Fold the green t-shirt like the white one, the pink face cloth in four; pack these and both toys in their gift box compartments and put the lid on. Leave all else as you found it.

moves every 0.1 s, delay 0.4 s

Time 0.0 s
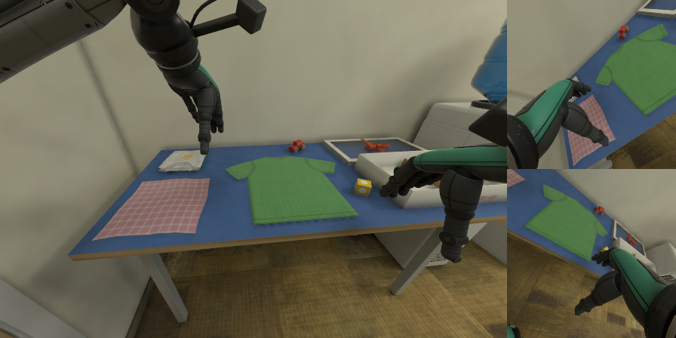C531 R559550296500600499504501600096t515488623i521606624m504606625r487607622l472604602e623516217 L477530333500600500498500400096t515512623i521394624m504394625r487393622l472396602e406517276 E502511

hold
E490500
E466500
E432500
E401500
E382500
E379500
E394500
E425500
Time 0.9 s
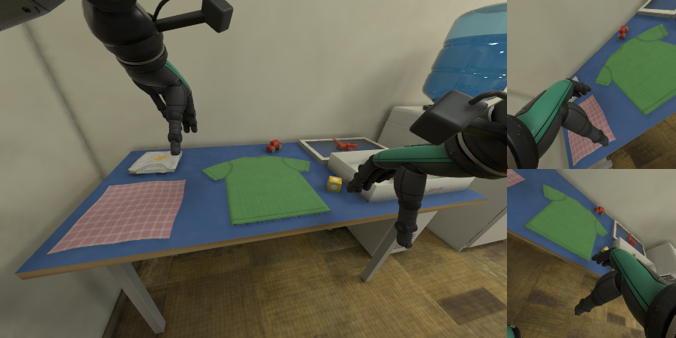C531 R554550303500600499492501600096t515488623i521606624m504606625r487607622l472604602e627516232 L468530331500600500509500400096t515512623i521394624m504394625r487393622l472396602e404517266 E492511

hold
hold
hold
hold
hold
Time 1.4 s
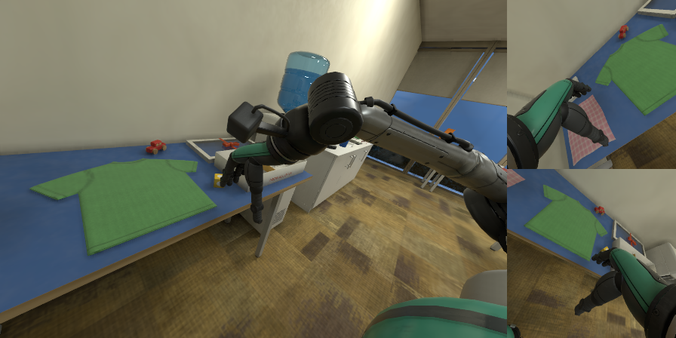C526 R503554318501600499440501580096t515488623i521606624m504606625r487607622l472604602e603520297 L416534296500600500561500421096t515512623i521394624m504394625r487393622l472396602e396522207 E459511

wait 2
R500497499 L501497499
R501490499e502486495 L501489499e501502505
R501482499501500501500e504472491 L502480498501500501500e504499507
R502475498e505460488 L502474498e506492505
R502472497e504456487 L502472498e508487504
R501473499e502458488 L500474499e508486505
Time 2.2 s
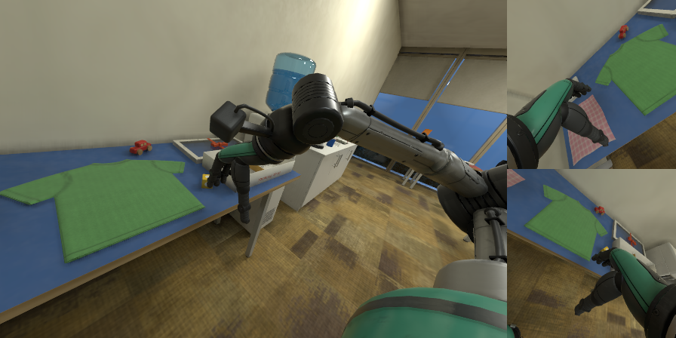C525 R500551320501600499435501576096t515488623i521606624m504606625r487607622l472604602e600517305 L414532292500600500566500425096t515512623i521394624m504394625r487393622l472396602e400520203 E458511

R499476501e501463490 L499476501500500500500e508486504
R499481501e501468493 L499481501e507486501
R500481500e501468493 L500482500e507486501
R500480500e500467493 L500481500e507485500
R500480500e500468493 L501480500e508486502
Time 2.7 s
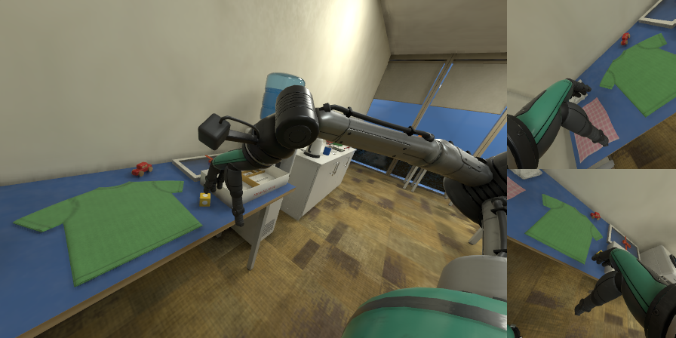C523 R499553322500600500436500577096t515488623i521606624m504606625r487607622l472604602e600513301 L413533295500600501565501424096t515512623i521394624m504394625r487393622l472396602e401529209 E458511

R500482500e499470494 L500482501e508487502
R499483501e499470495 L499484501e508489503
R499486501e498470496 L499487501e508491503
R499491501499500500500e498477498 L499493501499500499500e507497504
R500498500 L499499501e505503505
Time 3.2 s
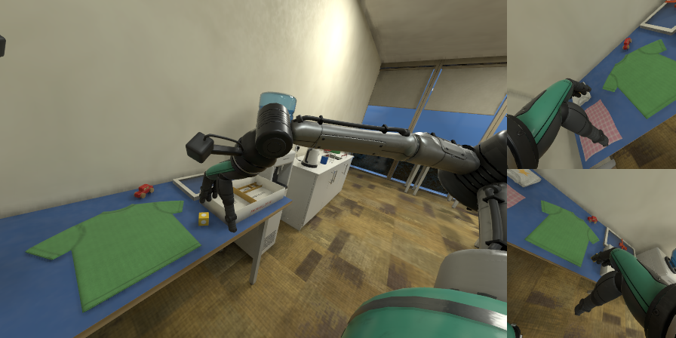C520 R484558329500600500434500575096t515488623i521606624m504606625r487607622l472604602e586509306 L399538299500600501567501426096t515512623i521394624m504394625r487393622l472396602e394537214 E458511

Le502505504
R499500501
hold
hold
L501498499
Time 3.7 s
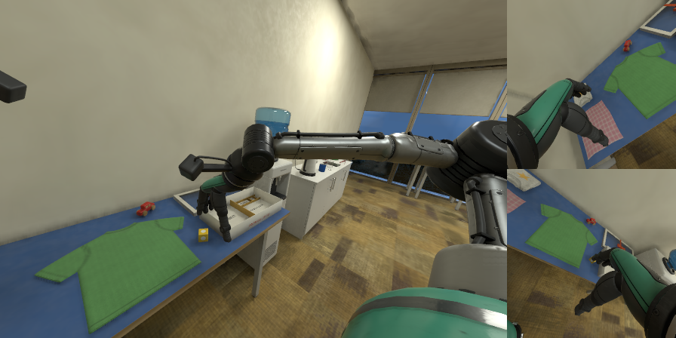C518 R483563335500600499434501575096t515488623i521606624m504606625r487607622l472604602e585509309 L398544306501600500567499425096t515512623i521394624m504394625r487393622l472396602e396546222 E458511

B503497501
B508494502
B514491504
B518488505
R499500502500500499500 B522484506
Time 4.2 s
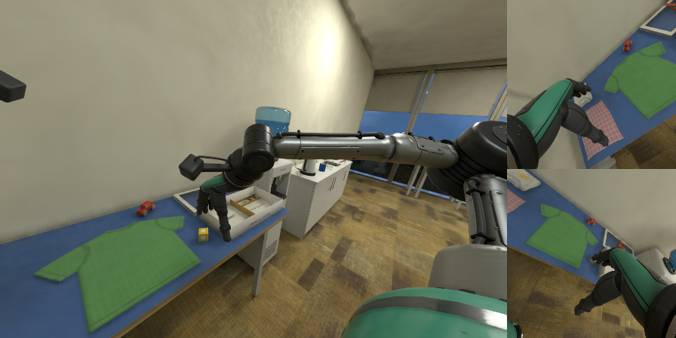C518 R483562335500600499434501575096t515488623i521606624m504606625r487607622l472604602e585509309 L398543306501600500567499425096t515512623i521394624m504394625r487393622l472396602e396545222 E458511

B526481507
B530478508
B533476508
B536475509
B538474510
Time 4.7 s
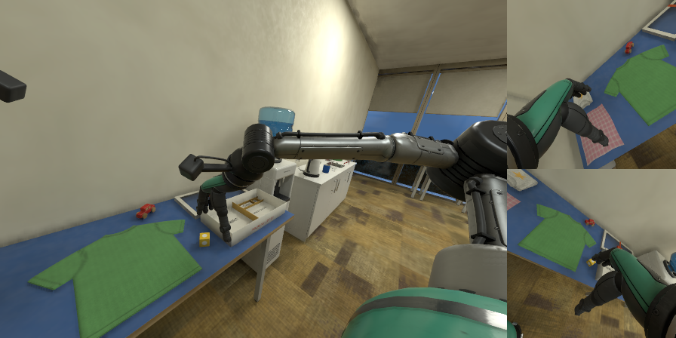C518 R482561335501600499433501575096t515488623i521606624m504606625r487607622l472604602e584507311 L397542305501600500568499426096t515512623i521394624m504394625r487393622l472396602e397544221 E458511

R500500500 B539472511
B540471511
B541471511
B541471511
B540472510
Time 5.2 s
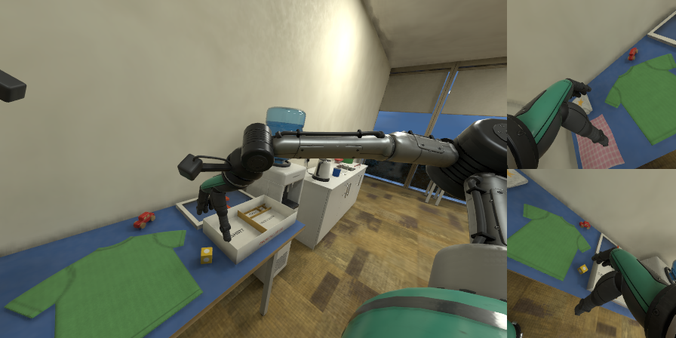C517 R482562337501600500434501575096t515488623i521606624m504606625r487607622l472604602e583508312 L397542308501600500567500426096t515512623i521394624m504394625r487393622l472396602e396545223 E458511

B539473510
B536474510
B533476509
B530478508
B527481507
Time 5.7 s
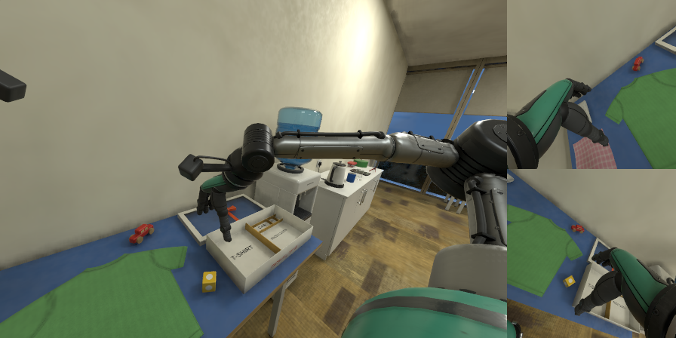C517 R482562337501600499434501575096t515488623i521606624m504606625r487607622l472604602e584507312 L396542308501600500567499426096t515512623i521394624m504394625r487393622l472396602e396544223 E458511

B523484506
B519487505
B514490504
B509493502
hold
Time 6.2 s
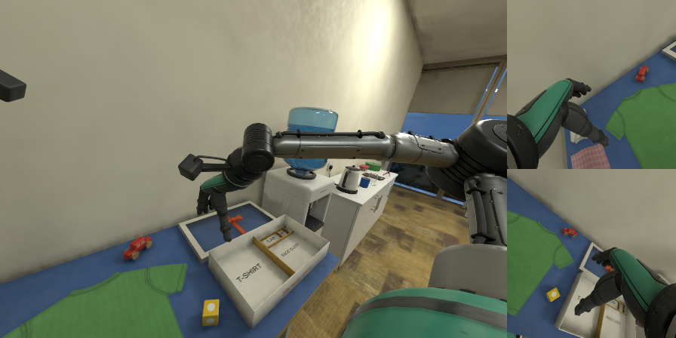C518 R479562333501600499434501575096t515488623i521606624m504606625r487607622l472604602e580508307 L393542304501600500567499426096t515512623i521394624m504394625r487393622l472396602e392545219 E458511

hold
hold
hold
hold
hold
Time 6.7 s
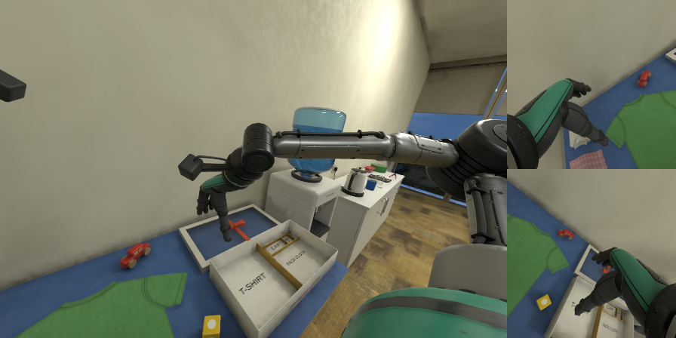C518 R485563333501600499433501574096t515488623i521606624m504606625r487607622l472604602e587508309 L400543303501600500568499426096t515512623i521394624m504394625r487393622l472396602e400545219 E458511

hold
R500499499
hold
hold
hold
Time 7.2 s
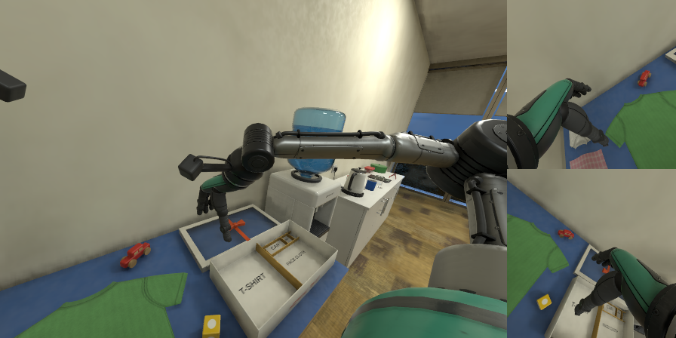C517 R485563334501600499433501574096t515488623i521606624m504606625r487607622l472604602e587508309 L400543303501600500568499426096t515512623i521394624m504394625r487393622l472396602e400545219 E458511

E513512
E541536
E575566
E604592
E619605
E616602
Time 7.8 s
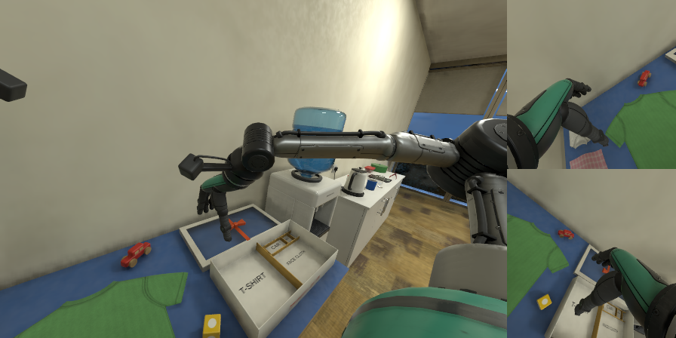C517 R488563335501600499435501576096t515488623i521606624m504606625r487607622l472604602e589508309 L402543307501600500566499425096t515512623i521394624m504394625r487393622l472396602e400545223 E460512

E595584
E561554
hold
hold
hold
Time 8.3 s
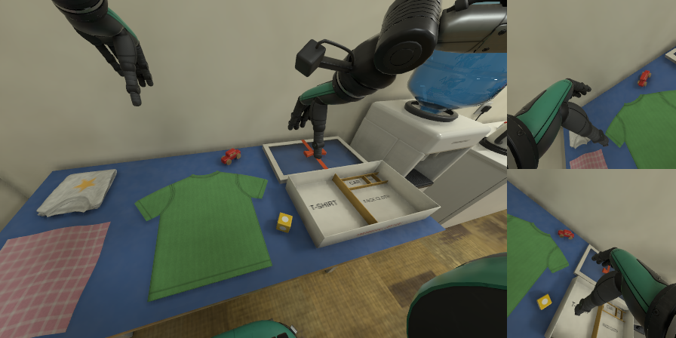C543 R532553332501600499473501596096t515488623i521606624m504606625r487607622l472604602e613499266 L443534343501600500528500404096t515512623i521394624m504394625r487393622l472396602e405536268 E488537

hold
hold
hold
hold
R501500500
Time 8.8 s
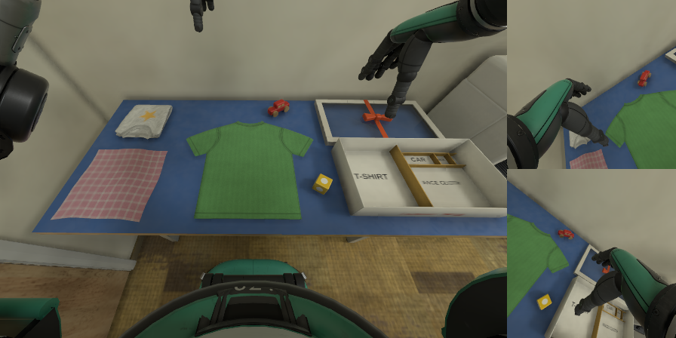C557 R561547323500600499500501600096t515488623i521606624m504606625r487607622l472604602e620493237 L477528358500600500501500400096t515512623i521394624m504394625r487393622l472396602e421530295 E500548

R504501500
R509503500500501501500
R513505499500501502500
R516509499499501503500
R517512498498501504500
R517516498498501504500
R513520497498499504500
R508525497497497505500e510540498
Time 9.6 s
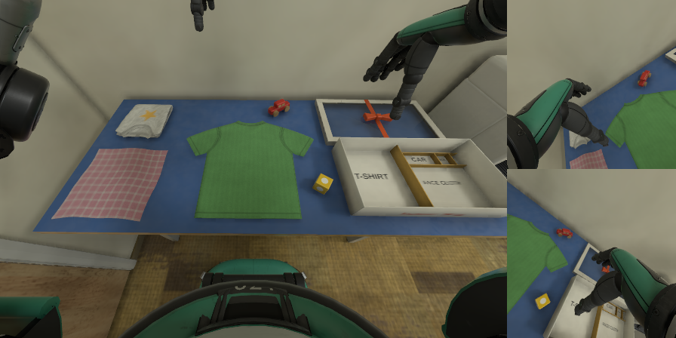C557 R564549323499600499501501600096t515488623i521606624m504606625r487607622l472604602e623497235 L478528358501600500501500400096t515512623i521394624m504394625r487393622l472396602e421530295 E500548

R500529497497495506500e507544502
R490531497497493506500e504549507
R479532497497490506500e500552512
R468532496497487505500e495554519
R457528496498483505500e489553525
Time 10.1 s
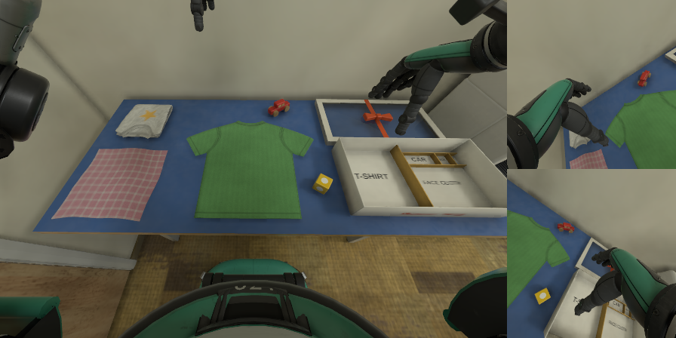C557 R571560321489599494499506600096t515488623i521606624m504606625r487607622l472604602e630522233 L478528358501600500501500400096t515512623i521394624m504394625r487393622l472396602e421530295 E500548

R448524495499480504500e483550530
R441519493501478503500e478545534
R435514489502477502500e473539537
R432509486503476501500e469533539
R433504483505475500500e467525538
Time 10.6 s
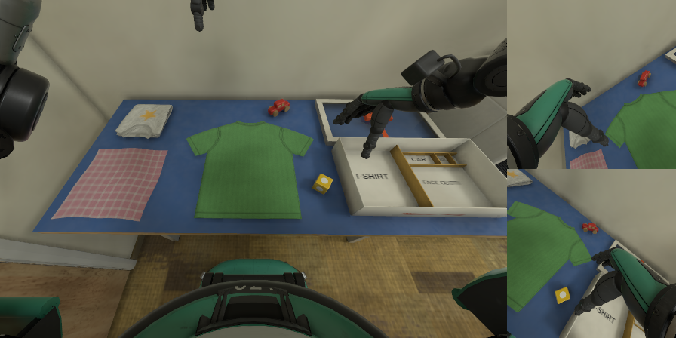C557 R557575319481597486477510597096t515488623i521606624m504606625r487607622l472604602e628545241 L478528358500600500501500400096t515512623i521394624m504394625r487393622l472396602e421530295 E500548

R437501479507475499500e466519536
R442498477508476498500e465513533
R448497476508478498500e466508530
R454497476508480497500e468504527
R462497477507482497500e472502523
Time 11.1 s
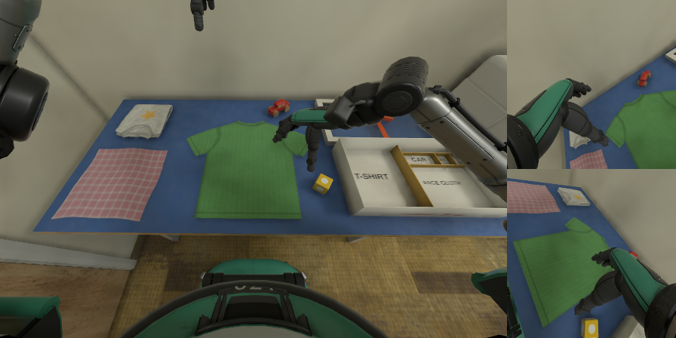C557 R520582312487598483434504575096t515488623i521606624m504606625r487607622l472604602e609566265 L478528358500600500501500400096t515512623i521394624m504394625r487393622l472396602e421530295 E500548

R470496480507485498500
R477498483506488498500
R484499487504491498500
R491499492502495499500
R497499497501498500500
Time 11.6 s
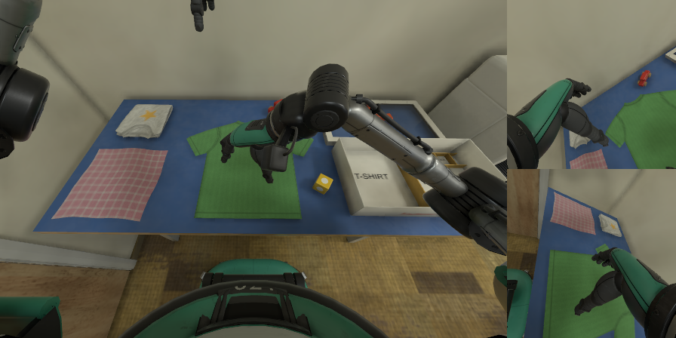C557 R497581301497600493412501547096t515488623i521606624m504606625r487607622l472604602e595568277 L478528358500600499501499400096t515512623i521394624m504394625r487393622l472396602e421530295 E500548

hold
hold
R499500500 L499501500500501500500
R498500499r500499500l500499500 L498502500500502500500r500501500l500501501
R497500499500499500500t500505501i500498501m500499500 L496503499500504500500t500495501i500502501m500501500
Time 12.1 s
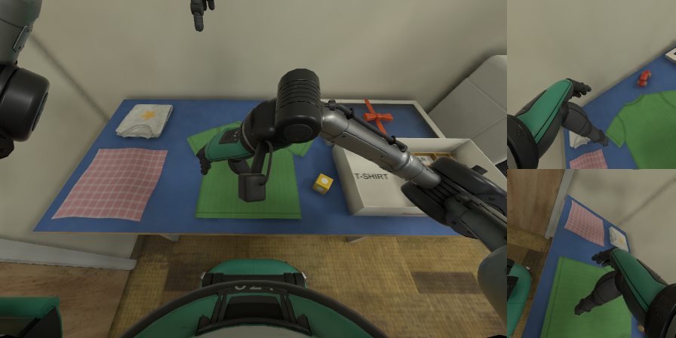C557 R489580295500600500406500534096t515488623i521606624m504606625r487607622l472604602e588568282 L478528358500600500501500400096t515512623i521394624m504394625r487393622l472396602e421530295 E500548

R497501499t500502501m500498500r500498500l500499501 L495504499500506500500t500498501m500502500r500502500
R495502499500498500500t500507502i500495501m500496500r500498500l500499501 L492506500500507500500t500493502i500505501m500504500r500502500l500501501
R494502499500498500500t500502501m500498500r500498500l500499501 L490508500500509500500t500498501m500503500r500503500
R493503499500497500500t500503501i500499501r500496500l500497502 L489511500500512500500t500497501i500501501m500501500r500504500l500503502
R492504498500497500500t500509501i500497501m500499500r500494500l500496502 L487514500500514500500t500491501i500503501m500501500r500506500l500504502
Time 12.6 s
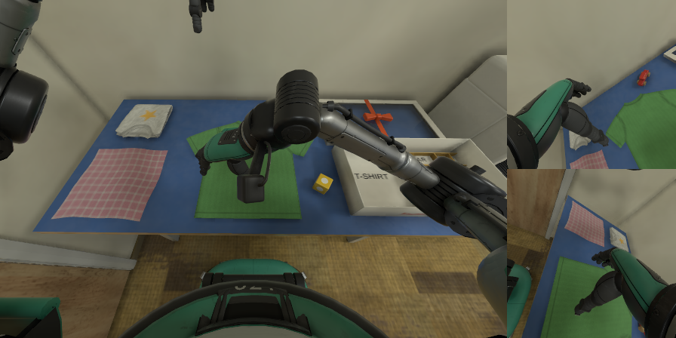C557 R488581295500600500406500533096t515490624i521605625m504606625r487606622l472603602e587568282 L477529357500600500497500400096t515510624i521395625m504394625r488394622l472397603e419532294 E500548

R491505498500497500500t500503500i500497500m500495500r500496500l500497501 L486516499500516500500t500497500i500503500m500505500r500504500
R491505498500497500500i500495500r500495500l500497501 L486518499500516500500t500492501i500506501m500504500r500505500l500503502
R491506498500496500500t500499499m500495500r500496500l501500500 L487520500500516500500t500504499i500500499m500502500r500502500l500499500
R491507498500496501500t500502499i500497499m500495500r500495500l500498502 L487520500500517500500t500499499i500503499m500505500r500505500l500502501
R492507498500497501500i500496500m500495500r500496500l500495503 L487521500500517500500m500505500r500505500l500504502
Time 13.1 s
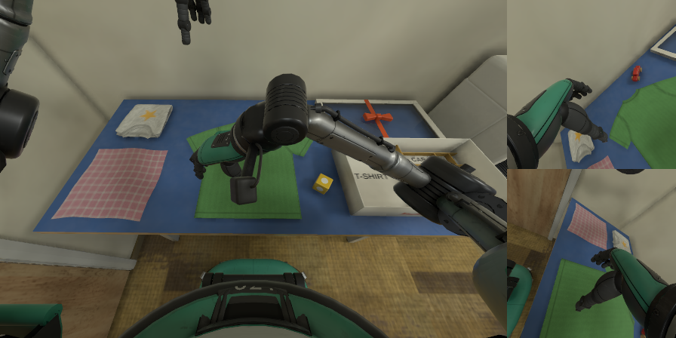C557 R485582294500600500404500529092t515495625i521601626m504603625r488601622l472601604e585569283 L471534358500600500478500402092t515505625i521399626m504397625r488399622l472400605e413536291 E500548

R492507498500497500500t500503500i500495500m500495500r500495500l500493503 L488522500500516499500t500496499i500505500m500505500r500505500l500503501
R492507498500496500500t500505500i500495500m500495500r500495500 L489524499500516499500i500506500m500505500r500505500l500504501
R493508498500496500500t500505500i500495500m500495500r500495500l500497501 L488524500500517500500t499495500i500506500m500505500r500505500l501505502
R493508498500497500500t500504500i500495500m500495500r500495500l500496501 L489525500500517500500t499495500i500505500m500505500r500505500l500504501
R494508498500497500500t500504500i500495500m500495500r500495500l500494501 L490525500500516500500t500495500i500506500m500505500r500505500l500504500
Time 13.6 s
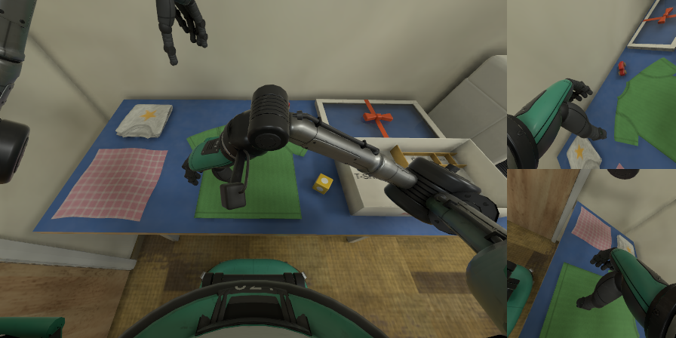C557 R480586293500600500403500523079t515500624i521593625m504594625r488593622l472595607e581571283 L464546357500600500447500415080t516500625i521406625m504405625r488407622l472404607e405545284 E500548

R494509498500496500500t500505500i500495500m500495500r500495500l500495501 L490526500500516500500t500495500i500505500m500505500r500505500l500504500
R494509498500496500500i500495500m500495500r500495500l500494500 L490526500500517500500t500495500i500505500m500505500r500505500l500505500
R494509498500497500500t500504500i500495500m500495500r500496500 L491527500500517500500t500495500i500505500m500505500r500505500
R494509498500497500500t500504500i500495500m500495500r500495500l500496500 L491528500500516500500t500495500i500505500m500505500r500505500l500505500
R495509498500497501500t500504500i500495500m500495500r500495500l500497500 L492528500500516500500t500496500i500505500m500505500r500505500l500504500
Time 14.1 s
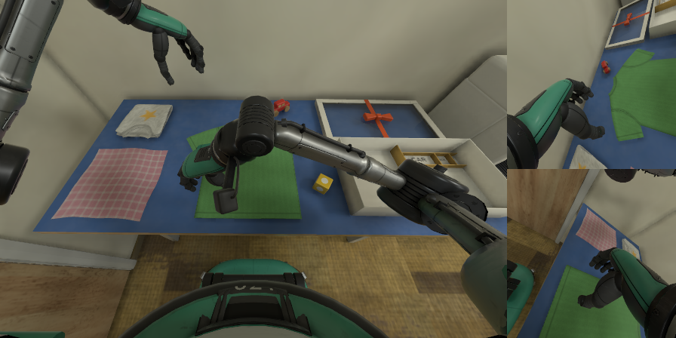C557 R476590292500600500401500517067t515505624i521586625m504588625r488586622l472588609e579572283 L458558357500600500425500434067t515494624i521413625m504411625r488413622l473412609e402550281 E500548

R495509499500496501500t500504500i500495500m500495500r500495500l500496500 L493528500500516500500t500496500i500505500m500505500r500505500l500504500
R496510499500497500500t500504500m500495500 L493528500500515501500t500496500m500505500r500503500
R496510498501497500500t500504500 L493530500500514501500t500496500m500504500e503504500
R496511498501497500500t500501500m500499500 L494531500500512500500t501491499i500504499
R496512498500497500500t500508499i500496499m500498499 L494532500500510500500t501483497i500509499m500504499
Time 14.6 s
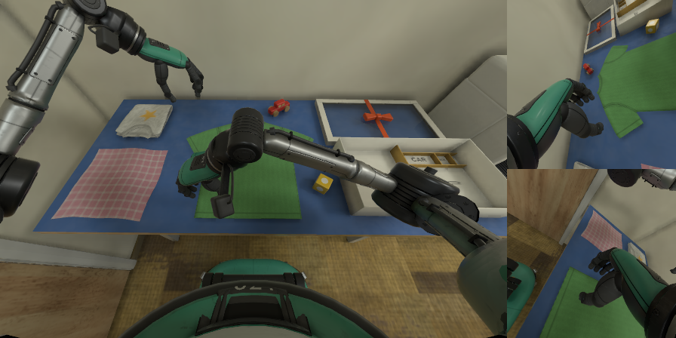C557 R473596291500600500400500509051t515512624i521578625m504579625r488578622l472581609e576574283 L453574357500600500407500463051t515487624i521422625m504420625r488422622l473420609e403556279 E500548

R497512499500498500500t500502500i501500500m499500500 L495533500500509500500t500499500i500501500m500501500
R497511499500498500500t500505500i500498500m500499500 L495533500500509500500t499505501i500497501
R498510499500498500500t500499501i500502501m500501501 L496529500501508500500i500494501
R498509499500498500500t500499500 L497525500501506500500m500499500
R499507499 L498519500500505500500
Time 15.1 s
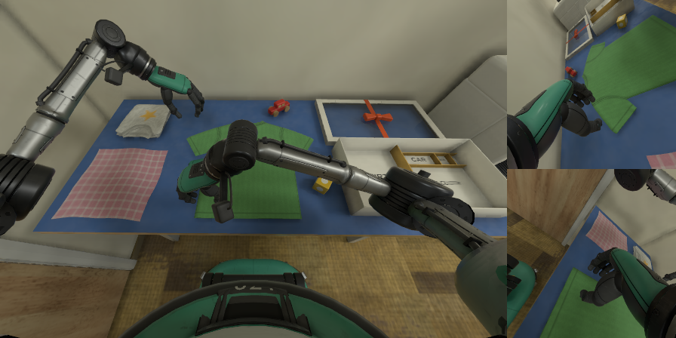C557 R471601291500600500400500504043t515517624i521575625m504575625r488576622l472578609e575576282 L450590357500600500401500483036t516477624i521428625m504425625r488424622l473422609e404559279 E500548

R499505499500499500500 L498514500500504501500
R500504500 L499509500
R500502499 L500506500500501500500
R500501499 L500503500
hold
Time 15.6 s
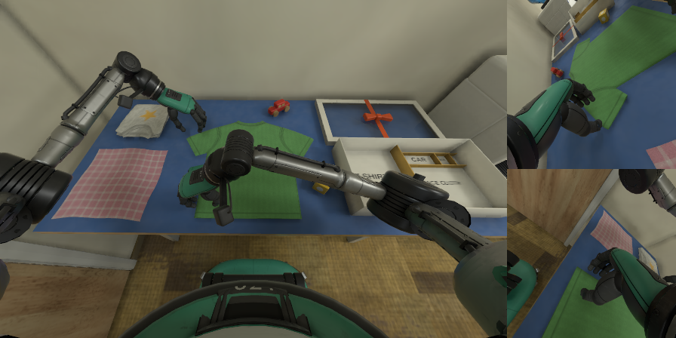C557 R470607290500600500400500501042t515519624i521575626m504576626r488576622l472578609e575577281 L448605357500600500400500497042t515481624i521425625m504425625r488424622l473422609e408562279 E500548

hold
hold
R500501499 L500502499
R500504499 L501504499
R500506498 L501506499
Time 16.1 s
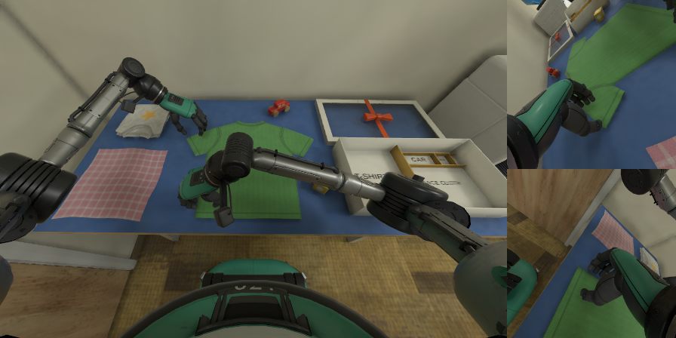C557 R470608290500600500400500500042t515518624i521575626m504576626r488576622l472578609e575577281 L448608357500600500400500500042t515482624i521425625m504425625r488424622l473422609e409563280 E500548

R500507498 L502507499
R500508498 L502508498
R500508497 L501508498
R500507497 L501506499
R500505498 L501504500
L501503500
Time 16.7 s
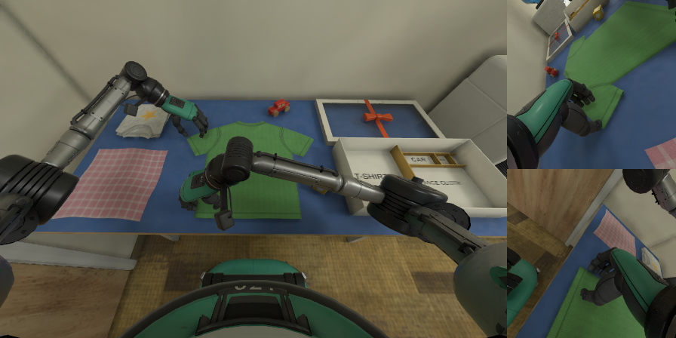C557 R470611289500600500400500500042t515518624i521575626m504576626r488576622l472578609e575579279 L448611357500600500400500499042t515482624i521425625m504425625r488424622l473422609e409564279 E500548

R500501500
R500500500
hold
hold
R500501500 L500501500
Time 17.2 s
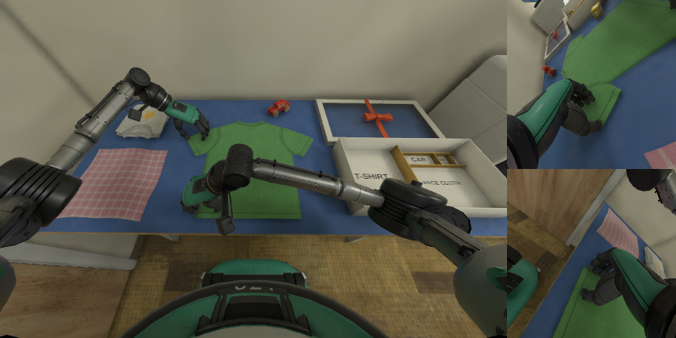C557 R470614288500600500400500500042t515518624i521575626m504576626r488576622l472578609e575579278 L448614357500600500400500499042t515482624i521425625m504425625r488424622l473422609e410565279 E500548

R500502500 L500502500
hold
hold
R500500500
hold
hold
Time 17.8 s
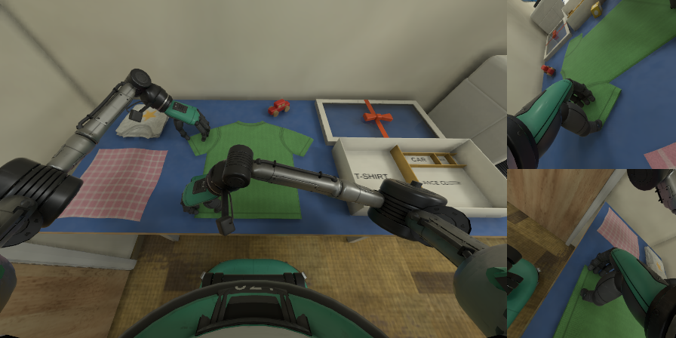C557 R470614288500600500400500500042t515518624i521575626m504576626r488576622l472578609e575580278 L448614357500600500400500499042t515482624i521425625m504425625r488424622l473422609e410565279 E500548

R500501500 L500501499
R500502500 L500502499
L500502500
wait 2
R500502500 L500502500
R500503500 L500503500t501500500
hold
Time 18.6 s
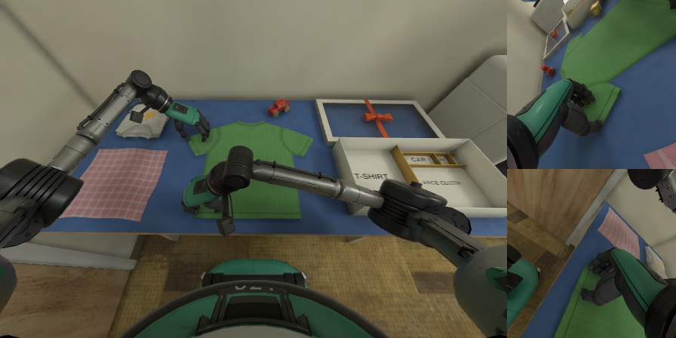C557 R470615288500600500400500500042t515518624i521575626m504576626r488576622l472578609e575580278 L449615357500600500400500499042t515482624i521425625m504425625r488424622l473422609e410566279 E500548

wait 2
R501502500i500498499m500499499r500497500l500496500 L501502500t500499500i500501500r500503500l500504500
R502502500t500509499i500494499m500497499r500493500l500493500 Lt501490498i500505499m500502499r500506500l500506500
R503502500t501521496i500488498m500494499 L502502500t502476495i500512498m500506499l500506500
R503502500t503533490i500483496m500491498 L503502500t504463488i500519496m500510498r500504500
R502502500t504538484i499479494m500488497r500496500l500496500 L503501500t504463484i499521494m500512497r500503500l500503500
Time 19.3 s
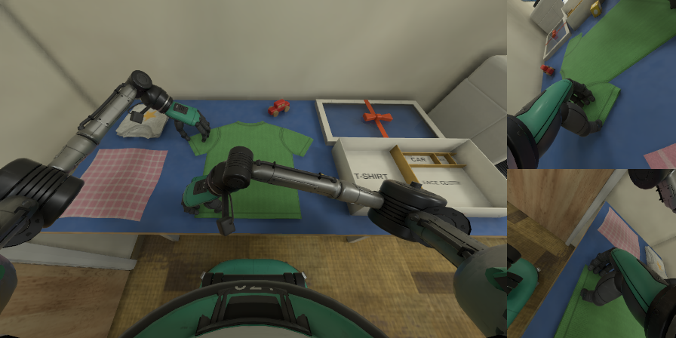C557 R469615289500600500400500500042t515518624i521575626m504575626r488576622l472578609e575580278 L448615357500600500400500499042t515482624i521425625m504425625r488424622l473422609e410566279 E500548

R502501500t503525488i499484495m500489497r500494500l500494500 Lt503476489i499517495m500511498r500506500l500506500
R503500499t501511496i499489497m500493499r500493500l500493500 L502500499t501489496i499512497r500507500l500507500
R503500499t501506499i500489497m500496500r500494500l500494500 Lt501495499i500511497r500507500l500507500
R503500500t501503500i500490498r500495500l501495500 L502500500t500498501i500510498m500502501r500506500l500506500
Rt501501501i500491498m500496500r500496500l501496500 L502501500t500501502i500508498m500501501r500505500l500505500
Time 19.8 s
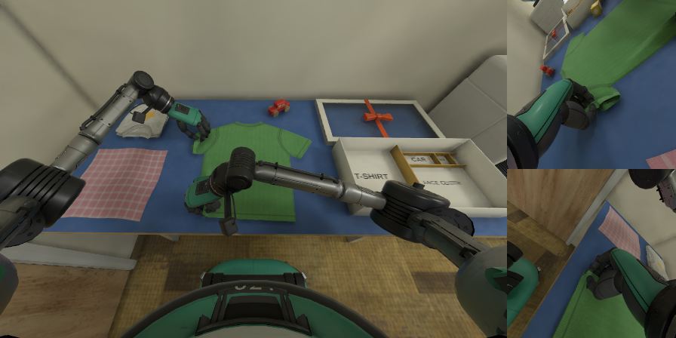C557 R471616288500600500400500500000t516548617i520561623m504563622r488567622l472569609e577580277 L450615357500600500400500499000t517451616i520438623m504438622r488432622l473430609e410566279 E500548

R502501500t501500501i500492498r500496500l500496500 L503501500t499503502
R503501500t501503500i500491498m500496500l500497500 L503501500t500501501i500508498m500502500r500503500l500503500
R503501500t501505498i500491497m500496499r500497500l500497500
R502501500t501509497i499489497m500495499 L502500500t501495498i500507498
R502501500t502514494i499486495m501494498r500498500l500498500 L502501500t502485494i500512496m500504499r500502500l500501500
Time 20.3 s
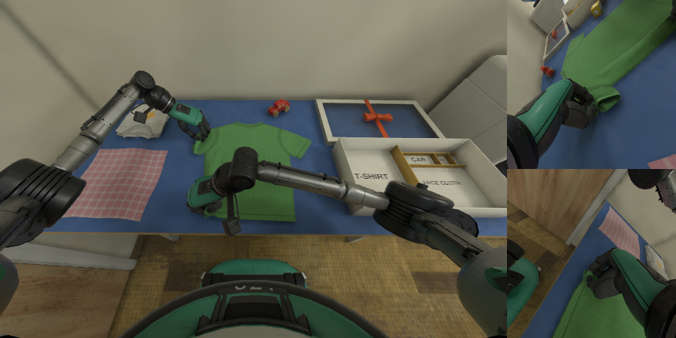C557 R472616288500600500400500500000t516546619i521559624m504561624r488559622l473561609e578580277 L451615357500600500400500499000t517453619i520439625m504440623r488441622l472439609e411566279 E500548

R503501500t502518492i499484494m501493498r500498500 L502501500t502481490i499514494m500505498l500501500
R503502500t503523487i499480491m501491496r500498500l500498500 L502501500t504473485i499519492m500508497
R503502500t504526485i499478490m500490495r500498500 L503501500t504473484i498521491r500501500l500502500
R503502500t505527484i500476490m500489495r500498500l500498500 L503501500t504472483m501507497r500501500
R503502500t505528483i501476489m501488495 L502501500t504472483i498523490m501508497r500502500l500502500
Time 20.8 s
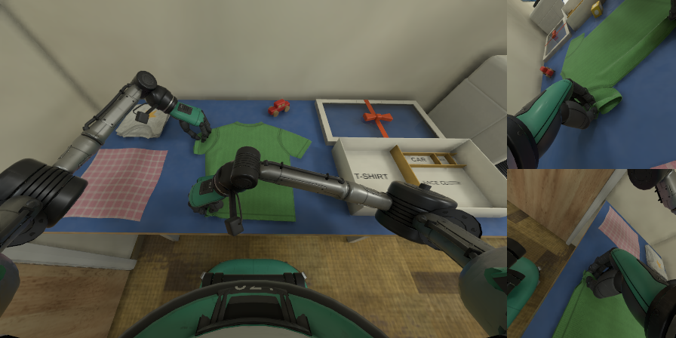C557 R473615289500600500400500500000t516545620i521559625m504559624r488556622l472557609e579580277 L452615357500600500400500499000t517455620i521442625m504443623r488444622l472441609e411566279 E500548

Ri499475489r500498500 Li499524490r500502500l500502500
Rt505529483i501474489l500499500 Lt504472482i499525489m500509496r500502500
Rm500489495r500498499l500498500 Lt504472482m500510496r500502500l500502500
Rt504529482i499474488 L500502500t503471482i497525488
Ri500473488r500498500
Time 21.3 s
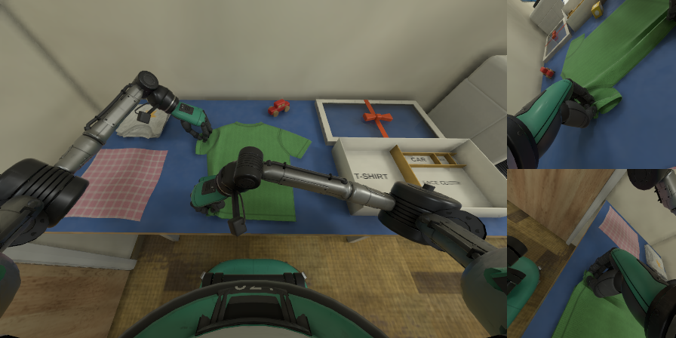C557 R474615289500600500400500500000t515547620i519559625m504556624r488554622l472555609e580580277 L453615357500600500400500499000t517452620i521441625m504444623r488446622l472444609e411567280 E500548

Rt505530481m501489495l500499500 Li497526488r500501500l500501500
hold
Ri499472487l500499500
Rm502490495r500499499 Lm501510496r500501500l500501500
Rt505531481 Lt504471481
Rm502490495r500499500 Lm501510495
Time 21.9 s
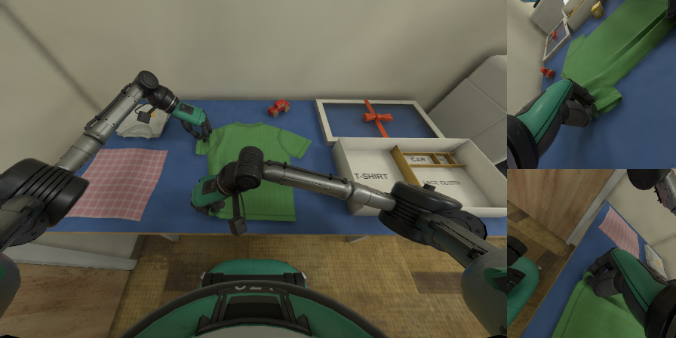C557 R474615289500600500400500500000t516547620i520559626m503554624r488551622l472553609e580579277 L453615357500600500400500499000t517451620i522440626m504445624r488449622l472447609e411566280 E500548

Rr500499500l500499500 Li497527488
Ri497472487
hold
Rr500499500 Lt504470481r500501500
Rt505531480m500489494 Li497528487m501510495
Ll500501500
Rr500499500
Rt505531480i498471486l501499500
hold
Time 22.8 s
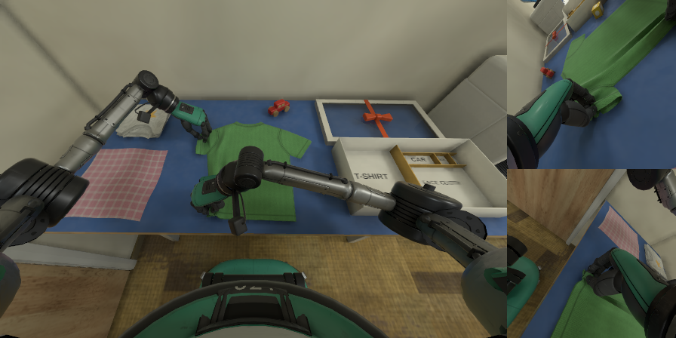C557 R474615289500600500400500500000t516547621i522558627m504554625r487550622l472551609e580579277 L453615357500600500400500499000t517451620i522441626m503446624r488450622l472447609e411566280 E500548

Rr500499499
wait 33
R500502500500500500500 L499502500
L500501500
R500501500 L500498500500500501500
R500499500500500501500 L500496500
R501498500 L501493500500500502500t504470481
R501496499500500501500 L502491500
R500495499500500502500 L503489500500500502500
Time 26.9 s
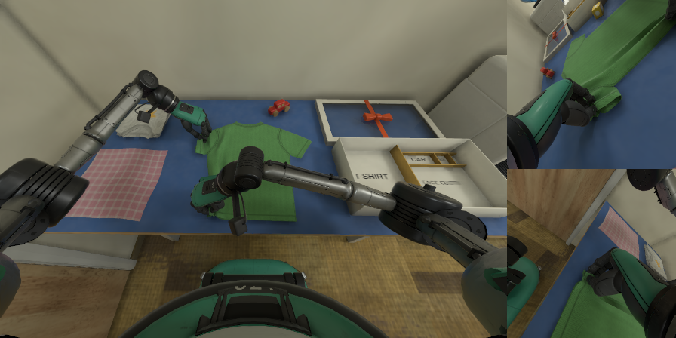C557 R474615289499600500400499500000t515548621i521558626m502554624r487549621l473550609e580579277 L453615357500600500400500499000t517451620i523441627m503447624r488450622l472448609e411566280 E500548

R500494500500500502500 L504488500500500502500
R501494500500500502500 L505488500500500502500t504470480
R501494500500500502500 L505490499500500502500m502510495
R500495500500500503500 L506490499500500502500e499494503
R500495499 L506490500500500503500
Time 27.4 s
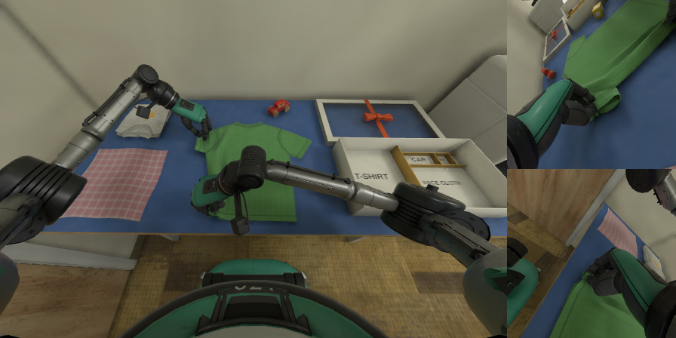C557 R474614288497600500400497500000t515548621i521558626m502554624r487549621l473550609e581579276 L454611357497600500400497499000t517450621i523440627m503447624r488450622l472448609e411565280 E500548

R501496499500500502500 L507490500
R501496500500500502500 L507492499500500502500
R501496500500500503500 L507491500500500502500
R501496500500500503500 L508492500500500502500
R502497500500500502500 L510492500500500503500
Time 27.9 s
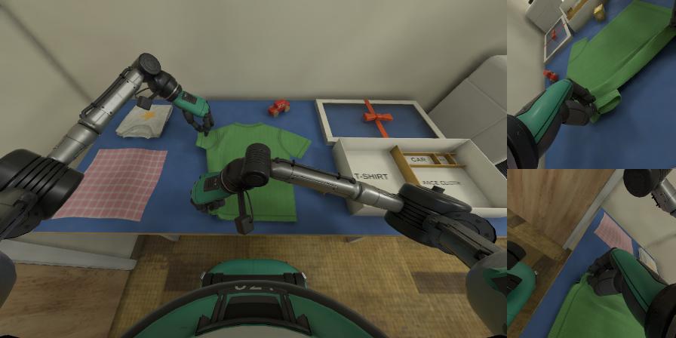C557 R474611288493600500400493500000t515548621i521558626m502554624r487549621l473550609e583579275 L457605357493600500400493499000t518450621i523440627m504446625r488450622l472448609e411563282 E500548

R502497500500500502500 L511493500500500503500
R503497500500500503500 L512493499500500502500
R503497500500500503500 L512493499500500502500
R503498499500500502500 L513493500500500503500
R503497499500500502500 L514494500500500503500
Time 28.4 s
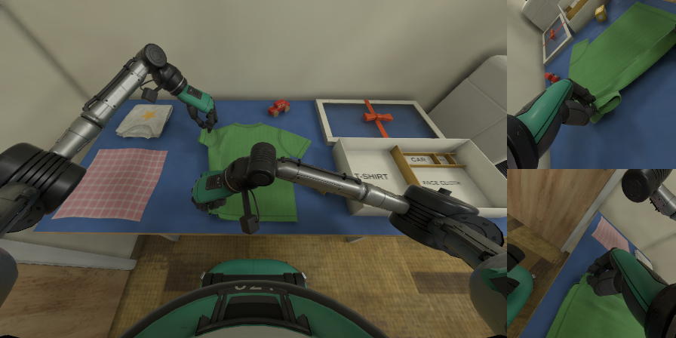C557 R475609288489599500401489500000t515548621i521558626m502554624r487549621l473550609e585579274 L461601357489599500401489499000t518450621i523440627m504446625r488450622l472448609e413561284 E500548

R504497500500500503500 L514494500500500502500
R504498500500500503500 L514495499500500502500
R503499500500500502500 L514495499500500502500
R503499500499500502500 L513496499500500502500
L511497500500500502500
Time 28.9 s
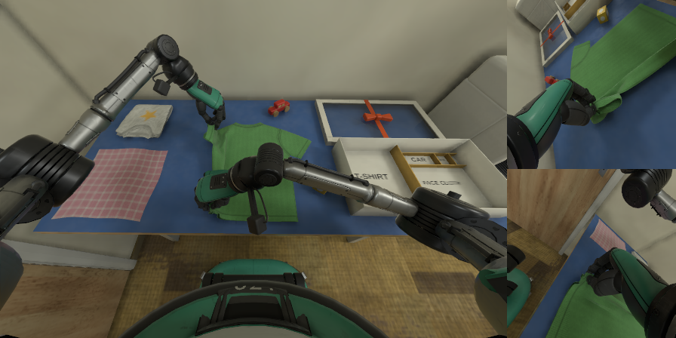C557 R476608288484599500401484500000t515548621i521558626m502554624r487549621l473550609e588579273 L468598357484599500401484499000t518450621i523440627m504446625r488450622l472448609e416560286 E500548

R502499500500500501500 L508498500
L505498500
R501499499500500501500 L503499499
hold
R500500500
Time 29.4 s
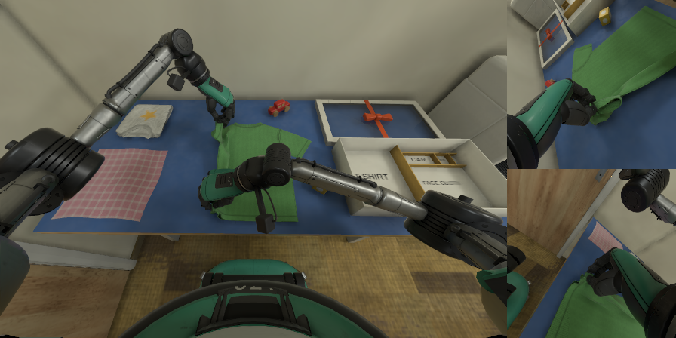C557 R478607288480598500402480500000t515548621i521558626m502554624r487549621l473550609e591579271 L475595357480598500402480500000t518450621i523440627m504446625r488450622l472448609e421558289 E500548

hold
hold
hold
L500500500500500501500
hold
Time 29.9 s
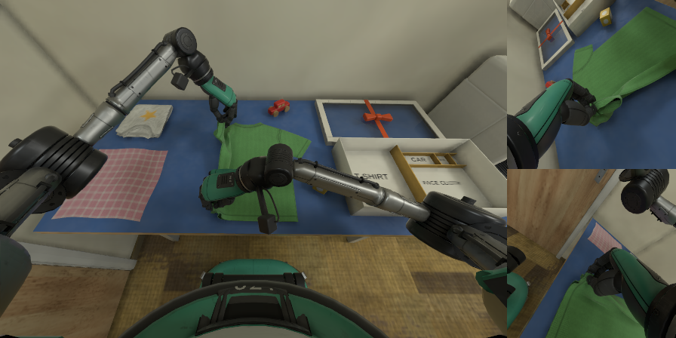C557 R478607288479598500402479500000t515548621i521558626m502554624r487549621l473550609e592579270 L476595356480598500402480500000t518450621i523440627m504446625r488450622l472448609e421558289 E500548

L501499500
hold
hold
hold
hold
hold
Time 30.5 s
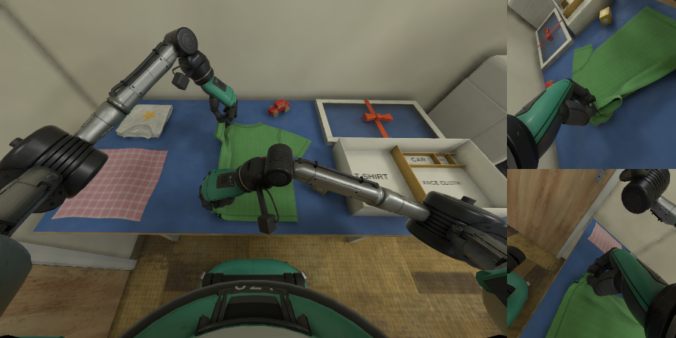C557 R478607288479598500402479500000t515548621i521558626m502554624r487549621l473550609e592579270 L476595356479598500402479500000t518450621i523440627m504446625r488450622l472448609e422558290 E500548

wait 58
L501500500
R501500500 L503500500
R503500500500500502500 L506500500500500501500
R504500499 L508501499500500502500
R505500499500500503500 L511502499501500503500
R505500500501500504500 L514503500501500503500
R507501500500500504500 L515503500500500503500
R506501499500500504500e511496495 L515504499500500504500
R506502500500500504500 L515505499500500504500
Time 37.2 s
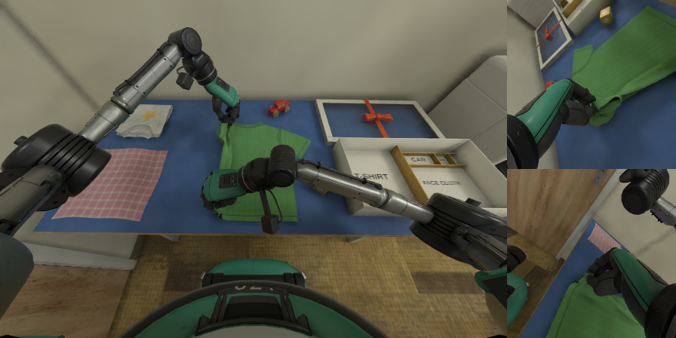C557 R479607288477597500403477500000t515548621i521558626m502554624r487549621l473550609e594578269 L479596356477597500403477500000t518450621i523440627m504446625r488450622l472448609e424558291 E500548

R506502500500500504500 L514506499500500503500
R506501500500500504500 L513505500500500503500
R505502499500500504500 L513506500500500504500
R505502499500500504500 L513506499501500504500
R506502499500500504500 L512507499501500503500
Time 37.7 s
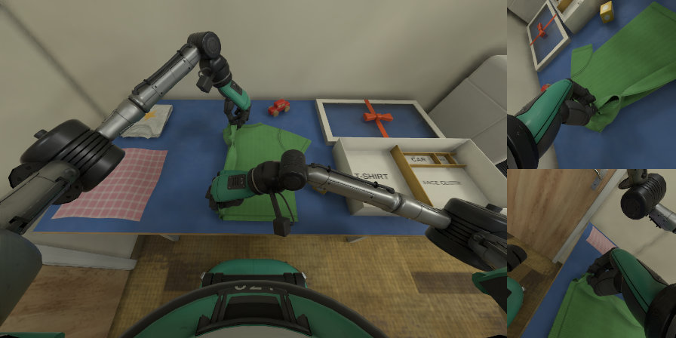C557 R482607288470596500404470500000t515548620i521558626m502554624r487549621l473550609e599577266 L486598356471596500404471500000t518450621i523440627m504446625r488450622l472448609e430557293 E500548

R505502500500500503500 L512508499500501503500
R504503500500500503500 L511508500500500503500
R505503500500500503500 L511509500500500502500
R505503500500500504500 L511510500500500502500
R504504499500500504500 L510511499501500503500
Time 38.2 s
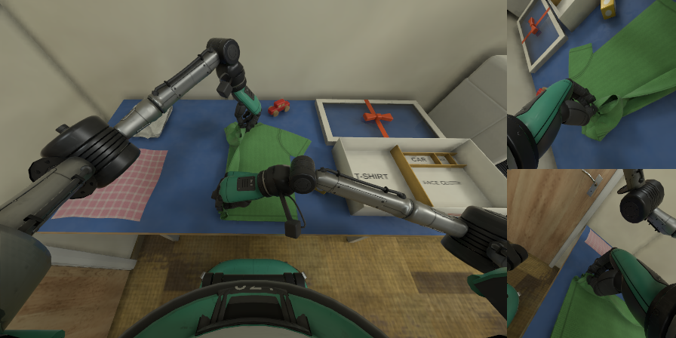C557 R485608288463593500407463500000t515548620i521558626m502554624r487549621l473550609e604576261 L493601356464593500407464500000t518450621i523440627m504446625r488450622l472448609e438557294 E500548

R503504500500500503500 L509510499501500503500
R503503500500500502500 L507509500
R502502500500500502500 L505507500500500501500
R502502499 L503505500500500501500
L502503500
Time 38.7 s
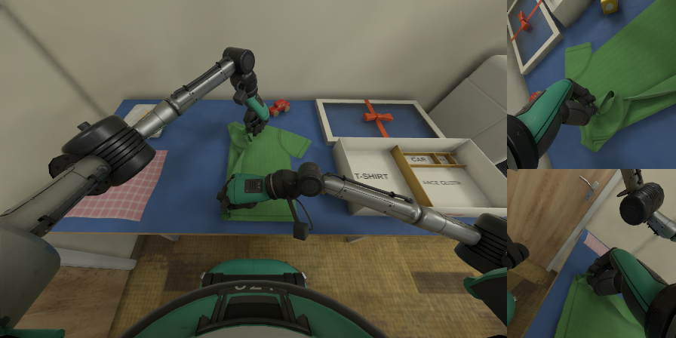C557 R487610288457590500410457500000t515548620i521558626m502554624r487549621l473550609e606575258 L498606356460592500408460500000t518450621i523440627m504446625r488450622l472448609e443557295 E500548

hold
hold
hold
hold
hold
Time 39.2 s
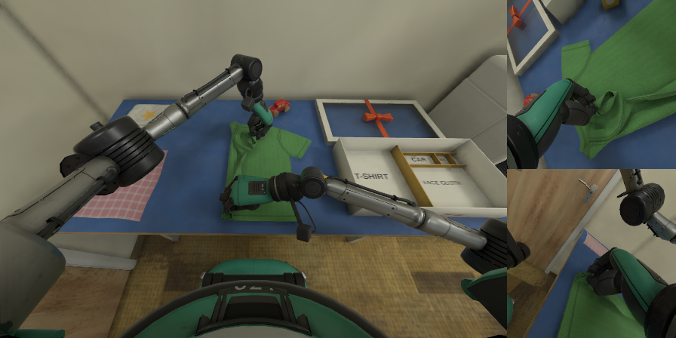C557 R488611288455589500411455500000t515548620i521558626m502554624r487549621l473550609e607575256 L500610356458591500409458500000t518450621i523440627m504446625r488450622l472448609e447557295 E500548

hold
hold
hold
hold
R500500500
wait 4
R499500500
R498500500 L498499499
R497499500 L495499500
R496499500 L493500500
R495500500 L492500500
R495500499 L492500500e493497501
R494500499 L492500500e493497501
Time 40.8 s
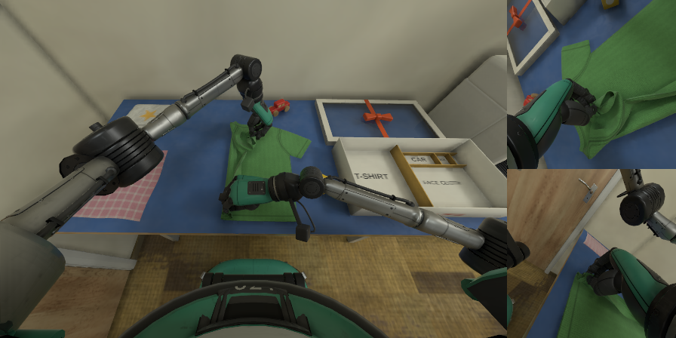C557 R487611288455589500411455500000t515548620i521558626m502554624r487549621l473550609e607576257 L500610356458591500409458500000t518450621i523440627m504446625r488450622l472448609e446558295 E500548

R494500500 L492499500
R495500500 L492500500
R495500500 L492500500
R495500500 L492500500
R495500500 L493500500
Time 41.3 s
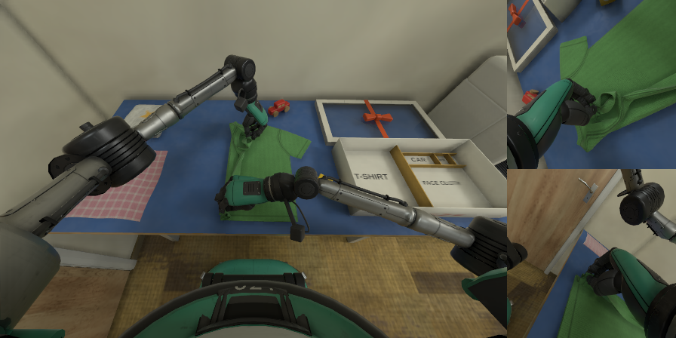C557 R484612288455589500411455500000t515548620i521558626m502554624r487549621l473550609e605577258 L495610356458591500409458500000t518450621i523440627m504446625r488450622l472448609e442557295 E500548

R497500499 L495500500
R498500499 L497500500
L498499500
hold
hold
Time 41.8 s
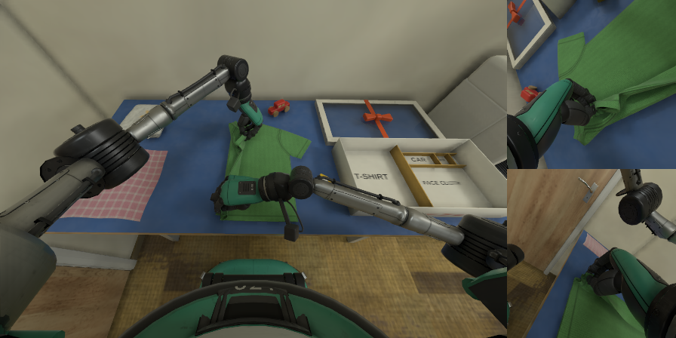C557 R482612288455589500411455500000t515548620i521558626m502554624r487549621l473550609e603578259 L492610356458591500409458500000t518450621i523440627m504446625r488450622l472448609e439558294 E500548

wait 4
R500499500t505530481i498472487m502489495 Lt503471481i496528487
Rt503520489i499479491m502493496r500502500l499503500 Lt501481489i496522491m500507496r500498500l500498500
Rt501502499i499491496m502499499r500507500l499507500 Lt499500499i497510496m500500499r500494500l500494500
Rt499489504i498499499m501504501r500509500l499508500 Lt498512504i500503499m500496501r500492500l499493500
Rt498487504l500506500 Lt498514504i503504498l501494500
Rt498486504i498499499m500504501l501504500 Lt498515504i502503498m500496501l501496500
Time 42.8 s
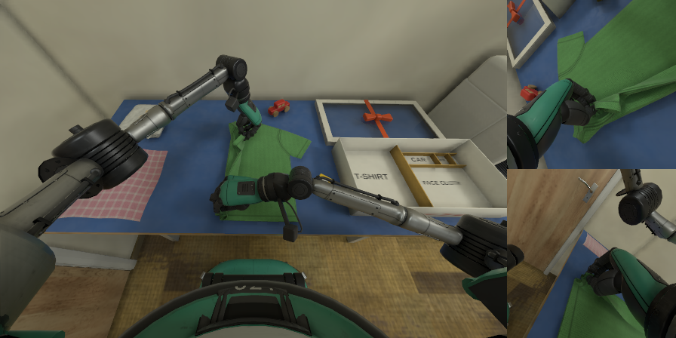C557 R482611288455589500411455500000t516548621i522558627m503554625r487549621l473550609e602579259 L491610356458591500409458500000t517450621i523440627m504446625r488450622l472448609e439558294 E500548

Rt499491501i499502499m500503500r500503500l501504500 Li501499499m500497500r500497500l501496500
Rt500496500i500504500m500504500r500504500l500505500 Lt500505500i500496500m500496500r500496500l500496500
L501499500t500501500
hold
R501499500t500498500i500503500m500503500r500503500l500503500 Lt500502500i500496501m500497500r500497500l500497500
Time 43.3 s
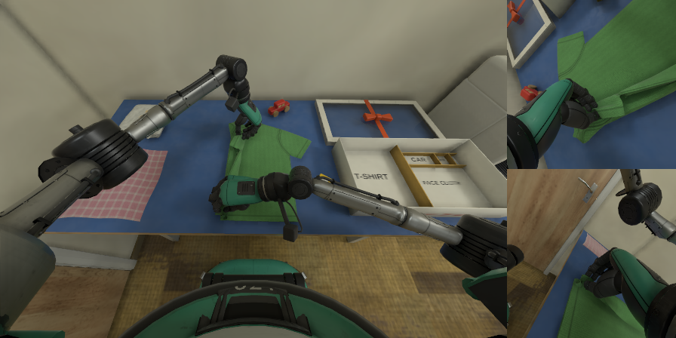C557 R482611288455589500411455500008t515535625i521557625m504558626r487558621l472559609e602579259 L491610356458591500409458500008t515465625i521443625m504442625r488442622l473440609e439558294 E500548

Rt500497500i500504500m500503500r500504500l500504500 Lt500503500m500497500r500496500l500496500
R501499500i500503500r500503500l500503500 L501499499r500497500l500497500
R501499499t500496500i500504500m500504500r500504500l500504500 Lt500504500i500496500m500496500r500496500l500496500
R502498499i500502500m500502500r500502500l500502500 L501498500t500502500i500498500m500498500r500498500l500498500
R503499500t500496500i500503500m500503500r500503500l500503500 L502498500t500503500i500496500m500496500r500497500l500497500
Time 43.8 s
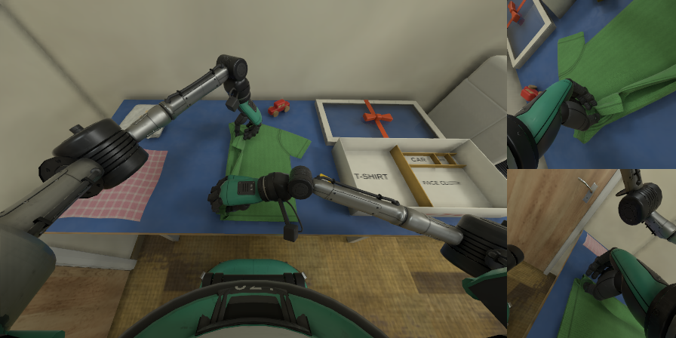C557 R482611288455589500411455500017t515531624i521563625m504563626r487563621l472565609e603579259 L491610357458591500409458500017t515469625i521437626m504437625r488437622l472435609e439558294 E500548

R503499500i500502500 L503498500i500498500m500498500
R504499500i500503500m500503500r500503500l500503500 L504498500t500503500i500497500m500497500r500497500l500497500
R506498500t501498500 L504497500r500498500
R507498500i500502500m500502500r500502500l500502500 L505497499t500503500i500498500m500498500r500498500l500498500
R507498500t500497500i500502500m500502500r500502500l500502500 L505497499i500498500l500498500
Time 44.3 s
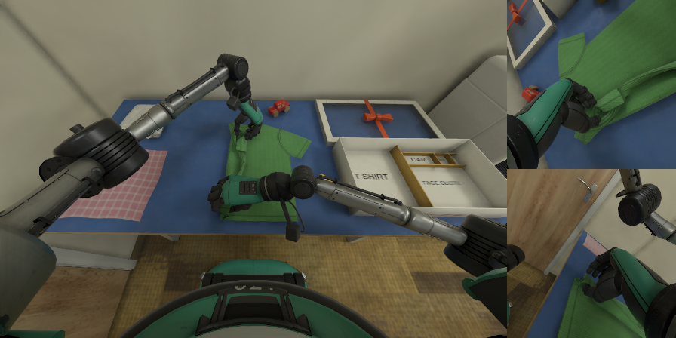C557 R483611288455589500411455500025t515527624i521566625m504567626r487567621l472569609e603578259 L492609356458591500409458500024t515473625i521433626m504433625r488433622l472431609e439558294 E500548

R507498500t500498500i500502500 L505497500t500502500m500498500r500498500l500498500
R507498500t500498500m500502500r500502500l500502500 L505497500t501502500i500498500l500498500
R507497500i500501500 L506496500
R507496499500500499500 L506495500500500499500
R507495499500500497500 L505494500500500498500
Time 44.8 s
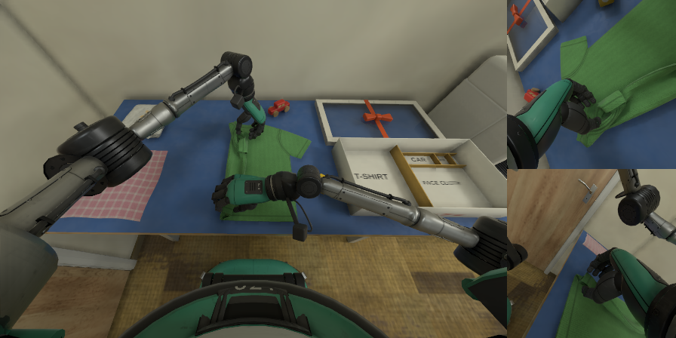C557 R486610288455589500411455500031t515524624i521570625m504570626r487570621l472572609e606576258 L495608356458591500409458500031t514476625i521430626m504430625r488430622l472428609e441557295 E500548

R507494500500500497500 L505494500500500498500
R508493500500500497500 L505494500500500498500
R508491500500500497500 L506493500500500498500
R509490500500500497500 L506492499500500498500
R509489500500500497500 L506491499500500498500
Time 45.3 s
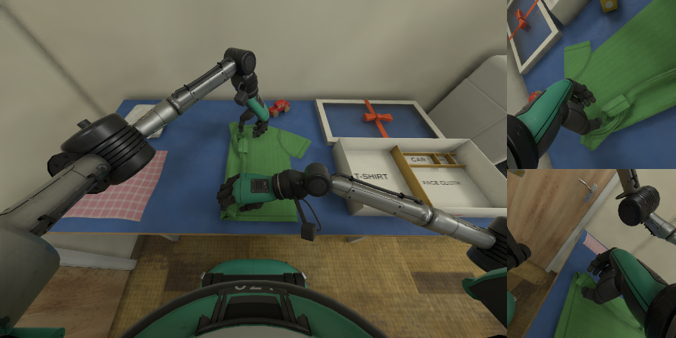C557 R490608288457590500410457500034t515523624i521571625m504571626r487572621l472574609e609574257 L498606356460591500409460500034t515478625i521429626m504429625r488428622l472426609e443556295 E500548

R509488499499499497500 L507491500500500498500
R509488500499499497500 L507491500500500498500
R509489500500500497500 L506492500500500498500
R507491499 L505492500
R505493499500500499500 L504494500500500499500
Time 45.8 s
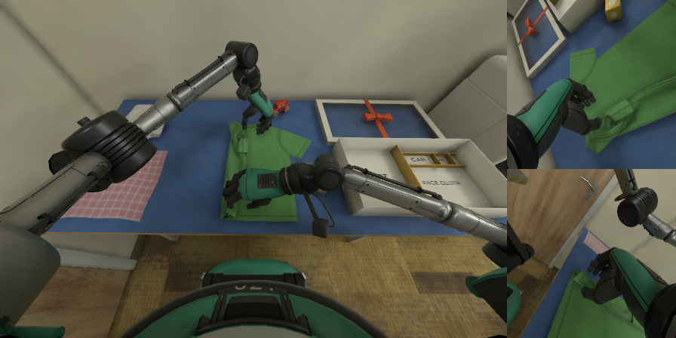C557 R495603288462593500407462500034t515523624i521571625m504571626r487572621l472574609e612570257 L501602356463593500407463500034t515478625i521429626m504429625r488428622l472426609e444555296 E500548

R503496500500500499500
L501499500
R500499500
R500499500
hold
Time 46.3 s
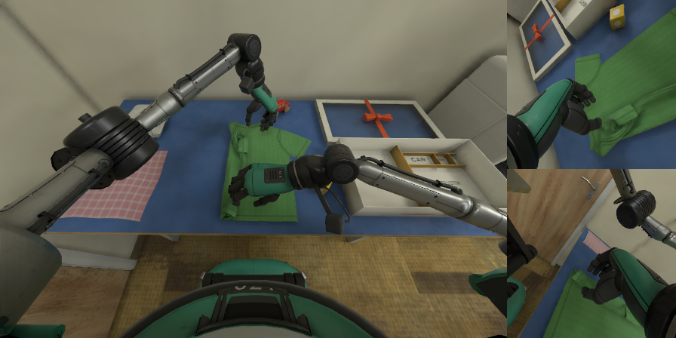C557 R499598288465594500406465500034t515523624i521571625m504571626r487572621l472574609e615566257 L504598356465594500406465500034t515478625i521429626m504429625r488428622l472426609e445554296 E500548

Lm500499500
R499500500 L499500498500500499500
R497500500500500499500t500499500i500501500m500501500r500501500l501501500 L497500497t500501500i500499500r500499500l500499500
R495500500500500498500 L495500496500500498500
R493499500500500497500t500498500i500502500m500502500r500502500l500502500 L493499495500500497500t500502500i500498500m500498500r500498500l500498500
R490500499500500496500 L491500493500500496500r500498500l500498500
R488500499500500495500t500497500i500502500m500502500r500502500l500503500 L489500492500500495500t500503500i500498500m500498500r500498500l500497500
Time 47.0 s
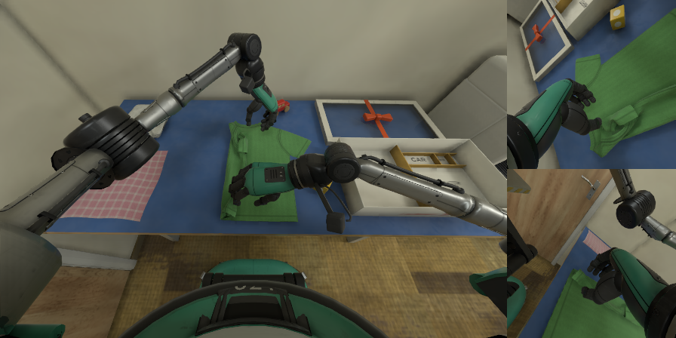C557 R499598288466594500406466500034t515523624i521571625m504571626r487572621l472574609e615566257 L504598356466594500406466500034t515478625i521429626m504428625r488428622l472426609e445554296 E500548

R487501499500500494500i500502500l500502500 L488501492499500494500i500498500m500498500r500498500
R488501500500500494500t500497500i500503500m500502500r500502500l500502500 L489501491499500494500t500503500m500498500r500498500l500498500
R488501500500500494500i500502500 L489501491500500494500i500498500m500498500r500497500l500498500
R489501499500500494500t500498500i500502500m500503500r500503500l500502500 L490501492500500494500t500502500i500498500m500498500
R490501499501500494500t500498500l500502500 L491502493499500494500t500503500i500497500m500497500r500497500l500497500
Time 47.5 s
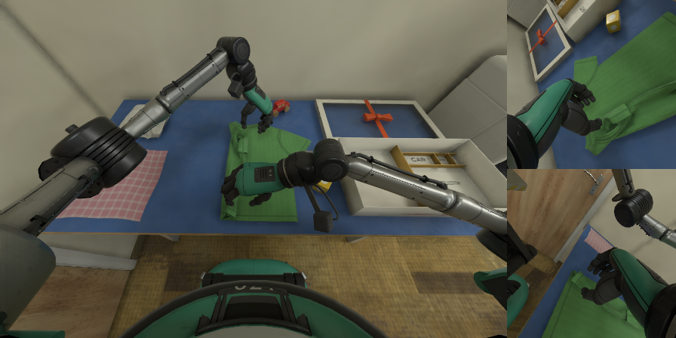C557 R495598288472596500404472500038t515521624i521573625m504574626r487574621l472576609e610568262 L500598353472596501404472500038t515480625i521426626m504426625r488426622l472424609e437558294 E500548

R491501500501500494500t500497500i500502500m500503499r500503500l500503500 L492502493499500494500
R492502500500500494500i500502500 L493502494500500494500t500503500i500497500m500497500r500497500l500497500
R494502500500500494500t500498500i500502500m500502500r500502500l500502500 L494503495500500494500
R495503500500500495500i500502500 L496503496500500495500t500502500m500498500l500498500
R496503499500500496500 L496504497500500496500
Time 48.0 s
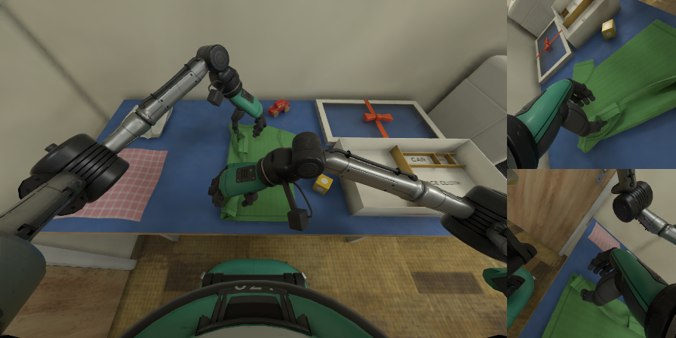C557 R489599288483599500401483500044t515517624i521576625m504577626r487577621l472579609e601571270 L495599349483599500401483500045t515483625i521423626m504423625r488423622l472421609e428563289 E500548

R497505499500500496500 L498506497500500496500
R497507500500500497500 L498509498500500497500
R497508500500500498500 L498511498500500498500
R498509500500500498500 L498512498499500498500
R498510500500500498500 L499512498500500498500
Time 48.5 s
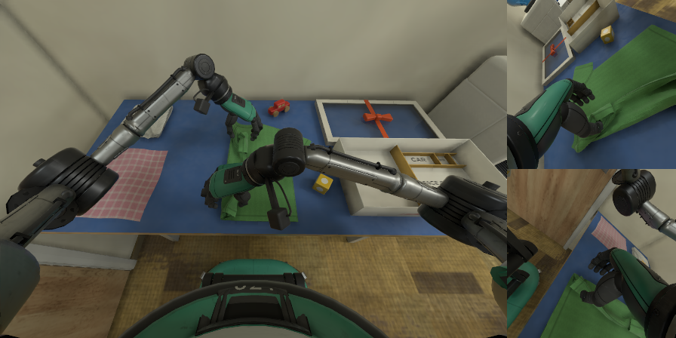C557 R486601288494600500400494500050t515515624i521579625m504579626r487580621l472581609e594572276 L493601346494600501400494500051t515486625i521420626m504420626r488420622l472417609e422568284 E500548

R499510500500500498500 L499513498500500498500e496503496
R499508499 L500511499500500498500
R500506500500500499500 L499508500
R500504500 L500505500
L500503500
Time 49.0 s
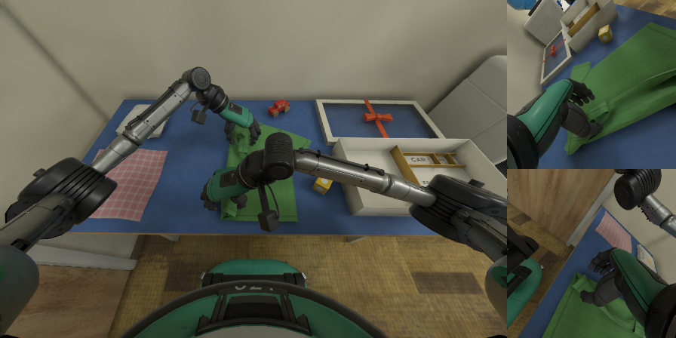C557 R485606288498600500400498500050t515515624i521579625m504580626r487580621l472581609e592573276 L492607345498600500400498500051t515486625i521420626m504420626r488420622l472417609e421570282 E500548

hold
R500500500
hold
hold
R500501500t500502500i500499500m500499500r500499500l500499500 L500501500t500499500i500501500m500501500r500501500l500501500
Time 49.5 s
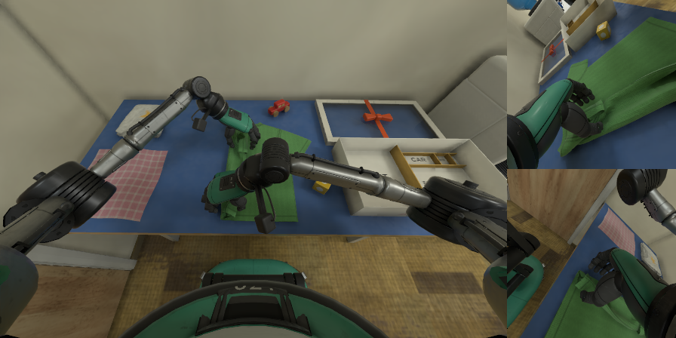C557 R485609288500600500400500500050t515515624i521579625m504580626r487580621l472581609e591574276 L492611345499600500400499500051t515486625i521420626m504420626r488420622l472417609e420571281 E500548

R501503500i500497500m500497500r500497500l500498500 L501502500t500498500i500502500m500503500r500502500l500502500
R501504499t501506500m501498500 L501503499t500494500i499503500m500502500l500503500
R501504499t500502500m500498500 L501503499t500498500m500502500r500502500l500501500
R501502500t500504500i500498500m500498500r500498500l500498500 Lt500495499i500504499m500502499r500506500l500506500
R502501500t501510498i500494499m500496499r500496500l500496500 L501500500500500499500t501489498i500507499m500505499r500507500l501507500
Rt500501500i500499500m500499500r500497500 L501500500t501500500i500501500m500501500r500503500l501503500
R502500500t501509498i500494499m500497499r500496500l500496500 L502500500t501493499i500504500m500502500r500504500l500504500
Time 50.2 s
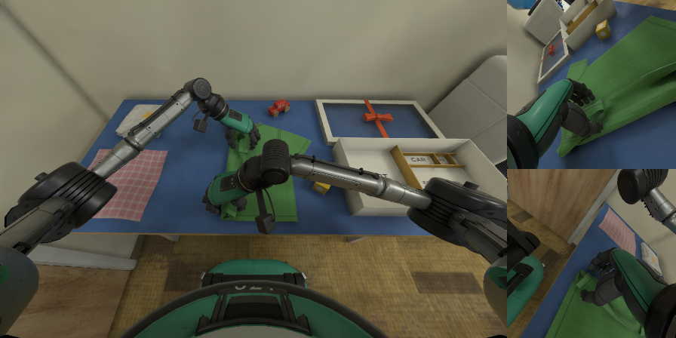C557 R485610288500600500400500500044t515518624i521577625m504577626r487577621l472580609e591574275 L492612345499600500400499500046t515483625i521423626m504422626r488421622l472420609e420572281 E500548

R502500500t499498501i500499500m500498500r500498500l500498500 Lt500502501i500500501r500500499l500500499
R502500500t500503500i500498500m500499500r500496500l500496500 L502499500t500495500i500504500m500502500r500504500l500504500
R502499499t501514497i500493499m500496499 L502499500t501481496i500511498m500506499r500504500l500503500
R502499499t500502500i500497500m500496500r500496500l500496500 L502499500t503466488i499519495m501511498l500504500
R503499500i500497501 L502499500t504464484i499520493m501512497r500504500l500505500
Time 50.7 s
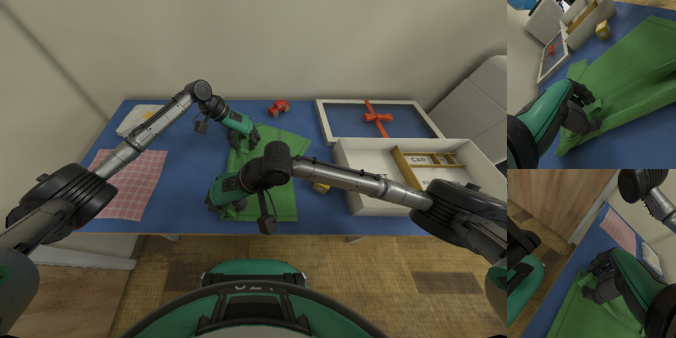C557 R486611288500600500400500499035t515524624i521573625m504575625r487574621l472576609e592574275 L493613345500600500400500500038t516478624i521427625m504425625r488427622l473425610e421572281 E500548

Rt499495502i500498501m500497501r500496500l501496500 L503499500t502479490i500514495m500510498r500505500l500506500
R502500500m500496500 Lt501490496i500511497r500506500l500506500
R503500500t500507499i500496499m500498500r500496500l500495500 L502499500t501494498i500510497m500503500r500505500l500505500
R503499500t502521493i500489496m500494498r500495500l500495500 L501498500t500495499i499510498m500503500r500505500l500504500
R503498500t500503500i500496500m500496500r500496500 L502498499l500503500
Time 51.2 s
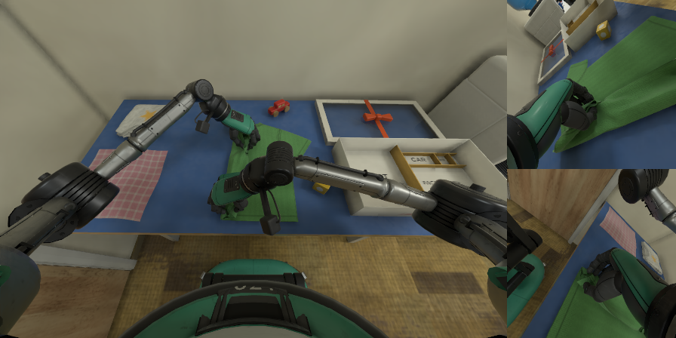C557 R487611288500600500400500500024t516530623i521568625m504569625r487568621l472571609e593574274 L494612345500600500400500500002t517454618i520440623m505435623r488432622l472430609e421572281 E500548

R503498500 L502498499i500510497r500503500l500503500
R503498499t499493504i500502502m500497501r500498500l500498500 L502497500t501490496i500513496m500505499r500503500l500503500
R503497499t500498501m500500501r500496500l500496500 L501497500t501489496
R503497500t502518494i499490497m500495498r500495500l500495500 L501497500t501485493i499516494m500506498
R502498500t504533484i499481493m501490496r500495500l500495500 L501497500t502478488i499520492m501508497r500502500l500502500
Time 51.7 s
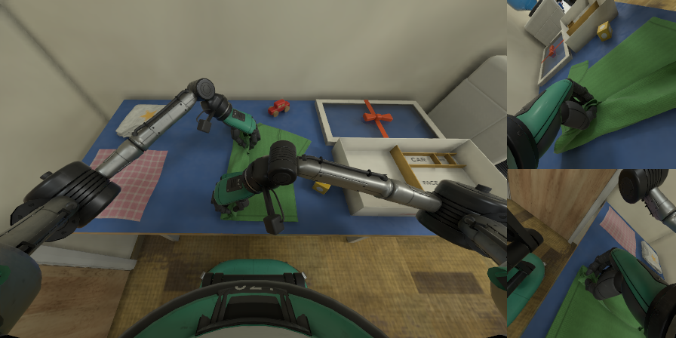C557 R489610288500600500400500500007t516539622i521559624m504563624r487562621l472564609e595573273 L495612345500600500400500500000t517454619i520440625m504439624r488441622l472439609e422572282 E500548

R501498500t505537480i499479491m501488495 L501497500t503476486i499522491m501509496
R501498500i499481491 L501498500t503474484i498523490m501510496
Ri499480491m500493497r500498500l500499500 L501498500m500510496r500502500l500501500
Rt503527484m500493497r500498500l500498500 Lt503476486i491517492l500502500
Rt503527484m500492497r500497500l500497500 Lm500511496r500502500
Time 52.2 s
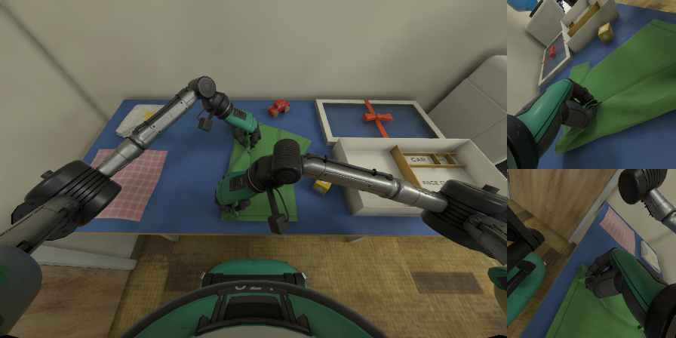C557 R490609288499600500400499499000t516543621i520556624m504558624r487557621l472559609e596573273 L496610345500600500400500500000t517453620i521440625m504440624r488443622l472441609e422571282 E500548

R500499500t505528482i500478490 Lt505475485i492518492m501512496r500502500l500502500
Rm501491497 L500499499i497521490m502513495
Rt505529482i501477490 Lt509475485i499523490
Li500524489m502516493r500502499l501501500
Rt505530481i500477489m501491496r500499500l500499500
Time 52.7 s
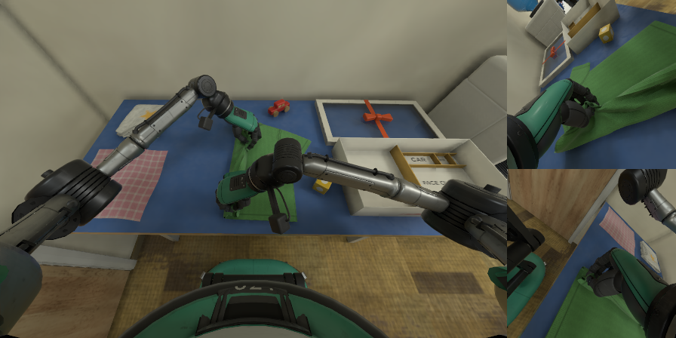C557 R491609288500600500400500500000t515547620i519557624m504556623r487554621l472556609e596572273 L496610345500600500400500500000t513449618i523444625m503440625r488446622l472444609e423571282 E500548

Ri499476489m501490496 Lt510474484l500502500
Lm501517492r500502500
Rr500499500 Li497523489
Rt505531480l500499500 Lt509473483
Rm501490495r500499500
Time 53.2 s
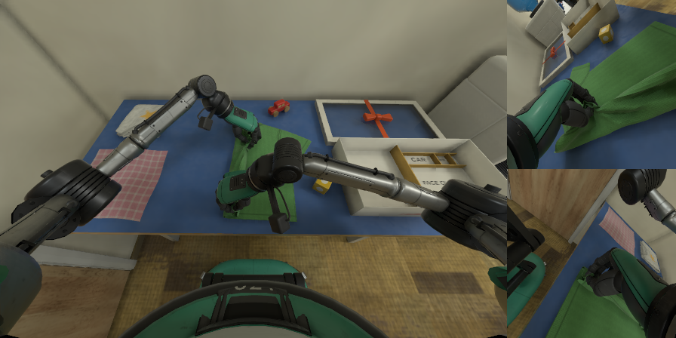C557 R491609288500600500400500500000t516547621i520556625m504555624r487552622l472553609e596572273 L496610345500600500400500500000t511449619i522445625m504438627r487447622l472446609e422571282 E500548

hold
Li497524488r500502499l500501500
hold
hold
Rt504532480
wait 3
Ri498476488m500489495 Lm501518492
hold
Rr500499500
hold
Rl500499500
hold
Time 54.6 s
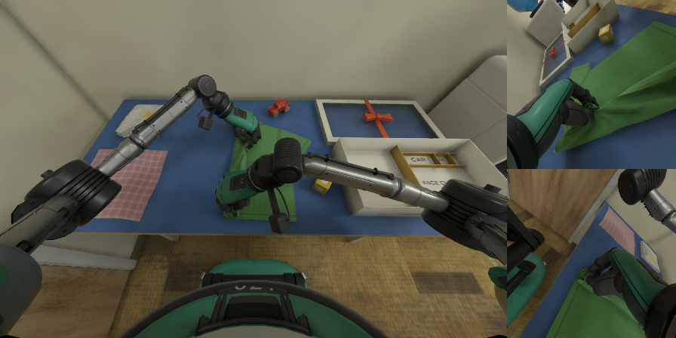C557 R491609288500600500400500500000t517547621i522556625m505555624r487551622l472552609e596572273 L496610345500600500400500500000t511449619i523446625m504438627r487449622l472448609e422571282 E500548

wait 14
R499499500 L499498500
R498497499 L497496500
R496496499 L495494501
R495495499 L494492501
R494494499 L493491501
R494493499 L493490500
R494493500 L493491500
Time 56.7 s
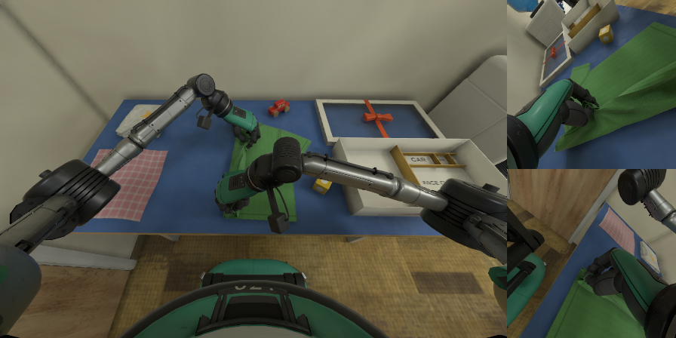C557 R490608288500600500400500499000t517547621i523556625m505555624r487550622l472551609e596572273 L495609345500600500400500500000t511449619i523446625m503438627r487449622l472448609e422571282 E500548

R494494500 L493491501
R494494499 L494491501
R495494499 L494491501
R496496499e496497506 L495493500
R497497499 L497496500
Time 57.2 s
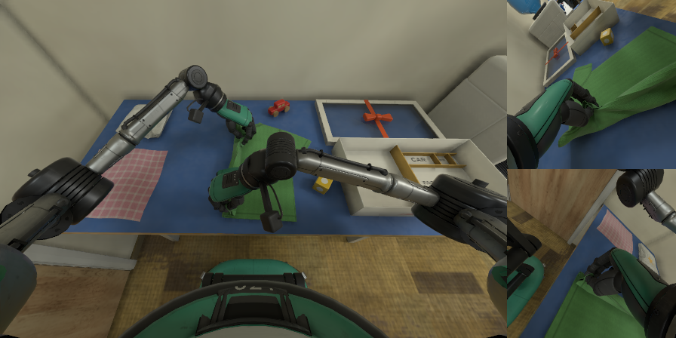C557 R487605288500600500400500500000t517547621i523556625m505555624r487550622l472551609e593572276 L491604345500600500400500500000t511449619i523446625m503438627r487449622l472448609e420570282 E500548

L499498500
hold
hold
hold
hold
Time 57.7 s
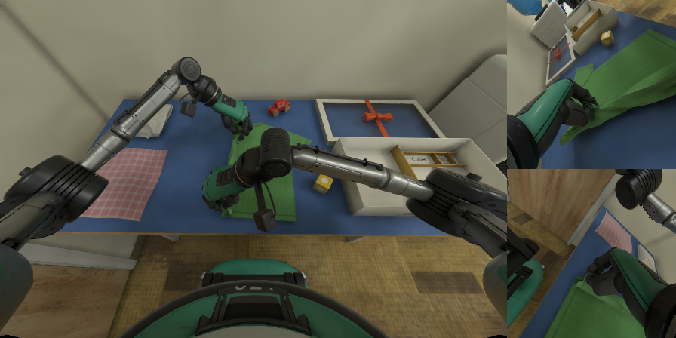C557 R485602287500600500400500500000t517547621i523556625m505555624r487550622l472551609e590571278 L489600346500600500400500500000t511449619i523446625m503438627r487449622l472448609e418568282 E500548

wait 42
R499500500 L499500500
R498500500 L497500500
R495500500 L495500500
R493499499 L493500500
R491500499 L491501500
R489500499 L489502500
R488500499 L489503500
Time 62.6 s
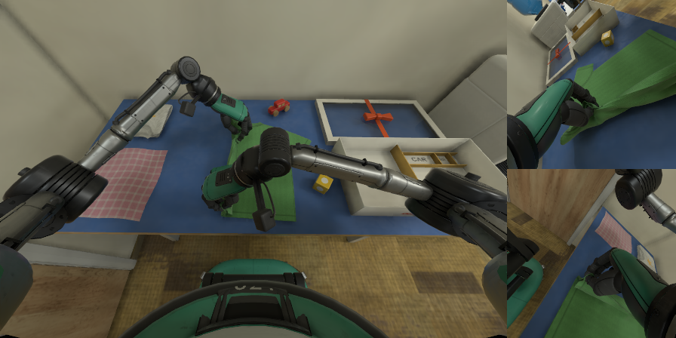C557 R484602287500600500400500500000t517547621i523556625m505555624r487550622l472551609e589571279 L488600346500600500400500500000t511449619i523446625m503439627r487449622l472448609e417568282 E500548

R488501499 L489503500
R489501499 L489503501
R490501499 L489503501
R490501499 L489504500
R490502499 L489505500500500501500
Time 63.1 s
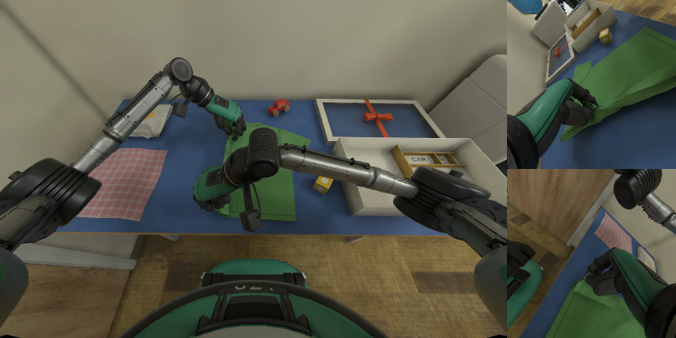C557 R479603287500600500400500500000t517547621i523556625m505555624r487550622l472551609e585572280 L483601346500600500400500500000t511449619i523446625m503439627r487449622l472448609e415568281 E500548

R490503499 L490506500
R491504499 L491507500
R491505499 L491507500
R491505499 L490508500
R492506500 L490508500
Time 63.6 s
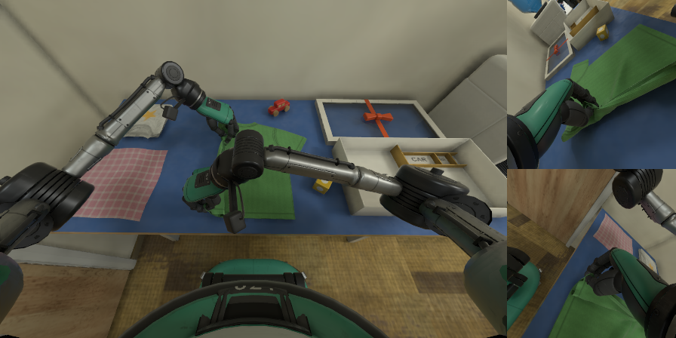C557 R473604287500600500400500499000t517547621i523556625m505555624r487550622l472551609e578574282 L477604346500600500400500500000t511449619i523446625m503439627r487449622l472448609e412569278 E500548

R493507500 L491509500
R494506499 L493508500
R495505499 L495506500
R496504500 L497504500
L498503500
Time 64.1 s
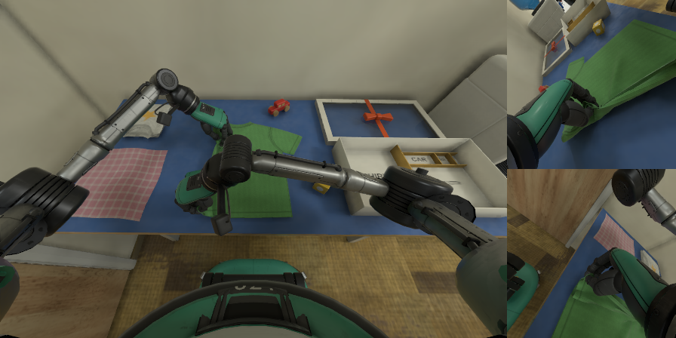C557 R468607287500600500400500500000t517547621i523556625m505555624r487550622l472551609e574575282 L472608346500600500400500500000t511449619i523446625m503439627r487449622l472448609e410570276 E500548

hold
hold
hold
hold
hold
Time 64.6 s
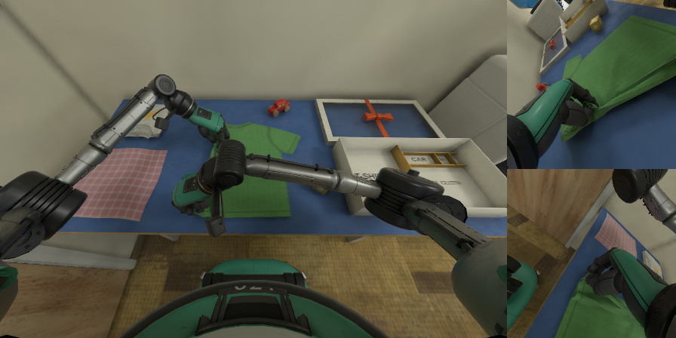C557 R466609286500600500400500499000t517547621i523556625m505555624r487550622l472551609e573576282 L470611346500600500400500500000t511449619i523446625m503439627r487449622l472448609e410570275 E500548

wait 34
Lt509474484i496522489
Lt507484492i497515493m501514494r500499500l500498500
Lt505504502i498503498m501507496r500494500l499494500
L500499500t504515505i498496500m501503498r500492500l500493500
Lt505518506r501492500l500494500
Lt506517505i499497500m500503498r501496500l501496500
Lt503511502i499496500m500499499r500496500l501495500
L500499500t500503500i500497500m500498500r500498500
Lt499499499
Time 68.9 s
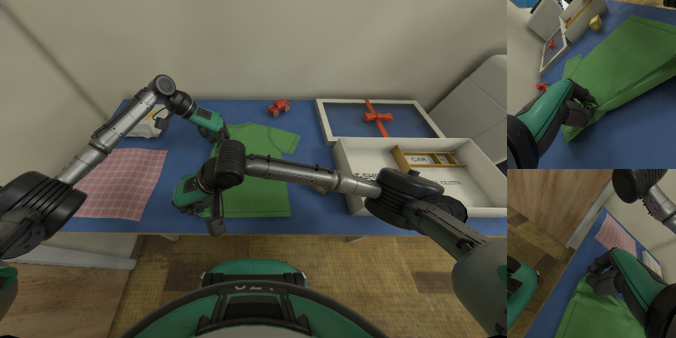C557 R466609286500600500400500499000t517547621i523556625m505555624r487550622l472551609e573576282 L470611346500600500400500500001t512457622i522443625m504440626r487443621l472442609e409570275 E500548

hold
L500499499t499500500i500498500m500498500r500498500l500498500
L500498499m500498500
L500498500t500503500i500497500m500497500r500497500l500497500
L500497500
L500496500t500503500i500498500m500497500r500497500l500497500
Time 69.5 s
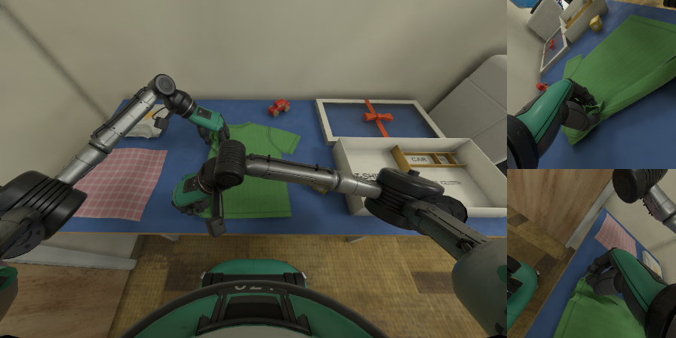C557 R466609286500600500400500499000t517547621i523556625m505554624r487550622l472551609e573576282 L470611346500600500400500500014t515468624i521439625m504439625r488439622l473437609e410570275 E500548

L500495500i500498500m500497500
L500495500t500503500i500497500m500497500r500497500l500497500
L500495500
L500496500
Lm500499500
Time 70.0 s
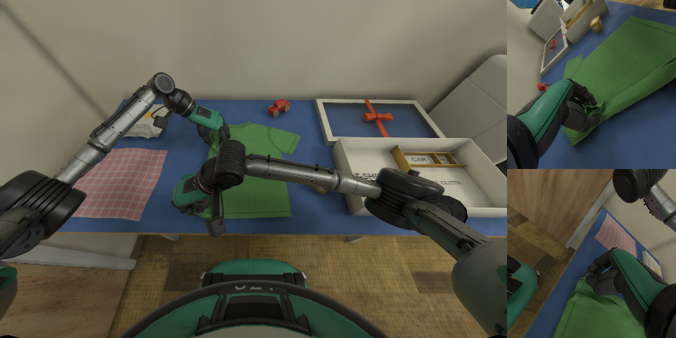C557 R466609286500600500400500499000t517547621i523556625m505554624r487550622l472551609e573576282 L470610346500600500400500500020t515471624i521436625m504436625r488435622l473433609e409570275 E500548

hold
hold
hold
Lt500499500m500501500r500502500l500502500
Lt500494498i500503499m500502499
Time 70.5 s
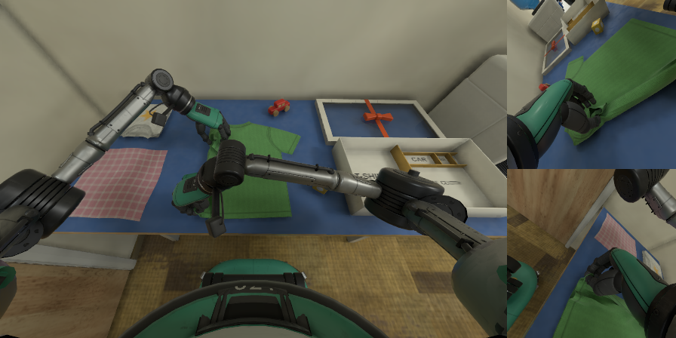C557 R466609286500600500400500499000t517547621i523556625m505554624r487550622l472551609e573576282 L470608346500600500400500500026t515473624i521433625m504433626r488433622l473431609e409569276 E500548

Lt500496500i500503500m500504500r500503500l500503500
L499500500t501493498i500503499m500502499r500505500l500505500
Lt502483495i500508498m500504499
Lt500501500i500502500m500501500r500501500l500501500
L500500499t500498500i500502500m500502500r500502500l500502500
Lt500493498i500504499m500504499r500503500l500503500
Lt501485495i500508498m500505499
Lt501488496r500503500l500503500
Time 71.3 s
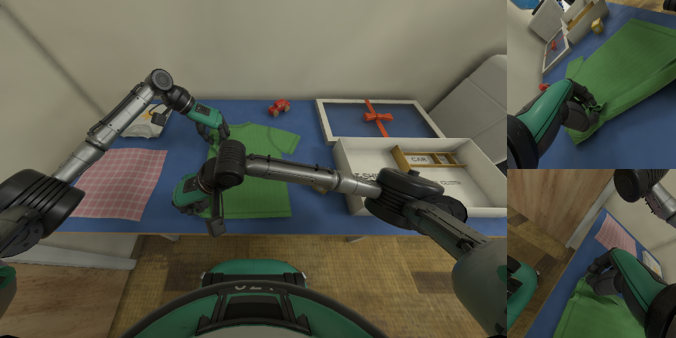C557 R466609286500600500400500499000t517547621i523556625m505554624r487550622l472551609e573576282 L469608346500600500400500500006t516460621i521440624m504437624r488438622l472436609e409569276 E500548

Lt501491496i499506498m500504499r500502500l500502500
Lt501491497i499507498r500503500l500503500
Lt502486494i499510497m500505499
Lt502485493i500511496m500505499r500502500
Lt504477487i499517493m501507497r500502500l500502500
Lt504476487i499518493m501507497r500502500l500502500
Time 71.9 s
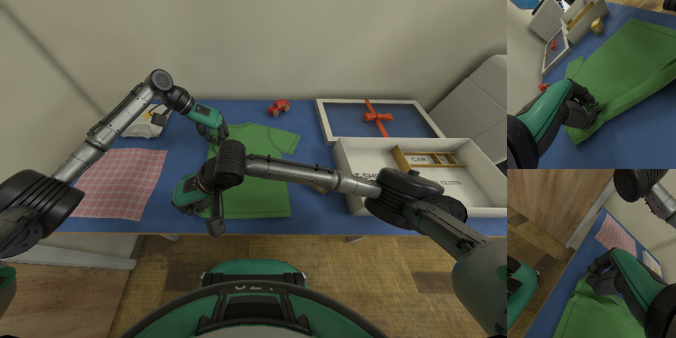C557 R466609286500600500400500499000t517547621i523556625m505554624r487550622l472551609e573576282 L469608346500600500400500500000t516456620i521442624m504442624r488442622l472440609e409569276 E500548

L499500500t505472483i499521491m501508496
Lt505471482i499522490
Lt505471482i498523490m500509496r500502500l500502500
Lm500509496
Lr500502500
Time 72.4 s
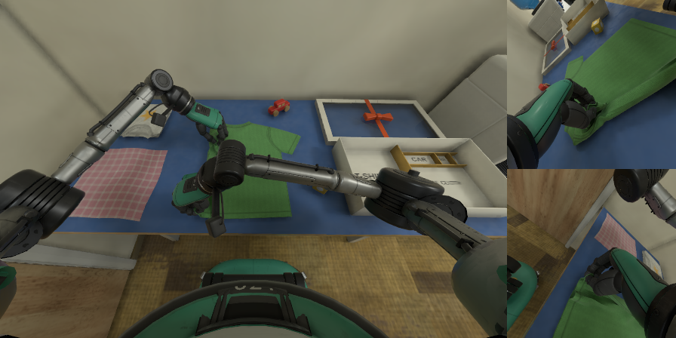C557 R466609286500600500400500499000t517547621i523556625m505554624r487550622l472551609e573576282 L469608346500600500400500500000t516454620i521441625m505445624r488446622l472444609e409569276 E500548

Lt505473483m500510496l500501500
Li495523490r500501500
Ll500501500
Lt505472482i495524489r500501500l500501500
Lm502510496r500502500l500502500
L500498500m502510495
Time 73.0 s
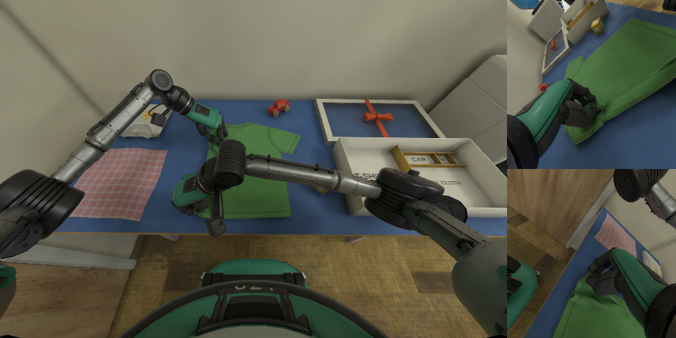C557 R466609286500600500400500499000t517547621i523556625m505554624r487550622l472551609e573576282 L469608346500600500400500500000t516451619i524442625m504446624r488448622l472446609e409569275 E500548

L500497500i495525488
L500495501t505472482
R501498499 L499493501
R502497499 L499491501
R502497500 L499490501m501511495
R502498500 L499489502
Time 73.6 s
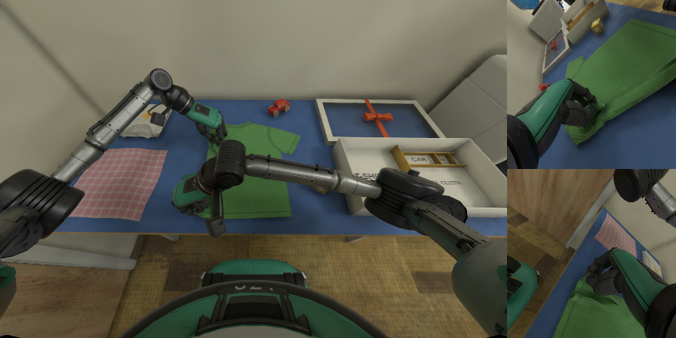C557 R466609286500600500400500499000t517547621i523556625m505554624r487550622l472551609e573576282 L469607346500600500400500500000t516450619i524442626m504447624r488450622l472448609e409569276 E500548

R502498500 L499489502
R502498500 L499489502
R502498500 L499489502e498493503
R502497500 L499488502
R502497500 L499488502
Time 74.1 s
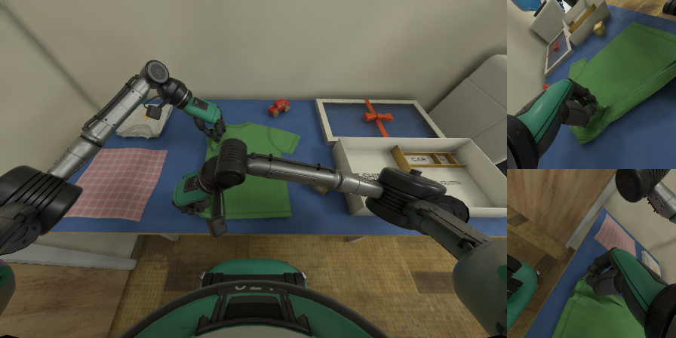C557 R467608286500600500400500500000t517547621i523556625m505554624r487550622l472551609e574576282 L468602347500600500400500500000t515449620i524442626m504446625r488450622l472448609e409567277 E500548

R503498499 L499489501
R503498499 L499489501
R502498500 L499490502
R501498500 L499491502
R501498500 L499493501
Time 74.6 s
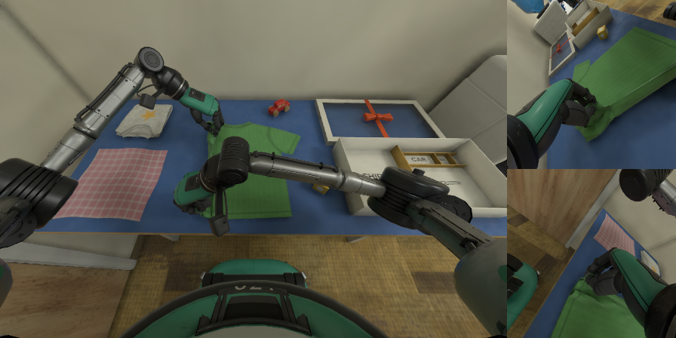C557 R468607286500600500400500500000t517547621i523556625m505554624r487550622l472551609e575575282 L468597348500600500400500500000t515449620i524442626m504446625r488450622l472448609e408564279 E500548

L500495500
L500497500
R500499500
hold
hold
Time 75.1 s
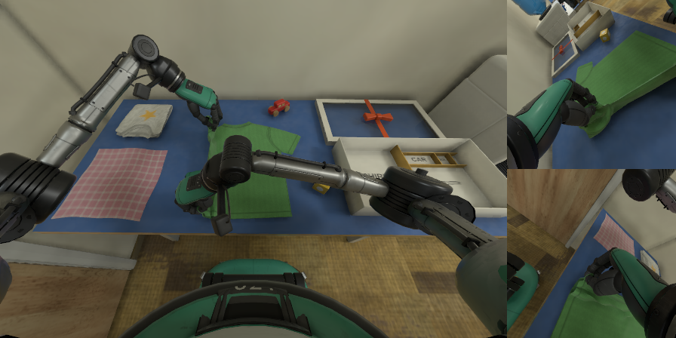C557 R469606286500600500400500500000t517547621i523556625m505554624r487550622l472551609e575575282 L467592349500600500400500500000t515449620i524442626m504446625r488450622l472448609e408563280 E500548

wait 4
L501500500
R501500500500500501500 L502500500500500501500
R502500500500500502500 L503500500500500502500
R503500499500500503500 L505499500500500503500
R503500499500500504500 L507500500500500504500
R504500500500500505500 L508501501500500504500
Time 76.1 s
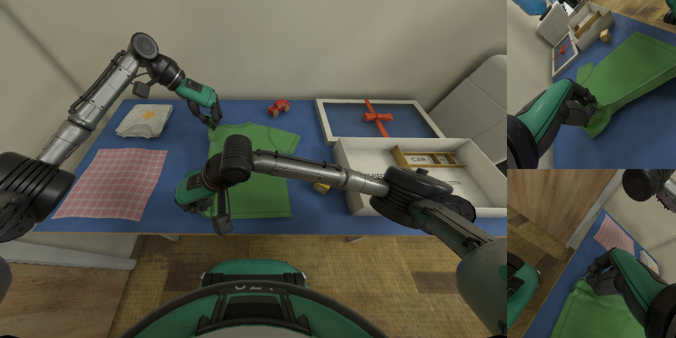C557 R469606286499600500400499499000t517547621i523556625m505554624r487550622l472551609e575575282 L468592349500600500400500500000t515449620i524442626m504446625r488450622l472448609e409563280 E500548

R505500500500500506500 L509501501501500505500
R505501500500500507500 L510501501501500506500
R505501499500500507500 L511502501500500506500
R505500499500500507500 L511502501500500506500
R505501500500500507500 L510502501500500506500
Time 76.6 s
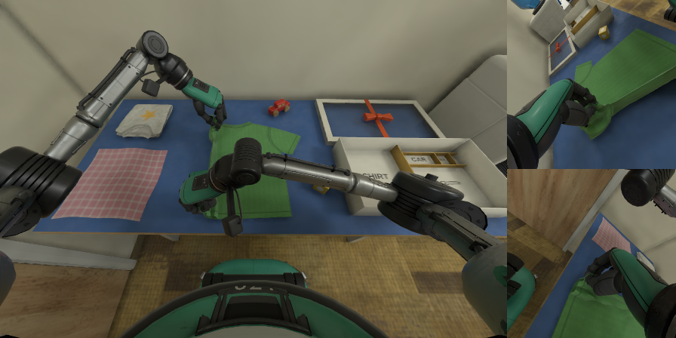C557 R470606286492600500400492499000t517547621i523556625m505554624r487550622l472551609e579576280 L471592349493600500400493500000t515449620i524442626m504446625r488450622l472448609e411562282 E500548

R505501500500500507500 L510503500500500506500
R505501499500500507500 L510503500500500506500
R505502500500501507500 L510503501501500506500r500501500l501501500
R505502500500500506500 L510504501501500506500
R505502500500500506500 L510504501500500506500
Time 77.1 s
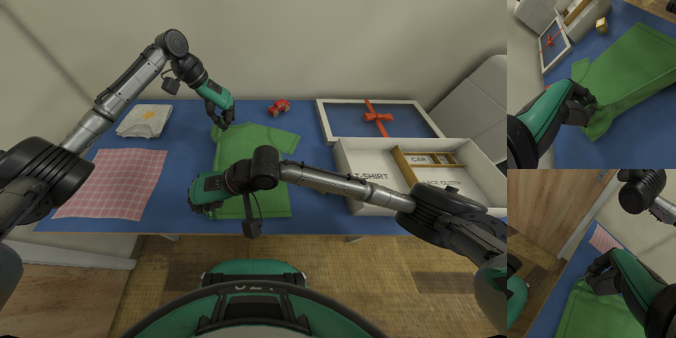C557 R473606286479598500402479499000t517547621i523556625m505554624r487550622l472551609e587578275 L476593350482598500402482500000t515449620i524442626m504447625r488450622l472448609e416560286 E500548

R504502500500500506500 L510505501500500506500
R504502499500500506500 L510507501500500506500
R505502500500500506500 L509508501500500505500
R505503500500500506500 L509508501501500505500
R504503500500500506500 L509509501501500506500
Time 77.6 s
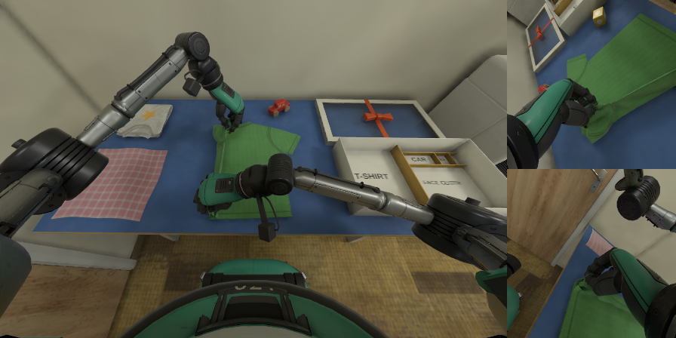C557 R475607286468595500405468500000t517547621i523556625m505554625r487550622l472551609e594578269 L481595350471596500404471500000t515449620i524442626m504446625r488451622l473449609e422559289 E500548

R504503499500500506500 L510510501500500506500
R504503499500500506500 L509510500500500505500
R504503500500500505500 L508509500500500505500
R503503500500500504500 L506508500501500504500
R502502500500500503500 L504506501501500503500
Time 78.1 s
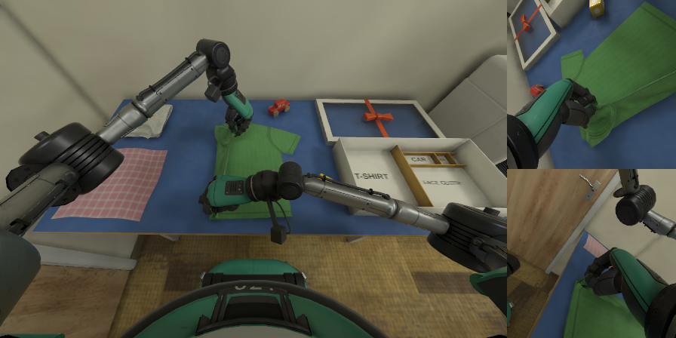C557 R477609286457590500410457500000t517547621i523556625m505554625r487550622l472551609e600578264 L486601351460591500409460500000t515449620i524442626m504446625r488451622l473449609e430558292 E500548

R501501500500500502500 L503504500500500502500
R501500500 L502502500
hold
hold
Li496526488
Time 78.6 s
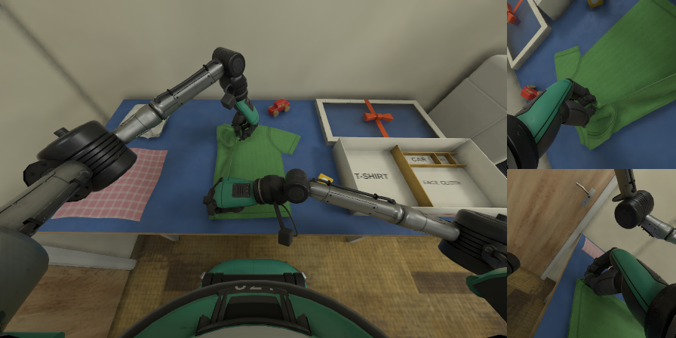C557 R478610286451587500413451500000t517547621i523556625m505554625r487550622l472551609e602578261 L488605351454589500411454500000t515449620i524441626m504446625r488451622l473449609e434558293 E500548

hold
hold
Lt506472482
hold
hold
hold
Li497527487
hold
hold
Lm501512493
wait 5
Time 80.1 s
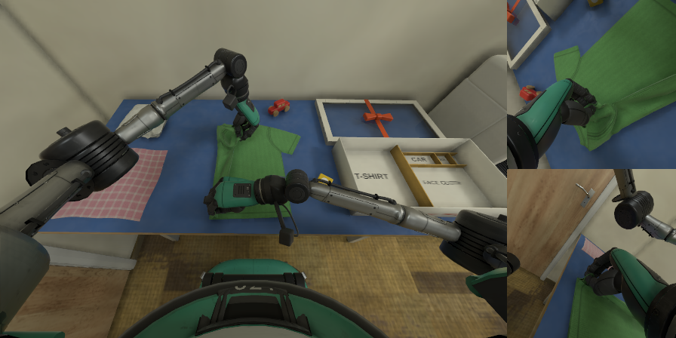C557 R478610286450587500413450500000t517547621i523556625m505554625r487550622l472551609e602578261 L489605351453588500412453500000t515449620i523441626m503446625r488451622l473449609e434558293 E500548

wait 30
R500501500500500501500 L501501500500500501500
R501502500500500502500 L501503500
R502503499500500503500 L502505500500500502500
R503504499500500503500 L503506500500500502500
R503504500500500503500 L504507500500500502500
R503504501500500504500 L503508501500500503500
R503504500500500504500 L503508501
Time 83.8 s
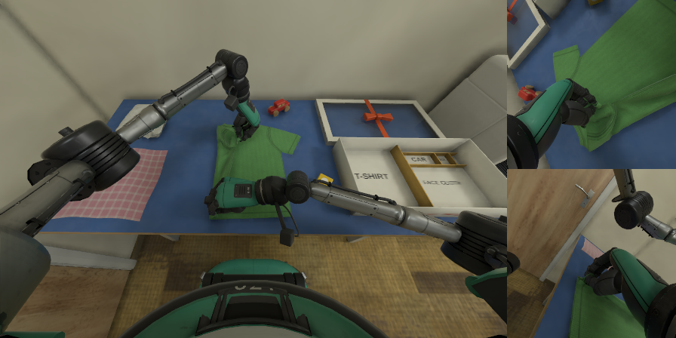C557 R479610286449586500414449500000t517547621i523556625m505554625r487550622l472551609e602578261 L489606351452588500412452500000t515449620i523441626m503446625r488451622l473449609e435558293 E500548

R504505500500500503500 L503507500500500502500
R503503500500500503500 L502506499500500502500
R501502500 L502503500
R500501500500500501500 L501501500
hold
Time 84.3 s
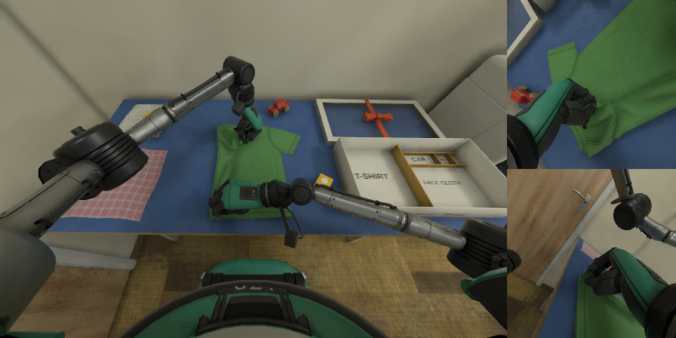C557 R480613286443582500418443500000t517547621i523556625m505554625r487550622l472551609e604578257 L490610352449586500414449500000t515449620i523441626m503446625r488451622l473449609e439559294 E500548

hold
L500500500
hold
hold
R500499499 L500499500m502512494
Rt502523487i497481492m500492496r500502500l500502500 Lt504481489i497521491m502508495r500498500l499498500
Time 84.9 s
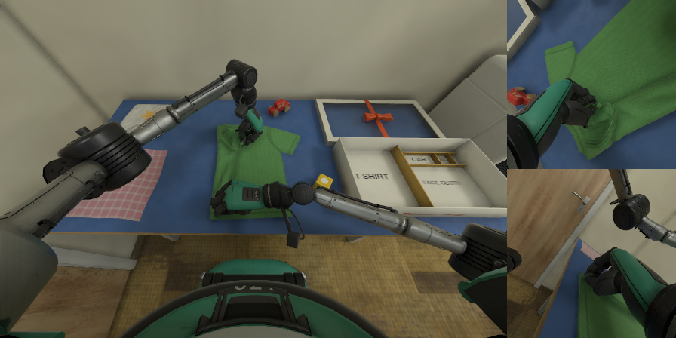C557 R481613286441581500419441500000t517547621i523556625m505554625r487550622l472551609e604579255 L491612352447585500415447500000t515449620i523441626m503446625r488451622l473449609e440559294 E500548

R500499500t499504498i498493497m499499499r500506500l500506500 L500498500t502499499i498511496m502501498r500494500l500495500
R501498500t498488503i498503500m499505501r500508500l501508500 L501498500t500516504i498500499m501495500r500492500l499490500
Ri497501500m500503501l500506500 L501498500t500516505i498502499m501497500r500493500l500494500
R501498500t499482504i497507500m500508501r500508500l500507500 L501498500t501522505i498497499m501492500r500491500l500493500
R501498500t499492502i498503500m500503500r500504500l500504500 L501498500t500511502i500498500m501496500r500496500
R502498500t500494501i499506500m500505500r500506500l500507500 L502499500t500507500i500495500m500494500r500494500l500493500
R503499499t500500499i500501500m500501500r500502500l500503500 L503499499t500500499i500498500m500499500r500498500l500496500
R505499499t500498499i501503500m500503500r500504500l500504500e504495500 L505499499t500501500i500496500m500497500r500496500l500496500
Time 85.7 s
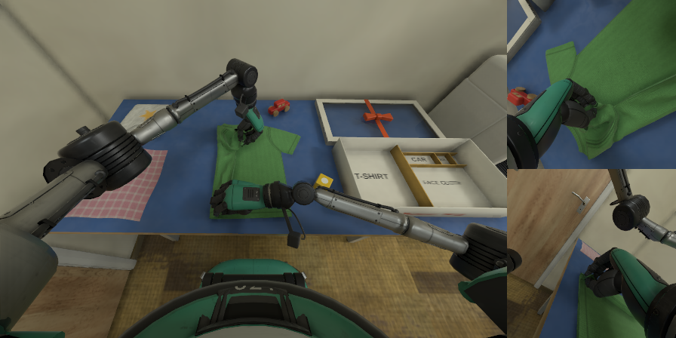C557 R481613286441581500419441500003t515540623i522557625m504558625r487557621l472559609e605579255 L491611352447585500415447500002t515459623i521442625m504443625r488444622l472441609e440559294 E500548

R507499500t500499500i500501500m500501500r500501500l500501500 L506498500t500501500m500498500r500497500l500497500
R509499500t500498500i500503500m500503500r500503500l500503500 L508498500i500497500
R510499500t500498500 L509499500t500502500i500498500m500498500r500498500l500498500
R510499500t500498500i500502500m500502500 L509499500
R510499500r500501500l500501500 L508498500i500499500r500499500
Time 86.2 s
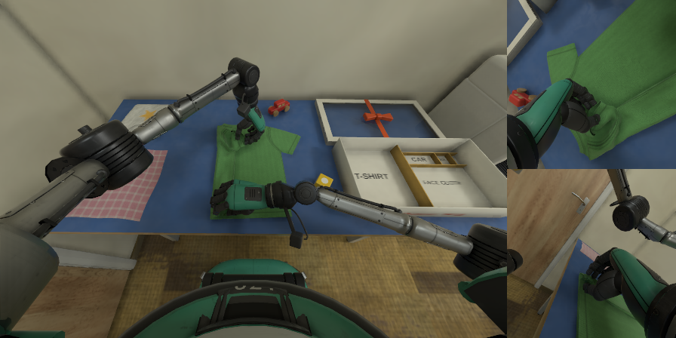C557 R482612286441581500419441500017t515531624i521563626m504563625r487563621l472565609e606578255 L493610352447585500415447500018t515470624i521437625m504437625r488437622l472434609e441558294 E500548

R510498500500500498500i500501500m500501500 L508497499500500499500r500499500
R509496500500500495500 L508496500500500497500
R508493500500499494500 L507494501500500495500
R509491500500500494500t500499500r500501500l500501500 L507492501500500494500t500501500m500499500l500499500
R509489499500500493500 L507490500500500494500
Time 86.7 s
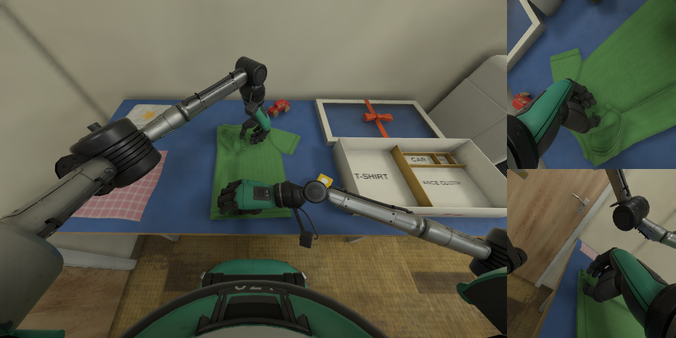C557 R487612286441581500419441500023t515528624i521566626m504566625r487566621l472568609e609576252 L497610352447585500415447500024t515472624i521434625m504434625r488434622l472432609e445558295 E500548

R510488499500500493500 L507488501500500494500
R510486500500500493500 L507487502500500494500
R510485500500500493500i500501500m500501500 L508486502500500494500i500499500r500499500
R509484500500500494500 L507486501500500495500
R508485499500500495500 L506487501501500496500
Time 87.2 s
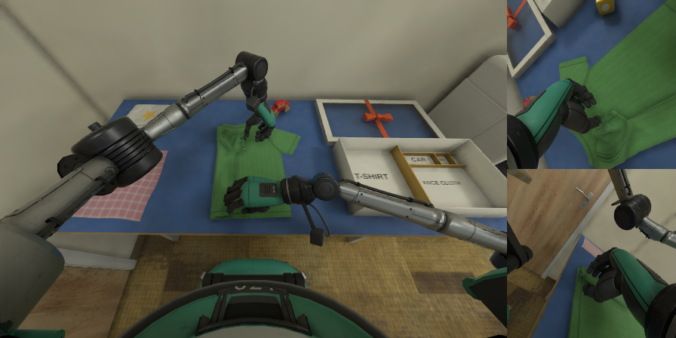C557 R493608286450587500413450500025t515527624i521566626m504566626r487567622l472569609e613569255 L502606352455589500411455500025t515473624i521434625m504433625r488433622l472431609e446557295 E500548

R506489499500500496500 L504490501500500497500
R503494500 L503494501500500498500
R501497500 L501497500
L500499500500500499500
Le498497501
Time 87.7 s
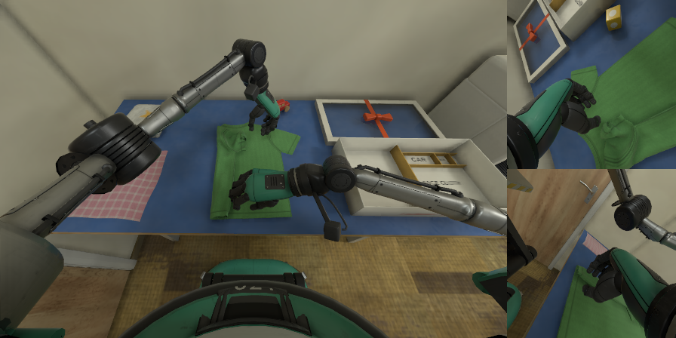C557 R499600286461592500408461500026t515527624i521567626m504567626r487567622l472569609e617562256 L506599353464593500407464500026t515473624i521433625m504433625r488432622l472431609e445556295 E500548

hold
hold
B500501500
B503509500
B508522500
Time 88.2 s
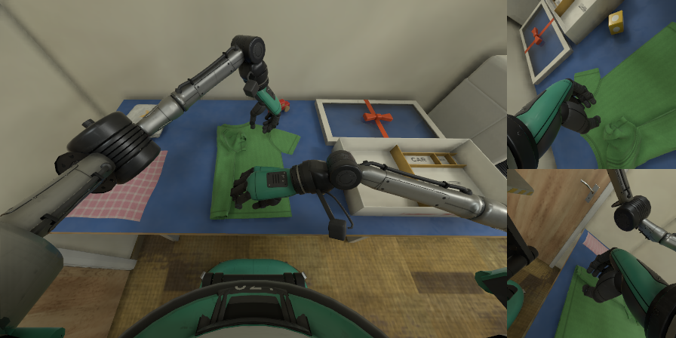C557 R499599286462593500407462500026t515527624i521567626m504567626r487567622l472569609e617562256 L506598353466594500406466500026t515473624i521433625m504433625r488432622l472431609e445555296 E500548

R497500501499500499500 L497500501 B511531500
B511530500
L498500500 B507519500
hold
hold
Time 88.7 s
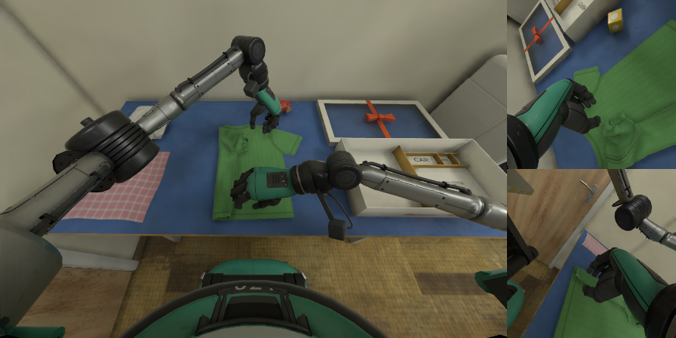C557 R496600288461592501408461500026t515527624i521567626m504567626r487567622l472569609e612563258 L503599355465594500406465500026t515473624i521433625m504433625r488432622l472431609e440556298 E500548

hold
hold
hold
hold
hold
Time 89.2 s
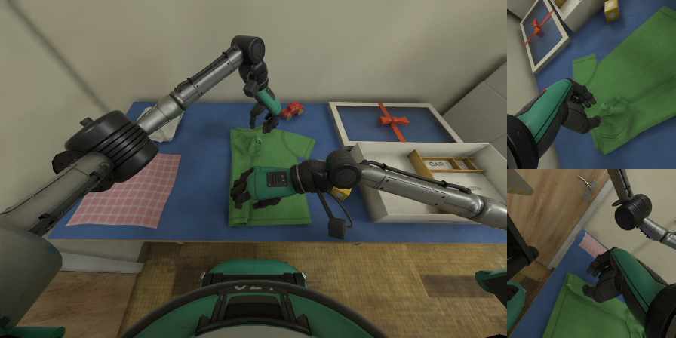C557 R497599285462593500407462500026t515527624i521567626m504567626r487567622l472569609e614561256 L504598352466594500406466500026t515473624i521433625m504433625r488432622l472431609e442555295 E500548

hold
hold
hold
R502499500
R505499500 L499499499
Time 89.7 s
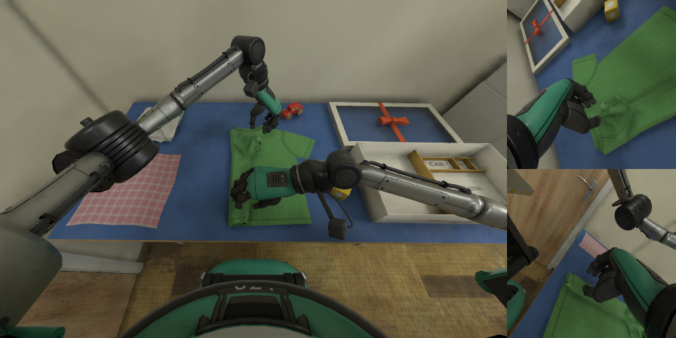C557 R496599286463593500407463500026t515527624i521567626m504567626r487567622l472569609e614561256 L503598353466594500406466499026t515473624i521433625m504433625r488432622l472431609e442555295 E500548

R508498500500500499500 L498498498500500499500
R511498500 L497498497
R515497501500501499500 L497498496500500498500
R518496502500501498500i500499500 L496497495r500501500
R523495502500501498500 L495496494500500498500
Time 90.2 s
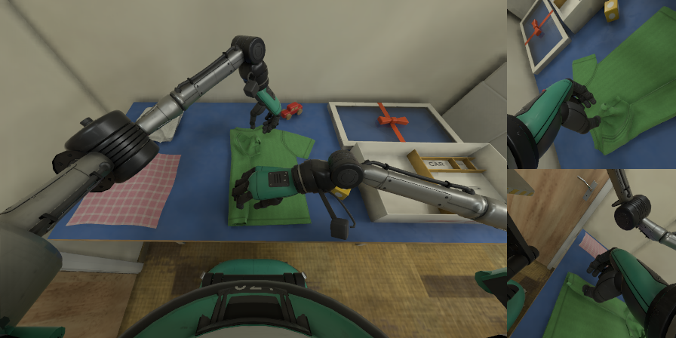C557 R500598286463593500407463501026t515527624i521567626m504567626r487567622l472569609e617560254 L506597352466594500406466500026t515473624i521433625m504433625r488432622l472431609e443555295 E500548

R527495503500501498500m500499500 L495496493500500497500t500499500
R531494504500501497500 L495496492500500497500i500501500
R534494506500501497500 L495496490500500497500
R536494508499502497500 L495495488499500496500
R537494509499502496500t500501500r500499500l500499500 L496495487499500496500l500501500
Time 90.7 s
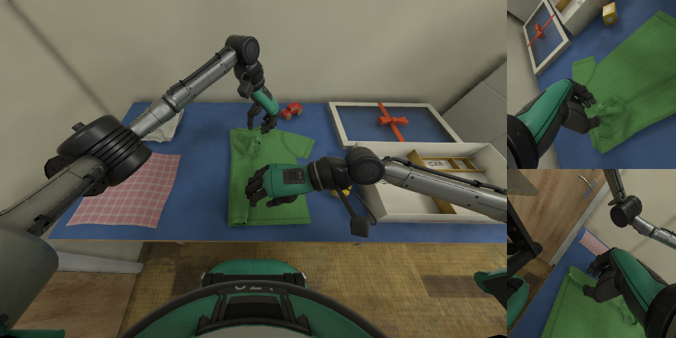C557 R510596287465594501406465502025t515527624i521567626m504567626r487567622l472569609e623552247 L504596350470595500405470500026t515473624i521433625m504433625r488433622l472431609e438557294 E500548

R535494511500501496500 L497495486500500496500m500501500
R533494512500501496500i500499500m500499500 L497497485500500496500m499500500r500501500
R530495513499502496500 L498497484499500496500t500496499i500502500m500501500
R527496513499502496500t500501500r500499500 L498497483499500496500t500499500i500499500
R522497514500502496500 L499498483500500496500t500496500i500502500m500501500
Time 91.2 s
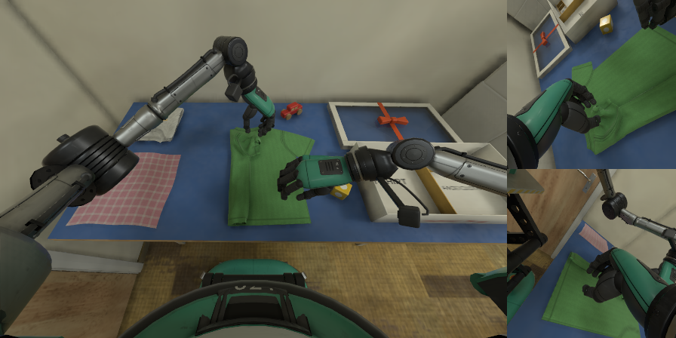C557 R527593290470595501405470505025t515527624i521566626m504567626r487567622l472569609e628540239 L502594345476597500403476500024t515472624i521434625m504433625r488433622l472431609e432560292 E500548

R517498515500502496500 L499499482500500495500t500501500i501500500
R513499516500501497500 L499499481500500496500t500501500i500501500
R510500518500501497500 L501500479499500497500
R509500523 L504500476499500497500
R508500527500501498500 L506500474500499498500
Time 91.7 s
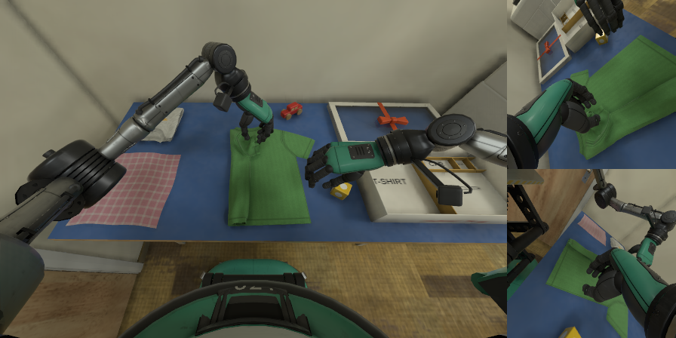C557 R544591298477597502403477508022t515528624i521566626m504566626r487566621l472568609e629533235 L501592335484599501401484500021t515470624i521435625m504434625r488434622l472432609e424566286 E500548

R507500531500501498500 L508501471500499498500
R506500533500501498500e492517523 L510501469499499498500
R506501535500501498500e490515525 L511501468499500497500
R506502536500501498500 L513501468500500497500
R505502536500501498500 L514501468500499498500
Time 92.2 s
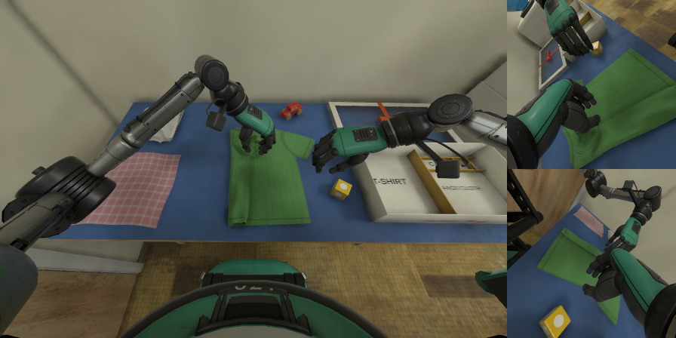C557 R550591310482598502402482510022t515528624i521566626m504566626r487566621l472568609e627541242 L503592323489599501401489499022t515471624i521435625m504434625r488434622l472432609e419570281 E500548

R505502536500501498500 L515502468499499498500
R504502534500501498500 L515502470499500497500
R503503532501501498500 L516502472500500497500
R502503528501501497500 L516501476500499497500
R502502524500501497500 L515501479
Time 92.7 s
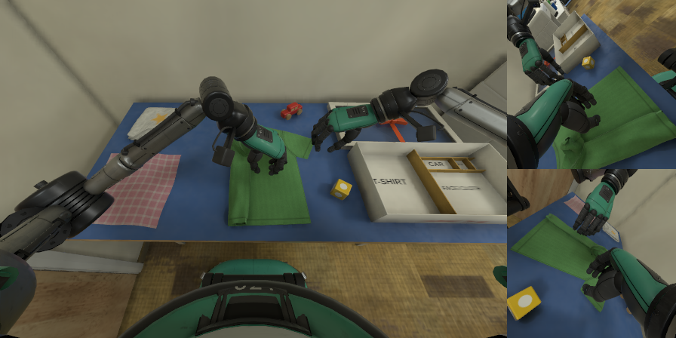C557 R553592328484599501402484511022t515528624i521566626m504566626r487566621l472568609e622548254 L509593307494600501400494498022t515471624i521435625m504434625r488434622l472432609e418574277 E500548

R502502520500501498500 L514502484500500498500
R501504515 L514503487500500498500
R500505511501501499500 L513504491
R500506509 L513506493500499499500
R500508509 L514508494
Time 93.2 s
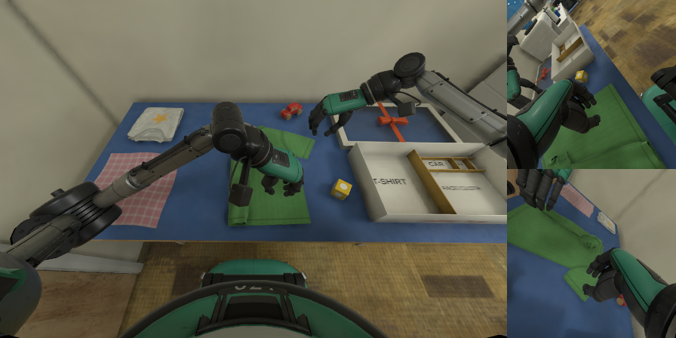C557 R554594344488599501402488513022t515528624i521566626m504566626r487566621l472568609e614552266 L518594293498600500400498497022t515471624i521435625m504434625r488434622l472432609e421578275 E500548

R500510508500500499500 L514510494
R500511507 L514511494
R500512506 L514512495
R500512505 L513512496
R500512504 L512512497500499500500
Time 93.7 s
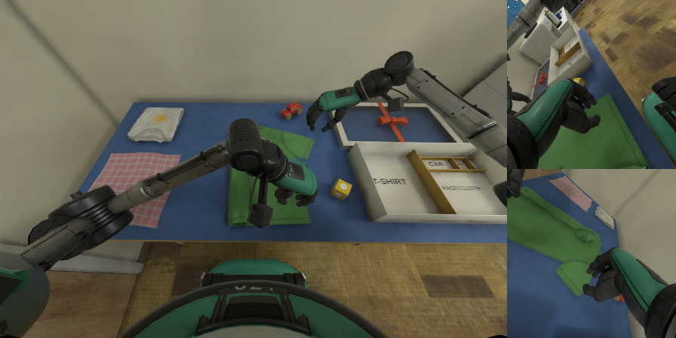C557 R555597351490599501402490514022t515528624i521566626m504566626r487566621l472568609e609554271 L525597288500600500400500496022t515471624i521435625m504434625r488434622l472432609e425581274 E500548

R501511503e498500503 L511511498
R500510502500500499500 L510510498
R500508502 L508508499
R499506501 L507506499
R500505500 L505506499
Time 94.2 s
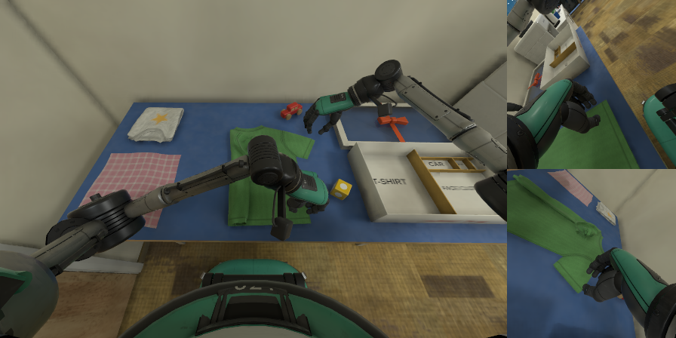C557 R555604354490600501401490514022t515528624i521566626m504566626r487566621l472568609e606556273 L533604286500600500400500496022t515471624i521435625m504434625r488434622l472432609e431584273 E500548

R500504500 L504504499
R500503500 L503503500
R500502500
L501501500
hold
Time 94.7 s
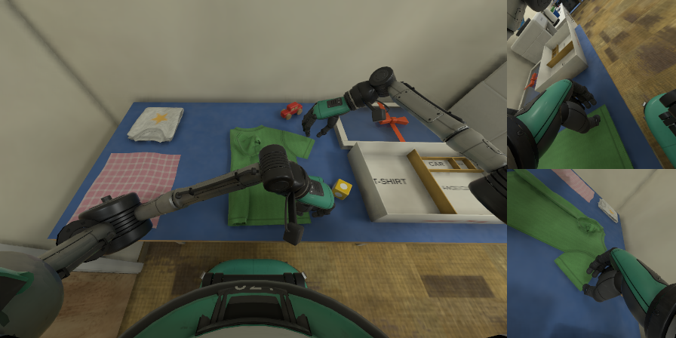C557 R555608354491600501401491514022t515528624i521566626m504566626r487566621l472568609e605557274 L537608285500600500400500495022t515471624i521435625m504434625r488434622l472432609e434585273 E500548

hold
hold
R500501500 L500501500
R500503499 L500502500
R500505499 L499504499
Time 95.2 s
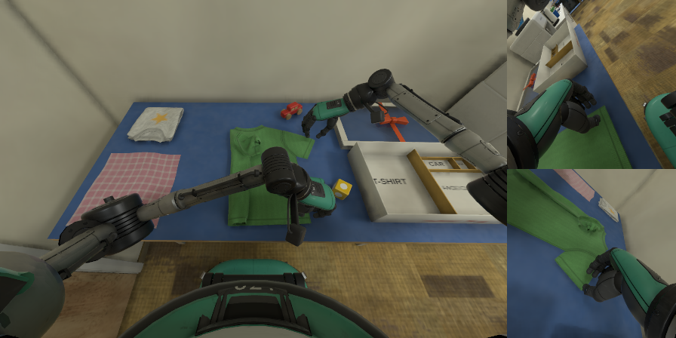C557 R555609355491600501401491514022t515528624i521566626m504566626r487566621l472568609e605557274 L538609285500600500400500495022t515471624i521435625m504434625r488434622l472432609e435585272 E500548

R501506499 L499506498
R500506499 L500507498
R500506499 L500507499
R500507500 L500507499
R500507500 L500507498
R500505499 L500506499
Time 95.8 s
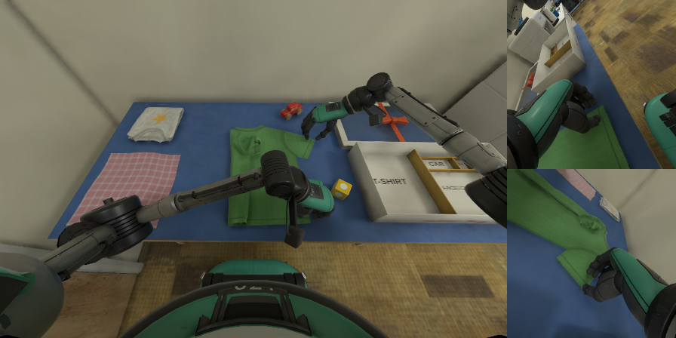C557 R555612354491600501401491514022t515528624i521566626m504566626r487566621l472568609e604558274 L538612285500600500400500495022t515471624i521435625m504434625r488434622l472432609e434586272 E500548

R500503499 L500504499
hold
L500502500
R500501500 Lt501501501
hold
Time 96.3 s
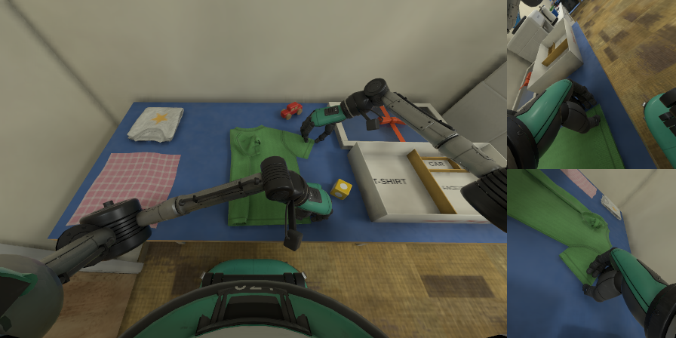C557 R555615354491600501401491514022t515529624i521566626m504566626r487566621l472568609e604559274 L538615284500600500400500495022t515471624i521435625m504434625r488434622l472432609e434587270 E500548

Ri500499500r500498500l501497500 Lt501499500i500502500m500502500r500502500l500502500
Rt501506498i500496499m500498499r500494500l501493500 L499502500t501495499i500503500r500506500l500507500
R499501500t502514496i500492498m500496498 L498502500t501498500i500502500r500502500l500502500
R498501500t503524492i500488496m500493498l500496500 L498502501t501495499i500502499r500505500l500505500
R497500500t503530487i499484494m500491497 L498502501t502484495i500508497m500504498
R498499500t504528485i499484493m501491497r500498500l500499500 L497502500t504471488i499515495m500508497r500504500l500504500
R498499500t504525486i499483493m501492497r500497500l500498500 Lt505464481i499519492m501511495
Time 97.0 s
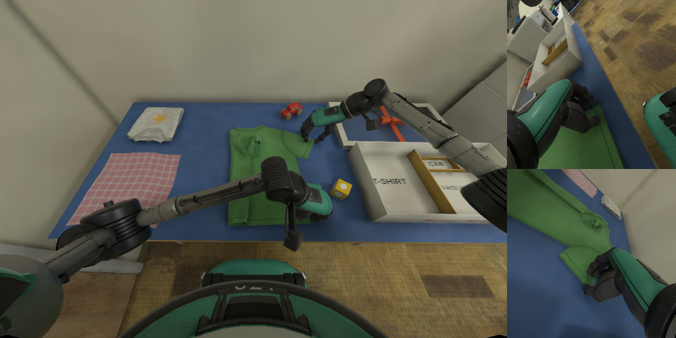C557 R555615354492600501401491514018t515531624i521563625m504565625r487562622l473564609e604559274 L538615284500600500400500495019t514470624i521437625m504436625r488437622l472436609e434587271 E500548

R498499500t504524486i500481493l500497500 L498500500i499516493r500502500
R498500500t504525485i500480492m500493498r500497500l500497500 L498500500t505474485i500518492m501507497r500502500l501502500
R498500500t504525485i499479491m500492497r500497500l500497500 L498500500i500520492m500509497r500502500
R498500500m500491497r500497500l500497500 L498500500r500502500l500502500
R498500500t503523485i495481491m500490496r500497500l500497500 L498500500t504480487i497515493m500511496r500503500l500503500
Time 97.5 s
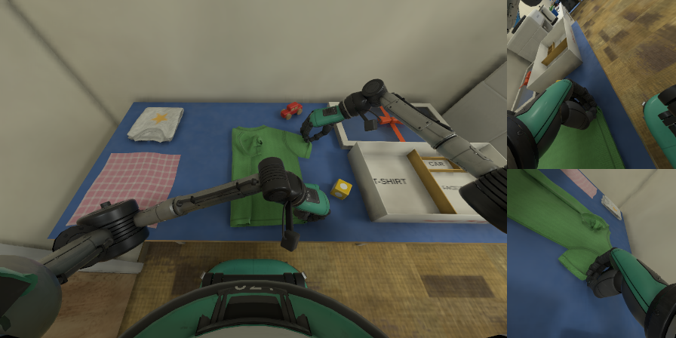C557 R554615354491600501401491514000t516547619i520559624m505557623r487558622l473560609e604559274 L537615284500600500400500495000t515453619i520442624m504442623r488441622l472439609e433587270 E500548

Rt504523485i496480491 L498500500t504479488i497516493m501512496r500503500l500503500
R499500500i498479490m501489496l500498500 Lt505479487
Rt506523486i501477490 L499501500i502520491r500502500l500502500
Rr500499500 Lt506478486m501514494r500502500l500502500
Rt505524485m501489495l500499500 Li498519491
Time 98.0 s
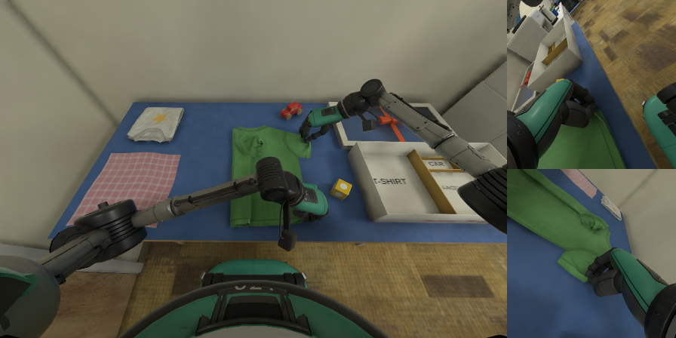C557 R553615354491600501401491514000t514552618i519557625m503557624r487554622l472556609e603559274 L536615284500600500400500495000t514448617i519446623m503441624r488445622l472443609e432587270 E500548

Ri498476489m501488495r500498500l500499500
Rt505525484 Li500520490
Rl500499500 Lt506478486i497518491r500501500l500501500
Rt505526483m501487494r500499500l500498500 Lt506478486
Rr500499500
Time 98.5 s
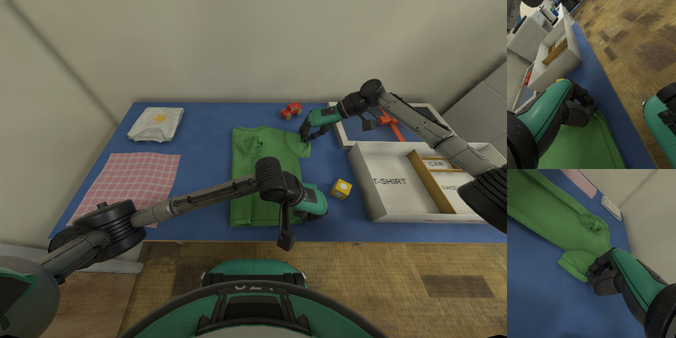C557 R553615354491600501401491514000t515552618i521557625m503557625r487552622l472554609e603560274 L535615284500600500400500495000t514447617i521446624m503441625r488447622l472446609e431587270 E500548

hold
Rr500499500 Lt506478486m502515494
hold
Lr500501500
R500499501 L500501500t506477485i497518491l500501500
R500498500 L499501500500500500500
R499496500 L499499500500500499500
R498495500 L499498500
R498493500500499499500i496479489 L499497499500500499500i498519490m501516493r500501499
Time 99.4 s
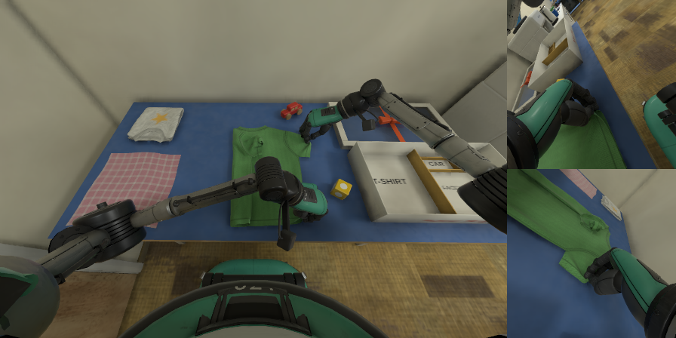C557 R553615354491600501401491514000t515553618i523553625m502556625r487550622l472552609e603559274 L535615284500600500400500495000t514447618i523448624m503441626r487448622l472447609e431587270 E500548

R498491500t506523485m502489495l500499500 L498496499500500498500
R497491500500499500500 L498495500
R497491500r500499500 L499495500500500499500t507477485i498519491r500501500l500501500
R498492500500499500500 L499495500500500499500
R499492500 L499496500500500498500
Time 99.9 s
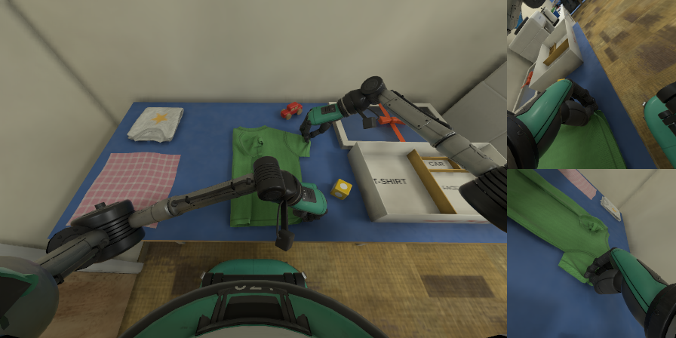C557 R552613354492600501401492513000t515555617i523553625m502553624r487550622l472552609e603559274 L535614284502600500400502495000t513447618i521448624m503441626r487449622l472448609e430587269 E500548

R498492500t506523484i496478489 L499496500t507477485i498519490m503516492r500501500
R497491500500499499500 L498496500500500499500
R497492500 L498495500500500499500
R498493500i496478489 L499496499500500498500l500501500
R499495500t506518487i497483491 L500497499
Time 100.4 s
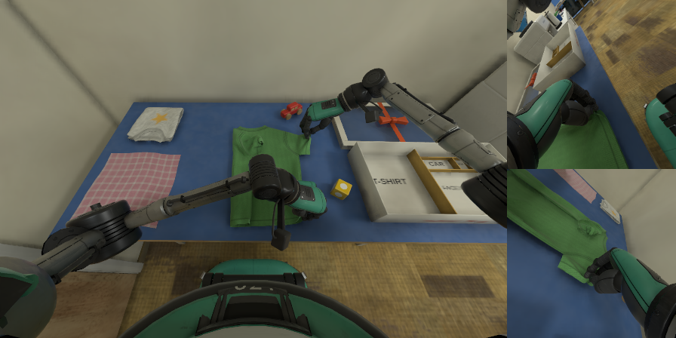C557 R551609354492600501401492512000t514556618i523553625m502553625r487549622l472551609e603557275 L534612284505600500400505495000t513445617i521449624m501442626r487450621l472449609e429586269 E500548

R500497499
R500499499 L500499500
Rr500502500l500502500
hold
hold
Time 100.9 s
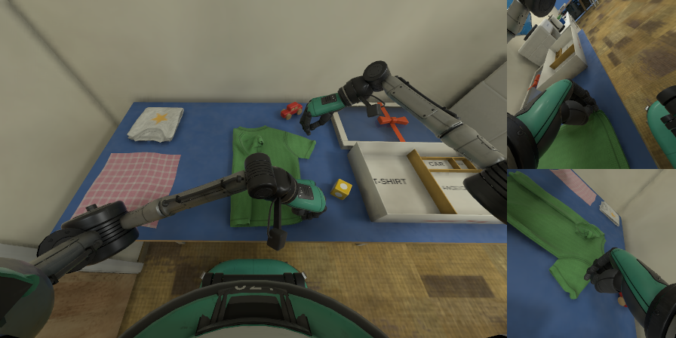C557 R550605354493600501401493511000t514560616i522548623m503549623r487549622l472551609e604556276 L534610284507600500400507495000t512444617i521451623m500443626r487451622l472449609e427586269 E500548

Rt506515490i498485493m502494497
Rt504508496i499490494m501496498
Rt503504499i500492495m501497499
R501499500t501498502i500496496m500499500r500502500l500502500
R502500499t499485507i499505501m500504501r500504500l500504500
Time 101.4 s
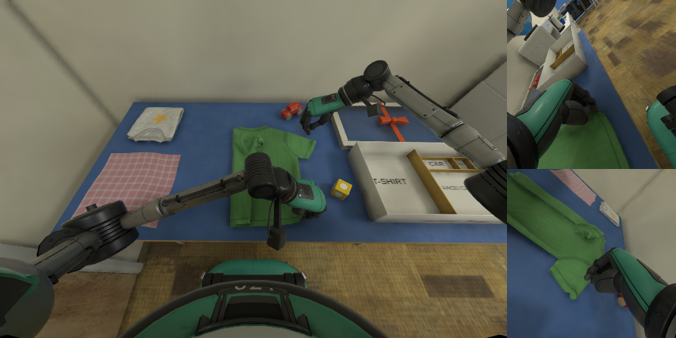C557 R550605354493600501401493511000t513560616i522548623m503549623r487550622l472552609e604556276 L534610284507600500400507495000t512444617i521451623m500443626r487451622l472450609e427586269 E500548

R503500499t498475509i500513503m500509502r500508500l501506500
R503500499t498476508i501510503m500506501r500505500l500505500
R504501499500501501500t498472508i500513503m500510502r500507500l500507500
R504502499t498476508i502508503m500506502r500501500l500502500
R504502499t497470507i501514503m499511502r500506500l500507500
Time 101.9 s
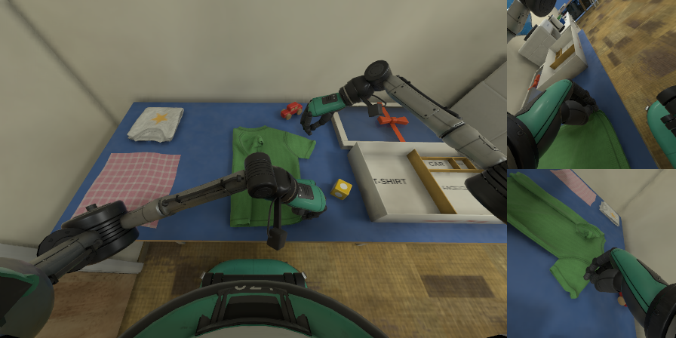C557 R551605354493600501401493511000t515559617i523548621m504550624r487553622l472555609e604556276 L534610284507600500400507495000t512444617i521451623m500443626r487451622l472450609e427586269 E500548

R504502499500501500500t497474507i502510503m500507502r500501500l500501500
R503502499t497469507i502516503m499512502r500506500l500506500
R502502499t499485503i500505502m500504501r500501500l501500500
R502503499500501501500t501491501i499506501m500507501r500506500l500506500
R502504499t501497500i499502500m501503500r500503500l500503500
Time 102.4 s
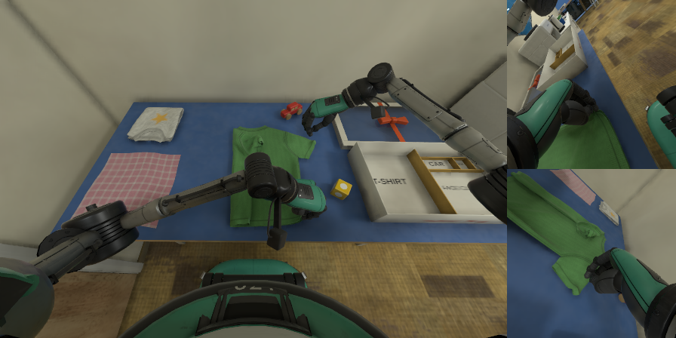C557 R553606353492600501401492512000t514555617i523553622m503554624r487561622l472563609e605556274 L534610284507600500400507495000t512444617i521451623m500443626r487451622l472450609e427586269 E500548

R502503499t501492501i499507500m501508500r500508500l500508500
R501503500t501494500i498505500
R501504500t501496500
R500505500t501499500
R500505499t501500500
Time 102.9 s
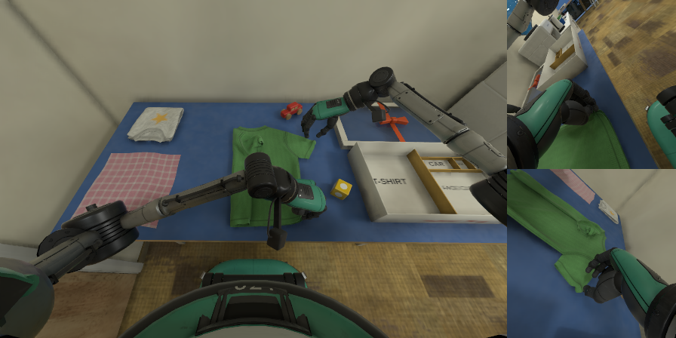C557 R554607353491600501401491514025t513527624i524567625m504566626r487567622l472568609e606557273 L534610284507600500400507495000t512444617i521451623m500443626r487451622l472450609e427586269 E500548

R500506499e501499499
R501507499t501501500i499500500
R501508500
R500508500
R500507500
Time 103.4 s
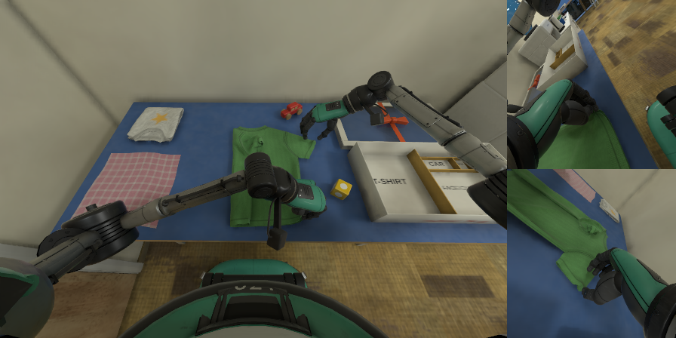C557 R554610353491600501401491514035t514522624i522572626m504571626r487572622l473573609e605558273 L534610284507600500400507495000t512444617i521451623m500443626r487451622l472450609e427586269 E500548

R500505500
R500504500
R500503500
hold
R500501499
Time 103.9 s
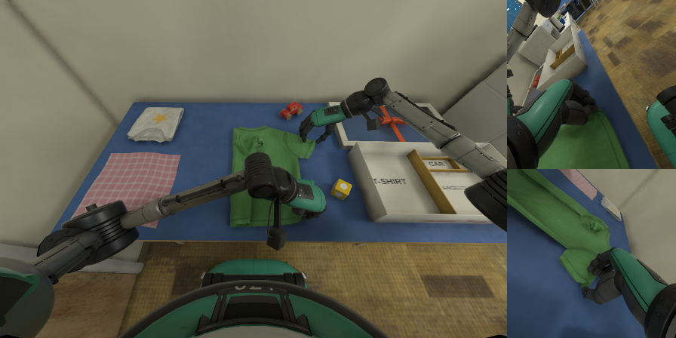C557 R554614353491600501401491514034t515523624i521572626m504571626r487572622l473573609e605559273 L534610284507600500400507495000t512444617i521451623m500443626r487451622l472450609e427586269 E500548

Rt501499500
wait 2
R499501500t501502500i500498500m500498500r500495500l500496500
R498501500t501510498i500494499m500496499r500493500l500494500
R498501500t502523494i500488497m500493498
R497501500t504534488i499482495m500490497l500496500
Rt504531486i499482494m500490496r500497500l500497500
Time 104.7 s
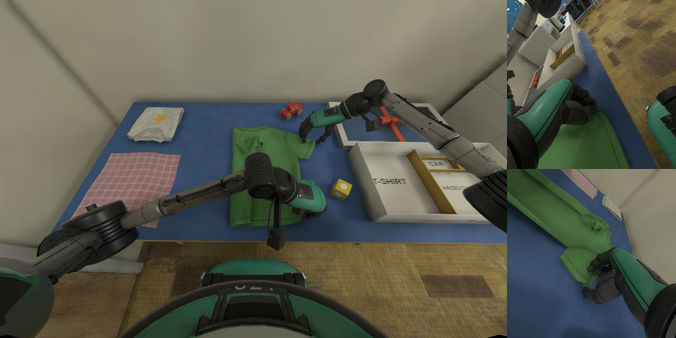C557 R554615353491600501401491514034t514523624i521572626m504571626r487572622l473573609e605559273 L534610284507600500400507495000t512444617i521451623m500443626r487451622l472450609e427586269 E500548

R498499500t502519491m500492497r500496500l500495500
R497499500t502513494i500488496m500495499r500495500l500495500
Rt502510496
R498500500i500488497r500496500l500497500
R498500500t501510496i499487496m500496500l500497500
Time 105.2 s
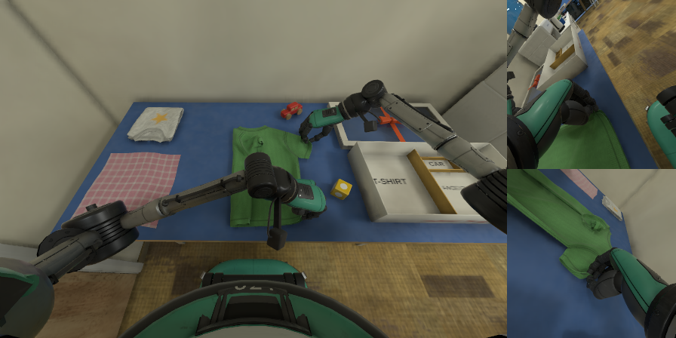C557 R553615353491600501401491514000t516547618i520560623m504559622r487563622l472565609e604559273 L534610284507600500400507495000t512444617i521451623m500443626r487451622l472450609e427586269 E500548

R497500500r500497500l500497500
Rt501514494i499485495m500495499r500497500l500497500
R498500500
R498500501t502519491i499482493m501494498l500498500
R497500501t503522488i499479492m501493498r500498500l500498500
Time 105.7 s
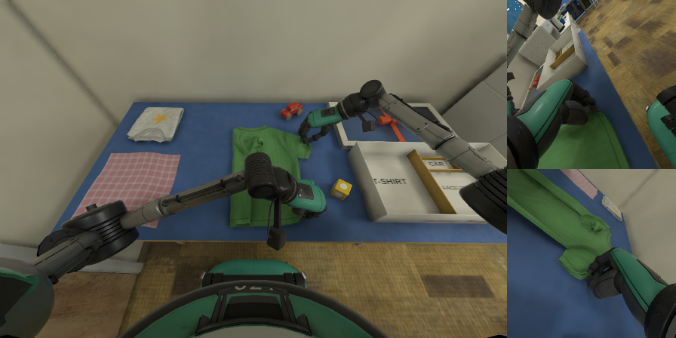C557 R552615353491600501401491514000t517547619i521560624m504557623r487558622l472559609e604560274 L534610284507600500400507495000t512444617i521451623m500443626r487451622l472450609e427586269 E500548

R498500500t503524486i499477491m501492497
R498500500t503526484i498476490m500491496r500498500l500498500
R498500500t503526484i494476490m500491496r500497500l500498500
Rt504524485i491483492m501490495l500497500
Ri493481491
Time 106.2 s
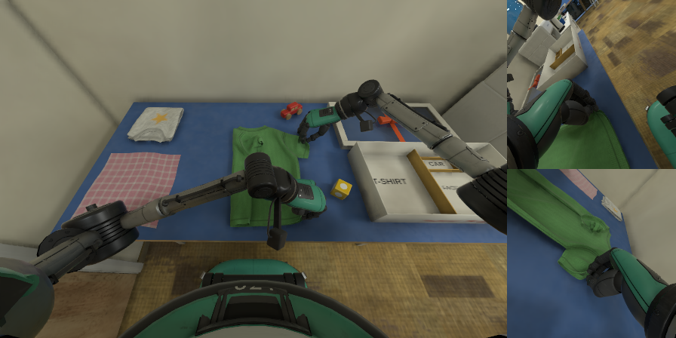C557 R551615353491600501401491514000t518549619i525559625m504554624r487555622l472556610e603560274 L534610284507600500400507495000t512444617i521451623m500443626r487451622l472450609e427586269 E500548

Ri496478489m502489495r500498500
Ri497475488
Rl501499500
Rt505522486
hold
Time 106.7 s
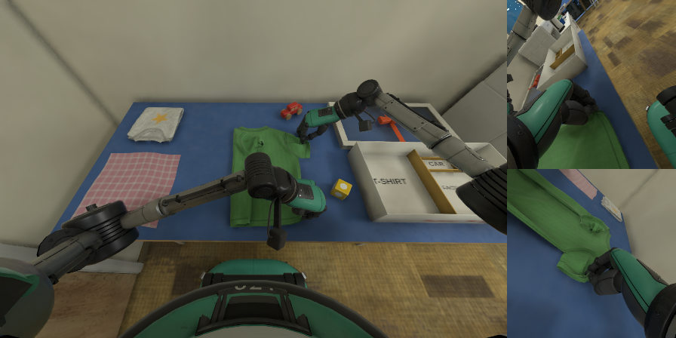C557 R550615353491600501401491514000t516554617i523558626m503554624r487551622l472553610e603560274 L534610284507600500400507495000t512444617i521451623m500443626r487451622l472450609e427586269 E500548

Rm502489496
hold
Ri496474488r500499500l500499500
R500499500t504523485
R499497500m500490495
R498494500i496473487m500490494
R498492500r500499500
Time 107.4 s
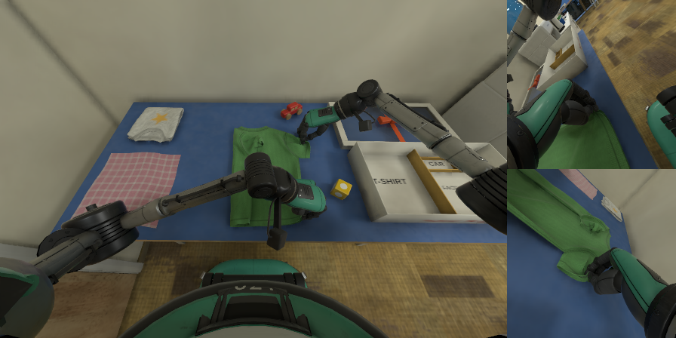C557 R550615353491600501401491514000t516555618i524558626m505554624r487550622l473552610e603560274 L534610284507600500400507495000t512444617i521451623m500443626r487451621l472450609e427586269 E500548

R498491500500499499500
R498491500
R497491500
R497490500500499500500
R497490500
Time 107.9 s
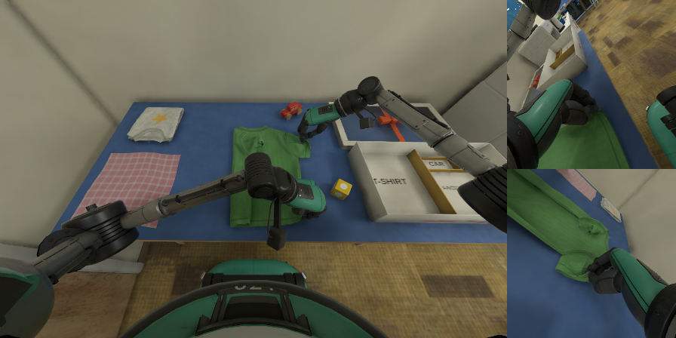C557 R550612353492600501401492513000t516556618i523559626m505551624r487549622l473551610e603559275 L534610284507600500400507495000t512444617i521451623m500443626r487451622l472450609e427586269 E500548

R498491501500499499500
R498492501
R498493500
R498494500
hold
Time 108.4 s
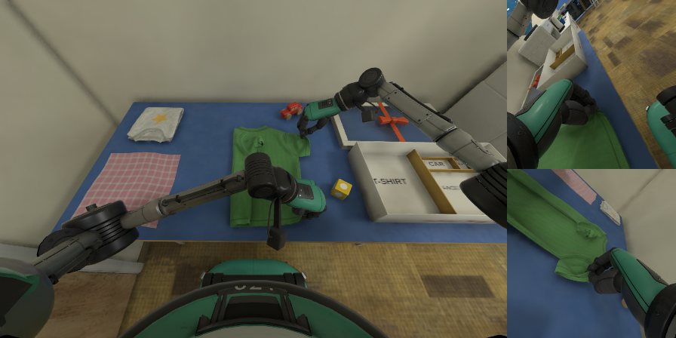C557 R548607354493600501401493511000t516556618i523559626m505551624r487549622l473551610e603557276 L534610284507600500400507495000t512444617i521451623m500443626r487451621l472450609e427586269 E500548

R500499500500499500500
hold
hold
hold
R499499499
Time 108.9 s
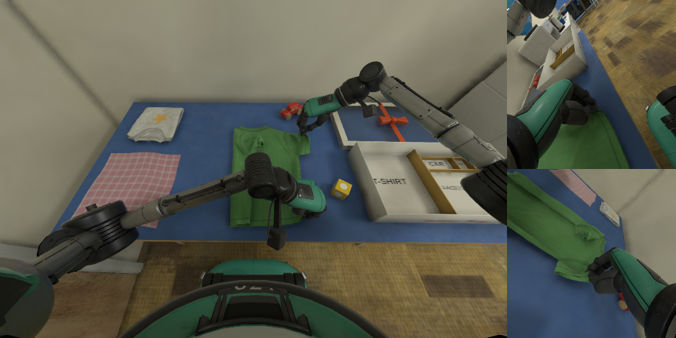C557 R548605354493600501401493511000t516556617i523559626m505551623r487549622l473551610e603557276 L534610284507600500400507495000t512444617i521451623m500443626r487451621l472450609e427586269 E500548

R498498500
R498497500 L499499500500500499500
R498496500500500499500
R497494500 L499499500500500499500
R495493500500499499500 L499498500
R494492500500498499500 L498498499500500498500
R493491500500499498500 L497498499
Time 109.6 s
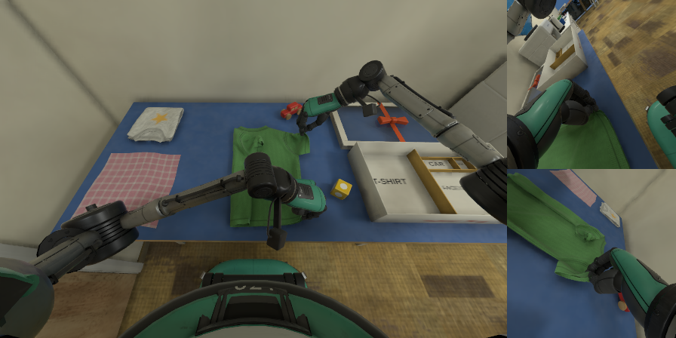C557 R547605354493600501401493510000t516556617i523559626m505551623r487549622l473551610e603556276 L534610284508600500400508495000t512444617i521451623m500443626r487451621l472450609e427586269 E500548

R492490500500499498500 L497498500500500498500
R491490499500498498500e497493506 L498497500500500497500
R490491500499498498500e496493506 L498498499500500497500
R489491500500499498500 L497498499501500497500
R489492500500499498500 L496498500500500497500
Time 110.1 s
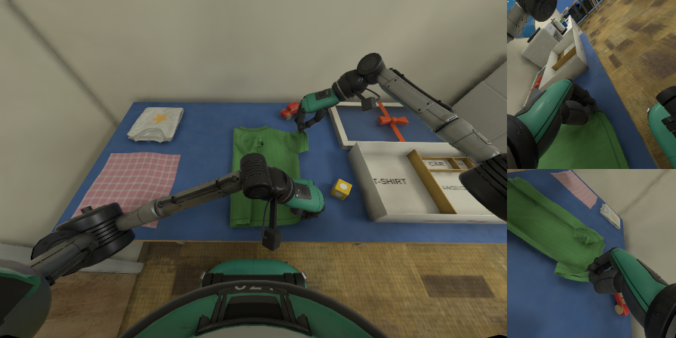C557 R544600354496600501400496509000t516556617i523559626m505550623r487549622l473551610e601555278 L533609284510599500401510495000t512444617i521451623m500443626r487451621l472450609e425586267 E500548

R488493499500498498500 L497498500500500497500
R488494500500498497500 L497499500500500497500
R487494500500499496500 L496499499500500497500
R486494499500499496500 L496499499500500497500
R486495499500498496500 L496499499500500497500
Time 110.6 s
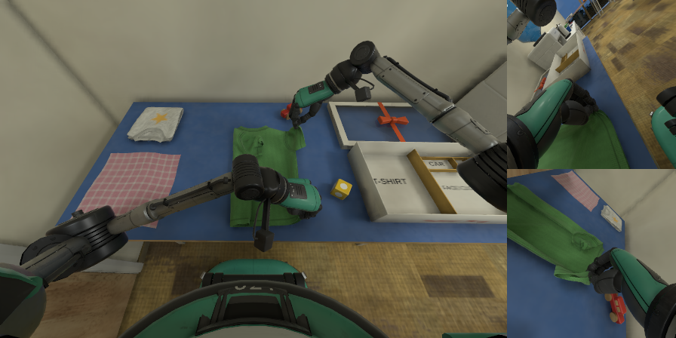C557 R540596354499600500400499506000t516556617i523559626m505550623r487549622l473551610e600552281 L532608284515599501401515495000t512444617i521451623m500443626r487451621l472450609e422586266 E500548

R486495499500498497500 L496499500500500496500
R486496499500499497500 L496499500500500496500
R486496499500498497500 L496499500501499496500
R486497499500498496500 L496499499501499497500
R486499499500499496500 L496500499500500496500
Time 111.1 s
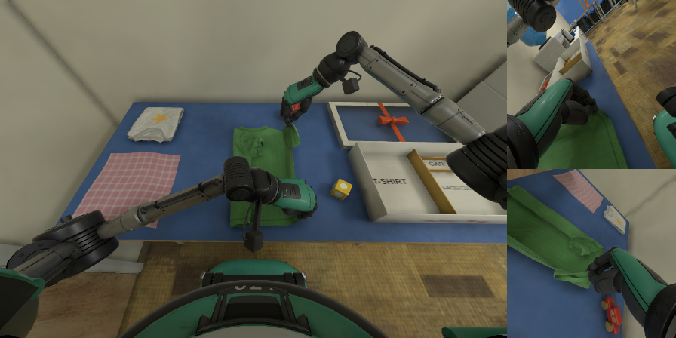C557 R533593354506600500400506503000t515556617i523559626m505551623r487549622l473551610e595551285 L530607284521598501402521495000t512444617i521451623m500443626r487451621l472450609e418586263 E500548

R486500499500499496500 L496500499500500496500
R486500499500498496500 L495501500500500496500
R487501499500498495500 L495500500500500495500
R486502499500498495500 L495501499500500495500
R486503499501498496500 L496501499500500496500
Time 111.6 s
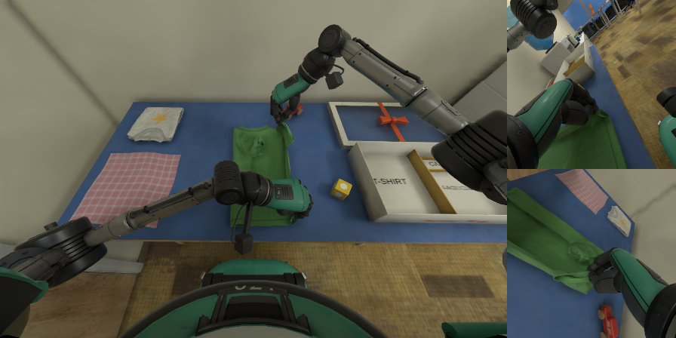C557 R526592354512599500401512500000t515556617i523559626m505551623r487549622l473551610e590549288 L528607284528596502404528495000t512444617i521451623m500443626r487451621l472450609e414586260 E500548

R487503499501499496500 L496501500500500496500
R488503499500499495500e488494506 L496501500501500495500
R488504500500498495500 L495502499500500495500
R487504499500498495500 L495502499500500495500
R488506499500499495500 L496502500500500495500
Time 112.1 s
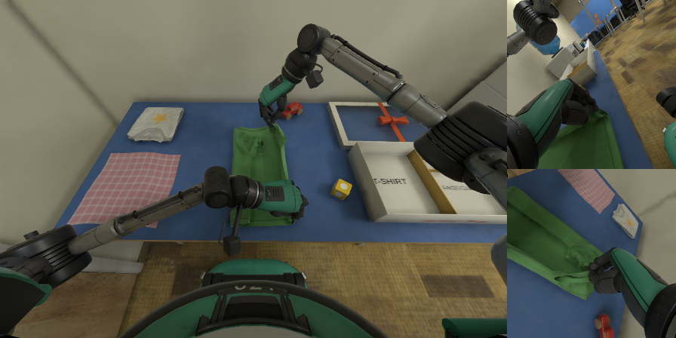C557 R518593353521598501402521497000t515556617i523559626m505551623r487549622l473551610e583548292 L526607283536593502407536495000t512444617i521451623m500443626r487451621l472450609e409585256 E500548

R489506499501499496500 L496502500500500495500
R490507499501498496500 L496502500500500496500
R491507499501498496500 L497502500500500497500
R493506499500499497500 L498502500500500497500
R494505499500500498500 L498502500500500497500
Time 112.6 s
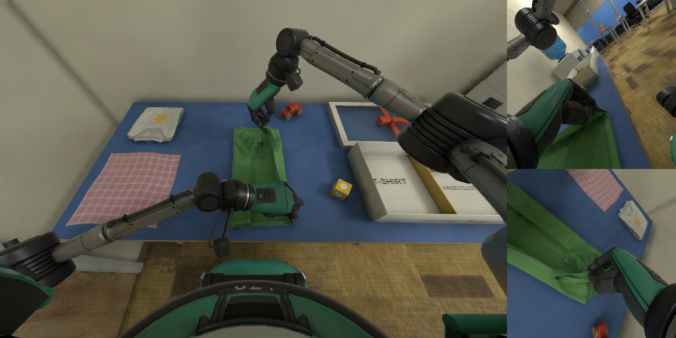C557 R512596353530595501405530494000t515557617i523559626m505551623r487549622l473551610e575546295 L524608283545589502411545495000t512444617i521451623m500443626r487451621l472450609e403583251 E500548

R495504499500500498500 L498502500500500498500
R496504500500499498500 L499501500500500498500
R497502500 L499500499
R499501500 L499500499
R499500500501500500500
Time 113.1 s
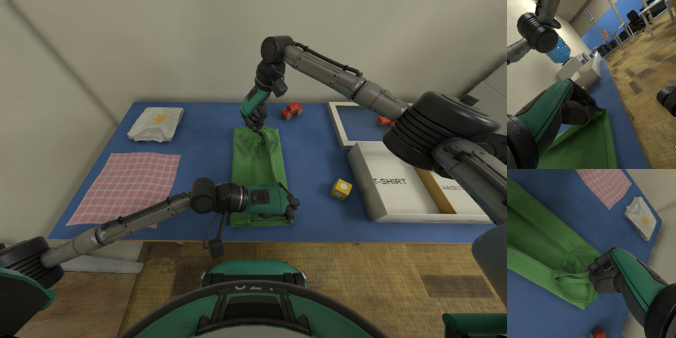C557 R508599353535594503407535493000t516557617i523559626m505551624r487549622l473551610e570546296 L523609283550587502413550495000t512444617i521451623m500443626r487451621l472450609e401582250 E500548

R500500500
hold
L500500500
hold
R500500499
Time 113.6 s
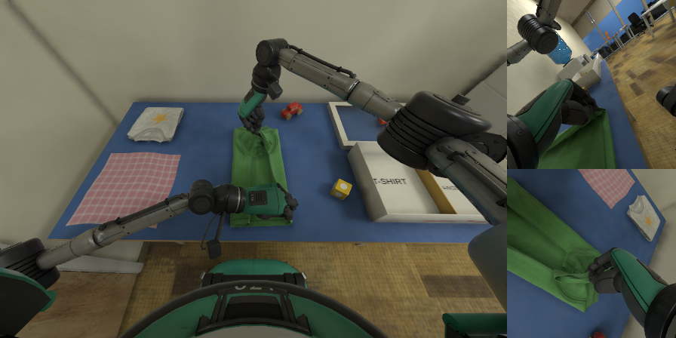C557 R507600353537593503408537492000t516557617i523559626m505551624r487549622l473551610e569547296 L522609283551586502414551495000t512444617i521451623m500443626r487451621l472450609e400582249 E500548

R499501499500500499500 L500500500500500499500
R498503500 L499501500
R496505500500500498500 L498502500501500499500
R496507499500500498500 L497502500501500498500
R496507499500499497500 L497502500500500498500e495496500
R496508500 L497503500500500498500
R495508500501500498500 L497503500500500498500
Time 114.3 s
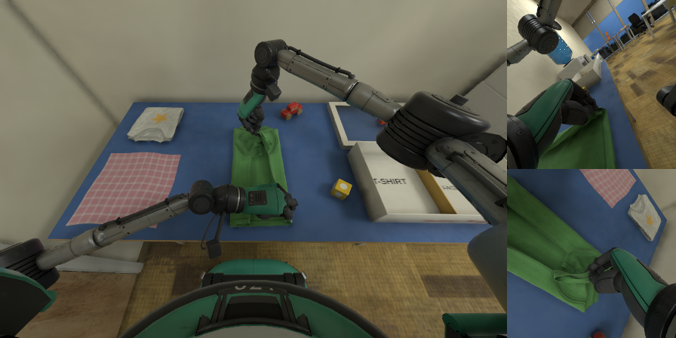C557 R506601353538592503408538492000t516557617i523559626m505551624r487549622l473551610e567547297 L522610284552585503415552495000t512444617i521451623m500443626r487451621l472450609e400582249 E500548

R495508500501500497500 L497503499500500498500
R494507499500499497500 L497502500500500498500
R495507499500499497500 L497502500500500498500
R496508499 L497503500500500498500
R496507500501500498500 L498503500500500498500
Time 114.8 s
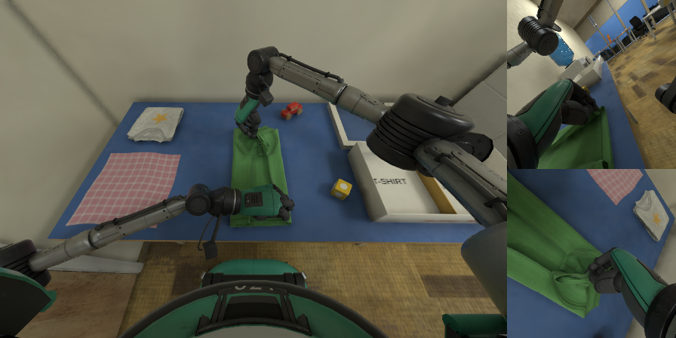C557 R504605352542591504410542492000t516557617i523559626m505551624r487549622l473551610e564548297 L520611283555583503417555496000t512444617i521451623m500443626r487451621l472450609e398581248 E500548

R497505500 L498501499
L499500499500500499500
hold
R500500500
hold
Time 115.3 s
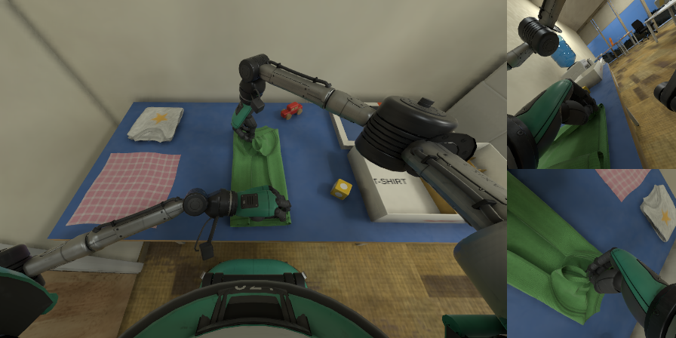C557 R502609352546589505412546491000t516557617i523559626m505551624r487549622l473551610e559548297 L519613283558581503419558496000t512444617i521451623m500443626r487451621l472450609e397580246 E500548

L500500500
hold
hold
hold
Rt504519487i496474488m500492496 L500499500t507480487i498516491m504514493l500499500
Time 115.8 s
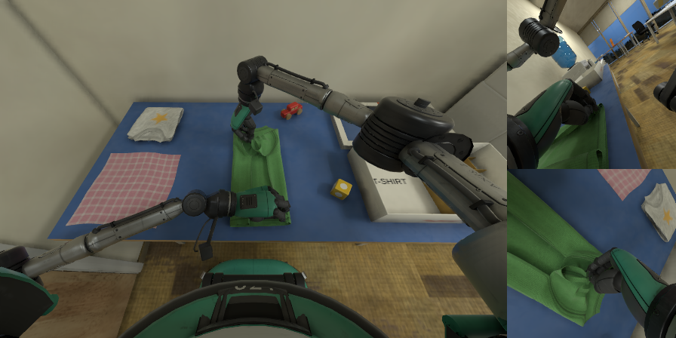C557 R501610352546588505412547491000t516557617i523559626m505551624r487549622l473551610e559549297 L519613283559581503419559496000t512444617i521451623m500443626r487451621l472450609e397580246 E500548

R500499500t502507496i497481492m500497498r500503500l499503500 Lt505492496i499509496m504509496r500497500l500497500
R500498500t500488505i498494498m499505501r500508500l500505500 L499498500t503511505i500496501m504502498r500492500l500494500
R499498500t499477507i498500499m499509502r500511500l500510500 Lt502522507i500489502m503498499r500489500l502493499
R499498499t500475508i498500499l500506500 L499498500t502524508i500492502r500493500l500495500
R499498499t500468508i497504499m500513502r500508500l500509500 Lt503529507i499490501m501496498r500493500l500493500
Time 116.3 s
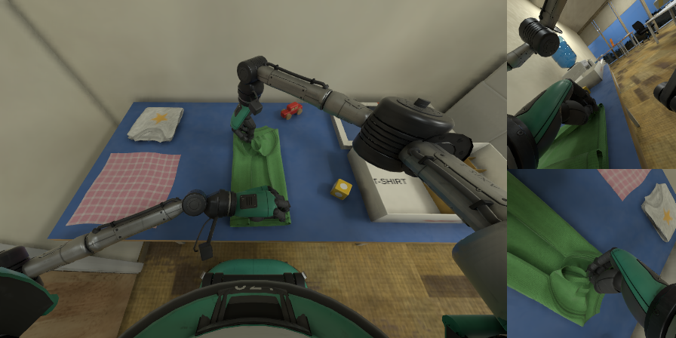C557 R501610352546588505412547491000t516557617i524559626m505551624r487549622l473551610e559549297 L519613283559581503419559496000t513444617i521451623m501443626r487451621l472449609e397580246 E500548

R498497500t500482504i498502499m500508501r500503500l500504500 L498499500t502512503i499496501m500497500r500497500l499494500
R497497500t500494500i500504500r500504500l500506500 L497499499t500505500i499495500m500496500r500495500l500492500
R497497500t500501499i501503500r500503500l500504500 L496499499t499499499
R496498500t500503499 L494499500t499500499i500497500m500497500r500497500l500496500
R495498500t500501500i500502500m500501500r500503500l500502500 L492499500t500501499i500497500m500497500r500498500l500497500
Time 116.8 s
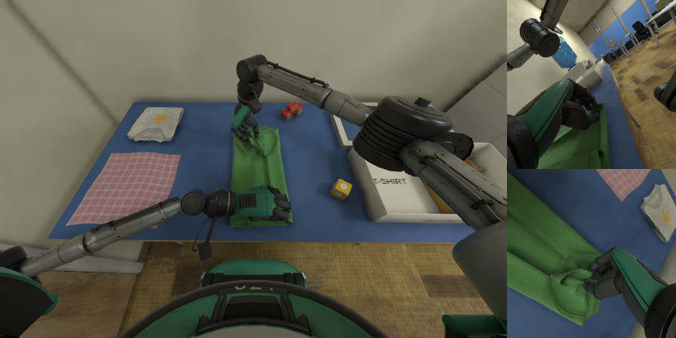C557 R501609352546588505412547491020t515527625i520561625m504563625r487562622l472563610e558548297 L518612283559581503419559496017t516471625i521439625m504439625r487439621l473439609e396580245 E500548

R494497500499500501500 L490499500t500501500m500498500
R493496499t500499500i500502500m500502500l500502500 L490499500t500502500i500498500m500498500r500498500
R494496499 L490499500
R496496500500500501500r501501500 L490499499500500501500l500499500
R497495500500501503500t500499500 L491498500500500503500
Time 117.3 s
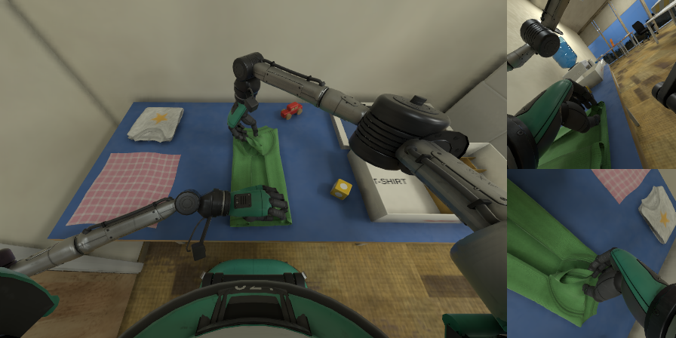C557 R498607352546589504412546491022t515528625i521565625m504565626r487566622l472567610e556548297 L514611283559581503419559496022t515471624i521435625m504435625r487435621l473432609e394578244 E500548

R497493500500501504500r500501500 L492496500500500505500
R499492500500502505500 L492493500500500506500
R499490500500502505500i500501500 L492490500500500506500t500501500i500499500
R499488499500502505500e510496501 L493488500499500507500
R499487499500502505500e510495501 L493486499499500507500
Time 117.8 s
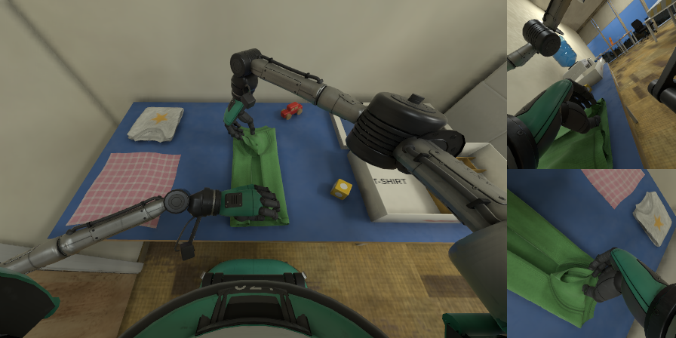C557 R496605352543590504410543491024t515527624i521566625m504566626r488567622l472569610e555547297 L510611284556582503418557496024t515473624i521434626m504434625r487433621l473431609e391575242 E500548

R499486499499502506500 L493483499500500507500
R500485498499501506500t500499500m500501500l500501500 L493482500500501506500m500499500r500499500l500499500
R501486498500501505500 L493483500500501506500
R500488499500502503500 L495486500499500505500
R500491499499501502500 L497490500500500504500
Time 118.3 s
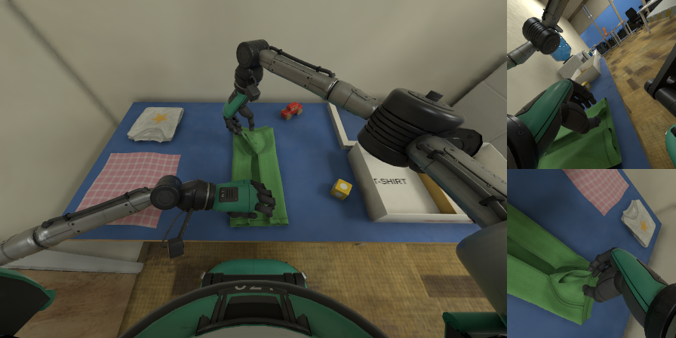C557 R495600352535594502406535495025t515527624i521567625m504566626r487567622l472569610e560546297 L505605283546589502411546495025t515473624i521433626m504434625r487433621l473431609e387569245 E500548

R500494499 L498494500500500502500
R500498500500500501500 L499497499
hold
hold
hold
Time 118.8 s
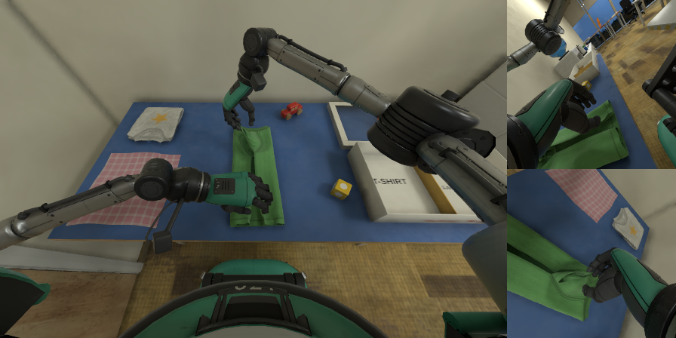C557 R495593351528596501404528496026t515526624i521567625m504567626r487567622l472570610e564545297 L502598283538593502407538495026t515473624i521433626m504433625r487432621l472430609e386565248 E500548

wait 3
R501499499
R502498500
R503497500500500501500
R504496500
R505496500500500501500
R506494500500500502500
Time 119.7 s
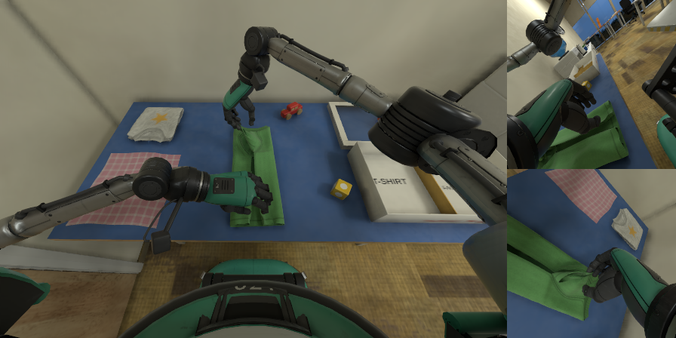C557 R495593351527596501404527496026t515526624i521567625m504567626r487567622l472570610e564545297 L502597283538593502407538495026t515473624i521433626m504433625r487432621l472430609e386564248 E500548

R508493500500500503500
R510492501500500503500
R511492501500500503500
R513492500499500503500
R513492500499500503500
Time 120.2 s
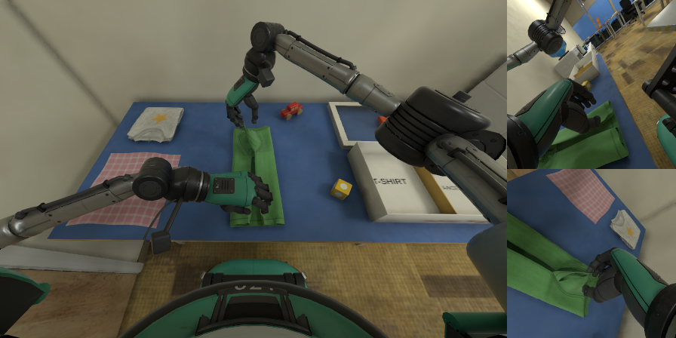C557 R498591351524597501403524497026t515526624i521567625m504567626r487567622l472570610e568545297 L502597283538593502408538495026t515473624i521433626m504433625r487432621l472430609e386564248 E500548

R513493501500500503500
R513494500500500503500
R514496500500501503500
R514498500500501503500
R514498500500500504500
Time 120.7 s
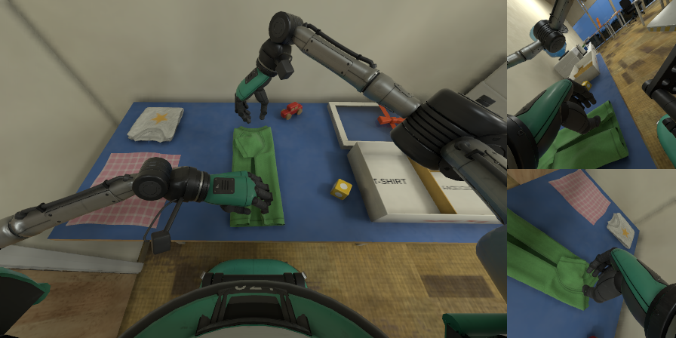C557 R504587352519598501402519496026t515526624i521567625m504567626r487567622l472570610e573546296 L502597283538593502408538495026t515473624i521433626m504433625r487432621l472430609e386564248 E500548

R515498501500500504500
R514500500499500503500e512500495
R514500500499501503500
R515499501500501503500
R515500500500501503500
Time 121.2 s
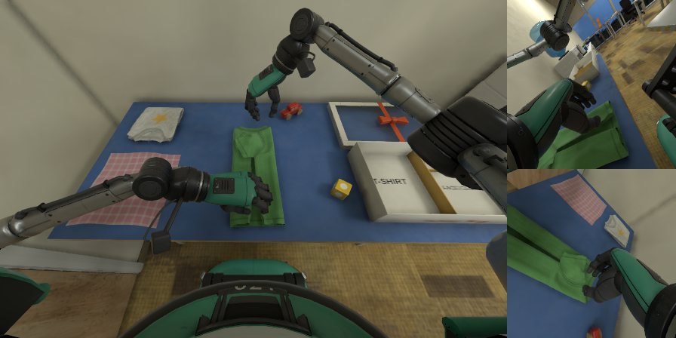C557 R511585352512599501401513497026t515526624i521567625m504567626r487567622l472570610e581547293 L502597283538593502408538495026t515473624i521433626m504433625r487432621l472430609e386564248 E500548

R516500500500501503500
R516500500500501503500
R515500500500501503500
R515499500500500503500
R514499500500500503500
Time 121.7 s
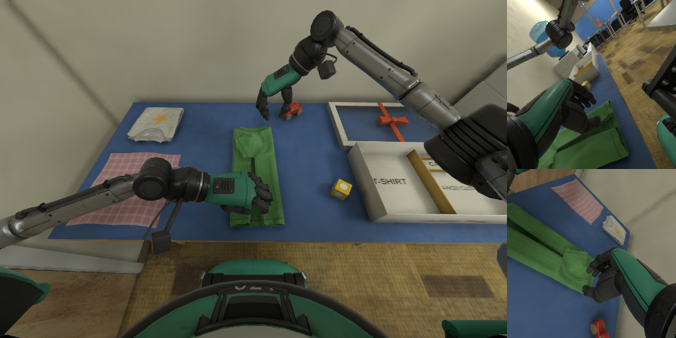C557 R518585352507600500400507499026t515526624i521567625m504567626r487567622l472570610e587548290 L502597283538593502407538495026t515473624i521433626m504433625r487432621l472430609e386564248 E500548

R514500500500501503500
R514501500500501503500
R515502501499501503500
R514503500499501503500
R514504500500501503500
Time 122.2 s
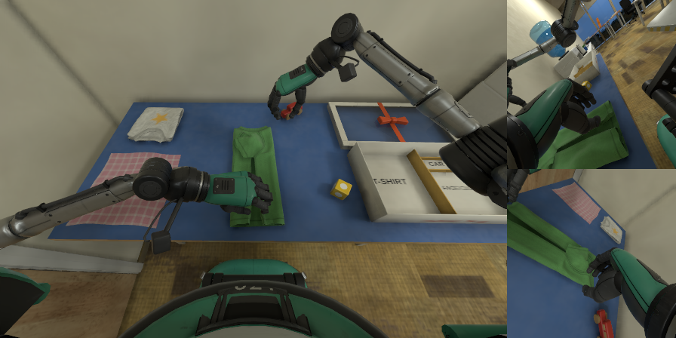C557 R527585352500600501400500500026t515526624i521567625m504567626r487567622l472570610e594550286 L502597283538593502408538495026t515473624i521433626m504433625r487432621l472430609e386564248 E500548

R513505500501501503500
R512506500500501503500
R511506500500501503500
R510505500500501502500
R508504500500501502500
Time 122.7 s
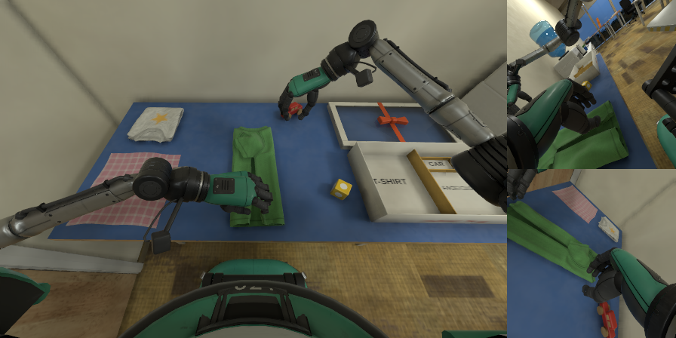C557 R534587352495600500400495502026t515526624i521567625m504567626r487567622l472570610e598552283 L502597283538593502407538495026t515473624i521433626m504433625r487432621l472430609e386564248 E500548

R505503500e503498498
R504503500500500501500
R503501500
R502502500 L500500500
hold
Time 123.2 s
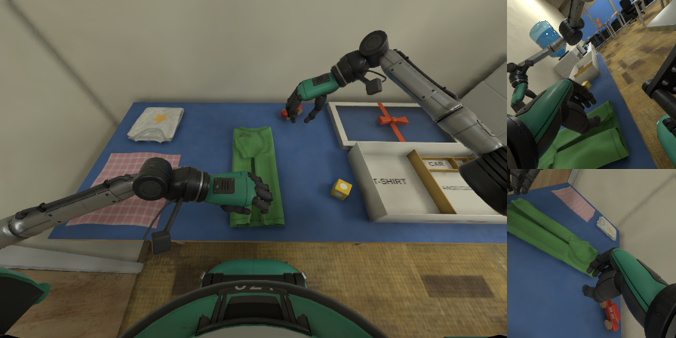C557 R539590352490600500401490504026t515526624i521567625m504567626r487567622l472570610e601553279 L502597283538593502407538495026t515473624i521433626m504433625r487432621l472430609e386564248 E500548

R501500500
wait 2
L499499501
R499500500500501500500 L498498502
R499500501499502500500 L496498503500499501500
R499500501499502500500r500501500 L495497505499498501500t500501500
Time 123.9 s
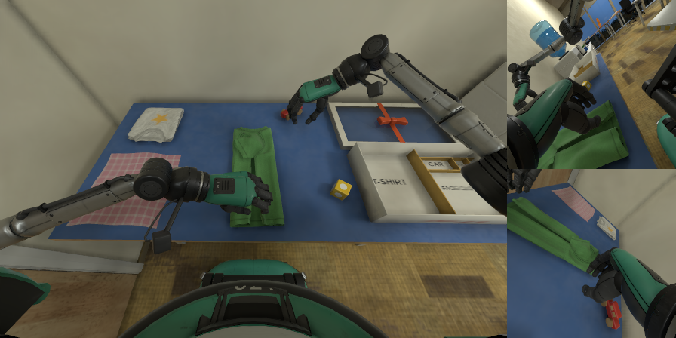C558 R540593354490599501401490503026t515526624i521567625m504567626r487567622l472570610e601555281 L502600285538593502407538495026t515473624i521433626m504433625r487432621l472430609e386567249 E500548

R499499501500503500500 L494496507499498502500
R498499502500504500500 L492496509499498502500i500499500m500499500r500499500l500499500
R498500503499504500500 L490495511499497502500
R497500503499505499500t500499500i500501500m500501500l500501500 L488494514499496503500t500501500
R497499503499506499500 L486494517499495503500
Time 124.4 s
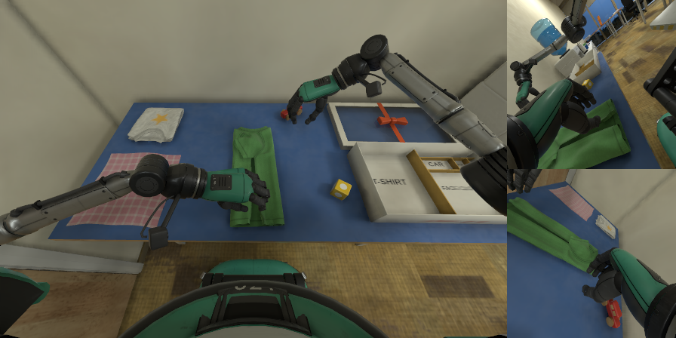C558 R539593354490599500401490506026t515526624i521567625m504567626r487568622l472570610e601555281 L500599287537593502407537493026t515474624i521433626m504433625r487432621l472430609e385566249 E500548

R496499504499506500500r500501500 L486494519498495503500i500499500m500499500r500499500l500499500
R495500505499507500500 L486494520498495504500
R495500505499507499500i500501500l500501500 L486494522498495504500t500501500
R495499505499507499500 L487494524499495504500
R494499505499508499500t500499500 L488495524499495504500i500499500m500499500r500499500l500499500e501495509
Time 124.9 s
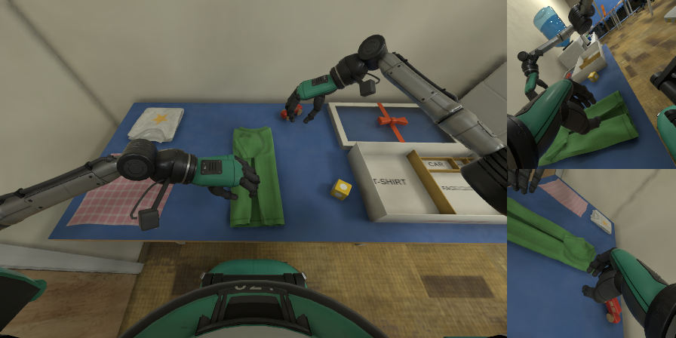C558 R538593356491600499402491517028t515526624i521568625m504568626r487568622l472570610e601555281 L493596295531595502406531485028t515475624i521432626m504432625r487431621l472429609e383561250 E500548

R493500505499508499500 L490496524498494504500
R494500505499507499500m500501499r500501500 L492497525498494504500t501501500l500499500
R494499505499507500500 L494497526498494504500
R494500506499507500500i500501500m500501500l500501500 L495498526499494504500i500499500l500499500
R493500506499508500500 L497499527498493504500
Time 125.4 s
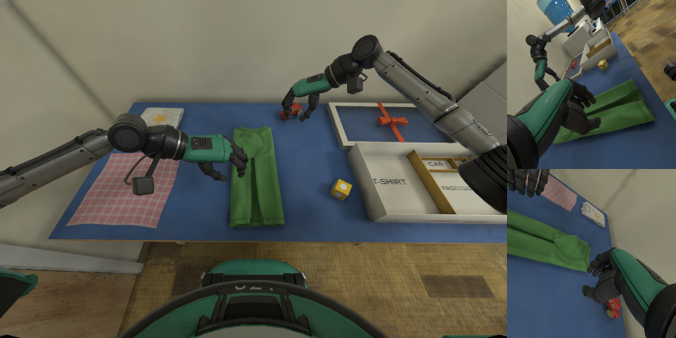C557 R535591357492600498405493529028t515525624i521569625m504568626r487569622l472571609e600553280 L486591305525597502406524476030t514476624i521431626m504430625r487430622l472428609e383557252 E500548

R492500506499509499500t500499500m500501500 L498499529497491503500
R491501506498509500500 L499500532497489502500
R491501506498509500500r500501500l500501500 L499501534497488502500t500501500m500499500r500499500
R491502507498509500500 L499501537497488503500
R490502508499509500500t501499500i500501500 L499502538497488503500
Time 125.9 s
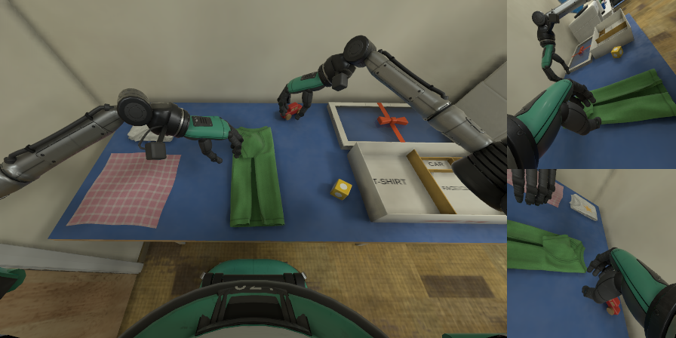C557 R531591361493600497411495545030t515525624i521570625m504569625r487570622l472572609e598553282 L483590321517598500409516462032t515476624i521429626m504430625r487429622l472427609e389559261 E500548

R489503508498509500500 L499502538498487502500
R489503508498509500500m500501500e493497506 L499502538498487502500l500499500
R489503507498509500500t500499500 L500503536497488503500
R490504506499509500500r500501500l500501500 L500504533497488503500
R491504506499509500500 L500503530498487502500
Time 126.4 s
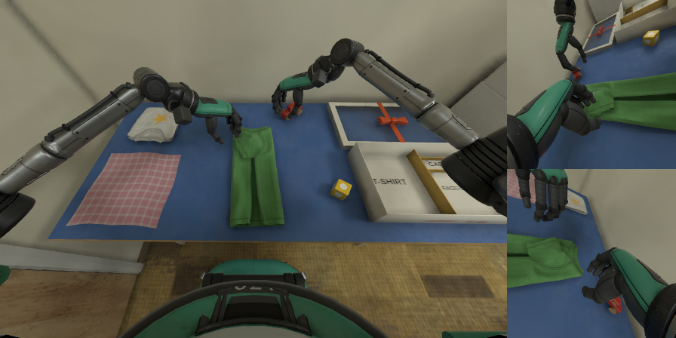C557 R527592364492600495418497558032t515524624i521570625m504570625r487571622l472573609e595553284 L483591339514599497418510443033t515477624i521429626m504429625r487429622l472427609e396561269 E500548

R491504505498509500500 L500503526498488502500
R492504505499508500500 L500505521498490502500e512495512
R493505504500506500500 L501506518499492501500
R494506504500505500500 L502506516500494500500
R494507504499505501500 L503507514500495500500
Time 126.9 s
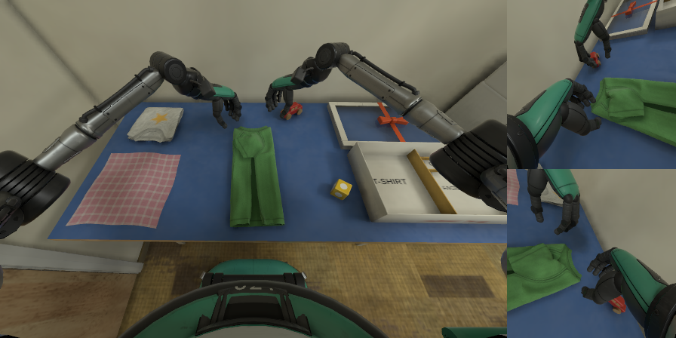C557 R521595368491599492431500572033t515523624i521571625m504571625r487572622l472574609e590552287 L482593358511599493435502424033t515477624i521429626m504429625r487429622l472426609e407560280 E500548

R495508503499505501500 L505508513500496500500
R495508502500504500500 L505509512500496499500
R496507502500503500500 L505510509501496499500
R497507502500503500500 L505509506501497500500
R497506502500503500500 L505507505500497500500
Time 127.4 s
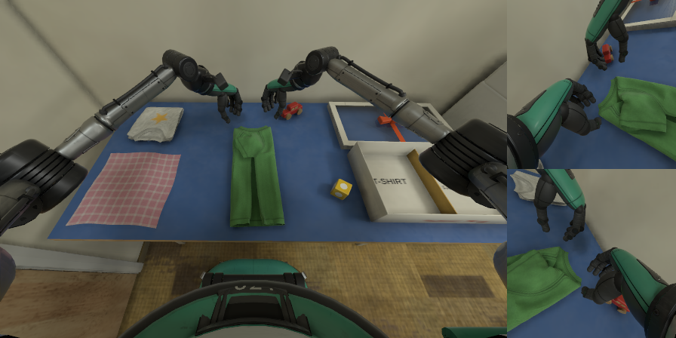C557 R517598371489599492438500579033t515523624i521571625m504571625r487572622l472574609e587553288 L484597367511599492444499417033t515477624i521429626m504429625r487429622l472426609e413560285 E500548

R498505501500502501500 L504506504
R499504500500502501500 L503505502500498500500
R499503500 L502504500
R499502500 L502503500
R499501500500501500500 L501502500
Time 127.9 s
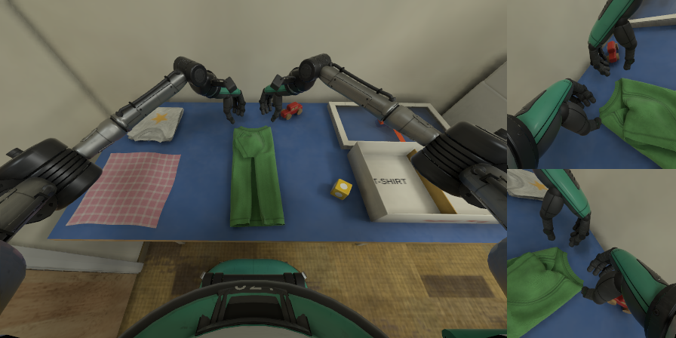C557 R516602372489599492443500582033t515523624i521571625m504571625r487572622l472574609e586554289 L486601370512599493448500414033t515477624i521429626m504429625r487429622l472426609e417561286 E500548

hold
hold
hold
R500501500 L500501500500499500500
R500502500 L500502500
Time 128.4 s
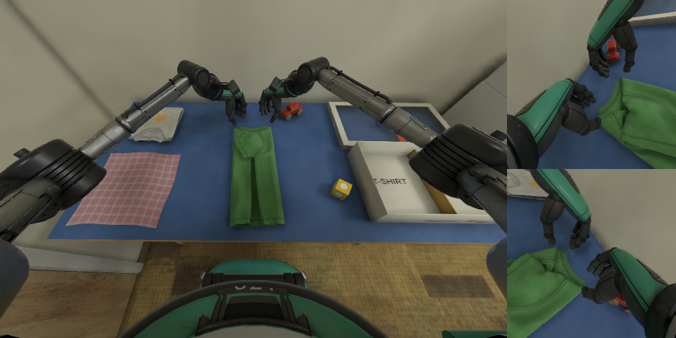C557 R515603372488599492444500583033t515523624i521571625m504571625r487572622l472574609e585555288 L487603371512599493449500414033t515477624i521429626m504429625r487429622l472426609e418562286 E500548

R499504500499501500500 L501504500499499500500
R499506501499502500500 L502506501499498499500
R498508501499503500500 L502508501499497499500
R498508501499503500500 L501508501499497500500
R499508501499503500500 L501508501498497500500
R499508501499503501500 L501508501
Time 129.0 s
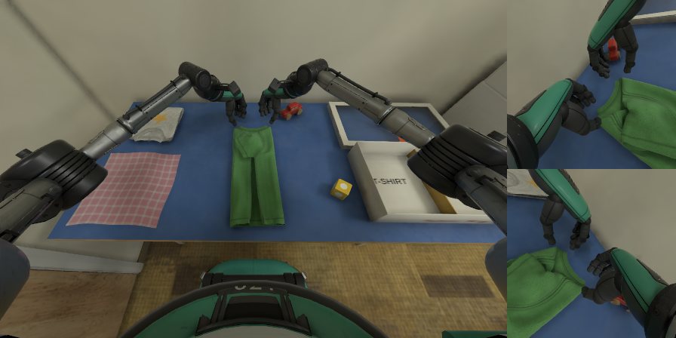C557 R515604372488599491445501584033t515523624i521571625m504571625r487572622l472574609e585556288 L487605371512599492451499413033t515477624i521429626m504429625r487429622l472426609e419562286 E500548

R499507501498503501500 L501507500499498499500
R499507501 L500507500499497499500
R500507500499501500500 L500507501
R500507499 L500507500499499500500
R500506500500501500500 L500506499
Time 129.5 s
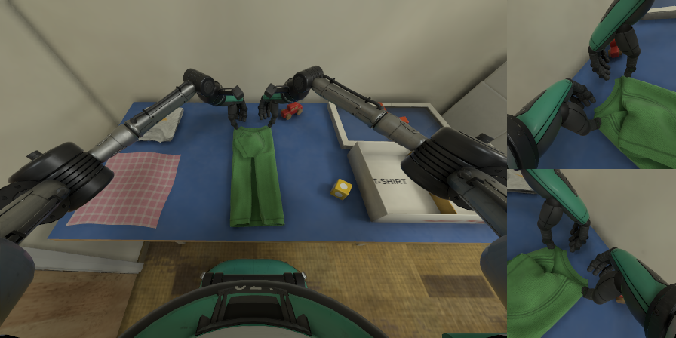C557 R514609372487599490450502587033t515523624i521571625m504571625r487572622l472574609e583557289 L488609371513599490455497411033t515477624i521429626m504429625r487429622l472426609e421563286 E500548

R500506500 L500506500
R500505500 L500505500
R500504500 L500504500
R500503500 L500503500
hold
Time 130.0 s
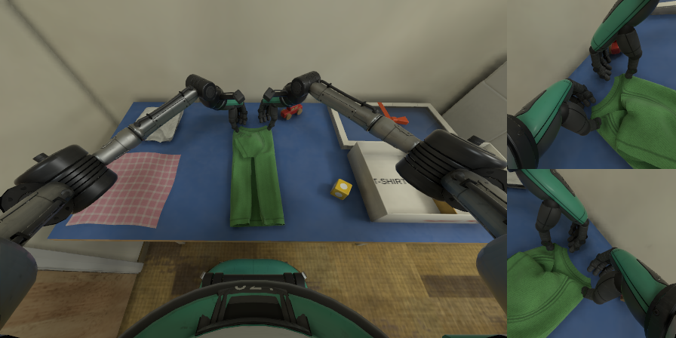C557 R514613373486598489452503588033t515523624i521571625m504571625r487572622l472574609e582559288 L488613371515598489457496410033t515477624i521429626m504429625r487429622l472426609e422565286 E500548

hold
hold
R500501499t500503500i500499500r500495500l501495500 L499502498t499499500i500502500r500504500l500504500
R501501498t500509498i500496499m500498499r500494500l501494500 Lt500492499i500505499m500501500r500506500l500507500
R501501498t500504500i500496500m500496500r500497500l500497500 L499502498t501481495i500511497m500505499
R501501498t500510498i500495499m500497500r500497500l500497500 L498502497t502476492i500513496m500507498r500504500
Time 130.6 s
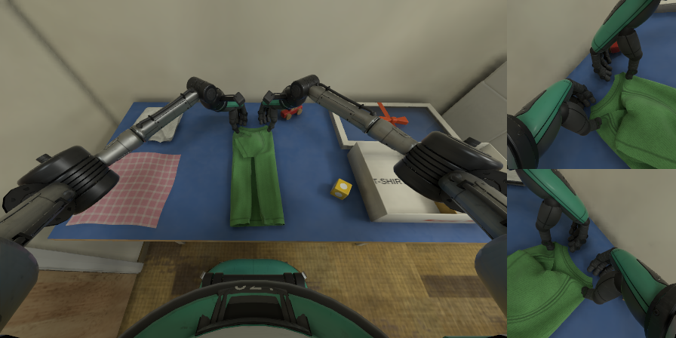C557 R514615373486598489452503588033t515523624i521571625m504571625r487572622l472574609e581560289 L488614372515598489457496410033t516477624i521429626m504430625r487429622l472426609e422565286 E500548

Rt500498501i500500501m500500501r500499500l500499500 L498502497t503469487i499517494m500510497r500503500l500503500
R501500498t500502501i500497501m500496501r500497500l500497500e503497500 L498502498t503474487i499515495m500510497r500504500l500503500
R501500498t500507498i499496499m500497499r500497500l500497500 L499502498t502483492i499512496m500508498r500504500l500504500
R501501498t502525491i499486496m501492498r500496500l500496500 L499502497t502488495r500505500l500504500
R501501498t504534485i499481493m501490496r500495500l500495500 L499502497t502490496i500514496m500503500r500505500l500504500
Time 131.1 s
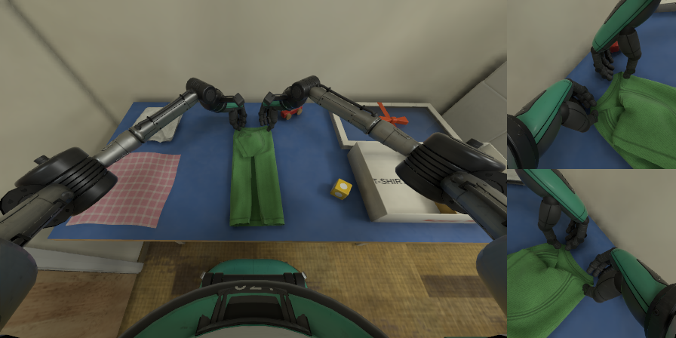C557 R514615372486598489452503588021t515531623i521566625m504568625r487566622l472568610e582560288 L488614371514598490457497410000t517454617i521443622m504436623r487435621l472433609e421566285 E500548

R501500498t504528486m501490497 L499501497t502494498i500512497m500502501r500505500l500504500
R501500498t502511495i500491497m500495499r500496500l500497500 L499501497t501500501i500508498m500500502r500504500l500504500
R501500498t501501500i500494498m500500501r500497500l500497500 L499501498t501502502i499507498r500504500l500504500
R501500498t501503500i500492498m500500501r500497500l500497500 L498501498t501499501i499508498m500501501l501503500
R501500498t501503500r500497500l500497500 L498501497t501493498i500510497m500503500l501503500
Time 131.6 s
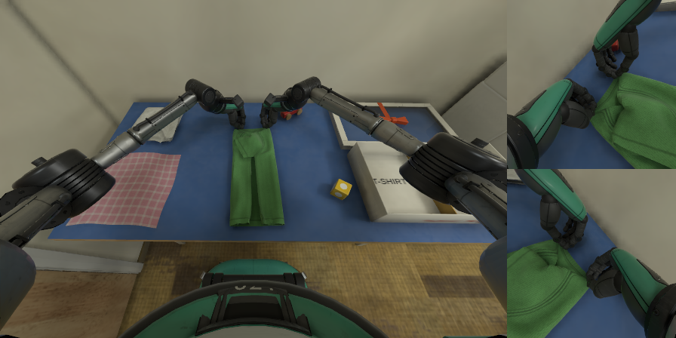C557 R515615371486598489452503588000t516551617i521557623m505557622r487561622l472562610e584559288 L487615370514598490457497410000t516449617i521443624m504444622r487442621l472439609e420566284 E500548

R501500498m500499500 Lt503483492i500515494m501506498r500502501
R501500498m500498500r500497500l500498500 L499501498t504479488i499518492m501507497l500502500
R501500498t501506498i499492498l500498500 L499501497t504475484i498521490m501508496r500502501l500502500
R501500498m500498500 Li498522490m500507497r500502500
Ri499491497 Lt505476485i500523489m500507497
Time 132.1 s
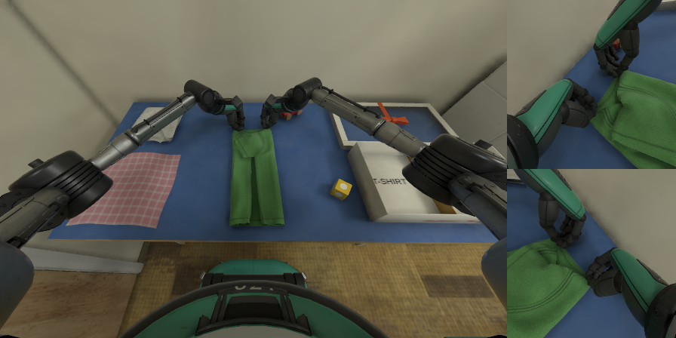C557 R515615370486598489452503588000t516549619i522557624m505557623r487557622l472558610e585559287 L487615369514598489457497410000t516452620i521444625m504445623r487446621l473444609e419566284 E500548

R500500500t501507497m500497499r500499500l500498500 Li499523489m500507497l500501500
Ri499490496r500498500 Lt505476484i498523489m501507497r500501500
Lt505476484i497523489m501508497r500501500l500501500
Ll500501500
L500501499l500501500
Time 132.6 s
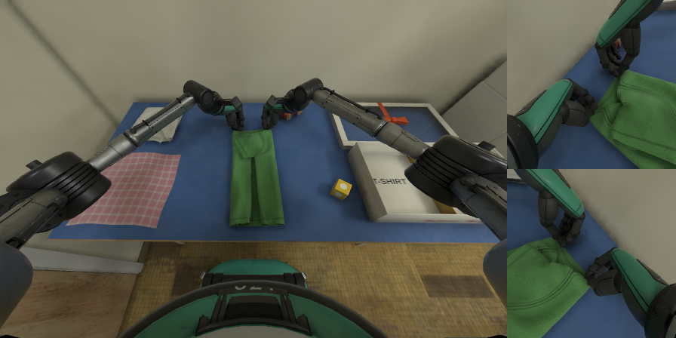C557 R516615369486598489452503588000t516549620i521557625m505555624r487554622l472556610e586560287 L486615368514598490457497410000t515448618i522445625m504447623r487449621l473446609e418566283 E500548

Lt505475484i497524489m500508496r500501501l500501500
Ll500501500
hold
R500499500 L500500499t506474483i497524488m501508496r500501500l500501500
R500497500t501508497 L500499499l500501500
hold
R500498500t502509496i499490496 L500498500m500509496
R500499499t502512494i499488495m500497499
Rt503516492i499486495m500496499
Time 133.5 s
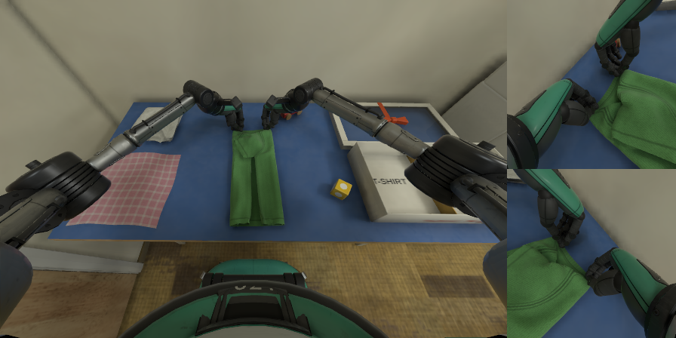C557 R516615369486598489452503588000t516549620i521556625m505554623r487552622l472554610e586559287 L486615368514598489457496410000t515448619i522446626m505448623r488452622l472449609e418566283 E500548

Rt500493504i500498501m500499502r500495500l501494500 Li497524488
Ri500497501m500498502
R500499500t500494504i500495500m500497501 Lt505477486i497522489m501507496
Rt500499502i500492499m500495500 L500499500t506476485i497523489l500501500
R500497500t500503501i500492499m500495500 L500497500t505477485i497522489
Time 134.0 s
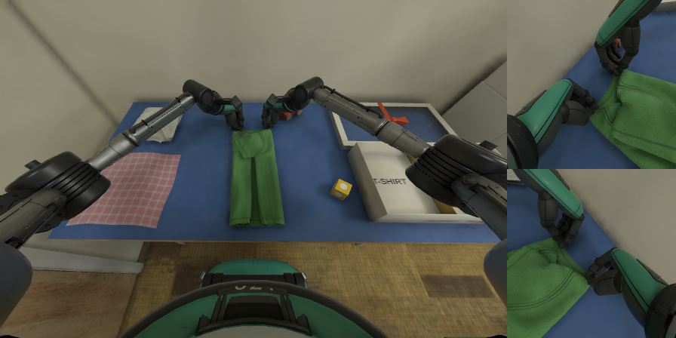C557 R516614369486598489452503588000t515549620i521557625m504554624r487552622l472554610e586559286 L486614368514598489457496410000t514447619i522446626m503449623r488452622l472449609e418566283 E500548

R500496499t500504500i500493498m500495500 L499495501t504487493i497515493m501503498r500497500l500498500
R500494499t501514495i499490497m500496498 L498493502t502506502i498503498m501497501r500493500l500494500
R500494499t504533485i497480491m501490494 L498492502t501517505i500496500m501492502r500492500l500491500
R500493500t506546473i496472486m501486492 L499492502m500494502r500492500
R500493500t507545473i496472485m501486492 L500492502t500517504i500496499m500491501r500492500l500493500
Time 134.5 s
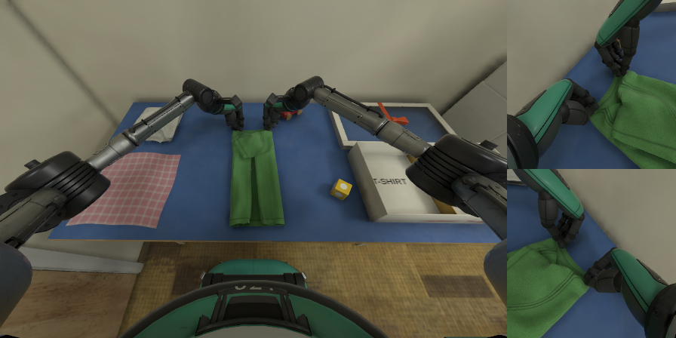C557 R516613369486598489452503588000t515542626i522552626m504549626r487547622l473548610e586559286 L486613368514598489457496410000t514447619i522446626m503449623r488451622l472450609e418566283 E500548

R500493499 L500492501t500508502i500497500m500496500r500496500l500495500
R500494499 L500492501t500508501i500493500m500493500r500493500l500492500
R500494499 L500492501t500504500i500497500m500497500r500497500l500496500
R500494499t502494501i499501500m501502500r500504500l500504500 L500492501t500507500i500492500m500493500r500492500l500492500
R500494498 L500493501t500502500i500498500m500498500r500498500l500498500
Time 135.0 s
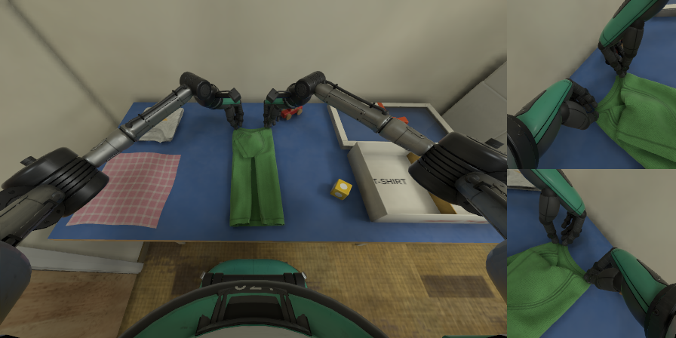C557 R516610369486598489452503588000t513549624i522550626m504549626r487547622l473548610e587558287 L486609369514598489457496410010t515466624i521441625m504440625r488440621l472439609e418564284 E500548

R500494498 L500493501t500507500i500493500m500493500r500494500l500493500
R500494499t502506497i499493497m500498498 L500493501t500503500i500498500m500498500r500498500l500498500
R500495499t502515494i499489496m500496498 L500493501t500508500i500492500m500492500r500492500l500492500
R500496499 L500494500t500502500i500498500m500498500r500498500l500498500
R500497499t502509496i499493497m500498499 L500496500t500506500i500494500m500494500r500494500l500494500
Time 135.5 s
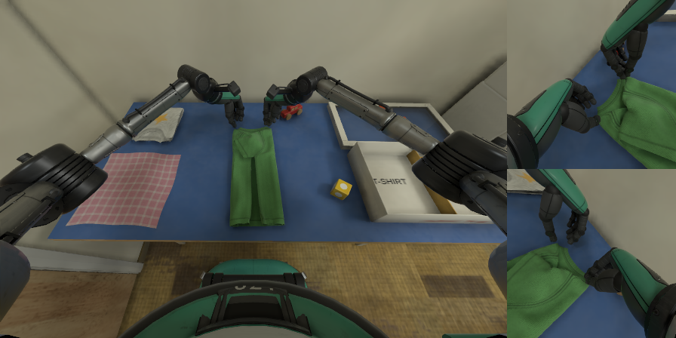C557 R516607368486598489452503588000t514544624i521553626m504550626r487551622l473552610e588557287 L486605370514598489457496410024t515473625i521434625m504433625r488433621l472431609e418563285 E500548

Rt501499500i499497499m500501500
Rt500498500i500498499 L500499500
Rt500500499
hold
hold
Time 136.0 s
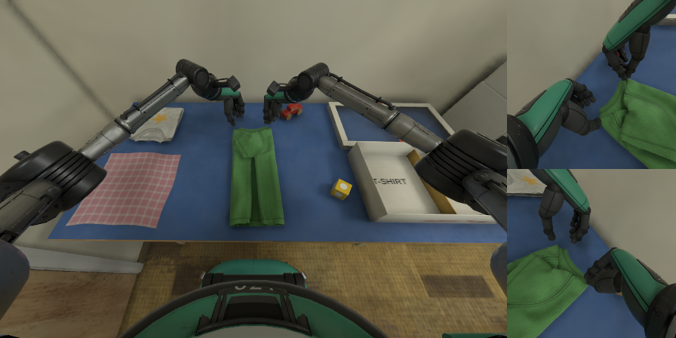C557 R516605368486598489452503588000t514546623i522552626m504550625r487551622l473552610e588556287 L486603370515598489457496410037t515479624i521427625m504427625r488426622l472424609e418562286 E500548

hold
L500500499501500500500
Rt500499500i500499500m500501500r500501500l500502500 L500501498
R499500500t500495500i500502500m500504500r500503500l500504500 L501502498
R499500501501500499500t500489501i500510501m499510501r500508500l498510500 L502502498501500501500
R499501501502499499500t500493501i500504500m500505501r500504500l500504500 L502503497
R499501501t500491501i499508500m500507500r500507500l500506500 L501504497501500501500
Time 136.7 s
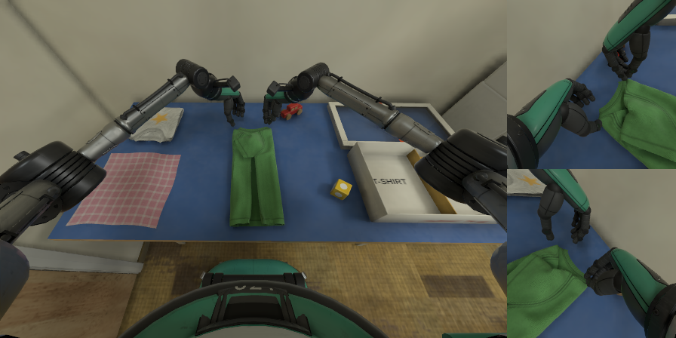C557 R516605368486598489452503588000t514544623i522552626m504550625r487551622l473552610e588556287 L486603370514598490457497410042t515481624i521425625m504425625r488424622l472422609e418562285 E500548

R499502500t500497500i499502499m501502499r500503500 L501504497501501501500
R499503500501500499500t501492500i499508499m500508499r500508500l501507500 L502505497
R499504501502500499500t501498500i500502500m500503500r500503500l500503500 L502505498501500500500
R499503501t501493500i500507500m500507500r500507500l500507500 L501505498502500501500
R499503500501500500500t500497500i500502500m500503500r500504500l500504500 L501505498
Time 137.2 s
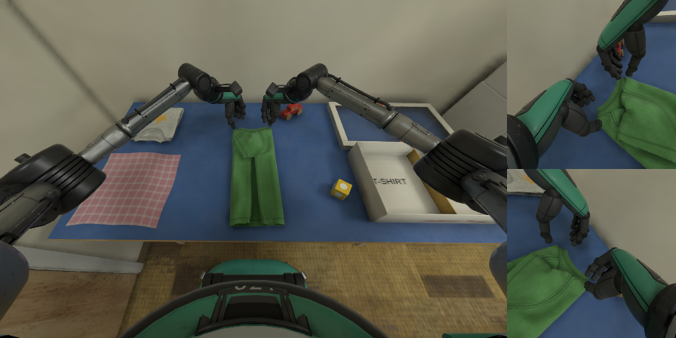C557 R515606368487599490451502587010t514534624i522559626m504559626r487559622l472560610e588557287 L486605369513599491457498410042t515482624i521425625m504425625r488424622l472422609e417563285 E500548

R500504500501499499500t500492500i499508499m500508500r500509500l500509500 L501505498
R500504500501499499500t500498501i500502500m500502501r500503500l500503500 L501505499501501500500
R500504500501500499500t500494500i500507500m500507500r500506500l500507500 L500505499
R500504500501500500500t500495500i500505500m500505500r500505500l500505499 L500506499501500501500
R500505500 L500506500
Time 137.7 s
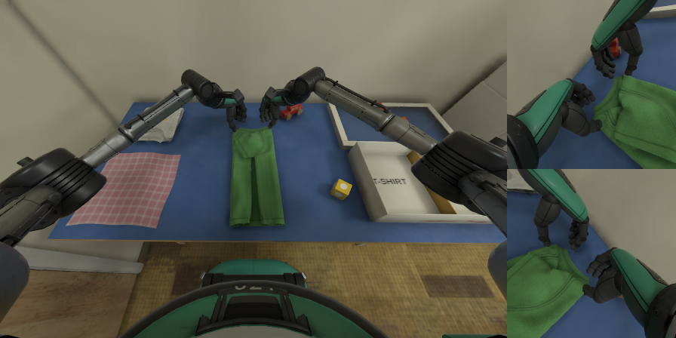C557 R515608369488599492451501587024t515527624i521566625m504566625r487567622l473569610e587557287 L487608368512599493457499410042t515482624i521425625m504425625r488424622l472422609e417565284 E500548

R500505500 L500506500
R500506500l500501500 L500506500
R500507500 L500506500
R500508500 L500506500
R500507499 L500506499
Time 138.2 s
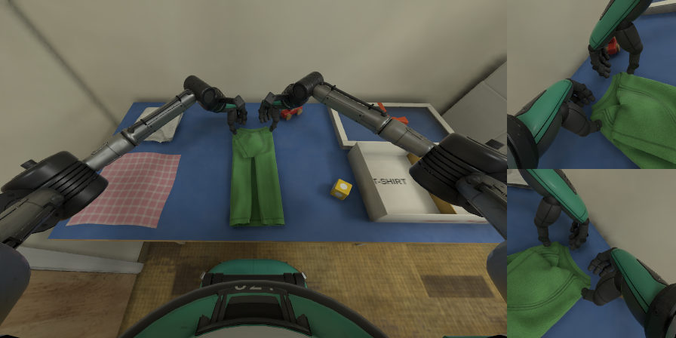C557 R515611369489599494450500587040t515520624i521574625m504574625r487575622l473577609e587558286 L487611368511599495456500410042t515482624i521425625m504425625r488424622l472422609e417566283 E500548

R500505499 L500505499
R500504500 L500504500
R500503500 L500504500
R500503500 L500504500t501500500
Rt501499501
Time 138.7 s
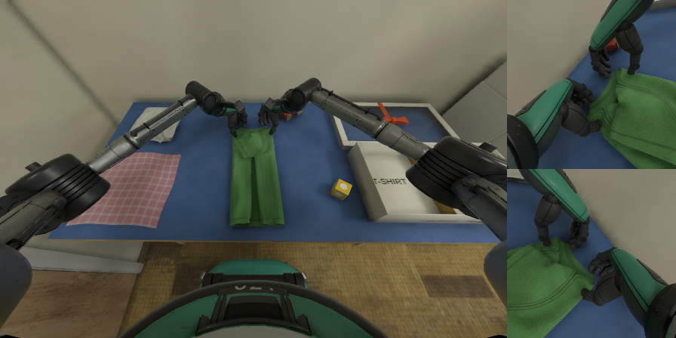C557 R515614369489599494450500587040t515519624i521574625m504574625r487575622l472578609e586560286 L487614368511599495456500410042t514481624i521425625m504425625r488424622l472422609e418567283 E500548

hold
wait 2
L500504500498500500500
L501503500497500501500
Rt501498500 L501503500498500501500
hold
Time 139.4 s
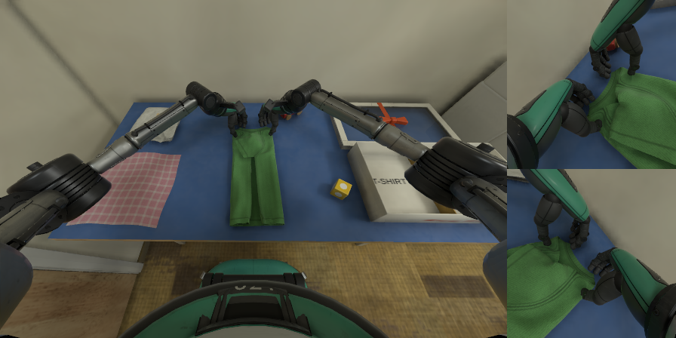C557 R515615369489599494450500587040t515520625i521574625m504574625r487575622l472578609e586560286 L487614368511599495456500410042t515482624i521425625m504425625r488424622l472422609e418567283 E500548

hold
Rt500501500i500499500m500499500r500498500l500498500 Lt501499500i500501500m500501500r500502500l500502500
R500502499t500504500r500494500l500494500 L499503499t501493499i500503499r500506500l500505500
Rt501515497i500493499m500496499 L499503498t502478495i499511498m500505499
R501503499t500504500i500496500m500496500 Lt503464488i499519496m501510498l500504500
R501502499t500501500i500500501m500499500r500498500l500498500 L499503499t504461483i499521494m501512497r500503500l500503500
R501501499t501513497i500493499m500496499r500497500l500497500 L499502499t503473488i500517495m500511498r500505500l500505500
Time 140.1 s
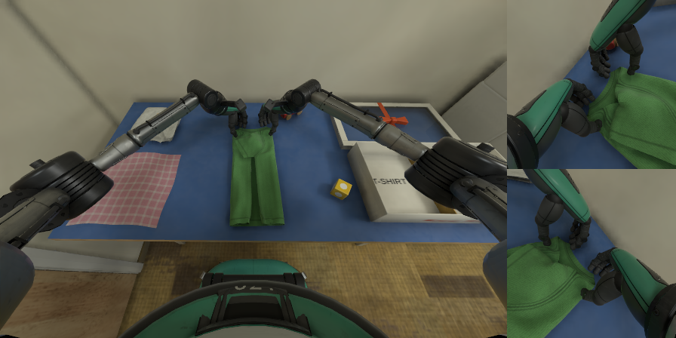C557 R515615369489599494450500587040t515519624i521574625m504574625r487575622l472577609e586560286 L487614368510599492456497410042t515482624i521425625m504425625r488424622l472422609e419567284 E500548

R501502498t503530489i499484495m501491497r500497500l500496500 Lt502487495i500513496m500508498r500507500l500507500
Rt504537483i499478493m501488496r500497500 L499502498t501493498i500512497m500505500r500507500l501506500
R501501499t503528486i499483494m501489497r500496500l500496500 Lt500496500i499511498r500506500l501506500
R501500499t502517492i500487496m500493499r500495500l500496500 L499501498t500499501i500509498r500505500l500505500
R501500499t501514494m500493499l500496500 Lt499501501i500508498m500504500r500504500l500504500
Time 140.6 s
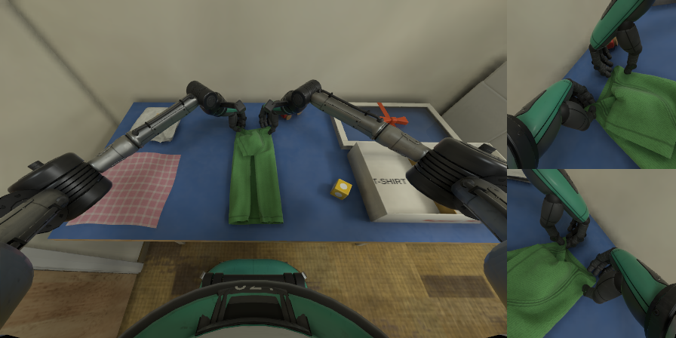C557 R515615368489599494450500587028t516528623i521570625m504571625r487569622l472571609e586560286 L487615367510599492456497410000t517452616i520438623m504436623r488431621l472429609e419567283 E500548

R501500499m500492499r500496500l500496500 L499502498t499501501r500503500l500503500
R501500499t501513494i499486496m500492498r500496500l500496500 L499502498
R501500499 L499502498t500496499i499507498m500504499
R501500499i499486496m500492497r500497500l500497500 L499502498t501487494i499511496m500506498r500501500l500501500
R501500499t502518491i500483494m500491497 L499502498t502483492i499514495m500507498
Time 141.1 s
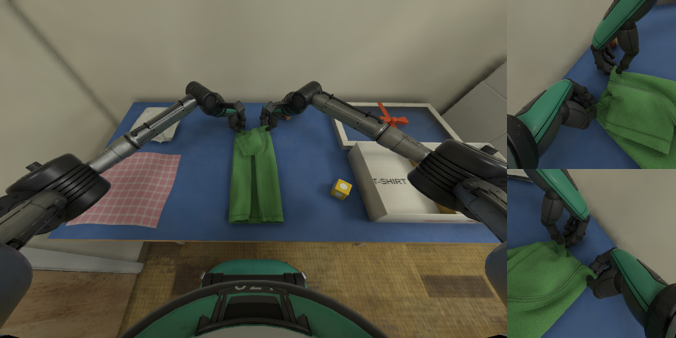C557 R515616368489599494450500587000t517547618i521562624m504563624r487562622l472564609e587561285 L487615367510599492456497410001t517455619i521439624m504438624r488441621l472439609e418567283 E500548

R501500498t502520490i500482493 L499501498t503477488i499518493m500508497r500501500l500501500
Rt503523487i500480492m501490496r500499500l501499500 L499501498t504475486i499520492m500509497r500501500l500501500
R500501499t503526485i499478491m501488495r500498500l500498500 L499502498t504473484i499522491m501510496r500502500l500502500
R500501499t502526484 L498502498t504472483m501511496r500502500l500502500
R500500499t502525484i496476490m501491496r500498500l500498500 L498502498i500524490r500502500l500502500
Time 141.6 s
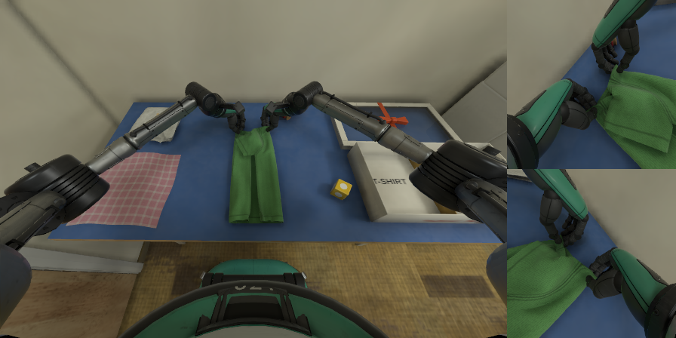C557 R516615367489599494450500587000t517546619i521561625m503561625r487558622l472560609e588561285 L486615366510599492456497410000t516455620i521440624m504440624r488442621l472440609e417567282 E500548

R501500499t502524485m501493497r500498500l500498500 Lt505471483r500502500l500502500
L499502499t505471482i501525489m500511495r500502500
Ri497474489r500498500 Lt503471482m500512495r500502500l500502500
Rt503524485m501492497l500499500 Lt503471482r500502500
Li496525489
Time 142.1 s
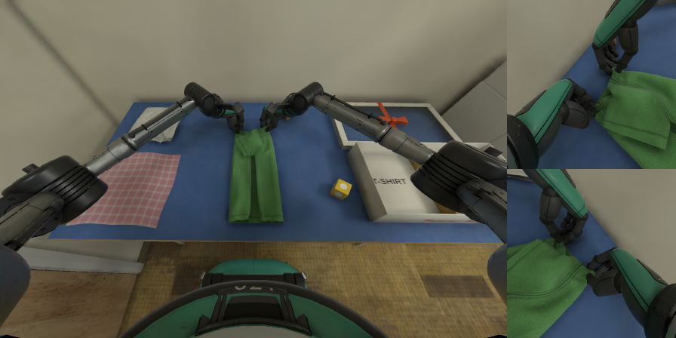C557 R516616367489599494450500587000t518551618i525562625m504554622r487556622l472558609e588561285 L486615365510599492456497410000t516454620i518439625m504442624r488445621l472443609e417567282 E500548

Ll500501500
Ri493473489m500493497r500499500l501499500 Lt504471482i497526489
Li498527488m502512495
Rt501524485 Lr500501500l500501500
Rt501525484i494472488m500493497r500499500l500499500 Lt505470481
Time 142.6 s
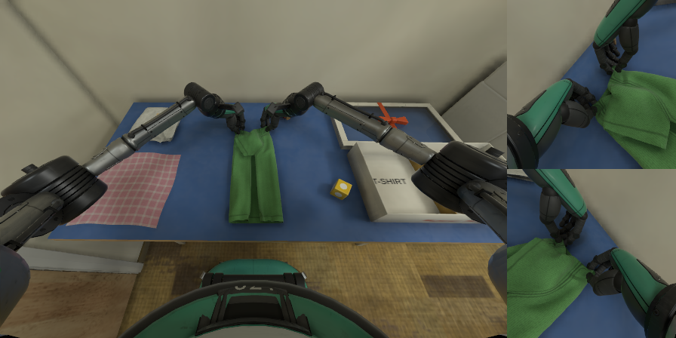C557 R516616366489599494450500587000t520552618i526562626m505553623r487553622l472555609e589561284 L486615365510599492456497410000t517453620i522439626m503443625r488448622l472445609e416567282 E500548

R500500500 L500501499m500512494
R500498500m500492496r500499500l500498500 L500500499
R501496500t503525483i496470487 L500498500
R500493500r500499500 L500494500
R500491500i497470487 L500491499m502512494r500501500l500501500
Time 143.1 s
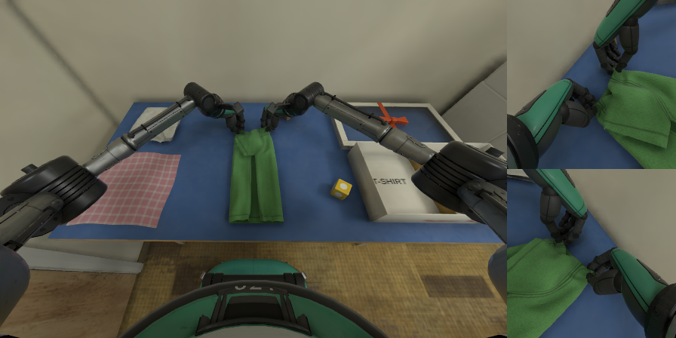C557 R516615366489599494450500587000t518552619i523563627m504552623r487552622l473554609e589561284 L486615365510599492456497410000t517453620i523440626m504443625r488449622l472447609e417567282 E500548

R500491499t503526483 L500491499t503472483i497526489m502511495
R500491499e503493502 L500491500t502478489i497522492m501509496
R500491500 L500491500t501486494i498518494m500507497
R500491500 L500492500t501489496i500516495m500506498
R500492499 L500492500t500488495i498516494r500501500l500501500e498494502
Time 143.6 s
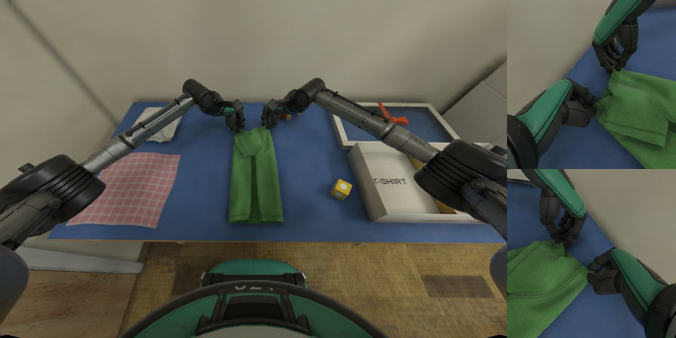C557 R516612366489599494450500587000t517552619i523563627m503551623r487551622l473553609e589560284 L486612365510599492456497410000t517453621i523440626m504444625r488449622l472447609e416567282 E500548

R500491499 L499491499m501506497
R500491499 L499492499
R500494500 L500495499
R500496500 L500496500m501506497
hold
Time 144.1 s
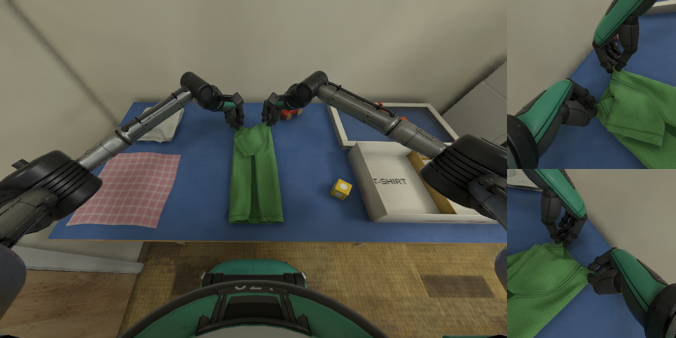C557 R516608366489599494450500587000t517553619i522563627m503552623r487551622l473553609e590557285 L486608365510599492456497410000t517454622i522440627m503444626r488450622l472448609e415565283 E500548

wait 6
R500499500 L500499500
R501497499501500500500 L500497499
R501494499 L500494498501500500500
R500492498502500501500 L500492498502500499500
R500489497 L500490497503501499500
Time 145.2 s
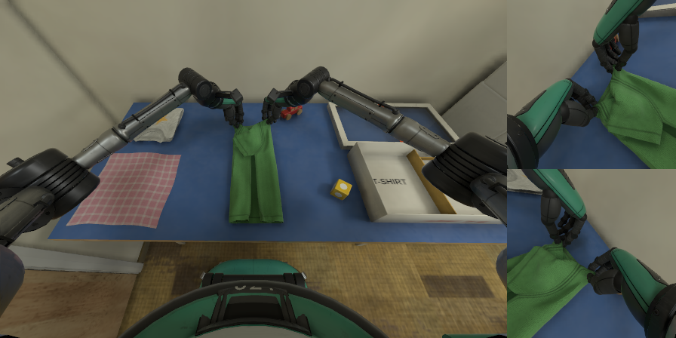C557 R516606366489599494450500587000t517553619i522563627m503552623r487551622l473553609e591557285 L486606365510599492456497410000t517454622i522440627m504444626r488450621l472448609e415564283 E500548

R501488495502500501500 L499488495503501499500
R500486495503499502500 L499486494503500498500
R501487494503499502500 L500486494503500498500
R501487494503499502500 L500487494503501498500
R501487493503500501500 L499488493503501498500
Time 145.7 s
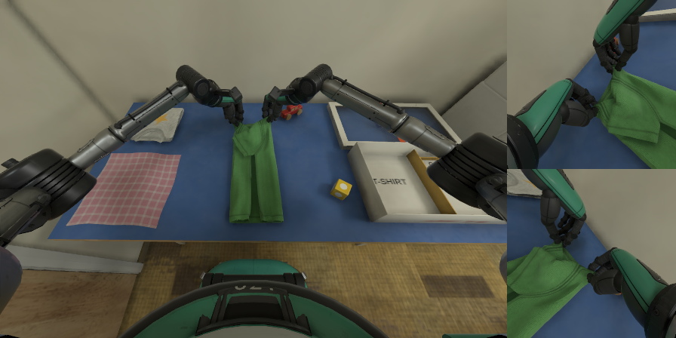C557 R516603365488599496450498587000t517553619i522563627m503552623r487551622l473553609e593556284 L486603364511599494456500410000t517454622i522440627m504444625r488450621l472448609e413564282 E500548

R500487492502500501500 L500488493503501498500
R501488492502499502500 L500488493503500499500
R501488492502499502500 L500488492503500499500
R501489492502500501500 L500488491503501498500
R501489491503500501500 L499488490503501498500
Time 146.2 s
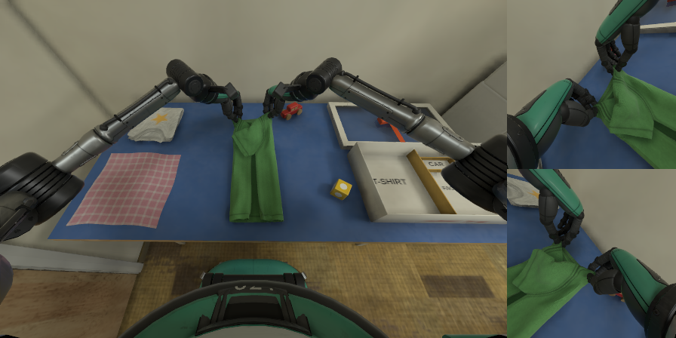C557 R516595362485599502449491586000t517553619i522563627m503552623r487551622l473553609e598555281 L486595361514599501455507411000t517454622i522440627m504444625r488450621l472448609e408563279 E500548

R501489489502499502500 L500489489502500499500
R501489488502499502500 L500490488502500499500
R501490488502499501500 L500490488503501498500
R501491488502500501500 L499491488503501498500
R500491488502500501500 L500491488502501499500
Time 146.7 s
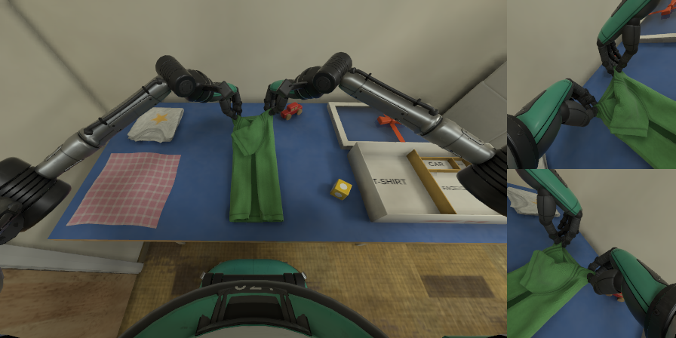C557 R517589358482598506449486585000t517553619i522563627m503552623r487551622l473553609e601554279 L486589357517598506454513412000t517454622i522440627m504444625r488450621l472448609e405563277 E500548

R501493490 L500493490501500499500
R501495492501499501500 L500495492501500499500
R501497494 L500497494
R500497496 L500498496501500500500
hold
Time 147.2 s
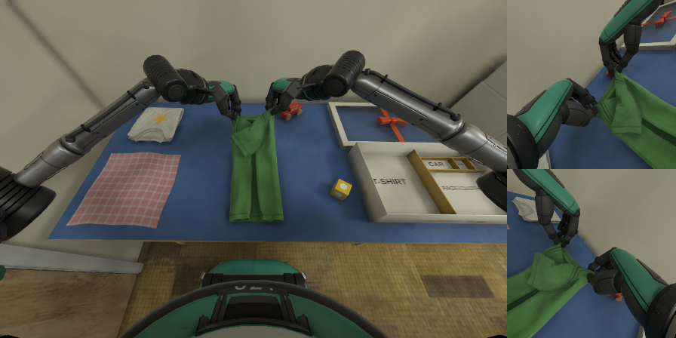C557 R517584352480597510449481584000t517553619i522563627m503552623r487551622l473553609e606553275 L486584351519598511454519413000t517454622i522440627m504444625r488450621l472448609e400562273 E500548

L500499500
hold
hold
hold
hold
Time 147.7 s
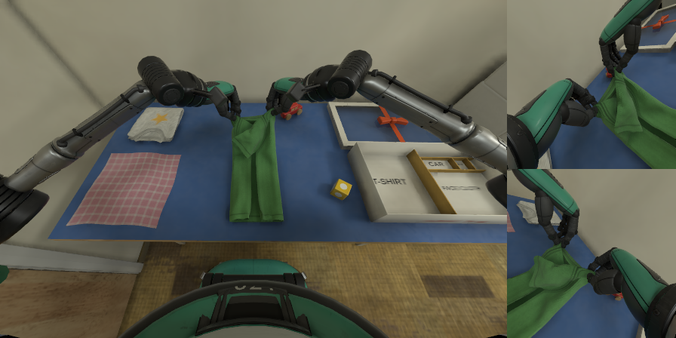C557 R517582349479597511448480583000t517553619i522563627m503552623r487551622l473553609e608553274 L486582348520597513454521414000t517454622i522440627m504444625r488450621l472448609e399562272 E500548

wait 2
B499500500
B491500500
B477499500
R500497496501500500500 B462499500
L500495493 B451499500
B446499500
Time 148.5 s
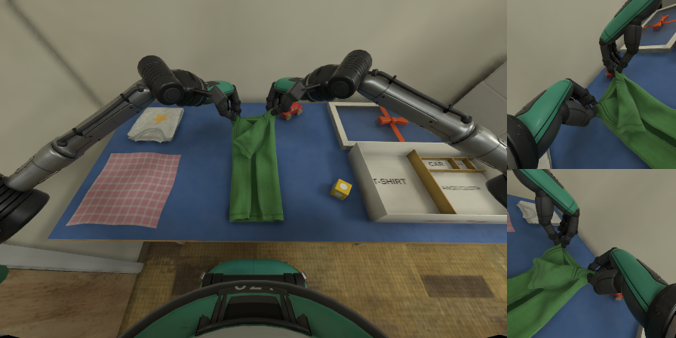C557 R517583349479597510448480583000t517553619i522563627m503552623r487551622l473553609e608553272 L486583348520597512454520413000t517454622i522440627m504444625r488450621l472448609e399562270 E500548

R500499498 B449498500
B457499499
B469499499
B484499500
hold
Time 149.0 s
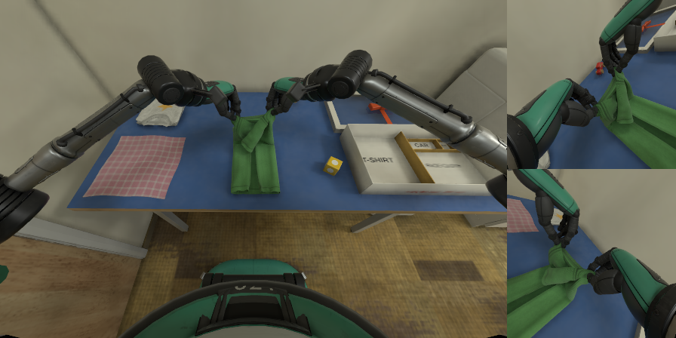C556 R517583349479597511448479583000t517553619i522563627m503552623r487551622l473553609e607554277 L486583348520597513454521414000t517454622i522440627m504444625r488450621l472448609e399563276 E500548

hold
hold
hold
hold
hold
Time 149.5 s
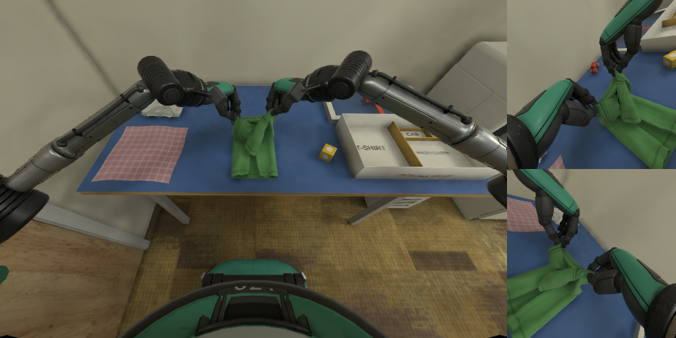C556 R516584354479597511447479582000t517553619i522563627m503552623r487551622l473553609e607555279 L485584352520597513455521413000t517454622i522440627m504444625r488450621l472448609e398564274 E500548

hold
hold
hold
hold
hold
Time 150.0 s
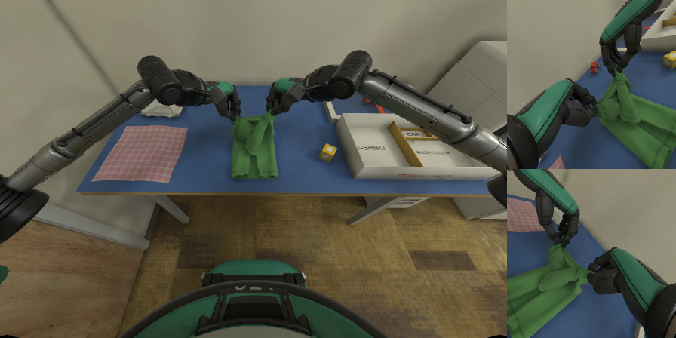C558 R514585349479597511447479582000t517553619i522563627m503552623r487551622l473553609e605556274 L483585348520597513455521413000t517454622i522440627m504444625r488450621l472448609e397565271 E500548

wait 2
R500500499 L500500499
R500501498501500500500 L500501498501500500500
R501502497501500501500 L500502497501500499500
R501503496502500501500 L500503497502500499500
R501505495502500501500 L500505496503500499500
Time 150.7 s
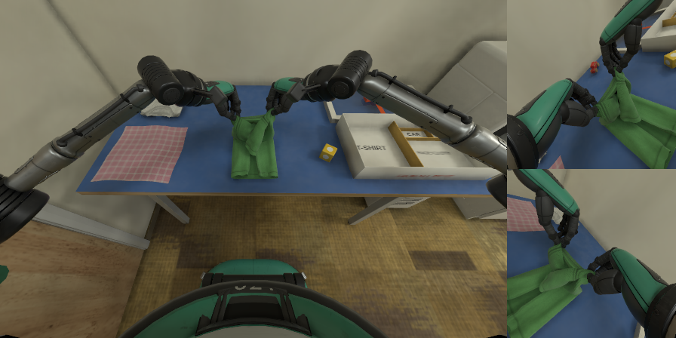C558 R514586349479597511447479583000t517553619i522563627m503552623r487551622l473553609e606556274 L483585348520597512455521413000t517454622i522440627m504444625r488450621l472448609e397565270 E500548

R500506494503500502500 L500506494503500498500
R500507493504500503500 L499508493503500498500
R501508492503500502500 L500508492504500498500
R501508491503500502500 L500508492504500498500
R501509491504500503500r500499500 L500508492504500498500
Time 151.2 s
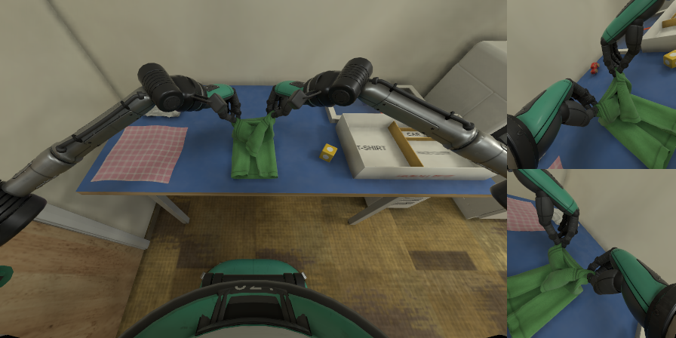C558 R515587347477596513448476582000t517553619i522563627m503552623r487551622l473553609e608557271 L483587346522596516455524414000t517454622i522440627m504444625r488450621l472448609e395567267 E500548

R501509491504500503500 L500509492504500498500
R501509491504500502500 L500509492504500498500
R501509491504500502500 L500509492504500497500
R501509491503500502500 L500509491503500497500
R501509491503500502500 L500509491503500498500
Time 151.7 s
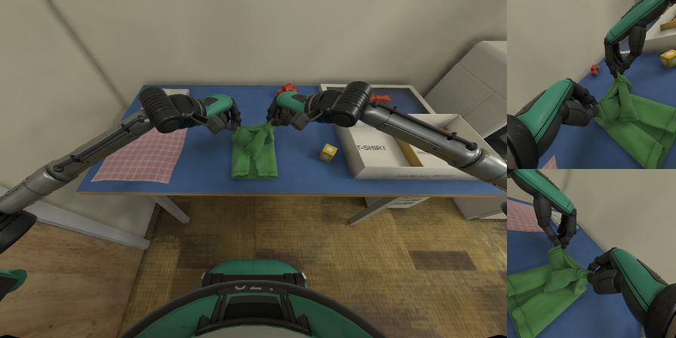C558 R515592343472594520449468580000t517553619i522563627m503552623r487550622l473553609e611560265 L483592342525594523456532416000t517454622i522441627m504444625r488450621l472448609e392569261 E500548

R501509491504500502500 L499509492504500499500
R501509490504500503500 L500509492504500498500
R501509491503500503500 L500509492504500498500
R501510491503500502500m502492496 L500509491503500498500
R500510490503500502500 L500509491503500498500
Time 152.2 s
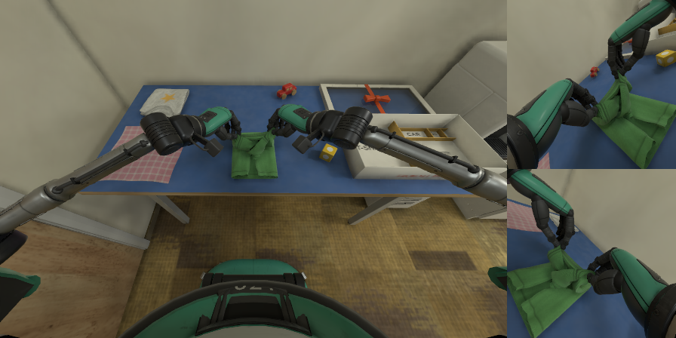C558 R515597338469591526450461577000t517553619i522563627m503552623r487550622l473553609e613562259 L483597338529591529458540419000t517454622i522441627m504444625r488450621l472448609e390572254 E500548

R500510490504500502500 L500510491504500498500
R501509490504500502500 L500510491504500498500
R501509491503500502500 L500509492503499498500
R501508492503500502500 L500508493503500498500
R501507493 L500507494503500499500
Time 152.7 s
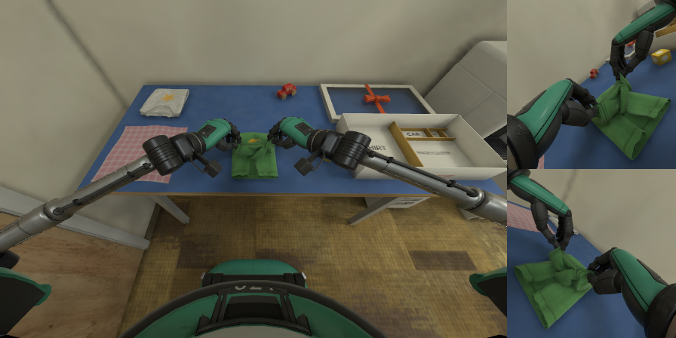C558 R515601334465588531452454575000t518553619i522563627m504552623r487550622l473553609e615565254 L484601334532588534459546421000t517454622i522441627m504444625r488450621l472448609e389574249 E500548

R500505494501500501500 L499505495
R500503497501500501500 L500503497501500499500
R500502498 L500502498
R501501499501500500500
hold
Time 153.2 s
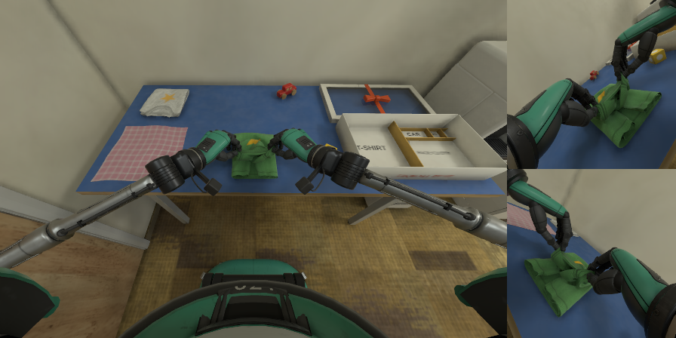C558 R516606329462585536454449572000t518553619i522563627m504552624r487550622l473553609e615569247 L484606330534585540460552424000t517454622i522441627m504444626r488450621l472448609e389578242 E500548

R500500500
hold
hold
R500500499 L500500499
R500501498 L500501498501500500500
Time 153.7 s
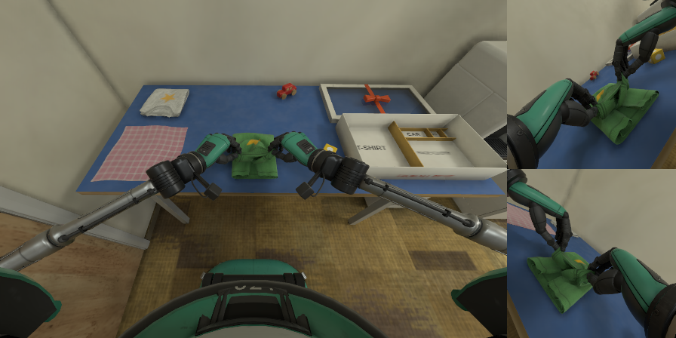C558 R516607328461584538454447571000t518553619i522563627m504552624r487550622l473553609e615570245 L484607329535584541461553425000t517454622i522441627m504444626r488450621l472448609e389578240 E500548

R501503496501500501500 L500503496
R501505494 L500505495501500499500
R501506494501500501500e501502494 L500505494502500499500e500502493
R500506494502500501500e500502493 L500506494
R501506493e499504491 L500506494501500499500
R501505493501500501500e499505490 L500506494502500499500
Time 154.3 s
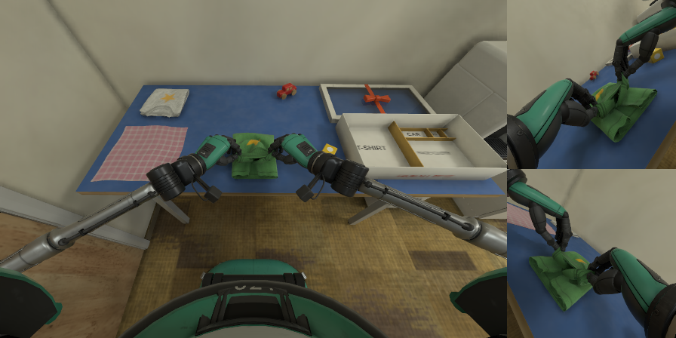C558 R516608327461584538455446571000t518553619i522563627m504552624r487550622l473553609e615570244 L484608328535584541461554425000t517454622i522441627m504444626r488450621l472448609e389579239 E500548

R501506493501500501500e499506490 L500506493502500499500
R500506494502500501500e498506490 L500505494
R500506494 L500506494501500499500
R501505494501500501500 L499506495
R501504495501500501500 L499504496501500500500
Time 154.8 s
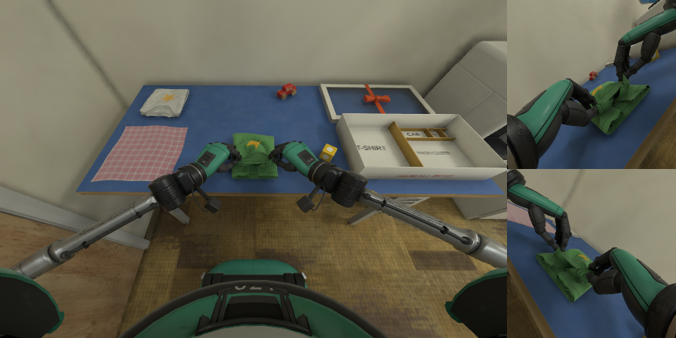C558 R516611324459582540455444570000t518553619i522563627m504552624r487550622l473553609e615573239 L484611325537582544462557427000t517454622i522441627m504444626r488450621l472448609e390581233 E500548

R500502497 L500502498501499500500
L500501499
R500500500
hold
hold
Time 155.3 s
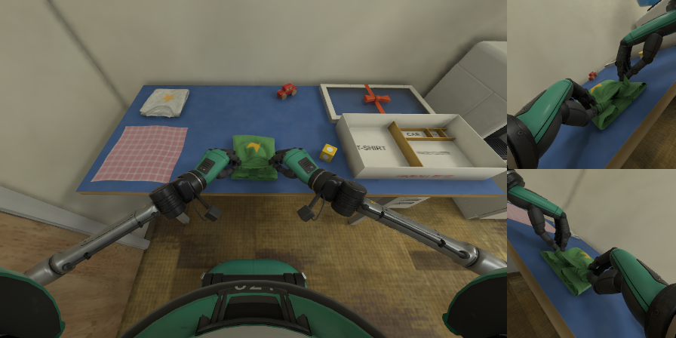C558 R516614321458580542456441568000t518553619i522563627m504552624r487550622l473553609e614575234 L484614322538580546463559428000t517454622i522441627m504444626r488450621l472448609e391583229 E500548

Rt502522486i497471488m500492496r500501500 L500499500t500488495i498515494
R500499500t500508496i498480493m500498499r500504500l500503500 Lt499497499i498509497m500503499r500496500l500496500
R500498500t498489504i498491497m500504501r500508500l500506500 L500498500t498507501i499503498m500498499r500492500l500494500
Rt497483505i498494498m500506501l500506500 Lt498510503i499501499m500498500r500492500l501494500
Rt496478506i498497498m500510502r500508500l500507500 Lt498513502i500497499m500494500r500491500l500493500
R500499500t496481504i499496498r500503500l500504500 L500499500t499509501i500497500m500497500r500496500l500494500
R500498500t499488501i499503499m501510501r500506500l500507500 L500498500t500507500i500495500m500495500r500494500l500493500
Rt500498500i499502500m501506501r500502500l500503500 Lt500501500i500498500m500499500r500498500l500496500
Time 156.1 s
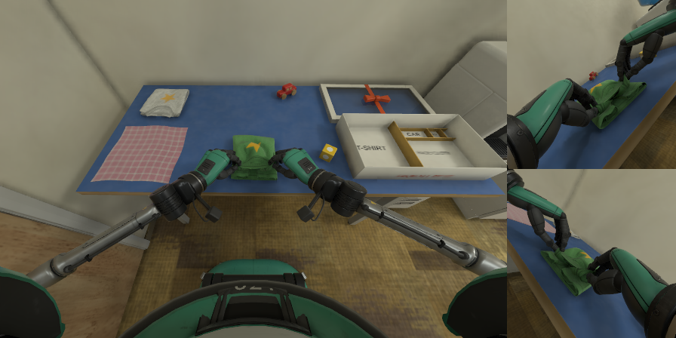C558 R516613321458580542456442568000t518552619i523563627m504552624r487553622l473555609e614575235 L484614322537580546463559428000t517457623i521442626m504444626r488447621l472446609e391583229 E500548

R500498499t501499499i500506500m500504499r500505500l500506500 L500498499t500503500i500495500m500495500r500495500l500495500
Rm499500500 Lt500501500i500498500m500498500r500498500l500497500
R500499500t500497500i501507501m499502500r500505500l500505500 L500499500t500504500i500495500m500495500r500495500l500495500
R500499500i500504501m500501500 L500499500i500497500
Lt500503500
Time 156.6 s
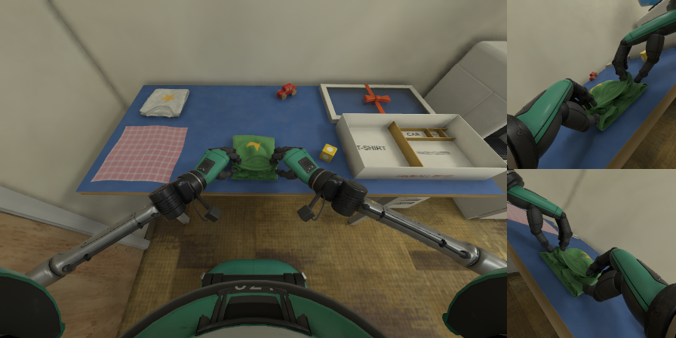C558 R516613321458581542456442568020t515529625i520561625m505566626r487562622l473564609e615574235 L484613322537580546463559428017t515469624i521438625m504438625r488437621l472436609e391583229 E500548

R500499500
hold
hold
R500500499500500499500
R500499499499500498500 L500499499498500501500
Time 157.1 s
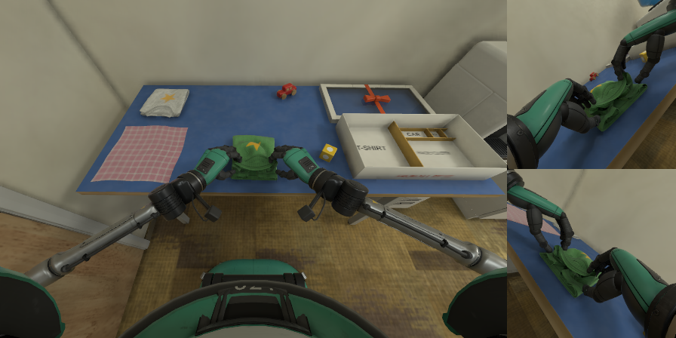C558 R516612321458580542456442568026t515526625i521568626m504567625r487568622l473570609e615574235 L484612322537580546463559428026t515473624i521433625m504433625r488432621l472430609e391582229 E500548

R499498498497501497500 L501498498496500503500
R499498498495501497500 L501499497495500504500
R499499497494501496500 L501498497495500504500
R499498496494500495500 L501498496494500505500
R499498496494500494500 L500498496493499505500
R500498496494501494500 L500498496493499505500
R500499495494501494500 L501499496493500505500
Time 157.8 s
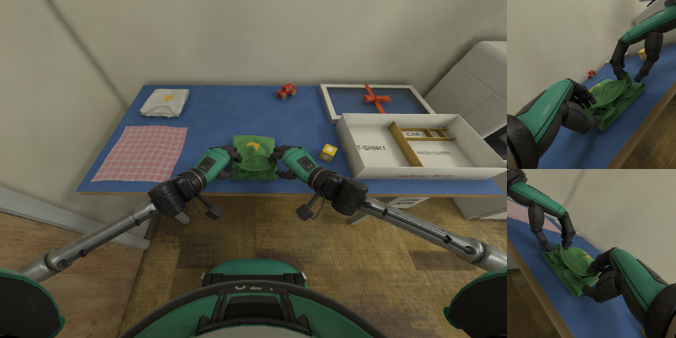C558 R516612320462584539455446571026t515526625i521568626m504567625r487568622l473570609e616572238 L484612321535584542461554425026t515474624i521433625m504433625r488432621l472430609e389581232 E500548

R499499495493500494500 L501499496493500505500
R499498496493500495500 L501498496493499505500
R499498496494501495500 L500498496494499505500
R500499496494501495500 L500499496494500505500
R499499496495500495500 L501499496494500505500
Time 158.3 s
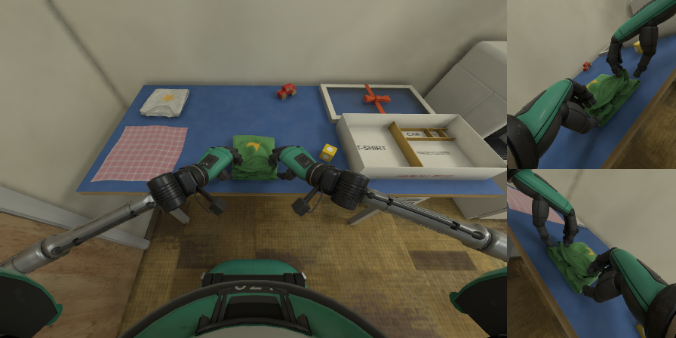C558 R516612318471591530451459577026t515526625i521568626m504567625r487568622l473570609e617568244 L484612319526591532458541419026t515474624i521433625m504433625r488432621l472430609e388578239 E500548

R499498498496500496500 L501499498496500504500
L500499499498500502500
R500499499499500499500 L500499499
R500500499
hold
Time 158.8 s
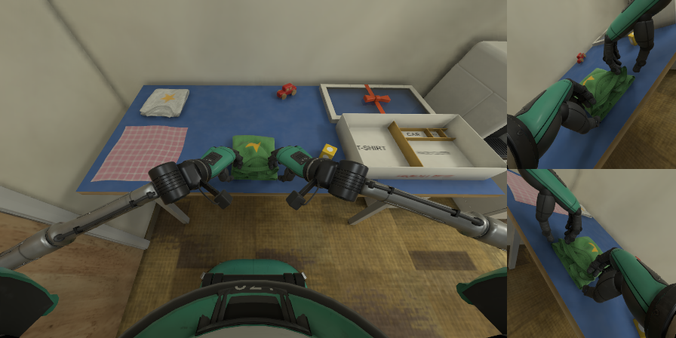C558 R516611315481596519448474581026t515526625i521568626m504567625r487568622l473570609e615568249 L484612316517596520455526414026t515474624i521433625m504433625r488432621l472430609e390578245 E500548

hold
R500500499499500500500 L500500499499500500500
R500500498498500499500 L500500498498500501500
R500499497498500498500 L500499497497500502500
R499499496497500498500 L500499496496500502500
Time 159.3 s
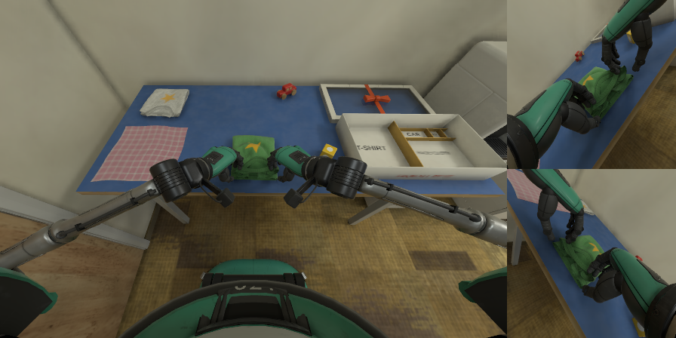C558 R516611315483597517448476582026t515526625i521568626m504567625r487568622l473570609e615568250 L484611316516597519455524414026t515474624i521433625m504433625r488432621l472430609e390578245 E500548

R499500496496500498500 L500500495496500502500
R499500496495500497500 L501500495496500502500
R500500496496500497500 L501500495496500502500e501498507
R500500495496500497500e499497506 L500500495495500503500
R500500495496500498500 L500500495495500503500
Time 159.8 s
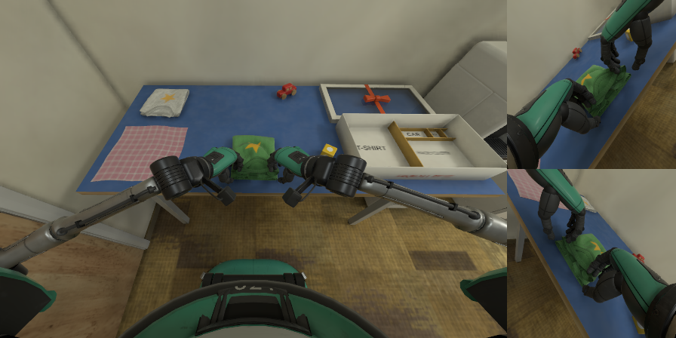C558 R516611313486598512447482583026t515526625i521568626m504567625r487568622l473570609e614568251 L484611314513598514455518413026t515474624i521433625m504433625r488432621l472430609e391578247 E500548

R500499496496500498500 L501500495496500502500
R500500497497500498500 L500500496497500501500
R499500498498500498500 L500499498498500501500
hold
hold
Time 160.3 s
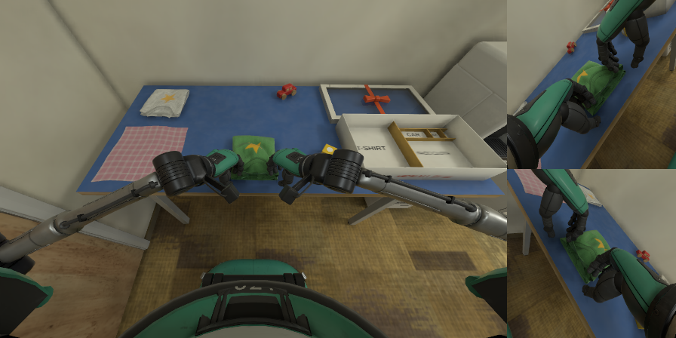C556 R518611314490599505446491584026t515526625i521568626m504567625r487568622l473570609e615566258 L486611315509599506455509411026t515474624i521433625m504433625r488432621l472430609e394577253 E500548

hold
R500501500 L500501499
R500502499 L500503499
R500504498 L500504498
R500505498 L500505498
R501505499 L500505498
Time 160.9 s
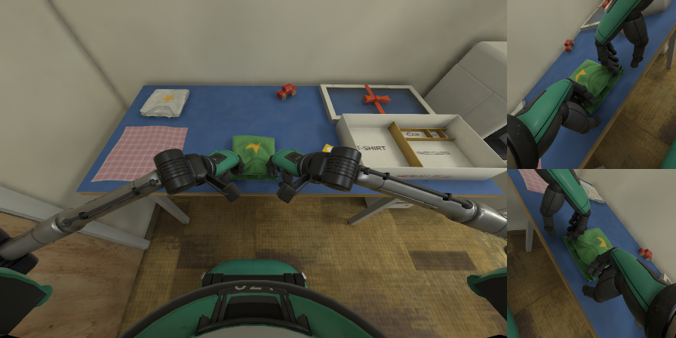C556 R518611314492600503446493584026t515526625i521568626m504567625r487568622l473570609e614567259 L486611314508600504455507411026t515474624i521433625m504433625r488432621l472430609e394577253 E500548

R500505499 L500505498
R500504499 L500504498
R500503498 L500503498
R500502499
hold
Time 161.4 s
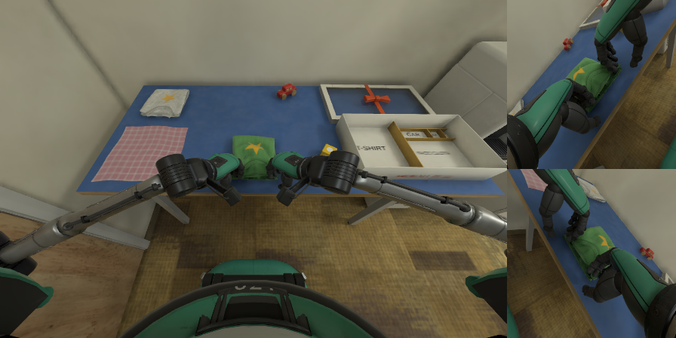C556 R518613313492600503446493584026t515526625i521568626m504567625r487568622l473570609e615567258 L486613313508600504455507411026t515474624i521433625m504433625r488432621l472430609e394577252 E500548

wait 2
R500499500 L500499500
R500497500499500500500 L500498500
R500495500 L500496500499500501500
R500494500499500499500 L500494500498500501500
R500492500498500499500 L500491501498500501500
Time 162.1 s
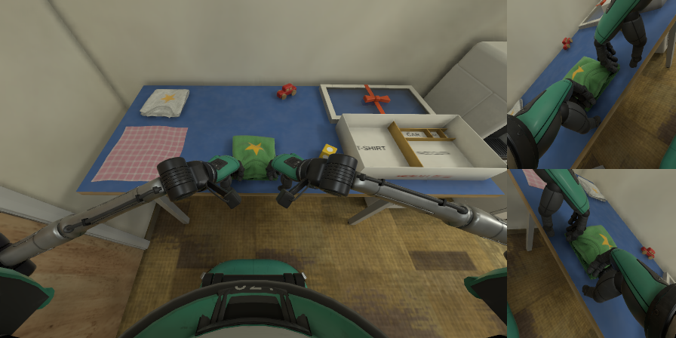C556 R518614313492600503446493584026t515526625i521568626m504567625r487568622l473570609e614568258 L486614313508600504455507411026t515474624i521433625m504433625r488432621l472430609e394578252 E500548

R500490500498500499500 L500489501498500501500
R501489500498500498500 L500489500497500501500
R501488500498500498500 L500489501498501501500
R500487501498500499500 L500488501498501502500
R500488501498499499500 L499488501
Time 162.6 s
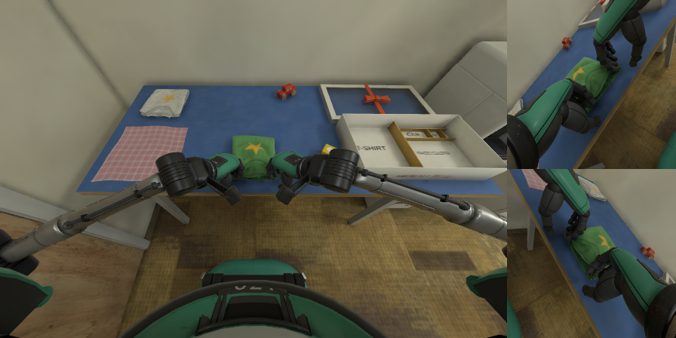C556 R518611313493600501446496584026t515526625i521568626m504567625r487568622l473570609e614567260 L486611313507600502455504411026t515474624i521433625m504433625r488432621l472430609e395577254 E500548

R502488502499498499500 L498487502500501501500
R503487503501498499500 L496487503500501501500
R504486504501499499500 L494487505500502501500
R506486506501499499500 L492487506501502501500
R508487507501498498500 L490486507501502502500
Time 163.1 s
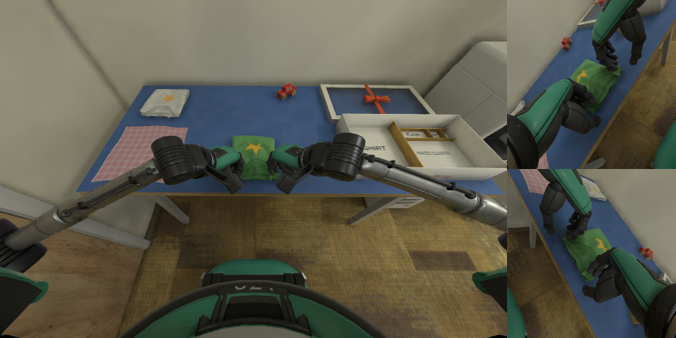C556 R519605313496600497445500584026t515526625i521568626m504567625r487568622l473570609e614565263 L485605313504600498454500411026t515474624i521433625m504433625r488432621l472430609e396576258 E500548

R508487508 L488486507
R509486509500498499500 L487486508500502501500
R509486510500498499500 L487487509501502501500
R508488509501498499500 L488489508501501501500
R507490507 L490491506500501501500
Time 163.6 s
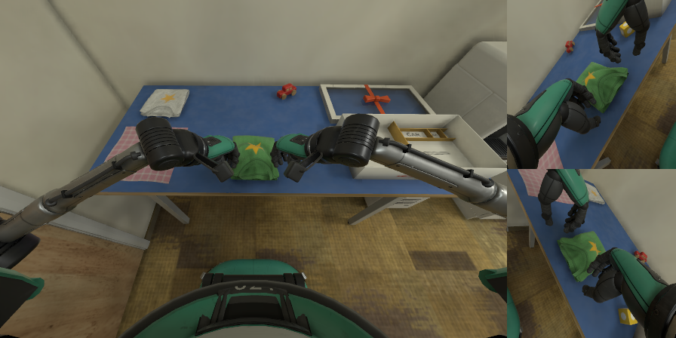C556 R522598316498600499442500582026t515526625i521568626m504567625r487568622l473570609e615561264 L481598316502600499451500413026t515474624i521433625m504433625r488432621l472430609e394572260 E500548

R505493505 L493493504
R503496503 L495495503
hold
hold
R500500500
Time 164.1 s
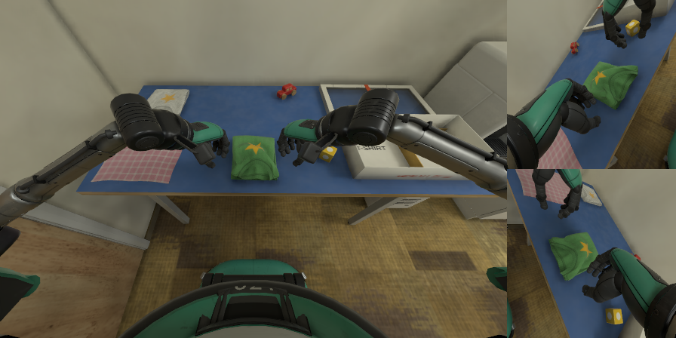C556 R526591321500600500440500580026t515526625i521568626m504567625r487568622l473570609e616558264 L475592320500600499448500414026t515474624i521433625m504433625r488432621l472430609e391568260 E500548

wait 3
Rt505502500i501504500m500501500
Rt528515497i501519501m500513504r500506501l500501500
Rt547534485i503547493m500540503r499527502l497510500
Rt547551469i505566475m500569489r497555493l492526495
Rt522559457i505553473m500565480r496566478l489542485
Rt497549461i503527481m500546475r497546478l491539481
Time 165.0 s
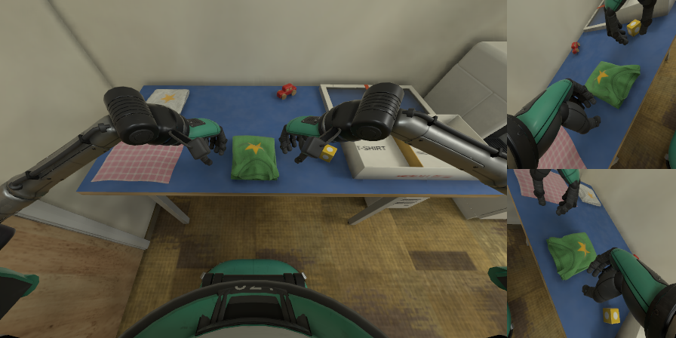C556 R527591321500600500440500580027t517527625i521570626m504568625r487568622l473570609e616558264 L474591320500600499449500414026t515474624i521433625m504433625r488432621l472430609e390567259 E500548

Rt487529477i501509492r499522484
Rt489511493i500505495m501509491r499508492l499510491
Rt493503499r499505494l499505495
R500500500t497502500l499504495
R499501501501500500500m500502497r500502498 L499500501
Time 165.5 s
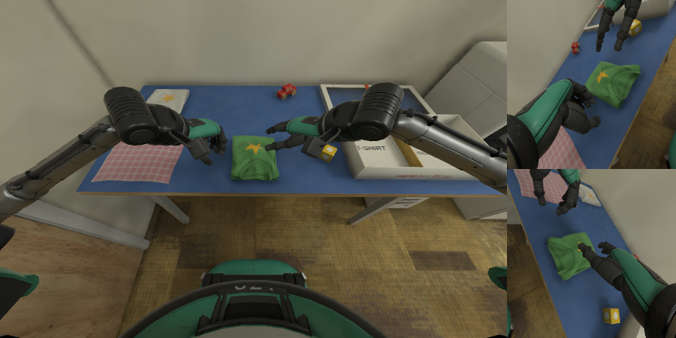C556 R526591321500600500440500580035t568592583i526638602m504644611r483636607l462610597e616558265 L474591320500600499449500414026t515474624i521433625m504433625r488432621l472430609e390567259 E500548

R497502501 L499500502
R495503502502501501500m500501498 L498499502
R494504503503502501500m500499501 L498499503501500500500
R492506503503503501500 L497499504
R489508505504503502500 L496499505500499500500
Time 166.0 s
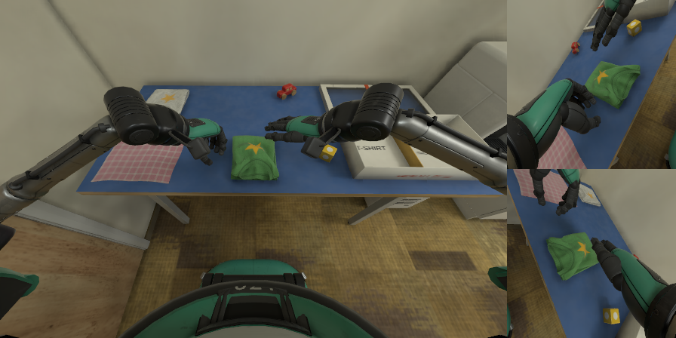C556 R526591322500600500440500580030t555604575i526643597m505654602r482645597l460622586e616558265 L474591321500600499449500414026t515474624i521433625m504433625r488432621l472430609e390567259 E500548

R487509506505503503500 L495499506
R485510506506504503500 L494499507500499500500
R484511506507504503500 L493499508
R484512507507505503500e490514503 L493499508500499500500t500501500i500499500m500499500r500499500l500499500
R485513507508505504500 L494499508
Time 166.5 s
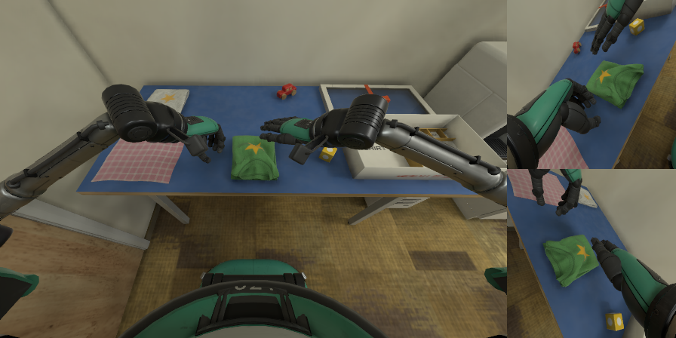C556 R522594324498600505443494582030t556604574i526643597m505654602r482645597l460623585e614562266 L472591323500600500449500414026t515474624i521433625m504433625r488432621l472430609e390567259 E500548

R485513507508505504500 L494499508500499500500
R486513506507505503500 L494498508
R486512505507505503500 L494498507500499500500
R487512505508505504500 L494499507
R488512504508504504500 L494499507500499500500
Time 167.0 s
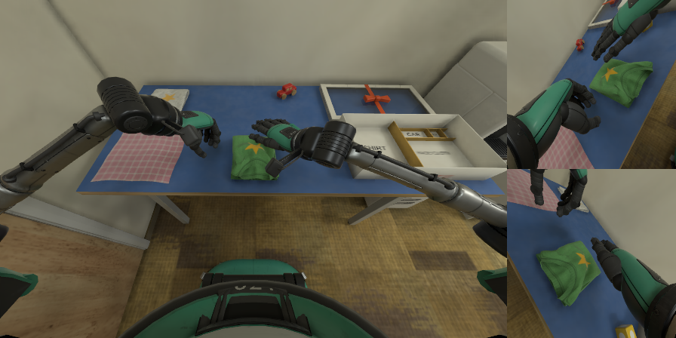C558 R511602324492598520453479585030t556604574i526643597m505653602r482645597l460623585e605572262 L467592324500600500450500413027t515474624i521432625m504432625r488431621l472430609e387567256 E500548

R490512504508505503500 L494499507
R491512504507505503500 L494499506501499500500t500501500i500499500m500499500r500499500l500499500
R492512503507505503500 L494500506501498500500
R493511502508505503500 L495500506
R494511501508505504500 L495499505
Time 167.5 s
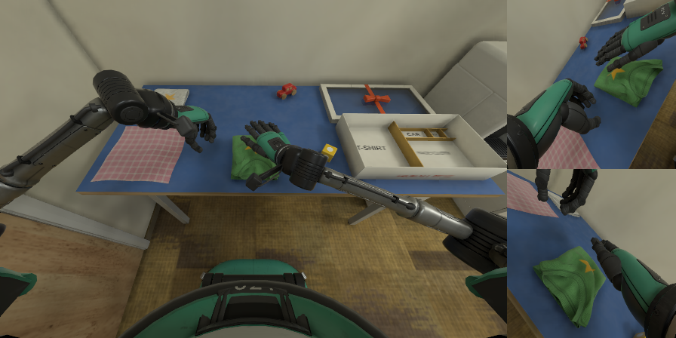C558 R505608327488594532461466586030t556604574i526643597m505653602r482645597l460623585e600580260 L464591327500600499451500413028t515474624i521432625m504432625r488431621l472429609e387566257 E500548

R495511501507505504500 L496499505500499500500
R497512500506504503500 L496500505
R498511500505503502500e495506494 L496500505
R498510500 L495500505
R498510500 L495499505
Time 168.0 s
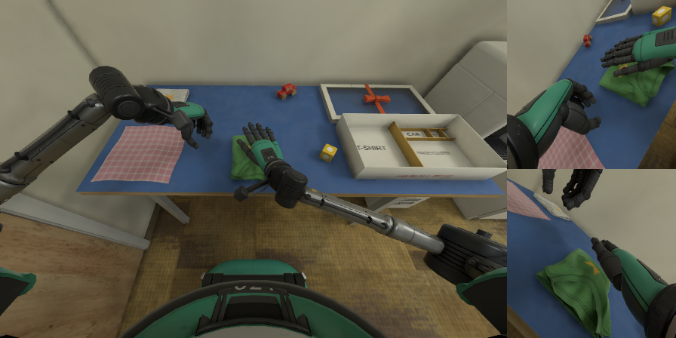C558 R500614329486588546472452583030t556604574i526643597m505653602r482645597l460623585e594587255 L461591330500600500453500412029t514475624i521431625m504431625r488430621l472429609e387566256 E500548

R499510500 L495499504
R499509500 L496500504
R499509500 L496500504
R499509499 L497500504
R500509500 L496499504
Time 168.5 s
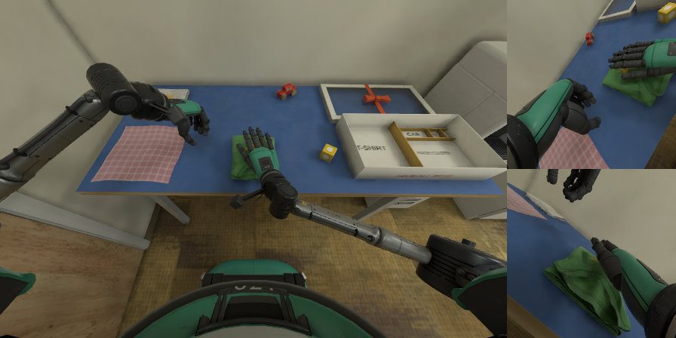C558 R499620329485584552477446581030t556604574i526643597m505653602r482645597l460623585e591591252 L459591333500600500454500411029t514475624i521431625m504431625r488430621l472429609e386565257 E500548

R500508500 L497499503
R499507500 L497500503
R500506500 L497500502
R500505500 L498499502
R500504500 L499499501
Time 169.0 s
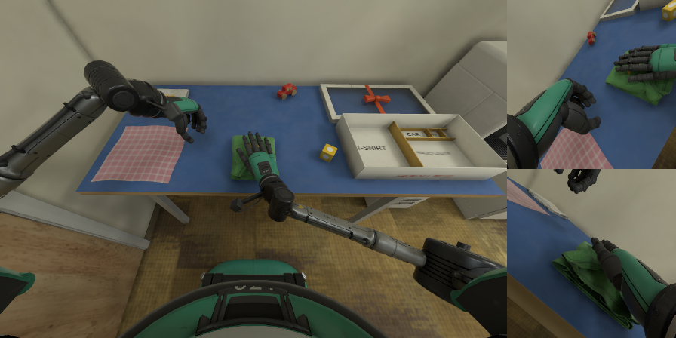C558 R498625330485584552477446581030t556604574i526643597m505653602r482645597l460623585e590592251 L456591336500600500454500411029t514475624i521431625m504431625r488430621l472429609e386565257 E500548

R500503499 L499500501
R500502499
R500501500
R500501500
hold
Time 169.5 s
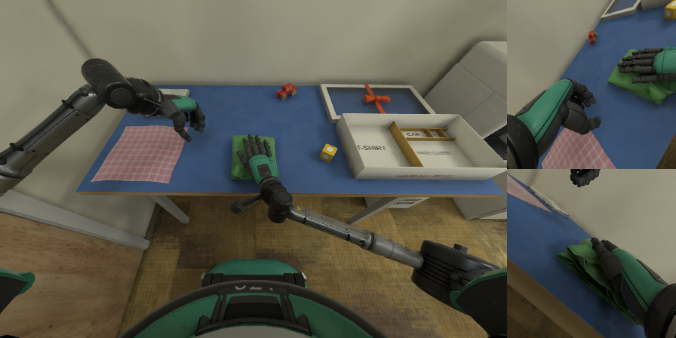C558 R498628330485584552477446581030t556604574i526643597m505653602r482645597l460623585e589593250 L455591337500600500454500411029t514475624i521431625m504431625r488430621l472429609e386564257 E500548

hold
hold
hold
hold
L500499500
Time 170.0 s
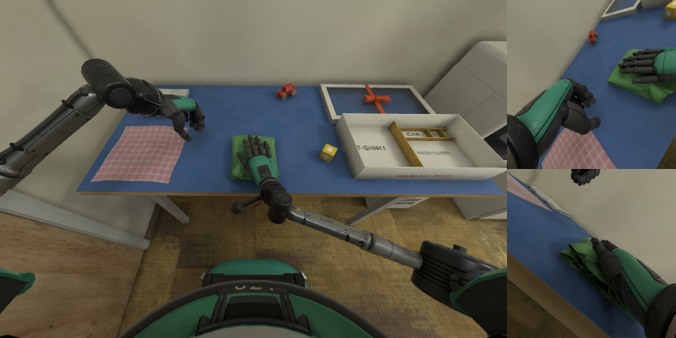C558 R498629329485584552477446581030t556604574i526643597m505653602r482645597l460623585e589593250 L455591337500600500454500411029t514475624i521431625m504431625r488430621l472429609e386564257 E500548

hold
hold
hold
R500501500
R500503500
R500505500
R500505500
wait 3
R500501500
R500503500e500499502
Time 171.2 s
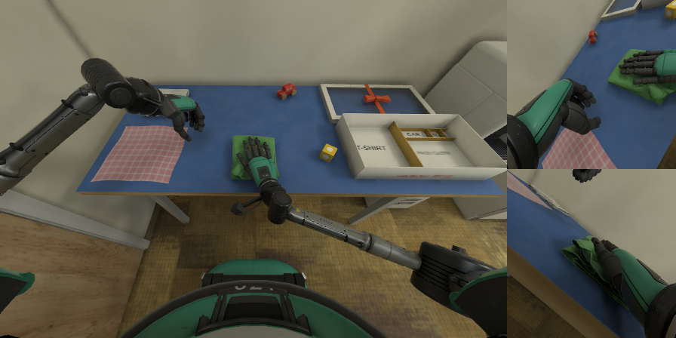C558 R498631330485584552477446581030t556604574i526643597m505653602r482645597l460623585e589593249 L455591337500600500454500411029t514475624i521431625m504431625r488430621l472429609e386564257 E500548

R500504500e500499502
R500504500e500500501
hold
hold
hold
R501501500
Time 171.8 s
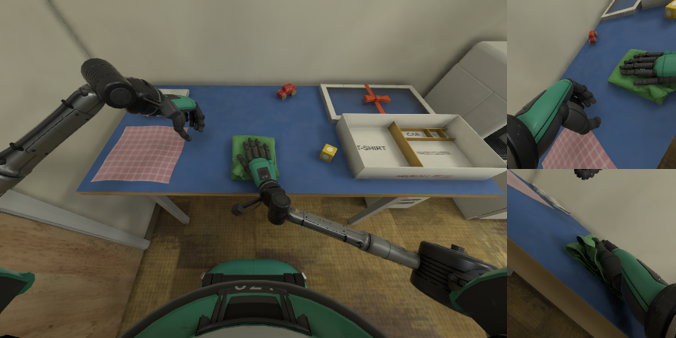C556 R500631333485584552477446581030t555604574i526643597m505653602r482645597l460623585e591592254 L456590340500600500454500411029t514475624i521431625m504431625r488430621l472429609e388563260 E500548

hold
R500502500
R500503500
R500503500
hold
R500502500
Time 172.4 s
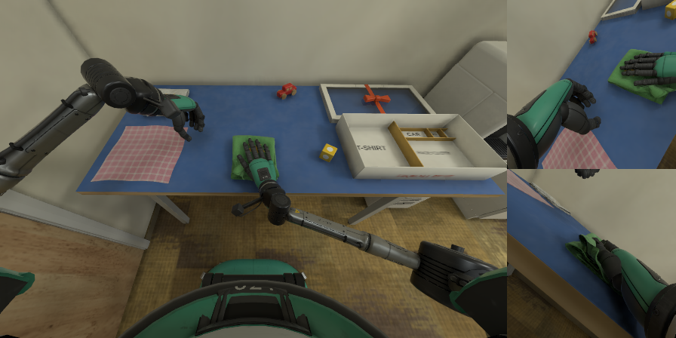C558 R498633329485584552477446581030t555604574i526643597m505653602r482645597l460623585e589593250 L455591337500600500454500411029t514475624i521431625m504431625r488430621l472429609e386564257 E500548

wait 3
R500500500
R500499500
R500497500
R500494500
R500491500
R500488500t499500500
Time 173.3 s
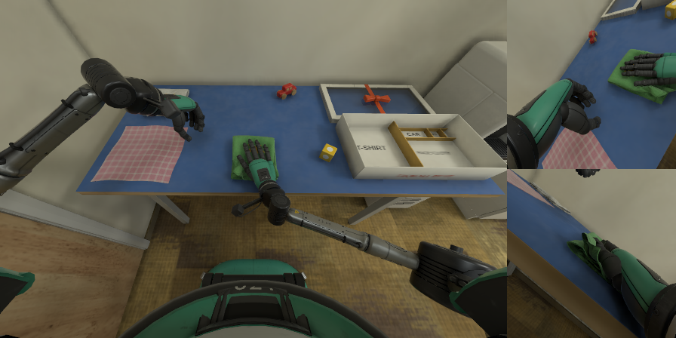C558 R498633330485584552477446581029t555604574i526643597m505653602r482645597l460623585e588593250 L455591337500600500454500411029t514475624i521431625m504431625r488430621l472429609e386564257 E500548

R500485500t500501500
R500483500
R500483500499500500500
R501482500497499499500
R502480501495499498500
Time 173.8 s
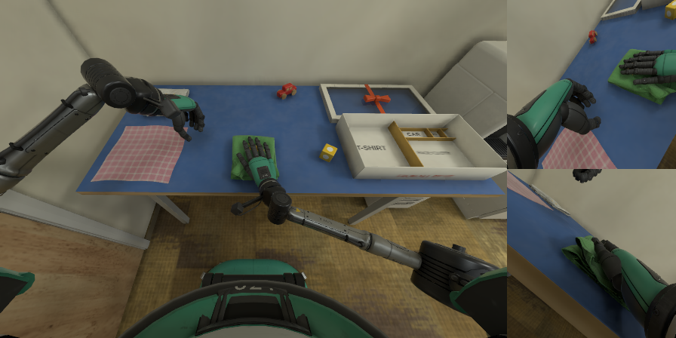C558 R498630329485584552477446581030t555604574i526643597m505653602r482645597l460623585e589593250 L455591337500600500454500411029t514475624i521431625m504431625r488430621l472429609e386564257 E500548

R503479502493499497500e505489515
R504478502492498497500e506487517
R506477501491498498500
R507476501491498498500 L500500499
R509475502491498497500
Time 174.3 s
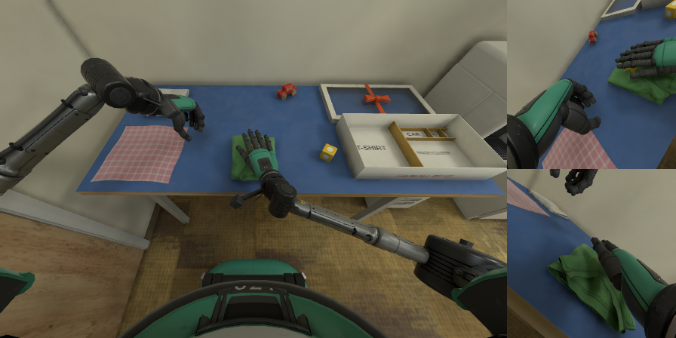C558 R499619330487587547476451584029t555604574i526643597m505653602r482645597l460623585e591589255 L455591337500600500454500411029t514475624i521431625m504431625r488430621l472429609e386564257 E500548

R510474502492498497500
R511473501492498497500
R512473501492498498500
R512474502492498498500
R510477501493498498500e505485513
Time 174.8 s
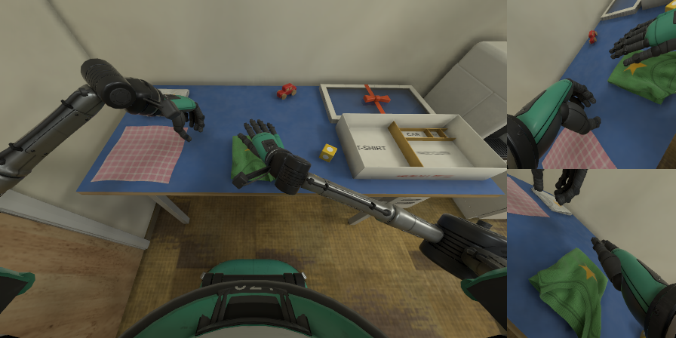C556 R504607334489594534470465589029t555604574i526643597m505653602r482645597l460623585e596583265 L456590340500600500454500411029t514475624i521431625m504431625r488430621l472429609e388563259 E500548

R508482501495499498500
R506488501497500499500
R504492500498500499500
hold
hold
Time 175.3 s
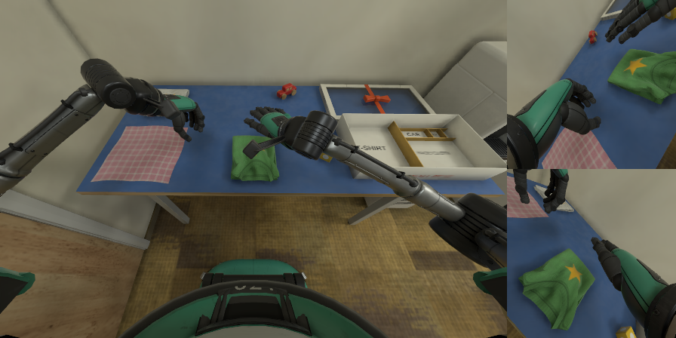C558 R509594330493598519466480592029t555604574i526643597m505653602r482645597l460623585e597575268 L455591337500600500454500411029t514475624i521431625m504431625r488430621l472429609e386565257 E500548

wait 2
Rt511492504i499496505m500498502
Rt523467521i498488513m500487512r501494506l501499502
R500499500t515437539i496473523m499470520r503484514l503496506
Rt481413546i496472520m499467518r504477517l507489512
Rt442412532m500466512r504469518l509488512
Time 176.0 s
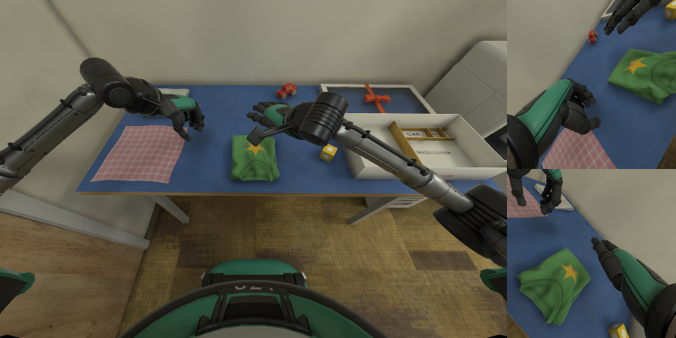C558 R510591330494598517466482592029t556604574i526643597m505653602r482645597l460623585e597574269 L455591336500600500454500411029t514475624i521431625m504431625r488430621l472429609e386564256 E500548

Rt445441514i498486507m500480505l509487511
Rt464469499m500489502r501485506
Rt488488497l503494504
Rt495495499
hold
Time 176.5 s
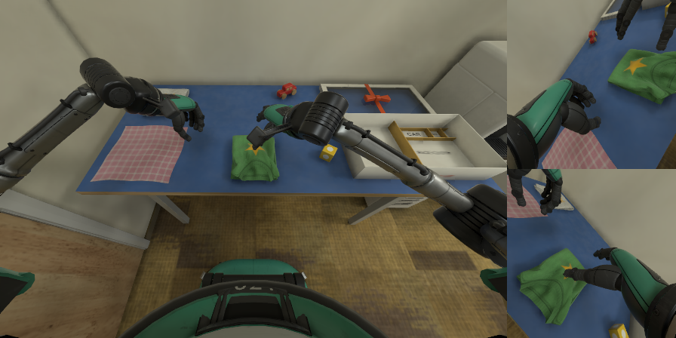C558 R510591330494598517466482592082t553519624i522614621m504618623r486621616l466614595e597574269 L455591336500600500454500411029t514475624i521431625m504431625r488430621l472429609e386564256 E500548

hold
hold
hold
hold
hold
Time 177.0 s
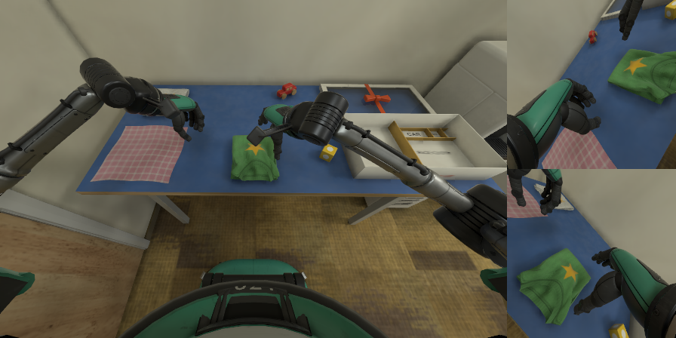C558 R510591330494598517466482592096t516488623i521606624m504607625r487607621l473602603e597574269 L455591336500600500454500411029t514475624i521431625m504431625r488430621l472429609e386564256 E500548

hold
hold
hold
hold
hold
hold
Rl499502499
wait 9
R501500501499500500500m500499500 L501500501
R502501502499501500500t500502501i500498501m500497500r500498500l500499501 L502500503
R502501503499502500500 L503501506
R503501504499503500500t500505501i500496501r500497500l500498501 L504502508500501500500
R505501507499504500500t500506501i500499500r500496500l500497501 L506503510
R506502508499504500500t500513503i500497501m500498501r500495500l500496502 L509503513500502500500
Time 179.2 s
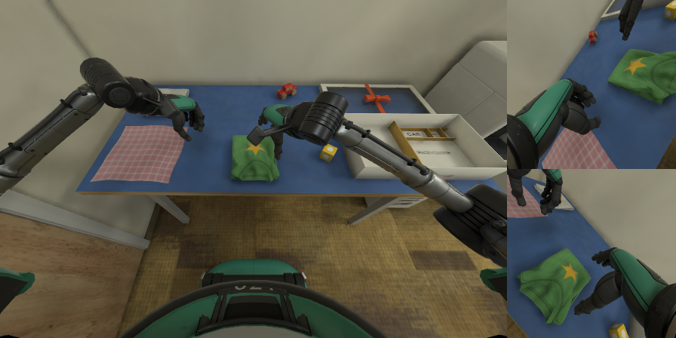C558 R511591331494599516466483592096t515488623i521606624m504606625r487607621l472604602e597574269 L455591337500600500454500411029t514475624i521431625m504431625r488430621l472429609e386565257 E500548

R506503509498505500500t499504500i500500499m500495500r500496500l500499500 L510504515
R507503510498506500500t500504500i500498499m500493500r500495500l500499501 L510504516501502500500
R507502511498506500500t500499499i500495499m500491500r500495500l501495503 L510504517501502500500
R507502510498506499500t500502499i500496498m500494500r500495500l501492504 L511504517500502500500
R507502510498506499500t500503500m500495500r500495500 L511504516500502500500
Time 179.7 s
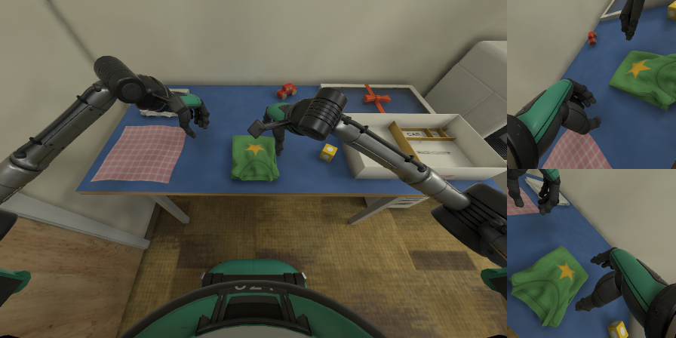C558 R513592334495599515471485595091t515495625i521599626m504604625r487601621l472600604e597574270 L458592342500600500452500412029t514475624i521431625m504431625r488430621l472429609e390567261 E500548

R507502510498506500500t500506500i500494499m500496500r500495500l500497501 L510504516501502500500
R507503510498506500500i500496500m500495500r500495500l500496501 L510504516501502500500
R507503510498506500500t500506500i500495500m500493500r500495500l500495501 L511504517501502500500r500501500
R508503511498506500500i500496500m500495500r500495500l499496500 L511504517501502499500
R507502510498506500500t500506500i500495500m500493500r500493500l499496499 L510503516501502499500
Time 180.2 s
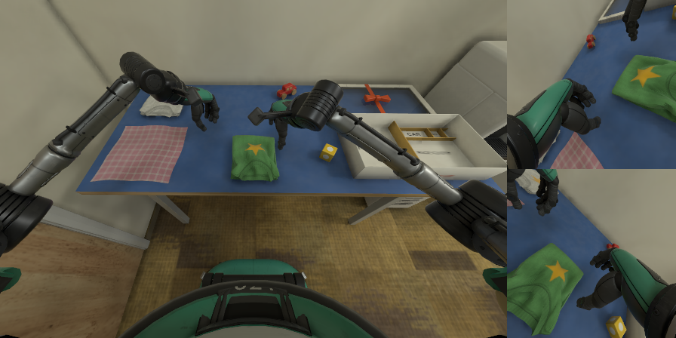C558 R516594339497599511482489598077t515500624i521592625m504593626r487594621l473593608e595574272 L463595351500600500449500414029t514475624i521431625m504431625r488430621l472429609e398569269 E500548

R507502510498506499500t500509500i500495500l499496499 L510504516501502500500
R507503510499506499500t500510500i501493500m500493500r500493500l500495498 L510504517501502500500
R507503510499506500500t500509500m500495500r500495500l500499499 L510504516501502500500
R507503510498506500500t500504500i500493500m500493500r500493500l500496500 L510504516501502500500i500501500m500501500
R507502510498506500500t500503500i500495500l500495500 L510504516500502500500
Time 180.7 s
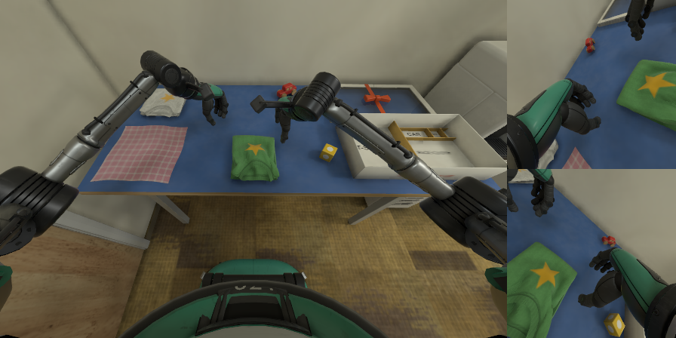C558 R521596345498600506494494600060t515509625i520584625m504584626r488585621l473583611e592574274 L469597361501600501445501416029t514475624i521431625m504431625r488431621l472429609e407570276 E500548

R506502509498505500500t500503500i500495500m500494500r500495500 L509503515
R505501507499504499500t500504500i500495500m500494500r500495500l500496500 L508502511501501500500
R504501505499503499500t500504500i500495500m500494500r500495500l500496500 L506502508501501500500
R502500503499502500500t500505500i500496500r500495500 L504501506
R502500502t500507498i500496499m500498499 L502500504
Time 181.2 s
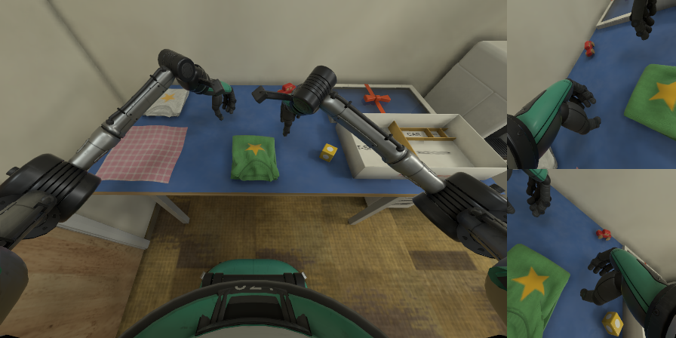C558 R524597350500600503504497600043t515518625i521575625m504576626r488576621l473577609e590574275 L474599369501600501442501419029t514475624i521432625m504431625r488431621l472429609e413569281 E500548

R501500501500501500500t501515496i500492498m500496498
Rt500501500i500499500m500499500 L500500500
Rt499497501i500502501m500501501
Rt499493502m500502501
hold
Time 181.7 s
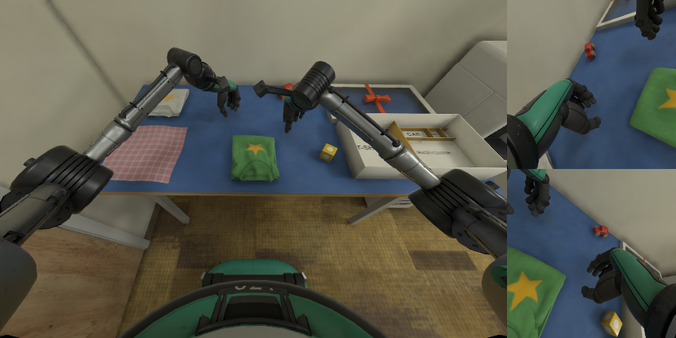C558 R526598353500600501509499600027t516526624i521568625m504568625r488569621l473571609e589574277 L477600373501600501441501419029t514475624i521432625m504432625r488431621l472429609e418568284 E500548

hold
hold
R500499499
hold
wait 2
B501503504
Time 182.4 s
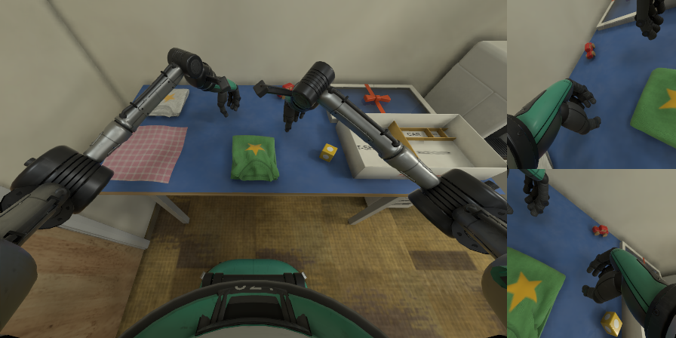C558 R526598353500600501510499600028t515526624i521568626m504568625r488569621l473571609e588574277 L477601373501600501441502419029t514475624i521432625m504432625r488431621l472429609e418568284 E500548

B505511516
B511523531
L495501502500501499500 B517534546
B521542558
B523547565
B523549568
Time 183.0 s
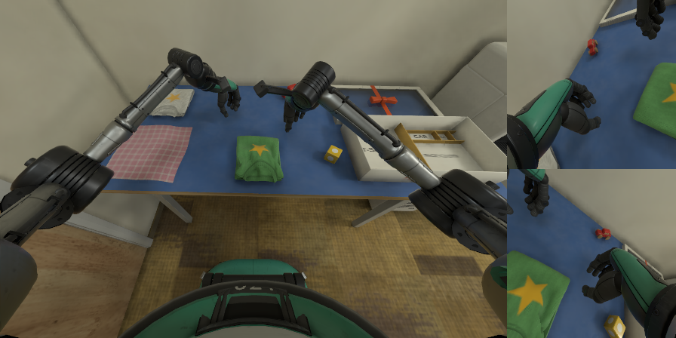C558 R523598354500600502509498600028t515526624i521568626m504568625r488569621l473571609e587574277 L474600374500600502442501419029t514475624i521432625m504432625r488431621l472429609e416568285 E500548

B522548566
B520543559
B517534547
B512523532
B506511516
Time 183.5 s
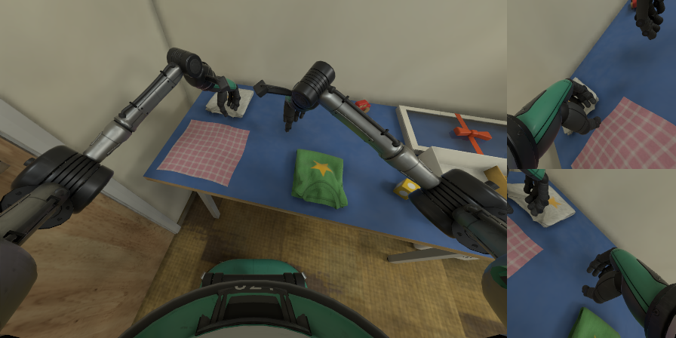C557 R523596358500600501508499600028t515526624i521568626m504568625r488569621l473571609e591571279 L473599377501600501442502419029t514475624i521432625m504432625r488431621l472429609e420566287 E500548

hold
hold
hold
hold
R499501501 L498501501
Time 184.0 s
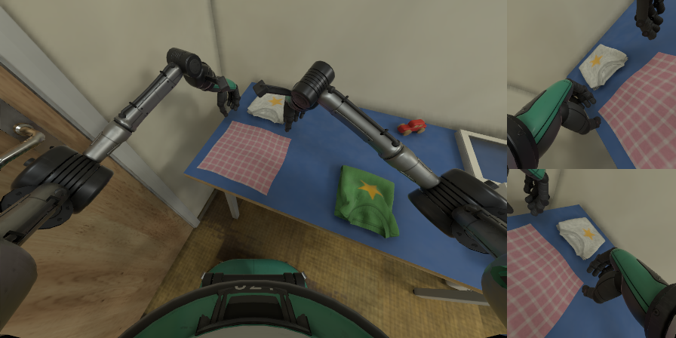C557 R527597354501600501511499599028t515526624i521568626m504568625r488569621l473571609e589572277 L478600375502600501439502421028t514475624i521432625m504432625r488431621l472429609e418567286 E500548

R501502500 L500501500
R502503499 L502502500
R501504500 L501504500
R501507501 L500506501
R501509501 L500507501
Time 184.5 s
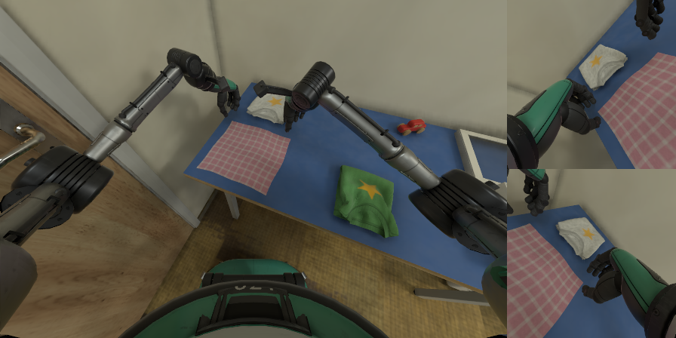C557 R527597354500600501510499600028t515526624i521568626m504568625r488569621l473571609e589572278 L477599375501600501440502420028t514475624i521432625m504432625r488431621l472429609e419566285 E500548

R501511501 L501508501
R502511501 L501508501
R502511501501500500500 L500509502
R502511501 L500509502
R501511501 L500508501501500499500
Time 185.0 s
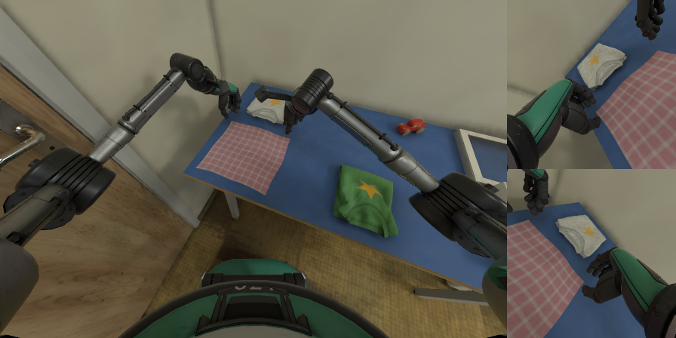C557 R527601354500600501510499600028t515526624i521568626m504568625r488569621l473571609e589574277 L478603375501600501440502420028t514475624i521432625m504432625r488431621l472429609e419567285 E500548

R501510501 L501508501
R501509500 L500508501
R501509500 L500507500
R500508500 L500506500
R500507500 L500507500
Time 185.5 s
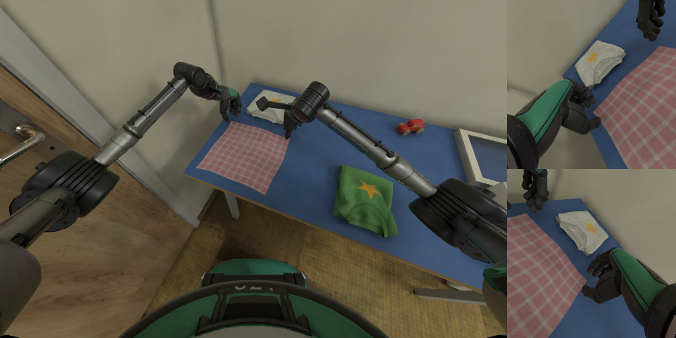C557 R528607355500600502509498600028t515526624i521568626m504568625r488569621l473571609e590575275 L478608376502600502440503420028t514475624i521432625m504432625r488431621l472429609e420569284 E500548

R500507500 L500507500
R500507500 L500506500
R500506500 L500505500
R500505500 L500505500
R500505500 L500505500
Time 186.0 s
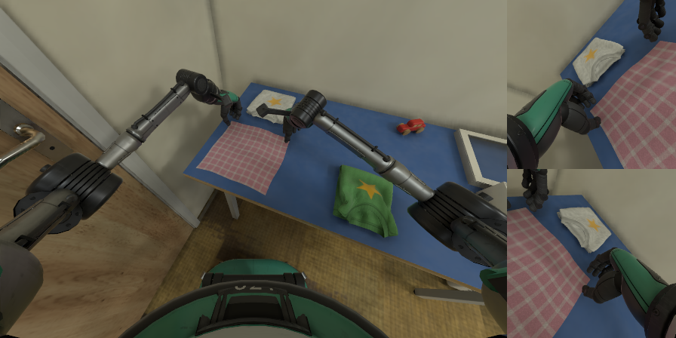C557 R528612355500600502510498600028t515526624i521568626m504568625r488569621l473571609e590577274 L478612376502600502440503420028t514475624i521432625m504432625r488431621l472429609e421570284 E500548

R500506499 L500506499
R500506499 L500505499
R500505500 L500505500
R500503500 L500504500
R500503500 L500503500
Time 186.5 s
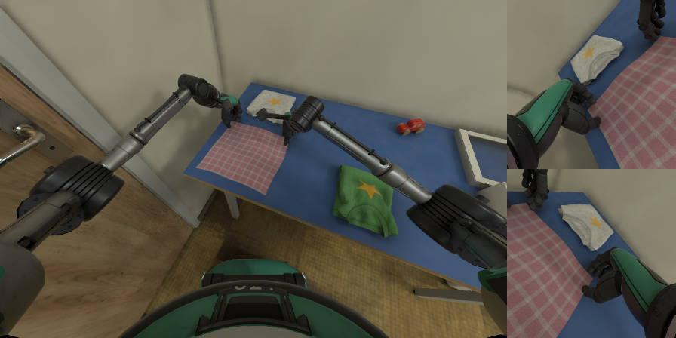C557 R528615355500600502509498600028t515526624i521568626m504568625r488569621l473571609e589578273 L478615376502600502440503420028t514475624i521432625m504432625r488431621l472429609e421571283 E500548

L500503500
R500502500 Lt501500500
hold
L500504500
R500502500
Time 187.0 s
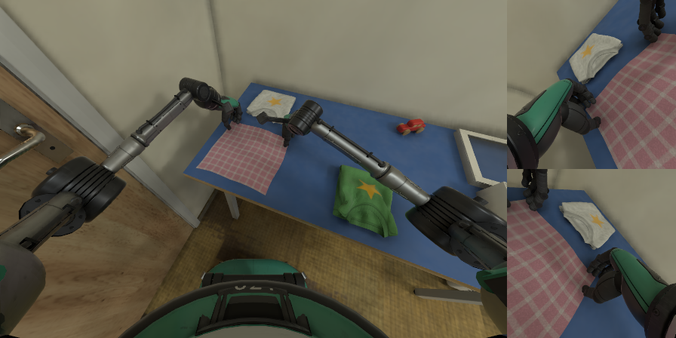C557 R528617355500600502509498600028t515525624i521568626m504568625r488569621l473571609e589578273 L478616376502600502440503420028t514475624i521432625m504432625r488431621l472429609e422572283 E500548

Lt501499500
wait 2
R500502500t500502500i500498500m500499500r500495500l500495500 L501504499t501497500i500501500m500501500r500504500l500504500
R499502499t501508498i500495499m500498499r500494500l500494500 L500504498t501488498i500506499m500504499r500506500l500507500
R499502498t500501500i500499500m500499500r500497500l500497500 L500504498t503476493i500513497m500507498
R499502498t501509498i500495499m500497499r500497500l500497500 L500503498t505465485i499519493m500511496r500504500l500504500
R499501499t502521493i499489496m500494498 L500502498t504470485i499517493m500510496r500504500l500503500
R499501499t505535484i499480493m500490496 L499501498t502482491i499512495m500508498r500504500l500504500
R499501498t505533482i499481492m500490496r500498500l500498500 L499500498t502490496i500512496r500504500
R499500498t504523487m500492498r500497500l500497500 L499500498t502489495i500513496r500503500l501504500
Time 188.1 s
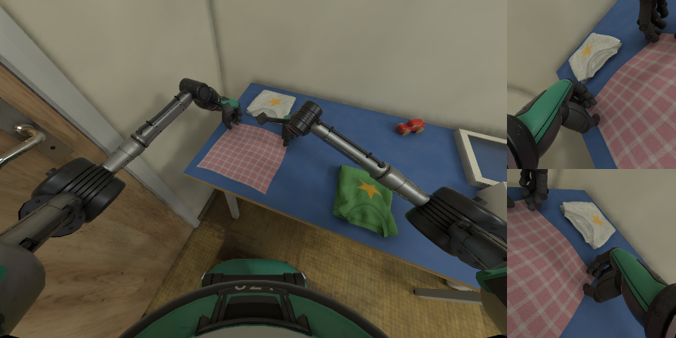C557 R528617355500600502509498600021t515530623i521565625m504567625r488564621l472566609e589578273 L478617376502600502440503420014t515465622i521438624m504435625r488436621l472434609e422572283 E500548

R499500498t503517490i499482493m500494499r500496500l500496500 L500501498t502489495i500514496m501505499r500504500l501504500
R499500498t503517490r500496500l500496500 L500501498t502490496l500504500
R498500499t503516491i500482493m500496499r500496500l500496500 L500501497t502491496r500503500l500503500
R499500499t503514493i501483494m500497500r500496500l500496500 Lt502490496m500505499r500503500l500503500
R499500498t499484509i502500502m500502504r500499500l500499500 L500502498
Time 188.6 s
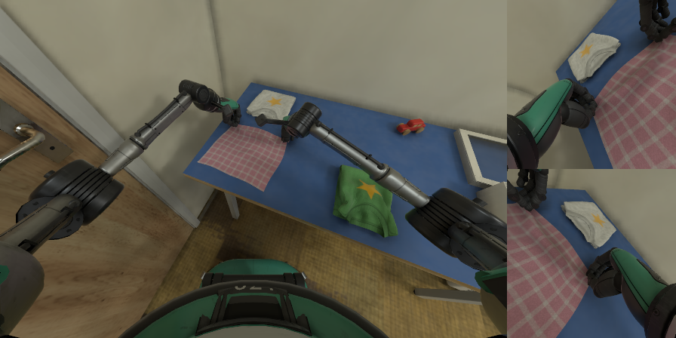C557 R527617354500600502509498600000t517553616i520558623m504556622r488561622l472563609e589579272 L478617375502600502440503420000t516449617i521443623m504444623r488442622l472440609e420573282 E500548

R499500498t499487508i499499501m500501503r500498500l500498500 L499502498t502486493i498515494m500506498r500502500l500502500
R498501498t499490507i499497501m500499503r500495500l500495500 L499502497t504478486i498520491m500509496r500502500
Rt500498503i500495500m500496501 Lt505477485i498522490l500501500
Rt500502501i500495500m500496500r500495500l501494500 L499502499t505477485m501509496l500501500
Rt501503500i500494499m500494500r500495500l501495500 Lt506476485i500522490r500501500l500501500
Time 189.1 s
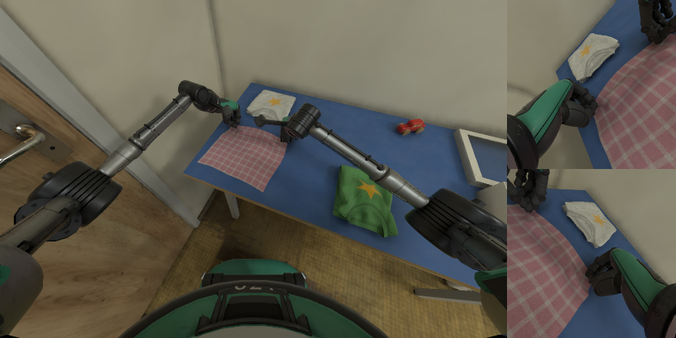C557 R527617353500600502510498600000t516553618i522557625m504554623r488556622l472557609e589579272 L478617374502600502440503420000t516449618i522444624m504445624r488446622l472445609e420573282 E500548

Rt501504500i500493499m500494500 Li499522490m501509496l500501500
Lr500501500l500501500
Rt502510496i499493497m501497498 Lt505476484i499523489m501510495r500501500l500502500
Rt504530487i497482493m501490495 Lt506475484i497522489r500502500
Rt506544475i496475487m502487492
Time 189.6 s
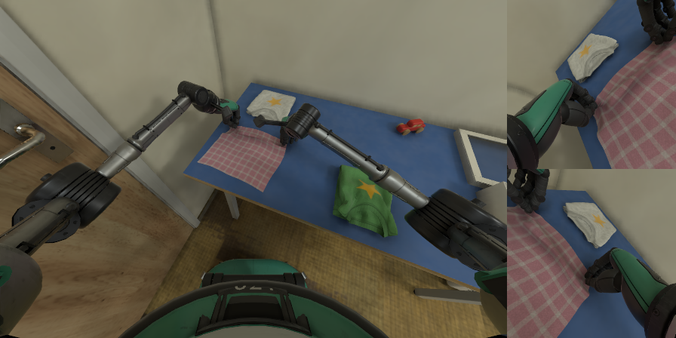C557 R526617353500600503509497600000t514544625i521554626m504552626r487550622l472551609e589579272 L477617373502600502440503420000t515448618i520444625m504447624r488448622l472446609e419573281 E500548

Rt507545473i496473486m502486492
Ri494476487 L500502500i497522489
Rt508534477m502491495
R501500499 L500501499
R501498499 L500499499
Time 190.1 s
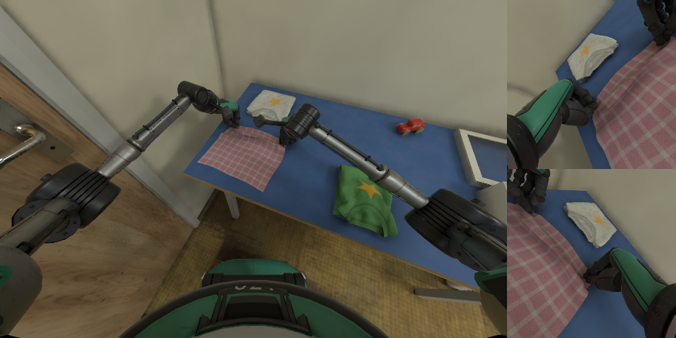C557 R526617353500600502509498600000t514554622i523548625m503545624r488547622l473549609e589579272 L477617373502600502440503420000t515446618i522446625m505449623r487451622l472448609e419573281 E500548

R500495499501500500500t508532478 L499496499500500500500
R499492499e502496502 L499493499
R499491498e502495503 L499491499501500499500
R500491499501500500500 L500491498
R500491499 L500492498t505477484
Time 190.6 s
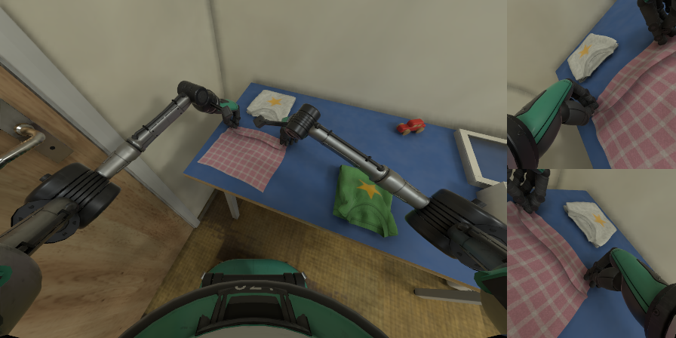C557 R526617352500600502509498600000t513557621i522549625m505540621r488547622l473549609e589579272 L477617373502600502440503420000t516446618i523445625m505449623r488451622l472449609e419573281 E500548

R500491498t501486504i499502500m499511504r500504500l500504500 L499492498501500500500
R499492498501500499500t501486505i500502499 L499491499
R499493498 L499492498
R499495499t500487505i501501499m498511505 L500494499
R500496500m498510505 L500497499t505477485m500508497r500498500l500499500
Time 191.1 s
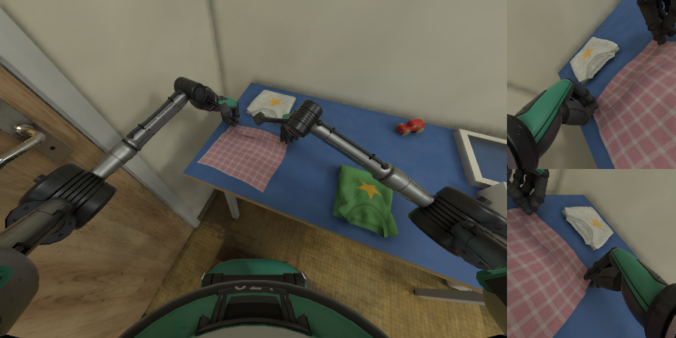C557 R526612352500600504509496599000t513557621i522549625m505540621r488547622l473549609e590577273 L477612372503600503440504420000t516446618i523445625m505449623r488451622l472449609e417573280 E500548

Rt499486504i501501501 Lt503485490i497517493m499506498
Rt498485504m498509505 Lt501492494i498513495m499503499
Rt498485503 Lt500499498i499509498m499501500
Ri501502501 Lt500506501i499504500m500499501
Rt497489503i501500501m497508505 Lt499512503i499500501m500497502
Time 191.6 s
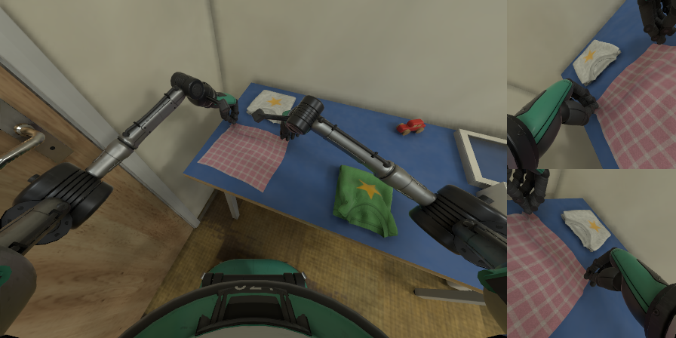C557 R526609351501600505509495599000t514556621i523550624m504542620r488551622l473553609e590577273 L477609372503600504441505420000t516446618i523445625m505449623r488451622l472448609e416572280 E500548

Rt497490503
Ri501501501
Rt497489503i502502501 Lt499503502
R500500500500501500500t496488503m497510505r500501500l500501500 Lt500507503i500502500m500502501
Rt496487503i502504501m496511505 Lt500504502
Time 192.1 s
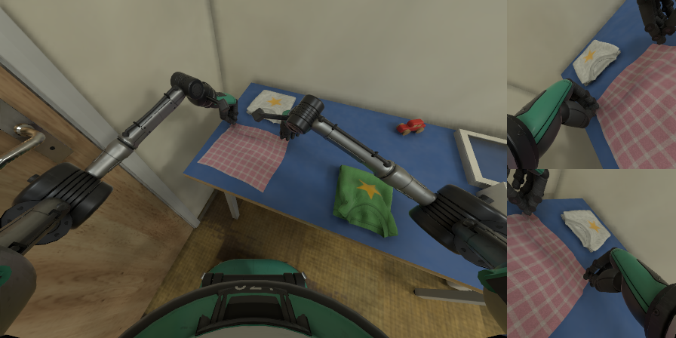C557 R526609351501600505509495599000t514555620i524549625m504541620r488551622l473553609e590577273 L477609371503600504440505420000t515452619i523446626m504450624r488449622l472448609e416572280 E500548

Rt495482504i501508501m496513505r500505500l500505500 Lt501502502i499502500m500502500
R501500501500501500500t495481504i502509501m496515505r500505500l499506500
Rt495481504i502508501m497513505r500505500l500505500 Lt501498501i499501500
R500500501500501500500t494479504i503513502m496516506r500505500l500505500 Lt500497500i500501500
R500500501500502500500i502510501m498513505r500503500 Lt501496500i500502499
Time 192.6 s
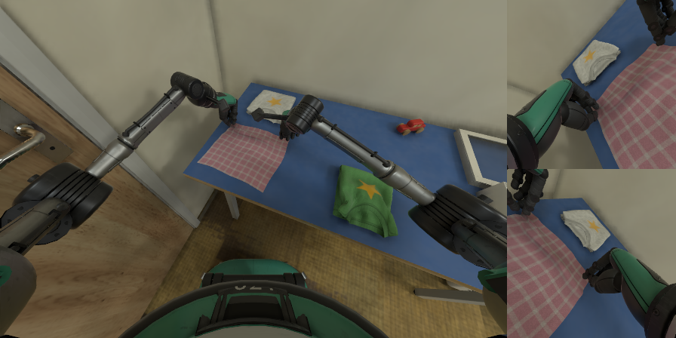C557 R526609351501600505510495599000t515554619i526550626m504542620r487552622l473553609e590577273 L477609371503600504440505420000t514463623i522447626m504448626r488449622l472448609e416572280 E500548

R500500501t498485501i501511500m499513502r500505499l500507500 Lt500495500
Rt501493501i499509499r500505500l500506500 Lt501496499i499502499m500501499
Rt503496501i498508499 Lt503481492i498511495m501506497
Ri497504499 Lt504471485i498517492m501508495
Rt502500500i497497499m500500501r501498500l500498500 Lt504475488i499515493m501506497l500499500
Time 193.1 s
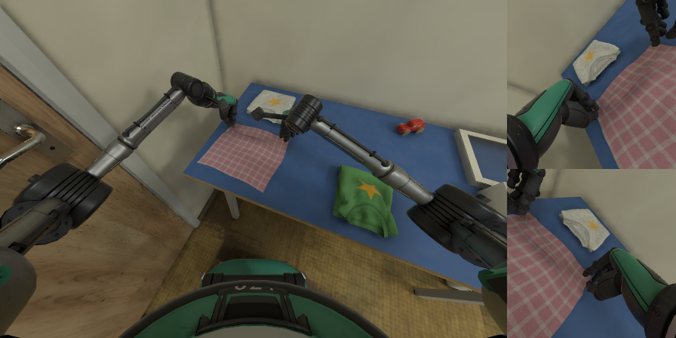C557 R526609352501600505513495599009t509533623i526557627m501557625r487560622l473561609e589577273 L477609371503600504440505420000t515460624i522449626m504449625r488449622l472448609e416572280 E500548

R500500500t502506499i498493498m500498500 L500500500t503488495i500507497m500500499r500497500l500497500
Rt502502500i499499499m499500500r501500500l500499500 Lt501505500i501495500m499493501r500494500l500494500
R500501500499500500500t501501501i499501500r500501500 L501500501500499500500t500512501i501489501m499490501r500492500l500493500
Rt501497501i499505500m499502500r500503500l500503500 L501501501t500511501i500493500m500492501r500495500
Ri499503500m500502500 Lt500510501i500493500m500493500r500494500l500494500
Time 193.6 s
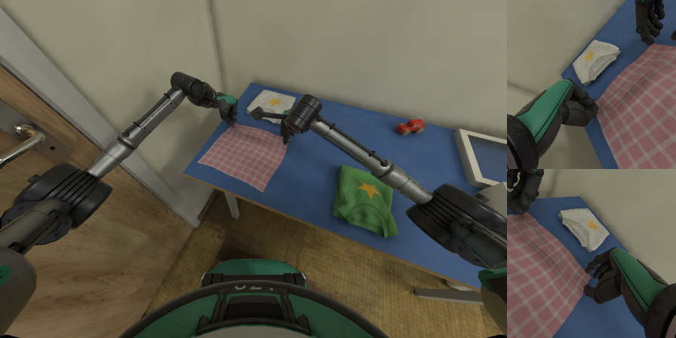C557 R526609352501600505513495599022t512528623i524565626m501564626r487564622l472566609e589577273 L477609371503600504440505420000t514455623i520449625m504451624r488449622l472447609e416572280 E500548

R500500501t501497500i500503500m500503500r500503500l500504500 L500501500499499501500t500506501i500496500m500495500l500495500
Ri500502500r500503500l500502500 Lt500505501i500496500m500495500r500495500l500494500
R500501500t501497500i500503500m499503500r500504500l500503500 L500500501t500505500i500495500m500495500r500495500l500494500
R500501500499500501500 Lt501503500
Rt500497500i499503500m500503500r500504500l500504500 L501500500t501504500i499496500m500496500r500495500l500496500
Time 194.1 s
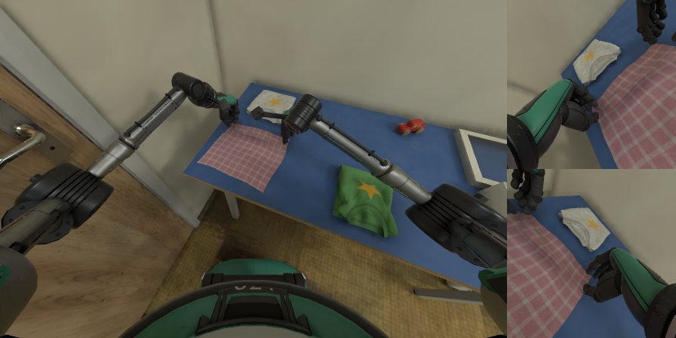C557 R526610352501600504513496599021t514529624i522565625m500565626r487565622l472567609e589577274 L477610372503600504441505419011t515466623i522440626m504441625r488441622l472439609e417572280 E500548

R500500500m500502500 L501501500500499500500m500497500l500497500
R500501500t500496500i500504500m500503500r501504500l500504500 Lt500505500i500496499m500495500r500495500l500495500
Ri500503500l500502500 L500501501
Rt500496501i500504500m499503500r500503500l500503500 L500500501499500500500t500505500i500495500m500496500r500496500l500496500
R500500500i500502500 L501500501499499500500m500497500r500497500l500497500
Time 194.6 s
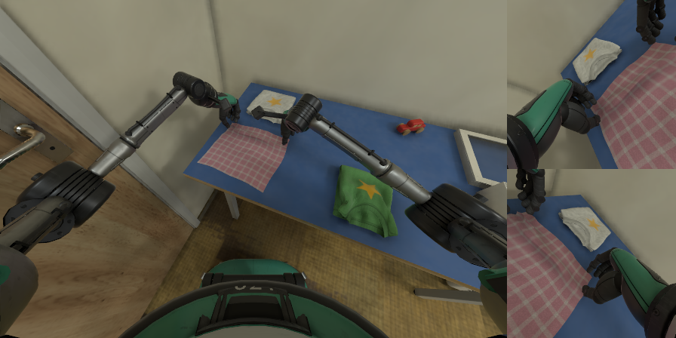C557 R526610352500600503513497599029t515525624i521568625m500569626r487569622l472571609e589577274 L477610372502600503442504419024t515472624i521434626m504434625r487434622l472431609e417572281 E500548

R500500501499500500500t500497500i500503500m499503500r500503500l500503500 Lt500505500i500495500m500496500r500495500l500496500
R500501501m500502500 Li500497500
R500500500 L500500500500500501500
Lm500499500
hold
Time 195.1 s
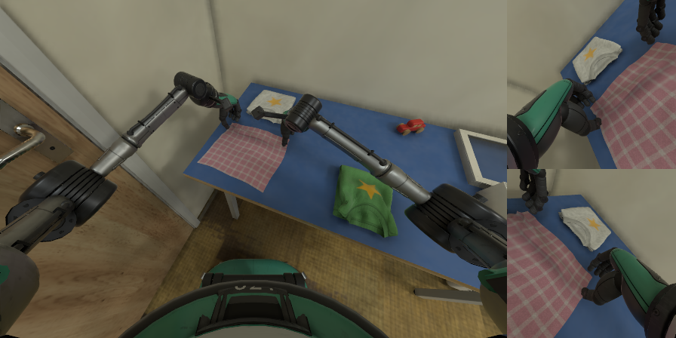C557 R526611352500600503513497599039t515520625i521573625m500574626r487573622l472576609e589577274 L477611373502600502443503418036t515478624i521428625m504428625r487428622l472425609e418572281 E500548

hold
R500501500 L500501500
R500503500 L500503499
R499505500 L500505499
R499507499 L500506499
R500508499 L500507498
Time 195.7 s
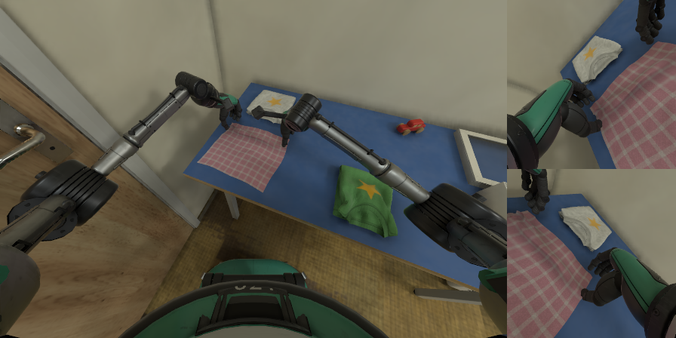C557 R526611353500600502513498599042t515518624i521575625m500576626r487575622l472577609e588577274 L477611373501600502443502418042t515482624i521425625m504425625r487424622l472423609e418572281 E500548

R500508500 L500507498
R500508500 L500507499
R499507499 L500507499
R499505500 L500506499
R499503500m501500499 L500503499
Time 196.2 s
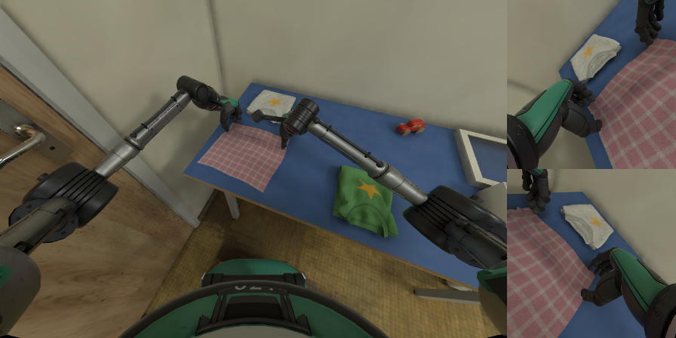C557 R526614352500600502513498599042t515518624i521575625m500576626r487575622l472577609e588578273 L478614372501600502443502418042t515482624i521425625m504425625r487424622l472423609e418573281 E500548

R500503500 L500503499
Rt501500501m501500500
Rt502500501 Lt501500501
Rm501500500
Rm502499500r500498500l500498500 Lt501499501i500502500m500501500r500502500l500501500
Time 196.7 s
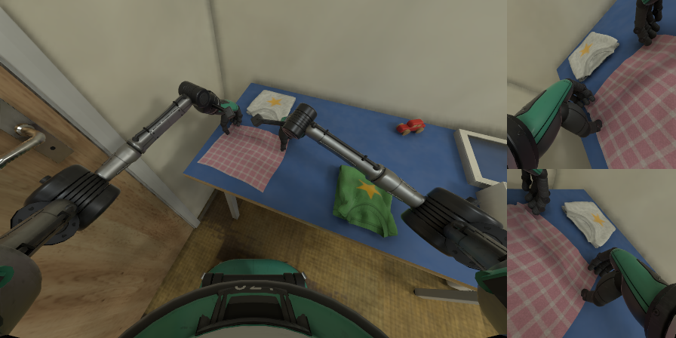C557 R525617353500600502513498599042t514518624i521575625m500576626r487575622l472577609e588579273 L478616372501600502443502418042t515482624i521425625m504425625r487424622l472423609e419574280 E500548

Rt501505500i500498500m503498500r500494500l500494500 Lt501496500r500507500l500506500
Rt501509498i500495499m502497499 Lt501492499i500505500m500503500
R500503500t501501500i500499500m501499500r500501500l500501500 Lt501489498i500506499m500504499r500506500l501505500
R500503500t501501500i500499500m500498500r500502500l500502500 L500503500t501490498l501503500
Rt501501500m500499500r500498500l500498500 Lm500503499r500503500l500503500
R500503499t501506499i500497499m500498499 L499502499t501499500i500501500m500502500l500503500
Rt501510498i500495499m500497499r500496500 Lt500502501m500501501r500502500
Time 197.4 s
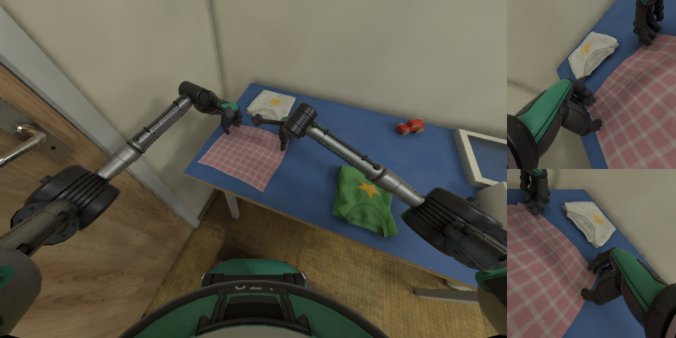C557 R525617353500600502513498599035t514523624i521572625m504574625r487570622l472572609e588579273 L477617372501600502443502418035t515478624i521428625m504427625r487430622l472428609e419574281 E500548

Rt501508499m500498500r500498500l500498500 Lt500504502i500500501r500502500l500502500
Rt501504500i500498500 Lt500504501
Rt500499501r500498500l500498500 Lm500501500r500502500l500502500
Lr500501500l500501500
Rt500496501i500501501r500501500l501501500 Lt500504501i500499500m501500500r500498500l500498500
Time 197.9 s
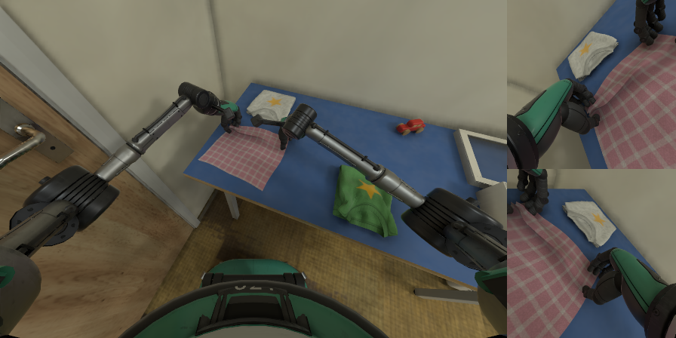C557 R525617352500600502513498599029t515527623i521570624m504572624r487569622l472571609e588579273 L477617372501600502443502418024t515470623i521432625m504430624r487433622l472432609e418574280 E500548

Ri500503501r500501500l501501500 Lm500500501r500496500l500496500
R500502499t500501500i500500501m500499500r500499500l500499500 L499502499r500495500l500495500
Rt501505499i500497499m500498500 Lt500501501i500501500m499500500r500501500l500501500
Rt501507499i500495499 Lt501495499i500504499m500502499r500505500l500505500
R500502499m500498500r500499500l500499500 Lt501491498i500506499m500503499
Ri500497500m500498500r500499500l500498500 Lt501493498
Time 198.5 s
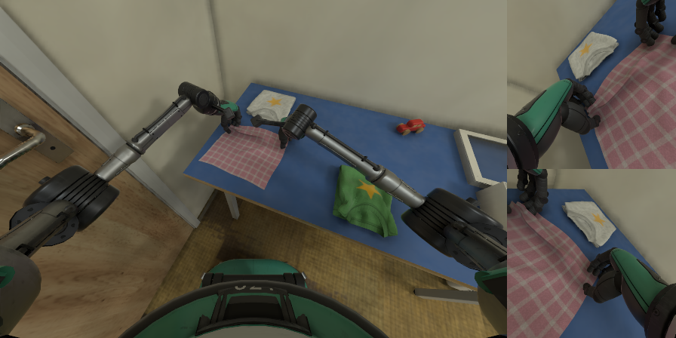C557 R525617352500600502513498599025t515530623i521570625m504570625r487568622l473570609e588579273 L477617372501600502443503418027t515473623i521431625m504431625r487433622l472431609e418574280 E500548

Rr500498500 Lt500497500i500502500
Rm500498500r500498500l500498500 L500501499t500499500i500501500m500501500r500501500l500501500
Ri500499500r500498500l501498500 Lt500498500i500502500m500501500l500502500
Rt499500501r500498500 Lt500499500r500502500
Ri500499500m500499500 Lt500498500m500502500
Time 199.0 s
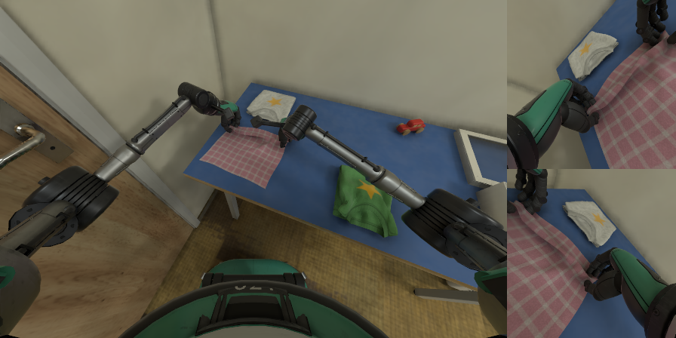C557 R525617352500600502513498599015t516537622i521565624m504567624r487565622l472567610e588579272 L477617371501600502443502418016t516466622i521437624m504434625r487437622l472435609e418574280 E500548

R500501499t500503499i500497499m500498500l500499500 L499501499t500497500i500503500m500502500r500502500l500501500
Rt500504499r500499500l500498500 Lt500496499m500502500l500502500
R500502499t500504499i500497500m500498500r500498500 Lt500496499i500503499m500502500r500502500
R500501499 L500502499t500496499i500503499m500503500r500502500l500502500
Rm500498500
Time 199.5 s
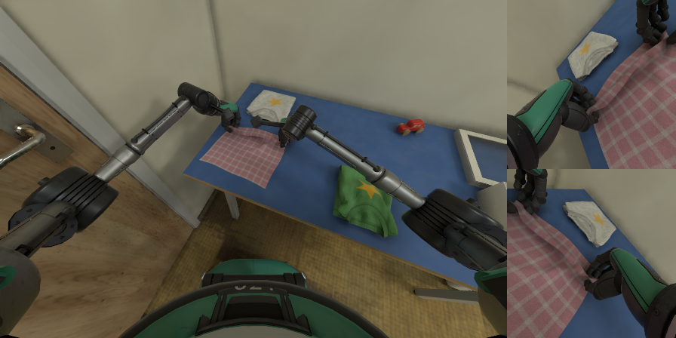C557 R525617352500600502513498599012t516537622i521564625m504566624r487563622l473565609e588579272 L477617371501600502443502418013t516464622i521438624m504435624r488439622l472437609e418574280 E500548

R500501499t500502500i500498500r500499500l500499500 L499501499i500502500l500501500
Rm500497500r500499500 Lt500498500m500501500r500501500l500501500
Ri500498499l500498500 Li500502500r500502500l500502500
R500502499t500503499i500498499m500497500r500498500 Lm500501500
Rl500498500 Lt500497499i500503499m500502500r500502500
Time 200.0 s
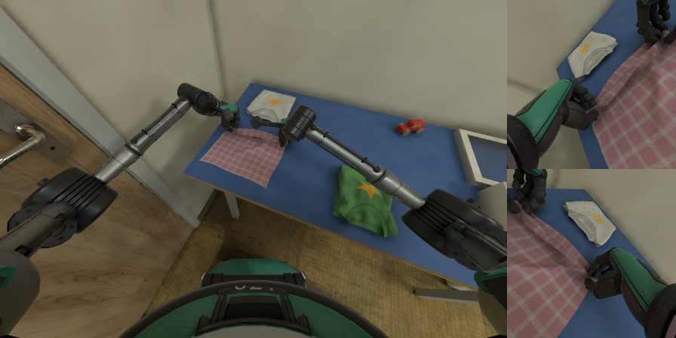C557 R525617351500600502513498599006t516541622i521561624m504564624r487560622l473563609e588580272 L477617371501600502443503418004t516459622i521442624m504439624r488441622l472439609e418574279 E500548

Ll501501500
Li500503500
Rm500499500 Lt500498500i500502500
Ri500499500 Ll500501500
L499502499t500496499i499503499m500502500r500501500
R500501499 Li499504499r500502500l500502500
Rm500499500 L499502498t500495498
R500502498t500502500i500498500 Li500504499m500502499
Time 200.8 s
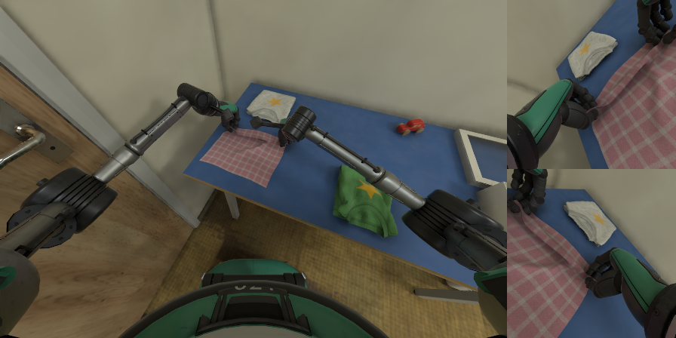C557 R525617351500600503513497599002t516543621i521559624m504561624r487558622l473560609e588580272 L477617371501600502443503418003t516459622i521443624m504440624r488444622l473442609e417574279 E500548

L498502499
Rr500499500 L498502499
R500502499t500502499m500498500l500499500 L499502499
Rt500503499i500497499m500497500r500498500
hold
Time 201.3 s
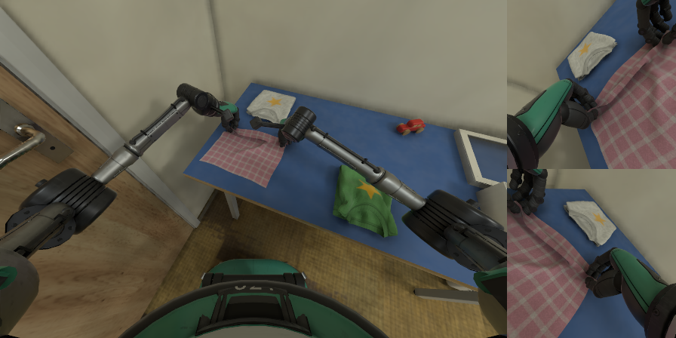C557 R525617351500600503513497599002t516543622i521559624m504561624r487558622l473560609e588580272 L477617370501600502443503418001t516458622i521443625m504442624r488446622l473444609e417575279 E500548

Rl500499500
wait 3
R500501499 L499501500
R500500499 L499500499
R500497499 L499497499500500500500
R500495499501500500500 L499495499
R499493499 L500493499501500499500
R499492499 L500492498
R499491499l500499500 L500492498
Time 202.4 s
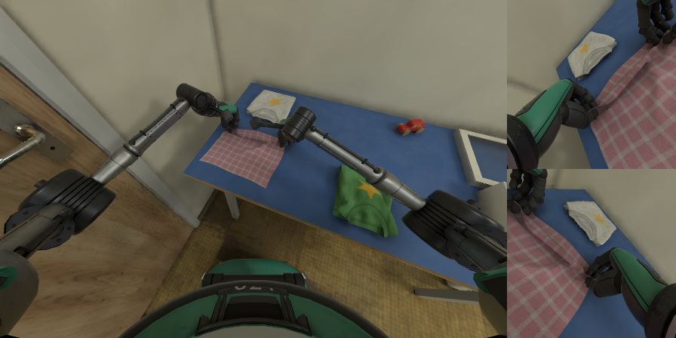C557 R525617350500600502513498599001t516543622i521559624m504560625r487556622l472558609e588580272 L477617370501600502443502418001t516458622i521443625m504442624r488446622l473444609e417575279 E500548

R499492499501500500500 L500492499
R499492499 L500493499501500500500
R499493499 L500493498
R499493499 L500493498
R499493499501500500500 L499493499500500499500
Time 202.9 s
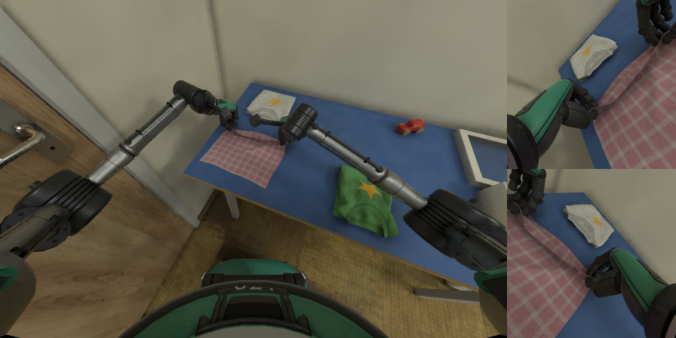C557 R524614350500600503513497599001t516543622i521559624m504560625r487556622l472558609e588579272 L476613369502600503443504418001t516458622i521443625m504442624r488446622l473444609e415574278 E500548

R500495499 L500495499
R500497499 L500497499
hold
hold
hold
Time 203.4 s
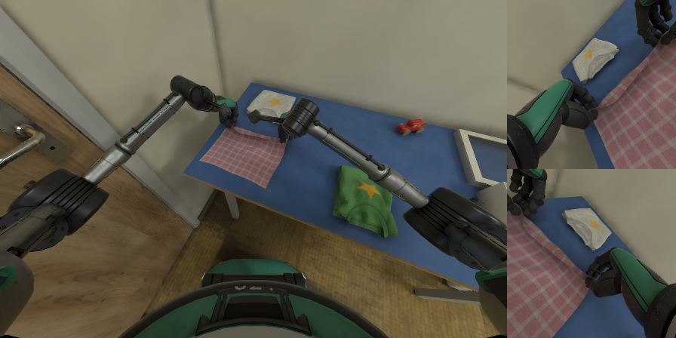C557 R524610349500600505513495599001t516543622i521559624m504560625r487556622l472557609e588579272 L476610368503600504443505418001t516458622i521443625m504442624r488446622l473444609e414574278 E500548

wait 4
R500498499 L500499499
R499497499 L500498499501500500500
R499496498501500500500 L499496498501500499500
R499495497502500500500 L498495498501500499500
R499494495502501499500 L498494497502500499500
R497492494502501499500 L498492496502500499500
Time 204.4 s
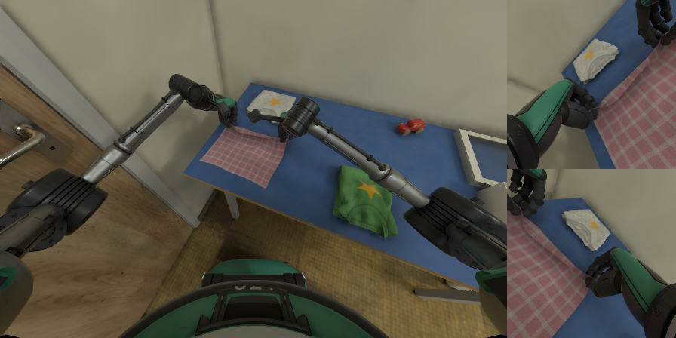C557 R524609349500600505513495599001t516543622i521559624m504560625r487556622l472557609e589579272 L476609368503600504443505418001t516458622i521443625m504442624r488446622l473444609e414573278 E500548

R496491493503500499500e503497501 L497491494502500498500
R496490492504500500500 L497490493503501498500
R497490491504501500500 L496490493503501498500
R496492490504501499500 L495491493503500497500
R495493491504500499500 L495493492503500497500
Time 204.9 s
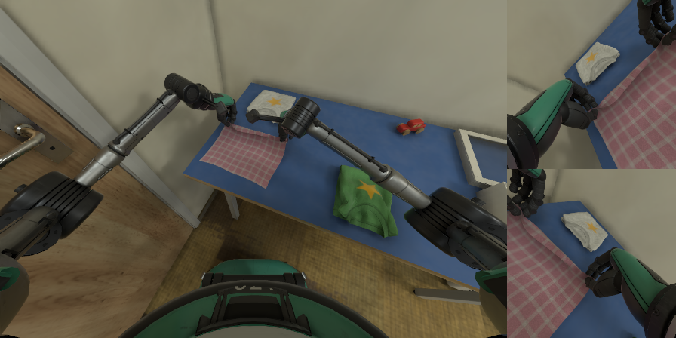C557 R523606347501600508514492599001t516543622i521559624m504560625r487556622l472557609e589579272 L476606367504600507443508418001t516458622i521443625m504442624r488446622l473444609e411574276 E500548

R495494490504500499500 L495495492503501497500
R495496489504501499500 L495496492504501498500
R495498489504501499500 L495497491504500498500
R495500489504500499500 L494500490503500497500
R494501488504500499500 L494501490503501497500
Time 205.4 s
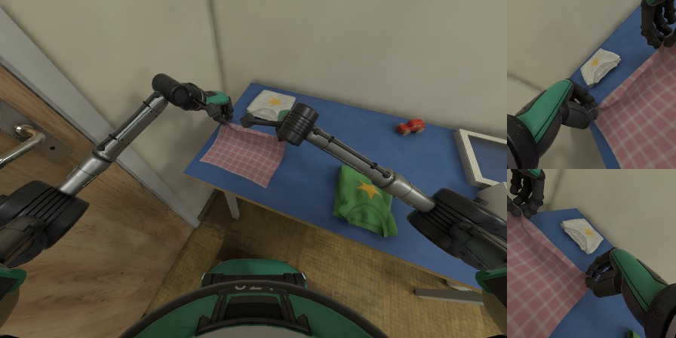C557 R521601343502599516514484598001t516543622i521559624m504560625r487556622l472557609e590578272 L474601363509599513443516419001t516458622i521443625m504442624r488446622l473444609e406574271 E500548

R494502488505501499500 L493502489504501497500
R493503487505501499500 L493503488504501497500
R493504487505500499500 L494504488504500497500
R493504487505500500500 L494504488504500497500
R494505488505501499500 L493505489504501497500
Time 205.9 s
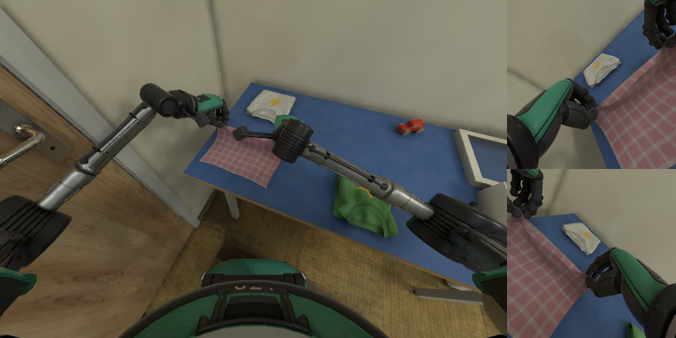C557 R518600337504597524515475596001t516543622i521559624m504560625r487556622l472557609e589581269 L471600358515597520443525421001t516458622i521443625m504442624r488446622l473444609e399575263 E500548

R494505488505501499500 L494505489504501497500
R494506489504500499500 L495506490503501497500
R495506490504500499500 L495506491503500497500
R496507491504501499500e499502498 L495506492503500497500
R496508491504501500500 L495508492503501497500
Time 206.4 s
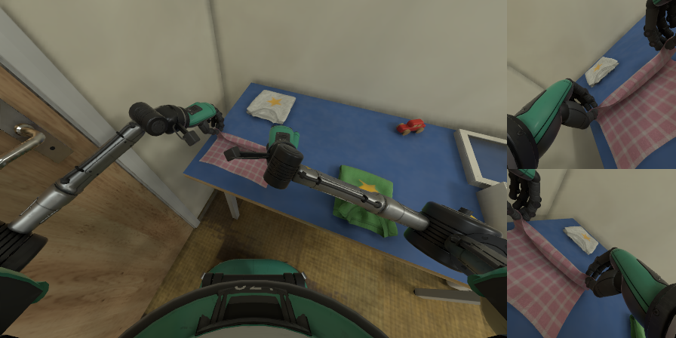C557 R515602331505594533515467593001t516543622i521559624m504560625r487556622l472557609e589583267 L468602353519594527444533424001t516458622i521443625m504442624r488446622l473444609e394576255 E500548

R496509492504500499500 L496509493503501497500
R496510493504500499500 L496510493503500498500
R496510494504501499500 L496510494503500498500
R497510494504501500500 L497509494503501498500
R498509494503500500500 L497509495503501498500
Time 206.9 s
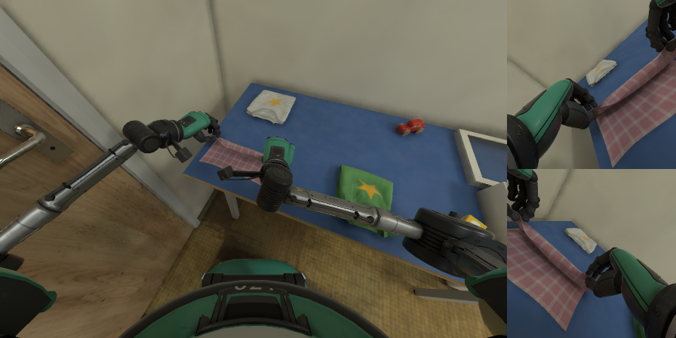C557 R512606325507591541516458590001t516543622i521559624m504560625r487556622l472557609e588586265 L465606348525591533446542427001t516458622i521443625m504442624r488446622l473444609e389575246 E500548

R498508496502500499500 L498508497502500498500
R498507497502500499500m500498499 L498507497501500498500
R499505498 L499505498501500499500
R500503498501500500500 L499504499501500500500
R500502499 L500502499501500500500
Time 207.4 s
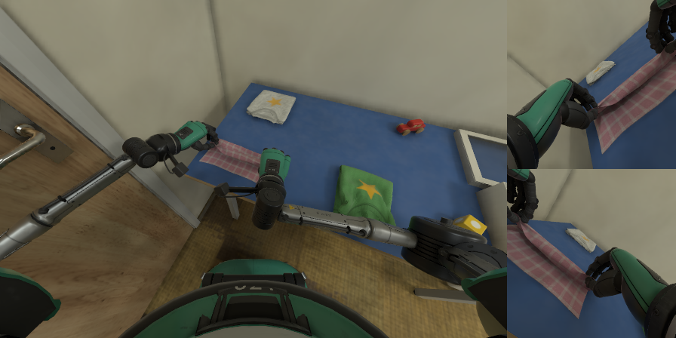C557 R510611323508588547516453587001t516543622i521559624m504560625r487556622l472557609e587588262 L463611345529588538446547430001t516458622i521443625m504442624r488446622l473444609e388574242 E500548

L500501499
hold
hold
hold
hold
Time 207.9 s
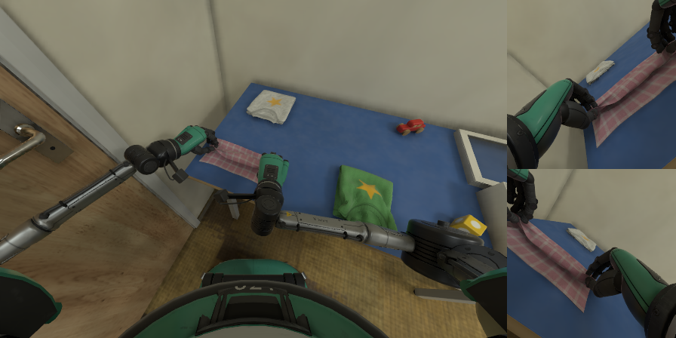C557 R510613322509587549516450585001t516543622i521559624m504559625r487556622l472557609e586588261 L463613344530587540447550431001t516458622i521443625m504442624r488446622l473444609e387574240 E500548

R500500500499500500500 L500499500499500501500
R500499500498500501500 L500499500498500501500
R500498500497500501500t499500500i499498500m500499500r500501500l500502500 L500498501498500502500t500499500i500502499m500500501r500498500l500498500
R500498500497500501500t499493502i500502501m500502500r500505500l500505500 L500498500497500502500t500506501i500498500m500498501r500494500l500494500
R500498500496500501500t499486503i500506501m500506501r500509500l499510500 L501498500497500502500t499513502i500492500m500493501r500491500l500491500
R500497500495500501500t499489502i500504500m500503500r500505500l500506500 L501498501496500503500t499510502i500495501m500497501r500494500l500494500
R500497501493500501500t499490501i500505500m500505500r500506500l500506500 L501497501494500505500t500509502i500493501m500495501r500493500l500493500
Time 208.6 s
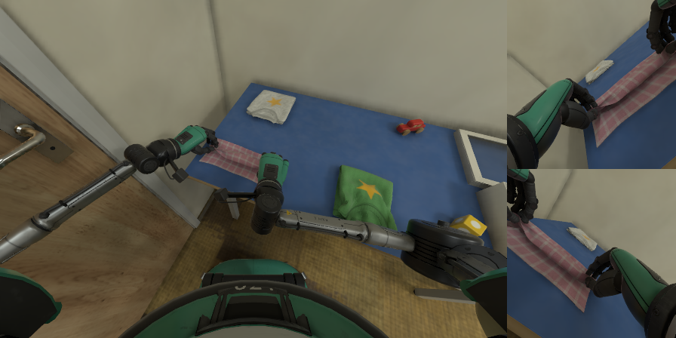C557 R510613322508588547516452586001t516543622i521559624m504559625r487556622l472557609e586588262 L463613344529588538447548430001t516458622i521443625m504442624r488446622l473444609e387574241 E500548

R501496502491500502500t500497500i500501500m500501500r500501500l501501500 L501496501492499506500t500504501i500497501m500498500r500496500
R501496502489500502500t500496500i500503500m500503500r500503500l500503500e498497507 L501495501492499506500t500503500i500497500m500497500r500496500l500496500
R501495502489500502500r500502500e498497508 L501495502491499507500t500501500i500499500r500499500l500499500
R500495503489500502500i500502500e497498507 L501495502491499507500t500502500i500499500m500498500r500499500l500499500
R501495503489500502500m500501500r500502500l500501500 L502494502491499507500i500499500r500499500l500499500
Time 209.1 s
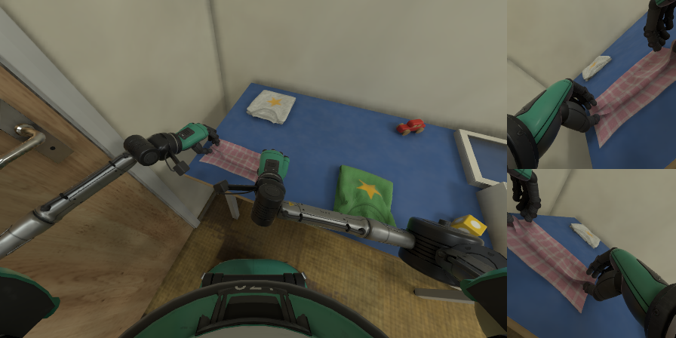C557 R510612322507592538517462591019t515530624i521564625m504564625r487564622l472567609e586588262 L463612344523592531444538427019t515470624i521436625m504436626r488436621l473434609e388574244 E500548

R501494503489500502500t500499500r500501500 L501494502491499507500
R501493502490500502500i500501500l500501500 L501494502492499506500r500499500
R501494502491500502500 L501495502493500506500l500499500
R501495502493500501500 L501496502494500505500
R501497502495500501500 L501496502496500503500
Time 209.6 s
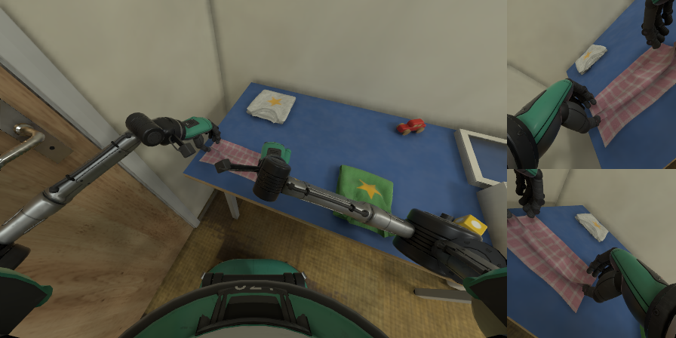C557 R510610322503599516518484597024t515527624i521566625m504567625r487567622l472569609e584587266 L463610344510599513442516420025t515473625i521433626m504433625r487433622l473431609e392574253 E500548

R500498501497500501500 L501497501497500502500
hold
R500499500
hold
hold
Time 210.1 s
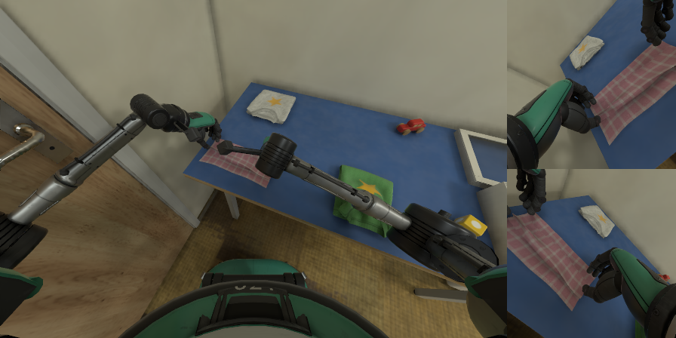C557 R510608323500600504518496598025t515527624i521567625m504567625r487568622l472570609e582586267 L463608345503600504442505419025t515473625i521433626m504433625r487433622l473430609e395573259 E500548

R500500499499500500500t500499500i500501500m500501500r500501500l500501500 L499500499t500501500i500499500m500499500r500499500l500499500
R500500498t500497500i500503500m500503500r500503500l500503500 L499500499500499500500t500502500i500498500m500498500r500498500l500498500
R499501497499501500500 L499501498499499501500t500503500i500497500m500497500r500497500l500497500
R499502496498501500500t500497500m500503500r500503500 L499502497498499501500i500498500r500498500l500499500
R499503495498501500500t500496500i500504500m500504500r500504500l500504500 L499502497498498501500t500505500i500495500m500495500r500495500l500496500
R500503495497501501500i500503500m500503500r500503500l500503500 L498503497498498502500t500502500i500498500m500498500r500498500l500499500
R499503495497502501500t500494500i500506500m500505500r500505500l501506500 L498503497498498502500t500506500i500494500m500494500r500494500l500494500
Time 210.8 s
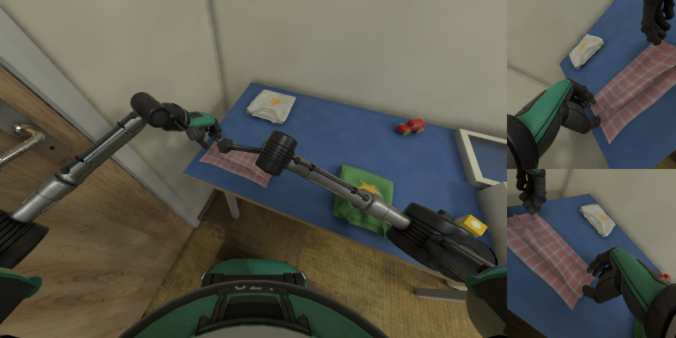C557 R510608322500600503518497598028t515525624i521569625m504569625r487569622l472571609e582586268 L463608345502600503442503418028t515474625i521432626m504432625r487431622l473429609e395573260 E500548

R499503496497502501500t500497500i500502500m500502500r500502500l501502500 L498503497497498502500t500502500i500499500m500499500r500499500l500498500
R500504497497501500500t500494500i500506500m500506500r500506500l500506500 L499504497497498502500t500507500i500494500m500494500r500494500l500493500
R500504497497501500500t500498500i500502500m500502500r500502500l500502500 L499504498498498502500t500501500i500499500m500499500r500499500l500499500
R500504498498501501500t501494500i500506500m500507500r500506500l500506500 L500504499498498501500t501506500i500494500m500494500r500494500l500494500
R500504499498501501500 L500504500498499501500t501505500i500495500m500495500r500495500l500495500
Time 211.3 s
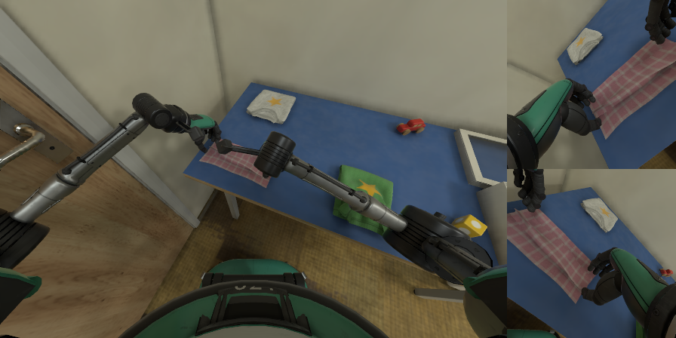C557 R510609320499600498521502598040t515520624i521574625m504574625r487575622l472577610e581587267 L462609343499600499445498416039t515480625i521426626m504426625r487426622l472424610e395573260 E500548

R500505500m500504500r500504500 L500505500
R499505500t500498500 L500505500t500503500
R500506500 L500505499
R500506500 L500505499
R500505500 L500505500
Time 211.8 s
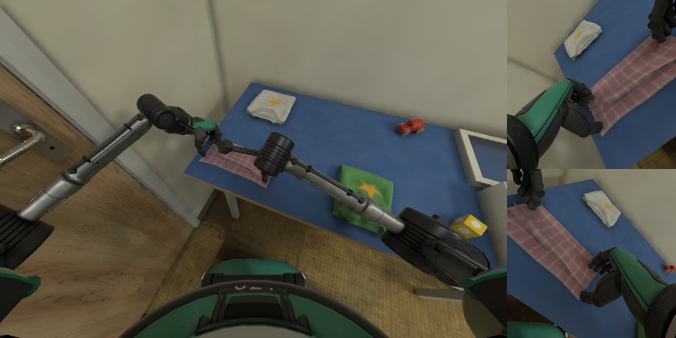C557 R510612318498600493523507597053t515513624i521581625m504581625r487581622l473584610e580588266 L461612342496600494448493415052t515486625i521420626m504420626r487419622l472417610e396574261 E500548

R500504500 L500504500
R500503500 L500503500
R500502499 L500502500
Lm501499500
hold
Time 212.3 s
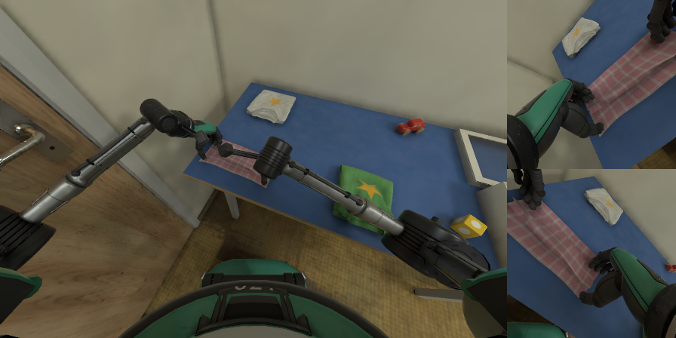C557 R509615319498600493523507597055t515512624i521581625m504582625r487582622l473584610e580589265 L461615342496600494447493415055t515488625i521419626m503419626r487418622l472416610e396575260 E500548

Li500499500
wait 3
R500501499 L500501499
R499501497 L499501497
R498501496 L498501495
R498501495 L497501495
R497501495 L497501495
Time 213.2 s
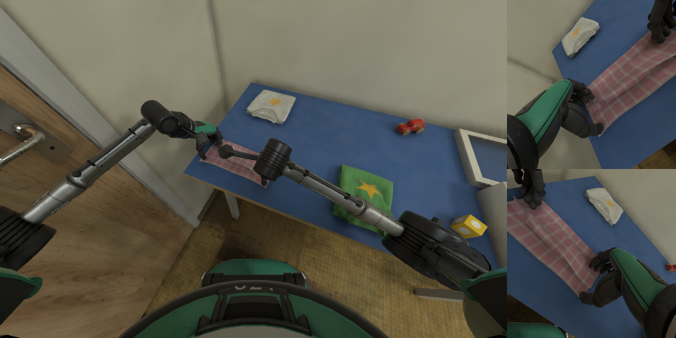C557 R509616318498600494523507597055t515512624i521581625m504582625r487582622l473584610e580589265 L461615342496600495448494415055t515488625i521418626m504418625r487418622l472416610e396575260 E500548

R497501495 L497501494i500500499e495495497
R497500494 L497501494m499500500
R498500494 L497501494
R498501495m501499501 L497501495
R498501495 L497500495i500500501
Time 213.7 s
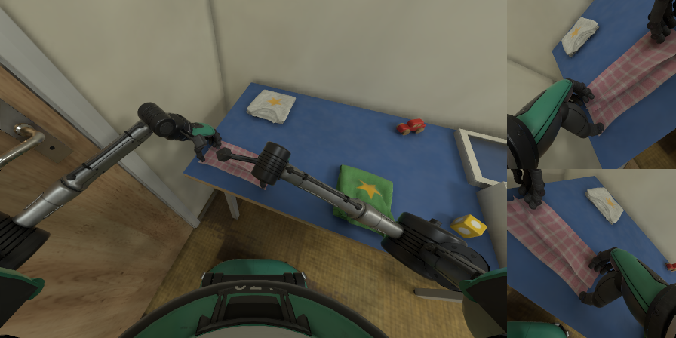C557 R509616316498600494523506597055t515512624i521581625m504582625r487582622l473584610e580590264 L460615340497600495448494415056t515488625i521418626m504417625r487418622l472416610e395574259 E500548

R497501495 L497500495m500501501
R497501495 L498501495
R498501495m500499500e500500502 L498501495i500501500m500502501
R499501496e501499502 L498501496
Rm499499500 Lm501502500
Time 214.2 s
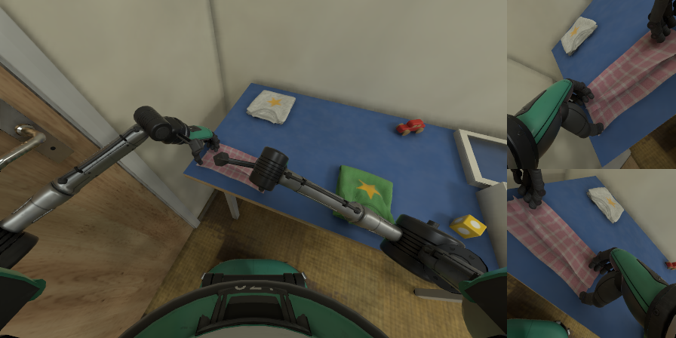C557 R507615315498600494524506597055t515512624i521581625m505582626r487582622l473584610e578590265 L459615340496600495447494416056t515488625i521417625m504417625r487418622l472416610e391572259 E500548

hold
R500501500
hold
hold
R500500500
L500500499t500499500m500501500r500501500l500501500
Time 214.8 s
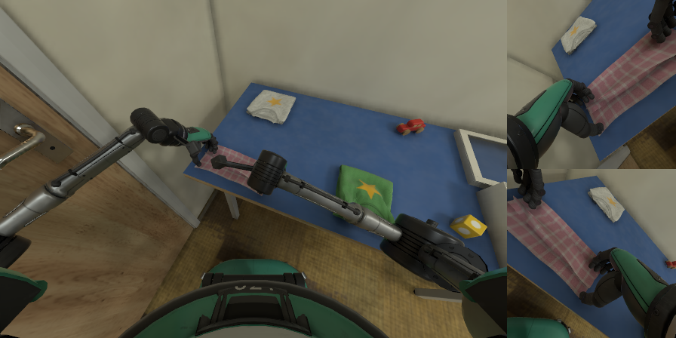C557 R507616312498600494523507597055t515512624i521581625m504581625r487582622l473584610e579590264 L458615336497600495448494415055t515488625i521418625m504419625r487418622l472416610e391572255 E500548

R500498500 L500498499r500501500
R500496500t500501500r500498500l500499500 L500496500r500502500
R500495500t500506500i500497500m500498500r500494500l500494500 L500494501t500495500i500503500m500502500r500506500l500506500
R500494500t500502500i500498500r500498500l500499500 L500494500t500498500i500502500r500501500l500501500
R500494500t500504500i500497500r500495500l500495500 L500494500t500496500i500502500r500504500l500505500
R500495500t500501500m500498500r501500500l500500499 L500495500t500499500i500502500m500502500r500499500l500500499
R500496500t500503500r500496500l500495500 L500496500t500497500m500501500r500504500l500505499
R501497501501500500500t500507499i500496500m500497499r500499500l500499500 L501497501501500500500t500493499i500505500m500503500r500501500l500501500
R501497502501499500500t499500500i500499500m500499500 L501498502501501499500t500499500i500501500m500501500
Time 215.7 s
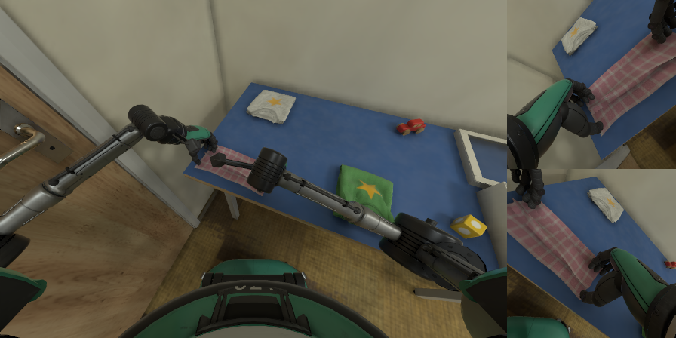C557 R507614312498600493523507597049t515515624i521580625m504580626r487578622l473580610e579590264 L458613335496600494448493415050t515485625i521420625m504420626r487422622l472420610e391572255 E500548

R502498503501499499500t500504500i500497500m500498500r500499500l500499500 L502498503501502499500t500495499i500503499m500503499r500502500l500501500
R502498505501499499500t500500501 L503498505t499500500i500502500m500502500
R503498506501499500500t500502500i500499500m500499500r500497500l500497500 L504498506501501499500t500498500m500501500r500503500l500503500
R503498507501499500500t500506499i500496500m500498500 L504498506501501499500t500494499i500503500m500501500
R503498508502499500500t500503500i500496500m500495500r500496500l500496500 L504498507501501499500t500497500i500503500m500504500r500503500l500503500
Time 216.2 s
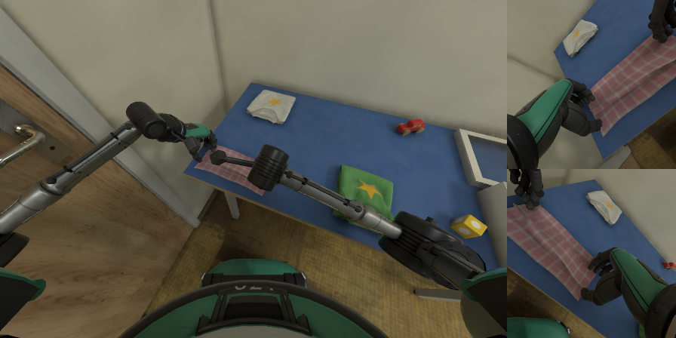C557 R507611312498600495522506597042t515519624i521576625m504577625r487576622l472578609e579589265 L459611336497600495447494416042t515480624i521424625m504423625r487424622l472422609e391571256 E500548

R504498509i500496500m500495500 L505499508501501499500i500504500m500505500
R505498510501499500500t500501500i500496500m500495500r500496500l500496500 L505499509502501500500t500499501i500504500r500504500l500503500
R505499512501499500500i500499500m500499500l500498500 L506499509502501500500t500501500i500500501m499500500
R505499512502499500500t500506499i500497500m500499500r500497500l500497500 L506499510501502499500t500495500i500502500m500501500r500504500l500503500
R505499512t500503500i500497500m500496500r500498500 L507500510t500499500i500502500m500502500r500502500
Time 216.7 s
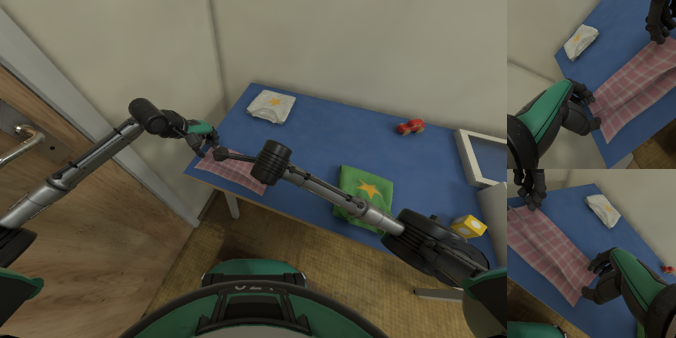C557 R508611316499600497521503598034t515524624i521572625m504573625r487572622l472573609e581588266 L461611340498600497445497417034t515476624i521428625m504427625r487428622l472426609e393572258 E500548

R505499511501499499500t500502500i500498500m500498500r500498500l500498500 L506500510501501500500t500499500m500501500r500502500l500503500
R504500510t500499501i500499500m500498500 L505499509t500495499i500505499m500502500
R503500508501500500500t499500500r500498500l500499500 L504499507501500499500t500498500i500503500m500504500r500501500
R502499505t500505499i500497499m500498499r500499500 L503499504t500497500i500501500m500501500r500501500
R501499503t500501500i500500501m500499500 L502499502t500501501i500500501m500502500
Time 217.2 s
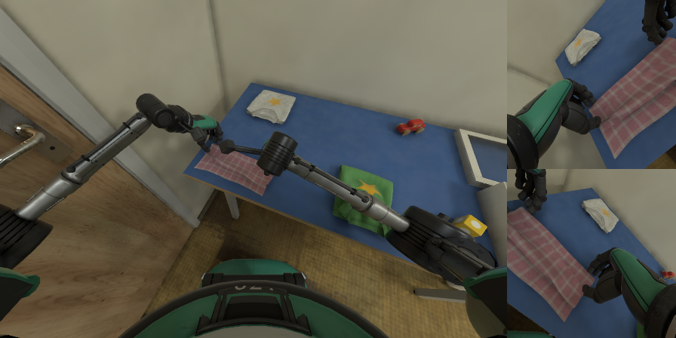C557 R511610322499600499519501598027t515528624i521568625m504570625r487568622l472570609e582587267 L464610345499600499443499418028t515474624i521431625m504430625r487433622l472430609e396574262 E500548

Rt501504500i500498500m500499500 Lt500499500i500501500
Rt501507498i500497499m500498499 L500500501t500495498i500504499m500503499
Rt500500501i500498500m500499500 Lt500501500i500501500m500502500
Rt500497500i500500501 Lt500502500i500499500m500501500
Rt499495501i500501501m500500501
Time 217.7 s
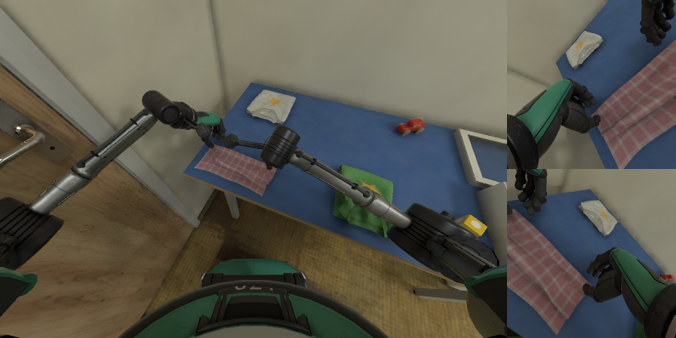C557 R512610326500600500519500598021t515530624i521566625m504567625r487566622l472568609e583586267 L466610348500600500442500418023t515471624i521434625m504432625r487434622l472432609e399574264 E500548

R500501500i500501500 L501500499
R500502500 L502501499
R500503500 L505502499
R500504501499501500500 L506503499500499500500
R499506501499502500500 L506504499499499501500
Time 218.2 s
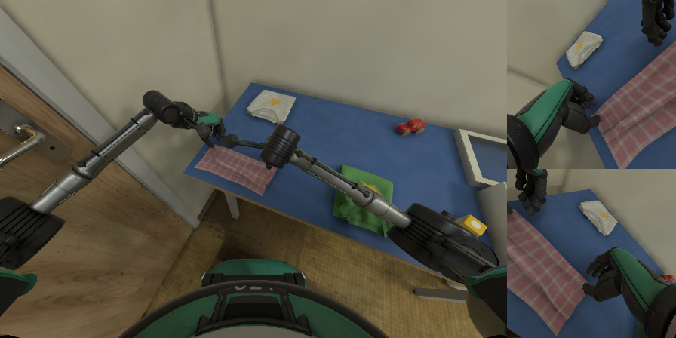C557 R512610326500600500519500598021t515529624i521565626m504566625r487566622l472568609e583586267 L466610348500600500442500418022t515472624i521435625m504435625r487434622l472432609e399574264 E500548

R499506500499502500500 L506505499499499501500
R500506500 L505505499
R500506500500501500500 L503505499500498500500
R500506500e502499500 L501505500
R500506500 L501506500
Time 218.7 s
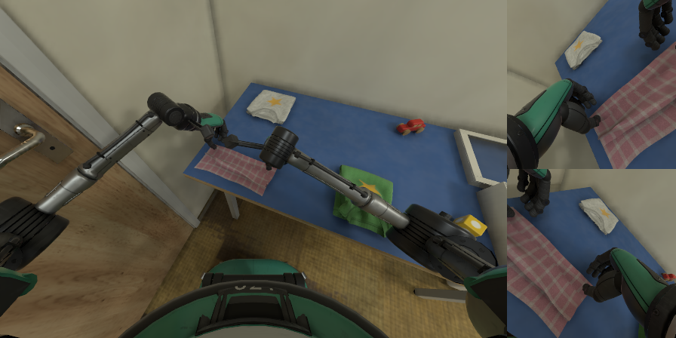C557 R512612326500600499520501598022t515529624i521566625m504566625r487566622l472568609e582587267 L468612348500600499443499418023t515472624i521435625m504435625r487434622l472432609e400575265 E500548

R501505501 L500507500
R500505500 L500506500
R500503500 L500505500
R500503499
Rt500499501 L500502499
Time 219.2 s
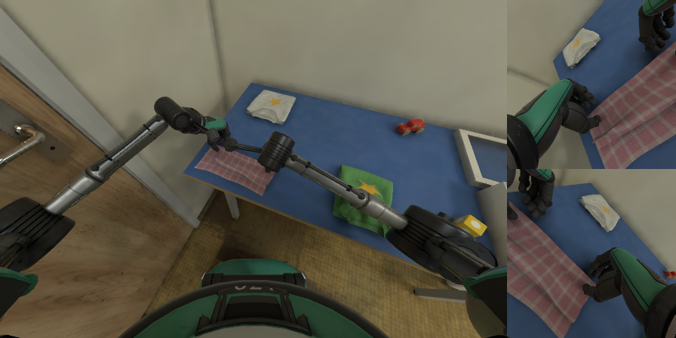C557 R512616326500600498521502598022t515529624i521566625m504566625r487566622l472568609e582587267 L470615348499600499445499417023t515472624i521435625m504435625r487434622l472432609e402577264 E500548

Lt500500501
Rt501498501
hold
Rt501499500r500498500l500497500 Lt500498500i500502500m500502500r500502500l500502500
Rt501504499i500497499m500498499r500494500l500493500 Lt501496499m500501500r500506500l500506500
Rt500502500i500497500m500497500r500498500l500497500 Lt501497500m500502500r500502500l500502500
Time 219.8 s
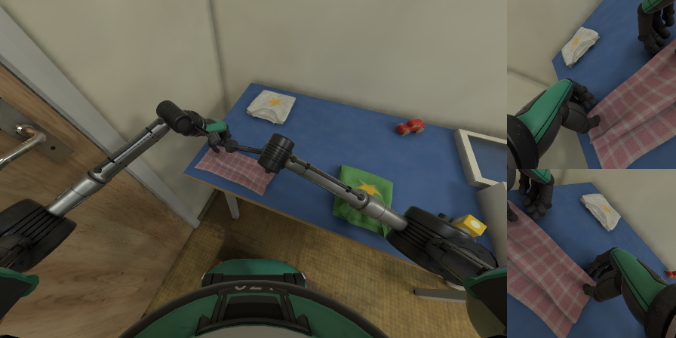C557 R512617327499600499521501598021t515529624i521566625m504566625r487566622l472568609e582587267 L469616348499600499445499417022t515471624i521435625m504435625r487434622l472432609e402577265 E500548

R500503499i500499500m500499500r500496500l500496500 L500503499m499500500r500505500l501505500
R500503499t501506499i500498500m500499500 Lt501494498i500502499m500501499
Rt501511497i500495498m500498499r500496500l500497500 Lt501489497i500505499m500503499l500504500
Rm500497499 Lt502489497i500506499r500502500
R500503500i500496499 L499502500t501493498i500504499
L499502499i500503499l500501500
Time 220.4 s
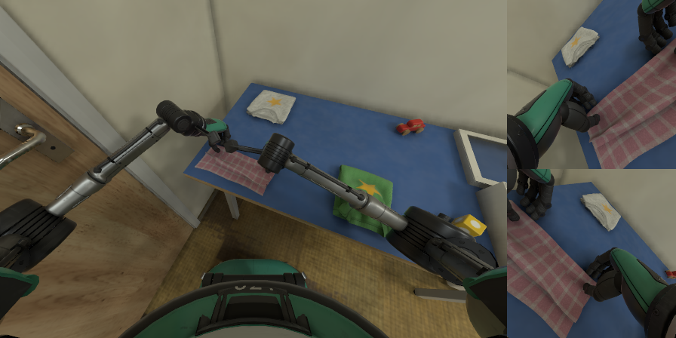C557 R512617327499600499521502598018t515531624i521563625m504563625r487562622l472564610e582587267 L469616348499600499445499417018t515469624i521436625m504436625r487438622l472436609e402577265 E500548

Rl501499500 L499501498t500498500i500502499m500501500r500501500
R500501498t500502500i500498500m500498500r500499500
Rt500502500 L499501499
Ri500497500l500499500 Li500502500m500502500r500501500l500501500
Rt500502500m500498500r500498500l500498500 Lt500499500
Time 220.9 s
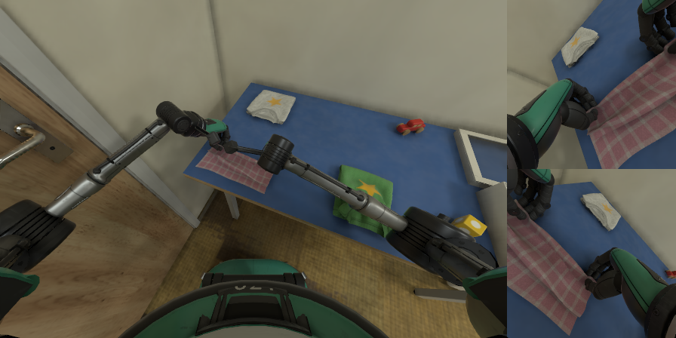C557 R512617326500600499522501598005t516540621i521559624m504562624r487558622l472561610e582587266 L469617347499600499445499417003t516458621i521442624m504439624r487442622l472440609e401577264 E500548

Rt500503499i500496499 Li500503500r500501500
R499502499m500498500r500498500l500498500 Lt500498499m500501500r500502500l500502500
Rt500503499 L499501499t500497499i500503499m500501500
R499502498r500499500 Li500503499m500502500
Rl500499500 L499501499
Ri499496499
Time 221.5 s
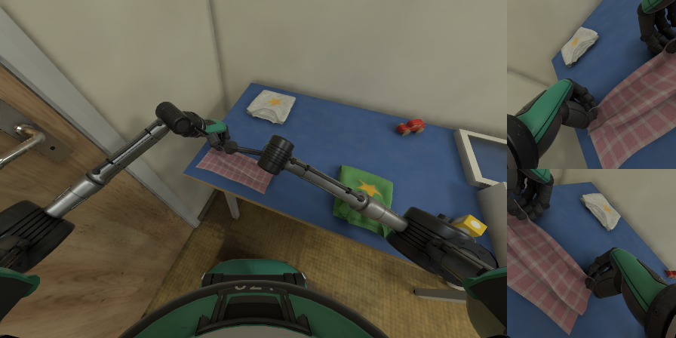C557 R512617326500600499522501598001t516542622i521558625m504559624r487556622l473558610e582587266 L469617347499600499445499417001t516457622i521442624m504441624r487443622l472441609e401577264 E500548

Rt500503499 L500501499r500501500l500501500
Li499504499
R500502498499500500500i500496499m500499500r500499500
L499501499
Lt500497499
Rt500504499
Rm500499499l500499500
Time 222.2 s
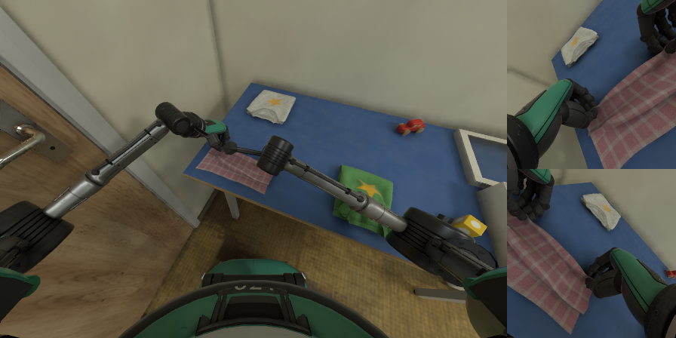C557 R512617325499600499522501598000t516542622i521557625m504558625r487555622l473557609e582588266 L469617346499600499445499417000t516457622i521443624m504443624r487446622l472444609e401577263 E500548

hold
Lm500501500
Rm500498500
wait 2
R500501499i500495499r500499500 Lr500501500
R500500499 L500500500
R500498500 L500498500
R500496500t500505498l500499500 L500496500
R500494500 L500493500
R500493500m500498499 L500493500
R500493501 L500493500
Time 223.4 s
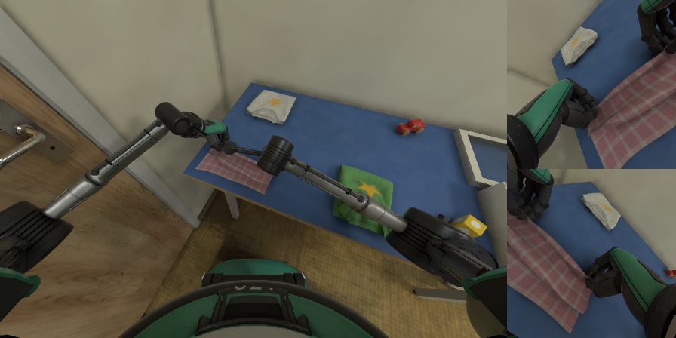C557 R512617325499600498522502598000t516542622i521557625m504557625r487553622l472556609e582588266 L469617346499600499445499417000t516457622i520443624m504444624r487446622l472444609e401577263 E500548

R501494501 L500494500
R501494500 L500494500
R500493500 L501494500
R500493501 L501494500
R500493501 L501494500
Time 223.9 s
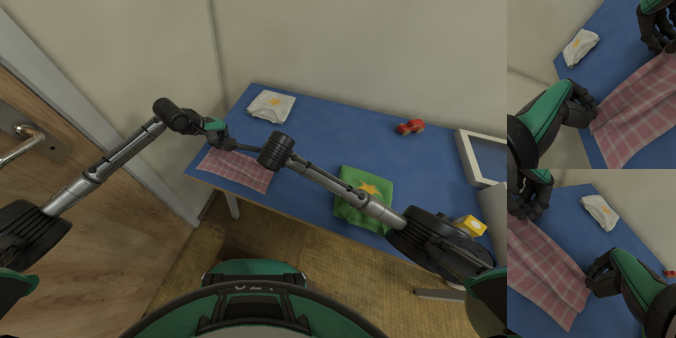C557 R512614325500600498522502598000t516542622i521557625m504556625r487553622l472555609e582587267 L469614346499600499445499417000t516457622i520443624m504444624r487447622l472444609e401576264 E500548

R500494500 L500494500
R500495500 L500494499
R500496500 L500496499
L500497500
R500499500 L500499500
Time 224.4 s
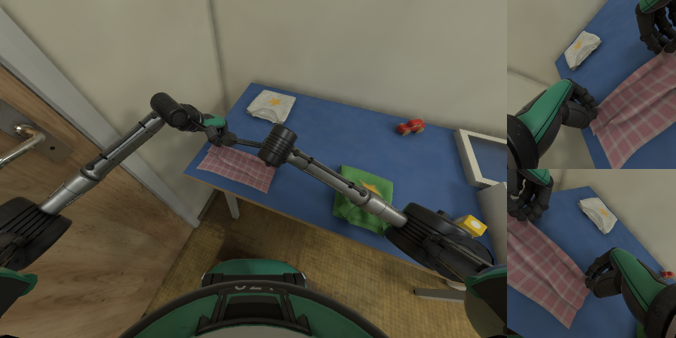C557 R512610326500600498522502598000t516542622i521557625m504556625r488553622l472555609e581586268 L469610346499600499445499417000t516457622i520443624m504444624r487447622l472444609e401576265 E500548

hold
hold
hold
Lt501496499
Li500504499
R501498500 L500498500
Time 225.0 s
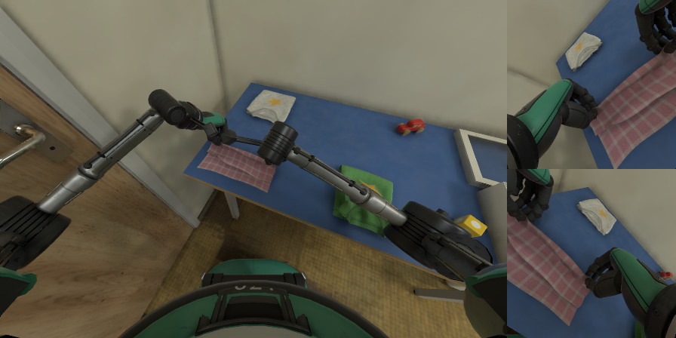C557 R512609326500600498522502598000t516542622i521557625m504556625r487553622l472555609e581586269 L469609346499600499445499417000t516457622i520443624m504444624r487447622l472444609e400575265 E500548

R501496500 L501496500l500501500
R501494500 L501494500m500501500
R501492500 L501492500
R501490501 L500490500
R500488501 L500488500i500505499
R501487501 L500487500t500495499r500501500
R501487501 L501487500
R501487501e500495506 L501487500m500501499l501501500
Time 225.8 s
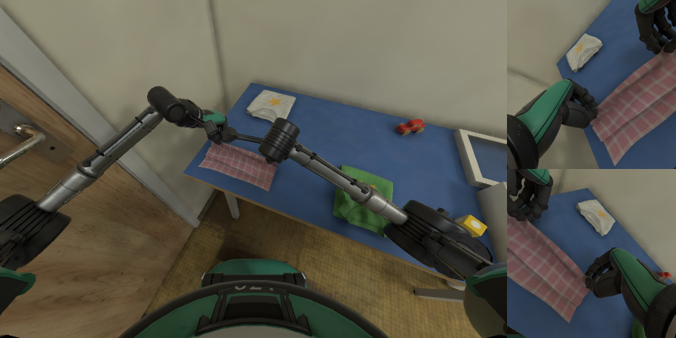C557 R512607326500600498522502598000t516542622i521557625m504556625r487553622l472555609e581586269 L470607346499600499445499417000t516457622i521443625m504444624r487447622l472445609e401575266 E500548

R501487501e501494507 L501487500t500494498i500506498r500501500
R502487501 L501487500m500502500l500502500
R502487501 L501487500l500501500
R501487501 L501487500
R501487501 L501487500r500501500
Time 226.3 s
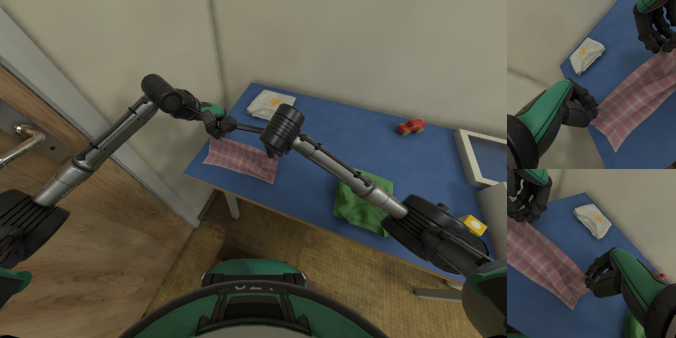C557 R513599327499600498522502598000t516542622i521557625m504556625r488553622l472555609e580583273 L470600346499600499445499417000t516457623i521443625m504445624r487447622l472445609e401573268 E500548

R501487501 L501487500
R501487501 L501487500l500501500
R501487501 L501487500
R501488500 L501487500
R501489501 L501489500
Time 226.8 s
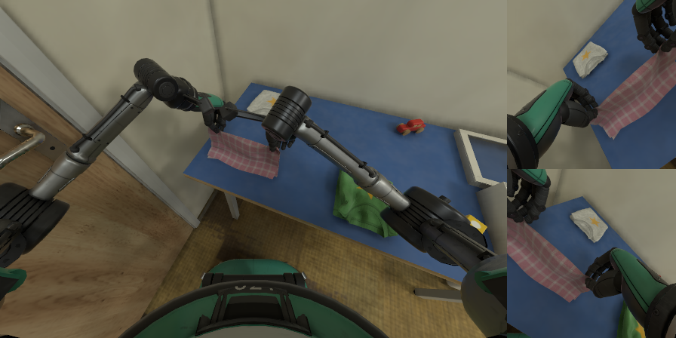C557 R513593327499600498522502598000t516542622i521557625m504556625r487553622l472555609e579582275 L471593346499600499445499417000t516457623i521444625m504445625r487448622l472446609e401571270 E500548

R501492501e503493506 L501492500
R501495500e505492505 L500495500
R501497500e504495503 L500497500
hold
hold
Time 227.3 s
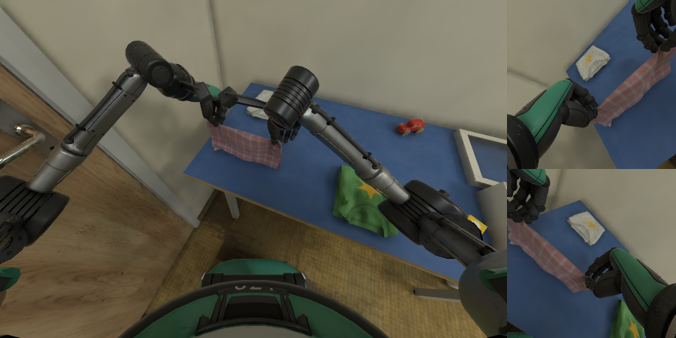C557 R514587328499600498522502598000t516542622i521557625m504556625r487553622l472555609e578580277 L471587347499600499445499417000t516457623i521444625m504445625r487449622l472447609e402569272 E500548

hold
hold
hold
hold
hold
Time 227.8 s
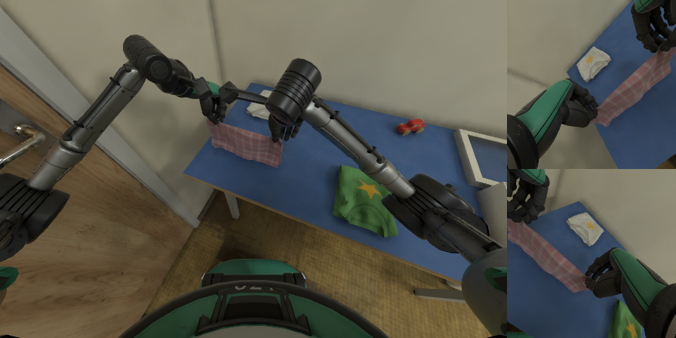C557 R514585328500600498522502598000t516542622i521557625m504556625r488553622l472555609e579578279 L471585347499600499445499417000t516457623i521444625m504445625r487449622l472447609e402569273 E500548

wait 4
L501499499
R502499499 L502500499
R503500499 L503500499
R504501498501499500500 L503500498
R505501498 L505500498
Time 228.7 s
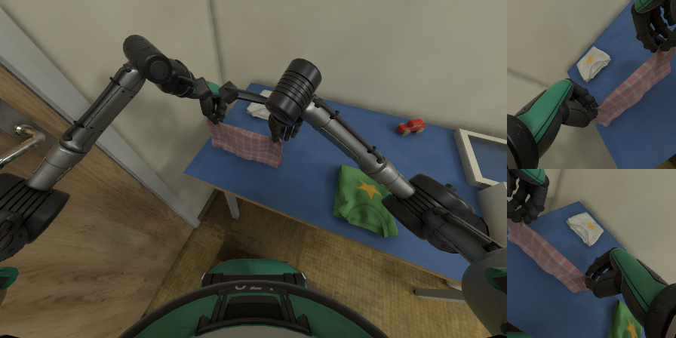C557 R514585328500600498522502598000t516542622i521557625m504556625r488553622l472555609e579578279 L471585347499600499445499417000t516457623i521444625m504445625r487449622l472447609e402569273 E500548

R506500498 L506501497
R507501498 L507502497501500500500
R509502498501499500500 L508503497
R509503498 L509503498501500499500
R509504499501499499500 L509503498501500499500
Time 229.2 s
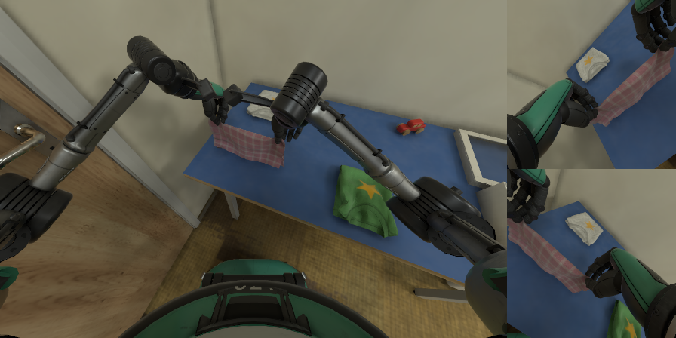C557 R517586327499600499521501598000t516542622i521557625m504556625r488553622l472555609e582578277 L473586346499600499445499417000t516457623i521444625m504445625r487449622l472447609e403569273 E500548

R509504500501499499500 L508504498501500499500
R508505500502498500500 L507505499
R507506502501499500500 L506506501
R506506503 L506507503
R506507505 L506508505
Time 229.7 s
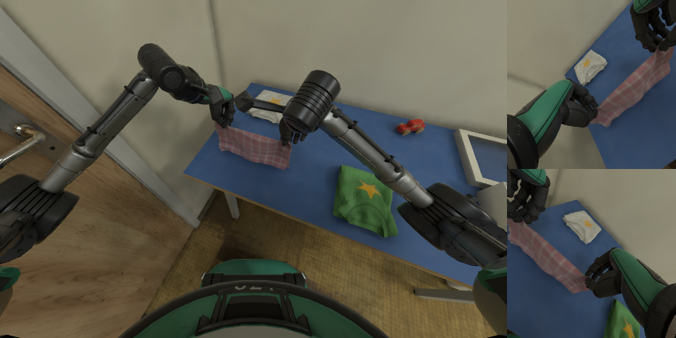C557 R521588327500600501519499598000t516542622i521557625m504556625r488553622l472555609e587578274 L478588345500600501445501417000t516457623i521444625m504445625r487449622l472447609e404571273 E500548

R506508506 L505508505
R506509506 L505508506501500500500
R506509507 L506509507
R505509508 L506510508
R505510508 L505509508
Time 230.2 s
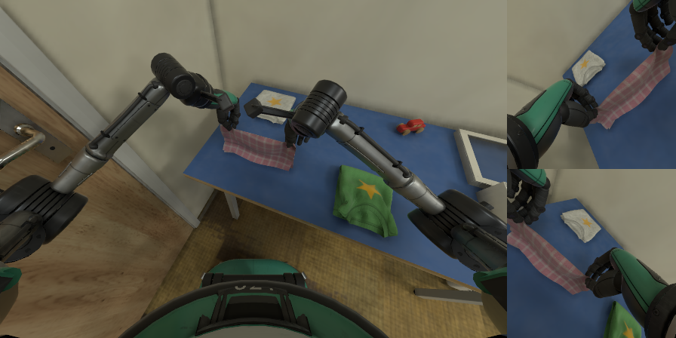C557 R524591329500600501518499598000t516542622i521557625m504556625r488553622l472555609e590579271 L481591346501600501445501417000t516457623i521444625m504445625r487449622l472447609e407572274 E500548

R505510507 L505509507
R505509507 L504509507
R504508507 L504509507
R504508507 L504508507
R504509506 L504508507
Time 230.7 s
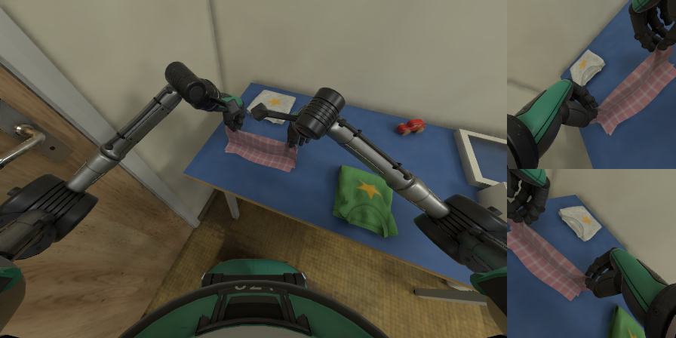C557 R527596333500600501518499598000t516542622i521557625m504556625r487553622l472555609e592579269 L484597350501600502445502417000t516457623i521444625m504445625r487449622l472447609e410574275 E500548

R504509506 L504509506
R504509507 L503509506
R504509507 L503509506
R503509507 L504508507
R504509507 L504508507
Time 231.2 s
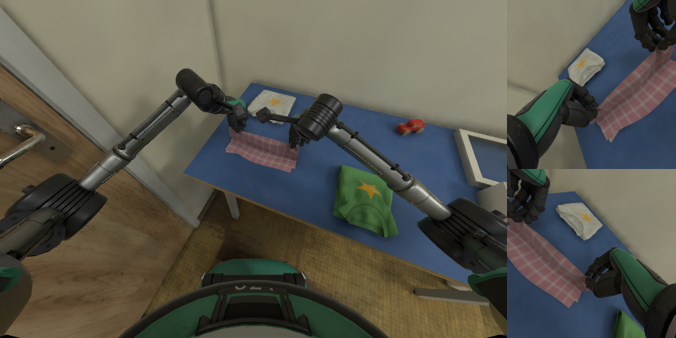C557 R530602337500600501518499598000t516542622i521557625m504556625r487553622l472555609e594579267 L486602355501600502445502417000t516457623i521444625m504445625r487449622l472447609e414575276 E500548

R504508507e503498500 L503508507
R504508507 L503508507
R503508507 L504508508
R503508508 L504508508
R503507508 L504507508
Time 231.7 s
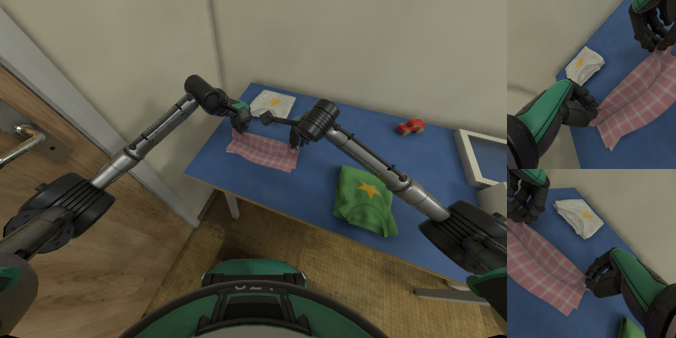C557 R532607340500600501518499598000t516542622i521557625m504556625r487553622l472555609e594580266 L488607358500600502445502417000t516457623i521444625m504445625r487449622l472447609e416576277 E500548

R504507508 L503507508
R503507508 L503507508
R503506508 L503506508
R503504507 L503504507
R503504506 L503504506
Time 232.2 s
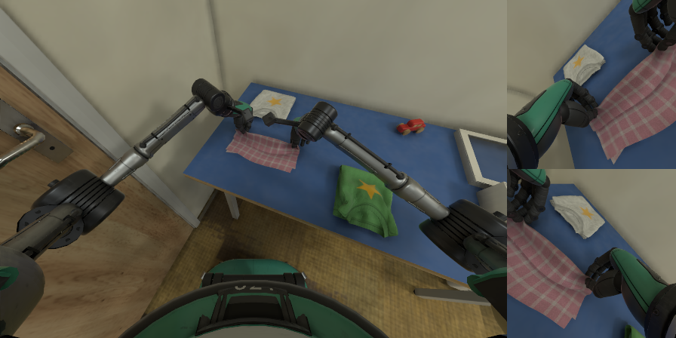C557 R533611345500600501518499598000t516542622i521557625m504556625r488553622l472555609e594579267 L490611362501600502445502417000t516457623i521444625m504445625r487449622l472447609e420576279 E500548

R502503506 L502503506
R502503505 L501502505
R501502503 L502502503
R501501502 L501502502
R501501502 L501501502
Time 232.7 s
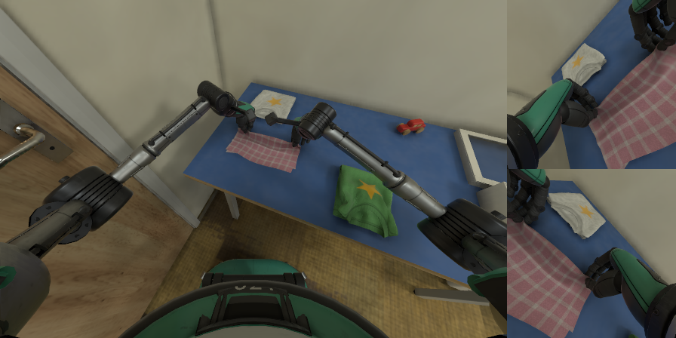C557 R535614349500600501518499598000t516542622i521557625m504556625r488553622l472555609e593580267 L491614366500600502445502417000t516457623i521444625m504445625r487449622l472447609e424576281 E500548

hold
hold
R500500500
hold
hold
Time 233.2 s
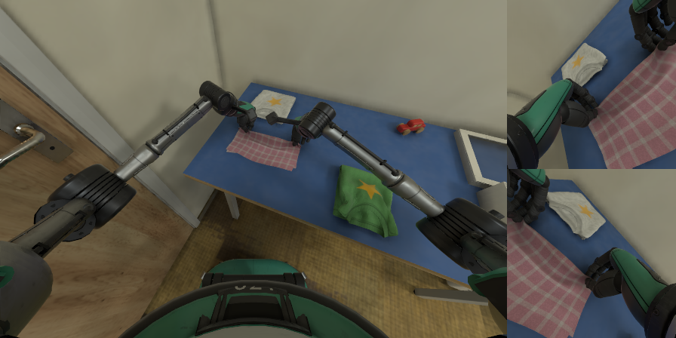C557 R536615351500600502518498598000t516542622i521557625m504556625r487553622l472555609e593580268 L492615368501600502445502417000t516457623i521444625m504445625r487449622l472447609e425575282 E500548

L500500500i499506498
R500499500 Lt500496499i499505499r500499500l500498500
Lt500503501i499501500m500498500r500495500l500494500
Rt500502500i500497499m500499500r500501500l500502500 L500499501t500507501i500498500m500496500r500492500
Rt499497501i500500499m500501500r500504500l500504500 Lt500508502m500496501l500493500
Rt499494502i500502500m500502501r500506500l500506500 Lt500506501l500496500
Rt499491502i500504501m500504501r500507500l500506500 Lt500504500i500497500m500497500r500497500l500496500
R500499501t500492502i500505501m500504501r500505500l500506500 L500499500t500503500i500497500m500497500r500497500l500497500
Ri500503500r500503500
Rt500498500
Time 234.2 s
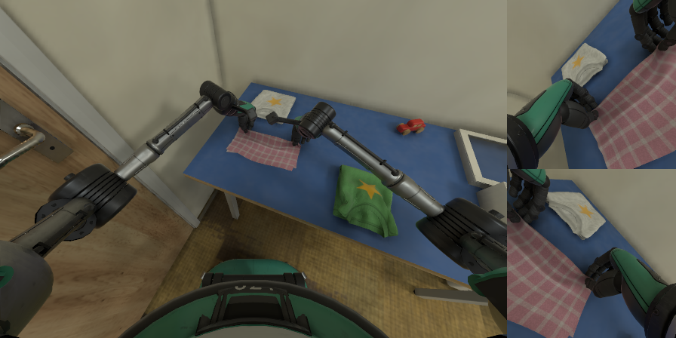C557 R536615351500600501518498598000t516541623i521557625m504557625r488554622l472556609e593580268 L492615368501600502445502417005t515462624i521443625m504442625r487442622l472441609e426575282 E500548

Rt500499500i500501500m500501500r500502500l500501500 Lt500503500i500497500m500498500r500498500l500497500
R501499500t500497499i500503500m500503499r500503500l500502500 L500499500t500503500m500497500r500497500l500497500
R501498500t500498500i500502501r500502500 L500498500m500498500r500498500l500498500
R500497500t500497500i500503500m500504500r500503500l500503500 L500497501t500503500i500497500m500497500r500497500l500497500
R500495500t500497500i500502500r500503500l500503500 L500495501
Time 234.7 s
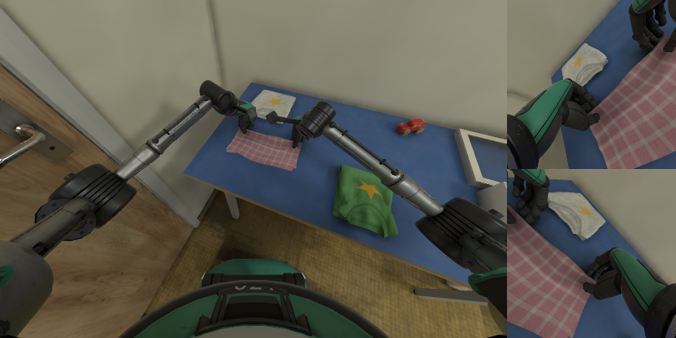C557 R536615351500600501518498598014t515532625i521561625m504561626r487562622l472564609e593579268 L492615368501600502445502417014t515468624i521439625m504439625r487438622l472436609e426575282 E500548

R500493501t500497500i500503500m500503501r500503500l500503500 L500493500t500503500i500497500m500497500r500497500l500497500e498495503
R500491501m500502500 L500490500
R500488500t500497500i500503500m500503500r500503500l500503500 L500488500t500503500i500497500m500497500r500497500l500497500
R500487500t500498500r500502500 L500488500
R501488500t500497500i500502500m500502500r500503500l500503500 L500488501t500503500i500498500m500498500r500497500l500497500
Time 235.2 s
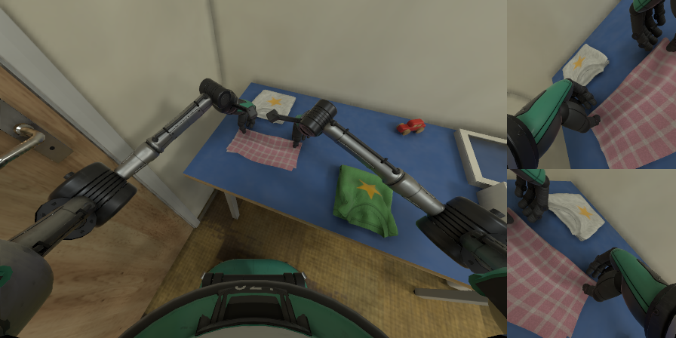C557 R536613351500600502518498598022t515529624i521565625m504565625r487566622l472568609e593579268 L492613369501600502445502417022t515471624i521435625m504435625r487434622l472432609e426575282 E500548

R501490500 L500490501
R500494500i500501500r500501500 L501494500i500499500m500499500r500499500l500499500
hold
hold
hold
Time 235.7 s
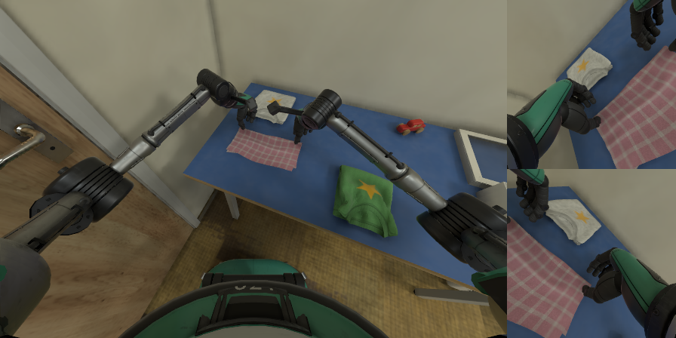C557 R536608351500600502518498598028t515525624i521568626m504569625r487569622l472571609e593578269 L492608369501600502445502417029t515475624i521431625m504431625r487431622l472429609e425573284 E500548

R500499500500499500500 L499498500
R499499500500498500500i500501500m500501500 L497497500
R499498500500497500500 L496495500
R498498500500495500500t500499500r500501500l500501500 L495494500
R497497500500493500500 L492491501
R495496500500491500500i500501500m500501500 L490489501499499500500i500499500m500499500r500499500l500499500
R494496500501489500500t500499500r500501500 L489487502
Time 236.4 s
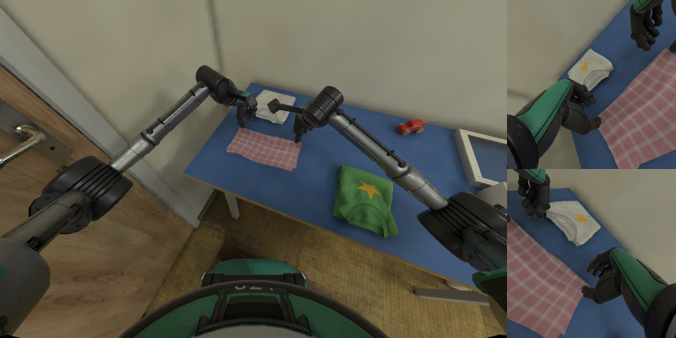C557 R536606352500600501516499599030t515524624i521569626m504569625r487570622l472572609e593577270 L491606369501600502445502417030t515476624i521431625m504431625r487430622l472428609e424572284 E500548

R494496500501488500500t500498500i500501500m500502500r500501500l500501500 L488485502t500501500
R493496499500487500500e506494501 L487484501500499500500
R492495499500486501500i500501500r500501500l500502500 L487485501m500499500
R491496499500486501500r500501500 L487486501
R491497500500486500500t500499500i500502500m500501500r500502500l500502500 L488486501499499501500t501501500i500499500r500499500l500499500
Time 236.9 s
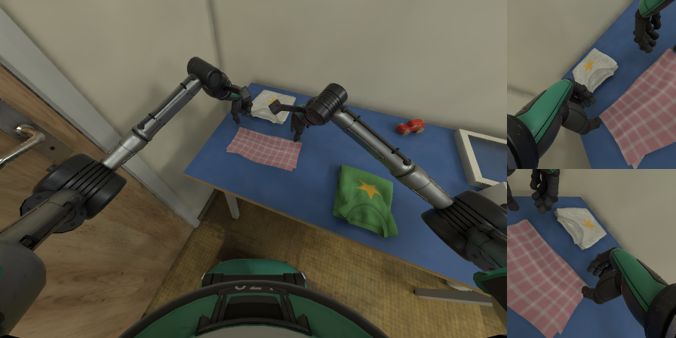C557 R533605352500600502500498600032t515523624i521571626m504571626r487571622l472573609e595576270 L487601370501600501446501416031t515476624i521430625m504430625r487429622l472427609e421570284 E500548

R491498500500486500500 L488486501
R491499499500486500500t500498500m500502500 L490487501i500499500m500499500
R490499499500485500500 L491488500500499500500t500501500
R490499499500484500500i500501500r500501500l500501500 L491489500i500499500r500499500l500499500
R488499499501484501500 L490489500500498500500
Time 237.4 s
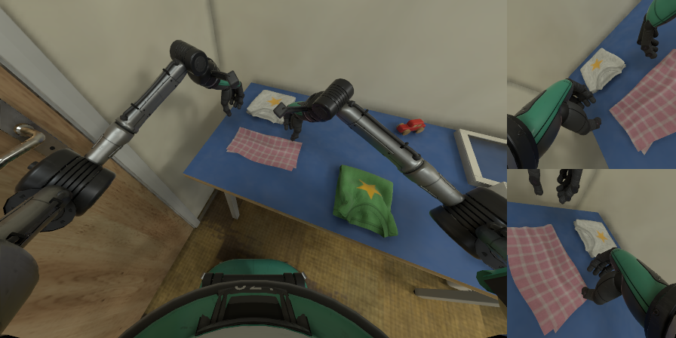C557 R529603351500600502477498597035t515522624i521572626m504572626r487573622l472575610e597574271 L480593370500600501447501415033t515477624i521430625m504429625r487429622l472427609e418567285 E500548

R486500498501484501500t501499500i500502500m500501500r500502500l500502500 L490489499t500501500i500499500m500499500l500499500
R485501497500484500500r500501500 L491489499500498500500
R485501497500483500500t500498500m501501500r500501500 L492489499500498500500t500502500i500499500r500499500l500499500
R485501497500483500500 L492489499500498500500
R485502497500484500500t500498500i500501500m500501500r500501500l501501500 L492490499499498500500i500499500m500499500r500499500l500498500
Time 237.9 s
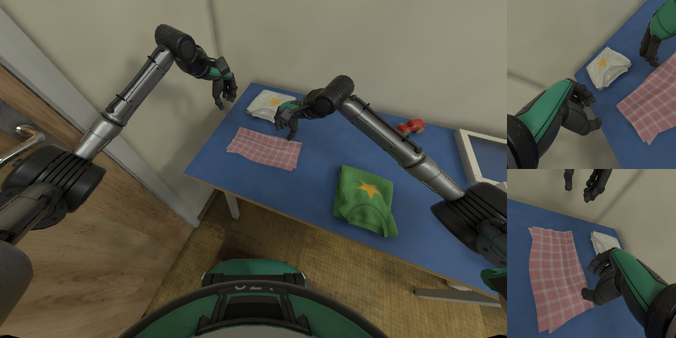C557 R524603351499600502450498587039t514520624i521574626m504574626r487574622l472576610e597572272 L475587370500600500449500414035t515478624i521428625m504428625r487427622l472426609e416565285 E500548

R486502497500484500500 L493492499499498500500
R487502498500483501500i500501500m500502500r500502500l500502500 L494493499500498500500t500501500i500499500m500499500r500499500
R490503498500483501500t500499500r500501500 L496495499500498500500
R492503498501484500500 L497497500500498500500
R495504499501488500500 L499498500
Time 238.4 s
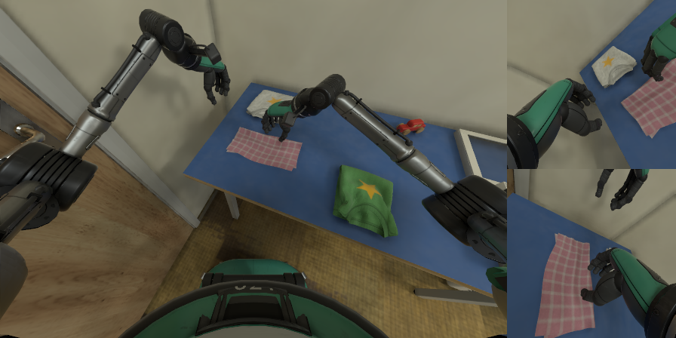C557 R516604349499600501426498567042t515518624i521575626m504575626r487576622l472578610e593572275 L470581370500600500452500412038t515480624i521427625m504427626r487426622l472425609e413563284 E500548

R497506499500493500500
R498508499500496500500
R498508499500496500500
R499507500
R500505500500498500500
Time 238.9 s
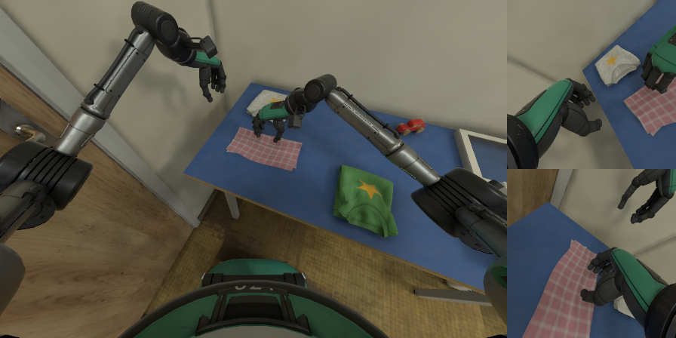C557 R510606348498600501410497543045t515517624i521576626m504577626r487577622l472579610e589571278 L468579370500600500455500411039t515480624i521426625m504426626r487426622l472424609e412562284 E500548

R500504500
R500503500
hold
hold
hold
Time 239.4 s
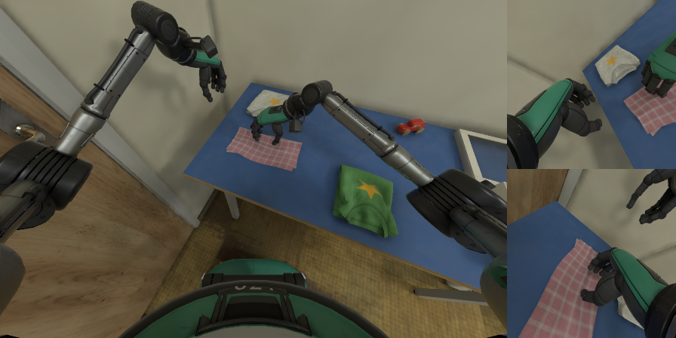C557 R510609348497600501407497537045t515517624i521576626m504577626r487577622l472579610e588572278 L468579370500600500455500411039t515480624i521426625m504426626r487426622l472424609e412562284 E500548

R500500499
R500502499
R500504499
R499505499
R499506499
R499507499
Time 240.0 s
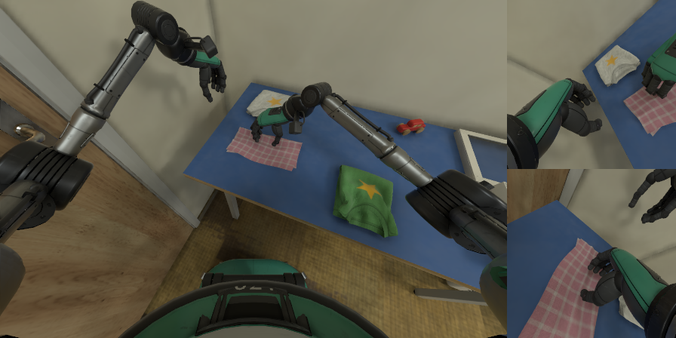C557 R509611348497600501407497537045t515517624i521576626m504577626r487577622l472579610e588573278 L468579370500600500455500411039t515480624i521426625m504426626r487426622l472424609e412562284 E500548

R499507499
R499507499
R499506499
R499506499
R500504499
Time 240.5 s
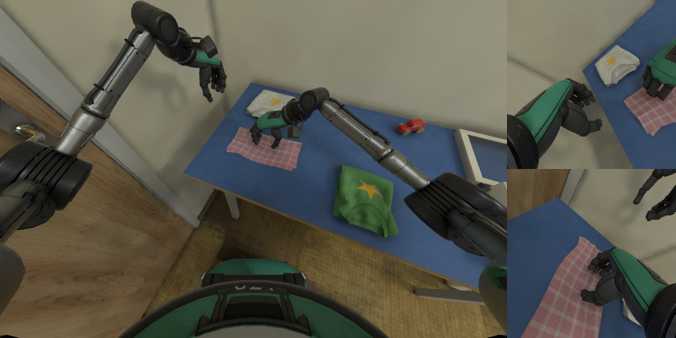C557 R509614348497600501407497537045t515517624i521576626m504577626r487577622l472579610e588574278 L468579370500600500455500411039t515480624i521426625m504426626r487426622l472424609e412562284 E500548

R500503499
hold
hold
Rt501503500i499498500m500499500r500495500l500496500
Rt501507499i499496499m500497499r500493500l500493500
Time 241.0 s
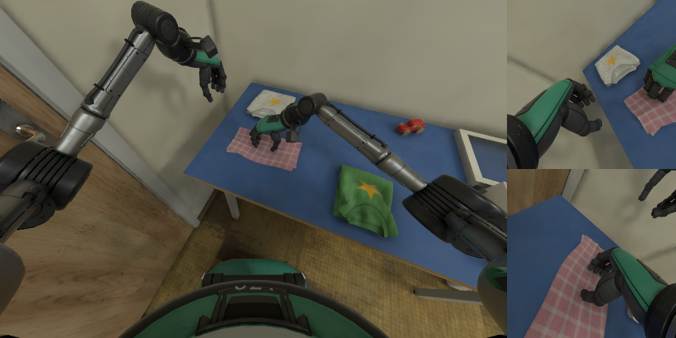C557 R509617347497600501407497537045t515517624i521576626m504577626r487577622l472579610e587575277 L468579370500600500455500411039t515480624i521426625m504426626r487426622l472424609e412562284 E500548

Rt501512499i500493499m500496499
hold
Rt501511498i500494499m500496499r500498500l500497500
Rt501506499m500496500r500497500l500496500
Ri500497500r500496500
Rt500500501l500497500
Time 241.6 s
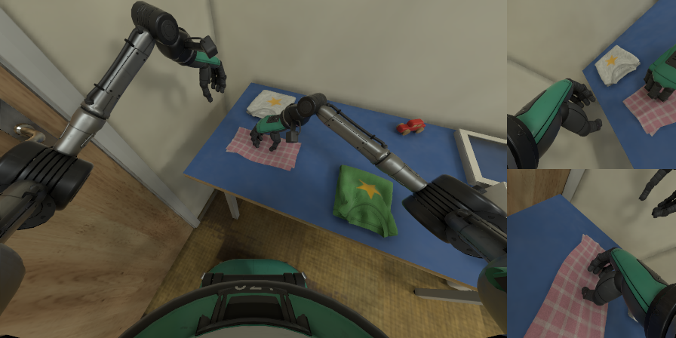C557 R509617347498600501407498537034t515524623i521571625m504574625r487571622l472573610e587575277 L468579370500600500455500411039t515480624i521426625m504426626r487426622l472424609e412562284 E500548

Rt500502500i500498500m500498500r500497500l501497500
Rt500501500m500498500r500497500
Rt500504500i500497500m500497500l500497500
Rr500498500
Rt500507499i500496500m500497500r500498500l500498500
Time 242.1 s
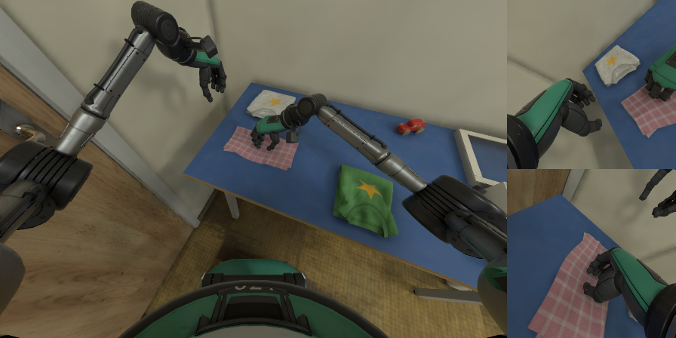C557 R509617347498600501407497537022t516531623i521566624m504570625r487566622l472569610e587575277 L468579370500600500455500411039t515480624i521426625m504426626r487426622l472424609e412562284 E500548

Ri500496499m500496499r500497500l500497500
Rt501507498i500495499m500496499r500497500
Rt500503499r500497500l500497500
Rt500504499i500497500m500497500
Rt500503499i500498500r500498500l500498500
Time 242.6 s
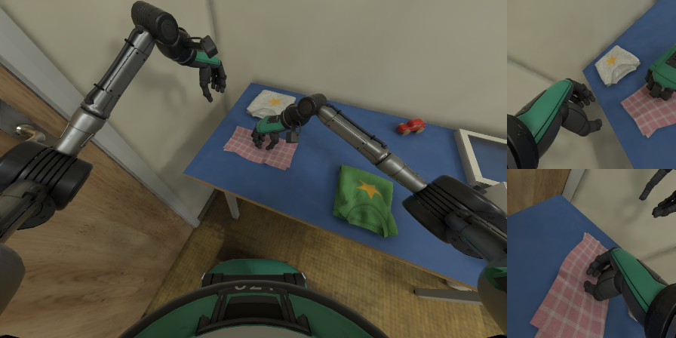C557 R509617347498600501407497537013t516536622i521562624m504566625r487563622l472565610e587575277 L468579370500600500455500411039t515480624i521426625m504426626r487426622l472424609e412562284 E500548

Ri500497500m500498500
Rt500503499m500497500r500498500l500498500
hold
Rt500503500i500497499r500498500l500498500
Rt500504499
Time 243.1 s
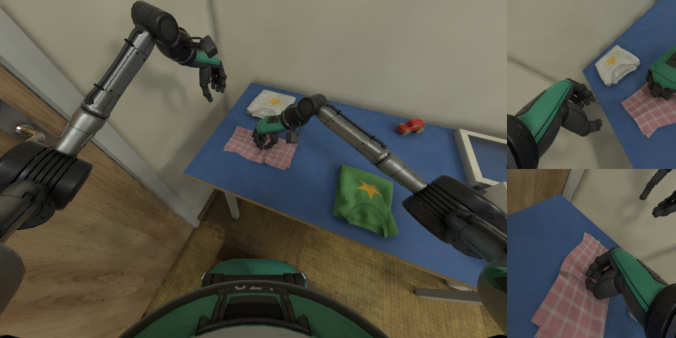C557 R509617347497600501407497537003t516542621i521558624m504562624r487559622l472561610e587575277 L468579370500600500455500411039t515480624i521426625m504426626r487426622l472424609e412562284 E500548

Ri499496499m500498499r500498500l500498500
Rt500504499
hold
Rm500498500
Rr500499500l500499500
Rt501505499i500495499
Rm500497499
Ri500494498r500499500l501499500
Rt501506498m500496499r500498500l501498500
hold
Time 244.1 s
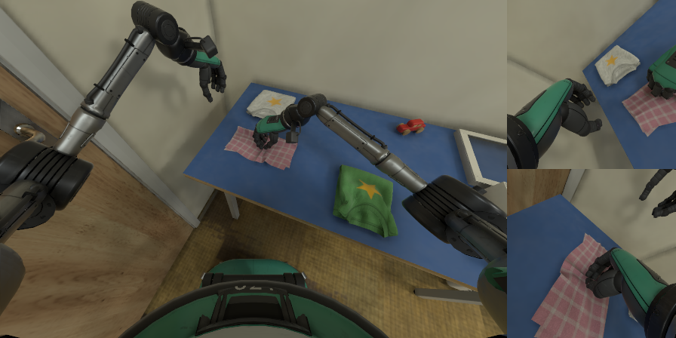C557 R509617347497600501407497537000t515543622i520557625m504559625r487555622l472557610e587575277 L468579370500600500455500411039t515480624i521426625m504426626r487426622l472424609e412562284 E500548

hold
Ri500493498
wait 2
R500500500t501507498
R500499500
R500498500t500503499i500496498m500498499r500501500l499502500
R499497500499500499500t499496501i500500499m500501500r500505500l499506500
R499496500t499488502i500506500m500505501r500508499l499510500
R499496500t499490502i500505501m500504501r500507500l500506500
R500497500t500488501i500509501m500507500r500509500l500507500
R500497500t500496500i500502500m500502500r500504500l501503500
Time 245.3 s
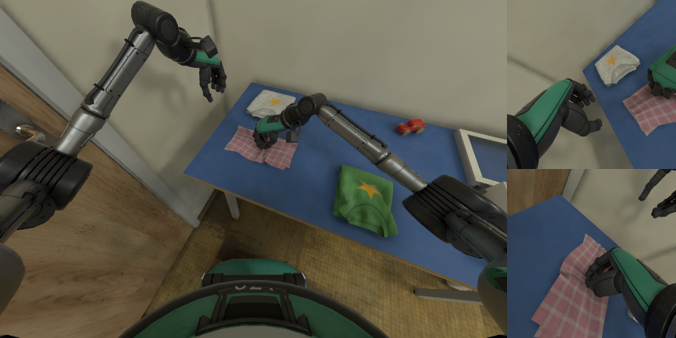C557 R509617347498600501407498537000t516543622i521557625m504557625r487553622l472556610e587575277 L468579370500600500455500411039t515480624i521426625m504426626r487426622l472424609e412562284 E500548

R499498500t500494500i500506500m500506500r500507500l501507500
R499498500t500498500i500502500m500502500r500502500l500503500
R499498500t500494500i500506500m500506500r500506500l500506500
R498497501t500498500i500502500m500502500r500502500l500502500
Rt500494500i500506500m500506500r500506500l500506500
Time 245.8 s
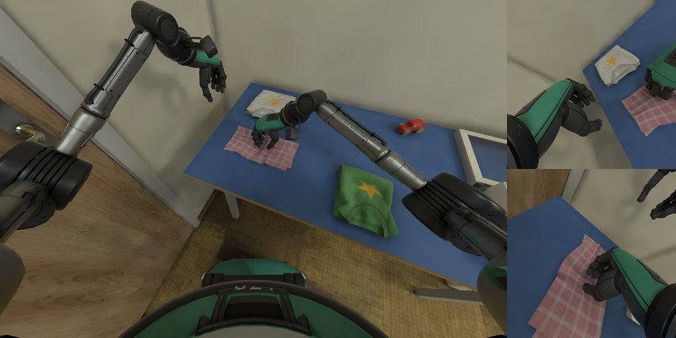C557 R509615347498600500407498537019t515530624i521564625m504564625r487564621l472566610e587574278 L468579370500600500455500411039t515480624i521426625m504426626r487426622l472424609e412562284 E500548

R499498500t500497500i500502500m500502500r500502500l500502500
R499498500t500494500i500506500m500506500r500506500l500506500
R498497501t500497500i500502500m500502500r500502500l500502500
R498498501t500494500i500506500m500506500r500506500l500506500
R498498501t500498500i500502500m500502500r500502500l500502499
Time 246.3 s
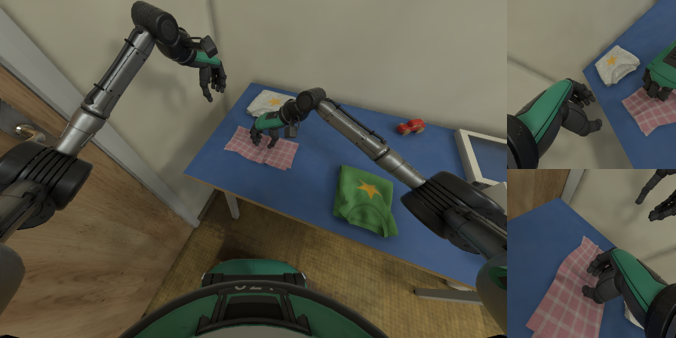C557 R508614348498600500407498537031t515524624i521570625m504570625r487571622l472573610e586574278 L468579370500600500455500411039t515480624i521426625m504426626r487426622l472424609e412562284 E500548

Rt500495500i500505500m500505500r500506500l500505499
R499499501
Rm500503500r500503500l500503500
hold
hold
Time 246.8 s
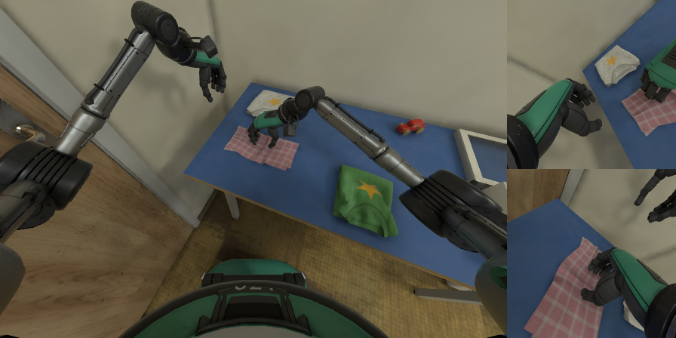C557 R507613348498600500407498537043t515518624i521576625m504576625r487576622l472578609e585574279 L468579370500600500455500411039t515480624i521426625m504426626r487426622l472424609e412562284 E500548

hold
R499501500
R499503500
R499505499
R499506500
R498507500
R498507500e500499501
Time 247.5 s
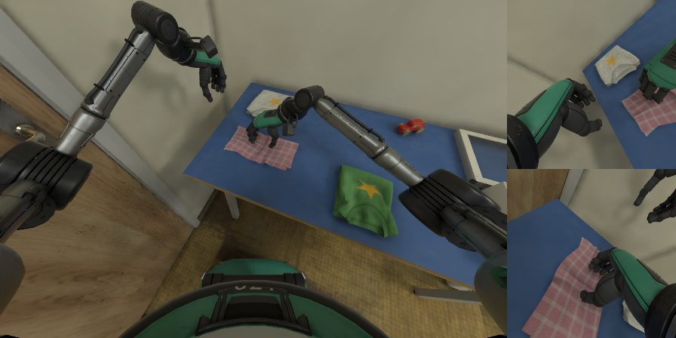C557 R506613348498600500407498537049t515515624i521579625m504579625r487580622l472582609e585574279 L468579370500600500455500411039t515480624i521426625m504426626r487426622l472424609e412562284 E500548

R499505500
R500503500
R500503500t500499500
hold
hold
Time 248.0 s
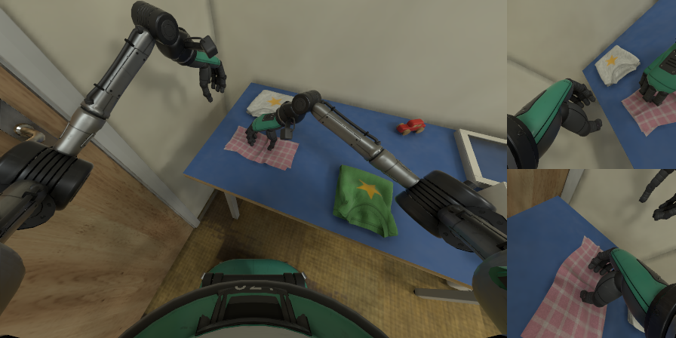C557 R506617348498600500407498537049t515515624i521579625m504579625r487580622l472582609e585574279 L468579370500600500455500411039t515480624i521426625m504426626r487426622l472424609e412562284 E500548

Rt500503500i500499500m500499500r500495500l500495500
R500503499t500509500i500496500m500498500r500494500l500494500
Rt501514498i500493499m500497499
Rt501515498i500493499m500496499r500497500l500497500
Ri500494499m500496499r500497500l500497500
Rt500504500m500496500r500496500l500496500
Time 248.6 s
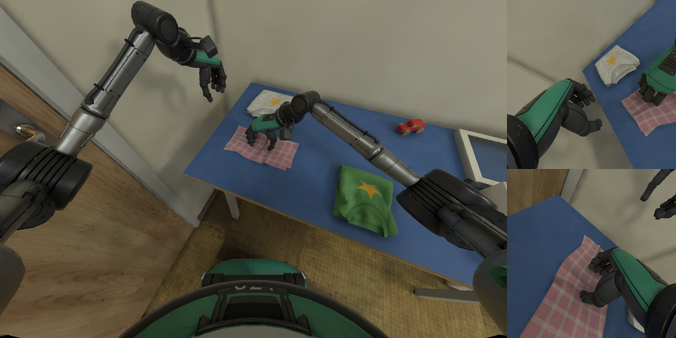C557 R506617349499600500407499537049t515515624i521578625m504579625r487578622l472579609e584574280 L468579370500600500455500411039t515480624i521426625m504426626r487426622l472424609e412562284 E500548

R500502500t500499501i500499500r500496500l500496500
Rr500497500
Rt499496502i500501501m500500501r500499500l501500500
Rt499495502i500502501m500500501r500502500l500502500
Rt499493502r500504500l500504500
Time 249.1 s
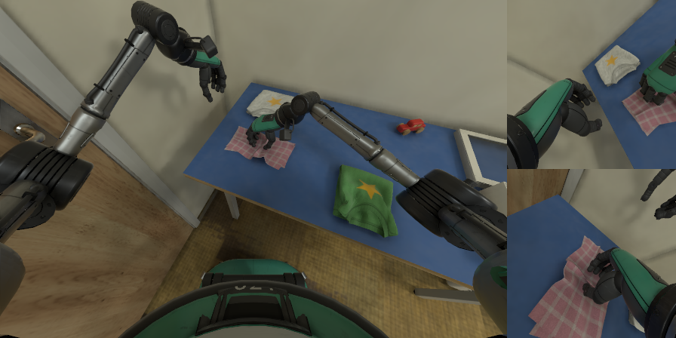C557 R505617349498600500407498537028t516529622i521570624m504573624r487571622l472573609e585574279 L468579370500600500455500411039t515480624i521426625m504426626r487426622l472424609e412562284 E500548

Rt499495501i500499500m500498500r500502500l500501500
Rt499494501i500499500
Rt499497501i500498500m500497500r500497500l500498500
Rt500501500m500499500r500494500l500495500
Rt500508498i500496499m500498499
Rt501513497i500493499m500497499l500496500
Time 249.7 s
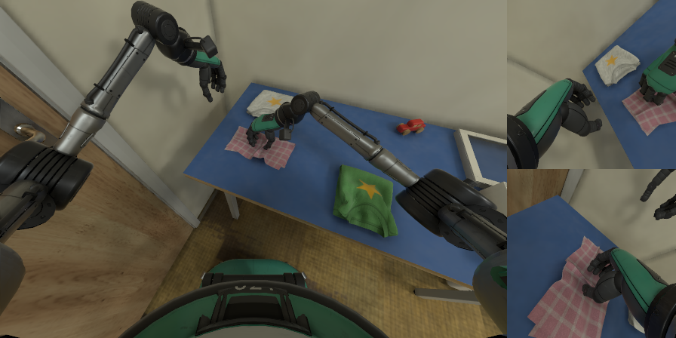C557 R505617349498600500407498537029t516527624i521571625m504572625r487572622l472574609e584574280 L468579370500600500455500411039t515480624i521426625m504426626r487426622l472424609e412562284 E500548

Rt501513497
Rt501510498i499494499m500497500r500499500l500498500
Rt500505499m500497500r500497500l500497500
Ri500496499m500497500
Rt499501500r500497500l500497500
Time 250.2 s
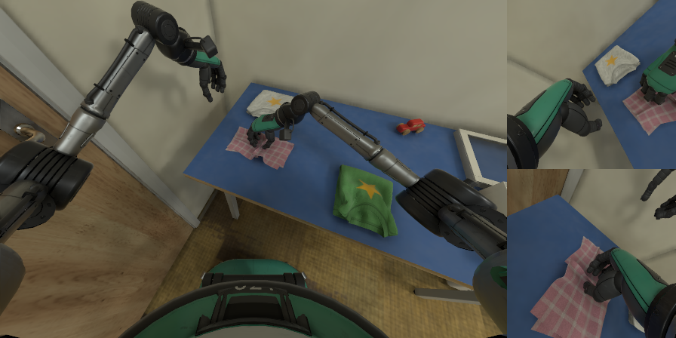C557 R505617349498600500407498537017t516535622i521566625m504569624r487566622l472569609e584574280 L468579370500600500455500411039t515480624i521426625m504426626r487426622l472424609e412562284 E500548

Rt500502500i500497500m500498500r500498500
Rt500504499i500497500m500497500r500498500l500498500
Rt500505499i500496500r500498500l500498500
Rt500506498i500495499m500497500r500498500l500498500
Rm500497499r500497500l500498500
Rt500504499m500497500l500498500
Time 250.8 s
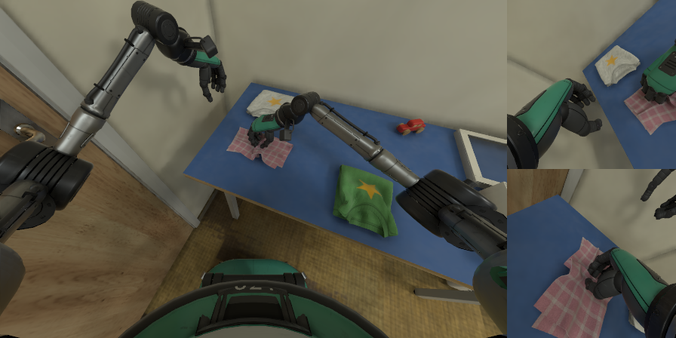C557 R505617349498600501407498537006t516541621i521561624m504564624r487562622l472564609e584574279 L468579370500600500455500411039t515480624i521426625m504426626r487426622l472424609e412562284 E500548

Rt500501500i500497499m500499500
Rt500499501i500498500
Rt500498501i500499500r500498500l500499500
hold
Rt500504499i500496499m500498500
Rt501508497i500494498m500497499
Rt501509497l501499500
Rt501509497i499493498m500497499
Rt501509497
Rr500499500
Rm500497499l500499500
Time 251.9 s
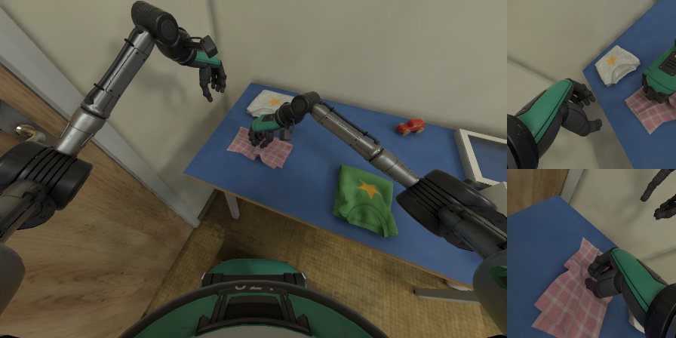C557 R505617349498600501407498537004t516542622i521560624m504561624r487558622l472560609e584574279 L468579370500600500455500411039t515480624i521426625m504426626r487426622l472424609e412562284 E500548

Rt501509497
Ri500493498r500499500
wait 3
Rm500496499r500499500
hold
Rt502510496l500499500
Ri500492498
hold
R501502499
R501500499r500499500
R501498500
R500495500
R500491500
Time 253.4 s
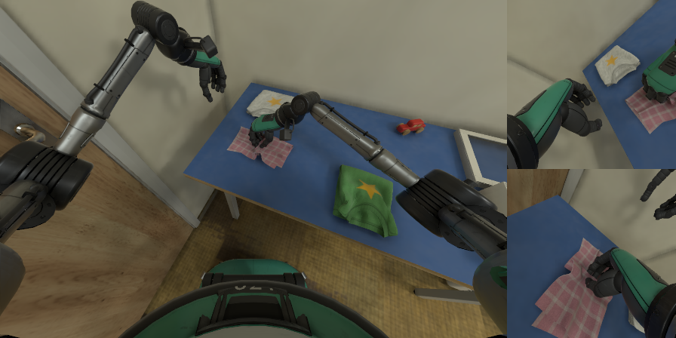C557 R505617349498600501407498537002t515543622i521559625m504559625r487556622l473557609e585574279 L468579370500600500455500411039t515480624i521426625m504426626r487426622l472424609e412562284 E500548

R500488500
R500486499
R500485499
R500484500
R500484500500500499500
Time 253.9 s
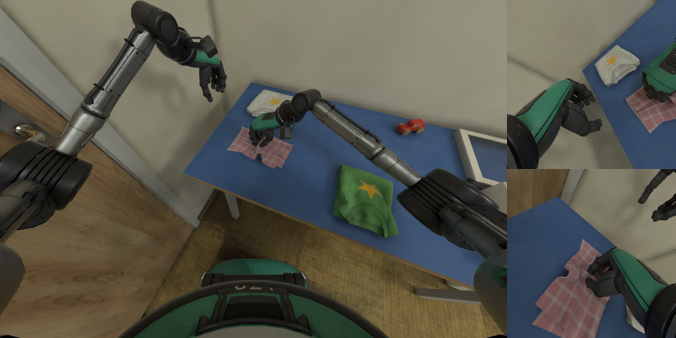C557 R505615348498600500407498537001t516543622i521558625m504559624r487556622l473557609e585573280 L468579370500600500455500411039t515480624i521426625m504426626r487426622l472424609e412562284 E500548

R500484500
R500484500
R501483499
R501483499
R500484500
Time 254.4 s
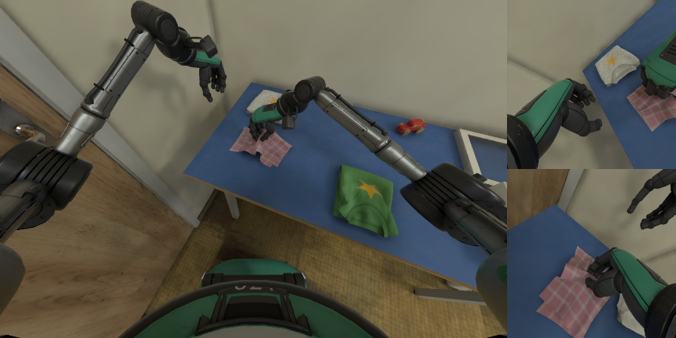C557 R505607348499600500407499537001t516543622i521558625m504559624r487555622l473557609e585571281 L468579370500600500455500411039t515480624i521426625m504426626r487426622l472424609e412562284 E500548

R499484500
R499484499
R500484499
R501484500
R500483500
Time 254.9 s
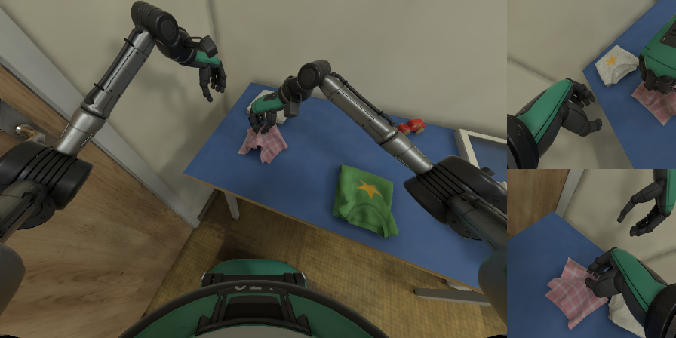C557 R506598348499600500407499537001t516543622i521558625m504559624r487555622l473557609e586568283 L468579370500600500455500411039t515480624i521426625m504426626r487426622l472424609e412562284 E500548

R500484500
R500484500
R500484499
R500484499
R500485500
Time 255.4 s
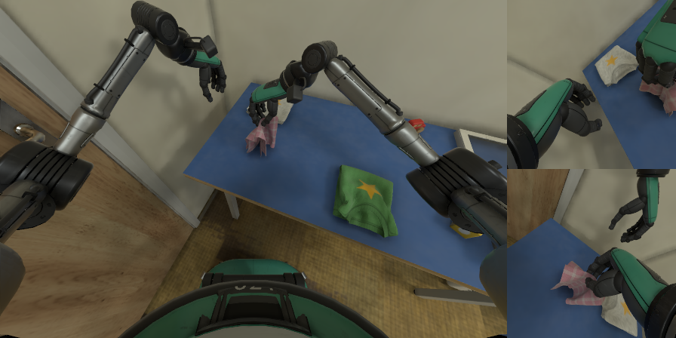C557 R506589348499600500407499537001t516543622i521558625m504559624r487555622l473557609e586565285 L468579370500600500455500411039t515480624i521426625m504426626r487426622l472424609e412562284 E500548

R500487500
R500490500499500499500
R500492499
R499494499
R500497500
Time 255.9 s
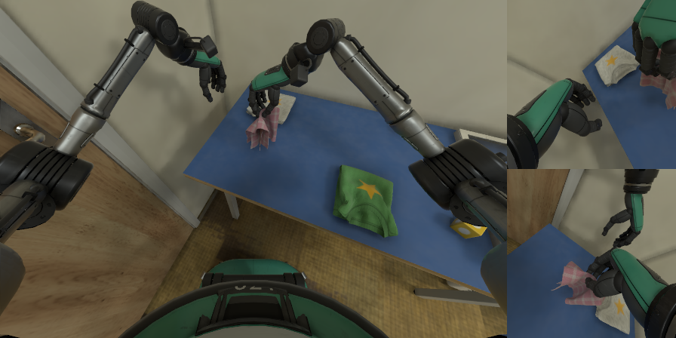C557 R506581348499600500407499537001t516543622i521558625m504559624r487555622l473557609e585562287 L468579370500600500455500411039t515480624i521426625m504426626r487426622l472424609e412562284 E500548

R500498500
hold
hold
hold
hold
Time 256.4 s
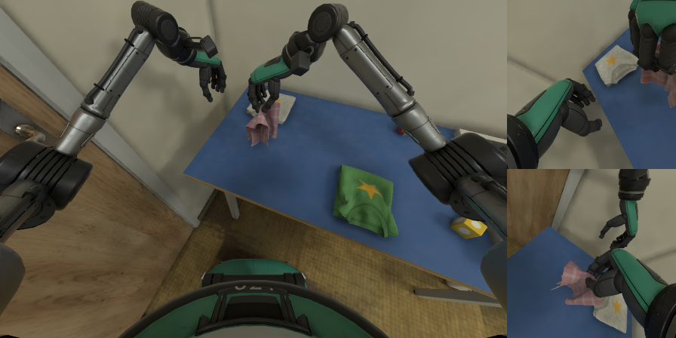C557 R506578348500600500407500537001t516543622i521558625m504559624r487555622l473557609e584560288 L468579370500600500455500411039t515480624i521426625m504426626r487426622l472424609e412562284 E500548

hold
hold
hold
hold
hold
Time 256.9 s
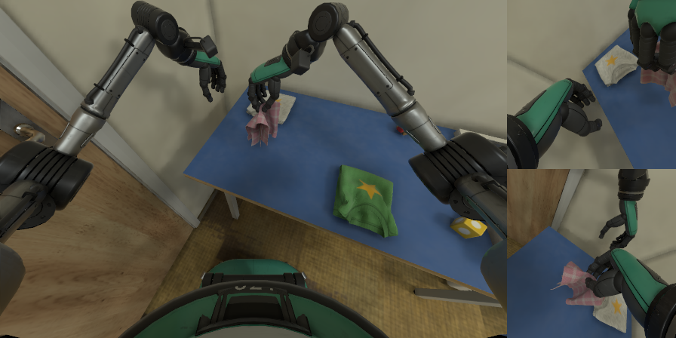C557 R506577348500600500407500537001t516543622i521558625m504559624r487555622l473557609e584560288 L468579370500600500455500411039t515480624i521426625m504426626r487426622l472424609e412562284 E500548

hold
R500501500
R500501500501500501500
R501502500
R501503499
R500504499500499501500
R500505499
R501506499501500501500
R502508499501500502500
R503509499501500503500
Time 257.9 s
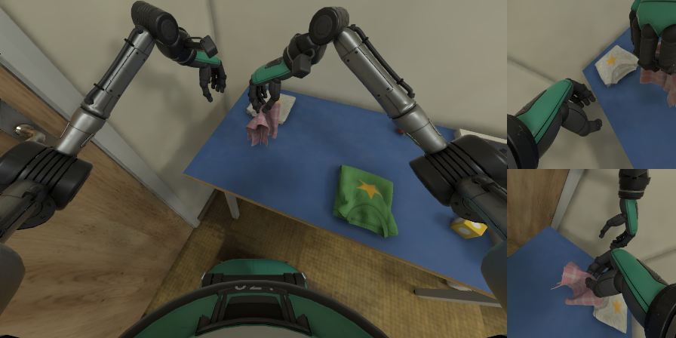C557 R506579348499600500407499537001t516543622i521558625m504559624r487555622l473557609e585561287 L468579370500600500455500411039t515480624i521426625m504426626r487426622l472424609e412562284 E500548

R503510499
R504511499501500502500
R504510498501500503500
R505510497501500504500
R506510498502500504500
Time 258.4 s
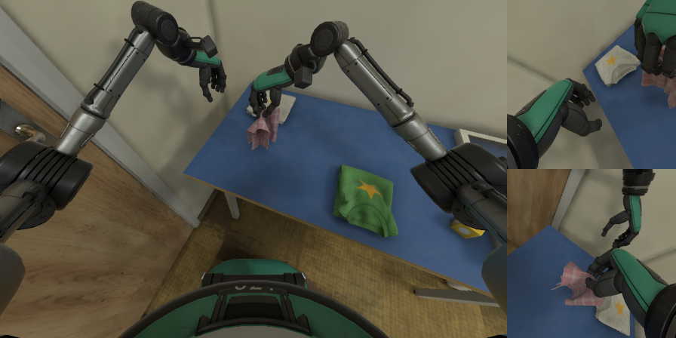C557 R506582348496600502407496536001t516543622i521558625m504559624r487555622l473557609e587564285 L468579370500600500455500411039t515480624i521426625m504426626r487426622l472424609e412562284 E500548

R507511498502501504500
R507511497502500504500
R508510496501500504500
R509509496501500503500e511503489
R509510496502500503500e511502488
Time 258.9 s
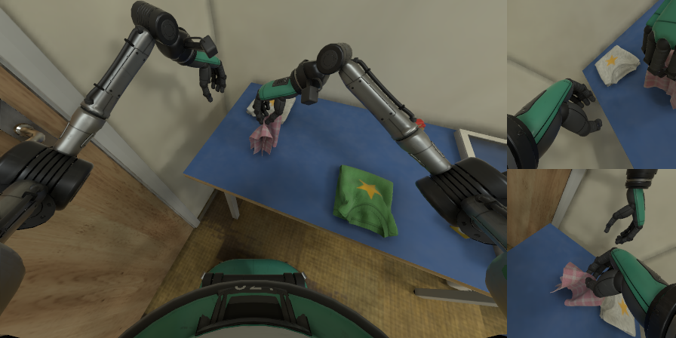C557 R509588347490599504407489536001t516543622i521559625m504559624r487555622l473557609e590568281 L468579370500600500455500411039t515480624i521426625m504426626r487426622l472424609e412562284 E500548

R509510496502500504500
R509509496501500504500
R510510496501500504500
R509510496501500504500
R509510497502500504500
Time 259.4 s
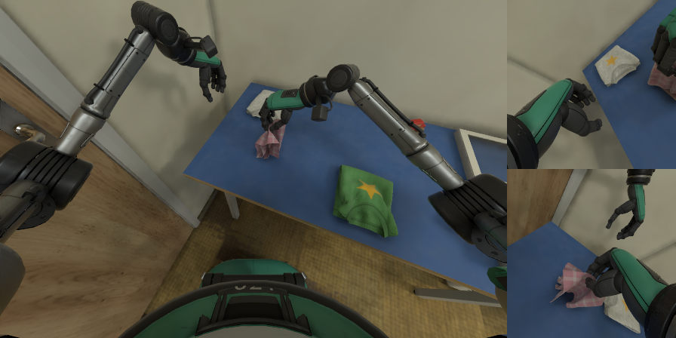C557 R513594346484598507408482536001t516543622i521559625m504559624r487555622l473557609e596571274 L468579370500600500455500411039t515480624i521426625m504426626r487426622l472424609e412562284 E500548

R509509497502500504500
R509510496501500503500
R509510496501500503500
R508510497502500504500
R509510497502500504500
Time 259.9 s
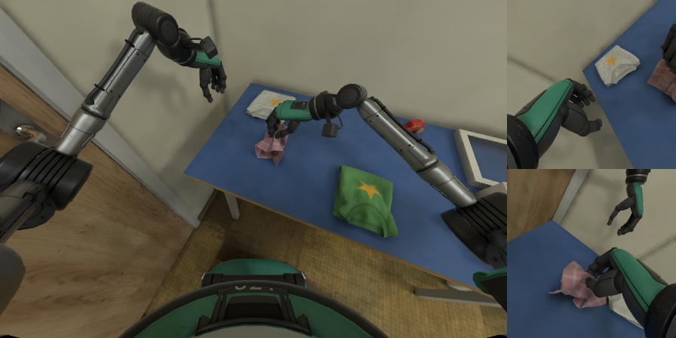C557 R518600344475596510410473535000t516543622i521559625m504559624r487555622l473557609e601574266 L468579370500600500455500411039t515480624i521426625m504426626r487426622l472424609e412562284 E500548

R510509496501500504500l500499500
R509509496501500504500
R509509496502500504500
R510509496502500503500
R510507496502500503500
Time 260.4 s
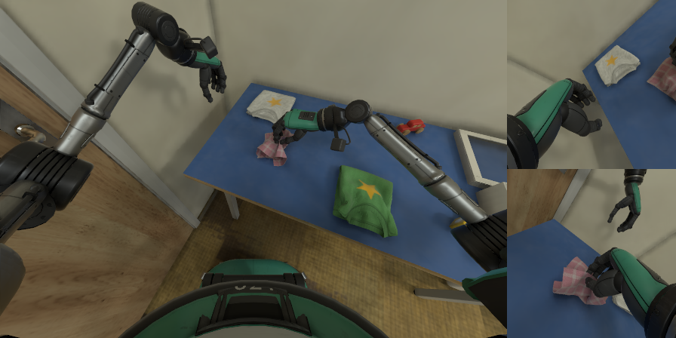C557 R522605344469594513413466535000t516544622i521559625m504559624r487555622l473557609e603575260 L468578372500600500454500411039t515480624i521426625m504426626r487426622l472424609e411562287 E500548

R510506496501500504500i499492497
R510506496501500504500
R510506495501500503500
R511505495501500503500
R511504496501500503500
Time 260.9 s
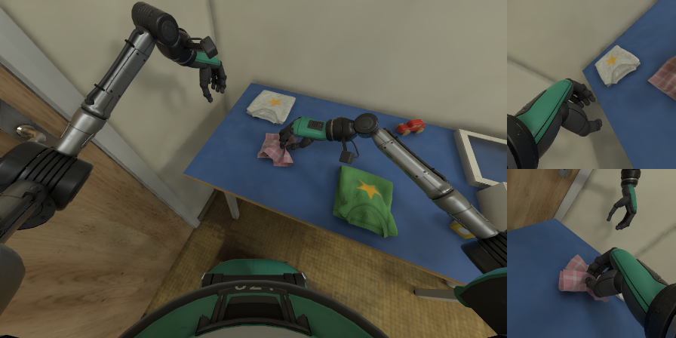C557 R527609342463592516415460534000t516544622i521559625m504559625r487555622l473556609e604577255 L468578372500600500454500411039t515480624i521426625m504426626r487426622l472424609e411562287 E500548

R510504496501500502500
R509504496501500502500
R508502497
R507502497500500501500
R506501497500499501500e504498497
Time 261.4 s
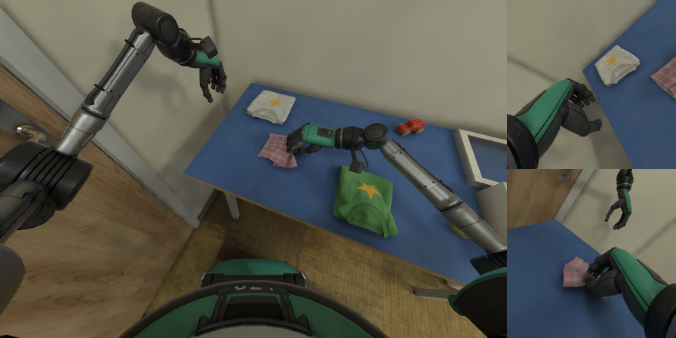C557 R532611340457589517418454534000t516544622i521559625m504559625r487555622l473556609e606578249 L468578372500600500454500411039t515480624i521426625m504426626r487426622l472424609e411562287 E500548

R504501497500499501500e503498497
R503500499501500501500e502499498
R502500499
R502500499
hold
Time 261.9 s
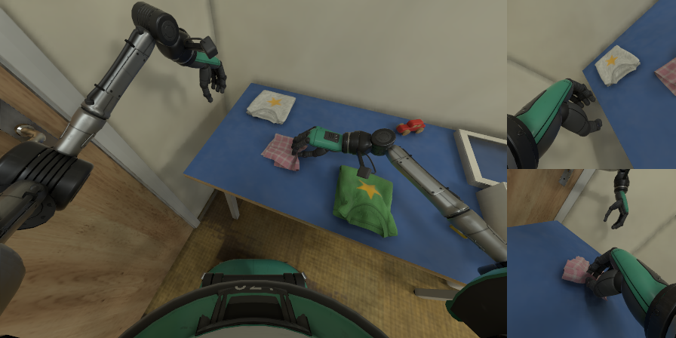C557 R537614336454587518419451532000t516544622i521559625m504559625r487555622l473556609e609578245 L468579370500600500455500411039t515480624i521426625m504426626r487426622l472424609e412563284 E500548

hold
hold
hold
R499499500
R499498500
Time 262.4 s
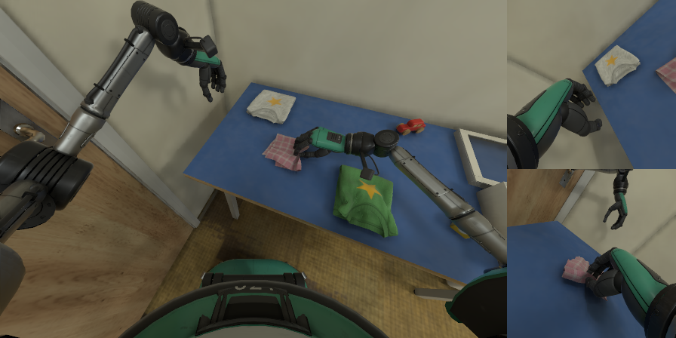C557 R538613336454587518419450532000t516544622i521559625m504559625r487555622l473556609e609578245 L468579370500600500455500411039t515480624i521426625m504426626r487426622l472424609e412562284 E500548

R498497500499500499500
R497495501499500498500
R496493502499500497500
R495492502498500496500
R494489502498500495500
R494488502498500494500
R494486502497500493500
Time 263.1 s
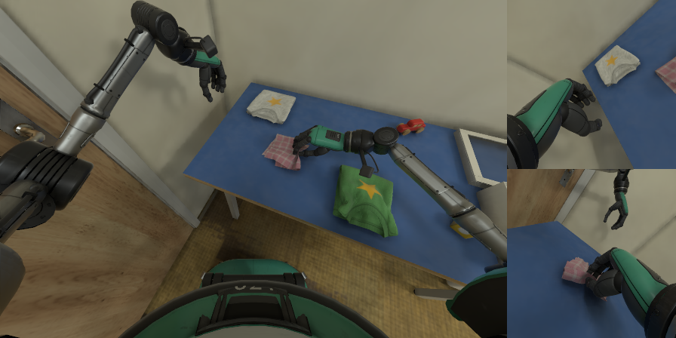C557 R536612336456588517418453532000t516544622i521559625m504559625r487555622l473556609e610577246 L468579370500600500455500411039t515480624i521426625m504426626r487426622l472424609e412562284 E500548

R494484501497500493500
R495483501497500493500
R497483501497500493500
R498483501498500493500
R499482500498500494500
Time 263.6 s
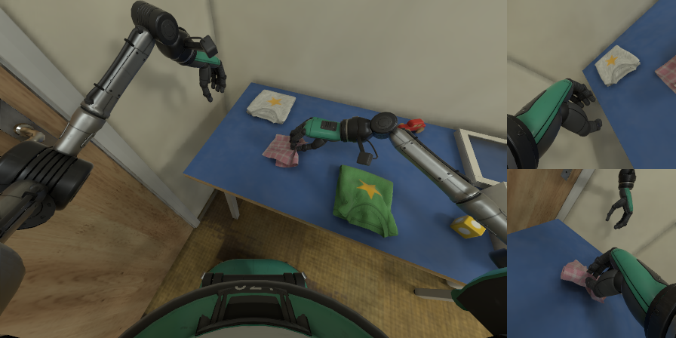C557 R534606337465593513414463534000t516544622i521559625m504559625r487555622l473556609e611573251 L468579370500600500455500411039t515480624i521426625m504426626r487426622l472424609e412562284 E500548

R499481499498499495500
R501480499498499495500
R502480498498499495500
R503479497498498495500
R503478497498498495500
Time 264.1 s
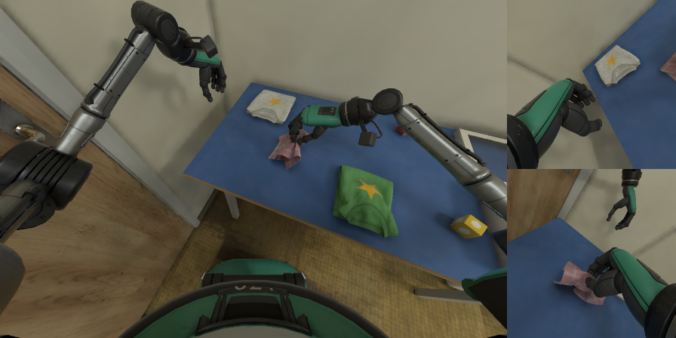C557 R533597337477597509410475535000t516544622i521559625m504559625r487555622l473556609e611569257 L468579370500600500455500411039t515480624i521426625m504426626r487426622l472424609e412562284 E500548

R504478497498499495500
R505479496498499495500
R506480496498498495500
R506482496498498495500
R506483495498498496500
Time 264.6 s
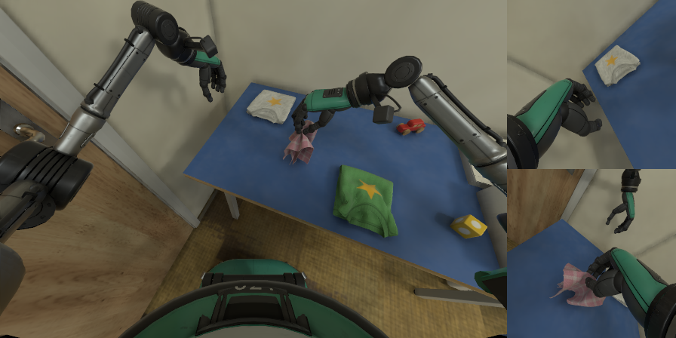C557 R535585336487599505407486534000t516544622i521559625m504559625r487555622l473556609e611563263 L468579370500600500455500411039t515480624i521426625m504426626r487426622l472424609e412562284 E500548

R507484495499498497500
R508485494499497498500
R510486493499497498500
R512487493500497498500
R513487492500497499500
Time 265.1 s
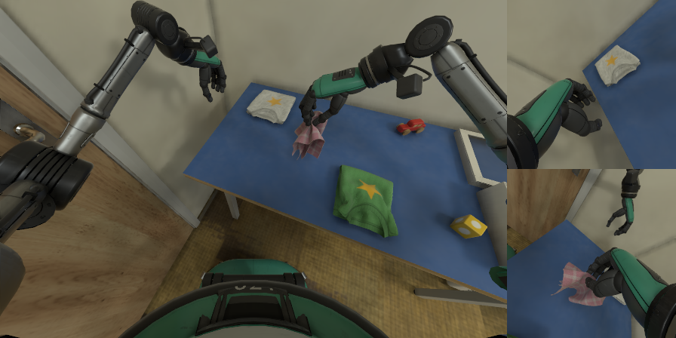C557 R538576334494600502405494531000t516544622i521559625m504559625r487555622l473556609e611559266 L468579370500600500455500411039t515480624i521426625m504426626r487426622l472424609e412562284 E500548

R514488492499497499500
R514489492499497499500
R514491492499497499500
R512493492500497499500
R511494493500498499500
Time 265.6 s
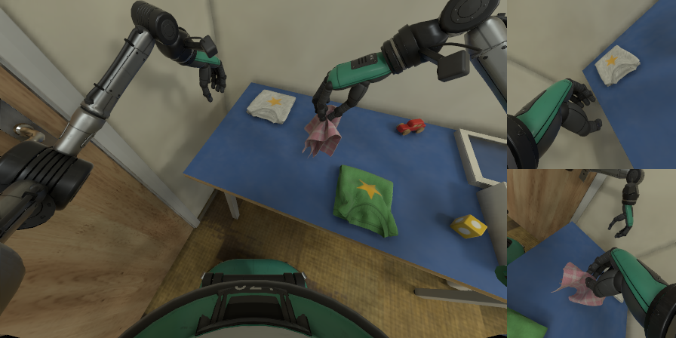C557 R546568330497600501403497525000t516544622i521559625m504559625r487555622l473556609e614555264 L468579370500600500455500411039t515480624i521426625m504426626r487426622l472424609e412562284 E500548

R509495494499498499500
R507496496
R505497498
R503499498
hold
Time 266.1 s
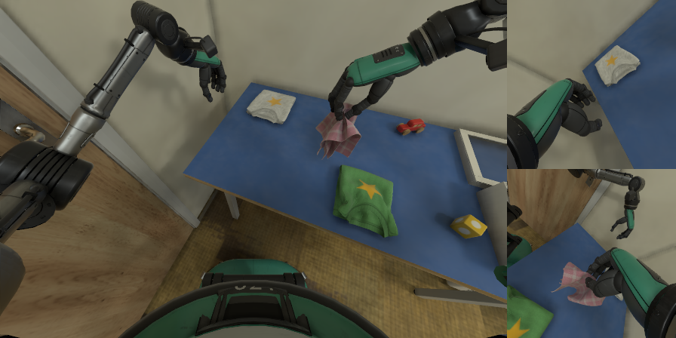C557 R552565326499600500402499521000t516544622i521559625m504559625r487555622l473556609e617552261 L468579370500600500455500411039t515480624i521426625m504426626r487426622l472424609e412562284 E500548

R500499500500500499500
hold
hold
hold
R500500499
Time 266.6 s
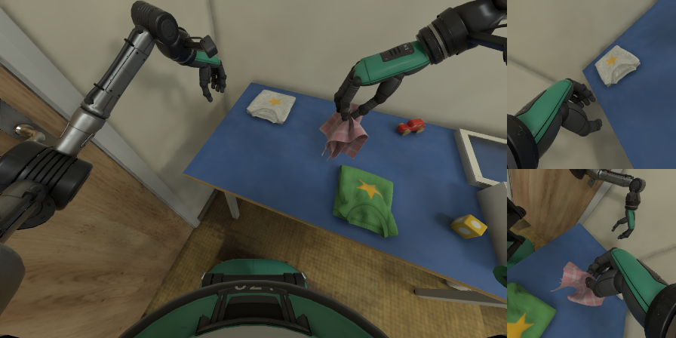C557 R554564326500600500402500520000t516544622i521559625m504559625r487555622l473556609e617552261 L468579370500600500455500411039t515480624i521426625m504426626r487426622l472424609e412562284 E500548

hold
hold
B500497499
B499491496
B499485494
B499479491
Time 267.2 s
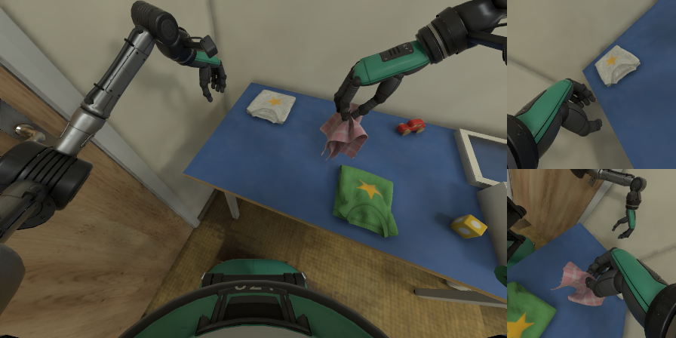C557 R554564325500600500402500520000t516544622i521559625m504559625r487555622l473556609e617552261 L468579370500600500455500411039t515480624i521426625m504426626r487426622l472424609e412562284 E500548

B498472489
B497466486
B497462484
B497457482
B496452480
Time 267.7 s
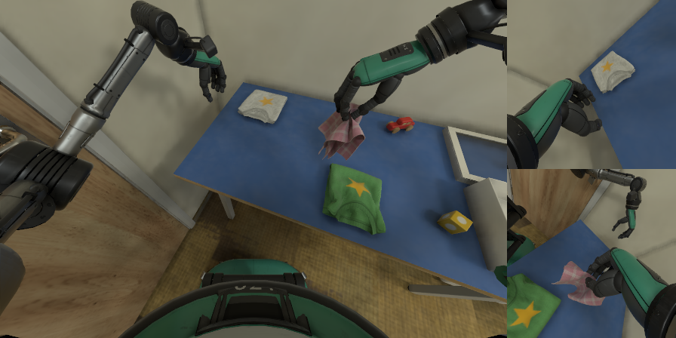C557 R555561325500600500403500522000t516544622i521559625m504559625r487555622l473556609e616549259 L471576371500600500453500412039t515480624i521426625m504426626r487426622l472424609e411560286 E500548

B496448479
B496445477
B495442476
B495440475
B495439475
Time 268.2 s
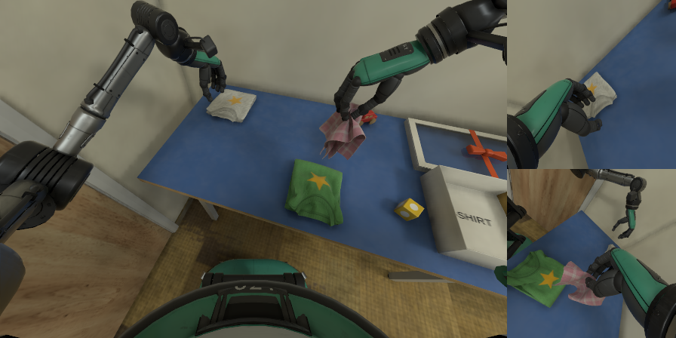C557 R563565326500600500403500523000t516544622i521558625m504559625r487555622l473556609e625553259 L479580372500600500452500412039t515480624i521426625m504426626r487426622l472424609e421563288 E500548

B495438475
B495438475
B495439474
B495440475
L499499499500499500500 B495442476
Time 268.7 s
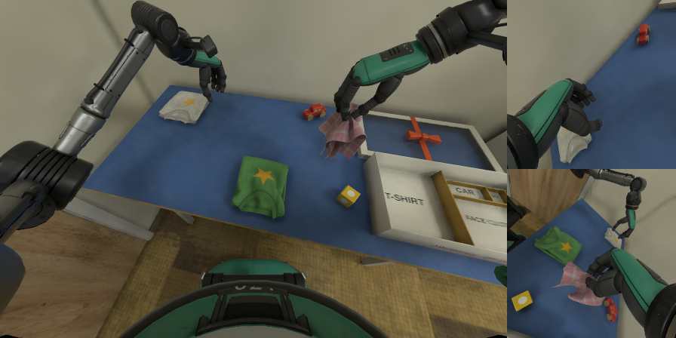C557 R557562322500600500403500523000t516544622i521558625m504559625r487555622l473556609e615550257 L474577369500600500452500412039t515480624i521426625m504426626r487426622l472424609e411561285 E500548

B495445477
B496448478
B496452480
B496457482
B497461484
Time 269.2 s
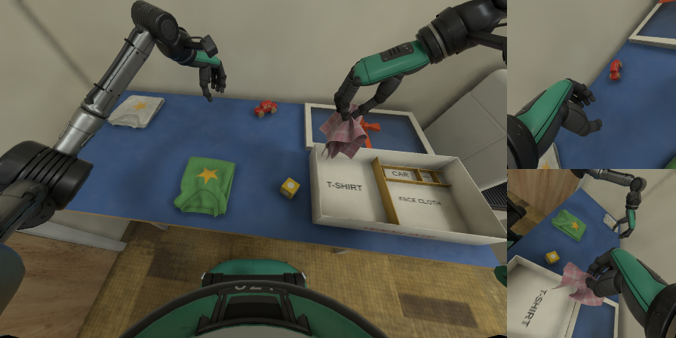C556 R560562326500600500402500522000t515544622i521558625m504559625r487555622l473556609e619549261 L476576371500600500454500411039t515480624i521426625m504426626r487426622l472424609e414560286 E500548

B498466486
B498472489
B499478491
B499484494
B499491496
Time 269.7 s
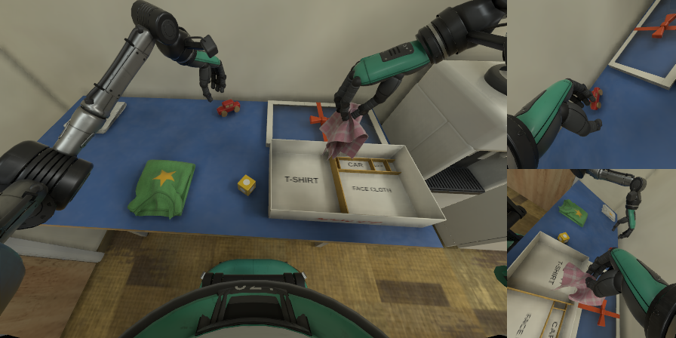C557 R559565322500600500402500521000t515544622i521558625m504559625r487555622l473556609e620553258 L474580367500600500455500411039t515480624i521426625m504426626r487426622l472424609e415564282 E500548

hold
hold
hold
hold
hold
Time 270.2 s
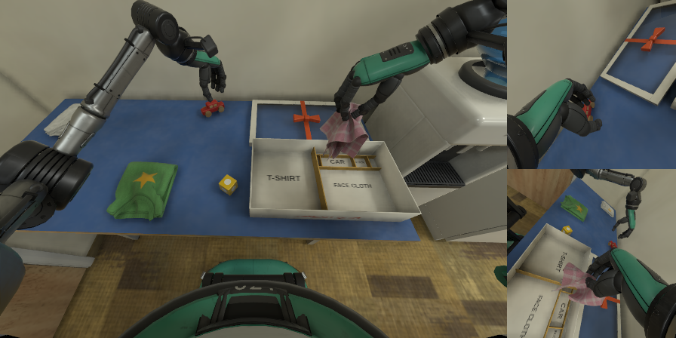C557 R554563325500600500402500521000t515544622i521558625m504559625r487555622l473556609e617551260 L469578370500600500455500411039t515480624i521426625m504426626r487426622l472424609e412561286 E500548

hold
hold
hold
hold
hold
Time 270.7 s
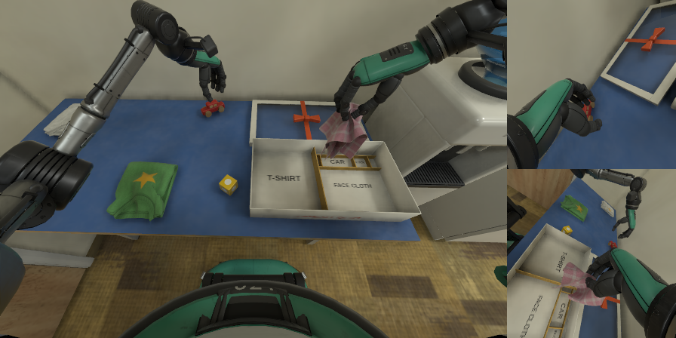C556 R554563328500600500402500521000t515544622i521558625m504559625r487555622l473556609e617550263 L469578372500600500455500411039t515480624i521426625m504426626r487426622l472424609e412561287 E500548

hold
hold
hold
hold
hold
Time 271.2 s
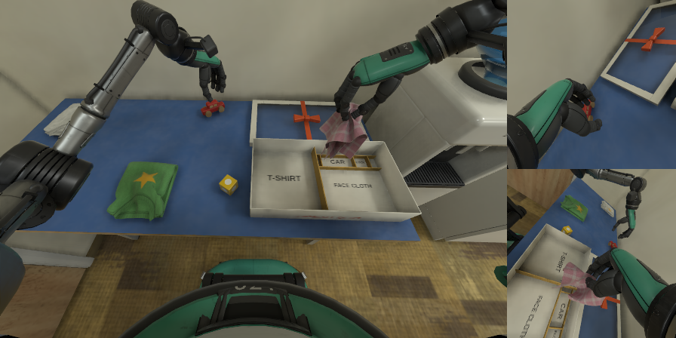C556 R554563328500600500402500521000t515544622i521558625m504559625r487555622l473556609e617550263 L469578372500600500455500410039t515480624i521426625m504426626r487426622l472424609e412561287 E500548

hold
hold
hold
hold
R498500500 L498499499
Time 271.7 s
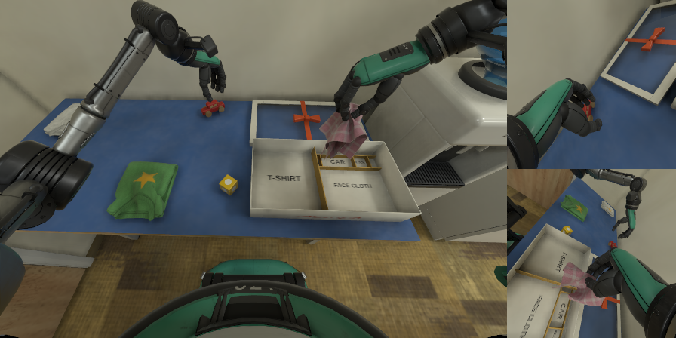C556 R554563328500600500402500521000t515544622i521558625m504559625r487555622l473556609e617550263 L469578372500600500455500411039t515480624i521426625m504426626r487426622l472424609e412561287 E500548

R496500500500501500500 L496499499
R493499500500502500500 L493499499500499500500
R491499500500503500500 L491499498
R488499499501505501500 L488498498500499500500
R485500499501506501500 L485498497500498500500
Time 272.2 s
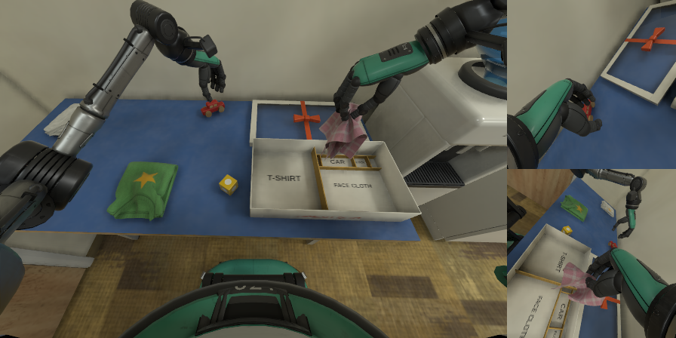C556 R553563328500600500402500521000t515544622i521558625m504559625r487555622l473556609e617550263 L468577372500600500455500411039t515480624i521426625m504426626r487426622l472424609e412561287 E500548

R481500500500506501500 L482498496500498500500
R478499500500507501500 L479498495500498500500
R474499500501509501500 L475497495500497500500
R472500499501510501500 L473497494500497500500
R470500499501510501500 L472497494500497500500
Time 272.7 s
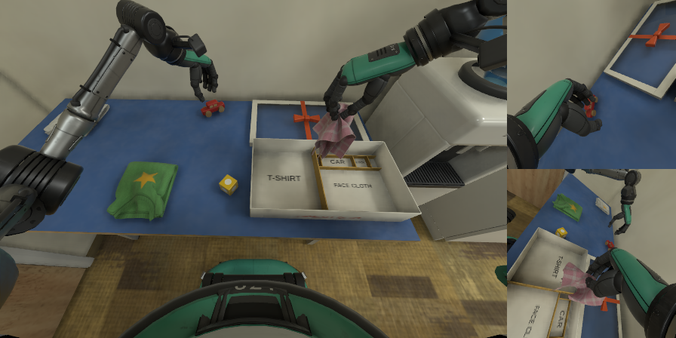C556 R546563328499600500405499530000t515544622i521558625m504559625r487555622l473556609e616552265 L461577371500600500458500409039t515480624i521426625m504426626r487426622l472424609e407561284 E500548

R470499499501511501500 L472498493499497500500
R469499499501511501500 L472499493499497500500
R470500499501511502500 L472499493500497500500
R470500499501511502500 L473499493500497500500
R470499498501511501500 L475499492500497500500
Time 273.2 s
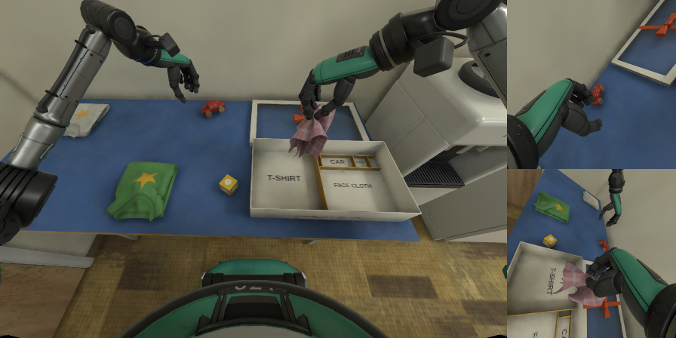C556 R532563328498600501411498545000t515544622i521558625m504559625r487555622l473556609e612553270 L448575368500600501463501407039t515480624i521426625m504426626r487426622l472424609e401561279 E500548

R471499498501511501500 L476499492500496500500
R471500499501511501500 L476499492500496500500
R472500499501511502500 L477500492499497500500
R472499498501511502500 L478500492499497500500
R472500498501511501500 L478500491500497500500
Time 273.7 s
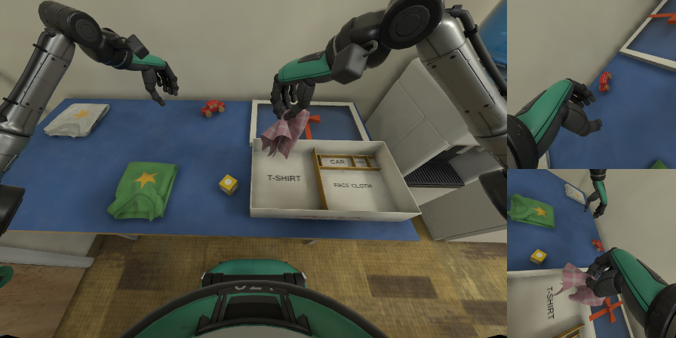C556 R516562327497600503422495562000t515544622i521558625m504559625r487555622l473556609e604556278 L434575364500600500468501405039t515480624i521426625m504426626r487426622l472424609e393560272 E500548

R472500498502510500500 L478501491500497500500
R472501498502510501500 L478503489500497500500
R472502498501510501500 L478504488500496500500
R472503498501510501500 L477505487500496501500e486490480
R471503497502510501500 L477506487499497500500e486488479
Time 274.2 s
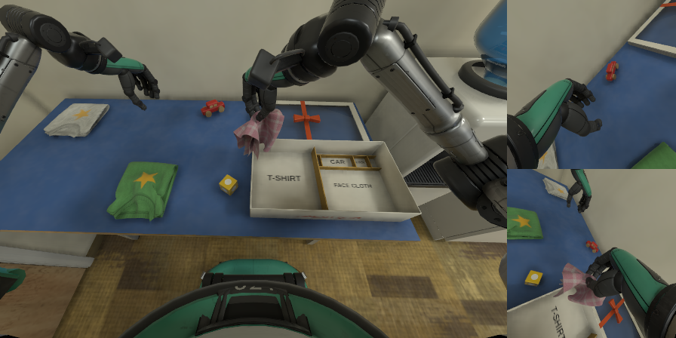C556 R500563327495600506437493577000t515544622i521558625m504559625r487555622l473556609e592557287 L421575359500600500474500403039t515480624i521426625m504426626r487426622l472424609e387558264 E500548

R472504497502510500500 L478507487499497500500
R473505497501510500500 L480507487500497500500
R474505497501510501500e472495508 L482507488500497500500
R474506496501510501500e475490508 L483507489500496500500
R476506497502510501500e477486508 L485506491500496500500
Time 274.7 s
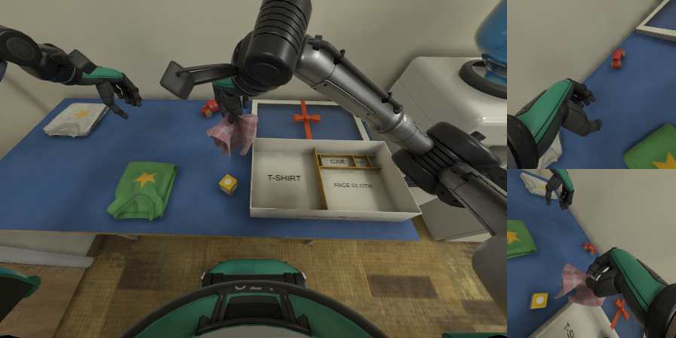C556 R485564326495599509452490587000t515544622i521558625m504559625r487555622l473556609e577557295 L409578353500600500480500402039t515480624i521426625m504426626r487426622l472424609e380554253 E500548

R478507497502510501500t502509497e478484507 L488505492500497500500
R480508497501510501500e479484506 L492503494500497500500
R481508497501509501500e479484505 L496502496500497500500
R484510498501507500500m501496499r500499500e482487504
R486512498500505500500e485494502 L500500500
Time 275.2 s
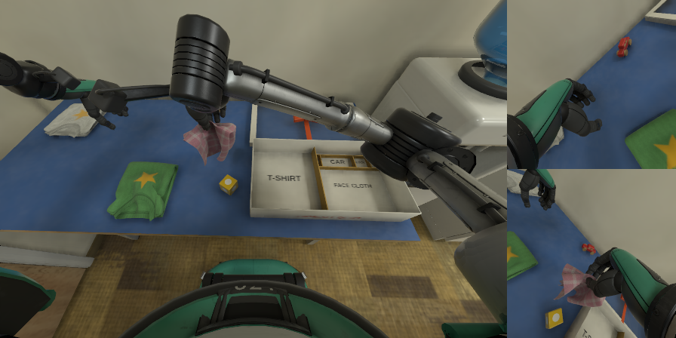C556 R471568324496599512470487595000t515544622i521558625m504559625r487555622l473556609e562553299 L400582347500600500487500401039t515480624i521426625m504426626r487426622l472424609e375547243 E500548

R489514498500503500500t502510496
R491515498500502500500
R493514499500502500500
R494512498500502501500
R495509499
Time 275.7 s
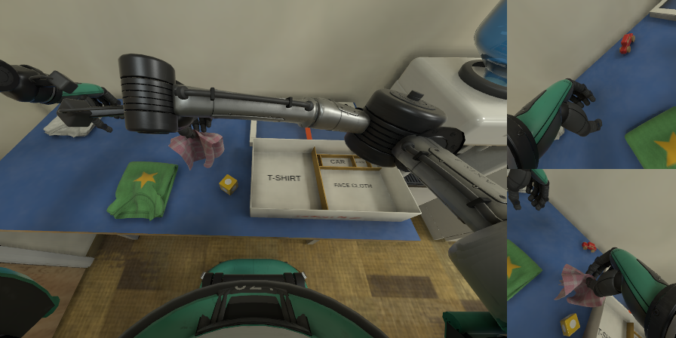C556 R462574323498599514484486598000t514544622i521558625m505559625r487555622l473556609e551547301 L398582346500600500490500401039t515480624i521426625m504426626r487426622l472424609e374544240 E500548

R497508499500501500500
R498505499
R499503499
R499501500
hold
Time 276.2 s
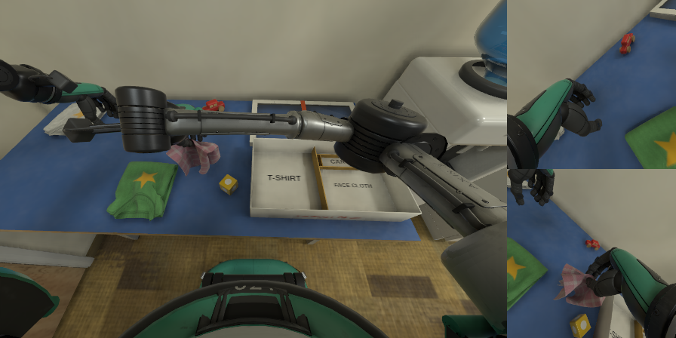C556 R459580323498599514487486598000t514544622i521558625m505559625r487554622l473556609e548550300 L398582346500600500490500401039t515480624i521426625m504426626r487426622l472424609e374544240 E500548

hold
hold
R500500500500501500500
hold
hold
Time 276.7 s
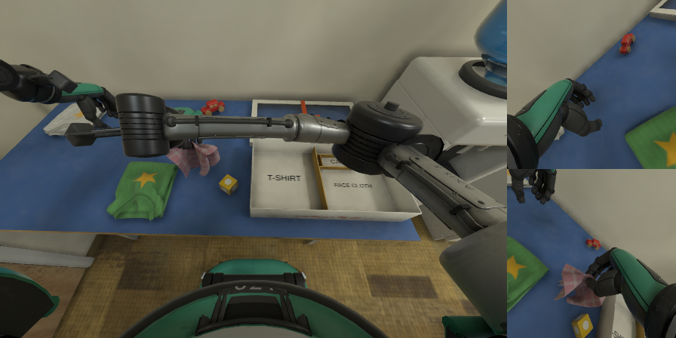C556 R458581322498599514487486598000t514544622i521558625m505559625r487554622l473556609e547550300 L398582346500600500490500401039t515480624i521426625m504426626r487426622l472424609e373544240 E500548

hold
R501500500
R501501501
R500503501
R500504502499500500500
R500504502
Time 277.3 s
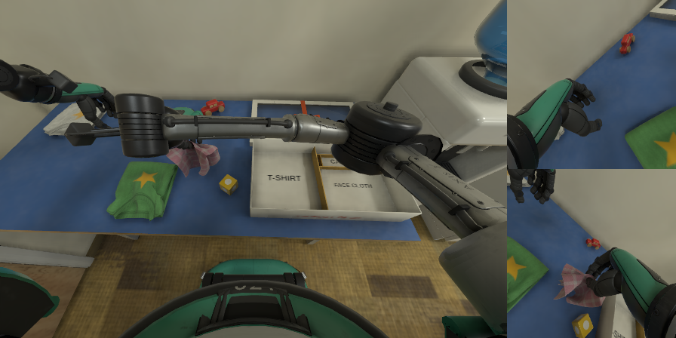C556 R458581322498599514488486598000t514544622i521558625m505559625r487554622l473556609e547550300 L398582346500600500490500401039t515480624i521426625m504426626r487426622l472424609e374544240 E500548

R500505503
R500507503499500500500
R501508504
R501509506499500500500
R500510507
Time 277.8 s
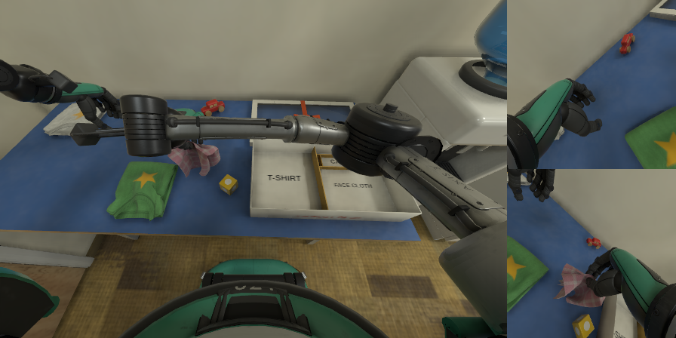C556 R458583323498599513488487598000t514544622i521558625m505559625r487554622l473556609e547551300 L398582346500600500490500401039t515480624i521426625m504426626r487426622l472424609e374544240 E500548

R500510507499500500500
R500510507e501500500
R501510507499500500500
R501509508499500500500
R501509509499500500500
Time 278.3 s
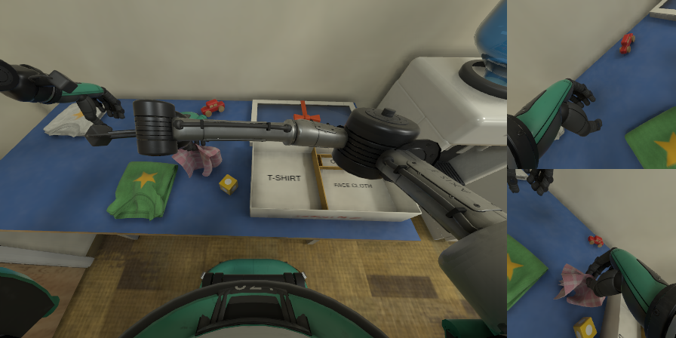C556 R458588326499599512488488599000t514544622i521558625m505559625r487554622l473556609e548553299 L398582346500600500490500401039t515480624i521426625m504426626r487426622l472424609e373544240 E500548

R500509509499500500500
R501510509499500500500
R501509509499500500500
R502509510499500500500
R501508509
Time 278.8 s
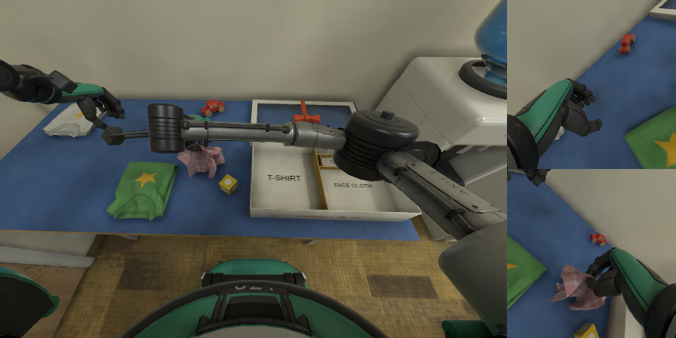C556 R459593330499600509487490599000t514544622i521558625m505559625r487554622l473556609e548554299 L398582346500600500490500401039t515480624i521426625m504426626r487426622l472424609e373544240 E500548

R502508510499500500500
R501508510499500500500
R501508510499500500500
R501508510499500500500
R502508510499500500500
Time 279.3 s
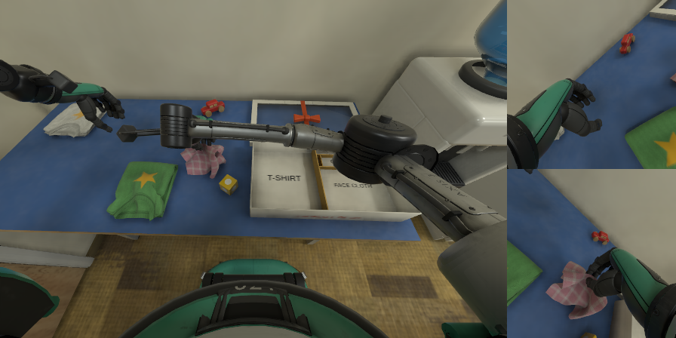C556 R459598335499600507487493599000t514544622i521558625m505559625r487554622l473556609e549555299 L398582346500600500490500401039t515480624i521426625m504426626r487426622l472424609e373544240 E500548

R501508510499500500500
R501508510499500500500
R501508510499500500500
R502508510499500500500e498498500
R502507510499500500500
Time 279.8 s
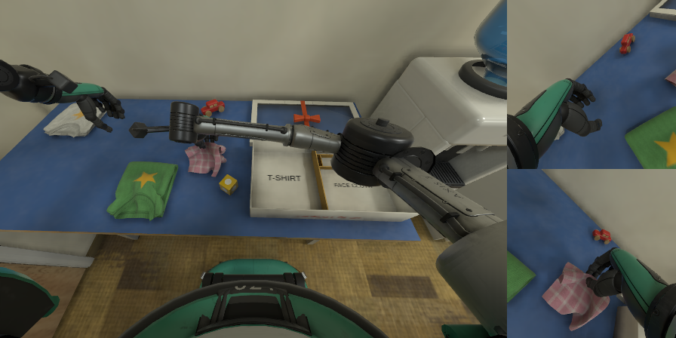C556 R460604341499600505487495599000t514544622i521558625m505558625r487554622l473556609e548557298 L398582346500600500490500401039t515480624i521426625m504426626r487426622l472424609e374544240 E500548

R502506511499500500500
R502507511498500500500
R502506511
R502505512499500500500
R502504512499500500500
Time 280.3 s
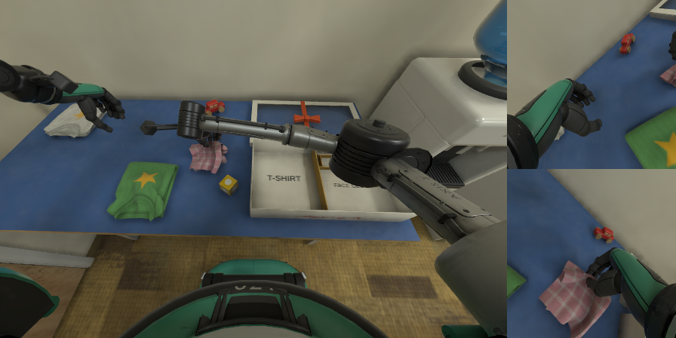C556 R461608346500600503487497599000t514544622i521558625m505558625r487554622l473556609e547557298 L398583346500600500490500401039t515480624i521426625m504426626r487426622l472424609e374544240 E500548

R502503512499500500500
R502503511
R501502511499500500500e496495502
R502502511e496492503
R502501511e496492502
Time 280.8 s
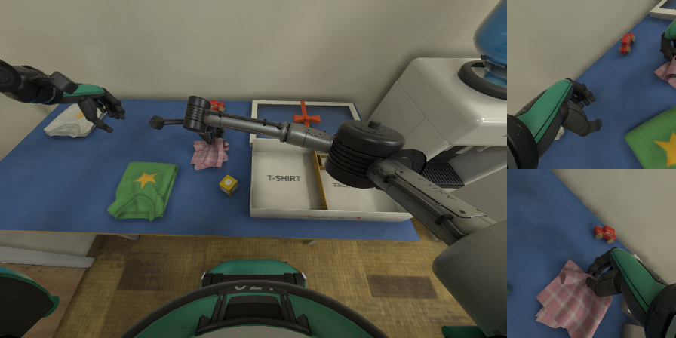C556 R462611353500600499487501599000t514544622i521558625m505558625r487554622l473556609e545557297 L398583346500600500490500401039t515480624i521426625m504426626r487426622l472424609e374544240 E500548

R501501509499500500500e496493501
R501501507
R501501506
R501500506
R501500504
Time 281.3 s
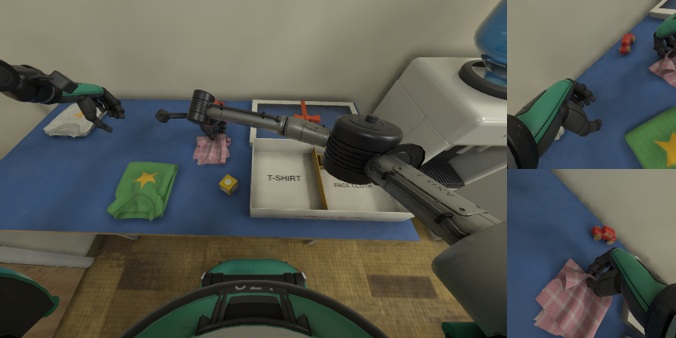C556 R462613359501600498487502599000t514544622i521558625m505558625r487554622l473556609e543554298 L398582346500600500490500401039t515480624i521426625m504426626r487426622l472424609e374544240 E500548

R501500503
R500499502
R500499501
hold
hold
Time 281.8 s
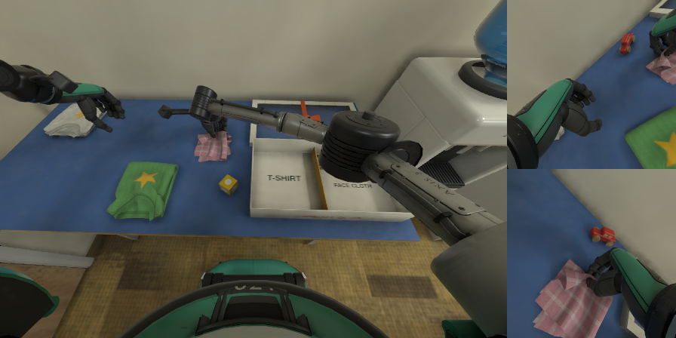C556 R463613362501600497487503599000t514544622i521558625m505558625r487554622l473556609e541553298 L398582346500600500490500401039t515480624i521426625m504426626r487426622l472424609e374544240 E500548

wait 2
R500500500501500500500t502505498i500494498m500497499r500501500l500501500
R500499500t501496501i500499500m500501500r500505500l500505500
R500499500501500500500t501488502i500504500m499504500r500508500l500508500
R500499501502500500500t500489502i500503500m499503500r500506500l500506500
R500499501t500487502i500508501m500506501r500508500l500508500
R501498502501499501500t500495501i500503501m500502501r500503500l500503500
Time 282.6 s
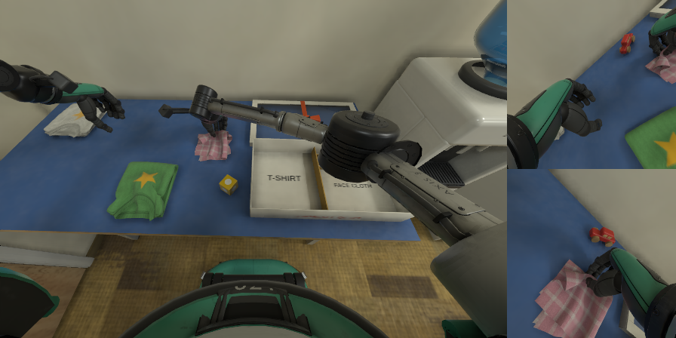C556 R463613363501600498487502599000t515544622i521558625m505558625r487555622l473557609e541553298 L398582346500600500490500401039t515480624i521426625m504426626r487426622l472424609e374544240 E500548

R501498504501498501500t500494500i500505500m500505500r500505500l500505500
R501498506502498500500t500499500i500501500m500502500r500501500l500501500
R501497507502498500500t500496500i500503500m500504500r500504500l500504500
R501496508502497500500t500498500m500502500r500502500l500502500
R501496508501497500500t500497500i500503500m500503500r500503500l500503500
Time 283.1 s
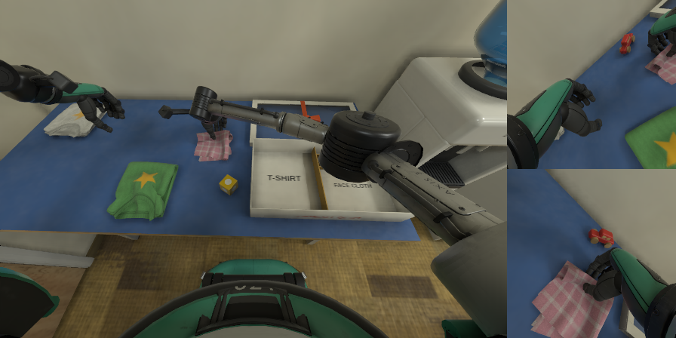C556 R463612363500600500487500599019t515530625i521564626m504564626r487565622l472567609e541553298 L398583346500600500490500401039t515480624i521426625m504426626r487426622l472424609e374544240 E500548

R502496506501497500500t500498500l500502500
R502495502501496501500
R503493500501494501500
R504491499502493500500
R505489500502493500500
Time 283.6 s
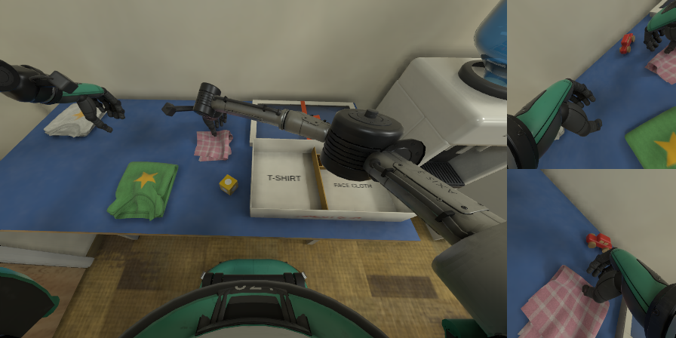C556 R463611367500600503482497598027t515526624i521567626m504568626r487568622l472570609e542552299 L398582346500600500490500401039t515480624i521426625m504426626r487426622l472424609e374544240 E500548

R506488499501493501500
R508487499500493501500
R509486499501493500500e516492503
R508484499501494500500e515491503
R507486498500495500500e513493502
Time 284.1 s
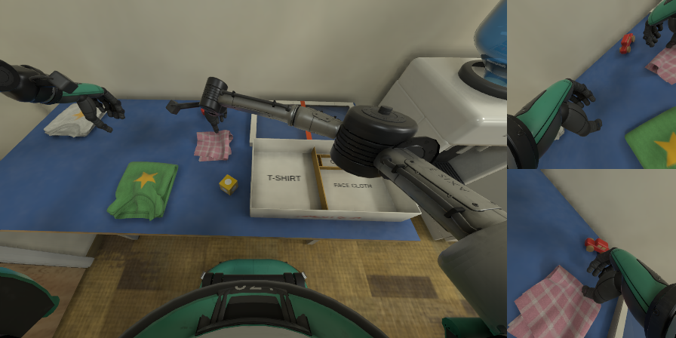C556 R465607368499600505471494596029t515525624i521569625m504569626r487569622l472572609e547551300 L398582346500600500490500401039t515480624i521426625m504426626r487426622l472424609e373544240 E500548

R506491499500496500500
R503495500
hold
hold
hold
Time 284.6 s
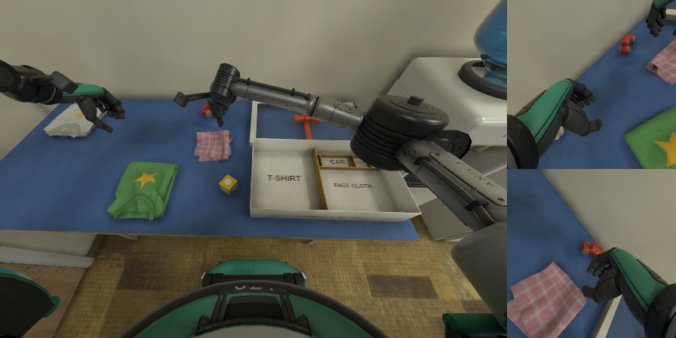C556 R469599367497600506460493591029t515525624i521569625m504569626r487569622l472572609e556548301 L398583346500600500490500401039t515480624i521426625m504426626r487426622l472424609e373544240 E500548

R500499500 L502500501
Rt500499500i500501500m500501500r500501500 L506500502500501499500
R501499500499500501500 L511501504499502499500
R502499499l500501500 L515502506499503499500
R502499499498499501500 L522503509500505498500
R502498499498499501500t500499500i500501500m500501500 L526504511500506498500t500499500i500501500m500501500r500501500l500501500
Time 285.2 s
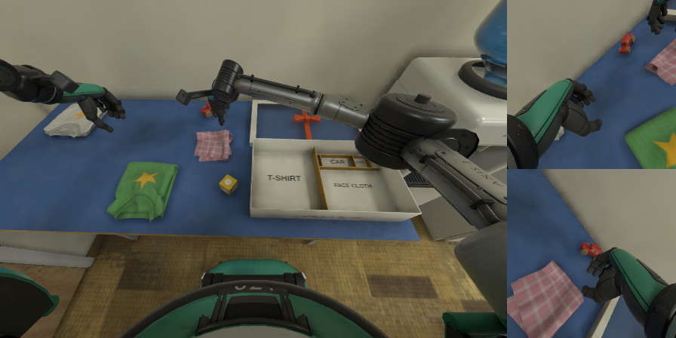C556 R470599368497600506459493591029t515525624i521569625m504569626r487570622l472572609e557548301 L400583346501600500489500401039t515480624i521426625m504426626r487426622l472424609e374545241 E500548

R503498500498500502500 L529505512500507498500
R503499499498500502500t500499500r500501499l500501500 L530505513500508497500i499500500
R504500499497499502500 L530506512499508497500i500501500
R503499499t500499500i500501500m500501500l500501500 L529506511499507497500t500499500m500501500r500501500
R503499499498499501500 L528506511500507497500
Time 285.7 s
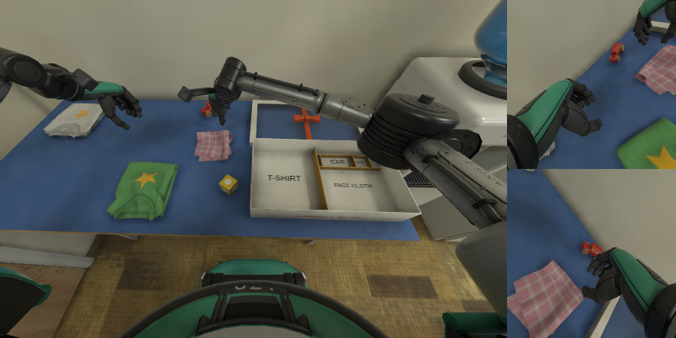C556 R470598367495600504458495591031t515524624i521570626m504570626r487570622l472572609e558548301 L410584351503600499481500402039t515480624i521426625m504426626r487426622l472424609e378553248 E500548

R503499498497499502500r500501500l500501500 L527506510500507497500
R503500498497500502500 L527507509499506497500
R503500499498500502500t500499500 L528507509499505498500
R503500498498500503500 L527508510499504498500
R504500497497500503500l500501500 L526508509499503498500
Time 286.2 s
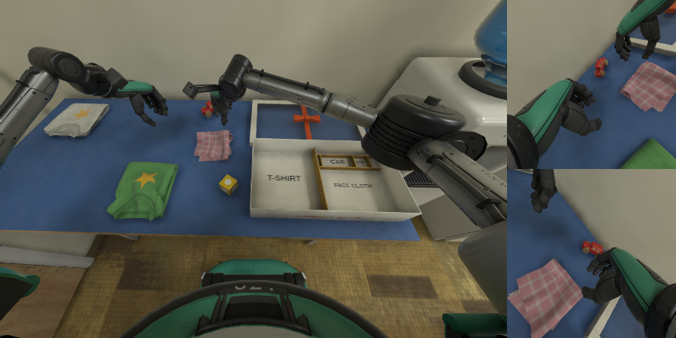C556 R472598366492600498457498590034t515523624i521571626m504572626r487571621l472573609e560548301 L427588358509600496466500406036t515479624i521428625m504428625r487427622l472424609e387562260 E500548

R504501497497500502500 L525508508499503498500
R503501498498500502500 L522509507499504498500
R502501499498500502500 L517511505499503498500
R501502499498500502500 L514512503499502498500
R500505499 L511513501
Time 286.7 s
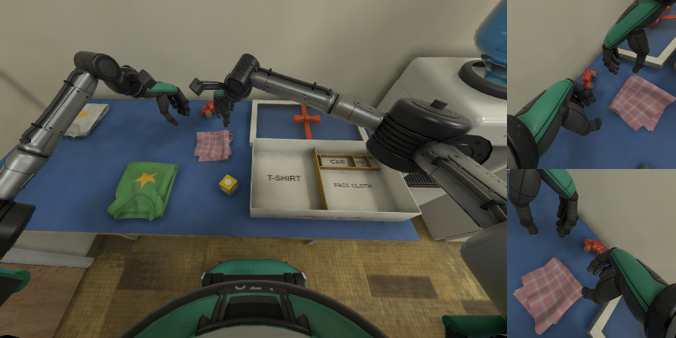C556 R474598365488599494457500590035t514522624i521572626m504572626r487572621l472574609e562549300 L440592362512599493460499409036t515479624i521428625m504428625r487427622l472424609e393566267 E500548

R500509499 L508514500500501500500
R500510499 L505513500
R500508499 L503511500
R500505499 L501508500
R500503500 L501505500
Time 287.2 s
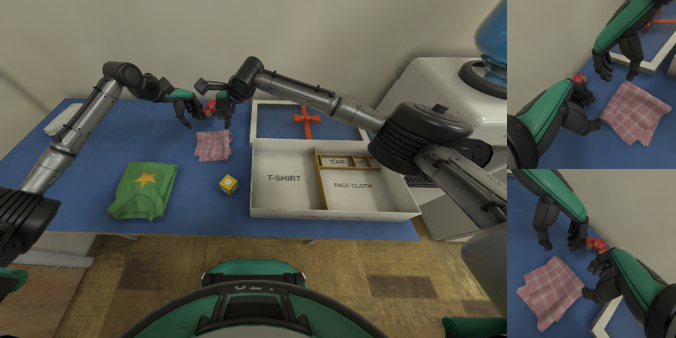C556 R474601364485598491457502590035t514522624i521572626m504572626r487572621l472575609e564551300 L449600364515598490455498411036t515479624i521428625m504428625r487427622l472424609e400570271 E500548

R500502500
hold
hold
hold
R500501500 L501501499
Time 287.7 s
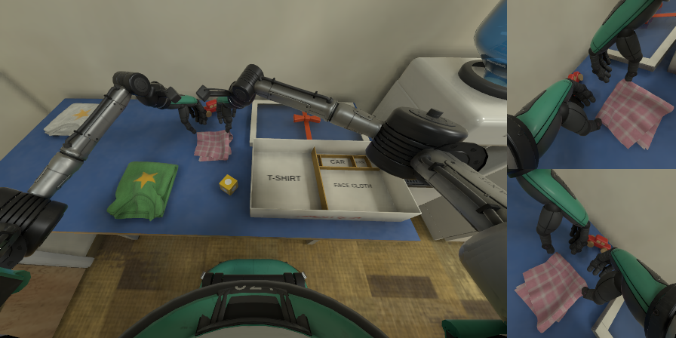C556 R474604364485598491457501590035t514522624i521572626m504572626r487572621l472575609e564552299 L450604364515598490455498411036t515479624i521428625m504428625r487427622l472424609e400571271 E500548

R500503500 L503503499
R500507500 L505507500
R500510500 L506509500
R501512500 L506511499
R501512500 L505511499
R500511500 L503512500
R500511500 L501512500
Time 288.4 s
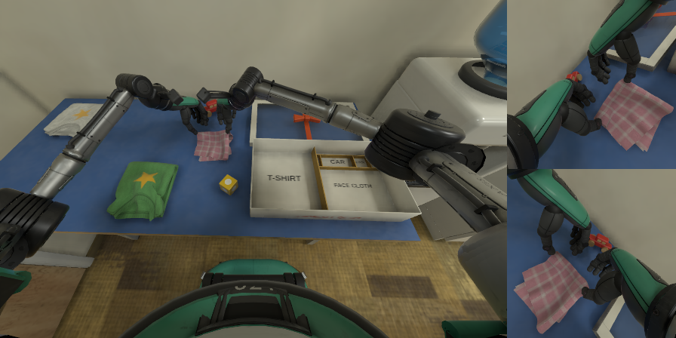C556 R474605364485598491457502590035t514522624i521572626m504572626r487572621l472575609e563553299 L451605364515598491455498411036t515479624i521428625m504428625r487427622l472424609e401572271 E500548

R500512501e498501500 L501512500
R500511500 L501511500
R500508500 L500509499
R500505500 L500505499
R500503500m500501500 L500505499m500499500
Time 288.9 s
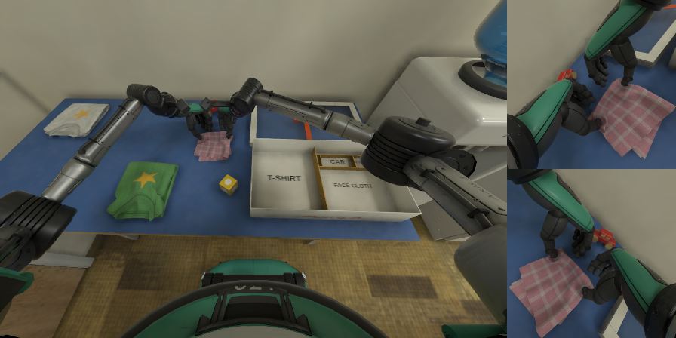C556 R474613364485598491457502590035t514522624i521572626m504572626r487572621l472575609e562556298 L453612364514598490455498411036t515479624i521428625m504428625r487427622l472424609e403574270 E500548

Rt501499500
hold
L499504499
Rt501500500i500499500r501499500l500498500 Lt500498500i500502500m500500501r500501500l500502500
Rt501505499i500497499m500499500r501494500l500493500 Lt500496500r500505500l500506500
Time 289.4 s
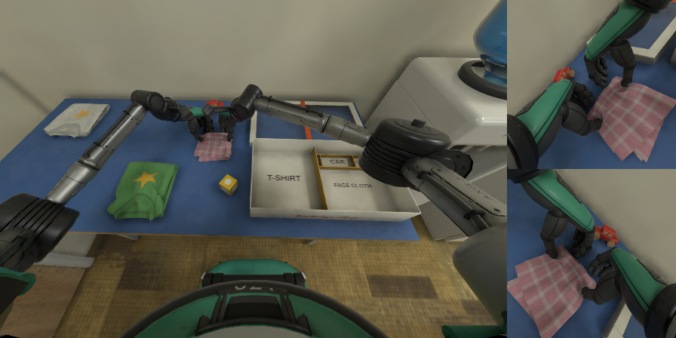C556 R474615365485598492457501590035t514522624i521572626m504571625r487572621l472575609e561557298 L453615365515599491455499411036t515479624i521428625m504428625r487427622l472424609e403575270 E500548

R501502499t501509499i500495499m500498500 Lt500491498i500504499m500501500
Rt501513498i500493499m500497500 Lt501486497i500506499m500503500r500505500l501505500
Rt501512497i500494499m500496499 L499504498t501487497i500507499m500504500r500503500l501503500
Rt500509498i500494499m500496500r500498500l500498500
Rt500503500i500497500r499497500l500497500 Li500504499m500504500r500504500l500503500
Rm500498500 Lt500499500i500502500r500504500l500503500
Rm500497500r500496500l500497500 Lt499501501r500504500l500503500
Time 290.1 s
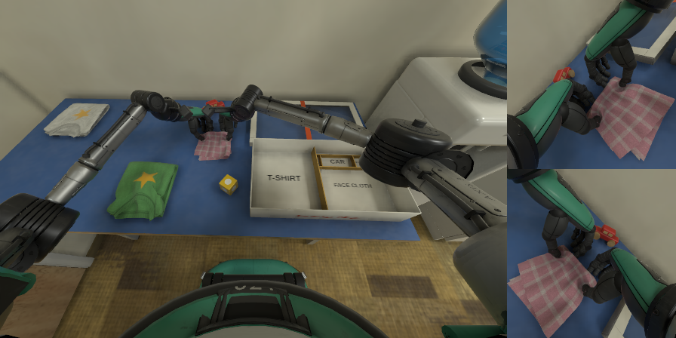C556 R474615365485598492457501590022t516531623i521566625m504570625r488566621l472568609e562557298 L453615365515599492455499411022t516468623i521433624m504430624r487432622l472431609e403575270 E500548

Rt500499500l500497500 Lt500500501m500502500r500503500l500503500
R501501499r500497500 L499504498t500497500i500503500m500502500r500503500
Ri500499500m500498500l501498500 Lt500495499i500504499m500503500r500503500l500502500
Rt500504499i500496499m500498500 Lt500494498m500503500r500503500l500502500
R500501499t500507499i499495499m500497500 L499503498i499504499m500503500r500503500l500502500
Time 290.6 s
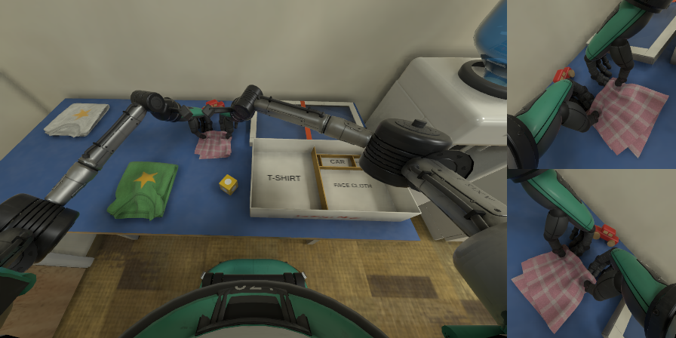C556 R474615364485598492457501590014t516536622i521562624m504566624r487563621l472565609e562557298 L453615364514599492455499411013t516463622i521437624m504434624r487435621l473434609e403575270 E500548

Rt500507498l500499500 L498503497t500496499m500503500r500503500l500502500
Rt500506499m500497500r500499500 Lt500496499
Ri500496499r500498500l500498500 Li500504499r500502500l500501500
Rm500497500 Lm500502500l500501500
Rt500505499i500495499r500498500l500498500 Lt500496499i500505499r500502500l500501500
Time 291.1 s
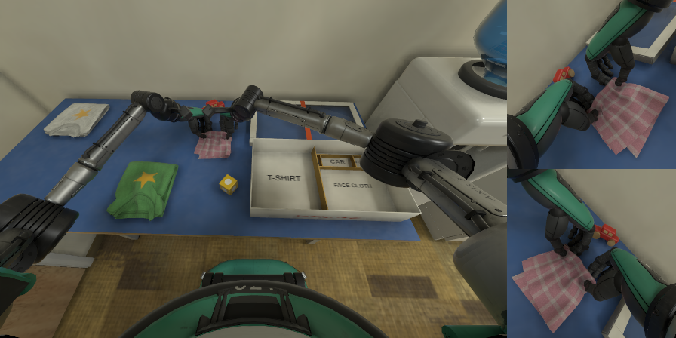C556 R474615364485598492457501590008t516538622i521559624m504563624r487560621l473562609e562557298 L453615364514599492455499411006t516460621i521440624m504438624r488439621l473438609e403575270 E500548

R501502499t500506498m500496499r500498500 Ll500501500
Ri500495499l500498500 L499503498m500502500l500501500
Rt500506498r500498500 Lt500495499i500505499r500501501l500502500
Rt500506498i500495499m500497500 Lm500502500
Rl500499500 Li500506499m500502500r500501500
Ri500494498 Lt500494498i500507498m500503500r500502500l500501500
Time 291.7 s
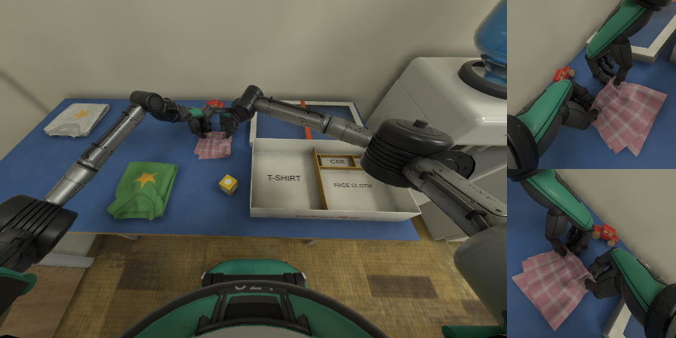C556 R475615364485598492457501590004t516540622i521558624m504561624r487557621l473559609e562557298 L453615364515599491455499411004t516459621i521440625m504440624r488442621l472440609e403575270 E500548

R500501499t500507498r500499500l500499500 Ll500501500
Rl500499500 Lr500502500
Rm500497499 L499504498l500501500
Ri499494498r500499500l500499500 Lt501493498m500503499
R501502499
L499504498i499507498
Lr500501500l500501500
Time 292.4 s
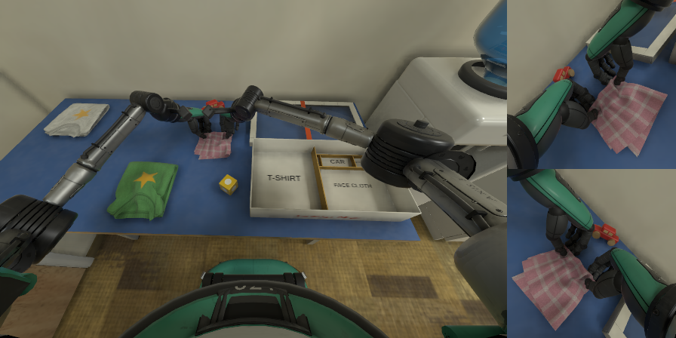C556 R475615364485598491457501590002t516541622i521557625m504559624r487555621l472557609e563557298 L453615364515599491455499411002t516458622i521441625m504441624r488445621l472443609e402575269 E500548

hold
Lm500503500
hold
Li500508497
Lt500493497
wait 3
R500500500 L498502498
R500498500 L498500498
R500495500 L499497499
R501492499t501507497 L499493499
R501488498t500503499i500496499m500499500 L499488499
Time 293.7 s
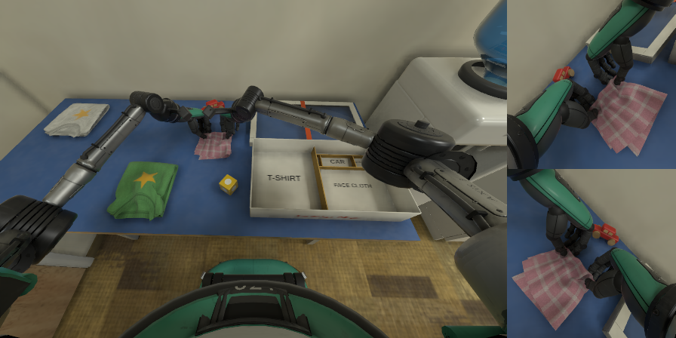C556 R475615363485598491457501590002t516541622i521558625m504559624r487554621l472556609e563557298 L453615363515599491455499411001t516457622i521441625m504442624r488446621l472444609e402575269 E500548

R500485498t500499501i500498500m500500501 L499485498t500497499i499506498
R500483497 L499484497t499501501i499504499m501500500
R500483496i500497499m500499500r500499500l500499500 L499483496l500501500
R501483495t500502499i500497499r500498500l500498500 L499483495r500501500
R500482494 L500483494t500498499m500501500
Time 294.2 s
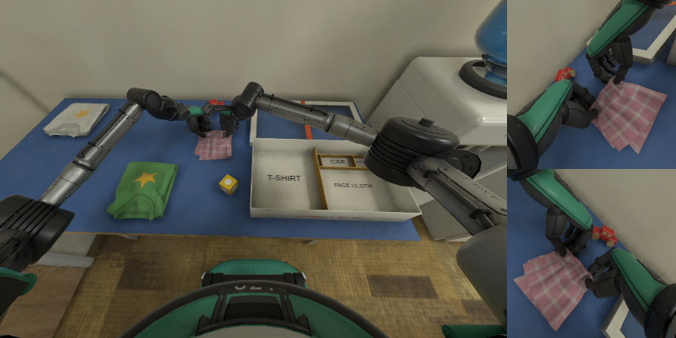C556 R475612363485598491457501590001t516541622i521557625m504558624r487554621l472556609e564556298 L453612362515598491455498411000t516457622i521441625m504443625r488446621l472444609e402574269 E500548

R501482493m500499500 L499483493
R501483492 L499483492
R501484491 L500484491
R500485491e505491501 L499485491
R500485491 L499485491
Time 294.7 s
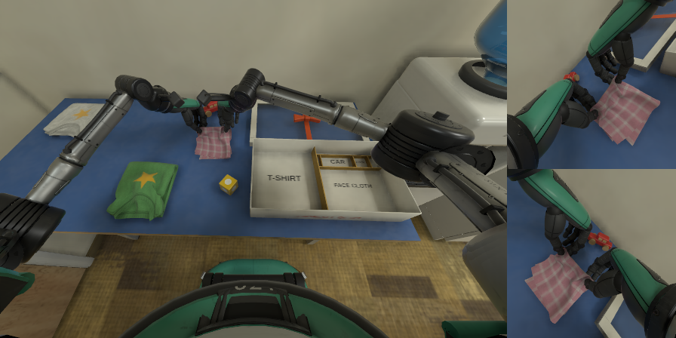C556 R475602360485598492457501590002t516540623i521556625m504558625r487552621l472554609e567552299 L452602360514599491455498411002t515459623i521443625m505443625r488447621l472445609e399571269 E500548

R501485490 L500485490
R501486489 L500486489i500503499
R501486489 L500486489t500497499i500504499
R501486488 L500486488
R501486488 L500487488t500498500i500503499
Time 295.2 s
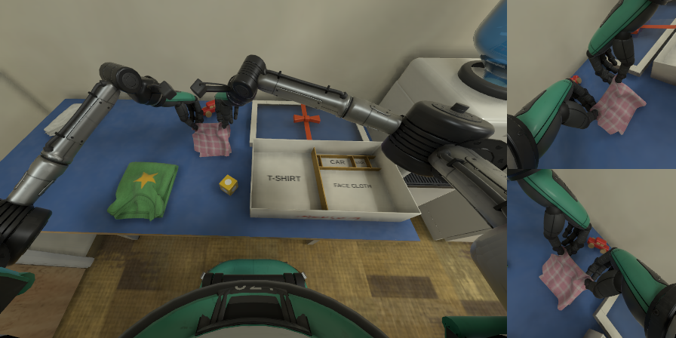C556 R475595356485598492457501590002t516540623i521556625m504557625r487552621l472554609e570549299 L452595356515599491455498411001t515459623i521443625m504444625r488447621l472445609e396570267 E500548

R501488488 L501488488t500497499i500504499
R501489488 L501489488t500495499i500505499
R501491490 L500491490t500498499i500503499r500501500l500501500
R501493492 L500493492
R501495495 L500495495i500504499m500501500
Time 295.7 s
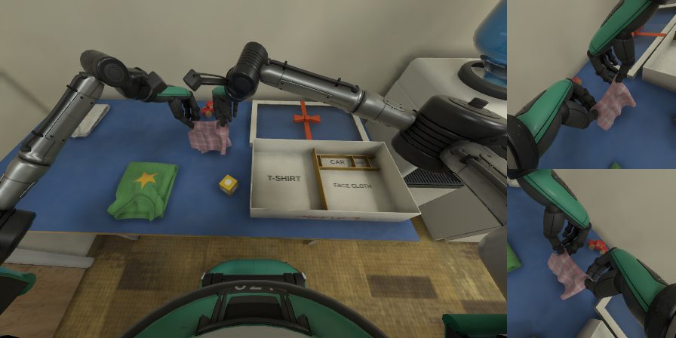C556 R476587350485598492457501590002t516540623i521556625m504557625r487552621l472554609e573547299 L452587349515599491455498411001t515459623i521443625m504444625r488447621l472445609e392567265 E500548

R500497497 L500497497
R500498499 Lt500497500
hold
hold
Lr500501500l500501500
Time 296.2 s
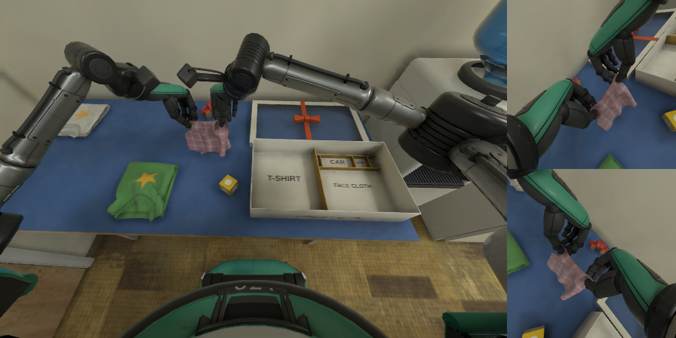C556 R476583345485598491457501590002t516540623i521556625m504557625r487552621l472554609e574546299 L453583345515598491455498411001t515459623i521443625m504444625r488448621l472446609e391566263 E500548

Lt500497499i499505499m500501500
hold
Li499505498r500501500
Lt500496499m500502499l500501500
Li500505498
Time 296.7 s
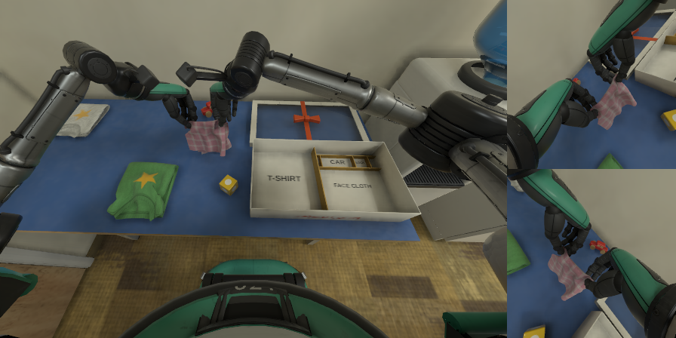C556 R476583345485598491457501590002t516540623i521556625m504557625r487552621l472554609e574546299 L453583345515598491455498411000t515459623i522443626m504444625r488448621l472446609e391566263 E500548

hold
hold
hold
hold
hold
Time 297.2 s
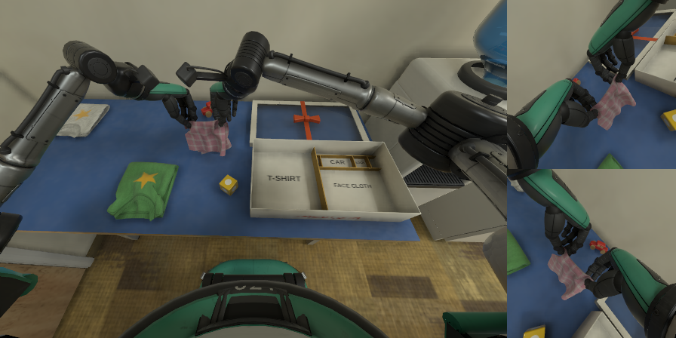C556 R476583345485598491457501590002t516540623i521556625m504557625r487552621l472554609e574546299 L453583345515598491455498411000t515458624i521443626m504445625r488450621l472448609e391566263 E500548

hold
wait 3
R501497499 L500497499
R501494498 L501494499
R502489498 L502489498
R503486497 L503485497
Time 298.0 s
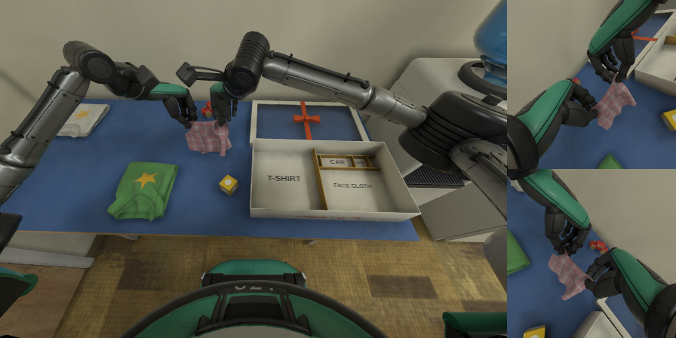C556 R476583345485598491457501590002t516540623i521556625m504557625r487552621l472554609e574546299 L453583345515598491455498411000t515458624i521443626m504445625r488450621l472448609e391566263 E500548

R505482496e505489501 L505482496
R508480495 L508480496
R512483496 L511483495
R514487495 L514487495
R518489495 L518490495
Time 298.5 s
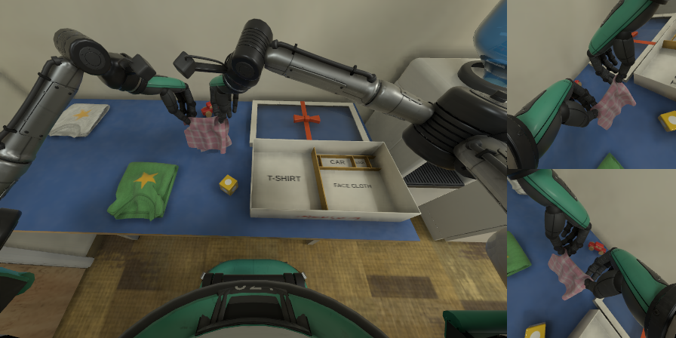C556 R477578344485598491457501590002t516540623i521556625m504557625r487552621l472554609e575544299 L454578344515598491455498411000t515458624i521443626m504445625r488450621l472448609e391565264 E500548

R523491494 L522491495
R526493495 L526493494
R527495495 L527495494
R527497496 L526497495
R526498496 L526498495e511500512
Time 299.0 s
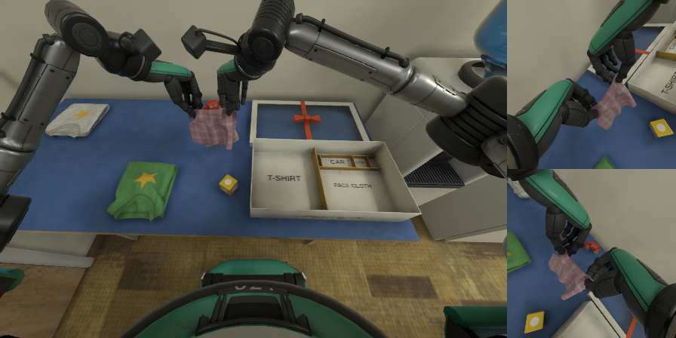C556 R486569341485598492457501590002t516540623i521556625m504557625r487552621l472554609e584540297 L463569341515598491455498411000t515458624i521443626m504445625r488450621l472448609e395564271 E500548

R525500496 L525499496
R525500496e521497486 L524500496
R525500496 L525499496
R525499497 L525499496
R524500497 L524500497
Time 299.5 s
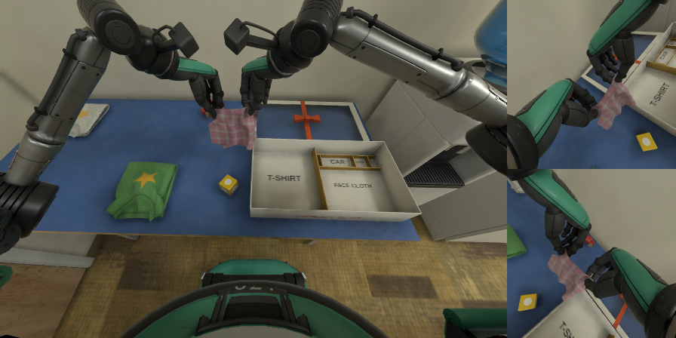C556 R499568339485598491457501590002t516540623i521556625m504557625r487552621l472554609e593540292 L476568339515598491455498411000t515458624i521443626m504445625r488450621l472448609e400564276 E500548

R523500497 L522500497
R520500497 L519500498
R516499498 L515499498
R510499499 L510500498
R506500500 L505500499
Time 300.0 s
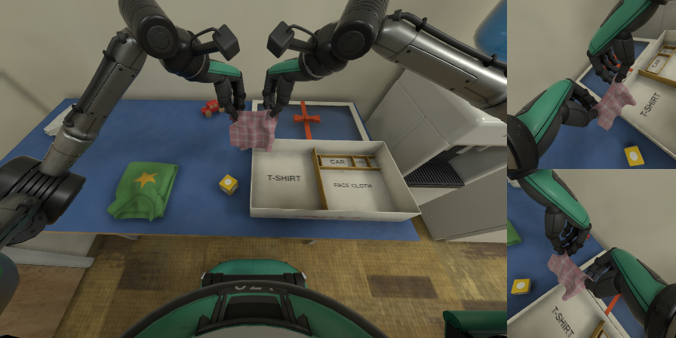C556 R512568338485598491457501590002t516540623i521556625m504557625r487552621l472554609e604540284 L489568337514598490455498411000t515458624i521443626m504445625r488450621l472448609e408565283 E500548

R503500500 L502500500
hold
hold
hold
B500499500
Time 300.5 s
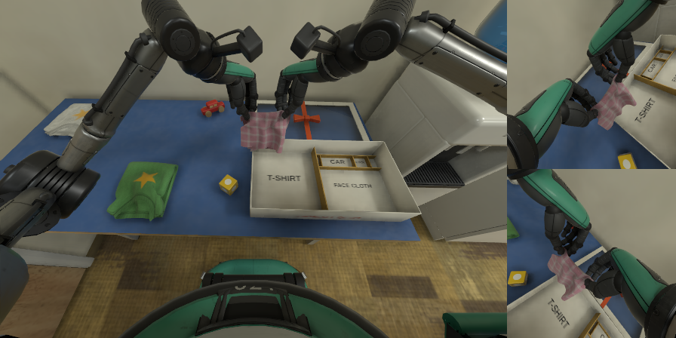C556 R518568337485598491457502590002t516540623i521556625m504557625r487552621l472554609e609540279 L495568337515598491455498411000t515458624i521443626m504445625r488450621l472448609e413565286 E500548

B498495500
B494488500
R502499499 B491481500
Rt500504499i500496499m500498499 B489475499
Rt500503499i500497499 B486469499
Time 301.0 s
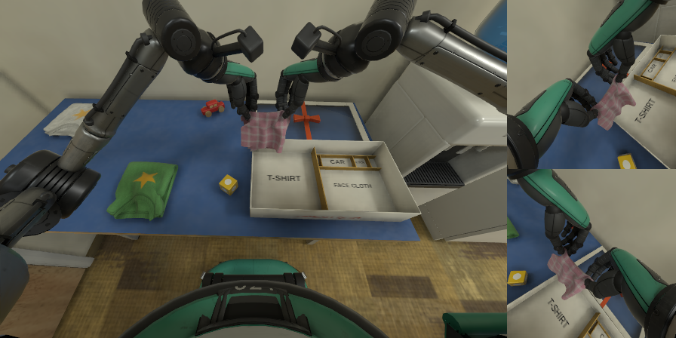C556 R519568337485598491457502590002t516540623i521556625m504557625r487552621l472554609e610540278 L496568337515598491455498411000t515458624i521443626m504445625r488450621l472448609e414565285 E500548

Rt499502500m500499500 B483463499
B482459499
B480456499
Rt500503499 B479453499
Rm500498499r500499500l500499500 B478451499
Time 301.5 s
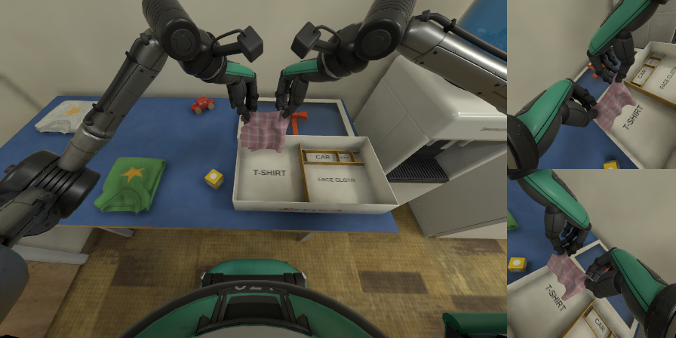C556 R525567334485598491458502591002t516540623i521556625m504557625r487552621l472554609e615539274 L502568334515598490454498411000t515458624i521443626m504445625r488450621l472448609e420564283 E500548

B478451499
B478452499
B479454499
B480457499
B482461499
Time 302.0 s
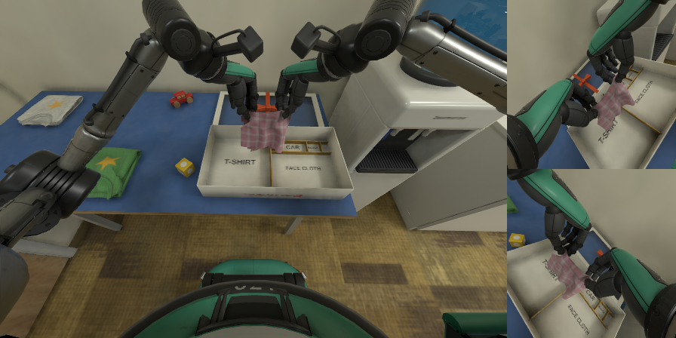C557 R526570334485598491458502591002t516540623i521556625m504557625r487552621l472554609e614541276 L503570334515598490454498411000t515458624i521443626m504445625r488450621l472448609e418567285 E500548

B484465500
B487470500
B490476499
B493483499
R498500501500500499500 B495491500
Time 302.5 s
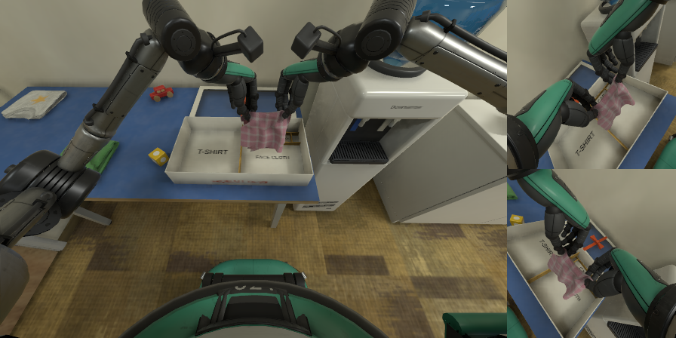C556 R518566335485598491456501590002t516540623i521556625m504557625r487551621l472553609e607537278 L495566334515599491456498410000t515458624i521443626m504445625r488450621l472448609e411563283 E500548

hold
hold
hold
hold
hold
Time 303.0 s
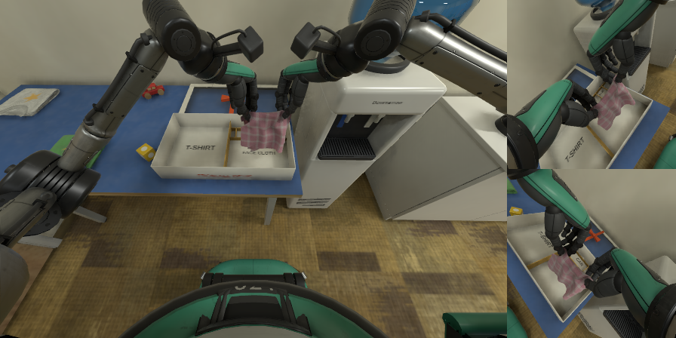C557 R519568335485598491458502591002t516540623i521556625m504557625r487551621l472553609e609540276 L496568335514599491454498411000t515458624i521443626m504445625r488450621l472448609e413565285 E500548

hold
hold
hold
hold
hold
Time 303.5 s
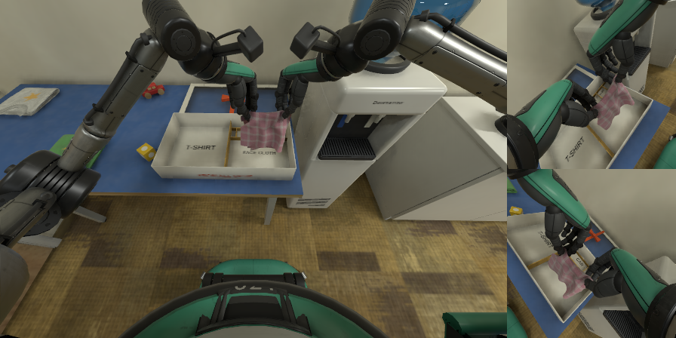C557 R520568335485598491458502591002t516540623i521556625m504557625r487551621l472553609e610540276 L497568335515598491454498411000t515458624i521443626m504445625r488450621l472448609e414565285 E500548

hold
R499502500 L499502500
R499505500 L499505499
R498510499 L498510499
R497514498500499500500 L497514498
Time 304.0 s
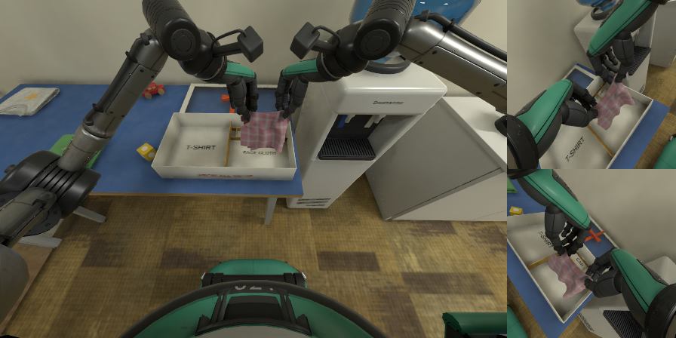C557 R520568335485599491458502591002t516540623i521556625m504557625r487551621l472553609e610540276 L497568335515598491454498411000t515458624i521443626m504445625r488450621l472448609e414565285 E500548

R497516497 L496515497500499500500
R497516496 L496515496
R497515495 L497515495
R498515494 L498516494
R498515493500499500500 L498515493
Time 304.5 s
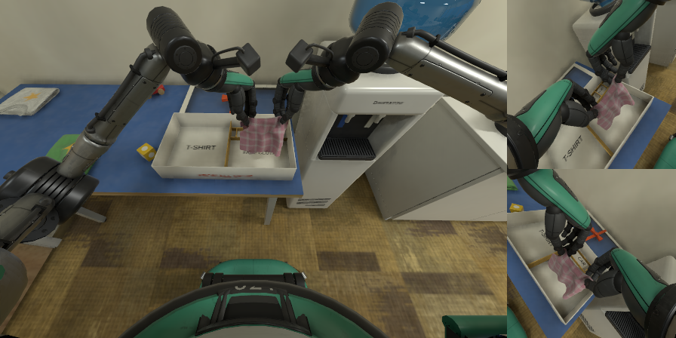C557 R519574335485599491457502590002t516540623i521556625m504557625r487551621l472553609e610542276 L496574335514598490455498411000t515458624i521443626m504445625r488450621l472448609e412568282 E500548

R499514492 L498514492
R499513491 L498513490
R499512490 L499511490
R499508492 L499508492
R499505494 L499505494
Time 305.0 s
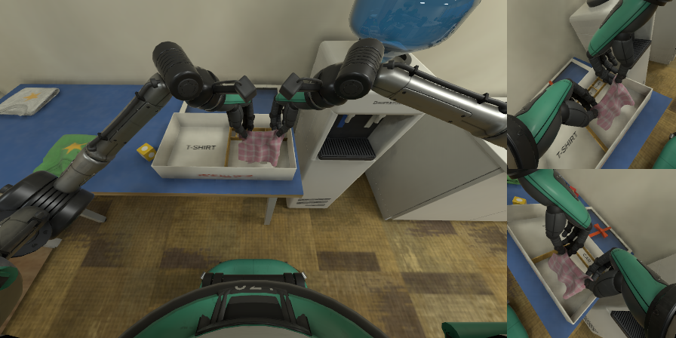C557 R517582331485599491457502590002t516540623i521556625m504557625r487551621l472553609e610545274 L494583331515598491455498411000t515458624i521443626m504445625r488450621l472448609e409572277 E500548

hold
L500501499
hold
hold
hold
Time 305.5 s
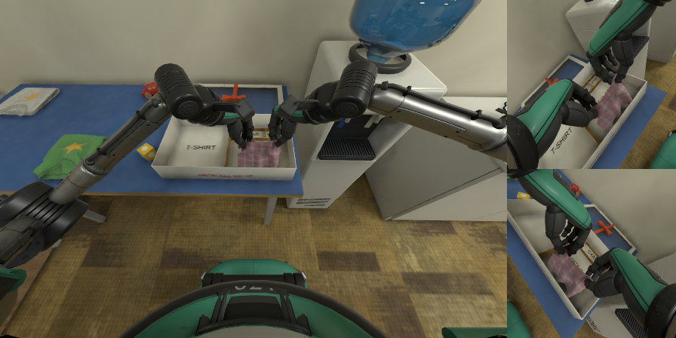C557 R517587328485599491457502590002t516540623i521556625m504557625r487551621l472553609e611547273 L494587328515599491455498411000t515458624i521443626m504445625r488450621l472448609e407573274 E500548

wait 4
R501501500 L500500500
R501502500 L500502500
R500503500 L500504500
R500505500 L499505501
R500507501 L499507502
R501509502 L500509502
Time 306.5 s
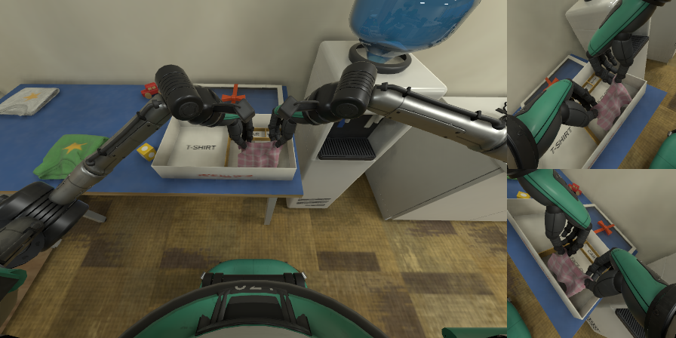C557 R517587328485598491456502590002t516540623i521556625m504557625r487551621l472553609e611547273 L494587328515599491455498411000t515458624i521443626m504445625r488450621l472448609e407573274 E500548

R501510504 L500510503
R500510505 L500510504
R500510507t500504499i499497499 L499510506
R500509509t499503499 L499509509t501494498i499506498
R500509510t500504499 L500509510t500496498
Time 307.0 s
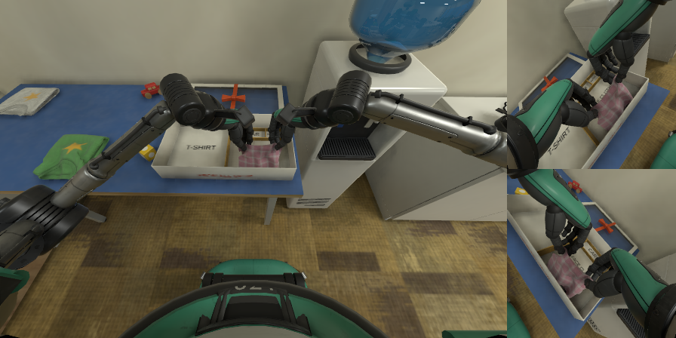C557 R517591329485598491457502590002t516540623i521556625m504557625r487551621l472553609e611549272 L494591329514598491455498411000t515458624i521443626m504445625r488450621l472448609e407575272 E500548

R501509511t500505498i500496499e498500503 L500509511t501494498
R501508510t500506498i500495499 L500508511t501493497i499507497m500502499
R501507510t500508497i500494498m501498499 L499507510t501491497i499508497
R501508510t500509497i499493498m501497499 L499508510t501490496m500503499
R500508510t500510496 L500508510t501489496i500510497
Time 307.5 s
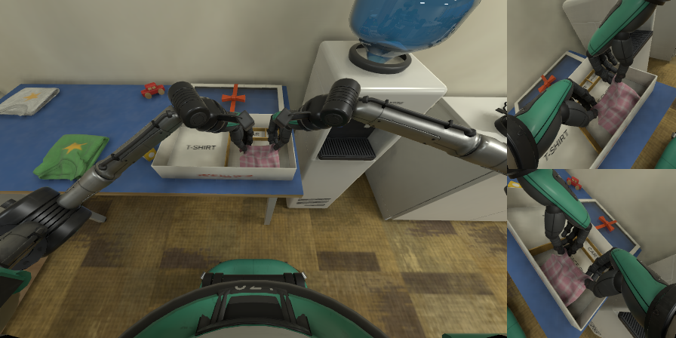C557 R517596333485598491456502590001t516540623i521556625m504557625r487551621l472553609e610550273 L494596333514599490455498411000t515458623i521443626m504445625r488450621l472448609e408576272 E500548

R501508511 L500508510
R501508511t501510496i500492497m500497499 L499508510
R501508510 L499508510
R501508510 L499508510
R501508510 L500508511m500503499
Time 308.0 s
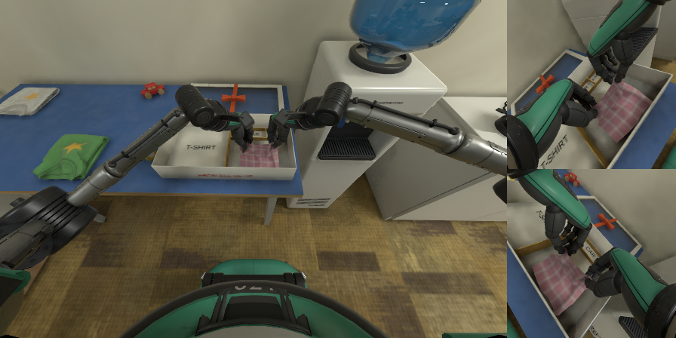C557 R517601339485598491456502590000t516541623i521556625m504556625r487551621l472553609e608551275 L494601338514598490455498411000t515457623i521443626m504446625r488450621l472448609e410576273 E500548

R500508510 L500508511
R501507511 L499508510
R501507511 L499507510t501489496r500501500
R501506510 L500506509
R501505508 L500505508
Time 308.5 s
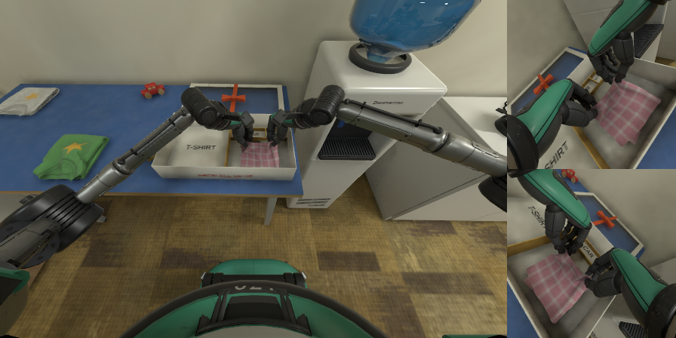C557 R517606345485598491456502590000t516541623i522556625m504556625r487551621l472553609e604554277 L494606345514598490455498411000t515457623i522443626m504446625r488450621l472448609e412577274 E500548

R501504506 L499504507l501501500
R500503505 L499503505
R500502504 L499502503
R501501502 L499501502
hold
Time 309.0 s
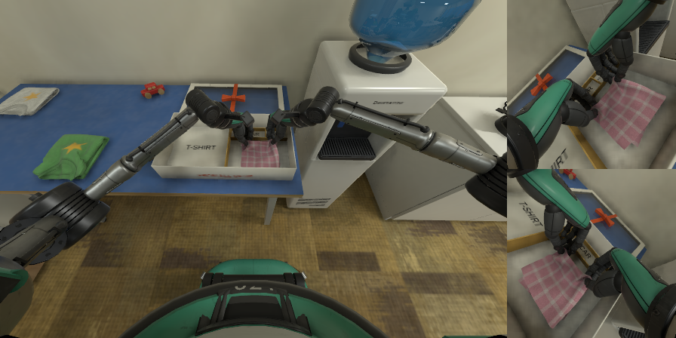C557 R517609349485598491456502590000t516541623i522556625m504556625r487551621l472553609e602555279 L494609349514598490455498411000t516457623i522443626m504446625r488451621l472448609e414577275 E500548

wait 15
R501499500t500508498i499494498r500501501l500501500 Lt501492497i499508497m500502499r500499500l499498500
Rt499502500i499497499m499500500r500504501l500504500 Lt500499499i499504498m500500499r500495500l499495500
Rt499497501i499501500m500501501r500506500l500506500 L499498500t499505501i499501499m500498500r500493500l500493500
Rt499495501 Lt499506501i499500499m500497500r500493500l500494500
Rt499495501m500501500 L500499500t499506502m500497501l500496500
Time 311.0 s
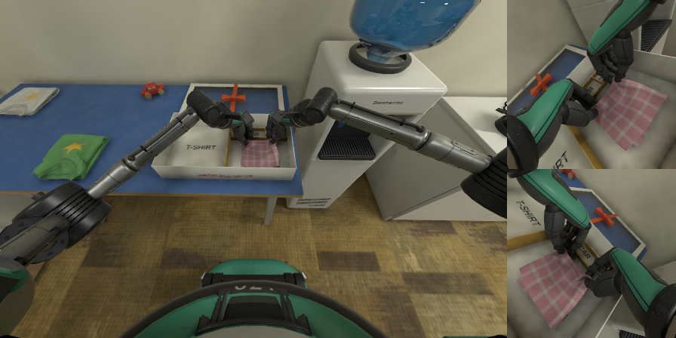C557 R517610351485599491456502590000t516541623i522556625m504556625r487551621l472553609e601555280 L494610350514599491455498411000t516457623i522443626m504446625r488451621l473449609e415577276 E500548

Rt499496501i500501500m500501500r500502500l500502500 Lt500504501i500499500r500497500l500497500
Rt499496500i500503500m500503500r500503500l500504500 Lt500504500i500497500m500497500r500496500l500496500
R500498499t500499500i500502500m500501500r500502500l500502500 L500498499t500501499i500499500m500499500r500499500l500498500
Rt500496500i500505500m500505500r500505500l500505500 Lt500504500i500495500m500495500r500495500l500495500
R500497499t500499500i500501500m500501500r500501500l500501500 L500498499t500501500i500498500m500498500r500499500l500498500
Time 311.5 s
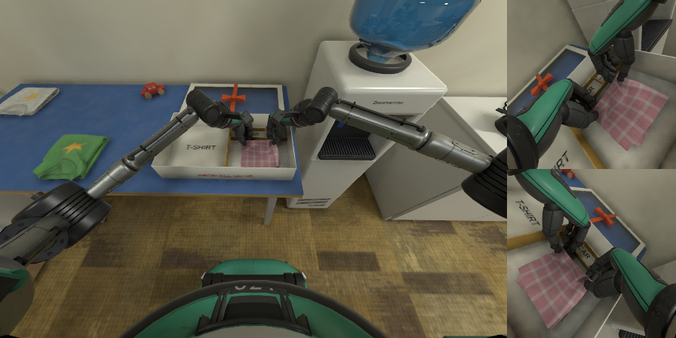C557 R518610351485599491456502590006t515536625i521557625m504557625r487557621l472559609e601555279 L494610350514599491455498411007t515464625i521443625m504442625r488442621l472441609e415577276 E500548

Rt500494500i500506500m500507500r500506500l500506500 L500498499t500506500i500493500m500494500r500493500l500494500
R500498499t500499500i500501500m500501500r500501500l500501500 L500497499t500502500i500499500m500499500r500499500l500499500
R500497499t500494500i500506500m500506500r500506500l500506500 L500497499t500507500i500494500m500494500r500494500l500494500
R500496499t500499500i500501500m500501500r500501500l500501500 L500497499t500502500i500499500m500499500r500499500l500499500
R500495499t500494500i500506500m500506500r500506500l500506500 L500496499t500506500i500494500m500494500r500494500l500494500
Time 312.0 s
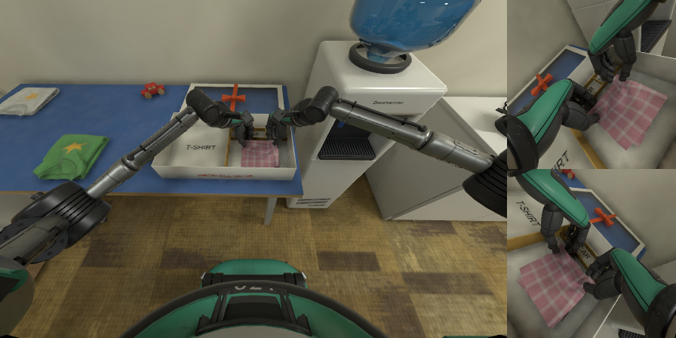C557 R518609350485599491457502590014t515532625i521561625m504561625r487562621l472564609e602555279 L494609350514599491455498411015t515468624i521438625m504438625r488438621l472436609e415577276 E500548

R500494499t500499500i500501500m500501500r500501500l501500500 L500494499t500501500i500499500m500499500r500499500l500499500
R500492499t500495500i500505500m500505500r500505500l500505500 L499491499t500505500i500496500m500495500r500495500l500495500
R500490499t500499500i500501500m500501500r500501500l500501500 L499490499t500501500i500499500m500499500r500499500l500499500
R500489499t500496500i500504500m500504500r500504500l500504500 L499490499t501503500i500497500m500497500r500497500l500497500
R500490499i500502500m500502500 L500490499
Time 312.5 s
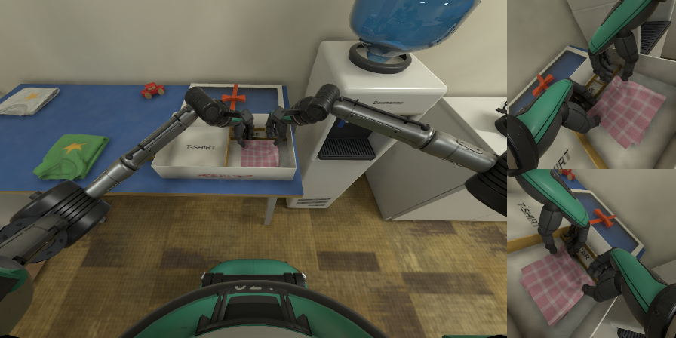C557 R518608350485599491457502590025t515527625i521567625m504567625r487567621l472570609e602555279 L494608350514599491455498411026t515474624i521433625m504433625r488432621l472430609e414577276 E500548

R500492499 L500491500
R500495500 L500494500t500501500
R501497500
L500499500
hold
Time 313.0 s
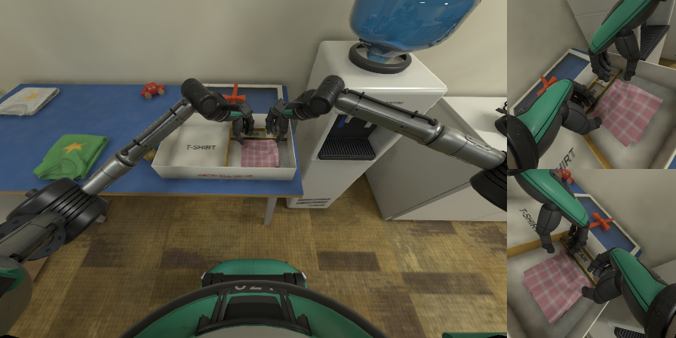C557 R518603350485599491457502590033t515523625i521571625m504571626r487572621l472573609e603553279 L493603349514599491455498411033t515477624i521429625m504429625r488429621l472427609e414575277 E500548

hold
R500496500 L500496500
R499492500i500501500m500501500l500501500e501494501 L500492500t500501500i500499500m500499500r500499500l500499500
R499486500e501492502 L499486500
R498481500t500499500i500501500r500501500e500492503 L498481500i500499500m500499500r500499500
R496477501l500501500 L496478501t500501500i500499500m500499500r500499500
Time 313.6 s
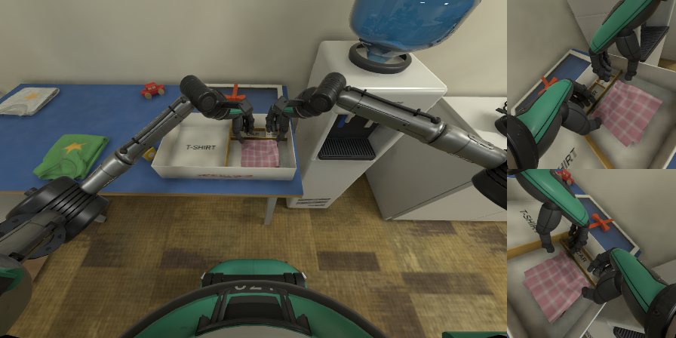C557 R518601350485599491456502590034t515522625i521571625m504571626r487572621l472574609e603553279 L493602350514599491455498411033t515477624i521429625m504429625r488429621l472427609e414575277 E500548

R493477501t500498500i500502500m500501500r500502500l500502500 L493477502t500502500i500498500m500498500r500498500l501498500
R486481502499500500500 L486481502499500501500
R478486503498500500500t501498500m500502500 L479486503498500501500t500502500i500498500m500498500r500498500l500498500e488489501
R471490504498500499500i500501500r500501500l500501500 L471490504498500501500
R465492505498500499500t500498500i500501500m500502500r500502500l500502500 L465492506498500501500t500502500i500498500m500498500r500498500l500498500
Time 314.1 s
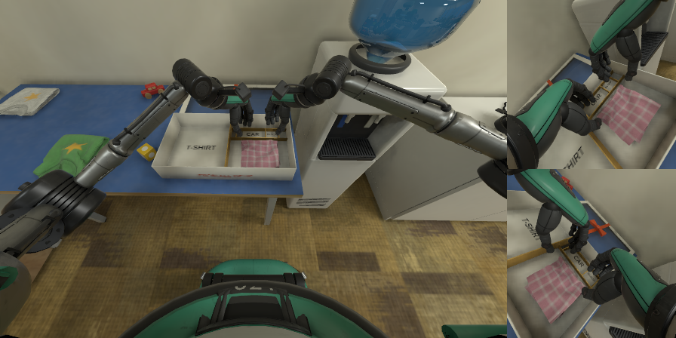C557 R516591350485599491457502590036t514522625i521572626m504572626r487573621l472575609e602548282 L492591350515599491455498411036t515479624i521428625m504427625r487427621l472426609e413572280 E500548

R462494505498500499500t500498500i500501500 L462494506498500501500m500499500r500499500
R462496504498500499500i500502500m500502500 L463496505498500501500t500502500m500499500r500499500
R464498504498500499500i500501500e468495516 L465498504498500501500l500499500
R466498504t500499500i500501500r500501500l500501500e470494513 L467499504498500501500m500499500r500499500
R467500504499500499500 L467500504498500501500l500499500
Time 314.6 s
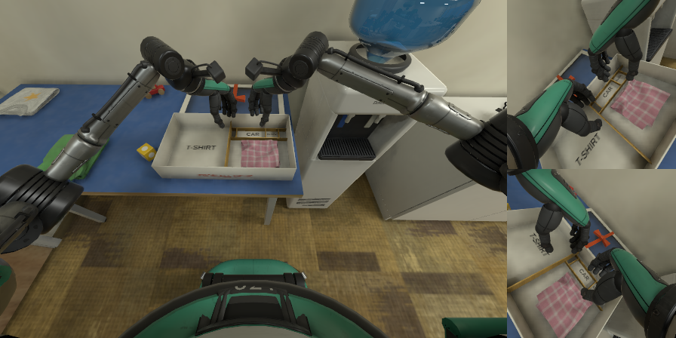C557 R502586352486598487457505590040t515519625i521574626m504575626r487575621l472577609e593547289 L478586352513598488455495411041t515481624i521425625m504425625r487424621l472423609e407567279 E500548

R467500503499500499500t500499500i500501500l500501500 L467500504498500501500t500501500i500499500r500499500l500499500
R467501503498500499500 L468502503498500501500
R468501503t500499500i500501500m500501500r500501500l500501500 L468502504498500501500t500501500m500499500r500499500l500499500
R468502503499501500500 L468503504498500501500
R470503503499501500500t500499500 L470503503498500501500t500501500i500499500
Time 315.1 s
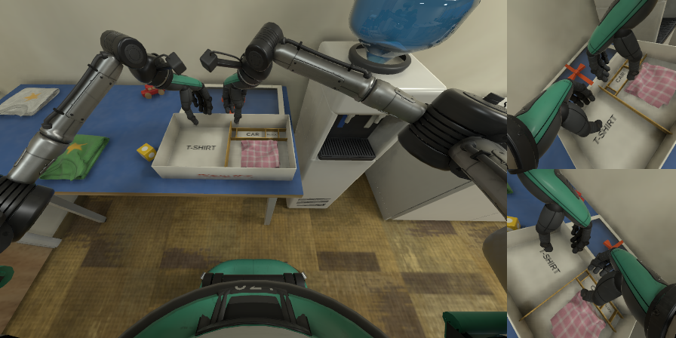C557 R484586355489598484457510590043t515518624i521576626m504576626r487577621l472579609e575545297 L459586354511598484455491411043t515482624i521424625m504424625r487423621l473422609e399564274 E500548

R475503502499500499500 L475503502
R480503501 L480502502499499501500
R486502501500500500500 L487502501
R492501501 L492501500
R497500500
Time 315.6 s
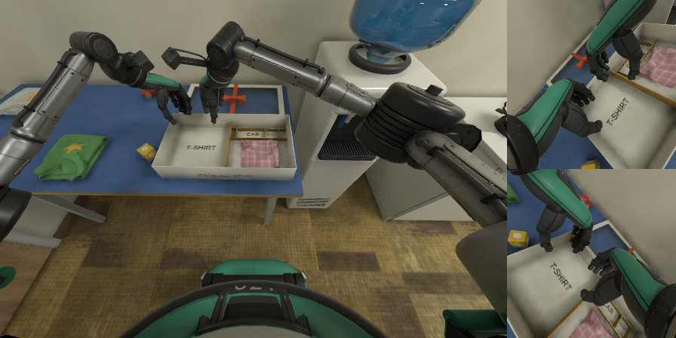C557 R467587356490598480457513589045t515517624i521577626m504577626r487578621l472579609e557545300 L442587356510598481455487411045t515483624i521423625m504423625r487423621l473421609e395562271 E500548

hold
hold
hold
R500500500 L500500500
B500504500
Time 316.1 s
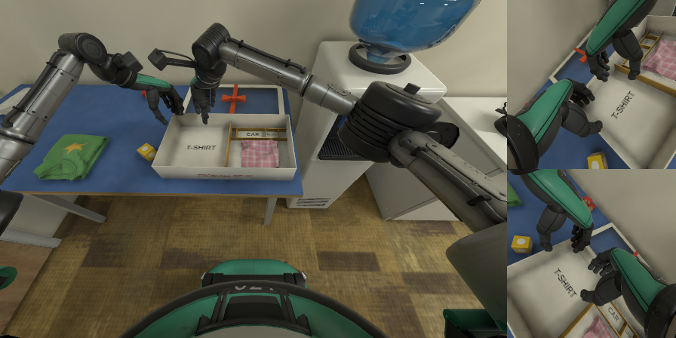C557 R461588357490598480457514589045t515517624i521577626m504577626r487578621l472579609e549544300 L437588357509598480456486411046t515484624i521423625m504423625r487423621l473421609e393561270 E500548

B500511500
B500518499
B500525499
L498500500 B500533499
B500540499
B500545499
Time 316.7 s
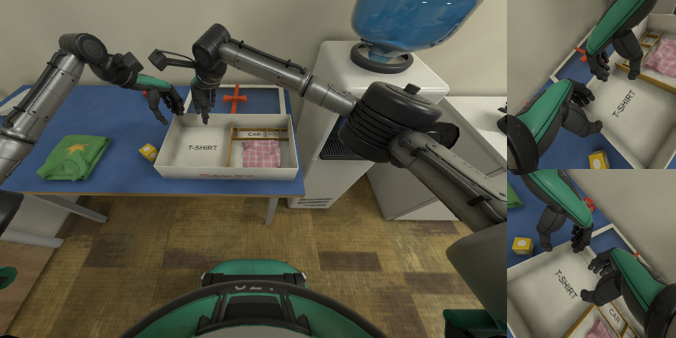C557 R460588357490597480457514589045t515517624i521577626m504577626r487578621l472579609e548544300 L435588357509598480456486411046t515484624i521423625m504423625r487423621l473421609e392561270 E500548

B501549499
B501554498
B500557498
B500559498
B501560499
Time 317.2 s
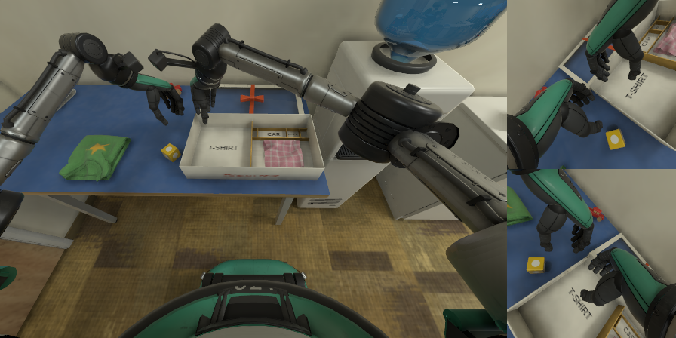C557 R457585355490598480456514589045t515517624i521577626m504577626r487578621l472579609e548542299 L432585355509598480457486411046t515484624i521423625m504423625r487423621l473421609e392559268 E500548

B501561498
B500560498
B500557498
B500554499
B500551499
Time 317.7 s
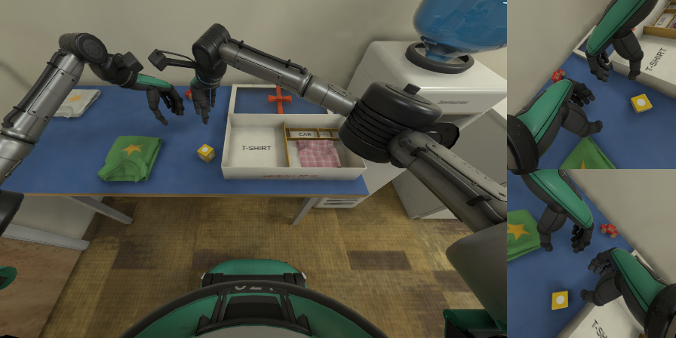C558 R453587356490598480457514589045t515517624i521577626m504577626r487578621l472579609e545543300 L429587356509598480457486411046t515484624i521423625m504423625r487423621l473421609e389560269 E500548

B500546499
B501540499
B501534499
B500527499
B500520499
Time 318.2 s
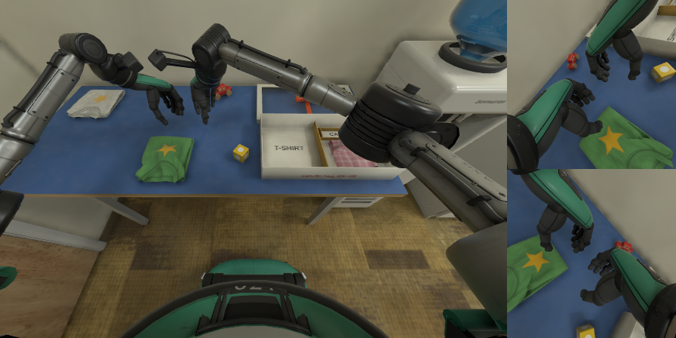C557 R459590359490598480457514589045t515517624i521577626m504577626r487578621l472579609e550546303 L434590359510598480457486411046t515484624i521423625m504423625r487423621l473421609e394563272 E500548

B500512500
hold
hold
hold
R499501500 L500501500
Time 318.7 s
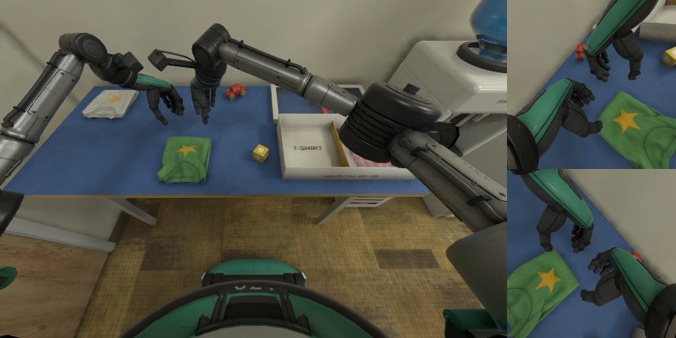C557 R460589358490598480458514589045t515517624i521577626m504577626r487578621l472579609e548545300 L435589358510598480456486411046t515484624i521423625m504423625r487423621l473421609e392562271 E500548

R497503499 L497503500
R495506499 L496506499
R495509499 L496509499
R493512498 L495512499
R492513498500499500500e493500499 L494514500
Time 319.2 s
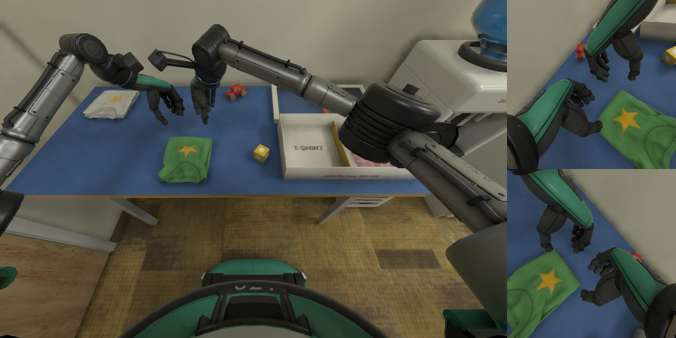C557 R459588355490598480457514589045t515517624i521577626m504577626r487578621l472579609e547544298 L435588355509598480457486411046t515484624i521423625m504423625r487423621l473421609e392561267 E500548

R492514499e494496500 L494514500500499500500
R493515499e495495500 L494515500
R494515499e495497500 L495515499
R496515500e495500499 L496515499
R497515499 L498515500
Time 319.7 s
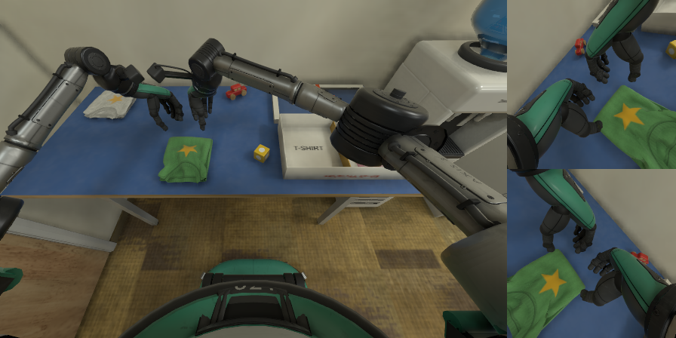C557 R456594354491597480456514589045t515517624i521577626m504577626r487578621l472579609e545545298 L432594354510598480457486411046t515484624i521423625m504423625r487423621l473421609e391562265 E500548

R498515499500499501500 L499515500
R499516499 L499516500
R500516500 L500516500500499500500
R500516500 L500515500
R500516500 L500515499
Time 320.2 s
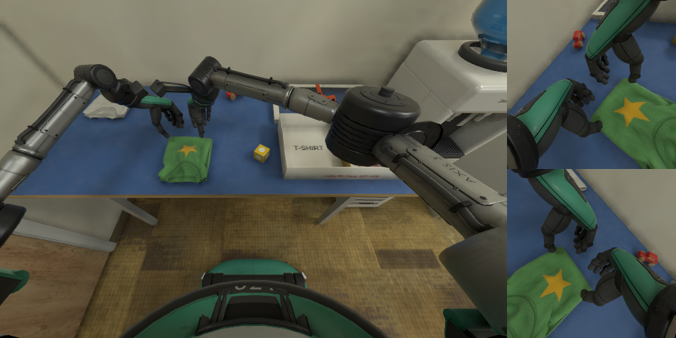C557 R453602354491597480455514588045t515517624i521577626m504577626r487578621l472579609e542544297 L430602354510598480458486411046t515484624i521423625m504423625r487423621l473421609e391564263 E500548

R500514500 L500513499
R500512500 L500511500
R500508500 L500507500
R500504500 L500504500
L500502500
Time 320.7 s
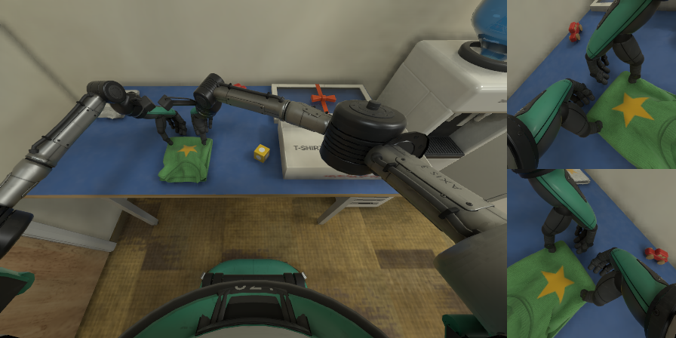C557 R453611354490597480455514588045t515517624i521577626m504577626r487578621l472579609e540549296 L430611354510597480458486410046t515484624i521423625m504423625r487423621l473421609e392567262 E500548

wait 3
R500501500 Lm500499500
R500501501t500499500
hold
Rm500501500
Lm501499501
Rm500502500
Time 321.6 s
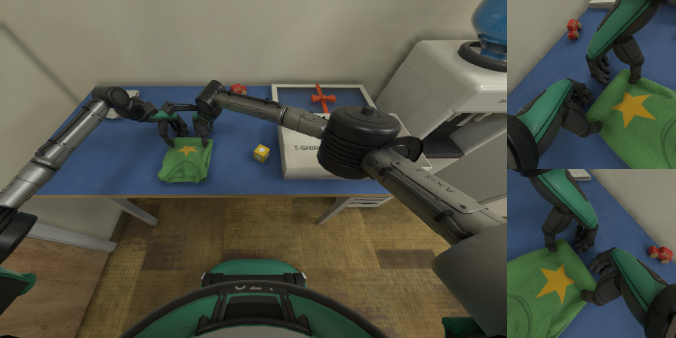C557 R453614354490597480455514588045t515517624i521577626m504577625r487578621l472579609e539551295 L430614354510598481458486410046t515484624i521423625m504423625r487423621l473421609e393568262 E500548

Lt501500500
R500501500501500500500 L500501499501500499500m500498501
R500501499502500501500t500501500i500499500m500501500r500498500l500498500 L500502498502500499500t500498500i500502500m500501500r500501500l500501500
R501501498503500501500t500505499i500497499m500499500r500494500l500494500 L500502498502500499500t500495500r500505500l500505500
R501502499503500501500t501510499i500495499m500498500 L500502499502500499500t500490499i500505500m500503500
R500502499502500502500t501515498i500492499m500496500 L500502499502501499500t501485497i500507499m500504499r500505500l500505500
R500502499502500502500t501512498r500498500l500498500 L500502498502501499500m500504499r500504500l500503500
R501502499503500501500t501514497i500493499m500495499r500497500l500497500 L500502499503500498500t500487497i500507499m500506499r500504500l500504500
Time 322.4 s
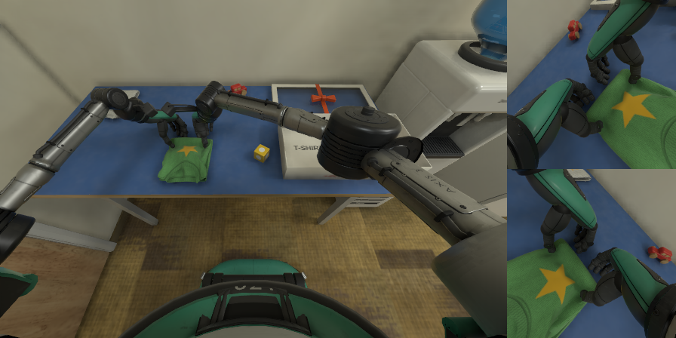C557 R453614354489598482455512588046t515516624i521576626m504577625r487577621l472578609e541551295 L430614354510598483458489410045t516483624i521424625m504423625r487423621l473421609e392568260 E500548

R500502499503500501500i500494499m500495499r500495500l500496500 L499502499t500491498i500506499r500504500l500504500
R500502500t500505500i500496500l500496500 L499502500501500499500t500495499
Rt499499501i500499500r500496500l500496500 Lt499499501i500502500m500502501r500503500l500503500
Rt499497502i500500501m500499501r500497500l500496500 Lt499503502i500499501r500503500l500503500
Rt499497501m500499501r500497500 Lt499503502
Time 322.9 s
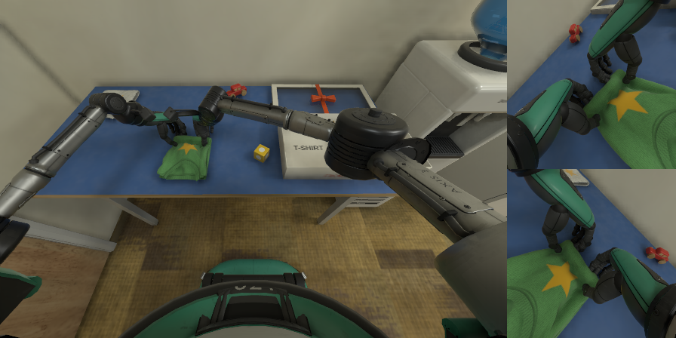C557 R453615353487598487454506589023t517531622i521567624m504572624r487570621l472572609e544552296 L430614354513598487458494410022t516468622i521432624m505429624r487430621l472428609e390569258 E500548

Rt499496501i500501500r501500500l501500500 L500502500t499505501i500498500m499500500r500500501l501500500
R501503500t498494501i500502500r500502500l501503500 L500502499t499506501i500499500r500498500l500498500
Rt498493501i500503500r500504500l500504500 Lt498508502i500499501r500497500l500497500
R501503499t498493502i500502501r500504500l500504500 L499503499l500497500
Rt498495502i500499501m500498501r500501500l500501500 Lt499505502m500502501r500499500l500500499
Rt499501501i500498500m500499500r500496500l500496500 L499503498500500500500t499500500i500502499m500501500r500505500l500505500
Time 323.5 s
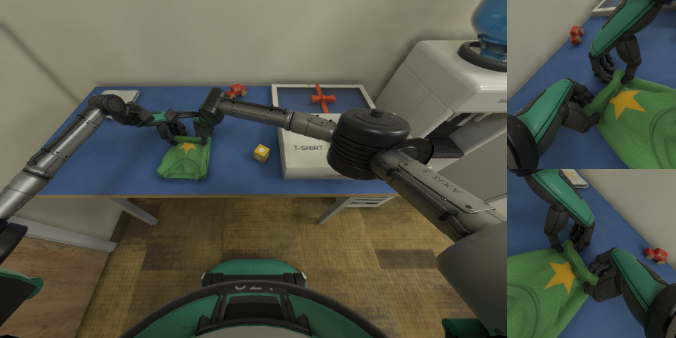C557 R453615353486598487454505589020t517532623i521566625m504568625r487565621l472567609e544552296 L430614354513598488458494410020t516467622i521433625m504432625r487434622l473432609e390569258 E500548

R500503499t500508498i500494498m500497499r500494500l500494500 Lt500493499i500506499m500503500
Rt500511497i500493498m500496498r500494500l500494500 Lt500490498i499508498m501503499r500505500l500505500
Rt500506498i500496499m500497499 Lt500493498i499505499
Rt499501500i500499500m500499500 Lt499496499r500502500l500502500
Rt499504499i500497499m500499500 Li500502500m500501500r500502500
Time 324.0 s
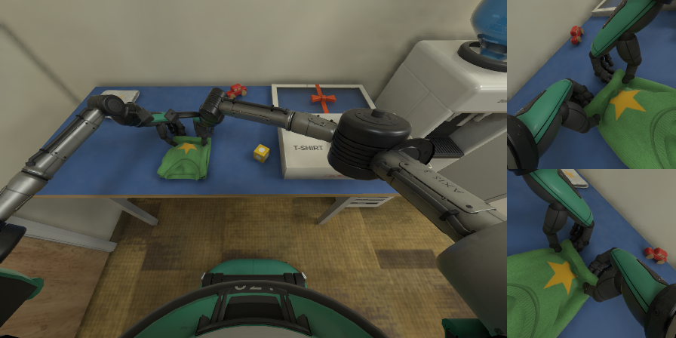C557 R453615353486598487454505589020t516532623i521567625m504567625r487566622l472568609e544552296 L429614353513598488458495410021t516469623i521433625m504433625r487434622l472432609e390568257 E500548

Rt500506499m500498500 L500503500l500501500
R501503500t500509498i499494499m500497500l500499500 Lt500493498i500504499m500502499l500501500
Rt500509497r500499500 L500503499t500490497i500506498m500504499r500501500l500501500
Rt500509497i499494499m500497499r500498500l500498500 Ll500501500
Rt499506498r500497500l500498500 Lr500501500
Lt500492498i500506499r500501500l500501500
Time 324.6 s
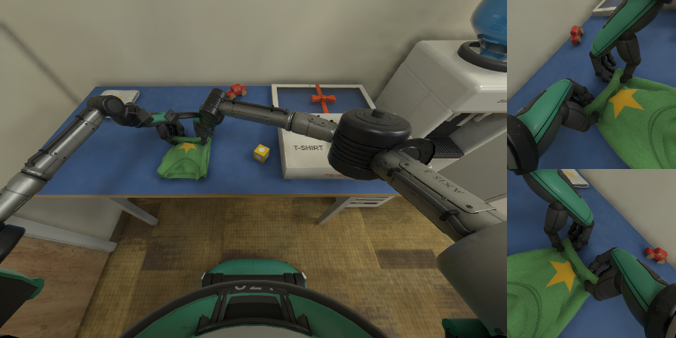C557 R453615353487598487454505589012t517537622i521563624m504564624r487562621l472564609e545552296 L429614353513598488458495410013t516464622i521437625m504436625r487439622l472437609e390568257 E500548

R500502500t500507498i500494499m500498500 Lr500501500
Rt500508498 L499503500m500502500r500501500l500501500
R501503500i500494498m500497500l500499500 L499503499t500491497i500507498m500503499r500502500l500502500
Rt500508497i500493497r500499500l500498500
Rt500509497i500492498m500496499r500498500 Lt500491497m500504499r500502500
hold
R501503500
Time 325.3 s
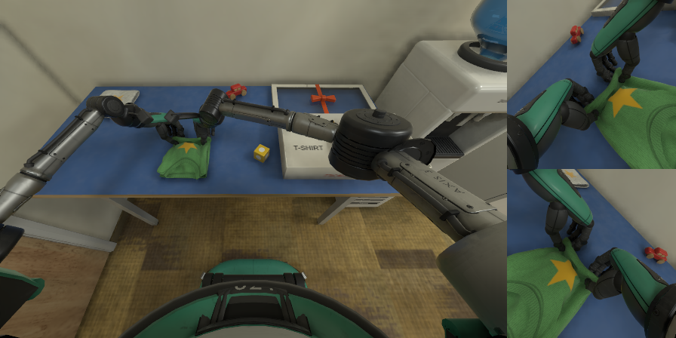C557 R454615352486598488454505589006t517541622i521561625m504561624r487559622l472561609e545552296 L429614353513598488458495410007t517460622i521439625m504438624r487441622l472439609e390568257 E500548

Rm500496499r500499500l500499500 L500504499i499508498l500501500
R501503499t500509497r500499500 Lt500491497r500501500
hold
Ri500491497r500499500 L499504499
Rt500509497l500499500
Rr500499500 Lt500490496m500504499
R501504499e501498501 L499504498
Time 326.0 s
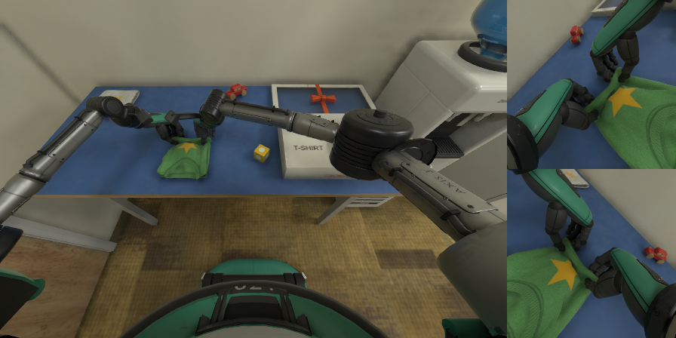C557 R454615352486598488454505589005t517541622i521561625m504560625r487557622l472559609e546553296 L429614353513598488458495410006t517460622i521439625m504439624r487443622l472441609e389568256 E500548

Rt500510496i499491497 Li500509497
Lt500491497r500501500l500501500
hold
hold
hold
hold
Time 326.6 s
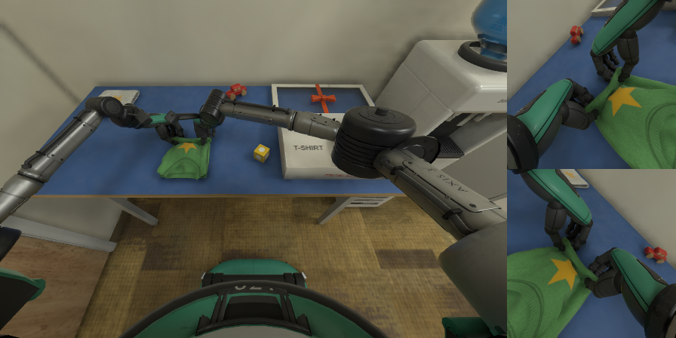C557 R454615352486598488454505589004t517542622i521561625m504560625r487556622l472557609e546552296 L429614352514598488458495410005t517459622i521439625m504439624r487443622l472441609e389568256 E500548

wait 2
R501502500 L500503499
R501501500 L500501499
R500499500 L499499499
R500496500 L499496499
R500492499r500499500 L499492499t500490496
R501488500 L500489498
R500485500 L500486498
R500484500 L500484498
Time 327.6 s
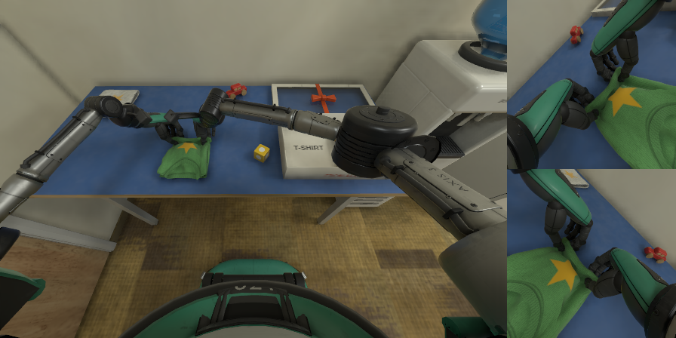C557 R454614352487598487454505589004t517542622i521561625m504560625r487556622l472557609e546551296 L429613352513598488458495410005t517459622i521439625m504440624r487444622l472442609e389568256 E500548

R500483499 L500482497
R501482499501500500500 L501482497
R501482498 L501482496501500500500
R501482497501500501500 L501482496
R500482496e505490502 L500482496501500499500
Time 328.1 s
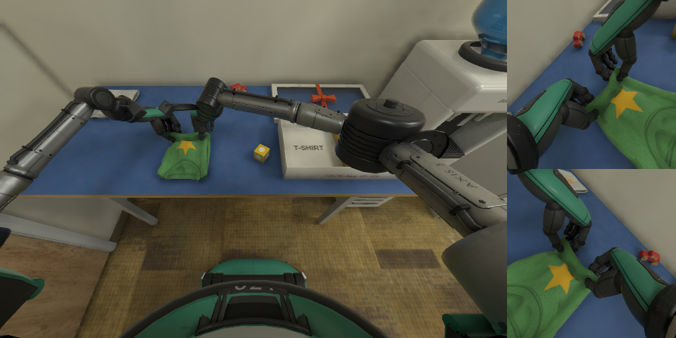C557 R454607351487598487454505589004t517542622i521561625m504560625r487555622l472557609e547549297 L429607351513598488458495410005t517459622i521439625m504440624r487444622l472442609e388566255 E500548

R501482495 L500483496
R501482494501500500500 L501483495
R501483494 L501483495501500500500
R501482495 L501482495
R501483495500500501500 L501483495
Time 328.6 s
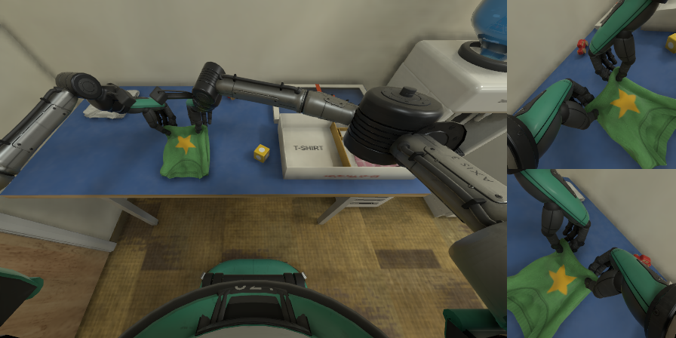C557 R454596350486598489454503589004t517542622i521561625m504560625r487555622l472557609e550544298 L429596349514598490458497409005t517459622i521439625m504440624r487444622l472442609e385562254 E500548

R501483494 L501482495500500499500
R501482495 L500482494
R501482494 L501483494
R502483494 L502484494
R502483493e505490501 L502483494
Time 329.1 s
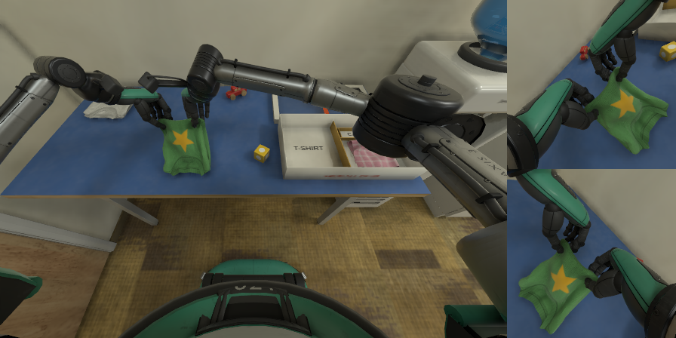C557 R457590348485598491455502590004t517542622i521561625m504560625r487555622l472557609e555543299 L433590347514599491457498410005t517459622i521439625m504440624r487444622l472442609e385562255 E500548

R502483494 L502483494
R503483493 L502483493
R503483493 L502483493
R503484493 L502484493
R503485493 L502485493
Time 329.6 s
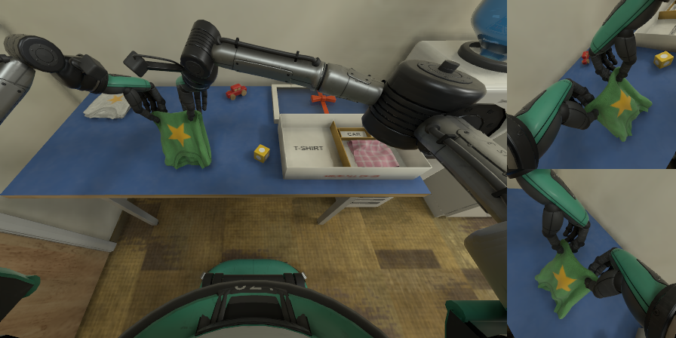C557 R455578344485598490455502589004t517542622i521561625m504560625r487555622l472557609e555536300 L431578343515598491458498409005t517459622i521439625m504440624r487444622l472442609e381557253 E500548

R502486494 L502486494
R502488495 L502488495
R502491496 L502491496
R502493497 L501493496
R501495498 L501495497
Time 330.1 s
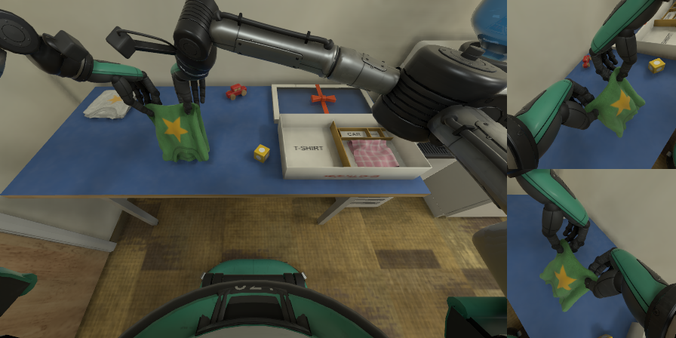C557 R456571341485598490455502589004t517542622i521561625m504560625r487555622l472557609e557533300 L432570340515598491458498409005t517459622i521439625m504440624r487444622l472442609e380554252 E500548

R501496498
L500498499
hold
L500499500
hold
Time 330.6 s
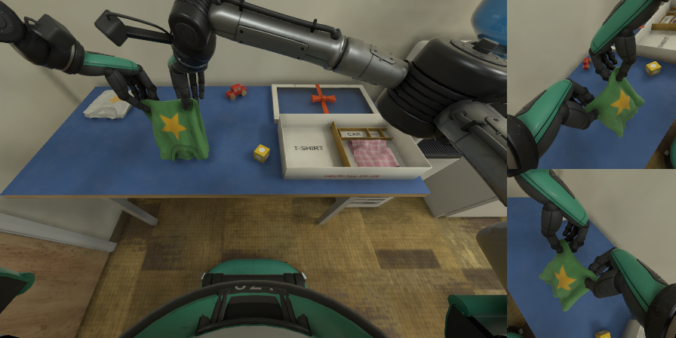C557 R457567339485598490455502589004t517542622i521561625m504560625r487555622l472557609e558532300 L433566338515598491458498409005t517459622i521439625m504440624r487444622l472442609e380553252 E500548

hold
hold
hold
L499500500
hold
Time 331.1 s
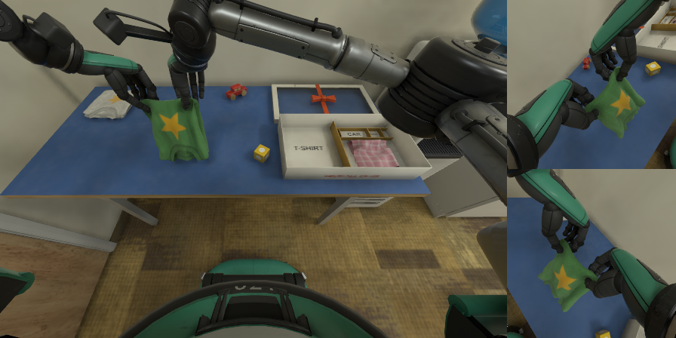C557 R457566339485598490455502589004t517542622i521561625m504560625r487555622l472557609e558531300 L433566338515598491458498409005t517459622i522439625m504440624r487444622l472442609e380553252 E500548

hold
hold
hold
hold
hold
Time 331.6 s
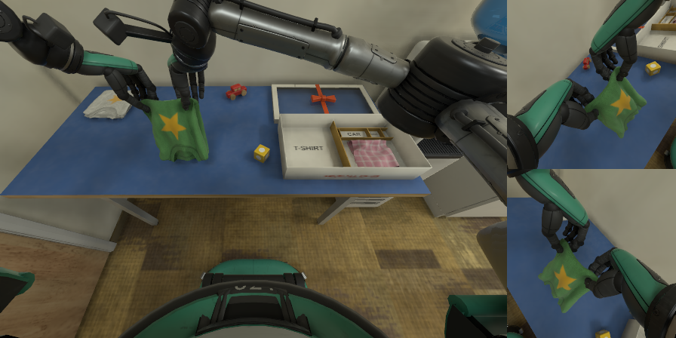C557 R457566339485598490455502589004t517542622i521561625m504560625r487555622l472557609e558531300 L433566338515598491458498409005t517459622i522439625m504440624r487444622l472442609e380553252 E500548

hold
hold
hold
hold
R502499500 L502498500
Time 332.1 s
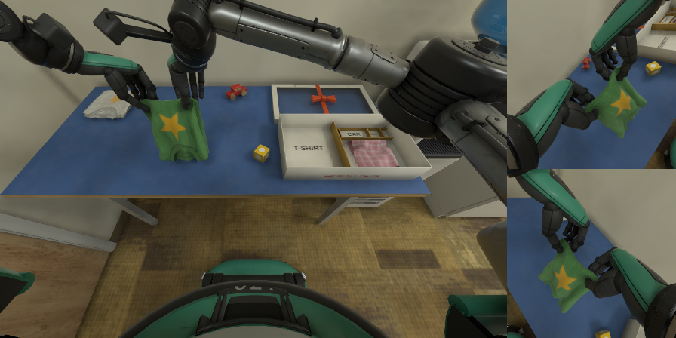C557 R457566339485598490455502589004t517542622i521561625m504560625r487555622l472557609e558531300 L433566338515598491458498409005t517459622i522439625m504440624r487444622l472442609e380553252 E500548

R503497500 L503497500
R505496500 L505496500
R507494500 L507495500
R511492500 L510493500
R514491500e512493499 L513491500
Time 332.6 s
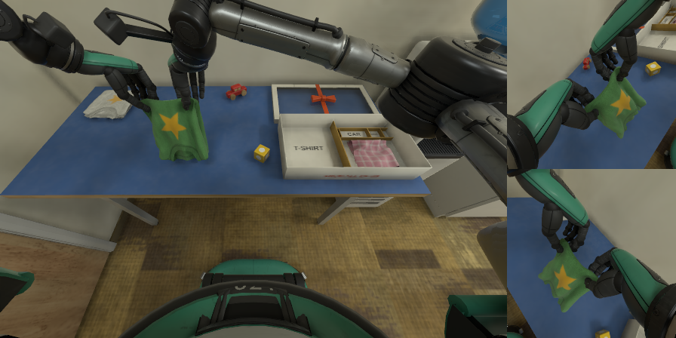C557 R458566339485598490455502589004t517542622i521561625m504560625r487555622l472557609e559531300 L433566338515598491458498409005t517459622i522439625m504440624r487444622l472442609e380553253 E500548

R517489500 L517489500
R520488501 L520488500
R523488501 L523487500
R525488501 L525487501
R527489501 L527489501
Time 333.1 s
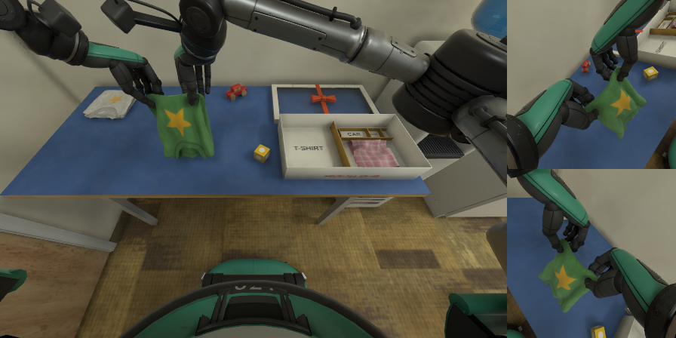C557 R463563339485598490455502589004t517542622i521561625m504560625r487555622l472557609e562530300 L438562338515598491458498409005t517459622i522439625m504440624r487444622l472442609e382553256 E500548

R528490501 L527491501
R529492501500500499500 L528492500
R529493501 L529493500
R530494501e525497490 L530494501
R531494501 L530493501
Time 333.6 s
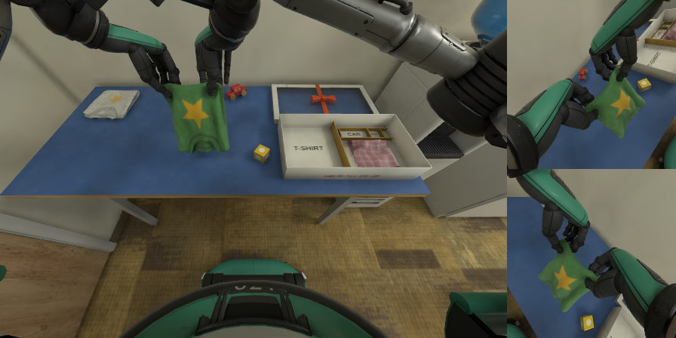C557 R476557340484598490455501589004t517542622i521561625m504560625r487555622l472557609e573528298 L452556339515598491458498409005t517459622i522439625m504440624r487444622l472442609e388554266 E500548

R531494501 L530494501
R530495501 L530495501
R530496501 L530496500
R531497501 L530497500
R531498500 L530498500
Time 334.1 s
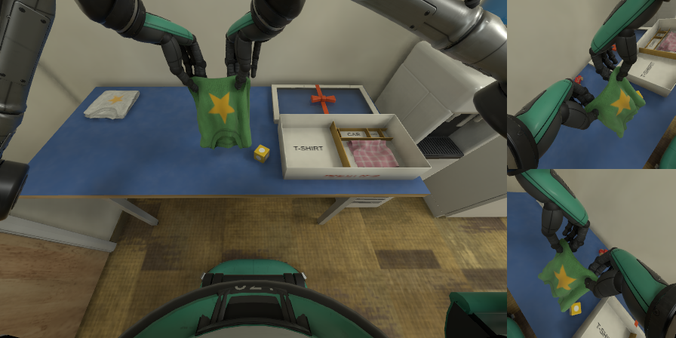C557 R494555341485598491456502590004t517542622i521561625m504560625r487555622l472557609e588529292 L470555340515598491457498410005t517459622i522439625m504440624r487444622l472442609e398556277 E500548

R531499500 L530499500
R530499500 L530499500
R530499500e520499483 L530499499
R530500500 L530499499e518495511
R531500500 L530500499
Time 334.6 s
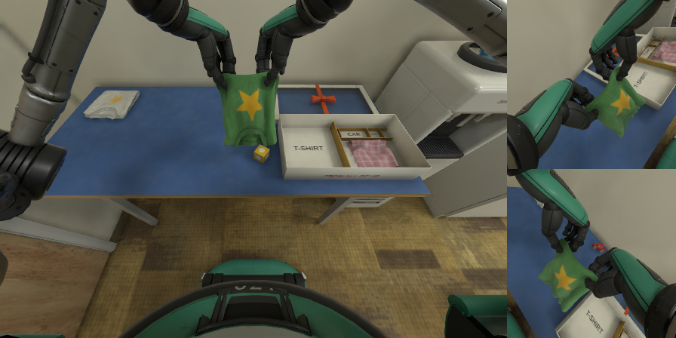C557 R513553341485598491456502590004t517542622i521561625m504560625r487555622l472557609e602531284 L488553341515598491457498410005t517459622i522439625m504440624r487444622l472442609e411554287 E500548

R531500499 L530499499
R531499499 L530499499
R531499499 L530500499
R530500499 L530500498
R530500499 L530499498
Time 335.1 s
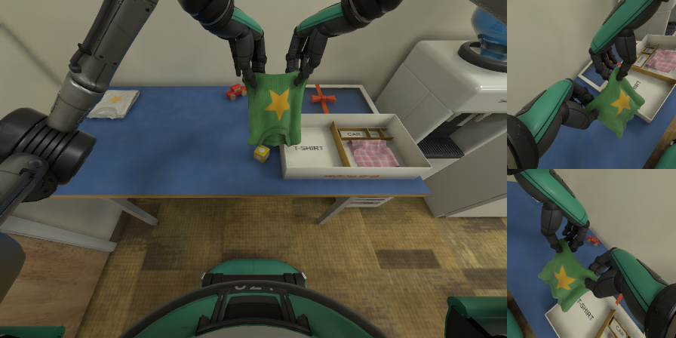C557 R527552341485598490455502589004t517542622i521561625m504560625r487555622l472557609e610530275 L502551340515598491458498409005t517459622i522439625m504440624r487444622l472442609e420550292 E500548

R530500499 L530499498
R529501498 L529501498
R528502498 L527503498
R526503498 L525504497
R523505497 L523505497
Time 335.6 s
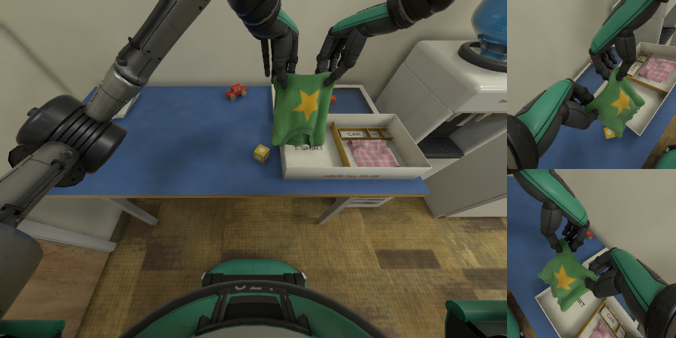C557 R543552341485598490455502589004t517542622i521561625m504560625r487555622l472557609e617531265 L519551339515598491458498409005t517459622i522439625m504440624r487444622l472442609e433548296 E500548

R520505497 L519505498
R516504498 L515504498
R512503499 L511503498
R509502499 L508503499
R507501499 L506502499
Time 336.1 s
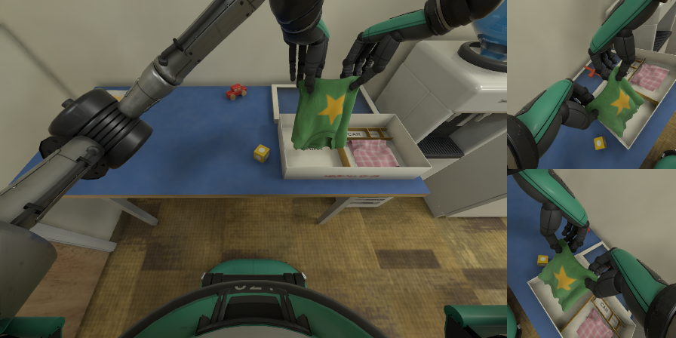C557 R555554339485598490455502589004t517542622i521561625m504560625r487555622l472557609e621531258 L531554338515599491458498409005t517459622i522439625m504440624r487444622l472442609e442547297 E500548

R505501499 L504501499
L502500500
hold
hold
hold
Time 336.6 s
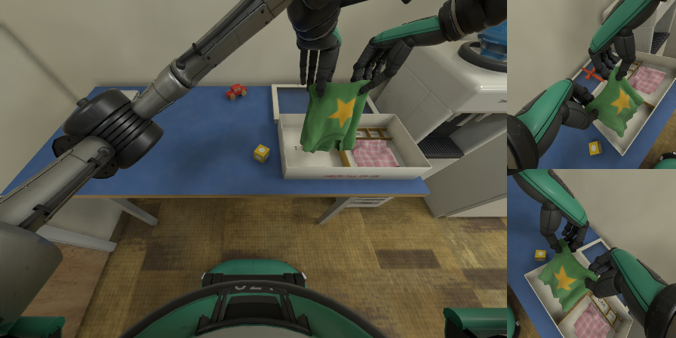C557 R561555339485598490455502589004t517542622i521561625m504560625r487555622l472557609e623532254 L536555338515598491458498409005t517459622i522439625m504440624r487444622l472442609e446547297 E500548

hold
hold
hold
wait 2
R500501500 L500501499
R500502499 L500502499
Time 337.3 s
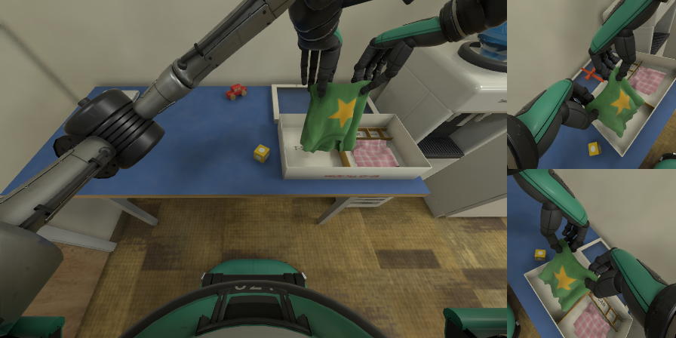C557 R561555339485598490455502589004t517542622i521561625m504560625r487555622l472557609e623532254 L537555338515598491458498409005t517459622i522439625m504440624r487444622l472442609e447547297 E500548

R500504499 L499504499
R501505499 L499505499
R500508498 L500508498
R500511498 L500511498
R500513499 L499513498e494504499
R500514499 L499514499
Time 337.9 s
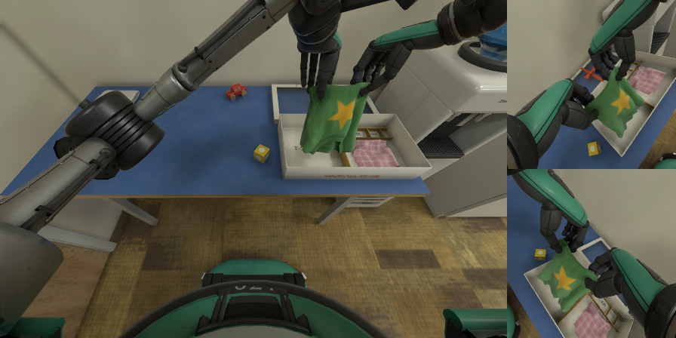C557 R561557339485598490455502589004t517542622i521561625m504560625r487555622l472557609e623532253 L537557337515598491458498409005t517459622i522439625m504440624r487444622l472442609e446548297 E500548

R500515499 L500515499500501500500
R500516499 L500517499
R500517500 L499517500
R500517500 L499517500
R500517501e501499498 L500517501
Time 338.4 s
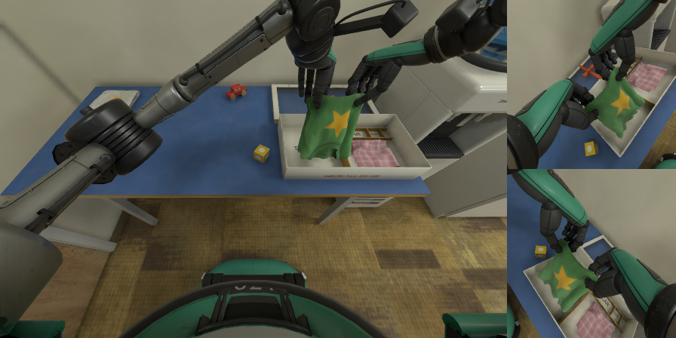C557 R561564338485598490455502589004t517542622i521561625m504560625r487555622l472557609e624533252 L537563337515598491458498409005t517459622i522439625m504440624r487444622l472442609e445550297 E500548

R500516503 L500516502
R501516504 L499516503
R500516504 L499516504
R500515505 L500516505
R500514507 L500515507
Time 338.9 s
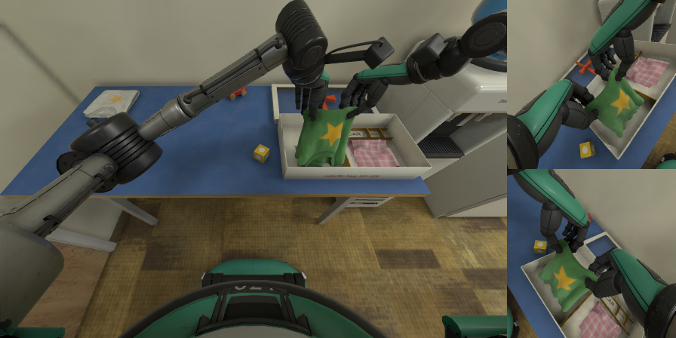C557 R561574338485598490455502589004t517542622i521561625m504560625r487555622l472557609e624534250 L537574337515598491457498410005t517459622i522439625m504440624r487444622l472442609e443556295 E500548

R500514509 L500513509
R500514510 L499513510
R500513511 L499513511
R499513512501500500500 L499513512
R500512512 L500512512
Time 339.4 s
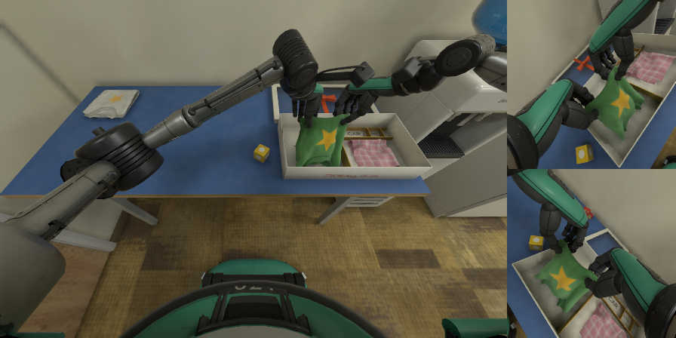C557 R561582342485598490454502589004t517542622i521561625m504560625r487555622l472557609e623536253 L537582341515599491457498410005t517459622i522439625m504440624r487444622l472442609e443559293 E500548

R500512512 L500513511
R500512511 L500513511
R500513511 L500512511
R500513511 L500512510
R500512510 L500512510
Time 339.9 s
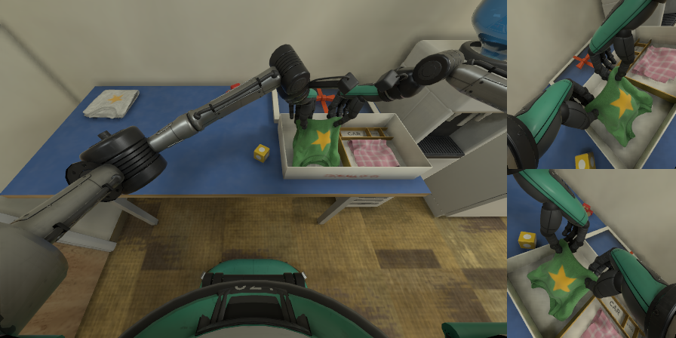C557 R561588347485598490454502589004t517542622i521561625m504560625r487555622l472557609e621538257 L536588346515598491457498410005t517459622i522439625m504440624r487444622l472442609e444560293 E500548

R500509509 L499510509
R500508508 L499508508
R500506506 L500506506
R500505505 L500504504
R500503503 L499503503
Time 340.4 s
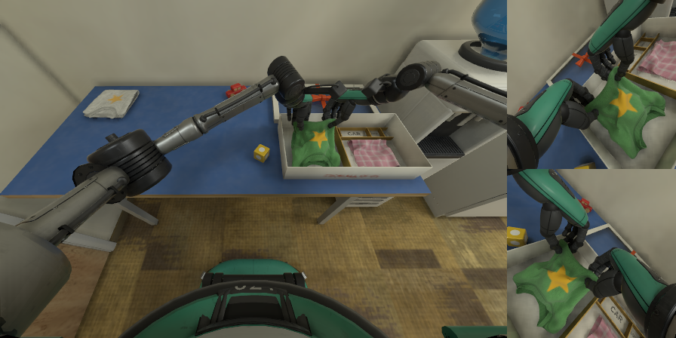C557 R561595353485598490454502589004t517542622i521561625m504560625r487555622l472557609e618542262 L536595352515599491457498410005t517459622i522439625m504440624r487444622l472442609e446561292 E500548

R500502502 L499502502
L500501501
hold
hold
hold
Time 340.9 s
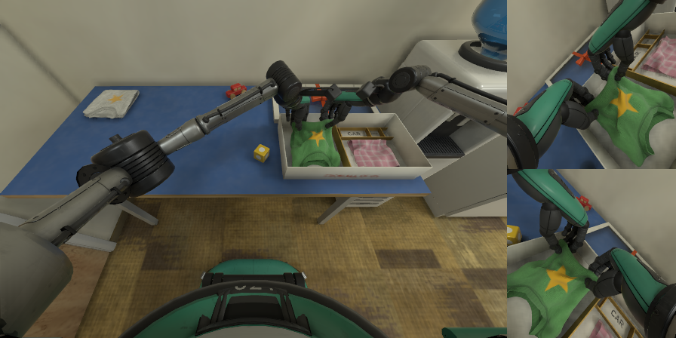C557 R561598356485598491454502589004t517542622i521561625m504560625r487555622l472557609e616543264 L536598355515599491457498410005t517459622i522439625m504440624r487444622l472442609e447562292 E500548

hold
R500498499 L499498499
R500497499 L499497499
R500496499 L500496499e498496502
R500495498 L500495498e498495502
R500494497 L500493497
R500492496 L500491496
R501490495 L500490495
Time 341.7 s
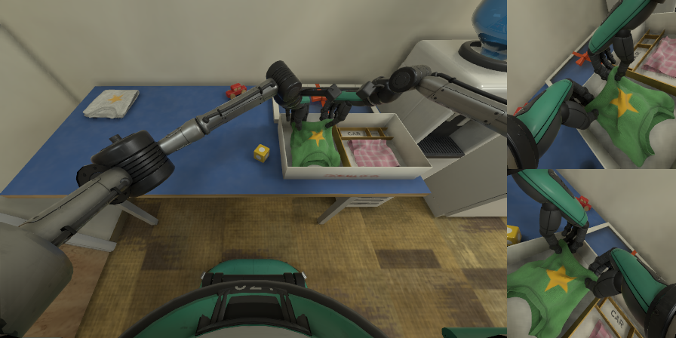C557 R560598356485598491454502589004t517542622i521561625m504560625r487555622l472557609e616543264 L536598355515599491457498410005t517459622i522439625m504440624r487444622l472442609e447561292 E500548

R501487495 L499488495
R500486494 L500486494
R500486493 L500486494
R501485493 L500486493
R500485493 L499486492
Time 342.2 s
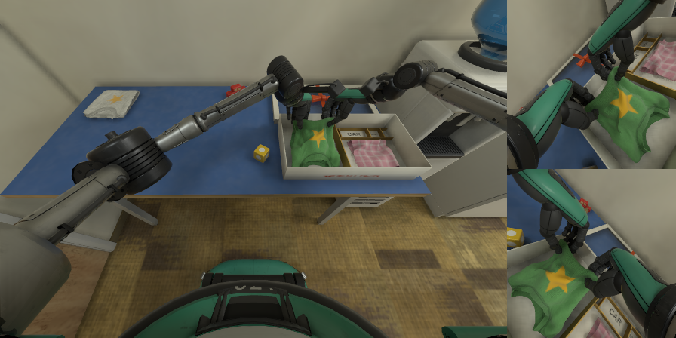C557 R561595355485598491454501589004t517542622i521561625m504560625r487555622l472557609e617542263 L536594353515599491457498410005t517459622i522439625m504440624r487444622l472442609e446560293 E500548

R500486493 L500485492
R500486492 L500486493
R501485492 L500485493
R500484492 L499484492
R500483493 L499483492
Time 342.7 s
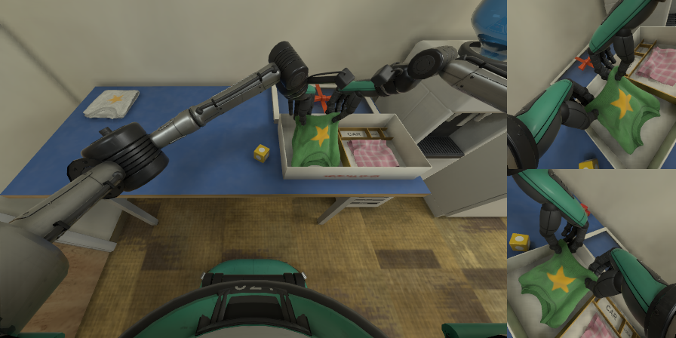C557 R561586351485598491455501589004t517542622i521561625m504560625r487555622l472557609e619539260 L536586350515599491457498410005t517459622i522439625m504440624r487444622l472442609e445558294 E500548

R500484492 L499484492
R500484492 L500484492
R501484491 L500484492
R501486491 L500486491
R500488490 L500488490
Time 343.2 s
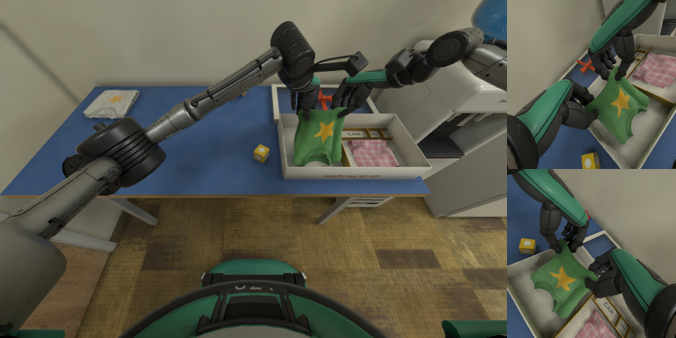C557 R561578347485598491455501589004t517542622i521561625m504560625r487555622l472557609e621537257 L536578346515598491457498410005t517459622i522439625m504440624r487444622l472442609e444556295 E500548

R500491490 L500491489
R500494489 L500494489
R500496487 L500496487e496498501
R501497485 L500497486
R500498484 L500498484
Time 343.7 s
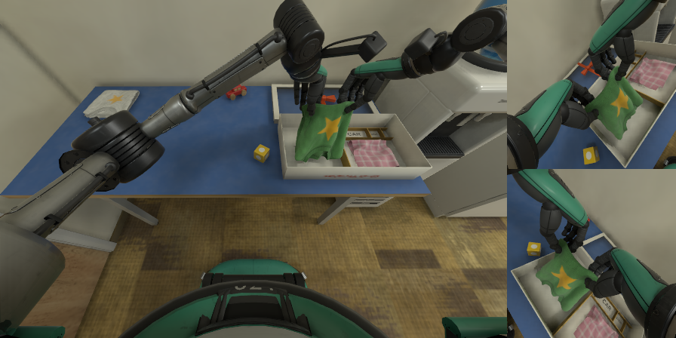C557 R561571342485598491455501589004t517542622i521561625m504560625r487555622l472557609e623534253 L537571341515598491457498410005t517459622i522439625m504440624r487444622l472442609e444554295 E500548

R500499484 L500499483
R501500484 L499499483
R501500484 L499500484
R500501485 L500501486
R500501487 L500502487
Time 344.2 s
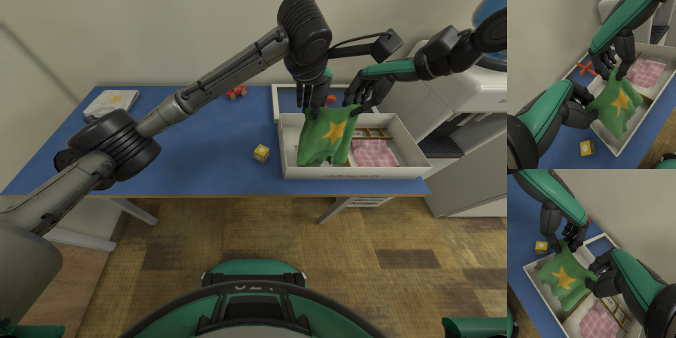C557 R561569335485598491455501589004t517542622i521561625m504560625r487555622l472557609e625533248 L537569334515598491457498410005t517459622i522439625m504440624r487444622l472442609e443554295 E500548

R500502489 L500502488
R500502491 L499502491
R500502493 L500502493
R501502495 L500502494
R501501496 L500501495
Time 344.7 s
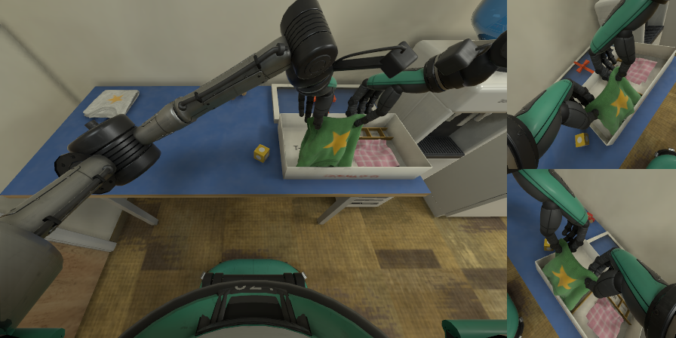C557 R561570327485598491455501589004t517542622i521561625m504560625r487555622l472557609e627531239 L537570326515598491457498410005t517459622i522439625m504440624r487444622l472442609e442557294 E500548

R500500497
L499500499
hold
hold
hold
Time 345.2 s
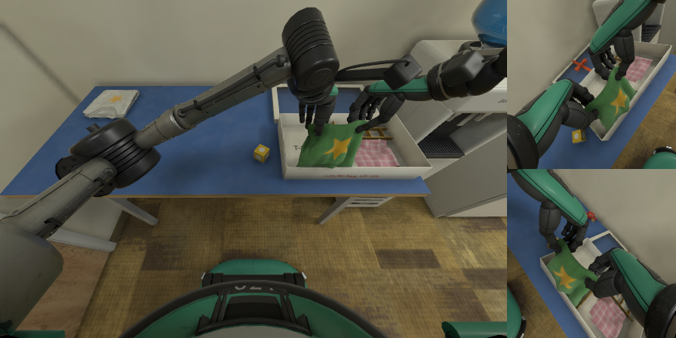C557 R561571324485598491455501589004t517542622i521561625m504560625r487555622l472557609e627530237 L537570322515598491457498410005t517459622i522439625m504440624r487444622l472442609e441557294 E500548

R501501500 L500500500
R500502500 L500502500
R500504501 L500504501
R500505502 L500505503
R500507504 L500507504
R500508506 L499508505
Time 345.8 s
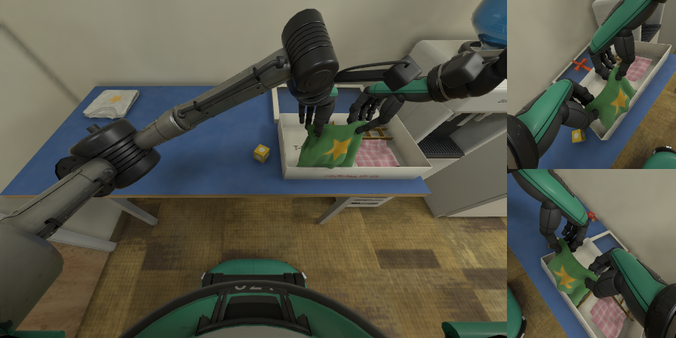C557 R561571323485598491455501589004t517542622i521561625m504560625r487555622l472557609e627530237 L537571322515598491457498410005t517459622i522439625m504440624r487444622l472442609e441558294 E500548

R500509508 L499508508
R500508511 L500508511
R500507513 L500508513
R500507515 L500507514
R500507515 L499507515
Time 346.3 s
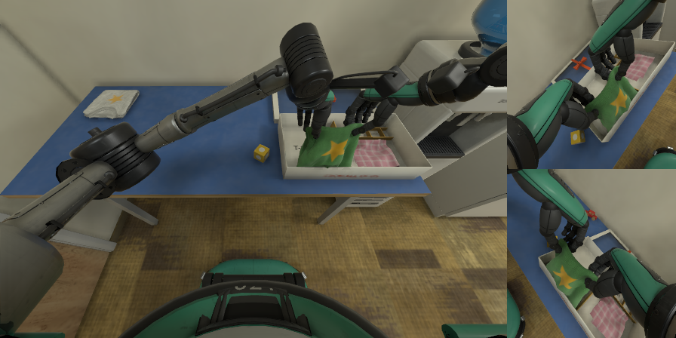C557 R561575326485598491454502589004t517542622i521561625m504560625r487555622l472557609e627531239 L537575325515599491457498410005t517459622i522439625m504440624r487444622l472442609e441559293 E500548

R500507515e497502512 L499508515
R500508514 L499508514
R500508514 L500508513
R500510513 L500509513
R500509513 L500510513
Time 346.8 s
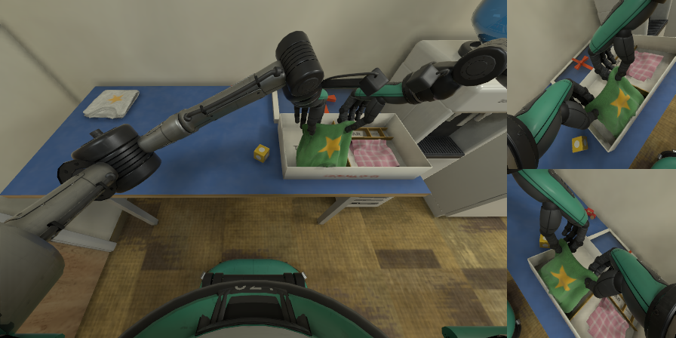C557 R561580334485598490454502589004t517542622i521561625m504560625r487555622l472557609e625534246 L537579333515599491457498410005t517459622i522439625m504440624r487444622l472442609e441560293 E500548

R499509512 L499510512
R500509512 L499510512
R500510512 L500510513
R500510512 L500510512
R500510512 L499510512
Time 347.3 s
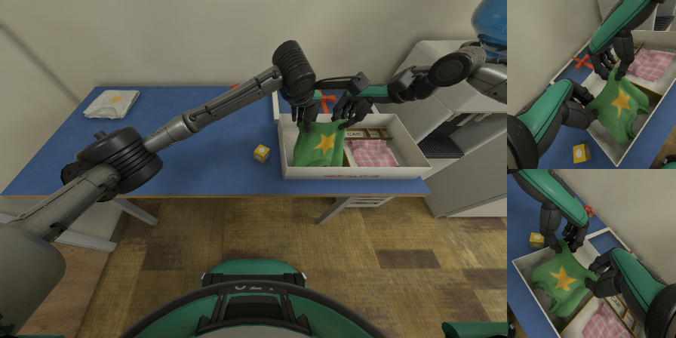C557 R561584341485598490454502589004t517542622i521561625m504560625r487555622l472557609e624536251 L537584339515598491457498410005t517459622i522439625m504440624r487444622l472442609e442560293 E500548

R500510512 L500510512e501498501
R500510512 L500511512
R500510512 L500510512
R500511512 L500510511
R500511511 L499510510
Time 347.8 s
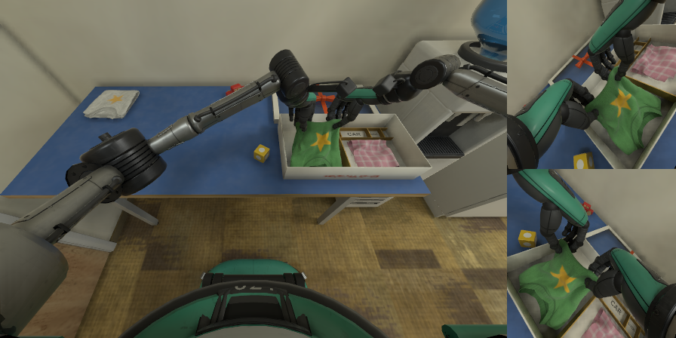C557 R561591348485598490454502589004t517542622i521561625m504560625r487555622l472557609e620539257 L536591347514599491457498410005t517459622i522439625m504440624r487444622l472442609e443561293 E500548

R500509509 L499510509
R500508508m501496498 L499508508
R499506506 L500506507
R500505505 L500505505
R500503503m500496499 L500503503
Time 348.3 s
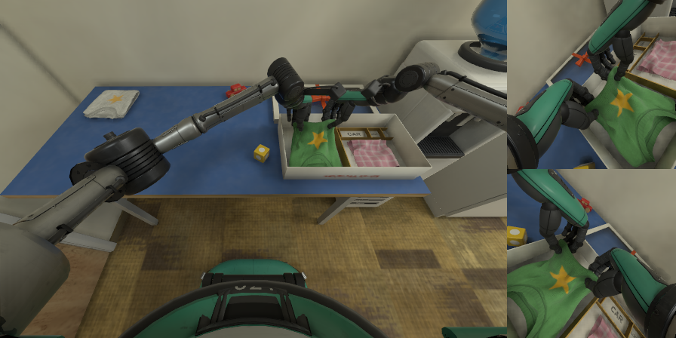C557 R561596353485598490454502589004t517542622i521561625m504560625r487555622l472557609e618542262 L536596352514599491457498410005t517459622i522439625m504440624r487444622l472442609e445561292 E500548

R500502502 L500502502
hold
hold
hold
hold
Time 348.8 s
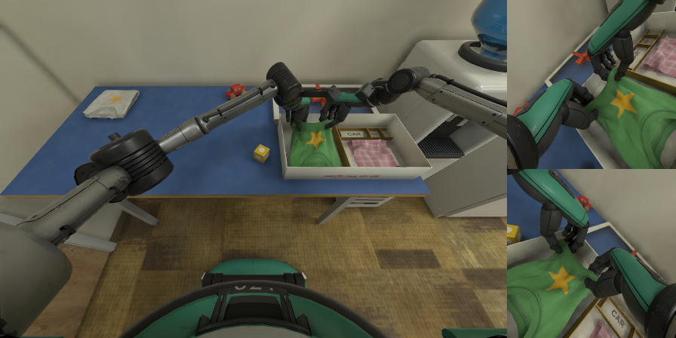C557 R560599356485598491454502589004t517542622i521561625m504560625r487555622l472557609e616544264 L536599355515598491457498410005t517459622i522439625m504440624r487444622l472442609e447561292 E500548

hold
R500498499
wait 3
R500501502 L499500502
R500502505 L499502504
R500504507 L500504506501500500500
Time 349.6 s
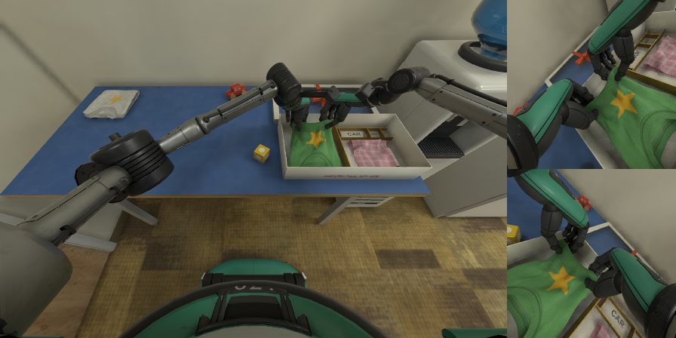C557 R560599356485598491454502589004t517542622i521561625m504559625r487555622l472557609e616544264 L536599355515599491457498410005t517459622i522439625m504440624r487444622l472442609e447561292 E500548

R500506508501500501500 L500506507
R500507507e497501504 L500507507501500499500
R501508505502500500500e498500503 L500508506502500499500
R501508504503500501500 L500508504502500499500
R500509503 L500509502502500499500
R500508502502501501500 L500508501502500499500
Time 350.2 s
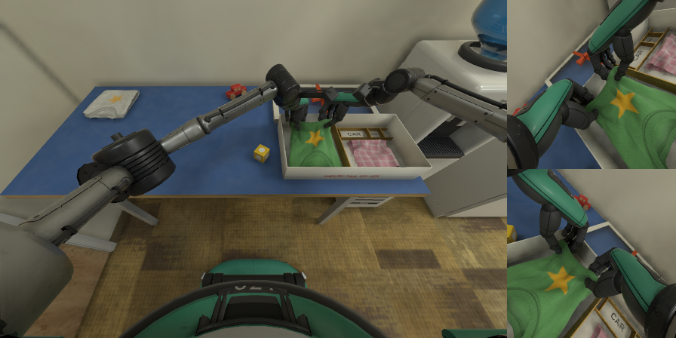C557 R560601359484598491454501589004t517542622i521561625m504559625r487555622l472557609e614545267 L536601358515599492457499410005t517459622i522439625m504440624r487444622l472442609e448561292 E500548

R500506501 L499506501502500499500
hold
hold
Rt499507498i500492498
hold
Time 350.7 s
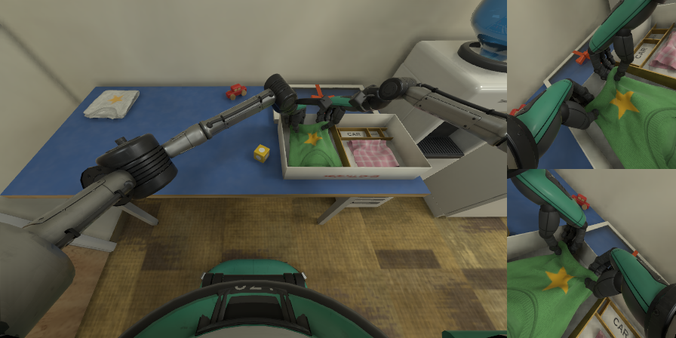C557 R560606361483598495455497589004t517542622i521561625m504559625r487555622l472557609e614546267 L536606360516599495457503410004t517459622i522439625m504440624r487444622l472442609e448564291 E500548

Rt500508497
R500500499t500510496i499491497r500499500l500499500
hold
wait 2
R500499499t499505498i500493498m500497499r500501500l500501500 L499500499t499495498i499507498m500502499r500499500l500499500
R501499498t499497501i500498499m500501500r500505500l500505500 L499499498t498504501i499501499m500498500r500495500l500495500
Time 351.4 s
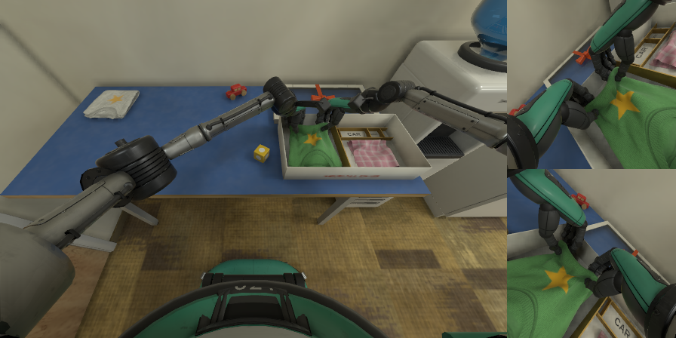C557 R560606361483598495455497589004t517541622i521560625m504559625r487555622l472557609e614547267 L536606360517598496457503410004t517459622i522439625m504440624r487444622l472442609e448564291 E500548

Rt498488502i500504500m500505500r500509499l500507500 L499499498t498511502i500496500m500495501r500491500l500492500
R501499498t498491502i500502500m500503500r500507500l500507500 L499499498i500497500m500496501r500493500
R501498498t498486501i500508500m500507500r500509500l500509500 L499499498t498514502i500492501m500493501r500492500l500491500
R500498498t499496500i500502500m500502500r500504500l500504500 L500498498t499506500i500497500m500498500r500497500l500496500
R500497498t500493500i500506500m500506500r500507500l501507500 L500497497t500508500i500494500m500493500r500493500l500493500
R500496498t501499500i500501500m500502500r500504500l501502500 L499496497t500501500i500499500m500499500r500498500l500499500
R500495497t500494500i500506500m500507500r500508500l500507500 L499495498t500505500i500495500m500494500r500494500l500494500
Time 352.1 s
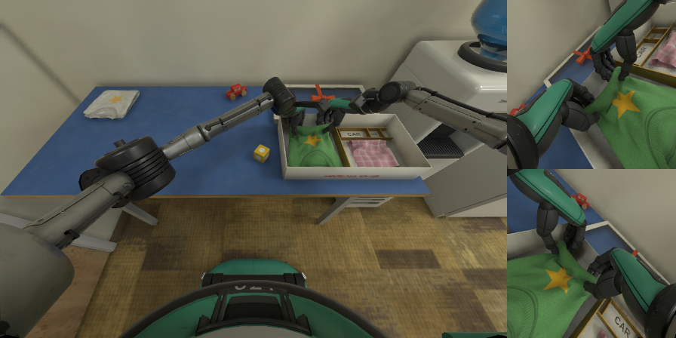C557 R561606360483598495455497589016t515532624i521563625m504563625r487562621l472564609e615546266 L536606359517598496457503410018t515469624i521436625m504436625r487436622l472435609e447564291 E500548

R500494497t500499500i500501500m500502500r500501500l500502500 L500494498499500500500t500502500i500498500m500498500r500498500l500497500
R500492498499499500500t500495500i500505500m500505500r500504500l500506500 L501491498t500504500i500496500m500496500r500496500l501495500
R500489499t500498500i500502500m500501500r500501500l500502500 L501489498499500501500t500502500i500498500l501498500
R499487499499500499500t500496500i500504500m500504500r500504500l500504500 L500487498499500501500t500503500i500497500m500497500r500497500l500498500
R499486498499500499500t500498500i500502500m500501500r500502500l500501500 L500486498499500501500l500498500
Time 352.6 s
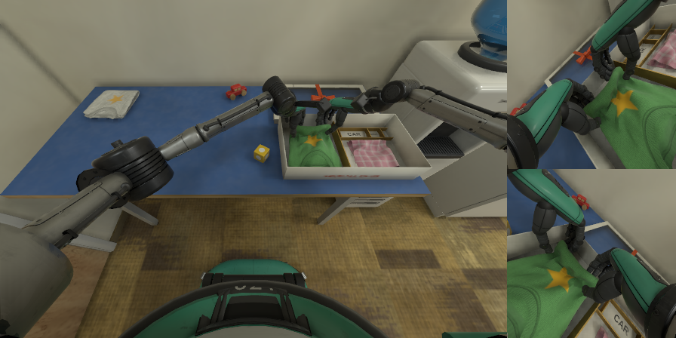C557 R561604359483598495455497589031t515524624i521570625m504570625r487571622l472572609e615545264 L536604358517598496457503410033t515477624i521429625m504429625r487429622l472427609e446564291 E500548

R500486498499500499500t500497500i500502500m500503500r500502500l500502500 L500486499499500500500r500498500
R501488499m500501500 L500488500499500500500m500499500
R500492500499500500500 L500491500
R500495500 L500495500
R500497500
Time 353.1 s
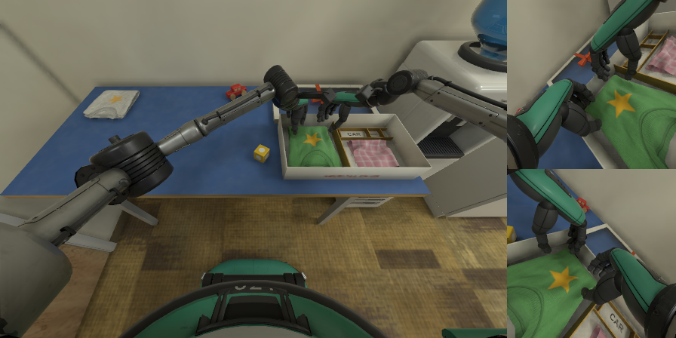C557 R561599358484598493454498589039t515520624i521574625m504574625r487574622l472576609e616544265 L536599357516599494457501410040t515481624i521426625m504426625r487425622l472423609e446562292 E500548

L500499500
hold
hold
R498499499i500501500r500501500l500501500 L498499500500500501500
R497498499500500499500 L497498500
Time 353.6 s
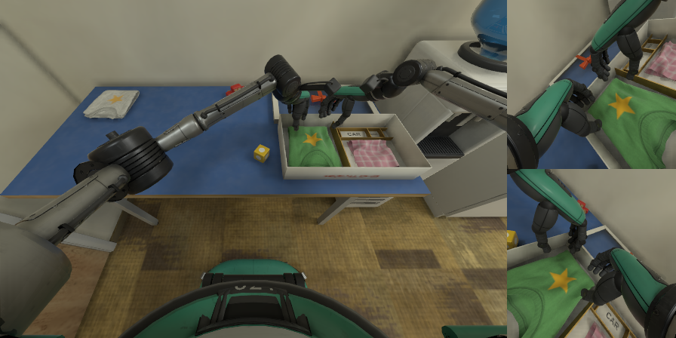C557 R561595358484598492454500589041t515518624i521575625m504575625r487575622l472577609e616543265 L536595357516598493457500410041t515481624i521425625m504425625r487424622l473422609e447560293 E500548

R496497498500499498500 L495497500500501501500
R495497497m500501500 L493495501501501502500t500501500i500499500m500499500l500499500
R493495497501498498500 L490493501502502503500
R491494496501498497500t500499500i500501500r500501500l500501500 L488492501502503503500t500502500r500499500e490493503
R488493494501497496500m500501500 L484491502502503504500i500499500
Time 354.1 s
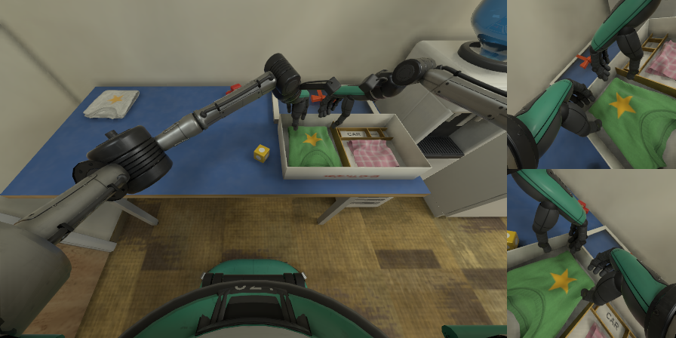C557 R560594358485599492454500589042t515518624i521575625m504575625r487576622l472578609e616543265 L535594357515599493457500410041t515481624i521425625m504425625r487424622l473422609e446560293 E500548

R486492494501497496500t500498500m500501500l500501500 L481490503502503504500i500499500m500499500l500499500
R485492494501496496500 L478490504502503505500r500499500
R484493493501496495500i500501500m500501500r500501500l500501500 L476490504503503505500t501501500i500499500m500499500r500499500l500498500
R482495493502496495500 L474492505503504505500i500499500l500499500
R482497493502496495500t501498500i500502500m500502500r500502500l500502500 L473494505503504506500t500502500i500498500m500498500r500498500l500498500
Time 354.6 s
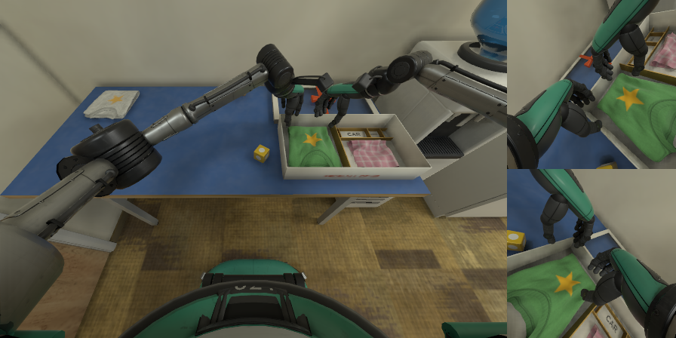C557 R558593356490599493451501587043t514518624i521576625m504576625r487577622l472579609e617543265 L531592358509600496452500412044t514483624i521424625m504424625r487423622l473422609e444559295 E500548

R482499493503495495500e497496506 L471495505504505506500t500502500
R482499493504495494500t500498500i500502500m500502500r500502500l500502500 L471496506505506506500t500502500i500498500m500498500r500497500l500498500
R482500492504495494500t500498500i500502500m500502500r500502500l500502500 L470497506505506505500t500502500i500498500
R482500492504494494500t500498500i500502500m500502500r500502500l500502500 L469497506505505505500t500502500i500497500m500498500r500498500l500498500
R482500492504494494500t500498500i500502500m500502500r500502500l500502500 L467498506504505505500t500502500r500498500e476494494
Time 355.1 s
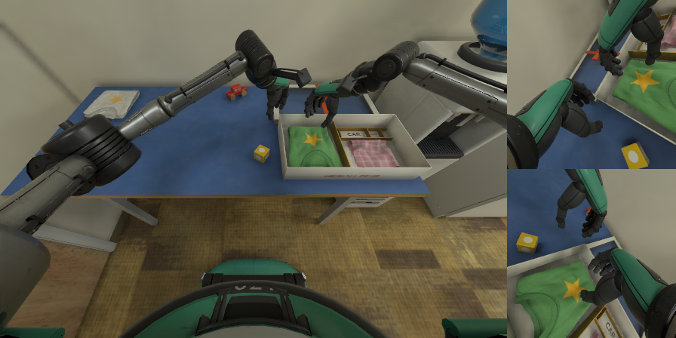C557 R549591352501600497444503583048t515515624i521578625m504578625r487578622l472581609e615542268 L515588362498600502446501416048t515484624i521422625m504422626r487421622l472419609e433557295 E500548

R481500493505494494500t500498500i500502500m500502500r500502500l500502500 L467497507505506505500t500502500i500498500m500498500l500498500
R480500493505494494500t500498500i500502500m500502500r500502500 L465497507505506505500t500502500m500498500r500498500l500498500
R481501492504494494500t500498500i499502500m500502500r500502500l500502500 L464498507505505506500t500502500i500498500m500498500r500498500l500498500
R480501492504495494500t500498500i499502500m500502500r500502500 L464498508505505506500t500502500m500498500l500498500
R481502493504495494500t500498500i500502500m500502500r500502500l501502500 L463498508505506505500t500502500i500498500m500498500r500498500
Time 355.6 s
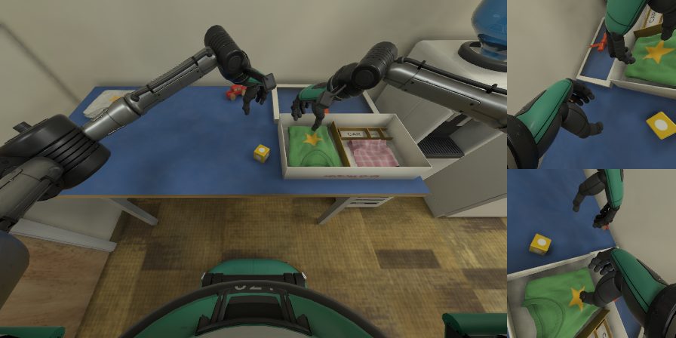C557 R537589349512599506435503576053t515513624i522581625m504581625r487581622l472584609e611540272 L495584365489599513437503422053t515487624i521419625m504419626r487418622l472417609e418553291 E500548

R480502492504494494500t500498500i500502500m500502500r500502500l501502500 L462498509505506505500t500502500i500498500m500498500r500498500l500498500
R480502492505494494500t500498500i500502500m500502500r500502500 L460498510505505505500t500502500i500498500m500498500
R480503492505494494500t500498500i500502500m500502500r501502500l500502500 L459499510505505505500t500503500i500498500m500498500r500498500l500498500
R480503493504494494500t500497500i500502500m500502500r501503500 L458499510505506505500i500498500m500498500
R479504493504494494500i500502500m500502500l500502500 L458499510505506505500t500502500i500498500m500498500r500498500l500498500e481493487
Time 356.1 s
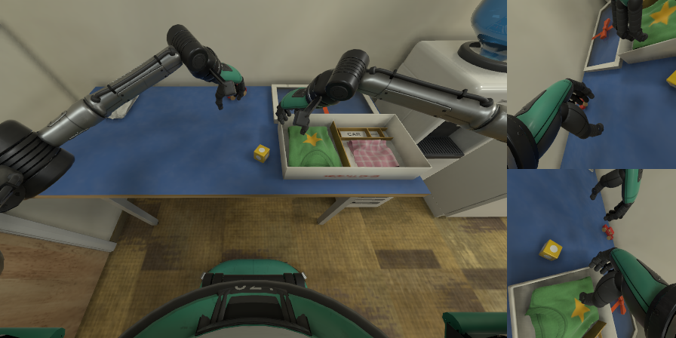C557 R527590345522596516428505569059t515510624i521583625m504584625r487584622l473587609e606541277 L474583370481595524429503430058t515490624i521416625m504416625r487416622l472413609e406552285 E500548

R479504493504494494500t500497500i500503500m500502500r500503500 L457499510505505505500t500502500i500498500m500498500r500498500e482492488
R480505492504495494500m500502500l500501500 L458499510504505505500t500502500i500498500m500498500r500498500l500499500
R481505493504495495500t500498500i500502500m500502500l500503499 L459500510504505505500t500502500i500498500m500498500r500498500l501499500
R484505494504496496500e487499509 L464499509504504504500
R486505495503496496500i500501500r500501500 L469500508504503504500t500502500i500498500m500498500r500498500l500499499
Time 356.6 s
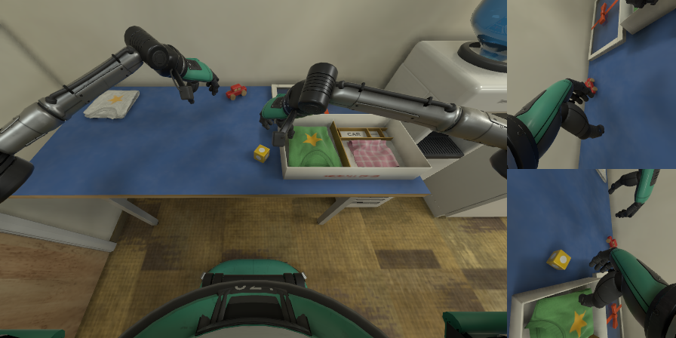C557 R520593342530592525423508563064t515507624i521586625m504586625r488587622l473589609e603544281 L457584376476591534422503438064t515492624i521414625m504414625r487414622l472410609e399551280 E500548

R489503496502497497500t500499500 L476500506503503503500
R492502497502498498500 L481500504502502502500
R495502498 L487500503501501501500
R497501499501499499500 L492500502501501501500
R498500499 L497499501
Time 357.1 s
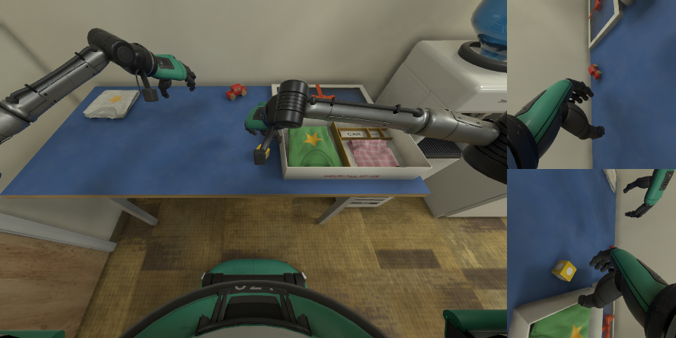C557 R508594339535587534418511556068t515505625i521588626m504588625r488589622l473591608e594543287 L434583380471586542418500443069t515495624i521411625m504411625r487411622l473411609e391548274 E500548

hold
L500499500
R500500500
hold
hold
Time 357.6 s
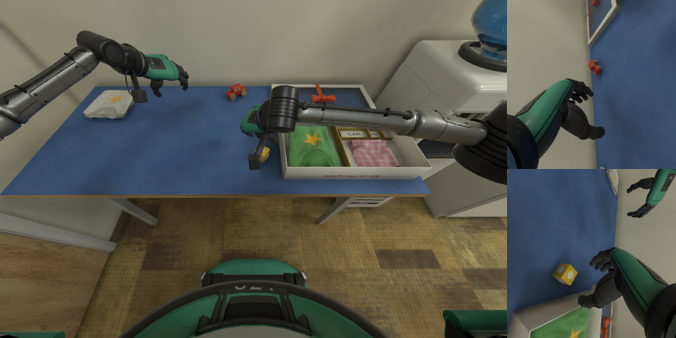C557 R506595338536586536417512555069t515505625i521589625m504589625r488589622l473591608e591544289 L429583382471585544416500445070t515495624i521411625m504411625r487410622l473412610e390547272 E500548

Rt500499500i500501500m500501500
Rt500496500i501505500m501503500r500493499l500499501
Rt500490500i502509501m501509501r500472491l502481502
Rt500486499i502515499m502514500r502453467l506455490
Rt500487498i502509499m502514499r502459452l507449464
Ri501507498m502509499r502480458l503468451
Rr501496476l501491464
Rm500502500l499503485
Rr500500496l501501497
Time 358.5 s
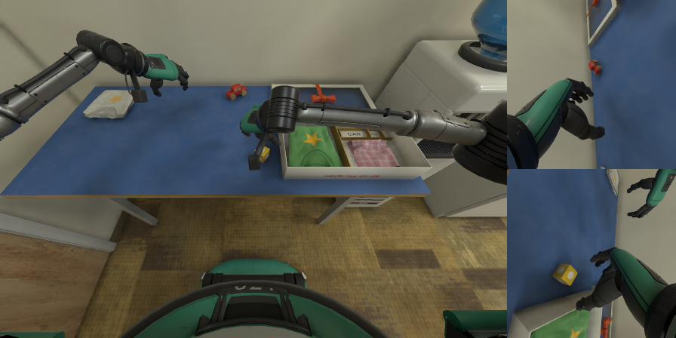C557 R506595338536586536417512555096t515491624i523603625m505602626r489544592l478547599e591544289 L429583382471585544416500445070t515495624i521411625m504411625r487410622l473412610e390547272 E500548

Rr500500498l501500498
Rl501500498
Rr500500499
Rl500500499
Rl500500499
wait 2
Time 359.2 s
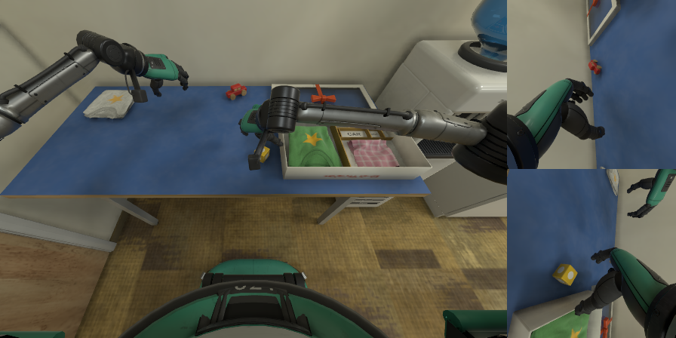C557 R506595338536586536417512555096t515488623i524606624m506606625r490540566l479539561e591544289 L429583382471585544416500445070t515495624i521411625m504411625r487410622l473412610e390547272 E500548

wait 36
Rt500502501i500498501m500497500
R500501500499500501500t500503501i500497501m500496500
R500502500498500502500
R501503499498500503500t500506501i500496501m500497500
R501504499498500503500t500504501
R500506499497500504500t500508502i500497501m500496501r500500499l500500499
R500507500497500505500t500503500i500498500m500497500r500501500
R501507500497500505500t500507500i500493500m500492500r500500501
R501507500497500504500t500507499i500490499m500490500r500500501
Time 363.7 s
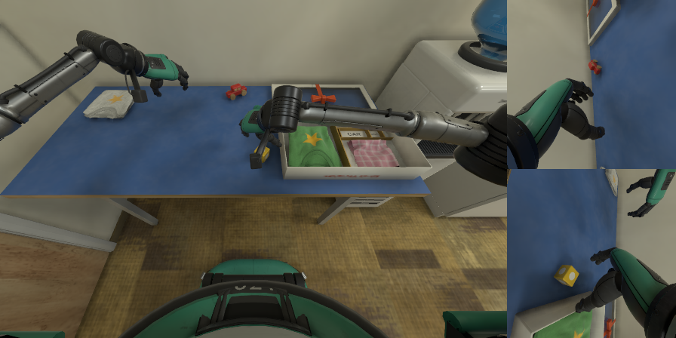C557 R506596338533588534417510555094t515493624i524602625m506602625r490540566l479539560e592544288 L429583382471585544416500445070t515495624i521411625m504411625r487410622l473412610e390547272 E500548

R500507499497500504500t500502500i500500499m500498500r500499500
R500508500497500504500t500509500i500497500m500495500r500500497l500501498
R501508500498500504500t500502500i500498500m500496500r500500499l500500501
R501509500t500503500i500495500r500500501
R500510500t500502500i500496500m500495500
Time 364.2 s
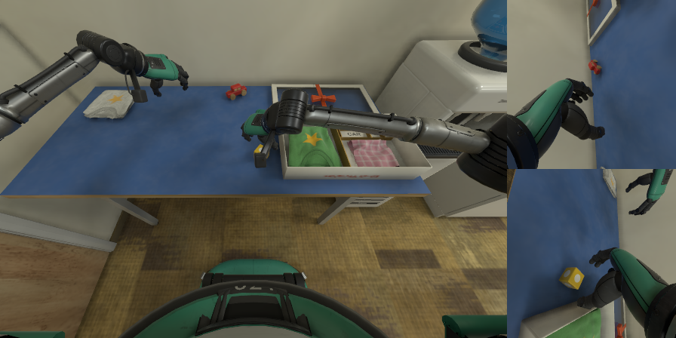C557 R506600338525593528416507554074t515503625i523592625m506592625r490540566l479539559e595547286 L429583382471585544416500445070t515495624i521411625m504411625r487410622l473412610e390547272 E500548

R499511500i500495500m500495500r500500501l501500500
R499511499i500495500
R500509500t500502500i500496500
R500508500i500499500m500498500
R500505500t501507499i500497500m500496499r500501498l500500498
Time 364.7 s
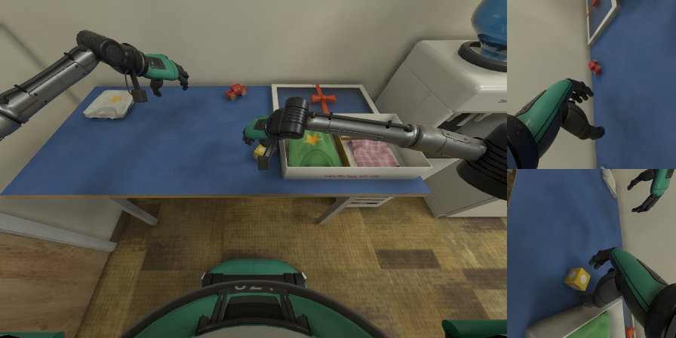C557 R506605338522594526416505554066t515507625i523589625m506587625r490540566l478539560e595549284 L429583382471585544416500445070t515495624i521411625m504411625r487410622l473412610e390547272 E500548

R500503500t500498500i501500500m500499500r500501500l499500500
Rt500505500i500496500m500498500r500500499l500500499
Rt500498500i500501500m500502500r500500501l500500501
Ri499500500
Ri500501500
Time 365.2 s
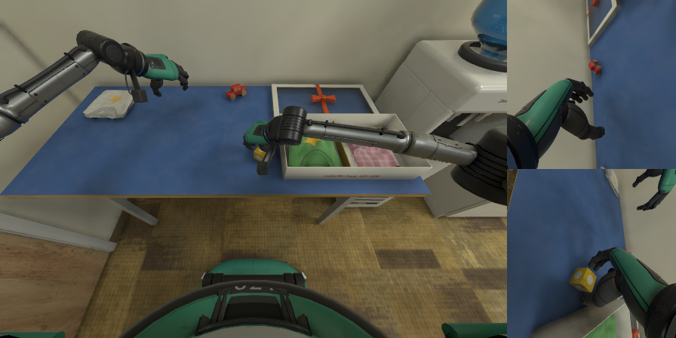C557 R506609338522594526416505554055t515512624i524583625m506581625r490541565l479539559e595551284 L429583382471585544416500445070t515495624i521411625m504411625r487410622l473412610e390547272 E500548

R500500499t500502500i500498500m500498500
Rt500505500
R500501499t500502500m500498500
Rt500502500
R499501499t500507500i500496500m500496500r500500499l500500499
Rt500504500i500495500r500499500l501500500
Ri500495500m500495500
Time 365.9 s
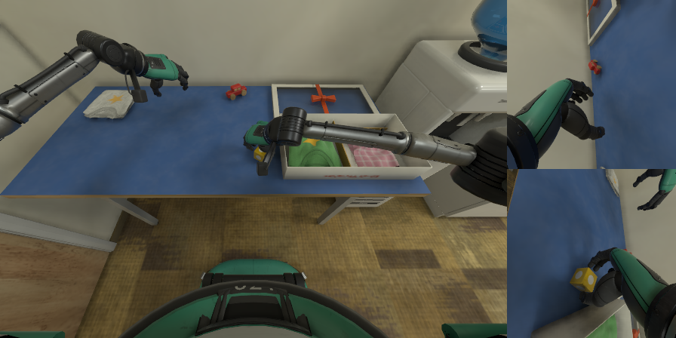C557 R506610338522594527416505554053t515513624i523582625m506581625r490541566l478539560e595552284 L429583382471585544416500445070t515495624i521411625m504411625r487410622l473412610e390547272 E500548

Rt500503500i500498500m500498500
Rt500510498i500496499m500496499r500501498l500501498
Rt500511498i500495499m500496499r500500497l500500497
Rt501515497i500492499m500493499r500500497
Rt501514497i499492499m500492498r500500497l501500498
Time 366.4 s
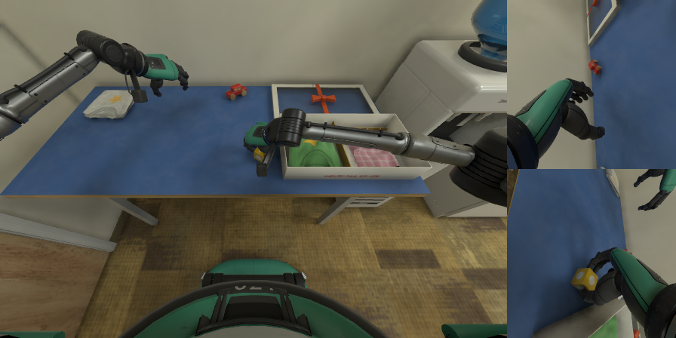C557 R505610337522594526416505554044t515518625i523576626m506576625r490540566l479539559e595552284 L429583382471585544416500445070t515495624i521411625m504411625r487410622l473412610e390547272 E500548

Ri499491499r500500497l501501498
Rt501515497m500492498r500500497l501501498
Rr500500497l500500498
Rr500500497l500500498
hold
Rr500501498l500501498
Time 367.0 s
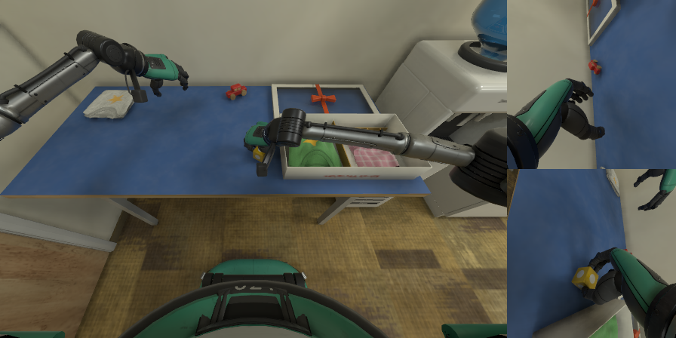C557 R505610337522594526416505554035t515523624i523574625m506574624r490540561l479540555e595552284 L429583382471585544416500445070t515495624i521411625m504411625r487410622l473412610e390547272 E500548

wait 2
R500497500r499501499l500501499
R500494500
R500490500
R501486500r500501499
R501481500e502490502
R501477499e502487503
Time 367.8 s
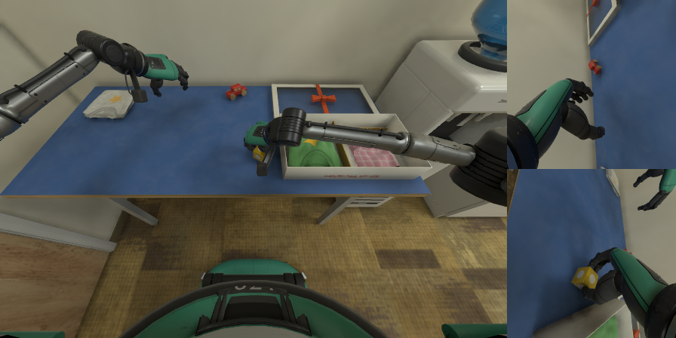C557 R505610337522594526416505554035t515523624i524574625m506573625r490541557l479541552e595552284 L429583382471585544416500445070t515495624i521411625m504411625r487410622l473412610e390547272 E500548

R503473499499498500500
R508470499500496500500
R515469499500495500500
R519473498500494500500
R521481498500494500500
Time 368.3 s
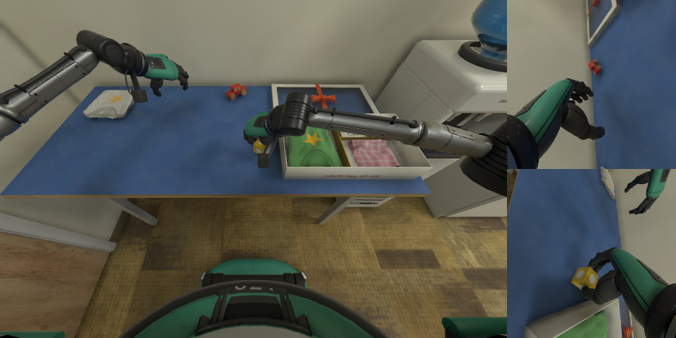C557 R506600337522594527416504554035t515523624i524574625m506573625r490542556l478542551e596547285 L429583382471585544416500445070t515495624i521411625m504411625r487410622l473412610e390547272 E500548

R522490498500493499500
R523496498500492499500
R524498497500492500500
R525499497499492500500
R526499497499491500500
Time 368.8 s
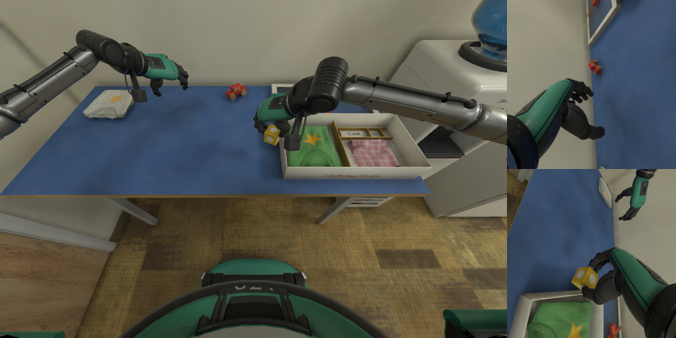C557 R515587337519594529411504545035t515523624i524574625m506573625r490542556l478542551e604541280 L429582382471585544416500445070t515495624i521411625m504411625r487410622l473412610e390547272 E500548

R528500496500491500500
R529500496500491500500e516492477
R530499496500491500500
R532499496500491500500
R533501495499492500500
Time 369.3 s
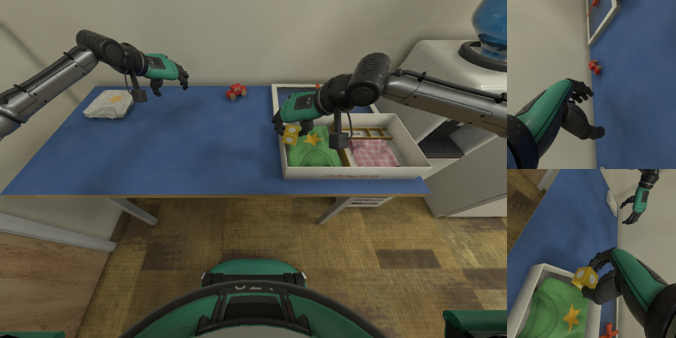C557 R528586335514594531405505530035t515523624i524574625m506573625r490542556l478542551e613538270 L429582382471585544416500445070t515495624i521411625m504411625r487410622l473412610e390547272 E500548

R534500495500492499500
R533500495500492499500
R531500495500492500500
R525499496500494500500
R520500497499496500500
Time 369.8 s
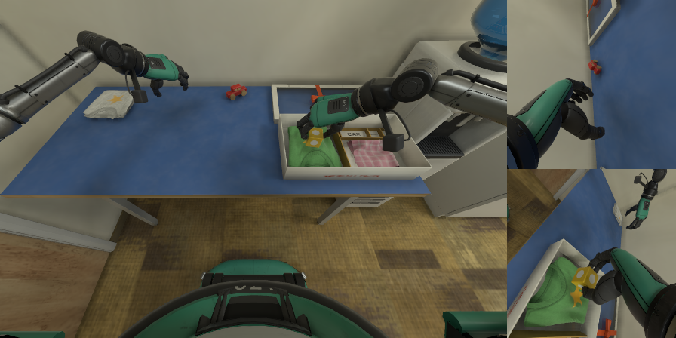C557 R545587333509594533401504514035t515523624i524574625m506573625r490542556l478542551e621536257 L429583382471585544416500445070t515495624i521411625m504411625r487410622l473412610e390547272 E500548

R513500498499497500500
R508500499500498499500
R504500499500499499500
hold
R500499500
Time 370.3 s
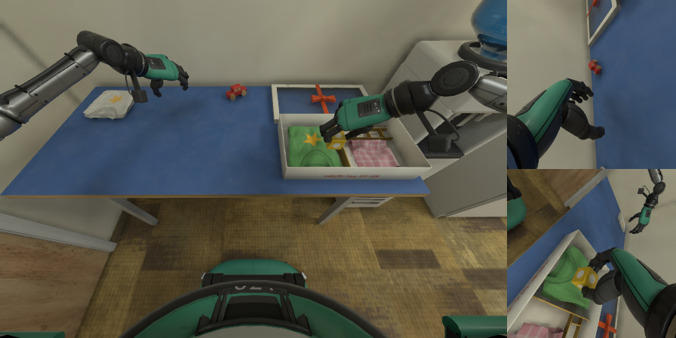C557 R558587331505594534400504503035t515523624i524574625m506573625r490542556l478542551e625534248 L429583382471585544416500445070t515495624i521411625m504411625r487410622l473412610e390547272 E500548

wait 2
B504495500
B510485501
Rt502515496r500501499 B517473501
B523463501
B529456502
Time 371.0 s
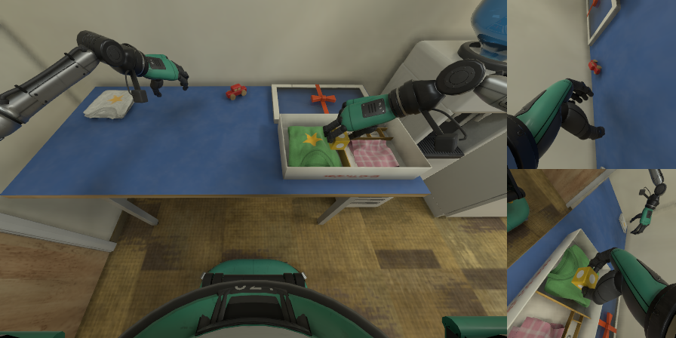C557 R560587331505594534400505501035t515523624i524574625m506573625r490542556l478542551e625534247 L429583382471585544416500445070t515495624i521411625m504411625r487410622l473412610e390547272 E500548

B532451502
B534448502
B534447502
B532449502
B529454502
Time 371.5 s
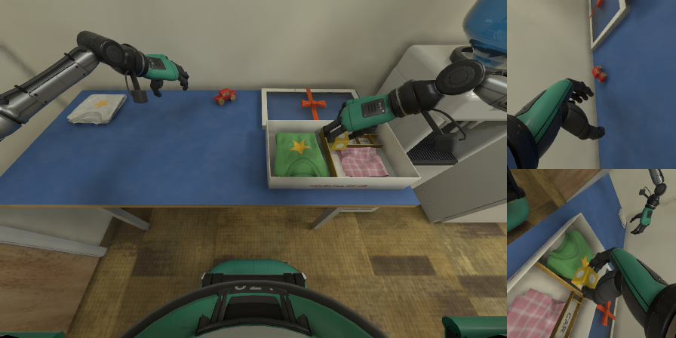C557 R565588330505594534400505501035t516523624i524574625m506573625r490543556l478542551e630535246 L434584381471585544416500445070t515495624i521411625m504411625r487410622l473412610e395549272 E500548

B525461502
B519470501
B513481501
B506492500
hold
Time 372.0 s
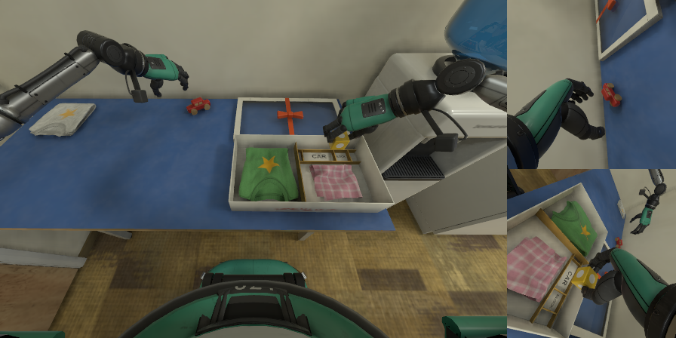C557 R564586334505594534400505501035t516523624i524574625m506573625r490543556l478542551e629533249 L433582385470585544416499445070t515495624i521411625m504411625r487410622l473412610e394547275 E500548

hold
hold
hold
hold
hold
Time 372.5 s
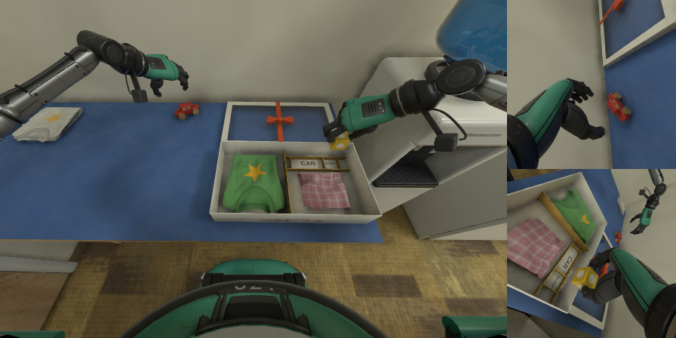C557 R563588331505594534400505501035t516523624i524574625m506573625r490543556l478542551e628535246 L432584382471585544416500445070t515495624i521411625m504411625r487410622l473412610e393549272 E500548

hold
R501500498
R503502497
R506505496
R508507494
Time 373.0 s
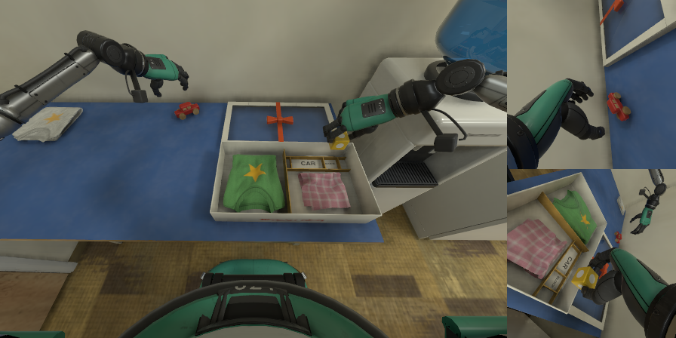C557 R563588331505594534400505501035t516523624i524574625m506573625r490543556l478542551e628536247 L432584382471585544416500445070t515495624i521411625m504411625r487410622l473412610e393549273 E500548

R508509494500499500500
R506510495
R503511498
R502512499
R501513499
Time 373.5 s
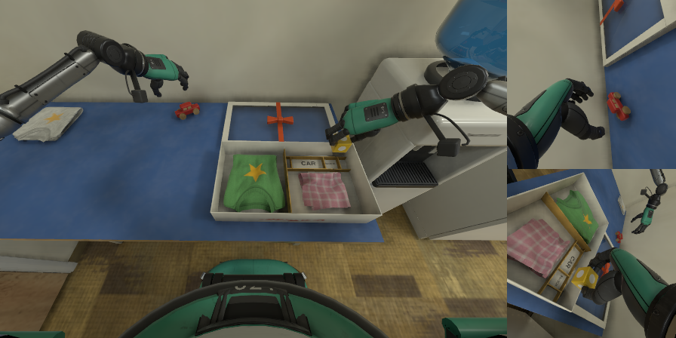C557 R566591329505594534400505501035t516523624i524574625m506573625r490543556l478542551e629535244 L432584382471585544416500445070t515495624i521411625m504411625r487410622l473412610e393549273 E500548

R500513499
R500513499
R501512500t500515497
R500509500
R500506500
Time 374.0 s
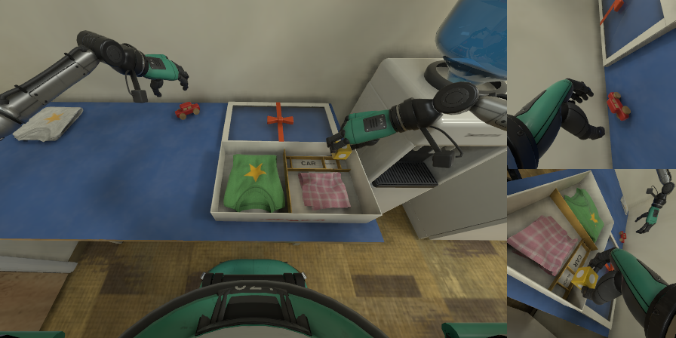C557 R568597328505594534400505500035t516523624i524574625m506573625r490543556l478542551e629536243 L432584382471585544416500445070t515495624i521411625m504411625r487410622l473412610e393549273 E500548

hold
hold
hold
hold
hold
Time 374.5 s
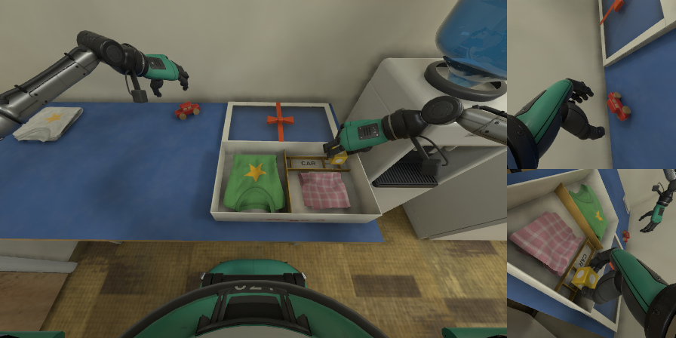C557 R567602328505594534400505500035t515523624i524574625m506573625r490543556l478542551e629537244 L432584382471585544416500445070t515495624i521411625m504411625r487410622l473412610e393549273 E500548

R501500500
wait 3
R500500500
R500501500
R500503500
R500505500
R500506500
R500507499
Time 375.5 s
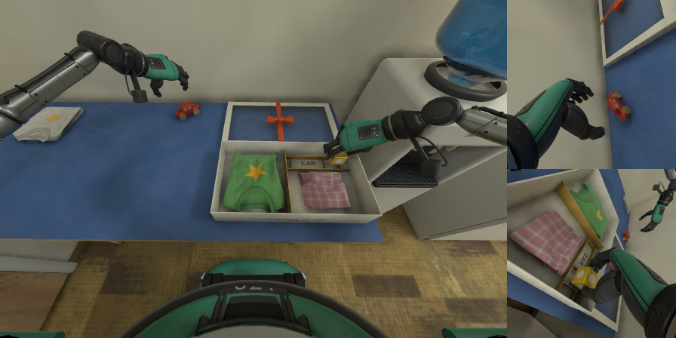C557 R568603328505594534400505500035t515523624i524574625m506573625r490543556l478542551e629537244 L432584382471585544416500445070t515495624i521411625m504411625r487410622l473412610e393549273 E500548

R500507499
R500506500
R500506500
R500506500
R500506500
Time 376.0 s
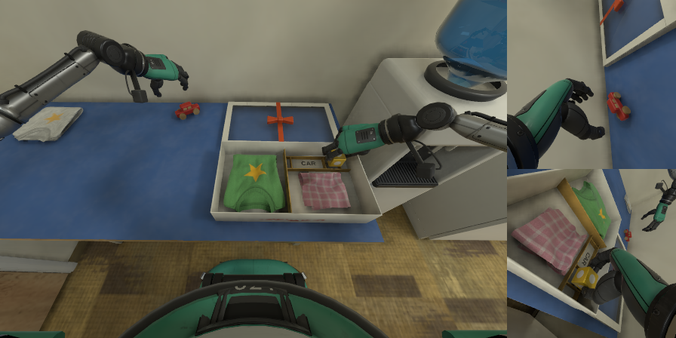C557 R568606328505594534400505500035t515523624i524574625m506573625r490543556l478542551e629538244 L432584382471585544416500445070t515495624i521411625m504411625r487410622l473412610e393549273 E500548

R500506500
R500504500
R500502500
hold
R500500499
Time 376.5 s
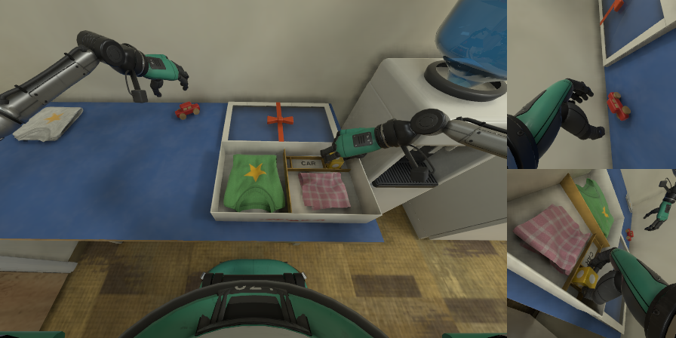C557 R568610329505594534400505500035t515523624i524574625m506573625r490543556l478542551e629539245 L432584382471585544416500445070t515495624i521411625m504411625r487410622l473412610e393549273 E500548

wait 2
R499500500t502511498i500494499m500494499
Rt500504500i500498500m500498500
R498500500t500499500i500501500m500501500
R498500500
R498499500i500501500m500501500
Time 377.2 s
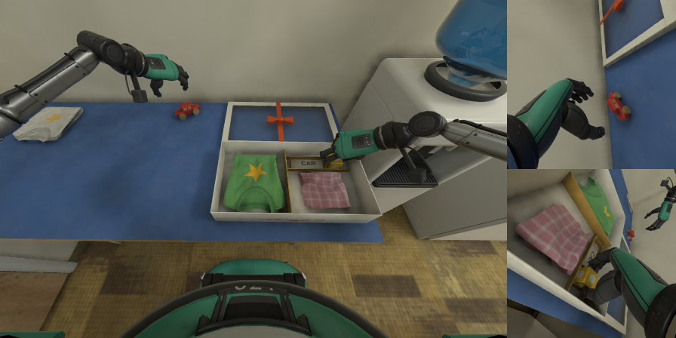C557 R568611328505594534400505500035t515523624i524574625m506573625r490543556l478542551e629539245 L432584382471585544416500445070t515495624i521411625m504411625r487410622l473412610e393549273 E500548

R498499499t500499500i500502500m500502500
R499497499t500496500i500504500m500504500
R500496500
Rt500495500i500502500m500502500r500499502l500499501
R500499500r500498506l500499504
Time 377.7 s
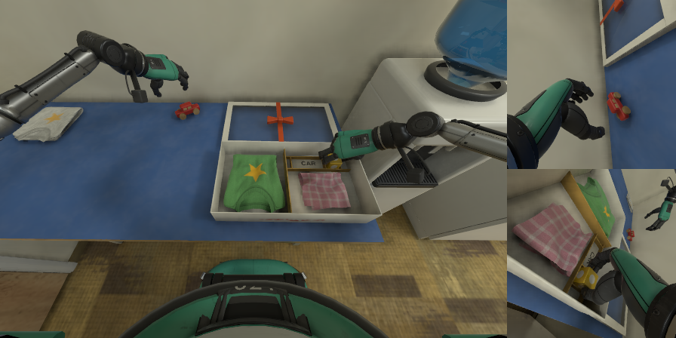C557 R567611329505594534400505500039t515521624i524575625m506575625r490543556l478542551e628539246 L432584382471585544416500445070t515495624i521411625m504411625r487410622l473412610e393549273 E500548

Rr500499504l500499503
Rr500497504l501499505
Rr500499505l500500503
R500498500l500500503 L500500500
R500497500l500500502 L500500501
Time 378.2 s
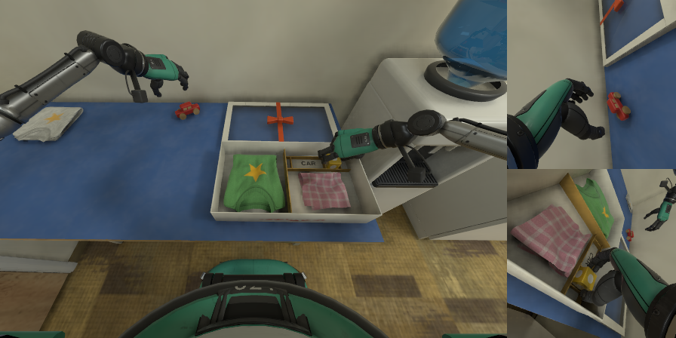C557 R567610329505594534400505500047t515516624i524579625m506578625r490542558l478541552e629539246 L432584382471585544416500445070t515495624i521411625m504411625r487410622l473412610e393549273 E500548

R500495499r500500502 L500501503499500499500
R500492499 L500501505498500499500
R500489499r500500501l500499501 L500502506498500499500
R499487500 L500503507497501498500
R499486500 L501503507497501498500
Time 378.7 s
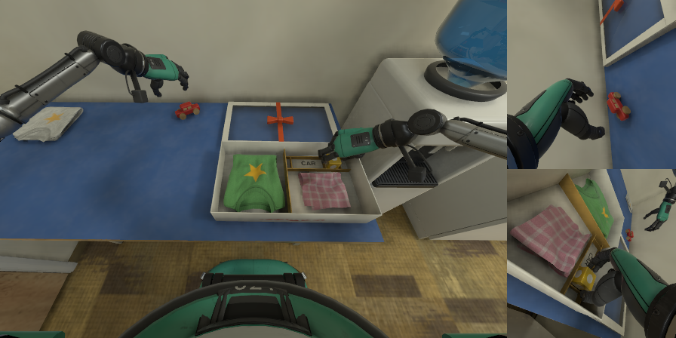C557 R567609329505594534400505500048t515515624i524579625m506578625r490540565l478540558e629539246 L432585383471585544416500445070t515495624i521411625m504411625r487410622l473412610e393549273 E500548

R500485500l501500501 L500503508497500498500
R500485499 L500504508497500498500
R500485499t500499500m500501500 L500504508497500498500
R501485500 L501505508497500498500
R503484501i500501500 L501506508497500498500
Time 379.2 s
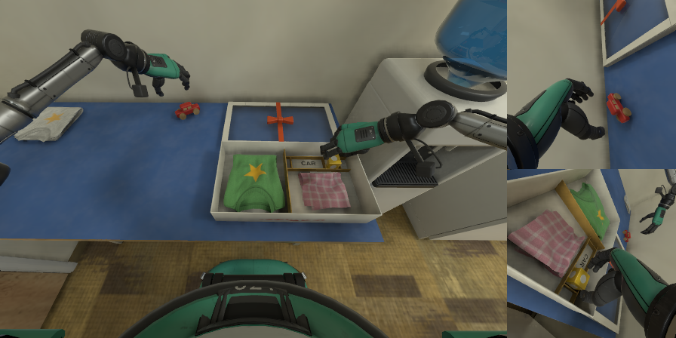C557 R567603328505594534400505500048t515515624i524579625m506578625r490540566l478539559e629537244 L433586386474588540416500446070t515495624i521411625m504411625r487410622l473412610e398550278 E500548

R506484501t500499500 L500506508498500498500
R508485501t500498500i500502500m500501500 L501506508498500498500
R510486502 L500506507498500499500
R512487502m500502500 L500506506498500499500
R514489502 L501506505498500499500
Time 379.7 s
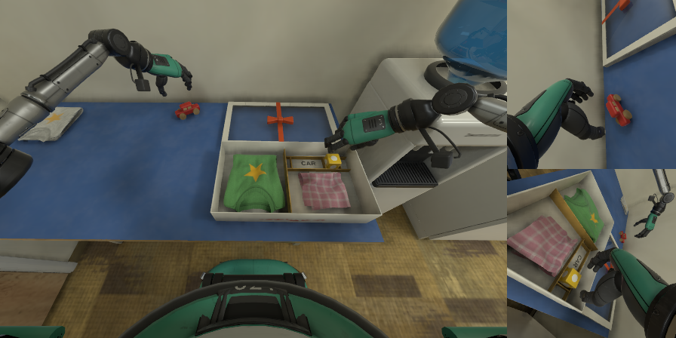C557 R568594329505594534400505500049t515515624i524579625m506579625r490540566l479539560e630536243 L433590390478591534416500446070t515495624i521411625m504411625r487410622l473412610e404550283 E500548

R517490502t500499500i500501500 L501507503498500499500
R519491502 L500507503
R521492501t500499500 L500507503499500499500
R520494501 L501505502499500499500
R517496501 L500504501
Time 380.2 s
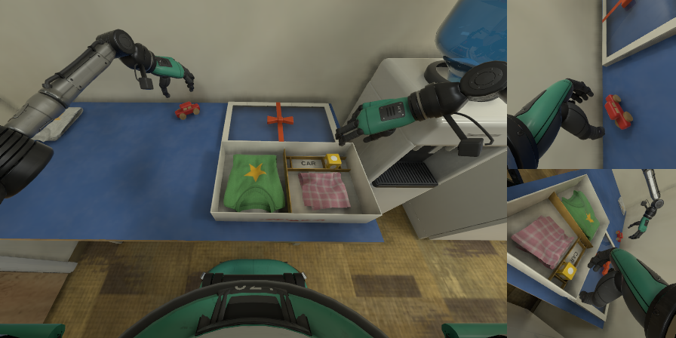C557 R573588329505594534400505500053t515513624i524580625m506581625r490540566l479539560e630534241 L433593393480593531416500446070t515495624i521411625m504411625r487410622l473412610e408550286 E500548

R512497501
R507498501 L500502500
R503499500
hold
hold
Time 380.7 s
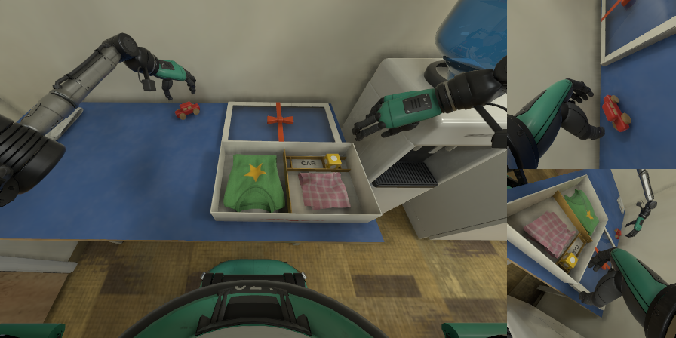C557 R584584330505594534400505500054t515512624i524581625m506581625r490540566l479539560e630533238 L433596395481594529416500446070t515495624i521411625m504411625r487410622l473412610e411551287 E500548

hold
hold
hold
L501499500
hold
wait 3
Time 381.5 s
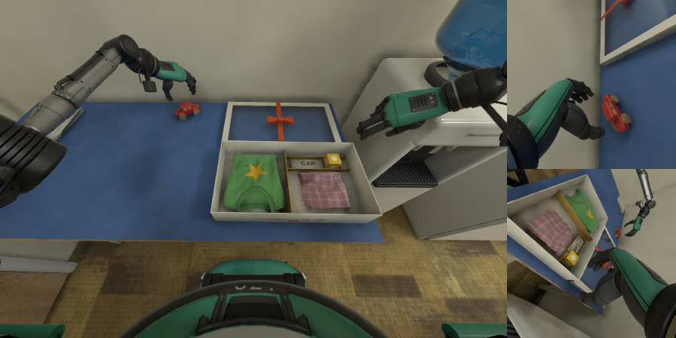C557 R585584330505594534400505500054t515512624i524581625m506581625r490540566l479539560e631533238 L433597395481594529416500446070t515495624i521411625m504411625r487410622l473412610e411551287 E500548

Lt500504500i500495500m501497500r500507499l500498499
Lt500510500i501491500m501492500r501529490l502515501
Lt500514499i502486499m502487500r502547467l506541488
Lt501513499i502491500m502486500r503541452l506549463
Li501494499r502521459l503531451
Li501497499l500508464
hold
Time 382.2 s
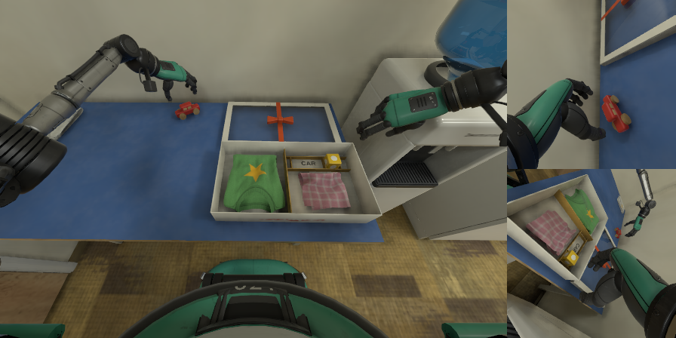C557 R585584330505594534400505500054t515512624i524581625m506581625r490540566l479539560e631533238 L434597395481594529416500446082t514502624i522404626m504406626r488429617l474421611e411551288 E500548

Lr500500498l501500497
Lr500499496l501500497
hold
Lr500500498
Lr500500499
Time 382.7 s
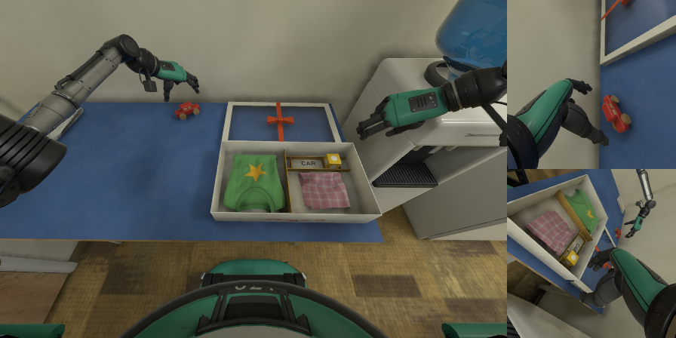C557 R585584330505594534400505500054t515512624i524581625m506581625r490540566l479539560e631533238 L434597395481594529416500446096t515512623i524394624m506394626r490460570l478461563e411551288 E500548

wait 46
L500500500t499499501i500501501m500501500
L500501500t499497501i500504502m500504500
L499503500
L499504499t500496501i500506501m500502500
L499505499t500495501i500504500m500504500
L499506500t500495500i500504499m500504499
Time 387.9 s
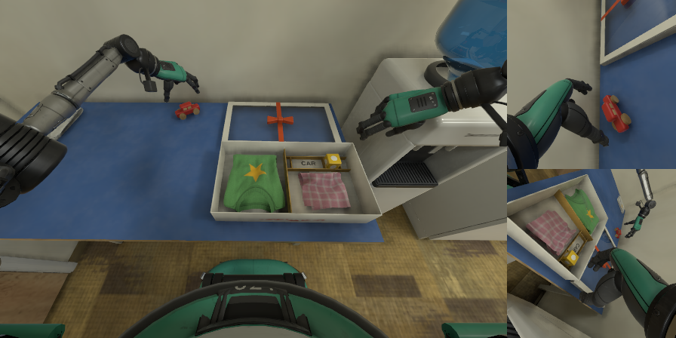C557 R585584330505594534400505500054t515512624i524581625m506581625r490540566l479539560e631533238 L434597395481594529416500446096t515512623i524395624m506395626r490460567l479461560e411551288 E500548

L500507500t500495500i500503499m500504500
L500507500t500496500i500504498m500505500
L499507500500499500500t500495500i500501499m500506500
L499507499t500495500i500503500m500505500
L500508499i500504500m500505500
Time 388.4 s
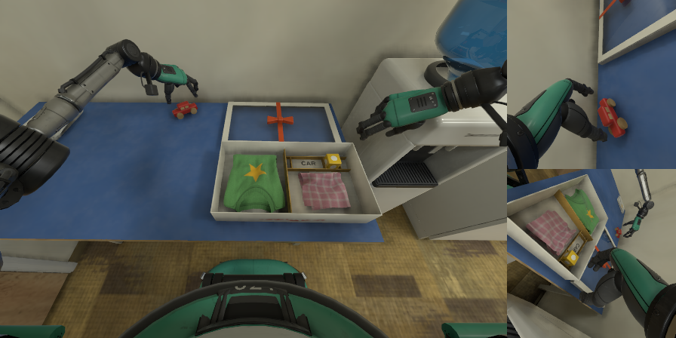C557 R585584331505594534400505500054t515512624i524581625m506581625r490540566l479539560e631533238 L433600395481594529416500446086t515504624i524405626m506401625r490460567l479461560e412552287 E500548

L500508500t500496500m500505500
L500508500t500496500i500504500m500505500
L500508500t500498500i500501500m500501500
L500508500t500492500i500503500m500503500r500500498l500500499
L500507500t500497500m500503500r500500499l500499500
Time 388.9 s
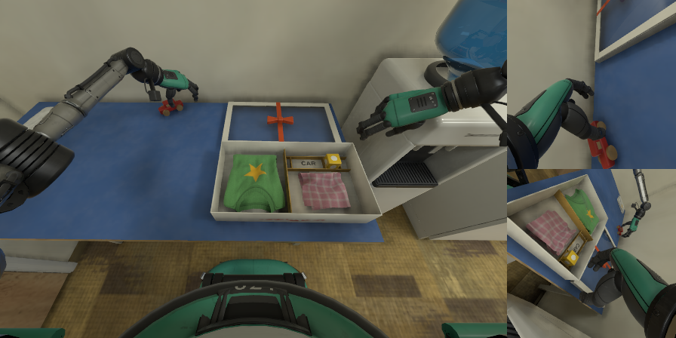C557 R585584330505594534400505500054t515512624i524581625m506581625r490540566l479539560e631533238 L433604395481594529416500445074t515498625i524410626m506408625r490460567l479461560e412554287 E500548

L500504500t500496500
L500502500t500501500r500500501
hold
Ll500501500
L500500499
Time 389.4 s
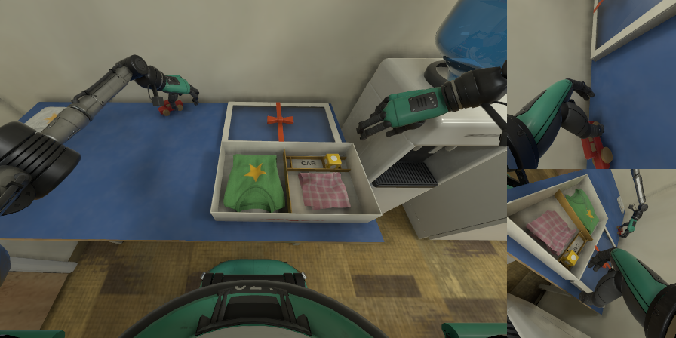C557 R585584330505594534400505500054t515512624i524581625m506581625r490540566l479539560e631533238 L433608395481594529416500445063t515491625i524414625m506413625r490460565l479461559e413555287 E500548

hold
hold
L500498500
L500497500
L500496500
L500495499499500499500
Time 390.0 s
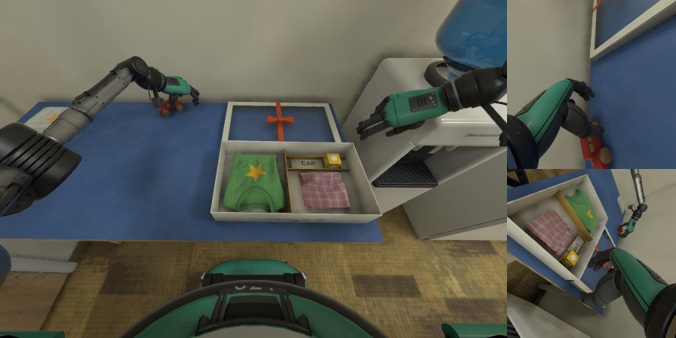C557 R585584330505594534400505500054t515512624i524581625m506581625r490540566l479539560e631533238 L433609395481594529416500445063t515492625i524414626m506414625r490460566l479461560e413556287 E500548

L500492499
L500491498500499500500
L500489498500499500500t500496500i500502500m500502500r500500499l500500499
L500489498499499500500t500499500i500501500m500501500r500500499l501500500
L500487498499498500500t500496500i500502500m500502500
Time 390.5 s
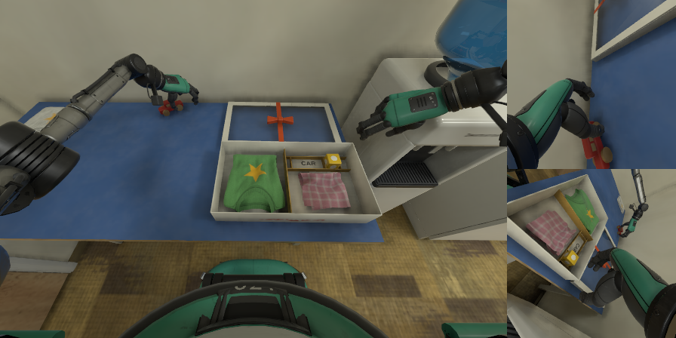C557 R585584330505594534400505500054t515512624i524581625m506581625r490540566l479539560e631533238 L433607394482594528416500445063t515492625i524414625m506414625r490460566l479461560e413555287 E500548

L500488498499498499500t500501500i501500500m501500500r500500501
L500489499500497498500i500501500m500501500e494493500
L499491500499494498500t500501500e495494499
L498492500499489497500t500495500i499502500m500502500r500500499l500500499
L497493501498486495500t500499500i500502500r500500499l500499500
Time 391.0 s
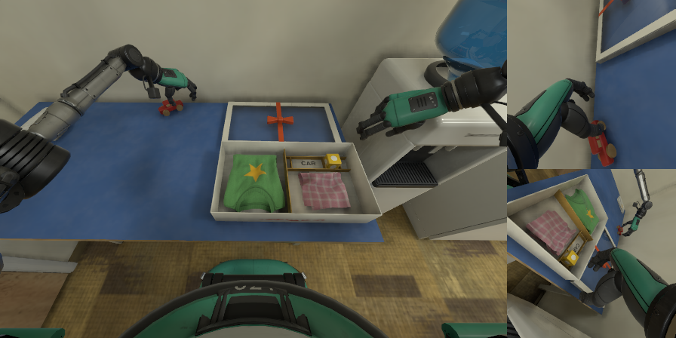C557 R585584331505594534400505500054t515512624i524581625m506581625r490540566l479539560e631533238 L433601393481594527418500443059t515489625i524416625m506416625r490460566l479461559e411553287 E500548

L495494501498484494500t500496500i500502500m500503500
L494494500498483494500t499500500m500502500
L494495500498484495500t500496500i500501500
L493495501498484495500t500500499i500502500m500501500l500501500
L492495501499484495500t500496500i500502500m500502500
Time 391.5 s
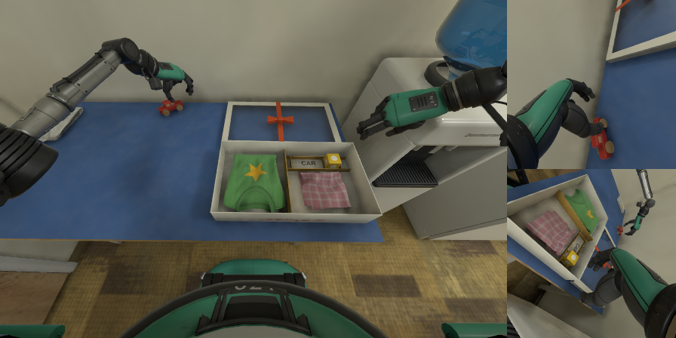C557 R585584330505594534400505500054t515512624i524581625m506581625r490540566l479539560e631533238 L432596394483596521432504427055t515488625i524418626m506418625r490460566l479461559e408551285 E500548

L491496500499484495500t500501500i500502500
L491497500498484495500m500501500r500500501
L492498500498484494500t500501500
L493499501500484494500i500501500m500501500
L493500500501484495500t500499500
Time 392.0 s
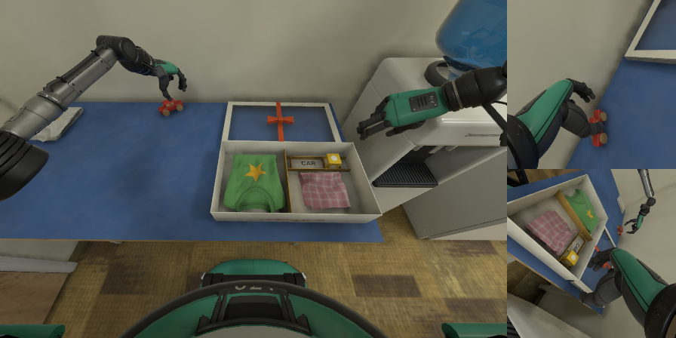C557 R585584330505594534400505500054t515512624i524581625m506581625r490540566l479539560e631533238 L428594393488598513458507410050t515485624i524420626m506420625r490460566l479461560e405550284 E500548

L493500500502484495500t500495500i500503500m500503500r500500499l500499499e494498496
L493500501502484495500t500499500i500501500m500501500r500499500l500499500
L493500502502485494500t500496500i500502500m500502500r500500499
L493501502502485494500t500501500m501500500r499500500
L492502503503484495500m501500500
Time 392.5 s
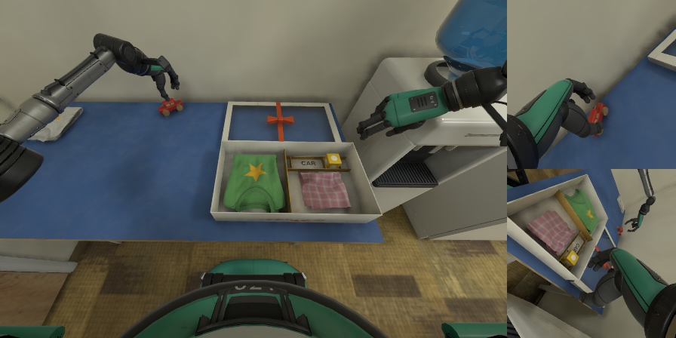C557 R585584330505594534400505500054t515512624i524581625m506581625r490540566l479539560e631533238 L425594393494599511484510402049t515485624i523421626m506421625r490460566l479461560e404551283 E500548

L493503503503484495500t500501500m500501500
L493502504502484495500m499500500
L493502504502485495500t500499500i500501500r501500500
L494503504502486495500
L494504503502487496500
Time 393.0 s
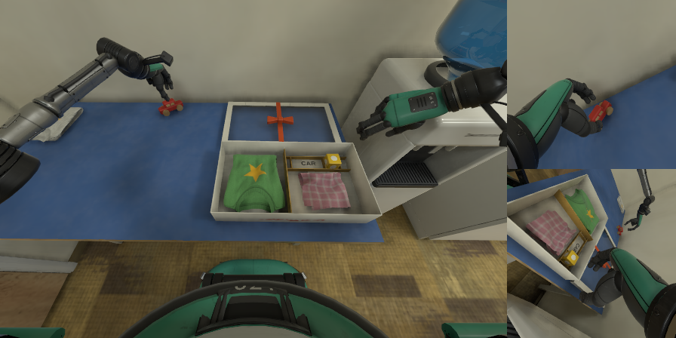C557 R585584330505594534400505500054t515512624i524581625m506581625r490540566l479539560e631533238 L420595395501599515518515403046t515484624i523423626m507423625r489460566l478460560e403552281 E500548

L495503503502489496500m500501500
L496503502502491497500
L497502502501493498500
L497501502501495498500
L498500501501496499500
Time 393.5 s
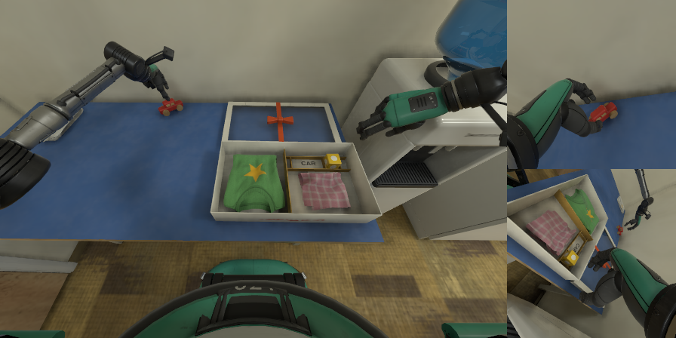C557 R585584331505594534400505500054t515512624i524581625m506581625r490540566l479539560e631533238 L417596397506598520543515411044t515483624i523424626m506423625r490460566l479460560e405554282 E500548

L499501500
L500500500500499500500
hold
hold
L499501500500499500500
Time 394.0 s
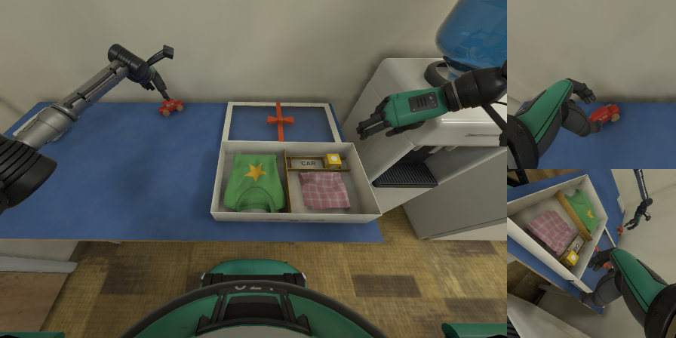C557 R585584330505594534400505500054t515512624i524581625m506581625r490540566l479539560e631533238 L416597398507597522551516416044t515483624i523424626m506424625r490460566l479460560e406554283 E500548

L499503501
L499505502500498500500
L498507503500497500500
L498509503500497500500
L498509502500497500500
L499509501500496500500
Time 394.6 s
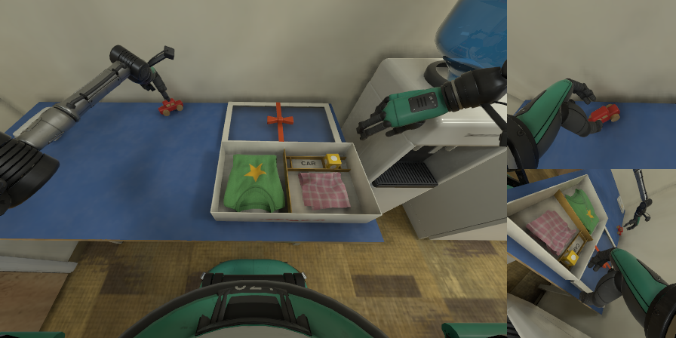C557 R585584331505594534400505500054t515512624i524581625m506581625r490540566l479539560e631533238 L416598399506597522553515416044t515483624i523424626m506424625r490460566l479460560e407554283 E500548

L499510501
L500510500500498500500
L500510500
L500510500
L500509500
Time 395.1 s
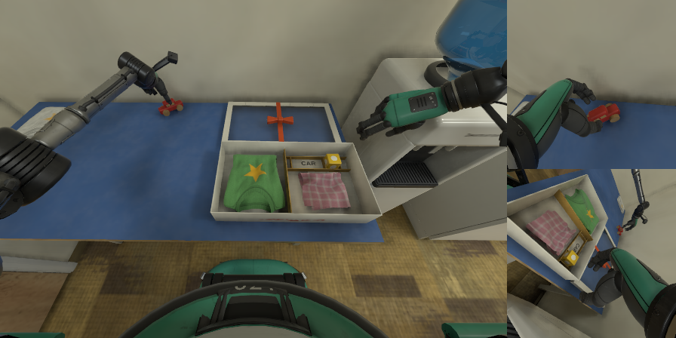C557 R585584330505594534400505500054t515512624i524581625m506581625r490540566l479539560e631533238 L415604400505597522558515420044t515483624i523424626m506424625r490460566l479460560e410556285 E500548

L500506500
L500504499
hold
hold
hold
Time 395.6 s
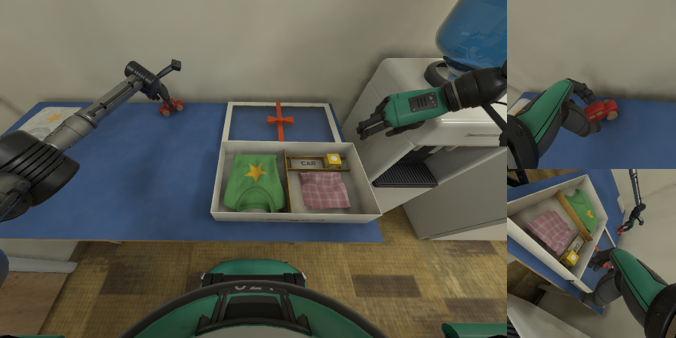C557 R585584330505594534400505500054t515512624i524581625m506581625r490540566l479539560e631533238 L415608400505597522559515421044t515483624i523424626m506424625r490460566l479460560e412558285 E500548

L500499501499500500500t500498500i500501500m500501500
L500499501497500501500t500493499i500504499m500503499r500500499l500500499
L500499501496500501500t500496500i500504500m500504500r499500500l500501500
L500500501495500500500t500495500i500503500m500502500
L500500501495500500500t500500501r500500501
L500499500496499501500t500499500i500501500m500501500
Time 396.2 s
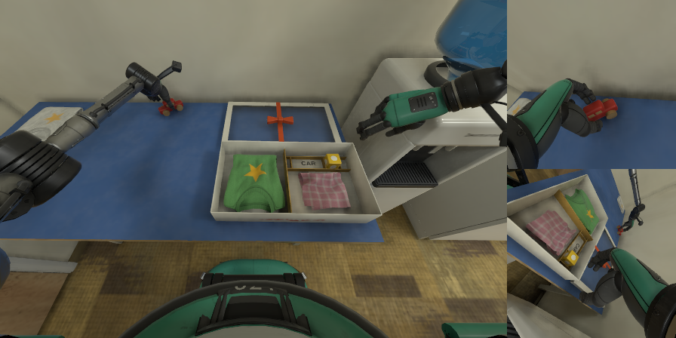C557 R585584331505594534400505500054t515512624i524581625m506581625r490540566l479539560e631533238 L415609400505598521559514420043t515482624i523424626m506424625r490460566l479460560e412558286 E500548

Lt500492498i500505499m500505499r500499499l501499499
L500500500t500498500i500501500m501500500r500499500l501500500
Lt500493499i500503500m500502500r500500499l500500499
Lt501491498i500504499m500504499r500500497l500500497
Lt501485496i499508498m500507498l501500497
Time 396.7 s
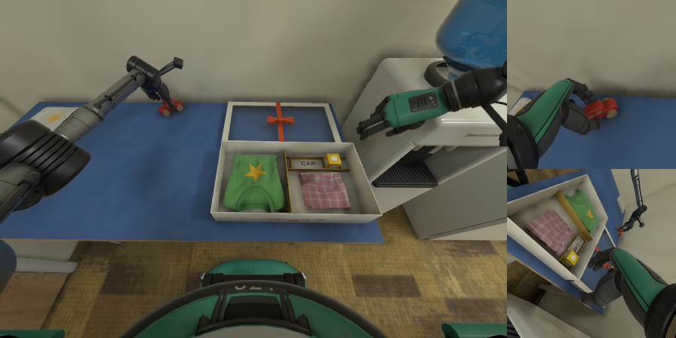C557 R585584330505594534400505500054t515512624i524581625m506581625r490540566l479539560e631533238 L415609400503599513559509420032t515476624i523429625m506429625r490460566l478461560e417555289 E500548

Lt501489497r500500497
Lt501488497i499507499m500506499r500500497l501499498
Ll500500498
Lt501487496i499508498m499506498r500500497l500500498
Lt501486496i499509498m499507498r500500497l500500498
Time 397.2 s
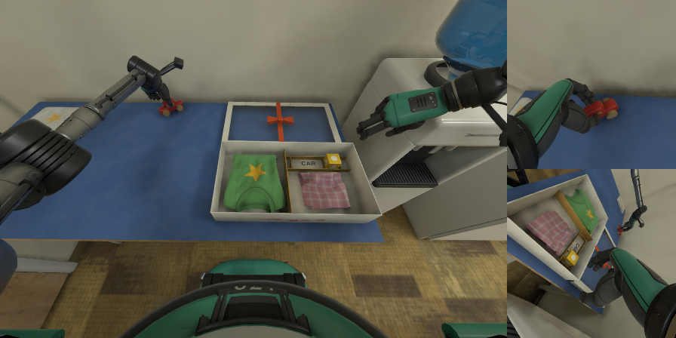C557 R585584330505594534400505500054t515512624i524581625m506581625r490540566l479539560e631533238 L415609400503599513559509420022t515469623i523432625m506432624r490460563l479461557e417555289 E500548

Ll500499498
hold
Lm500507498r500499498l500499498
hold
hold
Lr499499499l500499499
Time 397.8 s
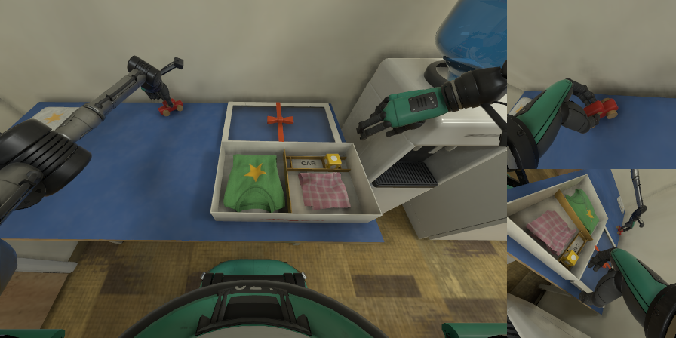C557 R585584330505594534400505500054t515512624i524581625m506581625r490540566l479539560e631533238 L415609400503599513559509420021t515469623i523433625m506433625r490459557l479459552e417555289 E500548

hold
hold
Lr500498499
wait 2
L500498500
L500496500
L500493499
L500491499
L499489498
L500486498
L501484498e493492499
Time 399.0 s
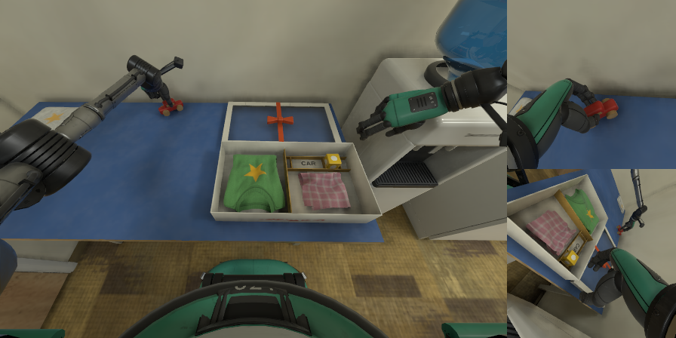C557 R585584330505594534400505500054t515512624i524581625m506581625r490540566l479539560e631533238 L415609400503599513559509420021t515469624i523433625m506433625r490457556l478458551e417555289 E500548

L503483497
L503484496500501500500
L505485495499502500500
L510484493499503500500
L516484491500503500500
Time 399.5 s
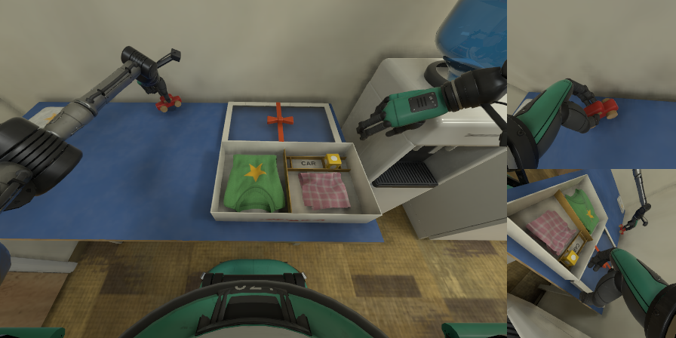C557 R585584331505594534400505500054t515512624i524581625m506581625r490540566l479539560e631533238 L415601399503599514559509420021t515469624i523433625m506433625r490457556l478458551e413552288 E500548

L522484490500504500500
L526484488500504500500
L532486487500504499500
L534488486500504500500
L535490486499504500500
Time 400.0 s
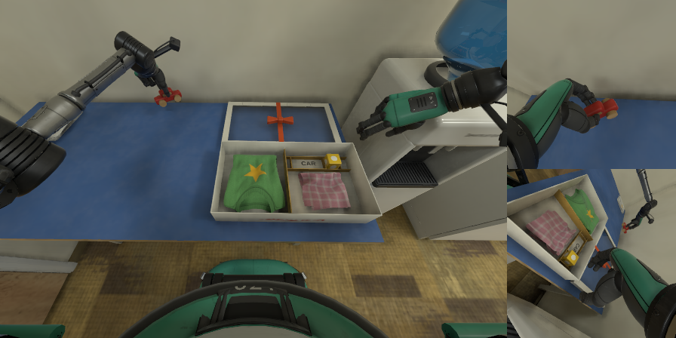C557 R584587328504594534400505499054t515512624i524581625m506581625r490540566l479539560e630536236 L419597392503599513557509418021t515469624i523433625m506433625r490457556l478458551e409555282 E500548

L534493486499505500500e501499501
L532496486500505500500e500499501
L529498485500504500500
L529498485499504499500
L529499485499505499500
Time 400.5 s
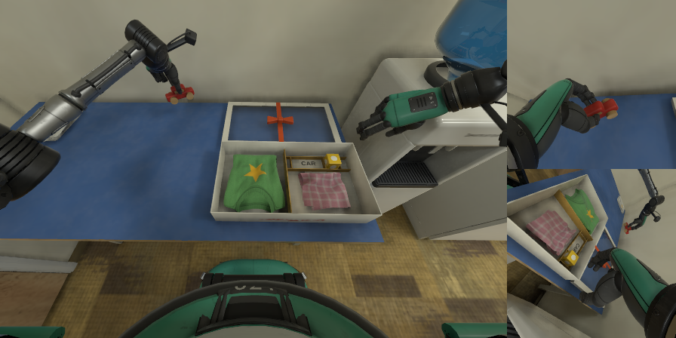C557 R584587328504594534400505499054t515512624i524581625m506581625r490540566l479539560e630536236 L437590385505599513550509414021t515469624i523433625m506433625r490457556l478458551e408555282 E500548

L529499485500505500500
L529499485500504500500
L529499485500504500500
L528499484499505500500
L529499484499505500500e506500503
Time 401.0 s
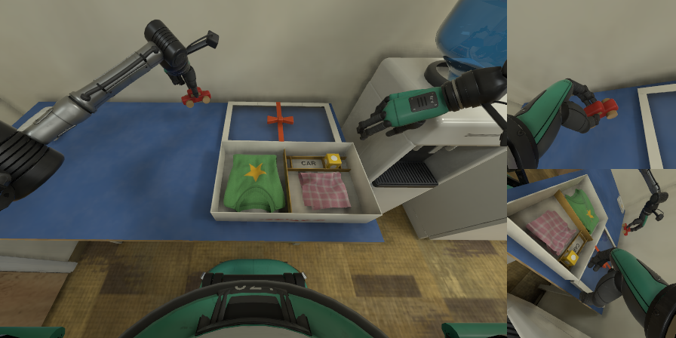C557 R585584330505594534400505500054t515512624i524581625m506581625r490540566l479539560e631533238 L454586381506599512542509410021t515469624i523433625m506433625r490457556l478458551e410553286 E500548

L529499484500504500500e507500504
L529499484500504500500e507502503
L529499483500505500500e508503504
L529499483500505500500e509502504
L529499483500504500500
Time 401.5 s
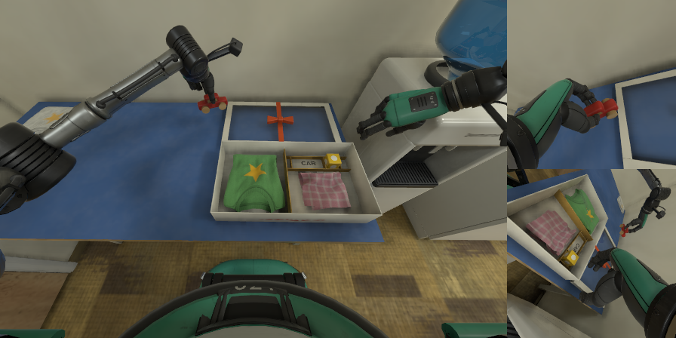C557 R585584330505594534400505500054t515512624i524581625m506581625r490540566l479539560e631533238 L470586373507599512534509406021t515469624i523433625m506433625r490457556l478458551e413555287 E500548

L529499483500504499500
L529500483499505500500
L529500483499505500500
L529499483500505500500
L528499483500504500500
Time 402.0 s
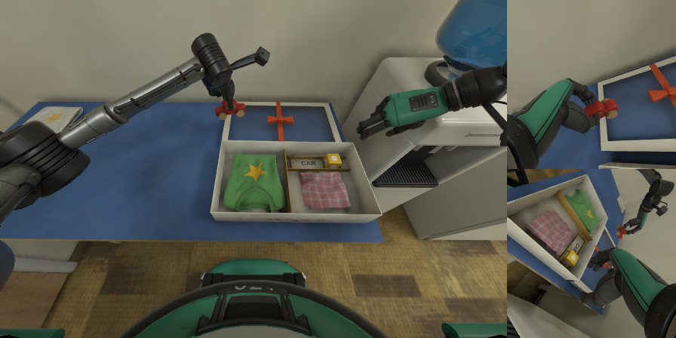C557 R585584330505594534400505500054t515512624i524581625m506581625r490540566l479539560e631533238 L486585364508599512527509404021t515469624i523433625m506433625r490457556l478458551e418556289 E500548

L529499483500504500500e515500505
L529500483500505500500e515499505
L528499483500505500500e516500504
L528499483500504500500e517501504
L529500483500504500500
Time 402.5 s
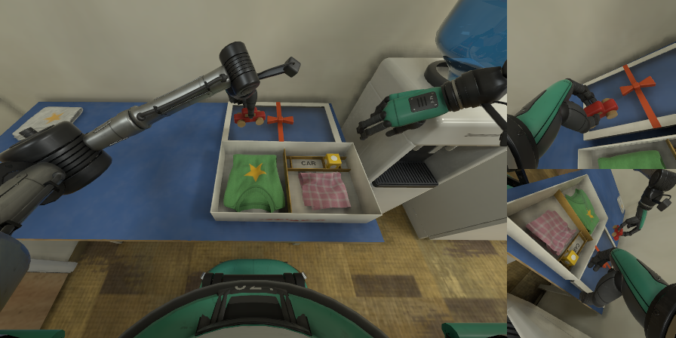C557 R585584330505594534400505500054t515512624i524581625m506581625r490540566l479539560e631533238 L502585355509599510519509402021t515469624i523433625m506433625r490457556l478458551e426558292 E500548

L528500484500504500500
L528500484500504499500
L528502483500503499500
L527504483500503500500
L526504485500503500500
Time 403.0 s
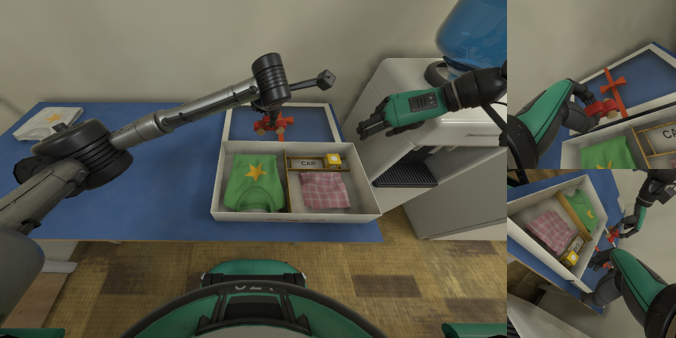C557 R585584330505594534400505500054t515512624i524581625m506581625r490540566l479539560e631533238 L516585347509599510511509401021t515469624i523433625m506433625r490457556l478458551e434558294 E500548

L524504486500503500500e518499501
L522504486500503500500
L520503487500503500500
L518504489
L515503491500502499500
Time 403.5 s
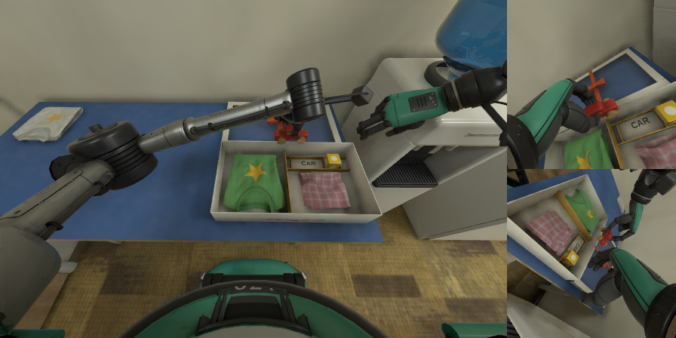C557 R585584330505594534400505500054t515512624i524581625m506581625r490540566l479539560e631533238 L531587338510599509505509401021t515469624i523433625m506433625r490457556l478458551e445560294 E500548

L512502492
L510502493500501500500
L508502495500501500500
L507501496500501500500
L505500497
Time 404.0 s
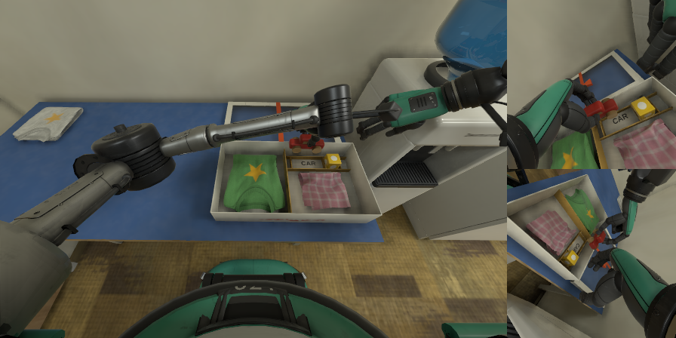C557 R585584331505594534400505500054t515512624i524581625m506581625r490540566l479539560e630533238 L542589332511599509500509400021t515469624i523433625m506433625r490457556l478458551e453560294 E500548

L503500497
hold
hold
L500499500
hold
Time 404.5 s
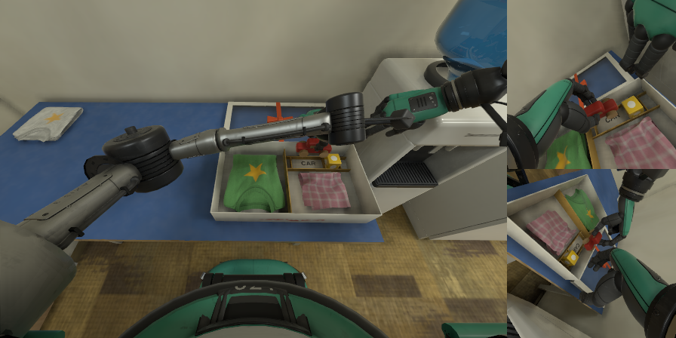C557 R585584330505594534400505500054t515512624i524581625m506581625r490540566l479539560e630533238 L546590329511599509499509400021t515469624i523433625m506433625r490457556l478458551e457561293 E500548

hold
L500502500
L501505500
L501509501t500486496i500507499
L501511501e500501500
L501513501e499499501
L501513501500499500500e499498501
L500512501e500497501
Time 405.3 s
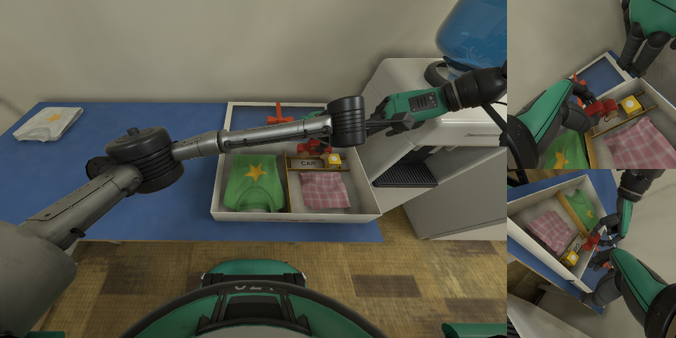C557 R585584330505594534400505500054t515512624i524581625m506581625r490540566l479539560e630533238 L547591329511599509499509400021t515469624i523433625m506433625r490457556l478458551e457561293 E500548

L501512500e500497501
L501510500
L501506500
L500503500500499500500
hold
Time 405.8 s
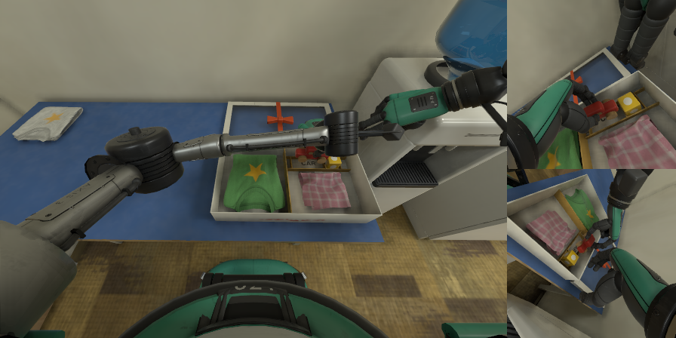C557 R585584330505594534400505500054t515512624i524581625m506581625r490540566l479539560e631533238 L547599330511599509500509400021t514469624i524434626m506433625r490457556l478458551e457560293 E500548

hold
hold
L500500500e500497502
L500501500500499500500t502485496i499507498e500494503
L499501499500498500500e501493503
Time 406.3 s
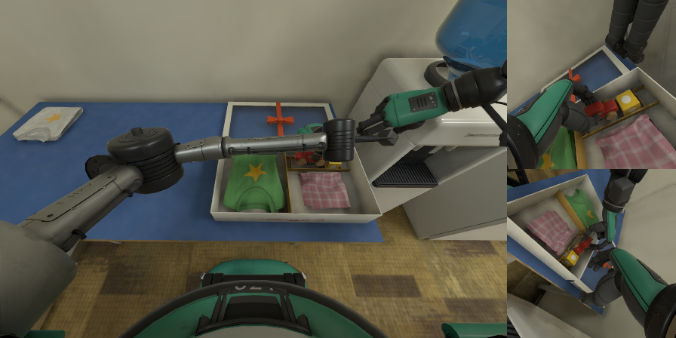C557 R585584330505594534400505500054t515512624i524581625m506581625r490540566l479539560e630533238 L547602330511599509501509400021t514469624i524434626m506433625r490457556l478458551e457561293 E500548

L499501499500497500500e502494502
L500503499e502497500
L500503499500498500500
L500504499
L499505500
L500504500
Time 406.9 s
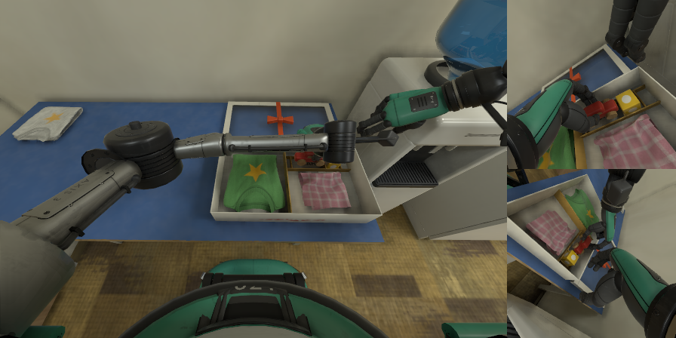C557 R585584330505594534400505500054t515512624i524581625m506581625r490540566l479539560e630533238 L547602330510599509503509400021t515469624i524434626m506433625r490457556l478458551e457559294 E500548

L500503500
hold
hold
hold
L499500500
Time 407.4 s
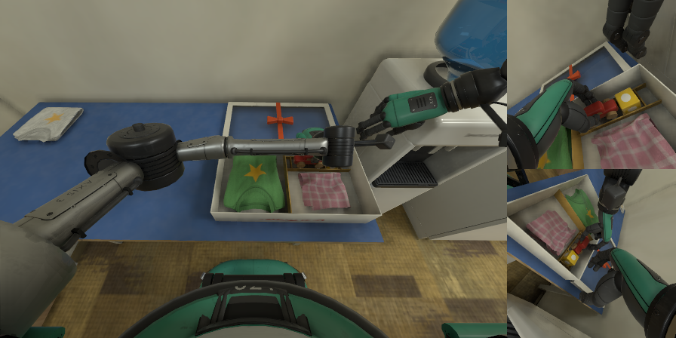C557 R584588328504594534400505499054t515512624i524581625m506581625r490540566l479539560e630536236 L546608327510599509506509401021t515469624i524434626m506433625r490457556l478458551e457563290 E500548

L499501500
L500503500
L500504500
L500504500t503485495
L499504500
L499504500
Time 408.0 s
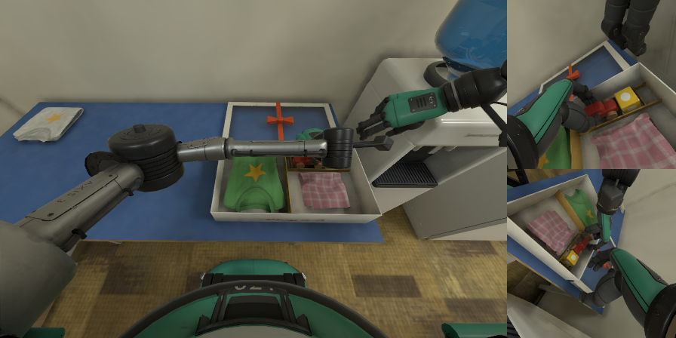C557 R584588328504594534400505499054t515512624i524581625m506581625r490540566l479539560e630536236 L546609327510599509506509401021t515469624i524434626m506433625r490457556l478458551e457563290 E500548

hold
L500502501
hold
hold
Lt501493498i499504499m500503499
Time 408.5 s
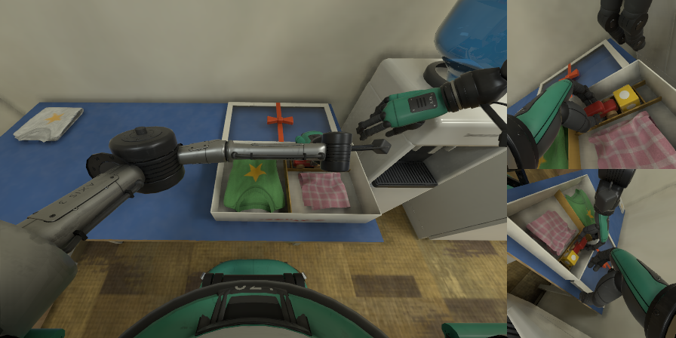C557 R584588328504594534400505499054t515512624i524581625m506581625r490540566l479539560e630536236 L546611327510599510506510401021t516469624i524434626m506433625r490457556l478458551e457564290 E500548

L500500501t500501500i500501500m500501500
L500500500i500499500m500499500
L500499500
Lt500499500i500498500m500498500
L500498499i500499500m500499500
Lt500505500i500495500m500494500r500501501l500500501
L500497499t500507500i500496500m500493500r500502504l500502504
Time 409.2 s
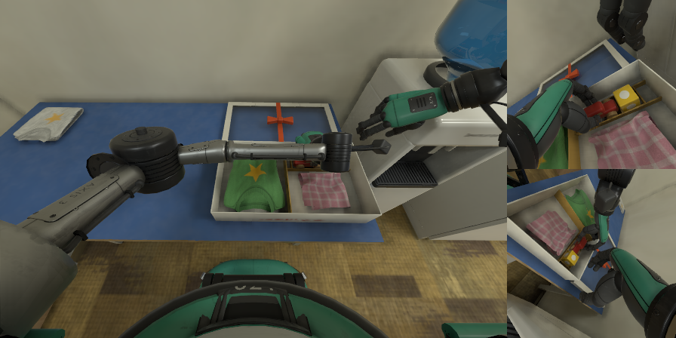C557 R584588328504594534400505499054t515512624i524581625m506581625r490540566l479539560e630536236 L546611327510599510506509401024t515472624i524433626m506433625r490457556l478458551e457564290 E500548

L500496499t500506500l500501503
L499494499m500494500r500502506l501502505
L499491500r500500504l501500502
L500488500t500501500m500496500r500500503
L499484499m500498501r500500502l500500502
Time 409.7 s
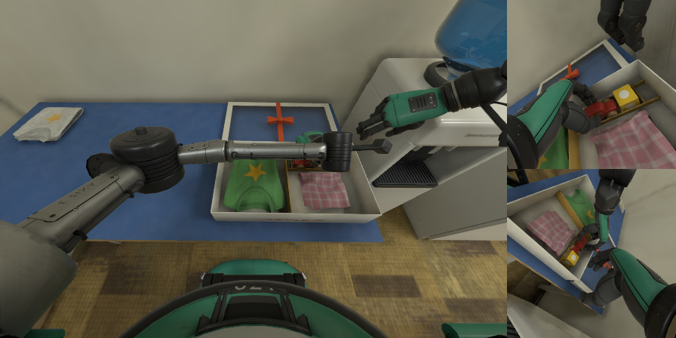C557 R584588328504594534400505499054t515512624i524581625m506581625r490540566l479539560e630536236 L546610326510599509506509401031t515475624i524429626m506429625r490458557l478459552e457564290 E500548

L498482499t500502500i500499499m500500501r500500502e498490505
L497483499t500501500i500499500m500504500r500500502e497484507
L497485498r500500502l500500502e497482507
L498491499e498487504
hold
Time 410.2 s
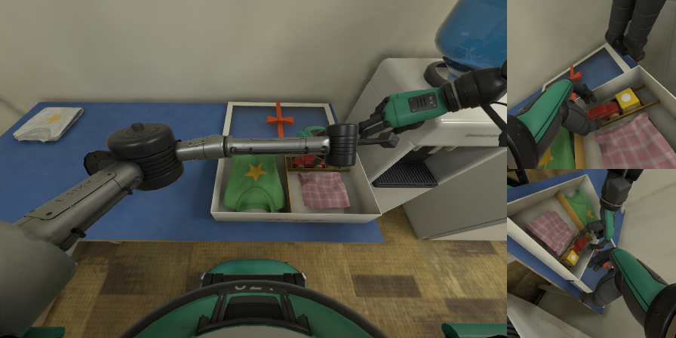C557 R584588328504594534400505499054t515512624i524581625m506581625r490540566l479539560e630536236 L546604326510599509506509401039t515479624i524428626m506422625r490459563l478460557e456561291 E500548

L500499500r500501501
Ll501501501
Rt500499500i500501500m500501500
R499500501 L497499499500501500500
R498500503i500502500m500502500 L494497499500502500500
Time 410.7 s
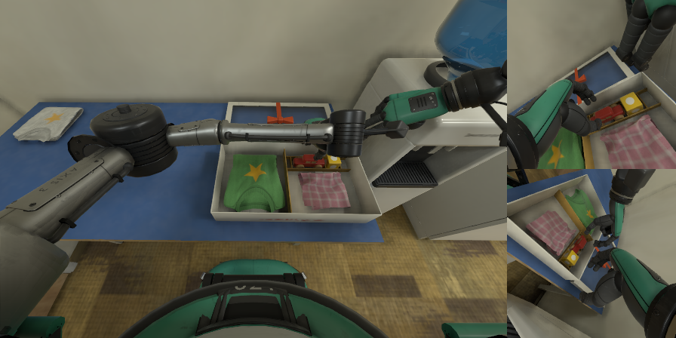C557 R584587328504594534400505499054t515512624i524581625m506581625r490540566l479539560e630536236 L545599326510599509506509401038t515479624i524427626m506426625r490459566l478460559e456556293 E500548

R496499505t500499500i500501500 L489495500500504501500
R494499507499500500500t500498500i500502500m500502500 L484493500500506501500t500501500i500499500
R491499510 L478490500499508502500
R488499513499501501500t500497500i500502500m500502500 L472487499499511502500m500499500
R486499515498501501500t500497500i500503500m500503500 L466488499499513502500
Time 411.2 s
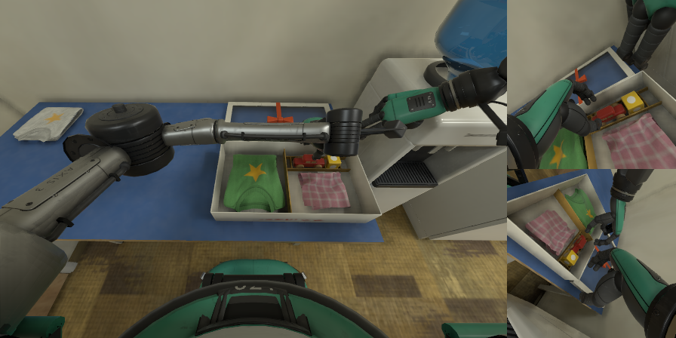C557 R583588329504594534400505499056t515511624i524582625m506583625r490540566l479539560e630536237 L543598326510599509504509400038t515479624i524427626m506426625r490460566l479461560e454556293 E500548

R484499517e494503522 L463490499500514503500t500501500e454490496
R482499518499500501500t500496500i500504500m500504500e493502523 L460494499500515503500e452491492
R481500518499501501500t500497500m500502500 L459497498500516503500t500501500i500499500m500499500e450492488
R481502518498501501500t500496500i500504500m500504500 L458500498501516503500t500501500e450493483
R481500519498500500500i500502500 L458500499501516503500t500501500m500499500
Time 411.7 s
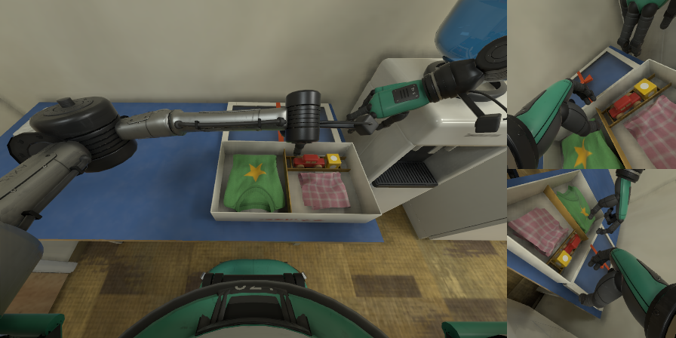C557 R577588336504595531400504500063t515508624i524586625m506586625r490540566l479539560e627539247 L526592325508599507482508402040t515480624i524426626m506426625r490460566l479461560e432552293 E500548

R480501518498500500500t500496500i500504500m500504501 L458500499501516503500t500501500i500499500
R479503518i500502500 L458500498502516503500t500502500i500499500m500499500
R478504518499500501500t500495500i500504500m500504500 L458500498502516504500t500501500
R477504519498500501500t500497500 L457500498501516504500t500502500i500499500m500499500
R477504519t500496500i500505500m500504500 L457500499501516503500e465488464
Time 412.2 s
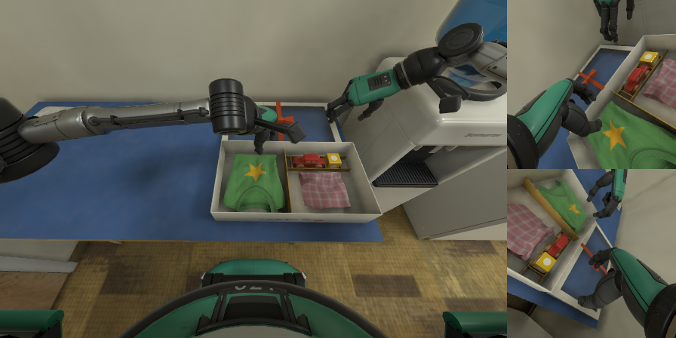C557 R567585349503596527400503501072t515503624i524590626m507591625r490540566l479539560e622538262 L505588327504600507452508413042t515481624i524425626m506424625r490460566l479461560e407545286 E500548

R477505519499500500500i500503500 L457501499502516503500i500498500m500499500e469487463
R476505519498500501500t500496500i500504500m500504500 L456501498502516503500i500499500
R475506519 L455502498501516503500i500499500m500499500
R474507519499501501500t500496500i500504500m500505500 L455502499501516503500t500501500m500499500
R473508519498501500500m500503500e475501521 L455502498501516504500i500499500m500499500
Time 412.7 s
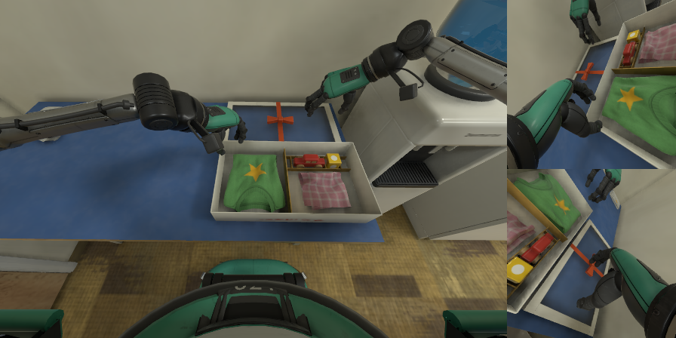C557 R555587359502597524400502501084t515498624i524597626m507596626r490540566l479539560e613540275 L482588326500599511428507431045t515483624i524423626m506423625r490460566l479461560e387539268 E500548

R473508519498500500500t500496500i500504500m500504500e473499520 L455502498502516504500m500499500
R473508519499500501500m500503500 L455502499502516503500t500501500i500499500m500499500
R474507517499500501500t500497499i500503499m500504500 L459502498501515503500i500499500
R477507514m500502500 L464502498501513503500
R482506512500500500500t500497499i500502499m500502499 L471502499501510502500
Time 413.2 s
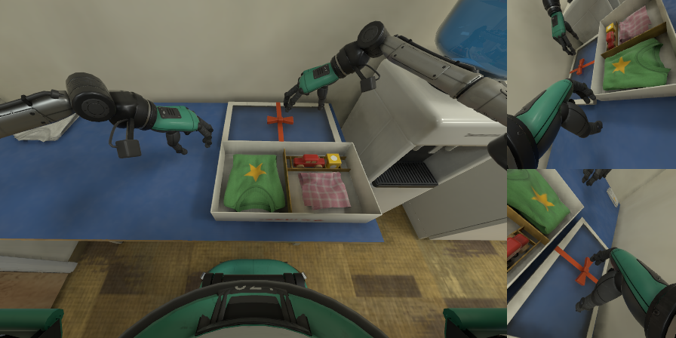C557 R541592369501598520400501502094t515492624i524602625m507601625r490540566l479539560e599542287 L457589325498599514411504455047t514484624i524422626m506422625r490460566l479461560e378536249 E500548

R486505509t500499500i500501500m500501500 L478502499501508502500t501501500m500499500
R490503506500500500500t500498500i500501500m500502500 L485501499500506502500
R494501504 L490501500500503501500
R497500502 L496500500
hold
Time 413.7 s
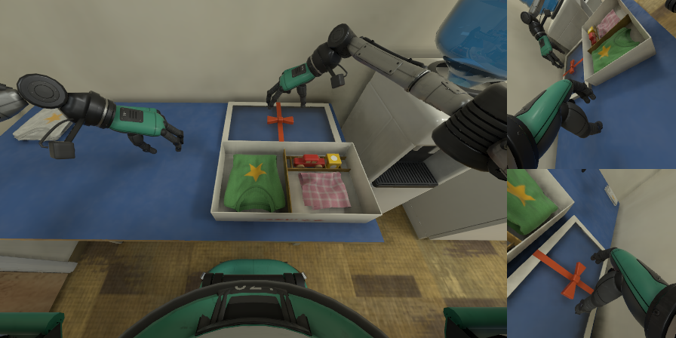C557 R530595376501598518400500502096t515489623i524605624m507605625r490540566l479539560e587543293 L440590324497599517403502474049t514485624i524421626m506421625r490460566l479461560e376534242 E500548

hold
hold
Rt501499500i499502499
Rt501494498i499508496m499504498r499501505l500500501
Rt500485493i498515492m499513493r498510529l500500515
Rt501480486i498521486m498516489r496544548l496519539
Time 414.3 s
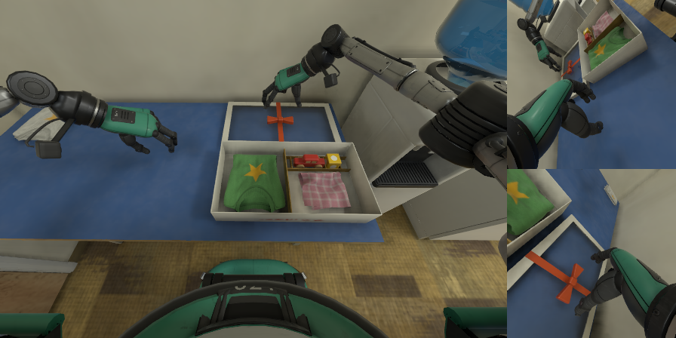C557 R528596378501598518400500502096t515487623i524606624m507606625r490540566l479539560e583543295 L437590324497598517402501478050t515486624i524421626m506420625r490460566l479461560e375534240 E500548

Rt500482486i498520485m498516488r494580536l492560540
Rt499489490i499513489m498511491r499576513l490581513
Rt498495495i500506493m499509493l493564490
Rt500498498m500505496r503517493l498530482
Rr501510494l501509491
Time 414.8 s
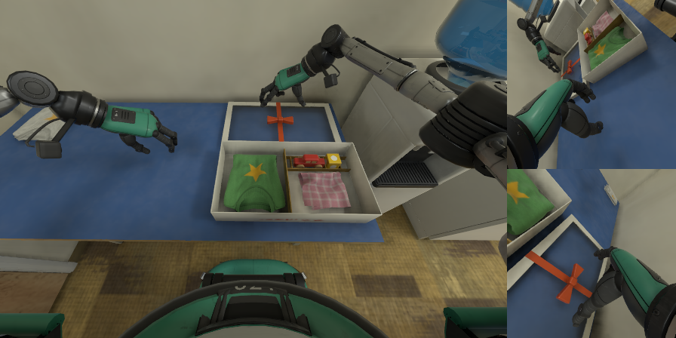C557 R528596378501598518400500502096t516471614i522621617m505620617r488561607l478544588e583543295 L437590324497598517402501478050t515486624i524421626m506420625r490460566l479461560e375534240 E500548

R500500500t501501500i499500500r500506497
R500501500i500500501m500499500
R500503500r500499501
R500505499t500504503i500497502m500498501
R500506499t500504504i500495504m500496504r500496503l500499502
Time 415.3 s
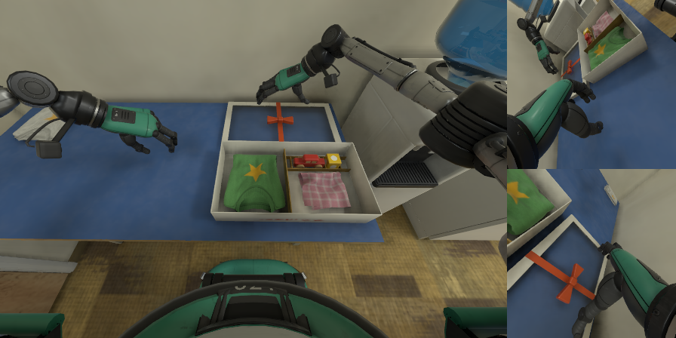C557 R528596378501598518400500502096t515463606i521629607m504630608r488628606l470620589e583543295 L437590324497598517402501478050t515486624i524421626m506420625r490460566l479461560e375534240 E500548

R500506499t500502502i500497502m500500501r500497503
R500507499i500499501m500499501r500498502l501498502
R500507499t500502503i500497503m500496504r500497503l501498502
R500507499i500496504r500495504l501497503
R500507499t500504503i500495504m500495504l501497503
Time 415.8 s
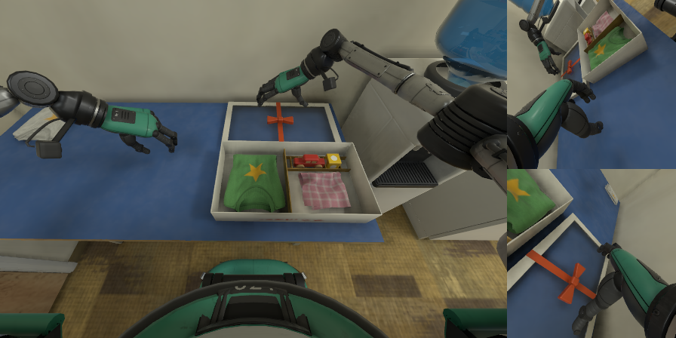C557 R528599377501598518400500502096t515468610i521626611m504627611r488627608l470621588e583545295 L437590324497598517402501478050t515486624i524421626m506420625r490460566l479461560e375534240 E500548

R500507499t500503502i500494504m500494504r500494504l501497503
R500507499t500503501i500495503l500497503
R500507499t500502502i500495504m500495504r500495503l500497503
R500506499t500502501m500496502l500497503
R500505499i500497502m500497502r500498502l500497503
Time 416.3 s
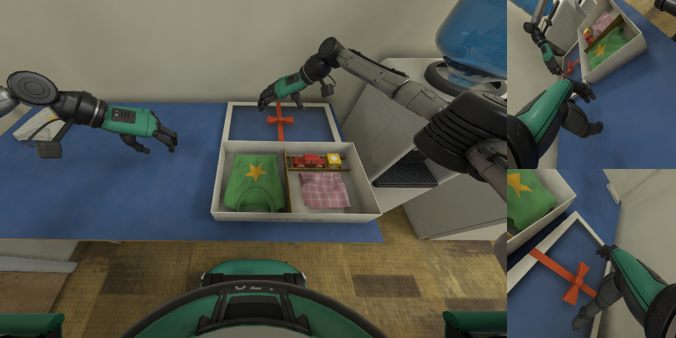C557 R528602377501598518400500502096t516470613i521622614m504623615r488622612l471618591e583546295 L437590324497598517402501478050t515486624i524421626m506420625r490460566l479461560e375534240 E500548

Rt500502501m500498501
R500501500t499503502
Rt499504503
Rt500504502i500498501m500498501
Rt500499500i501500500m500500501
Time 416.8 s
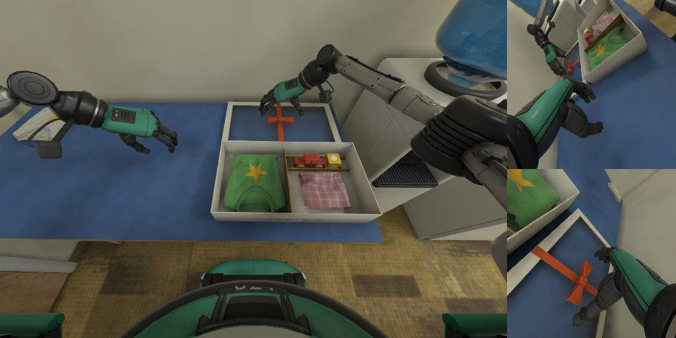C557 R528606377501598518400500502096t516474615i521615619m504616619r488616616l472614595e582548294 L437590324497598517402501478050t515486624i524421626m506420625r490460566l479461560e375534240 E500548

Rt500501500i500499500m499500500
R500501499499500500500i500501500m500501500
Rt500501500
R499503500499500500500t500502501m500499501r500499500l500499500
R500505500498500500500t500501500m500499500
R500506500497500500500t500501501i500499500m500499500r500499501l500499500
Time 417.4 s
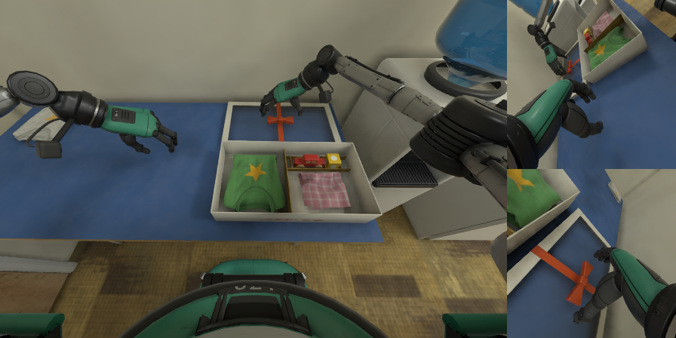C557 R528606377501598518400500502096t515477618i521614619m504615621r488616616l472613596e582548294 L437590324497598517402501478050t515486624i524421626m506420625r490460566l479461560e375534240 E500548

R500506500
R500506500498500500500i500498501m500499500r500499501l500500501
R501506500498500500500t500505502i500496502m500498501
R500505499498500500500t500501500i500499500m500499500
R500503499m500500501
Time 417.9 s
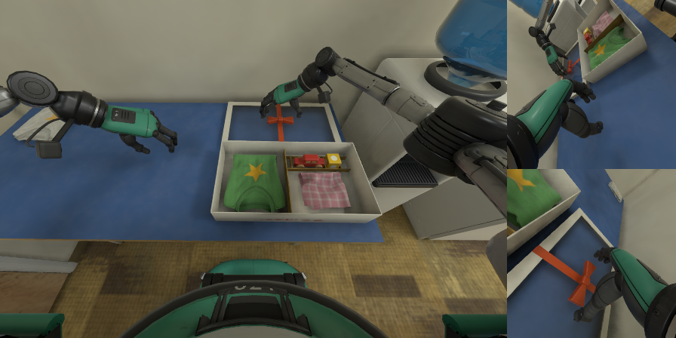C557 R528608377500599515400500502096t515480618i521614619m504614621r488615617l472612596e579549295 L437590324497598517402501478050t515486624i524421626m506420625r490460566l479461560e375534240 E500548

R500501500499500500500i500502499
hold
R500500500
hold
hold
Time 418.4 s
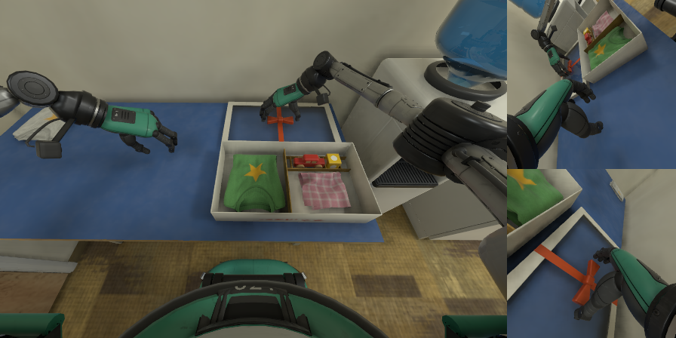C557 R528611376500599511400500502096t515481619i521612620m504614621r488614618l472611597e576550296 L437590324497598517402501478050t515486624i524421626m506420625r490460566l479461560e375534240 E500548

Rm500498500r500498501l500498501
Rt500507502i500497501m500496500
Rt500501500i500499500m500499500
Rt500508503i500496502m500498501
Rt500514504i500493503m500496502
Rt501522505i500489504m500493502
Rt500493499i500502500m500502500
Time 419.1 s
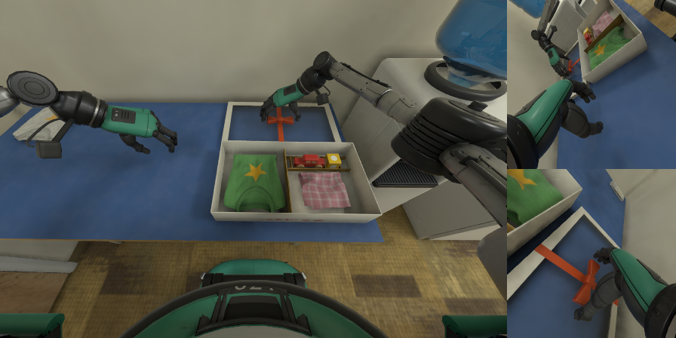C557 R528611376500599511400500502096t515484620i521612620m504611622r488613618l472609598e576550296 L437590324497598517402501478050t515486624i524421626m506420625r490460566l479461560e375534240 E500548

Rt500486496i500506498
Rt500491498i500503499m500502500r500494503l500495504
Rt500497499m500500501r500498501l500499501
Rt500502501i500498501m500499500r500498501l500498502
Rt500509502i500495502m500498500
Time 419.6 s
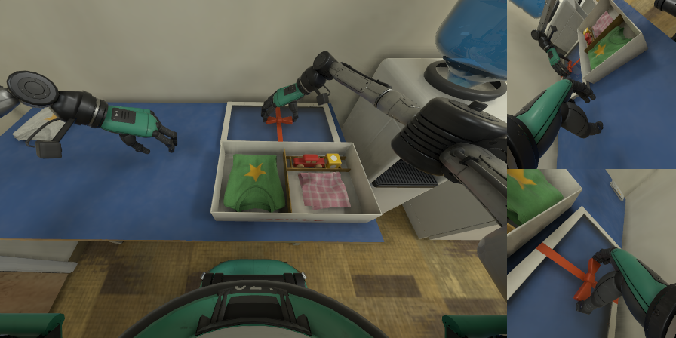C557 R528611376500599511400500502096t515491623i521608622m504609623r488613618l472609598e576550296 L437590324497598517402501478050t515486624i524421626m506420625r490460566l479461560e375534240 E500548

Rt500503501i500497502m500497501r500498501l500499501
Rt500508502i500497501m500497501
Rt500516503i500493502m500495501r500496501l500497502
Rt501526503i500488502m500493501
hold
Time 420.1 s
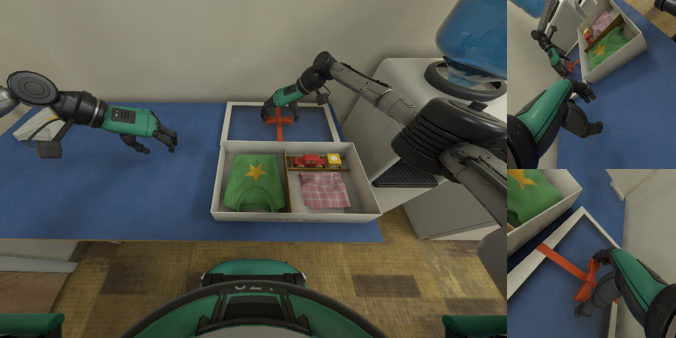C557 R528611376500599511400500502096t515489622i521607623m504609623r488609620l472606601e576550296 L437590324497598517402501478050t515486624i524421626m506420625r490460566l479461560e375534240 E500548

hold
Rt500509502i500495502m500497501
Rt500499500i500500501m500499500
Rt500498500i500501500m500501500r500502500l500501499
Rt500498500i500501499m500502500r500503500l500502498
R500500500t500507501i500499500m500501500r499498501l500499501
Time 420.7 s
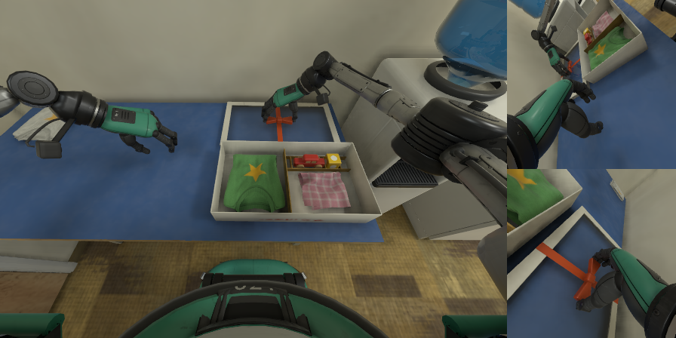C557 R528611376501599511400501502095t515496624i521606623m504606624r488606621l472603603e576550296 L437590324497598517402501478050t515486624i524421626m506420625r490460566l479461560e375534240 E500548

Rt500514502i500497501m500499500
Rt501521502i500493502m500496500
Rt501523501i499488503m500493501
Rt501530500i499483504m500490501
Rt501531500i499481505m500489502
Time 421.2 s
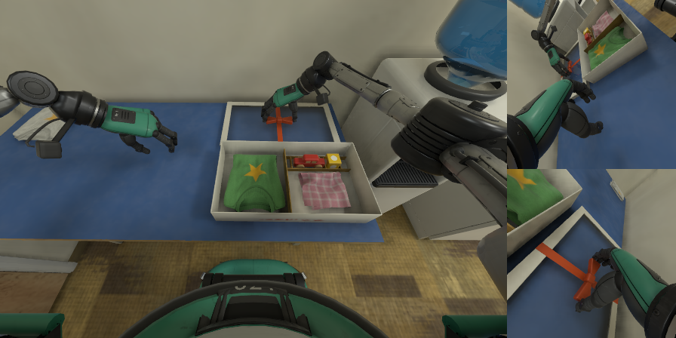C557 R528611376501599511400500502096t515494624i521608622m504608624r488606621l472602604e576550296 L437591324497598517402501478050t515486624i524421626m506420625r490460566l479461560e375534240 E500548

Rt501531500
Rm500488502
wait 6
R500498500
R500497500
R500495500
R500493500
R500491500
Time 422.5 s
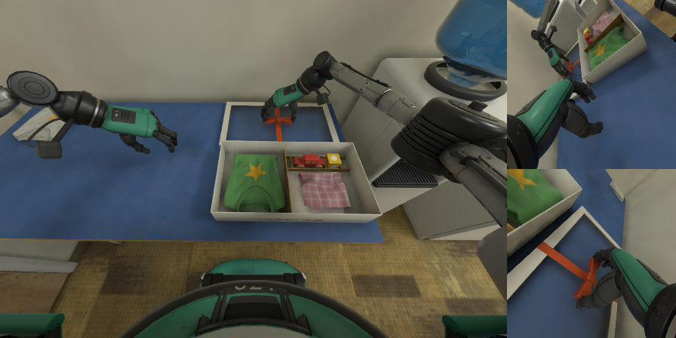C557 R528611376500599511400500502095t515498625i521608623m504608624r487604622l472602604e576550296 L437590324497598517402501478050t515486624i524421626m506420625r490460566l479461560e375534240 E500548

R500491499
R500490499
R500489500e504492501
R500487500e504491501
R500486499
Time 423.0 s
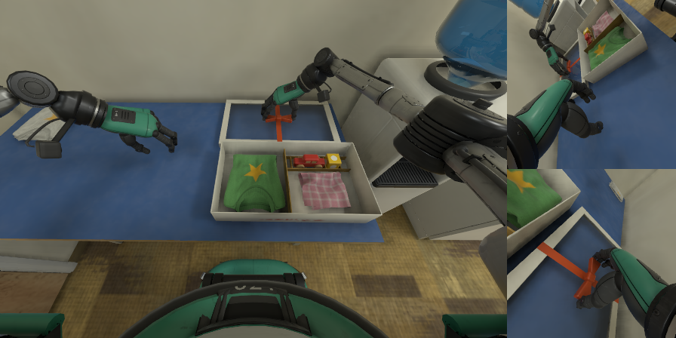C557 R528609376500599511400500502095t515498625i521608623m504608624r487604622l472602604e576549296 L437590324497598517402501478050t515486624i524421626m506420625r490460566l479461560e375534240 E500548

R500486499
R500486499
R501486500
R500485500
R500485500
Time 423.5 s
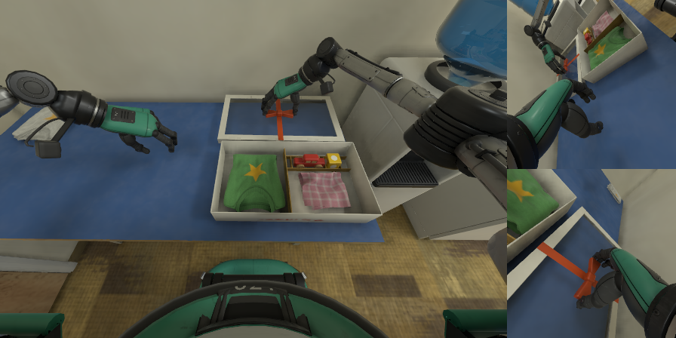C557 R528603376501599511400500502095t515498625i521608623m504608624r487604622l472602604e579545296 L437590324497598517402501478050t515486624i524421626m506420625r490460566l479461560e375534240 E500548

R500486499
R500488499
R500490500
R500491500t500531500
R500493500
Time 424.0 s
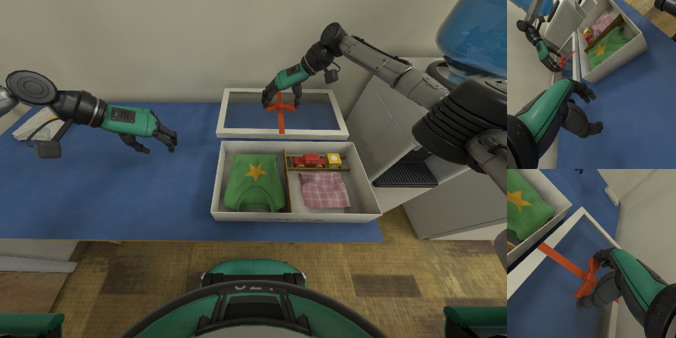C557 R528595376500599511400500502095t515498625i521608623m504608624r487604622l472602604e580542296 L437590324497598517402501478050t515486624i524421626m506420625r490460566l479461560e375534240 E500548

R500496499
R500498499
hold
hold
R500499498
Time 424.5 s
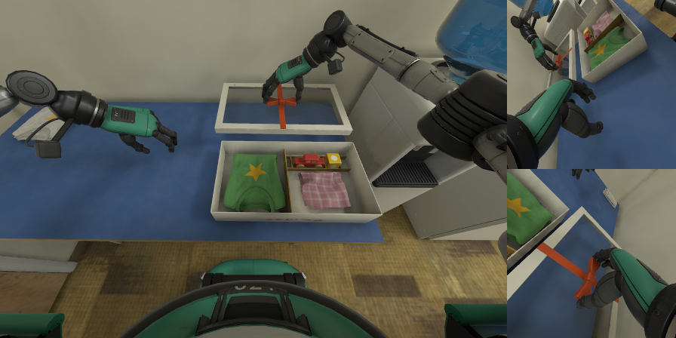C557 R528591376500599511400500502095t514498625i521608623m504608624r487604622l472602604e581541296 L437590324497598517402501478050t515486624i524421626m506420625r490460566l479461560e375534240 E500548

R500499496
R500499494
R501499493
R501498490
R501498487
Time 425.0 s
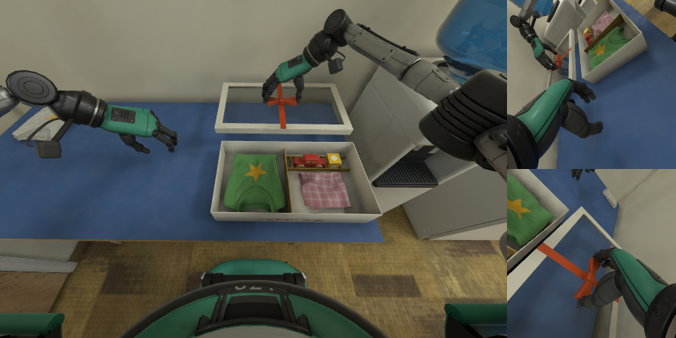C557 R528590375500599511400500502095t514498625i521608623m504608624r487604622l472602604e582541296 L437590324497598517402501478050t515486624i524421626m506420625r490460566l479461560e375534240 E500548

R500498484e518498492
R501498481
R501497478
R501498475
R501498473499500501500
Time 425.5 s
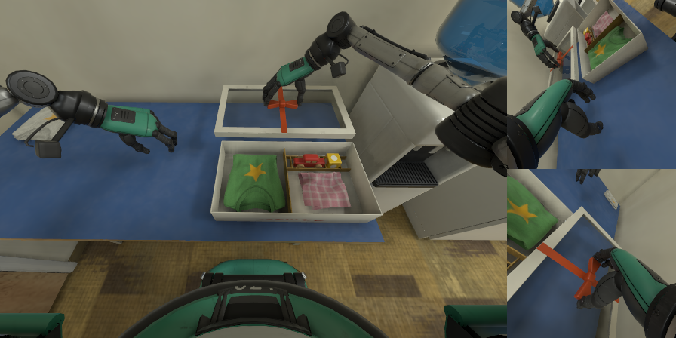C557 R528590370501599511400500502095t514498625i521608623m504608624r487604622l472602604e587541294 L437590324497598517402501478050t515486624i524421626m506420625r490460566l479461560e375534240 E500548

R501498472
R501498473
R501498473e518496486
R501499472
R501499472
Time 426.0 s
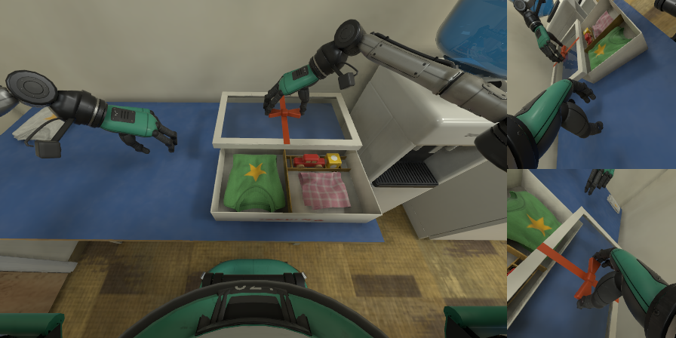C557 R529589358500599511400500502095t514498625i521608623m504608624r487604622l472602604e599541287 L437590324497598517402501478050t515486624i524421626m506420625r490460566l479461560e375534240 E500548

R501500472
R501499473
R501500472
R501500472
R501500472
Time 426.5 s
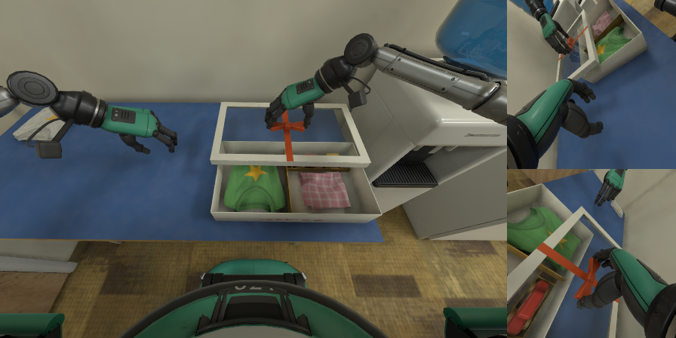C557 R529589343500599511400500502095t514498625i521608623m504608624r487604622l472602604e609541280 L437591324497598517402501478050t515486624i524421626m506420625r490460566l479461560e375534240 E500548

R501501473e511495486
R501501474
R501501475t502531500i500480504
R501501476
R501501479
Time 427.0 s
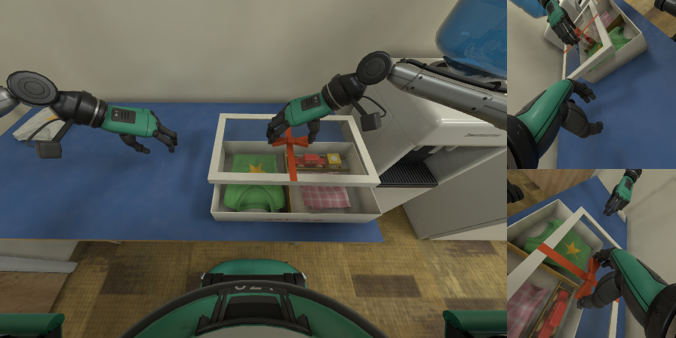C557 R530589328500599510400500502095t514498625i521608623m504608624r487604622l472602604e616540271 L437590324497598517402501478050t515486624i524421626m506420625r490460566l479461560e375534240 E500548

R501500483
R501500486499499500500
R500500489
R500501492
R501500494
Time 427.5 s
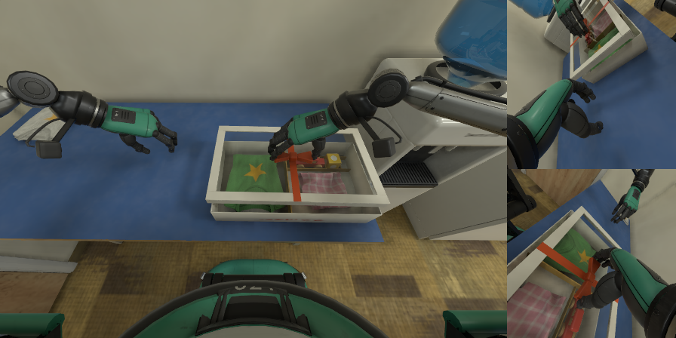C557 R530590315500599510400499502095t515498625i522608623m504608624r487604622l472602604e621539264 L437590324497598517402501478050t515486624i524421626m506420625r490460566l479461560e375534240 E500548

R500500496
R500499498
hold
hold
hold
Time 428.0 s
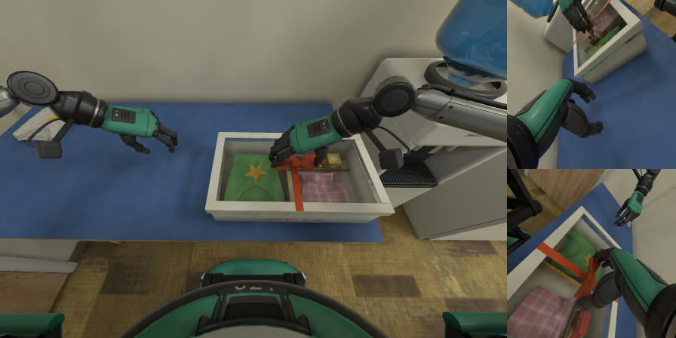C557 R531591310500600510400499501095t515498625i522608623m504608624r487604622l472602604e623539260 L437590324497598517402501478050t515486624i524421626m506420625r490460566l479461560e375534240 E500548

R500500500
R500501500
R500502500
R499503501
R499503501501500500500
R500502500
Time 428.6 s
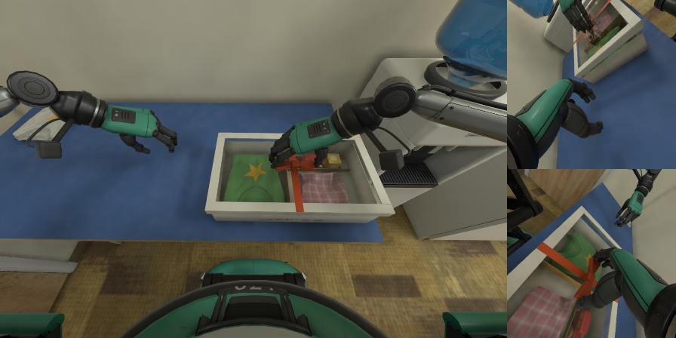C557 R531591310500600510400499501095t515498625i522608623m504608624r487604622l472602604e623539260 L437590324497598517402501478050t515486624i524421626m506420625r490460566l479461560e375534240 E500548

R500501500
R500501500
hold
hold
hold
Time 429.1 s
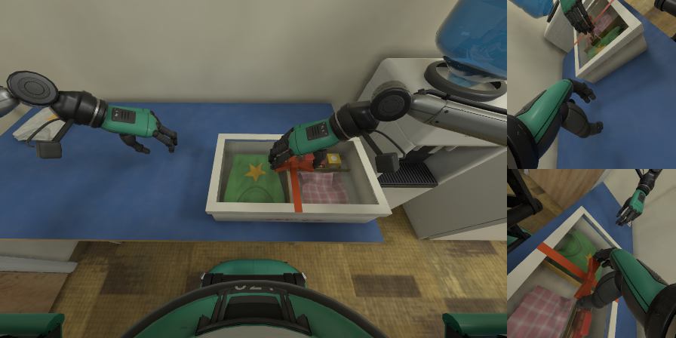C557 R530593311500599510400499501095t515498625i522608623m504608624r487604622l472602604e623539260 L437590324497598517402501478050t515486624i524421626m506420625r490460566l479461560e375534240 E500548

R500500500t503531500i499481504
R500501500
R500502500
R500503500
R500503500
R500503499
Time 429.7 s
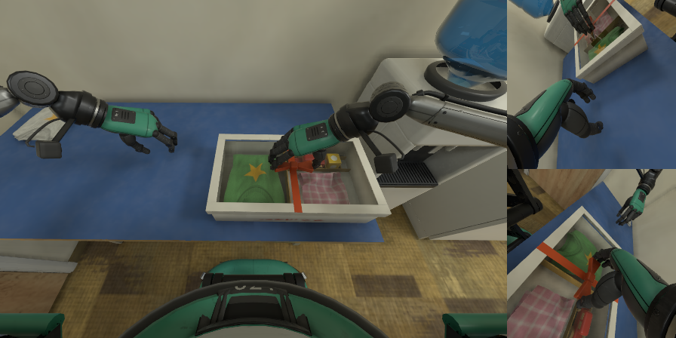C557 R530593311500599510400499501095t515498625i521608623m504608625r487604622l472602604e623539260 L437590324497598517402501478050t515486624i524421626m506420625r490460566l479461560e375534240 E500548

R500503500
R500503500500501500500
R500502500
R500502499
R500503500
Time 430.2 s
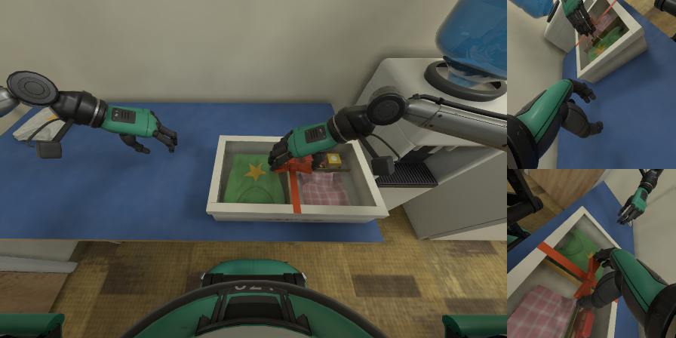C557 R530595311500599510400499501095t516498625i521608623m504608625r487604622l472602604e623540261 L437590324497598517402501478050t515486624i524421626m506420625r490460566l479461560e375534240 E500548

R500503500
R500502500t501531500
R501502500
R500502500
R500501500
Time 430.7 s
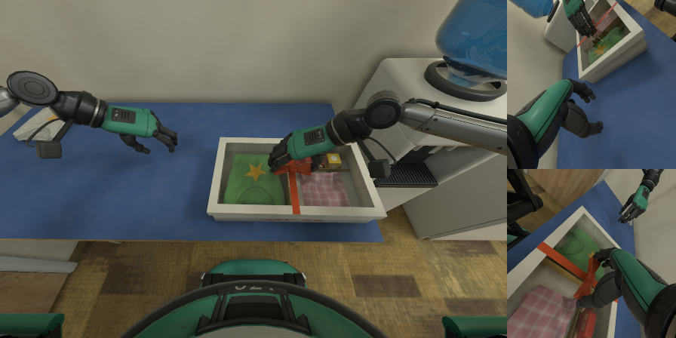C557 R530597311500599510400499501095t515498625i521608623m504608625r487604622l472602604e623541261 L437590324497598517402501478050t515486624i524421626m506420625r490460566l479461560e375534240 E500548

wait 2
R500501500
R500502500
R500502500
R500502500
R500503500
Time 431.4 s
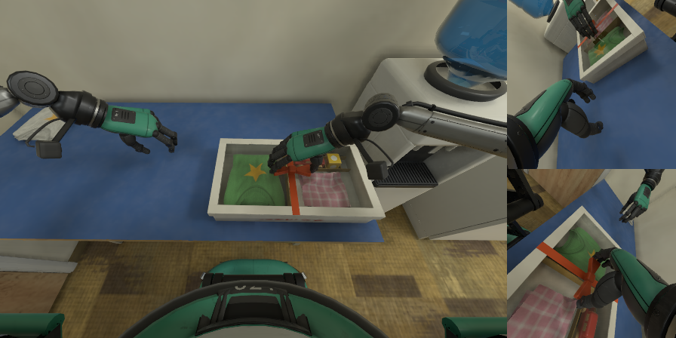C557 R530598311500599510400500501095t515498625i521608623m504608625r487604622l472602604e623541261 L437590324497598517402501478050t515486624i524421626m506420625r490460566l479461560e375534240 E500548

R501504500
R501505500
R500505500
L500500500
hold
R501505500
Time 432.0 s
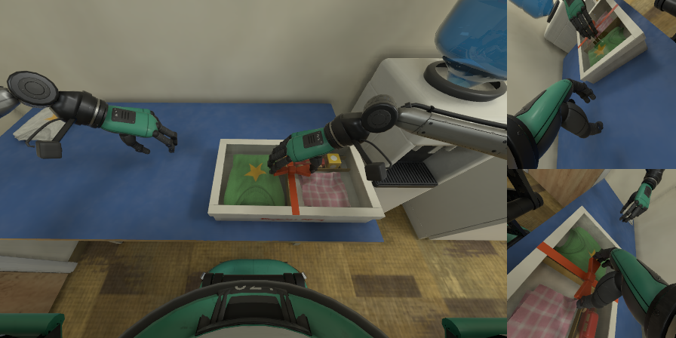C557 R529602308500599511400500501095t515498625i521608622m504608624r487604622l472602604e622545259 L436594320497598517403501477050t515486624i524421626m506420625r490460566l479461560e375537236 E500548

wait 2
R501504500
R501502500
R500501500
R500500500
R500499500
R500499500
R500498500
hold
R500498500
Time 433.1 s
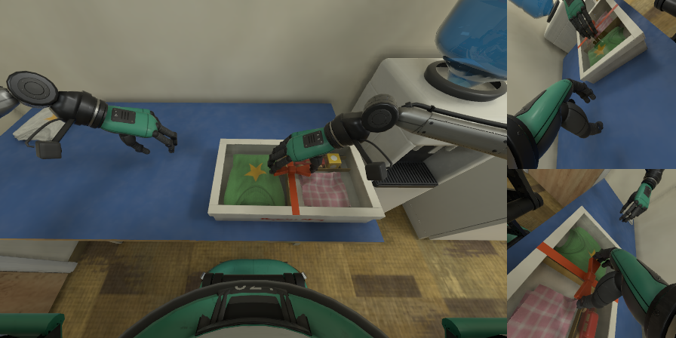C557 R530599311500599510400500502095t515498625i521608622m504608625r487604622l472602604e623541261 L437591324497598517402501478050t515486624i524421626m506420625r490460566l479461560e375534240 E500548

hold
Rt502530500i499480504
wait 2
R501497499
R501495499
R500494499
R500493499
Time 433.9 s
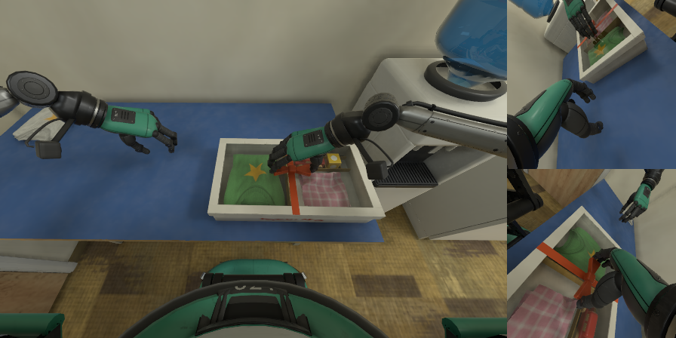C557 R530598311500599510400500501095t515498625i521608623m504608625r487604622l472602604e623541261 L437590324497598517402501478050t515486624i524421626m506420625r490460566l479461560e375534240 E500548

R500492500
R500492500
R499493500
R500494499
hold
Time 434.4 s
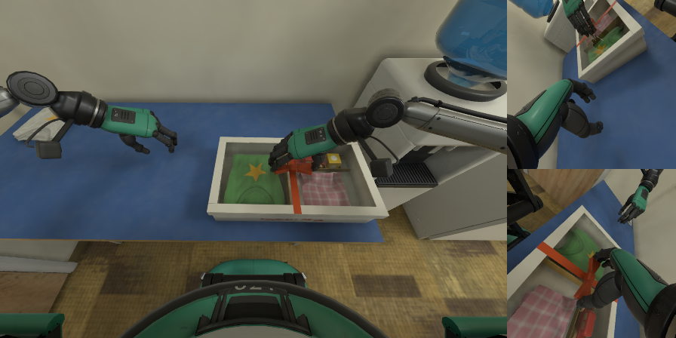C557 R531595311500599510400500501095t515498625i521608622m504608625r487604622l472602604e623540260 L437591324497598517402501478050t515486624i524421626m506420625r490460566l479461560e375534240 E500548

R500499500
hold
R500501500
R500502500
R500503500
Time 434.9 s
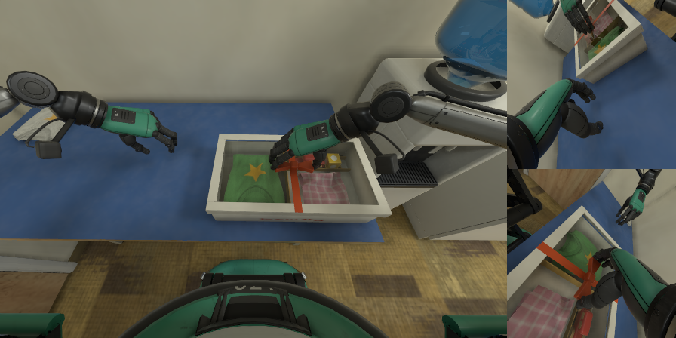C557 R531593311500599510400499502095t515498625i521608622m504608625r487604622l472602604e623540260 L437591324497598517402501478050t515486624i524421626m506420625r490460566l479461560e375534240 E500548

R500504499e499499501
R500506499e499499501
R501507500
R501509500
R501511500
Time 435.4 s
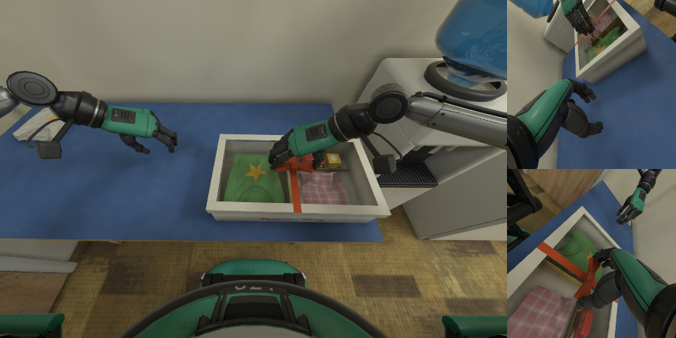C557 R529597308500599511400500501095t515497625i521608622m504607625r487604622l472602604e622543258 L436594320497598517403501477050t515486624i524421626m506420625r490460566l479461560e375537236 E500548

R501512500t502534500i500484504m500491501
R501514500
R501515500
R501516500
R501517500
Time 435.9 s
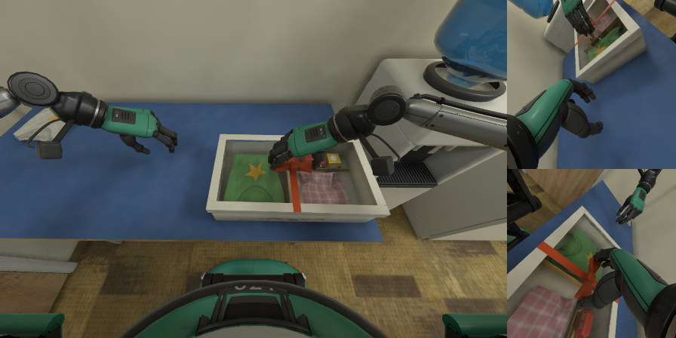C557 R529598309499599511400499501095t514497624i521608622m504607624r487604622l472602604e622543259 L436594320497598517403501477050t515486624i524421626m506420625r490460566l479461560e375537237 E500548

R501518500
R501519500
R500501502500500500500
hold
R500502502 L500500502
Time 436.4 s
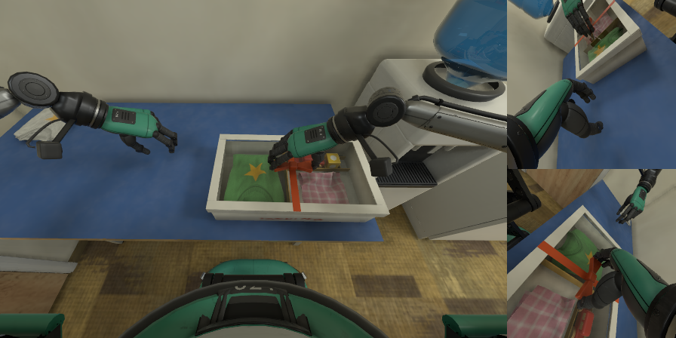C557 R529598309499599512400499501096t514497624i520608622m503608624r487604622l472602604e622543259 L436594320497598517403501477050t515486624i524421626m506420625r490460566l479461560e375537237 E500548

hold
Rt500532500
hold
hold
R500501501
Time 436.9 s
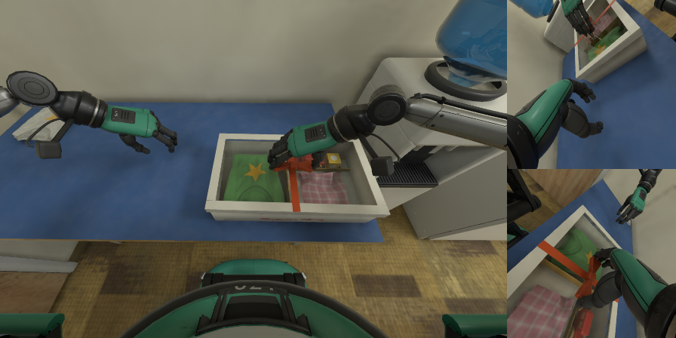C557 R530594311500599512400500502095t515499625i521609622m504609624r487604622l472602604e623540260 L437591324497598517402501478050t515486624i524421626m506420625r490460566l479461560e375534240 E500548

R500500500
R500499500
hold
R501500500500498501500
hold
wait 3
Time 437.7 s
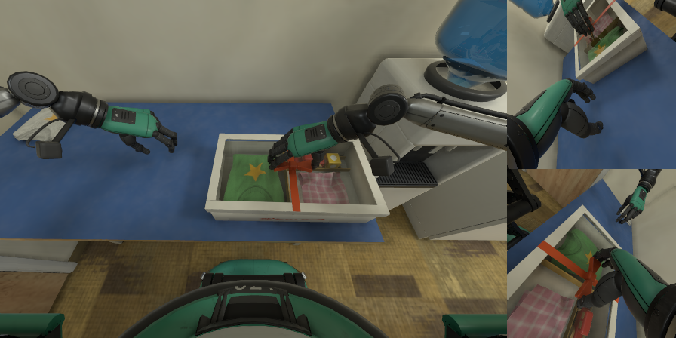C557 R530594311500599512400500502095t514499625i521609622m504609624r487604622l472602604e623540261 L437591324497598517402501478050t515486624i524421626m506420625r490460566l479461560e375534240 E500548

hold
R500500499
hold
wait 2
R500499499
R500499499500499500500
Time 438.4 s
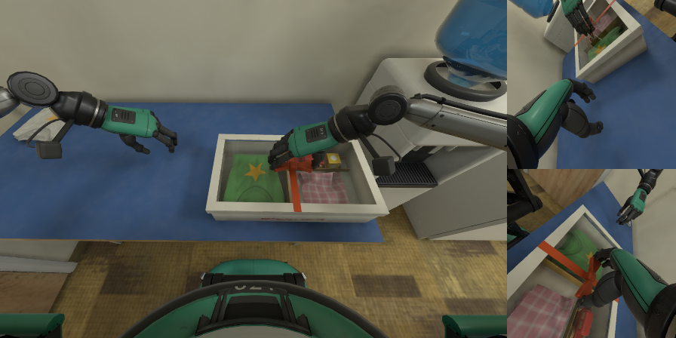C557 R530598308499599512400499500095t514499625i521609622m504609624r487604622l472602604e622543258 L435594320497598517403501477050t515486624i524421626m506420625r490460566l479461560e375537236 E500548

R500499499
hold
R500501500t500532499i499481505m501489501
R500502500
R500502500
R500501499
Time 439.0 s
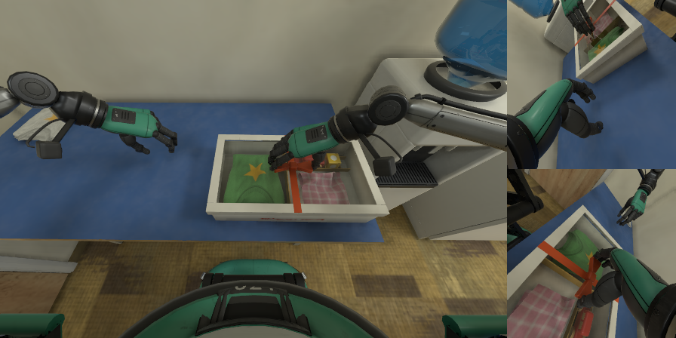C557 R530598308499599512400499499096t514499625i521609622m504609624r487604622l472602604e622543258 L435594320497598517403501477050t515486624i524421626m506420625r490460566l479461560e375537236 E500548

R499501499
R499501500
hold
R500500499
hold
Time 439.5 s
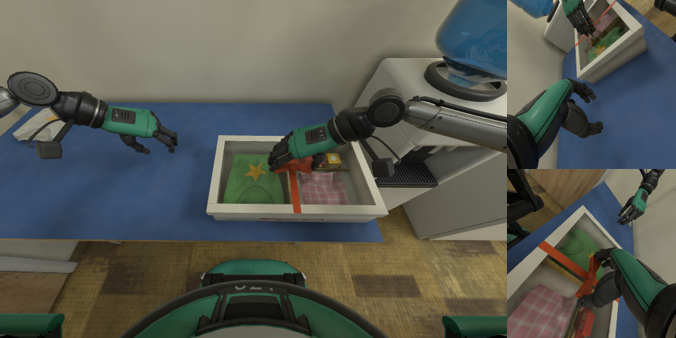C557 R530599308499599512400499499095t514499625i521610622m504609624r487604622l472602604e622543258 L436594320497598517403501477050t515486624i524421626m506420625r490460566l479461560e375537236 E500548

hold
R500500500499500500500
R500502500t499531499i500479505m500488502
R500503500
R500503500
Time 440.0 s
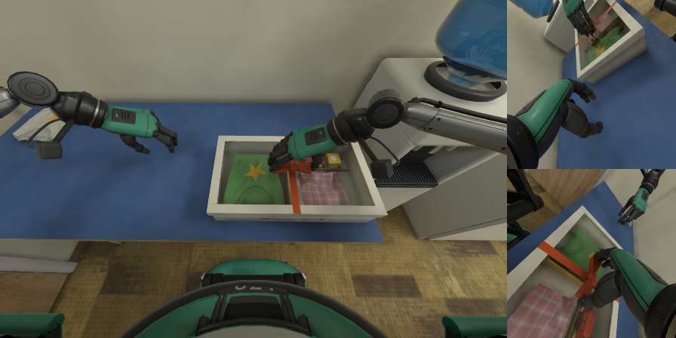C557 R530599308499599512400499499095t514499625i521610622m504609624r487604622l472602604e622544258 L435594320497598517403501477050t515486624i524421626m506420625r490460566l479461560e375537236 E500548

R500503500
R500503500
R500503500
R500502500
R500502500
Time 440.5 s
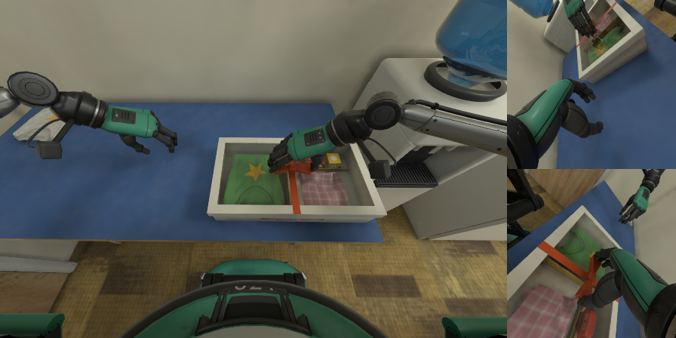C557 R530601308499599511400499500095t514499625i521610622m504609624r487604622l472602604e622544258 L436594320497598517403501477050t515486624i524421626m506420625r490460566l479461560e375537236 E500548

R500502500
R500502500
hold
R500501500
hold
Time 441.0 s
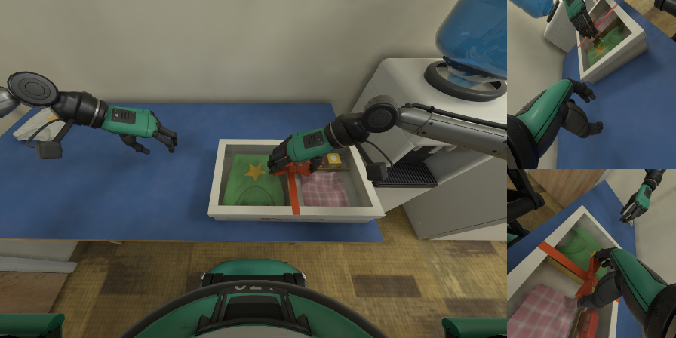C557 R530602308499599511400499500095t514499625i521610622m504609624r487604622l472602604e622545258 L435594320497598517403501477050t515486624i524421626m506420625r490460566l479461560e375537236 E500548

hold
R500503500
R500504500t501531499
R500505500
R500506500
R501507500
R501507500
hold
R501508500
hold
Rt503533500i500482505m500490502
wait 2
R501506500
R500503499
R500502499
R500500500
R500499499
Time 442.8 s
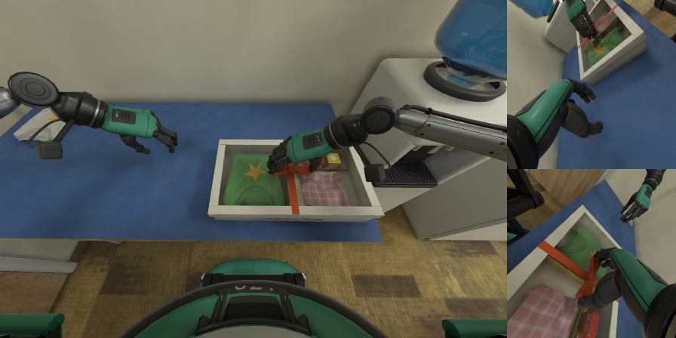C557 R529603309499599512400499500096t514499625i521610622m504609624r487604622l472602604e622545259 L436594320497598517403501477050t515486624i524421626m506420625r490460566l479461560e375537236 E500548

R500498499
R500497499
R500496500
hold
Rt500531499m500488501
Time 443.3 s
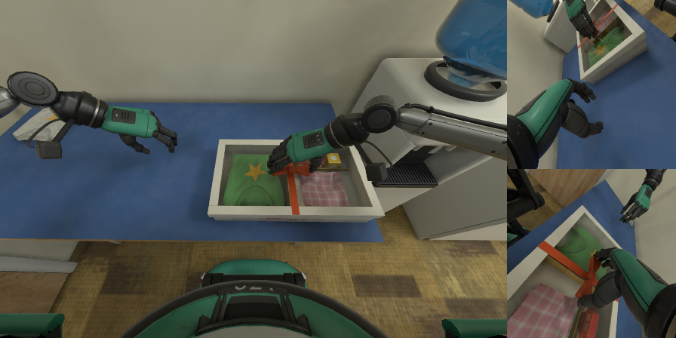C557 R530599311499599511400499500096t514500625i521611622m504610624r487604622l472602604e623542260 L437591324497598517402501478050t515486624i524421626m506420625r490460566l479461560e375534240 E500548

hold
hold
R500501500
R500502500
R500503499
R500502499
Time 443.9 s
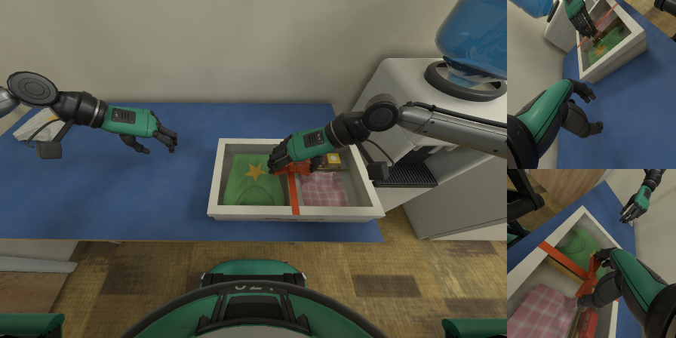C557 R530601308499599511400499499095t515500625i521611622m504610624r487604622l472602604e622545258 L435594320497598517403501477050t515486624i524421626m506420625r490460566l479461560e375537236 E500548

R500501500
R500502500
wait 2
R500501500
R499501500t500522500i500486504m500492501
R498501500t500507501i500496502m500497501
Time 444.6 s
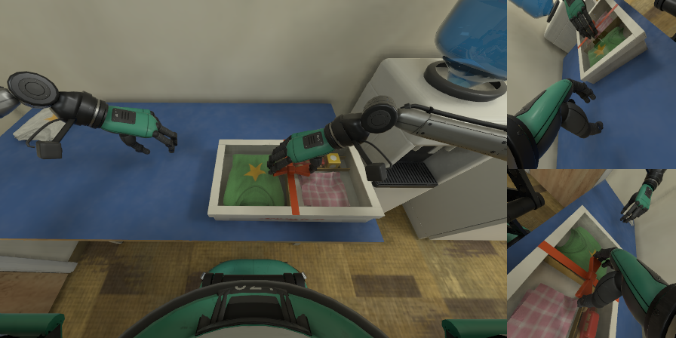C557 R530602308499599511400499499095t514500625i521611622m504610624r487604622l472602604e622545259 L436594320497598517403501477050t515486624i524421626m506420625r490460566l479461560e375537236 E500548

R497500500t500499500i500501500m500501500r500501500
Ri500502499m500502499r500502500l500502499
R497500500t500504500i500499500m500499500r500499500l500499500
Rt500503501i500499500m500500499r500499500l500500499
R498499499t500502501i500502499m500502499r500501500l500501499
Rt500494499i500508494m500508495r500508497l500509495
R499498500t501482494i500510493m500509494r500511495l500512493
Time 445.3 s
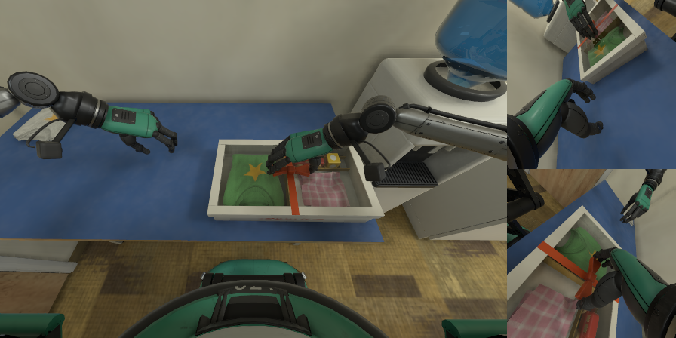C557 R529602308499599511400499499096t514496624i521612621m504610624r487605622l472602603e622545259 L435594320497598517403501477050t515486624i524421626m506420625r490460566l479461560e375537236 E500548

R499496500t501479491i500506496m500505496l500508494
R500493500t501487494i500501500m500500499
R500489499t501497498i500496503m500497502
R500486500t498503500i500495503r501501499
R501484500t499502500
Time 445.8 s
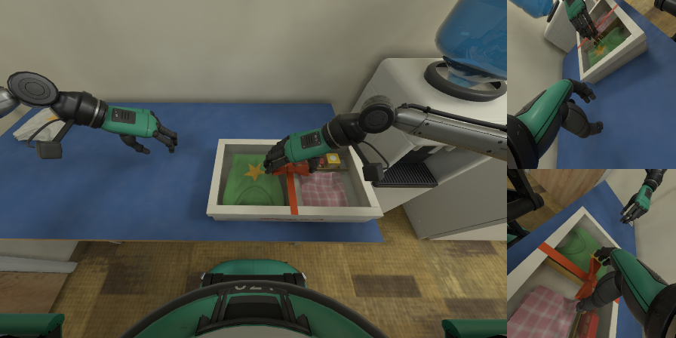C557 R528602308499599511400499499096t514485622i521619616m504617619r487613619l472611597e621545260 L435594320497598517403501477050t515486624i524421626m506420625r490460566l479461560e375537236 E500548

R502484500t500501500
R502490500
R501496500
hold
hold
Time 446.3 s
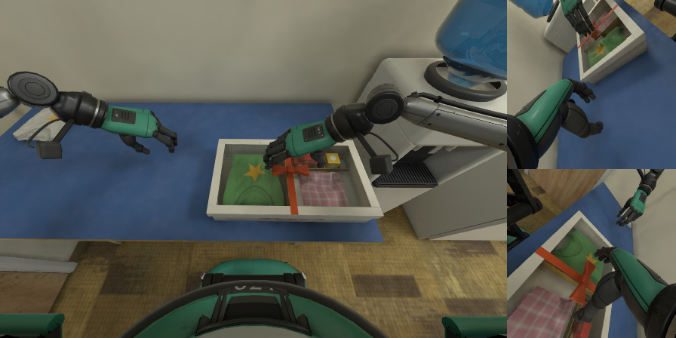C557 R528595308499599511400499499096t514479618i521615619m504615620r488616616l472610598e622543259 L435594320497598517403501477050t515486624i524421626m506420625r490460566l479461560e375537236 E500548

R502497500
R504494500e501495498
R507489499e503492495
R511484499
R516479499
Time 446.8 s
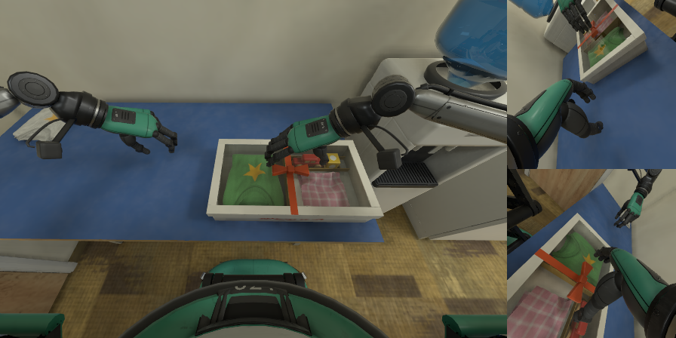C557 R529593308499599511400499499096t515479618i521615619m504615620r488616616l472610598e622543259 L435594320497598517403501477050t515486624i524421626m506420625r490460566l479461560e375537236 E500548

R521477499
R524481499499501500500
R527486499498502500500
R529489500498503500500
R529490500498503500500
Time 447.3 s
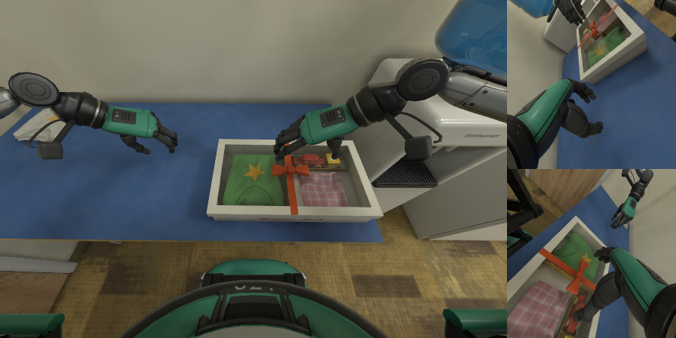C557 R535585308499599511400499499096t515479618i521615619m504615620r488616616l472610598e624540255 L436594320497598517403501477050t515486624i524421626m506420625r490460566l479461560e375537236 E500548

R530491499498503499500
R532492499497503499500
R533492500497503500500
R534493500498503500500
R535494499498503500500
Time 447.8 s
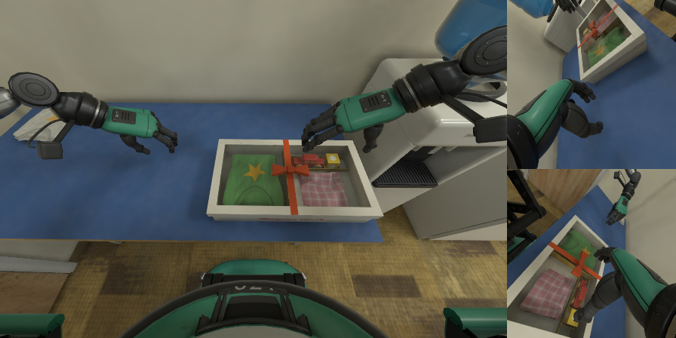C557 R551578308499600508400499504096t515479618i521615619m504615620r488616616l472610598e629536242 L435594320497598517403501477050t515486624i524421626m506420625r490460566l479461560e375537236 E500548

R536494499498503500500
R538495500498503500500
R539496500498503499500
R539497500498503499500
R538498500498503500500
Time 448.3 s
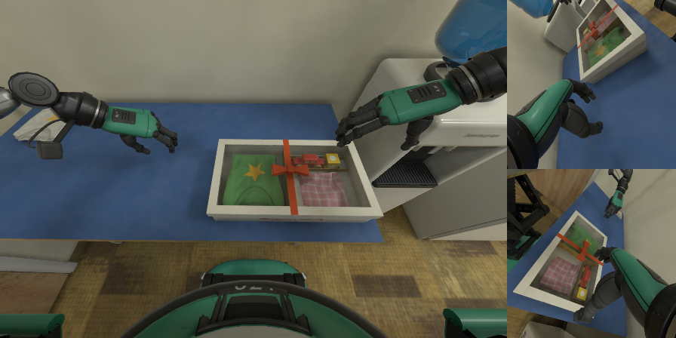C557 R568574308499600504400499509096t515479618i521615619m504615620r488616616l472610598e631534234 L435594320497598517403501477050t515486624i524421626m506420625r490460566l479461560e375537236 E500548

R532499499498502500500
R526499499
R518499500499501499500
R511500500
R505500500
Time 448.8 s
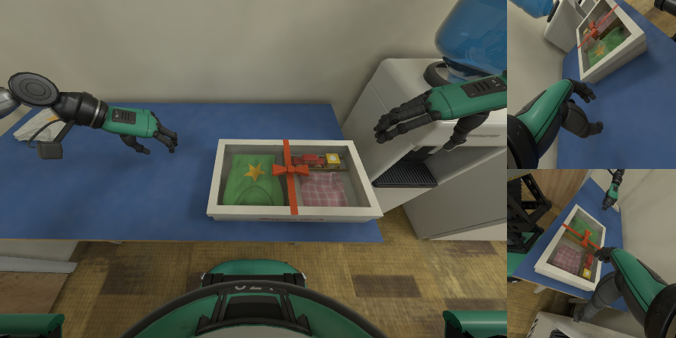C557 R590573307499600501401499515096t515479618i521615619m504615620r488616616l472610598e631532226 L436594320497598517403501477050t515486624i524421626m506420625r490460566l479461560e375537236 E500548

hold
hold
hold
hold
hold
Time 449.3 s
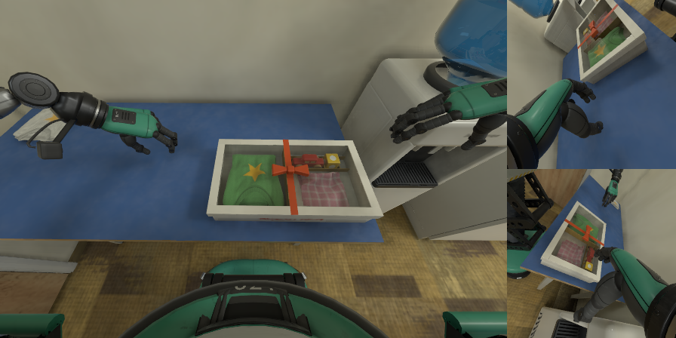C557 R596573307500600500401500516096t515479618i521615619m504615620r488616616l472610598e631532225 L435594320497598517403501477050t515486624i524421626m506420625r490460566l479461560e375537236 E500548

hold
hold
hold
hold
hold
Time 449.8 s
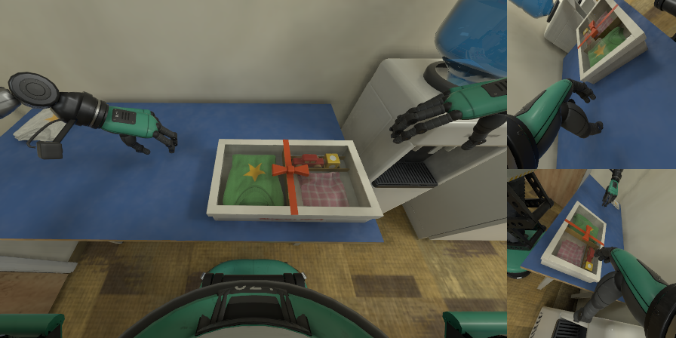C557 R596573307500600500401500516096t515479618i521615619m504615620r488616616l472610598e631532225 L435594320497598517403501477050t515486624i524421626m506420625r490460566l479461560e375537236 E500548

hold
hold
hold
hold
hold
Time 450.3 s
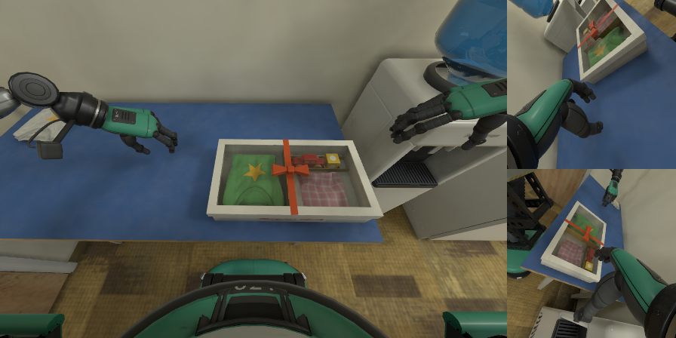C557 R596573307500600500401500516096t515479618i521615619m504615620r488616616l472610598e631532225 L435594320497598517403501477050t515486624i524421626m506420625r490460566l479461560e375537236 E500548

done
